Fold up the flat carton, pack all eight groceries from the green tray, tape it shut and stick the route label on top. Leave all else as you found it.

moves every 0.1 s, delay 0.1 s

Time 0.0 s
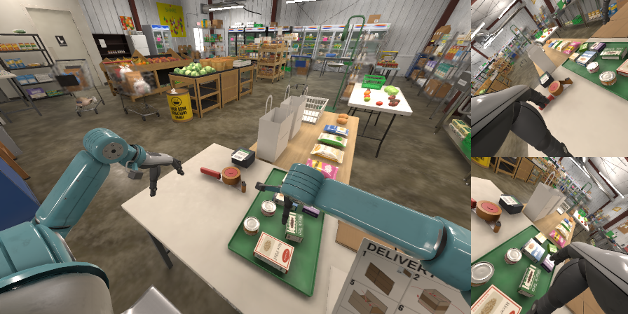C537 R542610332500600500553500585096t515488623i521606624m504606625e584561262 L441600351500600500447500415096t515512623i521394624m504394625e394593284 E531536

hold
E490503
E466509
E432517
E401525
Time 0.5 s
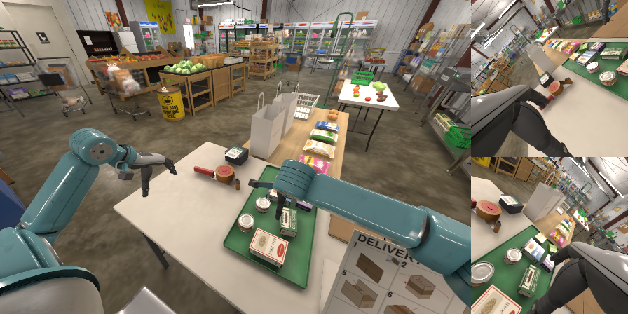C538 R534610336500600500546500589096t515488623i521606624m504606625e581561268 L432600347500600500454500411096t515512623i521394624m504394625e389593276 E527537

E383530
E382530
E398526
E430518
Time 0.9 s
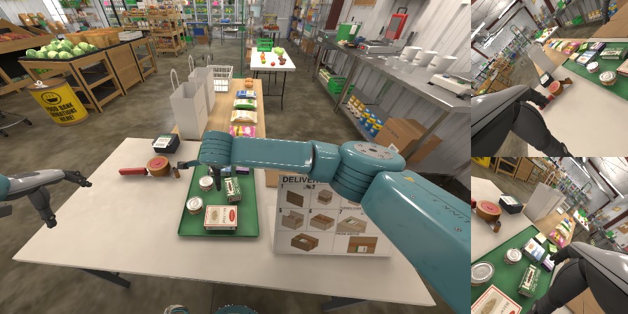C545 R479607341500600500500500600096t515488623i521606624m504606625e552558304 L384597303500600500501500400096t515512623i521394624m504394625e380590221 E499544

hold
hold
hold
hold
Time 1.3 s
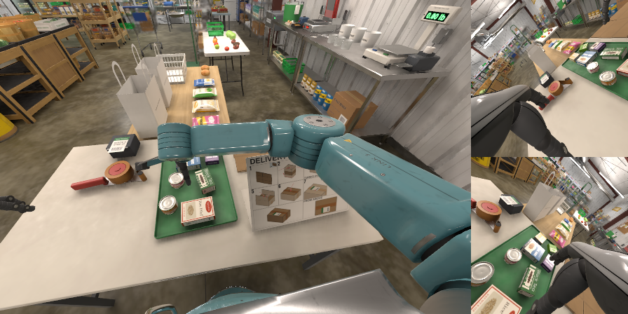C548 R459606337500600500481500598096t515488623i521606624m504606625e538557313 L372596282500600500519500402096t515512623i521394624m504394625e383589200 E489547

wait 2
R501497500
R508484503
R516469505
R520461506
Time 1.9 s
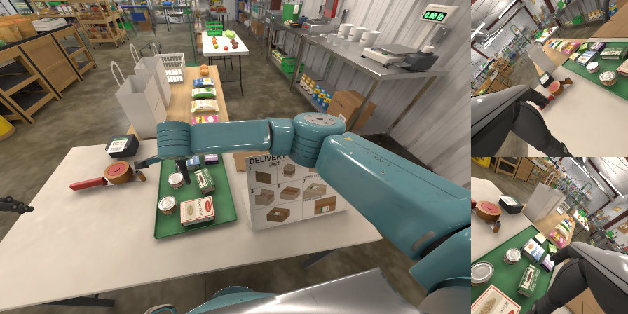C548 R460603337500600500481500598096t515488623i521606624m504606625e539556314 L372596282500600500519500402096t515512623i521394624m504394625e383589200 E489547

R520460506
R520460507
R520461507
R520461506e515483503
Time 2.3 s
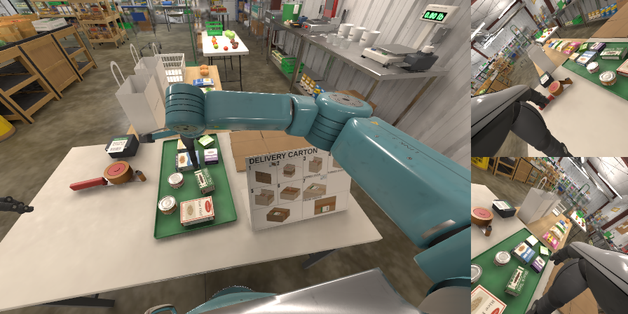C548 R469587339500600500481500598096t515488623i521606624m504606625e547547316 L372596282500600500519500402096t515512623i521394624m504394625e383589200 E489547

R518463506
R511476504
hold
hold
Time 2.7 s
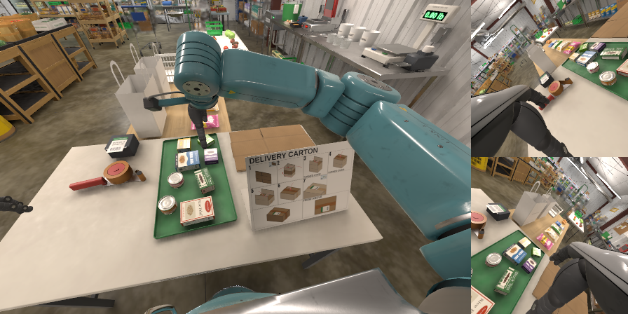C548 R476572342500600500481500598096t515488623i521606624m504606625e552540317 L372596282500600500519500402096t515512623i521394624m504394625e383589200 E489547

hold
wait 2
R500501499
R498502498498499501500
R495504496496497502500
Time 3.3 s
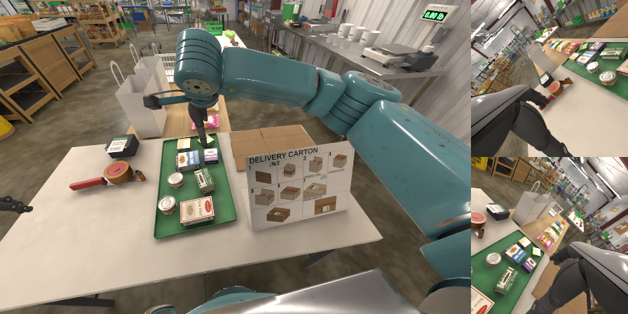C548 R476572341500600500481500598096t515488623i521606624m504606625e552540317 L372596282500600500519500402096t515512623i521394624m504394625e383589200 E489547

R493505493495496504500e503500500
R491506490493495506500e504498500
R489507487491495507500e505499500
R487508484488494508500e505501500
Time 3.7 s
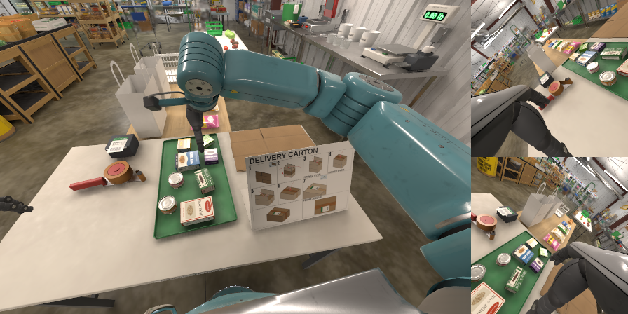C548 R473574338495600492476506597096t515488623i521606624m504606625e553540317 L372596282500600500519500402096t515512623i521394624m504394625e383589200 E489547

R484507481486493510500e506501500
R483505478485493512500e507501500
R482503475483494514500e508502500
R481499473480495517500e510502500
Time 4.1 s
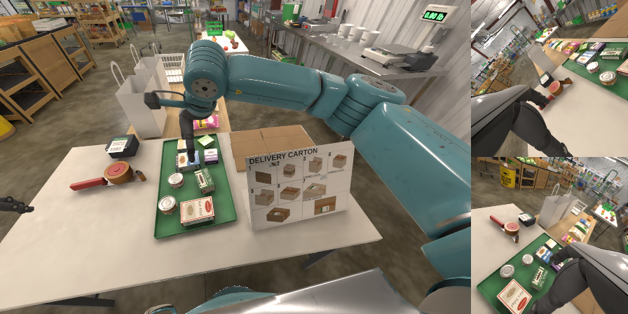C548 R466577330483595473465520591096t515488623i521606624m504606625e555541317 L372596282500600500519500402096t515512623i521394624m504394625e383589200 E489547

R480493473478497519500e510502500
R480487474477498520500e510502500
R479480477475500522500e510502500
R480473482473503524500e511502500
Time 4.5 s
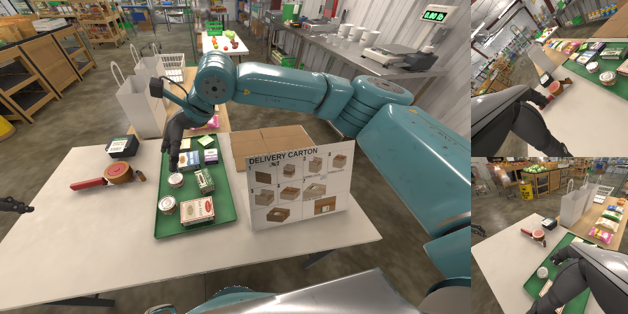C548 R456574317462575445453535581096t515488623i521606624m504606625e559541317 L372596282500600500519500402096t515512623i521394624m504394625e383589200 E489547

R482466490472507526500e513504499
R484460499471510527500e512503499
R488457511470513527500e511502499
R493456526469518527500e512503499
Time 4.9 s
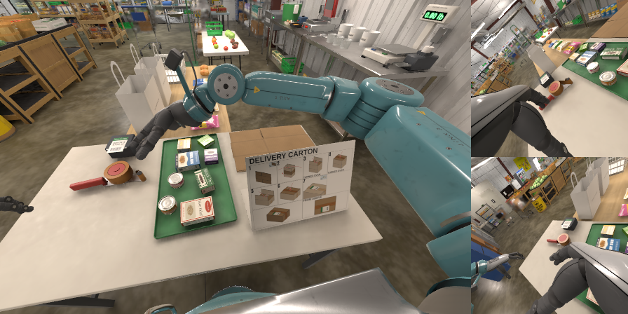C548 R447558312437530428443546569096t515488623i521606624m504606625e564542317 L372596282500600500519500402096t515512623i521394624m504394625e383589200 E489547

R499457541469523526500e514504498
R507463554468526525500e513504498
R516471566467530524500
R523482574465533522500
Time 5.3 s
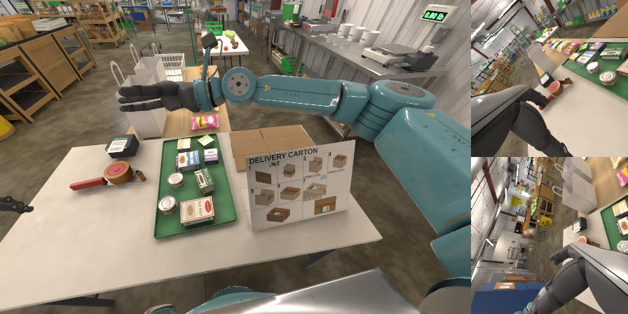C548 R446538328417472451445554564096t515488623i521606624m504606625e569543316 L372596282500600500519500402096t515512623i521394624m504394625e383589200 E489547

R529490573461534521500e506500499
R531500567455533521500e504499499
R531512557449531521500e499497500
R531521546447529523500e495494501
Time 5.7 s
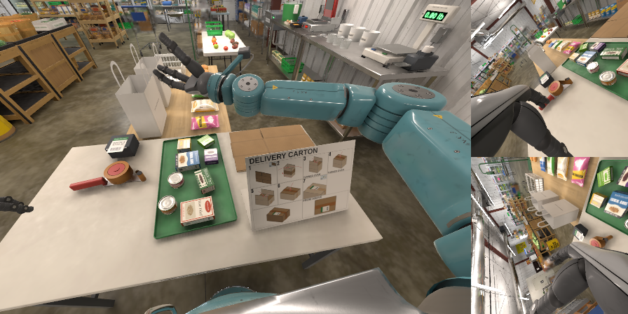C548 R458532361424437519454572552096t515488623i521606624m504606625e572544315 L372596282500600500519500402096t515512623i521394624m504394625e383589200 E489547

R533530535446529524500e495492501
R537537525447530525500e496490501
R540542514449532523500e496488501
R541546502451534520500e498487500
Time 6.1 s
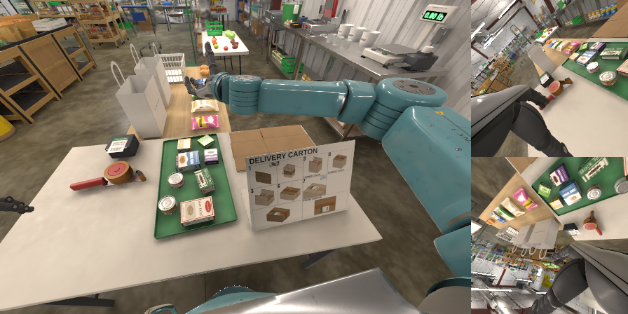C548 R475545380468461586440579513096t515488623i521606624m504606625e571541316 L372596282500600500519500402096t515512623i521394624m504394625e383589200 E489547

R540546488454535518500e498489500
R539543476457536515500e498491500
R539538467460537511500e497489500
R539530462464538508500e500488499
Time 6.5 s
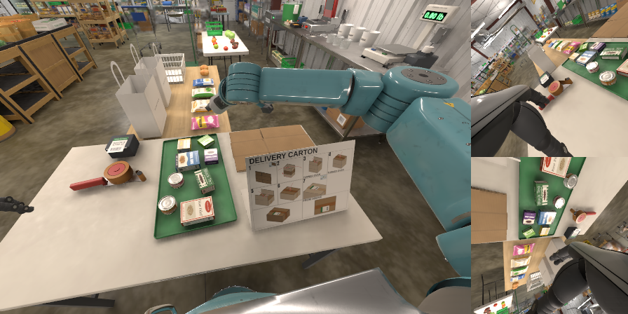C548 R494567377520524595423563500096t515488623i521606624m504606625e571537316 L372596282500600500519500402096t515512623i521394624m504394625e383589200 E489547

R542522463467539507500e505488498
R548512471470543509500e514490496
R554503484475547513500e526488492
R557497495480550517500e533488489
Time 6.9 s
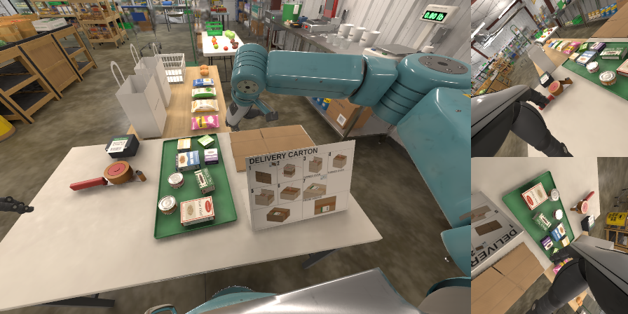C548 R514579360557566549420557517096t515488623i521606624m504606625e574532315 L372596282500600500519500402096t515512623i521394624m504394625e383589200 E489547

R555492503484550520500e538490486
R550489506487547520500e536492484 Le500500499
R544488506489544519500e532492483
R539487505491540518500e530496483
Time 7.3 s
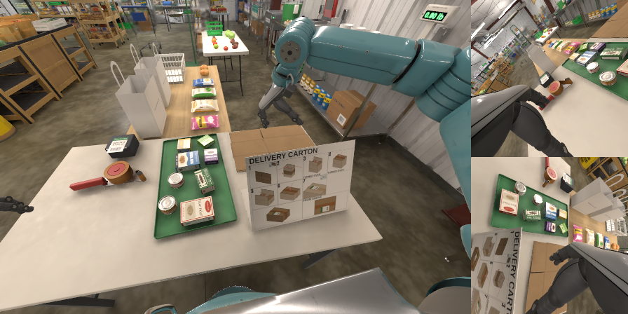C548 R537577357549587489433545559096t515488623i521606624m504606625e589528309 L372596282500600500519500402096t515512623i521394624m504394625e383589200 E489547

R533487504492535517500e527498483
R529488504493531515500e522498485
R525489503494526513500e519499486
R521490503495522512500e516500488
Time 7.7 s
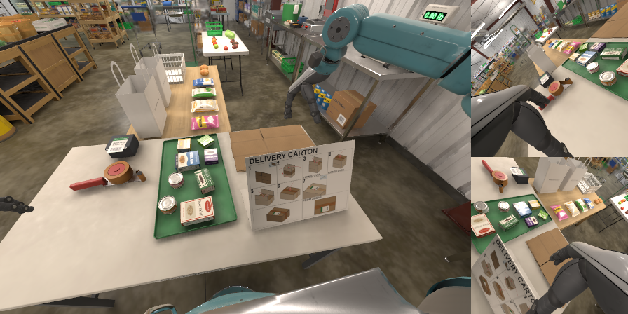C548 R550572357512591461461541583096t515488623i521606624m504606625e600527302 L372596282500600500519500402096t515512623i521394624m504394625e383589200 E489547

R516492502496518510500e512500491
R512494501496513507500
R508496501498508504500
R504497501499504502500
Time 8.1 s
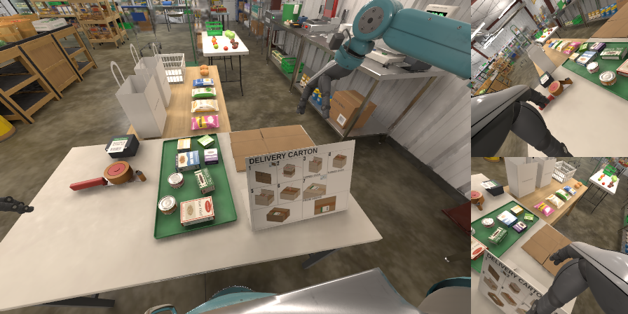C548 R556568358487588455479542588096t515488623i521606624m504606625e606527297 L372596282500600500519500402096t515512623i521394624m504394625e383589200 E489547

hold
R500500500
hold
hold
R500502500 L500501500
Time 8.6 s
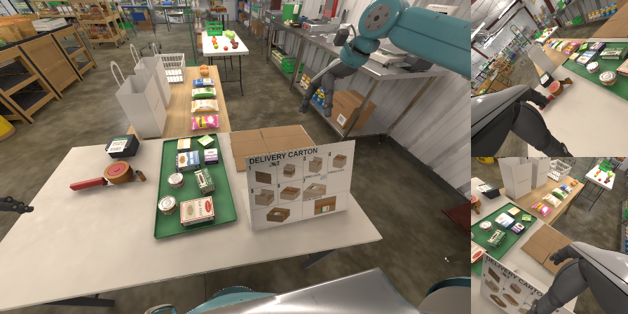C548 R557567358483588455481542589096t515488623i521606624m504606625e606527297 L372596282500600500519500402096t515512623i521394624m504394625e383589200 E489547

R500508500e500520504 L500507500e499506499
R500516501e500539507 L500517500e499514499
R500525501e500548508 L500524501e500520499
R500527501e499547507 L500527501e502522498
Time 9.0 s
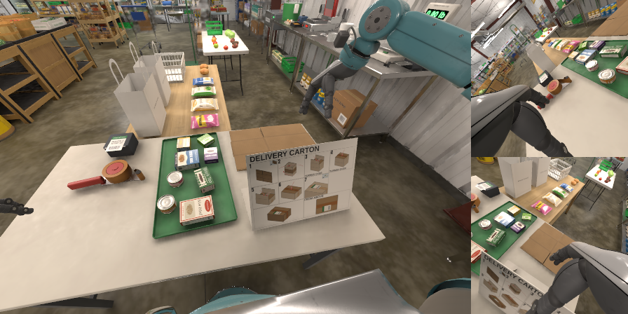C548 R557568357483588455481542589096t515488623i521606624m504606625e607531297 L372597281500600500519500402096t515512623i521394624m504394625e383587198 E489547

R500526500e499543506 L500526500e502522499
R500523500e498540506 L500523500e501522500
R500520500e497538507 L500520500e500521501
R500515499e496536507 L500516500e498519502
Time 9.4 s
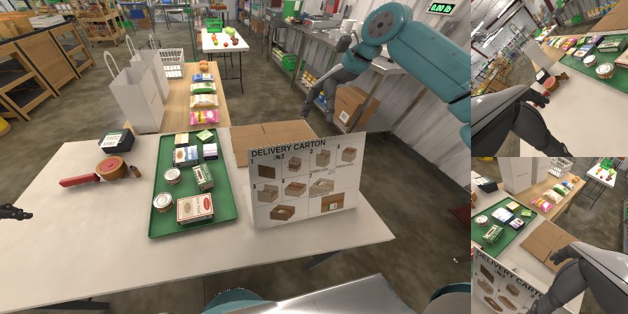C548 R558569354483588455481542589096t515488623i521606624m504606625e607540297 L373598278500600500519500402096t515512623i521394624m504394625e385588195 E489547

Re495526506 L500507499e497511501
hold
hold
hold
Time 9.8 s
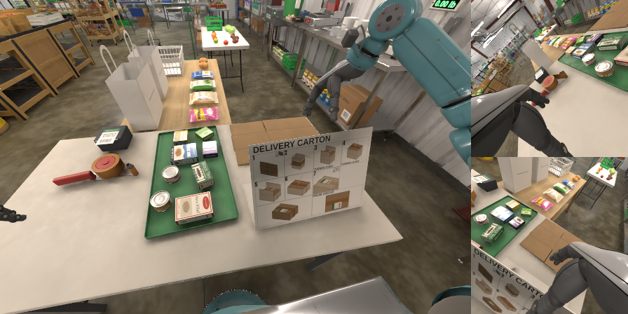C548 R558567352483588455481542589096t515488623i521606624m504606625e606546297 L373595276500600500519500402096t515512623i521394624m504394625e384588193 E489547

hold
hold
Lt500503499i500496498m500499499
Lt499510495i500488494m500492496
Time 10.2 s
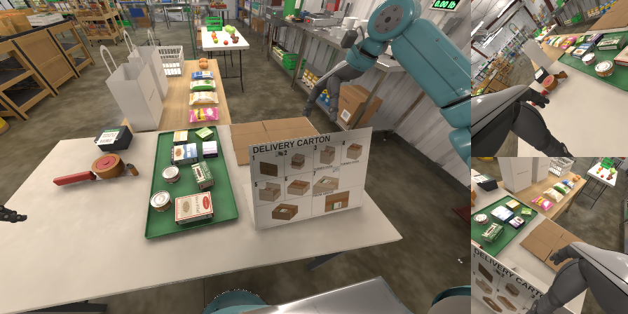C548 R558567352484588455481542589096t515488623i521606624m504606625e606546297 L373596276500600500519500402096t515512623i521394624m504394625e384588193 E489547

Lt499517490i500479487m500484490
Lt501519486i500479484m500483488
Lt502514489i500485487m500485488
Lt501508493m500490492
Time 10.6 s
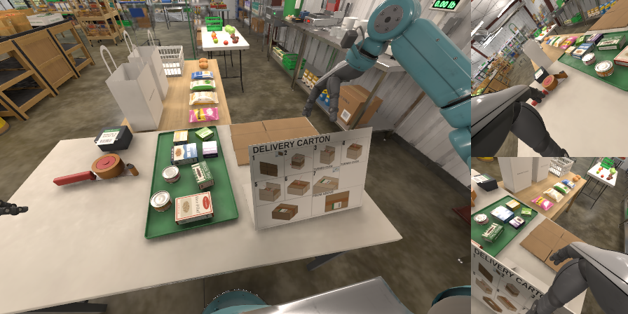C548 R558567352484588455481542589096t515488623i521606624m504606625e606546297 L373596276500600500519500402096t515531611i521375613m504377614e384588193 E489547

Lt497503497
Lt498501498
Lt500501499
Rt500497499i500504498m500501499
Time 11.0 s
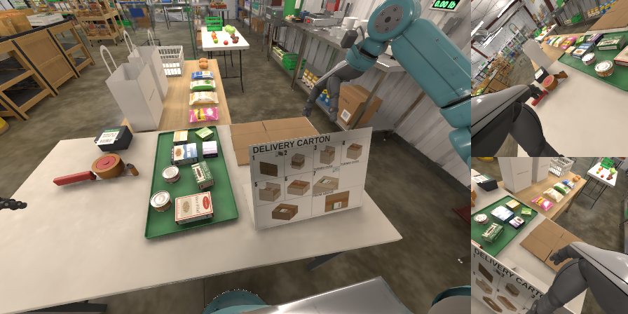C548 R558567352484588455481542589096t515488623i521606624m504606625e606545297 L373596276500600500519500402096t514536607i521371607m504370608e384588193 E489547

Rt499490495i500512494m500508496
Rt500482490i500517490m500516491
Rt501481487i500521485m500519487
Rt504486488m500512490
Rt500493492i500510490m500509492
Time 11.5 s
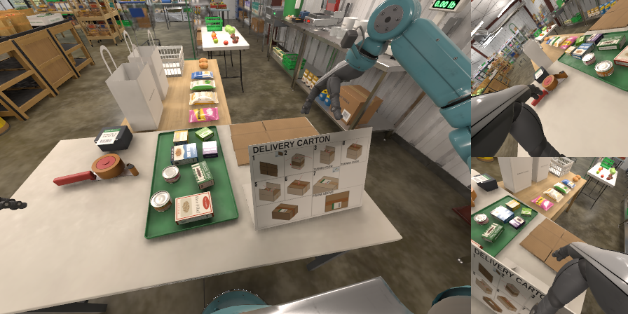C548 R558567352484588455481542589096t515471614i521621617m504621616e606546297 L373596276500600500519500402096t515537607i521371607m504370608e384588193 E489547

Rt501497496i500504495
Rt498499498
R500502499t499502502i500495504m500497503
R501514494t499507507i500490508m500491507
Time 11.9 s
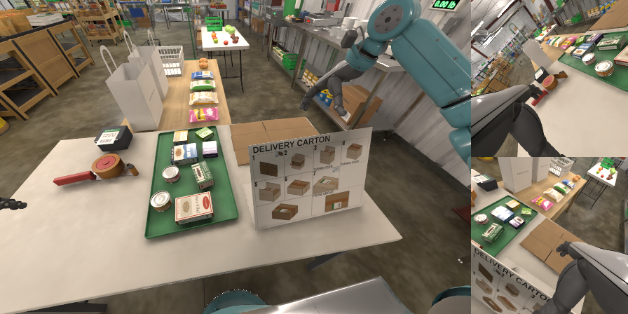C548 R558567352484588455481542589096t516464606i521630607m504630609e606546297 L373596276500600500519500402096t515537607i521371607m504370608e384588193 E489547

R502526490500501500500t500512510i500488510m500487510
R502522491t500510508i500488509m500487509
Rt500508505i500487508m500488508
Rt500505503i500486508m500488507
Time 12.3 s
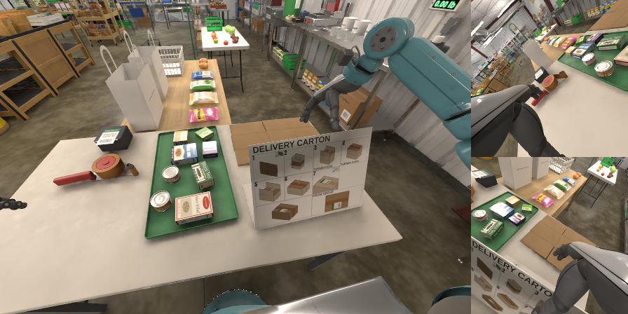C548 R559575349483588455482542589096t515474615i521618618m504617619e609549294 L373596276500600500519500402096t515537607i521371607m504370608e384588193 E489547

Rt500504502i500487505m500488504
Rt500505503i500488503m500488502
Rt500507504i500492501m500489500
Rt500508504i500490500m500488500e504491497
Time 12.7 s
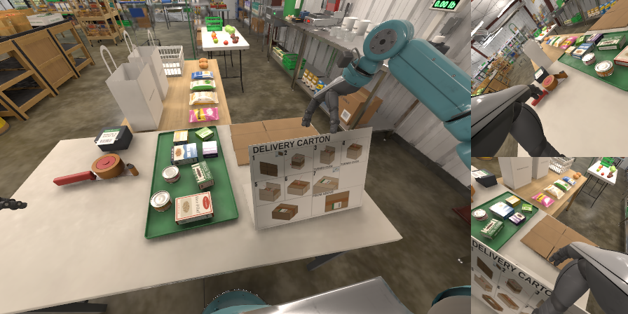C548 R559575349483588455482542589096t515481619i521600625m504602625e610549294 L373596276500600500519500402096t515537607i521371607m504370608e384588193 E489547

Rt500511504i500488500m500488500e506483496
Rt500513502i500488500m500488500e506482495
Rt500510501i500488500m500488500e505484495
Rt500510500i500495500m500494500e504483496
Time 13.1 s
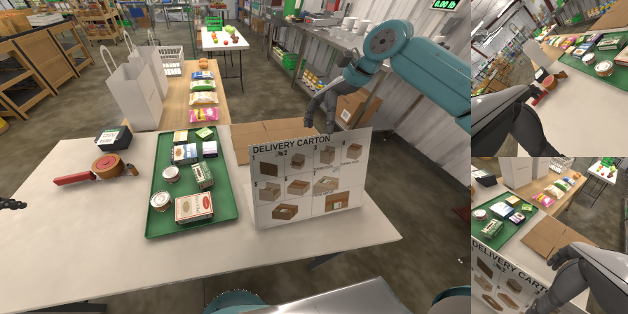C548 R559575349483588455482542589078t515493625i521586625m504587625e611544293 L373596276500600500519500402096t515537607i521371607m504370608e384588193 E489547

Rt500511500i500495500m500495500e503483497
Rt500511500i500497500m500496500e503484496
R500500500t500511500i500497500m500497500e503483495
Rt500501500i500499500m500499500e502483496
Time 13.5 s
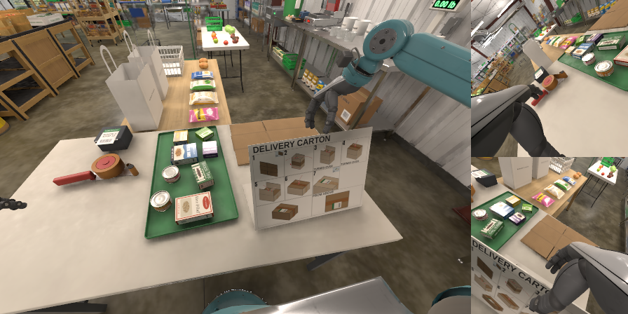C548 R559575349483588455482542589056t515507625i521578625m504578625e613536291 L373596276500600500519500402096t515537607i521371607m504370608e384588193 E489547

Rt500507499i500493499m500497499e501484497
Rt500501500i500499500m500499500e500484497 Le500499499
Rt500505500m500501500
Ri500503500
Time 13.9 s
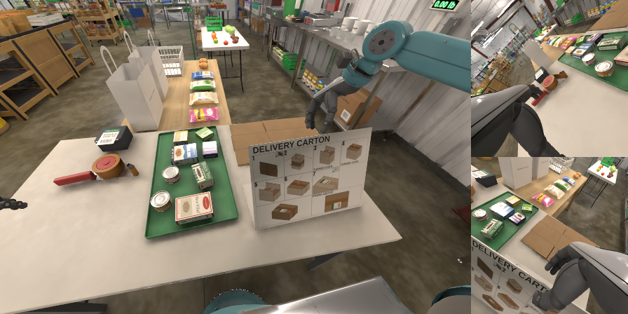C548 R559575349483588455482542589046t515514624i521574625m504575625e613530290 L373596276500600500519500402096t515537607i521371607m504370608e384588193 E489547

Rm500501500
Ri500501500
hold
R500501500t500501500i500499500m500499500
R501510496t500505500i500495500m500495500e503500496
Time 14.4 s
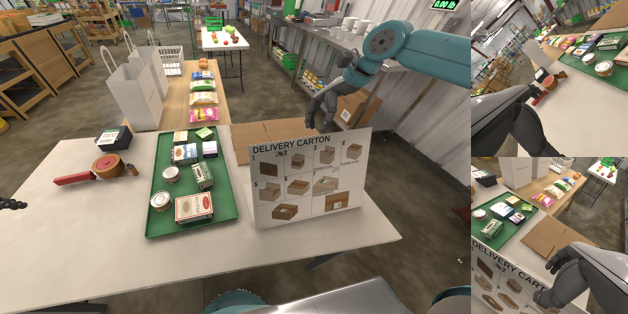C548 R559575349483588455482542589046t516516625i521577625m504577625e613529290 L373596276500600500519500402096t515537607i521371607m504370608e384588193 E489547

R503522490
R504526487t500505500i500496500m500495500
R503525488t499504500i500496500m500495500
R501516493t499504500i500496500m500495500
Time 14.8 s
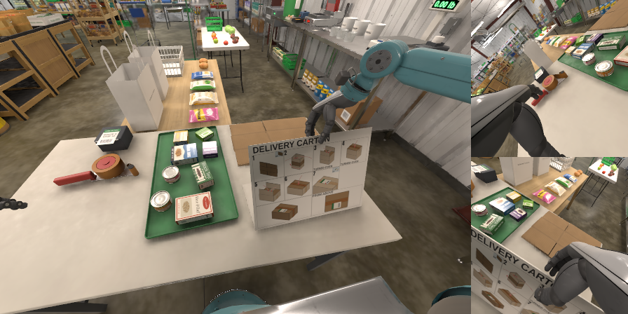C548 R560583345483588455482542589035t516522625i521572625m504571625e615531287 L373596276500600500519500402096t515537607i521371607m504370608e384588193 E489547

Rt500505500i500496500m500495500
Rt500505500i500496500m500495500
Rt500505500i500496500m500495500
Rt500505500i500496500m500495500
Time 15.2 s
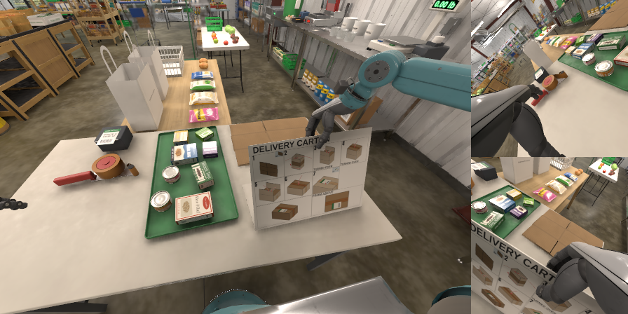C548 R560586344483588455482542589024t515527625i521566625m504565625e617532286 L373596276500600500519500402096t515537607i521371607m504370608e384588193 E489547

Rt500505500i500496500m500495500
Rt500505500i500496500m500495500
Rt500505500i500496500m500495500
Rt500505500i500495500m500498500
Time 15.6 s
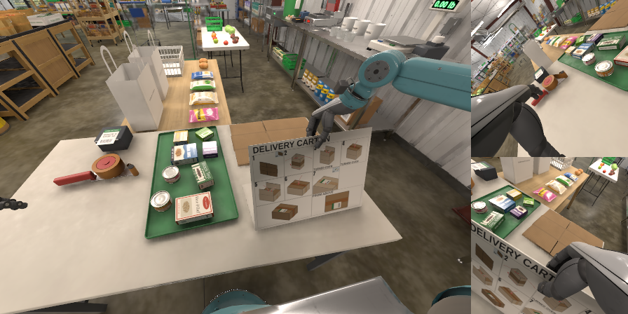C548 R560586344483588455482542589012t515533625i521561625m504559625e616532286 L373596276500600500519500402096t515537607i521371607m504370608e384588193 E489547

Rt500505500i500495500m500501500
R500500499t500505500i500495500
Rt500506500i501500500
Rt500502499i500498499m500499499
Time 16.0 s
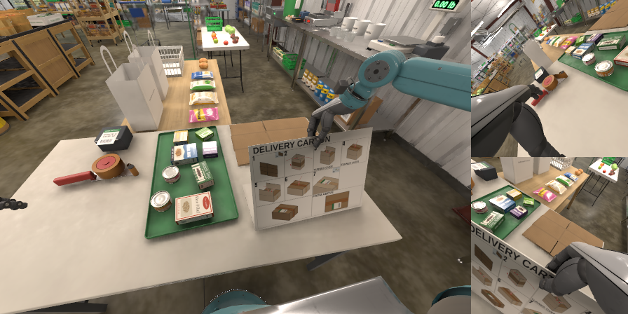C548 R560586344483588455482542589004t515539625i521557626m504559626e616532286 L373596276500600500519500402096t515537607i521371607m504370608e384588193 E489547

Rt501511495i499492497m500495498
Rt503524488i499482493m500490496
Rt505535480i498475487m500487494
R501495495t504533481m501489495
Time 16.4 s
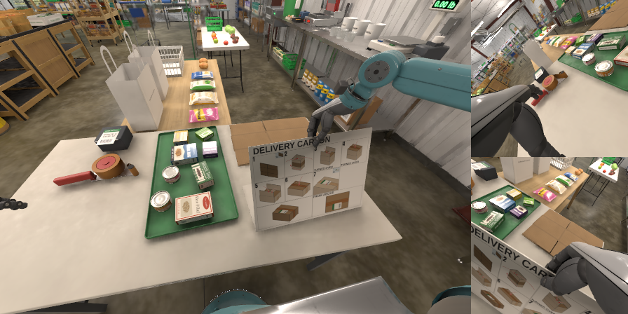C548 R560586344483588455482542589000t516543623i523555625m504556624e617533286 L373596276500600500519500402096t515537607i521371607m504370608e384588193 E489547

R503488487
R504481480
R505478476
R505474478
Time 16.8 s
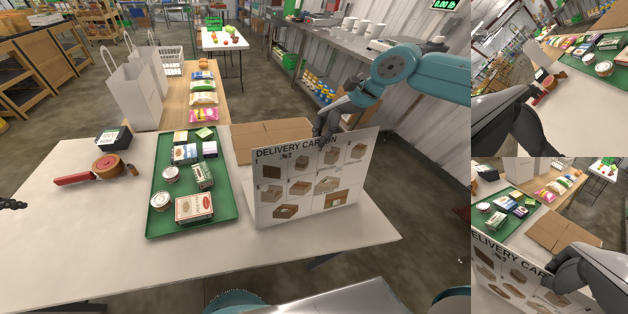C548 R561581338483588455482542589000t516543623i522554625m505556624e619532282 L373596276500600500519500402096t515537607i521371607m504370608e384588193 E489547

R505469482
R502461489499499501500
R499456496499498500500
R490460503499493500500e488482514
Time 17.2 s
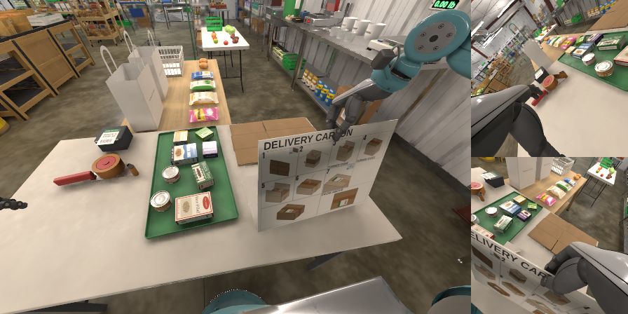C548 R563567331483588455481542589000t515543623i522554624m505556624e622531277 L373596276500600500519500402096t515537607i521371607m504370608e384588193 E489547

R479468508499487500500t505534480i497478488m500488494e481477521
R473480511500483500500
R471491512500481500500
R470498512500480500500
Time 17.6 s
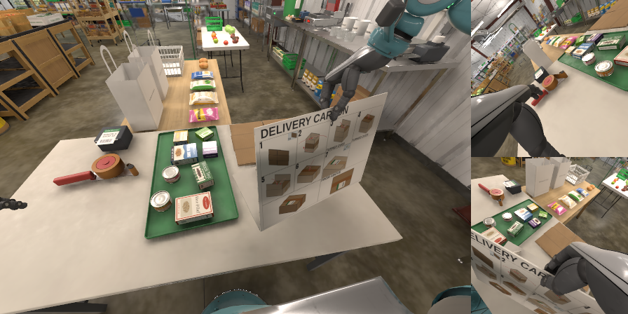C548 R554555335492588453464542583000t515543623i522554624m506556624e616523284 L373596276500600500519500402096t515537607i521371607m504370608e384587193 E489547

R470499512500480500500
R470499511500480500500
R470498511501480500500
R470498511501480500500
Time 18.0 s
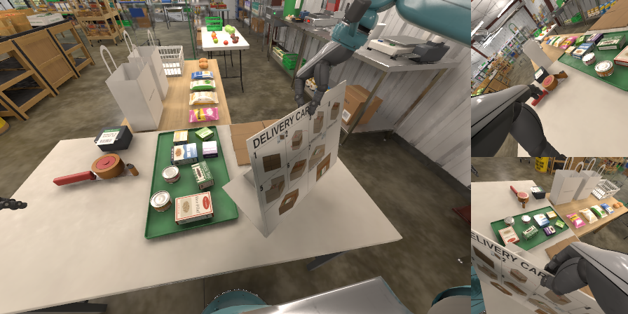C548 R542555340507588452441542569000t515543623i522554624m506556624e604520295 L373596276500600500519500402096t515537607i521371607m504370608e384587193 E489547

R471499511500481500500
R471499511500481500500t506533480
R470499511500480500500
R470498510500480500500e461497515
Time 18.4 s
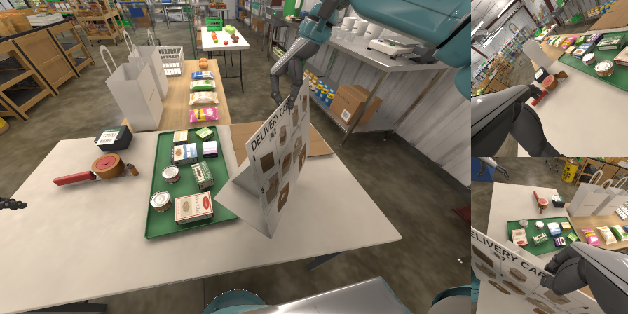C548 R530555345520588457424542549000t516543623i522554624m506556624e590519304 L373596276500600500519500402096t515537607i521371607m504370608e384587193 E489547

R471498510501481500500e460496513
R480499507501486500500e471497508
R491500503
hold
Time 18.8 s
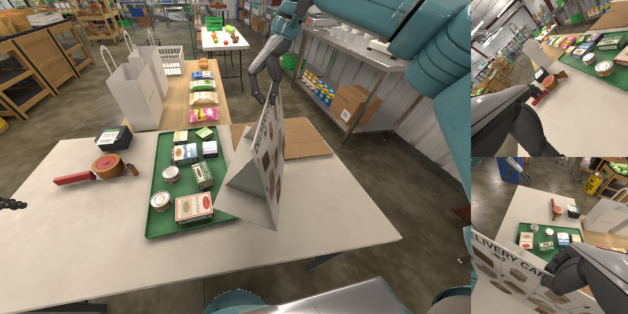C548 R521554349529588463414541530000t516543623i522554624m506556624e575518310 L373596276500600500519500402096t515537607i521371607m504370608e384588193 E489547

hold
hold
B501503505
Rt506533481m499487493 B504510517
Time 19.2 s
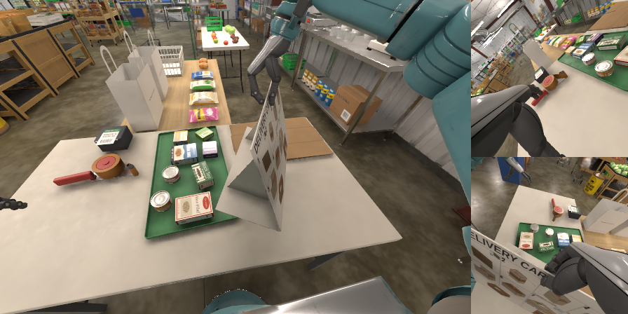C548 R521555349529588463414541530000t516543623i522554624m506556624e575518310 L373596276500600500519500402096t515537607i521371607m504370608e384588193 E489547

B508519532
B511527546
B513533557
B514538565
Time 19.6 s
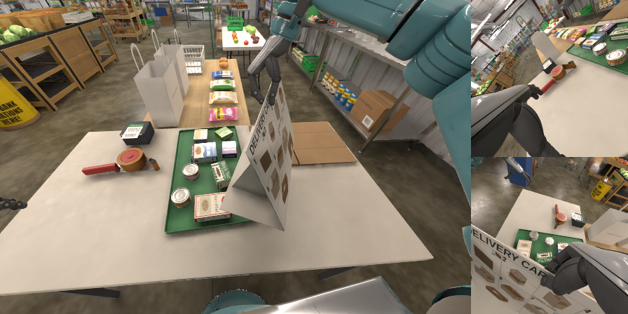C548 R521555349529588463414541530000t516543623i522554625m504555624e579518308 L373596276500600500519500402096t515537607i521371607m504370608e386588195 E489547

B515541570
B516542571
B515541569
B514538564
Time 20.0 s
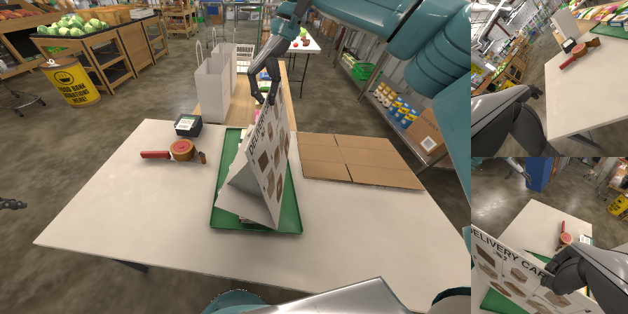C548 R521555349529588463414541530000t516543623i522554625m504555624e580518307 L373596276500600500519500402096t515537607i521371607m504370608e386588195 E489547

B512532555
B510525544
B507518530
B504509515
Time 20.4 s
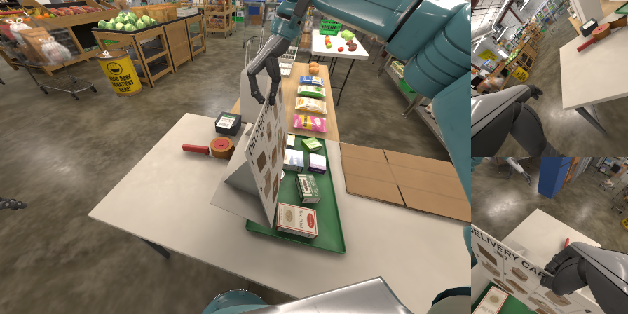C548 R521555349530588463414541530000t516543623i522554624m504555624e577518309 L373596276500600500519500402096t515537606i521371607m504370608e386588194 E489547

B503503508
B507505515
B514511529
B521518544
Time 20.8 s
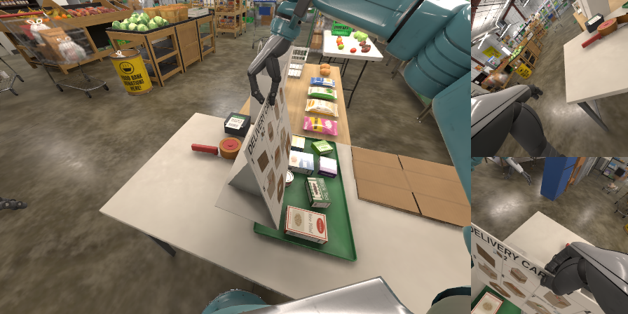C548 R521555349529588463414541531000t516543623i522554625m504555624e575518309 L373595276500600500519500402096t515537607i521371607m504370608e383588194 E489547

B526523556
B530526564
B533528569
R499499500 B534529571
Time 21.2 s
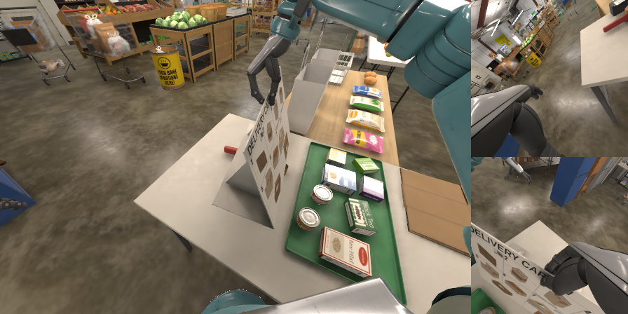C548 R521555349529588463414541530000t516543623i522554625m504555624e579518307 L373596276500600500519500402096t515537606i521371607m504370608e385588195 E489547

B532529570
B530527565
B527523558
B522519547
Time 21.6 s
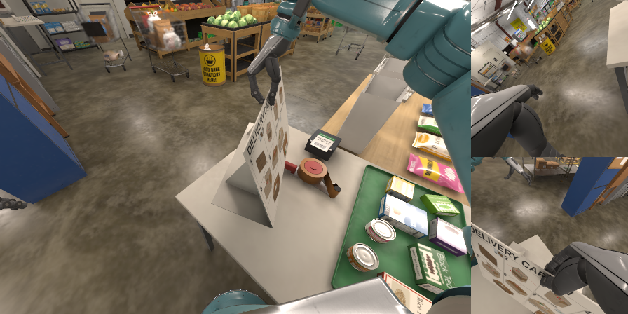C548 R521554349529588463414541530000t516543623i522554625m504555624e578518307 L373596276500600500519500402096t515537606i521371607m504370608e386588194 E489547

B516514534
B509508519
hold
R502499499500500500500
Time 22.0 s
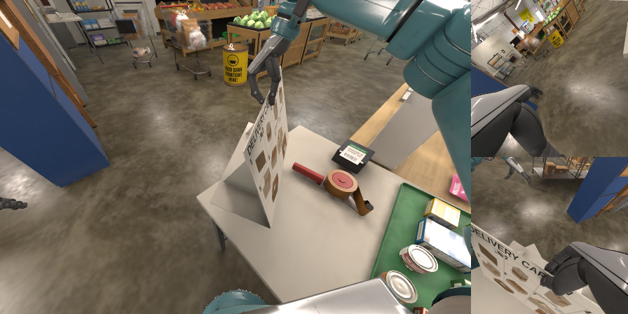C548 R521555349530588463414541530000t516543623i522554624m504555624e575518310 L374596276500600500519500402096t515537607i521371607m504370608e385588193 E489547

hold
hold
hold
hold
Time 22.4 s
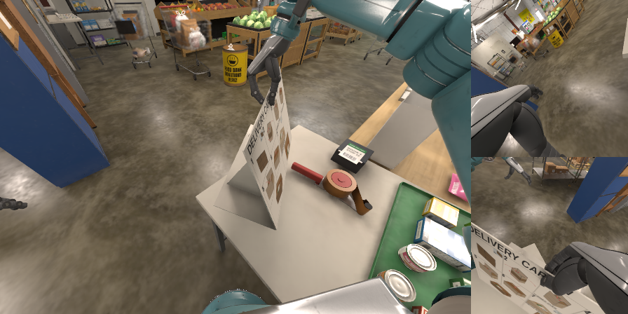C548 R521555349530588463414541530000t516543623i522554625m504555624e574518310 L373596276500600500519500402096t515537606i521371607m504370608e384588193 E489547

hold
R499516500t506532482i497477488
R497533501500499500500
R497541501
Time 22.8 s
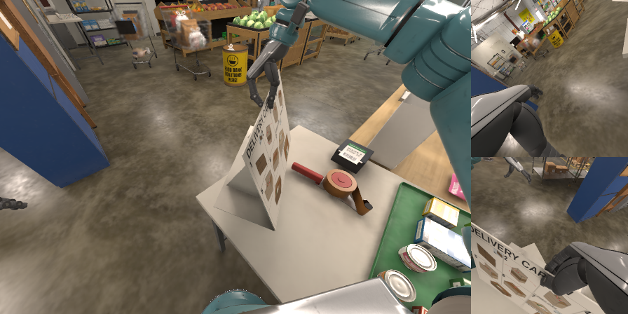C548 R520559349530588463414541530000t516543623i522554625m504555624e575519311 L373596276500600500519500402096t515537606i521371607m504370608e384588193 E489547

R497540501500499500500
R497537501500499500500e501514503
R496532501
R494523502
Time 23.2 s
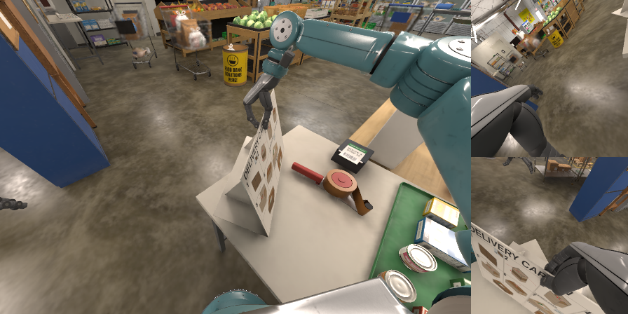C548 R519576349530588463414542529000t516543623i522554625m504555624e576527312 L373596276500600500519500402096t515537607i521371607m504370608e384587193 E489547

R490515503
R485510505
R481509506
R479509506
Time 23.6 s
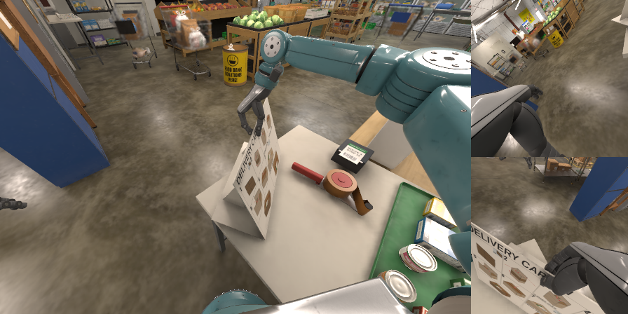C548 R514582351530588463414541529000t516543623i522554625m504555624e573530313 L373596276500600500519500402096t515537606i521371607m504370608e384587193 E489547

R481508506
R488505504
hold
hold
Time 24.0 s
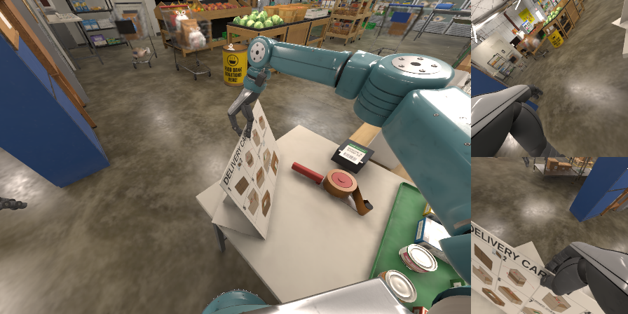C548 R508585353530588463414542529000t516543623i522554625m504555624e564533315 L373596276500600500519500402096t515537607i521371607m504370608e384587193 E489547

hold
hold
R500501500t503525488i498482491m500490495 Lt500497502i500503503m500503503
R500502500t501509497i499494498m500497499 Lt500491507i500509507m500509507
Rt501499500i501500500m501500500 Lt500488509i500513510m500512510
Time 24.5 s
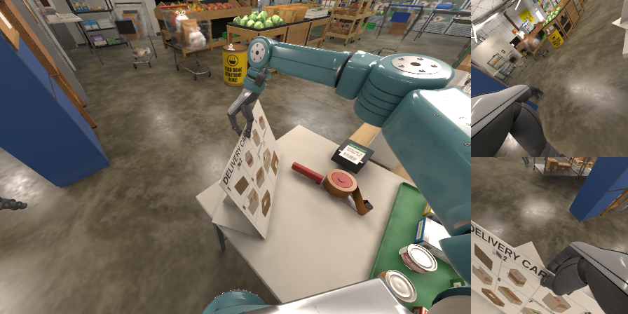C548 R508586353530588463414541529000t515543623i519554625m504555624e564533315 L373596276500600500519500402096t515535608i521372609m504371610e384587193 E489547

R500501500t501499500i502501500m501501500 Lt500490508i500513509m500512509
Rt501499500i501501500m500502500 Lt500493505i500512508m500512508
Rt500498500i501502500m500502500 Lt500495503i500512507m500513507
R500499500t500493500i501505500m500506500 Lt500496502i500511506m500513505
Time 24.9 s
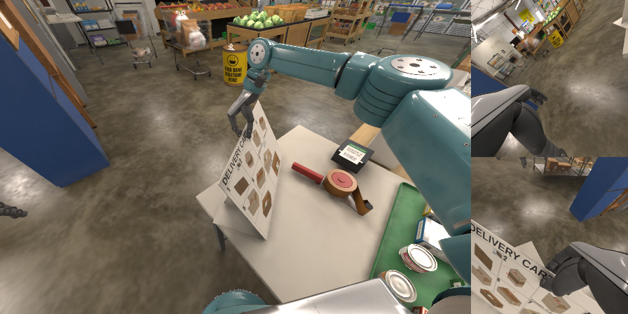C548 R508586353530588463414541529002t516540624i522557625m504557625e564533315 L373596276500600500519500402096t515523617i521388621m504387622e384587193 E489547

R499496500t500486500i500512499m500512500 L502498503t500496502i500513503m500512502
R494484502t499485501i499513500m500513501 L512490518503501499500t500493504i500511502m500511501
R489473504i499509500m500508500 L523482535506502498500t500492504i500510500m500512500
R486467505m500503500 L528478543508503497500t500490504i500504500m500505500
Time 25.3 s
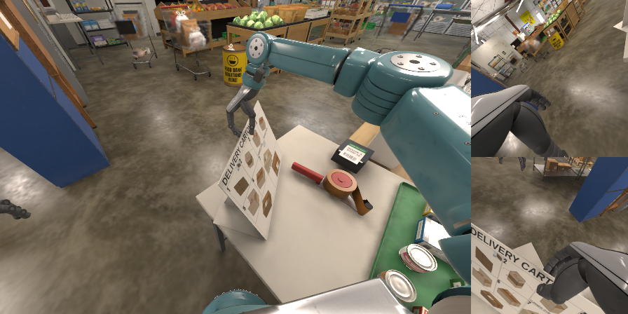C548 R506581354530588464414541529029t515526624i522569625m504570625e563532315 L377593281501600503518502402096t515516621i521404626m504403625e382587195 E489547

R486467505t500497500 L530477544508503497500t500488503i500504500m500505500
R485466504e472483496 L530476544508503496500t500490501i500504500m500503500
R486467504502502500500e476481495 L529477543508503496500t500490500m500503500
R493471504507509499500e498479495 L523481536507502497500t500498500i500501500e491488532
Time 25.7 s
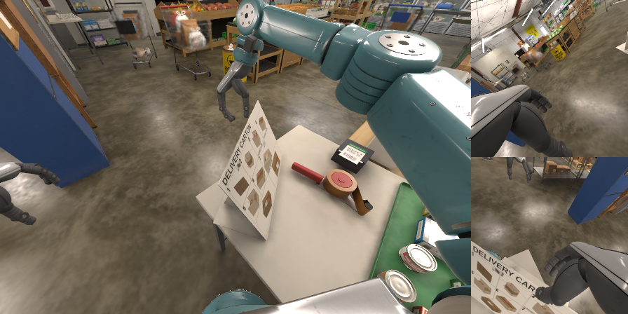C548 R500567356530588464414541529034t515523624i521571625m504571625e553526314 L389584300505599513514512402078t515502625i521410626m504410625e374579209 E489547

R502478504512517498500 L518486527506501498500t500485501i500511500m500506500
R511491502515523498500 L516488523505501498500t500496500i501500500m500501500
R517501499517526499500 L515488523505502498500t500489500i500505500m500503500
R521508498519527500500 L515488522505502498500t500503499i500495500m500497500
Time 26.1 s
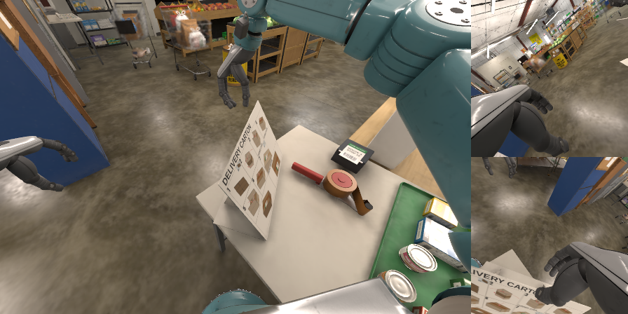C548 R501561357524593473427536557034t515522624i521571625m504571625e559517312 L397577312508598520513519403064t515493625i521415626m504413625e371575221 E489547

R524509498519526501500 L515488522504501498500m500498500
R529509498519526504500e543489484 L515488522504501499500
R535508498519524508500e547494481 L515489522504501499500
R545506498518519515500e562506474 L515489522504502499500
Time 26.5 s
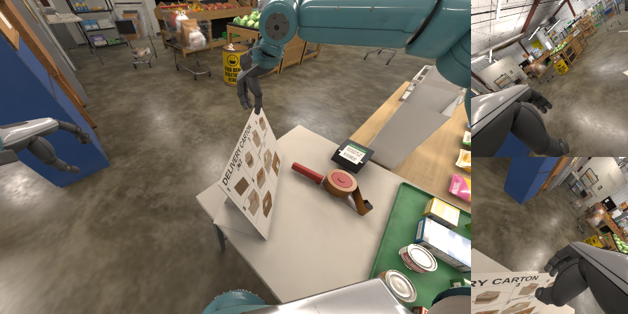C548 R512564357515599493455513588034t515522624i521571625m504571625e579512306 L404572322511596525511524404069t515495624i521412626m504411625e373575233 E489547

R554505498518513521500e574523465 L515488522504502498500
R560504498517507525500e579538453 L515488522505501498500
R557503498516502525500 L514489520504501499500
R537502498510501517500 L509493513
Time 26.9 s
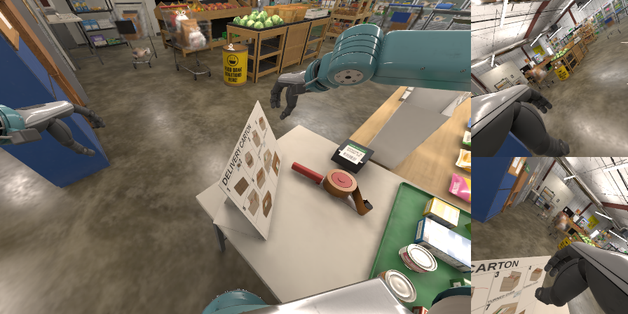C548 R534566358484597519472477593034t515522624i521571625m504571625e608521292 L410567331514594531510529405069t515495624i521411626m504411625e377576243 E489547

L502498505501500500500
hold
R499500501
L501500499 B499499499
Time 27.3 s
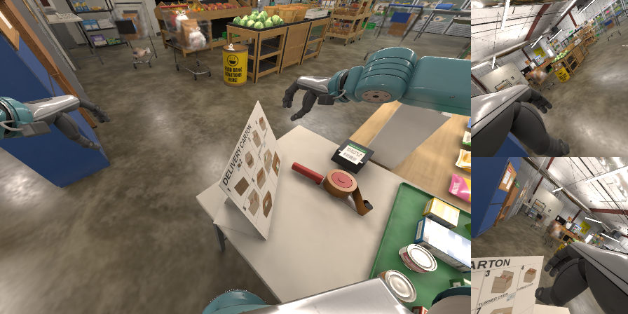C548 R540566357475593525475469592034t515522624i521571625m504571625e619529282 L412566333514594532509531405069t515495624i521411626m504411625e379576247 E489547

B495497495
B488492489
B480486481
B472479473
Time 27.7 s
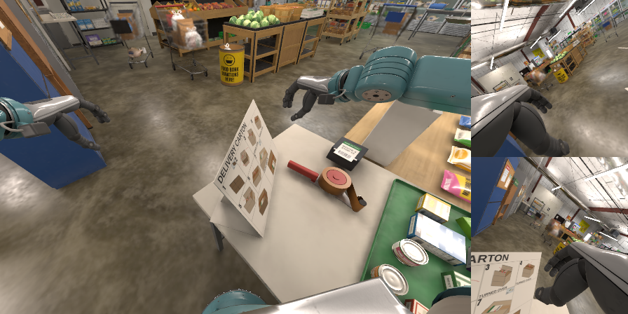C548 R540566357475594525475469592034t515522624i521571625m504571625e618529283 L412567333515594532509530405069t515495624i521411626m504411625e378576247 E489547

B464475465
B457471459
B452468454
B449465451
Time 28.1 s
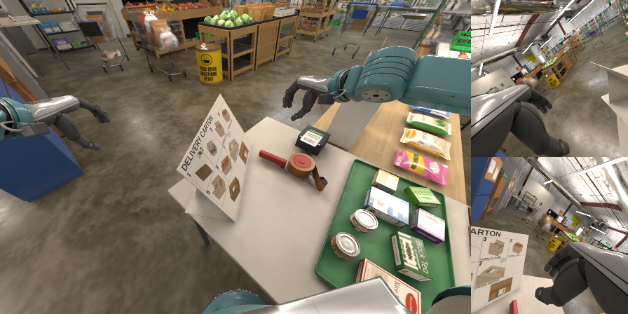C548 R540566357475594525475469592034t515522624i521571625m504571625e616529286 L412567333514594532509530405069t515495624i521411626m504411625e376576247 E489547

B446464449
B444463447
B444464447
B446465449
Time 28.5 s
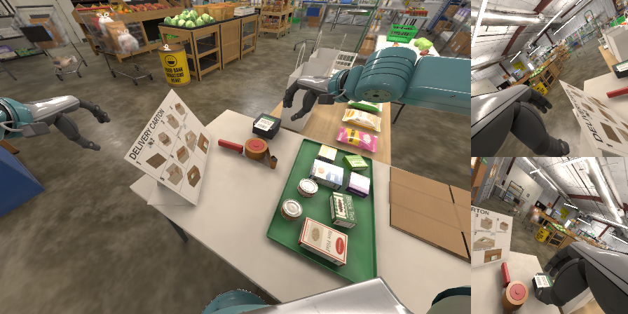C548 R540566357475594525475469592034t515522624i521571625m504571625e615529287 L412566333514594532509531405069t515495624i521411626m504411625e375576247 E489547

B449466451
B454468455
B459472460
B466477467
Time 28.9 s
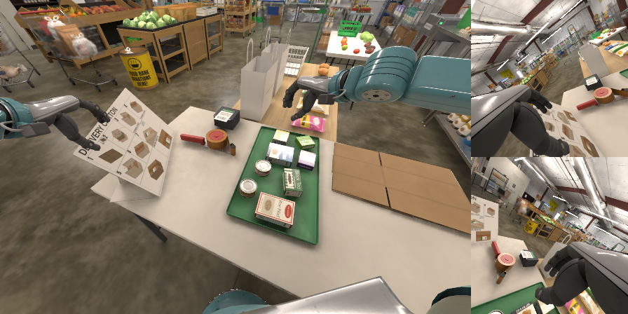C548 R540566358474593525475469592034t515522624i521571625m504571625e615529285 L412566333514594532509531405069t515495624i521411626m504411625e375576247 E489547

B473481474
B481486481
B489492489
B496496495
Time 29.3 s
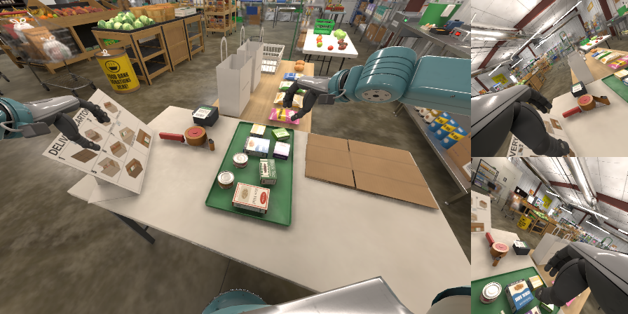C548 R540566358474593525475469592034t515522624i521571625m504571625e618529283 L412566333514594532509531405069t515495624i521411626m504411625e377576247 E489547

B499493494
B498483486
B496472476
B494461468
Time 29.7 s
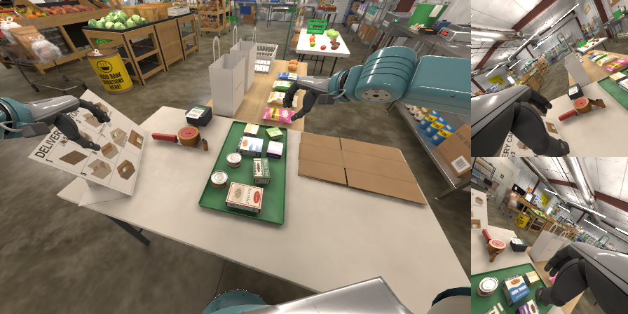C548 R540566357475594525475469592034t515522624i521571625m504571625e618529283 L412567333515594532509531405069t515495624i521411626m504411625e378576246 E489547

B492453462
B490447456
B489442451
B488437447
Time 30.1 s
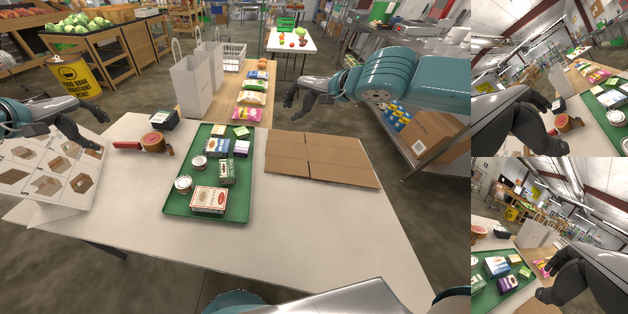C548 R540566357475594525475469592034t515522624i521571625m504571625e615529284 L412567333514594532509531405069t515495624i521411626m504411625e375576244 E489547

B487435445
B487435444
B488436445
B489438448
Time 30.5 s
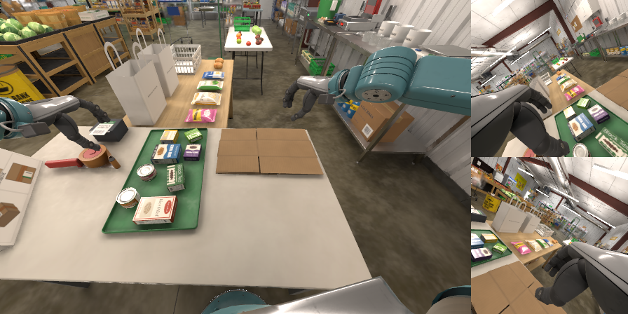C548 R540566357475594525475469592034t515522624i521571625m504571625e614529284 L412566333514594532509531405069t515495624i521411626m504411625e374576244 E489547

B489442452
B490448456
B492455462
B494464469
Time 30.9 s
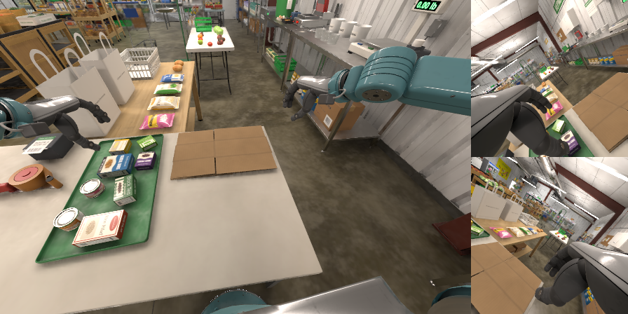C548 R540566357474593525475469592034t515522624i521571625m504571625e615529283 L412566333514594532509531405069t515495624i521411626m504411625e375576245 E489547

B496473476
B498482485
B499492494
hold
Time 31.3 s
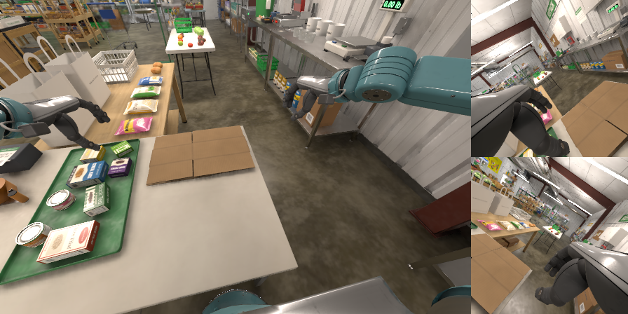C548 R540567357474593525475469592034t515522624i521571625m504571625e618529282 L412566333514594532509531405069t515495624i521411626m504411625e377576247 E489547

hold
hold
hold
hold
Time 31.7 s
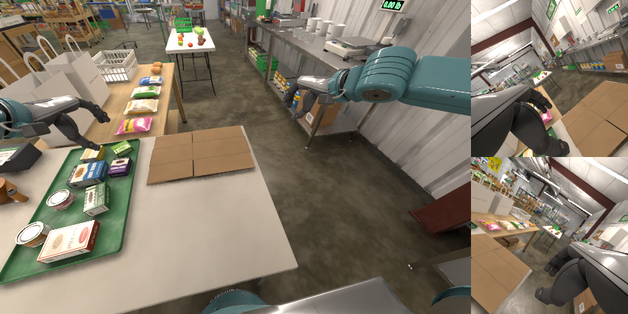C548 R540566357475594525475469592034t515522624i521571625m504571625e619529282 L412566333514594532509531405069t515495624i521411626m504411625e378576247 E489547

hold
hold
Re501507501
Re501514502 Le500500500
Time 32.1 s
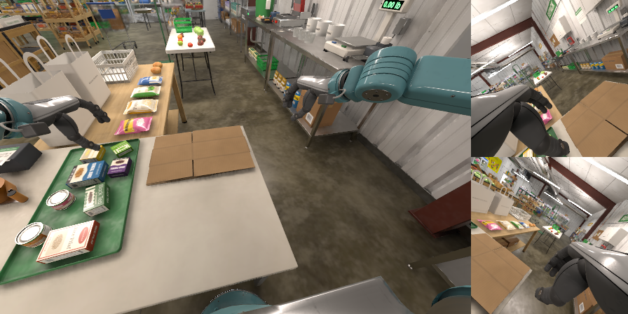C548 R540566357475594525475469592034t515522624i521571625m504571625e619529282 L412566333514594532509531405069t515495624i521411626m504411625e378576247 E489547

Re501517502 Le500499500
Re500517502
Re500516502
Re498516503
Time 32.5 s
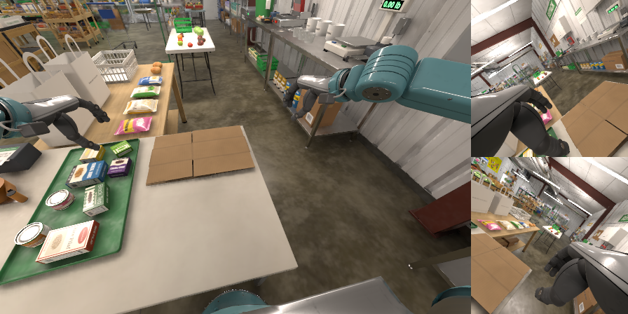C548 R540566357475594525475469592034t515522624i521571625m504571625e619535282 L412566333514594532509531405069t515495624i521411626m504411625e378575247 E489547

Re499516502
Re497517503
Re497518503
Re498518502
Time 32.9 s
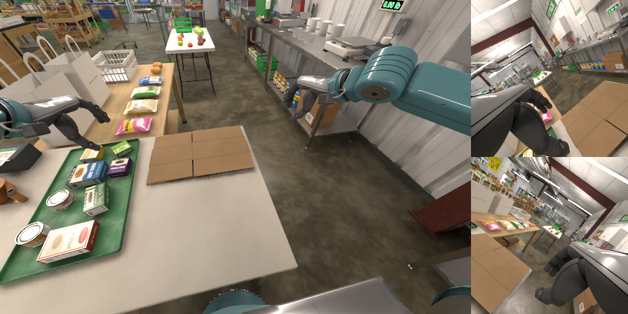C548 R540567357475594525475469592034t515522624i521571625m504571625e619542284 L412566333514594532509531405069t515495624i521411626m504411625e378576247 E489547

Re496519503
Re495521503
Re493522504
Re492524504
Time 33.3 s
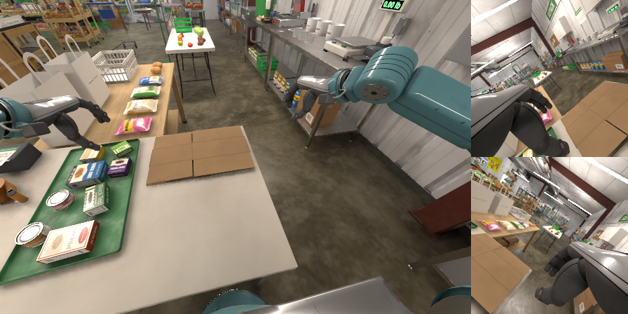C548 R540566357475594524475469592034t515522624i521571625m504571625e617550285 L412566333514594532509531405069t515495624i521411626m504411625e378576247 E489547

Re489525505
Re487528505
Re483531505
Re480532506
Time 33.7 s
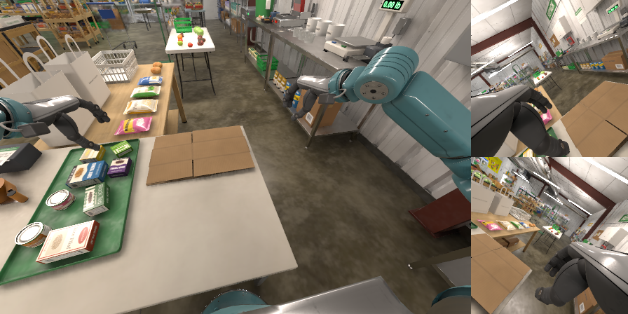C548 R540566357474594525475469592034t515522624i521571625m504571625e613561286 L412566333514594532509531405069t515495624i521411626m504411625e378576247 E489547

Re476533506
Re472533507
Re469531507
Re478520505
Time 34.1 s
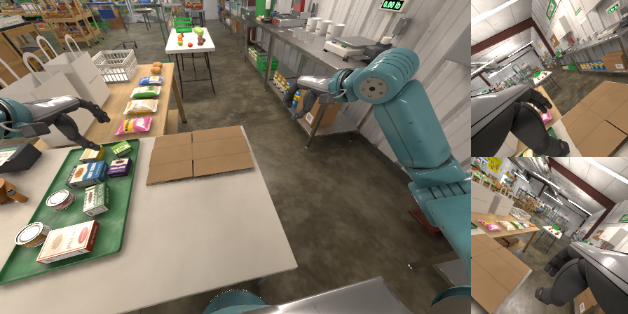C548 R540566357474593524475469592034t515522624i521571625m504571625e603575289 L412566333514594532509531405069t515495624i521411626m504411625e378576247 E489547

hold
R500499500
hold
hold
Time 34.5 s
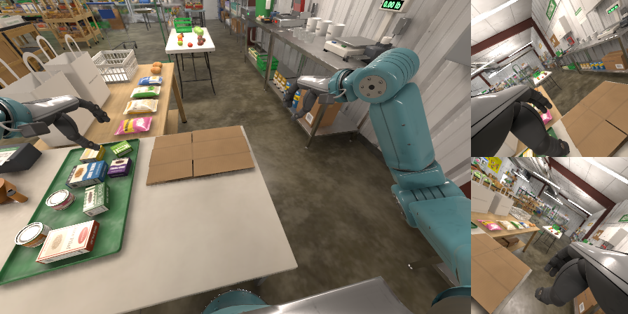C548 R540566357475594524475469592034t515522624i521571625m504571625e598580290 L412566333514594532509531405069t515495624i521411626m504411625e378576247 E489547

R495518510498502498500t500497500i500503500m500504500 L495518510497498500500
R490535519495503497500t500491500i500509500m500509500 L490536519494497501500
R487544524493504496500t500486500i500514500m500514500 L487545524493496501500
R488543524494504496500t500485500i500514500m500514500 L487543524493496501500
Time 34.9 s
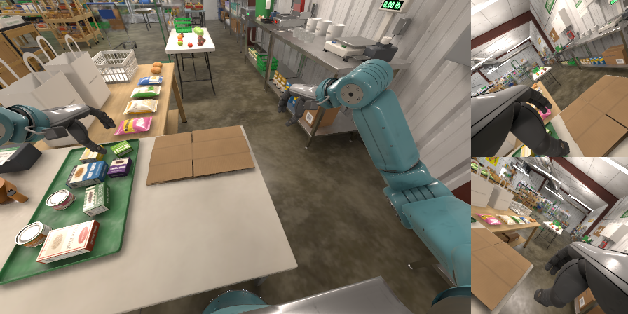C548 R537576362478595520477475594046t515517625i521577625m504578625e595582291 L409576338513596527512525404069t515495624i521411626m504411625e380578248 E489547

R488543523495504496500t500490500 L488543523493496502500
R488543523494504496500 L489543523493496502500
R488543523494504496500 L488543524493496501500
R488543523494504496500 L487543524494496501500
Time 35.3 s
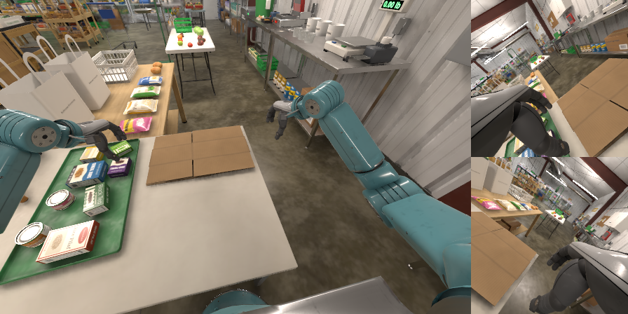C548 R533594372485598512481485597070t515504625i521589625m504589625e587585293 L404594348510598517517515403069t515495624i521411626m504411625e384581252 E489547

R488544523494504496500 L488543523494495502500
R488544523495504496500 L488544522494495502500
R489545521495504497500 L489544521494496501500
R491545518496503497500 L490545518495497501500
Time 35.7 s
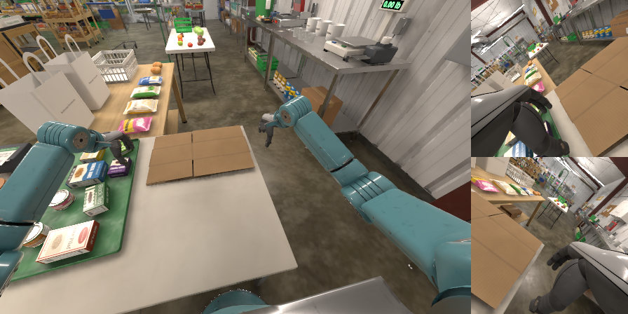C548 R528613381491600504486495599070t515504625i521589625m504589625e576587297 L399613357507599507523506403069t515495624i521411626m504411625e391583258 E489547

R494547511498502498500 L494547512497498501500
R497545506 L497546506
R499530501500501500500 L499530502
hold
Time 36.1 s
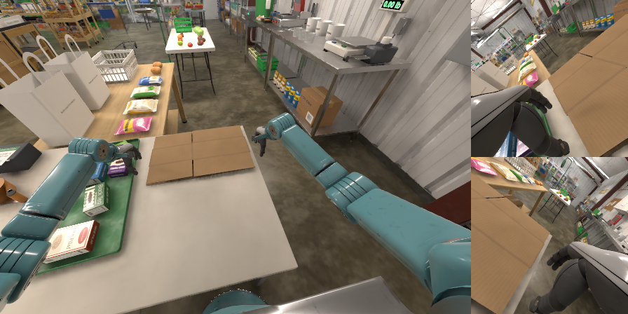C548 R526632385493600500489499599070t515504625i521589625m504589625e568589298 L396632361507600503525501403069t515495624i521411626m504411625e398585264 E489547

hold
R501500500
hold
hold
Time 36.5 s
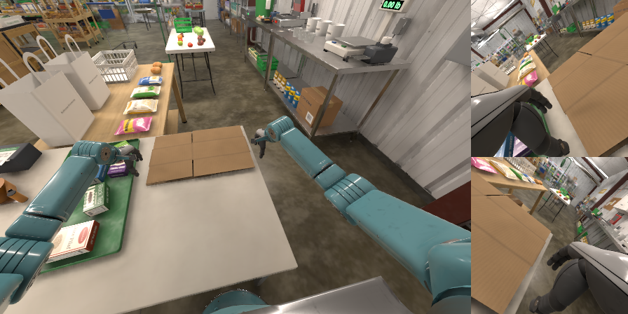C548 R526633385493600501489499599070t515504625i521589625m504589625e567589297 L396633361506600504525502403069t515495624i521411626m504411625e399586263 E489547

hold
L499500500
hold
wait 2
R497511501 L500511501
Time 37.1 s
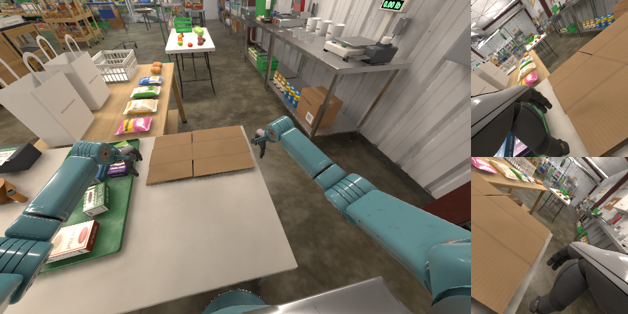C548 R526633385493600501489499599070t515504625i521589625m504589625e567589297 L396633361506600504525502403069t515495624i521411626m504411625e399586263 E489547

R495523501 L499523501
R494528501 L499529501
R493525500501499500500 L501526502
R492516499 L505516502
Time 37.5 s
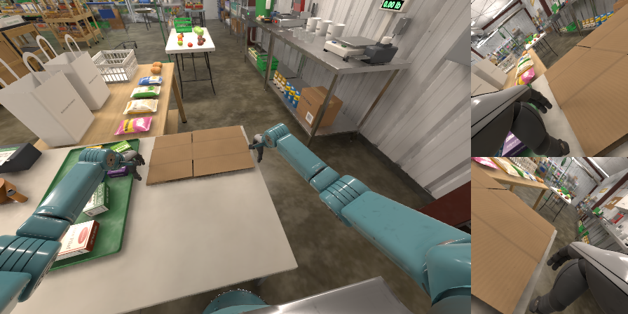C548 R524642386493600500489499599070t515504625i521589625m504589625e564590297 L396642362507600503525502403069t515495624i521411626m504411625e401587264 E489547

R491507498 L509506501
R495501493 L512501495
R501500485 L515500488
R510500476 L519500478
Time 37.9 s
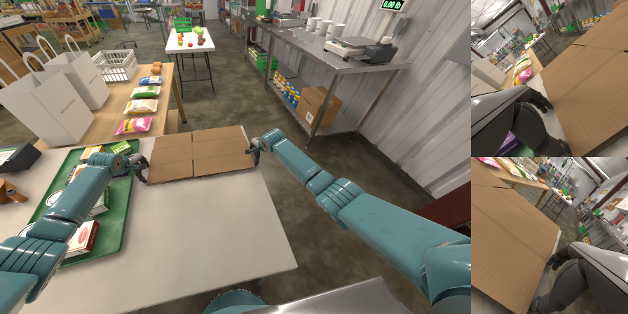C548 R522645384493600501488498599070t515504625i521589625m504589625e562592296 L400645361506600504525502403070t515495624i521411626m504411625e403589264 E489547

R516500468 L523500470
R520500464 L524500465e489515468
R520500464t501500500 L524501464i502501500e490512469
R520500465i502499501 L524501464t502501500
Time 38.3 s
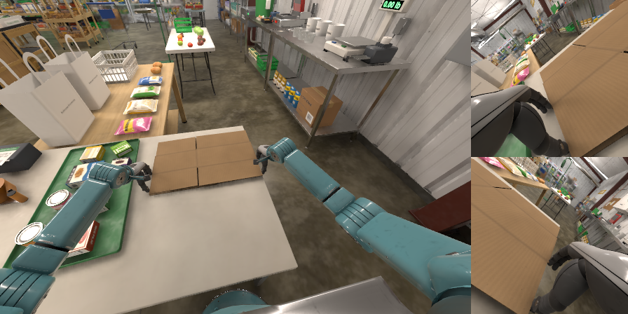C548 R529645371493600502489498599070t514504625i520590625m504589625e574598286 L408645348506600504526503403070t514495624i520410626m504411625e399595252 E489547

R520500464e533504474 L524501465
R520500464 L524500465
R519500464 L524500464499500499500i502501499
R518500464t502500500 L523501464
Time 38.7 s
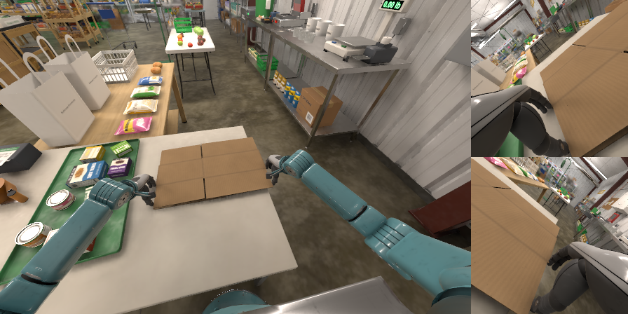C548 R538645356494600502489497599070t514504625i520590626m504589625e587601275 L417645333506600504526503403070t514495624i520411625m504411625e397600240 E489547

R518500464 L523500464t502501500i503501500
R518501464 L523500464
R518501464i502498500 L523500464
R518500464499499501500 L523500464t502501501
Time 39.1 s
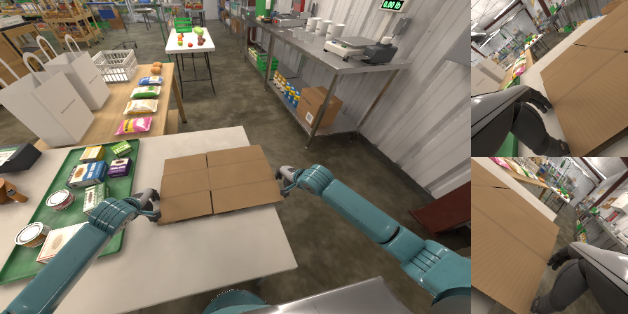C548 R547645341494600502489498599070t514504624i520590626m504589625e599600262 L425645318506600504527502404070t515496624i521411625m504411625e397603228 E489547

R517500467 L521500466e500501477
R517500477i503499499 L510500475e495498483
R516497489 L499497485t502500500i502500501e492495489
R513485498 L493486493t500498500i500503501m500501500e490493496
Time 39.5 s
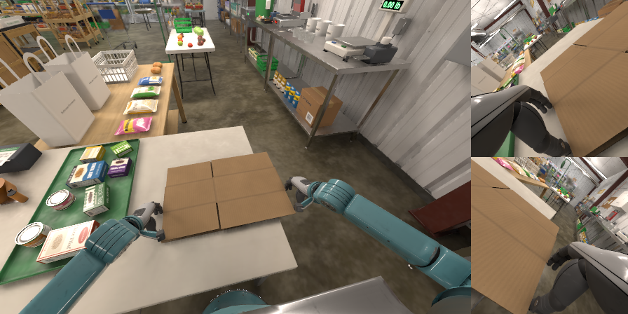C548 R554645330493600501488498599070t516504624i523588625m504589625e609594251 L431644306506600504526502404071t516497625i523411625m504411625e396603218 E489547

R508475501t499500500i499501500 L493475497t499490500i498507500m500504500e490492502
R504481500i498501501 L496481499t499501499i498499499m500499500e494495504
Lt499502499m500498500e498498503
Li500495500
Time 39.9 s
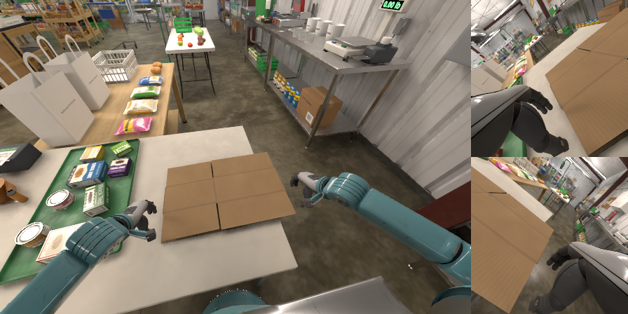C548 R557637329493600501488498599070t515504624i522589625m504589625e614589251 L429637304506600504526502403065t516493625i521414625m504412625e392601217 E489547

L500500500
R499499502500499502500 L499498502500500499500
R498491514499496512500 L496490515502503494500
R496482527497494524500 L493481528504506489500
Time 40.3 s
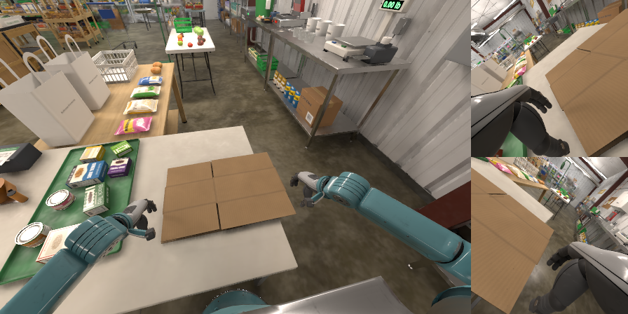C548 R557637330489599501487498599070t515504624i521589626m504589625e614588252 L428637305508600504525501403070t515495624i521410625m504411625e392601218 E489547

R495476535497493530500 L491475535505507486500
R495475537498493532500e501491520 L491475536505508486500
R496477537498494532500e486510519 L491479536505509485500
R496484536498494531500e474524520 L491486536506508485500
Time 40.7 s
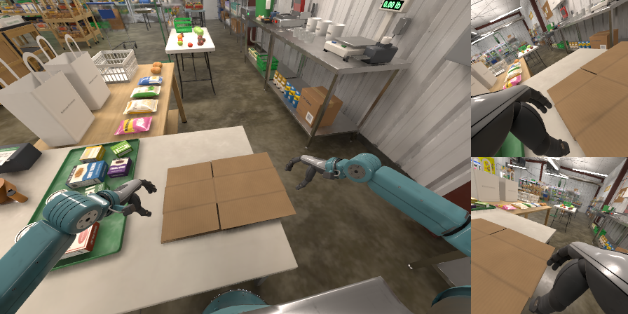C548 R553627344450586493478495597070t515504624i521589626m504589625e617582259 L426627320528596508515504401070t515495624i521410625m504411625e387596225 E489547

R495507527499495524500 L493507526505505489500
R495528517500496515500 L497527513502502494500
R497525507500498507500 L499524504501501498500
hold
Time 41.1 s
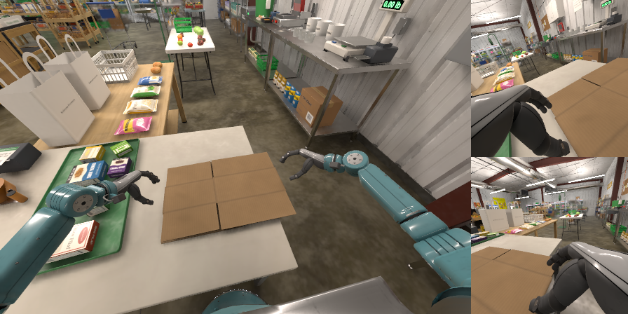C548 R551631354427567488474489596070t515504624i521589626m504589625e605593266 L424631329541591510509507401070t515495624i521410625m504410625e387595230 E489547

L500501499
hold
hold
hold
R500512500 L502512500
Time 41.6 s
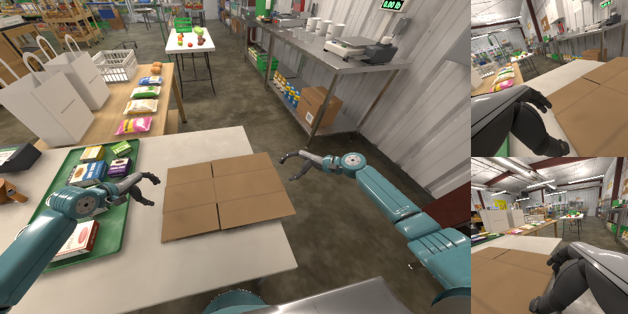C548 R551632354427567488474489596070t515504624i521589626m504589625e603594267 L424632329541591510509507401070t515495624i521410625m504410625e388596230 E489547

R500524500 L503524500
R500530500 L504530500
R499527500 L504527500
R496517500500500500500 L506517500
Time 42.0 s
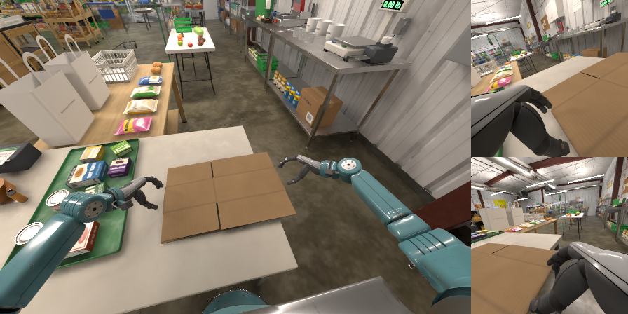C548 R551640354427567488474489596070t515504624i521589626m504589625e599597268 L425640329541591510508507401070t515495624i521410625m504410625e390598229 E489547

R494506499 L508507501
R494499499500500501500 L507502501
R495495499499500502500 L505501501
R496491499499500504500
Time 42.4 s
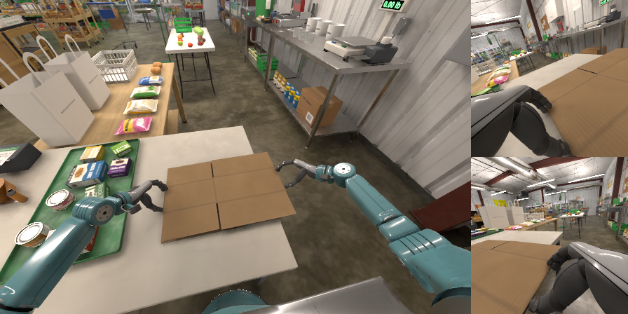C548 R549644354426566488474489596070t515504624i521589626m504589625e596599268 L428644330541591510509507401070t515496624i521410625m504410625e393600230 E489547

R496487499499500505500 L503501501500500499500
R496485499499500506500t502501500 L503501500500500498500
R495482499499499507500t503501500m501501501 L503501500501500496500t501499501
R495479498498499510500t504502500 L504501500501499493500t502499501
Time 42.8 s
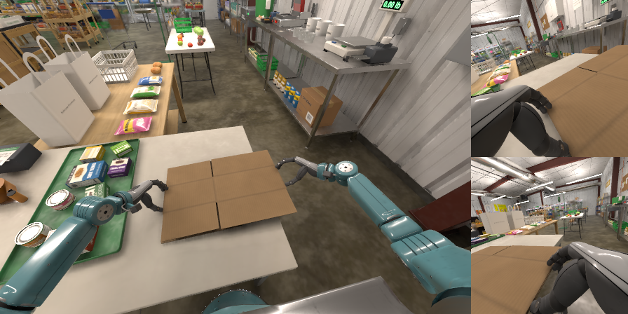C548 R548639354422562487475488596071t513503624i521589626m503589625e597598268 L428644330541590510509507401071t514496624i521410625m503411625e393600230 E489547

R494475498497500512500 L506502501501497489500m502499500
R494472498497500514500t505502501 L510503502501496486500
R493469498497499515500 L515504502500495483500t505498500m503499500
R490469498496499517500t506503501 L523503503500494481500t508498501
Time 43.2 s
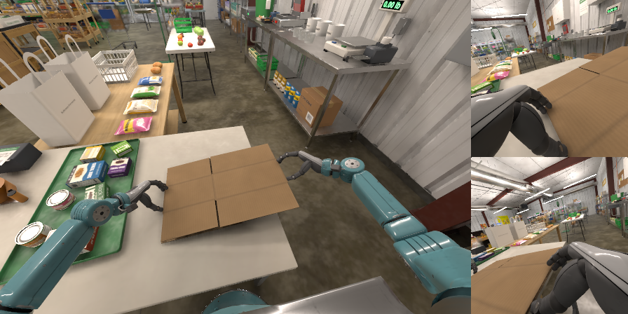C548 R548628354414549486477487597071t512503624i521589626m504588625e598598267 L428644330552584512514506401071t510497624i521410625m502411625e393600229 E489547

R486470497496500518500t507504501m502503501 L530501504499493480500t512497501m504498501
R480473495496500518500e493507495 L532498505499494479500t516497502
R479476494496500517500e492508494 L528494504499495479500t518498501
R474481493496500514500t496505500i500499500m499498500e491509492 L528490505500497478500t521499501i498503500m502501500
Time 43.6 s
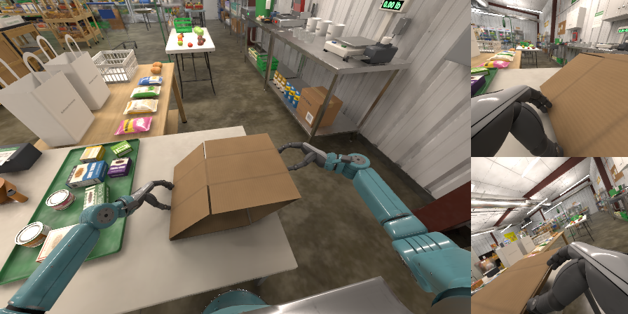C548 R545613353405527483479487597072t521503625i521589626m506590626e597599268 L436643332570569516523500403071t504495623i522409625m505409626e398604229 E489547

R473483493496501509500t495509500i499492500m498495499 L524489505502498478500t521499501m499501500
R471487493496500499500t497515499i497483501m499493499 L520488505503499479500t519497500
R470491493495500491500t498496500i497494501m499501500 L517489504503500479500t516496500
R470497493494500488500t500491499i496496500 L514489504503500479500t511496500m499501500
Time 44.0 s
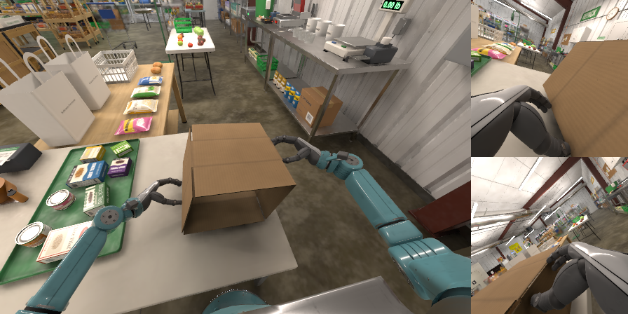C548 R535603352402514484482488598062t515512625i526592625m504586625e596601265 L445638333587545520525496403072t518497624i521410625m505410626e403607229 E489547

R470502493494501488500t502489500i495498500 L511491503503499481500t506494500
R467507492495502487500t503490500i493499500 L506493502502499488500t504493500i501499500
R464511491495502486500t504492500i491500500 L501496502t502493500
R463516491496502487500t505493500i490500500 L496501501t500495501
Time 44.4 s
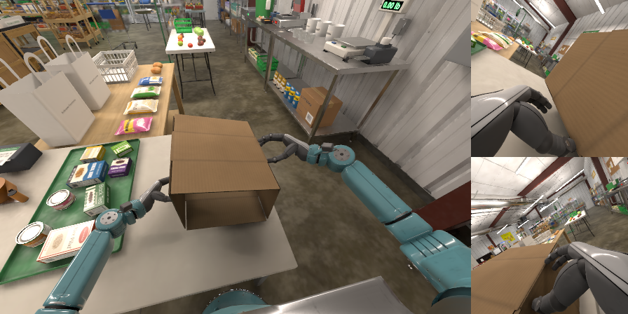C548 R523600349406529484482495598068t512506624i529588626m504589626e601596268 L448633334596521520522494403071t526497624i521411625m504411626e410610230 E489547

R464521492497502488500t505495499i488499499 L491506500t498497501
R466525492497501489500i487498499 L489508499t496500501
R471528494496501489500t503498500i485496499 L489508499499499500500t494502500
R487527497492502492500t502500500i484494499 L490507499t493503500
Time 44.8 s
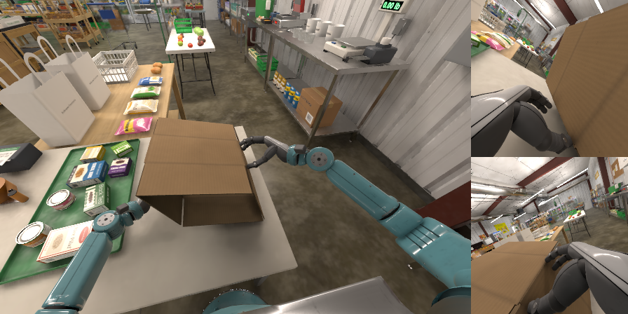C547 R507603346410541486482495598076t516500624i530592625m504589625e599595273 L445635333596521521523494403065t523491625i521411625m504411626e410610230 E489547

R506524501487503496500t500502500i483494499 L492506500t495503499
R520505506486504504500t498504500i498499500m501500500 L496500501496499498500t497502499
R529500506484504507500i504502501m501500500 L499495500491499496500t500502500
R530503506483503507500t498503501 L504492501487499494500t501502500
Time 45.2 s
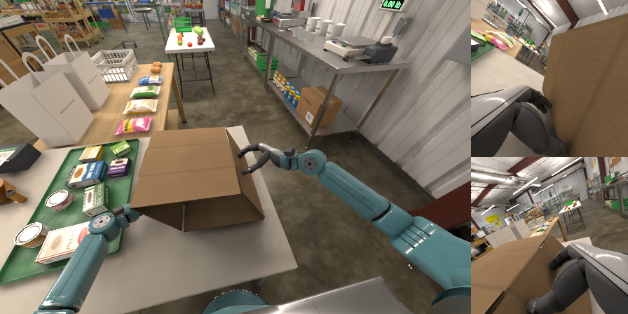C548 R506610345411542483484508598072t517502624i515587624m503589625e598595273 L441637332596520521523491403068t514494624i521411625m504411626e409610229 E489547

R526505506483503507500i503502500 L506491502485499492500
R522507505484503507500i503501500 L507490502483498492500t502501500
R520508504484503506500 L507490501482498492500t503501500
R519510504483504505500 L507490501482498491500
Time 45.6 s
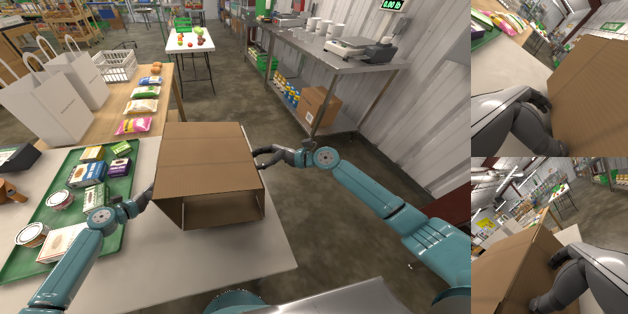C548 R518611347406527478487530594070t515504625i520589625m504589625e602593271 L443633333597515519523468408070t513496624i521411625m504411626e403607230 E489547

R517512504482504505500 L507490502482499491500t503501500
R514514503481503504500 L507491502483499492500t503501500
R511514503481503503500t500501499 L507491502484498492500
R509514502481503503500 L506491501484498493500t500499500
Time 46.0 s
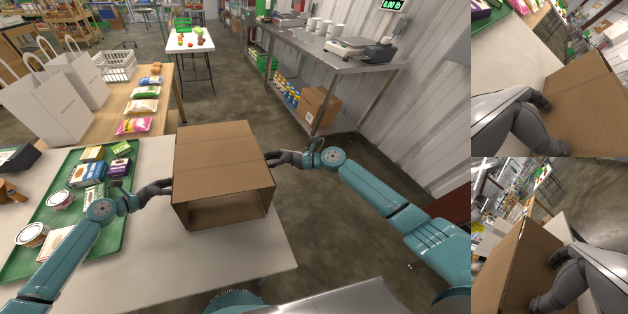C548 R525615349404514478488553584071t515504625i521589625m504589625e602592271 L446628334598508518519443420071t516497624i521411625m504411626e398603233 E489547

R508515501481503503500 L506491501485499493500t499499500
R506516501481503502500t500501500 L506492501485499493500
R505515501482502502500 L506493501486499493500m500500499
R503509501489501501500 L504495501
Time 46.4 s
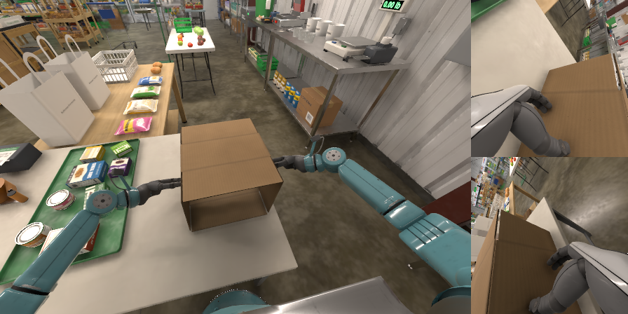C548 R529621350402503479488574566071t515503624i521589625m504589625e601592274 L449625334598502519515425435071t516496624i521411625m504410626e396600236 E489547

Rt500502501 L502498500497500498500
Lt499500500m500501500
hold
Rt500499500i500503500m500503500 Lt500502500i500498500m500499501
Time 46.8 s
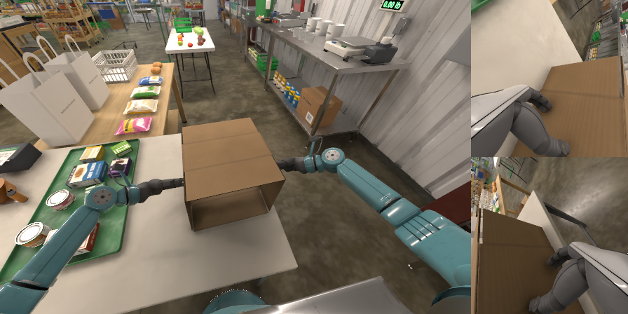C548 R529623350402500480488580559071t515504625i521589625m504589625e600592275 L450623334598500520512420442071t515496624i521411625m504410625e395600237 E489547

R499500502t500492500i500508500m500508500 L500500501t500508500i500492500m500492501
R498500505t500485498i500512500m500513500 L500500503500499500500t500513500i500490501m500484501
R497500507t501484497i500508500m500512500 L500500504500498501500t500512499i500489499m500482499
R497500507500499499500t501487496i500506499 L500500503500498501500m500486498
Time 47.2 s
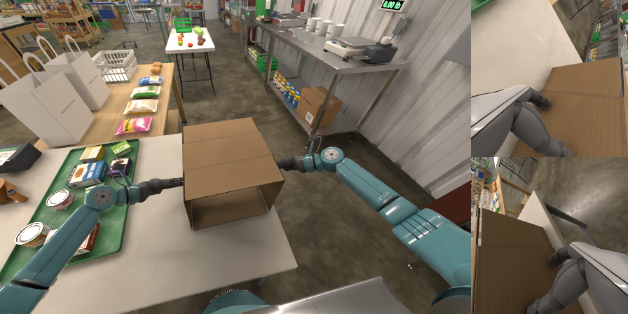C548 R529623351402500480488580559092t514493624i521601625m504600626e599592276 L450623335598500521513420442093t515507624i522400626m504399626e395600237 E489547

R497500507 L499500502500498500500m500492498
R498500507500499499500 L499500503500498500500m500501500
R498500507t501501500 L499500503m500506501
R498500507500499500500t501504501 L499500503500498501500
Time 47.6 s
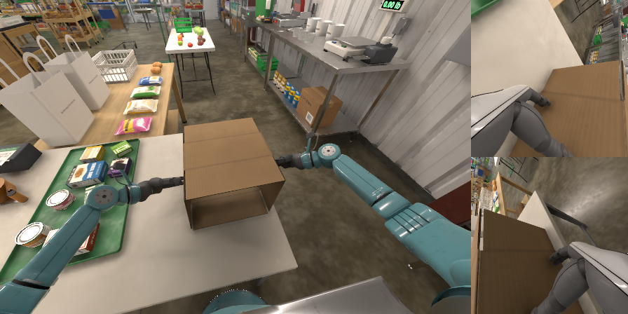C548 R528623354402501478488580559096t515484620i522604625m504605626e597592279 L449623336597501523515420442096t515511623i521401626m504391624e395600238 E489547

R497500506t501507502 L499500503
R497500506500499499500t501508503 L500500502500499500500
R497500504t501508503 L501500502500499500500
R497500502t501508503 L502501502
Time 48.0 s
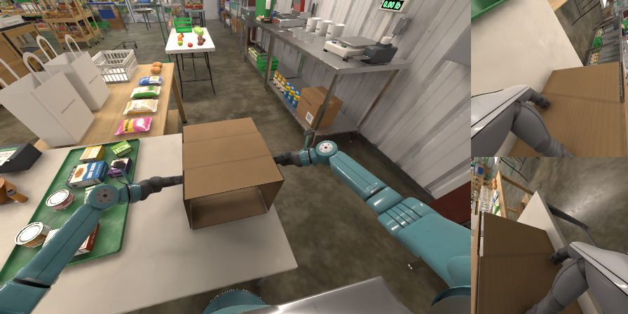C548 R527623357403501477487580559096t516490623i522604625m504605625e594591282 L449623337597502525517420443096t515511623i521401626m504395625e396600238 E489547

R497500500 L503500501m500501500
R497500500t500504501 L504500501
R497501499t500502500 L505500501
R496500499t500500499 L505500501m500501501
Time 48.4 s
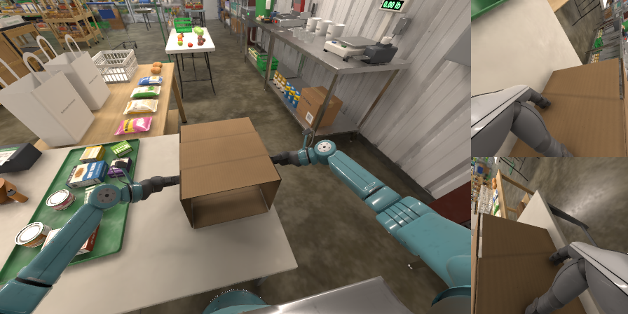C548 R526623357403502477487580559095t516495625i522604625m504605625e593591283 L450623338597502526517420443096t515511623i521401626m504395625e396600238 E489547

R495498498499500500500 L506498500499500499500
R494494498497500499500t499500499 L507494500497500499500
R493482497491500497500m500499500 L506482500491500497500e492490509
R493472495485500496500t500501500 L505471499485501495500t501499501
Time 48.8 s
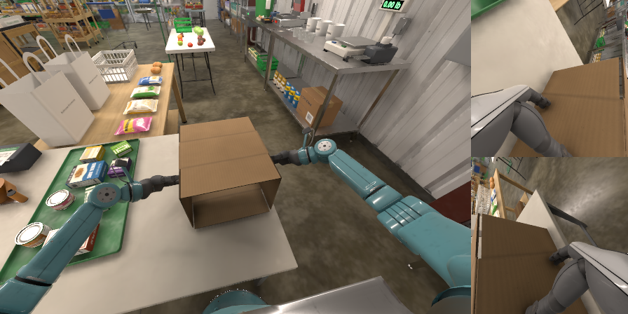C548 R526621357403502477488582556096t516494623i522604625m504605625e594591283 L450622338596502526517418446096t514512623i521401626m504395625e396599239 E489547

R492469493482500495500t500501500e510480512 L505468497482501495500
R492472491481500495500 L504471495481501495500
R491476489481500495500 L504475494481501495500t501496501i500498499m500502500
R491479488481500495500m499498501 L503478493481501495500t501492502i500501500m500503500
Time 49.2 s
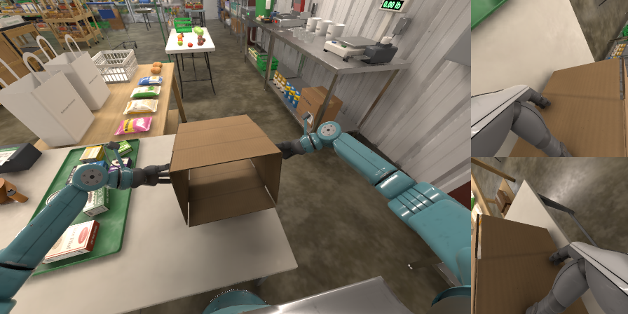C548 R525609355403502478495594533096t516493623i522604625m504605625e598583287 L449610336597503525511406469096t514511623i521401626m504395625e390593244 E489547

R490482486481500496500 L503481492481501495500t501493502i500499500
R490484485481500496500t500497501i500499501 L502483491481501495500t501495502i500497499m500502501
R490486485481500495500t500502502i499493502m500495501 L502486490482501495500t501497502i500496499
R489487485482500495500t500511502i499487503m500494501 L502488490482501495500t501498501i500496499m501502501
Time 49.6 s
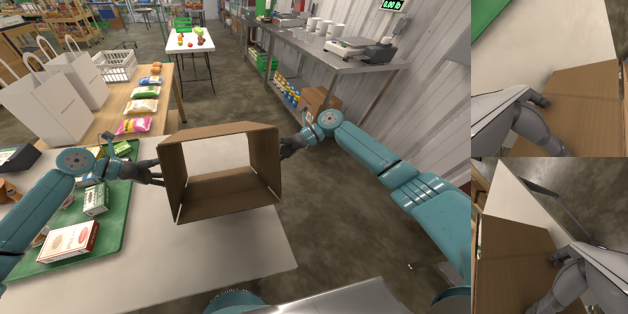C548 R524602350402502478501600506096t515492624i521604625m504603625e599579290 L448602332597503523504400496096t514509624i521402626m504394625e388588248 E489547

R489490484481500496500t500521504i499487503m500493501 L501490490481502495500
R489492483481500496500t500515504i500497501m500495501 L501491490481502495500t501499500
R489495483481500496500t500507501i500504499m500499500 L502494490481501495500
R488497483481500496500t500499500i500507499m500502500 L502497490481501496500i500499500
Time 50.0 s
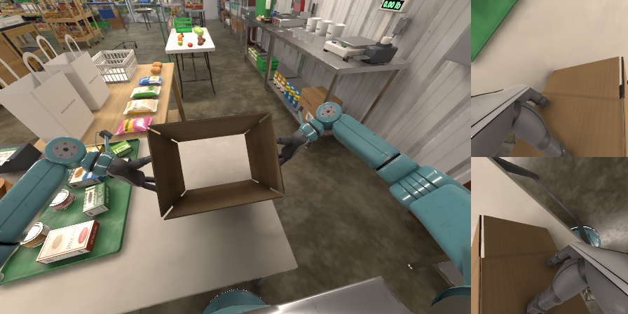C548 R522599344402502479507597479080t516501626i520592628m504599626e598576293 L446599328598502521497403523096t514511623i521398625m504394625e387584251 E489547

R489499485481500496500t499495499i501507498m500502500 L502499491481502496500t501498501
R489501486481499496500t499494499i501507498m500502500 L503501491481502496500t501498501
R490503487481499496500t500493498i500505499m500503500 L503503492481501496500
R490505488481500496500t500493498i500504499m500504500 L503505493481501496500
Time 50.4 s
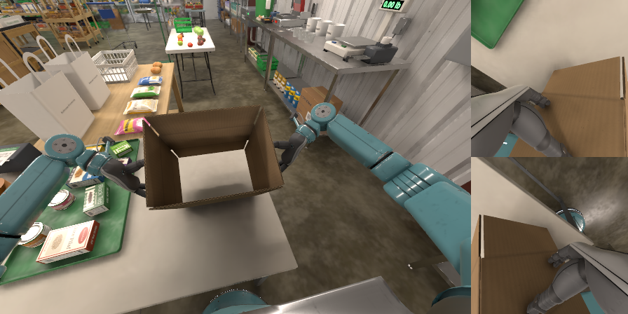C548 R520599339402502479512587453086t515499626i521600626m504599625e595576294 L444599323598502520492413548096t514511623i521398626m505395625e387583254 E489547

R490508489481500496500t500494498 L504509494481501496500t501495501i500501500
R491512491481500497500t500495499 L505512495481501496500m499502501
R492514493482500497500 L505514497481501496500t501496502i500499500
R492515495483500497500i500501500 L506516498483501496500t502493503i500498500m500502501e510500512
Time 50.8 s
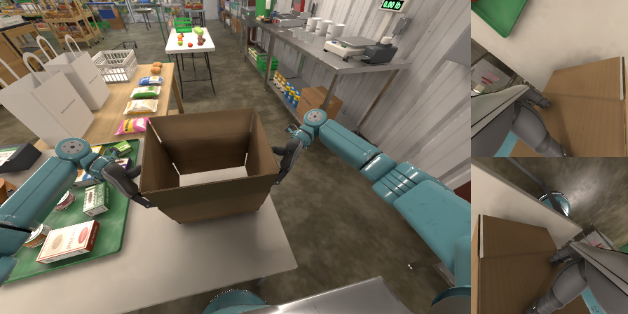C548 R519604335402502479516570431093t515494625i521602625m504601625e591578296 L443603321598502518489430570096t514511623i521402627m504396625e390583257 E489547

R493513497489500498500t500497499 L506515500489500497500t502494502i500497499e506499508
R493510498m500503500 L506511501t501493502i500499500e503499504
L506507500t501495502i500499500
R493503499t501499500 L506504501t502496501i500499499m502499500
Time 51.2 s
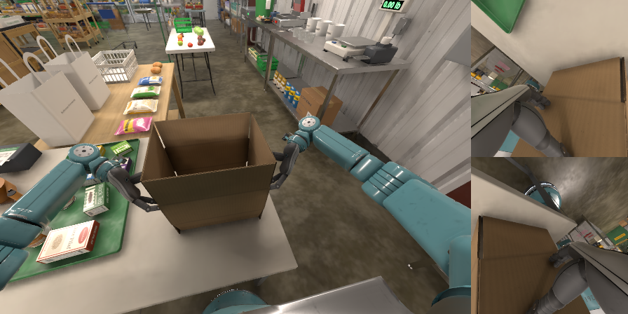C548 R519608335402502478518560422096t514491624i521603625m503600625e586580298 L443608320599501517487440579096t513511623i521399626m502398625e392582261 E489547

Lt502497501
Li500498499
R495501499501501501500 L504501501501499500500m501498501
R504498501506502503500 L495499499507498500500t503496502m501498501
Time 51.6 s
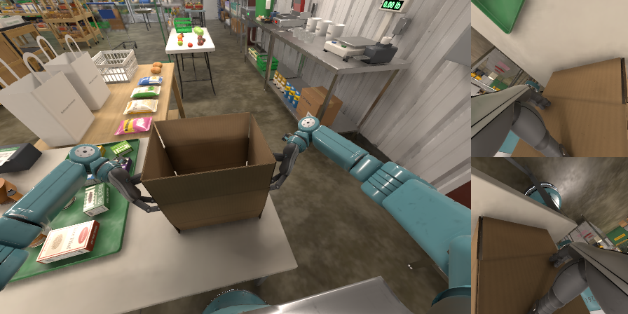C548 R519608335402502478519560422096t513490623i521603625m503601624e586580298 L443608320599502517487440579096t512513623i521401626m503398625e392582261 E489547

R514496503514502505500 L485496497515498501500
R515493503524502506500t501500500i500501500 L484493496524498504500t501496501i500497499
R510491501531501507500t500499500 L491491498531499506500t500501500i500494499m500499500
R506491501535500508500e532495479 L495491499535500507500
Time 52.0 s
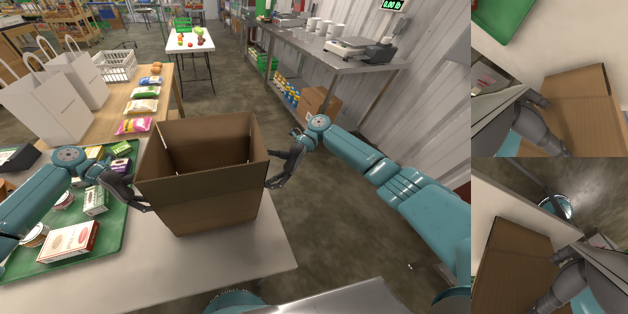C548 R523606336402500481512579440096t515490624i521603625m504604625e593579294 L438606319598500519488421561095t515508624i521401626m504396626e387582254 E489547

R505491501535500508500 L495491499536500507500
R504491501535499507500m501501500 L495490499536501507500
R504490501535498506500 L496490499535503508500
R505489502535496506500 L496489500534504509500
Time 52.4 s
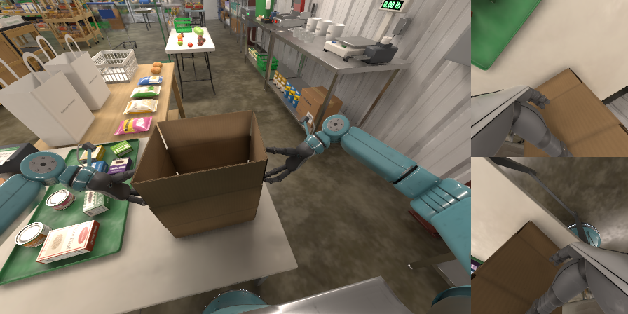C548 R525602336402501479503599488096t515489624i521603625m504604625e605578285 L436602319598500518498401512096t515510624i521396624m504395626e380582242 E489547

R505488502535494505500 L495488500534506509500
R504487502535492504500 L495487500533508510500
R504486502535490503500 L495487500532510511500
R505486502534488501500 L495486501532512512500
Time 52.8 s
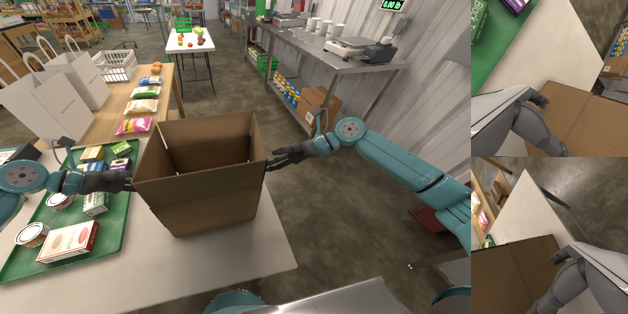C548 R527597336404508471496592539096t515489623i521603625m505604625e612576278 L434597318599508510511408463096t515510624i521396624m504395626e376581233 E489547

R505485502533487500500 L495485501531513513500
R504483502533486498500 L496483500530514515500
R504483502533485497500 L496483500529515516500
R504484502532484496500 L496483500528516516500
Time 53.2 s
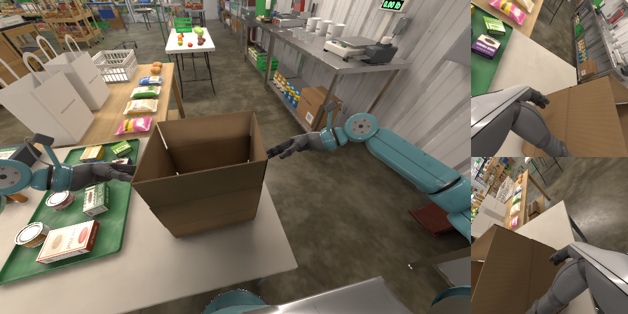C548 R529591337412527461485563577096t515489623i521603625m505604625e615575275 L432591318596526497515437424096t515510624i521396624m504395626e375580230 E489547

R503484501531483495500 L496484499527517516500
R503484500531482495500 L497484498526518517500
R503485499530482494500 L497485498525518518500
R503486498530481493500 L498487497525519518500
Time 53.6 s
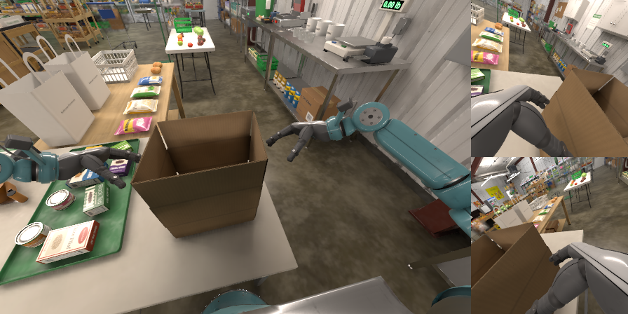C548 R531585337425552458467525591096t515489623i521603625m505604625e615574276 L430585317585552490504475403096t515510624i521396624m504395626e374578231 E489547

R503488497529480492500 L498488496524520518500
R503490496528479492500 L499489496522521519500
R503491495527478491500 L500491495521522520500
R502493494526477489500 L501493494520523520500
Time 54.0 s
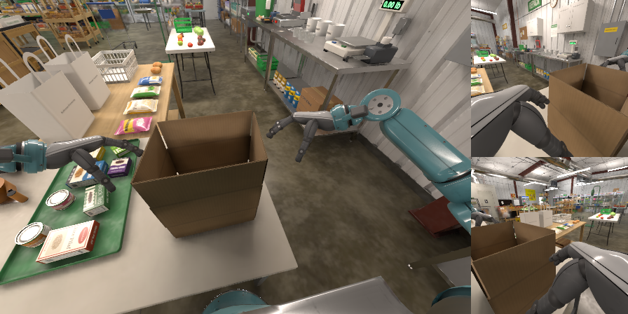C548 R533581336444576466442493581096t515489623i521603625m505604625e614573278 L429581316564576490477506403096t515510624i521396624m504395626e374576233 E489547

R502494493526477488500 L501494492519523521500
R502495492525477487500 L501495491518523522500
R502496491524477486500 L501496491517523522500
R502497491524477486500 L502497491516524522500
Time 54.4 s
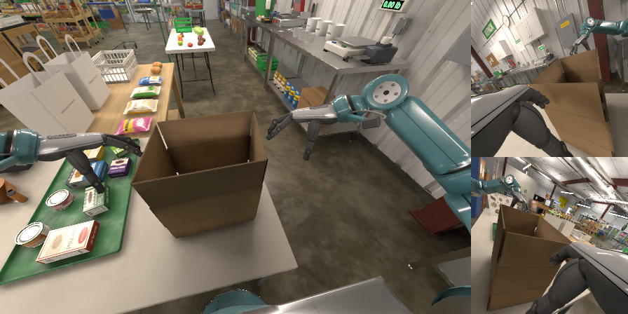C548 R535580333469594484416481551096t515489623i521603625m505604625e613571281 L428580313534594497442519421096t515510624i521396624m504395626e373574237 E489547

R502498491522478487500 L502497492515522520500
R501499494514486492500 L501498495510514513500
hold
R500500500
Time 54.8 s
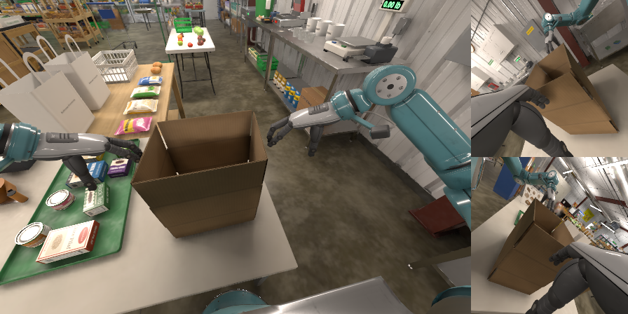C548 R536579331485599504404485523096t515489623i521603625m505604625e612568283 L428579310512599509420515442096t515510624i521396624m504395626e373571240 E489547

L500501500
R498499500500500500500t500499500i500503499m500502500 L502500499t500502500i500499500m500499500
R487499501500499500500 L508500498500498500500
R475499501500497500500 L516500498500497500500m500499500
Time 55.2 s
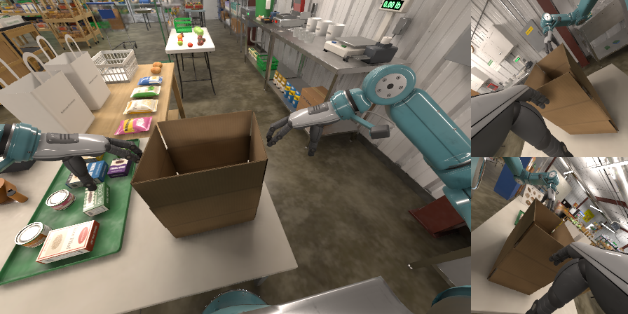C548 R536579331485599504404485523096t515488623i521604625m505605625e612568283 L428579310512599508420515441096t515511623i521395624m504395626e373571240 E489547

R469501498 L523502502t500501500
R469503495 L528503506
R470509493 L530509507i501497499
R471515492i502505498 L529515506i502493498
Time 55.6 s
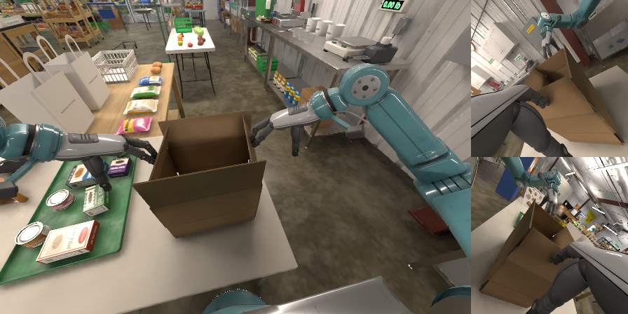C548 R523579331486599503403485521096t515488623i519600626m505606625e605571290 L438580311512599509422515439096t515512623i520401626m504394626e375573244 E489547

R475521493i503507498 L525521505i502491497
R480526495i504508497 L520526504i502490497
R488531497500500499500i503508497 L513530503i503492497
R496534499499500496500i502506498 L505533501497500503500
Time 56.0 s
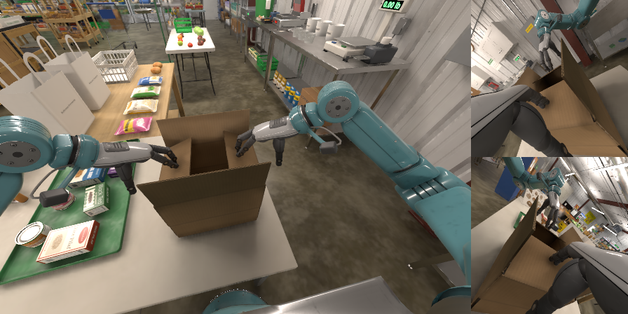C548 R514587329485599504404484521096t515488623i522604625m505605625e600576292 L447588313512599509422515439096t515512623i521394624m503395625e380578248 E489547

R505533502496500486500i500504499m499501501 L495532499491500511500i500499500
R513528505495500477500i499501500m499500501 L487528498485501518500i499502501
R516518507495500478500i499498501 L483519498485501518500m501504501
R516510506496500483500i499498501m498495502 L483512498488500514500m501506501
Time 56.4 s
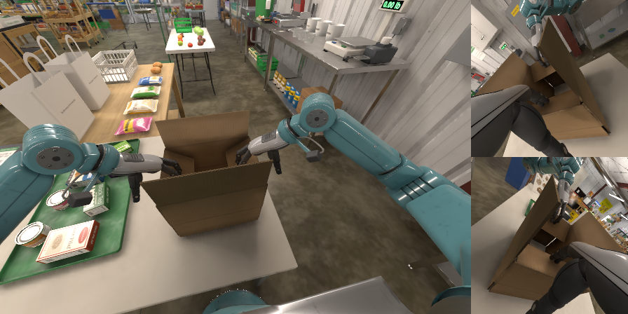C548 R517599329506600499402506521096t515488623i522607624m505611624e597577293 L444599313496600497421495439096t515512623i522393624m504389624e382579251 E489547

R514505505498501489500m498493502 L486508497492500510500m501507501
R511504504499501493500m498491502 L488507497495500506500m500508502
R506502502500501498500m498490501 L494504499m500508502
R498499500501501503500m498490501 L501501500501499499500m499509502
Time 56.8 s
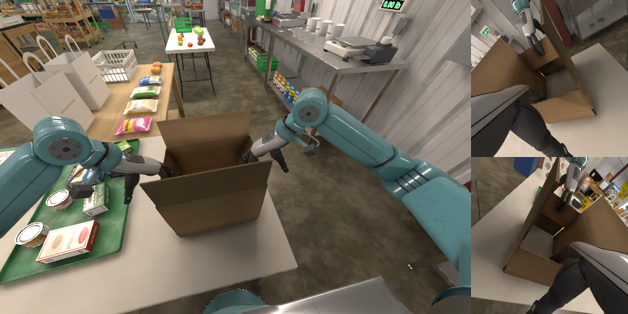C548 R523602330519598496404520520096t515488623i521605624m505610625e594575297 L439601311486598489422482440096t515512623i521395624m505390624e383576254 E489547

R488493496503500512500m498490501 L512495501507499491500m499509502
R480486493504500520500 L519487502512499484500
R482476493505500522500 L517477502513500483500m499505501
R488471495504501519500m501501500 L512472502512500485500m499498500
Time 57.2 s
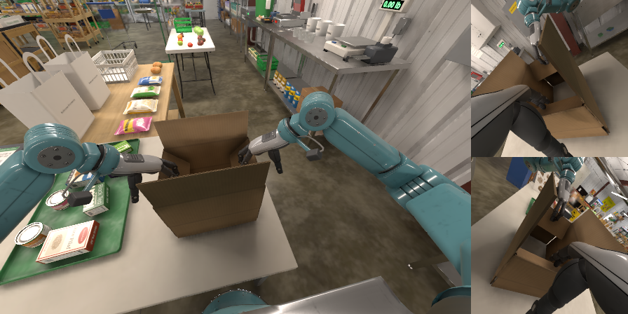C548 R516597329500600500402500521096t515488623i521605625m503601626e596577294 L445597313501600500421501439096t515512623i521395624m504399626e382579251 E489547

R494480498502500512500m501504500 L506481501507500491500m500496499
Rm501505500 L502493500m500495499
hold
Rm501502499
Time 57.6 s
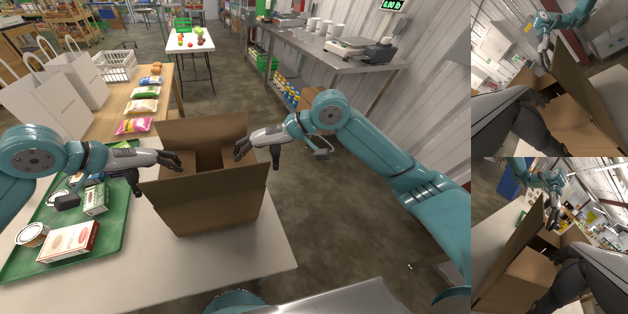C548 R513591328485599503403485521096t515488623i521605625m504605626e599578291 L448591313512599509422515440096t515512623i521395624m504395625e381579248 E489547

R499497499t500502501i500497501m501498500 L501498501t500498501i500503501m500503500
R495484498498496499500t500507501i500491501m500492500 L503484509t500492501i500508501m500509500
R491469497497491499500t500511501i500488501m500488500 L505469518499499501500t500488501i500512500m500512500
R489461496496489499500t500513501i500490500m500489500 L506461522t500487501m500512500
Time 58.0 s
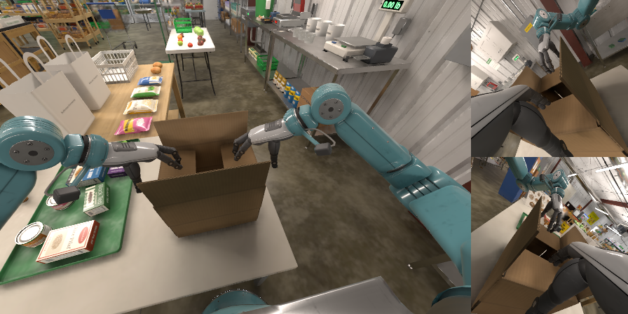C548 R512586327486599501402486517092t515492624i521597626m504600626e598577293 L449586316512599509422514439092t515508624i521402627m504400625e382579250 E489547

R489460495496489498500i500491499m500489499 L507460522499499501500i500505498m500512500
R489461495496489498500i500491500m500488500 L507461522499498502500i500507500m500512500
R488463493496489499500t500503498i500490500m500488500 L507462524t500497498i500512500m500512500
R487469485496490499500t500507499i500489500m500488500 L509469530500501501500t500492499i500512500m500512500
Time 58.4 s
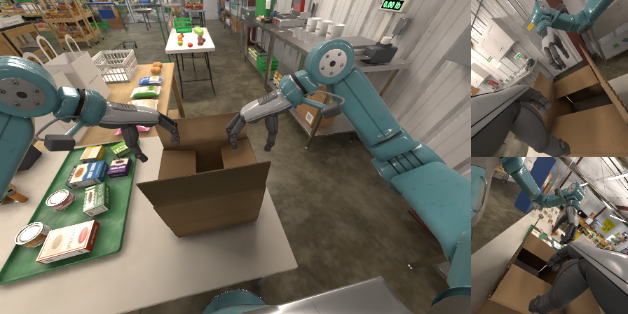C548 R507569325489599493401489502066t515504625i521585626m504585625e588568303 L452570325509599507423511437067t515496625i521413626m504416625e388569266 E489547

R486477474497491498500t500510500i500489500m500488500 L511478535500502500500t500490500i500511500m500512500
R486488465498493498500t500511500i500488500m500488500 L512488540501503499500t500489500i500512500m500512500
R487495459498494499500t500511500i500487500m500488500 L513495542502504499500t500489500i500512500m500512500
R487499457498495500500t500511500i500486500m500488500 L513498544502505499500t500490500i500513500m500512500
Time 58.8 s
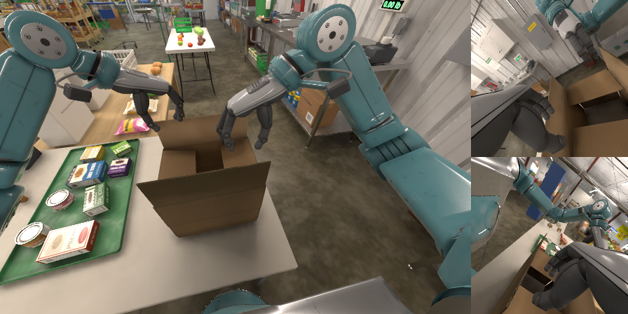C548 R502561313492599488401491490040t515515625i521570626m504569625e580563309 L457561340510599506420512440040t515485625i521429626m504432626e397560278 E489547

R486499457498495500500t500511500i500493500m500489500 L513500544502505499500t500489500i500513500m500506500
R485502459499495499500t500511500i500493500m500494500 L513503542502505498500t500489500i500506500m500506500
R485506464502495500500t500512500m500497500 L513507537502504498500t500488500i500505500
R487514477505497501500t500504499i500495499m500498499 L513515523502502499500t500496499i500504499m500502499
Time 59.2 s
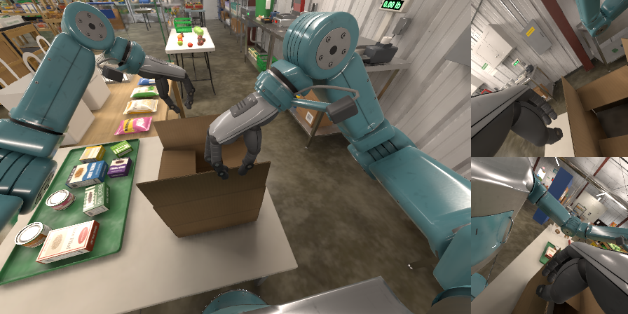C548 R495562295494599487402492483015t515529625i521559626m504558626e575564310 L462562358513599506416514447015t515471625i521441626m504442626e410553287 E489547

R488522490508499502500t501514495i499489495m500494497 L513523508502501500500t501486495i499512496m500506497
R488525499510500502500t500504500i500500499m500499500 L512527499t500496500i500500499m500501500
R489524504510501502500t500507499i500497499m500499500 L511525495t501493498i500503498m500502499
R488518510508501502500t502516494i500491496m500496498 L512518489t502484494i499510496m500505498
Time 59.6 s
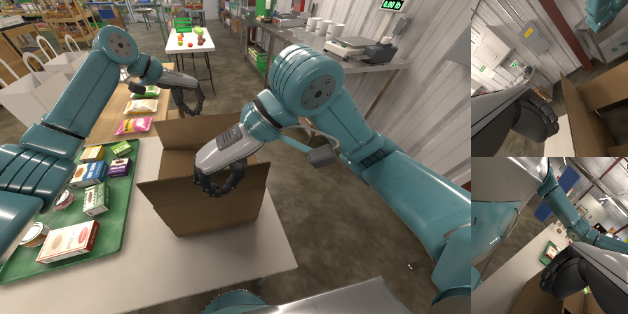C548 R490570292492600499402492480000t516538623i521553624m504554624e572567309 L468571361513599507416515449001t516462623i521447624m504445624e416555288 E489547

R488511515t499498501i500503501m500502500 L513510484t499502502i500496502m500498501
R488504520501501501500m500503501 L512504480500499500500t500504501i500496501m500498501
R490501522500503502500t500495502m500504502 L510502478499497500500t500505502i501496501m500496502
R493501524499504502500i500502501 L507502476499495500500
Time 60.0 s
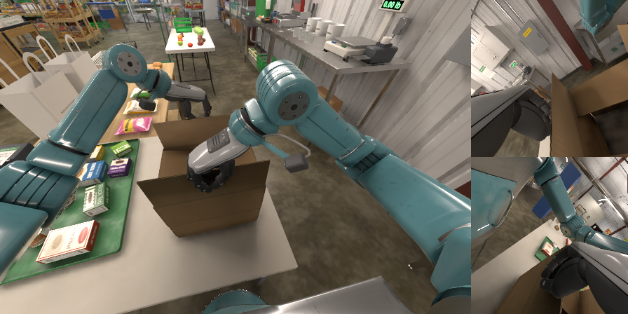C548 R485575299491599504402492482002t515538624i521555625m504555624e571570309 L473574354513599508416515447001t515461623i521445624m504445625e414562286 E489547

R496503525498505502500m500502501 L505503475500495500500
R499507526498506502500 L503507475500495500500t503502501
R502511526498507502500 L501511475499495500500t505503502
R504514525498506502500m499502501 L499514477499495500500t506504502
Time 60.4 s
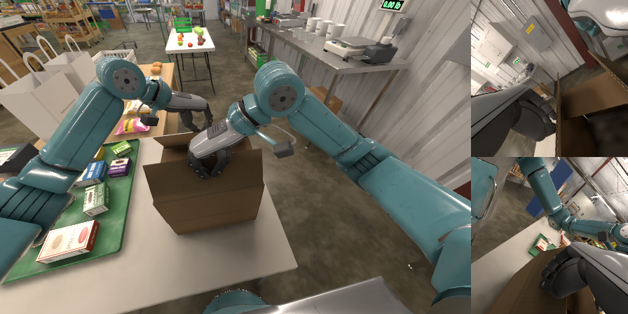C548 R484576308488599502401488488005t515537624i521556625m505557625e571571308 L474576345512599510421515441002t511460623i521443625m504444625e409568282 E489547

R505517523499506502500 L497517479499495500500t507506502i499501500e485513485
R505519521499505501500m499500501 L496520481499496500500t508508503
R505521518499504501500m499500501 L495522483499497500500t507510503
R506523515499503500500 L495524487499498500500t506510503
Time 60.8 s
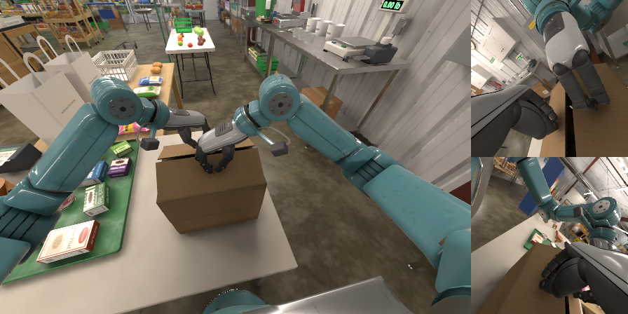C548 R485583317485599500401485496005t515537624i521556625m504558626e575575306 L473583337512599511425516436001t516460624i521444625m504444625e403574276 E489547

R507524512m499499500 L495524491
R505517507 L496517495t501507501
Rm500499500 L498508499499500500500i501500500
Rt497496502 Lt499508501
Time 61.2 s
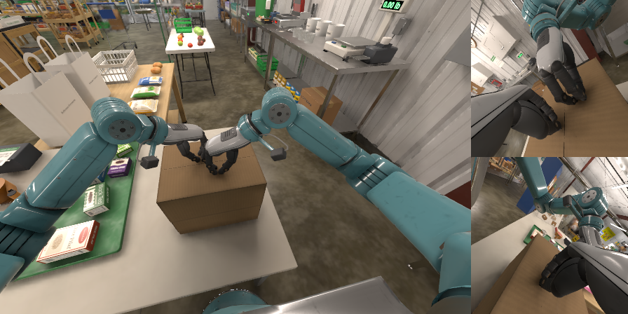C548 R487589320485599500401485497002t518541623i521556625m503557626e578578303 L471589333512599511426516435003t519461624i521444625m504444625e400579271 E489547

Rt497495502 Lt498508502
R501501500t496494502m501500499 L498503502t497508502
R504485496500499499500t495493502 L494487507499501500500t497508502
R509466490501497499500t495492502 L489468513500503500500t496509502
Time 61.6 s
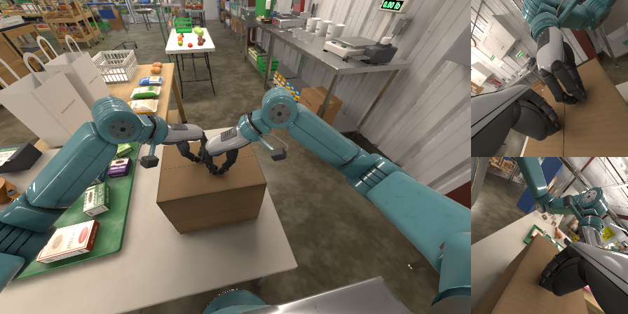C548 R487589320485599500401485498001t516541624i521556625m504557625e578578303 L471589333512599509426515435005t518463624i522444625m504444625e400578271 E489547

R514457484500494498500t497493501 L485457518501506500500
R517456482499492497500t501499500 L483456519500507500500t497502501
R519456487495492496500t502503499 L480456515500507500500t499500500
R519458493492494496500 L481458508500505500500t500495499
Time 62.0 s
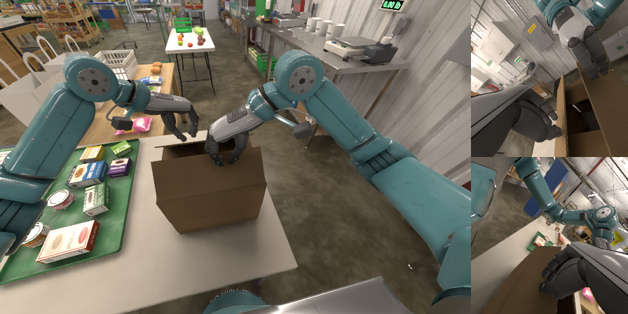C548 R493571313488599498401488489008t513534625i521556625m504557625e578569307 L465571340513599508421515441011t514470626i522444625m504444625e400568277 E489547

R512472497493496498500 L488473503500503500500t501494498
Lt501495499
hold
L500500500
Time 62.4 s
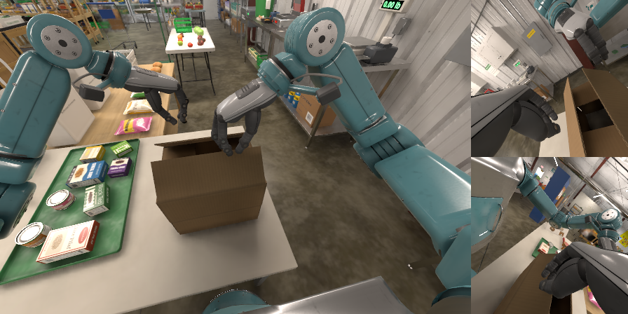C548 R497562312491599490402490485005t514537624i521556625m504557625e578562310 L461562341513599508418515445005t515464625i522444625m504444625e400560280 E489547

R500500500
hold
R505500512500506500500t501495500i500506500m500506500 L487504499499499503500t500505500i500494500m500494500
R514501533501517500500t501489500i500512500m500511500 L465511496498498507500t500511500i500489500m500489500
R521501549501525500500t500484500i500516500m500515500 L450515493497497509500t500515500i500485500m500485500
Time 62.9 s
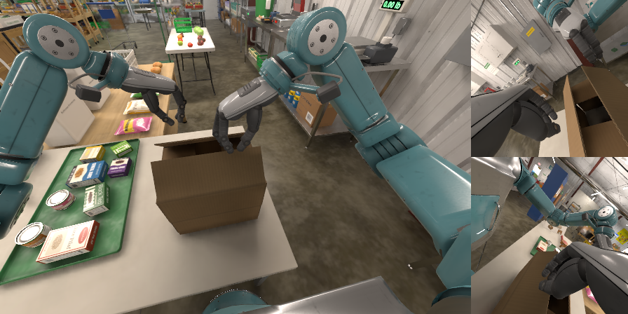C548 R499562316491599491401490491011t515534624i521560625m504560625e578562309 L457563341510599507418512444010t515466625i522441625m504440625e399560279 E489547

R524501554502528500500t500482500i500517500m500517500 L445516491496497510500t500517500i500483500m500483500
R524501554502528499500t500485500i500514500m500514500 L444516492496497510500t500518500i500483500m500482500
R524501553502528499500 L444516492496497511500t500518500i500482500m500482500
R523501553502528500500 L445516492495497511500t500518500i500483500m500483500
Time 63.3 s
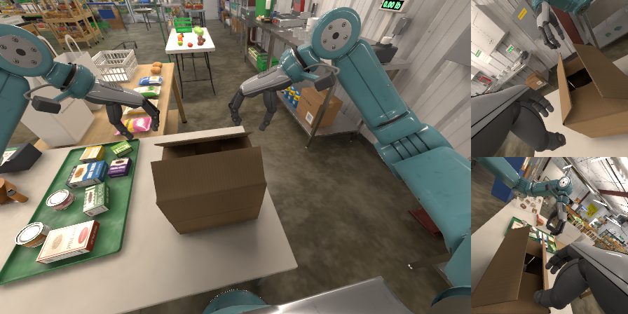C548 R509562338489599497405490531050t515514625i521579626m504580625e586560307 L433570338496600502420498440053t515487625i522419626m504419625e389560272 E489547

R523502554503528500500 L445516492495497511500t500518500i500483500m500483500
R523502554503528499500 L445516492496496510500t500517498i499487500m500483500
R523501554503528499500 L444517492496496510500t500517495i500484495m500483496
R522500554503528500500 L444517492496497511500t500517493i500484492m500483493
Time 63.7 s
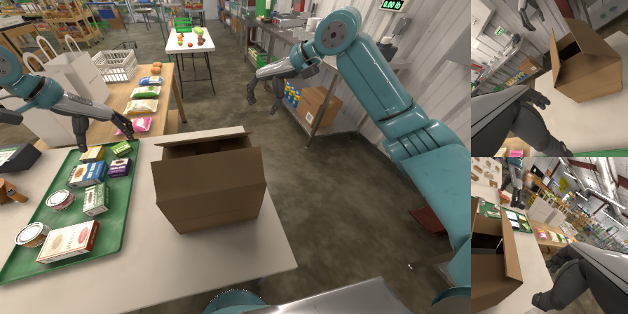C548 R519563361490599504425490566055t515512625i521581625m504581625e589558306 L409576334481598496425483436096t515510624i521397625m504396626e382559264 E489547

R522501554502528500500 L445516492496497511500t501517491i500483490m500487492
R522501554503528500500 L445516492496497511500t498515490i500483488m500487491
R522501553503528499500 L444517492496497511500t497509493i500488490m500490492
R517501542502521499500 L457513494497498508500t500505495i500494494
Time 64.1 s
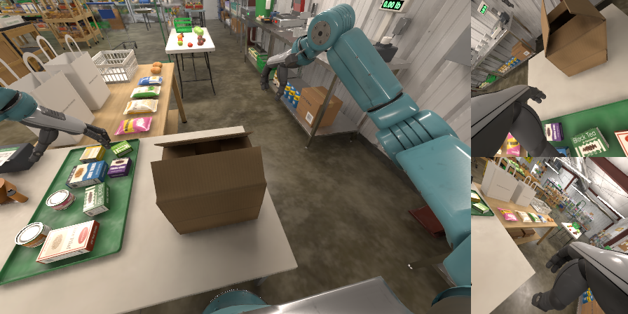C548 R529563384492599510458488590055t515512625i521581625m504582625e585555309 L384583330466593489432468435096t514530613i521378614m504378615e377557258 E489547

R508500521502511499500 L479506497499499504500
hold
R499500500501500500500
hold
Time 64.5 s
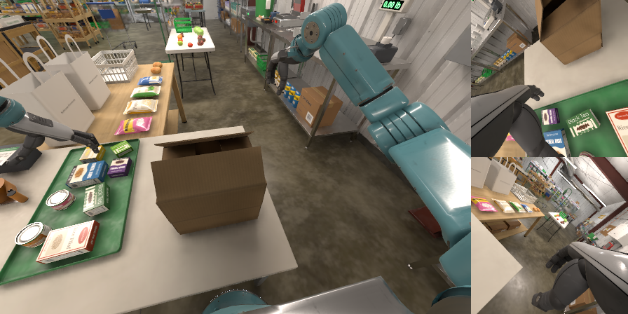C548 R533563392495599512471487595055t515512625i521581625m504582625e580552311 L376586329461591487434463434096t515533610i521375610m504374611e375557256 E489547

R499500500
B499501499
B498504497
B495508494
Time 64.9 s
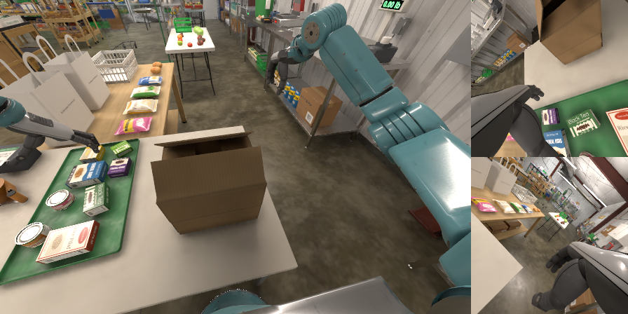C548 R533563392495599512471487595055t515512625i521581625m504582625e580552311 L376586329461591487434463434096t515533610i521375610m504374611e375557256 E489547

B492512490
B490517486
B488521483
B485524480
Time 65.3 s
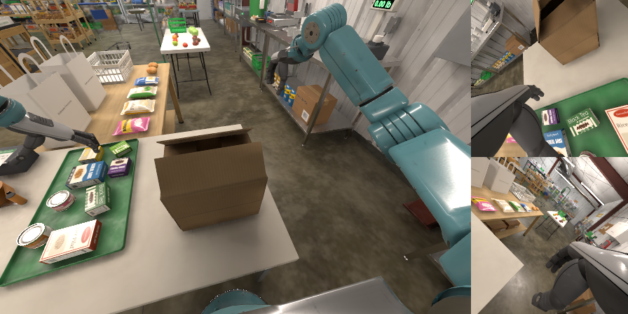C548 R533563392495599512471487595055t515512625i521581625m504582625e580552313 L376586329461591487434463434096t515533610i521375610m504374611e376557256 E489547

B482528477
B480532474
B479536471
B477539468
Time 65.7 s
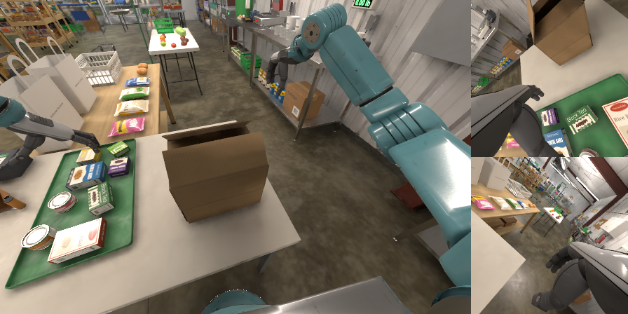C548 R533563392495599512471487595055t515512625i521581625m504582625e581552314 L376586329461591487434463434096t515533610i521375610m504374611e376557256 E489547

B475542465
B473545463
B471548461
B470551458
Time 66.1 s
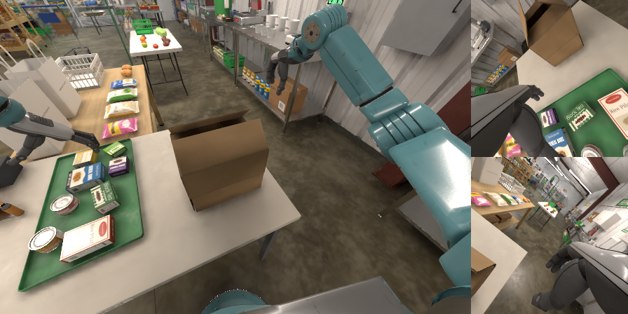C548 R533563392495599512471487595055t515512625i521581625m504582625e581552315 L376586329461591487434463434096t515533610i521375610m504374611e377557256 E489547

B468554456
B467556455
B466558453
B466560451
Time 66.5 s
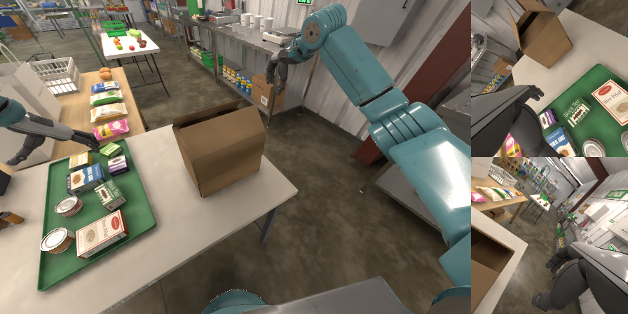C548 R533563392495599513471486595055t515512625i521581625m504582625e581552315 L376586329461591487434463434096t515533610i521375610m504374611e377557257 E489547

B465561450
B464562450
B463563449
B463564448
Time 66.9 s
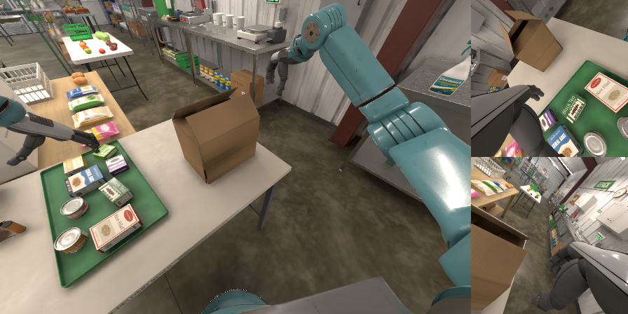C548 R533563392495599512471486595055t515512625i521581625m504582625e581552316 L376586329461591487434463434096t515533610i521375610m504374611e377557257 E489547

B463564448
B463564448
B463564448
B464564448
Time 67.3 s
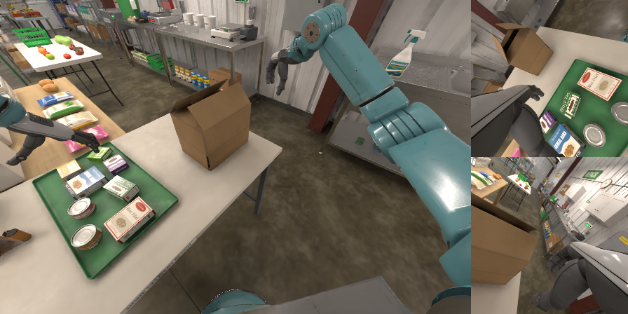C548 R533563392495599513471486595055t515512625i521581625m504582625e581552316 L376586329461591487434463434096t515533610i521375610m504374611e377557257 E489547

B464563449
B464561450
B465560451
B466558452
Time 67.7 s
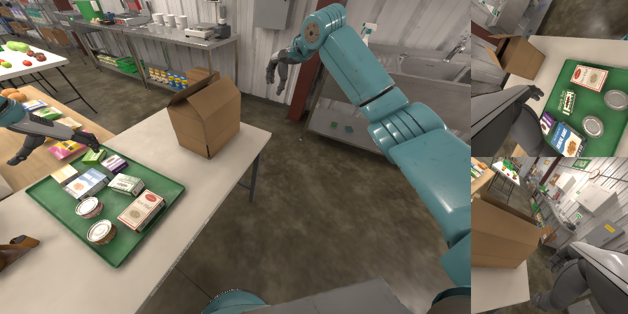C548 R533563392495599513471486595055t515512625i521581625m504582625e581552315 L376586329461591487434463434096t515533610i521375610m504374611e377557257 E489547

B467556454
B468554456
B469552458
B471550460
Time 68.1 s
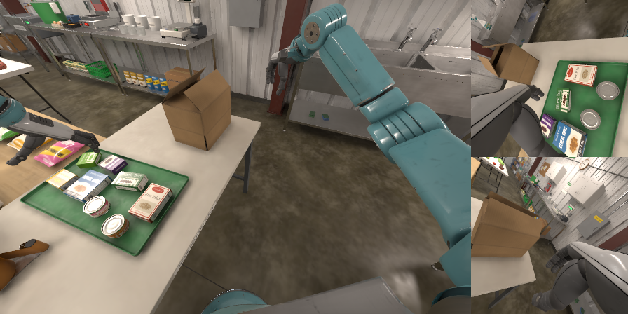C548 R533563392495599513471486595055t515512625i521581625m504582625e581552315 L376586329461591487434463434096t515533610i521375610m504374611e377557257 E489547

B473547462
B474544464
B475540467
B478536470
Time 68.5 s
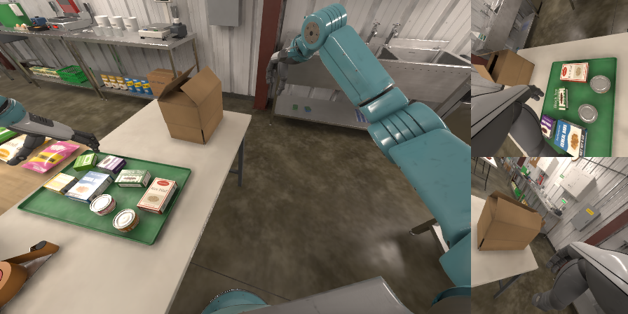C548 R533563392495599512471486595055t515512625i521581625m504582625e581552314 L376586329461591487434463434096t515533610i521375610m504374611e377557256 E489547

B480533473
B482530475
B484526478
B487521482
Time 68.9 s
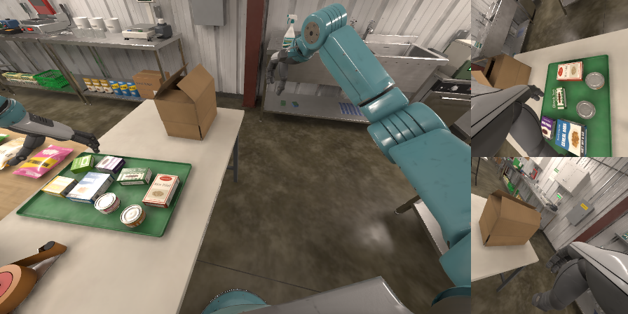C548 R533563392495599513471486595055t515512625i521581625m504582625e581552313 L376586329461591487434463434096t515533610i521375610m504374611e377557256 E489547

B489517486
B491514489
B494510492
B497505495
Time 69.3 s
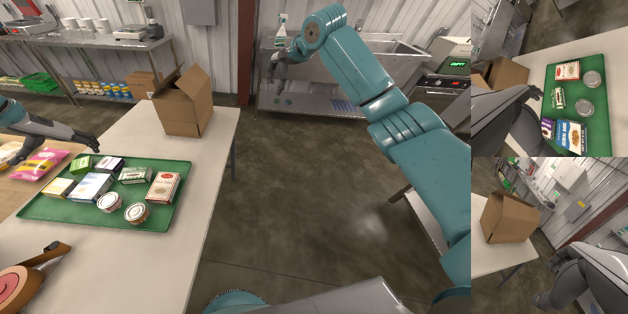C548 R533563392495599512471487595055t515512625i521581625m504582625e581552312 L376586329461591487434463434096t515533610i521375610m504374611e376557256 E489547

hold
hold
hold
hold
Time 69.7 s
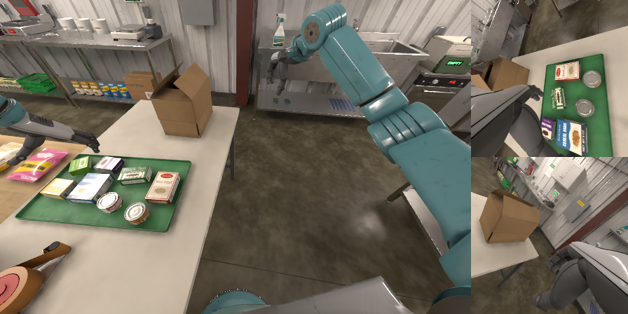C548 R533563392495599512471487595055t515512625i521581625m504582625e580552311 L376586329461591487434463434096t515533610i521375610m504374611e375557256 E489547

E505498
E525493
E556485
E589476
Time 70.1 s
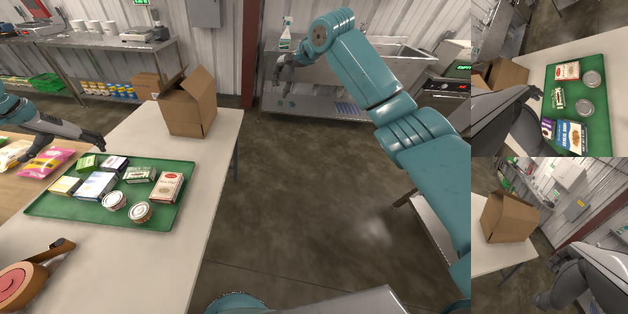C547 R542564390495599513476487596055t515512625i521581625m504582625e585552306 L382586336461591489431463438096t515533610i521375610m504374611e377557263 E492546

E614470
E624468
E617470
E594475
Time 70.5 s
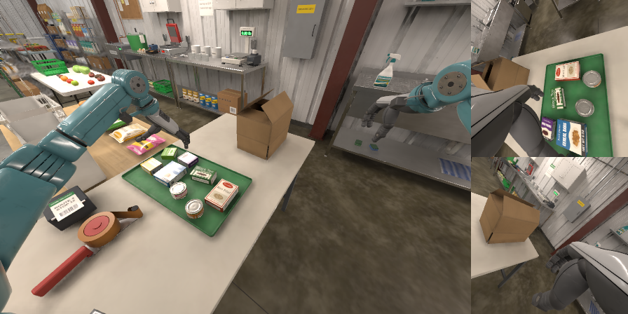C540 R611566350502599513523487596055t515512625i521581625m504582625e610555256 L444589376460591508410463477096t515533610i521375610m504374611e406560313 E519539

E559484
hold
hold
hold
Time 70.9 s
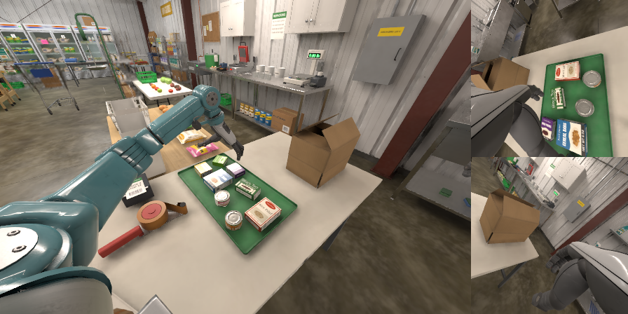C535 R639568316505599512547487587055t515512625i521581625m504582625e614557226 L484590384464591518407463501096t515533610i521375610m504374611e431561334 E534535

hold
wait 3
Le496493501
Le492485501
Le491482501
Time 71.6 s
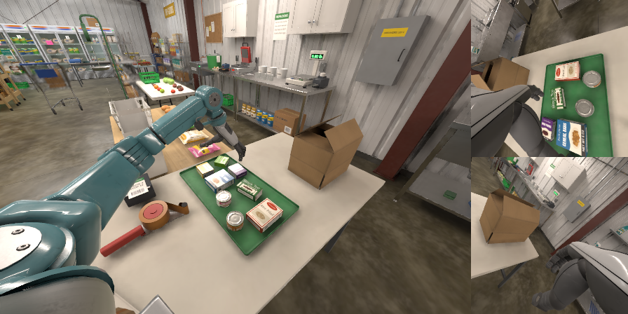C535 R639568315505599512548487587055t515512625i521581625m504582625e614557225 L485590384464591519407463502096t515533610i521375610m504374611e431560334 E535535

Le492480501
Le492481500
Le494482500
Le494483499
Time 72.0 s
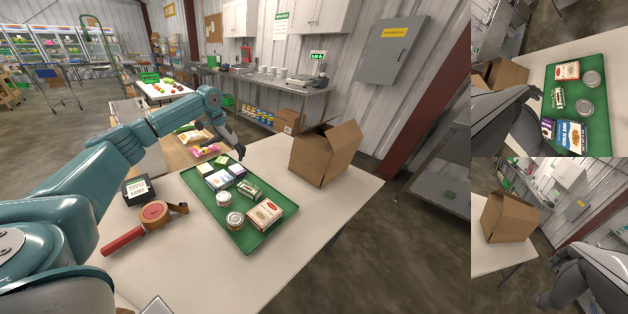C535 R639568315505599512548487587055t515512625i521581625m504582625e614557225 L485590385463591519407462502096t515533610i521375610m504374611e428552334 E535535

Le495482499
Le498483500
L500500500e499483500
Le497483498
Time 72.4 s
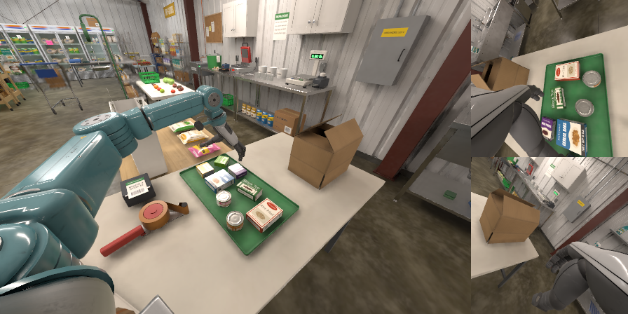C535 R639568315505599512548487587055t515512625i521581625m504582625e614557225 L485590384463591519407463502096t515533610i521375610m504374611e426545334 E535535

Le498483498
Le500487499
hold
hold
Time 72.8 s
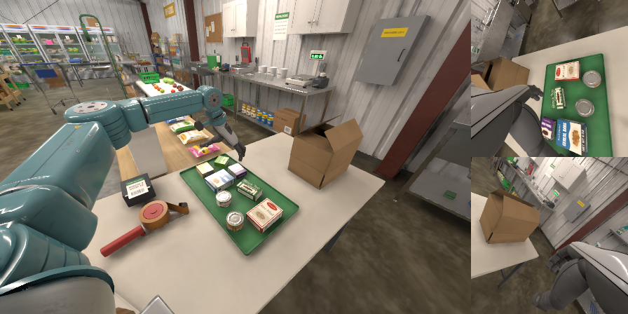C535 R639568315505599512548487587055t515512625i521581625m504582625e614557225 L485590385464591519407463502096t515533610i521375610m504374611e426538334 E535535

hold
hold
R500505499 L478507491496510498500
R500510499 L456513482493521496500
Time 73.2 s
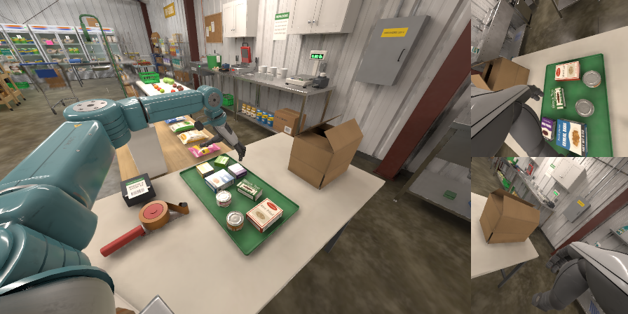C535 R639568315505599512548487587055t515512625i521581625m504582625e614557225 L484590384464591519407463503096t515533610i521375610m504374611e426538334 E535535

R499512499 L444516478492525495500
R500511500 L445516478491526495500
R501513500 L447517479491526495500
R501513499 L446517479491526496500
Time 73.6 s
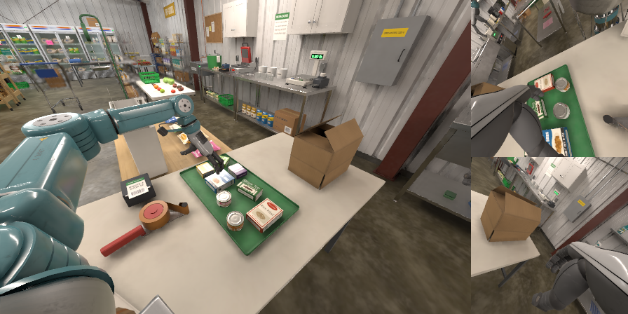C535 R639573315505599512548486587055t515512625i521581625m504582625e614559224 L463597375478596518413472541096t515533610i521375610m504373611e410543327 E535535

R500512499 L445517479491525496500
R500511499 L446517479491525496500
R500512500 L446517479491526496500
R501513500 L447517479491526496500
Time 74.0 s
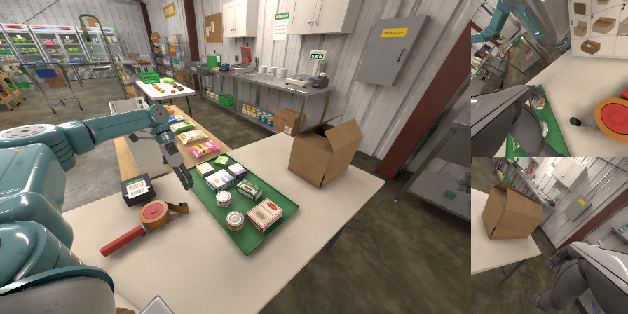C535 R639578315505599512548487587055t515512625i521581625m504582625e614562222 L440605367490599513433484572096t515533610i521375610m504373611e400546320 E535535

R501512499 L449519480491524496500
R500512499 L453522482492522496500
R500512500 L463528486494518498500
R501512500 L474535490496512499500e504504505
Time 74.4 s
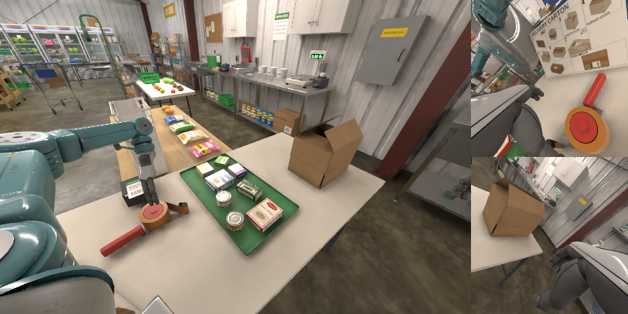C535 R639583314505599512548487587055t515512625i521581625m504582625e614565221 L420613359500600503460497592096t515533610i521375610m504374611e396548317 E535535

R501512499 L487539495498506500500
R500511499 L496537499
R500507500 L499525499
R500503500 L500509500500500500500
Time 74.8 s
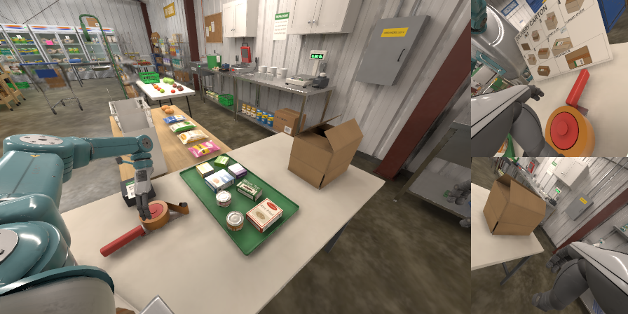C535 R640588314505599512548487587055t515512625i521581625m504582625e613567220 L415629356500600500468500595096t515533610i521375610m504374611e399551319 E535535

hold
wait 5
L501500500
hold
hold
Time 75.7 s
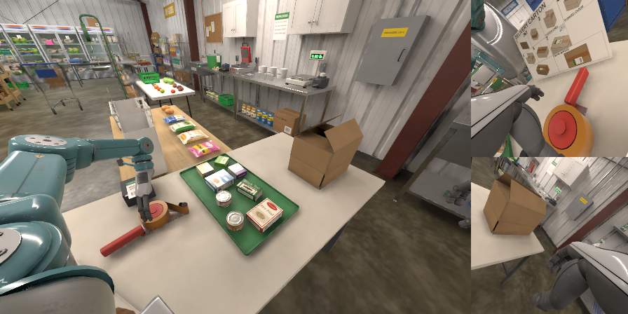C535 R640588314505599512548487587055t515512625i521581625m504582625e613568220 L415630357500600500468500595096t515533610i521375610m504373611e400552320 E535535

hold
L501519499t500495504i500504503m500505504
L501535499
L501534499i500504503m500505504
L500521500t500498502i500503503m500505504
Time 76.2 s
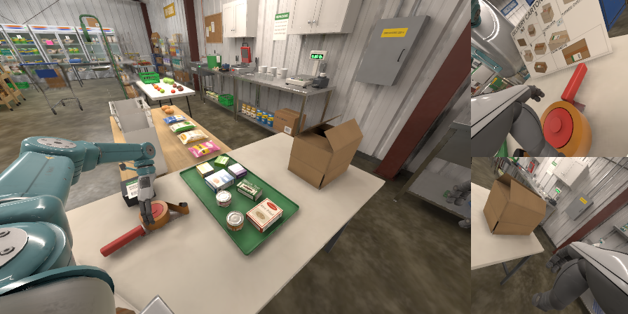C535 R640588314505599512548487587055t515512625i521581625m504582625e613568220 L416637356500600500468500595096t515530613i521377613m504377614e403554322 E535535

L500509500t500498501i500503503m500505504
Lt500498501i500504503m500505504
Lt500497501i500505503m500505503
Lt500497502i500505503m500505503
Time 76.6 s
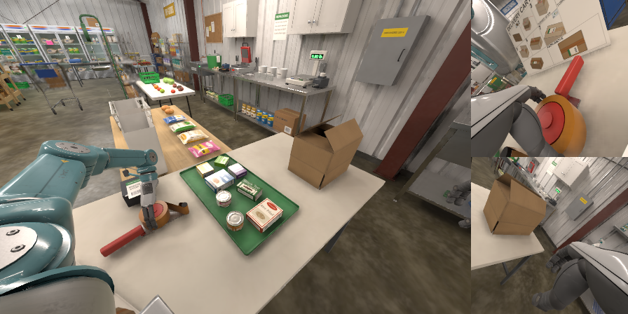C535 R640588314505599512548487587055t515512625i521581625m504582625e613568220 L416643356500600500468500595096t515526615i521381616m504383619e405557323 E535535

Lt500496502i500504503m500505503
Lt500497502i500503503m500505503
Lt500496503i500504503m500505503
Lt500497502i500507504m500505502
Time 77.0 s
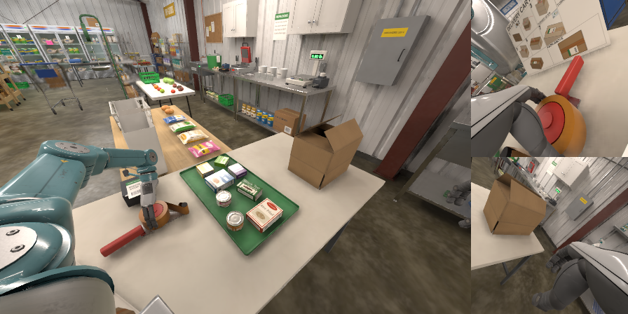C535 R640588314505599512548487587055t515512625i521581625m504582625e613568220 L416643356500600500468500595096t515522617i521386620m504389623e405557323 E535535

Lt500497502i500508504m500505501
Lt500495503i500503501m500505501
Lt500495503m500505500
Lt500499500m500505500
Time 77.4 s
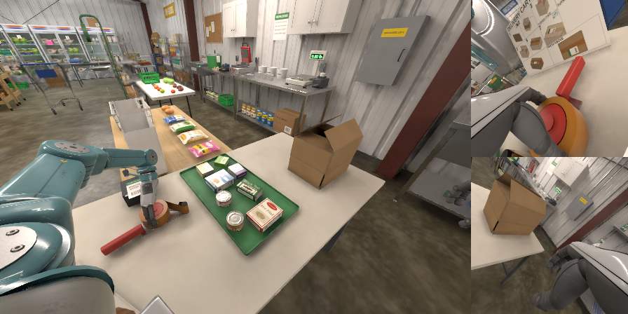C535 R640588314505599512548487587055t515512625i521581625m504582625e613568220 L416642356500600500468500595096t515519620i521392623m504396625e405557323 E535535

Lt501489503i500505502m500502500
Lt501473506i500515504m500507501
Lt501459505i499525505m500513501
Lt501455504i499528505m500517501
Li499526504
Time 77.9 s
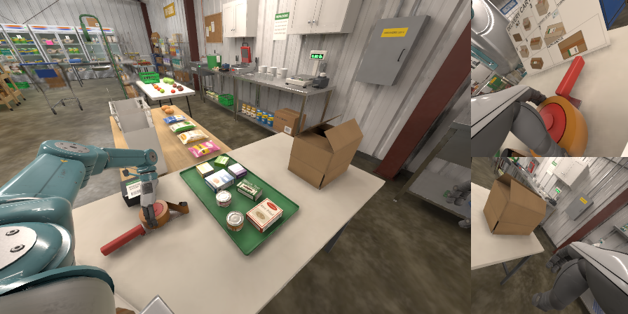C535 R640588314505599512548487587055t515512625i521581625m504582625e613568220 L416642356500600500468500595096t515513622i521395624m504397625e405557323 E535535

hold
L500497499m500518500
L500490499
L500477500
L501465500
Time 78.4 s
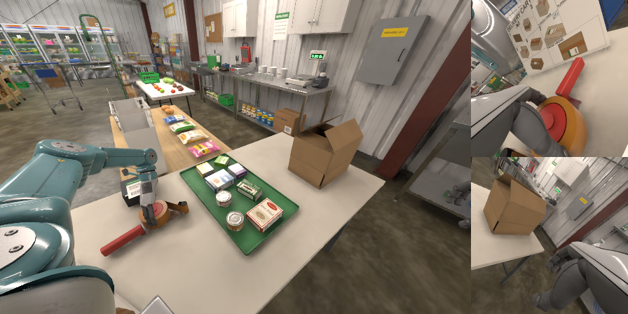C535 R640588314505599512548487587055t515512625i521581625m504582625e613568219 L416641356500600500468500595096t515514622i521396624m503396625e404556322 E535535

L503458500500499500500
R499500500 L508458499500497500500
R496500502 L520463498499492499500
R494501503 L534469498499487498500t500457503i499525504
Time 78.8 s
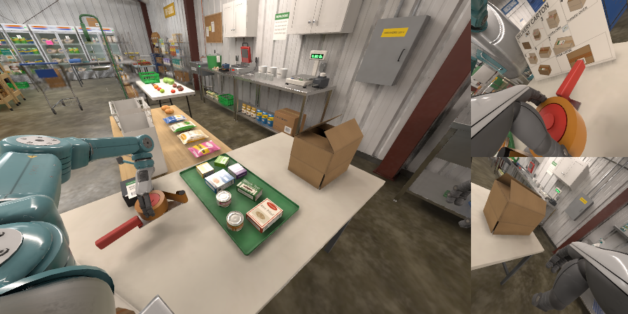C535 R640588314505599512548487587055t515512625i521581625m504582625e613568220 L417625356500600501466499594096t515514622i521396624m503396625e398550318 E535535

R492501504 L545478498500484498500
R491501504 L551486497500481498500
R490500504 L553490496499480497500
R490500504 L554492496499480496500
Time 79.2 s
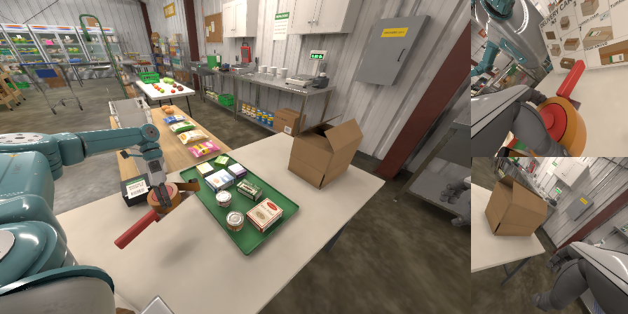C535 R636589316505599512548487587055t515512625i521581625m504582625e613568221 L435616355502600501446500584096t515514622i521395624m503396625e396548317 E535535

R490500505 L555493496500479496500
R490501505 L555493496500479497500e502496503
R490500504 L555492496500479497500
R490501504 L555492496500480497500t500458503m502519500
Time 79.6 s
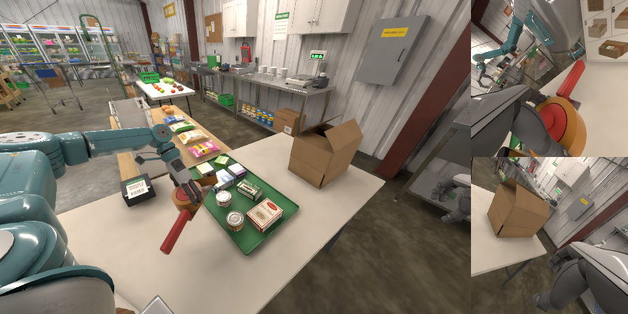C535 R632589318505599512548487587055t515512625i521581625m504582625e612569222 L458613353505600502424503565096t515514622i521395624m503396625e397548318 E535535

R490501504 L555492496500480496500
R490500504 L555492497500479496500
R490500504 L556492496500479497500
R490500505 L556493496500480497500
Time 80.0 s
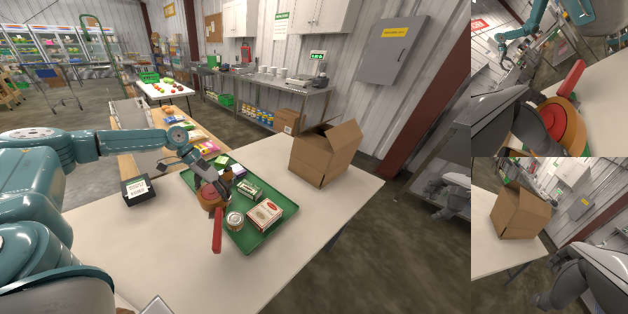C535 R628589320505599512548487587055t515512625i521581625m504582625e611570224 L481610351508600503408506539096t515514622i522395624m504396625e401548321 E535535

R490500505 L556493497501480497500e523495516
R490500505 L555492497501479496500e527492517
R490500504 L556491496501479496500e532490518
R490501504 L556492495500480497500e538490519
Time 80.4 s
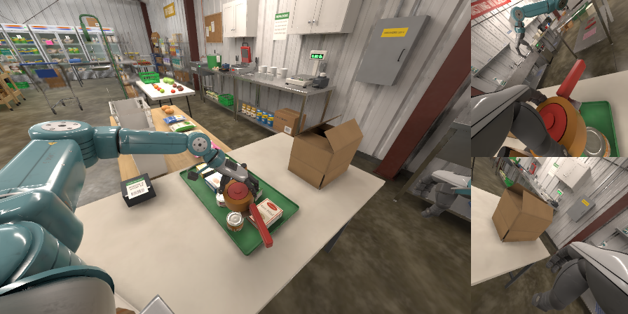C535 R624589322505599512548487587055t515512625i521581625m504582625e609570226 L504607350509599506401509510096t515514622i522395624m504396625e410546327 E535535

R490500504 L556492496501480497500
R490501504 L556492496501480497500
R490500504 L556491496501480496500
R490500504 L556492496501480496500
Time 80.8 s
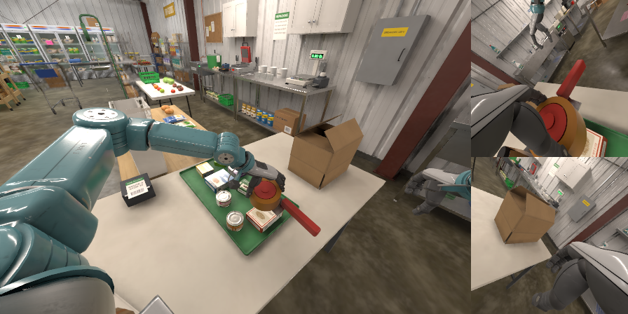C535 R619589324505599512548487587055t515512625i521581625m504582625e608570228 L527604348510599509403512480096t515514622i522395624m504396625e428543335 E535535

R490500505e498497504 L557492496501480496500
R490500505 L557492497501479497500
R491500504 L556492497501479497500
R491500504 L552492496501481497500e561503491
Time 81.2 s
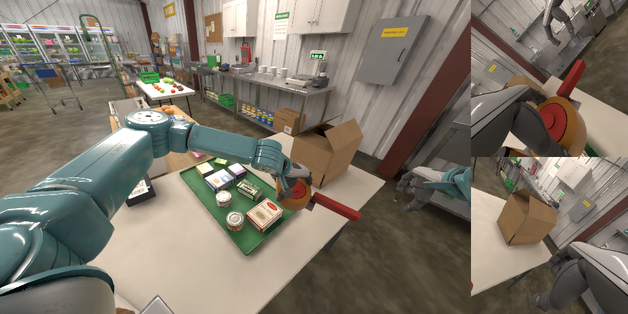C535 R615589326505599512548487587055t515512625i521581625m504582625e607570230 L551602346511599512414515452096t515514622i522395624m504396625e452546337 E535535

R494500503 L534495497501488498500e539500492
hold
Lt500459503i498525504m501520500
hold
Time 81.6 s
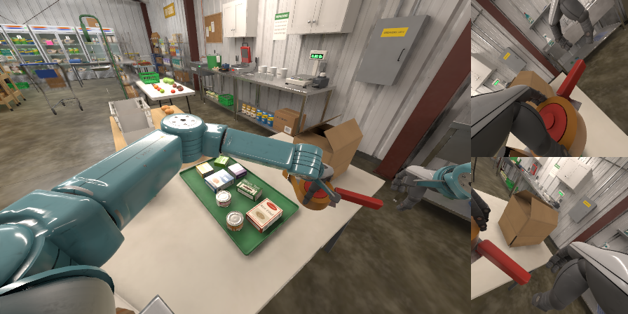C535 R613590327505599512548487587055t515512625i521581625m504582625e606570232 L565600345511598514424517437096t515514622i522395624m504396625e469546335 E535535

R499502500
R493512505
R485523511501500501500
R484529513
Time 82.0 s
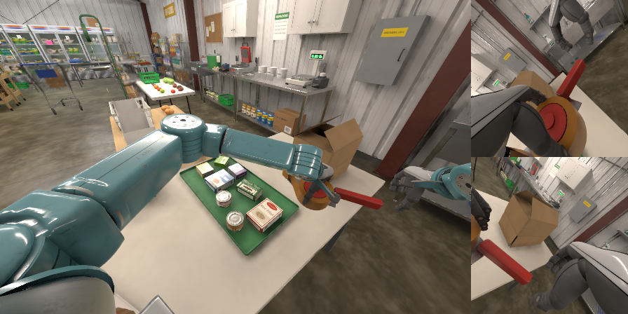C535 R611591328505599512548487587055t515512625i521581625m504582625e605571232 L565600345511598515424518437096t515514622i521395624m504396625e469547335 E535535

R486529512
R489529510
R490527510
R493525508
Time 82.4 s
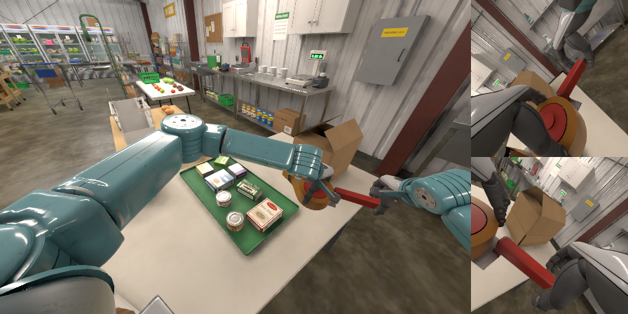C535 R606604333504599513548487587055t515512625i521581625m504582625e600577235 L565600345511598515424518437096t515514622i521395624m504396625e469547334 E535535

R496521506 L500498500
R498519504
R500515503
R501509501 Lt501460504i498525504m501521501
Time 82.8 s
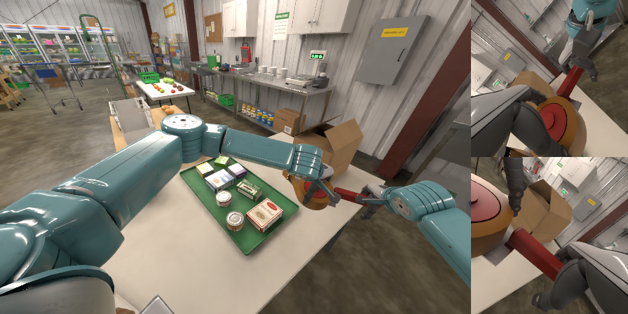C535 R603613336504599513548487587055t515512625i521581625m504582625e597580236 L565600345511598515424518437096t515514622i521395624m504396625e469546334 E535535

hold
hold
R500499500
hold
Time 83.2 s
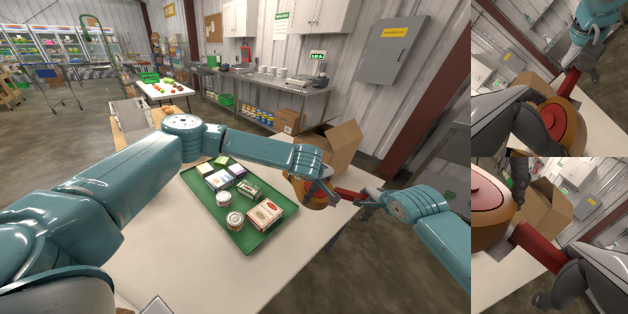C535 R604616336505599513548486587055t515512625i521581625m504582625e596581236 L565600345511598515424518437096t515514622i521396624m504397626e469546334 E535535

hold
Rt516498499i500486500m500487500
Ri502488501m499487500
Rt515499499i501480496m500481494
Rt513500498i500481494m501482492
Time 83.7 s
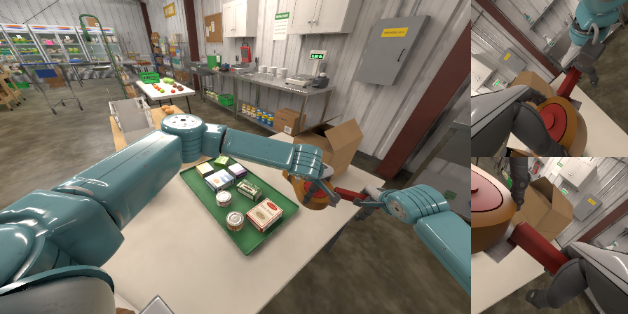C535 R604615336505599513548486587045t529510624i522570626m504570625e596581236 L565600345511598515424518437096t515514622i521396624m504397626e469546334 E535535

Rt513500498i499481493m501483491
Rt512500498i498483491m501484490
Rt511500498i498484490m500485489
Rt511500497i498485489m500487487
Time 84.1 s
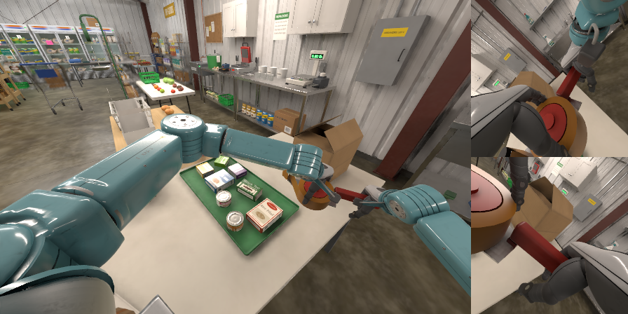C535 R604615337505599513548486587021t545510622i520545616m506547612e596581236 L565600345511598515424518437096t515514622i521396624m504397626e469546334 E535535

Rt510501497i499490491m499488487
Ri499494492m501489486
Ri499496494m501491486
Ri499497493m501494487
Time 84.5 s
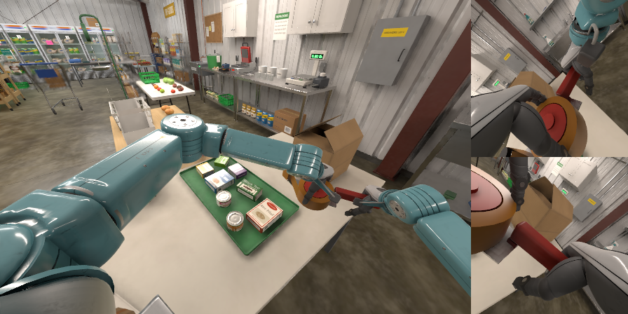C535 R604615336505599513548486587006t556511618i519532604m505531595e596581236 L565600345511598515424518438096t515514622i521396624m504397626e469546334 E535535

Ri500499495m500502495
Ri500499495m500500493
Ri501499495m500501493
Ri500499494m500499490
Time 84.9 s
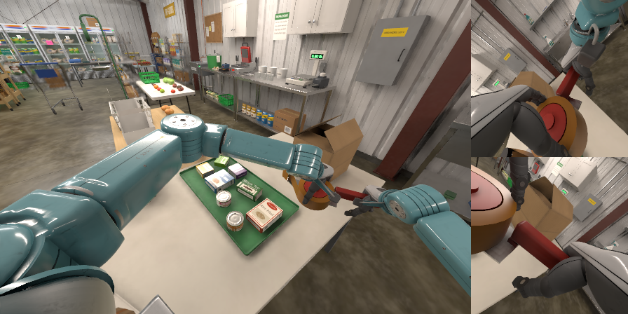C535 R604615336504599513548486587004t557511618i519530597m506529583e596581237 L565600345511598515424518437096t515514622i521396624m504397626e469546335 E535535

Ri500500495m500499490
Ri500500495m499500491
Ri500500495m499502493
Ri500501495
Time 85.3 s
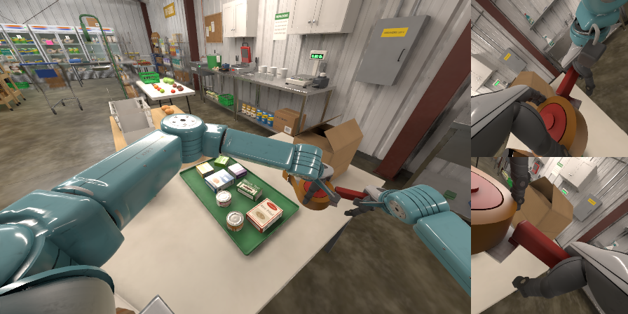C535 R604616337505599513548486587003t557511618i519529589m505529573e596581236 L565600345511598515424518437096t515514622i521396624m504397626e469546335 E535535

Ri500501495 Lt499460504
Ri500501495
Ri500501495
Ri500501495
Ri500502495
Rt500497500i501502495m501504496
R500499500500500501500t498512501i500502495m501504497
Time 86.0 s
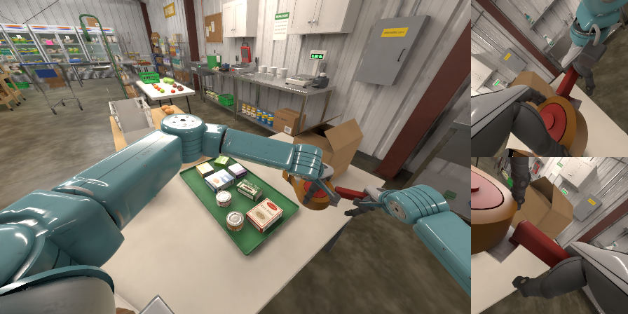C535 R604616336505599513548486587005t557511618i519531580m505530572e596581236 L565600345511598515424518437096t515514622i521396624m504397626e469546335 E535535

Rt495526502i500501494
R500499500t494534497i500500493
Rt492536490
Rt492535485
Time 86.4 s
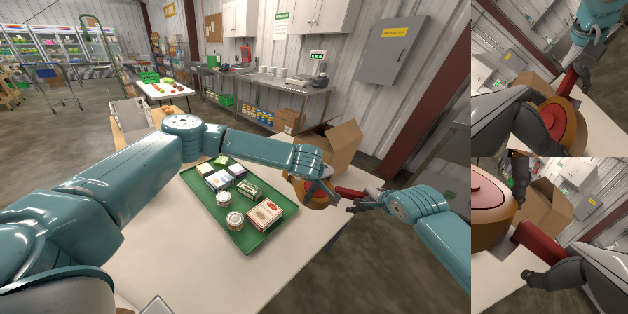C535 R604616336504599513548487587000t553533620i519532579m506532571e596581236 L565600345511598515424518437096t515514622i520396624m504397626e469546335 E535535

Rt492530482
Rt494521484 Lt498461504
Rt491523482
Rt490522483
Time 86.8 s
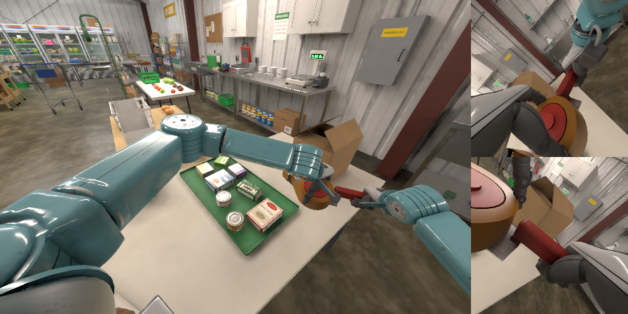C535 R604616336505599513548487587000t545564606i519533578m506533571e596581236 L565599345511598515424519437096t515514622i520396624m504397626e469546335 E535535

Rt492521485i500500495m500501497
hold
hold
L500499500500500500500
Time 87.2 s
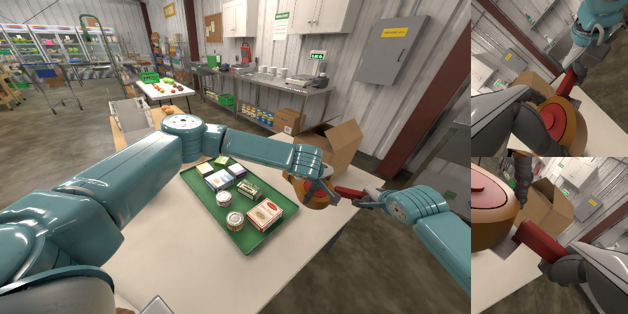C535 R603616336505599513547486587000t541567606i519534578m505535571e596581236 L565600345511598515425519437096t515514622i520395624m504397626e469547334 E535535

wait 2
L499499499
L499500499t498467504i500521504m501518500
Lt499487503i500509502m501507500
Lt500501500i500500501m500499500
Li500500501m500499500
Lt500501499i500501500m500499499
Rt500519483 Lt500502499i499500500m500498498
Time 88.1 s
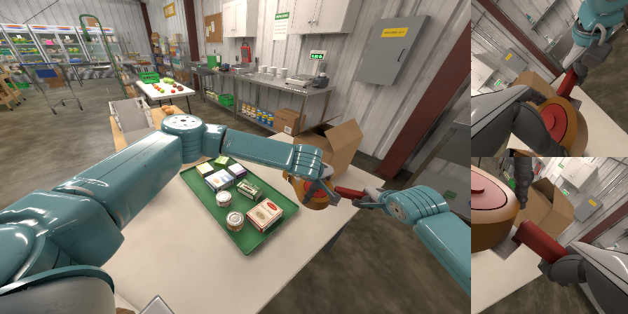C535 R604616336505599513547486587000t541567606i519535578m505535571e596581236 L565600345512598516425519437096t515516622i521392623m504394626e469547334 E535535

Lt500503499i500497499m500496497
Rt499519483 Lt500507497i500492496m500489493
Lt500506496i501493494m500487491
Lm500491494
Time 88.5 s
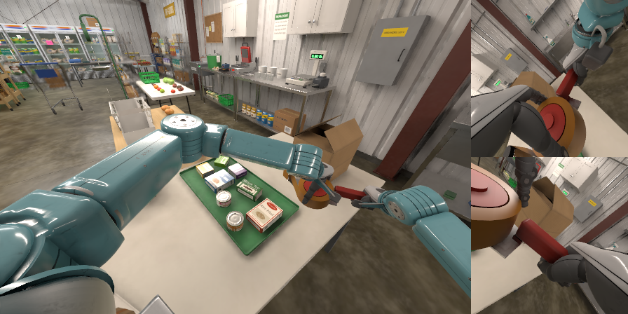C535 R604616336506599513547486587000t544568605i520535578m506535571e596581236 L565599345512598515425519437096t515519620i520387621m504388622e469547334 E535535

Lt500500499i501497496m500499500
Li501499497m500504503
Lt501499500i500501499m500505503
Li500503502m500504503
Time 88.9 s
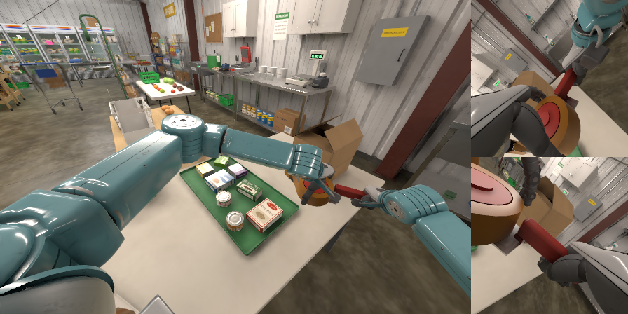C535 R604616336506599513548486587000t544568604i520535578m506535571e596581237 L565600345511598515425519437096t515522618i522382616m504381618e469547334 E535535

Li500503503m500504502
Lt500499500i500502503m500504502
Lm500504502
Li500502502
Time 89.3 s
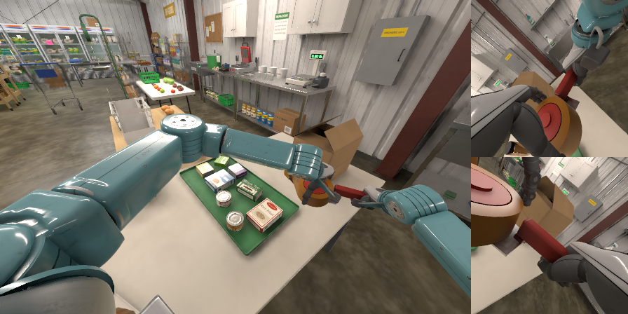C535 R604616336506599512547486587000t544568604i520535578m506535571e596581237 L565599345512598516425519437096t516521618i522384618m504384620e469547334 E535535

Li500501501
Lm500503501
L500500499
L499491498500501501500i499501500
L498480495
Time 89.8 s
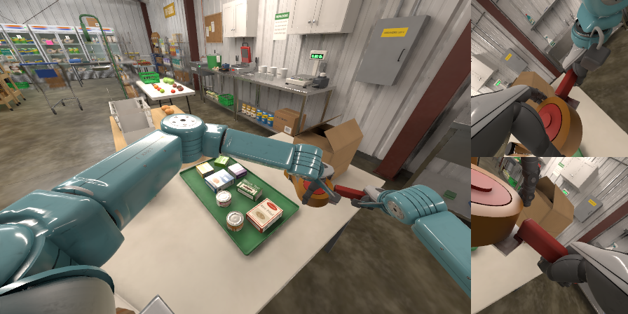C535 R604616336506599512547486587000t544568604i520535578m506535571e596581237 L565599345511598516425519437096t515521618i521385619m504385621e469547334 E535535

L498471492499501500500m501503500
R501498499501500502500 L499469489498501500500m500500499
R507485490502493497500 L503474487497502499500m500498499
R516468478505484492500 L506483486496502499500i501500500
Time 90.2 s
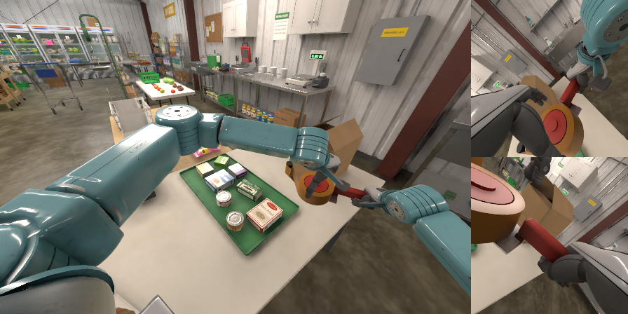C535 R604615336506599513546485587000t544569604i520535577m506534570e596581236 L565588341512598514423517438096t515521618i521386619m504387621e468541335 E535535

R522457470506479489500 L508488485495502499500e505492498
R523456468506478488500 L508490486495502499500
R523457469506478487500 L507490487495503499500
R523457470506478487500 L507491486495503499500
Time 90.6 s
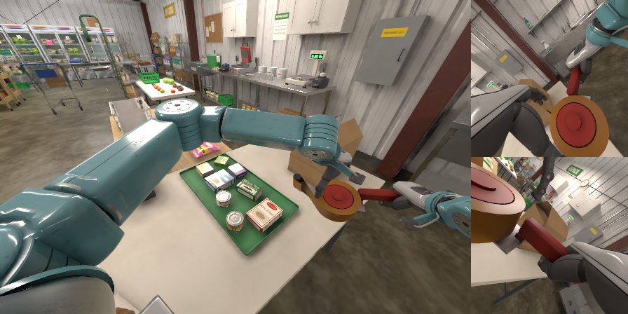C535 R614598325520595524515473595000t544569604i520535577m506534570e608577222 L568583335513599506422514440096t515521618i522386619m504385620e469538334 E535535

R524457469506479487500 L508491485495503499500
R525458468506480487500 L509492484495503499500
R526460468506482486500 L509492484494503499500
R527460468506484485500 L509493484494503499500
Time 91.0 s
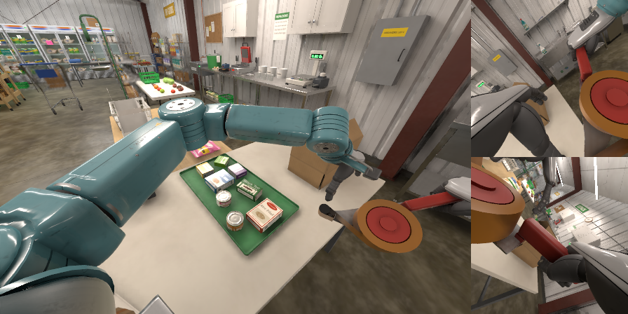C535 R624581312532586540479465591000t544569604i520535577m506534570e617568204 L571579329515599498419511442096t515521618i522386619m504385620e472537333 E535535

R527461468507485485500 L509493484494503499500
R528462467507486484500 L510493483494503499500
R529464467508489483500 L510493483495503499500
R529465467509490482500 L509492484495504498500
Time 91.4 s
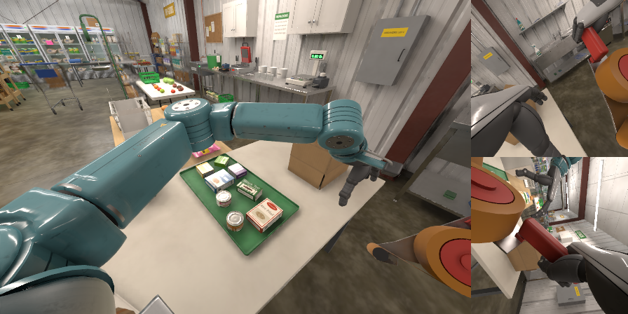C535 R636564299543571556451466580000t544569604i520535577m506534570e620561188 L575576321516598489417507445096t515521618i522386619m504385620e475537332 E535535

R529466467509491482500 L509492484494504498500e507498497
R530466467509493481500 L509493484494503499500e508497496
R531467467510494481500 L509493484494503499500e509498496
R531468468510495480500 L510493484494503499500
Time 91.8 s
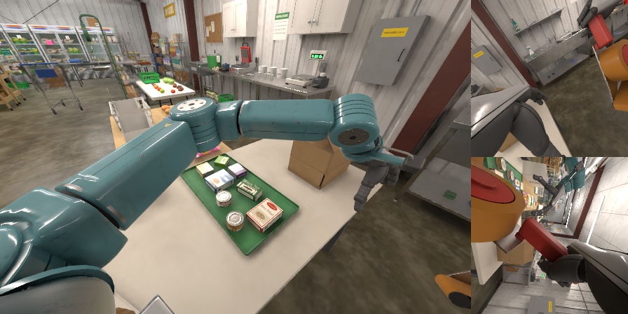C535 R649549286553547571433472569000t545569604i520535577m506534570e619557175 L579573314517597480414504449096t515521618i522386619m504385620e479537330 E535535

R531469468510495480500e496496484 L509493485494503499500
R531468468511495480500 L509492484495503499500
R531468467511495480500 L509492484495503498500
R531469469510495480500 L509493484494503498500
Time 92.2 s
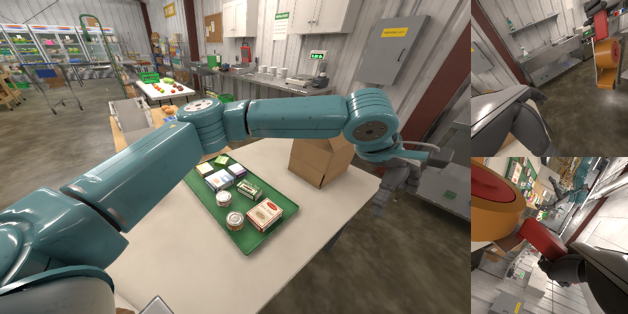C535 R662534272557518580421484560000t545570603i520535577m506534570e617555168 L583569307517594471412501453096t515521618i522386619m504385620e483536328 E535535

R521479479507496486500 L506496489
R508491492 L503498496498501500500
R500498500
hold
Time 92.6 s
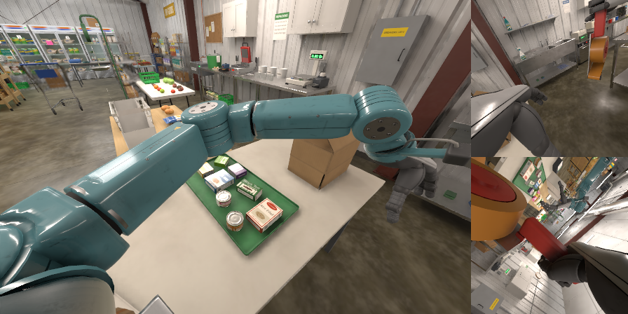C535 R669527265555501584417493555000t545570603i520535577m506534570e617558170 L585568303517593466411500455096t515521618i522386619m504385620e485537327 E535535

L499500500
hold
Le501504500
Le504518499
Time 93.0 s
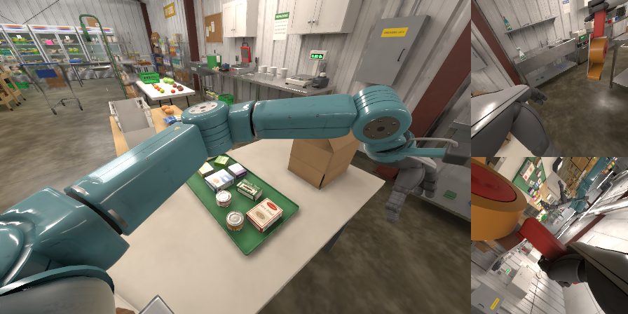C535 R669527265555501583417492555000t545570603i520535577m506534570e617558170 L585568303517593466411500455096t515521618i522386619m504385620e485537327 E535535

Le508530497
Le509535495
Le511535492
L500500500501500500500e513533488
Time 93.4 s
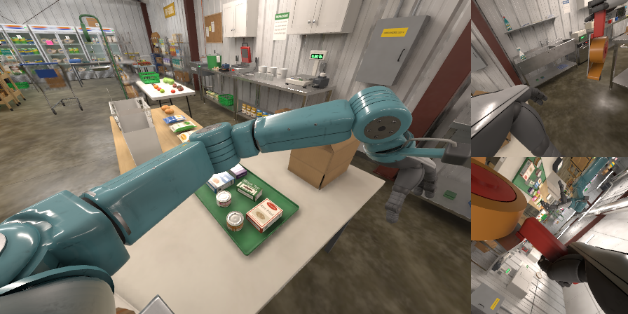C535 R669527265555501583417492555000t545570603i520535577m506534570e617558170 L585568303517592466411500455096t515521618i522386619m504385620e488548326 E535535

Le514532485
Le515530483
Le515528480
Le516525477
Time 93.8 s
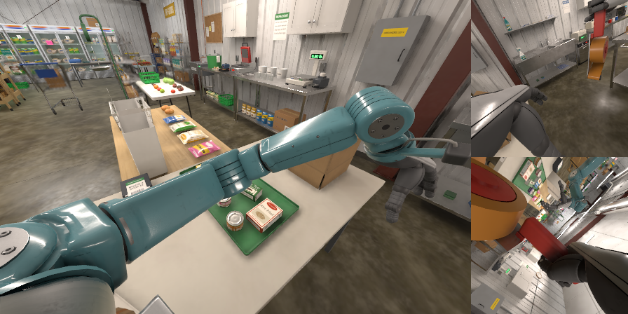C535 R669527265555501583417492555000t545570603i520535577m506534570e617558170 L585568303517593466411500455096t515521618i522386619m504385620e493561320 E535535

Le512518482
R499500499499500501500
hold
hold
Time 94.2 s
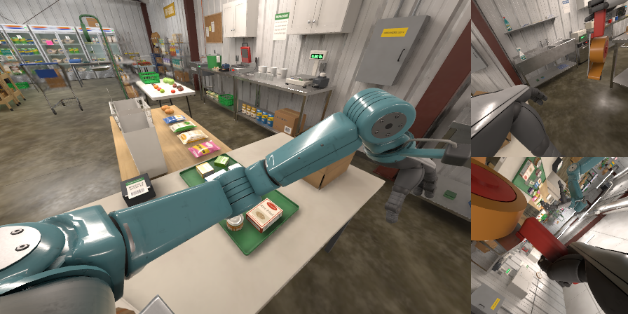C535 R669527265555502583417492555000t545570603i520535577m506534570e617558170 L585568303517593466411500455096t515521618i522386619m504385620e498569313 E535535

hold
R500499500
B503496504
B509490512
B516482522
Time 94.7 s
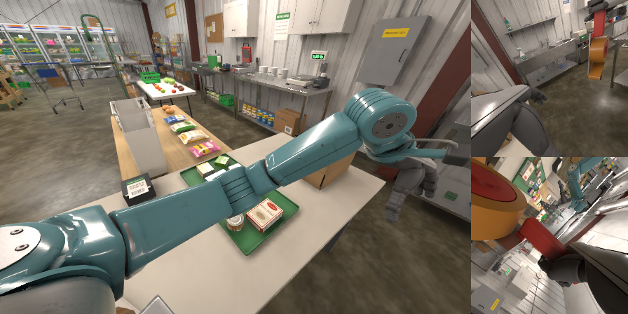C535 R669527265555502583417492555000t545570603i520535577m506534570e617558170 L585568303517593467411500455096t515521618i522386619m504385620e499569313 E535535

B522474531
B528467538
B534462545
B539458551
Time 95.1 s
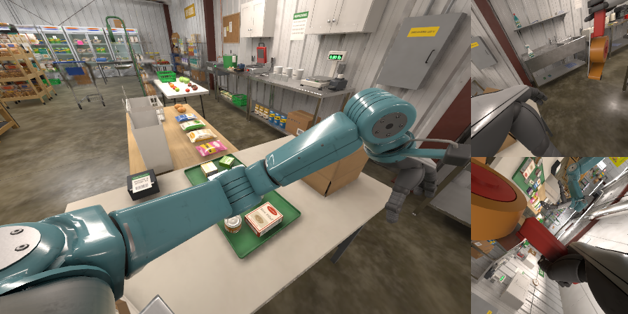C535 R669527265555502583417492555000t545570603i520535577m506534570e614558168 L585568303517593467411500455096t515521618i522386619m504385620e497569313 E535535

B542455556
B544452559
B545451560
B545451560
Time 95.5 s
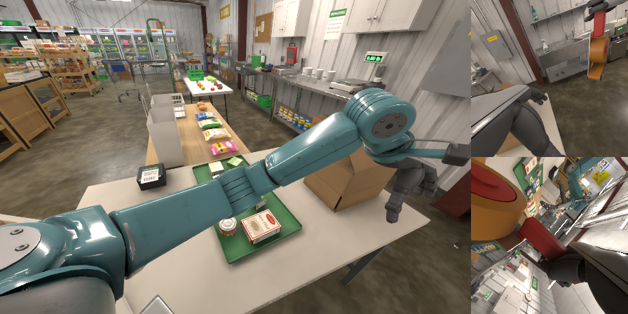C535 R669527265555502583417492555000t545570603i520535577m506534570e613558167 L585568303517593467411500455096t515521618i522386619m504385620e497569313 E535535

B544453559
B542455556
B538458551
B534462545
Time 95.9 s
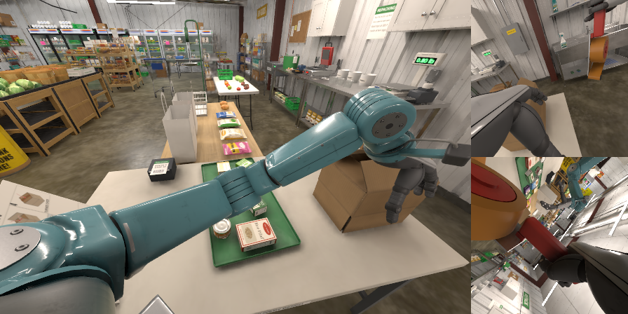C535 R669527265555502583417492555000t545570603i520535577m506534570e613557167 L585568303517593467411500455096t515521618i522386619m504385620e497569313 E535535

B529468539
B523475531
B516482522
B509489513
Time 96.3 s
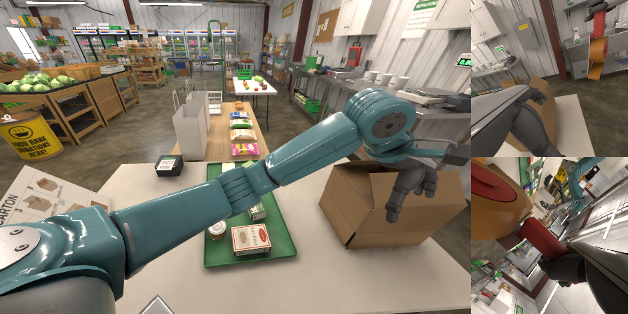C535 R669527265555502583417492555000t545570603i520535577m506534570e615557169 L585568303517593467411500455096t515521618i522386619m504385620e497569313 E535535

B503495506
B502493507
B505485515
B510474526
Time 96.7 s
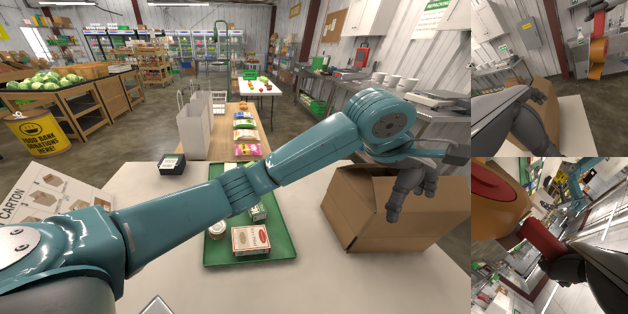C535 R669526265555502583417493555000t545570603i520535577m506534570e617558170 L585568303517593467411500455096t515521618i522386619m504385620e499569314 E535535

B515465536
B519457544
B522450551
B524445557
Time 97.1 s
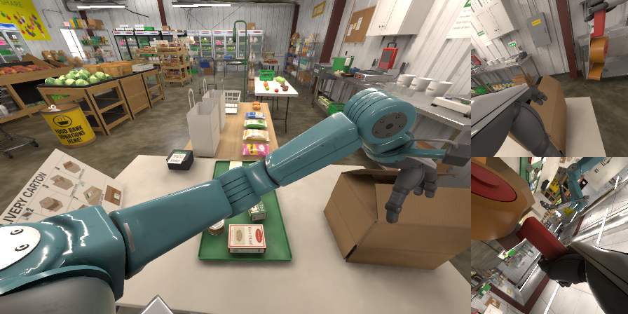C535 R669527265555502583417492555000t545570603i520535577m506534570e614558168 L585568303517593467411500455096t515521618i522386619m504385620e497569314 E535535

B525442560
B526440562
B527439564
B527440563
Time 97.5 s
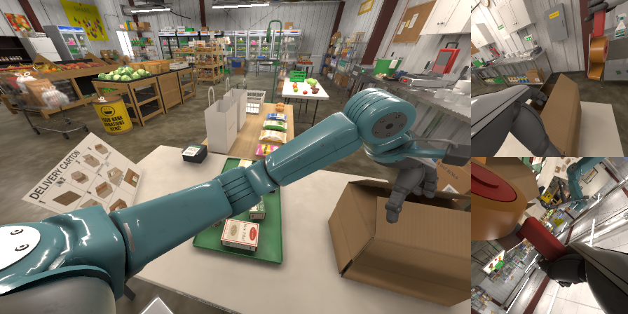C535 R669527265555502583417492555000t545570603i520535577m506534570e613558168 L585568303517593467411500455096t515521618i522386619m504385620e497569314 E535535

B526442560
B524446556
B521452551
B518459543
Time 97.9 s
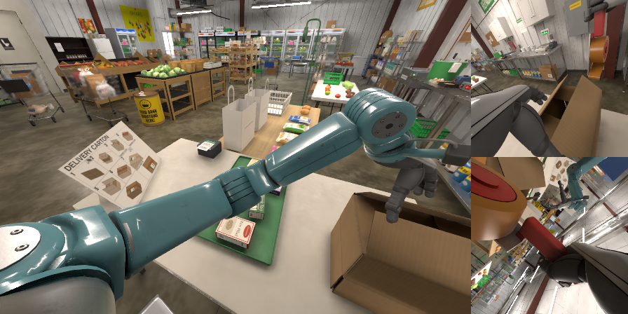C535 R669527265555502583417492555000t545570603i520535577m506534570e613558169 L585568303517593467411500455096t515521618i522386619m504385620e497569314 E535535

B514466535
B510475526
B506485516
B502494507
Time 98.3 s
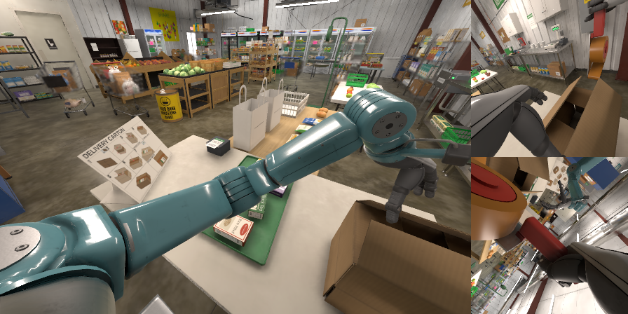C535 R669527265555502583417492555000t545570603i520535577m506534570e616558170 L585568303517593467411500455096t515521618i522386619m504385620e497569314 E535535

hold
hold
hold
hold
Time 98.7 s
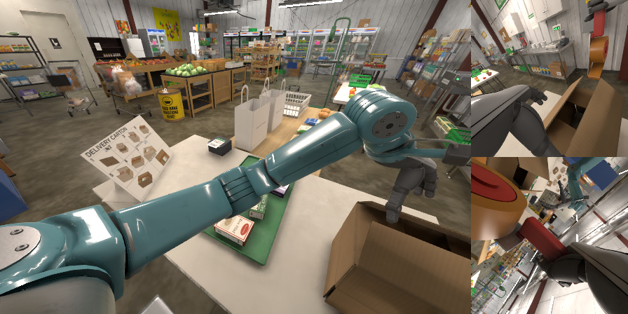C535 R669527265555502583417492555000t545570603i520535577m506534570e618558170 L585568303517593467411500455096t515521618i522386619m504385620e498569313 E535535

hold
hold
E498500
E484499
E457497
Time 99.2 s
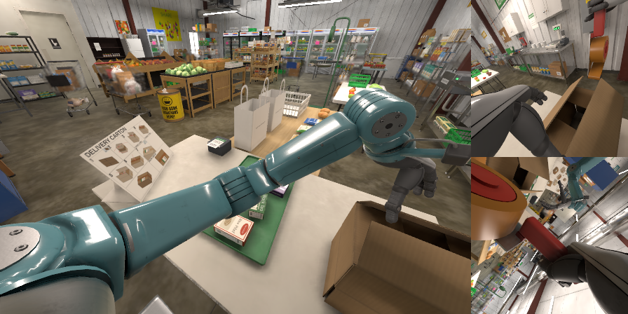C535 R669527266555502584417492555000t545570603i520535577m506534570e618558171 L585568303517593467411500455096t515521618i522386619m504385620e498569313 E534535

E423494
E392492
E369490
E359489
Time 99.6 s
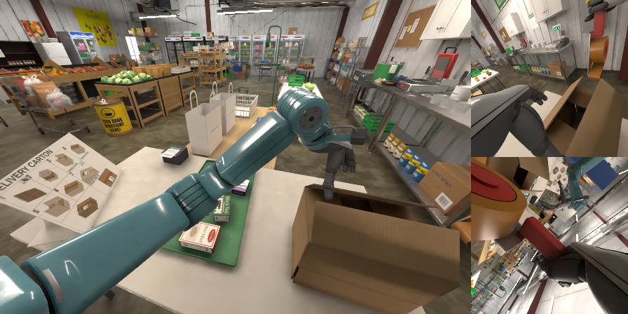C534 R646527321524502597403492524000t545570603i520535577m506534570e630558214 L555568328527593474431500428096t515521618i522386619m504385620e469569308 E515533

E363489
E379491
E407493
E443496
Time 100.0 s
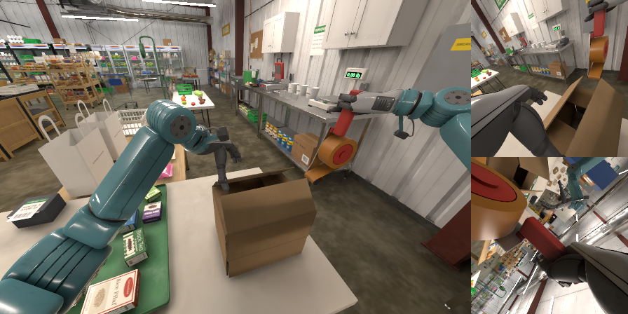C531 R571528387467502594406492467000t545570603i520535577m506534570e616559288 L490569343537593493482500402096t515521618i522386619m504385620e429570279 E482531

hold
hold
hold
hold
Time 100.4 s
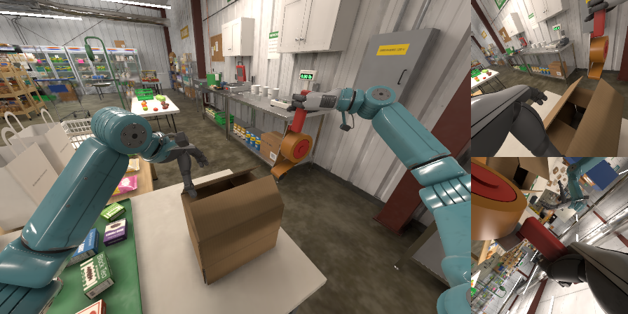C531 R548529396454502589412492454000t545570603i520535577m506534570e606559304 L474570341537593499496500400096t515521618i522386619m504385620e423571269 E473530

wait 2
R501514501498500502500 L498517499t500499501i500501501m500502501e491506495
R503529502496500504500e501518494 L497533499t500494504i500507504m500507504e487515490
R503537502495499505500e498526494 L497537500t500490506i500511506m500512505e490519489
R503535502495499506500e494528495 L498532500i500511505m500511504
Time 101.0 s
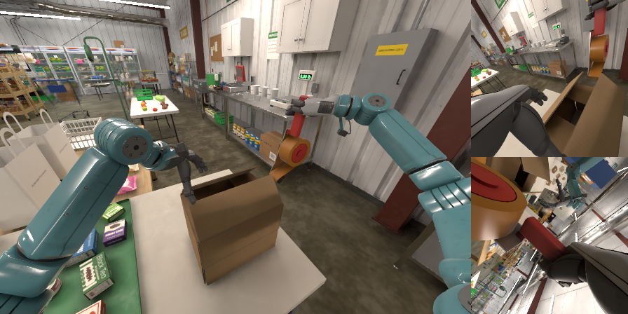C531 R548535396453502588412488454000t545570603i520535577m506534570e606563304 L473577340537593499496500400096t515519619i522388621m504388622e420574267 E473530

R500530500496500505500e493526496 L500527499t500496502i500505502m500504501
R497524498496500503500e495520495 L500525499t500499500i500498499
R494516497497500502500e498513495 L499524500t499493502i499500500m500502500
R492510496498500502500e500507496 L499523500t499491503i499504502m500505501
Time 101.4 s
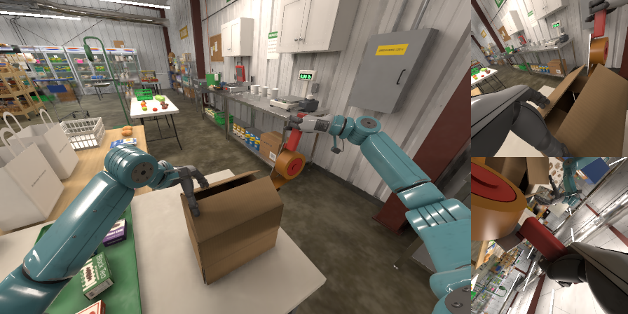C531 R548548396453503588413480454000t545570603i520535577m506534570e603574302 L473588341537593499496501400096t517513623i522396625m505396625e418580264 E473530

R491505496498500502500e500505496 L500521499t499489503i500507502m499506501
R492501497498500503500e500503498 L500519499t499489503i500508502m499505501
R494500499497500505500e499504499 L500518500t500490502
R496501501495500507500e497506500 L499516500t501490502i500501500m498505501
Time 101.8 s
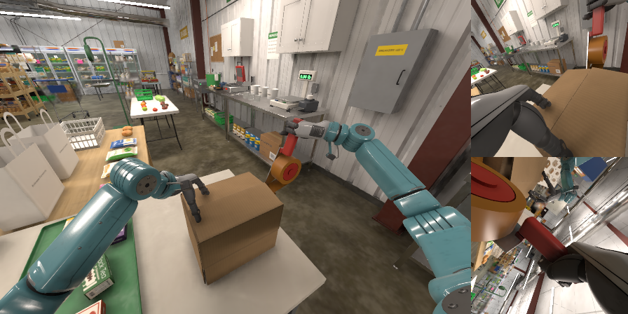C531 R545551395453503588414476455000t545570603i520535577m506535571e603577300 L473594341538593500496501400089t515506625i521405627m506398625e418584262 E473530

R497500502494500508500e496507500 L499513499i500499500
R497500502494500509500 Lt500489502i500499500
R496500502494500510500 L500512500t499490502m498505501
R496500502494500510500t501519482 Lt499492501
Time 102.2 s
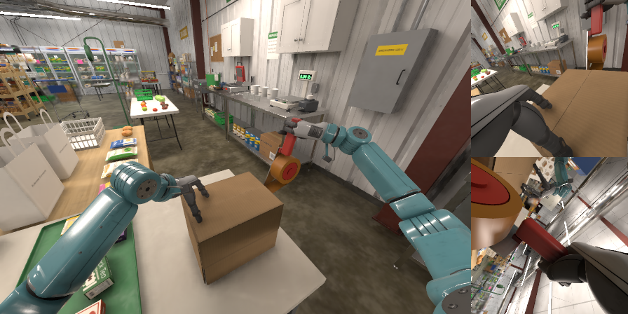C531 R544551395452503588417467456000t544568604i519535577m505536572e601579301 L473595341538593501496503400084t516502626i521408628m506399625e418585261 E473530

Rt501519482 Lt499496500i500497499m498503501
Lt499498500
Lt499499500i500496499m498502501
Lt499501500i500494498m498501501
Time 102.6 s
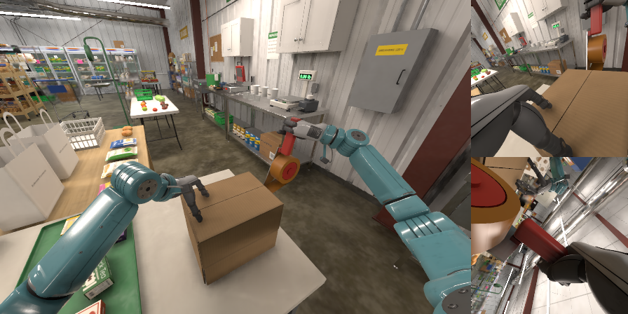C531 R544551396452502588418462456000t545567604i519535577m505537573e600581301 L473595341537593501496503400082t516501626i521409628m506400624e418585261 E473530

R497498500 Lt499503499i500492498m498500501
R495491500 Lt499503499
R494482499496501504500e504492501 Lt499504499
R494478499497501503500e505488502 Li501495498
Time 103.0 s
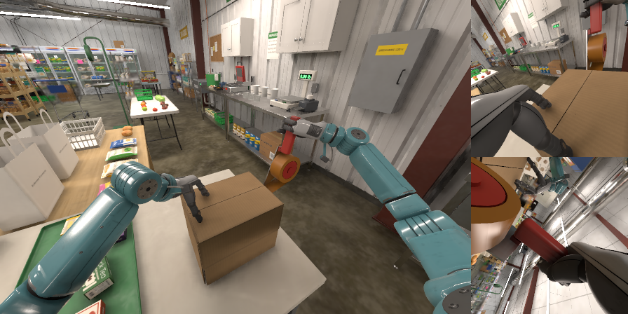C531 R543549396452502588418463456000t545567604i519535577m505537573e600580301 L473595341538593501496503400085t516503625i520405627m507400624e418585261 E473530

R493477499497500503500e504488503
R490478497498500501500e504488503 Lm498499501
R486478494500501498500e505486502
R481480491502501495500e507484501 Lt498502499i500495498
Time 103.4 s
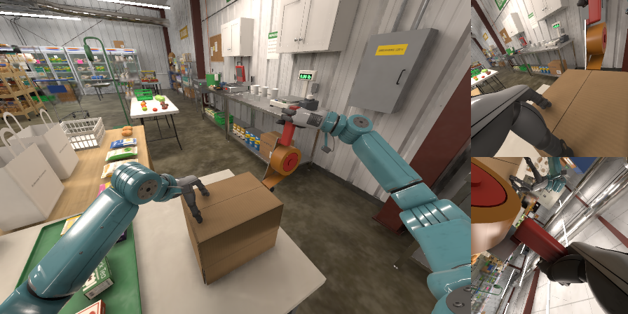C531 R540540395452502588417468455000t545568604i519535578m505537573e602574303 L473595341538593501496503400087t517504625i521405627m507400624e418585261 E473530

R477483488503501492500e507482501
R475488487504500490500e506483501
R475491486504500489500e505483501
R476495486505500489500e505483501
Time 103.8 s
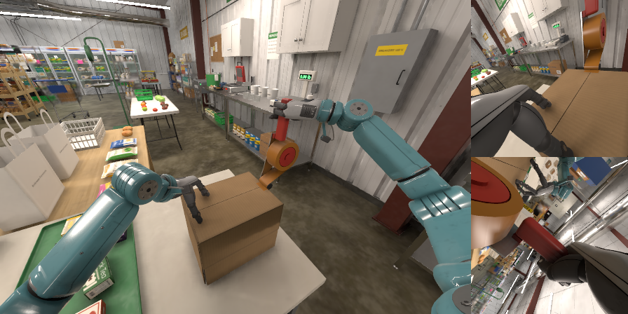C531 R532534390452502588413486453000t546568603i519535577m505536572e604567304 L473596341538593501496503400088t517505625i521404627m507400624e418585261 E473530

R476497486505500489500
R475498486505501488500
R473498486505501489500
R469499484504500491500
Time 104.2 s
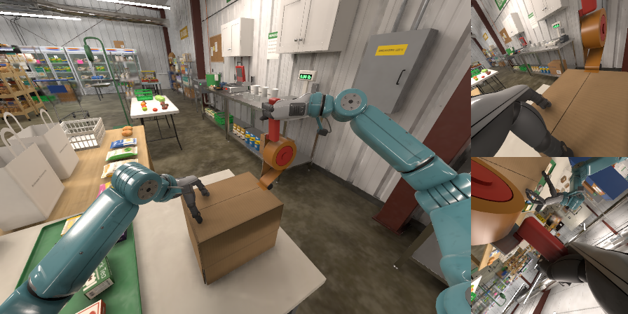C531 R522532384454503588412508453000t547569603i520535577m505536571e605560305 L473596341538593501496503400088t517505625i521404627m507400624e418585261 E473530

R469500484503500493500
R479500490
hold
hold
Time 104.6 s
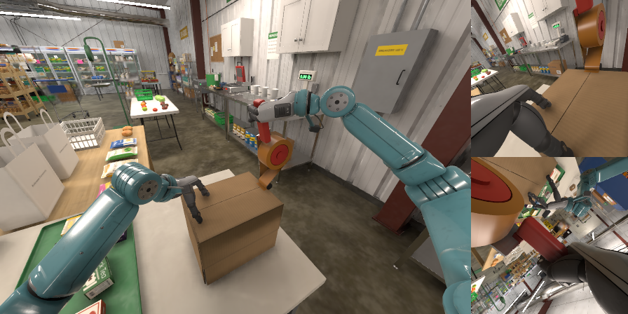C531 R512531378454502589413520454000t547569603i520535577m505536572e602558309 L473596341538593501496503400088t517505625i521404627m507400624e418585261 E473530

hold
R489505498
R479505492
R473504489
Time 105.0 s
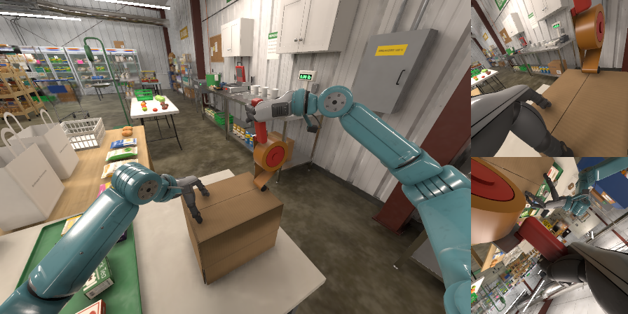C531 R509531377454503589413518454000t547569603i520535577m506535571e601558310 L473596341538593501496503400088t517505625i521404627m507399624e418585261 E473530

R474505489499500502500
R474504489
R474505489
R473505490499500501500
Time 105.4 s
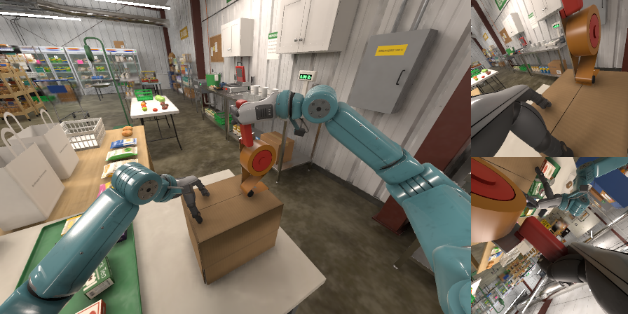C531 R498531371454503588413517454000t547570602i520535577m506535571e596559314 L473596341538593501496503400089t517505625i521404627m507399624e418585261 E473530

R474505490
R474505489499500502500
R476505490
R484505495
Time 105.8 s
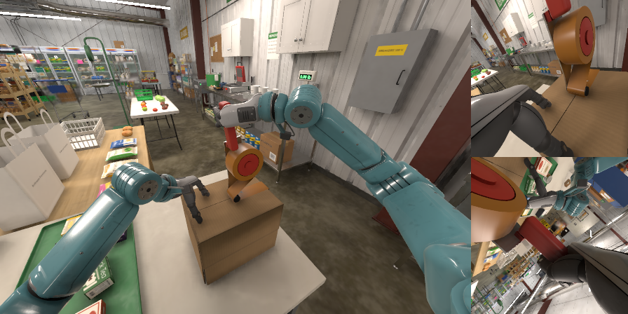C531 R487531366453503588413516453000t547570602i520535577m506535571e588561318 L473596341538593501496503400089t517505625i521404627m507399624e418585261 E473530

hold
hold
hold
L498501496499503503500t499502500m498499502
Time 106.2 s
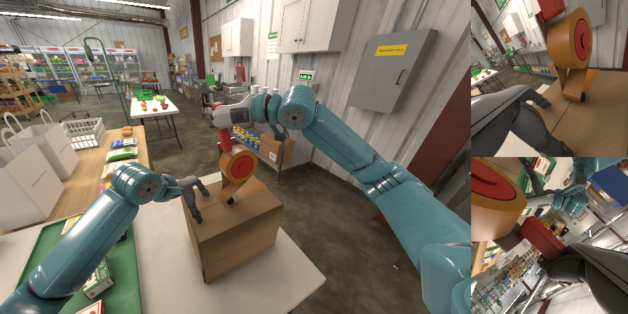C531 R485531365453503588413515453000t547570602i520535577m506535571e585562320 L473596341538593501496503400089t517505625i521404627m507399624e418585261 E473530

L497492491502506507500t499504499i500494498m498498501
L501488487508511513500t499504499i500492498m498499501
L506490483514516519500m499498500
L509494481516518522500
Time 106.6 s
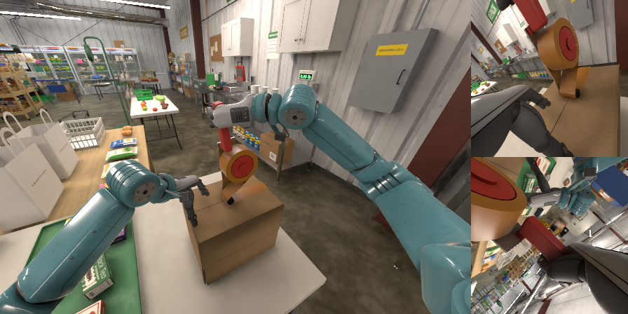C531 R485531364453503588413515453000t547570602i520535577m506535571e585562320 L473593337525597506483511402096t515509624i521400626m505397625e416584261 E473530

L509496481516519522500t500501500
L509496481516519522500
L509497481517519522500
L509498482517519522500
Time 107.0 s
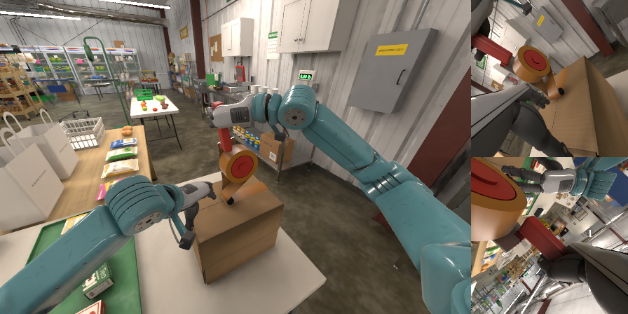C531 R485531364453503588413515453000t547570602i520535577m506535571e585562320 L475590329497596528452523415096t515511624i521397625m504396625e411582259 E473530

L509500484517519522500
L513502491517519522500
R497505501 L515506498516518522500
R486506495501501498500 L517509502516518522500
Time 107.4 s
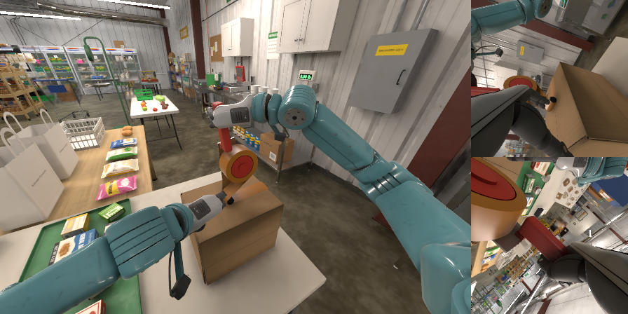C531 R485531364453503588413515453000t547570602i520535577m506535571e585562320 L479590325479581555424522439096t515510624i521397625m504396625e407580258 E473530

R472507488502500496500 L517510502517518521500
R464508484503500495500 L513513502515516518500
R463509484503500495500 L510515502511513515500
R464509484503501495500 L506516502506508509500e499500499
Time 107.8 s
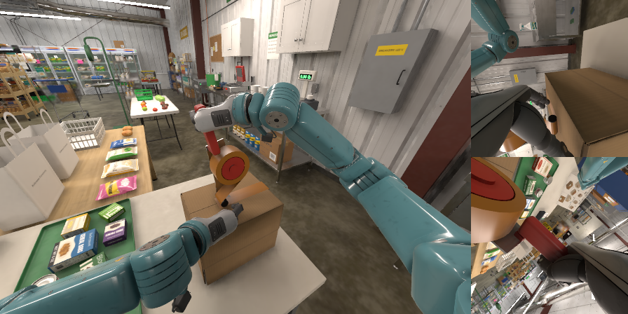C531 R473531359453503588414522454000t547569602i520535577m506535571e576562324 L486594326475558577407508463096t515510624i521397625m504396625e408579259 E473530

R465509484503501495500 L503515501e499503497
R464509483503500495500 L500515500e499507496
R464510484503500496500 L499517500
R464512485503500496500 L498516501t506499501i503499500
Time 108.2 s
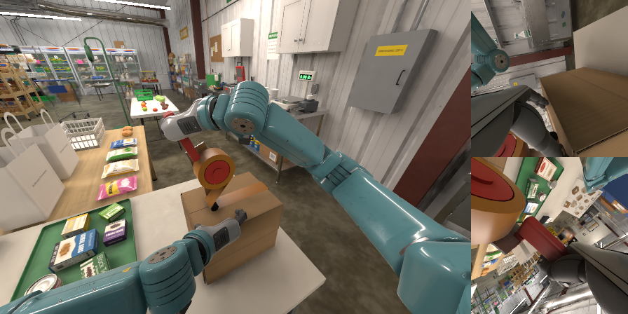C531 R458533352454503589417533455000t547569603i520535577m505536572e560560328 L487598327476553581405505468096t509511623i516397625m504396625e408580259 E473530

R465513485502500495500 Lt509499501i506498500
R465513485502501495500 Lt512499501i508498500
R465513485503501496500 Lt514499501i509498500
R464513485503500496500 Lt516498502i510499500
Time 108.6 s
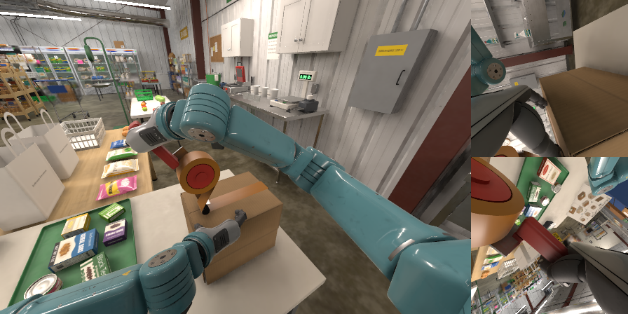C531 R444536344454503589421544458000t547569603i519535577m505536572e544557328 L487598327476552582405506468096t507511622i515396624m504396625e408581259 E473530

R465513485502500496500 Lt517498502i511499500
R467513484503500495500 L499513501t519498502i511499500
R469515484504500493500 Lt519497502i512498500
R471516485504500492500 Lt520497501
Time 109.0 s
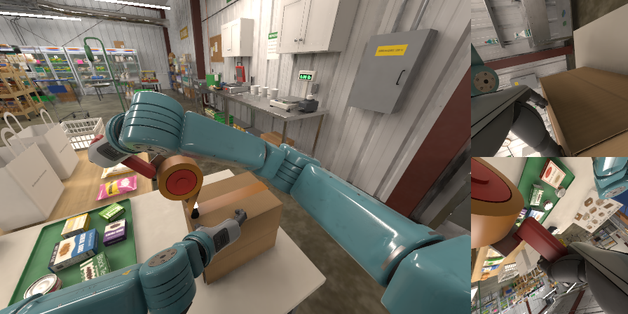C531 R430539337454503589427555460000t546569603i519535577m505536572e529553326 L487598327476552582405506468096t509512622i517397625m504395625e408581259 E473530

R474517486505500491500 Lt521497501
R475518486506500490500 Lt521497501i511498500
R476519487506500489500 Lt522497501i512499500
R478519489506500489500t498516485 Lt523496501
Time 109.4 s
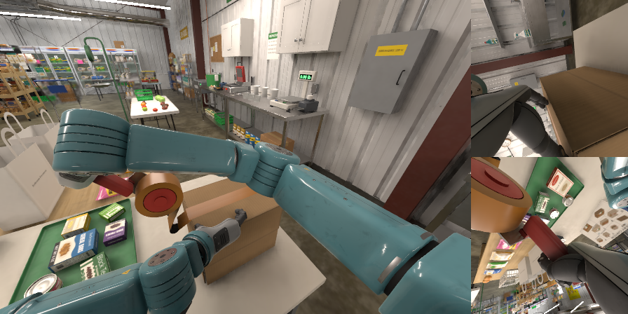C531 R418546329455502589437570466000t548573600i520536577m506533569e517549320 L487597327475552582405505468096t510511623i518396625m504395625e408580259 E473530

R481522490506500488500t499515485e479484486 Lt523496501i513499500
R482525492506500487500t499515485e483477487 Lt523496500
R485523494506500488500e483477486 Lt523496500i513499499
R491516497503500492500e489487490
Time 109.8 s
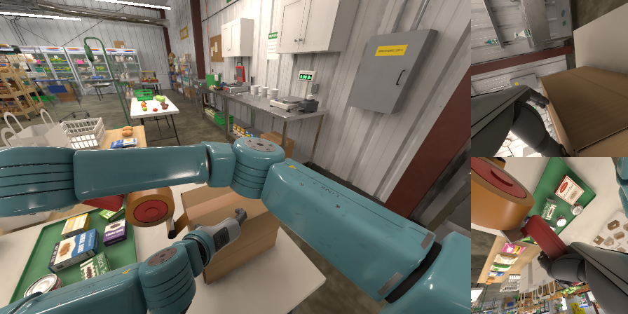C531 R410556325455501589449582474000t551573599i520536577m506533570e507544315 L487597327475551582405505468096t512511623i520396625m504395625e408580259 E473530

Lt522495501
Rt496515486 Lt522495501
Lt521494501
R500500502500500497500 Lt519494501
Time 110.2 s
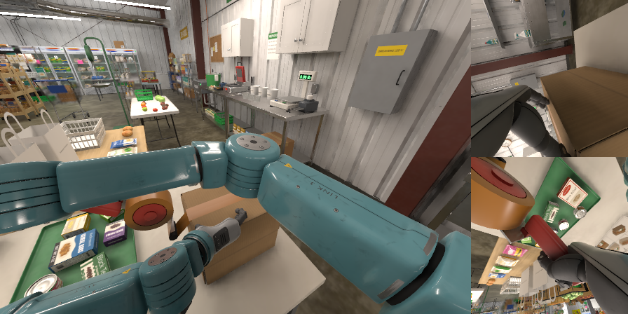C531 R409558324455501589452584475000t551572599i520536577m506532570e505541313 L487597327476551582405506468096t513512623i521397625m504395625e408580259 E473530

Li512497499
R502498503501500496500e500492499 Lt518493502
R505493505502500493500e503481499
R508490506504500491500e503477498 Lt518494502
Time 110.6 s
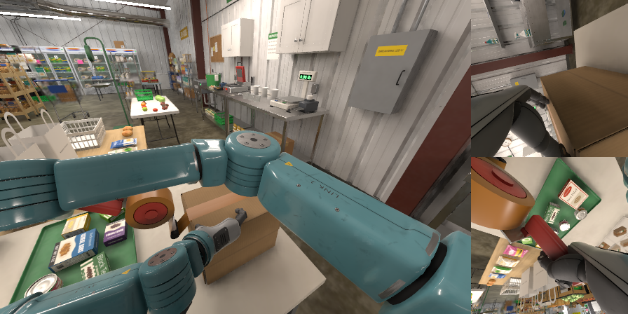C531 R409558325455501589454586476000t551572599i520536577m506532570e505540312 L487597327475552582405506468096t513511623i521396625m504395625e408580259 E473530

R508490506504500491500e502484498
R507494506503500491500e501489498
R505498506503500491500
R504500505503501492500 Lt519494501
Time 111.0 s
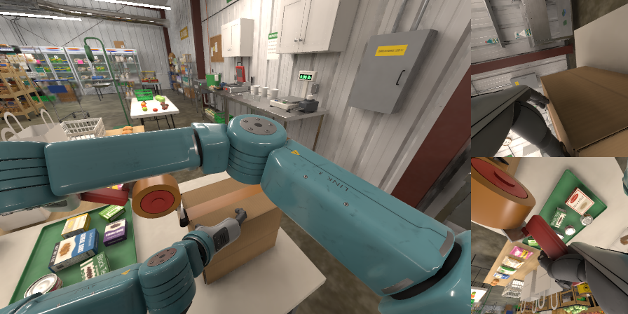C531 R412554326455501589463591480000t551573598i520536577m507532569e506533312 L487597327475552582406506468096t513510623i521395625m504395625e408580259 E473530

R503501504503500494500 Lt520495501
Rt498515485
Rt499515484 Lt521495501
Li511500499
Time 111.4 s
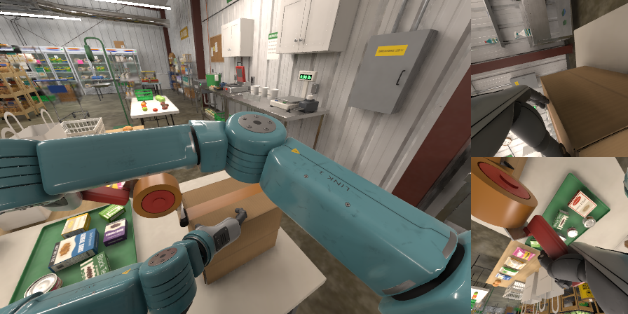C531 R412554326455501590466592482000t553573598i520536578m507531569e505532311 L487597327475551582406506468096t513510623i521395624m504395625e408580259 E473530

R501501504500500498500 Li511500500
R498501502498500502500 Lt521494501
R497505499498499502500
R499514495500499499500
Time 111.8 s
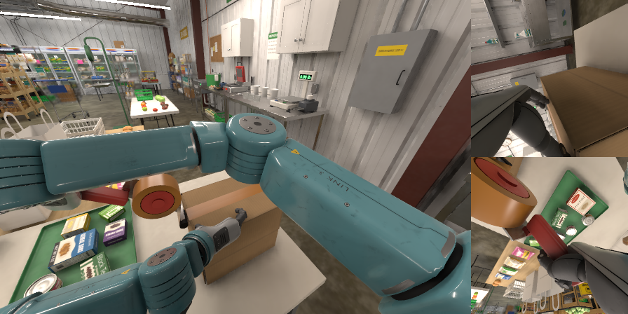C531 R412554326456501590462590480000t554573597i520536578m507532570e505532312 L487597327475551582405506468096t513511623i521395625m504395625e408580259 E473530

R502516497502500495500
R504509501504500491500 Lt520493501i511500500
R504503503504500491500
R503501503502500494500
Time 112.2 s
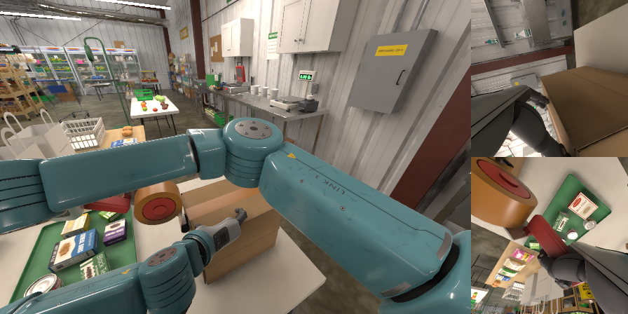C531 R412558324455501589467593483000t554573597i520536578m507531570e504534311 L487597327475551582405506468096t513511623i521395625m504395625e408580259 E473530

R502500505 Lt519493501
R502500505 Li511501500
hold
R502501504 Lt519493501
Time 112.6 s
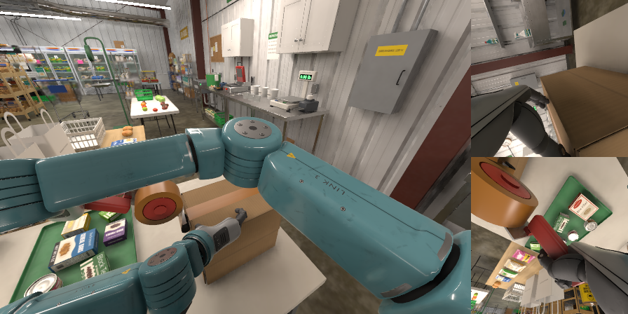C531 R412559324456501590468593483000t554573597i520536578m507531569e504534311 L487597327475551582405506468096t513511623i521395624m504395625e408580259 E473530

R502503504 Lt517493501
R502505504 Lt515494501
R502507505 Lt514495501i511502501
R503509505 Lt512495501i511503501
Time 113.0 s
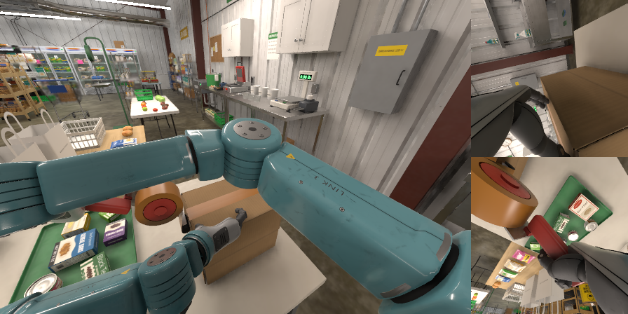C531 R412560324456501590468593483000t554573597i520536578m507531569e504534311 L487597327476552582405506468096t512510623i521395624m504395625e408580259 E473530

R503510505
R503508504 Lt509495501
R503505504 Lt510495501
Lt507495501
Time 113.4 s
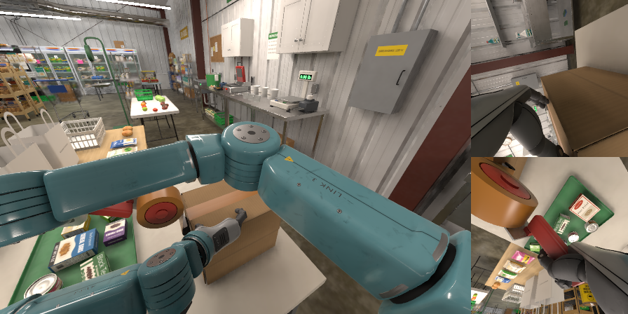C531 R413563324455501590468593483000t554573597i520536578m507531569e504536311 L487597327476552582406507468096t510510622i521395624m504395625e408581259 E473530

Lt509495501i512503501
Lt507501501i504507503m500505501
R496500501 Lt506493502i501517504m500510501
R485499495 Lt508477504i501528504m500515501
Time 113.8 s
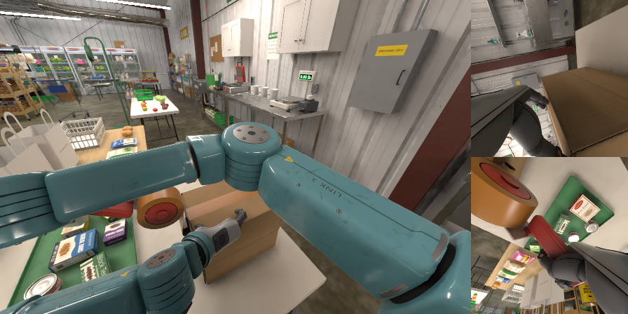C531 R412563324456501590468593483000t554573597i520536578m507531569e504536311 L488598327477552582405508468096t507511622i518396625m504398626e408581258 E473530

R480494491499499499500 Lt509470504i503526504m500510500
R484486493496499503500 Lt509474504i504518504m500502500
R496479502492498508500 Lt509489503i505509502m500495500
R509473510489497513500e526488520 Lt509505502i506503501m501492500
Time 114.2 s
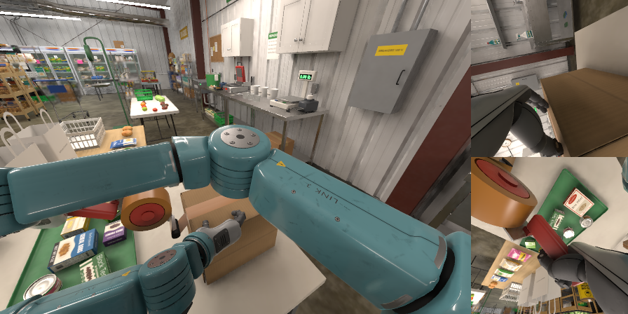C531 R406559321455502589464591479000t554573597i520536578m507532570e499536307 L488598327477552582405507469069t505490625i515403626m504409626e408581258 E473530

R518469516487497515500e537484526 Lt510511501i506499501m501492500
R521466518487498516500e540490526 Lt510514500i506497500m501493500
R523463518488498515500e538495523 Lt510514498i506496499m501495499
R526460521490499514500e539495520 Lt510513498i506497499
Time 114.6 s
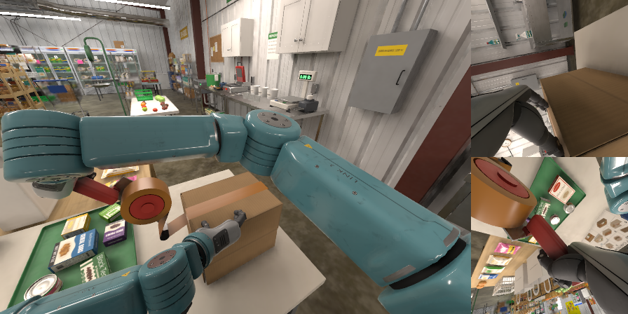C531 R413546327450506587444574463000t554573597i520536578m507532570e512532316 L487598327477552582405507469080t505495626i514402626m503399626e408581258 E473530

R528456522491500513500e537494516 Lt510512499i506497500
R529456521492500512500e535500514 Lt510511499i506496499m501499500
R531459523493500511500e533503512 Lm501499500
R534464527494500511500e537502511 Li507496499
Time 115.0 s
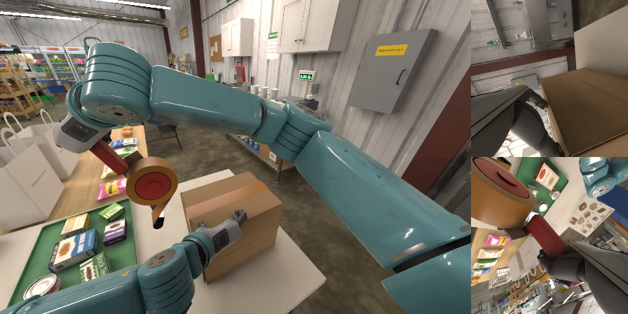C531 R425527335448506585431555454000t555573597i520536578m507532570e528531323 L488598327477552582405507469089t505503624i514401626m503397625e407581258 E473530

R539472530494500510500e541503510 L498508501t510507499
R542483532495500508500e545509509 L498499501i507495499
R544490534495500506500e548513507 L498490502
R546494534496500506500e548512503 L498482501
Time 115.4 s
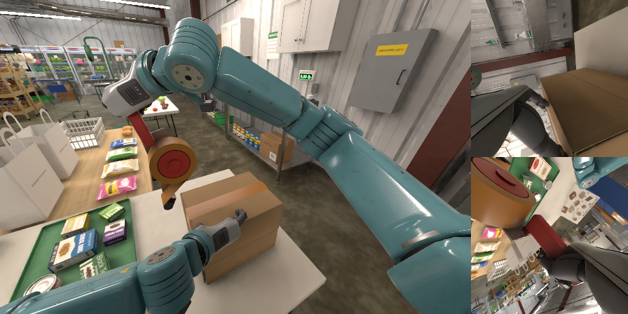C531 R442517347447505585423541450000t554573597i520536578m507532570e545534327 L487597326476554581405506469094t511508623i518400626m504396625e407580258 E473530

R546495533496500505500 L499473500
R546494532496501506500 L500466499i500496499m500499500
R545497530497501504500 L494470497497496497500
R529498519498500502500 L491482498496495496500
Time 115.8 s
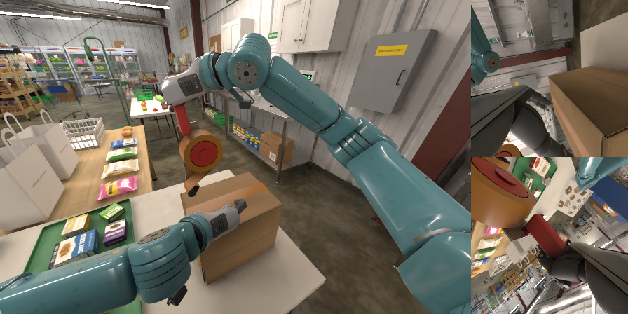C531 R462516361447504585420530448000t554573597i520536578m506532570e563540328 L486586327476555580405505468096t515510623i521398626m504396625e407573261 E473530

R510499506
R499499499 L498500499
L499500500500499500500
L500501500
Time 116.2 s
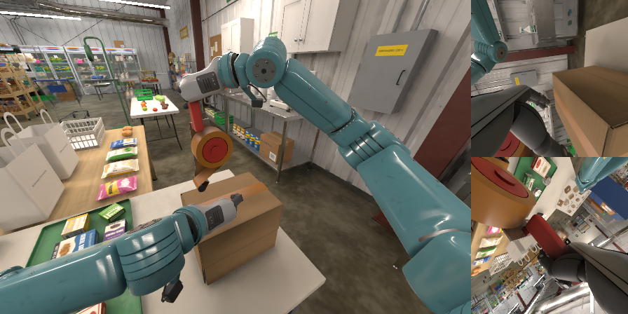C531 R467515364447504585420529448000t554573598i520536578m506532570e570541326 L484583326474558577407507464096t515510623i521396625m504396625e407571262 E473530

hold
R500499499499500500500
hold
R500500500
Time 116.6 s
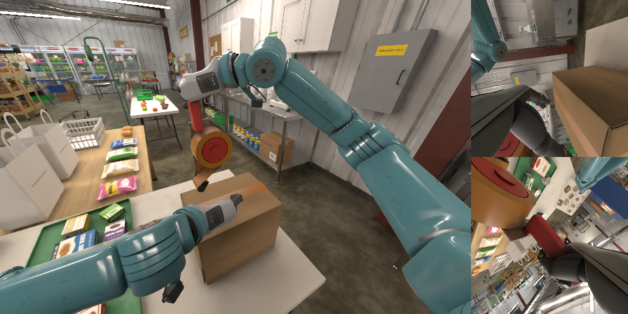C531 R467515364447504585419528448000t554573598i520536578m506532570e570541326 L484583326474558577407507463096t515510623i521396625m504396625e407571262 E473530

R505499502 L497498499499498499500
R518499509 L487493495494493495500
R533498516499501500500 L477489492490487490500
R544497521499501501500 L469485491487482486500
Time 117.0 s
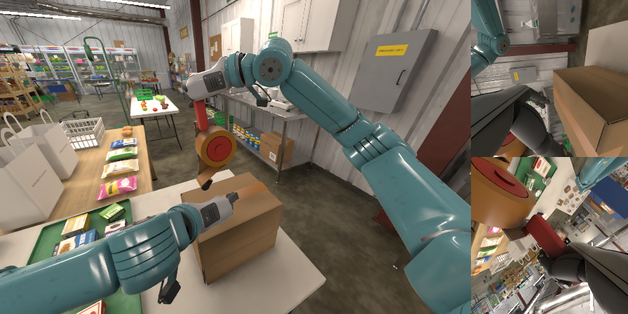C531 R472515367447504585419528448000t554573598i520536578m506532570e572542326 L481582324472564572410509457096t515510623i521396625m504396625e406571261 E473530

R549496522 L463484490485480484500
R549495521499500500500 L458485492486479482500
R547496520499500500500 L454487494488479481500
R545497518499500500500 L451490497490479479500
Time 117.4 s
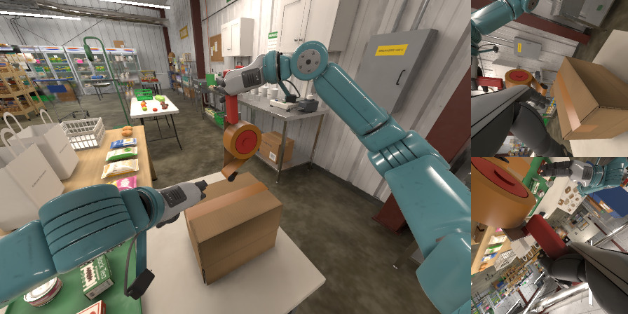C531 R492513375447504585418526448000t554573598i520536578m506532570e584545321 L464576320473583549430518431096t515510623i521396625m504395625e400570258 E473530

R542498517499500500500e521501488 L449492500491480478500
R539499515 L446494503493480478500
R538499514 L445496504495480477500
R537500514 L444497504496480477500
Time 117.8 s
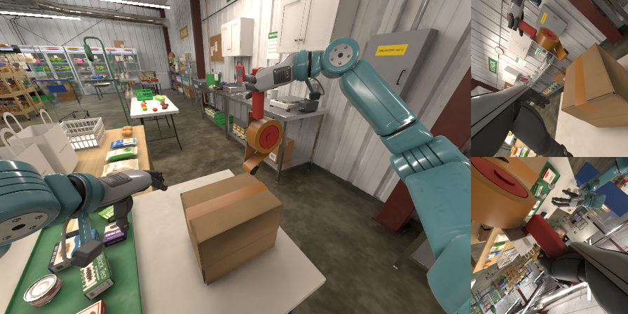C531 R510513382447503585418525448000t554573598i520536578m506532570e593546316 L443573320490594532461526412096t515510623i521396625m504395625e391573248 E473530

R537499514 L444497504496480477500
R537499514 L444497504496480477500e486504473
R533499512 L451498503497483480500e489502478
R519500506 L472499501498490489500
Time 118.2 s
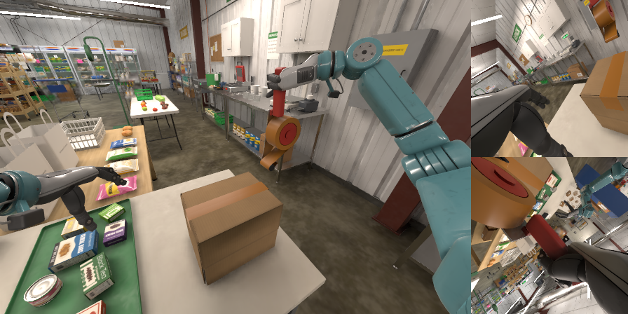C531 R526513388447503585418525448000t554572598i520536578m506532570e597547313 L420572322515595526498527404096t515510623i521396625m504395625e384577236 E473530

L491501500
hold
hold
hold
hold
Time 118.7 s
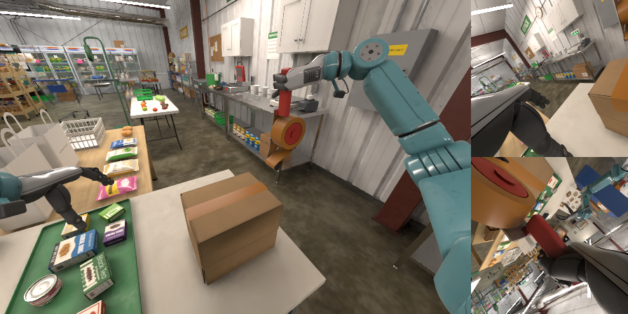C531 R529513389447503585418525448000t554573598i520536578m506532570e598546313 L416572322519595526504526403096t515510623i521396625m504395625e382577233 E473530

hold
L501500499
hold
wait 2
B501502504
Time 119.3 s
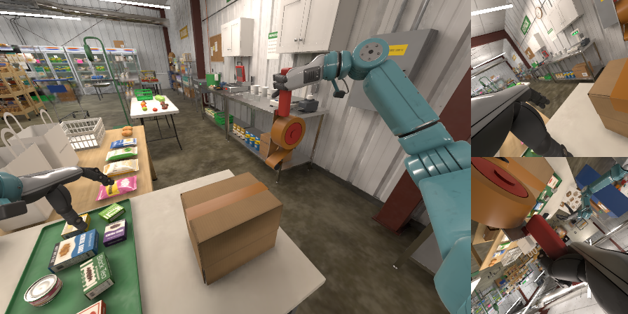C531 R529513389447503585418525448000t554573598i520536578m506532570e598546313 L416572322519595526504526403096t515510623i521396625m504395625e382577233 E473530

B504507512
B507513523
L497500500500500499500 B510519535
B513524545
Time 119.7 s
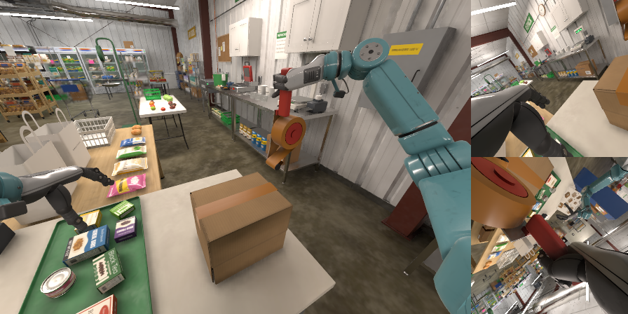C531 R529513389447503585418525448000t555573598i520536578m506532570e600546311 L416572322519595526504526403096t515510623i521396625m504395625e383577235 E473530

B516529554
B518534561
B519537568
B520540573
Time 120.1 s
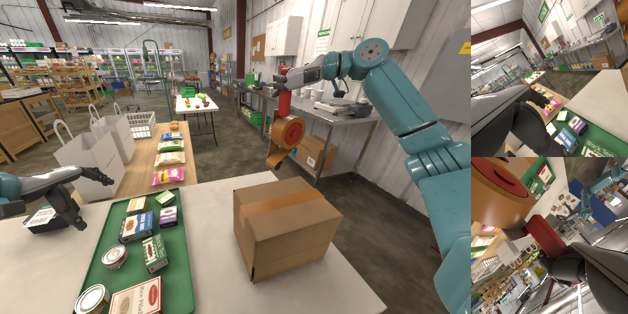C531 R529513389447503585418525448000t555573598i520536578m506532570e603546310 L416572322520595526504526403096t515510623i521396625m504395625e385577236 E473530

L500500499 B521542576
B522543577
B521542577
B521541575
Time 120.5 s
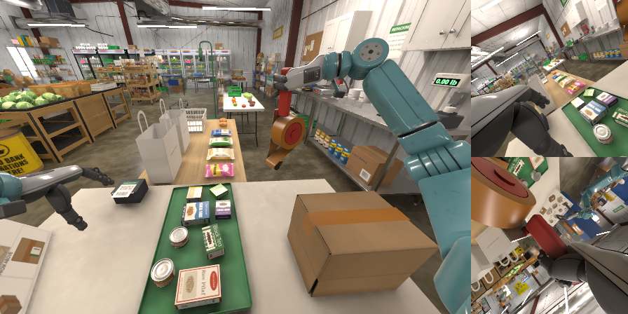C531 R529513389447503585418525448000t555573598i520536578m506532570e604546309 L416572322520595526504526403096t515510623i521396625m504395625e385577236 E473530

B520539572
B519537567
R501499499499500500500 B517533561
B515529552
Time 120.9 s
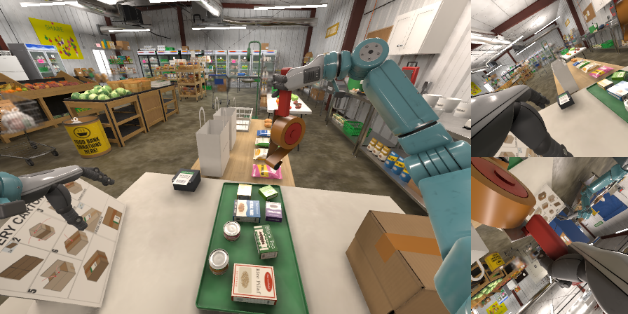C531 R529513389447503585418525448000t555573598i520536578m506532570e603546310 L416572322520594526504526403096t515510623i521396625m504395625e385577235 E473530

B512523543
B510518533
B507512523
B503506512
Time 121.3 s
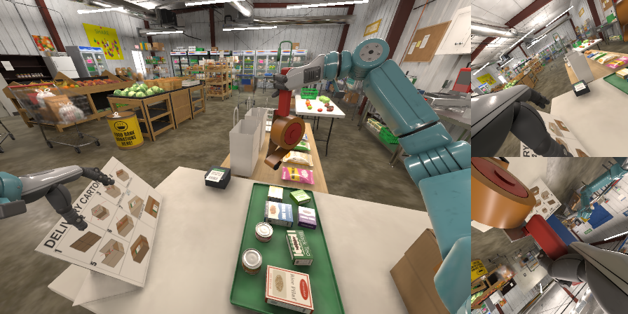C531 R529513389447503585418524448000t555573598i520536578m506532570e600546312 L416572322520594526504526403096t515510623i521396625m504395625e383577234 E473530

hold
L502499499
hold
hold
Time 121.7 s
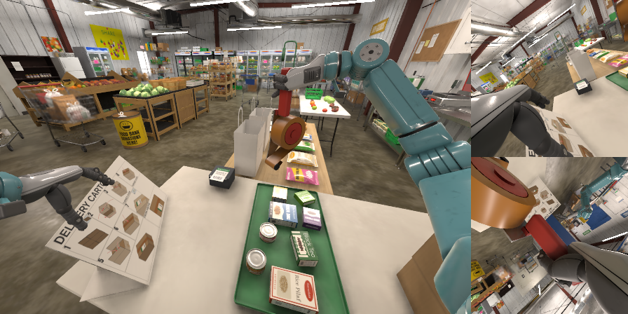C531 R529513389447503585418524448000t555573598i520536578m506532570e598546313 L416572322520595526504526403096t515510623i521396625m504395625e382577233 E473530

hold
hold
hold
hold
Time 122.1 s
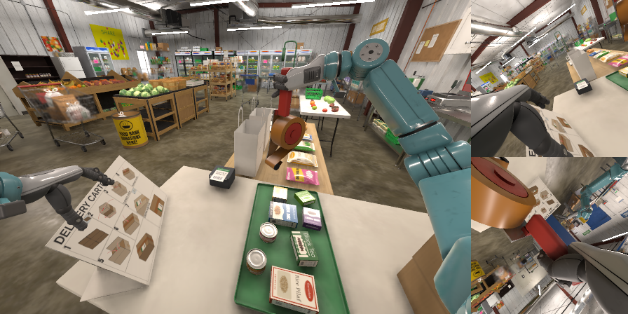C531 R529513389447503585418524448000t555573598i520536578m506532570e598546313 L416572322520595526504526403096t515510623i521396625m504395625e382577233 E473530

R498503499498501499500
R490522498491505500500
R481542497483510500500
R475553496479513500500
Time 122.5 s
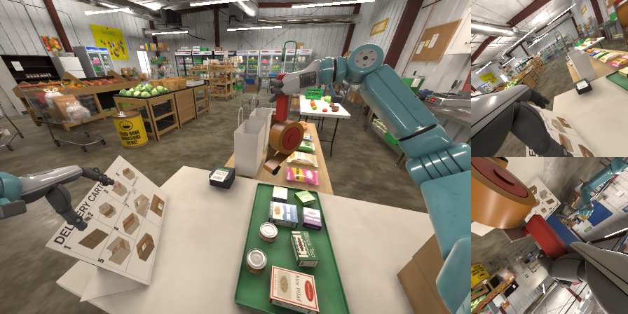C531 R526519389451510587415520450000t554572598i520536578m506532570e599547312 L416572322520595526504526403096t515510623i521396625m504395625e382577233 E473530

R475554496478513500500
R475554496478513501500
R476553497478513501500
R475554497478513500500e491504507
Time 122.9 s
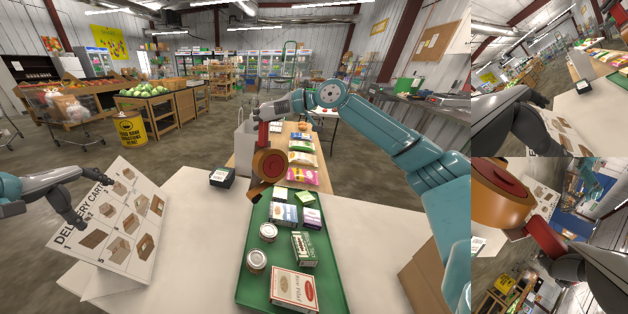C531 R517544388468536588407505464000t554572598i520536578m506532570e600551311 L416572322520595526504526403096t515510623i521396625m504395625e382577233 E473530

R475554497478513500500e486506510
R476553497477513501500e483510511
R476554498477513501500
R476554498477513501500
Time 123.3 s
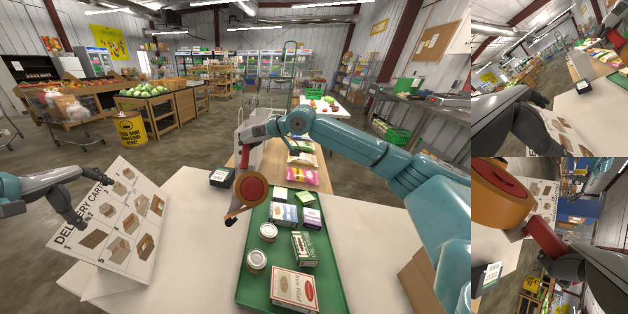C531 R507568387483561577402495483000t554572598i520536578m506532570e595554315 L416572322520595526504526403096t515510623i521396625m504395625e382577233 E473530

R476554498477514501500
R476554499477514501500
R476554499477513501500
R476554499477513501500
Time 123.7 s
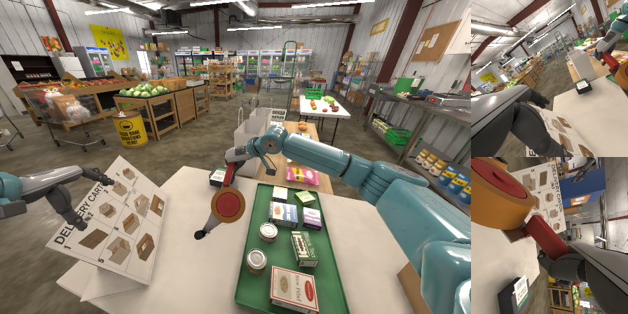C531 R497593386496582557400492504000t554572598i520536578m506532570e584562320 L416572322520595526504526403096t515510623i521396625m504395625e382577233 E473530

R477554499477513501500
R478553499479512501500e465516505
R480551499481511501500e466516502
R484550499484509501500e469516499
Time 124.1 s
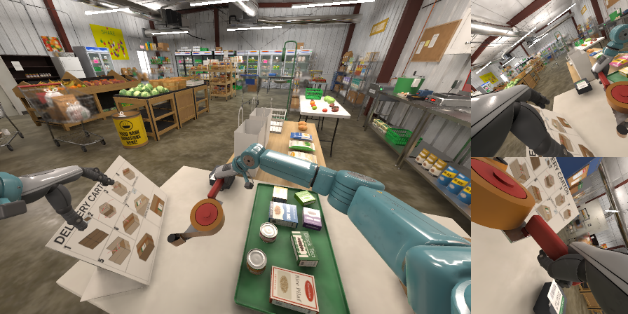C531 R488616385503595531403495524000t554572598i520536578m506532570e569569323 L416572322520595526504526403096t515510623i521396625m504395625e382577233 E473530

R487548499487507502500e472517497
R492545500491505502500e477517495
R496543500495503501500e480517494
R498540500497501501500e482516492
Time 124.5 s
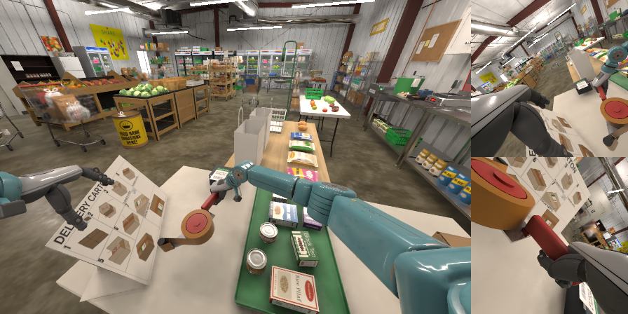C531 R483637384505599516406499534000t554572598i520536578m506532570e557577323 L416572322520595526504526403096t515510623i521396625m504395625e382577233 E473530

R499536499e484515492
R500526499e488511494
R500516499e492506496
R500506499e496502498
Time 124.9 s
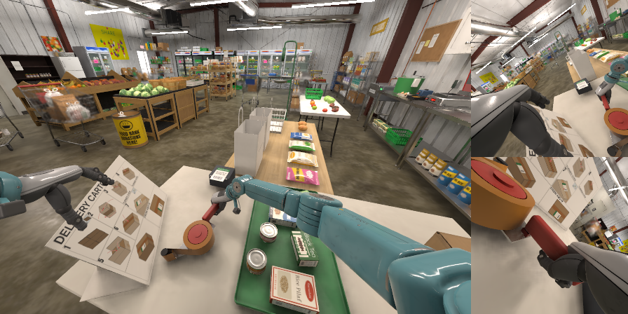C531 R483651384504599515406499535000t554572598i520536578m506532570e550583320 L416572322520595526504526403096t515510623i521396625m504395625e382577233 E473530

Re499500499
hold
hold
R500501500500500501500t500509492i500498498m500501499 Lt500500501m500501500
R500502500t501500500i500499500m500500499
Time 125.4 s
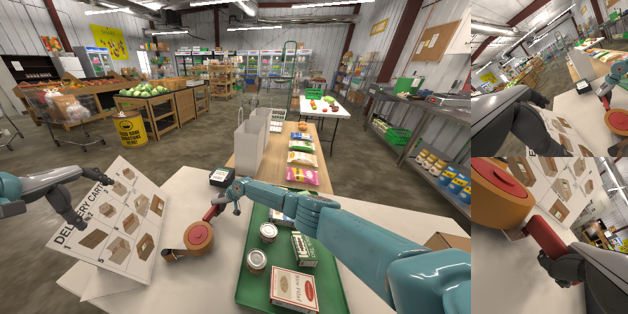C531 R483653384504599515406498535000t554572598i520536578m506532570e549584319 L416572322520595526504526403096t515510623i521396625m504395625e382577233 E473530

Rt500499500i500501500m500501500
R500501499i500501500m500502500
Rt499500500i500501500
Rt498497503i500501502m499502503
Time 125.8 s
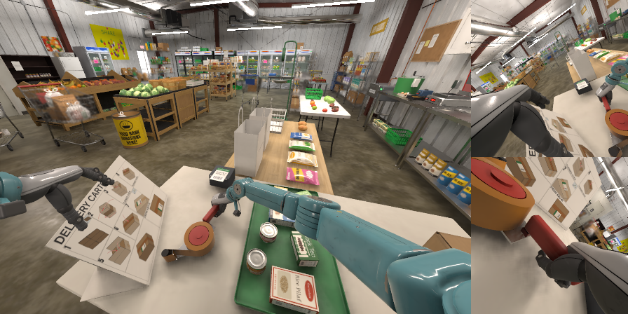C531 R483653384502599515406497535000t555570599i520537581m507533572e548584319 L416572322520595526504526403096t515510624i521396625m504396625e382577233 E473530

R500498500t488469519i501515530m498516533
R500494500t469446523i501538542m498540547 L498500499501499499500
R501479500t476456518i502560532m499558541 L489504498503494491500
R502464500t478468507i499554510m500538518 L479508496506488483500
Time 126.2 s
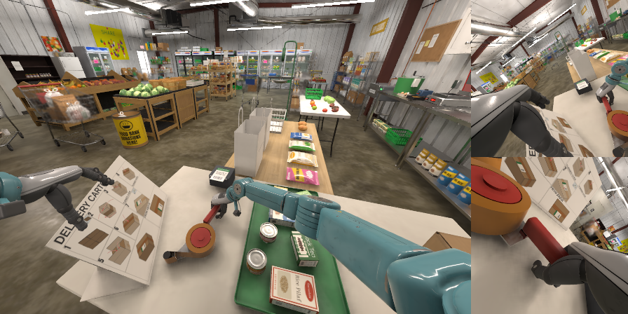C531 R483653384503599515406497535000t542542618i521553613m505548606e549584319 L416572322520594527505526404096t515510624i521396625m504396625e382577233 E473530

R502455500t489484502i499519501m500528505 L473510495508486479500
R503454499499501501500t490490500i499495500m500506501 L474510495508487480500
R506453497497503504500i500487501m499498500e523481506 L484506498505491488500
R510450494494506508500t496498499i500491500m500492499e529482504 L495502499502496496500
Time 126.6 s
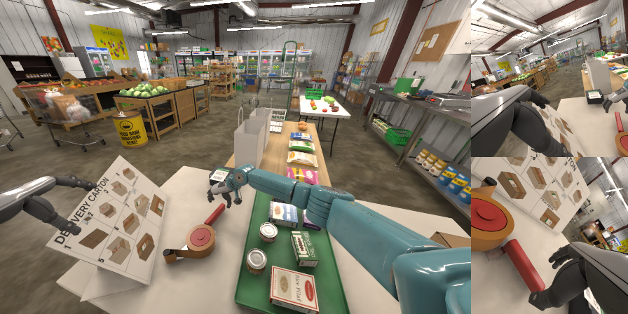C531 R483635384502599515406497535070t519510625i521596625m505594626e557578322 L407575321539583540530530409096t515510624i521396625m504396625e382585221 E473530

R515447490492510513500t498499500i500495501e538485499 L500500500
R519446486490514517500t499499500m500498500
R521445484489515520500i500499500
R522446483488515521500
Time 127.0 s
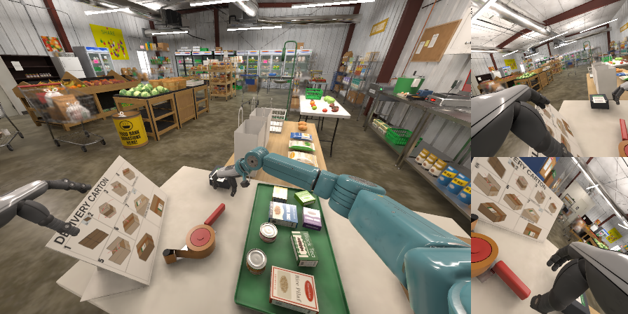C531 R489613380486599506414485549064t516508624i521587626m504586625e572571322 L405576320540581543534531411096t515510624i521396625m504396625e382587219 E473530

R522447483488516521500
R521447482487516521500
R521447482488516521500
R520450483489515519500e535480481
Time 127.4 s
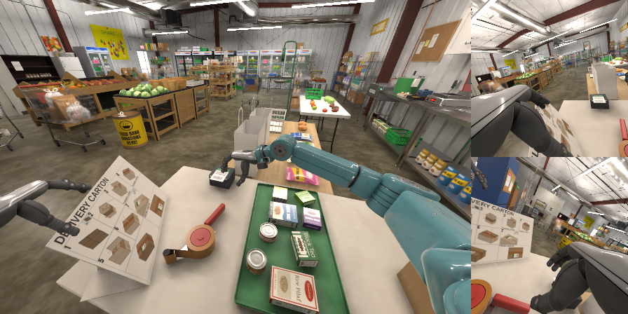C531 R496590372457590497435472571064t515508624i521586625m504586625e591567315 L406576321540581543534531411096t515510624i521396625m504396625e382587219 E473530

R512469489493509512500
R504489496497503505500
R499500500
hold
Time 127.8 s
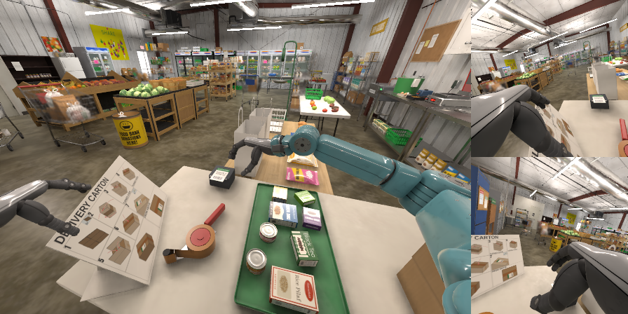C531 R501576367441581496452469582064t515508624i521586625m504586625e600561310 L406576321540581543534531411096t515510624i521396625m504396625e382587219 E473530

B499499499
B496494493
B489485482
B481474470
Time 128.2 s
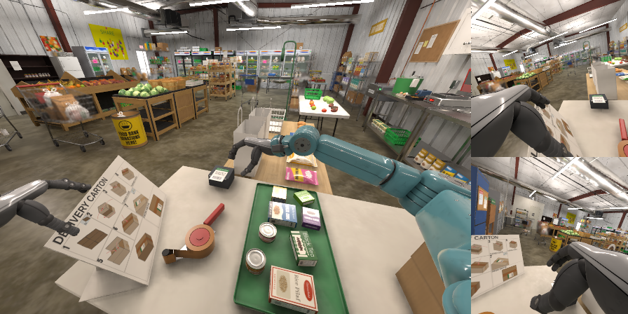C531 R501576367441581495451469582064t515508624i521586625m504586625e601561310 L406576321540581543534531411096t515510624i521396625m504396625e383587219 E473530

B473465459
B468458451
B464453446
B463452443
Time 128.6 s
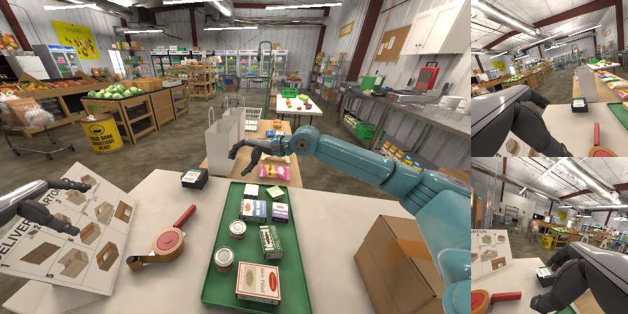C531 R501576367441581495451469582064t515508624i521586625m504586625e600561309 L406576320540581543534531411096t515510624i521396625m504396625e382587219 E473530

B463453443
B465456447
B470461454
B476468463
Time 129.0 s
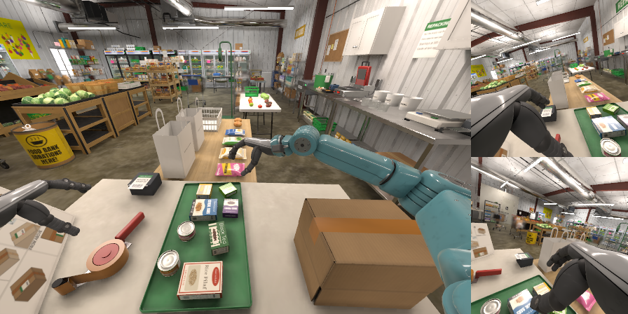C531 R501576367441580495451469582064t515508624i521586625m504586625e600561309 L405576320540581543534531411096t515510624i521396625m504396625e381587219 E473530

B483477473
B491488485
B497494493
B498489489
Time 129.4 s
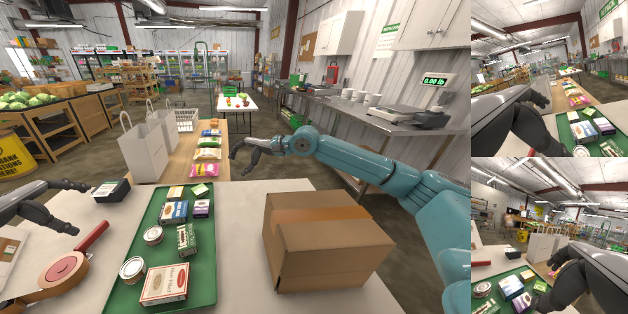C531 R501576367440580495452469582064t515508624i521586625m504586625e599561310 L405576320540581543534531411096t515510624i521396625m504396625e381587219 E473530

B494476477
B490462463
B486452453
B484445446
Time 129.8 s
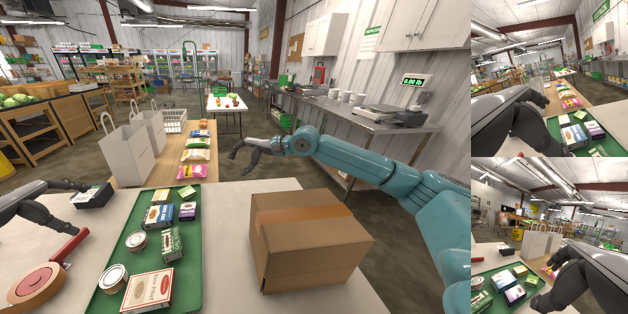C531 R501576367441581496451469582064t515508624i521586625m504586625e601561310 L406576321540581543534531411096t515510624i521396625m504396625e382587219 E473530

B483441443
B482441442
B483444445
B485450451
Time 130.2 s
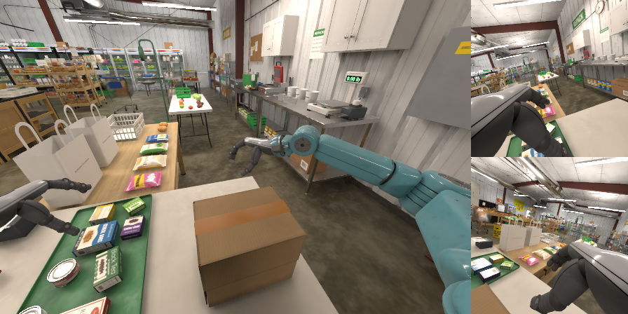C531 R501576367441580495451469582064t515508624i521586625m504586625e600561309 L406576320540581543534531411096t515510624i521396625m504396625e382587219 E473530

B488458459
B491469469
B495482481
hold
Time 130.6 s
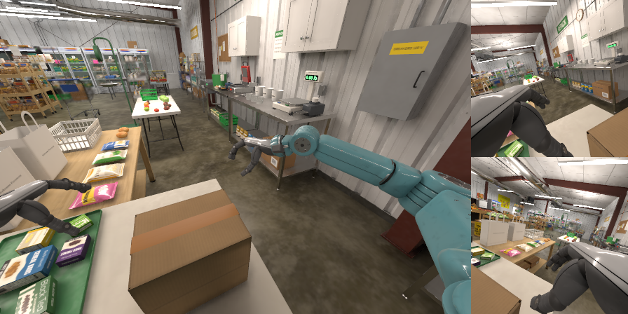C531 R501576367440580495452469582064t515508624i521586625m504586625e599561309 L405576320540581543534531411096t515510624i521396625m504396625e381587219 E473530

hold
hold
hold
hold
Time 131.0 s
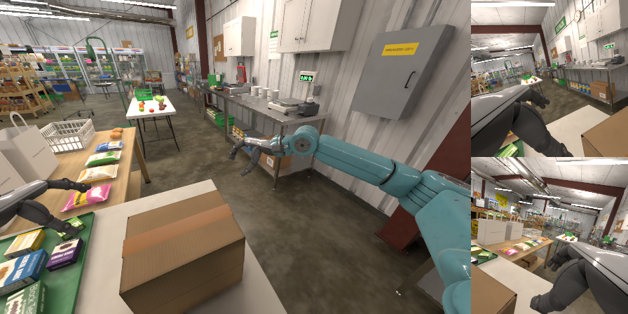C531 R501576367441581495451469582064t515508624i521586625m504586625e601561310 L406576321540581543534531411096t515510624i521396625m504396625e382587219 E473530

hold
hold
E504502
E523510
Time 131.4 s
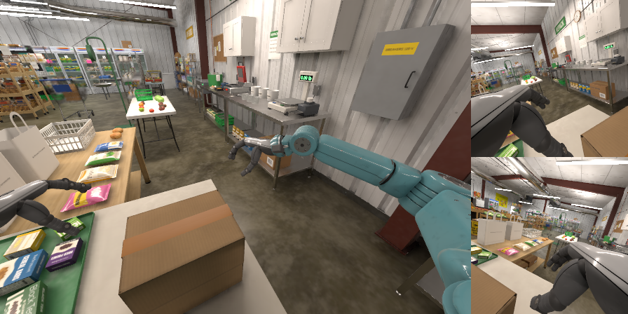C531 R501576367441580495451469582064t515508624i521586625m504586625e600561310 L406576320540581543534531411096t515510624i521396625m504396625e382587219 E473530

E551522
E572532
E575533
E554524
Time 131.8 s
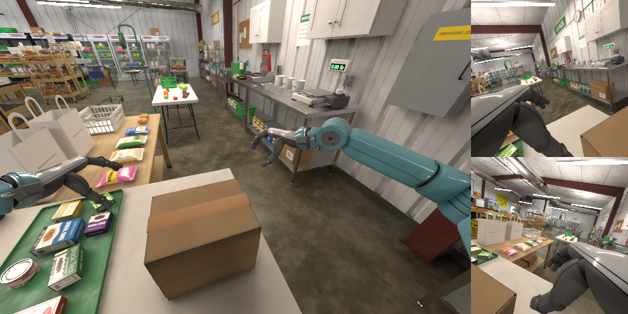C535 R525574365441580505466469589064t515508624i521586625m504586625e613559291 L423574335547581536518531407096t515510624i521396625m504396625e382585239 E483534

hold
hold
hold
hold
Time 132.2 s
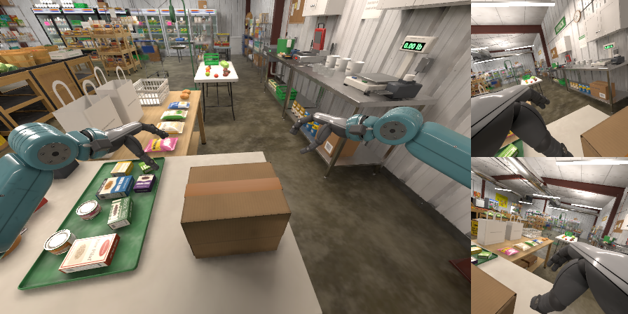C540 R549573358443580516483469593064t515508624i521586625m504586625e622558270 L443572347553581527501531405096t515510624i521396625m504396625e386583261 E494539

hold
hold
R500503501501494506500t500498500i500501500m500502500 L499502505503511493500
R500507502503489512500t500493500i500507500m500507500 L497504511506521487500
R500509498504490514500t500487500i500512500m500513500 L495505514508525483500
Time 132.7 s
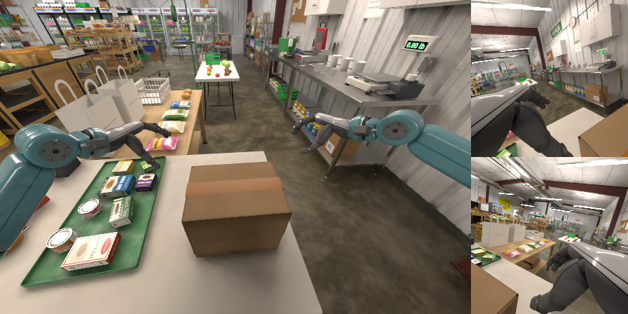C540 R549573358438577514479467592066t515506624i521587625m504587625e622558269 L444573349560577522493533406096t515510624i521396625m504396625e386584261 E494539

R500510490504494513500t500485499i500512500m500515500 L496504514508525482500e521510515
R501512480503500511500 L497504513508525482500
R501514473502504509500i500505500 L500505509509523483500
R500516470501506508500 L503510494507512485500
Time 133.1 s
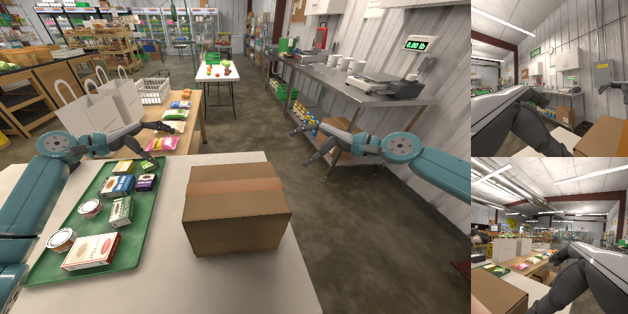C540 R549577352424564514481458589096t515491624i521601625m504603625e624562263 L443574354582556503470548418096t515510624i521396625m504396625e394587266 E494539

R498519470501506508500 L504514478503500489500
R497519475501503508500 L504513470499489496500
R497519482501500509500 L504508471496483502500
R498521487501499510500 L506508472495480505500
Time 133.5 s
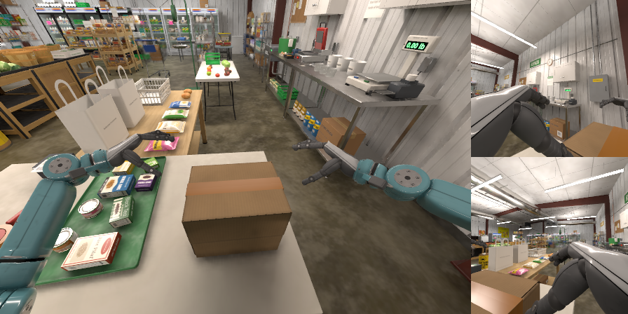C540 R548584342419554521492455589096t515490623i521603625m504604625e629562252 L445578345588546509480554418096t515510624i521396625m504396625e397595259 E494539

R499525489501496512500e478559478 L508515467494478504500
R498529491502493515500e466566481 L510521463495479500500
R496531494503491517500 L512531468499489490500
R495531498504489517500 L511541480503500483500
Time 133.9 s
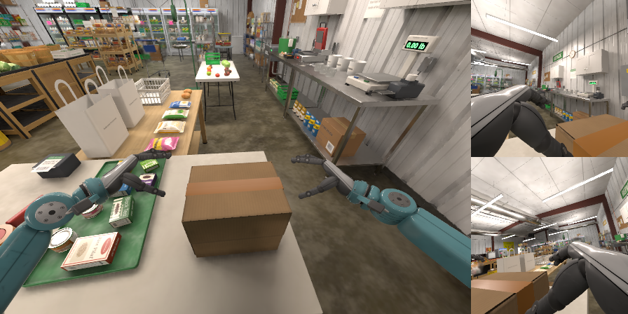C540 R547594337408537516496451587096t515490623i521603625m504604625e619586243 L448586332581550530504547412096t515510624i521396625m504396625e389600236 E494539

R495529501504488516500 L507545493505508480500e549534482
R495526501504489515500e458530515 L505541499507512480500e563535503
R495525501503490514500e458525519 L507538501509515479500
R494526501503489514500e461518525 L507537502510516479500
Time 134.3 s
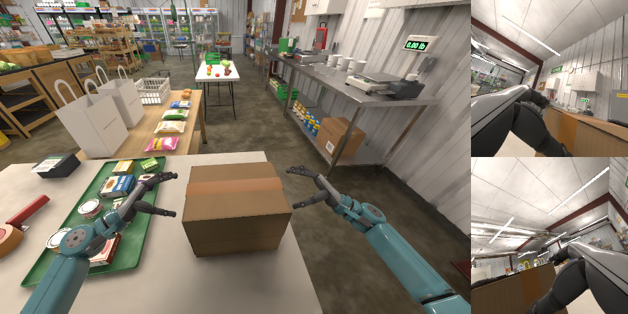C540 R545605336401513502494445583096t515490623i521603625m504604625e600605246 L452603328595522522508552415096t515510624i521396625m504396625e406613226 E494539

R494522501503490512500e468510525 L506531502509513482500
R497512500 L504516501505507491500
R499503499500498502500 L501504500501503498500
L500500499
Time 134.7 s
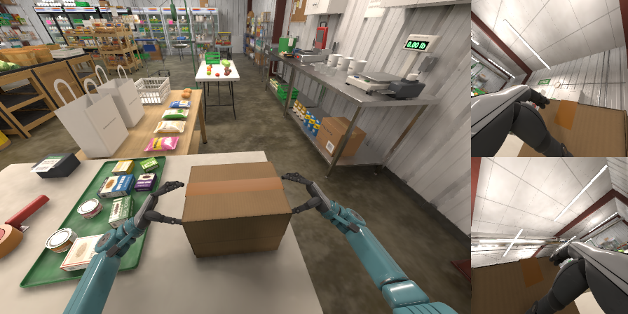C540 R543612336400500492494441580096t515490623i521603625m504604625e587610254 L454611328600500509507559420096t515510624i521396625m504396625e420616237 E494539

hold
hold
hold
L499501500
hold
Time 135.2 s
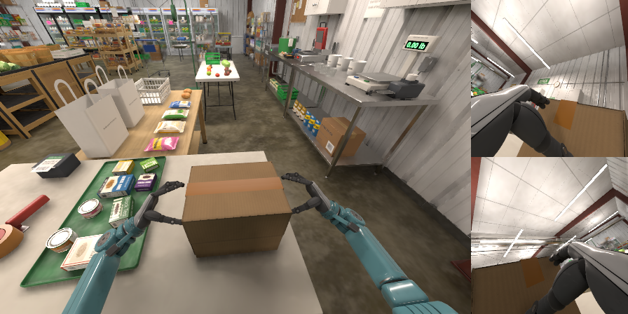C540 R543612336400499492493441581096t515490623i521603625m504604625e587610255 L454611328600500508506559419096t515510624i521396625m504396625e419615238 E494539

hold
hold
R492503499500502500500 L507503502500499499500
R483506498500503501500 L514506504
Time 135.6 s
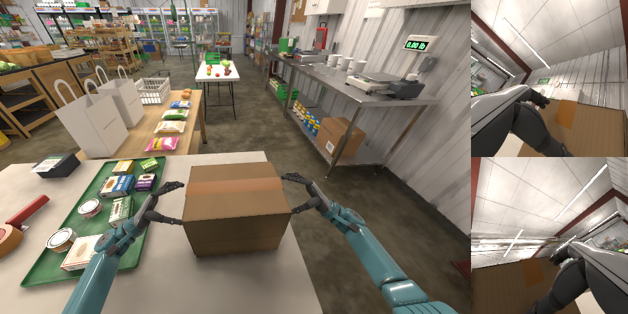C540 R543612336400500492494441581096t515490623i521603625m504604625e587610255 L454612328600500508506559419096t515510624i521396625m504396625e419615238 E494539

R483505498 L514505503
R489502499 L509502502
R493497499497501500500 L506497501497500499500
R495491499493501499500 L505491501493500499500e492500491
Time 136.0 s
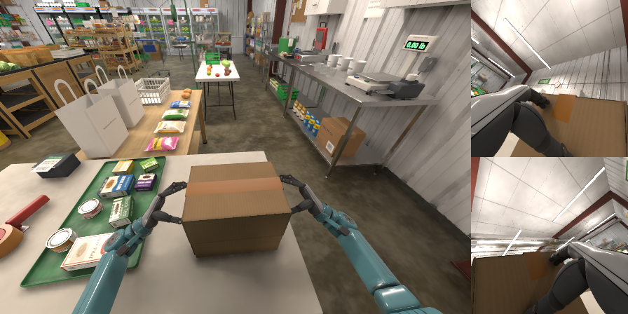C540 R537613336400498495496442581096t515490623i521603625m504604625e584612253 L459613330600499509508558419096t515510624i521396625m504396625e423616239 E494539

R495484498487500499500 L505484499487500499500e485499485
R495479498483499499500 L504479498483500499500e481497482
R495480498481499499500 L504480498481500498500t501499500e477495485
R494484498481499499500 L503484498481501498500
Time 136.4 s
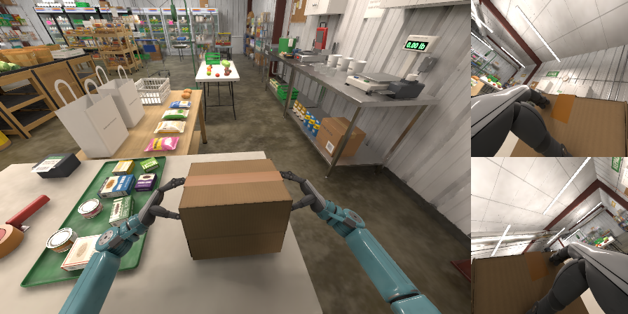C540 R536607336400499495496459591096t514490623i521603625m504604625e590611247 L459607330599500510509541409096t514511623i521396625m504396625e417616234 E494539

R494490498480499499500 L503490498481501498500t502499501
R493494498480499499500t501501500m500500501 L502494498481500497500m500500501
R493498497481499499500 L502498497480500497500t502498501
R493499497481499499500t502501500e528477505 L502499497480501498500
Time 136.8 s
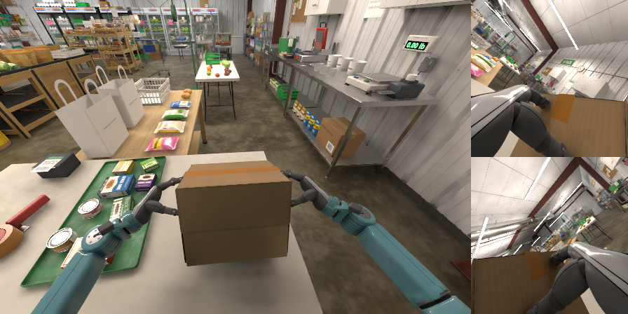C540 R536603335400500495496486599096t514490623i521603625m504604625e601605245 L458603329599500511510514401096t515511623i521396625m504397625e405612230 E494539

R492499497480499498500t502502500e529473508 L502499497480501498500t502498500
R492499497480499498500e526471511 L502499497481500498500
R491500496481499499500t501503501e523470514 L501500497481500498500t502499500
R491501496481499499500t501504501e521469516 L501501497480500497500
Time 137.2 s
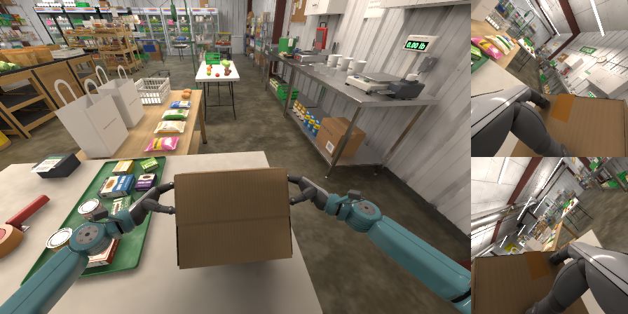C540 R534603335400501495495515599096t515491623i521603625m504605625e612594248 L456603329599501511511485402096t516510623i521396625m504396625e391603230 E494539

R491503496480499499500m500498501 L501503496480500497500t501498500
R491504496480500499500 L501505496480501498500
R490506496480500498500m501497501 L501507496480501498500t501496500
R490507496480499498500m501496501 L501508496480500498500t501496501
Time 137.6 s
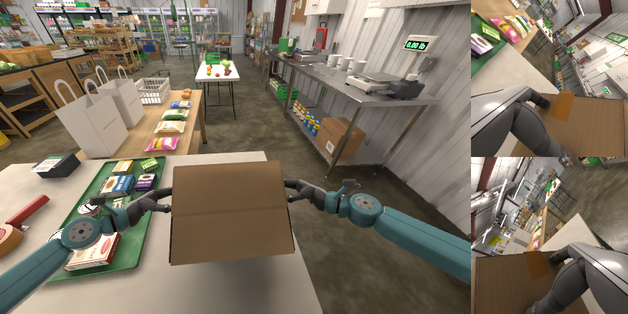C540 R532605334400501495496542591096t516492623i521603625m504606625e620581254 L455605328599501510510458410096t516510623i521396625m504395625e380592234 E494539

R490508495480499499500 L501508496480500498500t501496501
R490509495480500498500 L500509496480500498500t501495501m500503500
R490508495480499498500m500495500 L500509496480500498500t500492503i500508502m500505501
R490508496480499498500m500495500 L500509496480500498500t500478504i500518504m500511502
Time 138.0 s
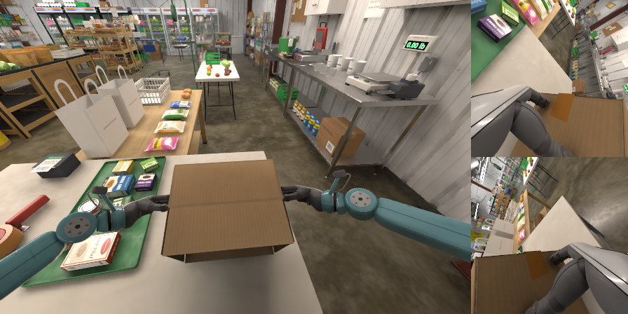C540 R530609333400502494497566575096t516492623i521603625m504606625e622572261 L453608326600502510508434425096t516509623i521397625m504394625e376585237 E494539

R490508496480499498500m500494501 L500509496480499498500t501462502i499526503m500516501
R490508496481500499500 L500509497480499499500t501464502i499518502
R488507495481499499500m501491502 L500510497480500500500t501479502i500504500m500503500
R486506495480498500500m501487503 L501511497480500500500t500523496i501476496m500487499
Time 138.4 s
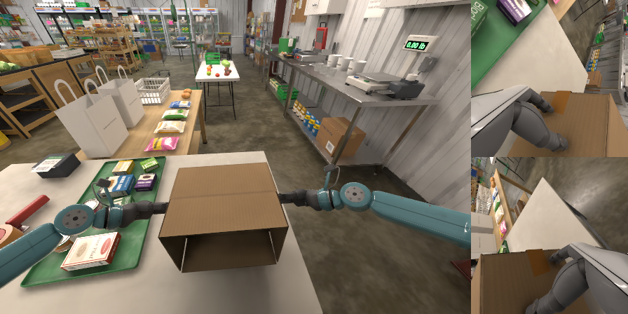C540 R529613332400503494499584554096t516495624i521604625m504611623e621569266 L450612325600501509506416447055t515486627i520421629m504410626e375583239 E494539

R486505496480498500500m501485503 L501510496479499500500t500533494
R487505496480499500500m500487502 L501508496479499499500t501530492
R489504497480499499500t500501500m500492501 L500506497480500499500t501518494
R490503496480499499500 L500505497481500499500
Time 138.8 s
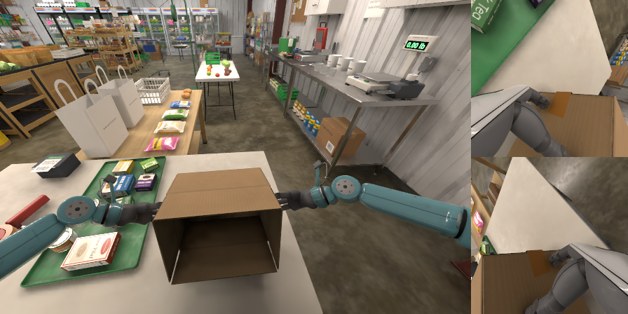C540 R526616331400503492501596528094t516494624i521603625m504602625e618569271 L448616324600502510504404474096t515517621i521398625m504397625e376582243 E494539

R490503497480499499500t499497500m500494501 L500504497480500498500t500503499i500499500m500498501
R491503497480500500500t499496500 L500504497480500498500t500499500
R491502497480500500500m500495501 L500503497480500497500t501496501
R491502497480500500500m500495501e487501515 L501503497480500497500t501495501
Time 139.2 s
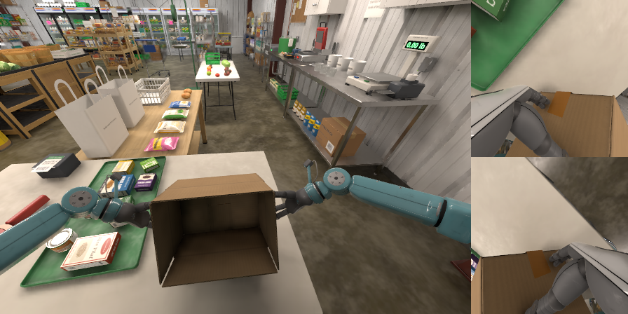C540 R524618330400504491504600499096t515491624i521603625m504601625e614570277 L447617323600503509503400501096t515520620i521396625m504396625e377581248 E494539

R491502498480500500500m500496501 L501504497480500497500t500494502
R491503499480500500500 L501506498481500498500t500493503
R491505498480500500500t500499500 L501508498481500498500t500490503m500502500
R492506498481500500500m500495501 L501509497480500498500t500488504
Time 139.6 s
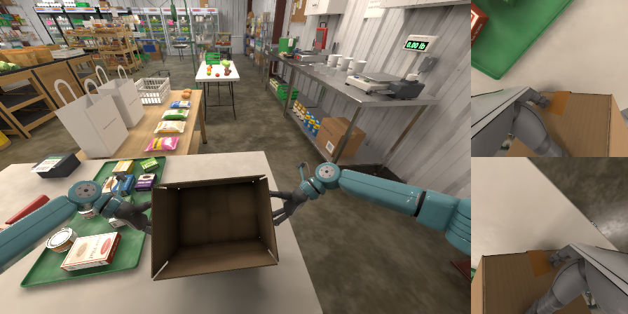C540 R523620329401504490507595471096t515491624i521603625m504603625e608570283 L445620322600503509500404529096t516518621i521396625m504394625e380581253 E494539

R492508499481500500500 L502511498480500498500t500486504m500503501
R493509499480500500500 L502513498480501498500t500486504
R493511499480501500500 L502514498480501498500t500485504m500503501
R493512500480501500500m500494502 L503515498480501498500t500486503m500504500e517501520
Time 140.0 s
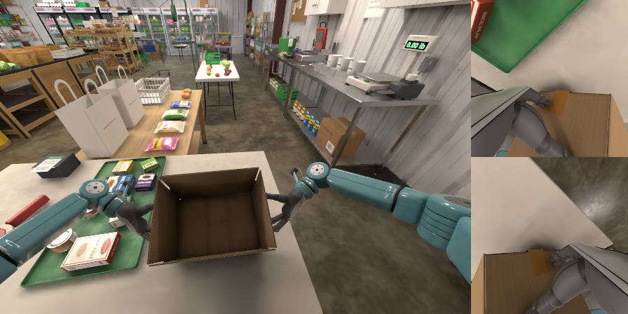C540 R522625328401504488509583445096t515490624i521603625m504604625e601573288 L444624321600501509496417555096t516513623i521396625m504395625e385583260 E494539

R493514500480501500500 L504517498480501499500e520501522
R493515500481501500500 L504518499481501499500t499490502m501503500e524503522
R494515500485501500500 L504518499484501499500t499492501
R494514501489501500500m500491501 L505517499489501500500t498494501
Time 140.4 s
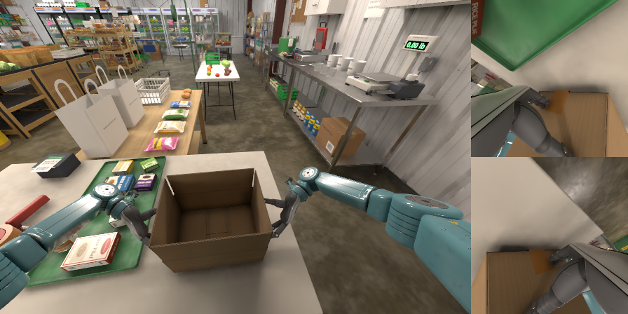C540 R521632328401503488511565425096t516490624i521603625m504606625e590578292 L443631321600501509494435576096t516509624i521396625m504397625e393584268 E494539

R494511501494501501500t499499500m500491501 L505513499494501500500t498496500
R494508500t499500500m501491501 L505510499t500497500m501499501
R495505501t501505502i500497501m502496501 L505507500
R494503501500502501500t501512503i500494502 Lm501497501
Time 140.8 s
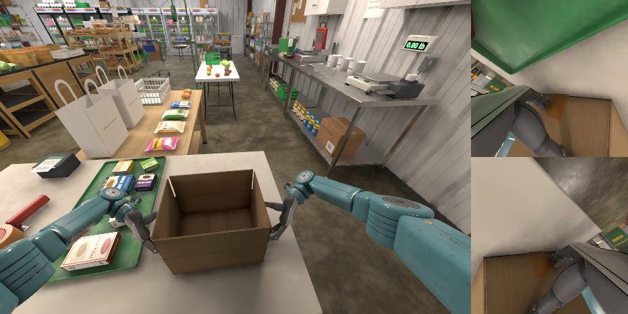C540 R521636328401502487512559420096t514488623i521603625m502600625e582582294 L443635321600501509493441581094t513507623i521396625m504399625e400586273 E494539

R494501501t501510503m502500501 Lt503498500
Rt501506501i500498500m502501500 Lt504498500m501496500
Rt501502500i500502499
Rt501500500m502501500 Lt505497501m500496500
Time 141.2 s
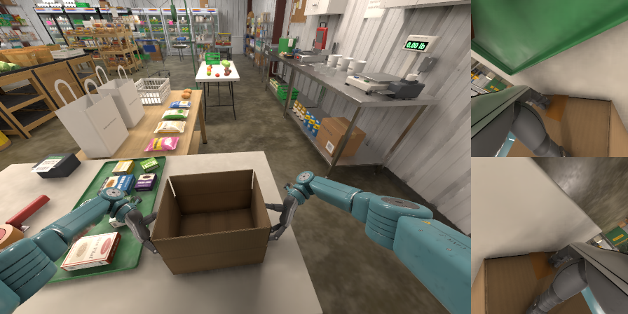C540 R521636328401502487511558420091t514494624i521598626m502601625e581582294 L443636321600501509494441581095t512507623i521396625m504398626e401586273 E494539

Ri500503500 Lt506497502m500496500
R496500501t501500500m502502501 L504501499t506495502i500502500m500498500
R503496498504502502500t501499500i500502500 L496497494503500500500t507500500i500498499m500495499
R512490494510502503500t501497499i500503499m501503500 L487491487509498500500t507500500i500497499m500495499
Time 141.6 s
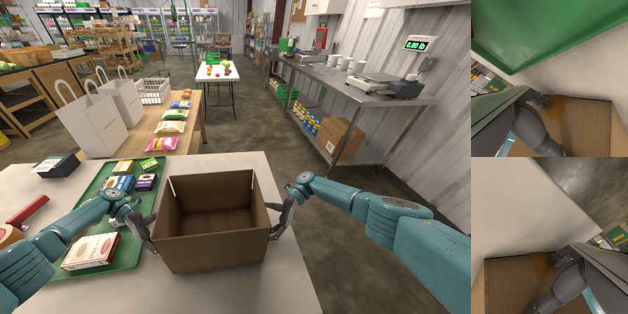C540 R521636328401501488511559420094t515493624i521602625m503602625e582582294 L443636320600501509493440580096t514507624i521398625m505396626e400586272 E494539

R515483494520501504500t500495499i500503499m501503500 L485483488520498502500t502503500m500498500
R510477497531501504500i500503499m500503500e549479480 L490477493530499503500t498505500m500501500
R505475499536500504500e545477478 L495475499536500504500t496504499
R504475500537500504500e539481477 L497475500537500504500
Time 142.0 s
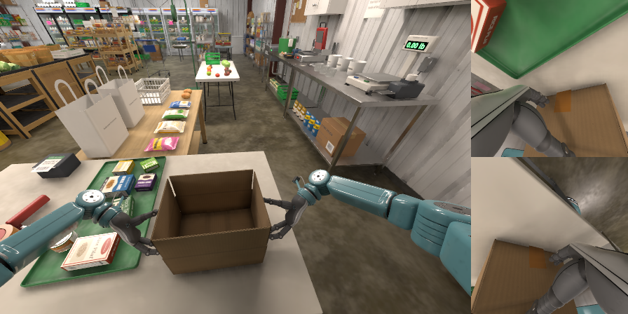C540 R525629326401500490506583445096t515489623i521604625m504606625e599577287 L438629317599500511494417556096t517511623i521394624m505393625e385584258 E494539

R503475500537499505500e533485476 L497475499537501504500
R503475500537498504500 L496475499537503505500
R504475501537496503500 L496475500536505506500
R504476501536494502500 L497476500535506506500
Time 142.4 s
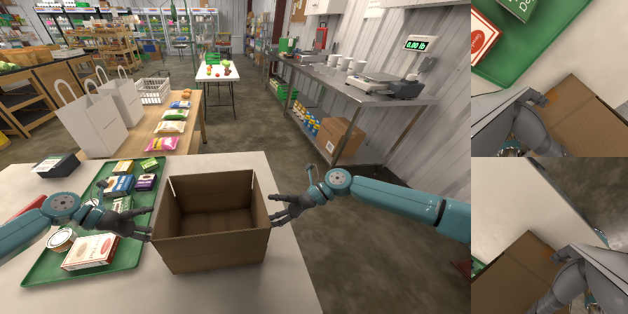C540 R527618326401501488502600496096t515488623i521605624m504606625e613570277 L437618316600502508502400504096t515512623i521394624m505393625e374577244 E494539

R503477502535491501500 L497477501535508507500
R503477502535489499500 L496477501534511509500
R503477502535488497500 L496477501533513510500
R504477501534487496500 L496477501532514511500
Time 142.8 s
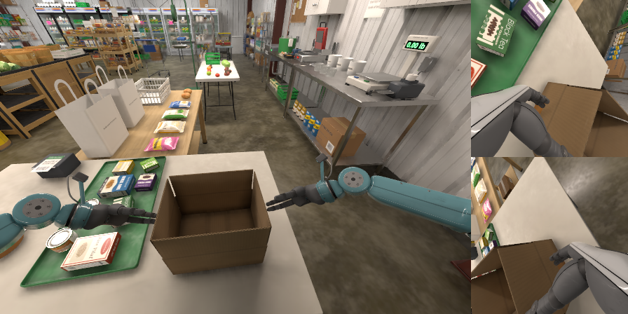C540 R528608326403512477499588548096t515488623i521605624m504606625e620565270 L435608316599512497509412454096t515512623i521394624m505393625e369572236 E494539

R504478501533485495500 L496478501531515513500e494486494
R503479502532484493500 L497478501530516514500
R502479502532483492500 L498479501529517515500
R501480500531482492500e503490499 L499481500528518516500
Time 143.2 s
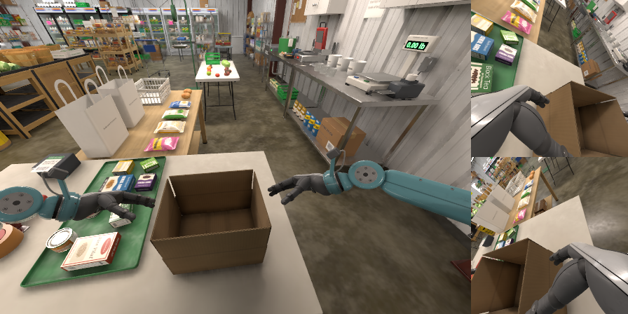C540 R530600327412535467491556583096t515488623i521605624m504606625e622562267 L434600316593535486508444418096t515512623i521394624m505393625e366566234 E494539

R500482499530481491500 L500482500528519516500
R498484499530481491500 L502484499527520515500
R496486498529480491500 L504487498526521515500
R494488496529478490500 L506488498526521516500
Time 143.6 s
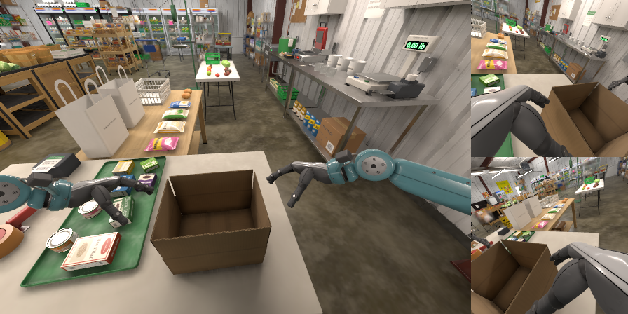C540 R530594326428561466471517594096t515488623i521605624m504606625e623559267 L434593316577561481491482402096t515512623i521394624m505393625e366564234 E494539

R492491495528477489500 L509490498525523516500
R490493494526476489500 L511493497523524516500
R488496494525475489500 L514496496522525517500
R485499492524474488500 L516499495521525517500
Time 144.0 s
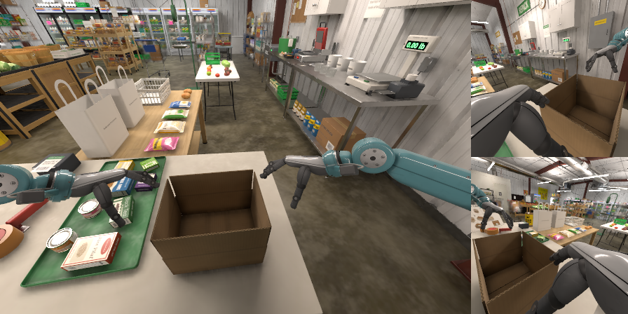C540 R528591324451583475441489580096t515488623i521605624m504606625e622559270 L437591315553583486459511410096t515512623i521394624m505393625e367566237 E494539

R484501491523474487500 L518501495519526517500
R483502490523474487500e486500519 L519503495518527518500
R483504490522473487500e486499519 L520503495519527518500
R483504490521474487500 L519504494518526517500
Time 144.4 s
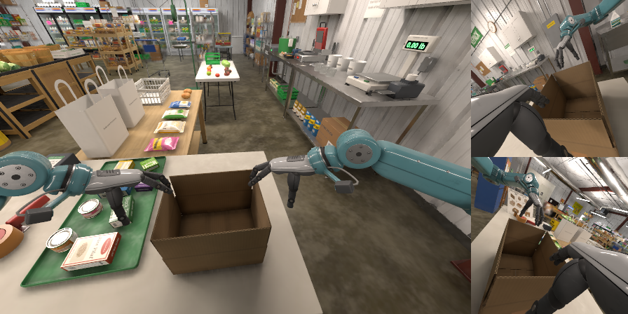C540 R522592321475596492413481545096t515488623i521605624m504606625e617560277 L443592313526597496424518438096t515512623i521394624m505393625e370570244 E494539

R489502494514484492500 L512502496511517511500
R496501498505494497500 L504501498504506504500
R500500499
L500500500500500500500
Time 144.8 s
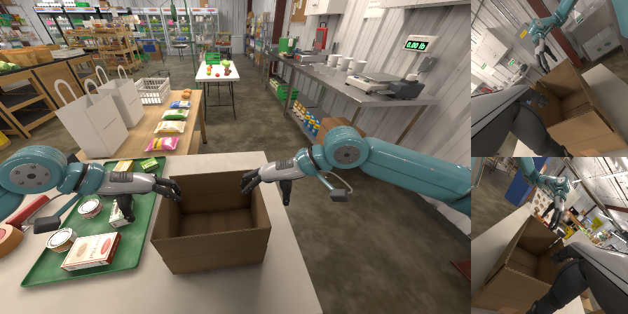C540 R518593320485599504404485524096t515488623i521605624m504606625e612560283 L447593312513599506411515457096t515512623i521394624m505393625e373571250 E494539

hold
R501501501 L500502500
R505513501 L496513499
R511526501 L490525499
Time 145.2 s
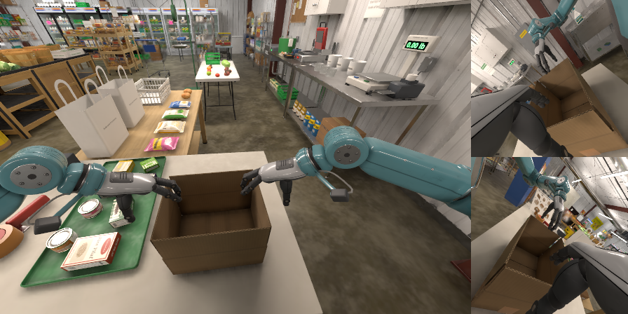C540 R519593320485599504404485524096t515488623i521605624m504606625e612560283 L447593312513599507411515457096t515512623i521394624m505393625e373571250 E494539

R517530502 L483529499
R522527503 L478527498
R528519503 L472519497
R533512503 L467512496
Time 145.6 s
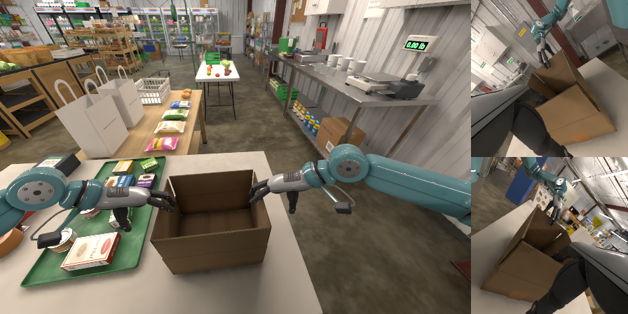C540 R527605321485599503404485524096t515488623i521605624m504606625e616563277 L439605311513599506411515457096t515512623i521394624m505393625e371572243 E494539

R535512504 L466511496
R534517504 L467516496
R531523504i500498501 L469523497i500502501m499502501
R526528504m500495501 L473528498i500502501m499506502
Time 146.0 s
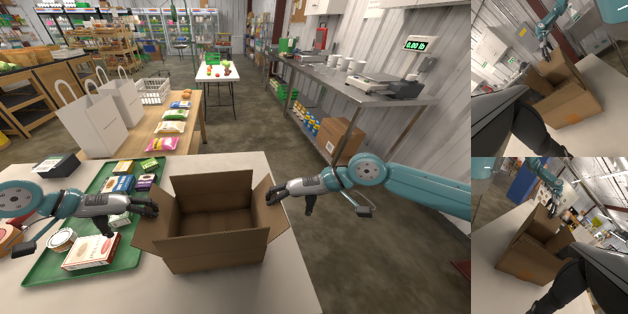C540 R540610322484599504404484524096t515488623i521607624m505611624e622561269 L425610310514599507411516457096t515512623i521393624m505389624e367568235 E494539

R519534503i500498501m499493502 L481534498i500503501m498507502
R512536502m499493502 L488536499m498507502
R506526500i500498501m499493502 L494526499m498507502
R502513500m499492501 L498512500m499508502
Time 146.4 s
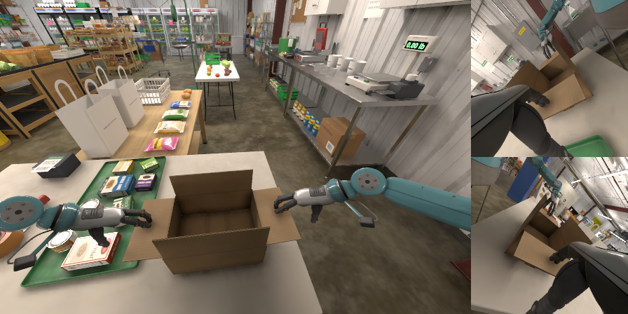C540 R547623323484599504404483524096t515488623i521605624m504609625e623563265 L418622309515599507411516457096t515512623i521395624m504391625e367569231 E494539

Rm499492501 Lm499508501
Ri500501499 Li500499500m500507501
R500502500i500501500
Rm500495502
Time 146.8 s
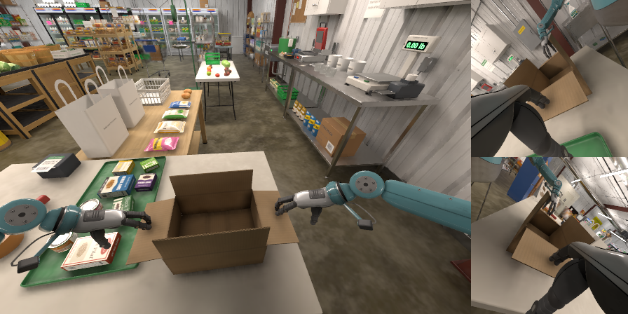C540 R547624323484599504404484524096t515488623i521604624m503606625e623564265 L418624309514599507411516457096t515512623i521395624m503394625e367570231 E494539

Ri500501500
Rm501495501
Lm501505501e498495502
Rm501496501 Le497490504
Le496486504
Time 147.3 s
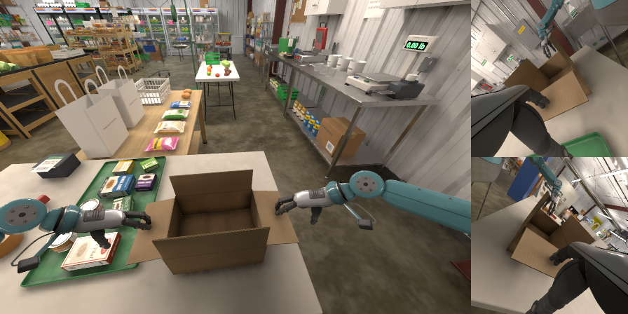C540 R547624323484599504404484524096t515488623i521606624m504604626e623564265 L418623309514599507411516457096t515512623i521395625m503395626e367569231 E494539

Lm501504501e496486505
Rm500498500e500497502 Lm501503500e497487505
Le497487504
Lm500502500e498488505
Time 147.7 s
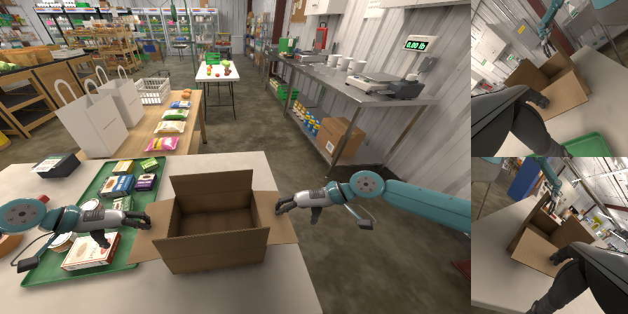C540 R547624323485599504404484524096t515488623i521606624m504605626e623563265 L418623309514599507411515457096t515512623i521395625m504396626e365564233 E494539

Rm500498500 Le498489505
Rm500498500 Lm500501501
Lm500500501e499495502
Rm500499500
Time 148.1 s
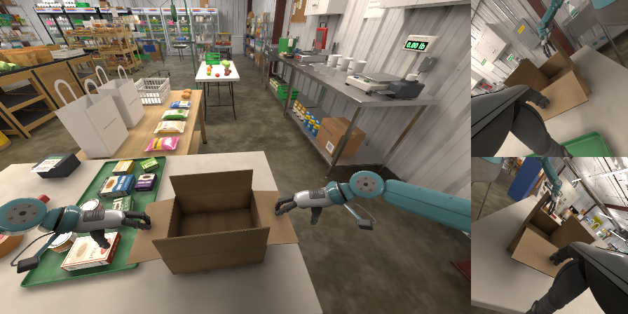C540 R548624323485599504404484524096t515488623i521606624m504605625e623563265 L418623309514599507411515456096t515512623i521395625m504396625e365559234 E494539

hold
Rm501499501
Lm500499500
Rm501499501
R497491499 L502491500m500499499
R494473499500499499500 L504473500
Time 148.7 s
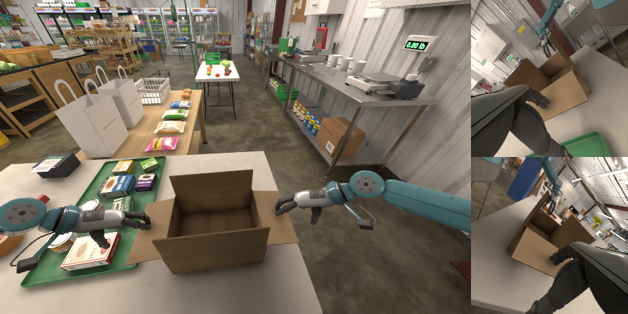C540 R548624323485599504404484524096t515488623i521606624m504605626e623563265 L418623309514599507411515457096t515512623i521395625m504395626e364558235 E494539

R491460499m500501500 L508460501
R489457498 L511456501m500499500
R489456499499500499500 L511455502
R492456501499501499500 L508453502499498499500
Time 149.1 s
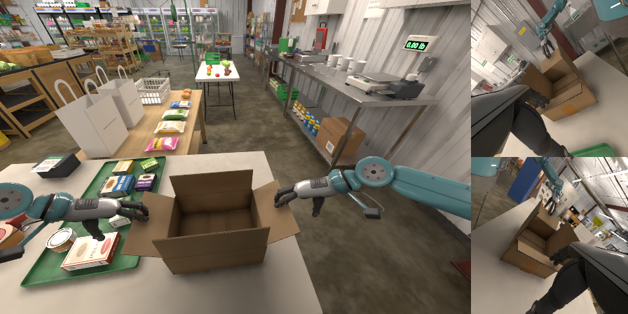C540 R544610322486599504404485524096t515488623i521606624m504605626e624559266 L421609309513599507411515457096t515512623i521395625m504394625e364554234 E494539

R502458509499507501500 L502458503497492499500
R518462521498517504500 L494469504494484499500
R531468531497525505500 L490479504492478498500
R538474538497530505500 L489484505492476498500
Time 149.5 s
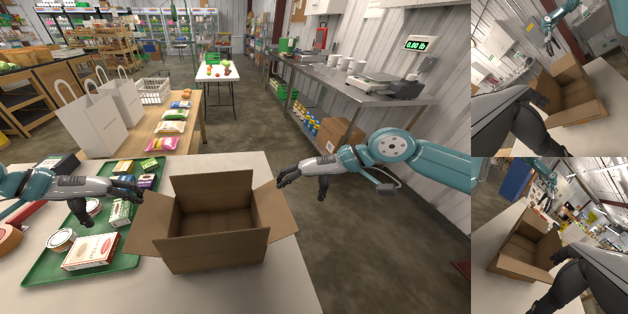C540 R546592326485599504408484535096t515488623i521606624m504605626e625554266 L422592310513599504417513446096t515512623i521395625m504394625e363550233 E494539

R540478541497532505500 L488486505492476499500
R541479541498533506500 L487488505492476499500
R541478541498533506500 L487488505492475498500
R542478541497533505500e499491504 L487488505491475498500
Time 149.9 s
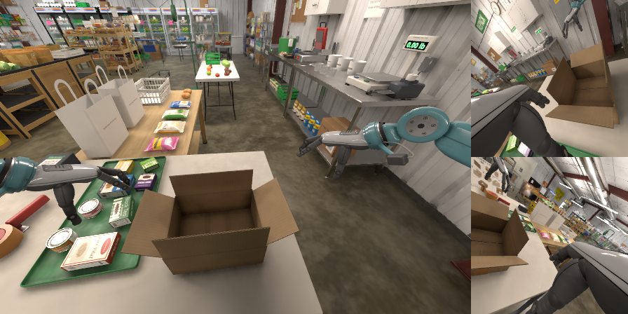C540 R562581343479597508434480573096t515488623i521606624m504605626e627550263 L417586312515599497442506419096t515512623i521395625m504394625e363548231 E494539

R532484532498526504500e498494505 L490491504493481499500
R516492516500513502500 L496496503497491500500
R504499504500504500500
L500500500500500500500
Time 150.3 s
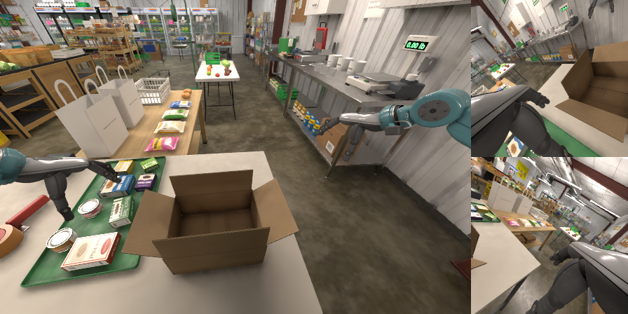C540 R575575356477596512465480591096t515488623i521606624m504605626e626548264 L413582314518598492465499406096t515512623i521395625m504394625e363547231 E494539

hold
hold
hold
hold
L484518497500493499500
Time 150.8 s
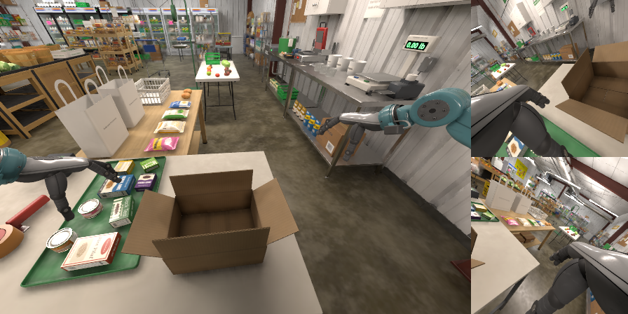C540 R575575356477597513466480592096t515488623i521606624m504605626e626548264 L413582314518598492465499406096t515512623i521395625m504394625e363547231 E494539

L469536494499485499500t500506497i500494496m500494497
L461544492499482499500i500493496
L461544492499482499500
L462543493499483499500i500494497
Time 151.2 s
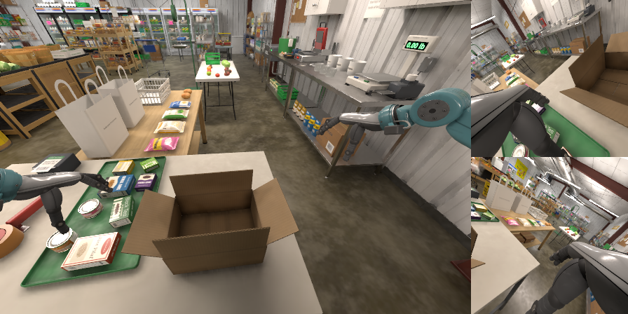C540 R575575356477597513466480592096t515488623i521606624m504605626e626548265 L402594312521598495482498402096t515516621i521393624m504389623e362545223 E494539

L464543493499483499500i500494497
L467543494499485499500
L472543494499487499500
L479542496500490500500
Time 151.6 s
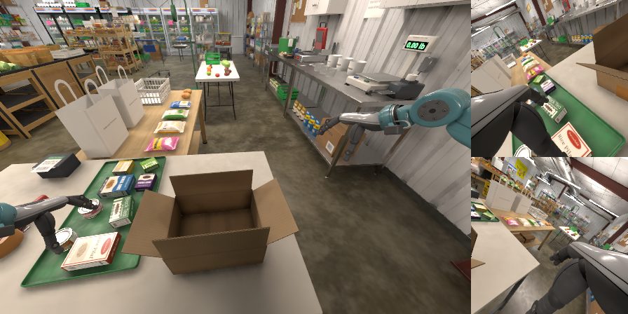C540 R575575356477597513466480592096t515488623i521606624m504605626e626548264 L387613309524597498506497400096t515518620i521391623m504388622e362544219 E494539

L486542497500493500500
L493541499
L498538499
L500524499
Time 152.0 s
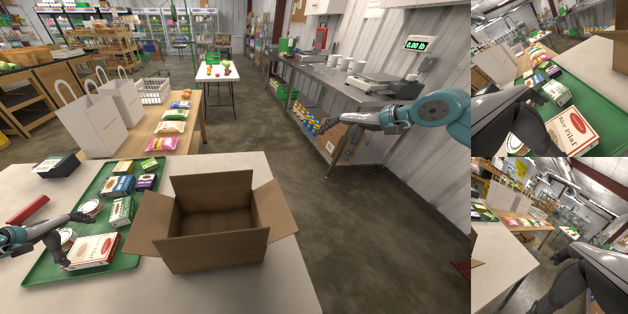C540 R575575356477597513466480592096t515488623i521606624m504605626e626548264 L381631308525597500516496401096t515518620i521391623m504388622e362548222 E494539

L500509500
hold
hold
L499512501t500498501i500505502m500503501
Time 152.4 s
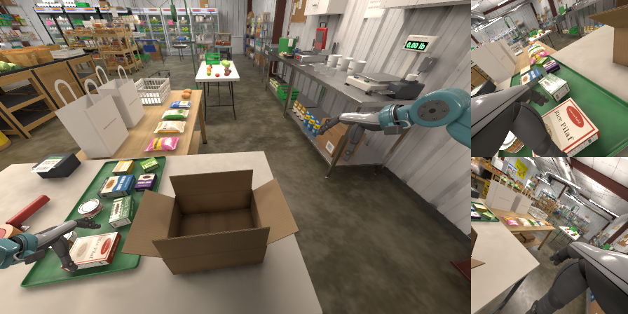C540 R575575356477597513466480592096t515488623i521606624m504605626e626548264 L381637308524597500516496401096t515518620i521391623m504388622e362551224 E494539

L498524501500502500500t500493504i500511503m500508503
L499526501t500490504i500514502m500511503
L499518500t500489503i500511500m500510502e501506509
L500509499t500490502i500495499m500510501
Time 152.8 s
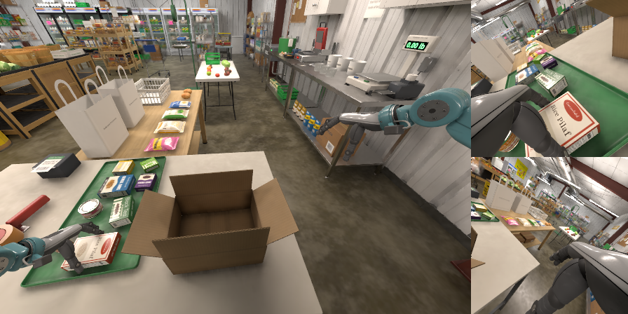C540 R575575356477597513466480592096t515488623i521606624m504605626e626548264 L380644309524597500514496401096t515512623i521402627m504395625e363555226 E494539

Lt500505498i500491499m500511500
R500500500 Lt500493502i500512501m500503500
Lt500475503i500526501m500507500
L500501500t501458501i499530499m500509500
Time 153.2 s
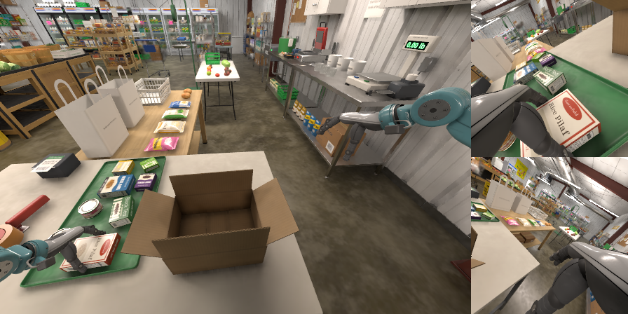C540 R575574356477597513466480592096t515488623i521606624m504605626e626548264 L380646308524597500514496401092t515510623i521401626m504405625e363555228 E494539

Li499523500m500510500
Lt501456500i499530497m500517498
Lt501459500i500532497m500519498
hold
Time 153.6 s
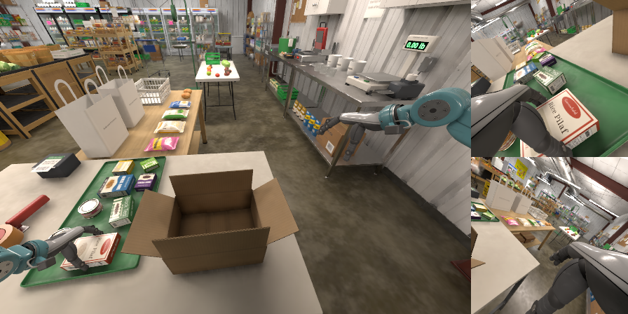C540 R575575356477597513466480592096t515488623i521606624m504605626e626548264 L380646308524597500515496401083t515504625i521406626m504405625e363555228 E494539

L500500500m500517498
L500496500
L500489500
L500474501
L501461501
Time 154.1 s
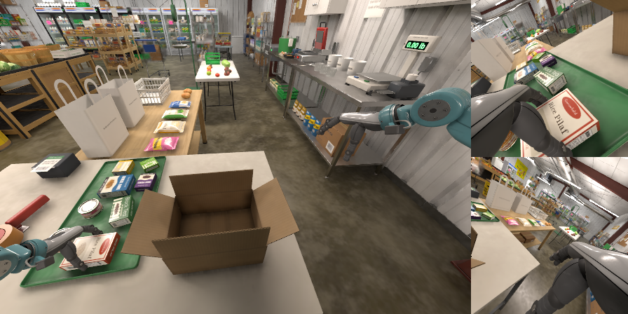C540 R575575356477597513466480592096t515488623i521606624m504605626e626548264 L380645308524597500515496401083t515504625i521406625m504406625e363554227 E494539

L502453501500501500500
L506452501500503500500
L514452501500507500500
L524452502500512500500
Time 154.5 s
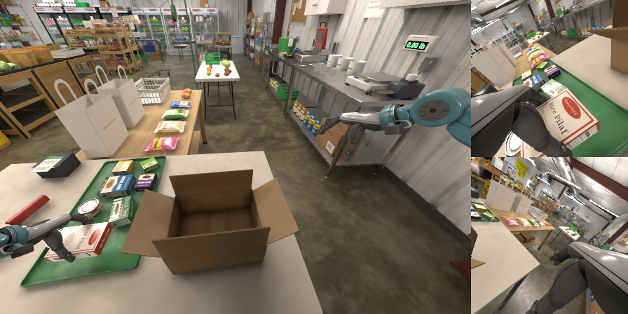C540 R575575356477597513466480592096t515488623i521606624m504605626e626548264 L381627309524597500513496401084t515504625i521406625m504406625e362547221 E494539

L534454503500518500500
L541456504500521499500
L546459505500523499500
L549461505500525499500
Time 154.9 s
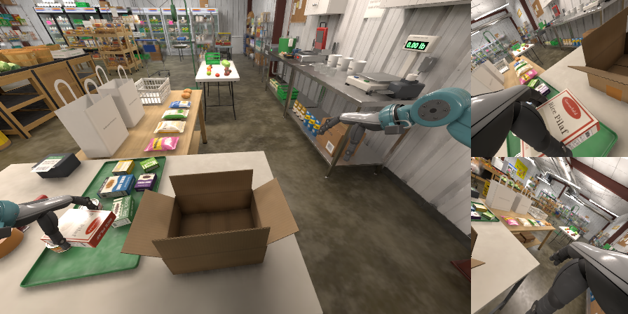C540 R575575356477597513466480592096t515488623i521606624m504605626e626548264 L394607309523597494490497401084t515504625i521407625m504406625e362544220 E494539

L553466505500527500500
L555470505500528500500
L558477505500529499500
L560483505500530499500e513512553
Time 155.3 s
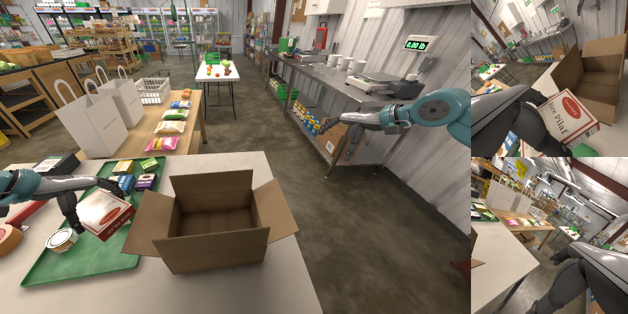C540 R575575356477597513466480592096t515488623i521606624m504605626e626548264 L416593310519597486453497412083t515504625i521406625m504406625e363548232 E494539

L561489505500531500500e519511558
L562493505500531500500e526510560
L563497505500531499500t503458501i499531498m500517499e533511560
L563498505500531499500e540509559
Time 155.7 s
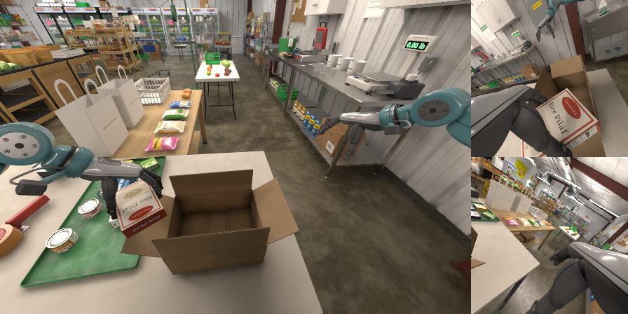C540 R575575356477597513466480592096t515488623i521606624m504605626e626548264 L441587312511597479419496442083t515504625i521407625m504406625e371554256 E494539

L563499504500531500500e546506556
L559499504500529500500
L537499502500518499500
L513499500501506499500
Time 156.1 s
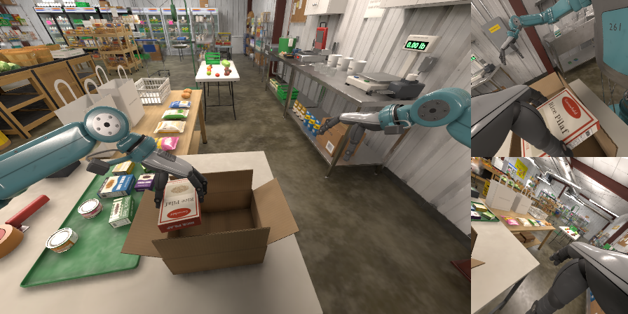C540 R575575356477597513466480592096t515488623i521606624m504605626e626548264 L467587313501597476401496483085t516505625i521406625m504405625e390556279 E494539

L500500499t502458500
L499500500500500500500
hold
hold
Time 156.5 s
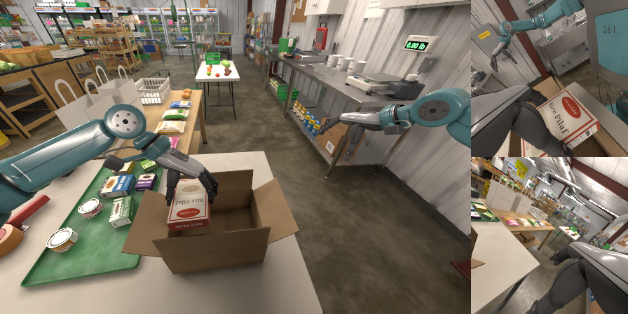C540 R575575356477597513466480592096t515488623i521606624m504605626e627548264 L471587314500597476401497489084t516505625i521406625m504405625e393557282 E494539

L499520499
L499541499500499500500
L500552499
L501551500
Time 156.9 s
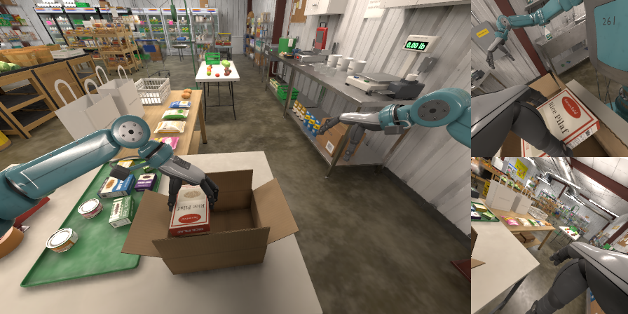C540 R575575356477597513466480592096t515488623i521606624m504605626e626548264 L471596314500597476401497489084t516505625i521406625m504405625e393561280 E494539

L500551500t501459500i499532497e502520494
L500550500
L500550500
L500550500
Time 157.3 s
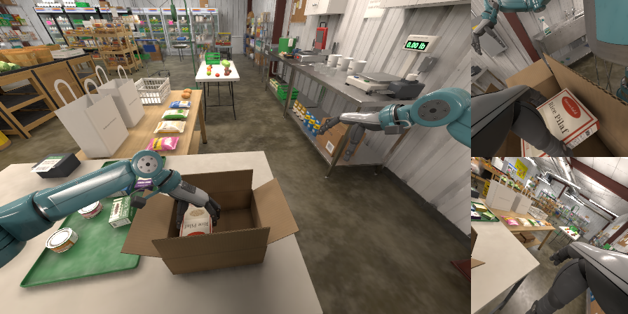C540 R575575356477597513466480592096t515488623i521606624m504605626e626548264 L471617313500597476401497489084t516505625i521406625m504405625e394570277 E494539

L500549500
L500545499
L500534500t500460501m501518499
L500521500
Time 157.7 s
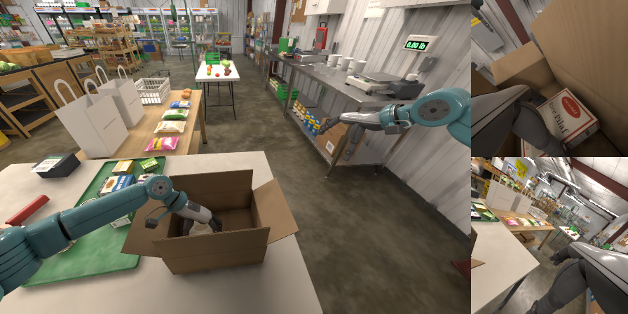C540 R575575356477597513466480592096t515488623i521606624m504605626e626548264 L471638313500597476401497489084t516504625i521406625m504405625e398580275 E494539

L500510500
hold
hold
hold
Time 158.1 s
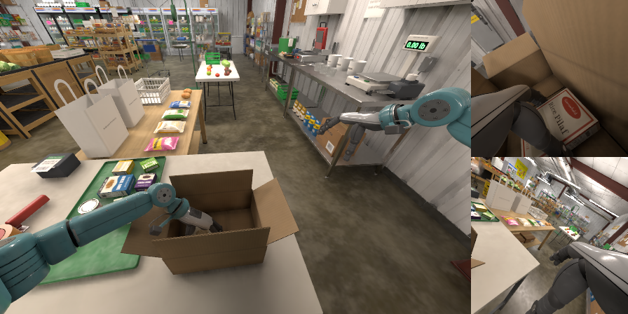C540 R575575356477597513466480592096t515488623i521606624m504605626e626548264 L471644313500597476401497489085t515506625i521406625m505406625e399583274 E494539

hold
L500500500t501469502i499524499m500513499
L500501500t500490502i500508501m500504500
L500502500t500501500i500499500m500499500
Lt500501499i500499500m500499500
Lt500501499i500499500m500499500
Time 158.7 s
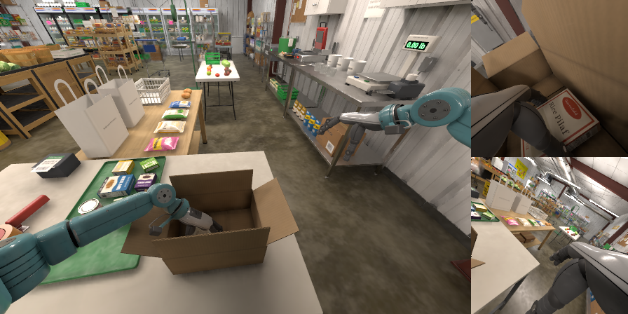C540 R575575356477597513466480592096t515488623i521606624m504605626e626548264 L471645313500597476401497489091t515509624i521404625m504404625e399583274 E494539

L500496500t500501499i500499500m500498500
L500483500t500506497i500494500m500494500e495489503
L500472500t500507496i500492499m500490499
L500479500t500506497i500492498
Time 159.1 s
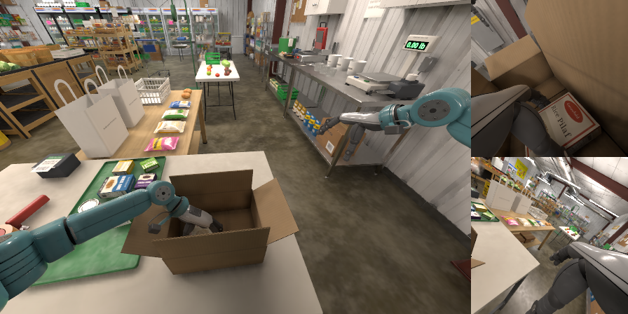C540 R575575356477597513466480592096t515488623i521606624m504605626e626549264 L471640314500597476401497488096t515513622i521399625m504399626e399581275 E494539

L500492500t500502500
Lt500499502i500498500
L500500500t500497502
L500497500t500499501i500501501m500502501
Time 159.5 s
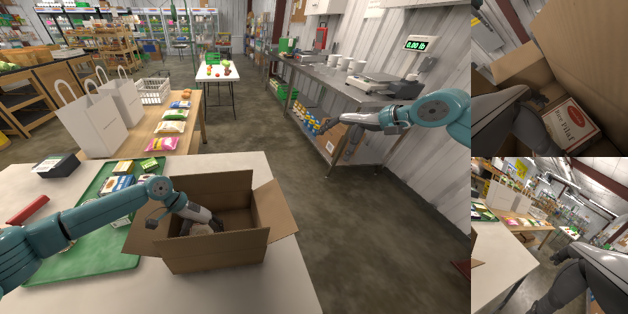C540 R575575356477597513466480592096t515488623i521606624m504605626e626548264 L471637314500597476401497488096t515516621i521393624m504393625e397579275 E494539

L500477500t500495502i500505502m500504501
L500456500t500495502i500505502
L499445500t500495502m500504500
L500444500t500497501i500502500
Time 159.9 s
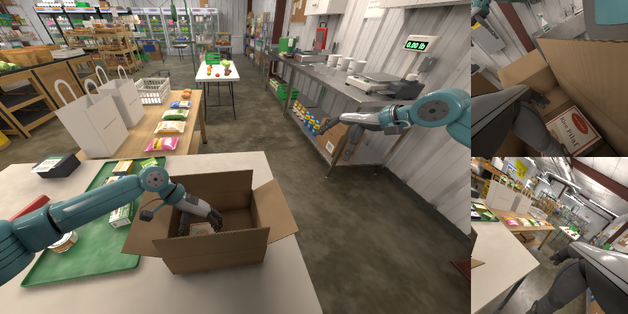C540 R575575356477597513466480592096t515488623i521606624m504605626e626548264 L471625314500597476401497488096t515511623i521398625m504396625e395575276 E494539

L499444501t500497501e494473508
L496444501500499500500
L486447503499495500500
L473454505499489500500
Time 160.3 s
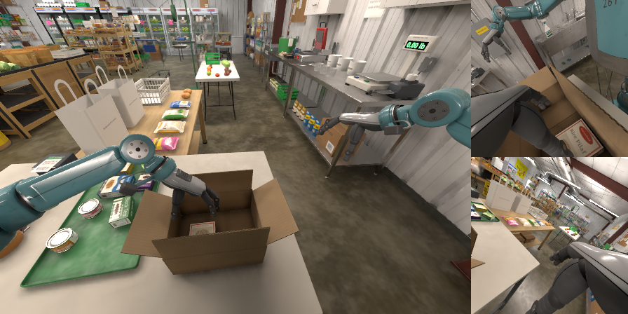C540 R575575356477597513466480592096t515488623i521606624m504605626e626548264 L469600314500597477401497487094t515508624i521399625m504399625e392564279 E494539

L457468509499483499500
L445482511499479499500
L439493513499477499500
L438499513499477499500e472491464
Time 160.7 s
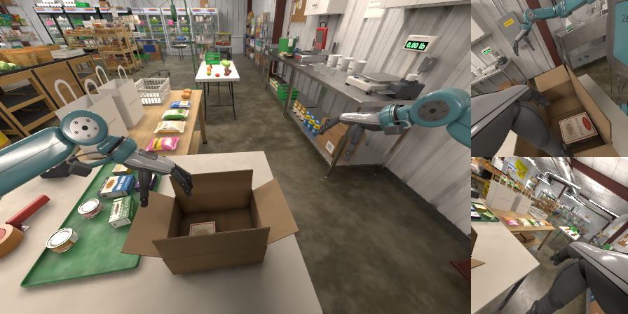C540 R575575356477596513466480592096t515488623i521606624m504605626e626548264 L450588318507597476408498462094t515507625i521399625m504399625e381557271 E494539

L438501512499476499500
L438502512499476500500
L437504510499476500500
L437506508499476500500
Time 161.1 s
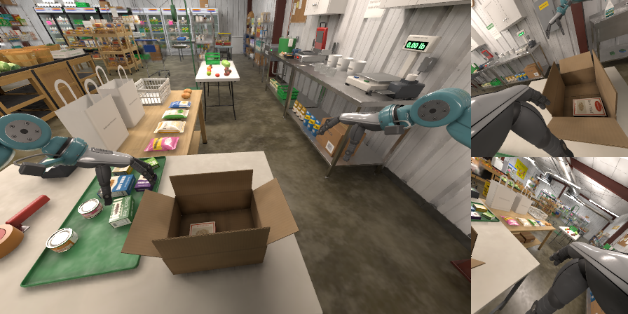C540 R575575356477596513466480592096t515488623i521606624m504605626e626548264 L424589324517596479426498432094t515507625i521399625m504399625e371554256 E494539

L438510504500476499500
L439514501500476499500
L439517497499476500500
L440520495499476500500
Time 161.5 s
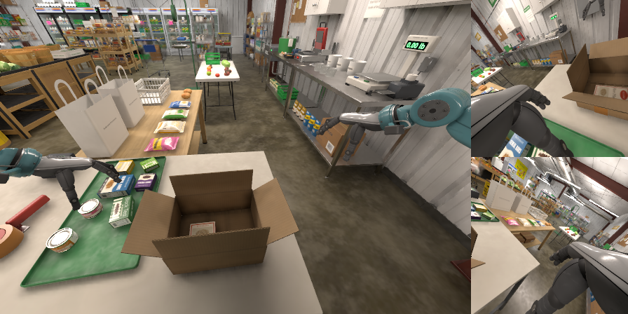C540 R575575356477596513466480592096t515488623i521606624m504605626e626548264 L398594325525596486455498411094t515507625i521399625m504399625e365553243 E494539

L442523492500477500500
L444526489500477500500
L445528487499477500500
L447529486499478499500
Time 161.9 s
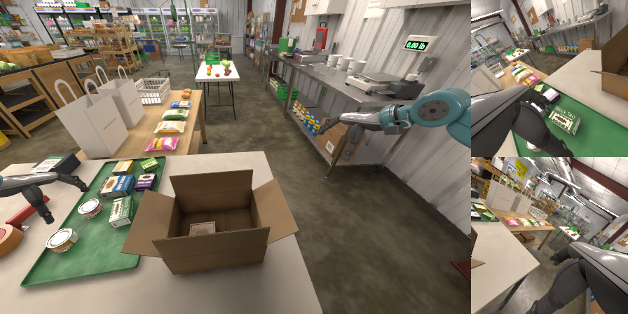C540 R575575356477596513466480592096t515488623i521606624m504605626e626548264 L374604322529596494488498401094t515507625i521399625m504399625e363551232 E494539

L451531486500480500500
L456533488500482500500
L466537491499486500500
L478542494499491500500
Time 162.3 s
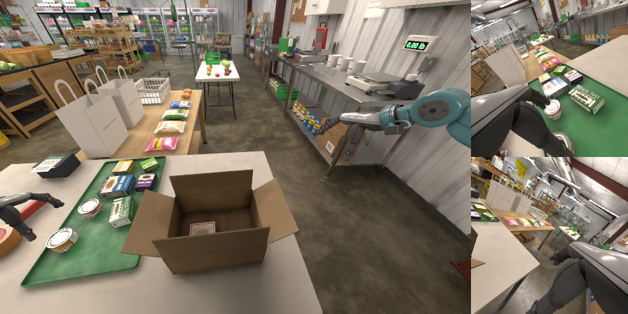C540 R575575356477596513466480592096t515488623i521606624m504605626e626548264 L354617317531595502516497401094t515507625i521399625m504399625e362550227 E494539

L489544497e503514512
L496542499500498501500
L500525501
L501510500
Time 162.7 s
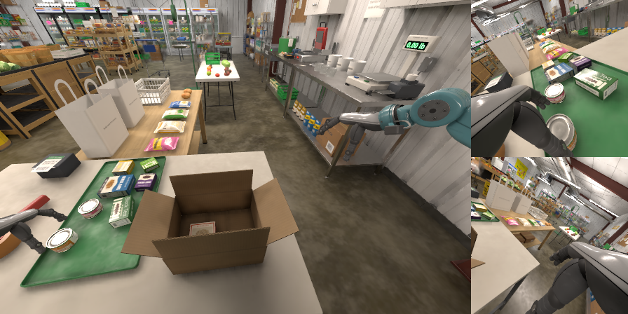C540 R575575356477597513466480592096t515488623i521606624m504605626e626548264 L349635316531595503522496403094t515507625i521399625m504399625e364556231 E494539

hold
hold
L499511501t500496500i500506500m500506500
L498521501t500490500i500512500m500511500
L499523501t500490500i500512500m500512500
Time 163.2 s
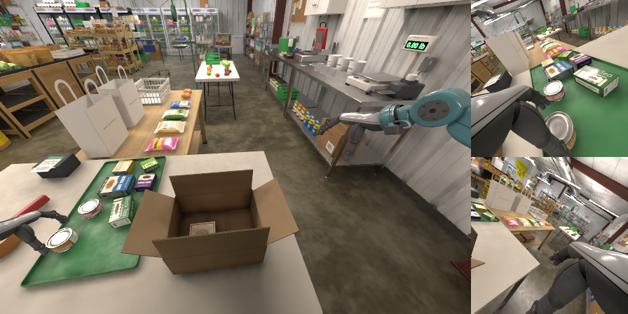C540 R575575356477597513466480592096t515488623i521606624m504605626e626548264 L349637317530595503522496403091t516506625i521401625m504400625e364559233 E494539

L499517501t500491499i500512500m500512500
L500509500t500491499i500511500m500512500
L500503500t500489500i500505500m500505500
Lt500502500i500499500m500505500
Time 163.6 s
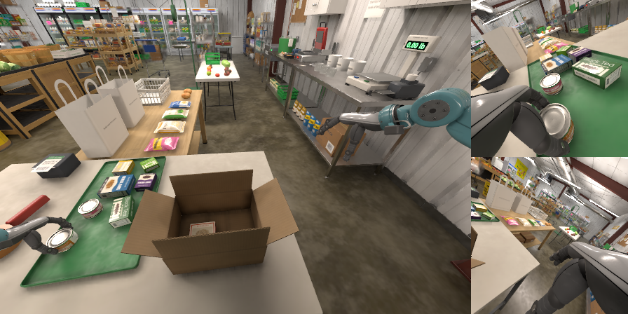C540 R575575356477597513466480592096t515488623i521606624m504605626e626548264 L349644317530595503522496403063t516494624i521417625m505416625e366564236 E494539

Lt500485499i500509499m500504499
Lt501469496i499520497m500509498
Lt503457491i499528495m500513497
hold
Lt503457490i499529494m500515497
hold
L500499500
L500495500t503460491i499527495m501513497
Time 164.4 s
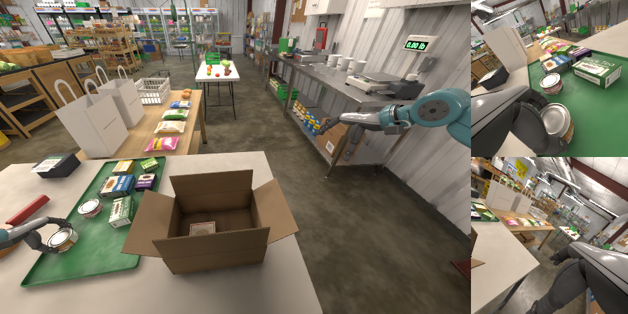C540 R575575356477597513466480592096t515488623i521606624m504605626e626548264 L349644317530595503522496403058t515492625i521418625m504419625e366564236 E494539

L500489500t503462492i499525495m501512497
L500476500t503466494i499522496m501511498
L500463500t503468495i499521497
L501457500t503470495i499520497m500510498
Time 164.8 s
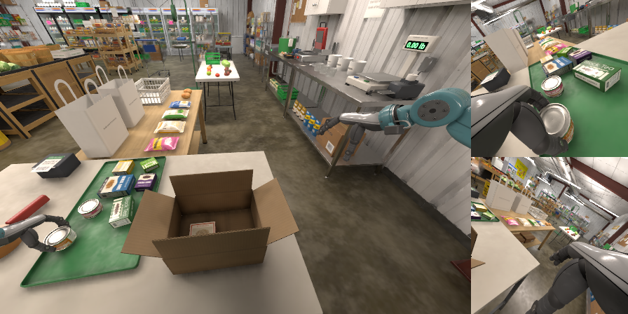C540 R575575356477597513466480592096t515488623i521606624m504605626e626548264 L349639317530595503522496403059t515492625i521418625m504419625e365560234 E494539

L504456502500501499500
L511455505500502499500i499521497
L519454508500503500500t502468495i499522497
L528456512501505500500t502467494i499522496m501511498
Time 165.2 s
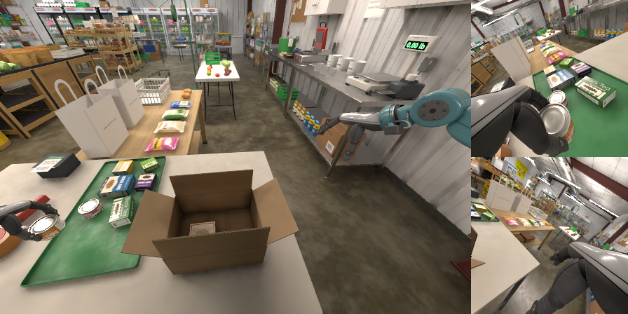C540 R575575356477597513466480592096t515488623i521606624m504605626e626548264 L351621317531595503521496402059t516492624i521418625m504419625e363552228 E494539

L534458515501506499500i499523496
L538460517500506499500
L540461517500506500500
L541462517500507500500
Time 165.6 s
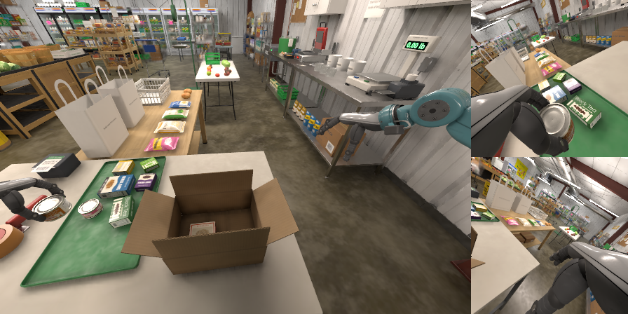C540 R575575356477597513466480592096t515488623i521606624m504605626e626548264 L365603323531595501514497401059t516492624i521418625m504419625e362548228 E494539

L541462517500507500500
L541461517500507499500e503498522
L538463516500506499500
L524477510
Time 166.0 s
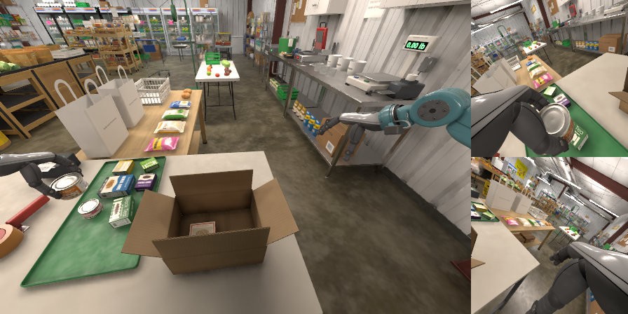C540 R575575356477597513466480592096t515488623i521606624m504605626e626548264 L382587330530595498504497400059t516492624i521418625m504419625e363548235 E494539

L509492504
hold
hold
B500501500
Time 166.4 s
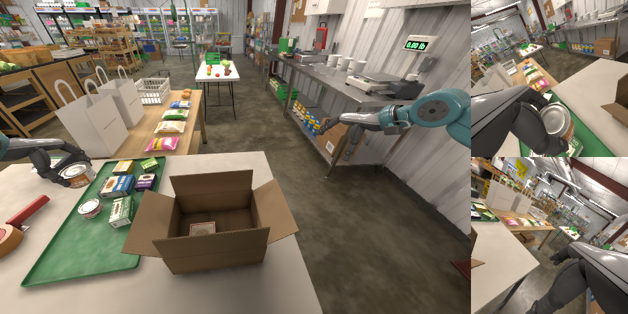C540 R575575356477597513466480592096t515488623i521606624m504605626e626549264 L388581332531595497501497400059t516492624i521418625m504419625e364548239 E494539

B498504495
B496509487
B492515478
B489522469
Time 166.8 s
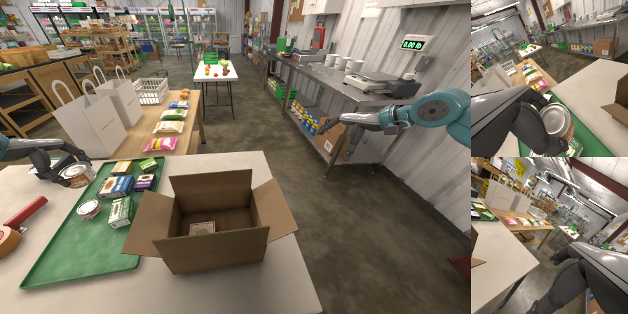C540 R575575356477597513466480592096t515488623i521606624m504605626e626548264 L388581332531595497501497400059t516492624i521418625m504419625e364548239 E494539

B486529460
B484534452
B482539445
B480544439
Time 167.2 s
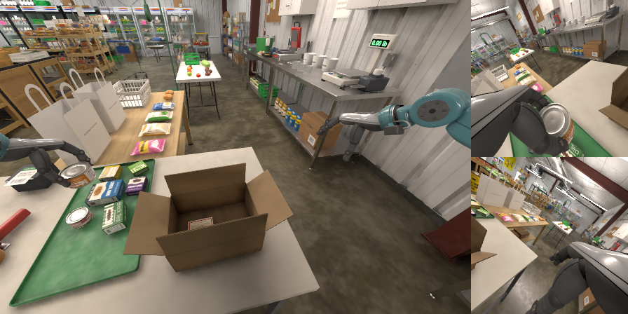C540 R575575356477596513466480592096t515488623i521606624m504605626e626548264 L388581332531595497501497400059t516492624i521418625m504419625e364548239 E494539

B479548434
B478552429
B476555425
B475556422
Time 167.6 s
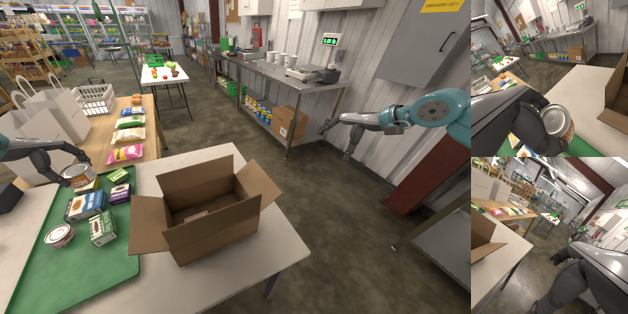C540 R575575356477596513466480592096t515488623i521606624m504605626e626549264 L388581333531595497501497400059t516492624i521418625m504419625e364548239 E494539

B475557420
B476558419
B476558420
B476557421
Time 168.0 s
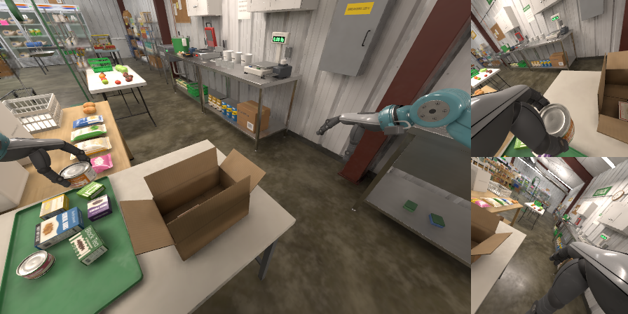C540 R575575356477596513466479592096t515488623i521606624m504605626e626549264 L388581333531595497501497400059t516492624i521418625m504419625e364548239 E494539

B476555424
B477552428
B478548433
B480544438
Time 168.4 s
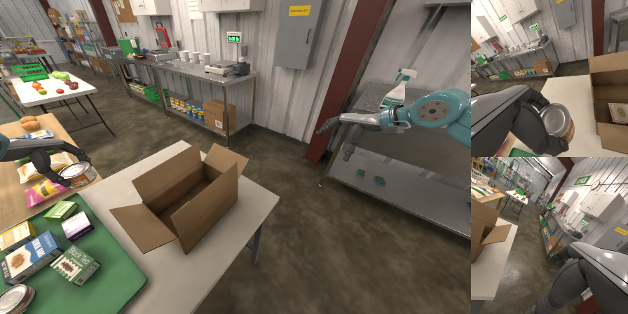C540 R575575356477596513466479592096t515488623i521606624m504605626e626549264 L388581333531595497501497400059t516492624i521418625m504419625e364548239 E494539

B482540444
B484535451
B486529459
B489523467
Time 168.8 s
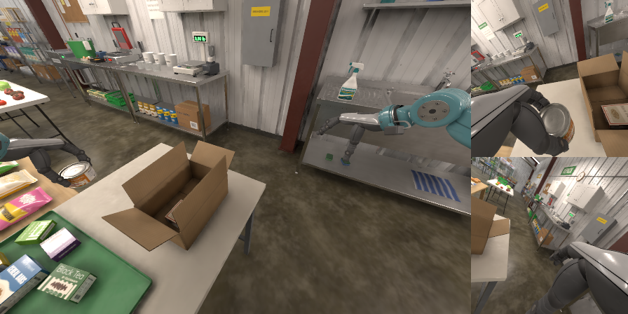C540 R575575356477596513466480592096t515488623i521606624m504605626e627549264 L388581333531595497501497400059t516492624i521418625m504419625e364548239 E494539

B492517476
Lt501467494 B495510485
hold
hold
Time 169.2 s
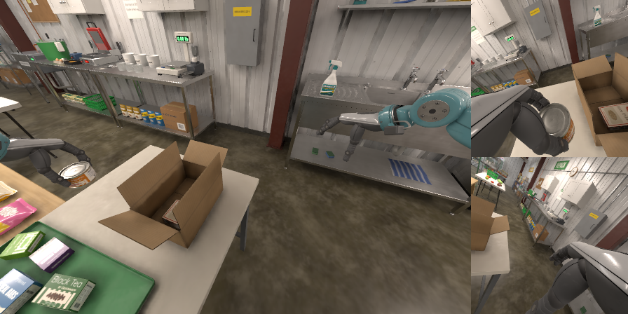C540 R575575356477597513466480592096t515488623i521606624m504605626e627549264 L388581333531595497501497400059t516492624i521418625m504419625e364548239 E494539

hold
hold
hold
hold
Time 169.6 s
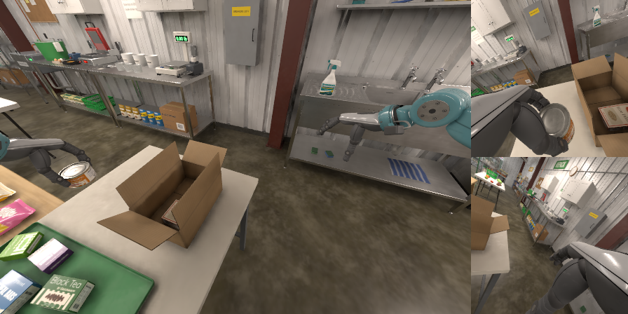C540 R575575356477597513466480592096t515488623i521606624m504605626e626548264 L388581332531595497501497400059t515492624i521418625m504418625e364548239 E494539

hold
E503500
E519500
E548499
E582499
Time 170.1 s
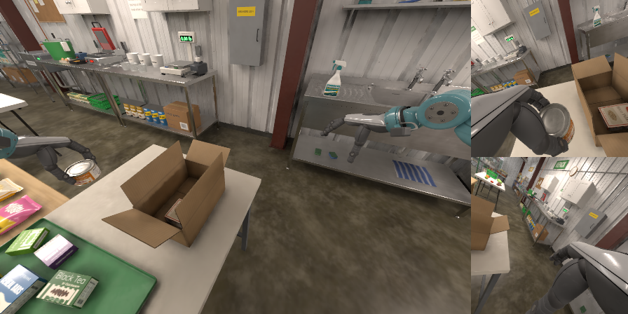C540 R581575352478597514469480593096t515488623i521606624m504605626e628548259 L393581337531595496497497400059t515492624i521418625m504418625e365548245 E496539

E608499
E618499
E610499
E585499
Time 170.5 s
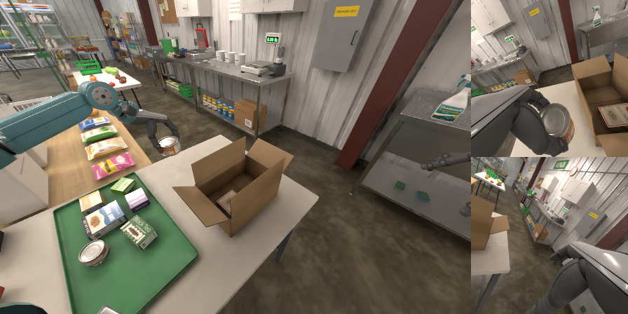C540 R626575304486597522513480597096t515488623i521606624m504605626e628549199 L450581372526595483454497411059t515492624i521418625m504418625e385548301 E522539

E550500
hold
hold
hold
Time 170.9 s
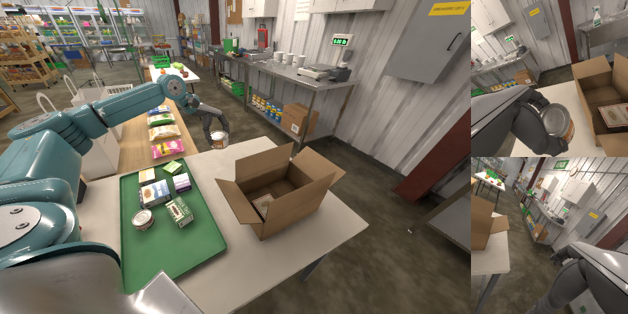C540 R640575273491597525535480592096t515488623i521606624m504605626e618549170 L484581379521595478435497424059t515492624i521418625m504418625e404548324 E535539

hold
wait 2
L525501492500504500500
L549502485500507500500
L561502481500509500500
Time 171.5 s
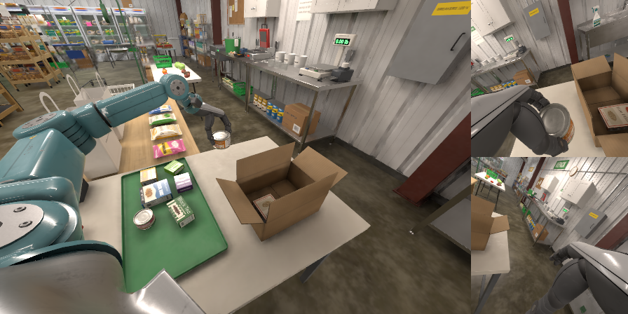C540 R640575272491597525535480591096t515488623i521606624m504605626e618549170 L488582378521595477433497426059t515492624i521418625m504418625e407549326 E535539

L561502481500509500500t503468494
L560503480500509500500
L560503481500509500500e545504515
L560502481500509500500e546502512
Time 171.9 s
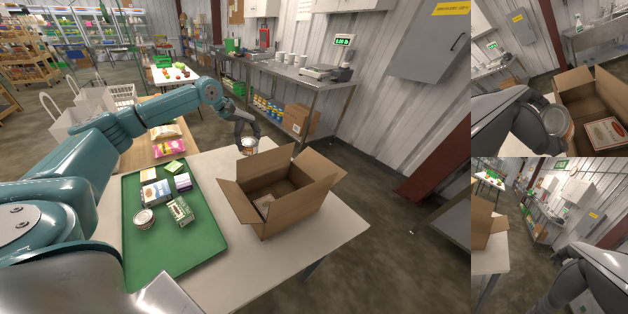C540 R640575272491597525535480591096t515488623i521606624m504605626e618549170 L514583369517595474424496435059t515492624i521418625m504418625e424553334 E535539

L560502481500509499500e548502509
L559503481500509499500e551502506
L559503481500509500500
L560502481501509500500
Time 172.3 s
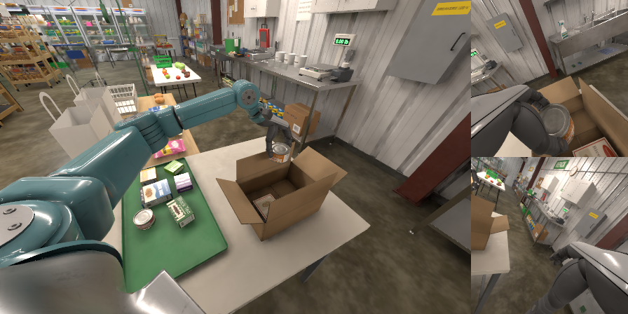C540 R640575272491597525535480591096t515488623i521606624m504605626e618549170 L539584361514595472416496446059t515492624i521418625m504418625e445554338 E535539

L556502482501508499500
L534501488t503469495i499522497
L512500496500501499500
hold
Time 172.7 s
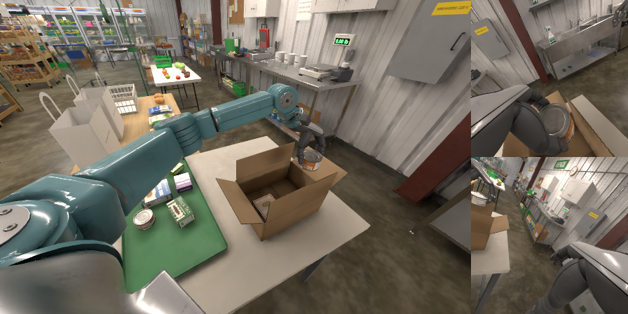C540 R640575272491597525535480591096t515488623i521606624m504605626e618549170 L560585353510595471410496456059t515492624i521418625m504419625e465554336 E535539

hold
L498520500501501500500t503467494i499522496
L497541500
L496552501e495522497
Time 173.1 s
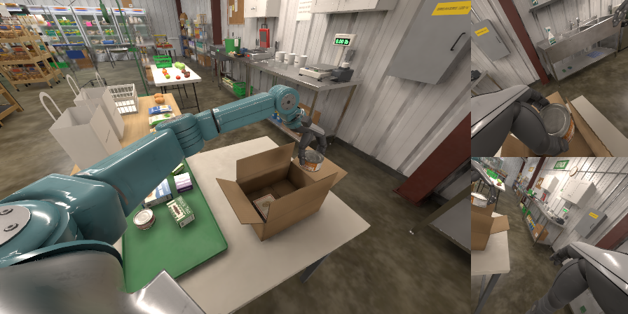C540 R640575272491597525535480591096t515488623i521606624m504605626e618549170 L560588354511595471410497456059t516492624i521418626m504419625e465555336 E535539

L498551501
L499551500
L500552499
L500551500t502468495
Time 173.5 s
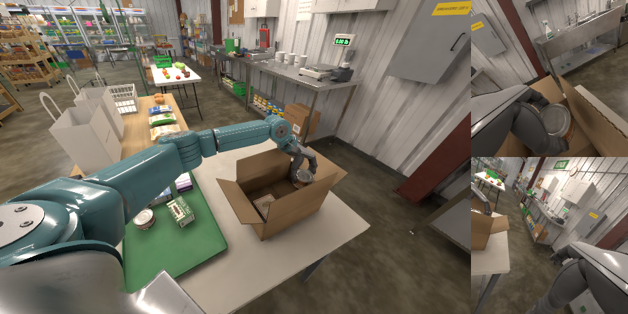C540 R640575272491597525535480591096t515488623i521606624m504605626e618549170 L560610354511595471410497456059t516492624i521418626m504419625e464565334 E535539

L500551500
L500549500
L500545500
L500534500
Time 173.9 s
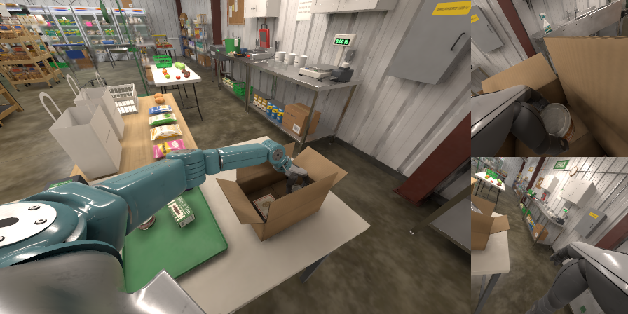C540 R640575272491597525535480591096t515488623i521606624m504605626e618549170 L560632354510595471410497456059t516492624i521418625m504419625e467576329 E535539

L500522500t501467494
L500509500
L500503500
hold
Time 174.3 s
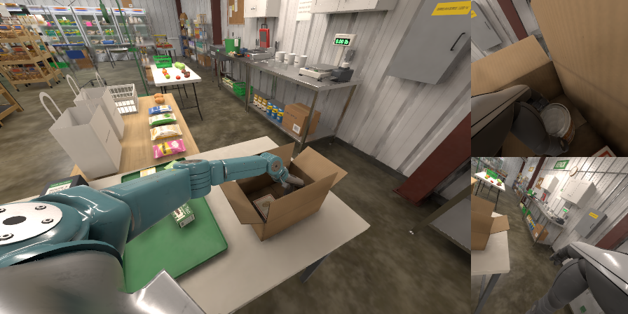C540 R640575272491597525535480591096t515488623i521606624m504605626e618549170 L559643354511595471410497456059t515492624i521418625m504419625e470580326 E535539

hold
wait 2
L500500500t501483499i499511499m500505499
L500501500t500499500i500501500m500501500
L500502500t500501500i500499500m500499500
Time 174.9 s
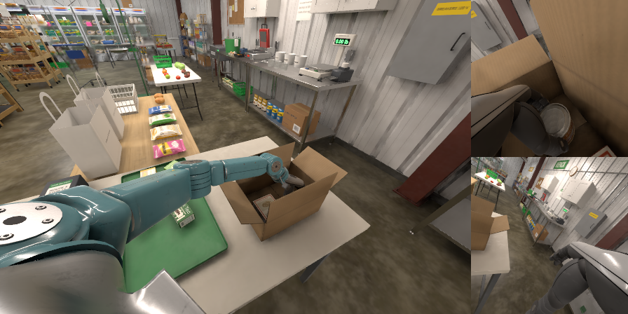C540 R640575272491597525535480591096t515488623i521606624m504605626e618549170 L560643354511595471410497456060t515493624i521418625m504419625e470580326 E535539

Lt500501500i500498500m500498500
Lt500501500i500498500m500498500
L500496500t500502500i500497500m500497500e499495504
L500483500t500506500i500492500m500492500
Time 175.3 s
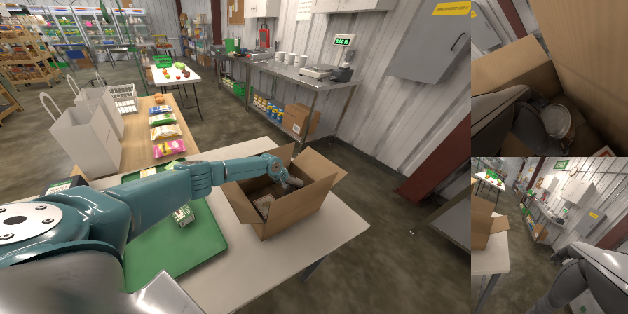C540 R640575272491597525535480591096t515488623i521606624m504605626e618549170 L560643354511595471410497456065t515496624i521415626m504416626e471580326 E535539

L500469500t500509500i500488500m500487500
L499456500t500512500i500486500m500484500
L499448500t500510499i500491500m500486500
L500444500i500494499
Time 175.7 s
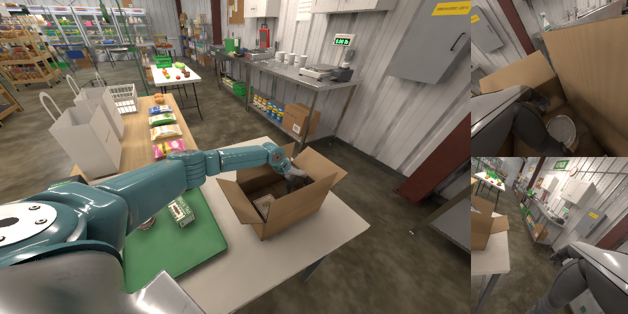C540 R640575272491597525535480591096t515488623i521606624m504605626e618549170 L560629354511595472410497456093t515507624i521399626m504400626e467575330 E535539

L500444500
L498444501e497472511
L495445502500500501500
L484450507501499502500
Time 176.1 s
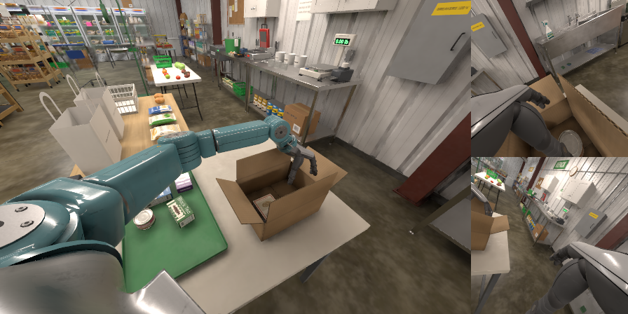C540 R640575272491597525535480591096t515488623i521606624m504605626e618549170 L559605354511595472410497456096t515511623i521396625m504395626e464564334 E535539

L472457513502498502500
L458471520502496502500
L449485524503495503500
L445495525503494504500e457492501
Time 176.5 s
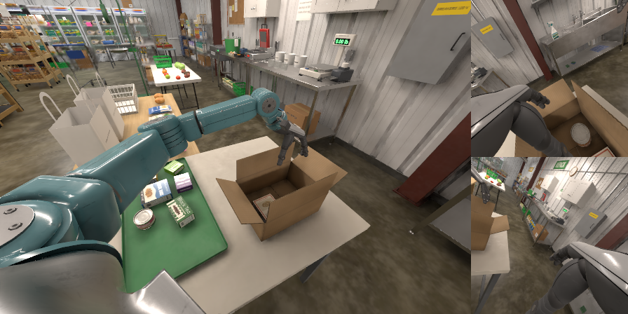C540 R640575272491596525535480591096t515488623i521606624m504605626e618549170 L545589361509597476412496452096t515511623i521396625m504395626e454556338 E535539

L444499526504494504500
L444500526504494504500
L444501526504494504500
L444502525504494505500
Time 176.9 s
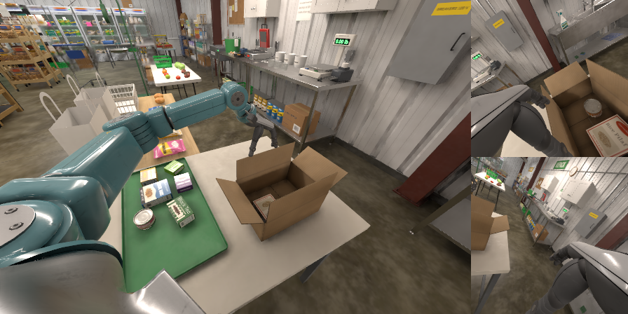C540 R640575272491596525535480591096t515488623i521606624m504605626e618549170 L521589372506598482417495444096t515511623i521396625m504395626e436554337 E535539

L444504525504494505500
L444506524504494504500
L444509523504494504500
L444512522504494504500e470494487
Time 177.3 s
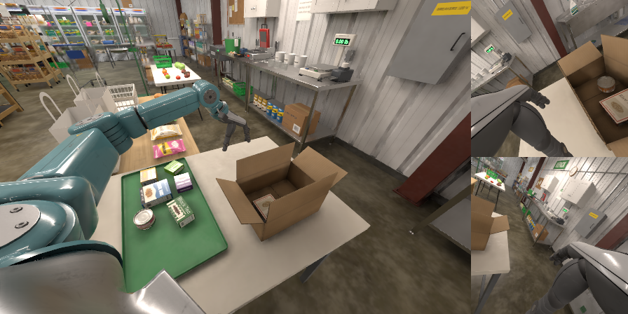C540 R640575272491596525535480591096t515488623i521606624m504605626e618549170 L497591383501599489423494436096t515511623i521396625m504395626e421553333 E535539

L444514521504494504500
L444515520504494504500
L445518519504494505500
L445520519505493505500
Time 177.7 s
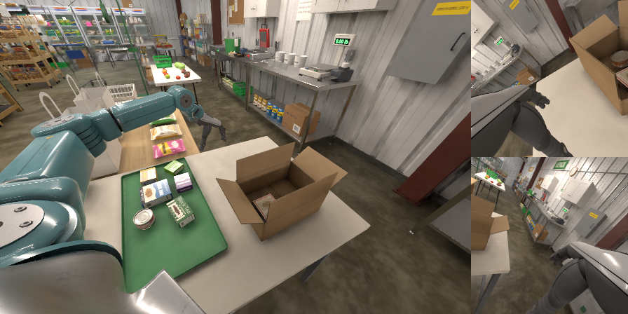C540 R640575272491596525535480591096t515488623i521606624m504605626e618549170 L473597392497600494429493429096t515511623i521396625m504395626e409551327 E535539

L445521519505493504500
L445521519504494504500
L445521518504494504500
L445521518505493504500
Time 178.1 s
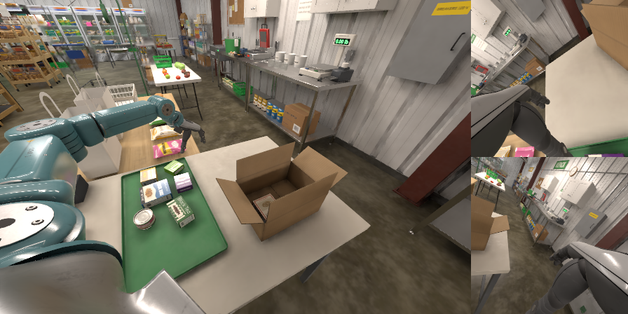C540 R640575272491596525535480591096t515488623i521606624m504605626e618549170 L450606401491600500437494423096t515511623i521396625m504395626e402550322 E535539

L446521518505493504500
L449523517504494504500
L455527515504495504500
L465534512503496503500
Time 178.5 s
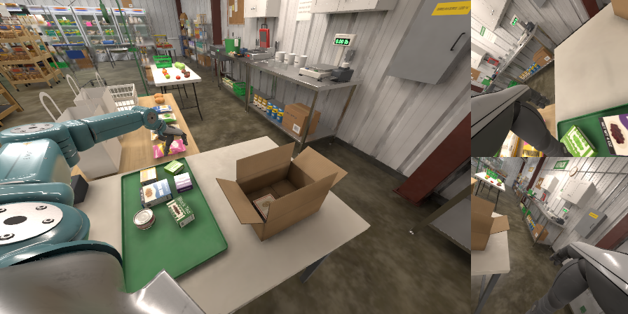C540 R640575272491596525535480591096t515488623i521606624m504605626e618549170 L427615408485599505445496417096t515511623i521396625m504395626e399551320 E535539

L476539508502497502500
L488542504
L496540501e514517507
L500526500
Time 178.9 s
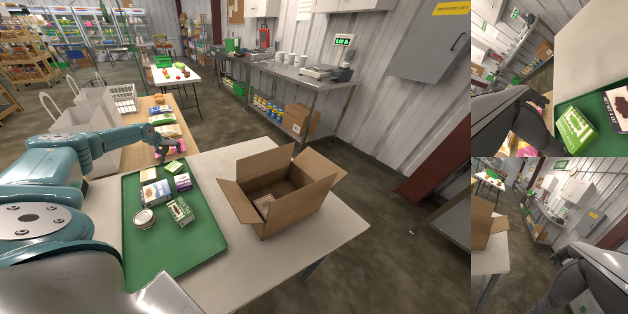C540 R640575272491597525535480591096t515488623i521606624m504605626e618549170 L419632411483598506447497415096t515511623i521396625m504395626e403558322 E535539

L500509501
hold
hold
hold
hold
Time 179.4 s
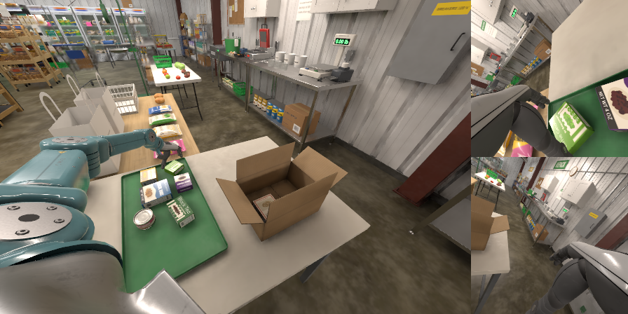C540 R640575272491597525535480591096t515488623i521606624m504605626e618549170 L419636412483598507448497415096t515511623i521396625m504395626e406561323 E535539

hold
L501500499
hold
L500500500
hold
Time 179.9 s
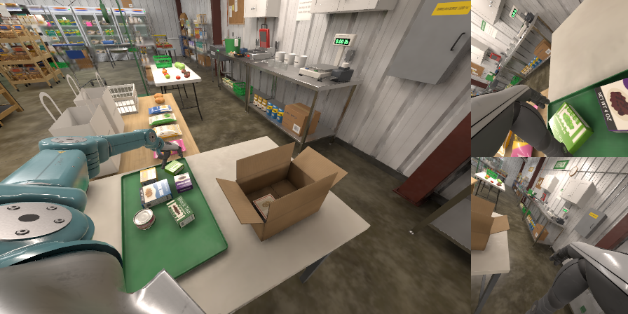C540 R640575272491597525535480591096t515488623i521606624m504605626e618549170 L419636412483598507448497415096t515511623i521396625m504395626e406561323 E535539

hold
L500515499500498500500t500496501i500505501m500505500
L500528499500497500500t500491501i500511501m500510500
L500529499t500489501i500512500m500511500
L500519500500499501500t500488500i500509499m500511499
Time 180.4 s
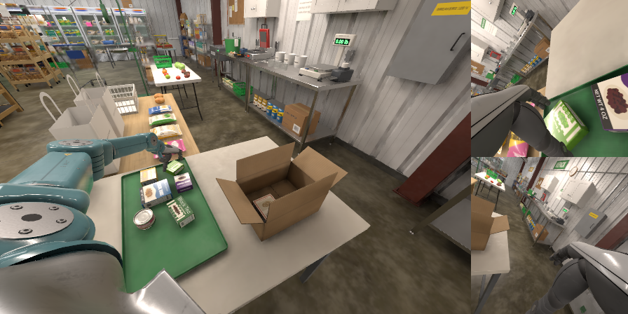C540 R640575272491597525535480591096t515488623i521606624m504605626e618549170 L419642411483598506449497414090t515507624i521402626m504400626e408564324 E535539

L500509500t500490500i500510500m500511500
L500503500i500505500m500510500
Lt500493500i500505500m500501500
Lt501476499i500514499m500504499
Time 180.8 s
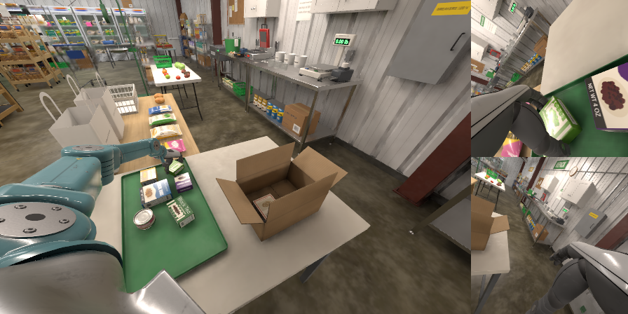C540 R640575272491597525535480591096t515488623i521606624m504605626e618549170 L419647411482598506450496413071t515498624i521412625m504412626e411567324 E535539

Lt502461495i499524498m500510498
Lt503458493i499527497m500512498
Lt503456492i499530496m500515498
hold
Lm501515498
L500500500
L500496500
L500489501
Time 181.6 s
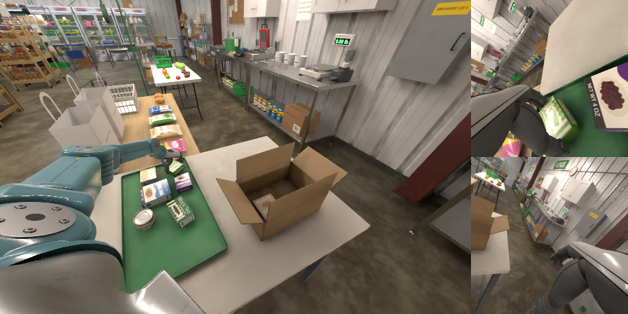C540 R640575272491597525535480591096t515488623i521606624m504605626e618549170 L419647411482598506450496413069t515496625i521412625m504412625e411567324 E535539

L500474501
L500461500
L503454499
L508454498500501499500
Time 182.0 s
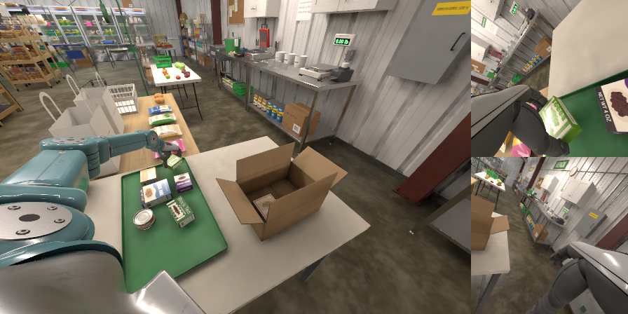C540 R640575272491597525535480591096t515488623i521606624m504605626e618549170 L419635411482598506450496413069t515496625i521413625m504412625e406561323 E535539

L519455495500503499500
L531458492500504500500
L543463490500505500500
L551469489500507500500
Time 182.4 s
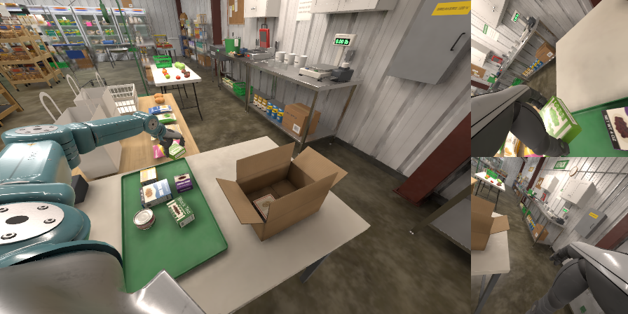C540 R640575272491597525535480591096t515488623i521606624m504605626e618549170 L429617409482598507447497416069t515496625i521413625m504412625e400552320 E535539

L554472488500508499500
L555472487499508499500
L554473487499507500500e513497511
L555474487500507500500e516497513
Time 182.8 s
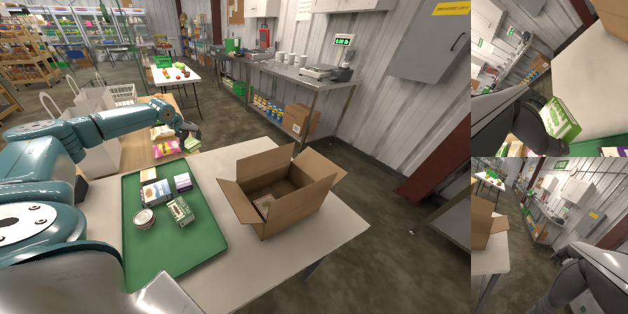C540 R640575272491597525535480591096t515488623i521606624m504605626e618549170 L451604403484598509438497422069t515496625i521413625m504412625e401551322 E535539

L556475487500507500500
L556478486500508500500
L557480485500508500500
L557483485500508499500
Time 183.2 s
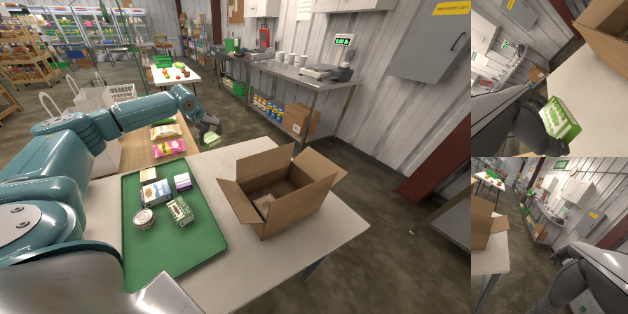C540 R640575272491597525535480591096t515488623i521606624m504605626e618549170 L475594397484598511430497429069t515496625i521413625m504412625e409550327 E535539

L559486484499508499500
L558490483499508500500
L559493483500508500500e537499513
L559496482500508500500e539499511
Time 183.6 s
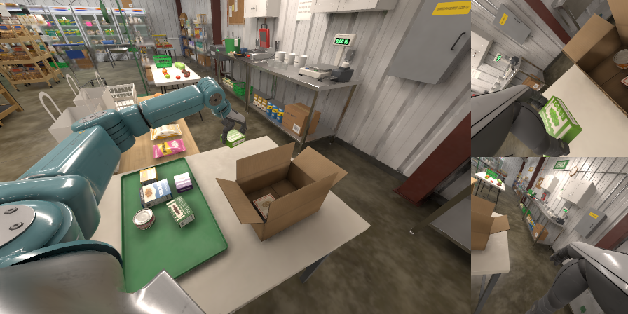C540 R640575272491597525535480591096t515488623i521606624m504605626e618549170 L500589390486598512422496438069t515496625i521413625m504412625e423551334 E535539

L559498482501508500500e543500510
L559500482500507500500e544501507
L559499482500507499500t504456492m500515498e546500505
L559499481500508499500e548499502
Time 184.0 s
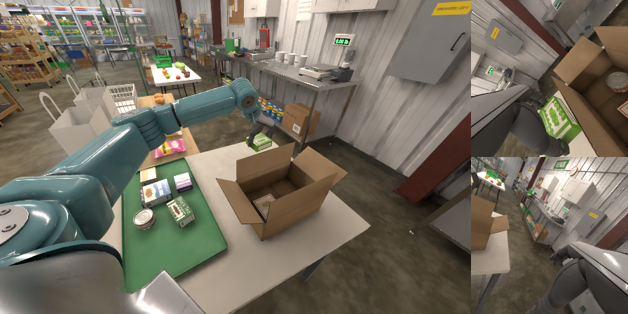C540 R640575272491597525535480591096t515488623i521606624m504605626e618549170 L525588382487598514415496447069t515496625i521413625m504412625e441551338 E535539

L559500481501508500500
L555500483501507500500
L535500489500505499500
L513499496500502499500
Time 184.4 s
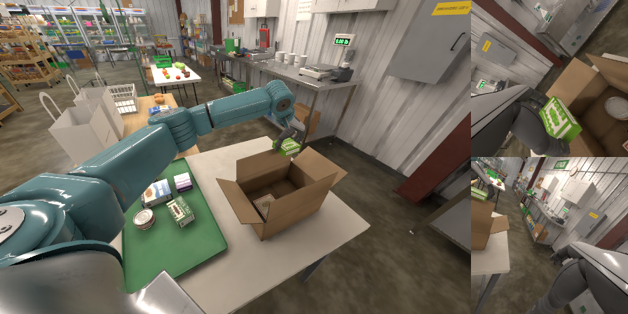C540 R640575272491597525535480591096t515488623i521606624m504605626e618549170 L548588375488598515410496456069t515496625i521413625m504412625e462551337 E535539

L500499500
hold
hold
hold
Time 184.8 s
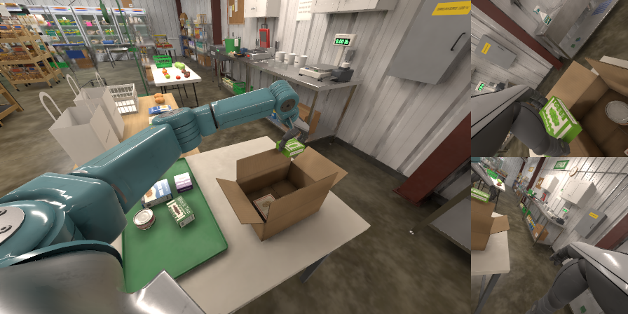C540 R640575272491597525535480591096t515488623i521606624m504605626e618549170 L550588374489598515410497457069t515496625i521413625m504412625e465551337 E535539

L500521501
L501542501
L501552500
L501550500e500521496
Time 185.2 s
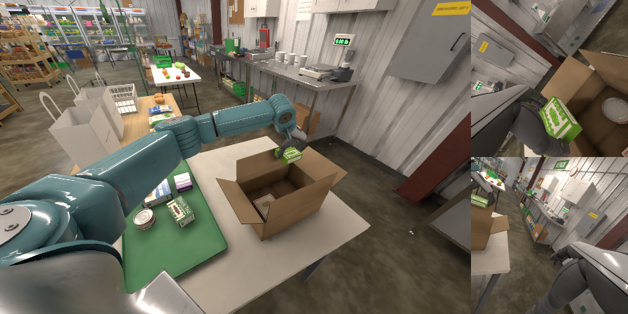C540 R640575272491597525535480591096t515488623i521606624m504605626e618549170 L550600375489598515410497457069t515496625i521413625m504412625e464555336 E535539

L500551500e501520495
L499551500
L499552500
L500551500
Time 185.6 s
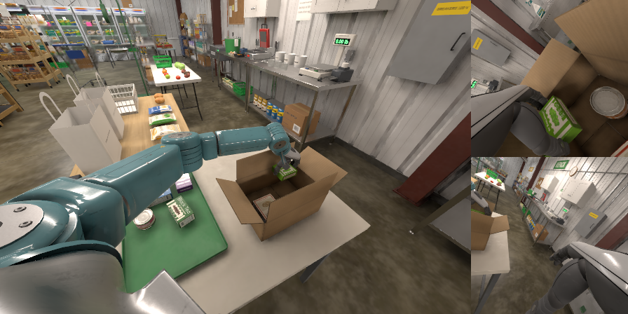C540 R640575272491597525535480591096t515488623i521606624m504605626e618549170 L550621375489598515410497457069t515496625i521413625m504412625e465564334 E535539

L500549500
L500545499
L500534500
L500521500
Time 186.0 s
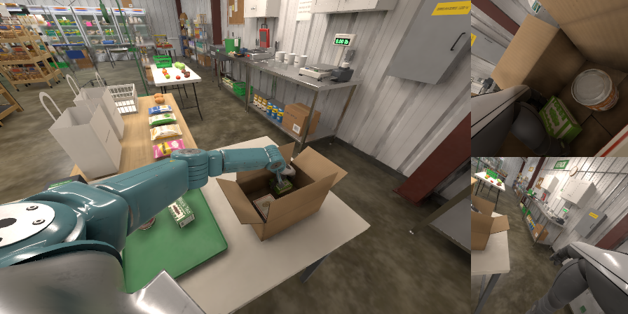C540 R640575272491597525535480591096t515488623i521606624m504605626e618549170 L550642375489598515410497457069t515496625i521413625m504412625e469574329 E535539

L500510500
hold
L500500500
hold
Lt502466496i500522498m500511499
L500501500t500488500i500508500m500504500
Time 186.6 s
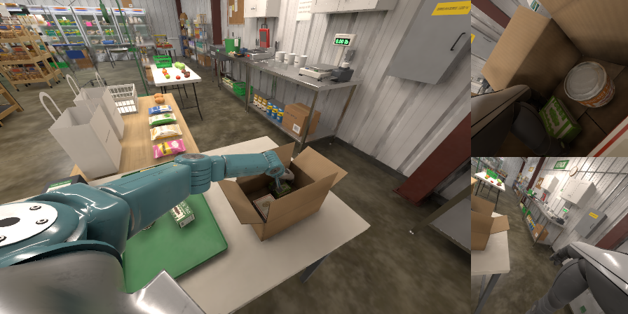C540 R640575272491597525535480591096t515488623i521606624m504605626e618549170 L550646375489598515410497457069t515496625i521413625m504412625e471577327 E535539

Lt500501500i500499500m500499500
L500502500t500501500i500499500m500499500
Lt500501500i500498500m500498500
Lt500501500i500498500m500498500
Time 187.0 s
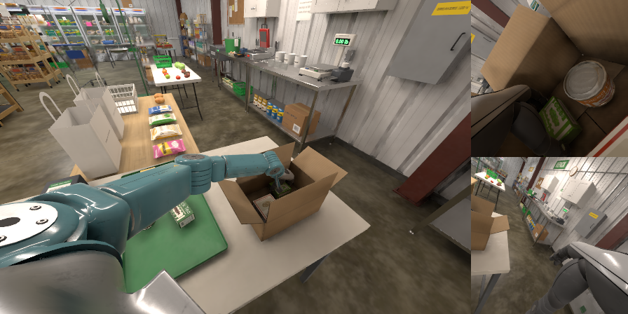C540 R640575272491597525535480591096t515488623i521606624m504605626e618549170 L550646375489598515410497457073t515499624i521411625m504410625e471577327 E535539

L500497500t500504500i500494500m500495500
L500483500t500509500i500490500m500490500
L500466500t500512499i500489500m500486500e490483511
L500452500e488477514
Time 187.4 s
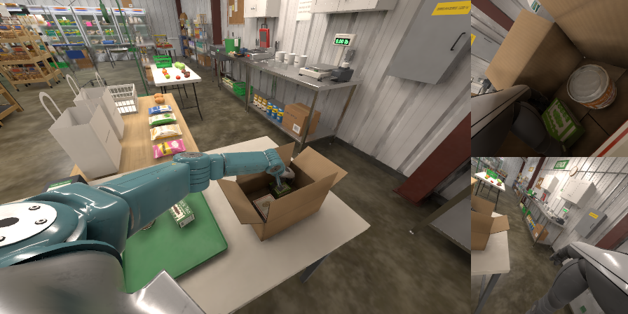C540 R640575272491597525535480591096t515488623i521606624m504605626e618549170 L550641375489598515410497457090t515506624i521401625m504402625e470576328 E535539

L500445500i500495499e489475513
L500443500e491475511
L500442500e494474509
L499441500e496473508
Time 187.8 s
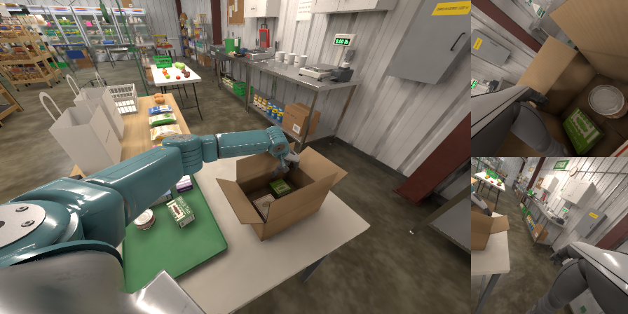C540 R640575272491597525535480591096t515488623i521606624m504605626e618549170 L550619375489598516410497457096t515512623i521395624m504394625e465566333 E535539

L496442501500499501500
L484447505500496501500
L470454510499492500500
L454469515499488500500
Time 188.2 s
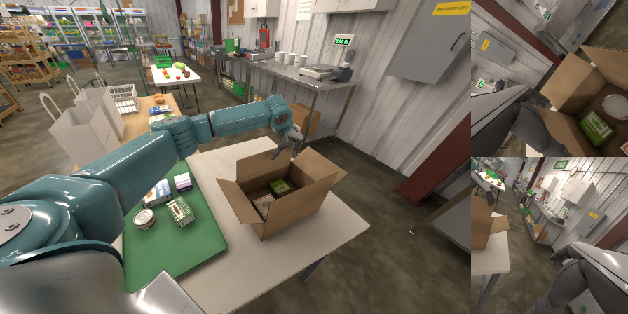C540 R640575272491596525535480591096t515488623i521606624m504605626e618549170 L545595376488598515412497453096t515512623i521394624m504394625e462555337 E535539

L445484518500486500500
L440495520500485500500e455495501
L438499520500485500500
L438500520499484501500
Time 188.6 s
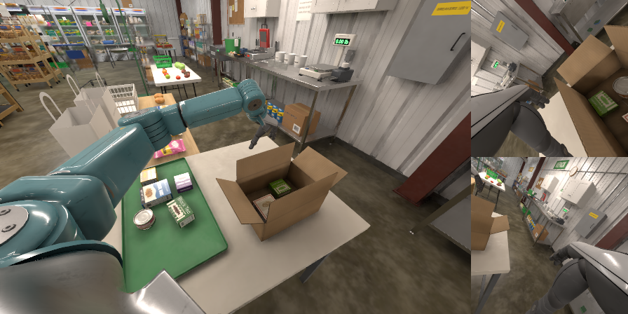C540 R640575272491597525535480591096t515488623i521606624m504605626e618549170 L522588384486598513423498436096t515512623i521394624m504394625e445551338 E535539

L438501519499484501500
L438502518500484500500
L437503517500484500500
L437505515500483501500
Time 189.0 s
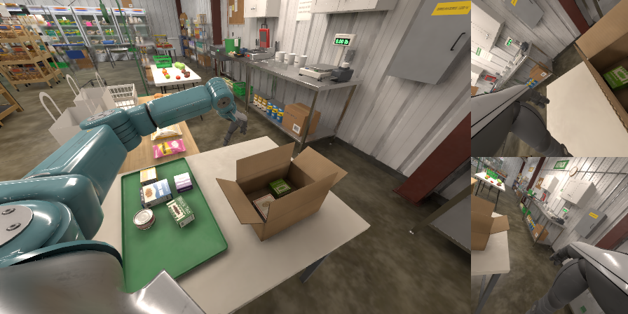C540 R640575272491596525535480591096t515488623i521606624m504605626e618549170 L495589392484598509440497420096t515512623i521394624m504394625e427551335 E535539

L437507513500483501500
L437511509500482500500e466494483
L437514506500482500500
L437516503500482500500
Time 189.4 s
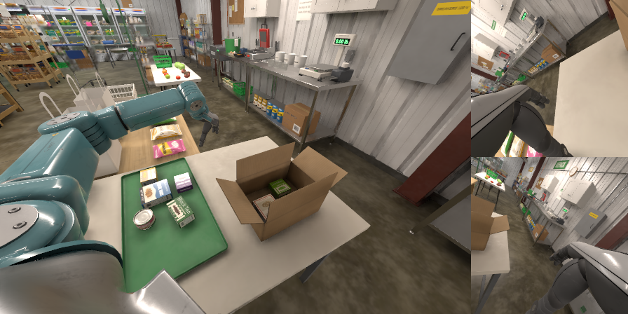C540 R640575272491596525535480591096t515488623i521606624m504605626e618549170 L468593397482598504463497407096t515512623i521394624m504394625e412550329 E535539

L437518501500482500500
L438519499500482500500
L439521497499481501500
L439521497500481501500
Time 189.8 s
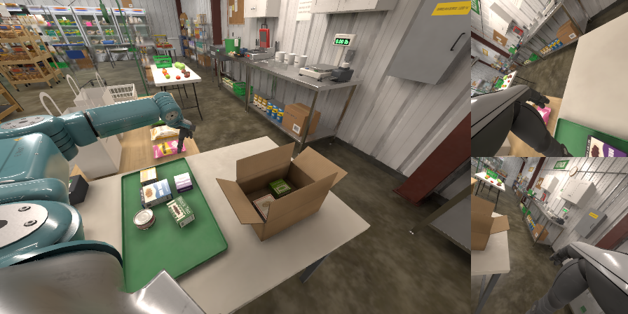C540 R640575272491596525535480591096t515488623i521606624m504605626e618549170 L442601397482598499489497401096t515512623i521394624m504394625e399548320 E535539

L439521497500482500500
L438522497500482500500
L439522497500481500500
L442523497500482500500
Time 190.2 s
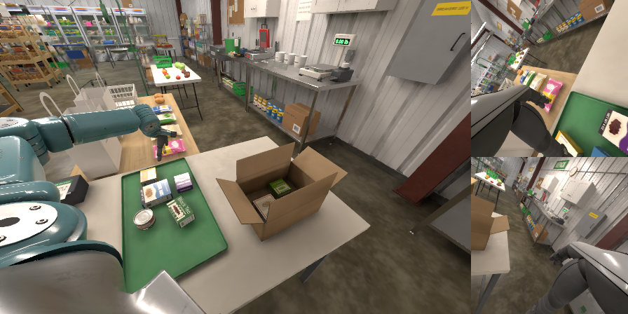C540 R640575272491596525535480591096t515488623i521606624m504605626e618549170 L416610396483598494516497401096t515512623i521394624m504394625e392546313 E535539

L447526497500484500500
L458533498500488501500
L471539498500491501500
L485544499
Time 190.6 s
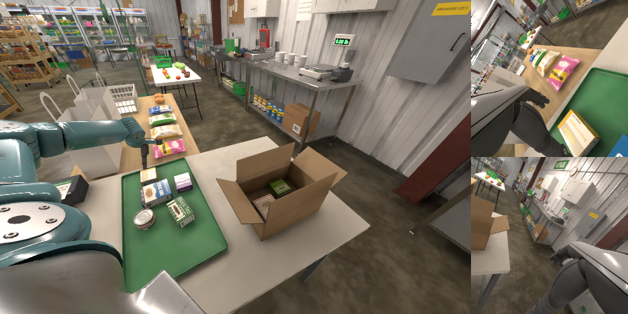C540 R640575272491597525535480591096t515488623i521606624m504605626e618549170 L395623395484598490537496407096t515512623i521394624m504394625e391546312 E535539

L495542500
L500527500
hold
hold
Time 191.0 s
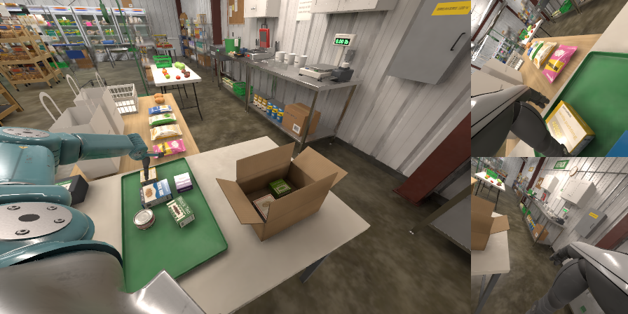C540 R640575272491597525535480591096t515488623i521606624m504605626e618549170 L393637395484598489539496408096t515512623i521394624m504394625e394551315 E535539

hold
L500512499500499500500t500498501i500502501m500503500
L500523499t500493501i500508501m500508500
L501524499500499500500t500489501i500511501m500512500
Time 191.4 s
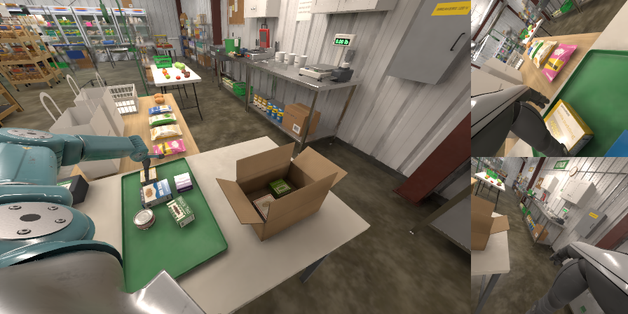C540 R640575272491597525535480591096t515488623i521606624m504605626e618549170 L393640395484598489540496408096t515511623i521396625m504396625e395552316 E535539

L500517500t500487501i500512500m500512500
L500509500t500493501i500507500m500506500
Lt501494502i500502501m501500500
Lt501496501i500503501
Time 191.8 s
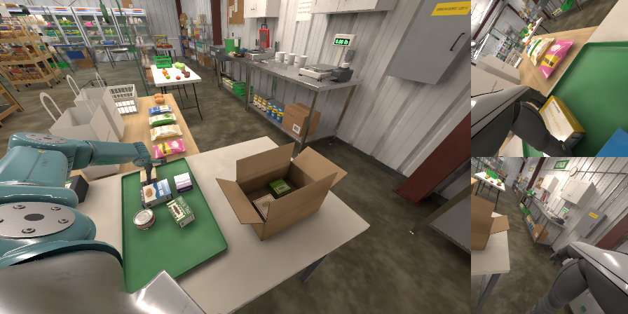C539 R640575272491596525535480591096t515488623i521606624m504605626e618549170 L393645395484598490540497409083t515503625i521406625m504405625e397556318 E535539

Lt501490501i500508501m500504500
Lt501488501m500506500
Lt500489501i500509501
Lt500489501i500510501m500506500
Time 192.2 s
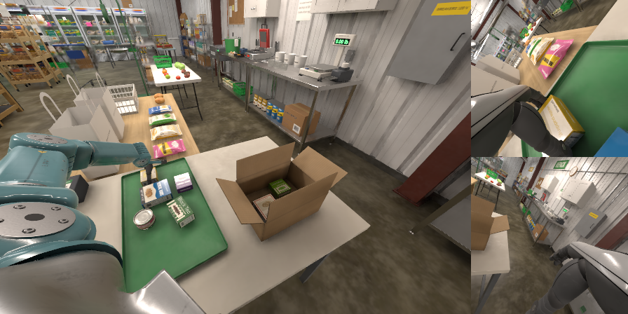C540 R640575272491597525535480591096t515488623i521606624m504605626e618549170 L393646395484598490540497409081t515502625i521406626m504406625e397556318 E535539

L500500500t500488501
L500496500t500487501i500511501
L500488500t500485501i499512501m500506500
L500473500
L501460500t500483501i499512500m500506500
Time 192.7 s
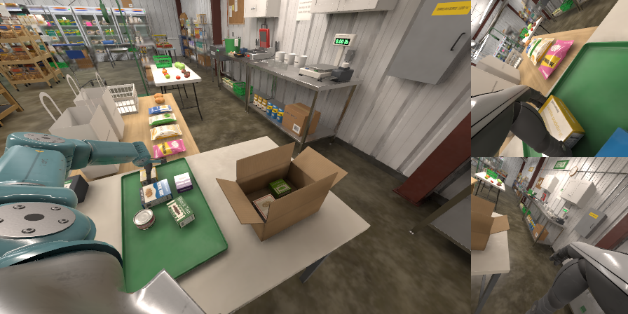C540 R640575272491597525535480591096t515488623i521606624m504605626e618549170 L393644394484598490540497409080t515502625i521407626m504407625e397555317 E535539

L504452500500501500500t500482501i500513500m500507500
L511451500500503500500t500481501i500514500
L525455501500508499500t500480501
L540461503499512500500t501478501i500515501m500508500
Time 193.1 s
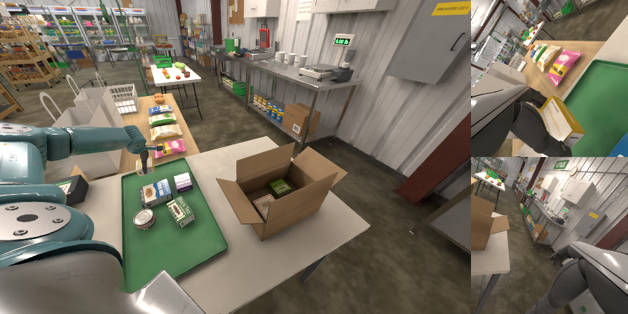C540 R640575272491597525535480591096t515488623i521606624m504605626e618549170 L395625394484598490538497408080t515502625i521407625m504407625e391547313 E535539

L552467504499516500500
L558473504500518500500t501476501i499517501
L560476503500518500500
L561476503500518500500t501474500i499518500m500509499
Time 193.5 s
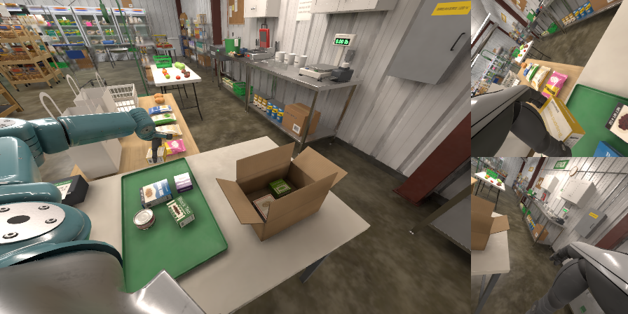C540 R640575272491597525535480591096t515488623i521606624m504605626e618549170 L415611396482598494518497402079t515501625i521407626m504407626e391545313 E535539

L561476504500518500500
L561476504500519499500t501472500i500520500m500510499e518504518
L561477503500519499500e522502520
L562477502500519500500t501470500i500521500m500511500e526503521
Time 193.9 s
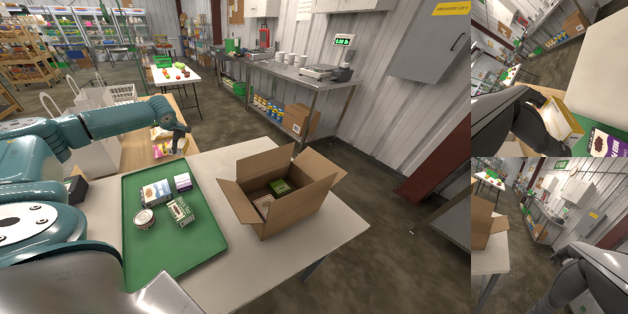C540 R640575272491597525535480591096t515488623i521606624m504605626e618549170 L441601397481598499491497400079t515501625i521408626m504407625e398548319 E535539

L562480499499518500500t502469499m500511499e527503520
L562481498500518500500t502467499i499522499
L563484495500518500500
L564487492500518499500t502465499i499524499m500512499
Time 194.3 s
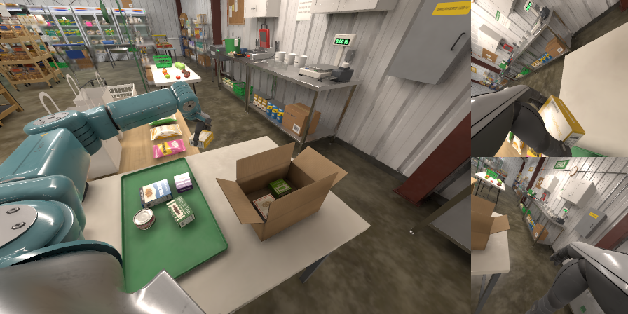C540 R640575272491597525535480592096t515488623i521606624m504605626e618549170 L467591397481598504464497407078t515501625i522408626m504407625e410549328 E535539

L563491488500517499500
L563492486500517500500t502463498i499525499m500513499
L563495484500516500500
L562498482500516500500t502461498i499526499e538499510
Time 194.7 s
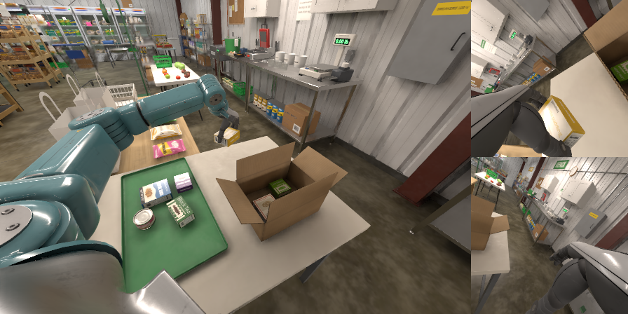C540 R640575272491597525535480591096t515488623i521606624m504605626e618549170 L494587392483598508441496419078t515501625i521408626m504408625e425550335 E535539

L561499481501516499500t502460497i499527499m500514499e538499508
L562499480501516499500e541500506
L562500480500516500500e545501504
L562500480500516500500e547500501
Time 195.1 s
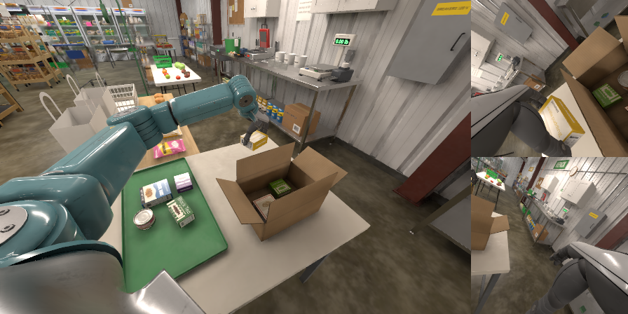C540 R640575272491597525535480591096t515488623i521606624m504605626e618549170 L521587384485598512424497435078t515500625i521408626m504408625e442550338 E535539

L562500480500516499500e548499498
L557500481500515499500
L536499488500509500500
L513499496
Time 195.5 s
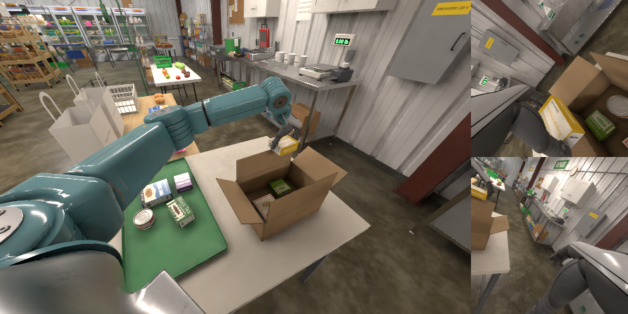C540 R640575272491597525535480591096t515488623i521606624m504605626e618549170 L547587376488598515411496454078t515500625i521408626m504408625e462550337 E535539

hold
hold
hold
Li500528498
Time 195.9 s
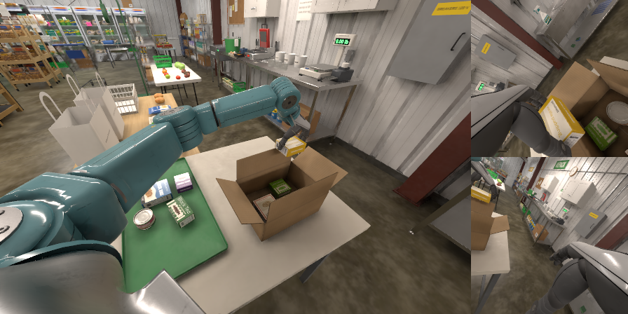C540 R640575272491597525535480591096t515488623i521606624m504605626e618549170 L550586375489598515410496457078t515500625i521408626m504408625e465550337 E535539

L500512500
L500533500
L500550500500501500500
L500555500
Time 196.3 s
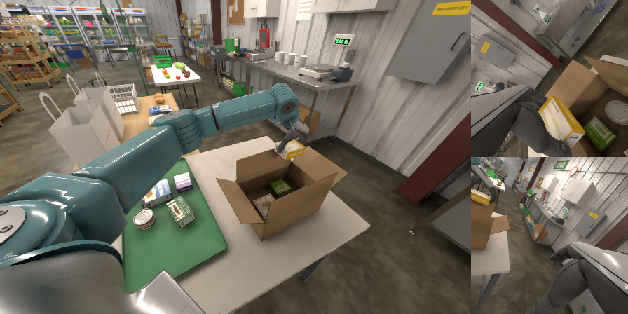C540 R640575272491597525535480591096t515488623i521606624m504605626e618549170 L550593375489598515410496456078t515500625i522408626m504408625e465553336 E535539

L500555500
L499554499e501522494
L499554499e503521493
L500552500e506522491
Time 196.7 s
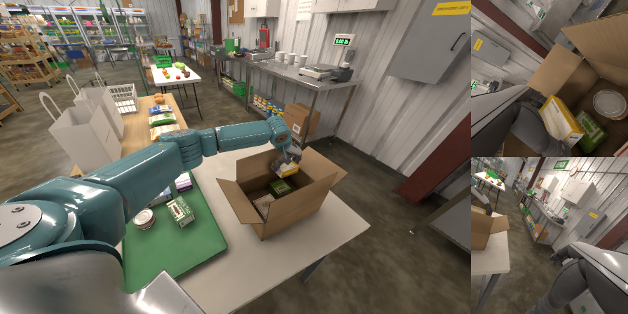C540 R640575272491597525535480591096t515488623i521606624m504605626e618549170 L550616375489598515410496457078t515500625i522408626m504408626e465564334 E535539

L500545500e507520491
L500532500
L500518500
hold
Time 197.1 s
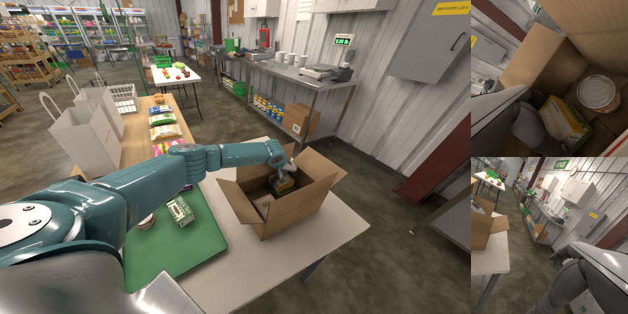C540 R640575272491597525535480591096t515488623i521606624m504605626e618549170 L550635375489598515410496457078t515500625i522408626m504408626e468572331 E535539

hold
hold
L500501500t501480501i500514501m500507500
Lt499500500i500501500m500501500
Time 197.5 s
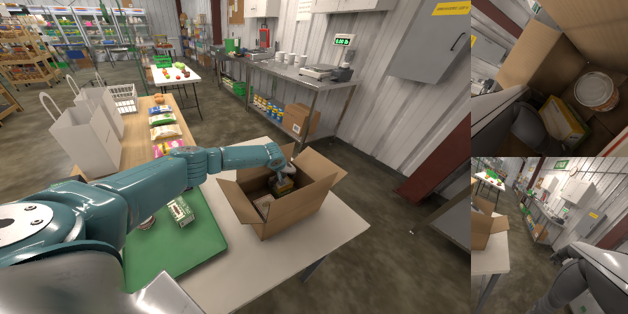C540 R640575272491597525535480591096t515488623i521606624m504605626e618549170 L550637375489598515410496457078t515501625i522408626m504408626e468573330 E535539

L500502499t500501500i500499500m500499500
Lt500501500i500499500m500499500
L500500500t500500501i500498500m500498500
L500496500t500501500i500498500m500498500
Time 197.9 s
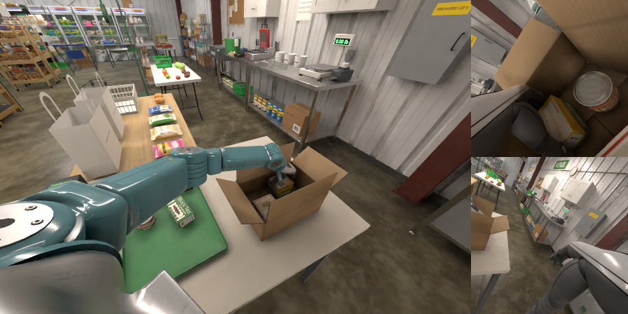C540 R640575272491597525535480591096t515488623i521606624m504605626e618549170 L550637375489598515410497457084t515504624i522405626m504405626e468573330 E535539

L500482500t500507499i500493500m500489500
L500466500t500516494i500484496m500484497
L500453500t500514494i500487495m500486496
L500446500t501506497
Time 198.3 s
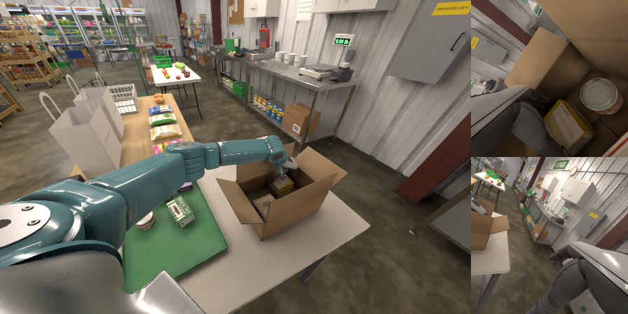C540 R640575272491597525535480591096t515488623i521606624m504605626e618549170 L550628375489598516410497457096t515516621i522393624m504392624e466570332 E535539

L500442500i500496497e495472509
L500442500i500496498e497470508
L499441501500499500500
L495444501500498500500
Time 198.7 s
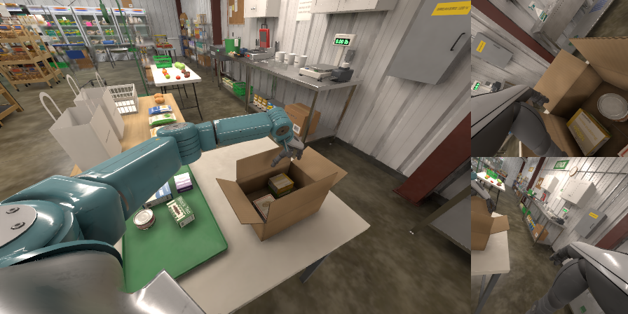C540 R640575272491597525535480591096t515488623i521606624m504605626e618549170 L550603375489598516410497457096t516518620i521392623m504387622e464559336 E535539

L480451504500492500500
L463462507499486500500
L448478511499481500500
L439492512500477501500e455495502
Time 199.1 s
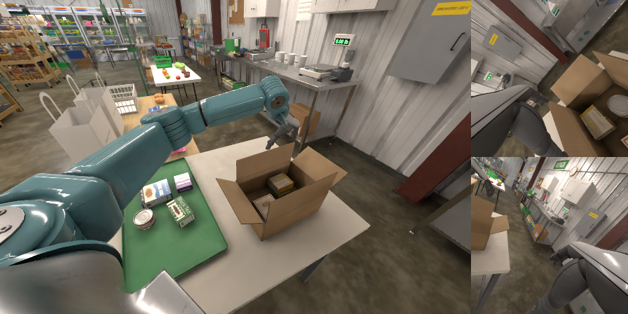C540 R640575272491596525535480591096t515488623i521606624m504605626e618549170 L539584377488598514417497445096t516518620i521392623m504387622e458550338 E535539

L436499513500476501500e453497499
L436501513500476500500e457498497
L436502512499476500500e458499494
L436504511499476500500e461499492
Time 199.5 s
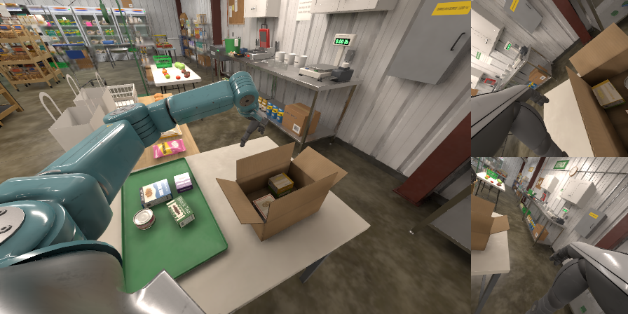C540 R640575272491596525535480591096t515488623i521606624m504605626e618549170 L512583382484598509441498419096t516518620i521392623m504387622e438549338 E535539

L436507511500475501500e464500490
L437512509500475501500e465501488
L438517507500476500500e465500486
L439522504499476500500e468503485
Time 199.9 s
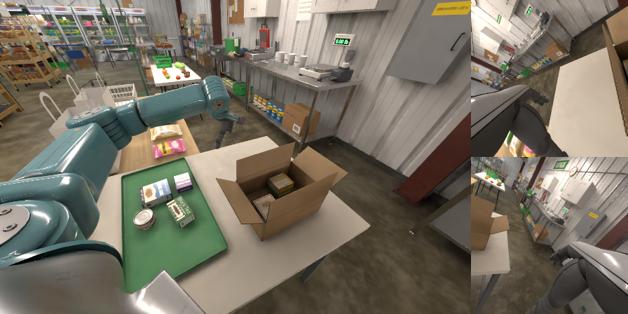C540 R640575272491596525535480591096t515488623i521606624m504605626e618549170 L485587386482598502474497404096t516518620i521392623m504387622e422549334 E535539

L442527502499476501500e470503484
L444532500500477501500
L447537498500478501500
L449540497500479500500
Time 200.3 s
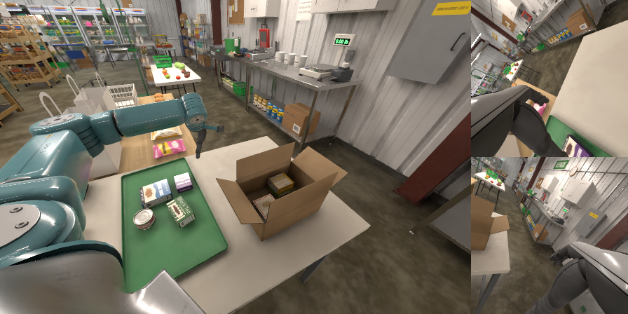C540 R640575272491597525535480591096t515488623i521606624m504605626e618549170 L460599387482598496508497400096t516518620i521392623m504387622e409550327 E535539

L454542496500480500500
L459542496500483500500
L469544497500487500500
L478545499500491500500
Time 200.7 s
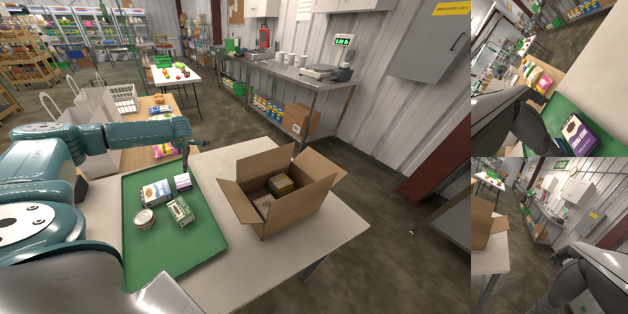C540 R640575272491597525535480591096t515488623i521606624m504605626e618549170 L441617385484598491535497406096t516518620i521392623m504387622e402552322 E535539

L489546499500495500500
L496543499
L500527499
L501510500
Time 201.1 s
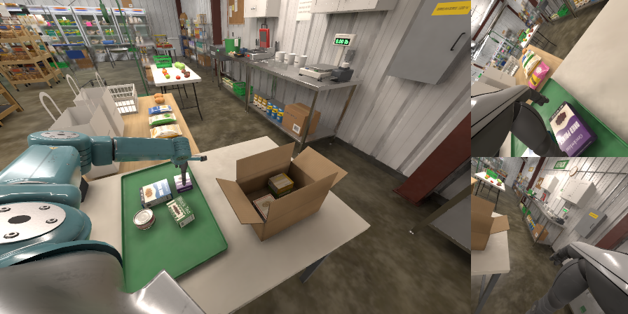C540 R640575272491597525535480591096t515488623i521606624m504605626e618549170 L437636385485598489541496409096t516518620i521392623m504387622e403557322 E535539

hold
hold
L499513500500501500500t500497502i500504502m500503502
L499526499t500492504i500510502m500508503
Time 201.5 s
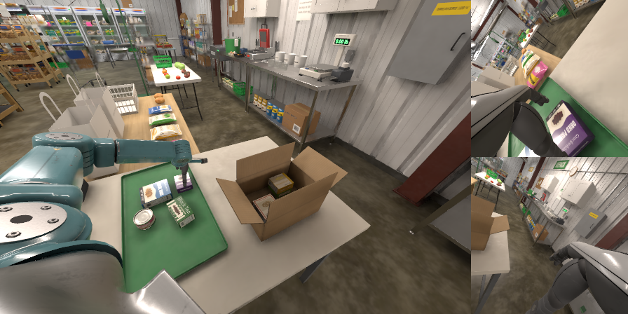C540 R640575272491597525535480591096t515488623i521606624m504605626e618549170 L437637385485598490540497409096t516518620i521392623m504387622e404558323 E535539

L500527499t500488504i500513502m500512503
L500519500t500488503i500510501m500512502
L500509500t500491501i500499500m500510501
L500503499t500506498m500511500
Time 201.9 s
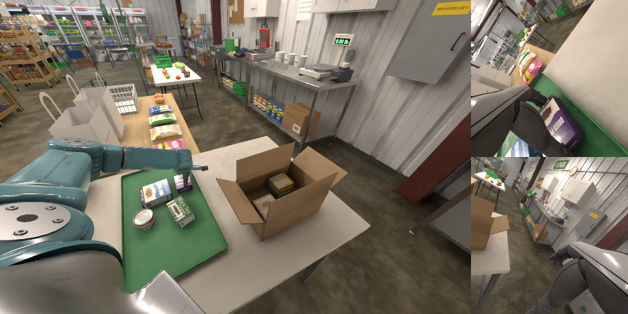C540 R640575272491597525535480591096t515488623i521606624m504605626e618549170 L437647385485598490540497408090t515508624i521404626m504401625e407562323 E535539

Lt500493501i500511501m500502500
Lt500475503i499523501m500506500
Lt501458501i499528499m500509500
hold
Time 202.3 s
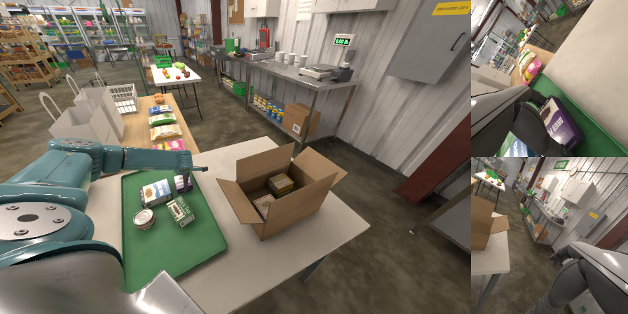C540 R640575272491597525535480591096t515488623i521606624m504605626e618549170 L437647385485598490540497408086t515507624i521406626m504405625e407563323 E535539

Lt502455500i499533496m500517498
hold
Li499533497
hold
L500495500e499494501
L500488500
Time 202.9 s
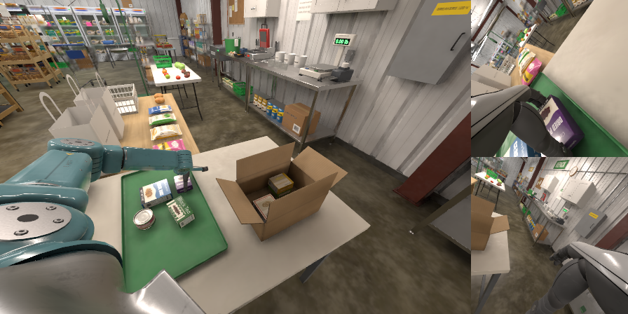C540 R640575272491597525535480591096t515488623i521606624m504605626e618549170 L437647385485598490540496408085t515505624i521406625m504406625e407563323 E535539

L500473501
L501460500500501500500
L503451501500502500500
L508450501500504500500
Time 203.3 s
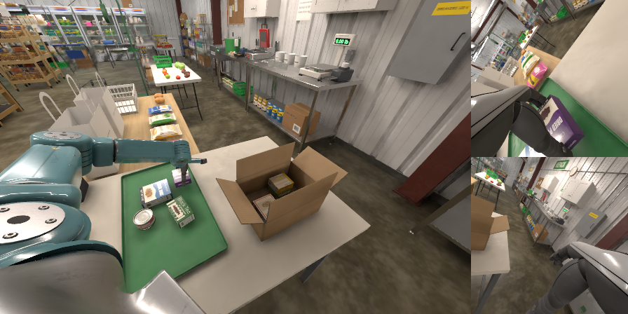C540 R640575272491597525535480591096t515488623i521606624m504605626e618549170 L437634385485598490539497408085t515505624i521406625m504406625e404557323 E535539

L520451502499508500500
L532452503499512501500
L542455504500517501500
L548458504500520500500
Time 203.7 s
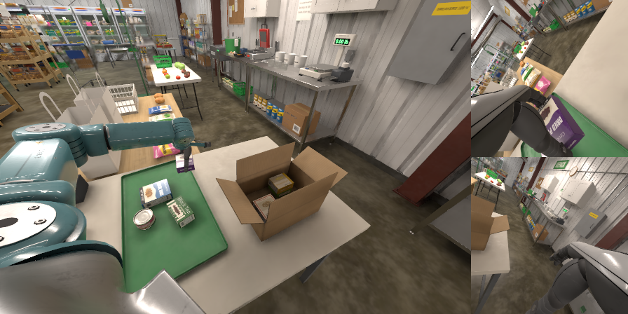C540 R640575272491597525535480591096t515488623i521606624m504605626e618549170 L447613386483598492526497403085t515505624i521406625m504406625e402552322 E535539

L553461504500522500500
L555463503500523500500e524495516
L557468500500523500500t502457500e526494516
L559472498500524500500
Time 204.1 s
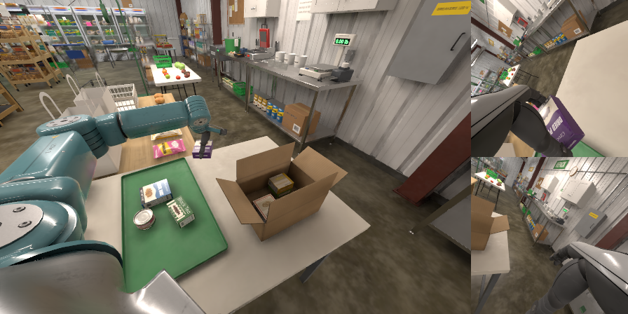C540 R640575272491597525535480591096t515488623i521606624m504605626e618549170 L469597387481598498493497400085t515505624i521406625m504406625e410551328 E535539

L562479496500524500500
L563484494500524499500
L564489491500524499500
L564493489500524500500
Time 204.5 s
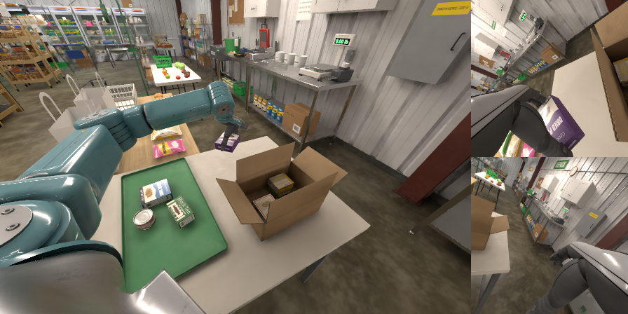C540 R640575272491597525535480591096t515488623i521606624m504605626e618549170 L496589385482598505459497409085t515506624i521406625m504406625e424551334 E535539

L564497488500524500500e540499509
L564499488500524499500e542498507
L564500487500524499500e543499504
L564499487500524499500
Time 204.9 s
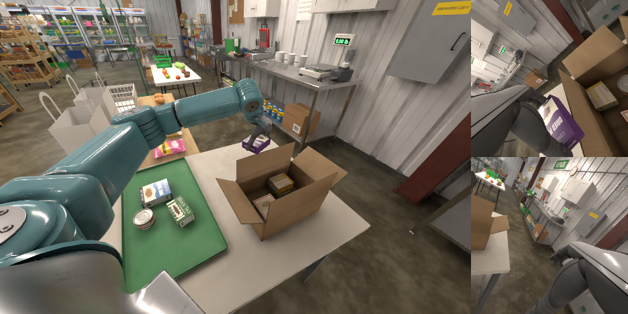C540 R640575272491597525535480591096t515488623i521606624m504605626e618549170 L523588380484598510430496429085t515506624i521406625m504406625e442550338 E535539

L564499487501524499500
L559500489501522499500
L537500493500514500500
L513500497
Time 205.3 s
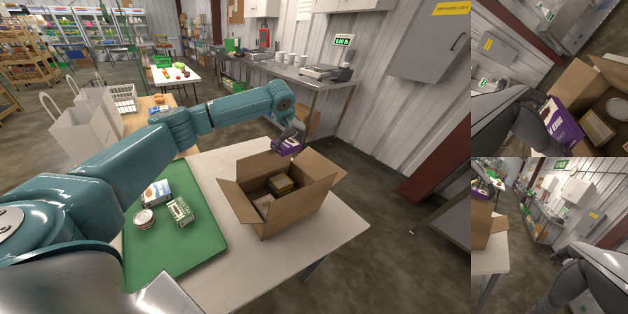C540 R640575272491597525535480591096t515488623i521606624m504605626e618549170 L549588375488598515410496456085t515506624i521406625m504406625e462550337 E535539

hold
hold
hold
hold
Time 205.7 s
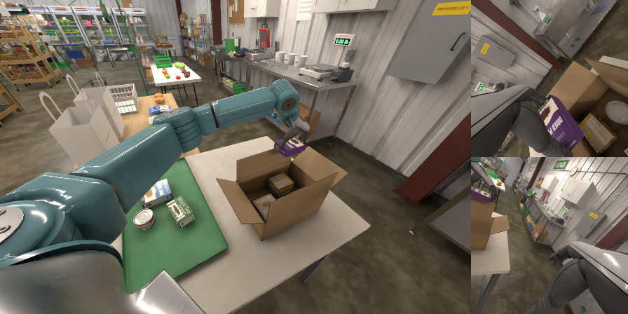C540 R640575272491597525535480591096t515488623i521606624m504605626e618549170 L550588374489598515410496457085t515506624i521406625m504406625e465550337 E535539

L500518501
L500537501
L499548500
L500547500e498521496
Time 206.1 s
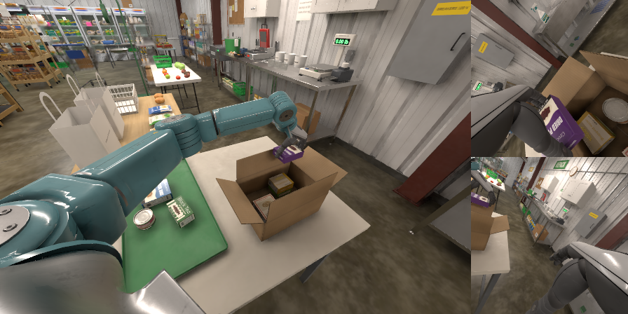C540 R640575272491597525535480591096t515488623i521606624m504605626e618549170 L550598375489598515410496457085t515506624i521406625m504406625e465554336 E535539

L500547499e500518496
L500546499
L500544500
L500539500
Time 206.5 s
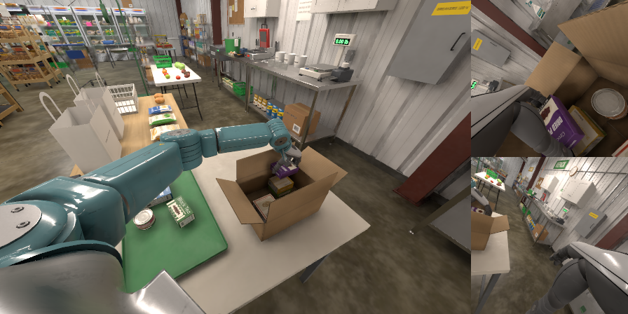C540 R640575272491597525535480591096t515488623i521606624m504605626e618549170 L550618375489598515410496457085t515506624i521406625m504406625e465563334 E535539

L500529500
L499518500
L500508500
hold
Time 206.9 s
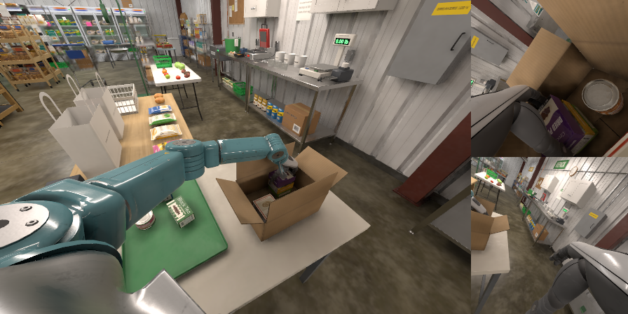C540 R640575272491597525535480591096t515488623i521606624m504605626e618549170 L550629375489598515410496457085t515506624i521406625m504406625e466569332 E535539

L500500500
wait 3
L500501500t501479503i500517501m500508500
Lt500499500i500501500m500501500
L500502499t500501500i500499500m500499500
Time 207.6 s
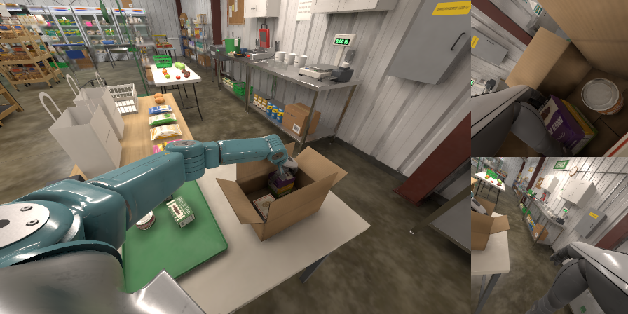C540 R640575272491597525535480591096t515488623i521606624m504605626e618549170 L550630375489598515410496457086t515507624i521406625m504405625e467569332 E535539

Li500499500m500498500
L500500500t500501500i500498500m500498500
L500496500t500501500i500498500m500498500
L500482500t500506498i500493500m500491500
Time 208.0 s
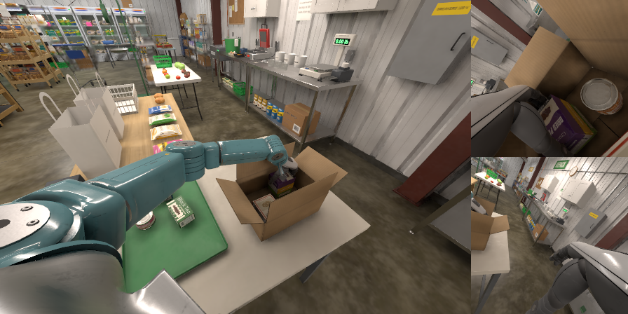C540 R640575272491597525535480591096t515488623i521606624m504605626e618549170 L550630375489598515410496457092t515510624i521402625m504403625e467570332 E535539

L500467500t500512494i500486496m500486497
L500454500t500514492i500484492m500483493
L499447500t497509494e494474508
L497443501500499500500t500503498e494471508
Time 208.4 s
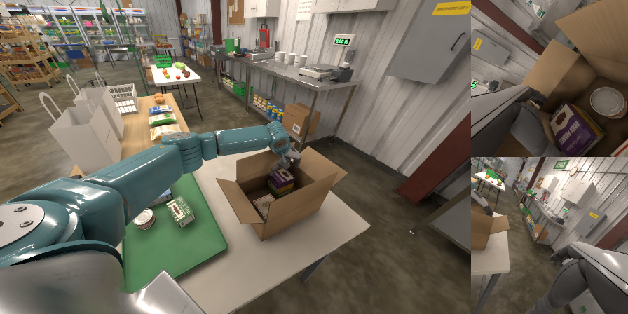C540 R640575272491597525535480591096t515488623i521606624m504605626e618549170 L550615375489598516410497457096t515522617i521388621m504386621e465565334 E535539

L491444502500497499500i500497498e491472508
L477451506499493498500e478479507
L461461510498489497500
L448477514498486496500
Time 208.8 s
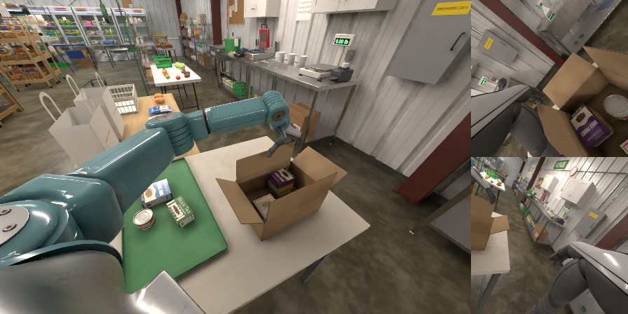C540 R640575272491596525535480591096t515488623i521606624m504605626e618549170 L543593376490598514413499451096t515523617i521383617m504383619e459554337 E535539

L441490515498483496500
L438498516498482495500
L438500516498482495500
L437501516498482496500e451497489
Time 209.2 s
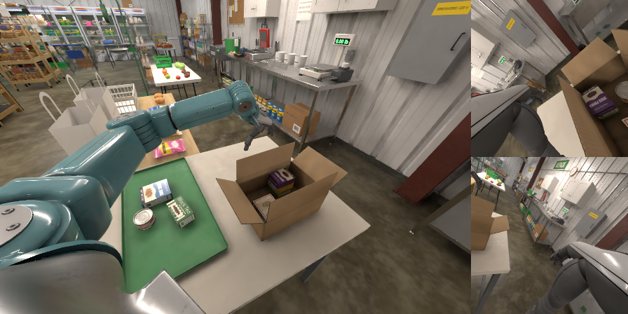C540 R640575272491596525535480591096t515488623i521606624m504605626e618549170 L518588383495599510428503431096t515523617i521383617m504383619e438553338 E535539

L437500515498482496500e453494486
L437502513498482495500e455495483
L437504510498482495500e455495479
L436508506498481495500
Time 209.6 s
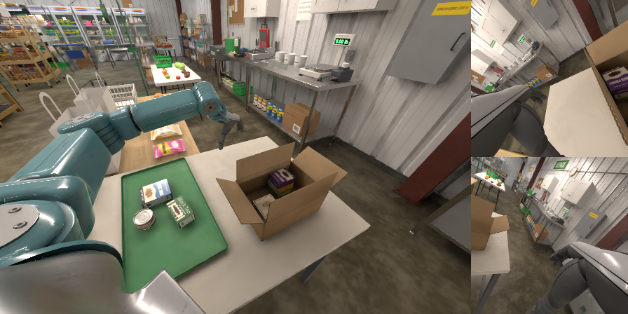C540 R640575272491596525535480591096t515488623i521606624m504605626e618549170 L492589389500600506449505414096t515523617i521383617m504383619e418551332 E535539

L437510502498480494500
L438513497498480494500
L439517492498479495500
L440520487498479495500
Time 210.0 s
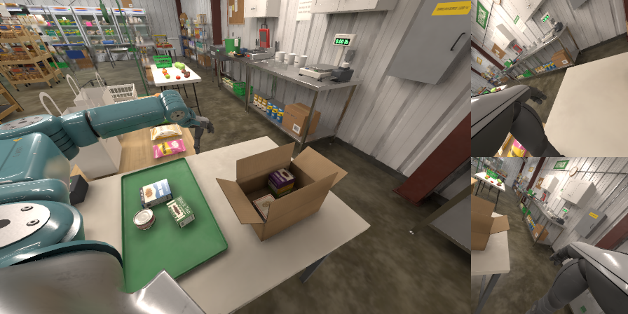C540 R640575272491596525535480591096t515488623i521606624m504605626e618549170 L465594389507600505476506403096t515523617i521383617m504383619e399548320 E535539

L442523483498479494500
L444524480498480494500
L445525478497480494500
L446526477497479494500e484485471
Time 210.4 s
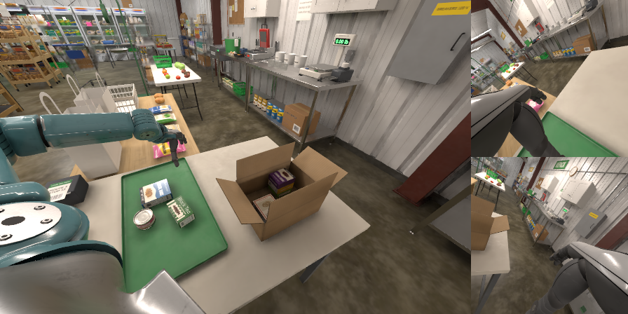C540 R640575272491596525535480591096t515488623i521606624m504605626e618549170 L441604382514599505507504400096t515523617i521383617m504383619e386540306 E535539

L446527477498479494500e487489473
L450528478498481495500e489492476
L454531480498483496500
L465536486499486496500
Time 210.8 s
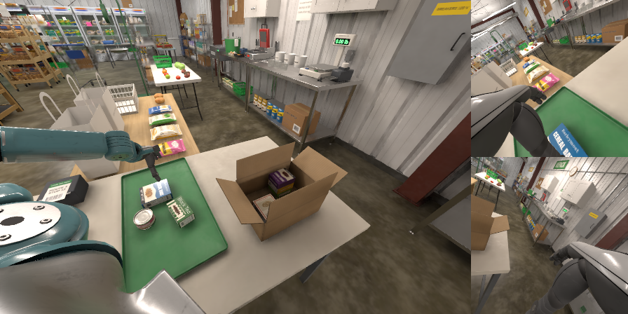C540 R640575272491596525535480591096t515488623i521606624m504605626e618549170 L419615373520598507536499407096t515523617i521383617m504383619e380535295 E535539

L476541490499490497500
L488544495
L496542498
L500527500
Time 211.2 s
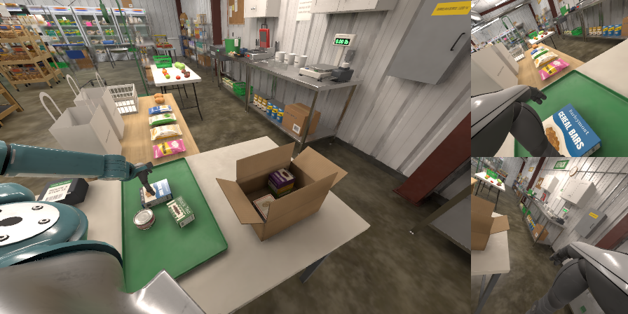C540 R640575272491597525535480591096t515488623i521606624m504605626e618549170 L410633369523597508546497411096t515523617i521383617m504383619e380538295 E535539

L500509500
hold
hold
L500511500500499500500t500498501i500502502m500502502
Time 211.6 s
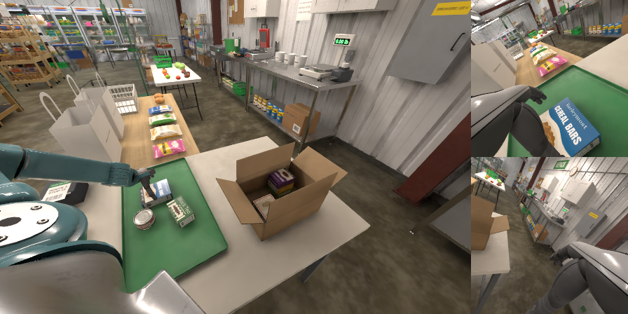C540 R640575272491597525535480591096t515488623i521606624m504605626e618549170 L410637369523597508546497411096t515523617i521383617m504383619e382540299 E535539

L501523499500498500500t500492505i500508505m500508505
L501524499500498500500t500488506i500513507m500512506
L500517499i500513506m500512505
L500509499t500491503i500512503m500511502
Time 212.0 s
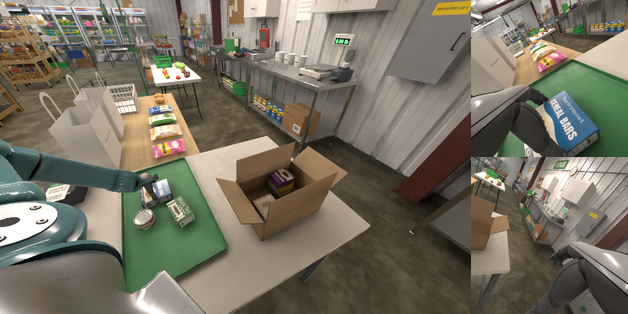C540 R640575272491597525535480591096t515488623i521606624m504605626e618549170 L410645369523597509548497412096t515515622i521393623m504392624e384544302 E535539

Lt500502499i500499500
Li500497499m500505500
Lt500488503i499514503
Lt500470505i499529505m500508501
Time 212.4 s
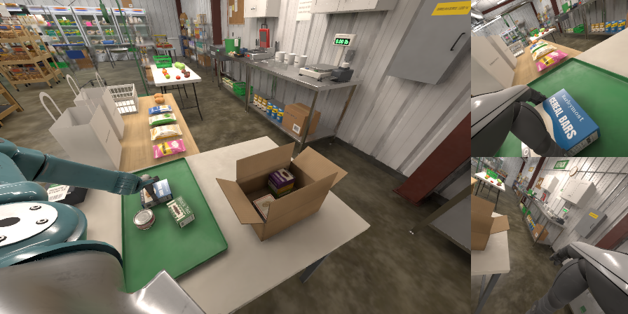C540 R640575272491597525535480591096t515488623i521606624m504605626e618549170 L410646369523597509548497412096t515516621i521393624m504400625e385545304 E535539

Lt501455503i499534503m500511500
L501502499499500500500i499530502m500511500
hold
Lm500514500
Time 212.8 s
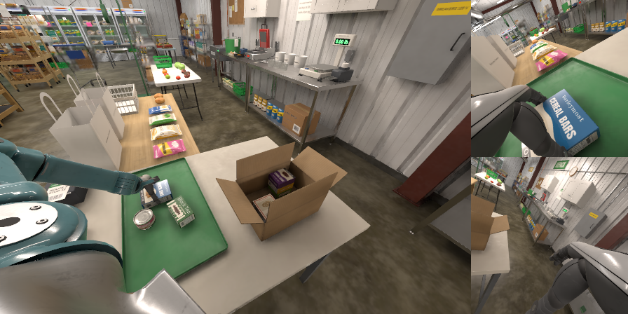C539 R640575272491596525535480591096t515488623i521606624m504605626e618549170 L411646369523597509548497413094t515510623i521401625m504401625e384545304 E535539

L499501501
L499497502
L499490502
L500474501
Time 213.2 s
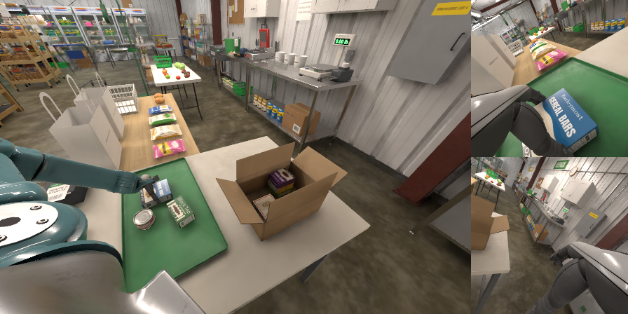C540 R640575272491597525535480591096t515488623i521606624m504605626e618549170 L410646369523597508548496413095t516509623i521399625m504400625e384544303 E535539

L501459500t501463501i499529503m500517500
L503451500501502500500
L508450501500504500500
L520451503500509500500e495485484
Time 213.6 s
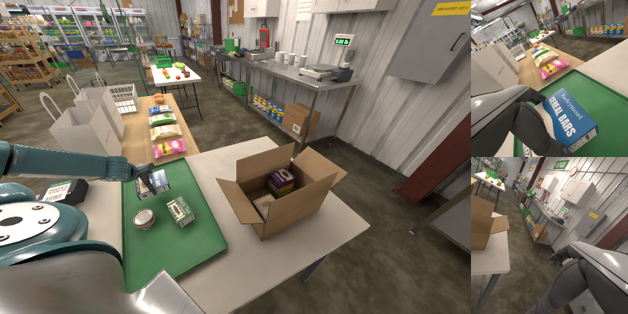C540 R640575272491597525535480591096t515488623i521606624m504605626e618549170 L411629369522597509547497412095t516509623i521398625m504400625e380538296 E535539

L532454504500514500500e497490490
L543457504500519500500
L550461505500522500500t499464501
L554464505500523500500
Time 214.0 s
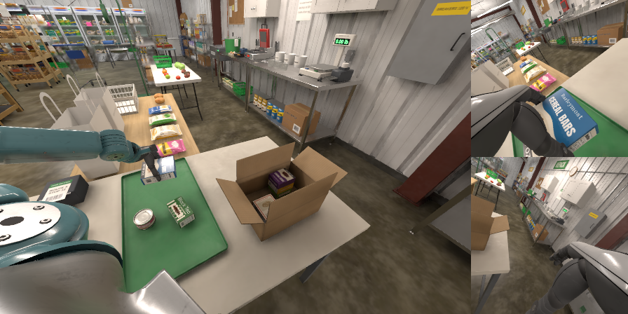C540 R640575272491597525535480591096t515488623i521606624m504605626e618549170 L426610370523597503526497404095t516509623i521398625m504399625e379533292 E535539

L555465504500523500500
L557468501500524499500
L558472499500524499500
L559476496500524500500
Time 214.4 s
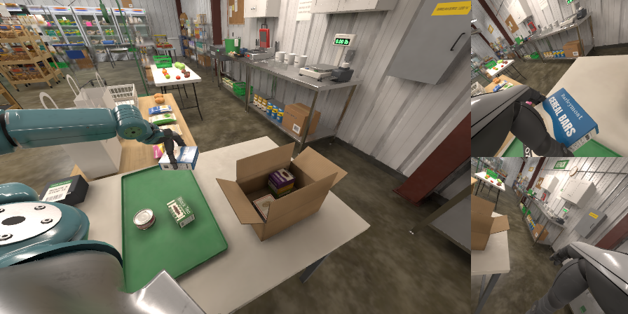C540 R640575272491597525535480591096t515488623i521606624m504605626e618549170 L450596370523597495492497400095t516509623i521398625m504399625e382535299 E535539

L561479492500523500500
L562484488500523499500
L562489485500523499500
L562494482500522500500
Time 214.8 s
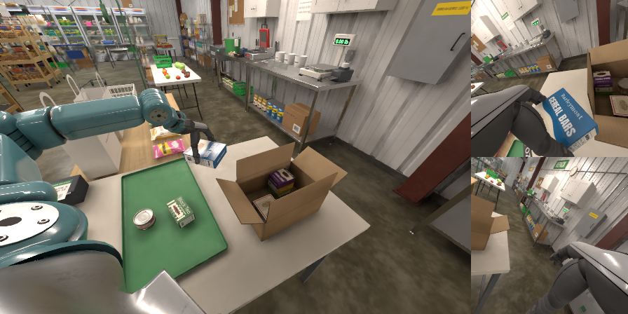C540 R640575272491597525535480591096t515488623i521606624m504605626e618549170 L476588366520597487459497409095t516509623i521398625m504399625e390542312 E535539

L562497480500521500500
L561499479500521499500e540516530
L561498478500521499500t498464501i500530503m501518500e544513528
L561499478500521500500e549513526
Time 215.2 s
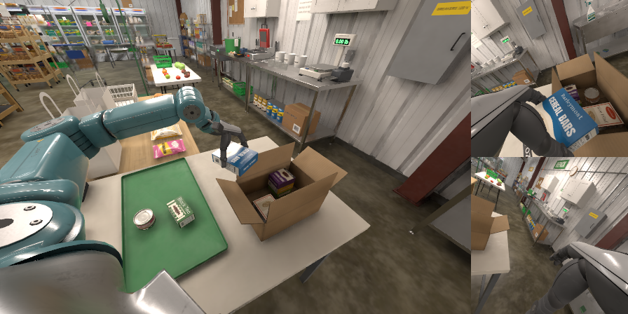C540 R640575272491597525535480591096t515488623i521606624m504605626e618549170 L501587357515597482432497426095t516509623i521398625m504399625e406551325 E535539

L562500478500521500500e553512523
L561500478500520499500
L557499479500519499500
L536499486501512499500
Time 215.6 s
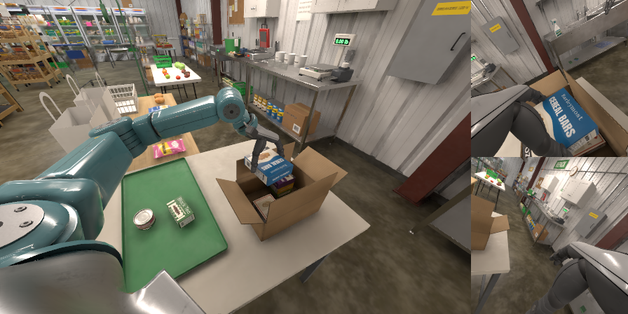C540 R640575272491597525535480591096t515488623i521606624m504605626e618549170 L527587347509597477413496450095t515509623i522398625m505399625e429556335 E535539

hold
hold
L498500500500500500500
L500500500t501464501m499519500
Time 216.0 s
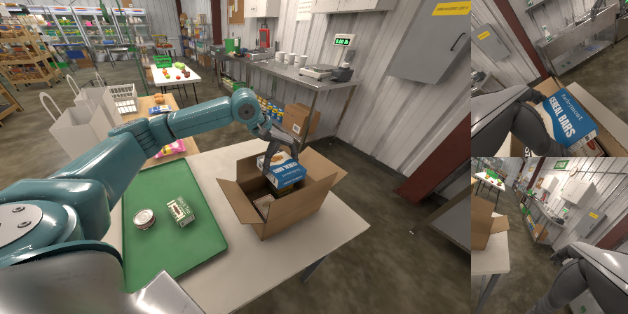C540 R640575272491597525535480591096t515488623i521606624m504605626e618549170 L533587345508597478410497457095t514509623i522398625m505399625e438557337 E535539

hold
L500503501
L500521501500499500500
L501541501
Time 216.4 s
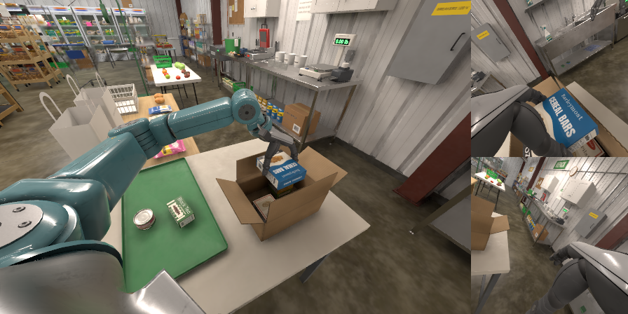C540 R640575272491597525535480591096t515488623i521606624m504605626e618549170 L533588345507597478410497457095t515509623i522398625m504399625e438558337 E535539

L501552501
L501554500
L500554500e498519494
L500553500
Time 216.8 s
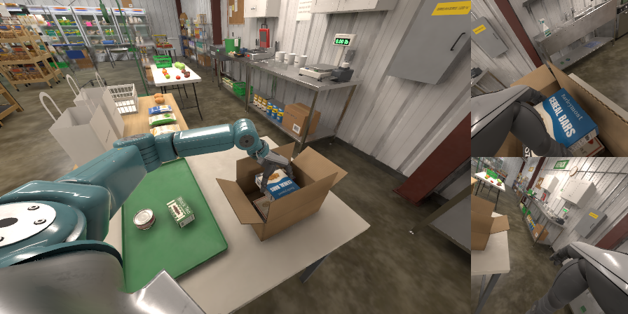C540 R640575272491597525535480591096t515488623i521606624m504605626e618549170 L534610345507597477410496456095t515509623i522398625m504399625e437566334 E535539

L499552500t502465501
L500549499
L500537500
L500523500
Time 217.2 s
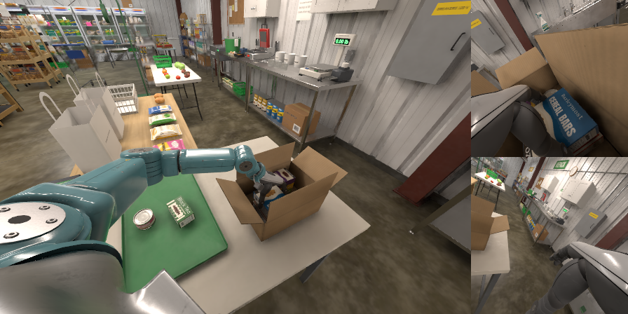C540 R640575272491597525535480591096t515488623i521606624m504605626e618549170 L534632345507597477410496456095t517509623i522398625m504399625e437574331 E535539

L500511500
hold
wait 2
L499500500t499482503i499515503m500509501
L500501500t499500500i500500501m500501500
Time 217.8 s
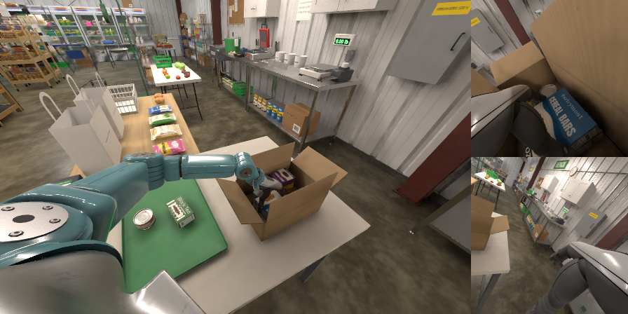C540 R640575272491597525535480591096t515488623i521606624m504605626e618549170 L534636345507597478410497456095t517509623i522398625m504399625e438577330 E535539

L500502500t500501500i500499500m500499500
Lm500498500
Lt501499501i500503501m500498500
L500495500t501498501i500501500m500497500
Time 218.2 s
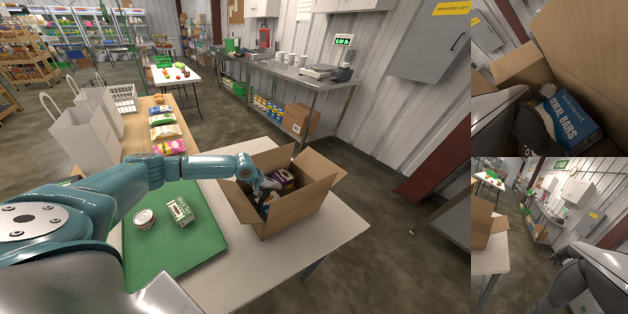C540 R640575272491597525535480591096t515488623i521606624m504605626e618549170 L534637345507597478410497456096t516516622i522394624m504398625e438578330 E535539

L500482500t500500499i500494497m500492498
L500471500t499503498i500487494m500491497
L500478500i500489494
L500491500t500502499i500496497
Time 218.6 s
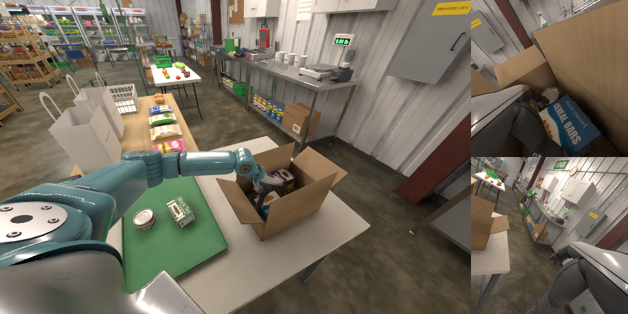C540 R640575272491597525535480591096t515488623i521606624m504605626e618549170 L534630345507597478410497456096t516517621i521392623m504390624e437575331 E535539

Li500500499
L500500500t500499500i500499499
Lt499499500
L500490500t499493503i500507502m500506503
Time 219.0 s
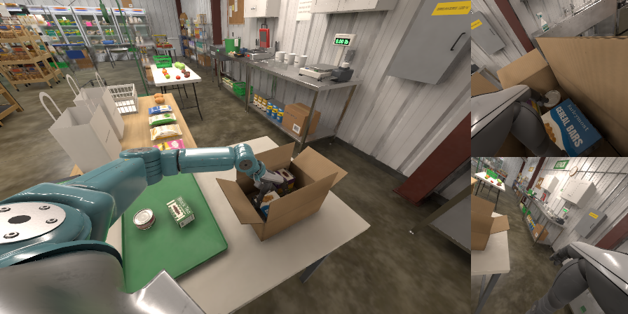C540 R640575272491597525535480591096t515488623i521606624m504605626e618549170 L534628345507597478410497456096t516519620i521392623m504387622e437574331 E535539

L500467500t499490504m500511503e497484506
L500448500t500492503i500506502m500504501e497476509
L499442500t500501500i500497499m500500501
L495443500499499500500t500499501i500497499m500503501
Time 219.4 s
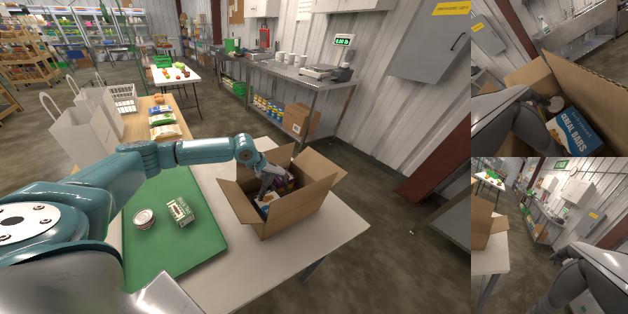C540 R640575272491597525535480591096t515488623i521606624m504605626e618549170 L534616345508597478410497456096t515510623i521402627m504395625e436569333 E535539

L485445502
L471454503499498500500t500497501m500504500
L455469505499496500500t500496501i500497499m500499500
L443483507499495500500t500482503i500504501m500504500
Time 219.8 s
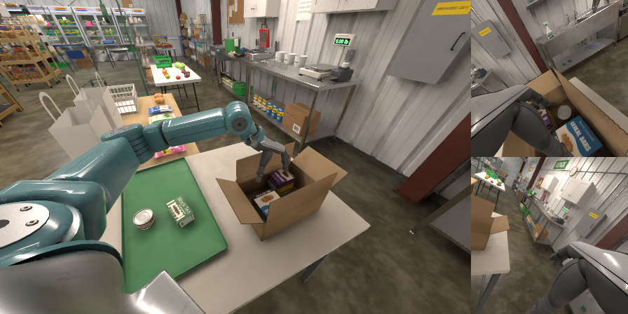C540 R640575272491596525535480591096t515488623i521606624m504605626e618549170 L527593346508597478411497454095t515510624i521402627m504398626e431559335 E535539

L437493508499495499500t500499501i500495499m500501500
L435499508499494499500t500497501i500497499
L435501507499494500500t500508498i500495498
L436502506499494500500t500505499
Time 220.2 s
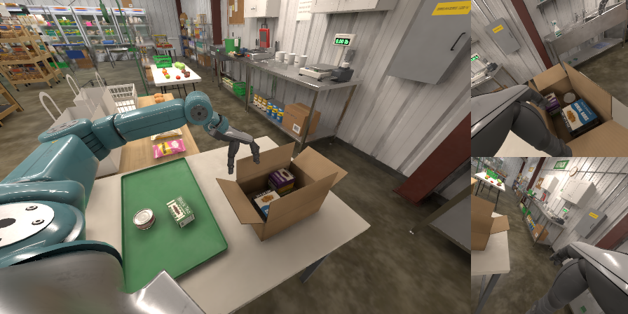C540 R640575272491596525535480591096t515488623i521606624m504605626e618549170 L502588349512597478415498447087t515503625i521402627m504399626e407553326 E535539

L436503505499494500500
L436506503498494500500
L436509501498494500500e470470456
L437513497499494500500e476476457
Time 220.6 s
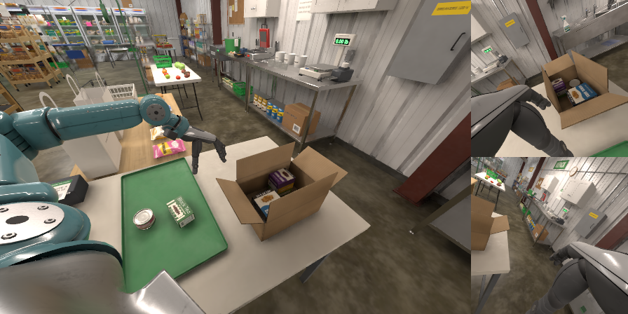C540 R640575272491596525535480591096t515488623i521606624m504605626e618549170 L475590351514596477420497440092t515508624i521403627m504399626e388540308 E535539

L438517493499494500500
L439521490499494499500
L441525487499494500500
L444527485499494500500
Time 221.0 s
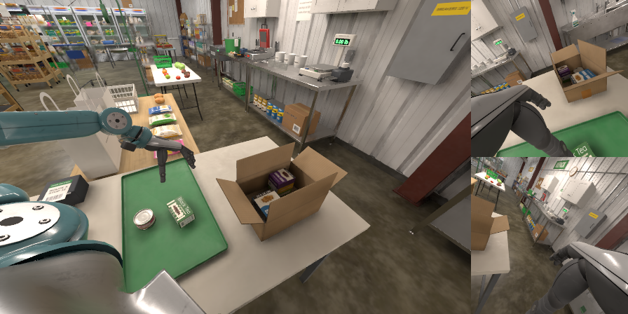C540 R640575272491596525535480591096t515488623i521606624m504605626e618549170 L448597349517596477426498433092t515508624i521403627m504399626e379531291 E535539

L445529483499495500500
L448531482499495500500
L452533483499495500500
L459536485499496500500
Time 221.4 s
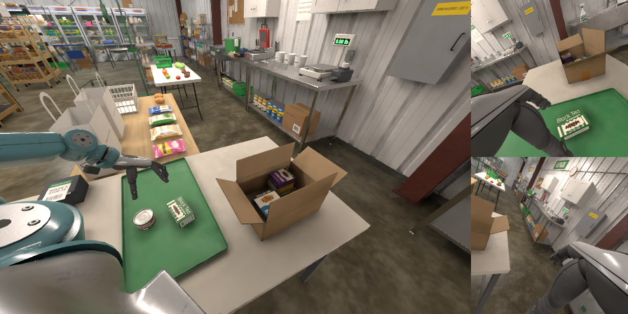C540 R640575272491596525535480591096t515488623i521606624m504605626e618549170 L425609342520595478432497427092t515508624i521403627m504399626e375532277 E535539

L469540489500497500500
L481543493500498501500
L492545497
L498537500
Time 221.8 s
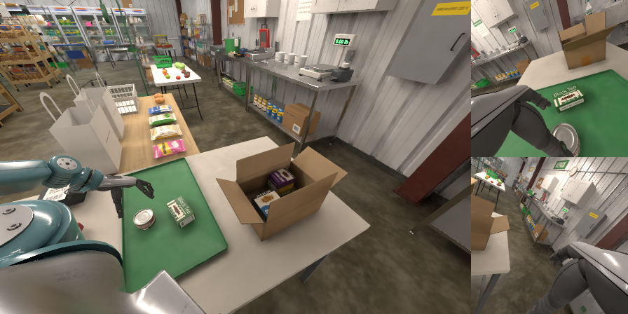C540 R640575272491596525535480591096t515488623i521606624m504605626e618549170 L412626337522595478436497424092t515508624i521403627m504399626e374540273 E535539

L500519501
L500505500
hold
hold
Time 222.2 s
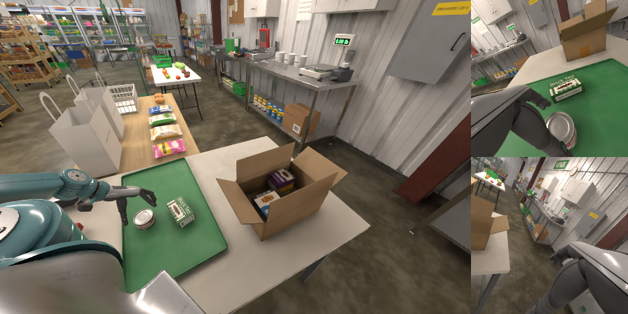C540 R640575272491597525535480591096t515488623i521606624m504605626e618549170 L411636337521595478436497423092t515508624i521403627m504399626e374545277 E535539

L501510499t500495500i501498499m500504500
L501521498499499500500t500490500i501503499m500510500
L501522498t500489500i500504499m500511500
L500516499t500490499i500505498m500511499
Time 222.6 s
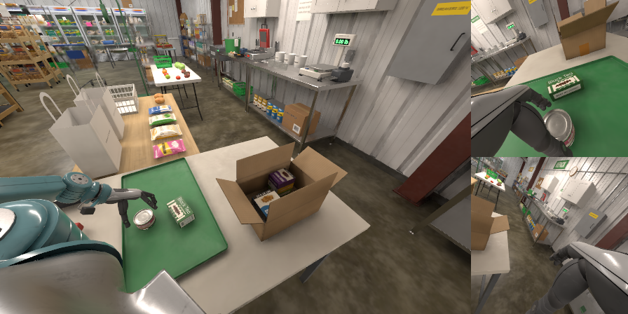C540 R640575272491597525535480591096t515488623i521606624m504605626e618549170 L411640337521595478436496423083t515502625i521404627m504404626e374547278 E535539

L500509500t500489500i500507499m500512500
Lt500490500i500509500m500510500
Lt500499500i500506500m499500500
Lt500485499i500506500m500504499
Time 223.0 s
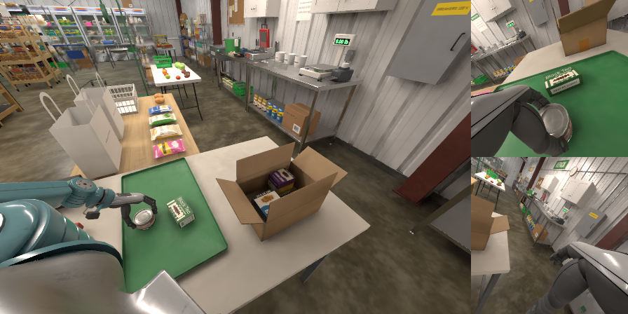C540 R640575272491597525535480591096t515488623i521606624m504605626e618549170 L411645337521595478436496423063t515492624i521413626m504415626e375550279 E535539

Lt501469495i499515499m500509498
Lt503458490i499523497m501514497
Lm501515497
Lt503459489i499527496m501518497
hold
L500499500
L500495500
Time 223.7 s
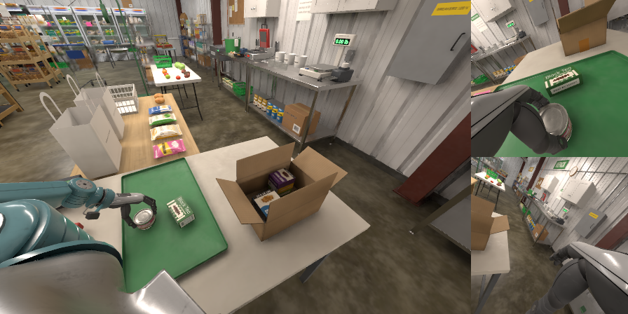C540 R640575272491597525535480591096t515488623i521606624m504605626e618549170 L411645337521595478436496423059t515489624i521415626m504415625e375550279 E535539

L500489500t502462490i499524496m501517496
L500475500t502464492i499523497m501516497
L501461500t502466492i499522497
L504453502t502468493i499520497m500515497
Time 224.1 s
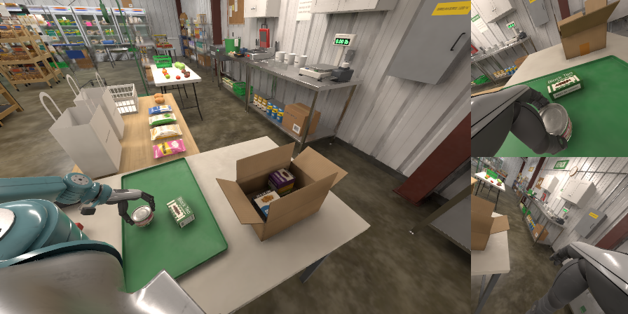C540 R640575272491597525535480591096t515488623i521606624m504605626e618549170 L411637337521595478436496423059t515489624i521415626m504415625e374547277 E535539

L509453504500501500500t502469494i499519498m500514498
L521456510500502500500t502470494i499518498
L533460515500503499500m501513498
L544466520500505499500t501471495i499517499
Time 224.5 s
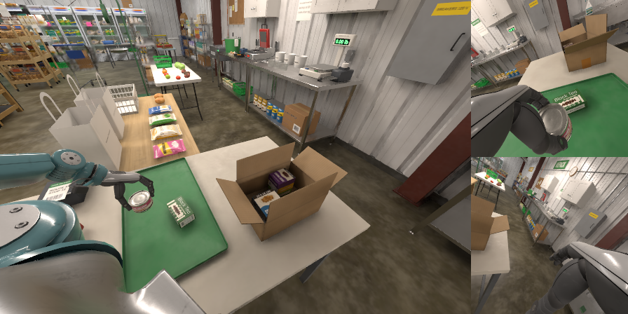C540 R640575272491597525535480591096t515488623i521606624m504605626e618549170 L418618340520595478435496424059t515489624i521415625m503415625e374536274 E535539

L551472523500505500500t501470494i499518498
L554475524500505500500t502468494i499519498m501514497
L555475524500505499500t502466493i499521498m501515497
L554475524500505499500t502465492i499522497m501516497
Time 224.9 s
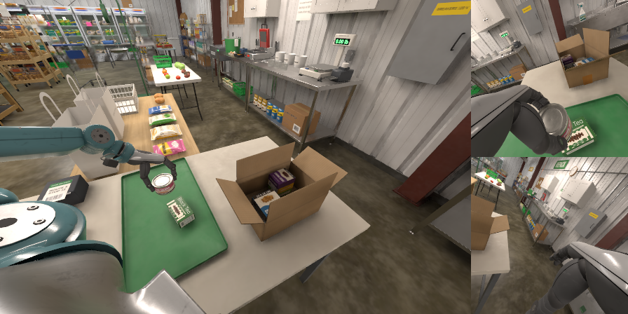C540 R640575272491597525535480591096t515488623i521606624m504605626e618549170 L439606349519595476430496429060t515489624i521415626m504415625e377532286 E535539

L554476524500505499500t502464492
L554476524500504500500
L556477522500504500500
L557478519501505499500
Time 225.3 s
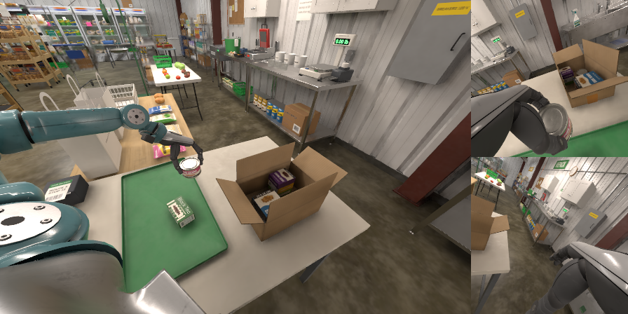C540 R640575272491597525535480591096t515488623i521606624m504605626e618549170 L462596358517595474425495434059t515489624i521415625m504415625e384538303 E535539

L559481516501505499500
L560484511501505500500
L562487507500505500500t502465492m501515497
L563490503500505499500
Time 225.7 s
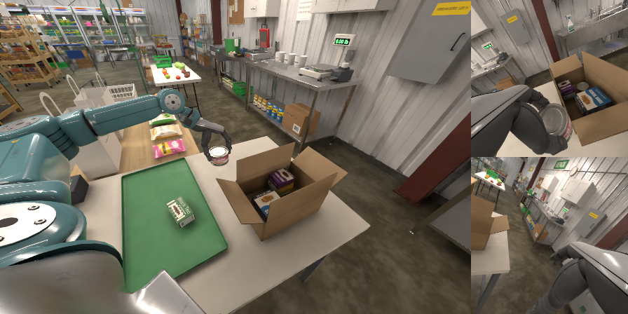C540 R640575272491597525535480591096t515488623i521606624m504605626e618549170 L487588364515595473420496440059t515489624i521415625m504415625e399548320 E535539

L563493498501504499500e548510528
L563496494501504500500e549506524
L563498492501504500500e551505520
L563499490500504500500e553505516
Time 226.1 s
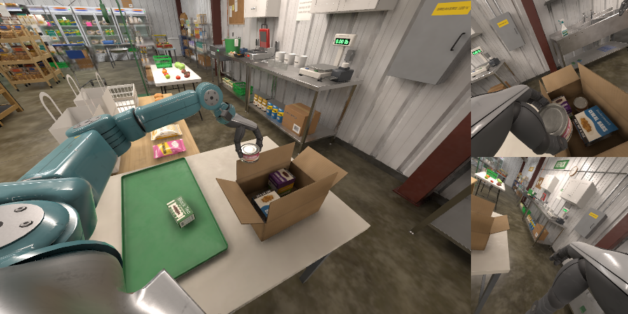C540 R640575272491597525535480591096t515488623i521606624m504605626e618549170 L514586363513595472416496446059t515489624i521415625m504415625e420554333 E535539

L563499490500504499500e554503512
L563500489501505499500e556501508
L563500489501505499500
L562500490501504500500
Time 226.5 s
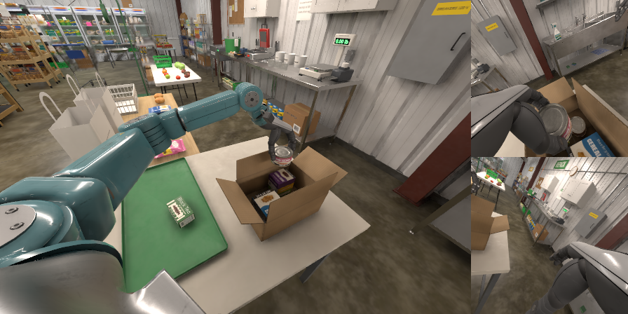C540 R640575272491597525535480591096t515488623i521606624m504605626e618549170 L541586358512595471413496452059t515489624i521415625m504415625e444555338 E535539

L558500491500504500500
L537499494
hold
hold
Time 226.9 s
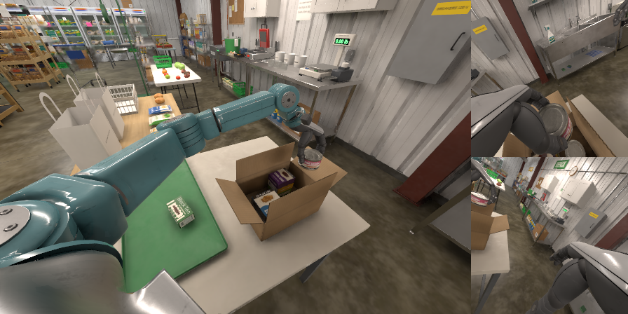C540 R640575272491597525535480591096t515488623i521606624m504605626e617549170 L560586354509595470410495456059t515489624i521415625m504415625e466554336 E535539

L498500501501500499500
hold
L500503499
L499521498
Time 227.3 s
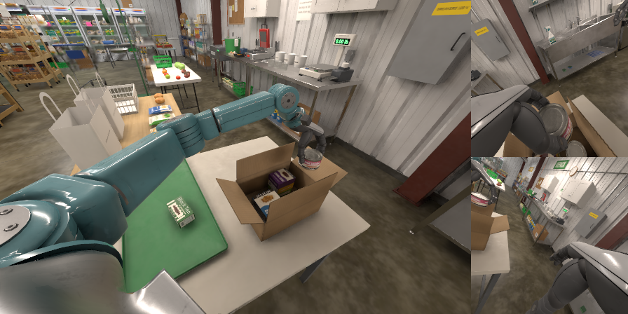C540 R640575272491597525535480591096t515488623i521606624m504605626e618549170 L560586355510595471410496456059t515489624i521415625m504415625e466554336 E535539

L499540497500501499500
L500551497e497523497
L500552499
L500552500
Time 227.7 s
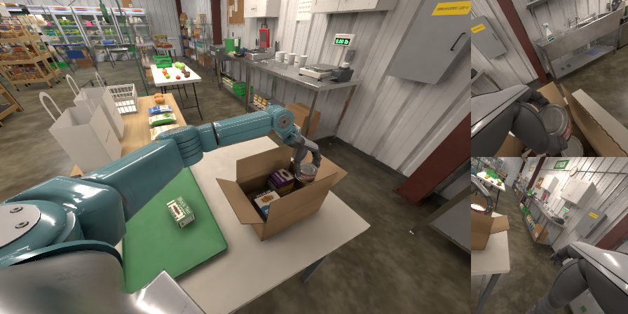C540 R640575272491597525535480591096t515488623i521606624m504605626e618549170 L560602353511595471410497457059t515489624i521415625m504415625e465561335 E535539

L500552500
L500550500
L500546500
L500535500
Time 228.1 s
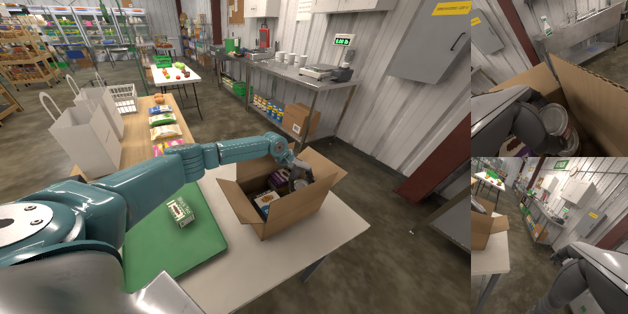C540 R640575272491597525535480591096t515488623i521606624m504605626e618549170 L560624354511595471410497457059t515489624i521415625m504415625e466571331 E535539

L500523500
L500510500501500500500
hold
hold
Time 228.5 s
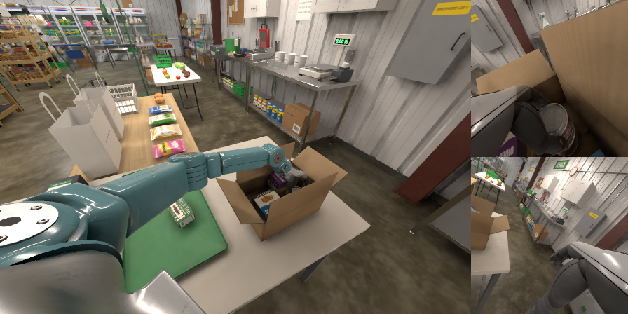C540 R640575272491597525535480591096t515488623i521606624m504605626e618549170 L560633353511595471410497457059t515489624i521415625m504415625e468576329 E535539

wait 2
L500501500t500482498i499511500m500508499
L500502500t499500500i500501500m500501500
L500502500t500501500i500499500m500499500
Lt500501500i500498500m500498500
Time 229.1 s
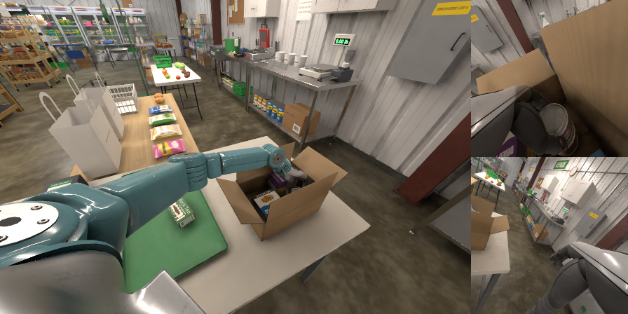C540 R640575272491597525535480591096t515488623i521606624m504605626e618549170 L560633354511595472410497457061t515491624i521414626m504415626e468576329 E535539

Lt500501500i500498500m500498500
L500497500t500502500i500497500m500497500
L500482500t500509500i500492500m500492500e496489506
L500466500t500513500i500487500m500488500
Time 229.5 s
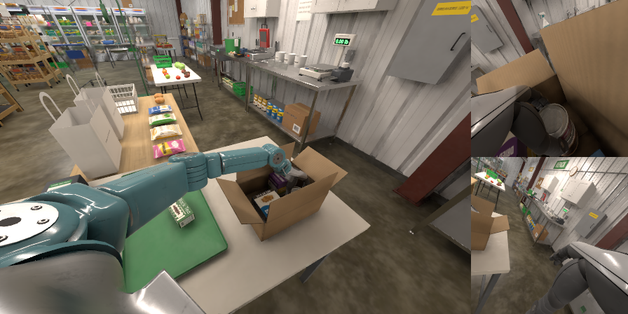C540 R640575272491597525535480591096t515488623i521606624m504605626e618549170 L560632353511595472410497457068t515494624i521411626m504411626e468576329 E535539

L500453500t500512500i500491500m500488500
L499445500t500506500i500495500m500494500
L498441500i500501500m500499500
L494442500i500501500
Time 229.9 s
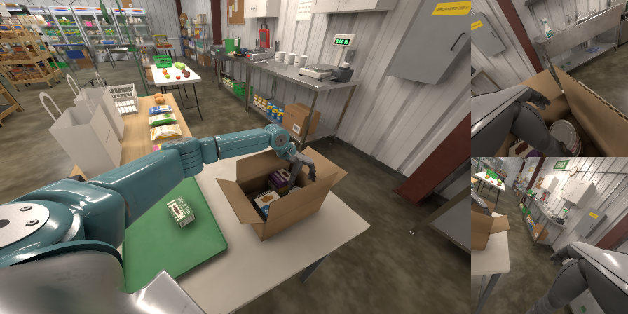C540 R640575272491597525535480591096t515488623i521606624m504605626e618549170 L560612354511595472410498456093t515507624i521399626m504399626e465568333 E535539

L481447501499499501500e481474510
L465455502500498501500
L449472503500497501500
L439487503500497501500
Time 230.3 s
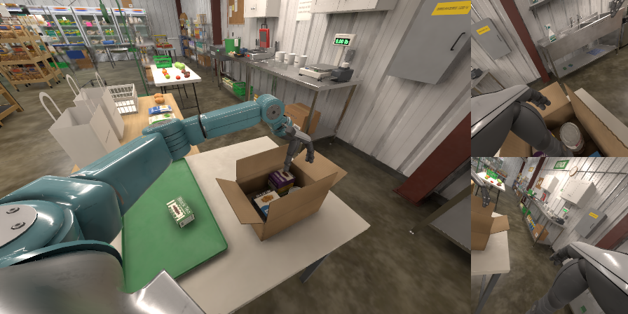C540 R640575272491596525535480591096t515488623i521606624m504605626e618549170 L549591354511596473411497454092t515507624i521400626m504400626e456558337 E535539

L435496504500497501500
L434500504500496501500
L434502503500496501500t500499500
L433504502500497501500e439490479
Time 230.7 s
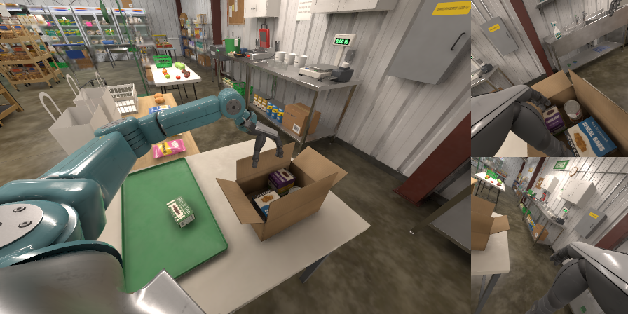C540 R640575272491596525535480591096t515488623i521606624m504605626e618549170 L522589356512596475414497449092t515507624i521400626m504400626e431556336 E535539

L433507500500497501500e441486474
L434510499500496501500
L436514496500496501500
L437517494501497501500
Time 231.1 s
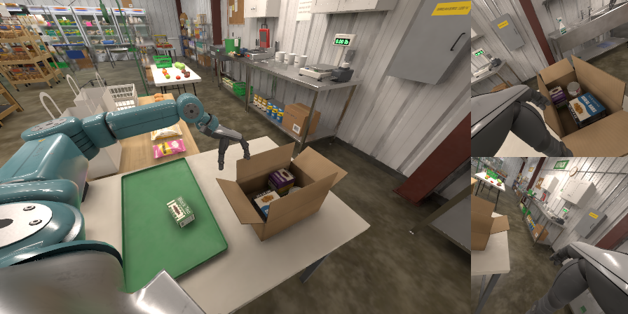C540 R640575272491596525535480591096t515488623i521606624m504605626e618549170 L495592357513596476417497444091t515506625i521400626m504400626e406551325 E535539

L438523490500497501500
L441527488500496501500
L444530486500496501500
L446532484500496501500
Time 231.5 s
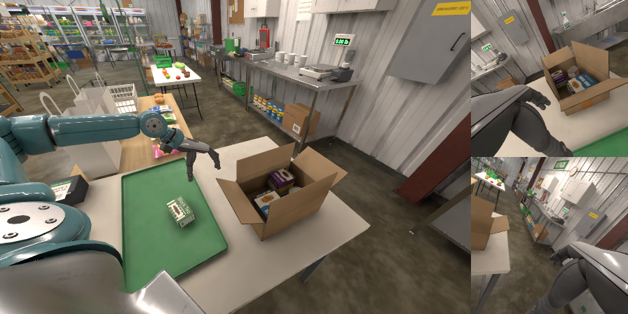C540 R640575272491596525535480591096t515488623i521606624m504605626e618549170 L469602353513597478420497440091t515506624i521400626m504400626e388541309 E535539

L449535484501497501500e485485471
L454537486501497501500
L465540490
L476543493500498501500
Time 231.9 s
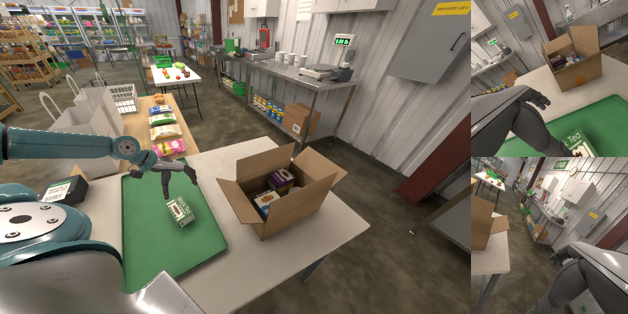C540 R640575272491596525535480591096t515488623i521606624m504605626e618549170 L448617347514597480423498436091t515506624i521400626m504400626e381534297 E535539

L487546496
L495544499
L499528500
L500510500
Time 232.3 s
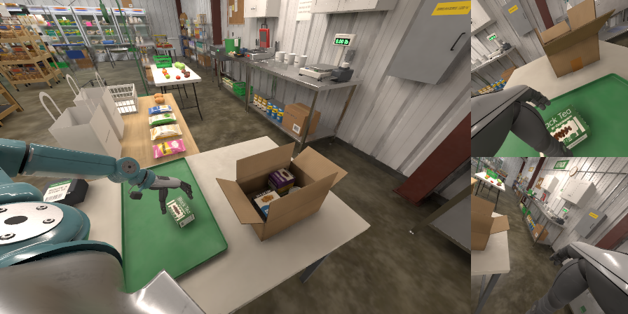C540 R640575272491597525535480591096t515488623i521606624m504605626e618549170 L444635345513597480424497435091t515506624i521400626m504400626e382539300 E535539

hold
hold
L500510500500500501500t500498500i500502500m500502500
L499519500t500492500i500508500m500507500
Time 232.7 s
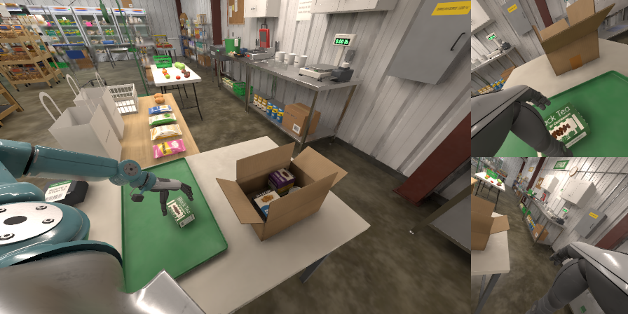C540 R640575272491597525535480591096t515488623i521606624m504605626e618549170 L444636345513597480424497435091t515506625i521400626m504400626e383541301 E535539

L499520500t500489500i500511500m500511500
L499516501t500489500i500510500m500511500
L500509500t500490500i500510500m500512500
L500504500t500489500i500510500m500512500
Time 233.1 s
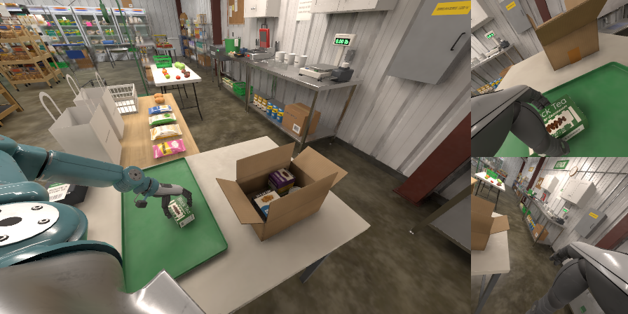C540 R640575272491597525535480591096t515488623i521606624m504605626e618549170 L443644345513597480424496435067t515494625i521412626m504412626e385544304 E535539

Lt500498500i500500499m500500499
Lt501482499i499508500m501503499
Lt502467494i499518498m501508498
Lt503460491i499524497m500513498
Lt502463491i499525496
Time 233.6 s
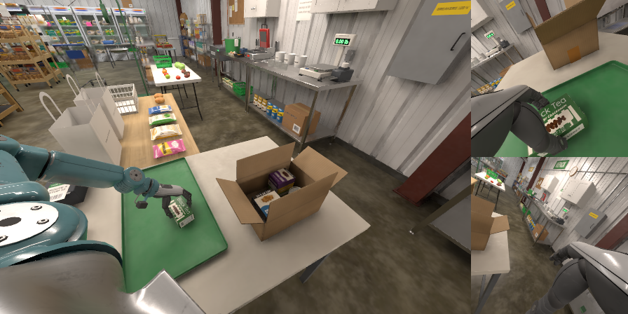C540 R640575272491597525535480591096t515488623i521606624m504605626e618549170 L443644345512597480424496435058t515488625i521416626m504415625e385545305 E535539

Lt503460489i499529494m500518496
L500500500
L500499500
L500495500
L500488500t502460489i500527495m501516497
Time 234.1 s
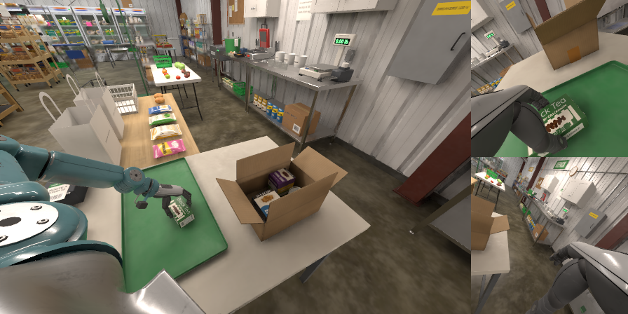C540 R640575272491597525535480591096t515488623i521606624m504605626e618549170 L443644345512597480424497435057t516488625i520417625m504416625e385545305 E535539

L500475500t502462490i500526495m501515497
L500463500t502463491i500525496
L502456500500501500500t502464491i500524496
L506454500t502465492m500514498
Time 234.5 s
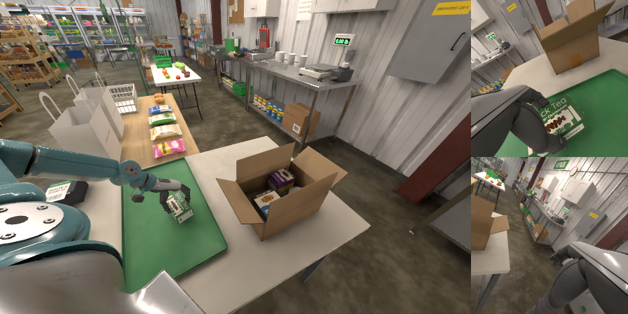C540 R640575272491597525535480591096t515488623i521606624m504605626e618549170 L443634345512597480424497435057t515489625i521417625m504416625e383540300 E535539

L515453500499501500500i499523497
L524453500499502500500
L534454500500503500500
L541457500500503499500
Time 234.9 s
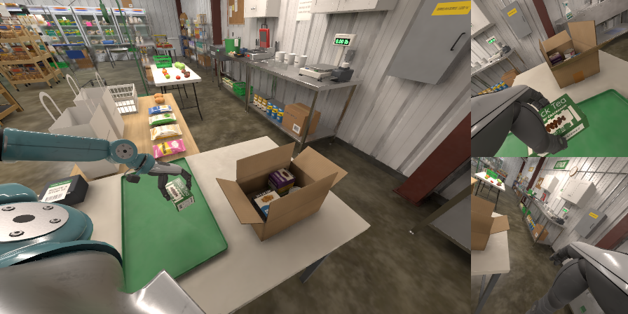C540 R640575272491597525535480591096t515488623i521606624m504605626e618549170 L449615345512597480423496437058t515489625i521417626m504416625e381532295 E535539

L546460500500504499500e507511517
L549463500499504500500e511519525
L552466501500504500500
L554472500500504499500
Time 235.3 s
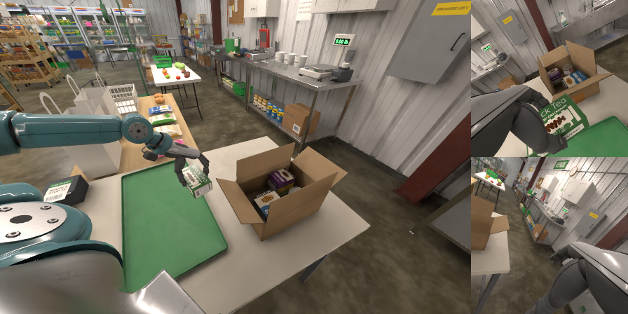C540 R640575272491597525535480591096t515488623i521606624m504605626e618549170 L468597345510597479419496441057t515489625i521417626m504416625e384536302 E535539

L557477500500505499500
L559483500500505499500
L561489500500505499500
L561494500500505500500e555523537
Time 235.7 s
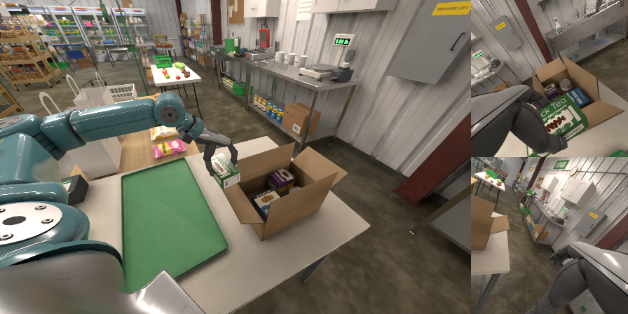C540 R640575272491597525535480591096t515488623i521606624m504605626e618549170 L492587345509597478415496447057t515489625i521417626m504416625e398548319 E535539

L561497499500505500500e559516532
L562499499501505500500
L562501500501505499500
L557501500500504499500
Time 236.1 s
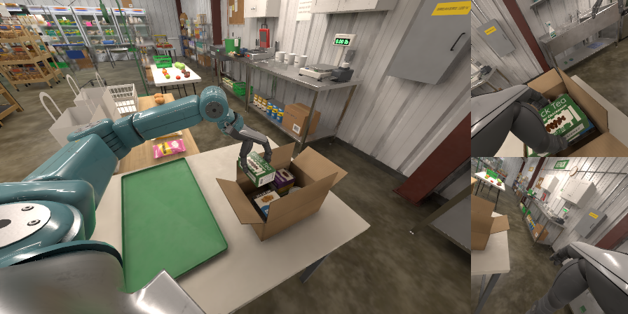C540 R640575272491597525535480591096t515488623i521606624m504605626e618549170 L518585344507597477412496453057t515489625i521417626m504416625e423557333 E535539

L536500499500503499500
hold
L500501501
hold
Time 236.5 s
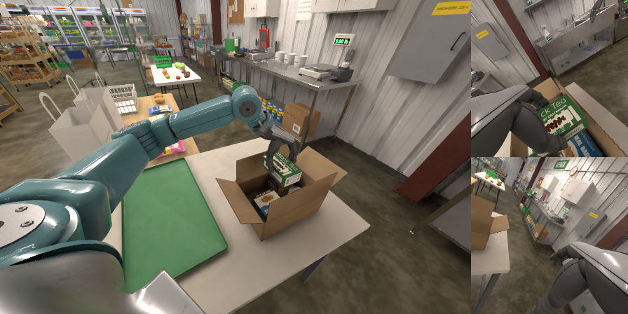C540 R640575272491597525535480591096t515488623i521606624m504605626e618549170 L533585344507597477410496457057t515489625i521417626m504416625e439559337 E535539

L500503500
L500518501500499500500
L499535503
L499545503
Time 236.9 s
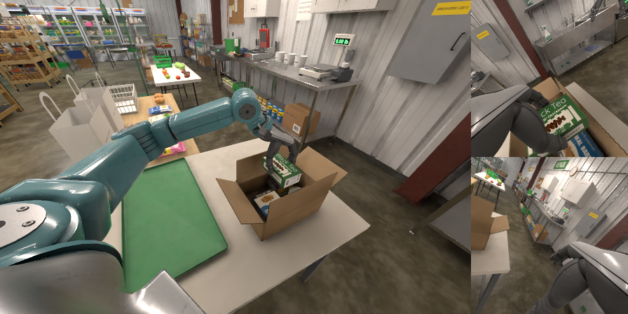C540 R640575272491597525535480591096t515488623i521606624m504605626e618549170 L533589344507597477410497457057t515489625i521417626m504416625e438560336 E535539

L500546501
L500546500e496516494
L499546500501500500500e497515494
L499543500e499515494
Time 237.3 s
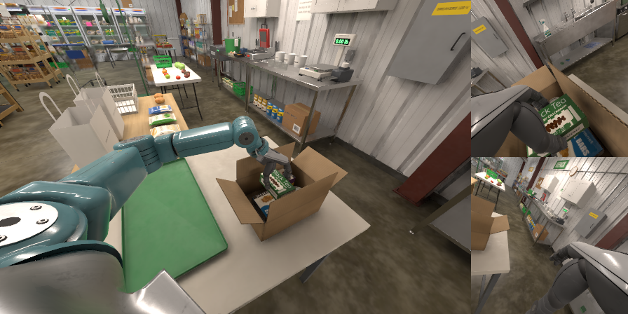C540 R640575272491597525535480591096t515488623i521606624m504605626e618549170 L533608345507597477410496456057t515489625i521417626m504416625e437568334 E535539

L500539500
L500528500
L500518500
L500509500
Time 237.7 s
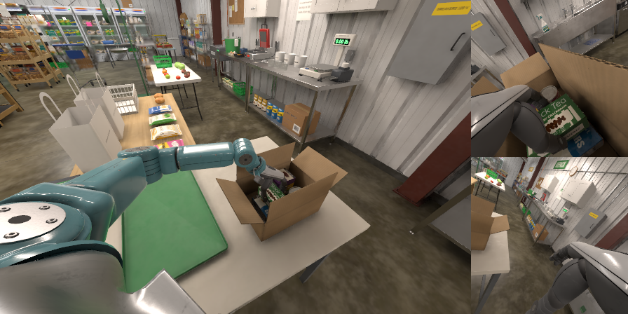C540 R640575272491597525535480591096t515488623i521606624m504605626e618549170 L533624345507597478410497456057t515489625i521417626m504416625e437574331 E535539

hold
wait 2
L500500500t500482498i500512499m500507499
L500501500t499500500i500501500m500501500
L500502500t500501500i500499500m500499500
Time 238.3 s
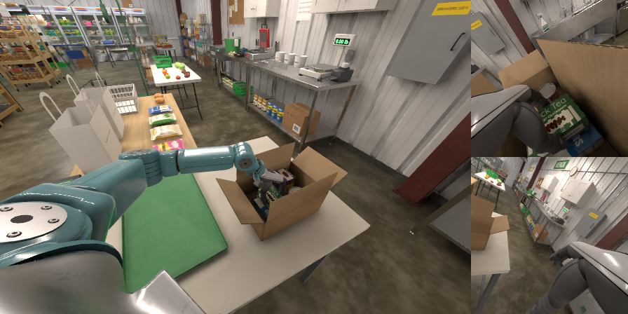C540 R640575272491597525535480591096t515488623i521606624m504605626e618549170 L533627345507597478410497456058t515489625i521416626m504416625e437575331 E535539

Lt501500500i500498500m500498500
Lt501500500i500498500m500498500
R500500501500498500500 L500497500t500501500i500497500m500497500
R500500504499487497500 L500488500t500509499i500492500m500492500
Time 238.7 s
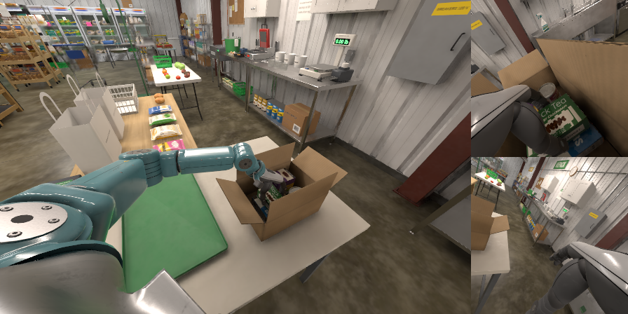C540 R640575272491597525535480592096t515488623i521606624m504605626e618549170 L533627345507597478410497456064t515492625i521414626m504413626e437575331 E535539

R501500507499476495500 L500478500t500512499i500489500m500489500
R501500509499470494500 L500466500t500508500i500493500m500493500
R501501509498469494500 L500457500t500502500i500499499m500499499
R500500509498468494500 L500451500i500502500
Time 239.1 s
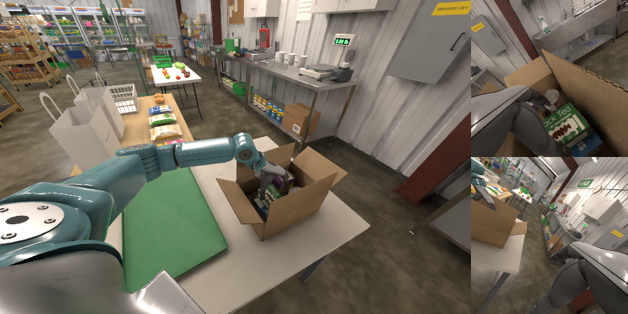C540 R640575275490597520500480598096t515488623i521606624m504605626e620551177 L533616345507597478410497456085t515503624i521404626m504403626e436572332 E535539

R500500509499470494500 L499449500i500501500
R500500507499477495500 L495448500501502500500e498476507
R500501504499485496500 L488449499504506499500
R500500503499489497500 L475455497509512497500
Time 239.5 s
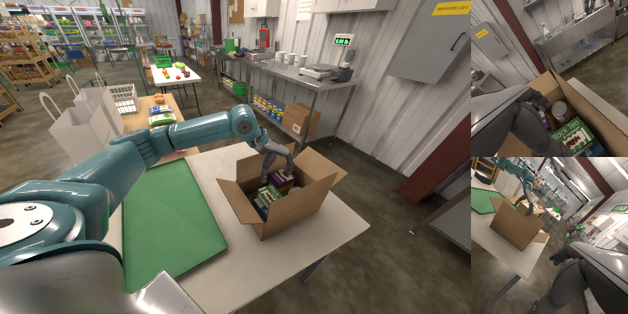C540 R640575278491598514462483591096t515488623i521606624m504605626e621552192 L532594345507598479409498458082t515502624i521405626m504405625e436563335 E535539

R500500503499490498500 L461461495513518495500
R500500503499490498500 L452467495515522494500
R500500503499491498500 L453472495515522494500
R500500502500494498500 L470483496510514496500
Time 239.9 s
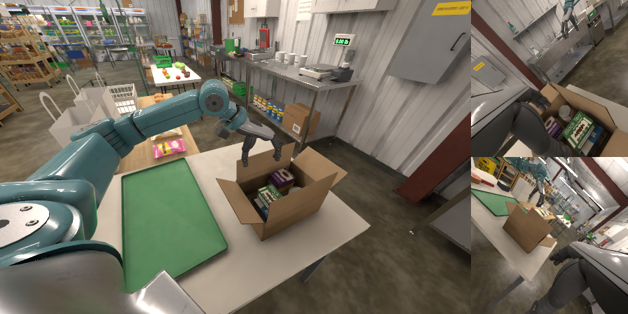C540 R641575279492599512448485584096t515488623i521606624m504605626e621551199 L515578344512599496402511484082t515502624i521405626m504405625e421556333 E535539

hold
hold
hold
hold
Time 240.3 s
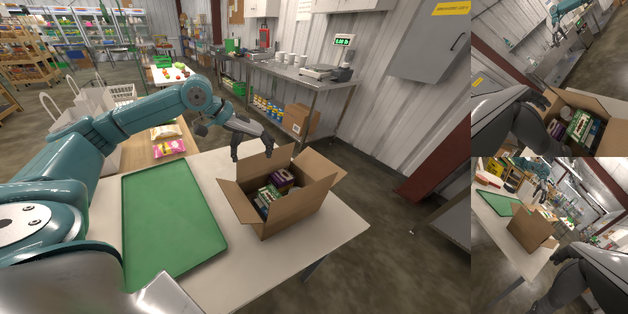C540 R641575279492599512445486582096t515488623i521606624m504605626e621551201 L510575343514599501401514493082t515502624i521405626m504405625e413553329 E535539

L499500500
B501499502
B502495509
B504489519
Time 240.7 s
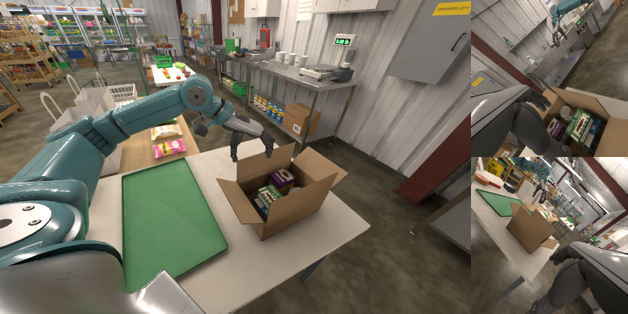C540 R641575279493599512445486582096t515488623i521606624m504605626e621551201 L510575343514599501401514493082t515502624i521405626m504405625e413553330 E535539

B507484530
B510479539
B512474548
B514470556
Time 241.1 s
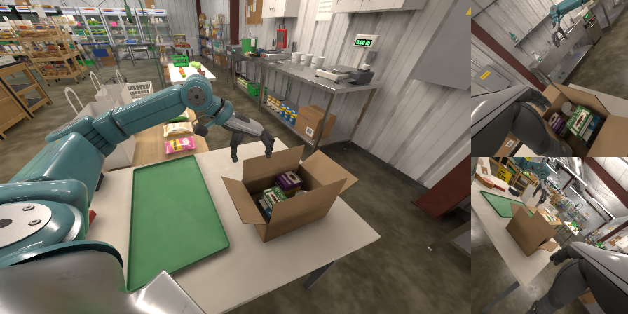C540 R641575279493599512445486582096t515488623i521606624m504605626e619551199 L510575343514599501401514493082t515502624i521405626m504405625e414553331 E535539

B516467563
B517464568
B518462573
B520460576
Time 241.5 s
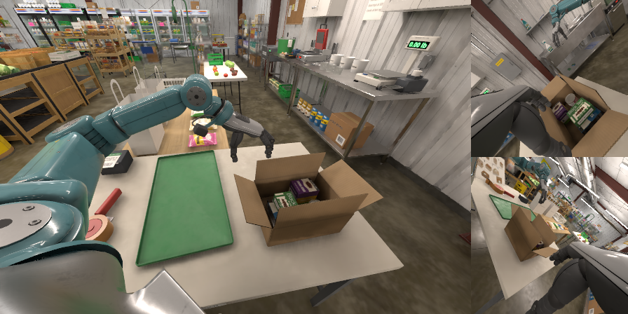C540 R641575279492599512445486582096t515488623i521606624m504605626e618551198 L510575343514599501401514493082t515502624i521405626m504405625e414553332 E535539

B521458578
B521458579
B520459579
B520460577
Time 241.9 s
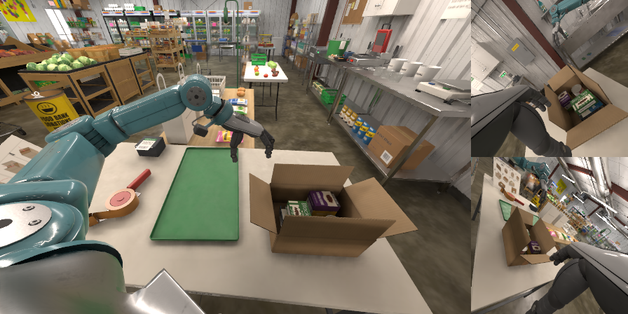C539 R641575279492599512445486582096t515488623i521606624m504605626e617551198 L510575343514599501401514493082t515502624i521405626m504405625e414553332 E535539

R499500500500500500500 B519461574
B518464569
B516467563
B514470557
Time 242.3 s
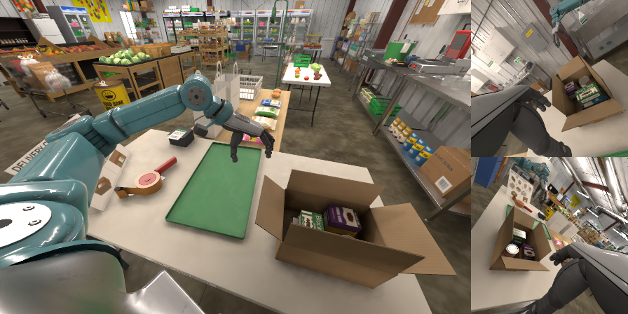C539 R641576279492599512445486582096t515488623i521606624m504605626e618551199 L510575343514599501401514493082t515502624i521405626m504405625e413553332 E535539

B512474549
B510478541
B507483531
B505489521
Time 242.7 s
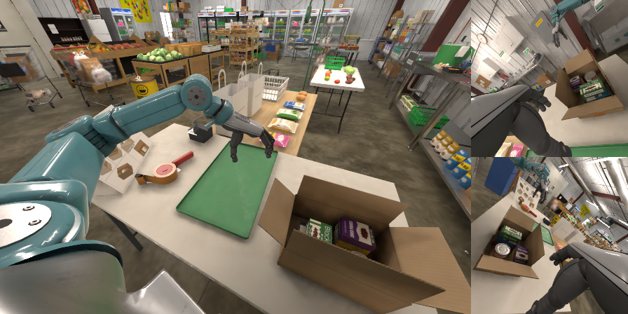C540 R641576279492599512445486582096t515488623i521606624m504605626e619551200 L510575343514599501401514493082t515502624i521405626m504405625e413553330 E535539

B503494511
hold
hold
hold
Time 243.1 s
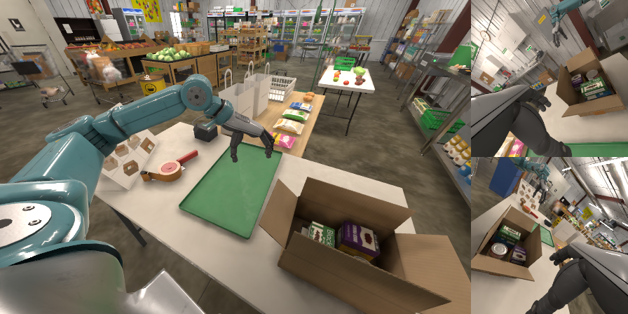C540 R641575279492599512445486582096t515488623i521606624m504605626e621551201 L510575343514599501401514493082t515502624i521405626m504405625e413553329 E535539

hold
hold
E498500
E483501
E453502
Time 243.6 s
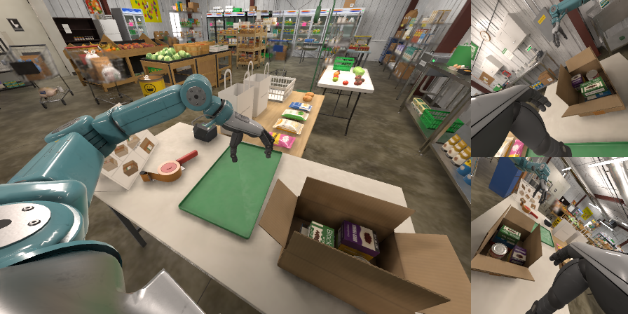C540 R640575280492599512444486582096t515488623i521606624m504605626e621551202 L510575343514599501401514492082t515502624i521405626m504405625e412553329 E535539

E419504
E390506
E376507
E378507
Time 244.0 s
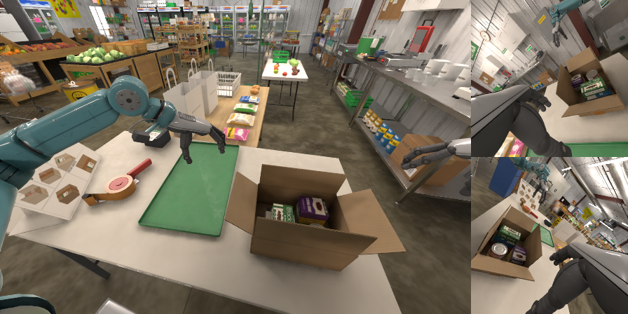C541 R614575326489599509420486558096t515488623i521606624m504605626e622550246 L469575341513599506410514459082t515502624i521405626m504405625e383553293 E515540

E396506
E429504
hold
hold
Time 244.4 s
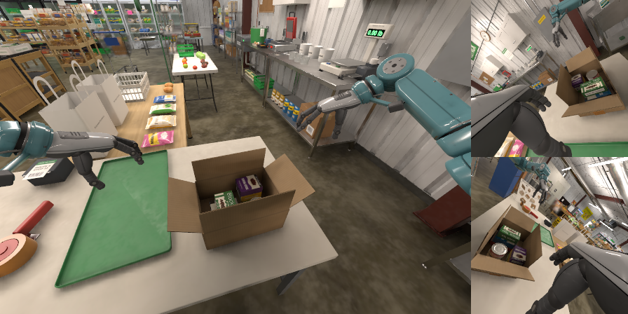C542 R563574366486599503403486519096t515488623i521606624m504605626e604550296 L425574319509599511435514425082t515502624i521405626m504405625e366552240 E491541

hold
hold
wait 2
R502503499 L499503499
R513518495500497500500 L495519492500504500500t500505500i500494500m500494500
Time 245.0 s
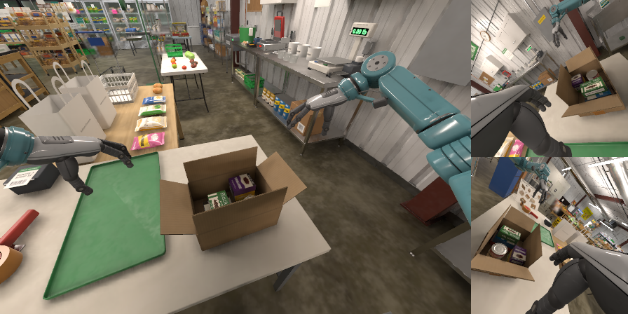C542 R559574368486599503402486516096t515488623i521606624m504605626e602550300 L422574317509599511437514423082t515502624i521405626m504405625e366552236 E489541

R526535491500495500500 L490537484500508500500t500510499i500493500m500489501
R532543489500494501500 L488547480500509500500t500509499i500492499
R532544489500493501500 L488548480501509499500i500495499
R529547489500494500500 L490549482500509499500
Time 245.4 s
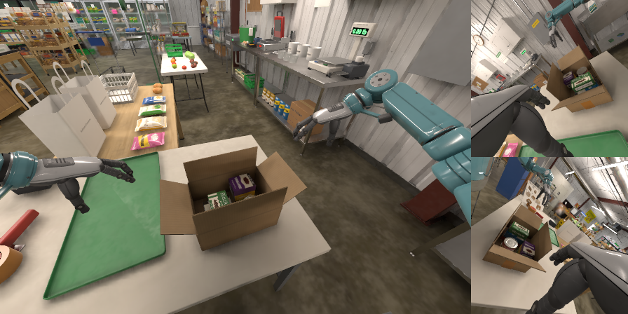C542 R567587365485599502402485511096t515488623i521606624m504605626e605555296 L419587312510599510431514429096t515511623i521397625m504395626e364554228 E489541

R523549489500495500500 L494550486500508500500
R510551491500496500500 L503551493500505500500
R497549493e498516497 L509548499
R494532496 L507530501
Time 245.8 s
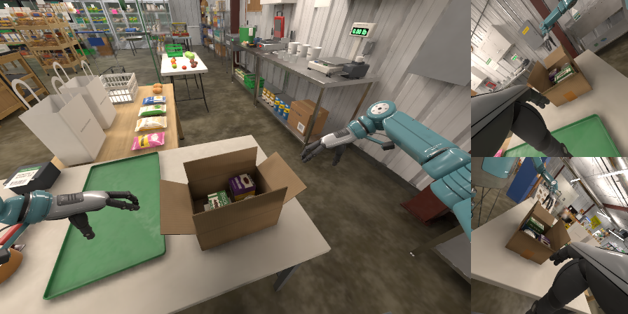C542 R576607360484599501401484503096t515488623i521606624m504605626e607562293 L417609306512599510424515437096t515512623i521396625m504394626e364557223 E489541

R498511499 L503510501
hold
hold
R488512495 L513512504500501501500
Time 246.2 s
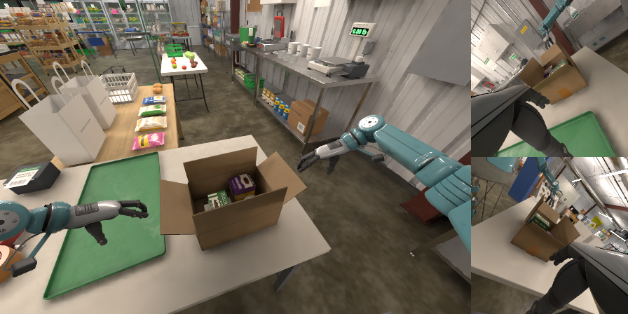C542 R575615359484599501401484502096t515488623i521606624m504605626e606564292 L419616306512599509424515437096t515512623i521396625m504394626e365560224 E489541

R476521490 L526520507
R472510488 L530509508500501500500e506513519
R474491490 L527490508
R476479491 L523479508
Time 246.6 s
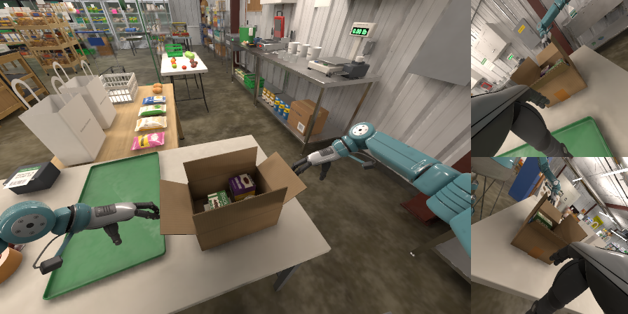C542 R567620356485599501401485502096t515488623i521606624m504605626e608567289 L427621308511599509423515438096t515512623i521396625m504394626e367565229 E489541

R478477491 L522476507
R477480490 L524479508
R475483488m500501499 L527482509m501499499
R474485486 L529484510
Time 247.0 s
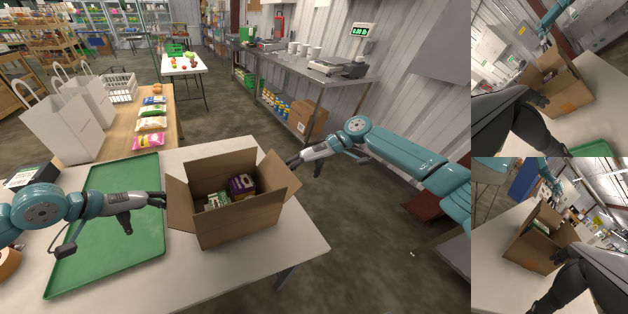C542 R557611352485599501401485503096t515488623i521606624m504605626e610565287 L437612312511599509423515438096t515512623i521396625m504394626e369566236 E489541

R474487485 L529486510
R474494482e503496498 L528493512
R475501480m501502500 L528500515
R477509479m500501500 L526508518
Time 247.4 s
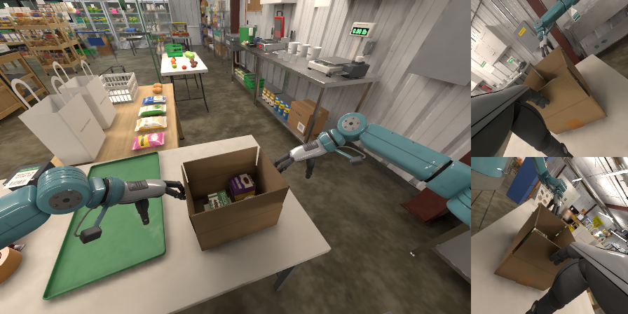C542 R546607346485599501401485503096t515488623i520604625m504606625e612564286 L449607316511599509423515438096t515512623i521398625m504394625e374569247 E489541

R479515479i501503499 L525513518i500495498
R484521481m500499500 L522519514i500494498
R488524484i502503499 L520524510i500493498
R493527489 L516529506
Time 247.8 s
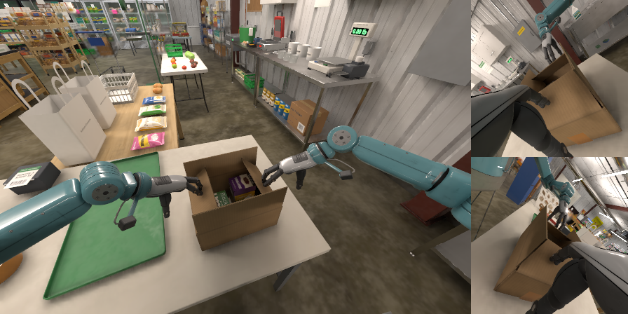C542 R537612337485599501401485503096t515488623i520605624m504607625e613566284 L460612323512599509423515438096t515512623i521398626m504394625e382575256 E489541

R496527494 L512530504
R499520498i500499500 L506521502i500499500m500498501
Rm502498501 L502510500i500501500
Li500501500
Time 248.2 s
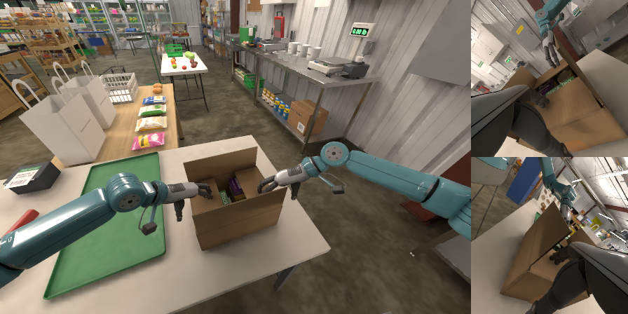C542 R535621334484599501401484503096t515488623i522605624m503608624e612569283 L465621325512599510423516438096t515512623i521394624m504394625e387580258 E489541

R501503500i500502499
Ri500503499m501498501 L499501500t500503498i500496498m500496499
Ri500504499 L498485501t500509496i500492496m500491496
Rm501497501 L499467503t500508496m500490495
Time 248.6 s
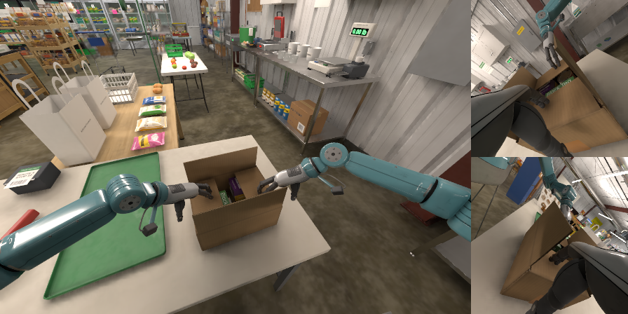C542 R535621334484599501401484503096t515488623i521603625m504607625e612570283 L465621325512599511423516438096t515512623i521394624m504393625e387581258 E489541

Ri500503499 L504461510498501502500m500493496
Ri500501500 L512467517497501504500t500501499m500496497e513480529
Ri500499500m502497501 L522478526496501505500
L529487532495502506500m500501501
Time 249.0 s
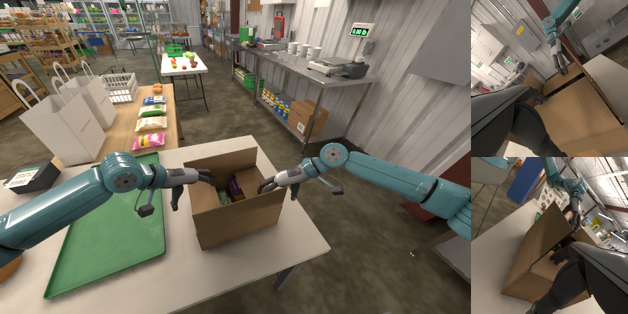C542 R535621334484599501401484503096t515488623i521607624m504607625e612570283 L467608329510599508422513439096t515520619i521387620m504383620e389574265 E489541

Rm501496501 L532492534495502506500m500503502
Rm501496501 L531495531496502506500m500504502
L527504523498501504500
L523514514
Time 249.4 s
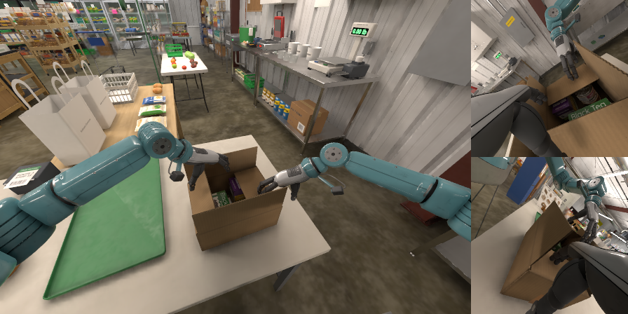C542 R535621334484599501401484503096t515488623i521605624m504607625e612570283 L480604342501600500420501441096t515520619i521387620m504385621e407568281 E489541

Rm501495501 L519521509
L516523506
L512523505
L509523503
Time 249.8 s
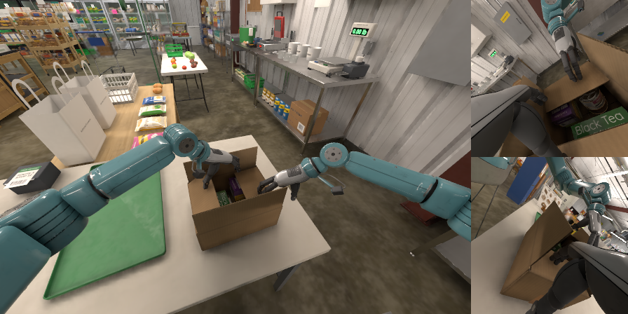C542 R535621334484599501401484503096t515488623i521605624m504607625e612570283 L488611346499600500419499441096t515521619i521387620m504386621e417570284 E489541

L508523503t500498500
Rm501495501 L507522502
L505514502t500497501
hold
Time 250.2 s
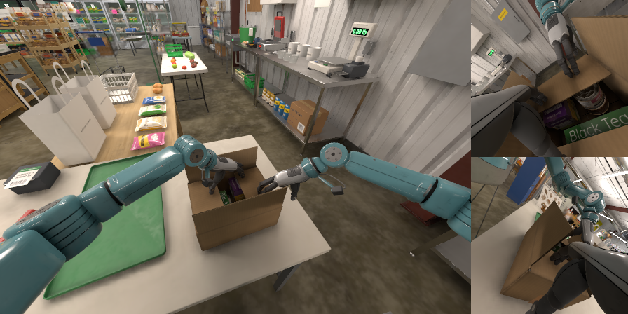C542 R535621334484599501401484503096t515488623i521605624m505606625e612570283 L492620347499600500419499441096t515521618i521387620m504386621e421574284 E489541

hold
Rm500498500 Lt501497501
R501499501t500501501m499497500
R499487500499499499500t500507501i500495501m499492499 Lm500499500
R496472499499497498500t500511501i500491501m499489499 Lt501497502
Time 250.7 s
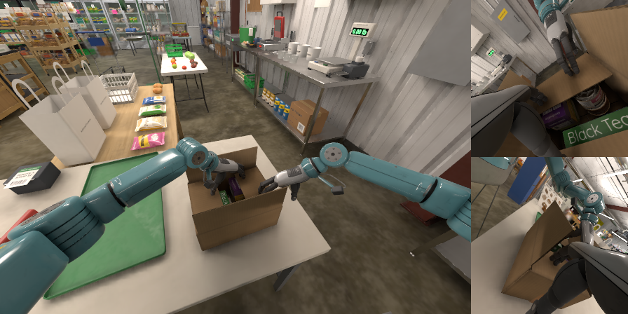C542 R535621334485599500401485502096t515488623i521605624m505602626e612570283 L492621348499600500419499441096t515520618i521387620m504387621e422574284 E489541

R493462499498494497500t500514501i500492501m500488500
R491459499497490496500i500490500m500487500 Lm501498500
R491457500496488496500i500487500m500488500e485486522
R490457499496487496500t500503498i500487500m500488500e483484523
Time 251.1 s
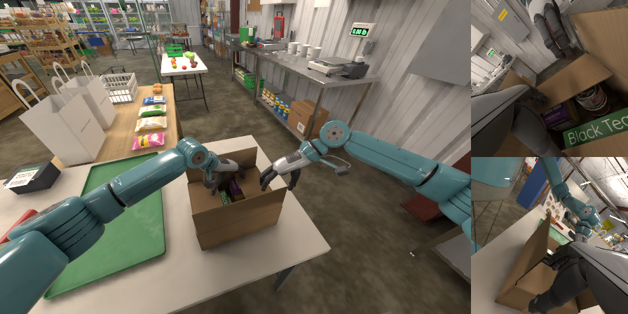C542 R532605333489599496401489492071t515504625i521592625m504586625e610566288 L492621348499600500420500441096t515520619i521387620m504387621e422574284 E489541

R491460492496487496500t500508499i500487500m500488500 Lt501496501
R492466483496488497500t500511500i500487500m500488500
R495478472496491498500t500512500i500488500m500488500
R497491463496493499500t500511500i500488500m500488500
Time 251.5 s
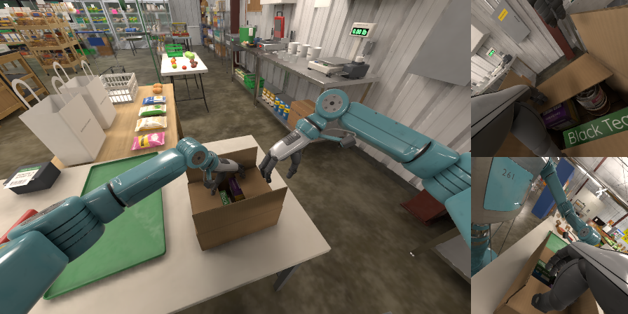C542 R529589328495599489404493475045t515513624i521575625m504571625e604560296 L492621348499600500420500441096t515520619i521387620m505386621e422574284 E489541

R498501460498495500500t500510500i500489500m500488500
R497508465501496501500t500510500i500488500m500495500
R494518477505498503500t500510500i500495500m500495500
R491527489509500504500t500511500i500495500 Lm499500500
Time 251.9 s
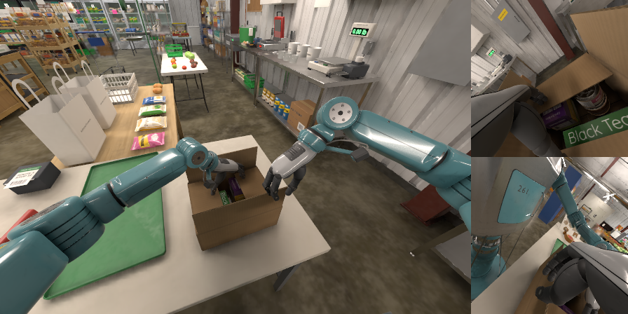C542 R527590313496599489406493468020t515525624i521561625m504559625e608560292 L492621348499600500420500441096t515520619i521387620m505386621e422574284 E489541

R488529496510501504500t500504500i500499500m500499500
R486526500509501504500t501509497i499491497m500496498
R482517507506501503500t500502500i500498500m500499500
R480509514502502501500t499503501e485506513
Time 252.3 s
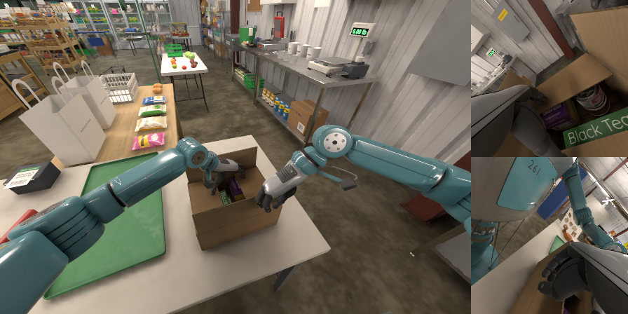C542 R522602312491600502406492468005t516535623i521554624m504556624e610564288 L492621348499600500419500441096t515520619i521387620m504386621e422574284 E489541

R482505522499504501500e483504514
R486506525497505502500t500508497i500495498m500498499
R489510526497506502500t500501500i500501500m499503501 L500503500
R489515526497507502500i500501500m499507503 Lm501501500
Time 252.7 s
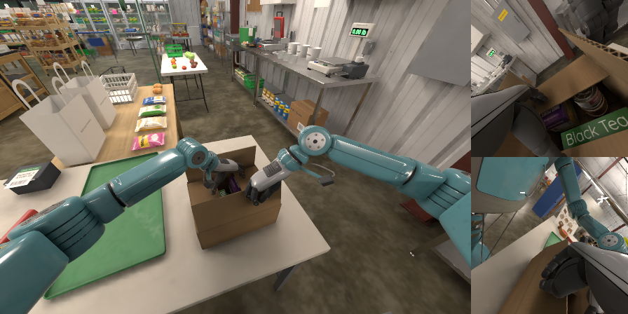C542 R515604320489599501404490473000t515540623i521554624m505550622e604567294 L492621348499600501419500441096t514518619i521387620m503385621e422574284 E489541

R489521523497507502500i500503501m499509505
R490525519498506502500m499511506
R491527515498504501500m499513507 Lt502499501
R492527512499503501500m499514507 Lt503499501m502502501
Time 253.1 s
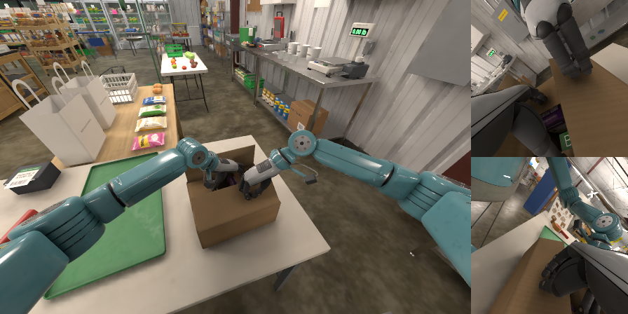C542 R511612329486599498402486483002t515537625i521557625m504551622e598571296 L492621348499600501419500441096t514518619i521387620m503385621e422574284 E489541

R495519507m500512505
R498510502m500506502 Lt503499500
Rm500496498 Lm501502501
Rt497501499m500493497
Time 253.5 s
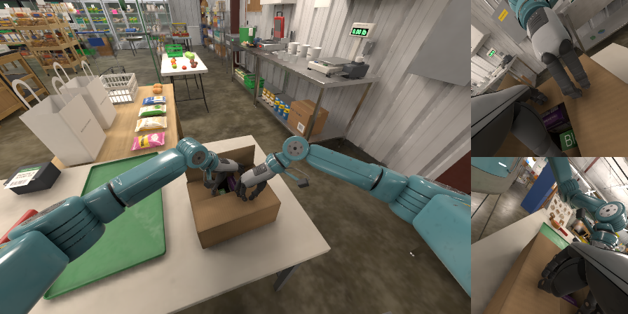C542 R509617331486599498402486485009t517537625i521557625m504564628e595574296 L492621348499600501419500441096t515519619i521387620m504386621e422574284 E489541

R500505500499500500500 L499502499t501498502i500504502m500504502
Rt496501499 L499491499t500493504i500509504m500509504
Rm500499500 L499478499t500489505i500512505m500513504
R499504500 L498471500t501489504i500510504m500513503
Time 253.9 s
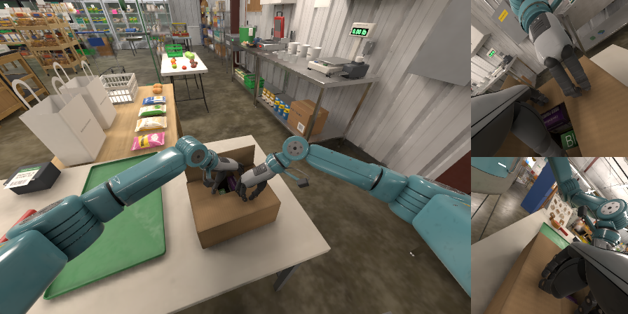C542 R509617331486599497402486485005t516538624i521557625m504557625e595574296 L492618348499600501419500441096t515515622i521393623m504391624e421574284 E489541

L497468501500498499500t500490502i500508502m500510501e492484505
Rt497499501 L494469499501497498500t500493500i500509500m500511500e488485503
L491470499502496498500i500510500m500512500
Rt496499501 L489471499502495498500t500494500i500510500m500512500
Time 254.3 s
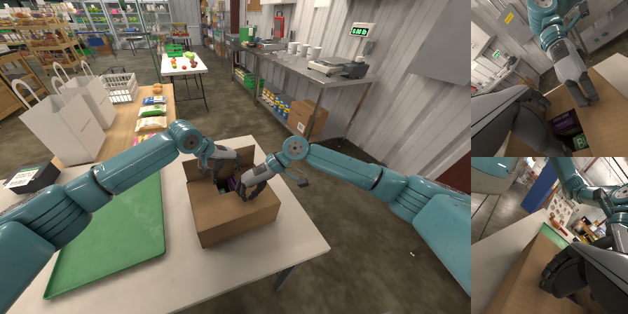C542 R509617331486599497402486485004t516538624i521557625m504557626e595574296 L490605347501600502421502438081t515502624i521406626m504406625e418568286 E489541

L488472499502495497500t500490500i500511500m500512500
L488472501502496497500t500487500i500510500m500512500
L486475505502497497500t500488500i500510500m500512500
L486482514502499497500t500489500i500511500m500512500
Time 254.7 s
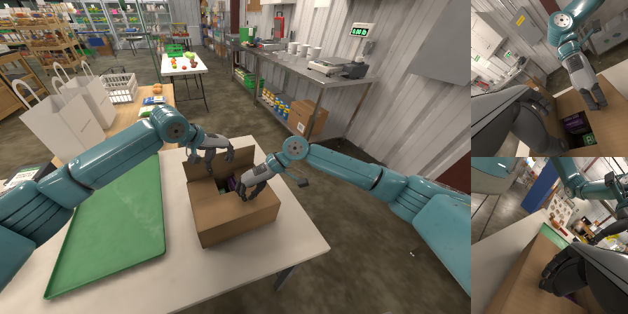C542 R509617331486599497402486485004t515538625i521557625m504557626e595574296 L486593347505600505426507433055t515491624i521419626m504422625e412564285 E489541

Rt496498500 L485490522502501498500t500489500i500512500m500512500
L486495527501502498500t500490500i500514500m500512500
L486497528501503498500t500490500i500514500m500512500
L486499528502504498500t500490500i500508499m500505500
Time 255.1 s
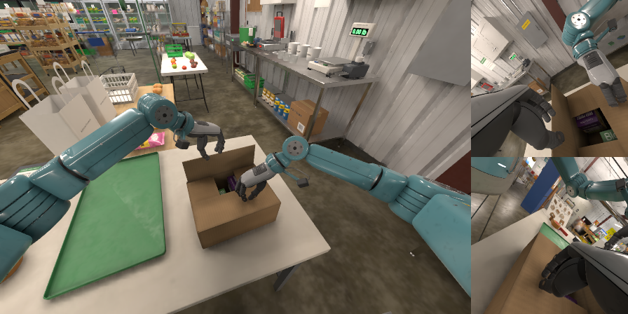C542 R509617331486599497402486485005t515538624i521557625m504557626e595574296 L480588356509599507425511435027t515478624i521435626m504437626e411561285 E489541

Rt496498500 L487502526502503498500t500489500i500506499m500504500
L491510519502502499500t500491500i500502500m500501500
L495518511t501488496i500511497m500507498
L497522505t500499500i500501500m500501500
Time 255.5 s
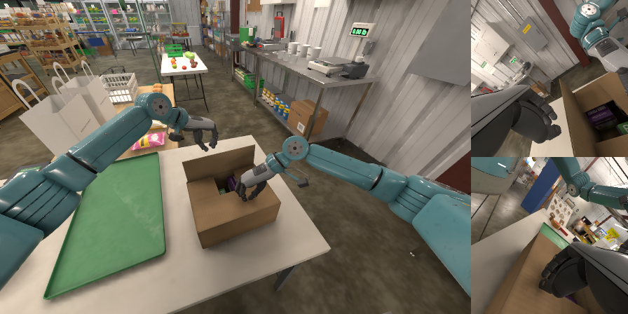C542 R509617331486599497402486485005t515537624i521557625m504557626e595574296 L476591366511599509423514438008t515466624i521443626m504443626e416560287 E489541

L499522501500500500500t500497499i500502499m500501499
L501523497t501487496i499507497m500503498
L502522494t500500501i500497501m500499501
Rt496498500 L505516486500499500500t500496499i500502500m500501500e488510492
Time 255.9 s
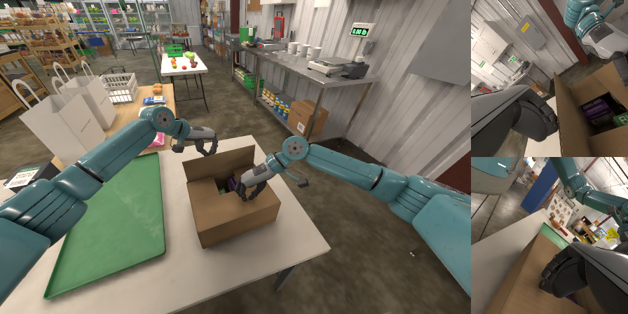C542 R509617331486599497402486485005t515537624i521557625m504557626e595574296 L475600365511599509423514438000t515458622i521448624m504447624e417565286 E489541

L507509478500498500500t500504502i501496501m500497501
L509506474500496500500t500504502
L510508473500494500500t501506502i500497501
L511512474499493500500
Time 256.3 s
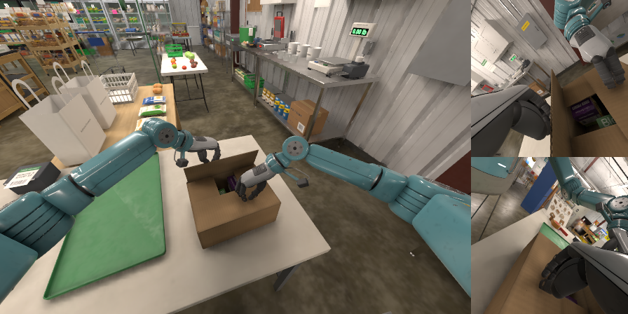C542 R509617331486599497402486485005t515537624i521557625m504557626e595574296 L478603357510599510425515435001t513460624i521444625m504444625e411569282 E489541

Rt495497501 L513516475499493499500t503506501
L513520478499494499500t504507502i500499500
L512524481499496500500t507507502
L511527485499497500500t508507502
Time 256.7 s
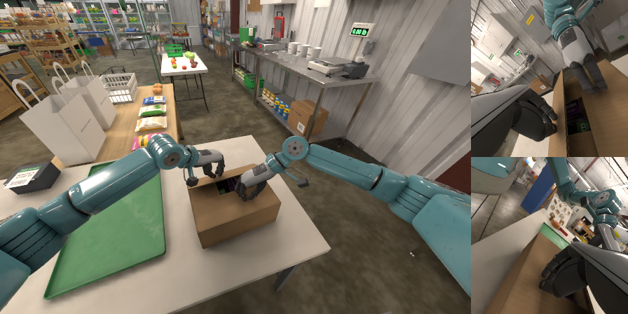C542 R509617331486599497402486485005t515537624i521557625m504557626e595574296 L482609348510599512432515428003t510461623i521443625m504443625e407574278 E489541

L509528489499497500500t509507502
L505520494t508505502
L502510498
hold
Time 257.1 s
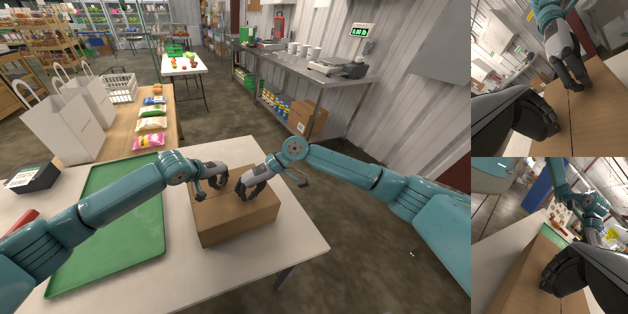C542 R509617331486599497402486485005t514537624i521557625m504557626e595574296 L485617344509599512434515426006t516464625i521443625m504443625e408580276 E489541

Rt497497500
R501502501 L500503500t504504501
R502486498501498500500 L495488503499502500500
R504468494501496499500 L488469507500504500500t503504501
R508457491501494498500t499498501e508478505 L484457510500505500500t500503501
R512455491500494497500t502501500 L484455509500506500500t498502501
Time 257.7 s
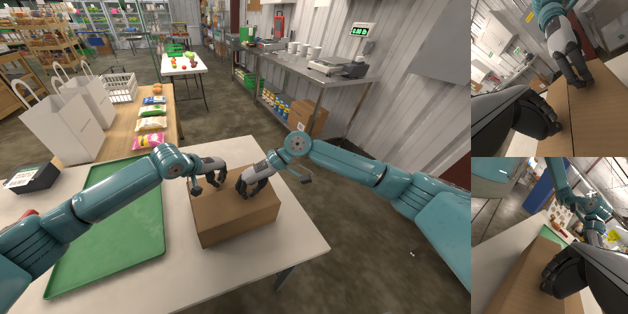C542 R509610329486599498403486482007t512535624i521557625m504557625e596572296 L483610345509599511432514428007t520465625i521443625m504443625e406576277 E489541

R514455499497494497500t503502500 L485455502500505500500t498501500e488473505
R515455508494496497500 L486454494500504500500t497498499
R514454513493497497500 L485455489t497497499
R513458513494497497500t501501500 L486458489499502499500t498497499
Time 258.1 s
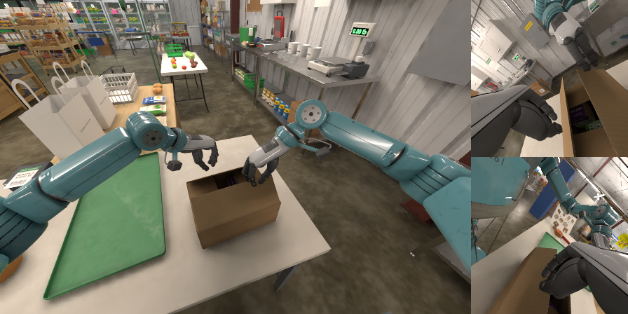C542 R515591328491599494404489475006t514536625i521557625m504557626e597562300 L476591346510599511427515433008t517466625i521443625m504443625e401566279 E489541

R508474508 L491474493
L497491497
R500500500499500500500
R500500500
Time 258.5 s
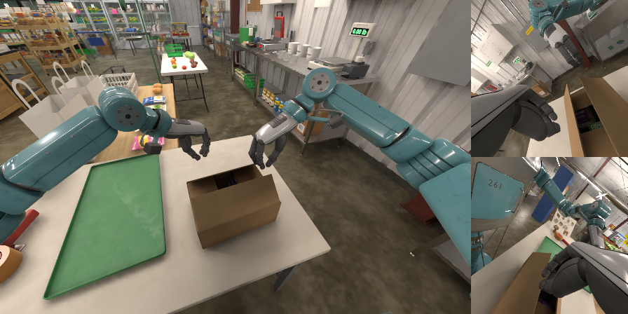C542 R519580332493599488404490473005t515537625i521557625m504557626e595557303 L473580342511599510426515434005t516463624i521443625m504443625e398561278 E489541

hold
R500500503500503500500t500497500i500503500m500502500 L496500500500498500500t500503500i500497500m500497500
R505496519501515500500t500492500i500508500m500508500 L474497495500491500500t500509500i500492500m500491500
R509492537502527500500t500487500i500513500m500513500 L450495489499483500500t500514500i500487500m500486500
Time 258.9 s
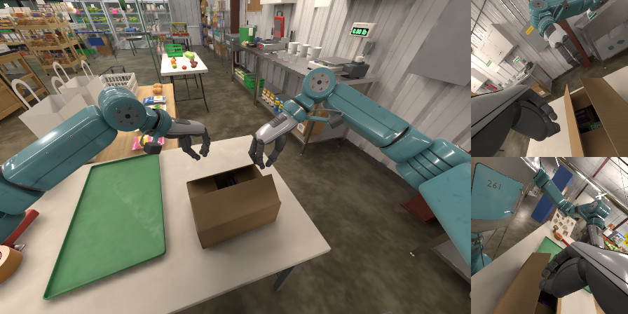C542 R519580332493599488404490474006t515537625i521557625m504557626e595557303 L472580342511599510427515434006t516464624i521442625m504443625e398560278 E489541

R511490545503534499500t500483500i500516500m500516500 L438494485498479500500t500517500i500484500m500484500
R511490546503535499500t500482500i500517500m500517500e509488496 L437494485497478500500t500518500i500482500m500483500
R512491546503536500500e507488498 L437494486497478501500t500518500i500482500m500483500
R512491545503534500500e503490499 L437494486497478501500t500518500i500483500m500483500e470489464
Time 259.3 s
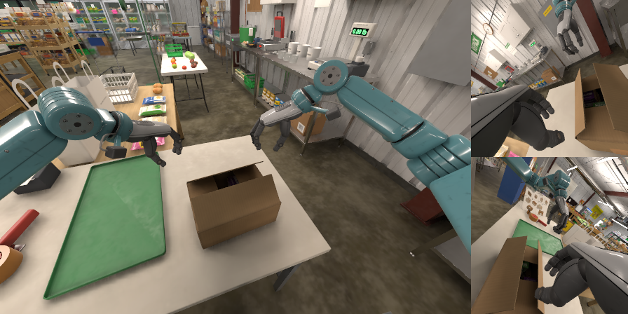C542 R523576350490599494402491518042t515519625i521575625m504575626e598554302 L449577337508599510448513416043t515482625i521424625m504424625e383559266 E489541

R508492535503527500500 L437495485497478500500t500518500i500483500m500483500e474488463
R505493525502520500500 L437493486498478500500t500517499i500486500m500483500
R505496520502516500500 L437494485497478500500t500517496i500484496m500482498
R505497520502515500500 L438494486497478500500t500517493i500484493m500483494
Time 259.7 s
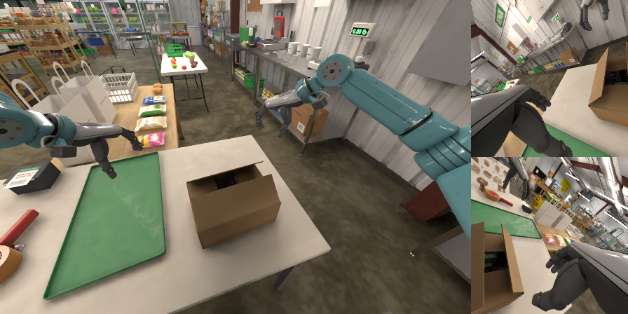C542 R527572365489599501417490555054t515512625i521581625m504581626e598550302 L421575331505599509478510403090t515506625i521401626m504401625e371555250 E489541

R504496520502515500500 L437494486497478501500t500516492i500484490m500483491
R504496520501515500500 L437493486498478501500t498516490i500481487m500486490
R505496520501515500500 L437494486498478500500t499511492m500489492
R505496520501515499500 L437494486498478500500t500507494
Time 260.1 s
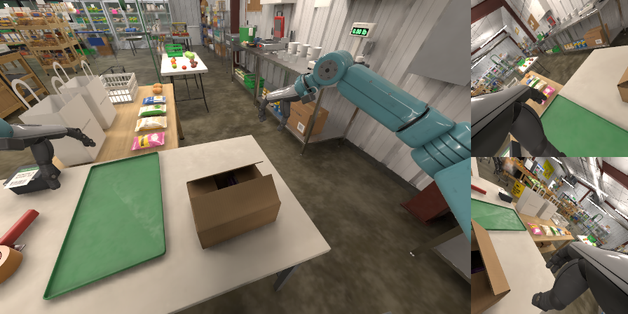C542 R529571373490599505431489572054t515512625i521581625m504582626e596549303 L394572325503600507510507401096t515526616i521381617m504380616e366551236 E489541

R504495520502515499500 L437494486497478501500
R504496519502515500500 L437494486497478501500m500499499
R504496519501515500500 L437493486498478501500
R505496520501515500500 L437494486498478501500
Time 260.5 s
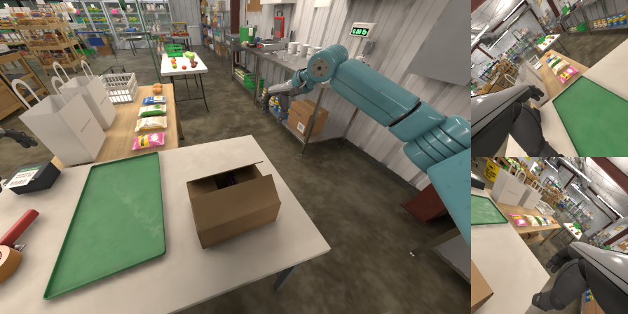C542 R531569382492599509449488585054t515512625i521581625m504582626e593547306 L368569319501600504542503409096t515533610i521374611m504374612e364548228 E489541

R504496520501515499500 L437494486498478501500e499492499
R504496518502514499500e489493505 L441494487498480501500e500494503
R502497511501509500500 L463496492499487501500
L487499497
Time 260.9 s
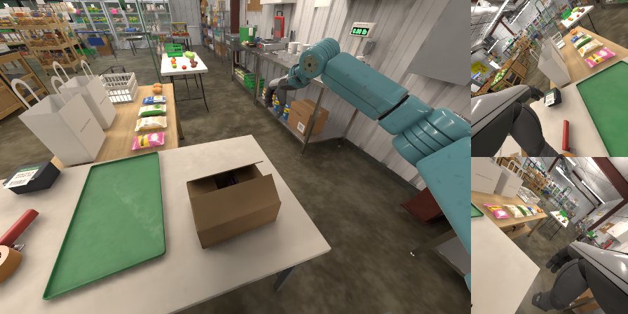C542 R533567390495599511468488594054t515512625i521581625m504582626e588544308 L341566313500600501568501427096t515533610i521374611m504374611e364545227 E489541

R501501500
L501500501
hold
hold
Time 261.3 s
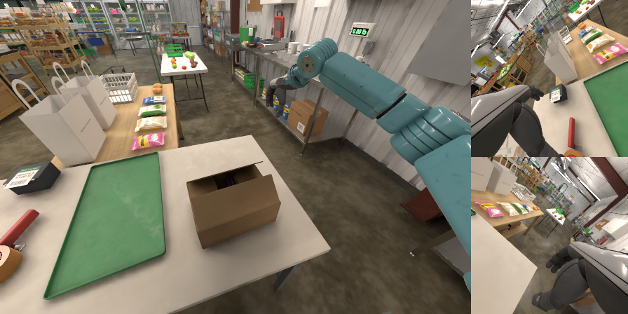C542 R534567391495599512471487595054t515512625i521581625m504582626e587544308 L337566313499600501571501429096t515533610i521374611m504374611e364545228 E489541

B500504505
B500514519
B499525534
L495503499500500499500 B499530541
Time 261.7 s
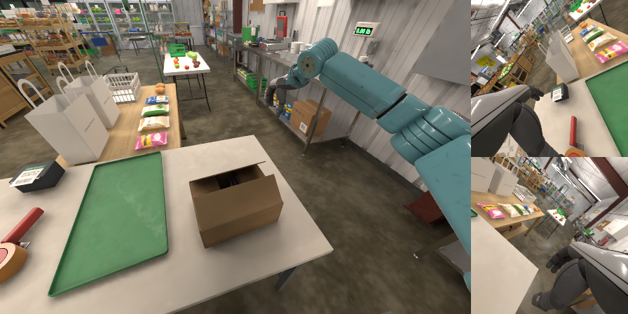C542 R533567391494599512471487595054t515512625i521581625m504582626e586544308 L337566313499600500571501429096t515533610i521374611m504374611e362545228 E489541

B499526535
L502499500 B500514519
hold
hold
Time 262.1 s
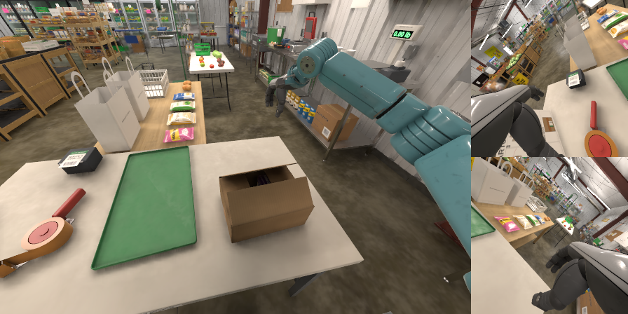C542 R534567391496599512471487595054t515512625i521581625m504582626e588544309 L338567313500600501571500429096t515533610i521374611m504374611e365546228 E489541

hold
hold
hold
hold
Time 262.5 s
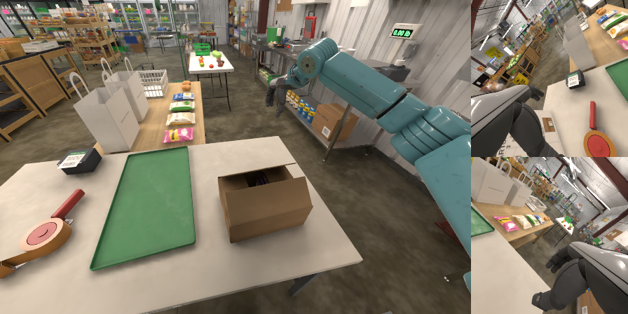C542 R534567391495599512471487595054t515512625i521581625m504582626e587544308 L338567313500600501571501429096t515533610i521374611m504374611e364546228 E489541

hold
hold
E501500
E514496
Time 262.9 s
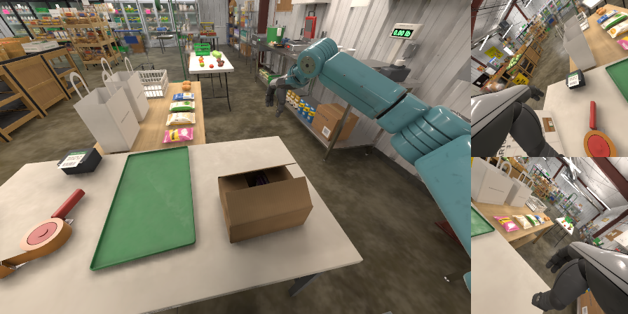C542 R534567391495599512471487595054t515512625i521581625m504582626e587544308 L338566313500600500571501429096t515533610i521374611m504374611e364546228 E489541

E541489
E574479
E600472
E610469
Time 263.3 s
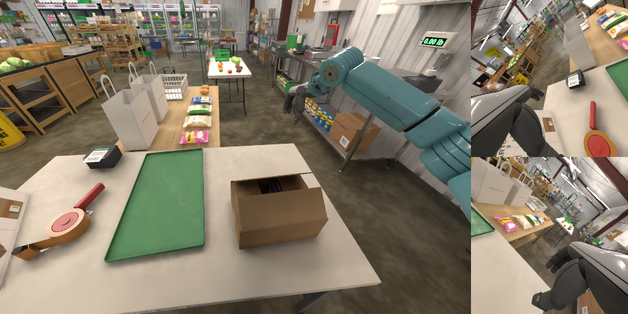C540 R557568384497599513485487598054t515512625i521581625m504582626e598545294 L351567335500600501560501420096t515533610i521374611m504374611e365546247 E497539

E601471
E573479
hold
hold
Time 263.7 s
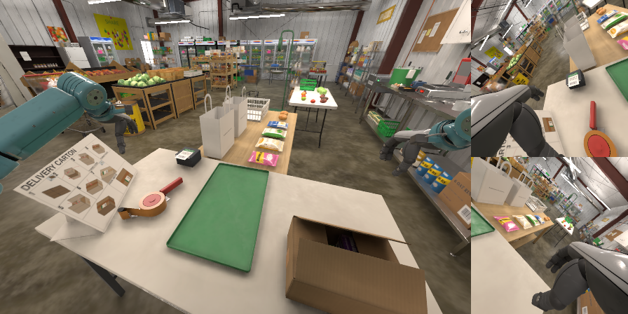C533 R617571344502599513528487595054t515512625i521581625m504582626e616548245 L410570386500600501520501402096t515533610i521374611m504374611e385549300 E522532

hold
hold
hold
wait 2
R500508500 L501527499500495500500
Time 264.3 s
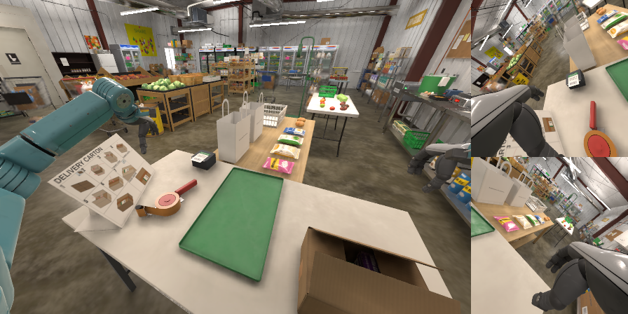C532 R624571336503599513533487593054t515512625i521581625m504582626e617548238 L420570390500600501514501401096t515533610i521374611m504374611e390550307 E525531

R500516500 L501554499500490500500
R500520500 L501567498499488500500
R500519500 L501566498500488500500
R500519500 L501564498500488500500
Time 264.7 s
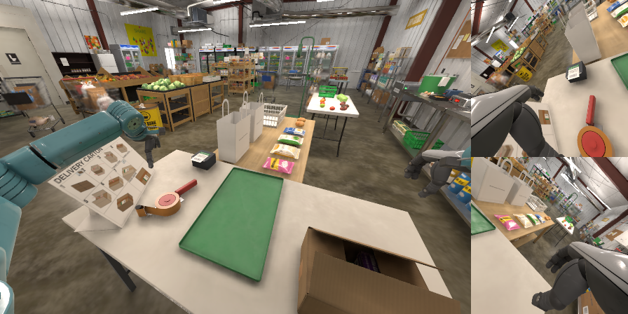C532 R624576336503599513533487593054t515512625i521581625m504582626e617551237 L420588390500600500526500403096t515533610i521374611m504374611e388553305 E525531

R501519499 L501561498500490500500
R501519500 L501558499500492499500
R500519500 L501554499500494500500
R500519500 L500550499500497500500e508514504
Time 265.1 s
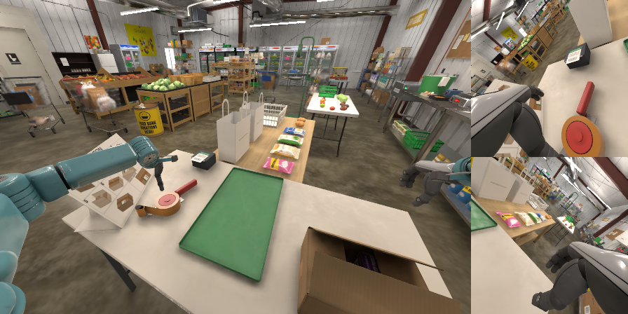C532 R624584336503599512533487593054t515512625i521581625m504582626e618555236 L420615389500600500540500408096t515533610i521374611m504374611e390560305 E525531

R500518499 L500544499
R500511500501501500500 L500527500
R500504500
hold
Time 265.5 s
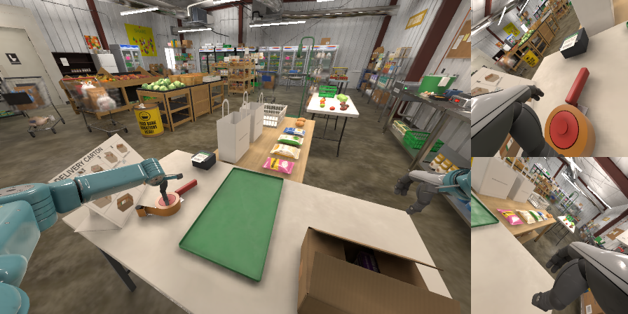C532 R624592336503599513534487593054t515512625i521581625m504582626e618558235 L420633389500600500543500410096t515533610i521374611m504374611e393566306 E525531

hold
L500518500t500497503i500504503m500502502
L500536500500499500500t500494504i500506504m500504504
L500535500i500506504m500505504
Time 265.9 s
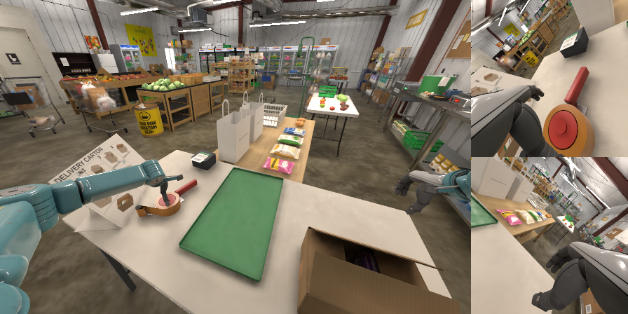C532 R624592336503599513534486593054t515512625i521581625m504582626e618558235 L420635389500600500542500409096t515533610i521375611m504374612e393567307 E525531

L500520501i500505504m500505504
L500509500i500504503m500505504
Lt500499501i500504503m500505504
Lt500503498i500505503m500506503
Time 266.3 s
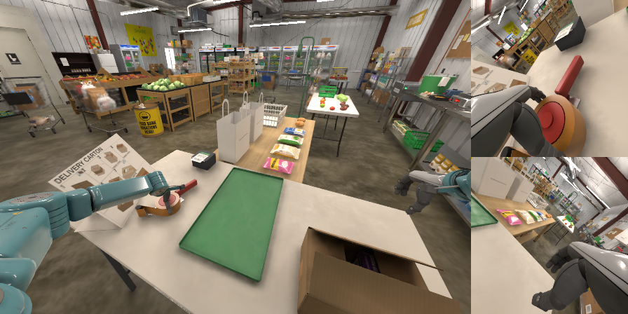C532 R624592336503599513534486593054t515512625i521581625m504582626e618558235 L420646389500600500543500410096t515527614i521382617m504380617e396572307 E525531

Lt500505497i500505503m500506503
Li500505503m500505503
Li501504503m500504503
Li501504503m500504503
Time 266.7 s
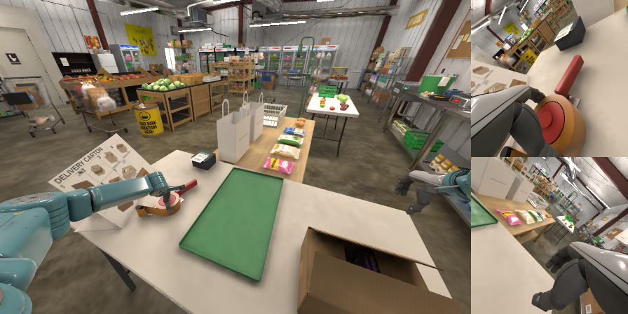C532 R624592336503599513534486593054t515512625i521581625m504582626e618558235 L421646389500600500543500410096t515531612i521388620m504387622e396572307 E525531

Li500500499m500505503
Li500500499m500506502
Lm500506501
Lm500505500
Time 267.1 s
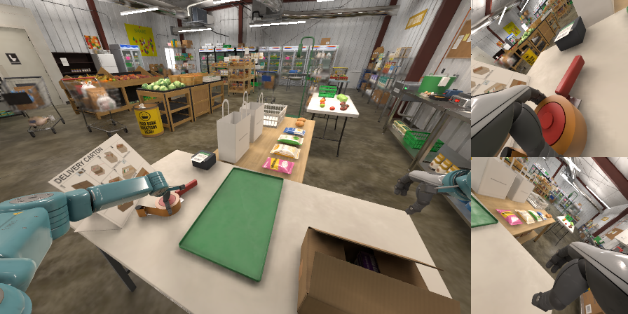C532 R624592336503599513534486593054t515512625i521581625m504582626e618558235 L420646389500600500543500410096t515532611i521389621m504393625e396572307 E525531

Lt500496502i500502501m500501500
Lt500486507i500510503m500505501
Lt501475511i499519505m500510501
Lt502468511i499523504m500514501
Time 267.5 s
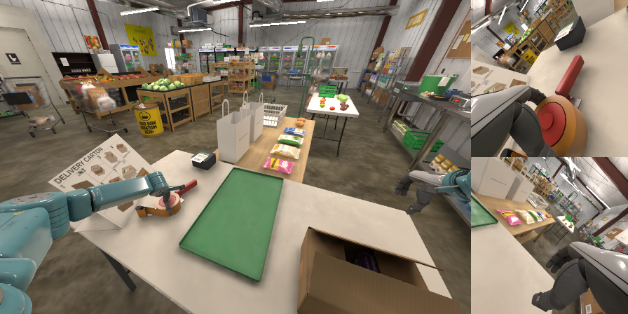C532 R624592336503599513534486593054t515512625i521581625m504582626e618558235 L420646389500600500543500410096t515526615i521392622m504396625e396572307 E525531

Lt502473508i499518503
Lt502467506i499527505m500520499
L500500500t501460504i499529504m500522498
L500497500
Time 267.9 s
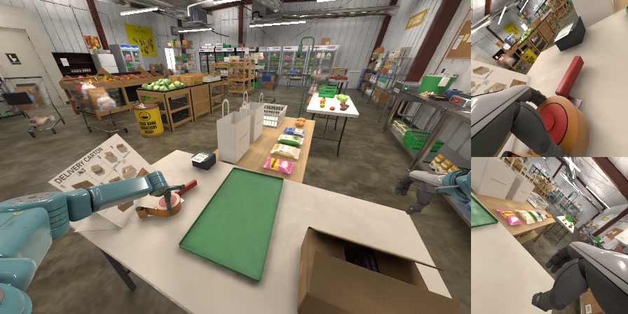C532 R624592336503599513534486593054t515512625i521581625m504582626e618558235 L420645389500600500543500410096t515517621i521399625m504400626e396572307 E525531

L500491500i500531502
L500476501
L500463501t498461503m501522498
R499500500 L503456499
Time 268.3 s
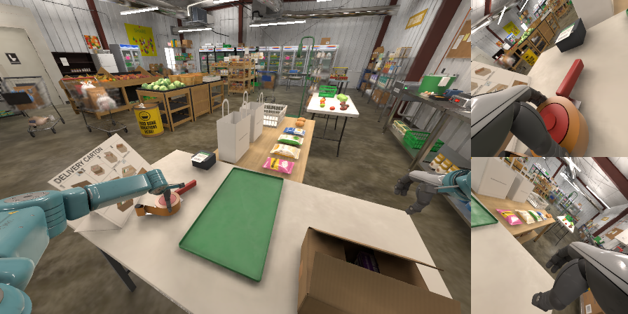C532 R624592336503599513534486593054t515512625i521581625m504582626e618558235 L421641389500600500543500410096t517515622i521398625m503399626e395570306 E525531

R498500500 L508457498500502500500
R495500501 L521462495501506500500t497463502i499533503m501525498
R493500502 L534469491502509500500
R490501503 L545477487502512500500e503496505
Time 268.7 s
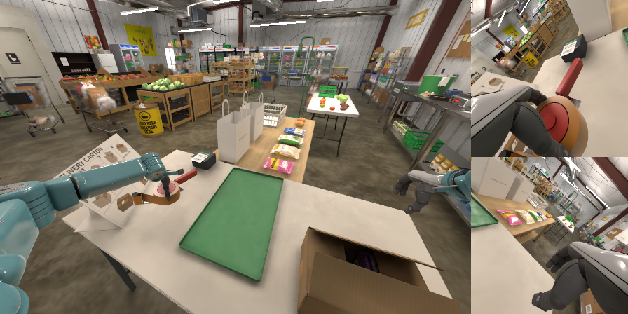C532 R623591336503599513534486593054t515512625i521581625m504582626e618558235 L425624388500600501540500408096t516515622i522397624m504398625e392564306 E525531

R488501503 L551484486502514501500e507499507
R487500503 L554489485502514501500t497464503i499533504
R488500503 L554491485502514500500
R487501503 L554492485502515500500t497465502i498535503
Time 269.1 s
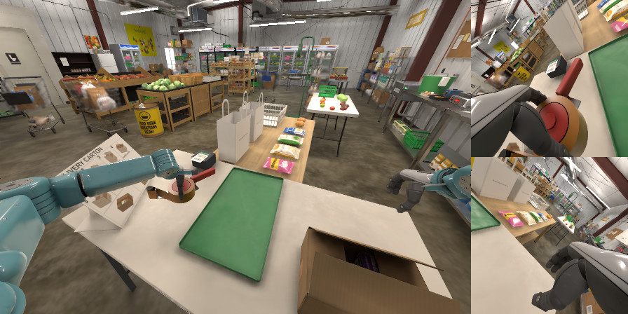C532 R618592338503599513534486593054t515512625i521581625m504582626e617558237 L445617382499600504522504402096t516514622i522396624m504398625e394564308 E525531

R487501503 L554491485503515500500
R488501503 L554491485503515500500
R488501503 L554491485502514500500t499465503i499532503m501525499e523506514
R487500503 L554491485502514499500e525505514
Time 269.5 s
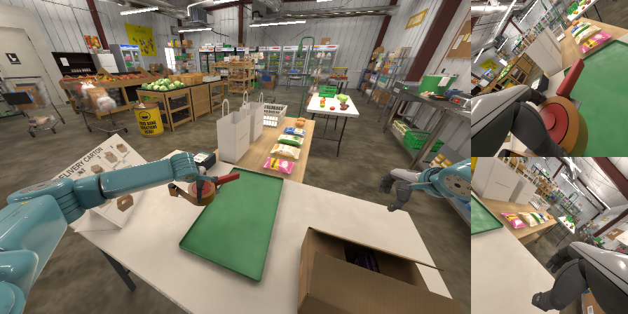C532 R613592339503599513534486593054t515512625i521581625m504582626e615559239 L468614376500600508500508400096t514515622i522398625m504398625e402568313 E525531

R488500503 L554491485502515499500e527506513
R488500503 L554491484503515500500e529508512
R487500503e497497505 L553491485503514500500e532506512
R487500504 L554491485502514500500e533504512
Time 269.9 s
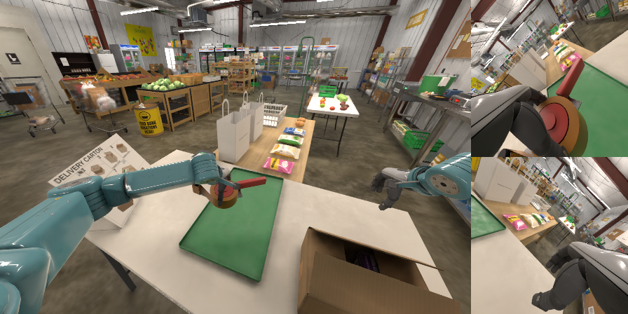C532 R608592341503599513534486593054t515512625i521581625m504582626e614559241 L491610369502599511479511403096t514516622i522397625m504398625e414571319 E525531

R488500504 L554490485503515500500e535502511
R488501503 L554491485503515500500t500465504i498533503e535502509
R488500503 L553491485503515499500e536500507
R487500503 L553491485502514499500e537499505
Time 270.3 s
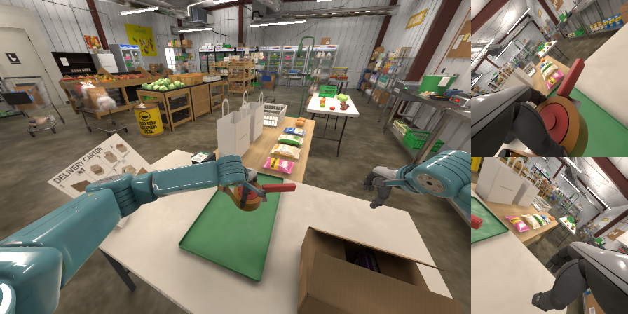C532 R602592342503599513534486593054t515512625i521581625m504582626e612558243 L514607363504599514459514410096t514516621i522398625m504398625e429572323 E525531

R487500503 L553491485502514500500e539498504
R487501503 L554490485503515500500e540496502
R489501503 L550491485503514499500t499466504i498533503e537496500
R493500502 L531493490502508499500e523497499
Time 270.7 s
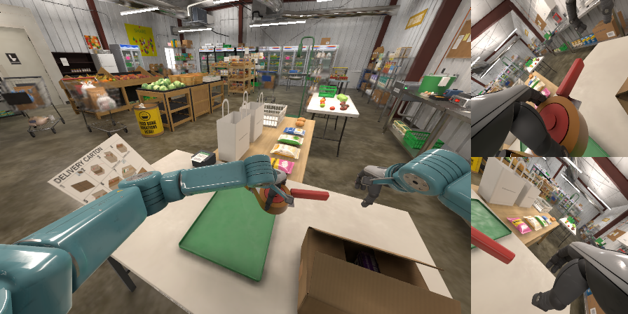C532 R597592344503599513534486593054t515512625i521581625m504582626e610559246 L537604357507599516440517421096t515516621i522398625m504399625e446571325 E525531

R497500500 Le508499500
hold
L499499500
hold
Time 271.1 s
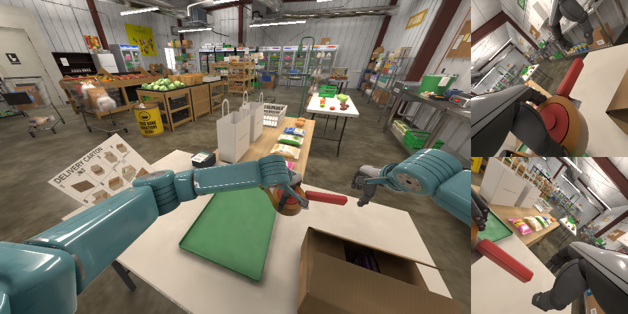C532 R595592344503599513534486593054t515512625i521581625m504582626e610559247 L545602354508598517435518426096t516516621i522398625m504399625e452571324 E525531

hold
Lt498467504m501525499
hold
R501500499 L500499499
hold
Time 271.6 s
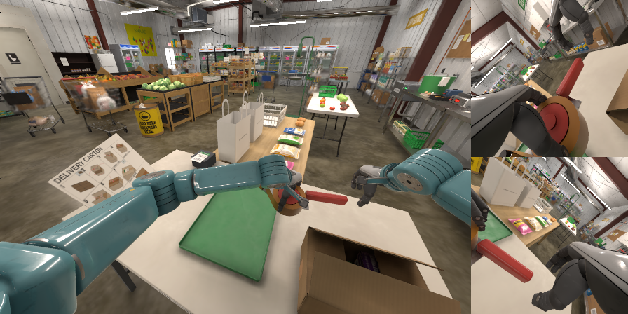C532 R595592344503599513534486593054t515512625i521581625m504582626e610559247 L545602354509598517435518426096t516516621i522398625m504399626e452571324 E525531

hold
hold
R491512504500499500500 Lt497468504m501526499
R483524508
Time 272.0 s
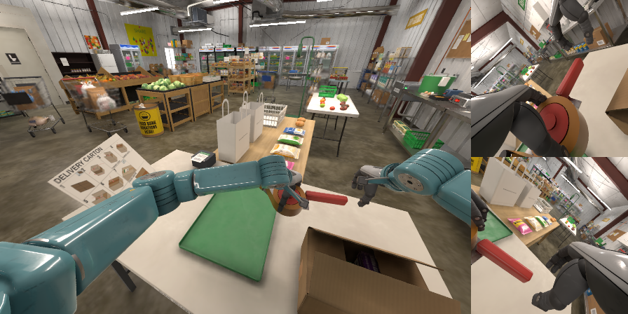C532 R595592344503599513534486593054t515512625i521581625m504582626e610559246 L545603354509598517435518426096t516516621i522398625m504399626e452571324 E525531

R481530510
R485529509500500501500
R488528508
R490527508
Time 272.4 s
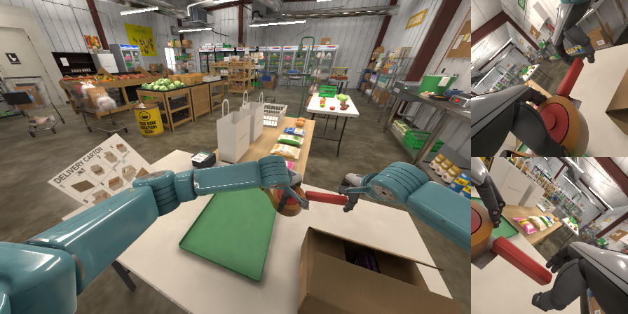C532 R589604348503599513533487593054t515512625i521581625m504582626e605564250 L545603354509598517435518426096t515516621i522398625m504399626e452571324 E525531

R492525507
R495522505
R498518503e495505502
R500514502
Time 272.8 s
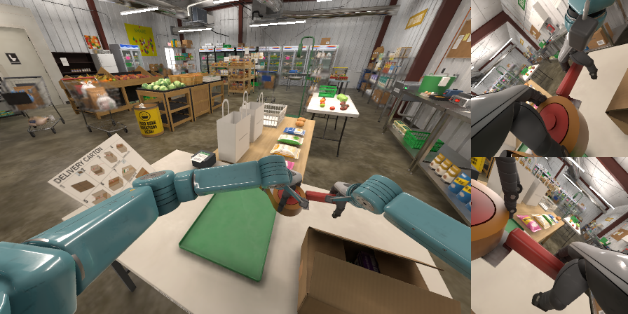C532 R585614351502599513533487593054t515512625i521581625m504582626e601570253 L545603354509598517435518426096t515516621i522398625m504399626e452571324 E525531

R500507502
hold
R500500500
hold
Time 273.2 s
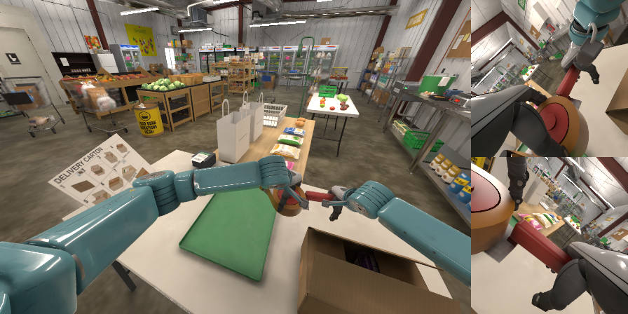C532 R585618352502599513533487593054t515512625i521581625m504582626e600571253 L545603354509598517435518426096t515516621i522398625m504399626e452571324 E525531

Rt508499500i500493500m500494500
Rt516498500i501491502m500489502
Rt516498499i501480496m500481494
Rt515499498i501480495m501481493
Rt513500498i500481494m501482492
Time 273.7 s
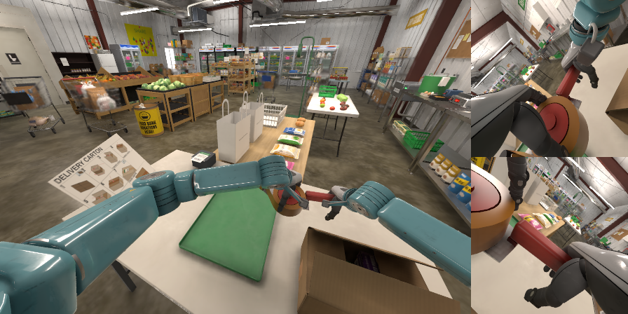C532 R585618352502599513533487593040t531510624i522565624m504565623e600571253 L545603354509598517435518426096t515516621i522398625m504399626e452571324 E525531

Rt512500498i498482492m501484490
Rt511500498i498483491m501485489
Rt511500497i498484489m500486488
Rt511501497i499488490m500487487
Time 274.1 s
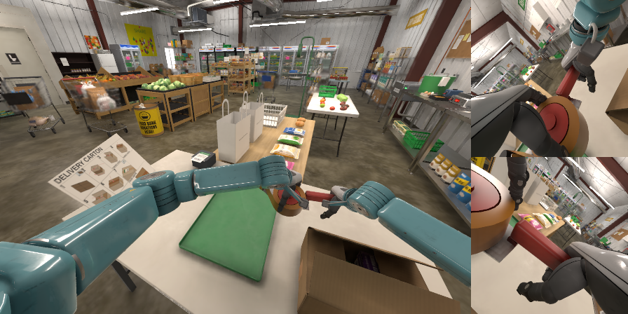C532 R585618352502599513533487593018t547510621i520541614m505544610e600571253 L545603354509598517435518426096t515516621i522398625m504399626e452571324 E525531

Rt508501497i500492491m500489486
Ri499496493m500490486
Ri498497493m500493486
Ri497497493m500496489
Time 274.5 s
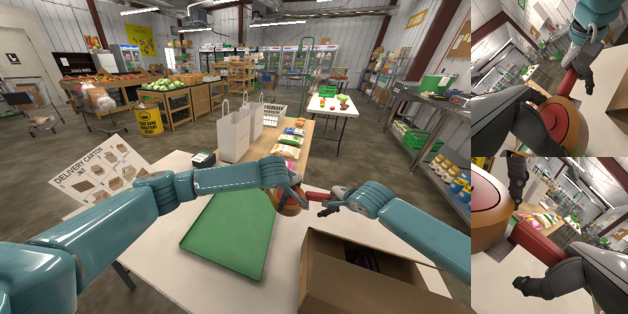C532 R585618352502599513534487593005t556511618i519531602m505530592e600571253 L545603354509598517435518426096t515516621i522398625m505399626e452571324 E525531

Ri497498493m500499492
Ri499498494m500501493 L500499500500500500500
R499500500i500499496m500502494
Rm500502495
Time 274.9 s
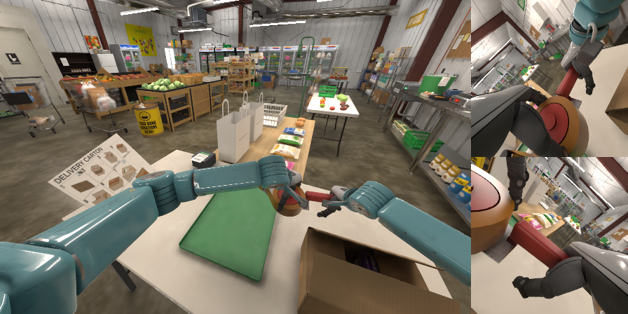C532 R585618352502599513534487593003t557511618i517529594m505528580e600571253 L545603354508598517435518426096t515516621i522398625m505399626e452571324 E525531

Rm501503495 L500498500t498469504i498534503
Rm501503495
Rm501503495
Rm501503495
Ri501501495m500503495
Rm499503495
Rm498503494
Ri501500498
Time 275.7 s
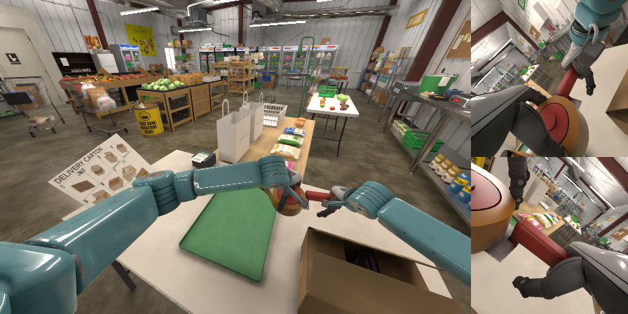C532 R585619352502599513534487593006t557511618i518530588m505533572e600571253 L545603354509598517435518426096t515517621i521398625m504399626e452571324 E525531

Ri501500498m499503494
Ri501500498
Ri500500498
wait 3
Rt499506501i500501494m502503495
Rt496522501
Rt494530499
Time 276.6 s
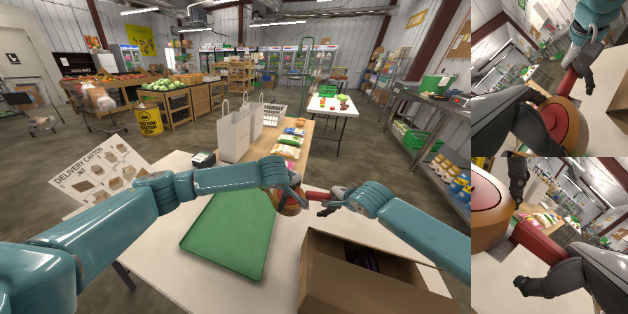C532 R585619352502599513534487593003t556514619i519531582m505534571e600571253 L545603354509598517435518426096t515517621i521398625m504399626e452571324 E525531

Rt493535493i500500499
Rt493534487
Rt493532483i500499500
Rt493525483
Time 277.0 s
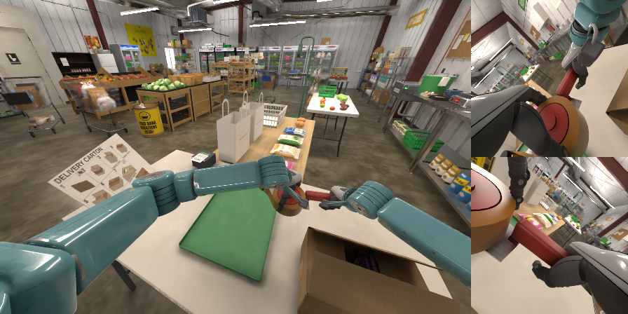C532 R585619352502599513533487593000t548557610i519531581m506534571e600571253 L545603354509598517435519426096t515517621i521398625m504399626e452571324 E525531

Rt491522482
Rt490523483
Ri500500499m500502494
hold
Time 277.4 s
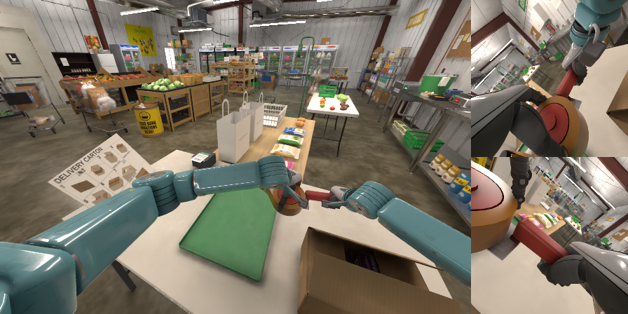C532 R585619352502599513533487594000t541566605i519532583m506536571e600571253 L545603354509598517435519426096t515516621i521398625m504399626e452571324 E525531

hold
L500501499t498477504i498526503m501520500
Lt499492502i499509502m500507500
Lt500501500i500500501m500499500
Lt500502499i500500501m500499500
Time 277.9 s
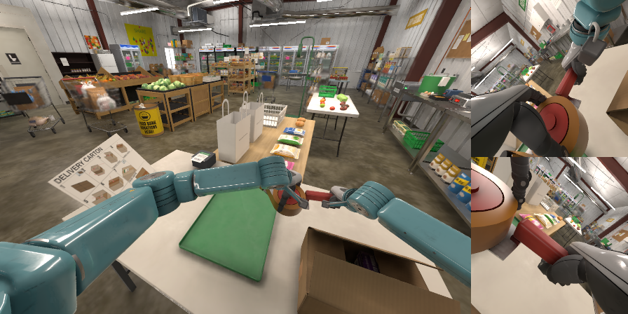C532 R585619352502599513532487594000t540567606i519533583m506537571e600571253 L545603354509598517435519426096t515517621i521395624m504398626e452571324 E525531

R500499500 L499499499i500501500m500499500
Lt500502498i501500500m500498500
Lt500504497i500495497m500493497
Lt498505496i500488493m500487493
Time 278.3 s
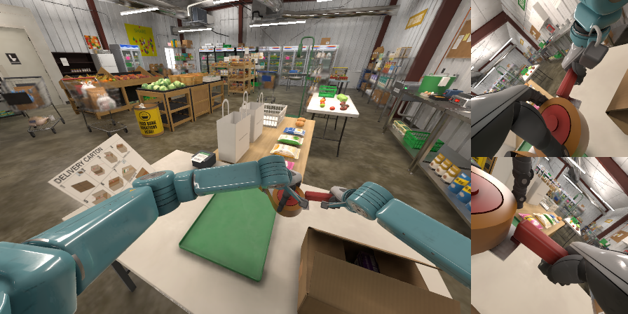C532 R585619352504599513532486594000t540567606i519533583m506537571e600571253 L545603354509598517435518426096t515520619i521394624m504395626e452571324 E525531

Rt500520482 Lt500502499i500489493
Lt500499500i500494496m500495497
Li500500501
Rt498518483 Lm500502501
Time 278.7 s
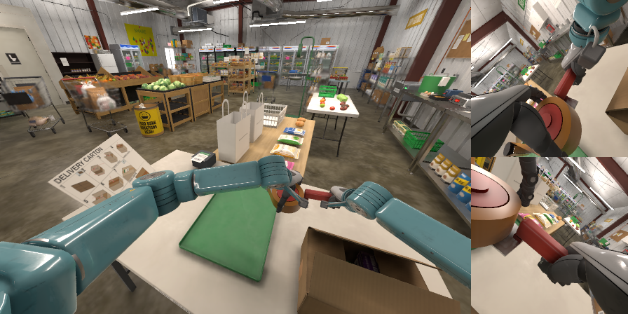C532 R585619352504599513533487593000t543568605i519534584m506537570e600571253 L545603354509598517435518426096t515521618i521383617m504383619e452571324 E525531

Rt497518483
Li500502500m500502501
L500498499i500502500
L499489498m501501501
L498479496m501501501
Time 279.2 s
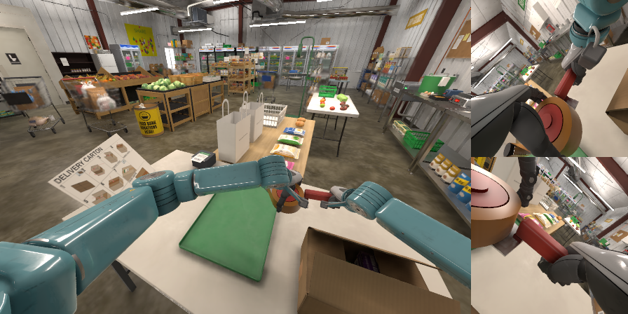C532 R585619352504599513533487593000t543568604i519534584m506537570e600571253 L545603354509598517435518426096t515521618i521385619m504385620e452571324 E525531

L497473494
L496472491
L491474481m499499499
R502496500501499502500 L485478470
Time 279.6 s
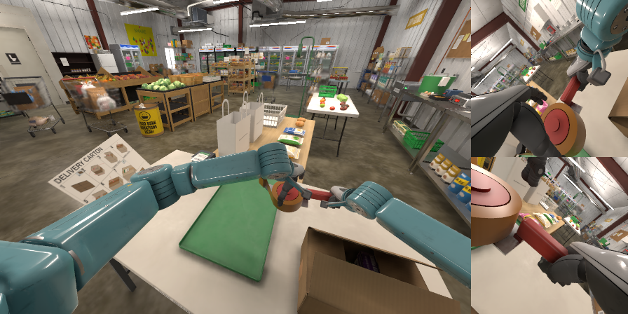C532 R585619352504599513533487593000t543569604i519534584m506537570e600571253 L544592351509598517435518426096t515521618i521386619m505385621e452567326 E525531

R513481503504495500500 L481483461e489493503
R527464506507491498500 L479489456
R534455508508489497500 L478492454
R535455508508489497500 L481493456
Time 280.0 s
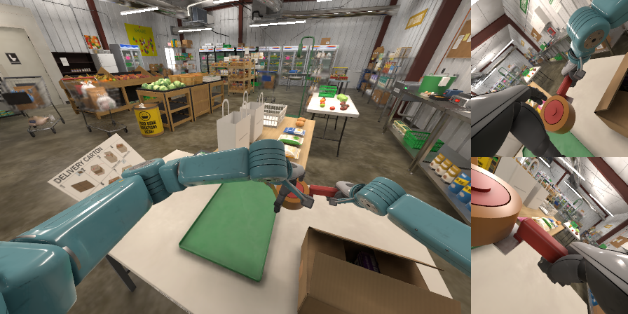C532 R591611353506598518526481595000t543569604i519534584m506537570e603568251 L536585336509598517435519426096t515521618i521386619m504384620e447564327 E525531

R534456508508489497500 L494497471497502500500
R534457508508489497500 L509503487495503499500
R535457508508489498500 L517506496494503499500
R535456508508488498500 L517506497494503499500
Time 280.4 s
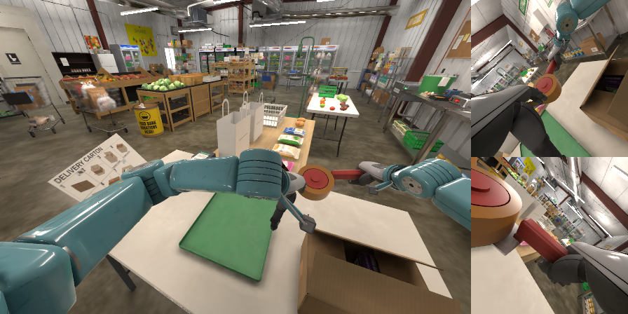C532 R606593357510595530508469595000t543569604i519534584m506537570e609560248 L533584324510598514434517427096t515521618i521386619m504384620e448565326 E525531

R535456506508488496500 L517505497494503498500
R534457504508489495500 L517505497494503497500
R534458499509488494500 L517505497495503497500e508502498
R534459494509488492500 L517505497495503498500
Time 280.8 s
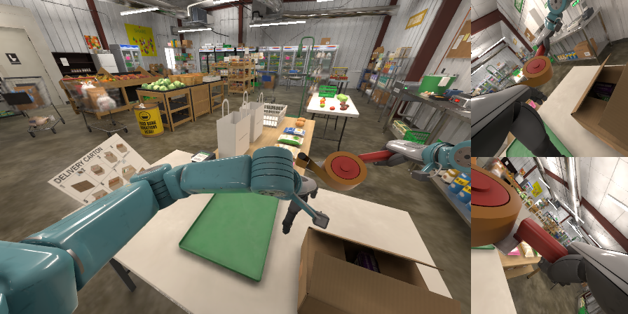C532 R621575360511590542489459590000t543569604i519534584m506537570e609553249 L541586322513599505431512429096t515521618i521386619m504384620e452567325 E525531

R534460486510488488500 L517505497495503498500
R532464478510488485500 L517506496495504498500
R531468468511489482500 L517505497495504498500
R528473461511490481500e524505463 L518505497494503497500
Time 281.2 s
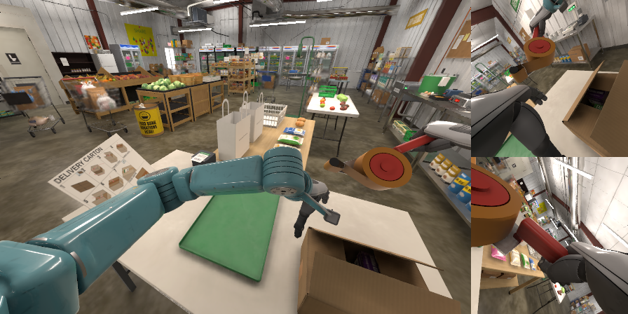C532 R635558356518580558465451580000t543569604i519534584m506537570e612550246 L548589321515599496428509431096t515521618i521386619m504384620e456569324 E525531

R524479455511491479500e525510455 L518505497494503497500
R520484451511492479500e522514450 L517506496495503498500
R517489448510493478500e518515447 L516505497495503498500
R516491447510494478500e513514445 L517505496495503498500
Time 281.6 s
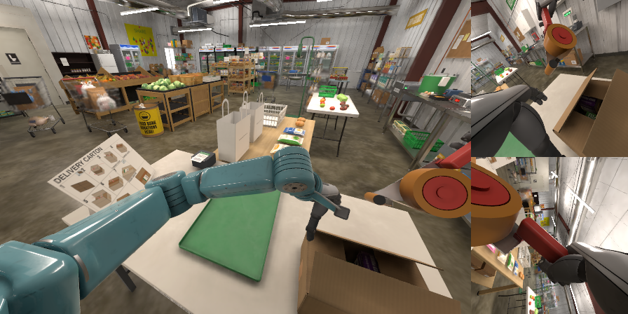C532 R646548338533559573440454565000t544569604i519534584m506537570e622554227 L556591319518598487425505434096t515521618i521386619m504384620e461571323 E525531

R514494446510495478500 L517505497495503497500
R514495446510495478500 L517505497495503497500
R515495446510494478500 L517505497495503498500
R515495447510494478500 L517506497495503498500
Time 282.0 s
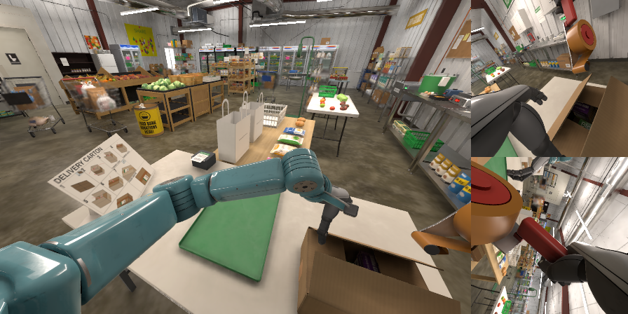C532 R653543316544533584421469553000t544569603i519534584m506537570e626560204 L563593317520596479422503438096t515521618i521386619m504384620e465572321 E525531

R515496447510495478500 L517506497494503498500
R514495451510495479500 L516505497495503498500
R509496469506497487500e496500478 L510503498497502498500
R504499488e499497491
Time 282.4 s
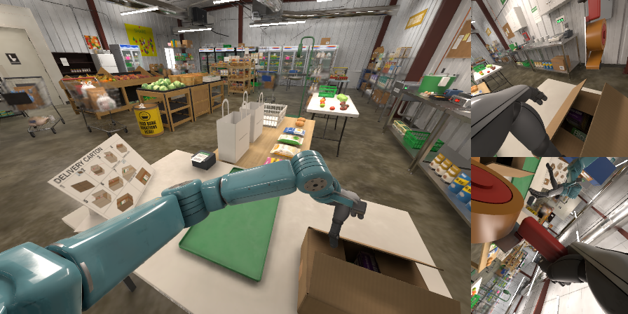C532 R659540294543504590411489543000t544570603i519534584m506537570e624563186 L571595316521593470419500441096t515521618i521386619m504384620e471573319 E525531

R500501499499500500500e500498498 L500500501
Re500498499
hold
hold
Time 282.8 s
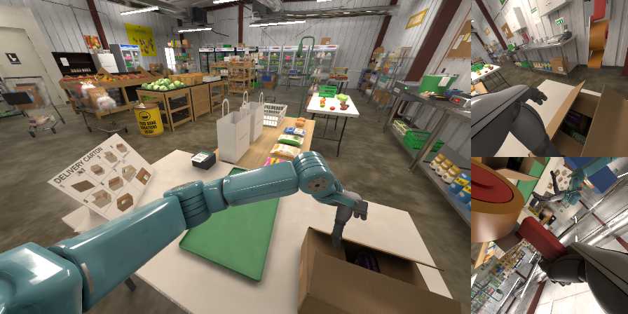C532 R660540291543501590410492542000t544570603i519534584m506537570e623562184 L572595315522593469419500442096t515521618i521386619m504384620e471574318 E525531

hold
R499499500
R499499500 L499500500
hold
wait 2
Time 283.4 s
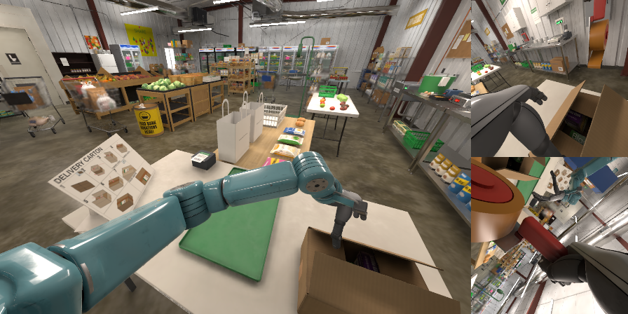C532 R660540291543501590410492543000t544570603i519534584m506537570e623562184 L571596315522593469419500442096t515521618i521386619m504384620e471574318 E525531

B496501502
B487504506
L498499499 B478507510
R497497497499500500500 B477507510
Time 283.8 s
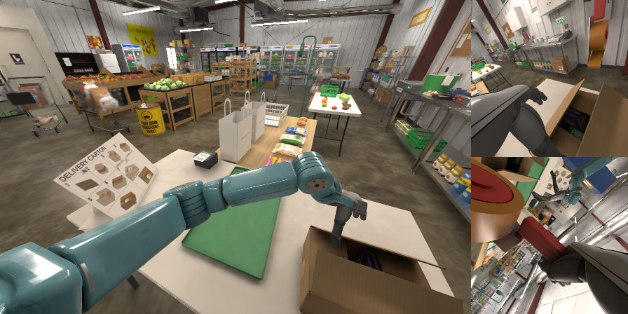C532 R660540291543501590410492542000t544570603i519534584m506537570e624562184 L571596315522593469419500442096t515521618i521386619m504384620e471574319 E525531

B486504505
R502501501
hold
hold
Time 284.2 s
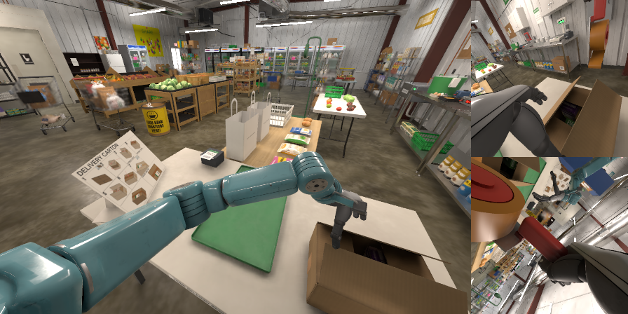C532 R660540291543501590410493543000t544570603i519534584m506537570e623562184 L571596316522593469419500442096t515521618i521386619m504384620e470574318 E525531

hold
hold
hold
hold
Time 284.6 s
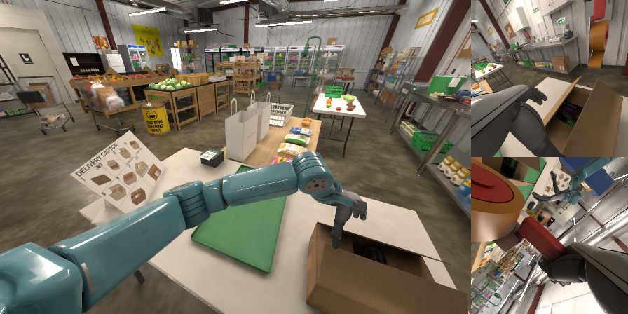C532 R660540291543501590410493543000t544570603i519534584m506537570e623562184 L571596316522593469419500442096t515521618i521386619m504384620e471574318 E525531

hold
E499500
E485500
E458501
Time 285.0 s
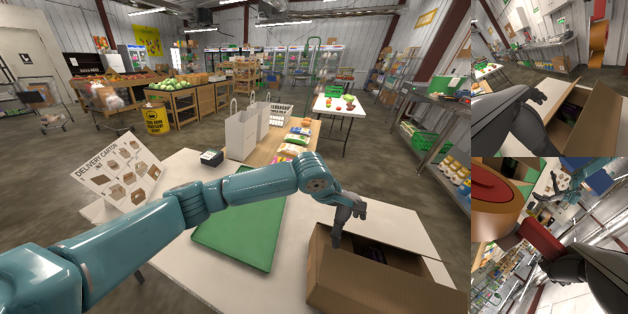C532 R660540292542501591410493542000t544570603i519534584m506537570e624562185 L571596316522593469419500441096t515521618i521386619m504384620e470574318 E525531

E424502
E393503
E374503
E369503
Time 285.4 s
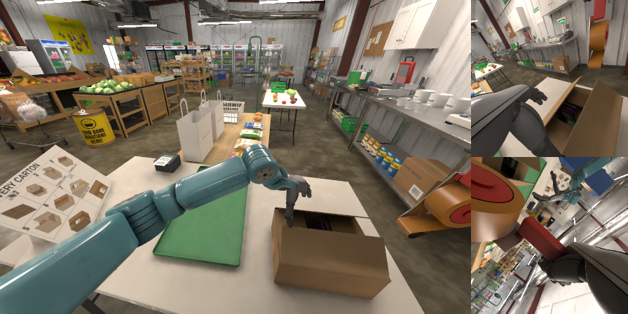C532 R630540342510501599401493510000t544570603i519534584m506537570e631562229 L538595335531593478443500418096t515521618i521386619m504384620e442574304 E506531

E380503
E405502
E441501
hold
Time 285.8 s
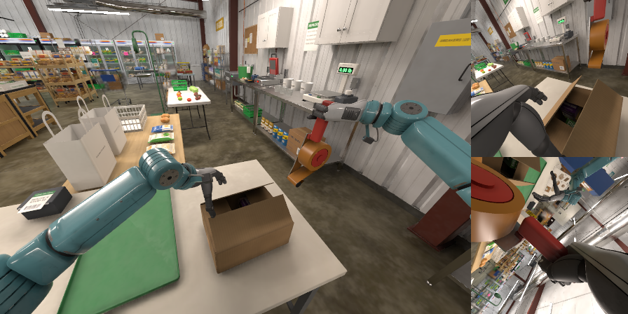C533 R559539391461501592408493462000t544570603i519534584m506537570e614562292 L481595341538593496489500401096t515521618i521386619m504384620e412573268 E477532

hold
hold
hold
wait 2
R501516500498501502500e497516498 L498517500t500498501i500501501m500502501
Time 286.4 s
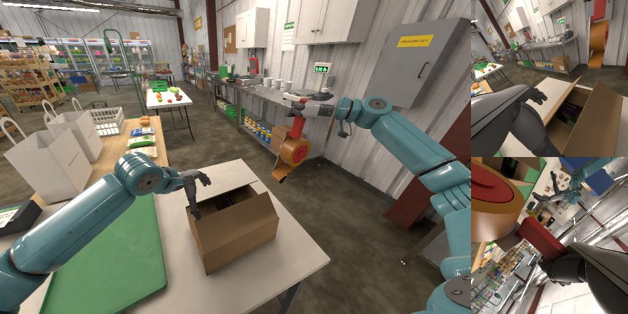C533 R549539395456501590411493456000t544570603i519534584m506537570e610562299 L474595340538593498495500400096t515521618i521386619m504384620e410573263 E474532

R503533501497502503500e494531495 L496533500t500493504i500506504m500507504
R504543503496502504500e490538494 L496538500t500489506i500511506m500512505
R504540503496502504500e486537494 L497531500i500511505m500511504
R504541502496502505500e487532493 L499527499t500496502i500505502m500503502
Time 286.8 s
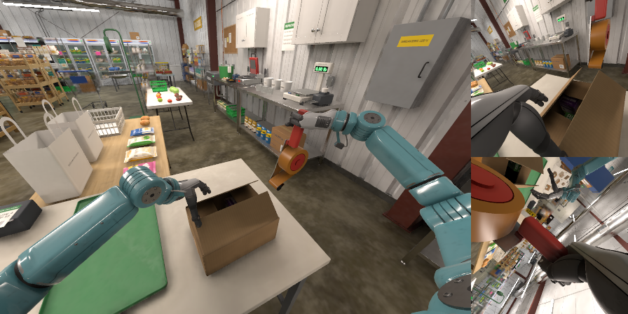C533 R550550395457502590410488458000t544570603i519534584m506537570e607572298 L473605340538593498495500400096t515516621i521391623m504391623e410579260 E474532

R504541501496502505500e490526492 L500525498t500496501i500498499m500501500
R503540501496502504500 L500524499t500494502i500506502m500504501
R501536501496502503500e486525494 L500523500t500494502i500508503
R495526499497501502500e487520494 L500521499t500491502i500509502m500507501
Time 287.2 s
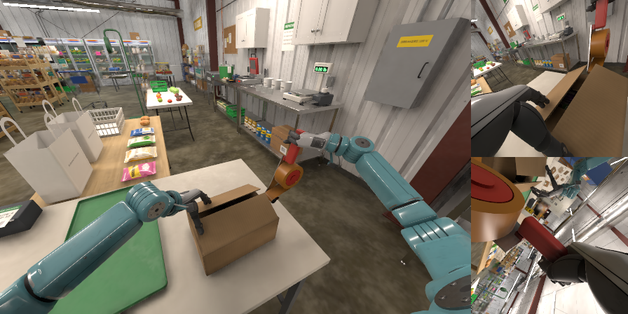C533 R552568396460503591410479461000t544570603i519534584m506537570e602585295 L473615341538593499495501400096t516510624i521396625m505395625e410583258 E474532

R490515496498501502500e493512495 L500520499t499491502
R489505495498500502500e499506495 L500517499t500492502i500502500
R490502496498500502500e499504497 L500516498t500492502i500499500m498504501
R493501499497500504500e498504499 Lt500491502i500499499
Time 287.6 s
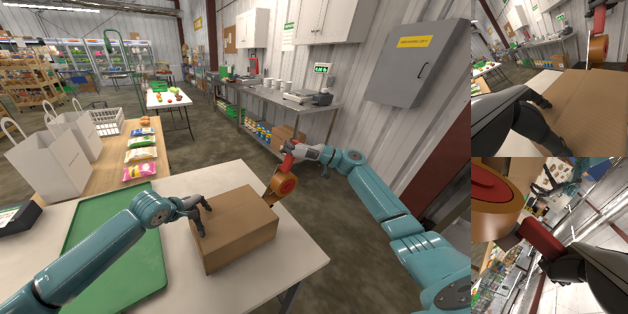C533 R549576395461504592411475463000t544570603i519534584m506537570e598592293 L473620341538593500495502400087t515506625i521409628m506399625e411585257 E474532

R496501502496500506500e496504500 Lt500490502m498505501
R497501503495500508500e495505500 Lt499492501m498504501
R497500503495500508500 Lt499496501i500497500m498503502
R497500502495500509500 Lt499499500i500495499m498502501
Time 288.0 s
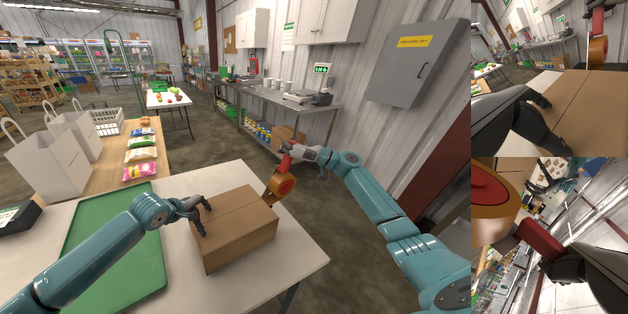C533 R547577395460504592412469463000t543569604i519534584m506538571e596594292 L473621341538592501495503400084t516502626i521408627m507400624e411586257 E474532

R496500502495501509500 Lt499501500i500495499m497501501
R497500501496501507500 Lt499502499i500496499
Rt501519481 Lt499503499i500497499m497500501
R498499500497500504500 Lt499503499
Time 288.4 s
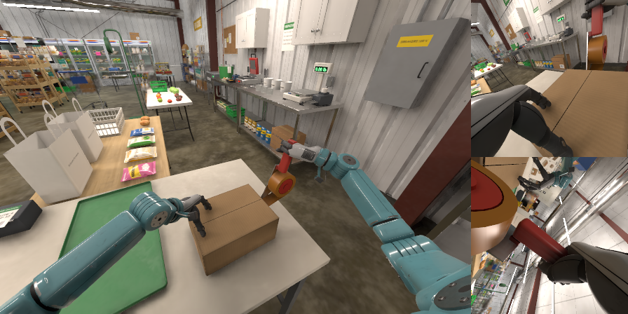C533 R546577395460504592415462465000t542568605i519534584m505539571e594595293 L473621341538593501495503400087t516503626i521402626m507400624e411586257 E474532

Lt499503499i500498500
R497498500t499519482 Lt499503499m498499502
R496491499
R495482498497501503500
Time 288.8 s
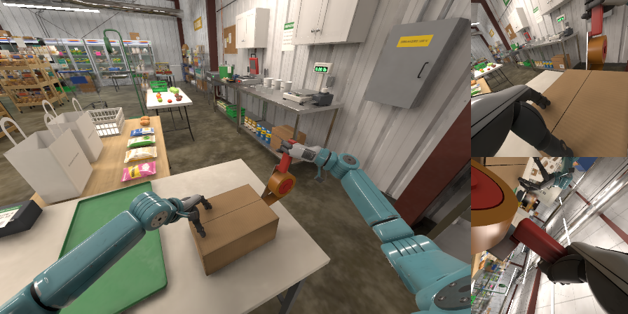C533 R546577395460504591415462464000t544568604i519534584m505539571e594595293 L473621341538593501495503400090t516505625i521399626m506400624e411586257 E474532

R495478498e509492500
R494478497497500503500e509491500
R491478495499500501500e509490500
R487478493500500498500e510489500
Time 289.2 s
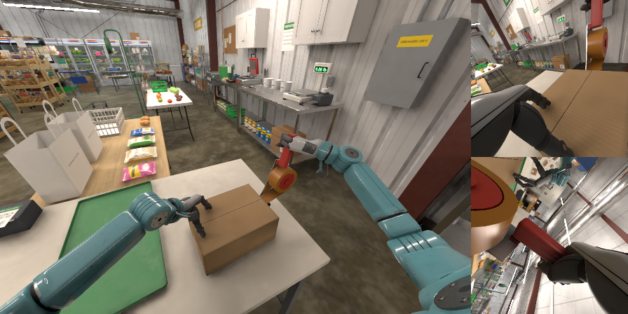C533 R545569395460504592414464464000t544568604i519534584m505539571e597592294 L473621341538592501495504400091t516505625i521400626m507400624e411586257 E474532

R481481490501500494500e513486500
R478483488503501491500e515483500
R476487487504501490500e515480500
R475491486504500489500e514478501
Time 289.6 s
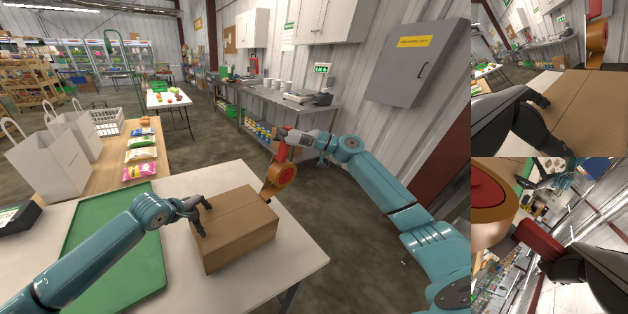C533 R538561391461503592410478462000t544568603i519534584m505538571e602585294 L473621341538592502495504400091t517506625i521400626m507400624e411586257 E474532

R475495487505500488500e513476502
R475496487505500488500e513473503 Lt499502500i500499500
R474497486505500488500e511470505
R472498485505500489500e509468506
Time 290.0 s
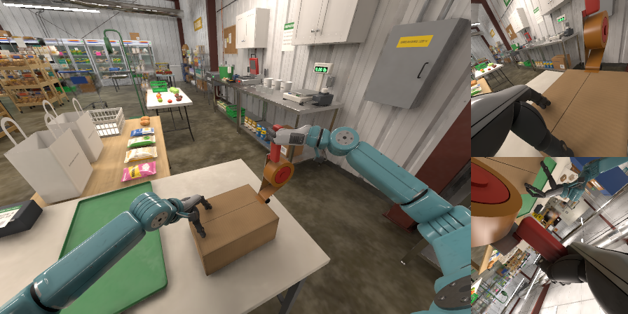C533 R528557385461502592408500461000t545569603i519534584m506538570e608574296 L473621341538592502495504400092t517506625i521400626m507399624e411586257 E474532

R469499485504500491500e503473509 Lt499499500i500500499
R469500486503500493500e497484511 Lt499498500i500501500m497500501
R479500491501500497500
Lt499499500i500497499
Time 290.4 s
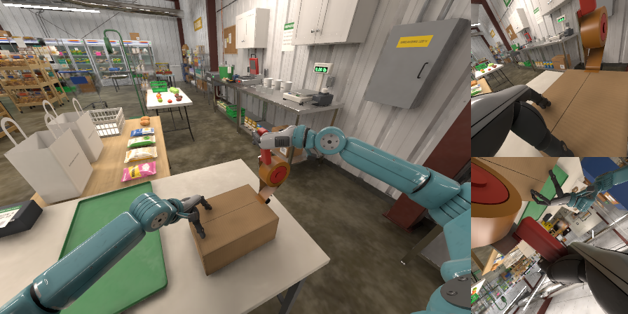C533 R516557379462501592409518462000t545569603i519534584m506538570e609564300 L473621341538592502495504400091t516507624i521403627m507399624e411586257 E474532

L500512499
Lt499500500
hold
R499502502 Li500495499
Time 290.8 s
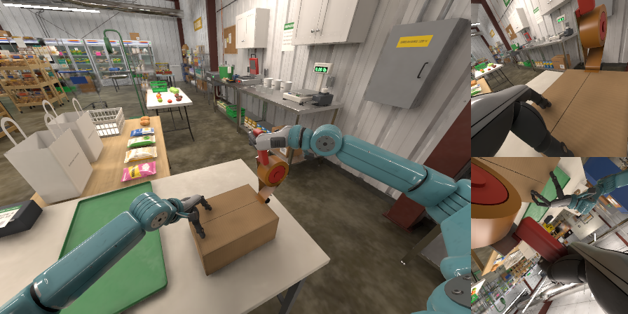C533 R514556378461500592410521462000t545569603i519534584m506538571e609563300 L473621341538592502495504400091t516508624i521404627m507399624e411586257 E474532

R499503502
hold
R500503502
hold
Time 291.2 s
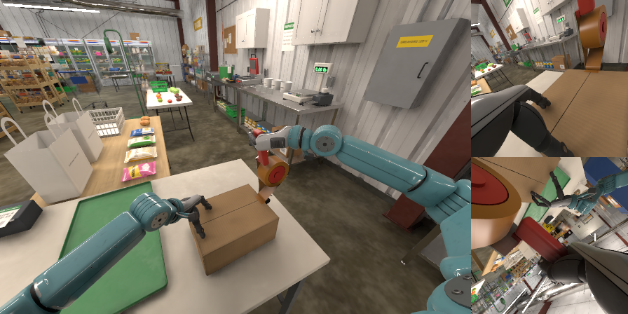C533 R514557378461501592410521462000t545569603i519534584m506538571e609564300 L473621341538592502495504400093t516508624i521401626m507399624e411586257 E474532

hold
R499503502
R499504502
hold
hold
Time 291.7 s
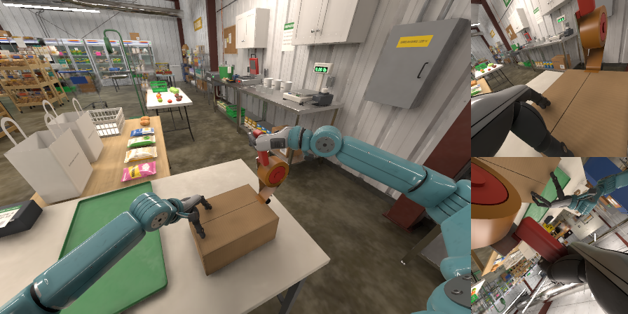C533 R514557378461500592410521462000t545569603i519534584m506538571e609564300 L473621341538592502495504400093t516508624i521400626m507399624e411586257 E474532

R489504497
R480504492
R475503490
R474501489
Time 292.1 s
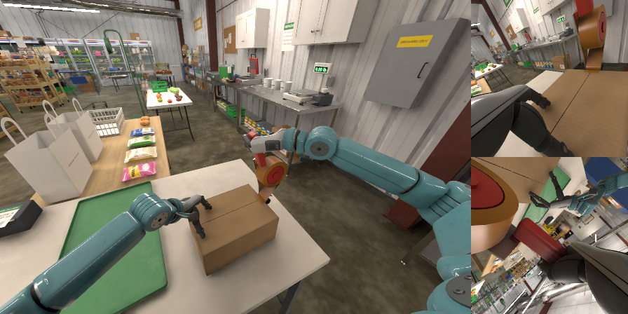C533 R509558375461500592410522462000t544568604i519534584m505539571e607566302 L473621341538592502495504400093t516508624i521400626m507400624e411586257 E474532

R474501489496501505500
R474504490
R476507492496501505500
R476507492
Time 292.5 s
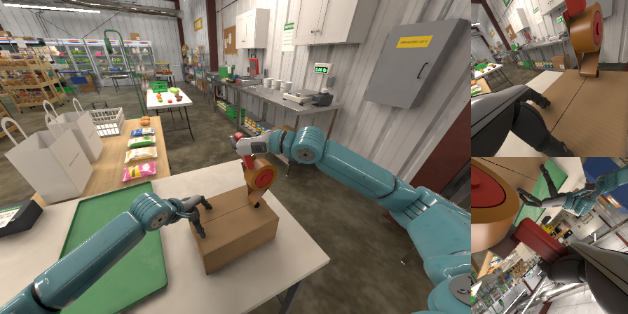C533 R499557370461501592410520462000t544568604i519534584m505539571e599573306 L473621341538592502495504400093t516507624i521400626m507399624e411586257 E474532

R475507491
R475507491
R475507491498501504500
R477507492
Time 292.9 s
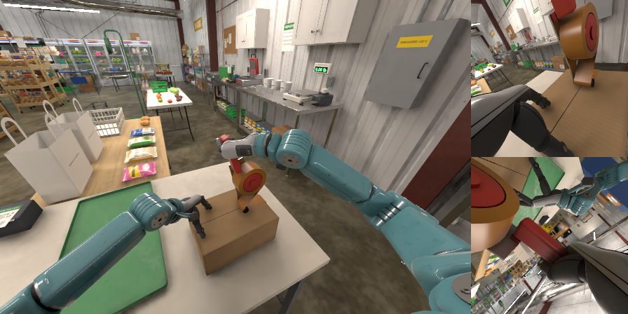C533 R489556366461501592409519462000t544568603i519534584m505539571e589580310 L473621341538592502495504400093t516507624i521400626m507399624e411586257 E474532

R485508496
R494508500
hold
hold
L498502495498503503500
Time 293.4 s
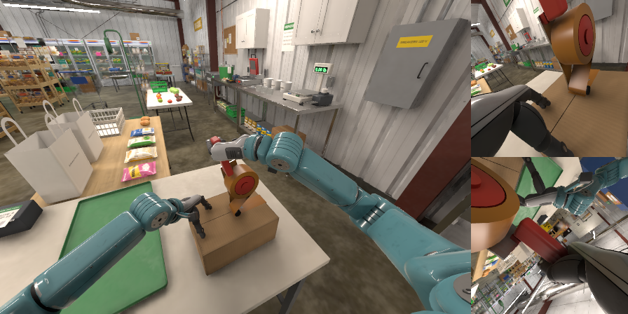C533 R484556363462501592409518462000t544568603i519534584m505539571e583584312 L473621341538592502495504400093t516507624i521400626m507399624e411586257 E474532

L498492491501506507500t499501500i500498499m498499502
L502489487508511514500t499502500i500496499m498500501
L507490483514516519500t500503499m499498500
L509494481516518521500i500495499
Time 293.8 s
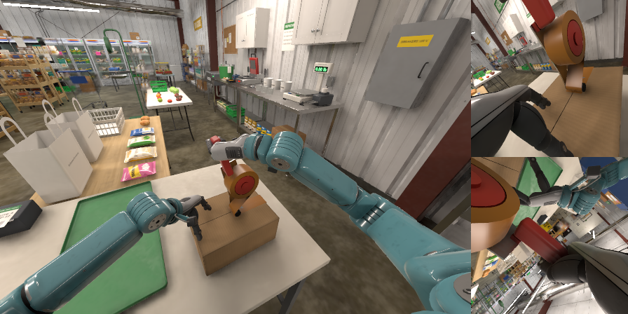C533 R484556363462502592409518462000t544568603i519534584m505539571e583584311 L472618337528596504486508401095t515509624i521401626m505397625e408585256 E474532

L508496481516518522500
L509497481517519522500
L509497481517519522500e491493498
L509498482517519522500
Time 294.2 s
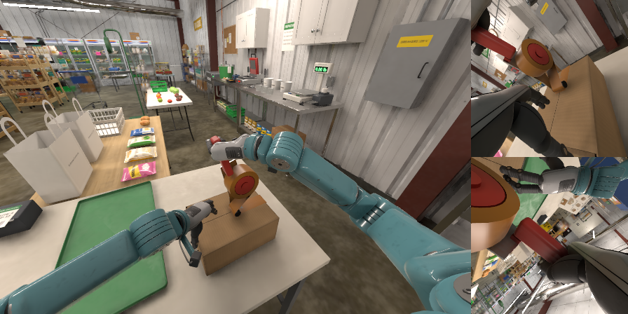C533 R484556363462502592409518462000t544568603i519534584m505539571e583584311 L475616330500597525455523413096t515511623i521396625m504396625e404584254 E474532

L509499484517519522500
L512503491517519522500
R497508501 L516507498517518522500
R485509495500500500500 L518509502517518521500
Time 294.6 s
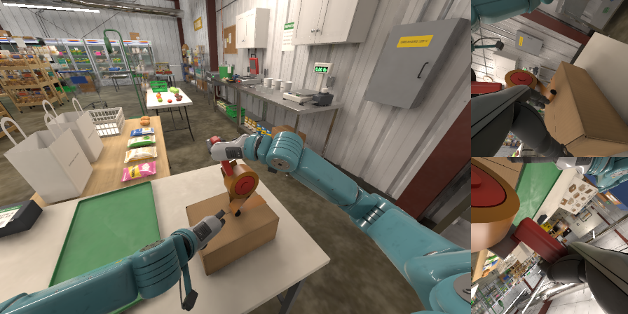C533 R484556363462502592409518462000t544568603i519534584m505539571e583584311 L478615324481583552426523436096t515511623i521396625m504396625e403581255 E474532

R471510489501500498500e467519502 L516510502516518521500
R462510485502500497500 L513512502514516519500
R461509484501501497500 L510515502511513515500
R463509484501501497500 L507516501507508508500e505503501
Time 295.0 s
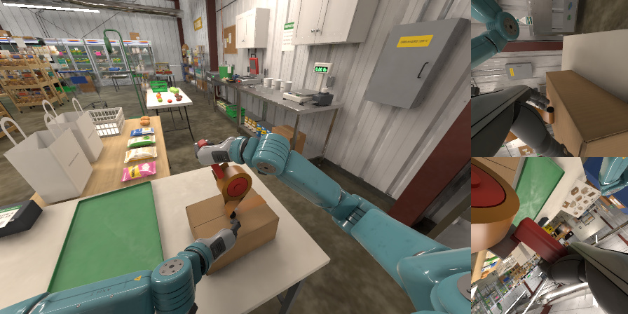C533 R474557359461501592411524462000t544568603i519534584m505539571e572587314 L485618326475561575408510462096t515511623i521396625m504396625e406581257 E474532

R463509484502500498500 L502516501
R463509484502500497500 L500515500
R463509484502500497500 L499518500t503498501
R463511485502500496500 L498516501498500500500t506498501
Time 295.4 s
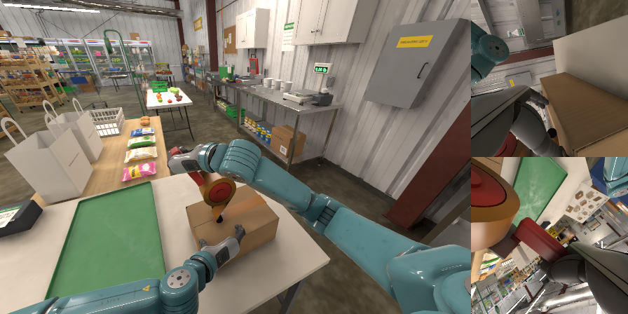C533 R458558352462500592413532464000t544568603i519534584m505539571e555588317 L487623326477553582405506469096t510512622i517396624m504396625e408583257 E474532

R463513485502500496500 L498514502t510497502i505499500
R463514485502500495500 Lt512497502i507499500
R464514485502500495500e464504489 Lt514496502i508499500
R464513485501500496500 Lt516496502i509499500
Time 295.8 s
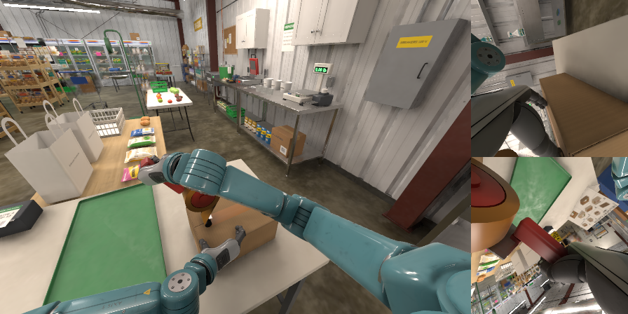C533 R443561345462499592416543466000t544568603i519534584m505539571e539587316 L487624326477552582405506470096t507513622i514397624m503396625e408585257 E474532

R464513485501500496500 Lt517495502i510499500
R465514485502500495500 Lt518495502i511499500
R468516486503501493500 Lt519494502
R471517486504500491500 Lt520494502i511503502
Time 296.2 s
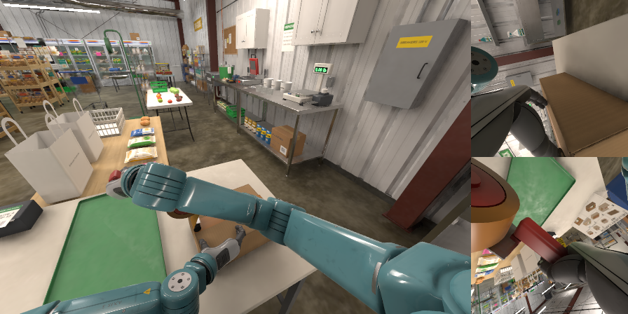C533 R428564337461498592422553468000t544568603i519534584m505539571e524585313 L487623327477552582405506470096t509512622i516396623m503396625e408584257 E474532

R473519486504500490500e475490492 Lt520493502i511504502
R474514486506500488500t500514485e476478497 Lt521493501i511507502
R475515485506500486500t500515485e475470499 Lt521495501i511508502
R477518488506500486500m499502497e477470498 Li511509503
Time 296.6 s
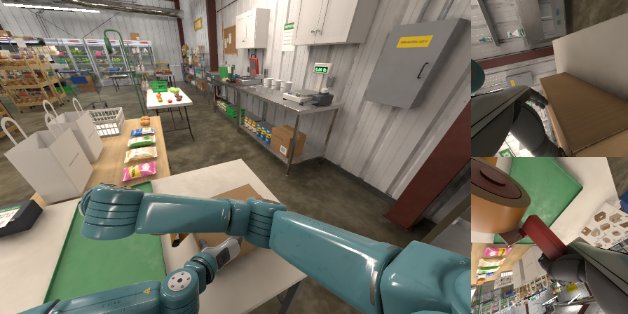C533 R416571330462497592430567473000t547573599i520535584m507535568e513579309 L487623326477552582405506470096t511513622i518397624m504396625e408584257 E474532

R480523491505500486500i499497496e478473495 Lt520495501i511512504
R482525493505500486500t497515485e479474492 Lt517494501i511513503
R483525493505499487500e479478489 Lt514493502i511513503
R490516497e485487492 L496518500t511492502i511513502
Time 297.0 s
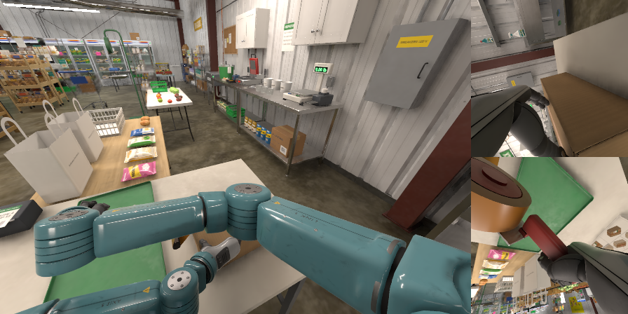C533 R407580325461495592444580481000t549572599i520535584m507535568e503568307 L488622327478552583405506471096t513514622i519399625m504396625e408584257 E474532

R497506500500500496500e495494497 Lt514492502i511513503
Lt508492502i512514503
Lt511492502
R500500502500500497500 Lt508496502i508510502m500501500
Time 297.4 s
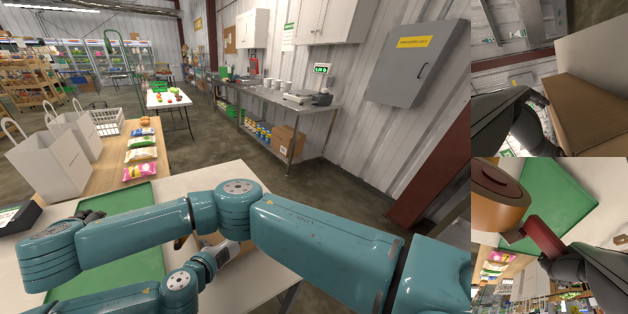C533 R404584324461495592449584483000t549572599i520535584m507535568e500565305 L488623327479552583405508471096t511514621i520399626m504396625e408584257 E474532

Lt505498500i503513503m500507501
R505498503500500497500 Lt506482504i501522504m501513501
R513494505501500496500 Lt507474505i502527504m501514501
R518490506502500494500e511491513 Lt509474505i504528503m500511500
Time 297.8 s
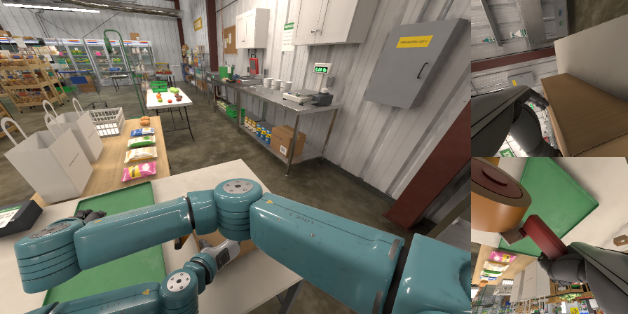C533 R405584324461495592450585483000t549572599i520535584m507535568e500565306 L488623326479552583405508471096t507514621i516399625m504403626e408585256 E474532

R520489506502500494500e511483515 Li505527501
R516493506502500493500e509482512 Lt509478505i505523501m500502500
R511498506503500491500e502486505 Lt508487503i506514501m501497500
R506501506503501491500e500492501 Lt507496501i506507501m501493500
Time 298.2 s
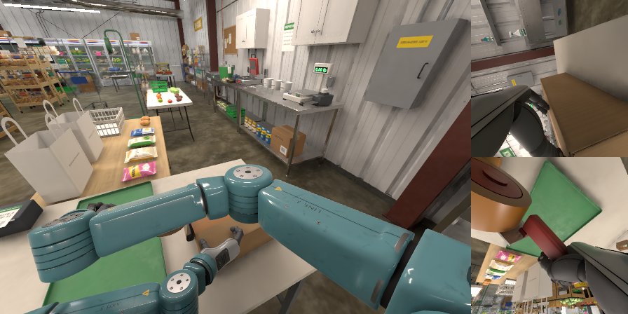C533 R413579325460495592455588485000t549573599i520535584m507535568e505560312 L487623326478552582405507470085t508511622i514409627m503413626e408585257 E474532

Re498496499 Lt507504498i506501501m501491500
R502502505502500496500t498515484 Lt507508496i507499500m501491500
Rt500515483 Lt508510496i507497500m501493500
Rt499515484 Lt507503500i507492499m501494499
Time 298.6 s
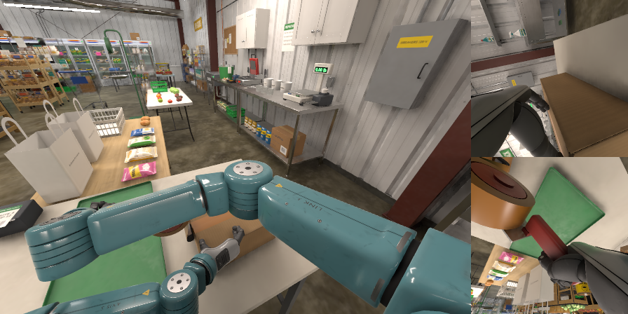C533 R414579326461495592458590487000t550574598i520535584m507534568e505558312 L488623326478552583405508470092t508514620i514409627m503404626e408585256 E474532

R502502504 Lt507490504i507498501m501499500
R502504504 Lt507478505i506507502m501505500
R502508504 Lt507467505i506516503m501511501
R502511504 Lt507475503i506523499m501519499
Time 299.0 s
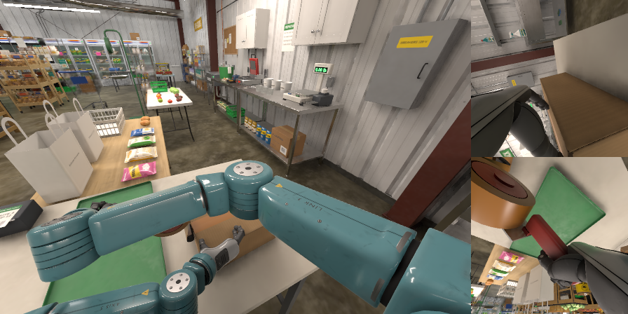C533 R414580326460495592458590487000t552573597i520535584m507534568e505559312 L487623326478552583405507470093t507511621i514406627m503400626e408585256 E474532

R502512503501500496500 Lt508483503i507522499m501514499
R502512503 Lt508490502i507517499m501504499
R502512503 Lt508497501i507509500m501497500
R502512503 Lt508501500i507506501m501496501
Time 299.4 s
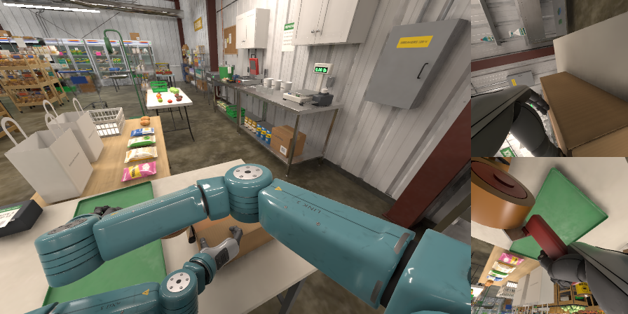C533 R414584326460495592459590488000t552573597i520535584m507534568e505561311 L487623327477552583405507469081t507508622i514410625m503414625e408585256 E474532

R501510503 Lt508503499i507504501m501496501
Lt508505498i507503500m501496500
Lt508502501i507491501m501486500
Lt507502501i507487501
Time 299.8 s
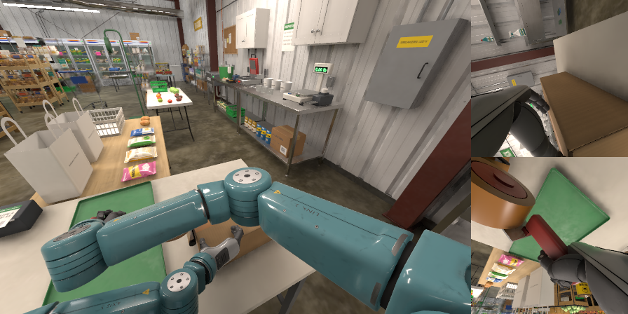C533 R414587326461495592459590488000t552573597i520535584m507534568e505562311 L487623327478552583405507470086t508511621i514411625m503410626e408585256 E474532

hold
R502501503501500495500 Lt508502500
R502502503502500494500 Lt509495502i507499500m501503500
R502502504503500492500 Lt508485504i507506502m501507501
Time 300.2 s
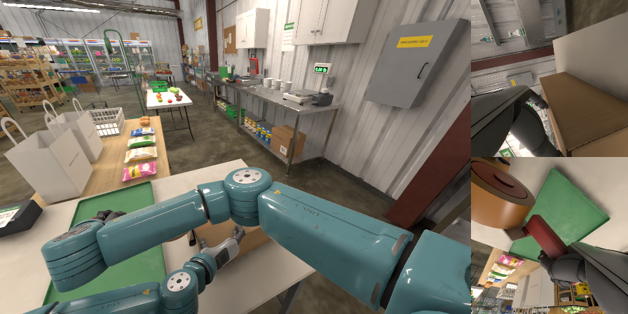C533 R414587326460495592460591488000t552573597i520535584m507534568e505562311 L487624327477552582405507470095t506511621i513404626m503396625e408585256 E474532

R503502504504500491500 Lt508473504i506514503m501511501
R503502504504500492500 Li507521501m501523499
Lt508479503i507525497m502520498
Lt509489503i507520499m501509499
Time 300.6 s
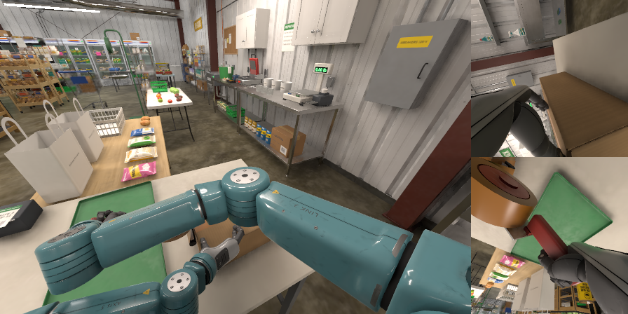C533 R414587326460495592464593490000t553574597i520535585m508533568e504561310 L487624327477552582405507469087t506508622i513405627m503408626e408585257 E474532

Lt508494502i507513499m501499500
Lt508498501i507508500m501496500
R497501502 Lt508501500i507505500m501496500
R486500496 Lt508502500i507504501m501496501
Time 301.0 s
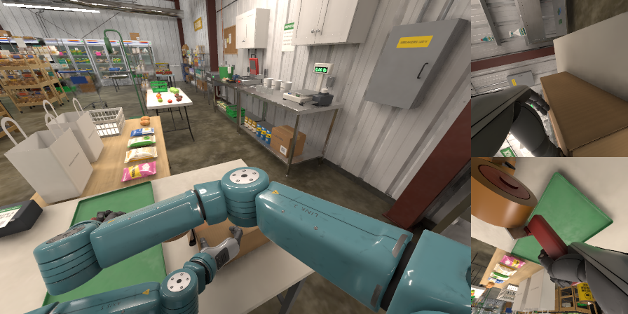C533 R414587326461495592464593490000t553574597i520535585m508533568e504561310 L487623327477552583405507469081t507509622i514412625m503415625e408585256 E474532

R479495492501498497500 Lt508503500i507503501
R480489492497498502500 Lt507501501i507496502m501484501
R489482498493499508500 Li507485501
R501476505490499513500e512493513 Lt508502500i507485500
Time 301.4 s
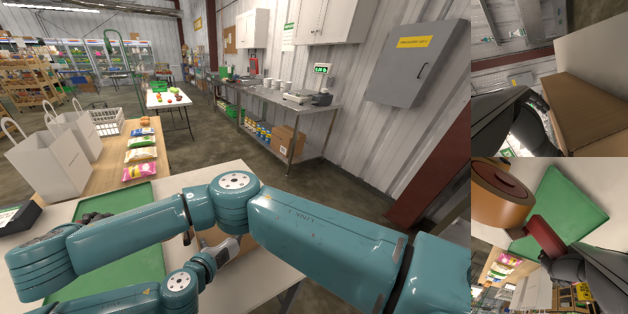C533 R407585323460495591463592488000t553574597i520536585m507534568e499560305 L487623327478552583405507470086t507511622i514412625m503408626e408585256 E474532

R509472510489498515500e522491522 Lt508503500m501496499
R513469513489498516500e526492524
R517465515489499516500e528495523 Lt509496502i507496500m501503500
R523460518490500515500e531494523 Lt509487503i507503501m501506500
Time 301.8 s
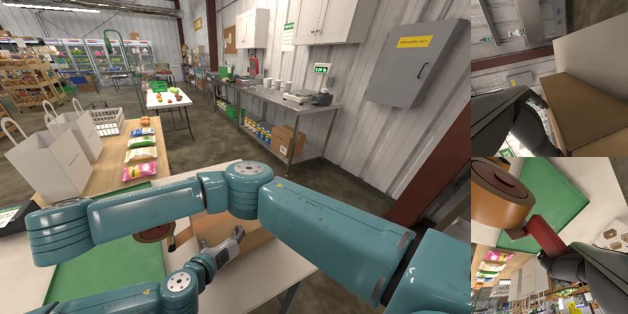C533 R409574326459500591443578474000t553573597i520536585m507534568e506558313 L487624327477552582405507470096t506511622i513405626m503395625e408585256 E474532

R528457520492500513500e534492522
R530456521493500512500e534491519 Lt509493503i507502501m501510501
R532459523493500512500e536493517 Lt509497502i507517499m501518500
R535465526494500511500e539496516 Lt509499501i507515499m501516500
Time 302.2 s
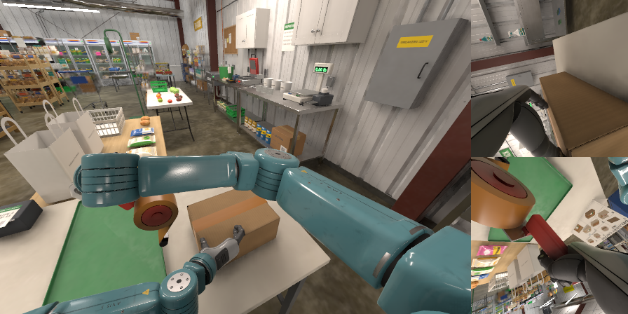C533 R420556333458502591427559465000t553573597i520536585m507534569e520556322 L487624327477552582405507469093t506508622i513403626m503398625e408585256 E474532

R539474529495500510500e544500515 L498509501t509500501i507496500m501493500
R542482531495500508500e549503512 L497501500i507507502m501503500
R545489532496500507500e552505508 L497491500t508498502i507502502m501488500
R547493532497501506500e554506505 L499482500i505493499
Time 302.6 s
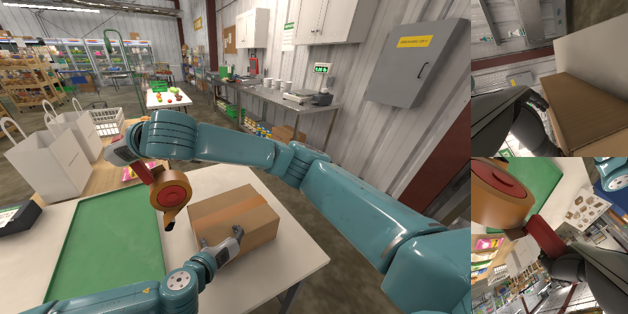C533 R436544344457502590419544461000t553573597i520536585m507534569e539556327 L487623326477553582405506470090t509510623i516404626m503405626e408584257 E474532

R547496531497501505500e553505501 L499474500t503500501i502490499
R546495531496500505500e553503497 L500467500i501492499
R545494529497500505500e551500494 L493469498497495497500t501501500i500497500m501498500
R530497517498500502500e533498495 L491482497496494496500
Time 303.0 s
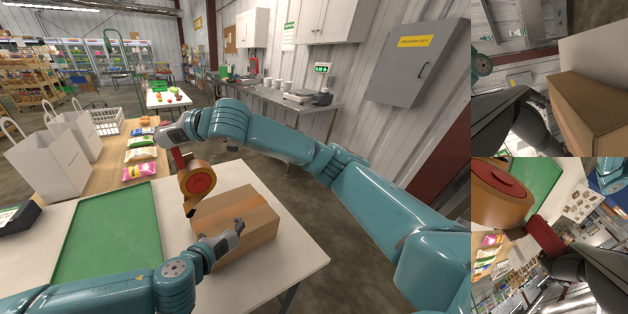C533 R457542357457502590415534459000t553573597i520536585m507534569e562558327 L487612326477554581405505469096t515510624i521397625m504397626e406576260 E474532

R511499505e512498498 L494495498497497498500
Re501499500
hold
hold
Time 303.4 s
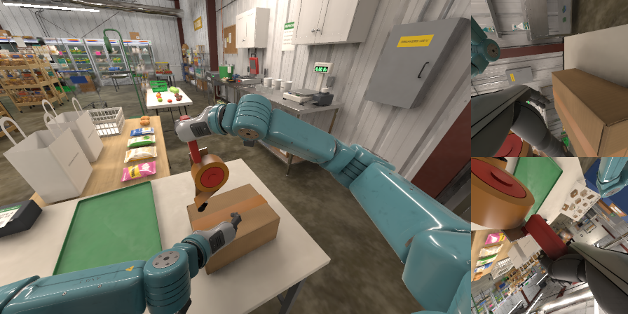C533 R464541361457502590415531458000t553573597i520536585m507534569e570558326 L484608325475558577407507464096t515510624i521396625m505395626e404573260 E474532

R516498507499500500500 L491494497495494496500
R531496515498499500500 L479489494490487491500
R544495520498499501500 L470484492487483487500
R549495521 L465482491486480484500
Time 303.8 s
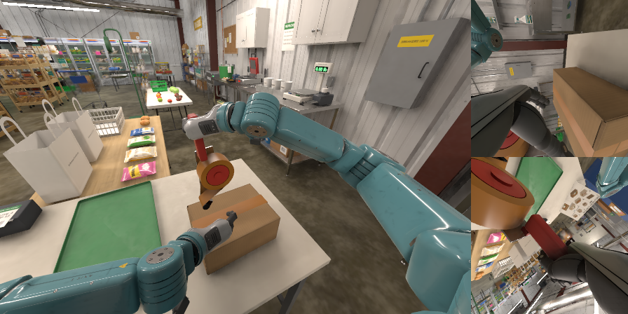C533 R471540364457503590415530458000t553573597i520536585m507534569e576557324 L480606324472565570411510456096t516510624i521396625m505395626e402573259 E474532

R550496521499500500500 L458481492486479483500
R548496520499500500500 L455481494487479481500e474490480
R545496518 L452480498489479480500
R543497517 L449479500491480479500
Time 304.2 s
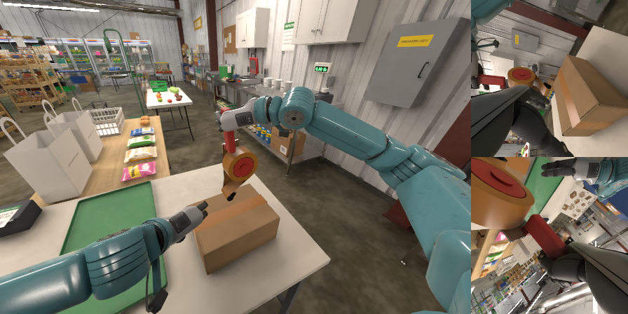C533 R491539372456503590414528457000t553573597i520536585m507534569e594553315 L463599320474584547432518429096t516510624i521396625m505395626e392570251 E474532

R540498515 L446479502493480478500
R538500514 L445478504495480477500
R537499513 L445479505495480477500
R537500513 L444479505496481477500
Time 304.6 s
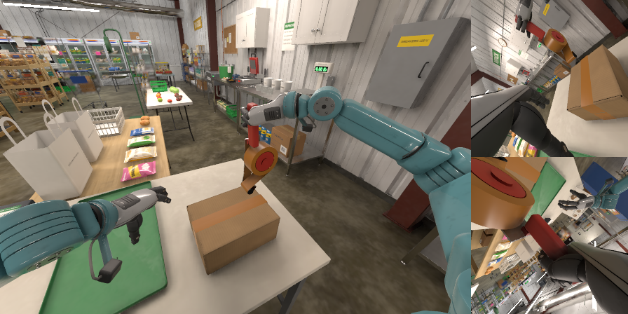C533 R509538379456503590414528457000t553573597i520536585m507534569e604551307 L441590320492595531463527411096t516510624i521396625m505395626e381567238 E474532

R538500514 L444479505496481477500e485490471
R535500513 L448481504496481478500e488490476
R522499507 L467487503498488486500
L488496501
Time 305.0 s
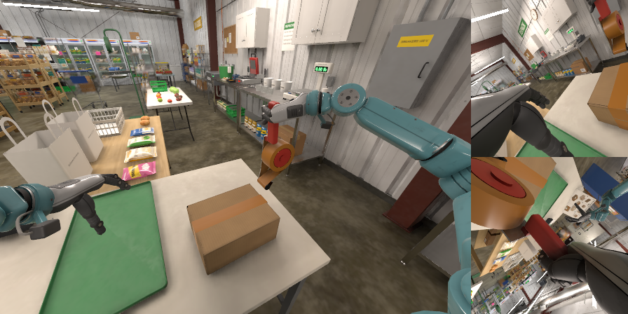C533 R525538384456503590414528457000t553573597i520536585m507534569e610550301 L419581322517595526499527404096t516510624i521396625m505395626e374563226 E474532

hold
R500500500
hold
R500500500499500500500 L500500500
hold
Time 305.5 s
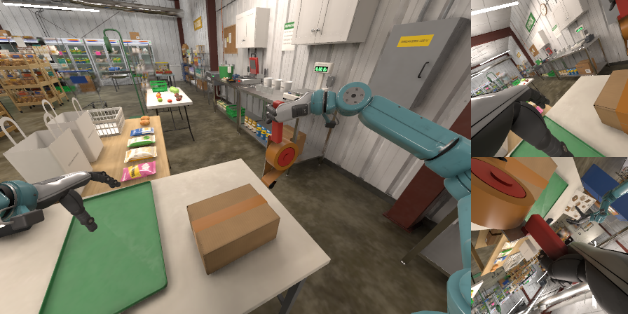C533 R526538385456503590414528457000t553573597i520536585m507534569e610549301 L416580322520594526503526404096t516510624i521396625m505395626e374563225 E474532

L491504491502497502500t500495501i500508501m500504500
L474511476505491505500t500489501i500514501m500510500
L461516464507487507500t499487500i500513500m500511499
L458517461509486507500t499490500i500511500m500511500
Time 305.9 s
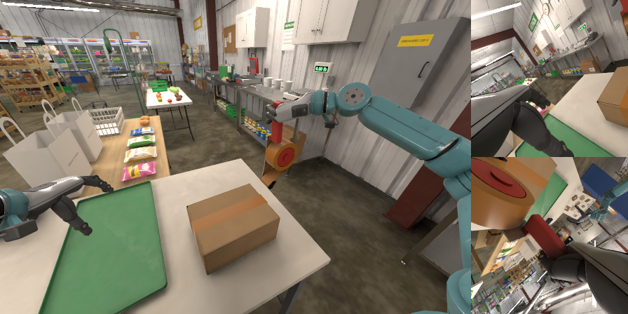C533 R526538385456503590414527457000t553573597i520536585m507534569e610550300 L411582318515594530508530405087t516505625i521405626m505400626e372564218 E474532

L458518462509486508500t500490500i500511500m500512500
L459518462508486508500t500488500i500512500m500512500
L458518462508486508500t500489500i500510500m499512500
L458518462509486508500t500491500i500505500m499505500
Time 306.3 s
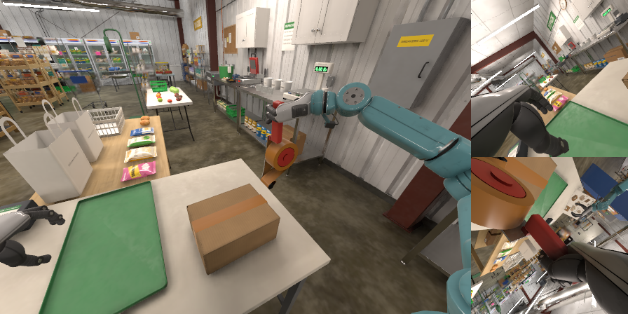C533 R526538385456503590414527457000t553573597i520536585m507534569e610550301 L392590303497590544523543413058t515490625i521420626m505416626e370562193 E474532

L458518463509486508500t500498500m500505500
L458518463508486508500t500497500m500504500
L458518463508485508500t500497499i500503499m500502499
L458518463509485508500t501488498i500508499m500504499
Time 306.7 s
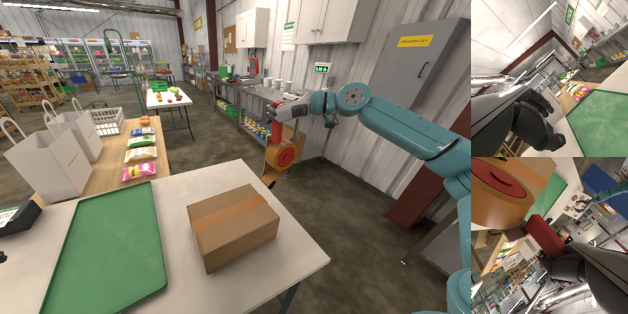C533 R526538385456503590414527457000t553573597i520536585m507534569e610550301 L373597287477582552534557425044t515483625i521425625m504424626e372552176 E474532

L458518464509486508500t500499500i501500500m500501500
L458518464509486508500
L458518464509486508500
L458518464509485508500i500498500
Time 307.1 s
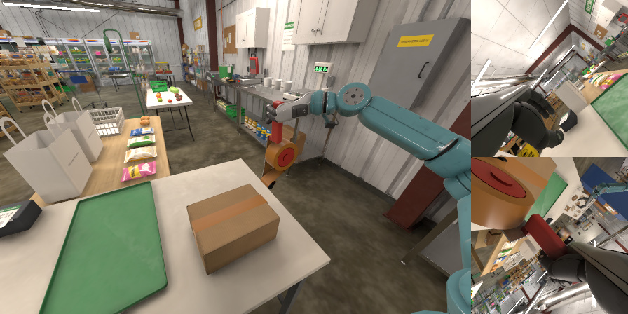C533 R526538385456503590414527457000t553573597i520536585m507534569e610550301 L355604272457571555541570441037t515479624i521427625m504426625e374547172 E474532

L458519464509485508500t500501500
L458519464508485509500t500501500
L458519464508485509500
L458519464509485508500
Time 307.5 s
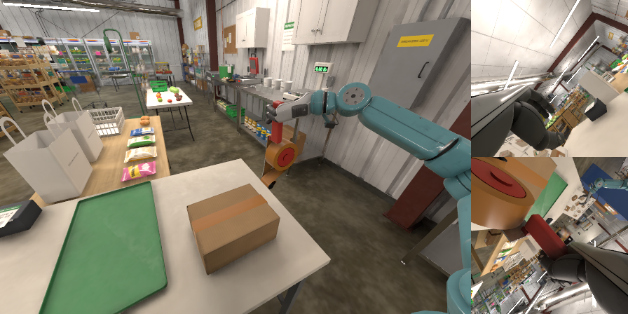C533 R526538385456503590414527457000t553573597i520536585m507534569e610550301 L336611257438558553542582460041t515481624i521425625m504426625e374551172 E474532

L467514472507489506500
L484507486503494503500
hold
hold
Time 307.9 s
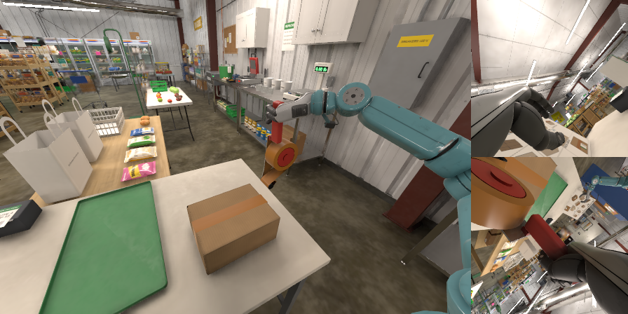C533 R526538385456503590414527457000t553573597i520536585m507534569e611550301 L322617246426547548539588475041t515481624i521425625m504426625e374559173 E474532

hold
B500502498
B500509492
R500499499 B499519484
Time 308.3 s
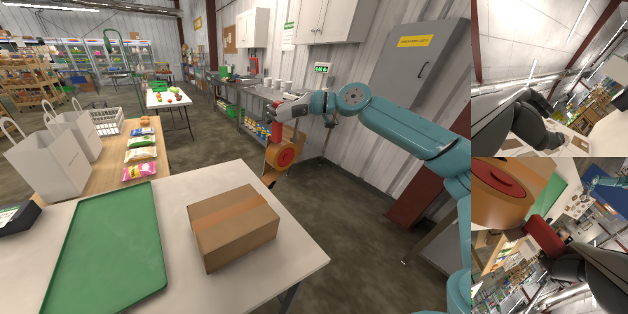C533 R526538385456503590414527457000t553573597i520536585m507534569e610550301 L322617245426547547540588475041t515481624i521425625m504426625e374559173 E474532

B499529475
B499538466
B500546459
L499501500 B500553453
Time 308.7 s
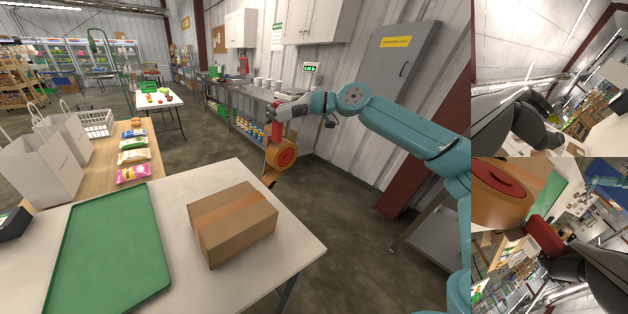C533 R526538385456503590414527457000t553573597i520536585m507534569e610550301 L322617246425547547540588475041t515481624i521425625m504426625e374559174 E474532

B500559448
B500563444
B501566442
B501567441
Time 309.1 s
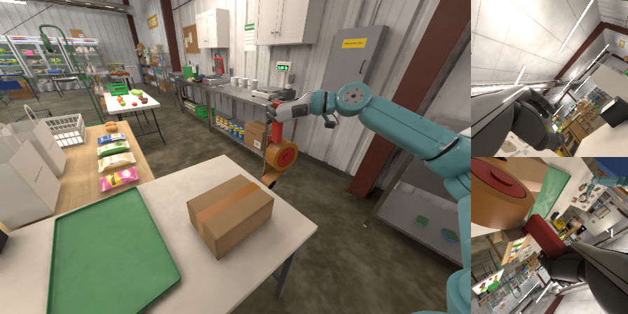C533 R526538385456503590414527457000t553573597i520536585m507534569e610550301 L322617246425547547540588475041t515481624i521425625m504426625e374559174 E474532

B501567440
B501566441
B501563444
B500558448
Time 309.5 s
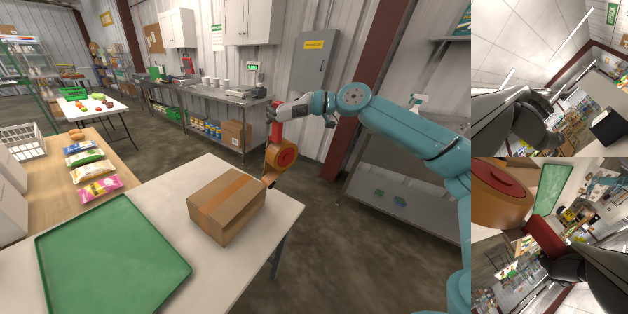C533 R526538385456503590414527457000t553573597i520536585m507534569e611550301 L322617246425547547540588475041t515481624i521425625m504426625e374559174 E474532

B500553453
B500546459
B500538466
B499529474
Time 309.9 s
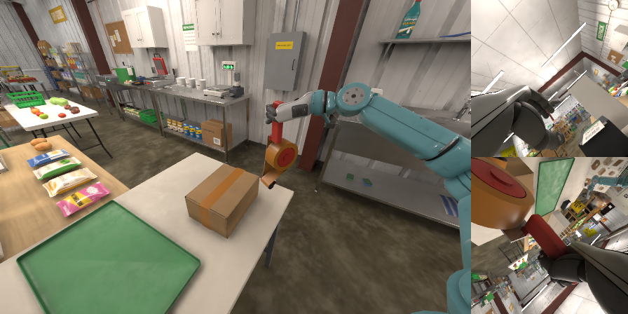C533 R527538385456503590414527457000t553573597i520536585m507534569e611550301 L322617246426547547540588475041t515481624i521425625m504426625e374559174 E474532

B499519483
B500509492
hold
hold
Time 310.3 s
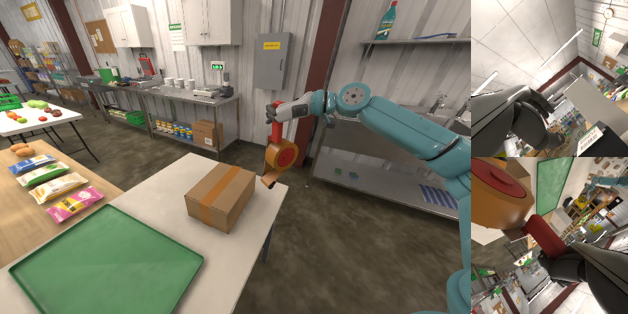C533 R527538385456503590414527457000t553573597i520536585m507534569e611550301 L322617246426547547540588475041t515481624i521425625m504426625e374559174 E474532

hold
hold
hold
hold
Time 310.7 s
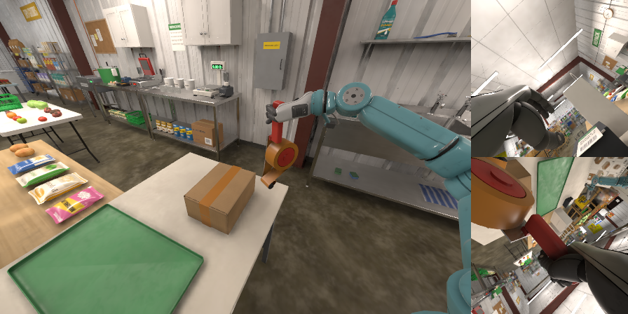C533 R526538385456503590414527457000t553573597i520536585m507534569e610550301 L322617246426547547540588475041t515481624i521425625m504426625e374559174 E474532

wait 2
E503500
E518501
E546501
E580502
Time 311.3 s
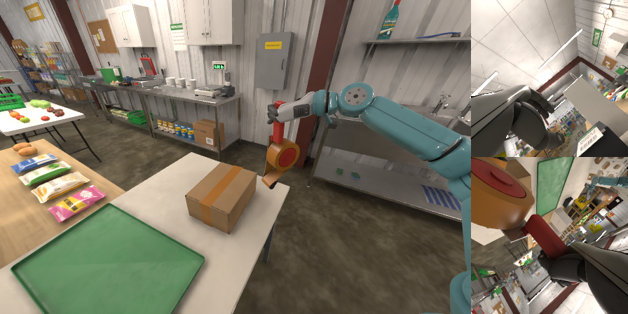C533 R530538384458503591413527459000t553573597i520536585m507534569e612550298 L323617249426547549539588474041t515481624i521425625m504426625e373559176 E475532

E610502
E631502
E641502
E637502
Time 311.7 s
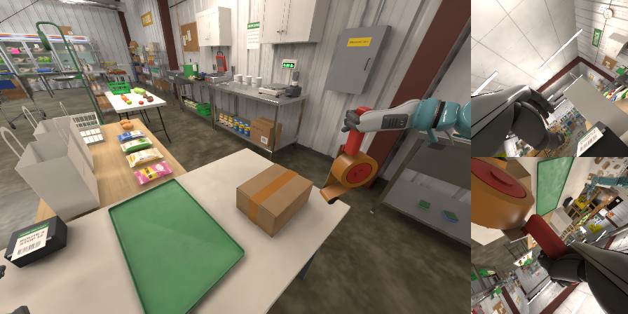C533 R590538358498503600404527497000t553573597i520536585m507534569e631549246 L346617318452547574525588460041t515481624i521425625m504426625e363559231 E499533

E620502
E592502
E556501
hold
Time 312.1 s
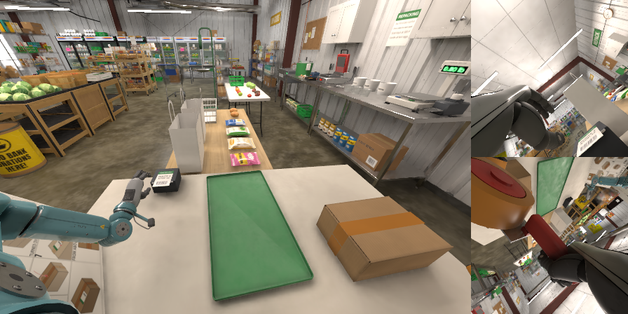C534 R644538291550503587416527547000t553573597i520536585m507534569e621549174 L415616383498547588501588453041t515481624i521425625m504426625e384559300 E530533

hold
hold
hold
hold
hold
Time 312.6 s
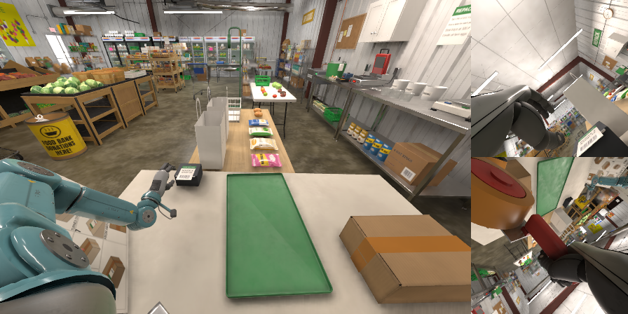C534 R650538277558503581421527555000t553573597i520536585m507534569e616549163 L430616390506547588497588453041t515481624i521425625m504426625e391559311 E535533

L505518498500499500500
L510535497500498500500
L510539501500498500500
L508533508
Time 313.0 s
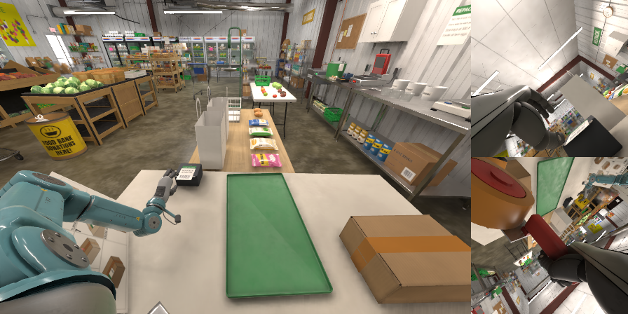C534 R650538277558503581421527555000t553573597i520536585m507534569e616549163 L433626390505547588497588453041t515481624i521425625m504426625e394566311 E535533

L505527514500499500500
L502520517
L500511512
hold
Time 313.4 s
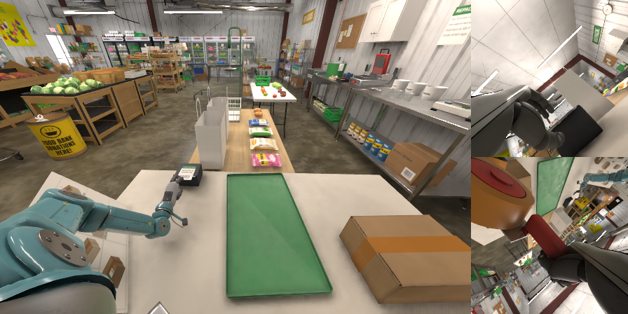C534 R650538277558503581421527555000t553573597i520536585m507534569e616549163 L435636395504547588498588453041t515481624i521425625m504426625e400579311 E535533

hold
hold
L500500506t500497500i500502500m500503500
L500500511t500495500i500504500m500505500
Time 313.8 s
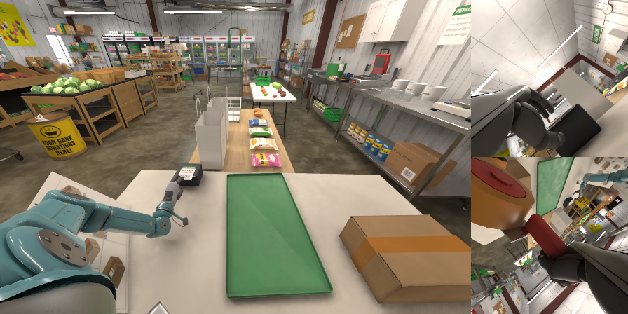C534 R650538277558503581421527555000t553573597i520536585m507534569e616549163 L435636396504547588498588453041t515481624i521425625m504426625e401580311 E535533

L500499513t500495500i500504500m500505500
L500499513t500495500i500504500m500505500
L500499513t500496500i500504500m500505500
L500499512t500496500i500504500m500505500
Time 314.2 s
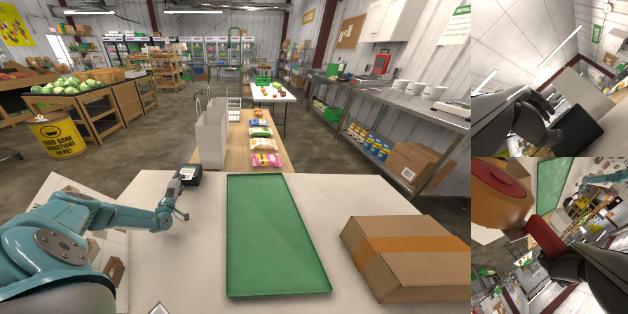C534 R650538277558503581421527555000t553573597i520536585m507534569e616549163 L435636402504547588498588453029t515475624i521430625m504432625e403581312 E535533

L500500512t500495500i500504500m500505500
L500500512t500495500i500504500m500505500
Lt500495500i500504500m500505500
L500500502t500495500i500504500m500505500
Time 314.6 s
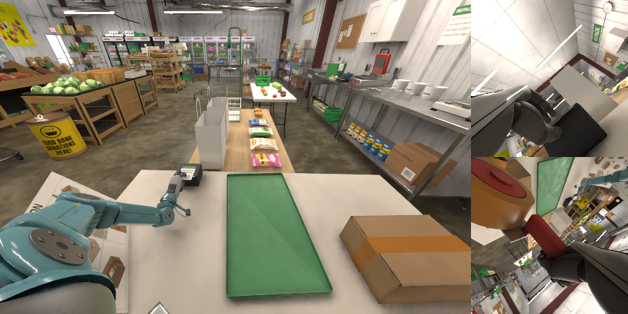C534 R650538277558503581421527555000t553573597i520536585m507534569e616549163 L435636407504547588498588453018t515469625i521435625m504439625e405582313 E535533

Lt500495500i500504500m500505500
L500500500t500495500i500504500m500505500
Lt500495500i500505500m500501500
Lt500495500i500505500
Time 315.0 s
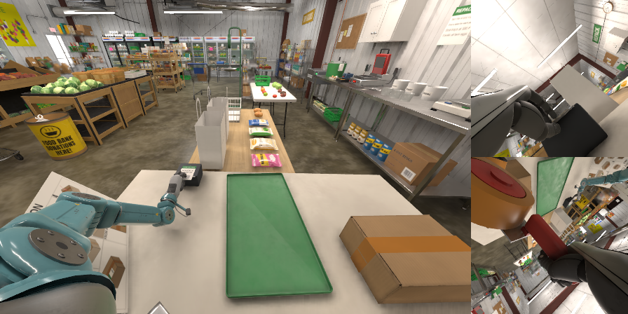C534 R650538277558503581421527555000t553573597i520536585m507534569e616549163 L435636407504547588498588453007t515464625i521440625m504443626e406583313 E535533

Lt500495500i500505500
L500500500t500495500i500505500
L500493502t500492497i499504498m500504498
L500486503t501492496i499505497
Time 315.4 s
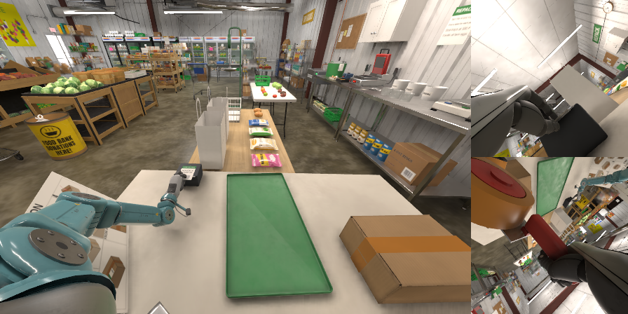C534 R650538277558503581421527555000t553573597i520536585m507534569e616549163 L435636407504547588498588453001t515460625i521444626m504443626e406582313 E535533

L500480505t501490496i499507497m500506498
R499501498498500501500 L500475505
R498512490492497502500 L500468507t501490497i500507498
R497523481486495504500 L500463508t501489496i500507497
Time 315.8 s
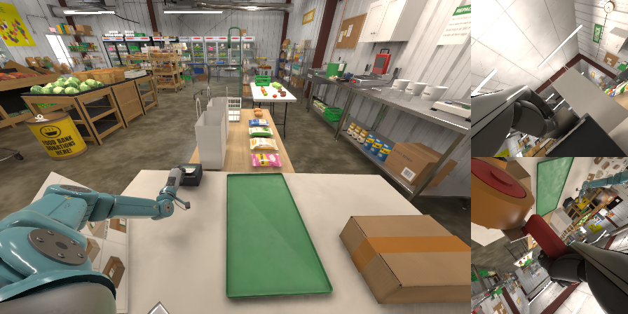C534 R649538276558505582421528554000t553573597i520536585m507534569e616549163 L435626409504547588498588453000t515457624i521446625m504446625e402577314 E535533

R496529476482494506500 L501460509t501488496i500508497
R495530476481494506500 L502459508500501500500t501487495i499509497m501505498
R496531477481494506500 L510457505500503500500
R496531477481494506500 L520455499501504500500t501485494i499510496
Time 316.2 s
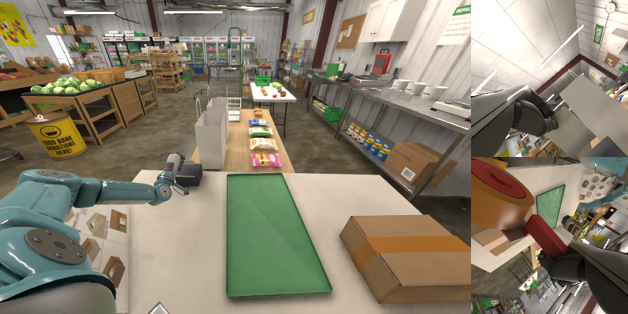C534 R647552267549528582414533540000t553573597i520536585m507534569e614548159 L436610412504547588497588453000t515457624i521446625m504446625e397567314 E535533

R496531476481494506500 L533457491502507499500
R496530477481494506500 L542461484502509499500t502483493i499511495m500506497
R496530478481494506500 L547463481502510500500
R496531478481494506500 L548465481501511500500t502481492i499512495m500507497
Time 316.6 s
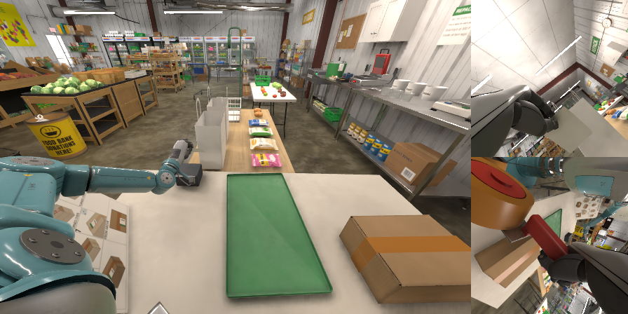C534 R645566257539552576409533524000t553573598i520536585m507534569e614548159 L451592408514545588493589455000t515457624i521446625m504446625e394558314 E535533

R496531478481494506500 L548465481502511499500
R495531478481493506500 L547464480502511499500t502480491i500514494
R495531478480494506500 L548464480502511499500t502479490m501507496
R496531478480494506500 L548464481502510499500e508502508
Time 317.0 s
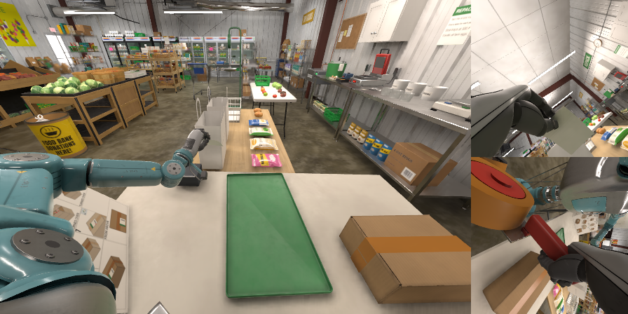C534 R643580247526572564405529507000t553573598i520536585m507534568e615549161 L472576399527543586487590459000t516456624i522446625m504446625e394556315 E535533

R496531479480494506500 L548465481502510499500t502477489i497515493m501508496
R496529481482494506500 L544466482502510500500
R497518487487497504500 L528479489501507500500t502476488i497516492m500509495
R498505495493499501500 Lt503475488i499517492m500510495
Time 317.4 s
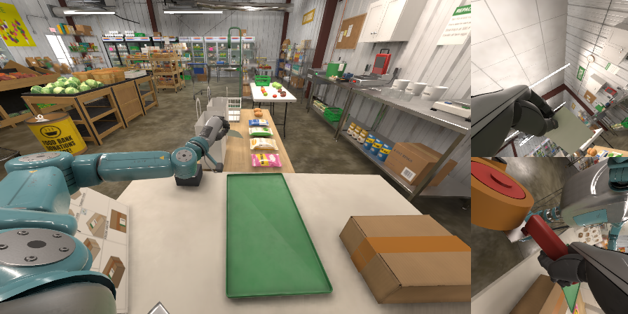C534 R641594238515587547402520493000t552573598i520536585m507534568e616553165 L492562391539541582482591463000t515456624i520446625m505446625e399558318 E535533

Lt504474487i501518491
Lt505473486i503519491
hold
R500499500497500500500 Lt504471485i500520490m500510494
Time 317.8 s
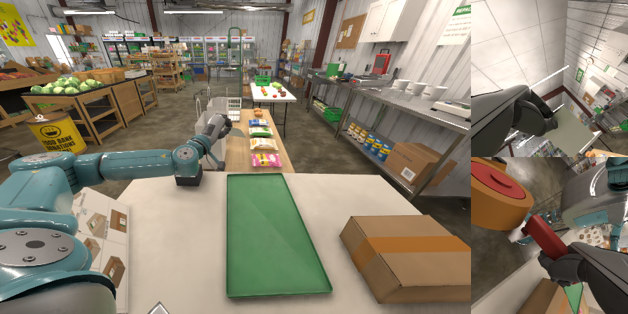C534 R641594237515588545402520492000t552573598i520536585m507534568e616553166 L493561391540541582482591463000t515456624i520446625m505446625e400558319 E535533

B500500503
Lt504470484m500511494 B498502510
Lt504469483i498521489 B496506521
Lt504468482 B495509532
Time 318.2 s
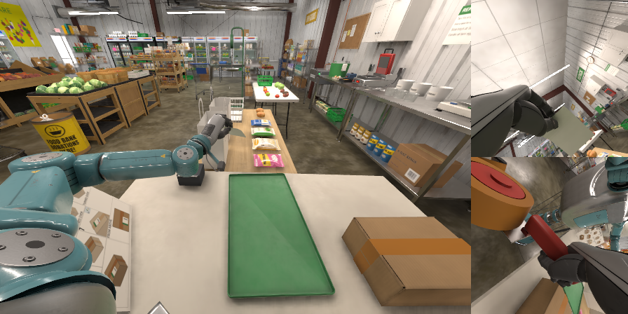C534 R641594238514588544402520492000t552573598i520536585m507534568e616553165 L493561391540541582482591463000t515456624i521447625m503447625e400558320 E535533

L498500500 B493511542
Lt505467481i499523488m502512494 B491513551
Lt505466480i499524487 B489515559
B488517566
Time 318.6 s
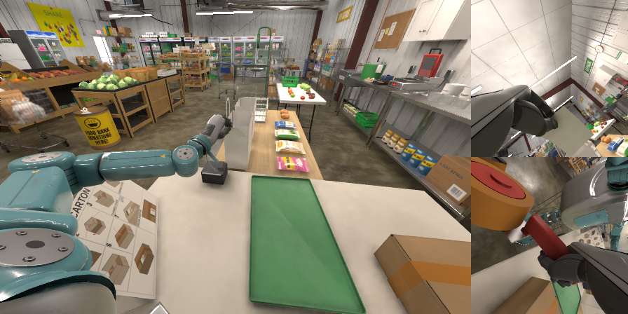C534 R641594238514589544402520492000t552573598i520536585m507534568e616553164 L493561391540541582482591463000t515456623i520446625m503447625e403558321 E535533

B487518572
B487519575
B486519577
B486519578
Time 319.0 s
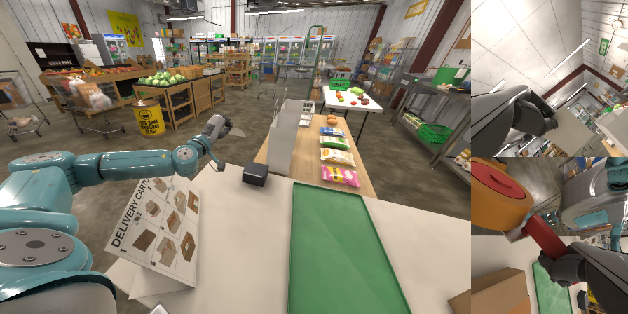C534 R641594238514589544402520492000t552573598i520536585m507534568e616553163 L493561390540541582482591463000t515455623i520447625m503447625e404558321 E535533

B486519577
B487518574
B487517569
B489516564
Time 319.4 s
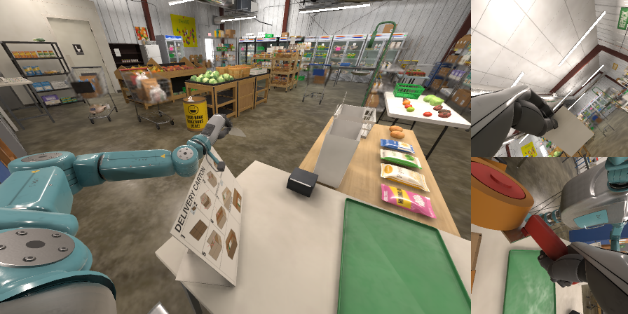C534 R641594237515589544402520492000t552573598i520536585m507534568e617553163 L493561390541541582482591463000t515455623i520447625m503447625e404558321 E535533

R499499498498500501500 B490515557
B492512548
R500499499498500500500 B493510539
B495507529
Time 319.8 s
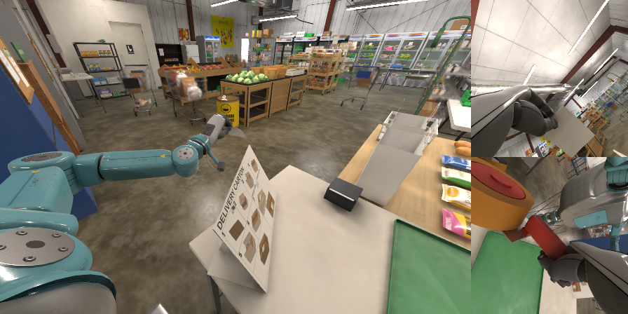C534 R641594237514589544402520492000t552573598i520536585m507534568e617553164 L493562390541541582482591463000t515455623i520447625m503447625e402558320 E535533

B497505518
B499502508
R500500500 Lm502513492 B502501506
B505502515
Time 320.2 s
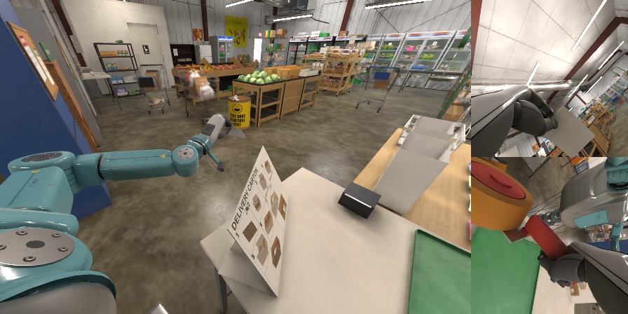C534 R641594237514589544402520492000t552573598i520536585m507534568e617553166 L493561390540541582482591463000t515455623i520447625m504447625e400558319 E535533

B507505527
B510508539
B513510549
Li498523488m496514492 B515511557
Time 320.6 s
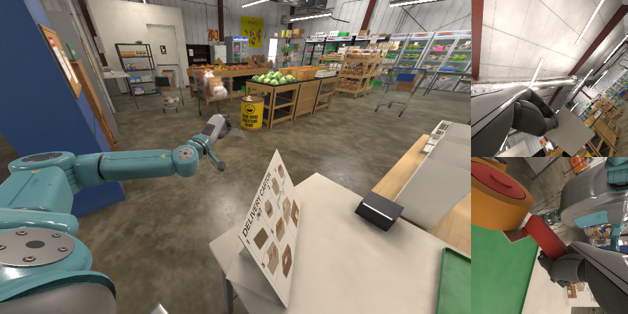C534 R641594238514588544402520492000t552573598i520536585m507534568e616553163 L493561391540541582482591463000t516456624i521447625m509447625e402558320 E535533

R500499500 B517512564
B518514570
B519515574
Li497522488m496515491 B520515576
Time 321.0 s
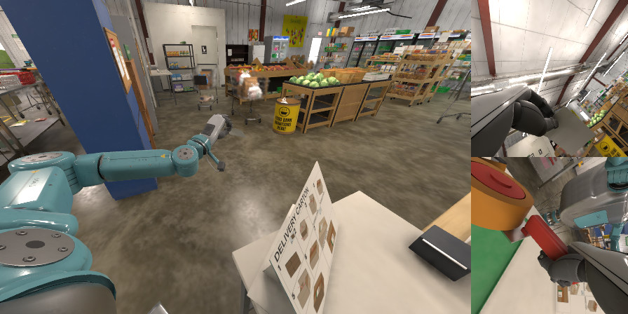C534 R641594237514589544402520492000t552573598i520536585m507534568e615553162 L493561390540541582482591463000t516456624i522447625m509447625e402558320 E535533

B520515577
B519515577
Lt505466480m500513492 B519514574
B518513569
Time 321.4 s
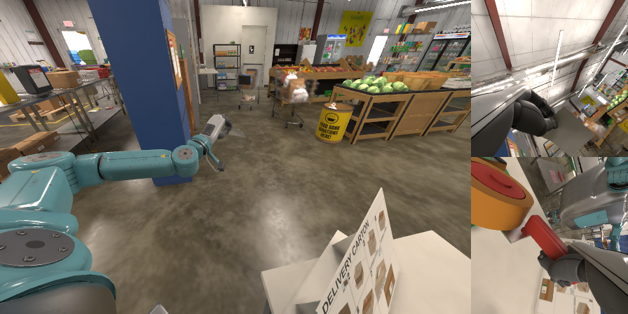C534 R641594237514589544402520491000t552573598i520536585m507534568e615553162 L493561390540541582482591463000t515456624i522447625m504447625e402558320 E535533

B516512563
Lm502512494 B514511556
B512509547
Lm501513493 B510507537
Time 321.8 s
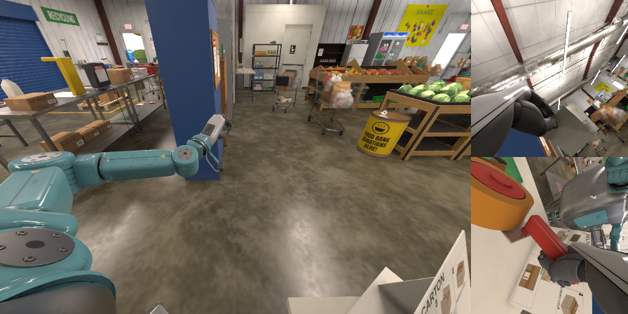C534 R641594237514589544402520491000t552573598i520536585m507534568e616553163 L493561390540541582482591463000t516456624i522447625m506447625e401558320 E535533

Lm498515491 B507505526
B504503515
Lm496516490
hold
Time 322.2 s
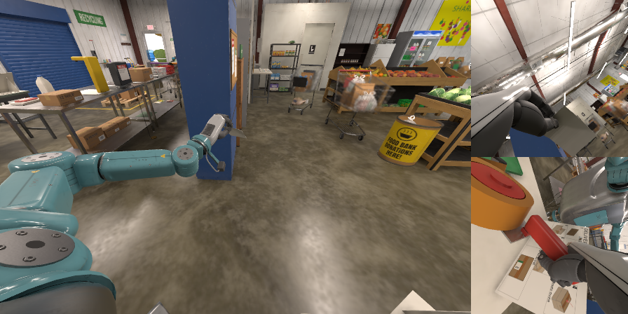C534 R641594237514589544402520492000t552573598i520536585m507534568e617553166 L493562390540541582482591463000t517456624i522447625m508447625e400558319 E535533

Lm498515491
Lm500513492
hold
Lm501512494
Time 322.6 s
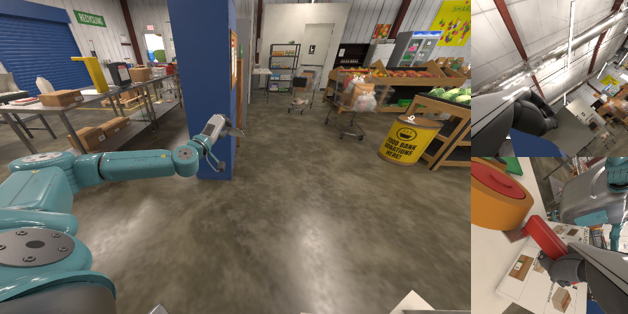C534 R641594237514589544402520492000t552573598i520536585m507534568e617553166 L493561390540541582482591463000t516456624i522447625m503447624e399558319 E535533

hold
hold
Lm504510495 E496501
E479503
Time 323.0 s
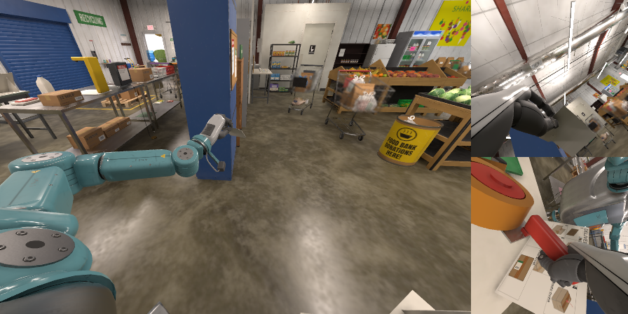C534 R641594238514589544402520492000t552573598i520536585m507534568e617553167 L493561390540541582482591463000t516456624i522447625m501447625e399558319 E535533

E450507
Lt503467481m501513492 E417511
E387515
E366518
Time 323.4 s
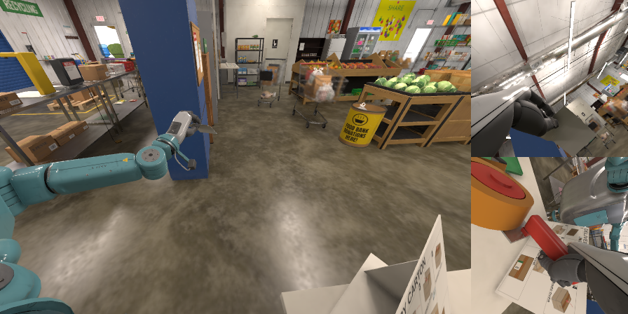C536 R635593271503589546407520469000t552573598i520536585m507534568e628553196 L455561385520541589491591460000t516456624i522447625m502447625e381558294 E522535

Lm504510495 E354519
Lt503468481i497521488 E353519
Lt503468480m503511494 E363518
Li498521488m501513492 E385516
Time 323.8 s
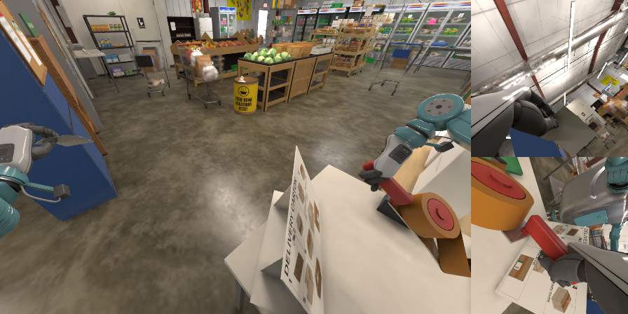C541 R584592344476589540443520420000t552573598i520536585m507534568e621551279 L371559331464541584516591462000t517455623i522447625m504446625e364556214 E486540

Lt502469481m501514492 E415512
Lt502470481m502512493 E449507
Li500523487m503510494
Lt502471482
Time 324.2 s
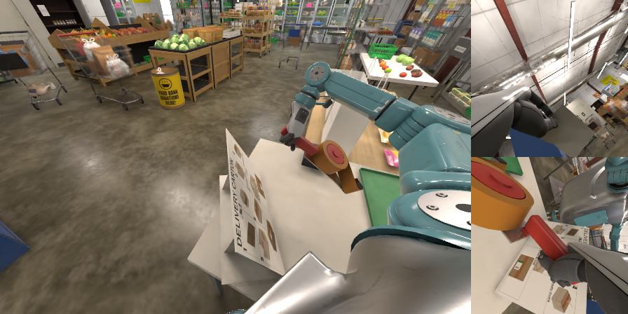C543 R537590367463589528474520405000t552573598i520536585m507534568e596550320 L343558280437541566528591471000t516455623i519446624m502448624e378555168 E465543

Li500522488m502511494
Lt502471482i500521488
Lm503510495
Lt501472482i500520489
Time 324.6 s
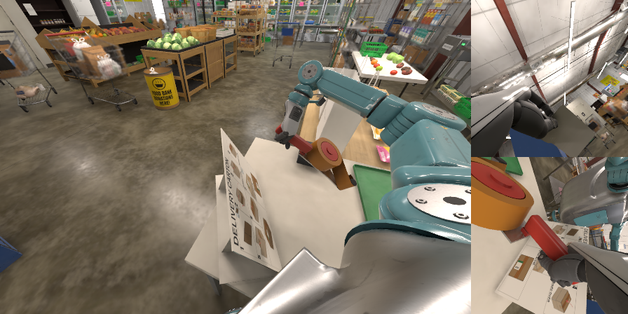C544 R535590368463589528476520405000t552573598i520536585m507534568e594550322 L342558277436541565529591471000t516456622i520446624m501448624e379555166 E464543

R501503499498500497500 Lt501471483i500521489
R506524499494497491500 Li500522488
R511546498490494485500 Li501523488m503511494
R513557498488494483500 Lt503470484
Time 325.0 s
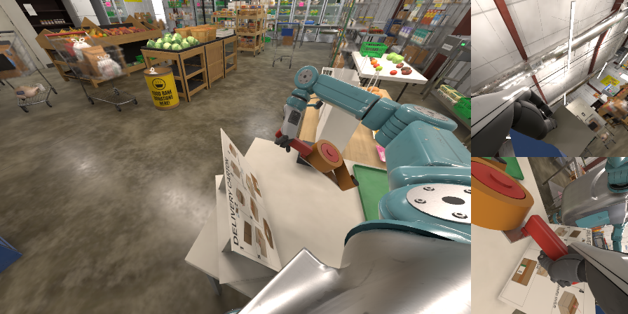C543 R536597368468592522480516403000t552573598i520536585m507534568e592551323 L342558277436541565529591471000t515456622i520446624m502448624e379555166 E464543

R513558498488494483500
R511555497490495485500 Li498522489m501512493
R508552498493496487500 Lt502469483
R505549498495497490500 Li498523488
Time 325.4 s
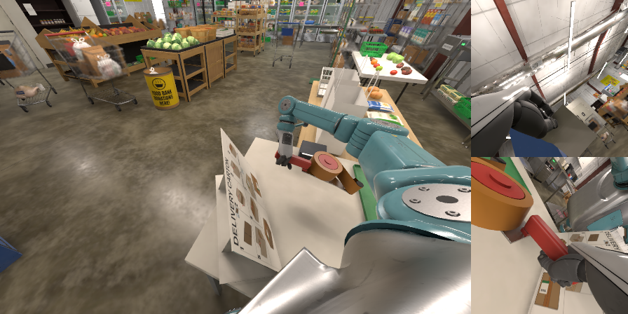C544 R542622366485599505490504401000t552573598i520536585m506534568e581561328 L342558277436541565529591471000t516456623i522446624m502448624e379555166 E464543

R503546499
R502543499499500496500e480515501
R501539499e481513500
R500528500
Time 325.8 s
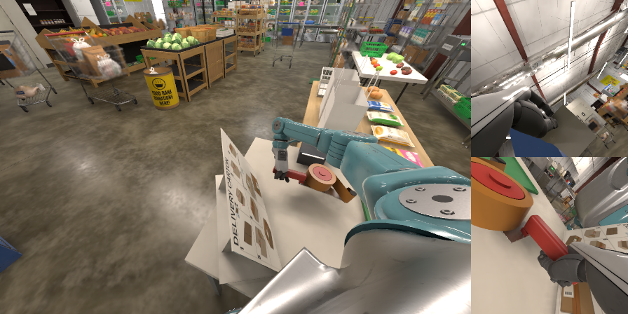C544 R543642365490599501492500400000t552573598i520536585m506534568e571570329 L342558277436541565529591471000t516456623i521446624m501448624e379555166 E464543

R500517500
R500507500
Lt501468483i498524487
hold
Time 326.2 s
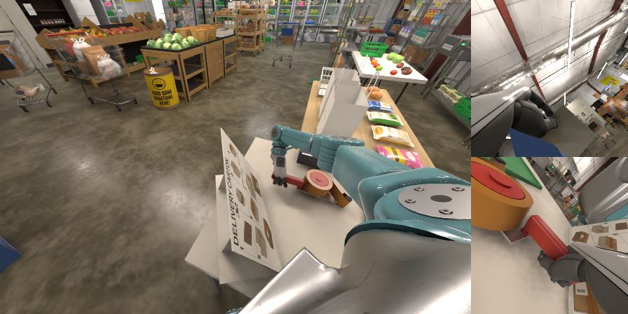C544 R543649365490599501492501400000t552573598i520536585m506534568e566573329 L342558277436541565529591471000t515456623i521446624m501448624e379555166 E464543

R500499500
hold
hold
R500501500500500500500t499513487i499497497m499502498
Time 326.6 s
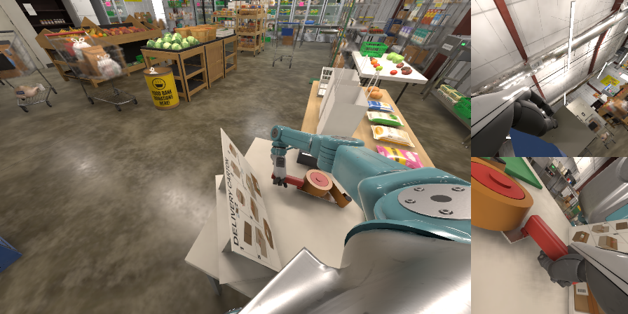C544 R544649365490599502492501400000t552573598i520536585m506534568e566573329 L342558277436541565529591471000t515455623i522446625m501448624e379555166 E464543

Rt500505496i500499499m500501499 Lm504513492
R500501500t500499500i500501500m500500499
R499500500t500499500i500501500m500501499
Rt500499499i500501500m500502499
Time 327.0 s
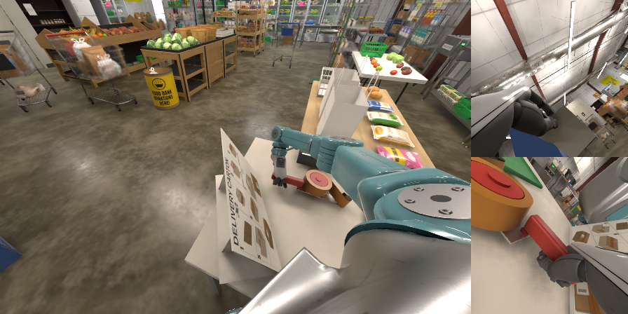C543 R544650365489599501492500400000t553570600i520537586m507534570e566574329 L342558277436541565529591471000t516455623i522446625m503447625e379555166 E464543

Rt499499500i500500501m500502499
R500499500t497483512i501508519m499503516
R500495500t479456524i502528533m498522540
R500479500t476451522i501551533m498548548
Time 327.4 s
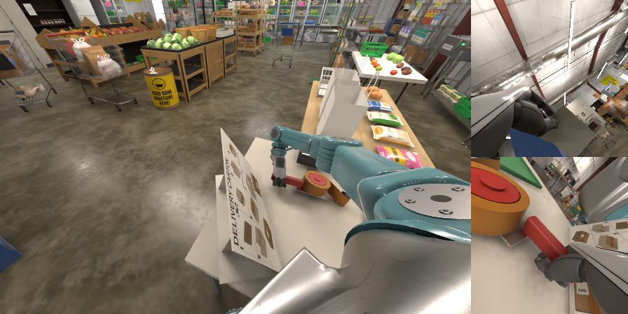C543 R543649365490599501492500400000t550560607i521543600m506535582e565574329 L342558277436541565529591471000t516455623i522446625m503447625e379555166 E464543

R500463500t475461512i500556516m499558534
R501454500t485477503i498532503m500547512 Lt500469482m502514491
R501452500500502500500t489487500i499502499m500530500
R501451497499510500500t492493500i500489501m500499500
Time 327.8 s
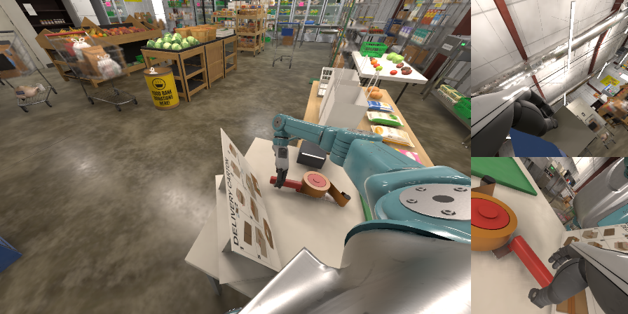C543 R543634365490599502492501400071t523513625i521599625m504598626e573568329 L342558277436541565529591471000t516455623i522446625m506447625e379555166 E464543

R502450493497518500500i500489500m500486500e527477494
R504452490495525499500i500494500m500484500
R505456489494531499500t498499500i500498500
R505460488494534500500
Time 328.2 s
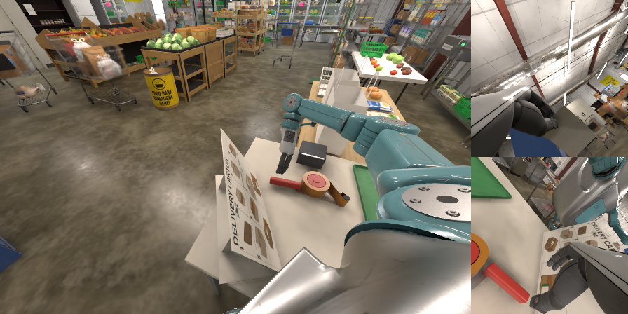C543 R545613362492600501464498407064t516508625i521586625m504588625e584559327 L342558277436541565529591471000t516456623i522447624m507447625e379555166 E464543

R505460488495534500500
R505459488495533500500
R505462489495531500500
R503477493496520500500
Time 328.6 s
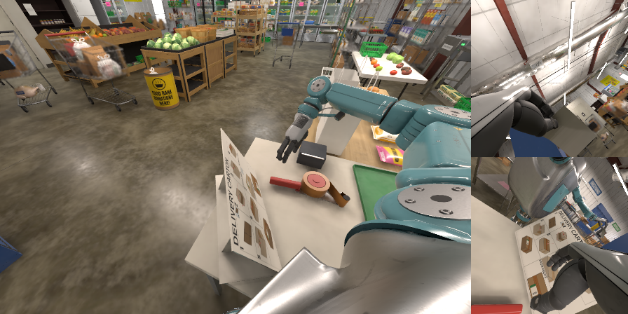C543 R547596357493600498424493435064t515508625i521586625m504587625e599549318 L342558277436541565529591471000t516456623i522447624m507447625e379555166 E464543

R501492498498508501500
hold
R500500501
hold
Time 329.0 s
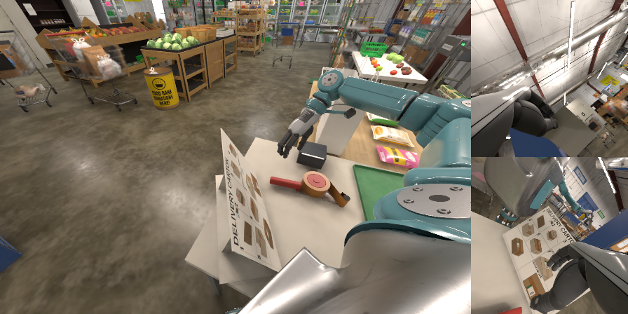C544 R547592356492600496417491445064t515508625i521586625m504587625e604544313 L342558277436541565529591471000t516456623i522447624m507447625e379555166 E464543

Lt501468483i497523488m498515491 B496497497
B490492491
B483487485
Lt502468482m502514492 B476481480
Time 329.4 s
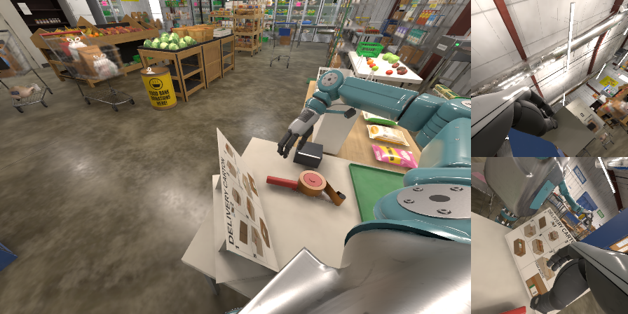C544 R547592356492600496417491445064t515508625i521586625m504587625e602544314 L342558277436541565529591471000t515456624i522447625m503447624e379555165 E464543

B469476474
B463472469
B458469465
B453466462
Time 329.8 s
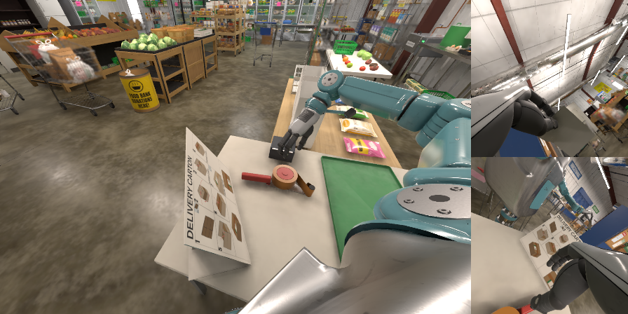C544 R547592356492600496417491445064t515508625i521586625m504587625e600544315 L342558277436541565529591471000t515456624i522447625m501448624e377555165 E464543

B450463458
B447461456
B445460454
B444460454
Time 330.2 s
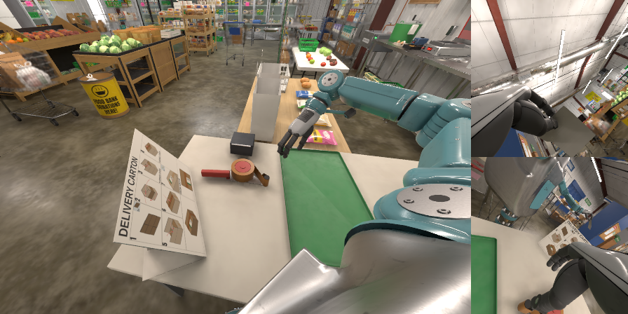C544 R547592356492600496417491445064t515508625i521586625m504587625e598544316 L342558277436541565529591471000t515456624i522447625m501448624e376555165 E464543

B445460454
B446460455
B448462456
B451464459
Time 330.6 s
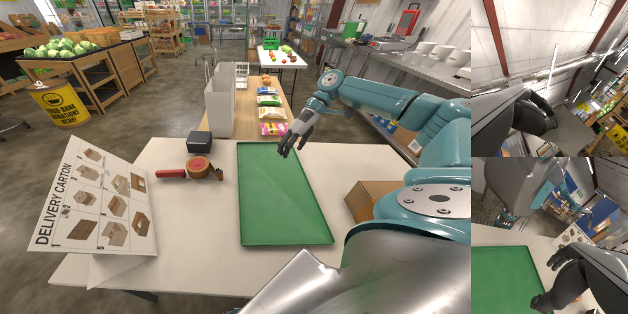C544 R547592356492600496417491445064t515508625i521586625m504587625e598544316 L342558277436541565529591471000t515456624i522447625m501448624e377555165 E464543

B455466462
B459470466
B465474470
B471478476
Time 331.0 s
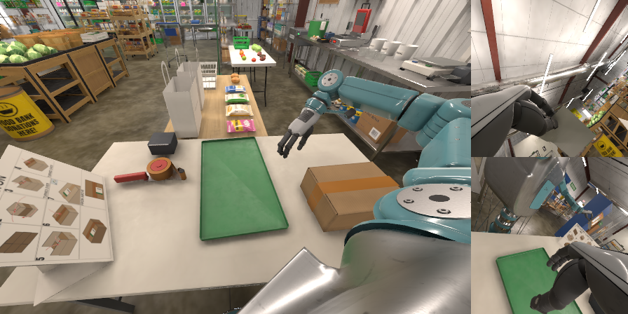C544 R547592356492600496417491445064t515508625i521586625m504587625e600544315 L342558277435541565529591471000t515456624i522447625m501448624e377555165 E464543

B478483481
B484488487
B492493493
B497496497
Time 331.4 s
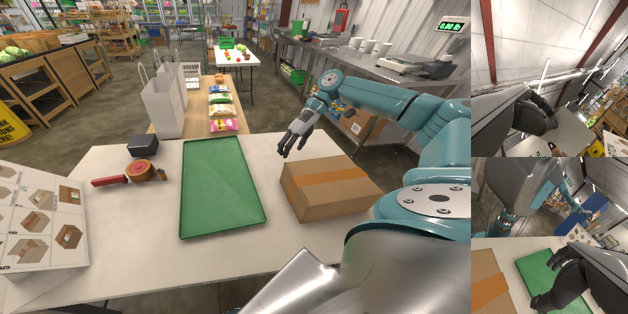C543 R547592356492600496417491445064t515508625i521586625m504587625e602544314 L342558277435541565529591471000t515456624i522447625m501448624e378555166 E464543

Lt501468482i497524487m504514491 B499493495
B498484489
B496474482
B494465476
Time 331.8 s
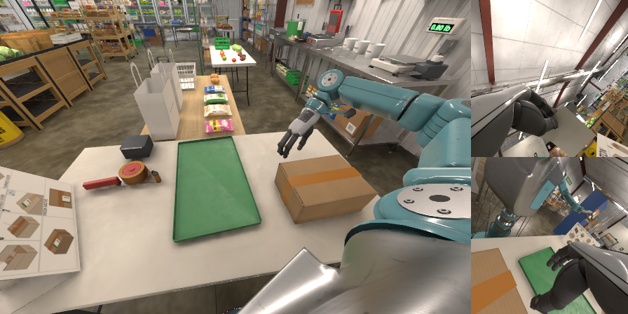C543 R547592356492600496417491445064t515508625i521586625m504587625e602544314 L342558277436541565529591471000t515456624i521447625m504447624e379555165 E464543

B493457471
B491451466
B490445462
B489440459
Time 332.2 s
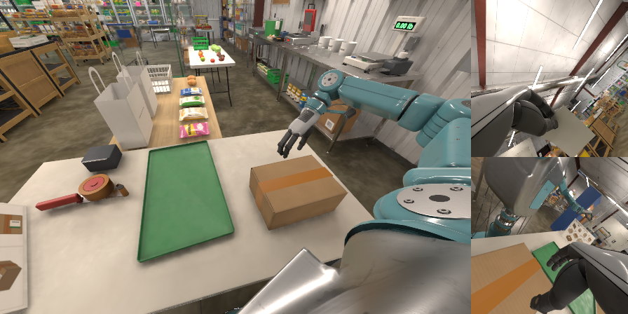C543 R547592356492600496417491445064t515508625i521586625m504587625e600544313 L342558277436541565529591471000t515456624i521447625m504447624e378555163 E464543

B488437456
B488435454
B488433453
B488432453
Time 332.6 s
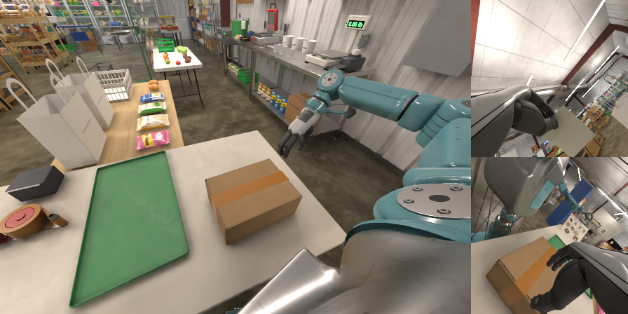C543 R547592356492600496417491445064t515508625i521586625m504587625e598544313 L342558277436541565529591471000t515456624i521447625m504447624e377555162 E464543

B487434454
B488436456
B489440458
B490444461
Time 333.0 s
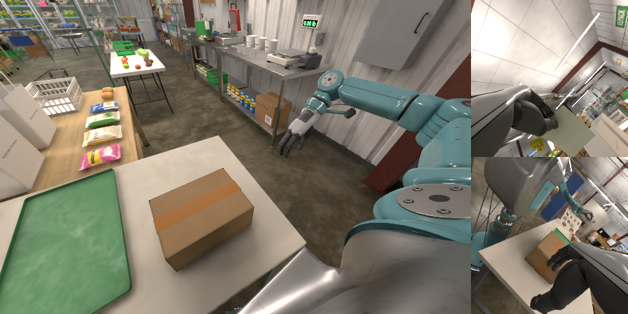C543 R547592356492600496417491445064t515508625i521586625m504587625e599544313 L342558277435541565529591471000t515456624i521447625m504447624e377555162 E464543

B491450465
B493457470
B494464475
B495472480
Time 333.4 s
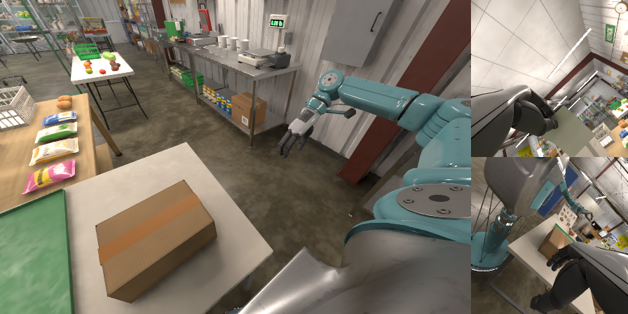C544 R547592356492600496417491445064t515508625i521586625m504587625e600544313 L342558277435541565529591471000t515456624i521447625m504447624e377555164 E464543

B497481487
B499490493
hold
hold
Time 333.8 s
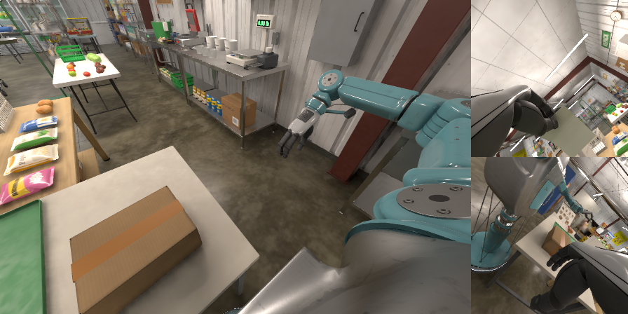C544 R547592356492600496417491445064t515508625i521586625m504587625e603544313 L342558277435541565529591471000t515456624i521447625m504447624e379555166 E464543

hold
hold
hold
hold
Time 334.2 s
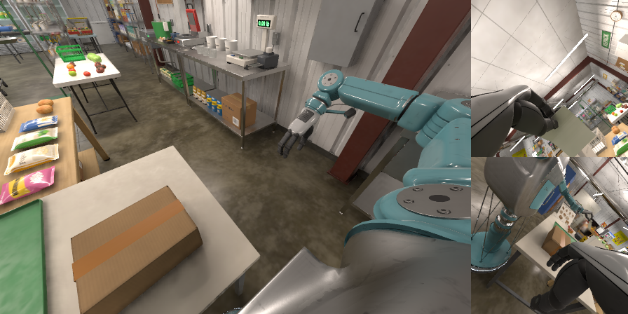C543 R547592356492600496417491445064t515508625i521586625m504587625e603544313 L342558277436541565529591471000t515456624i521447625m504447624e379555166 E464543

hold
E509500
E532499
E564499
E596498
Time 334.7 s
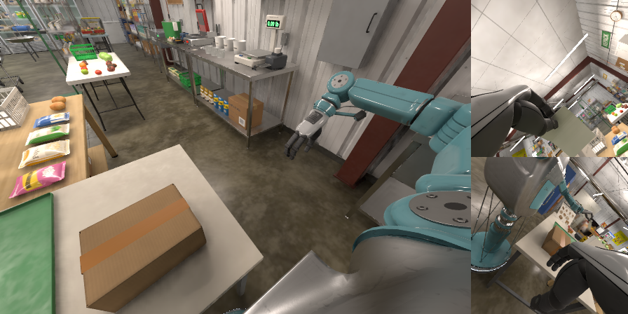C543 R556592352492600497413491451064t515508625i521586625m504587625e609544305 L346558288440541569527591469000t515456624i521447625m504447624e375555175 E469543

E617498
E622498
E610498
E582498
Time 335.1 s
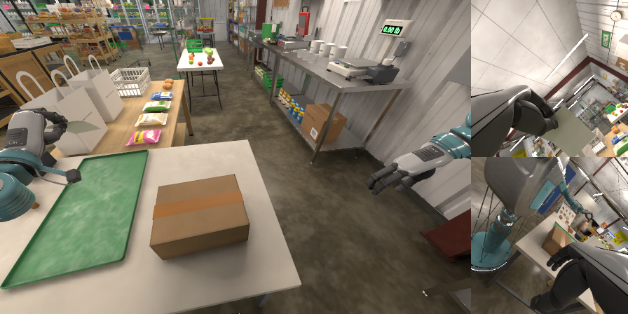C543 R607592310491600501400491498064t515508625i521586625m504587625e632544244 L391558352480541589509591460000t515456624i521447625m504447624e364555238 E497542

Lt501469482i498523487
Lm501514492
hold
hold
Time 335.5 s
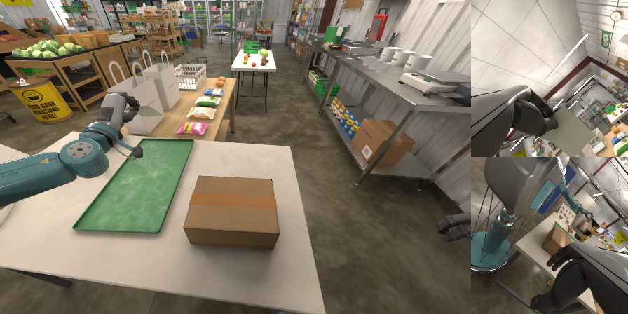C543 R622592284492600503402491519064t515508625i521586625m504587625e632544214 L421558372500541591500591459000t515456623i521447625m503447624e369555267 E509542

Lt501470482
hold
Li499522487
R491501503500503500500t500501499i500496500m500496500 L507503499499505501500
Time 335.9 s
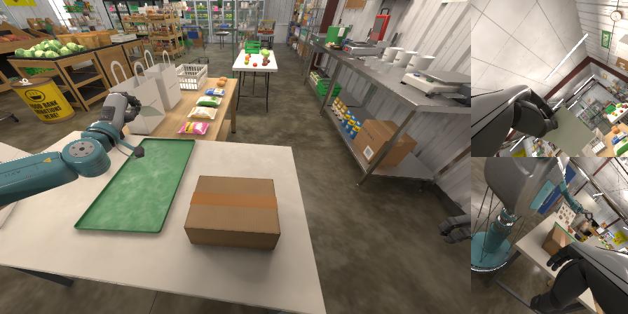C543 R622592284492600503402491520064t515508625i521586625m504587625e632544214 L421558373500541591500591459000t515456623i521447624m502448624e369555267 E509542

R467504509499510501500t500502499i500495500m500495500 L525510497495517505500i499522487
R446506514498516501500t500503500i500495500m500495500 L540516496492527508500t501469483i499523487
R438507516497518501500t500505500i500495500m500495500 L546518496491531509500t501470483i499522487
R438507518498519502500t500505500i500495500m500495500 L548519495490532509500t501469483i499523487
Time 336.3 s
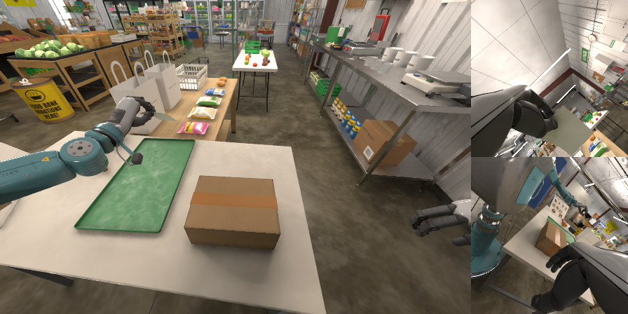C543 R607594288492600502407492535056t515510624i521581625m504581625e632543212 L434563371520548585481587455000t515456623i521447624m502448624e369554267 E509542

R438508518498519503500t500504500i500495500m500495500 L548520493491532508500
R437507517498519503500t500504500i500495500m500495500 L548520488492533507500
R436507517498518502500t500504500i500495500m500495500 L547521482493534505500
R437507518498518502500t500504500i500495500m500495500 L545522474493533502500
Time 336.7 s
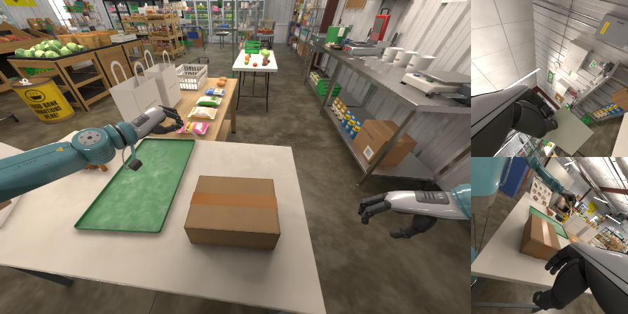C543 R581598296490599500420492559044t515515624i521574625m505575625e632547216 L455572366549562562451578461000t515456623i520447624m502448624e372558272 E509542

R437507518499519502500t500504500i500495500m500495500 L540523465495531498500
R437507517499519502500t500504500i500495500m500495500e487532546 L535522458497529494500
R437506517499519502500t500504500i500495500m500495500e479534554 L529522453498527491500
R437506518498519502500t500505500i500495500m500495500e469537559 L525521450499524489500
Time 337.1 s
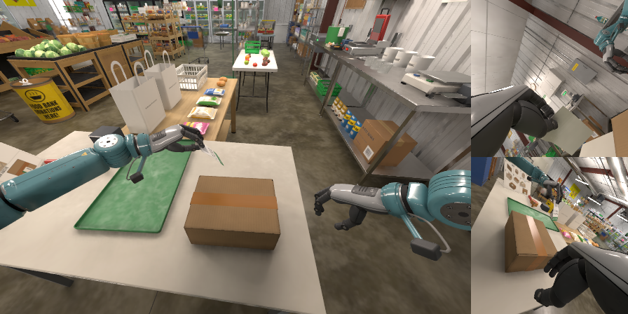C543 R555601303488599500439492579033t515520624i521568625m505569625e629559232 L472582349572562531441578481000t515456623i520447624m502448624e378570276 E509542

R437506518498519502500t500505500i500495500m500495500e458538561 L522521448499522488500
R437506518499519501500t500505500i500495500m500495500e449535559 L521520446499522487500
R437507518499519501500t500505500i500495500m500495500 L520520446499522487500
R447506515499517501500t500505500i500495500m500495500 L517517455499518489500
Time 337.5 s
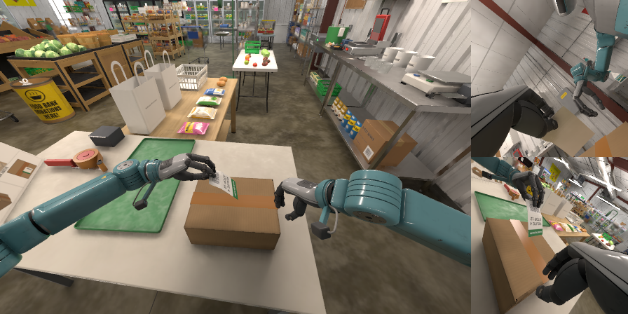C543 R528604311486599500462494592021t515526624i521562626m505562625e613574257 L482590326588548504452588498000t515456623i520447624m502448624e383583272 E509542

R470503508t500505500i500495500m500495500 L510510475499510494500
R491501502500503500500t500505500 L504503492
Rt500505500 L501500499500501500500
Rt500505500
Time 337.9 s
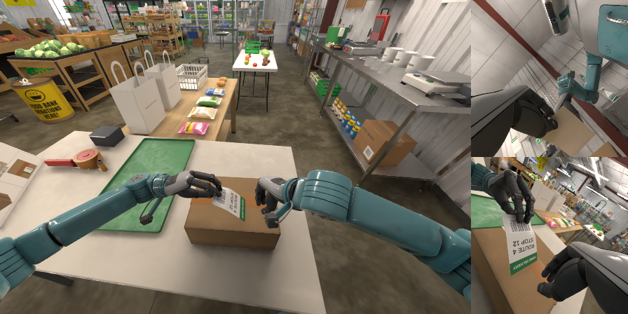C543 R517605314485599501474495596010t515532625i521557626m505557625e598581269 L486593316591541493459591503000t515456623i520447624m502448624e387589270 E509542

Ri500499500
Rt500505498i500496498m500497499
R500500500t500502500i501500500m500499500 L501501500
R492502501i500501500 L506513498500499500500
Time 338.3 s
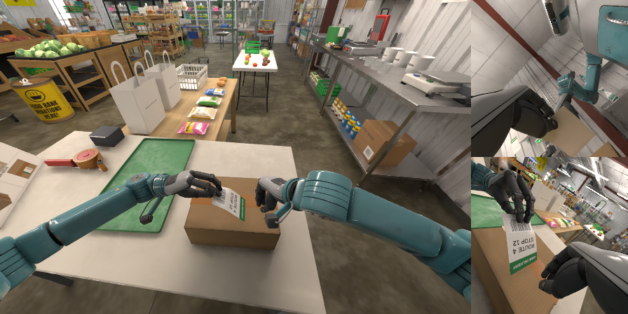C543 R517605314485599501474495596002t516538624i521554624m505555625e598581268 L485593316591541492459591503000t515456623i520447624m502448624e387589271 E509542

R482504501i500502501 L512527495500498500500
R476506501 L509531495500498500500
R475508501 L501527498
R475509501 L496523500500499500500
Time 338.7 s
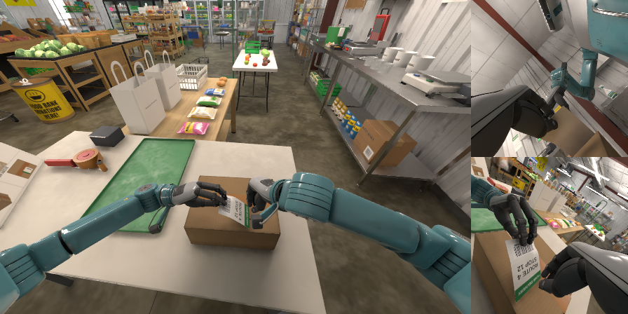C543 R510607314485599501474495596003t516537624i521556626m505555625e592583271 L489603315591541494459591502000t515456623i520447624m502448624e391593269 E509542

R476510502 L494522500
R480510502 L494518500
R485511501e489503503 L496513500
R488511500 L497511500
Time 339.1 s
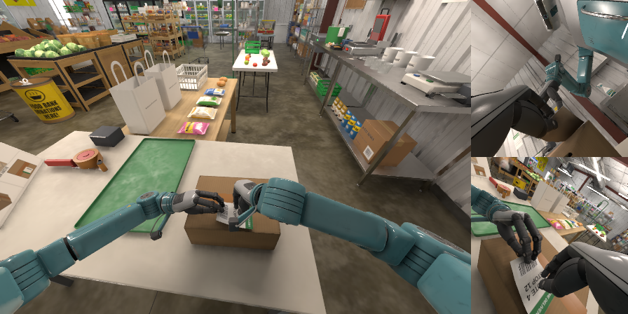C543 R501611315485599501474495596003t516537624i521556626m505555625e584586274 L486612315591540495460592502000t515456623i520447624m502448624e393596267 E509542

R489511500 L497510500
R492511500 L498507500
R496510501 L499504500
R499509501
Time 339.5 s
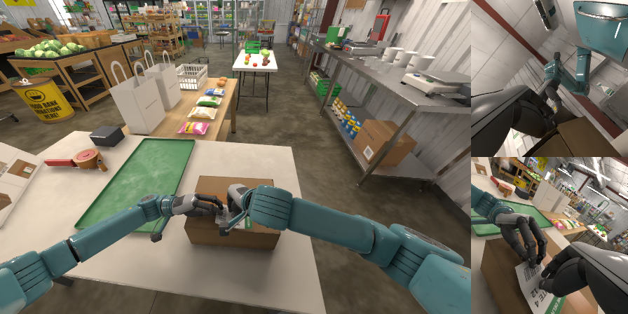C543 R497616315485599501474495596003t516537625i521556626m505555625e580587274 L485615315591540495460591502000t515456623i520447624m502448624e394597267 E509542

R499508500
R499507500t499501500 Lt501468483i499523488m503515491
hold
Rm499501501
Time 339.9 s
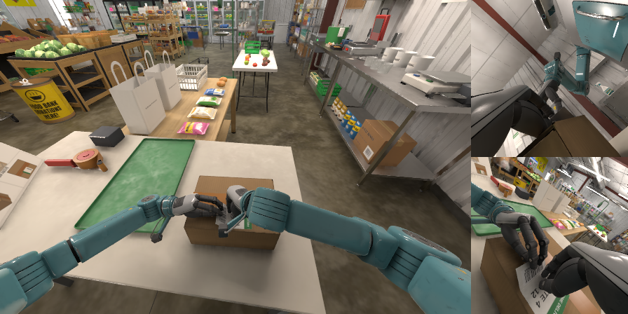C543 R496617316485599501473495596003t515537625i521556626m505555625e579588274 L486616315591541495459591502000t514457623i520448624m503448624e394597267 E509542

hold
R501506500m499502501 Lt501471486i499519490m502512493
L500498501t500487495i500508496m501505497
Rm500502501 L500497501t500501500i500499500m499500500
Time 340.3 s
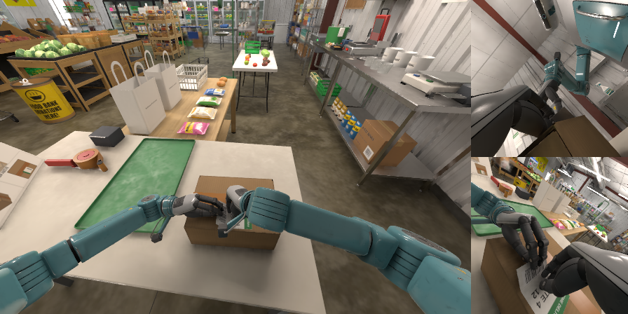C543 R496617316485599501473495596003t514537625i521556626m504555625e579588274 L486616315591541495459591502000t514457624i521448624m507448624e394597267 E509542

L500496500m497499500
Rt501501499m500502501 L500496501t500501500i499498500m499498500
L501497501t500500499i500498500m499497500
L501497501t500503499i500495500m499495500
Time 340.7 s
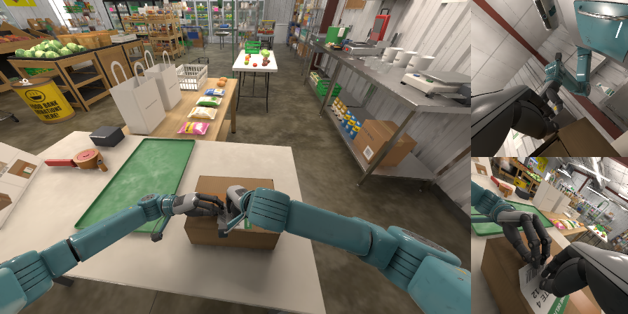C543 R496617316485599501473495596003t515537624i521556626m504555625e579588274 L486614315591541495460591502001t514462625i520446624m504446624e393597267 E509542

Rt501501500m500503502 Lt500508499i500491500m500491500
L500498501t501509499i500492501m500492501
Rm500504502 L498499501t501508500i501495501
L496500500t501506500m501498501
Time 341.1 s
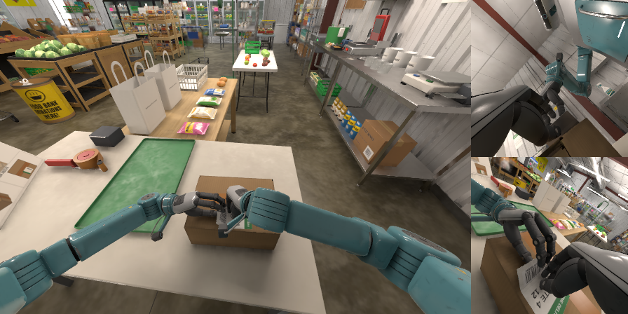C543 R496617316485599502473494596002t515538624i521556626m504555624e579588274 L486613315591541495460591502019t515471624i520437625m503437625e393596268 E509542

L494501500
L493500501t501500500i500499500
Rm500504503 L492501501t501499500
Rt501500501 L491501501t501498500
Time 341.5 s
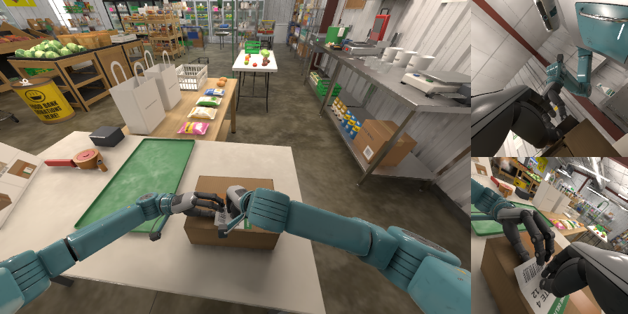C543 R496617316485599502473494596002t515539624i521556626m504555624e579588274 L485613315591540495460592502024t515475624i521436625m504436626e392596267 E509542

L492500501t500497499
Rt500499501m500505503
Rt500499500 L495500501t500496499
Rt500498500
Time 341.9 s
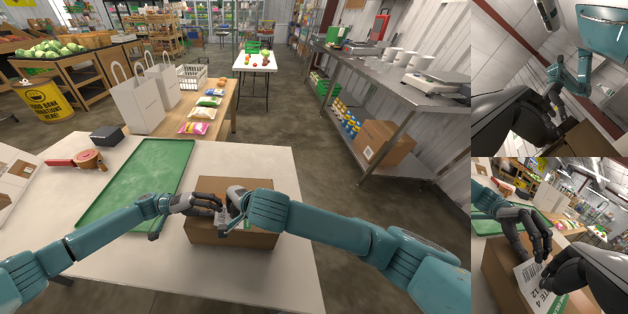C543 R496617316485599502473494596002t516539625i521556626m505555625e579588274 L484613315591540495460592502023t515474624i521436625m504436626e392596267 E509542

Rm499505503 Lt501495499
Rm499506503 L496500501
L494499501t500495499
Rt499498500 L493499501
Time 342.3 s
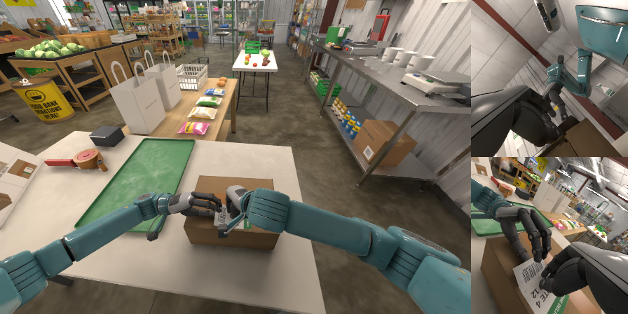C543 R496617316485599502473494596002t516538624i521556626m504555625e579588274 L483614315591540495460591502022t515472624i521436625m504436626e392595267 E509542

L492499501t500495499
Rm499507503 L491499502
L491498502t500495499
Lt500499500
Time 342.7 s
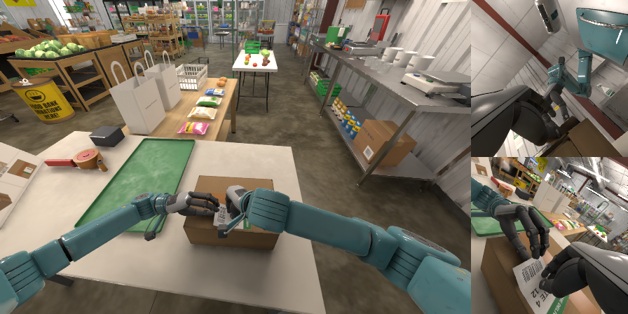C543 R496617316485599502473494596003t515537624i521556626m504555625e579588274 L481613316591540495460592502018t515469624i521436625m504436626e391595267 E509542

L499500500t500502500
Rm500507504
Rt500499501 Lt500502500
hold
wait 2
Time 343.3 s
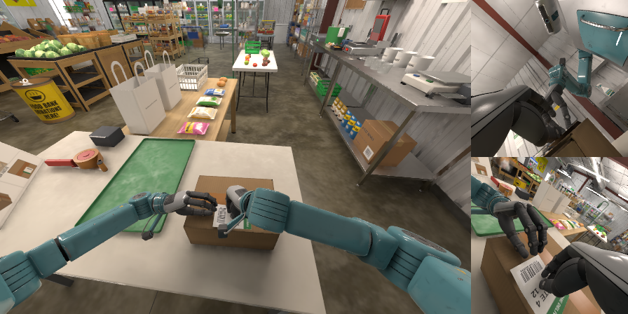C543 R496617316485599502473494596003t515538625i521556626m504556625e579588274 L480613316591541495459591502020t515471624i521436625m504436626e390594266 E509542

L501501501
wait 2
Rt500499500
hold
R502502500 L495499501
R501492500m499508504 L483495502499500500500
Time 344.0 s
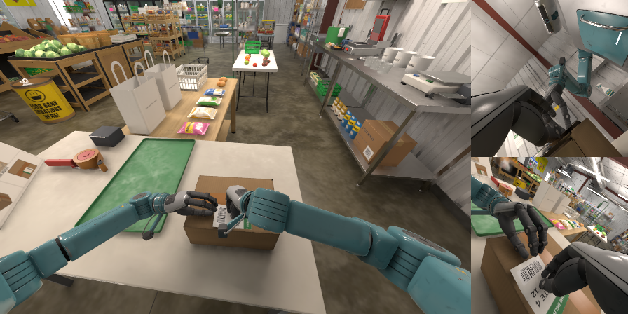C543 R496617316485599502473494596003t515538625i521556626m504555625e579588274 L480613316591541495459591502020t515471624i521436625m504436626e390594267 E509542

R493485501 L473492504496498501500
R476488502m500499499 L470493505490494502500
R467498502t500501500m501494497 L472495505485492502500
R477508501 L475497505483491502500
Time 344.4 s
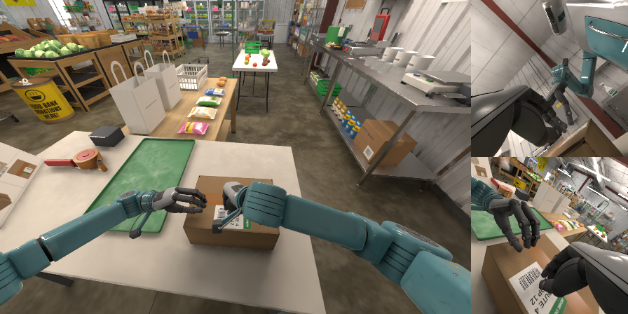C543 R492613316485599501474495596007t515537625i521556626m503562628e575587277 L470610317591542496458591494020t515471624i521436625m504436626e384589264 E509542

R491513501m500496498e494503500 L477498506483490503500
R498513500 L478498506482489503500
R499510500 L477497506482489503500
L477498506482490503500
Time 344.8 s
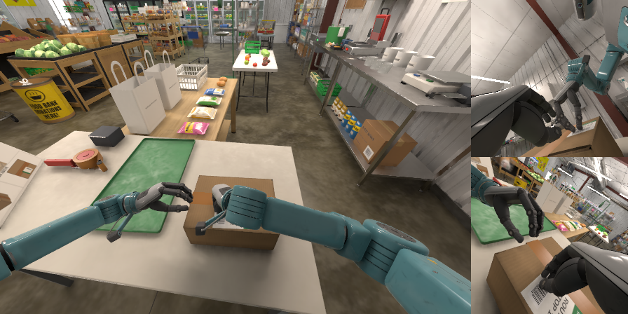C543 R485617316485599501474495596003t515538625i521556626m504556625e569588277 L460609320589545498457584466020t515471624i521436625m504436626e376581258 E509542

R501502500 L477498507483490503500
R503492500t501499500m500501501 L477498507483490502500
R510484499 L477497506482490502500
R524484498 L477497505482490503500
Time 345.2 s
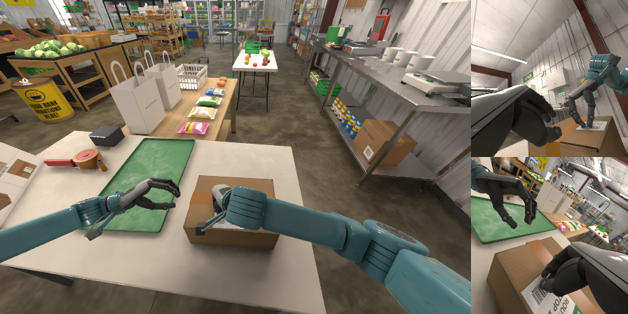C543 R486616316486599501474495596003t515538625i521556626m504556625e570588277 L450608322588548499461569439020t515471624i521436625m504436626e370571255 E509542

R536493497 L481498505485491503500
R540500498e539497488 L490500503
R534506498
R521511499 L500500500500500500500
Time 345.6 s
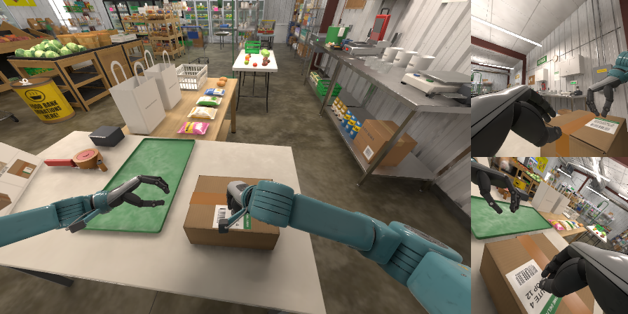C543 R499612315485599501474495596004t515538624i521556626m504556626e581586275 L442608324586551499467554422020t515471624i521436625m504436626e366560254 E509542

R509515499
R502513500
R500510500
hold
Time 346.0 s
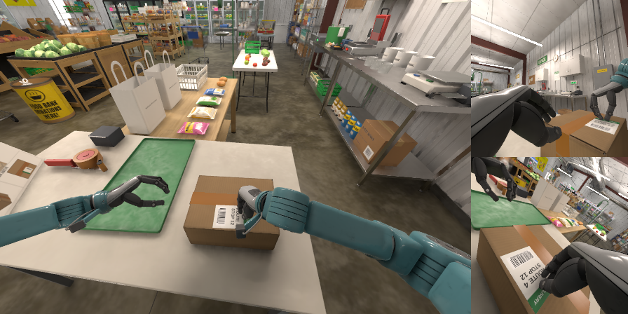C543 R504617315485599501474495596003t515538624i521556626m504556625e587587271 L443608324586551499467554422020t515471624i521436625m504436626e366560254 E509542

hold
hold
R508489499499500501500t500495500i500505500m500506501 L501506501494496501500t500505500i500495500m500495499
R517475499499501504500t500488500i500510500m500513501 L503512501488493502500t500511500i500489500m500489499
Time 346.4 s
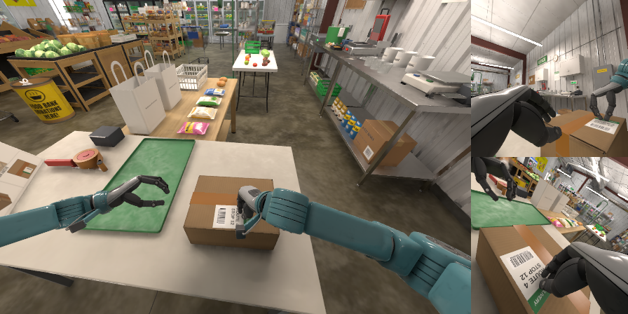C543 R505617315485599501473495596004t515538624i521556626m504556625e587588271 L443608324586551499468553422020t515471624i521436625m504436626e366560254 E509542

R533474501499505513500t500485500i500515500m500516500 L504514499485492502500t500515500i500485500m500485500
R546486502497508522500t500483500i500517500m500516500e555495457 L504514499485492503500t500517500i500483500m500483500
R554497502496510528500t500483500i500517500m500516500 L505514499485491503500t500515500i500485500m500485500
R555503502496510530500t500483500i500517500m500516500 L505514500485491503500i500491500
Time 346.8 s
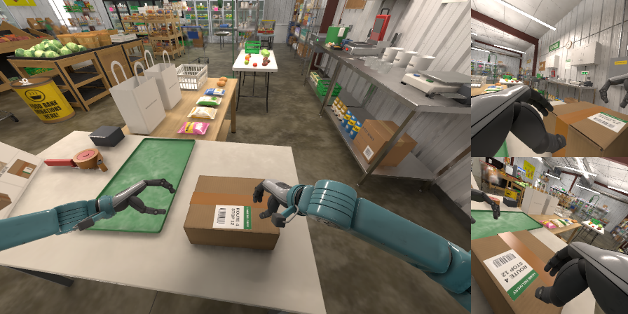C543 R519609315463593501483492598040t515520625i521574626m504575626e602585262 L444614324584554498476534409056t515488624i521417625m504417625e366559254 E509542

R554506501496510530500t500487500i500512500m500512500 L505516500486492502500
R552508502496511530500 L505517500487493502500
R542519503497510526500 L507519500488493502500
R529530503498508521500i500501500 L508519500490494502500
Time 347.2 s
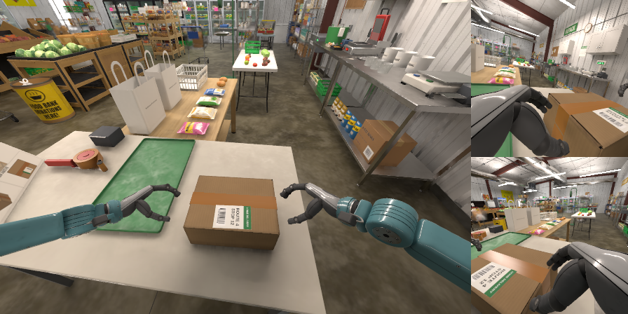C543 R540611316428569505501494600069t515505625i521588626m504589626e620580236 L446621324583556496487514402069t515495624i521411625m504411625e366560255 E509542

R513536502499505513500 L510519500493496502500
R500537502 L510518500495497501500
R492537501 L510518499
R490534501 L509516499
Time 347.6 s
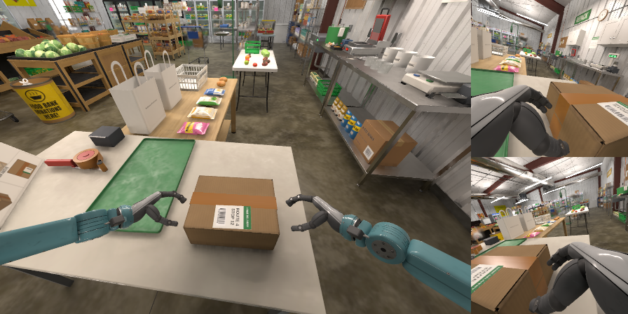C543 R544625317418557508508496600070t515504625i521589626m504589626e621580230 L450629324582557496492504400070t515495624i521411625m504411625e368566256 E509542

R494522500 L506511500
R498508500
hold
hold
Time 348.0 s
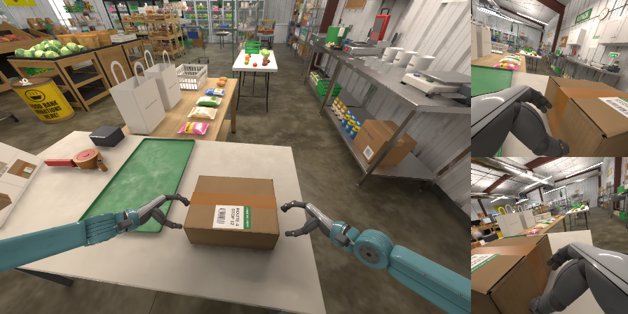C543 R542633317419557509508496600070t515504625i521589626m504589626e618585232 L453633324582557496492504400070t515495624i521411625m504411625e370570256 E509542

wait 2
L499500499
R499500501
hold
R500500500
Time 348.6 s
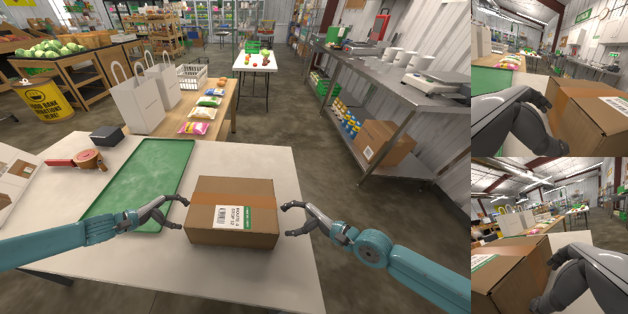C543 R541633317419557509508496600070t515504625i521589626m504589626e618585232 L452633324582557496492504400070t515495624i521411625m504411625e370570256 E509542

hold
R499500500 L501499500
R494500500 L505499500
R488500501 L510500500
R486500502 L512500499
R486500502 L512500499
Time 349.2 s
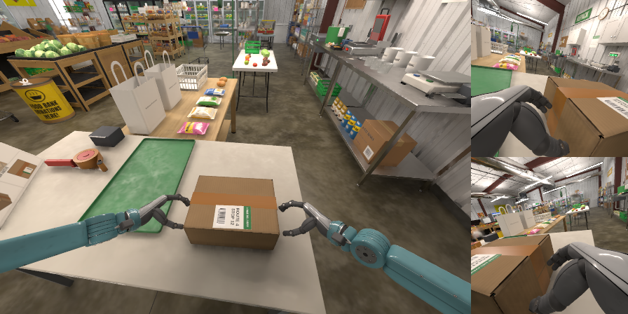C543 R539633317419558508508496600070t515504625i521589626m504589626e616588232 L454633324582557496492504400070t515495624i521411625m504411625e370571256 E509542

R485500501 L512500499
R485500502 L515500500
R484501509 L517501507i502498500
R485502519i503502500 L519502516
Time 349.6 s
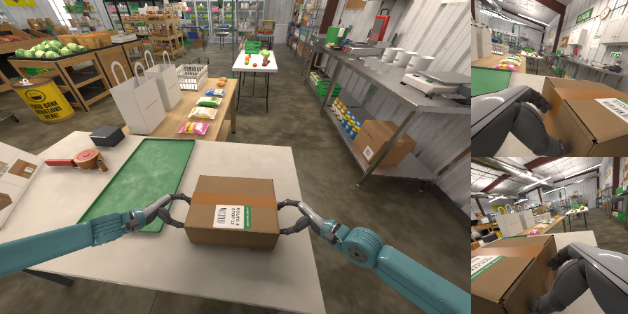C542 R536632319419558511510495599070t515504625i518588625m504589626e612593231 L457632325581558498494504400069t514495624i518413625m504411625e371574257 E509542

R487502528i504503500 L520502524t502500501i505496501
R488502532t503501500 L521501528t503500501
R489501533t504501500i506504501e492491538 L521501530t504500501i506496501
R489501533t505501500e491490538 L522501531i507495501
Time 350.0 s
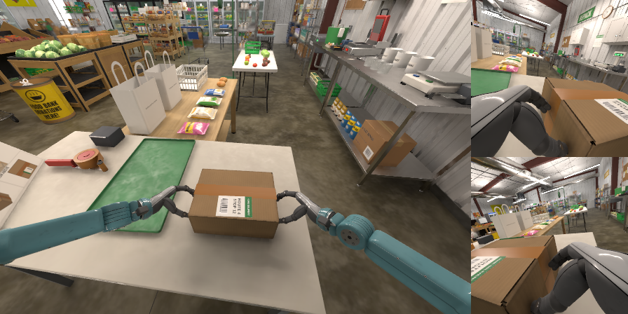C542 R537632329420558511510496599070t512504624i516588624m504589626e611591240 L459632335581558499495504400069t512495624i517413625m504410625e374573266 E509542

R489500534i507503501 L522500531t505501500
R489500534t506500500i508502501 L522500530t505502500
R489499533 L522499531t506503500
R489498533t507498501i508501501 L522498530t506505500i507497500
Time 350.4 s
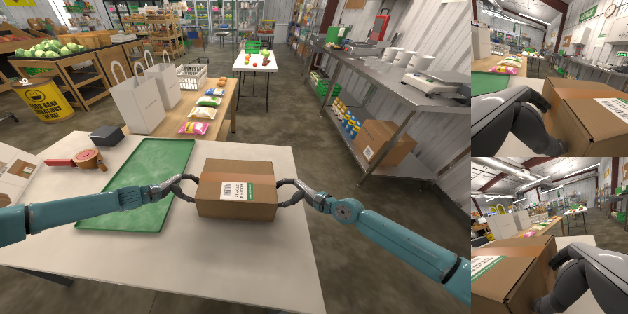C543 R539632343420558511511496599069t512506624i517590625m504590626e608587252 L461632349581558499496504400067t513493624i518410625m504410625e380571278 E509542

R489498533t507497501i509500501 L522498531
R489497533t508496501i509499501 L522497531t507506500
R489496533i509499501 L523497531t507506500i508498501
R489495533t508496500i510499501 L522496530
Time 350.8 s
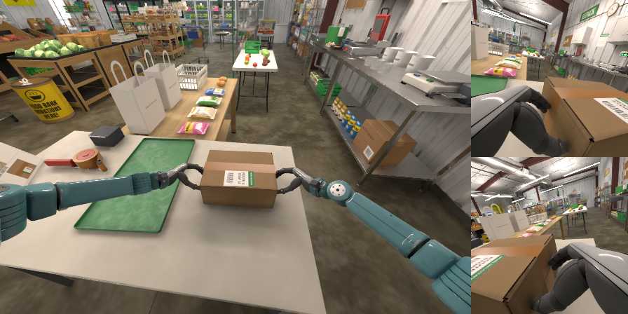C543 R542632357420559510511497599069t513507624i519591625m504590626e598589261 L463632363581558498496503400068t513493624i519410625m504410625e388568289 E509542

R489495529t508496500i510499501 L521497526t508506500i509498501
R489496523t508495500 L518497521
R491497511i509497500 L513499509t507505500
R494498500t501502500i503499500m500499499 L507500499t502497500i503500500m500502500
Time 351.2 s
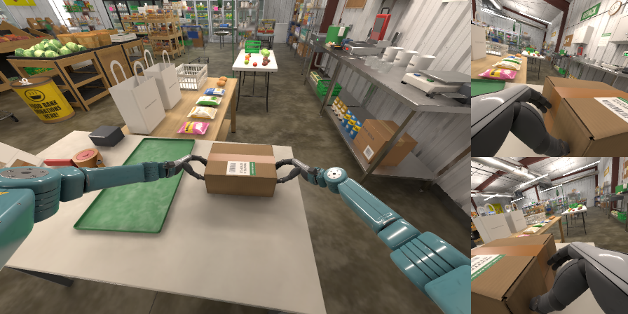C543 R544632370420558510511498599070t516505625i521591626m504590626e586587271 L465632375581558498496503400071t515496625i521409626m504410625e399567298 E509542

R501497494t499511500i500495500m500497499 L499499494t500488500i500505500m500504500
R510496494t498519499i499490500m500494499 L489497495t499479499i499512500m500507500
R520495496t498497500i499498500m500501501 L479496498t498503500i500503500m500498501
R525494498m500503501 L475495502m500496500
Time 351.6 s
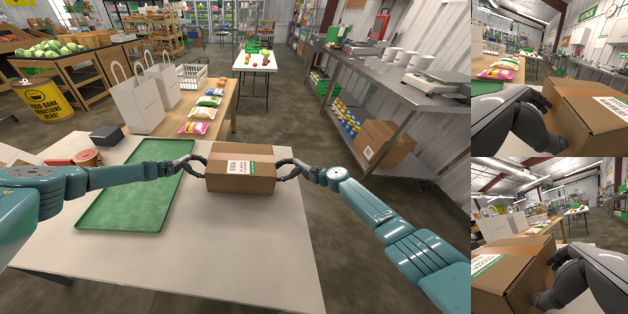C543 R546632369419557509508496600057t517514625i522586626m504586625e586587272 L463631375582557496493504400056t517485625i521414626m504415625e399567298 E509542

R517495499t499489500 L483495502
Li500498500
R501500500
hold
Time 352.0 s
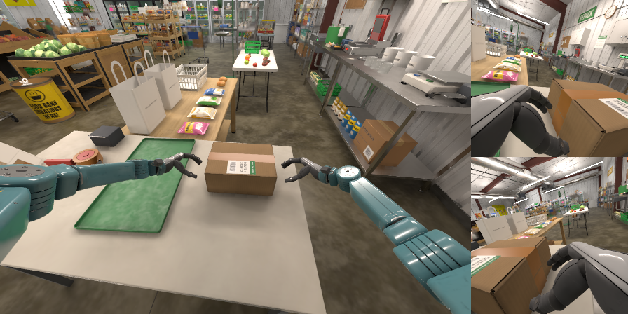C543 R553630368419557509508496600069t515505625i521589626m504589626e588586271 L456630376582557496492504400069t515495625i522412626m504411625e396566297 E509542

R500496500t500502500i500498500m500497500 L498497499501501501500
R500479500t500507500i500492500m500492500e515492496 L489481494505504503500
R500460499500499499500t500511500i500489500m500488500e526484495 L480463488510508505500
R497447495499493495500t500510500i500495500m500495500 L475454484513511506500
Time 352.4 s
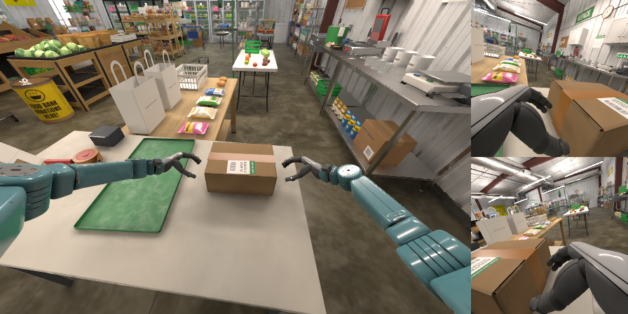C543 R553627368419557508508496600064t515507625i521586626m504586626e591585270 L454627375581559496490507401070t515495625i521411626m504411625e394563296 E509542

R493446489498486490500t500503500i500495500m500495500 L475454484513512506500
R490451486498480484500t500502500 L475454485513512506500
R489457482497476481500t500506499i500494499m500495499 L475453485513512506500
R487459480497474479500t500501500i500499500m500500499 L474453484513512506500
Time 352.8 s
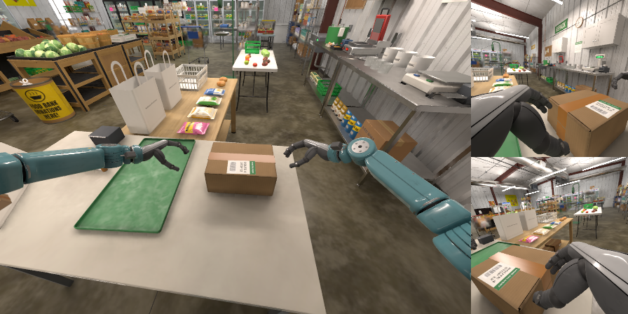C543 R551606364427568494490498599047t515515625i521578626m504577626e600572272 L444608368574567496473524407070t515495625i521411626m504411625e382551288 E509542

R487461480497473479500m500501500 L474454484513512506500
R486461480496473479500t500498500 L475453484513512506500
R485461479496473479500e478457522 L475453485513512506500
R485461478497472479500 L475454485513512506500
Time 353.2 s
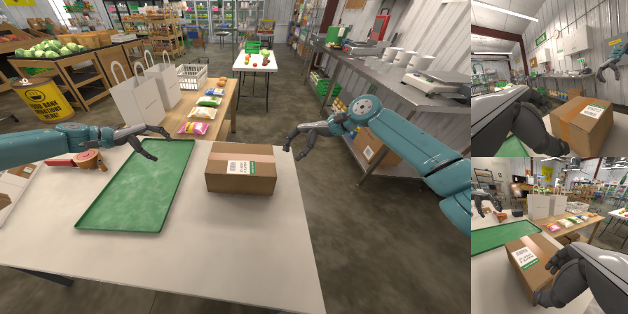C543 R546590355458585468455512589045t515517625i521576626m504577625e596557281 L433588362567574498455538419070t515495625i521411626m504411625e374543278 E509542

R485462478497473479500 L475454484513512506500
R484462478496473479500 L475453484513512506500
R485465479496475480500 L476457485512511505500
R490478487498483487500 L485473491508507503500
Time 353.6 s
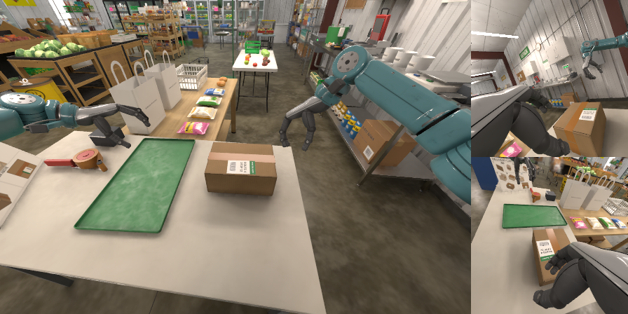C543 R542574345501589455431533565045t515517624i521576626m504577626e585540288 L422569355560580502439548437070t515495625i521411626m504411625e370539271 E509542

R496492495 L495490497
hold
hold
hold
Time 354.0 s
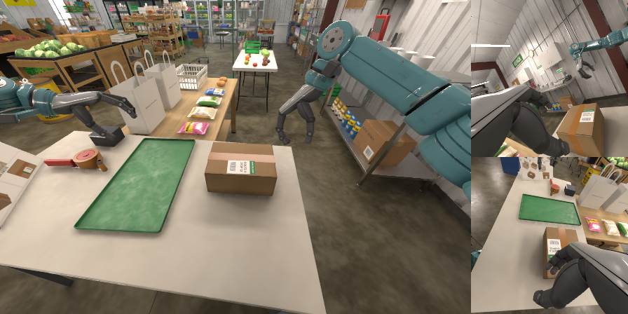C543 R540568341518588455427542554045t515517624i521576626m504577626e579534290 L417562353558581504434550444070t515495625i521411626m504411625e369539269 E509542

hold
hold
R499501500
hold
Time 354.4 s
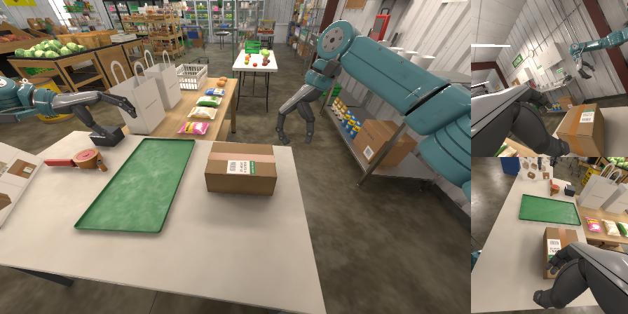C543 R540568342518588455427542554045t515517624i521576626m504577626e579534290 L418562353558581504434550444070t515495625i521411626m504411625e369539269 E509542

hold
hold
hold
B500503502
B501509507
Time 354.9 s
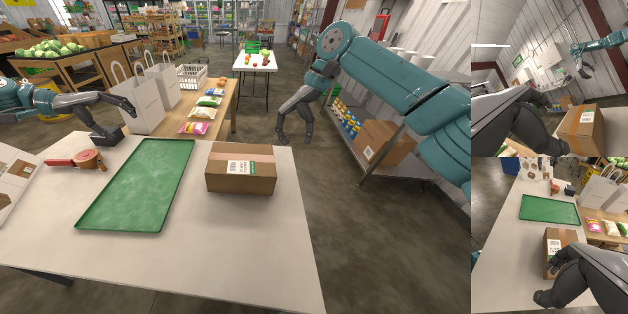C543 R540568341518588455427542553045t515517624i521576626m504577626e578534290 L418562353558581504434550444070t515495625i521411626m504411625e369539269 E509542

B502519514
B503529522
B504539530
B505547536
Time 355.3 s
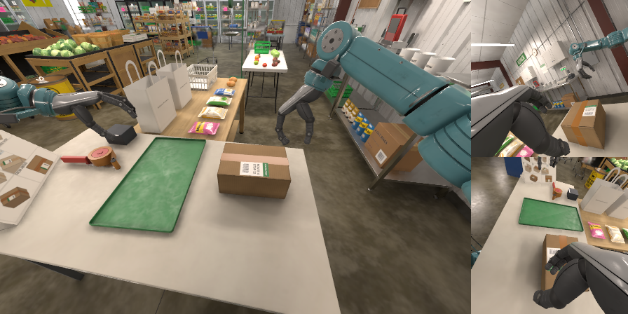C543 R540568342518588455427542554045t515517624i521576626m504577626e581534288 L418562353558581504434550444070t515495625i521411626m504411625e371539270 E509542

B505554540
B505559545
B505563548
B505566550
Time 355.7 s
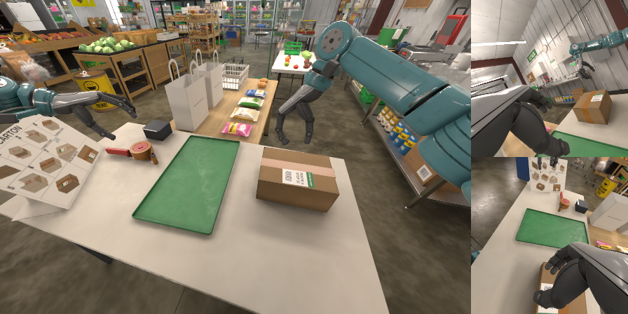C543 R540568341518588455427542553045t515517624i521576626m504577626e583534287 L418562353558581504434550444070t515495625i521411626m504411625e373539271 E509542

B505567551
B505566551
B504564550
B504561547
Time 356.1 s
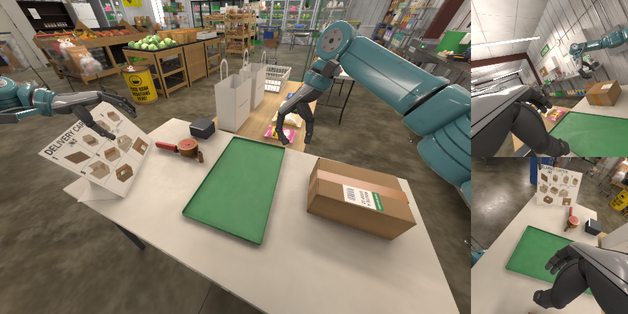C543 R540568341518587455427542553045t515517624i521576626m504577626e583534287 L418562353558581504434550444070t515495625i521411626m504411625e374539270 E509542

B505556543
B505550538
B504543533
B503534526
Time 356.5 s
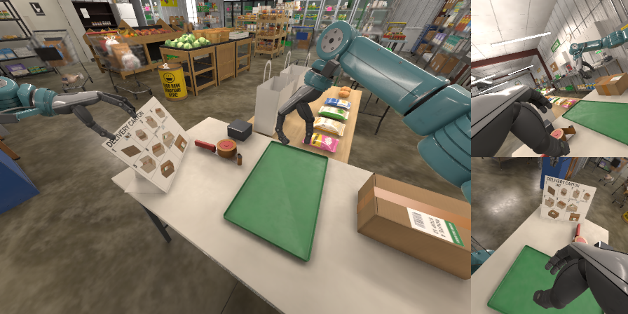C543 R540568341518587455427543553045t515517624i521576626m504577626e582534288 L418562353558581504434550444070t515495625i521411626m504411625e373539270 E509542

B502525519
B502515512
B502506505
B505504505
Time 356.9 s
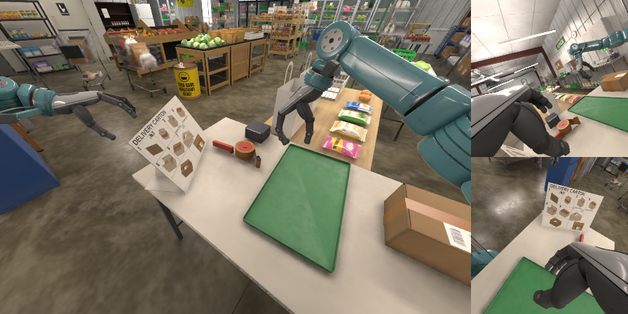C543 R540568341518587455427543553045t515517624i521576626m504577626e579534290 L418562353558581504434550444070t515495625i521411626m504411625e370539269 E509542

B511509511
B519516519
B527523526
B534529533
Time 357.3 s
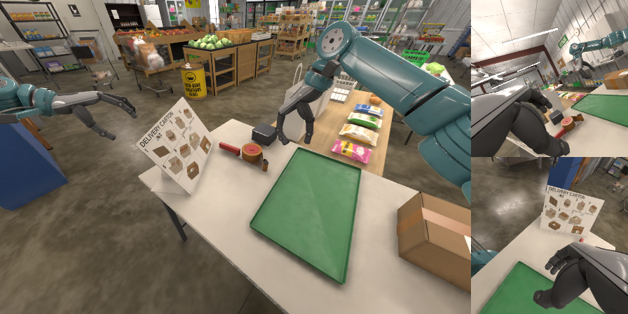C542 R540568342518588455427542554045t515517624i521576626m504577626e580535288 L418562353558581504434550444070t515495625i521411626m504411625e371539269 E509542

B539534539
B544539543
B547542547
B549544549
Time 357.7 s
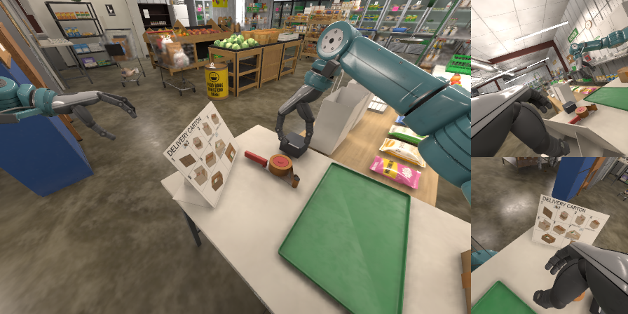C543 R540568342518588455427542554045t515517624i521576626m504577626e581535285 L418562353558581504434550444070t515495625i521411626m504411625e372539269 E509542

B550544550
B550544550
B549544550
B547542548
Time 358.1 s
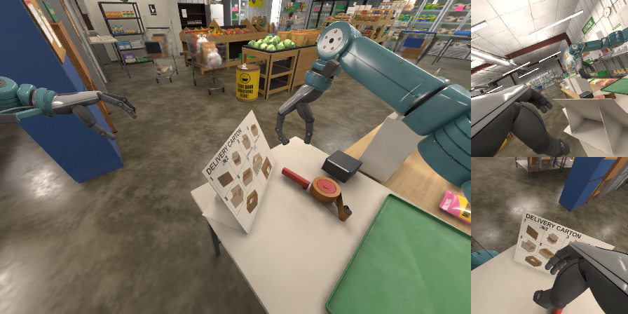C543 R540568341518588455427542553045t515517624i521576626m504577626e581534285 L418562353558581504434550444070t515495625i521411626m504411625e372539268 E509542

B543538544
B539534539
B534529533
B527523527
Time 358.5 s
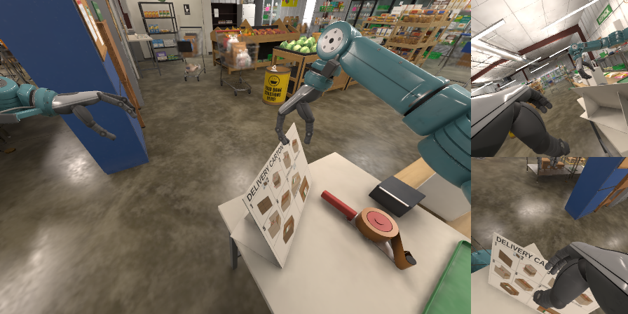C543 R540568341518587455427543553045t515517624i521576626m504577626e581534286 L418562353558581504434550444070t515495625i521411626m504411625e371539269 E509542

B520517521
B513511513
B506505506
hold
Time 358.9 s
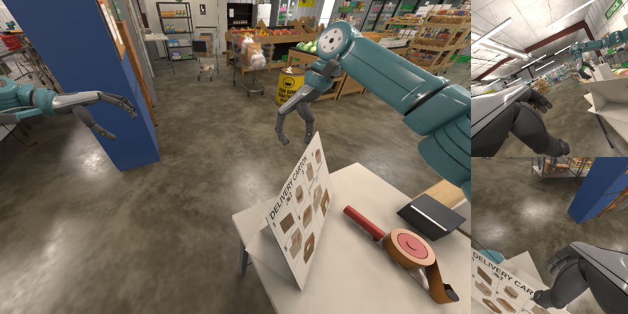C543 R540568341518587455427543553045t515517624i521576626m504577626e579534289 L418562353558581504434550444070t515495625i521411626m504411625e370539269 E509542

hold
hold
hold
hold
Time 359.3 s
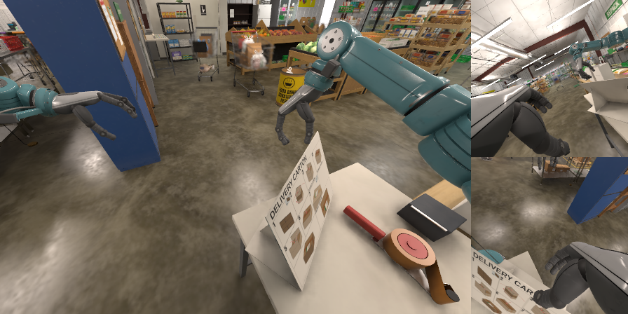C543 R540568341518588455427542554045t515517624i521576626m504577626e578534290 L418562353558581504434550444070t515495625i521411626m504411625e369539269 E509542

hold
hold
R504511498
R509522496
R512527494
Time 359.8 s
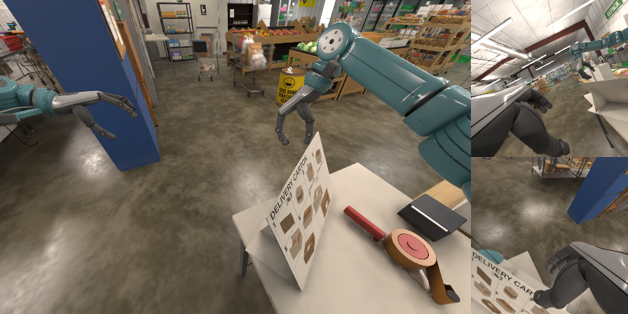C543 R540569341518588455427542553045t515517624i521576626m504577626e580536290 L418562353558581504434550444070t515495625i521411626m504411625e369539269 E509542

R511524494
R506515497
hold
R500501500
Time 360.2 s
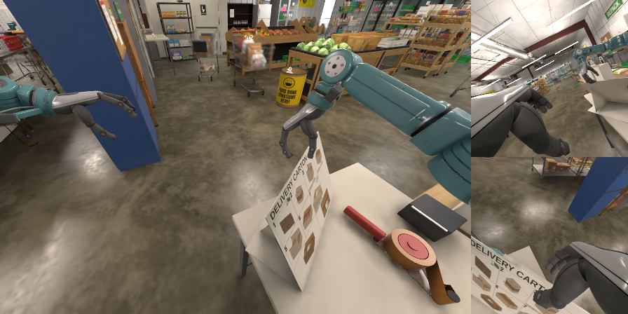C543 R544579339518588455427542554045t515517624i521576626m504577626e586542288 L418562353558581504434550444070t515495625i521411626m504411625e369539269 E509542

hold
R501502499t500503500i500497500m500497500
R505513496500501500500t500506500i500494500m500495500
R510524493m500494500
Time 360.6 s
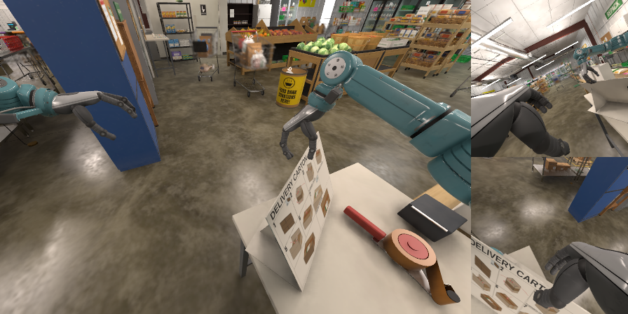C543 R545580339518588455427542554042t515518624i521575626m504575626e586542288 L418562353558581504434550444070t515495625i521411626m504411625e369539269 E509542

R511527492t500505500i500494500m500494500
R509522493t500504500i500494500m500494500
R504513496t500504500i500494500m500494500
R501504499t500504500i500494500m500494500
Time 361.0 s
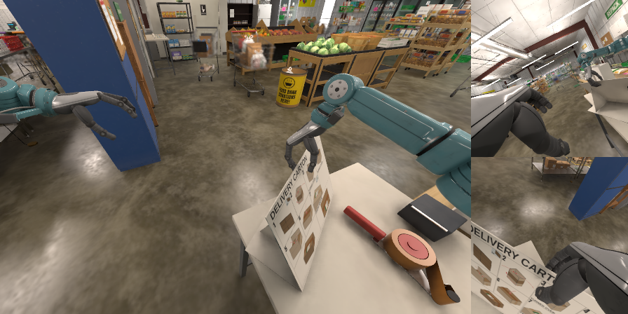C543 R549590336517588455427542554028t516524624i521567626m504568626e592548285 L418562353558581504434550444070t515495625i521411626m504411625e369539269 E509542

Rt500504500i500494500m500494500
Rt500505500i500494500m500494500
Rt499505500i500494500m500494500
Rt499505500i500494500m500494500
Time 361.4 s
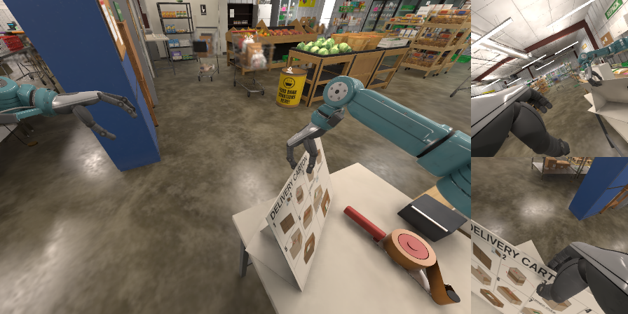C543 R549590336517588455427542554016t516529625i521559626m504560626e592549284 L418562353558581504434550444070t515495625i521411626m504411625e369539269 E509542

Rt500505500i500493500m500494500
Rt500505500i500498499m500494499
Rt500505500i500500499m500495499
Rt500505500m500499500
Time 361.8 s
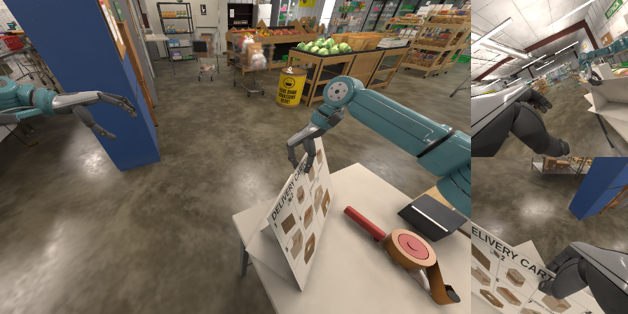C543 R549590336517588455427542554004t515535625i521554626m504553626e592549284 L418562353558581504434550444070t515495625i521411626m504411625e369539269 E509542

Rt500505500
Rt500506499
Rt501508497i500495498m501495497
R501499499t502521491i499486494m501489495
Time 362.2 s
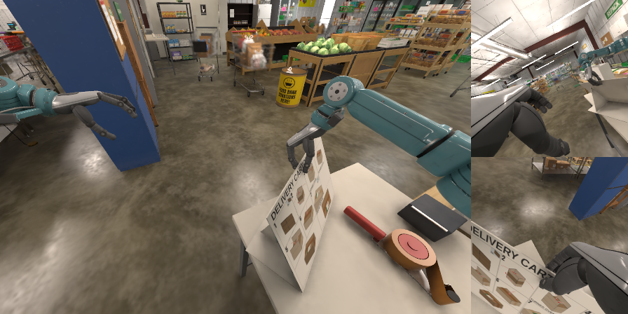C543 R549590336517588455427542554000t515539625i521555625m504554626e592549284 L418562353558581504434550444070t515495625i521411626m504411625e369539269 E509542

R506493496t504533482i498478489m501485492
R512486491t505535480i498477488m501484491
R518481487t505535480e518489491
R520478486
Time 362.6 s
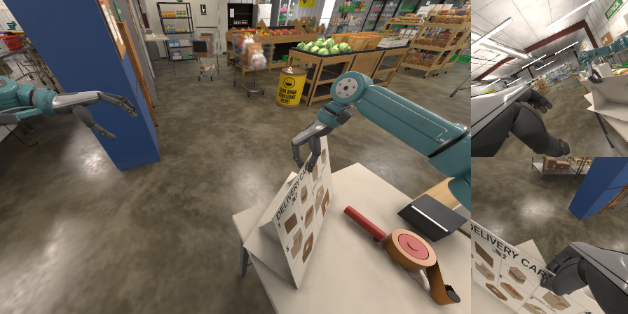C543 R552587333517588455427542554000t515541624i521553624m503553626e595548283 L418562353558581504434550444070t515495625i521411626m504411625e369539269 E509542

R518474487
R514469489
R508462494
R504458497499501500500
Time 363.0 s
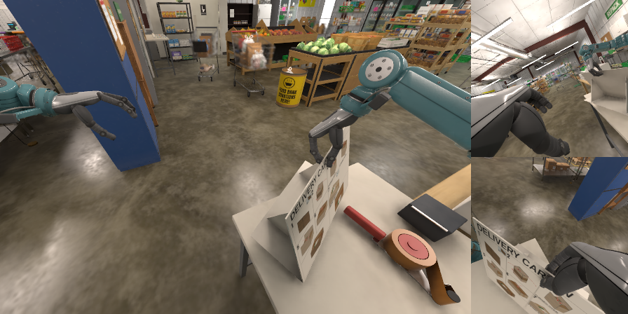C543 R559575328517588455427542554000t515541624i520553624m502552625e602543278 L418562353558581504434550444070t515495625i521411626m504411625e369539269 E509542

R508461494499507500500
R514468489500513500500
R520481485500516500500
R522492483500518500500e526497476
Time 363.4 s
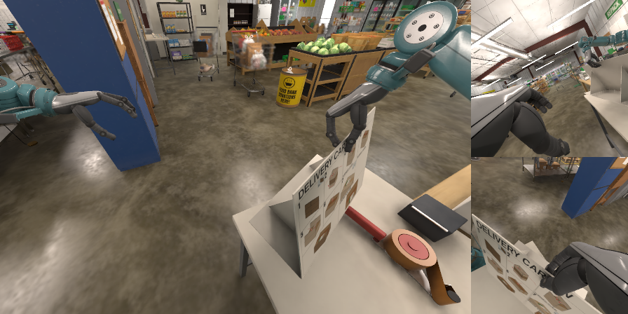C543 R563561324511588454435542563000t515541624i520553624m502552625e605536276 L418562353558581504434550444070t515495625i521411626m504411625e369539269 E509542

R523498482500519500500
R522498483500519500500
R522499483499519500500
R523499483500519500500
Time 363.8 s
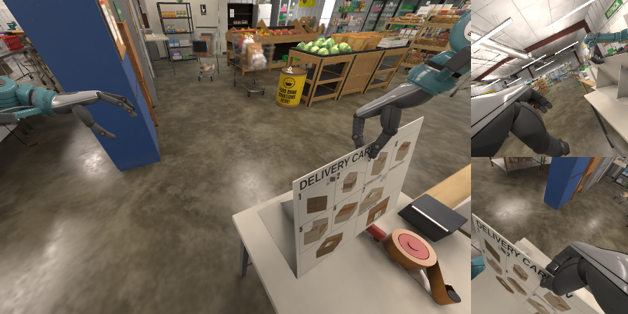C543 R572559317498588452454541579000t515541624i520553624m502552625e615536265 L418561353558581504434550444070t515495625i521411626m504411625e369539269 E509542

R523499482500519500500
R523498482500519500500
R522498482499518500500
R522498482499518500500
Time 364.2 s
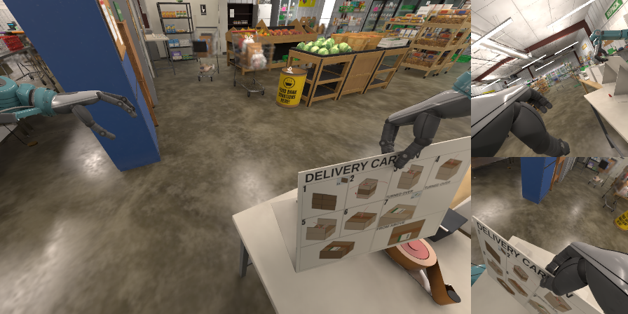C543 R582559309485588455478541589000t515541624i520553624m502552625e623537253 L418561353558581504434550444070t515495625i521411626m504411625e369539269 E509542

R522499482500519500500
R522499482500519500500
R522499482500519500500t504536479
R521499483499517500500
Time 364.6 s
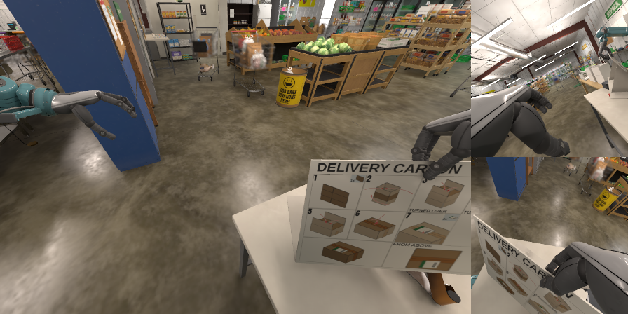C543 R590559302472588461503541591000t515541624i520553624m502552625e629538240 L418561353558581504434550444070t515495625i521411626m504411625e369539269 E509542

R513499489499511500500
R505499496
hold
hold
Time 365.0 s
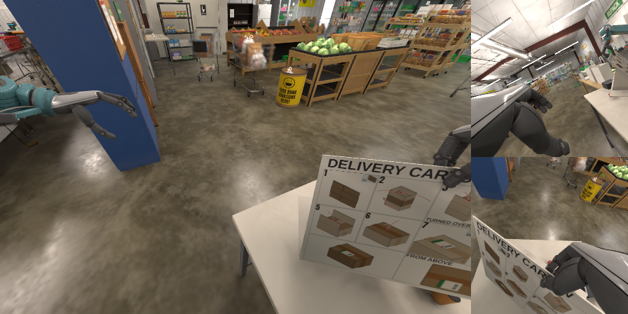C543 R595559298467588465515541590000t515541624i520553624m502552625e631538232 L418562353558581504434550444070t515495625i521411626m504411625e369539269 E509542

hold
hold
R501499500
hold
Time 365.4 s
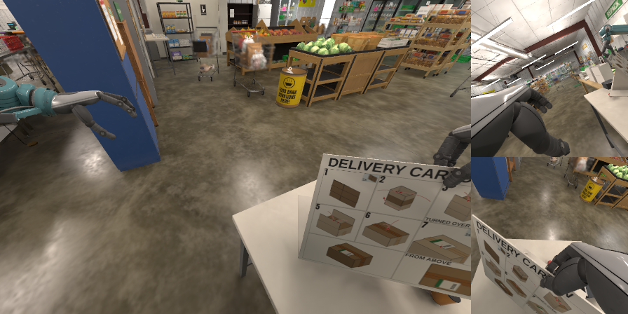C543 R595559298468588465515542590000t515541624i520553624m502552625e631538232 L418561353558581504434550444070t515495625i521411626m504411625e369539269 E509542

R501499500
hold
hold
hold
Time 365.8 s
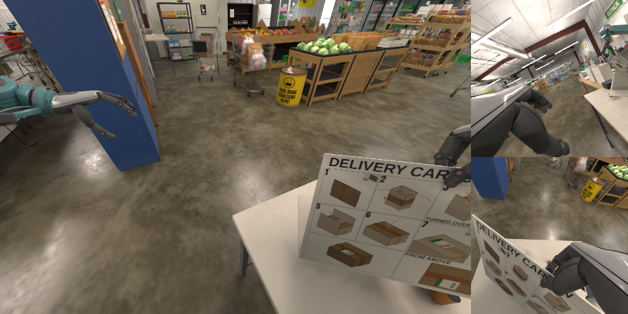C543 R595559298468588465515542590000t515541624i520553624m502552625e631538232 L418561353558581504434550444070t515495625i521411626m504411625e369539269 E509542

B498498494
B494496484
B489493472
B485490462
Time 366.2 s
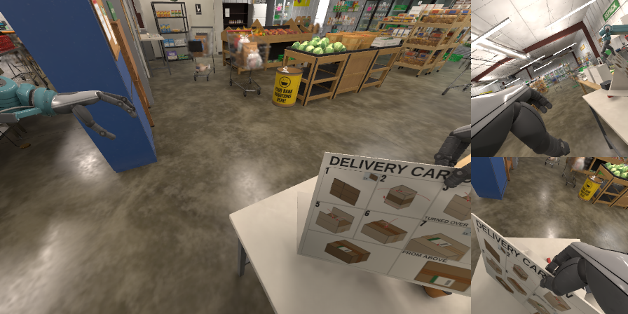C543 R595559298468588465515542590000t515541624i520553624m502552625e631538234 L418562353558581504434550444070t515495625i521411626m504411625e368539268 E509542

B482487452
B479485444
B476484436
B474483430
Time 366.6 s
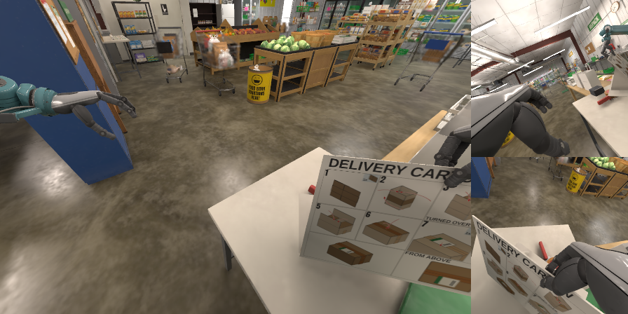C543 R595559298468588465515542590000t515541624i520553624m502552625e630538236 L418562353558581504434550444070t515495625i521411626m504411625e367539267 E509542

B472482426
B471481424
B471481423
B471481423
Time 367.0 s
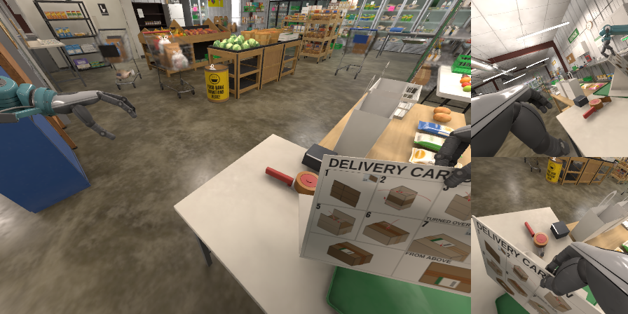C543 R595559298468588465515541590000t515541624i520553624m502552625e629538238 L418562353558581504434550444070t515495625i521411626m504411625e366539267 E509542

B472482426
B474483430
Rt503536479 B476484436
B479485443
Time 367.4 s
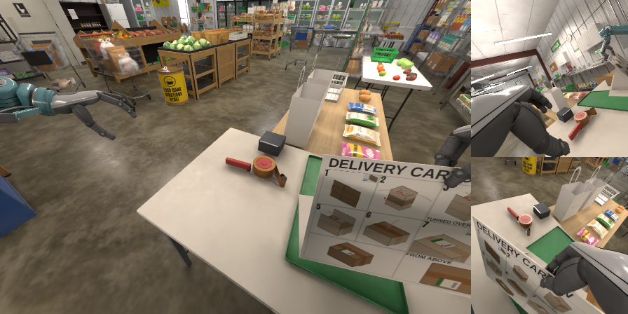C543 R595559298467588465515541590000t515541624i520553624m502552625e629538237 L418561353558581504434550444070t515495625i521411626m504411625e367539268 E509542

B482488452
B486490461
B490493471
B494495483
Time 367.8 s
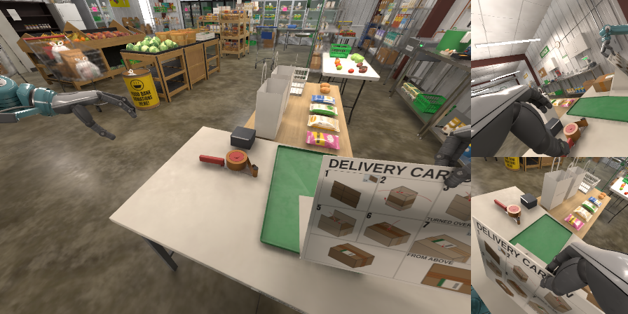C543 R595559298468588465515541590000t514541624i520553624m502552625e630538234 L418561353558581504434550444070t515495625i521411626m504411625e368539269 E509542

B497497493
B500491496
B501479492
R503500500500500500500 B501464486
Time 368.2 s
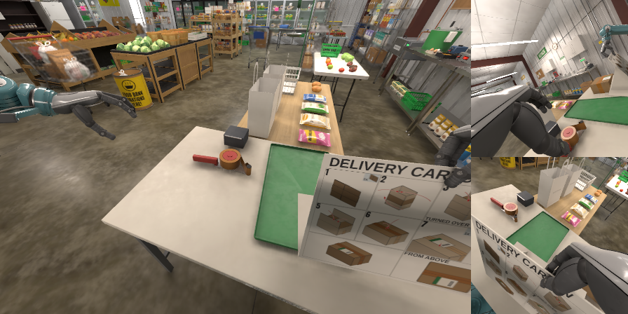C543 R595558298468588465515541590000t514541624i520553624m502552625e631538232 L418562353559581504434550444070t515495625i521411626m504411625e369539269 E509542

B501452481
B501444477
B501441476
B501442477
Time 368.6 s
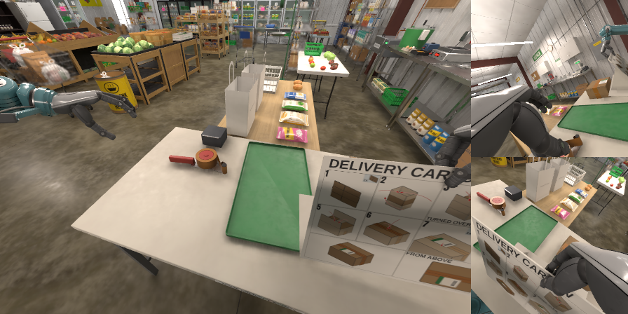C543 R595559298468588465515541590000t514541624i520553624m502552625e627538234 L418562353558581504434550444070t515495625i521411626m504411625e365539268 E509542

B501447479
B501455482
B501467486
B500481492
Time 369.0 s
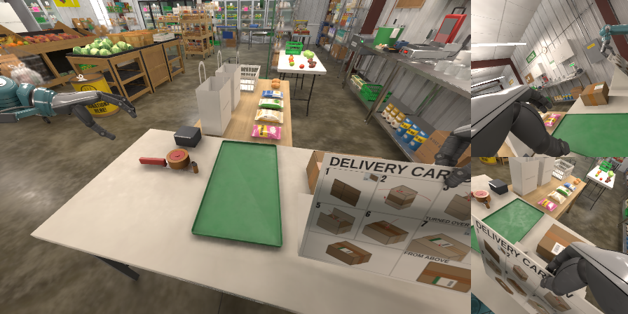C543 R595559298468588465515541590000t514541624i520553624m502552625e628538233 L417561353558581504434550444070t515495625i521411626m504411625e366539269 E509542

hold
hold
hold
hold
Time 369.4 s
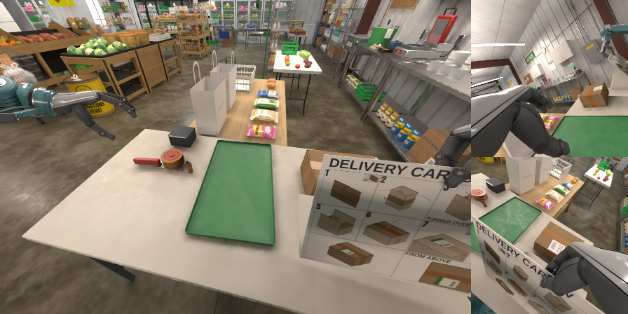C543 R595558298468588465515541590000t514541624i520553624m502552625e631538232 L418562353558581504434550444070t515495625i521411626m504411625e370539269 E509542

hold
hold
hold
hold
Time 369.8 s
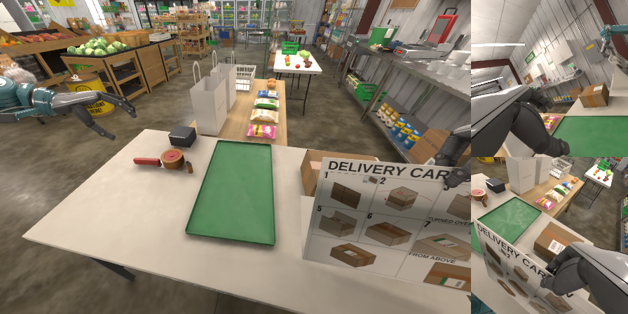C543 R595559298468588465515541590000t514541624i520553624m502552625e631538232 L418562353558581504434550444070t515495625i521411626m504411625e369539269 E509542

hold
R506514507501497504500
R510529513501493507500
R510536513501494507500
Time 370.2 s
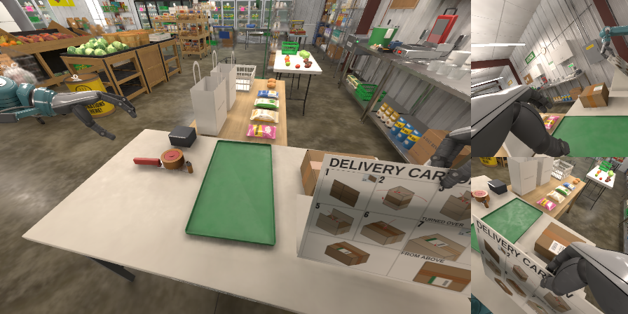C543 R597563300466587465511541590000t514541624i520553624m502552625e631539232 L418562353558581504434550444070t515495625i521411626m504411625e369539269 E509542

R507535508501496505500
R503535503
R500534501
R500528500
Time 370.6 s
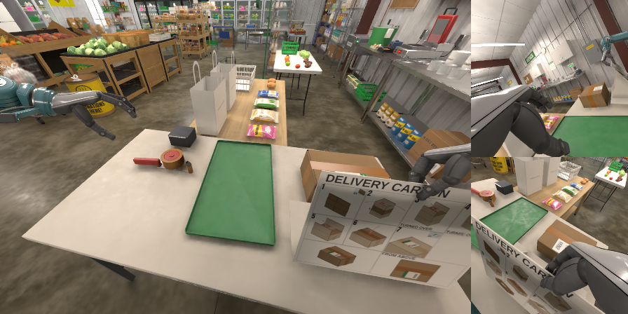C543 R599578303463585463504541591000t514541624i520553624m502552625e631543229 L418561353558581504434550444070t515495625i521411626m504411625e369539269 E509542

R501520501
R501513507
R501511513
R502510516
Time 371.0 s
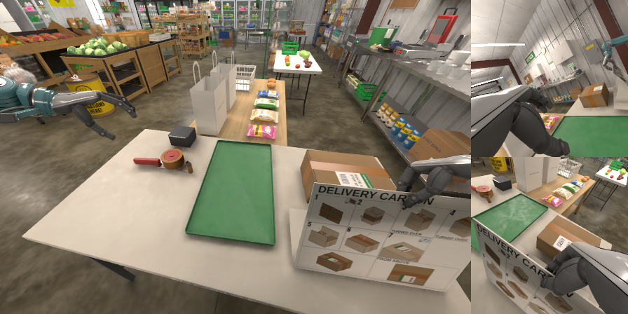C543 R599586305463585464504541591000t514541624i520553624m502552625e631545229 L418561353558581504434550444070t515495625i521411626m504411625e369539269 E509542

R503509518
R503508518
R502507517t502535480i499477488m503485492
R501504511
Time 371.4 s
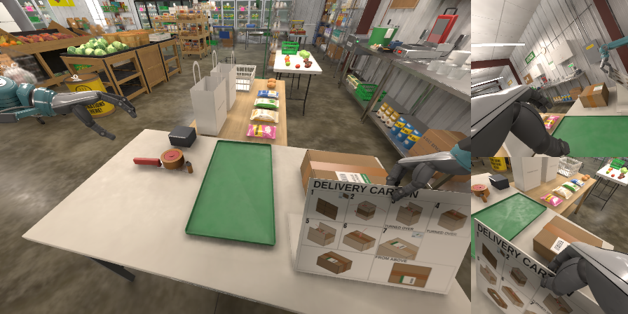C543 R600590312462585463504541591000t514541624i520553625m502552625e630548236 L418562353558581504434550444070t515495625i521411626m504411625e369539269 E509542

hold
Rm501487493
hold
R500503500t500528486i499483492m499490495
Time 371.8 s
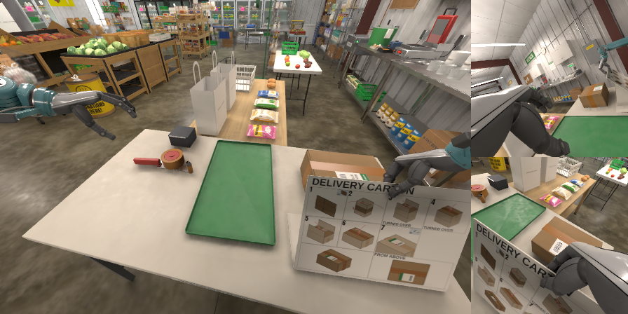C543 R601590314463585464504541591000t515541624i521553625m507551625e629548239 L418562353558581504434550444070t515495625i521411626m504411625e369539270 E509542

R500504500t499510497i500494498m497495498
Rt499500500i499501500m498500500
R501505500t500499500i499502500m500501500
Ri500502500m499502500
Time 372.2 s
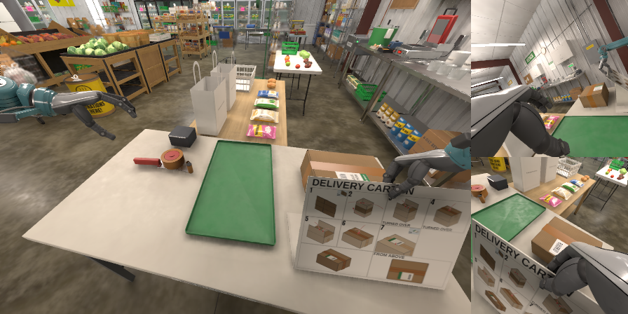C543 R601591314463585464504540591000t515538625i521554625m505552626e629548238 L418562353558581504434550444070t515495625i521411626m504411625e369539269 E509542

Rt500500499i500503500m499503500
R500497500t500497499i500506500m500508500
R500484506t500490499i500512501m500513500e498494508
R500471511t500484500i500516501m500515500e496490515
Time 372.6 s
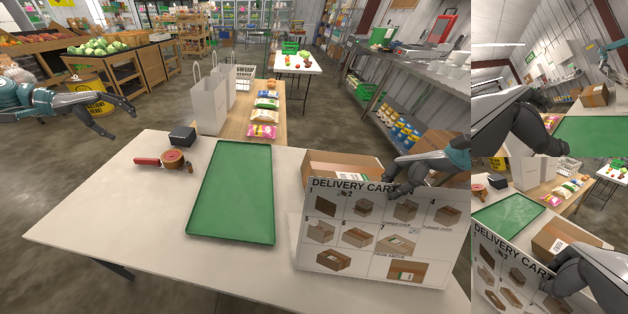C543 R601591314463585463504541591009t515535624i520559625m504558625e629549238 L418561353558581504434550444070t515495625i521411626m504411625e369539269 E509542

R499464511t500482500i500518500m500516500e496487514
R498464506t500483500i500518500m500518500e497489510
R497464498t500486500i501515500m500516500
R496464492i501508500
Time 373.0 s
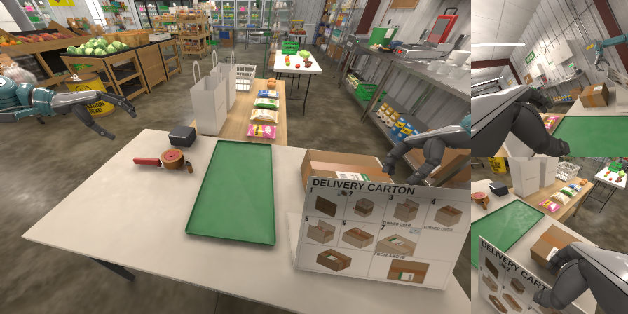C543 R600575318463585464504541591052t515514624i521581626m504579626e628543243 L418561353558581504434550444070t515495625i521411626m504411625e369538269 E509542

R495465487
R495469486
R497481491
R499493497
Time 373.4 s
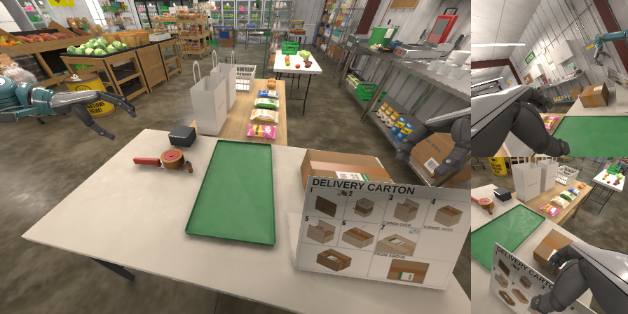C543 R598561313463586464504540591064t515507624i522586625m504586625e628540243 L418561353558581504434550444070t515495625i521411626m504411625e369539269 E509542

hold
hold
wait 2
R499500500
hold
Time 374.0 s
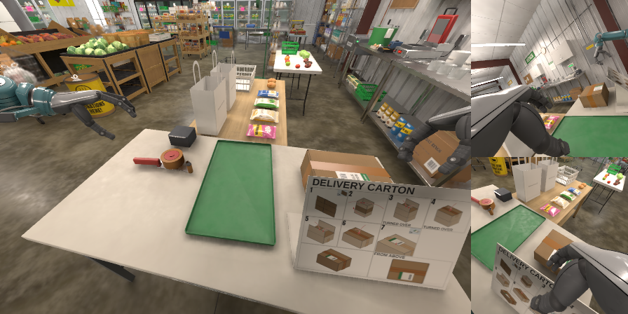C543 R598561312463585464504541591064t515507624i522586625m504586625e628539243 L418561353558581504434550444070t515495625i521411626m504411625e369539269 E509542

hold
R500501501
hold
R500500500
hold
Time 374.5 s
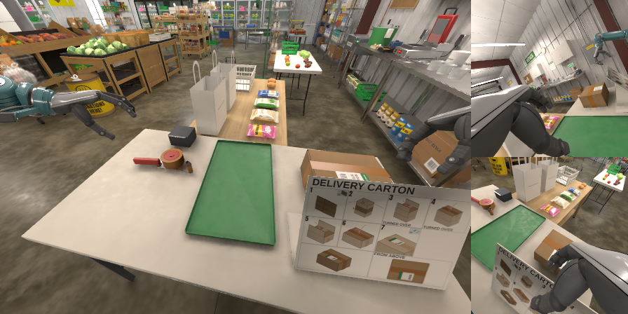C543 R598561313463585464504541591064t515507624i522586625m504586625e628539243 L418561353558581504434550444070t515495625i521411626m504411625e369539269 E509542

hold
hold
hold
hold
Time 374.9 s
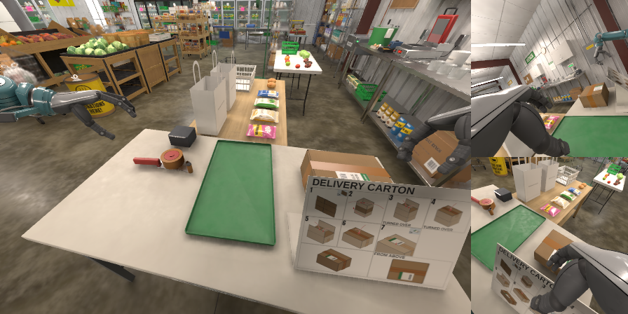C543 R598561313463585464504541591064t515507624i522586625m504586625e628539243 L418561353558581504434550444070t515495625i521411626m504411625e369539269 E509542

hold
hold
hold
hold
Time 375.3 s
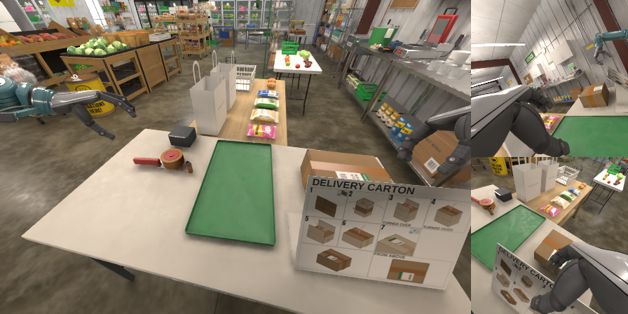C543 R598561313463585464504541591064t515507624i522586625m504586625e628539243 L418561353558581504434550444070t515495625i521411626m504411625e369539269 E509542

done
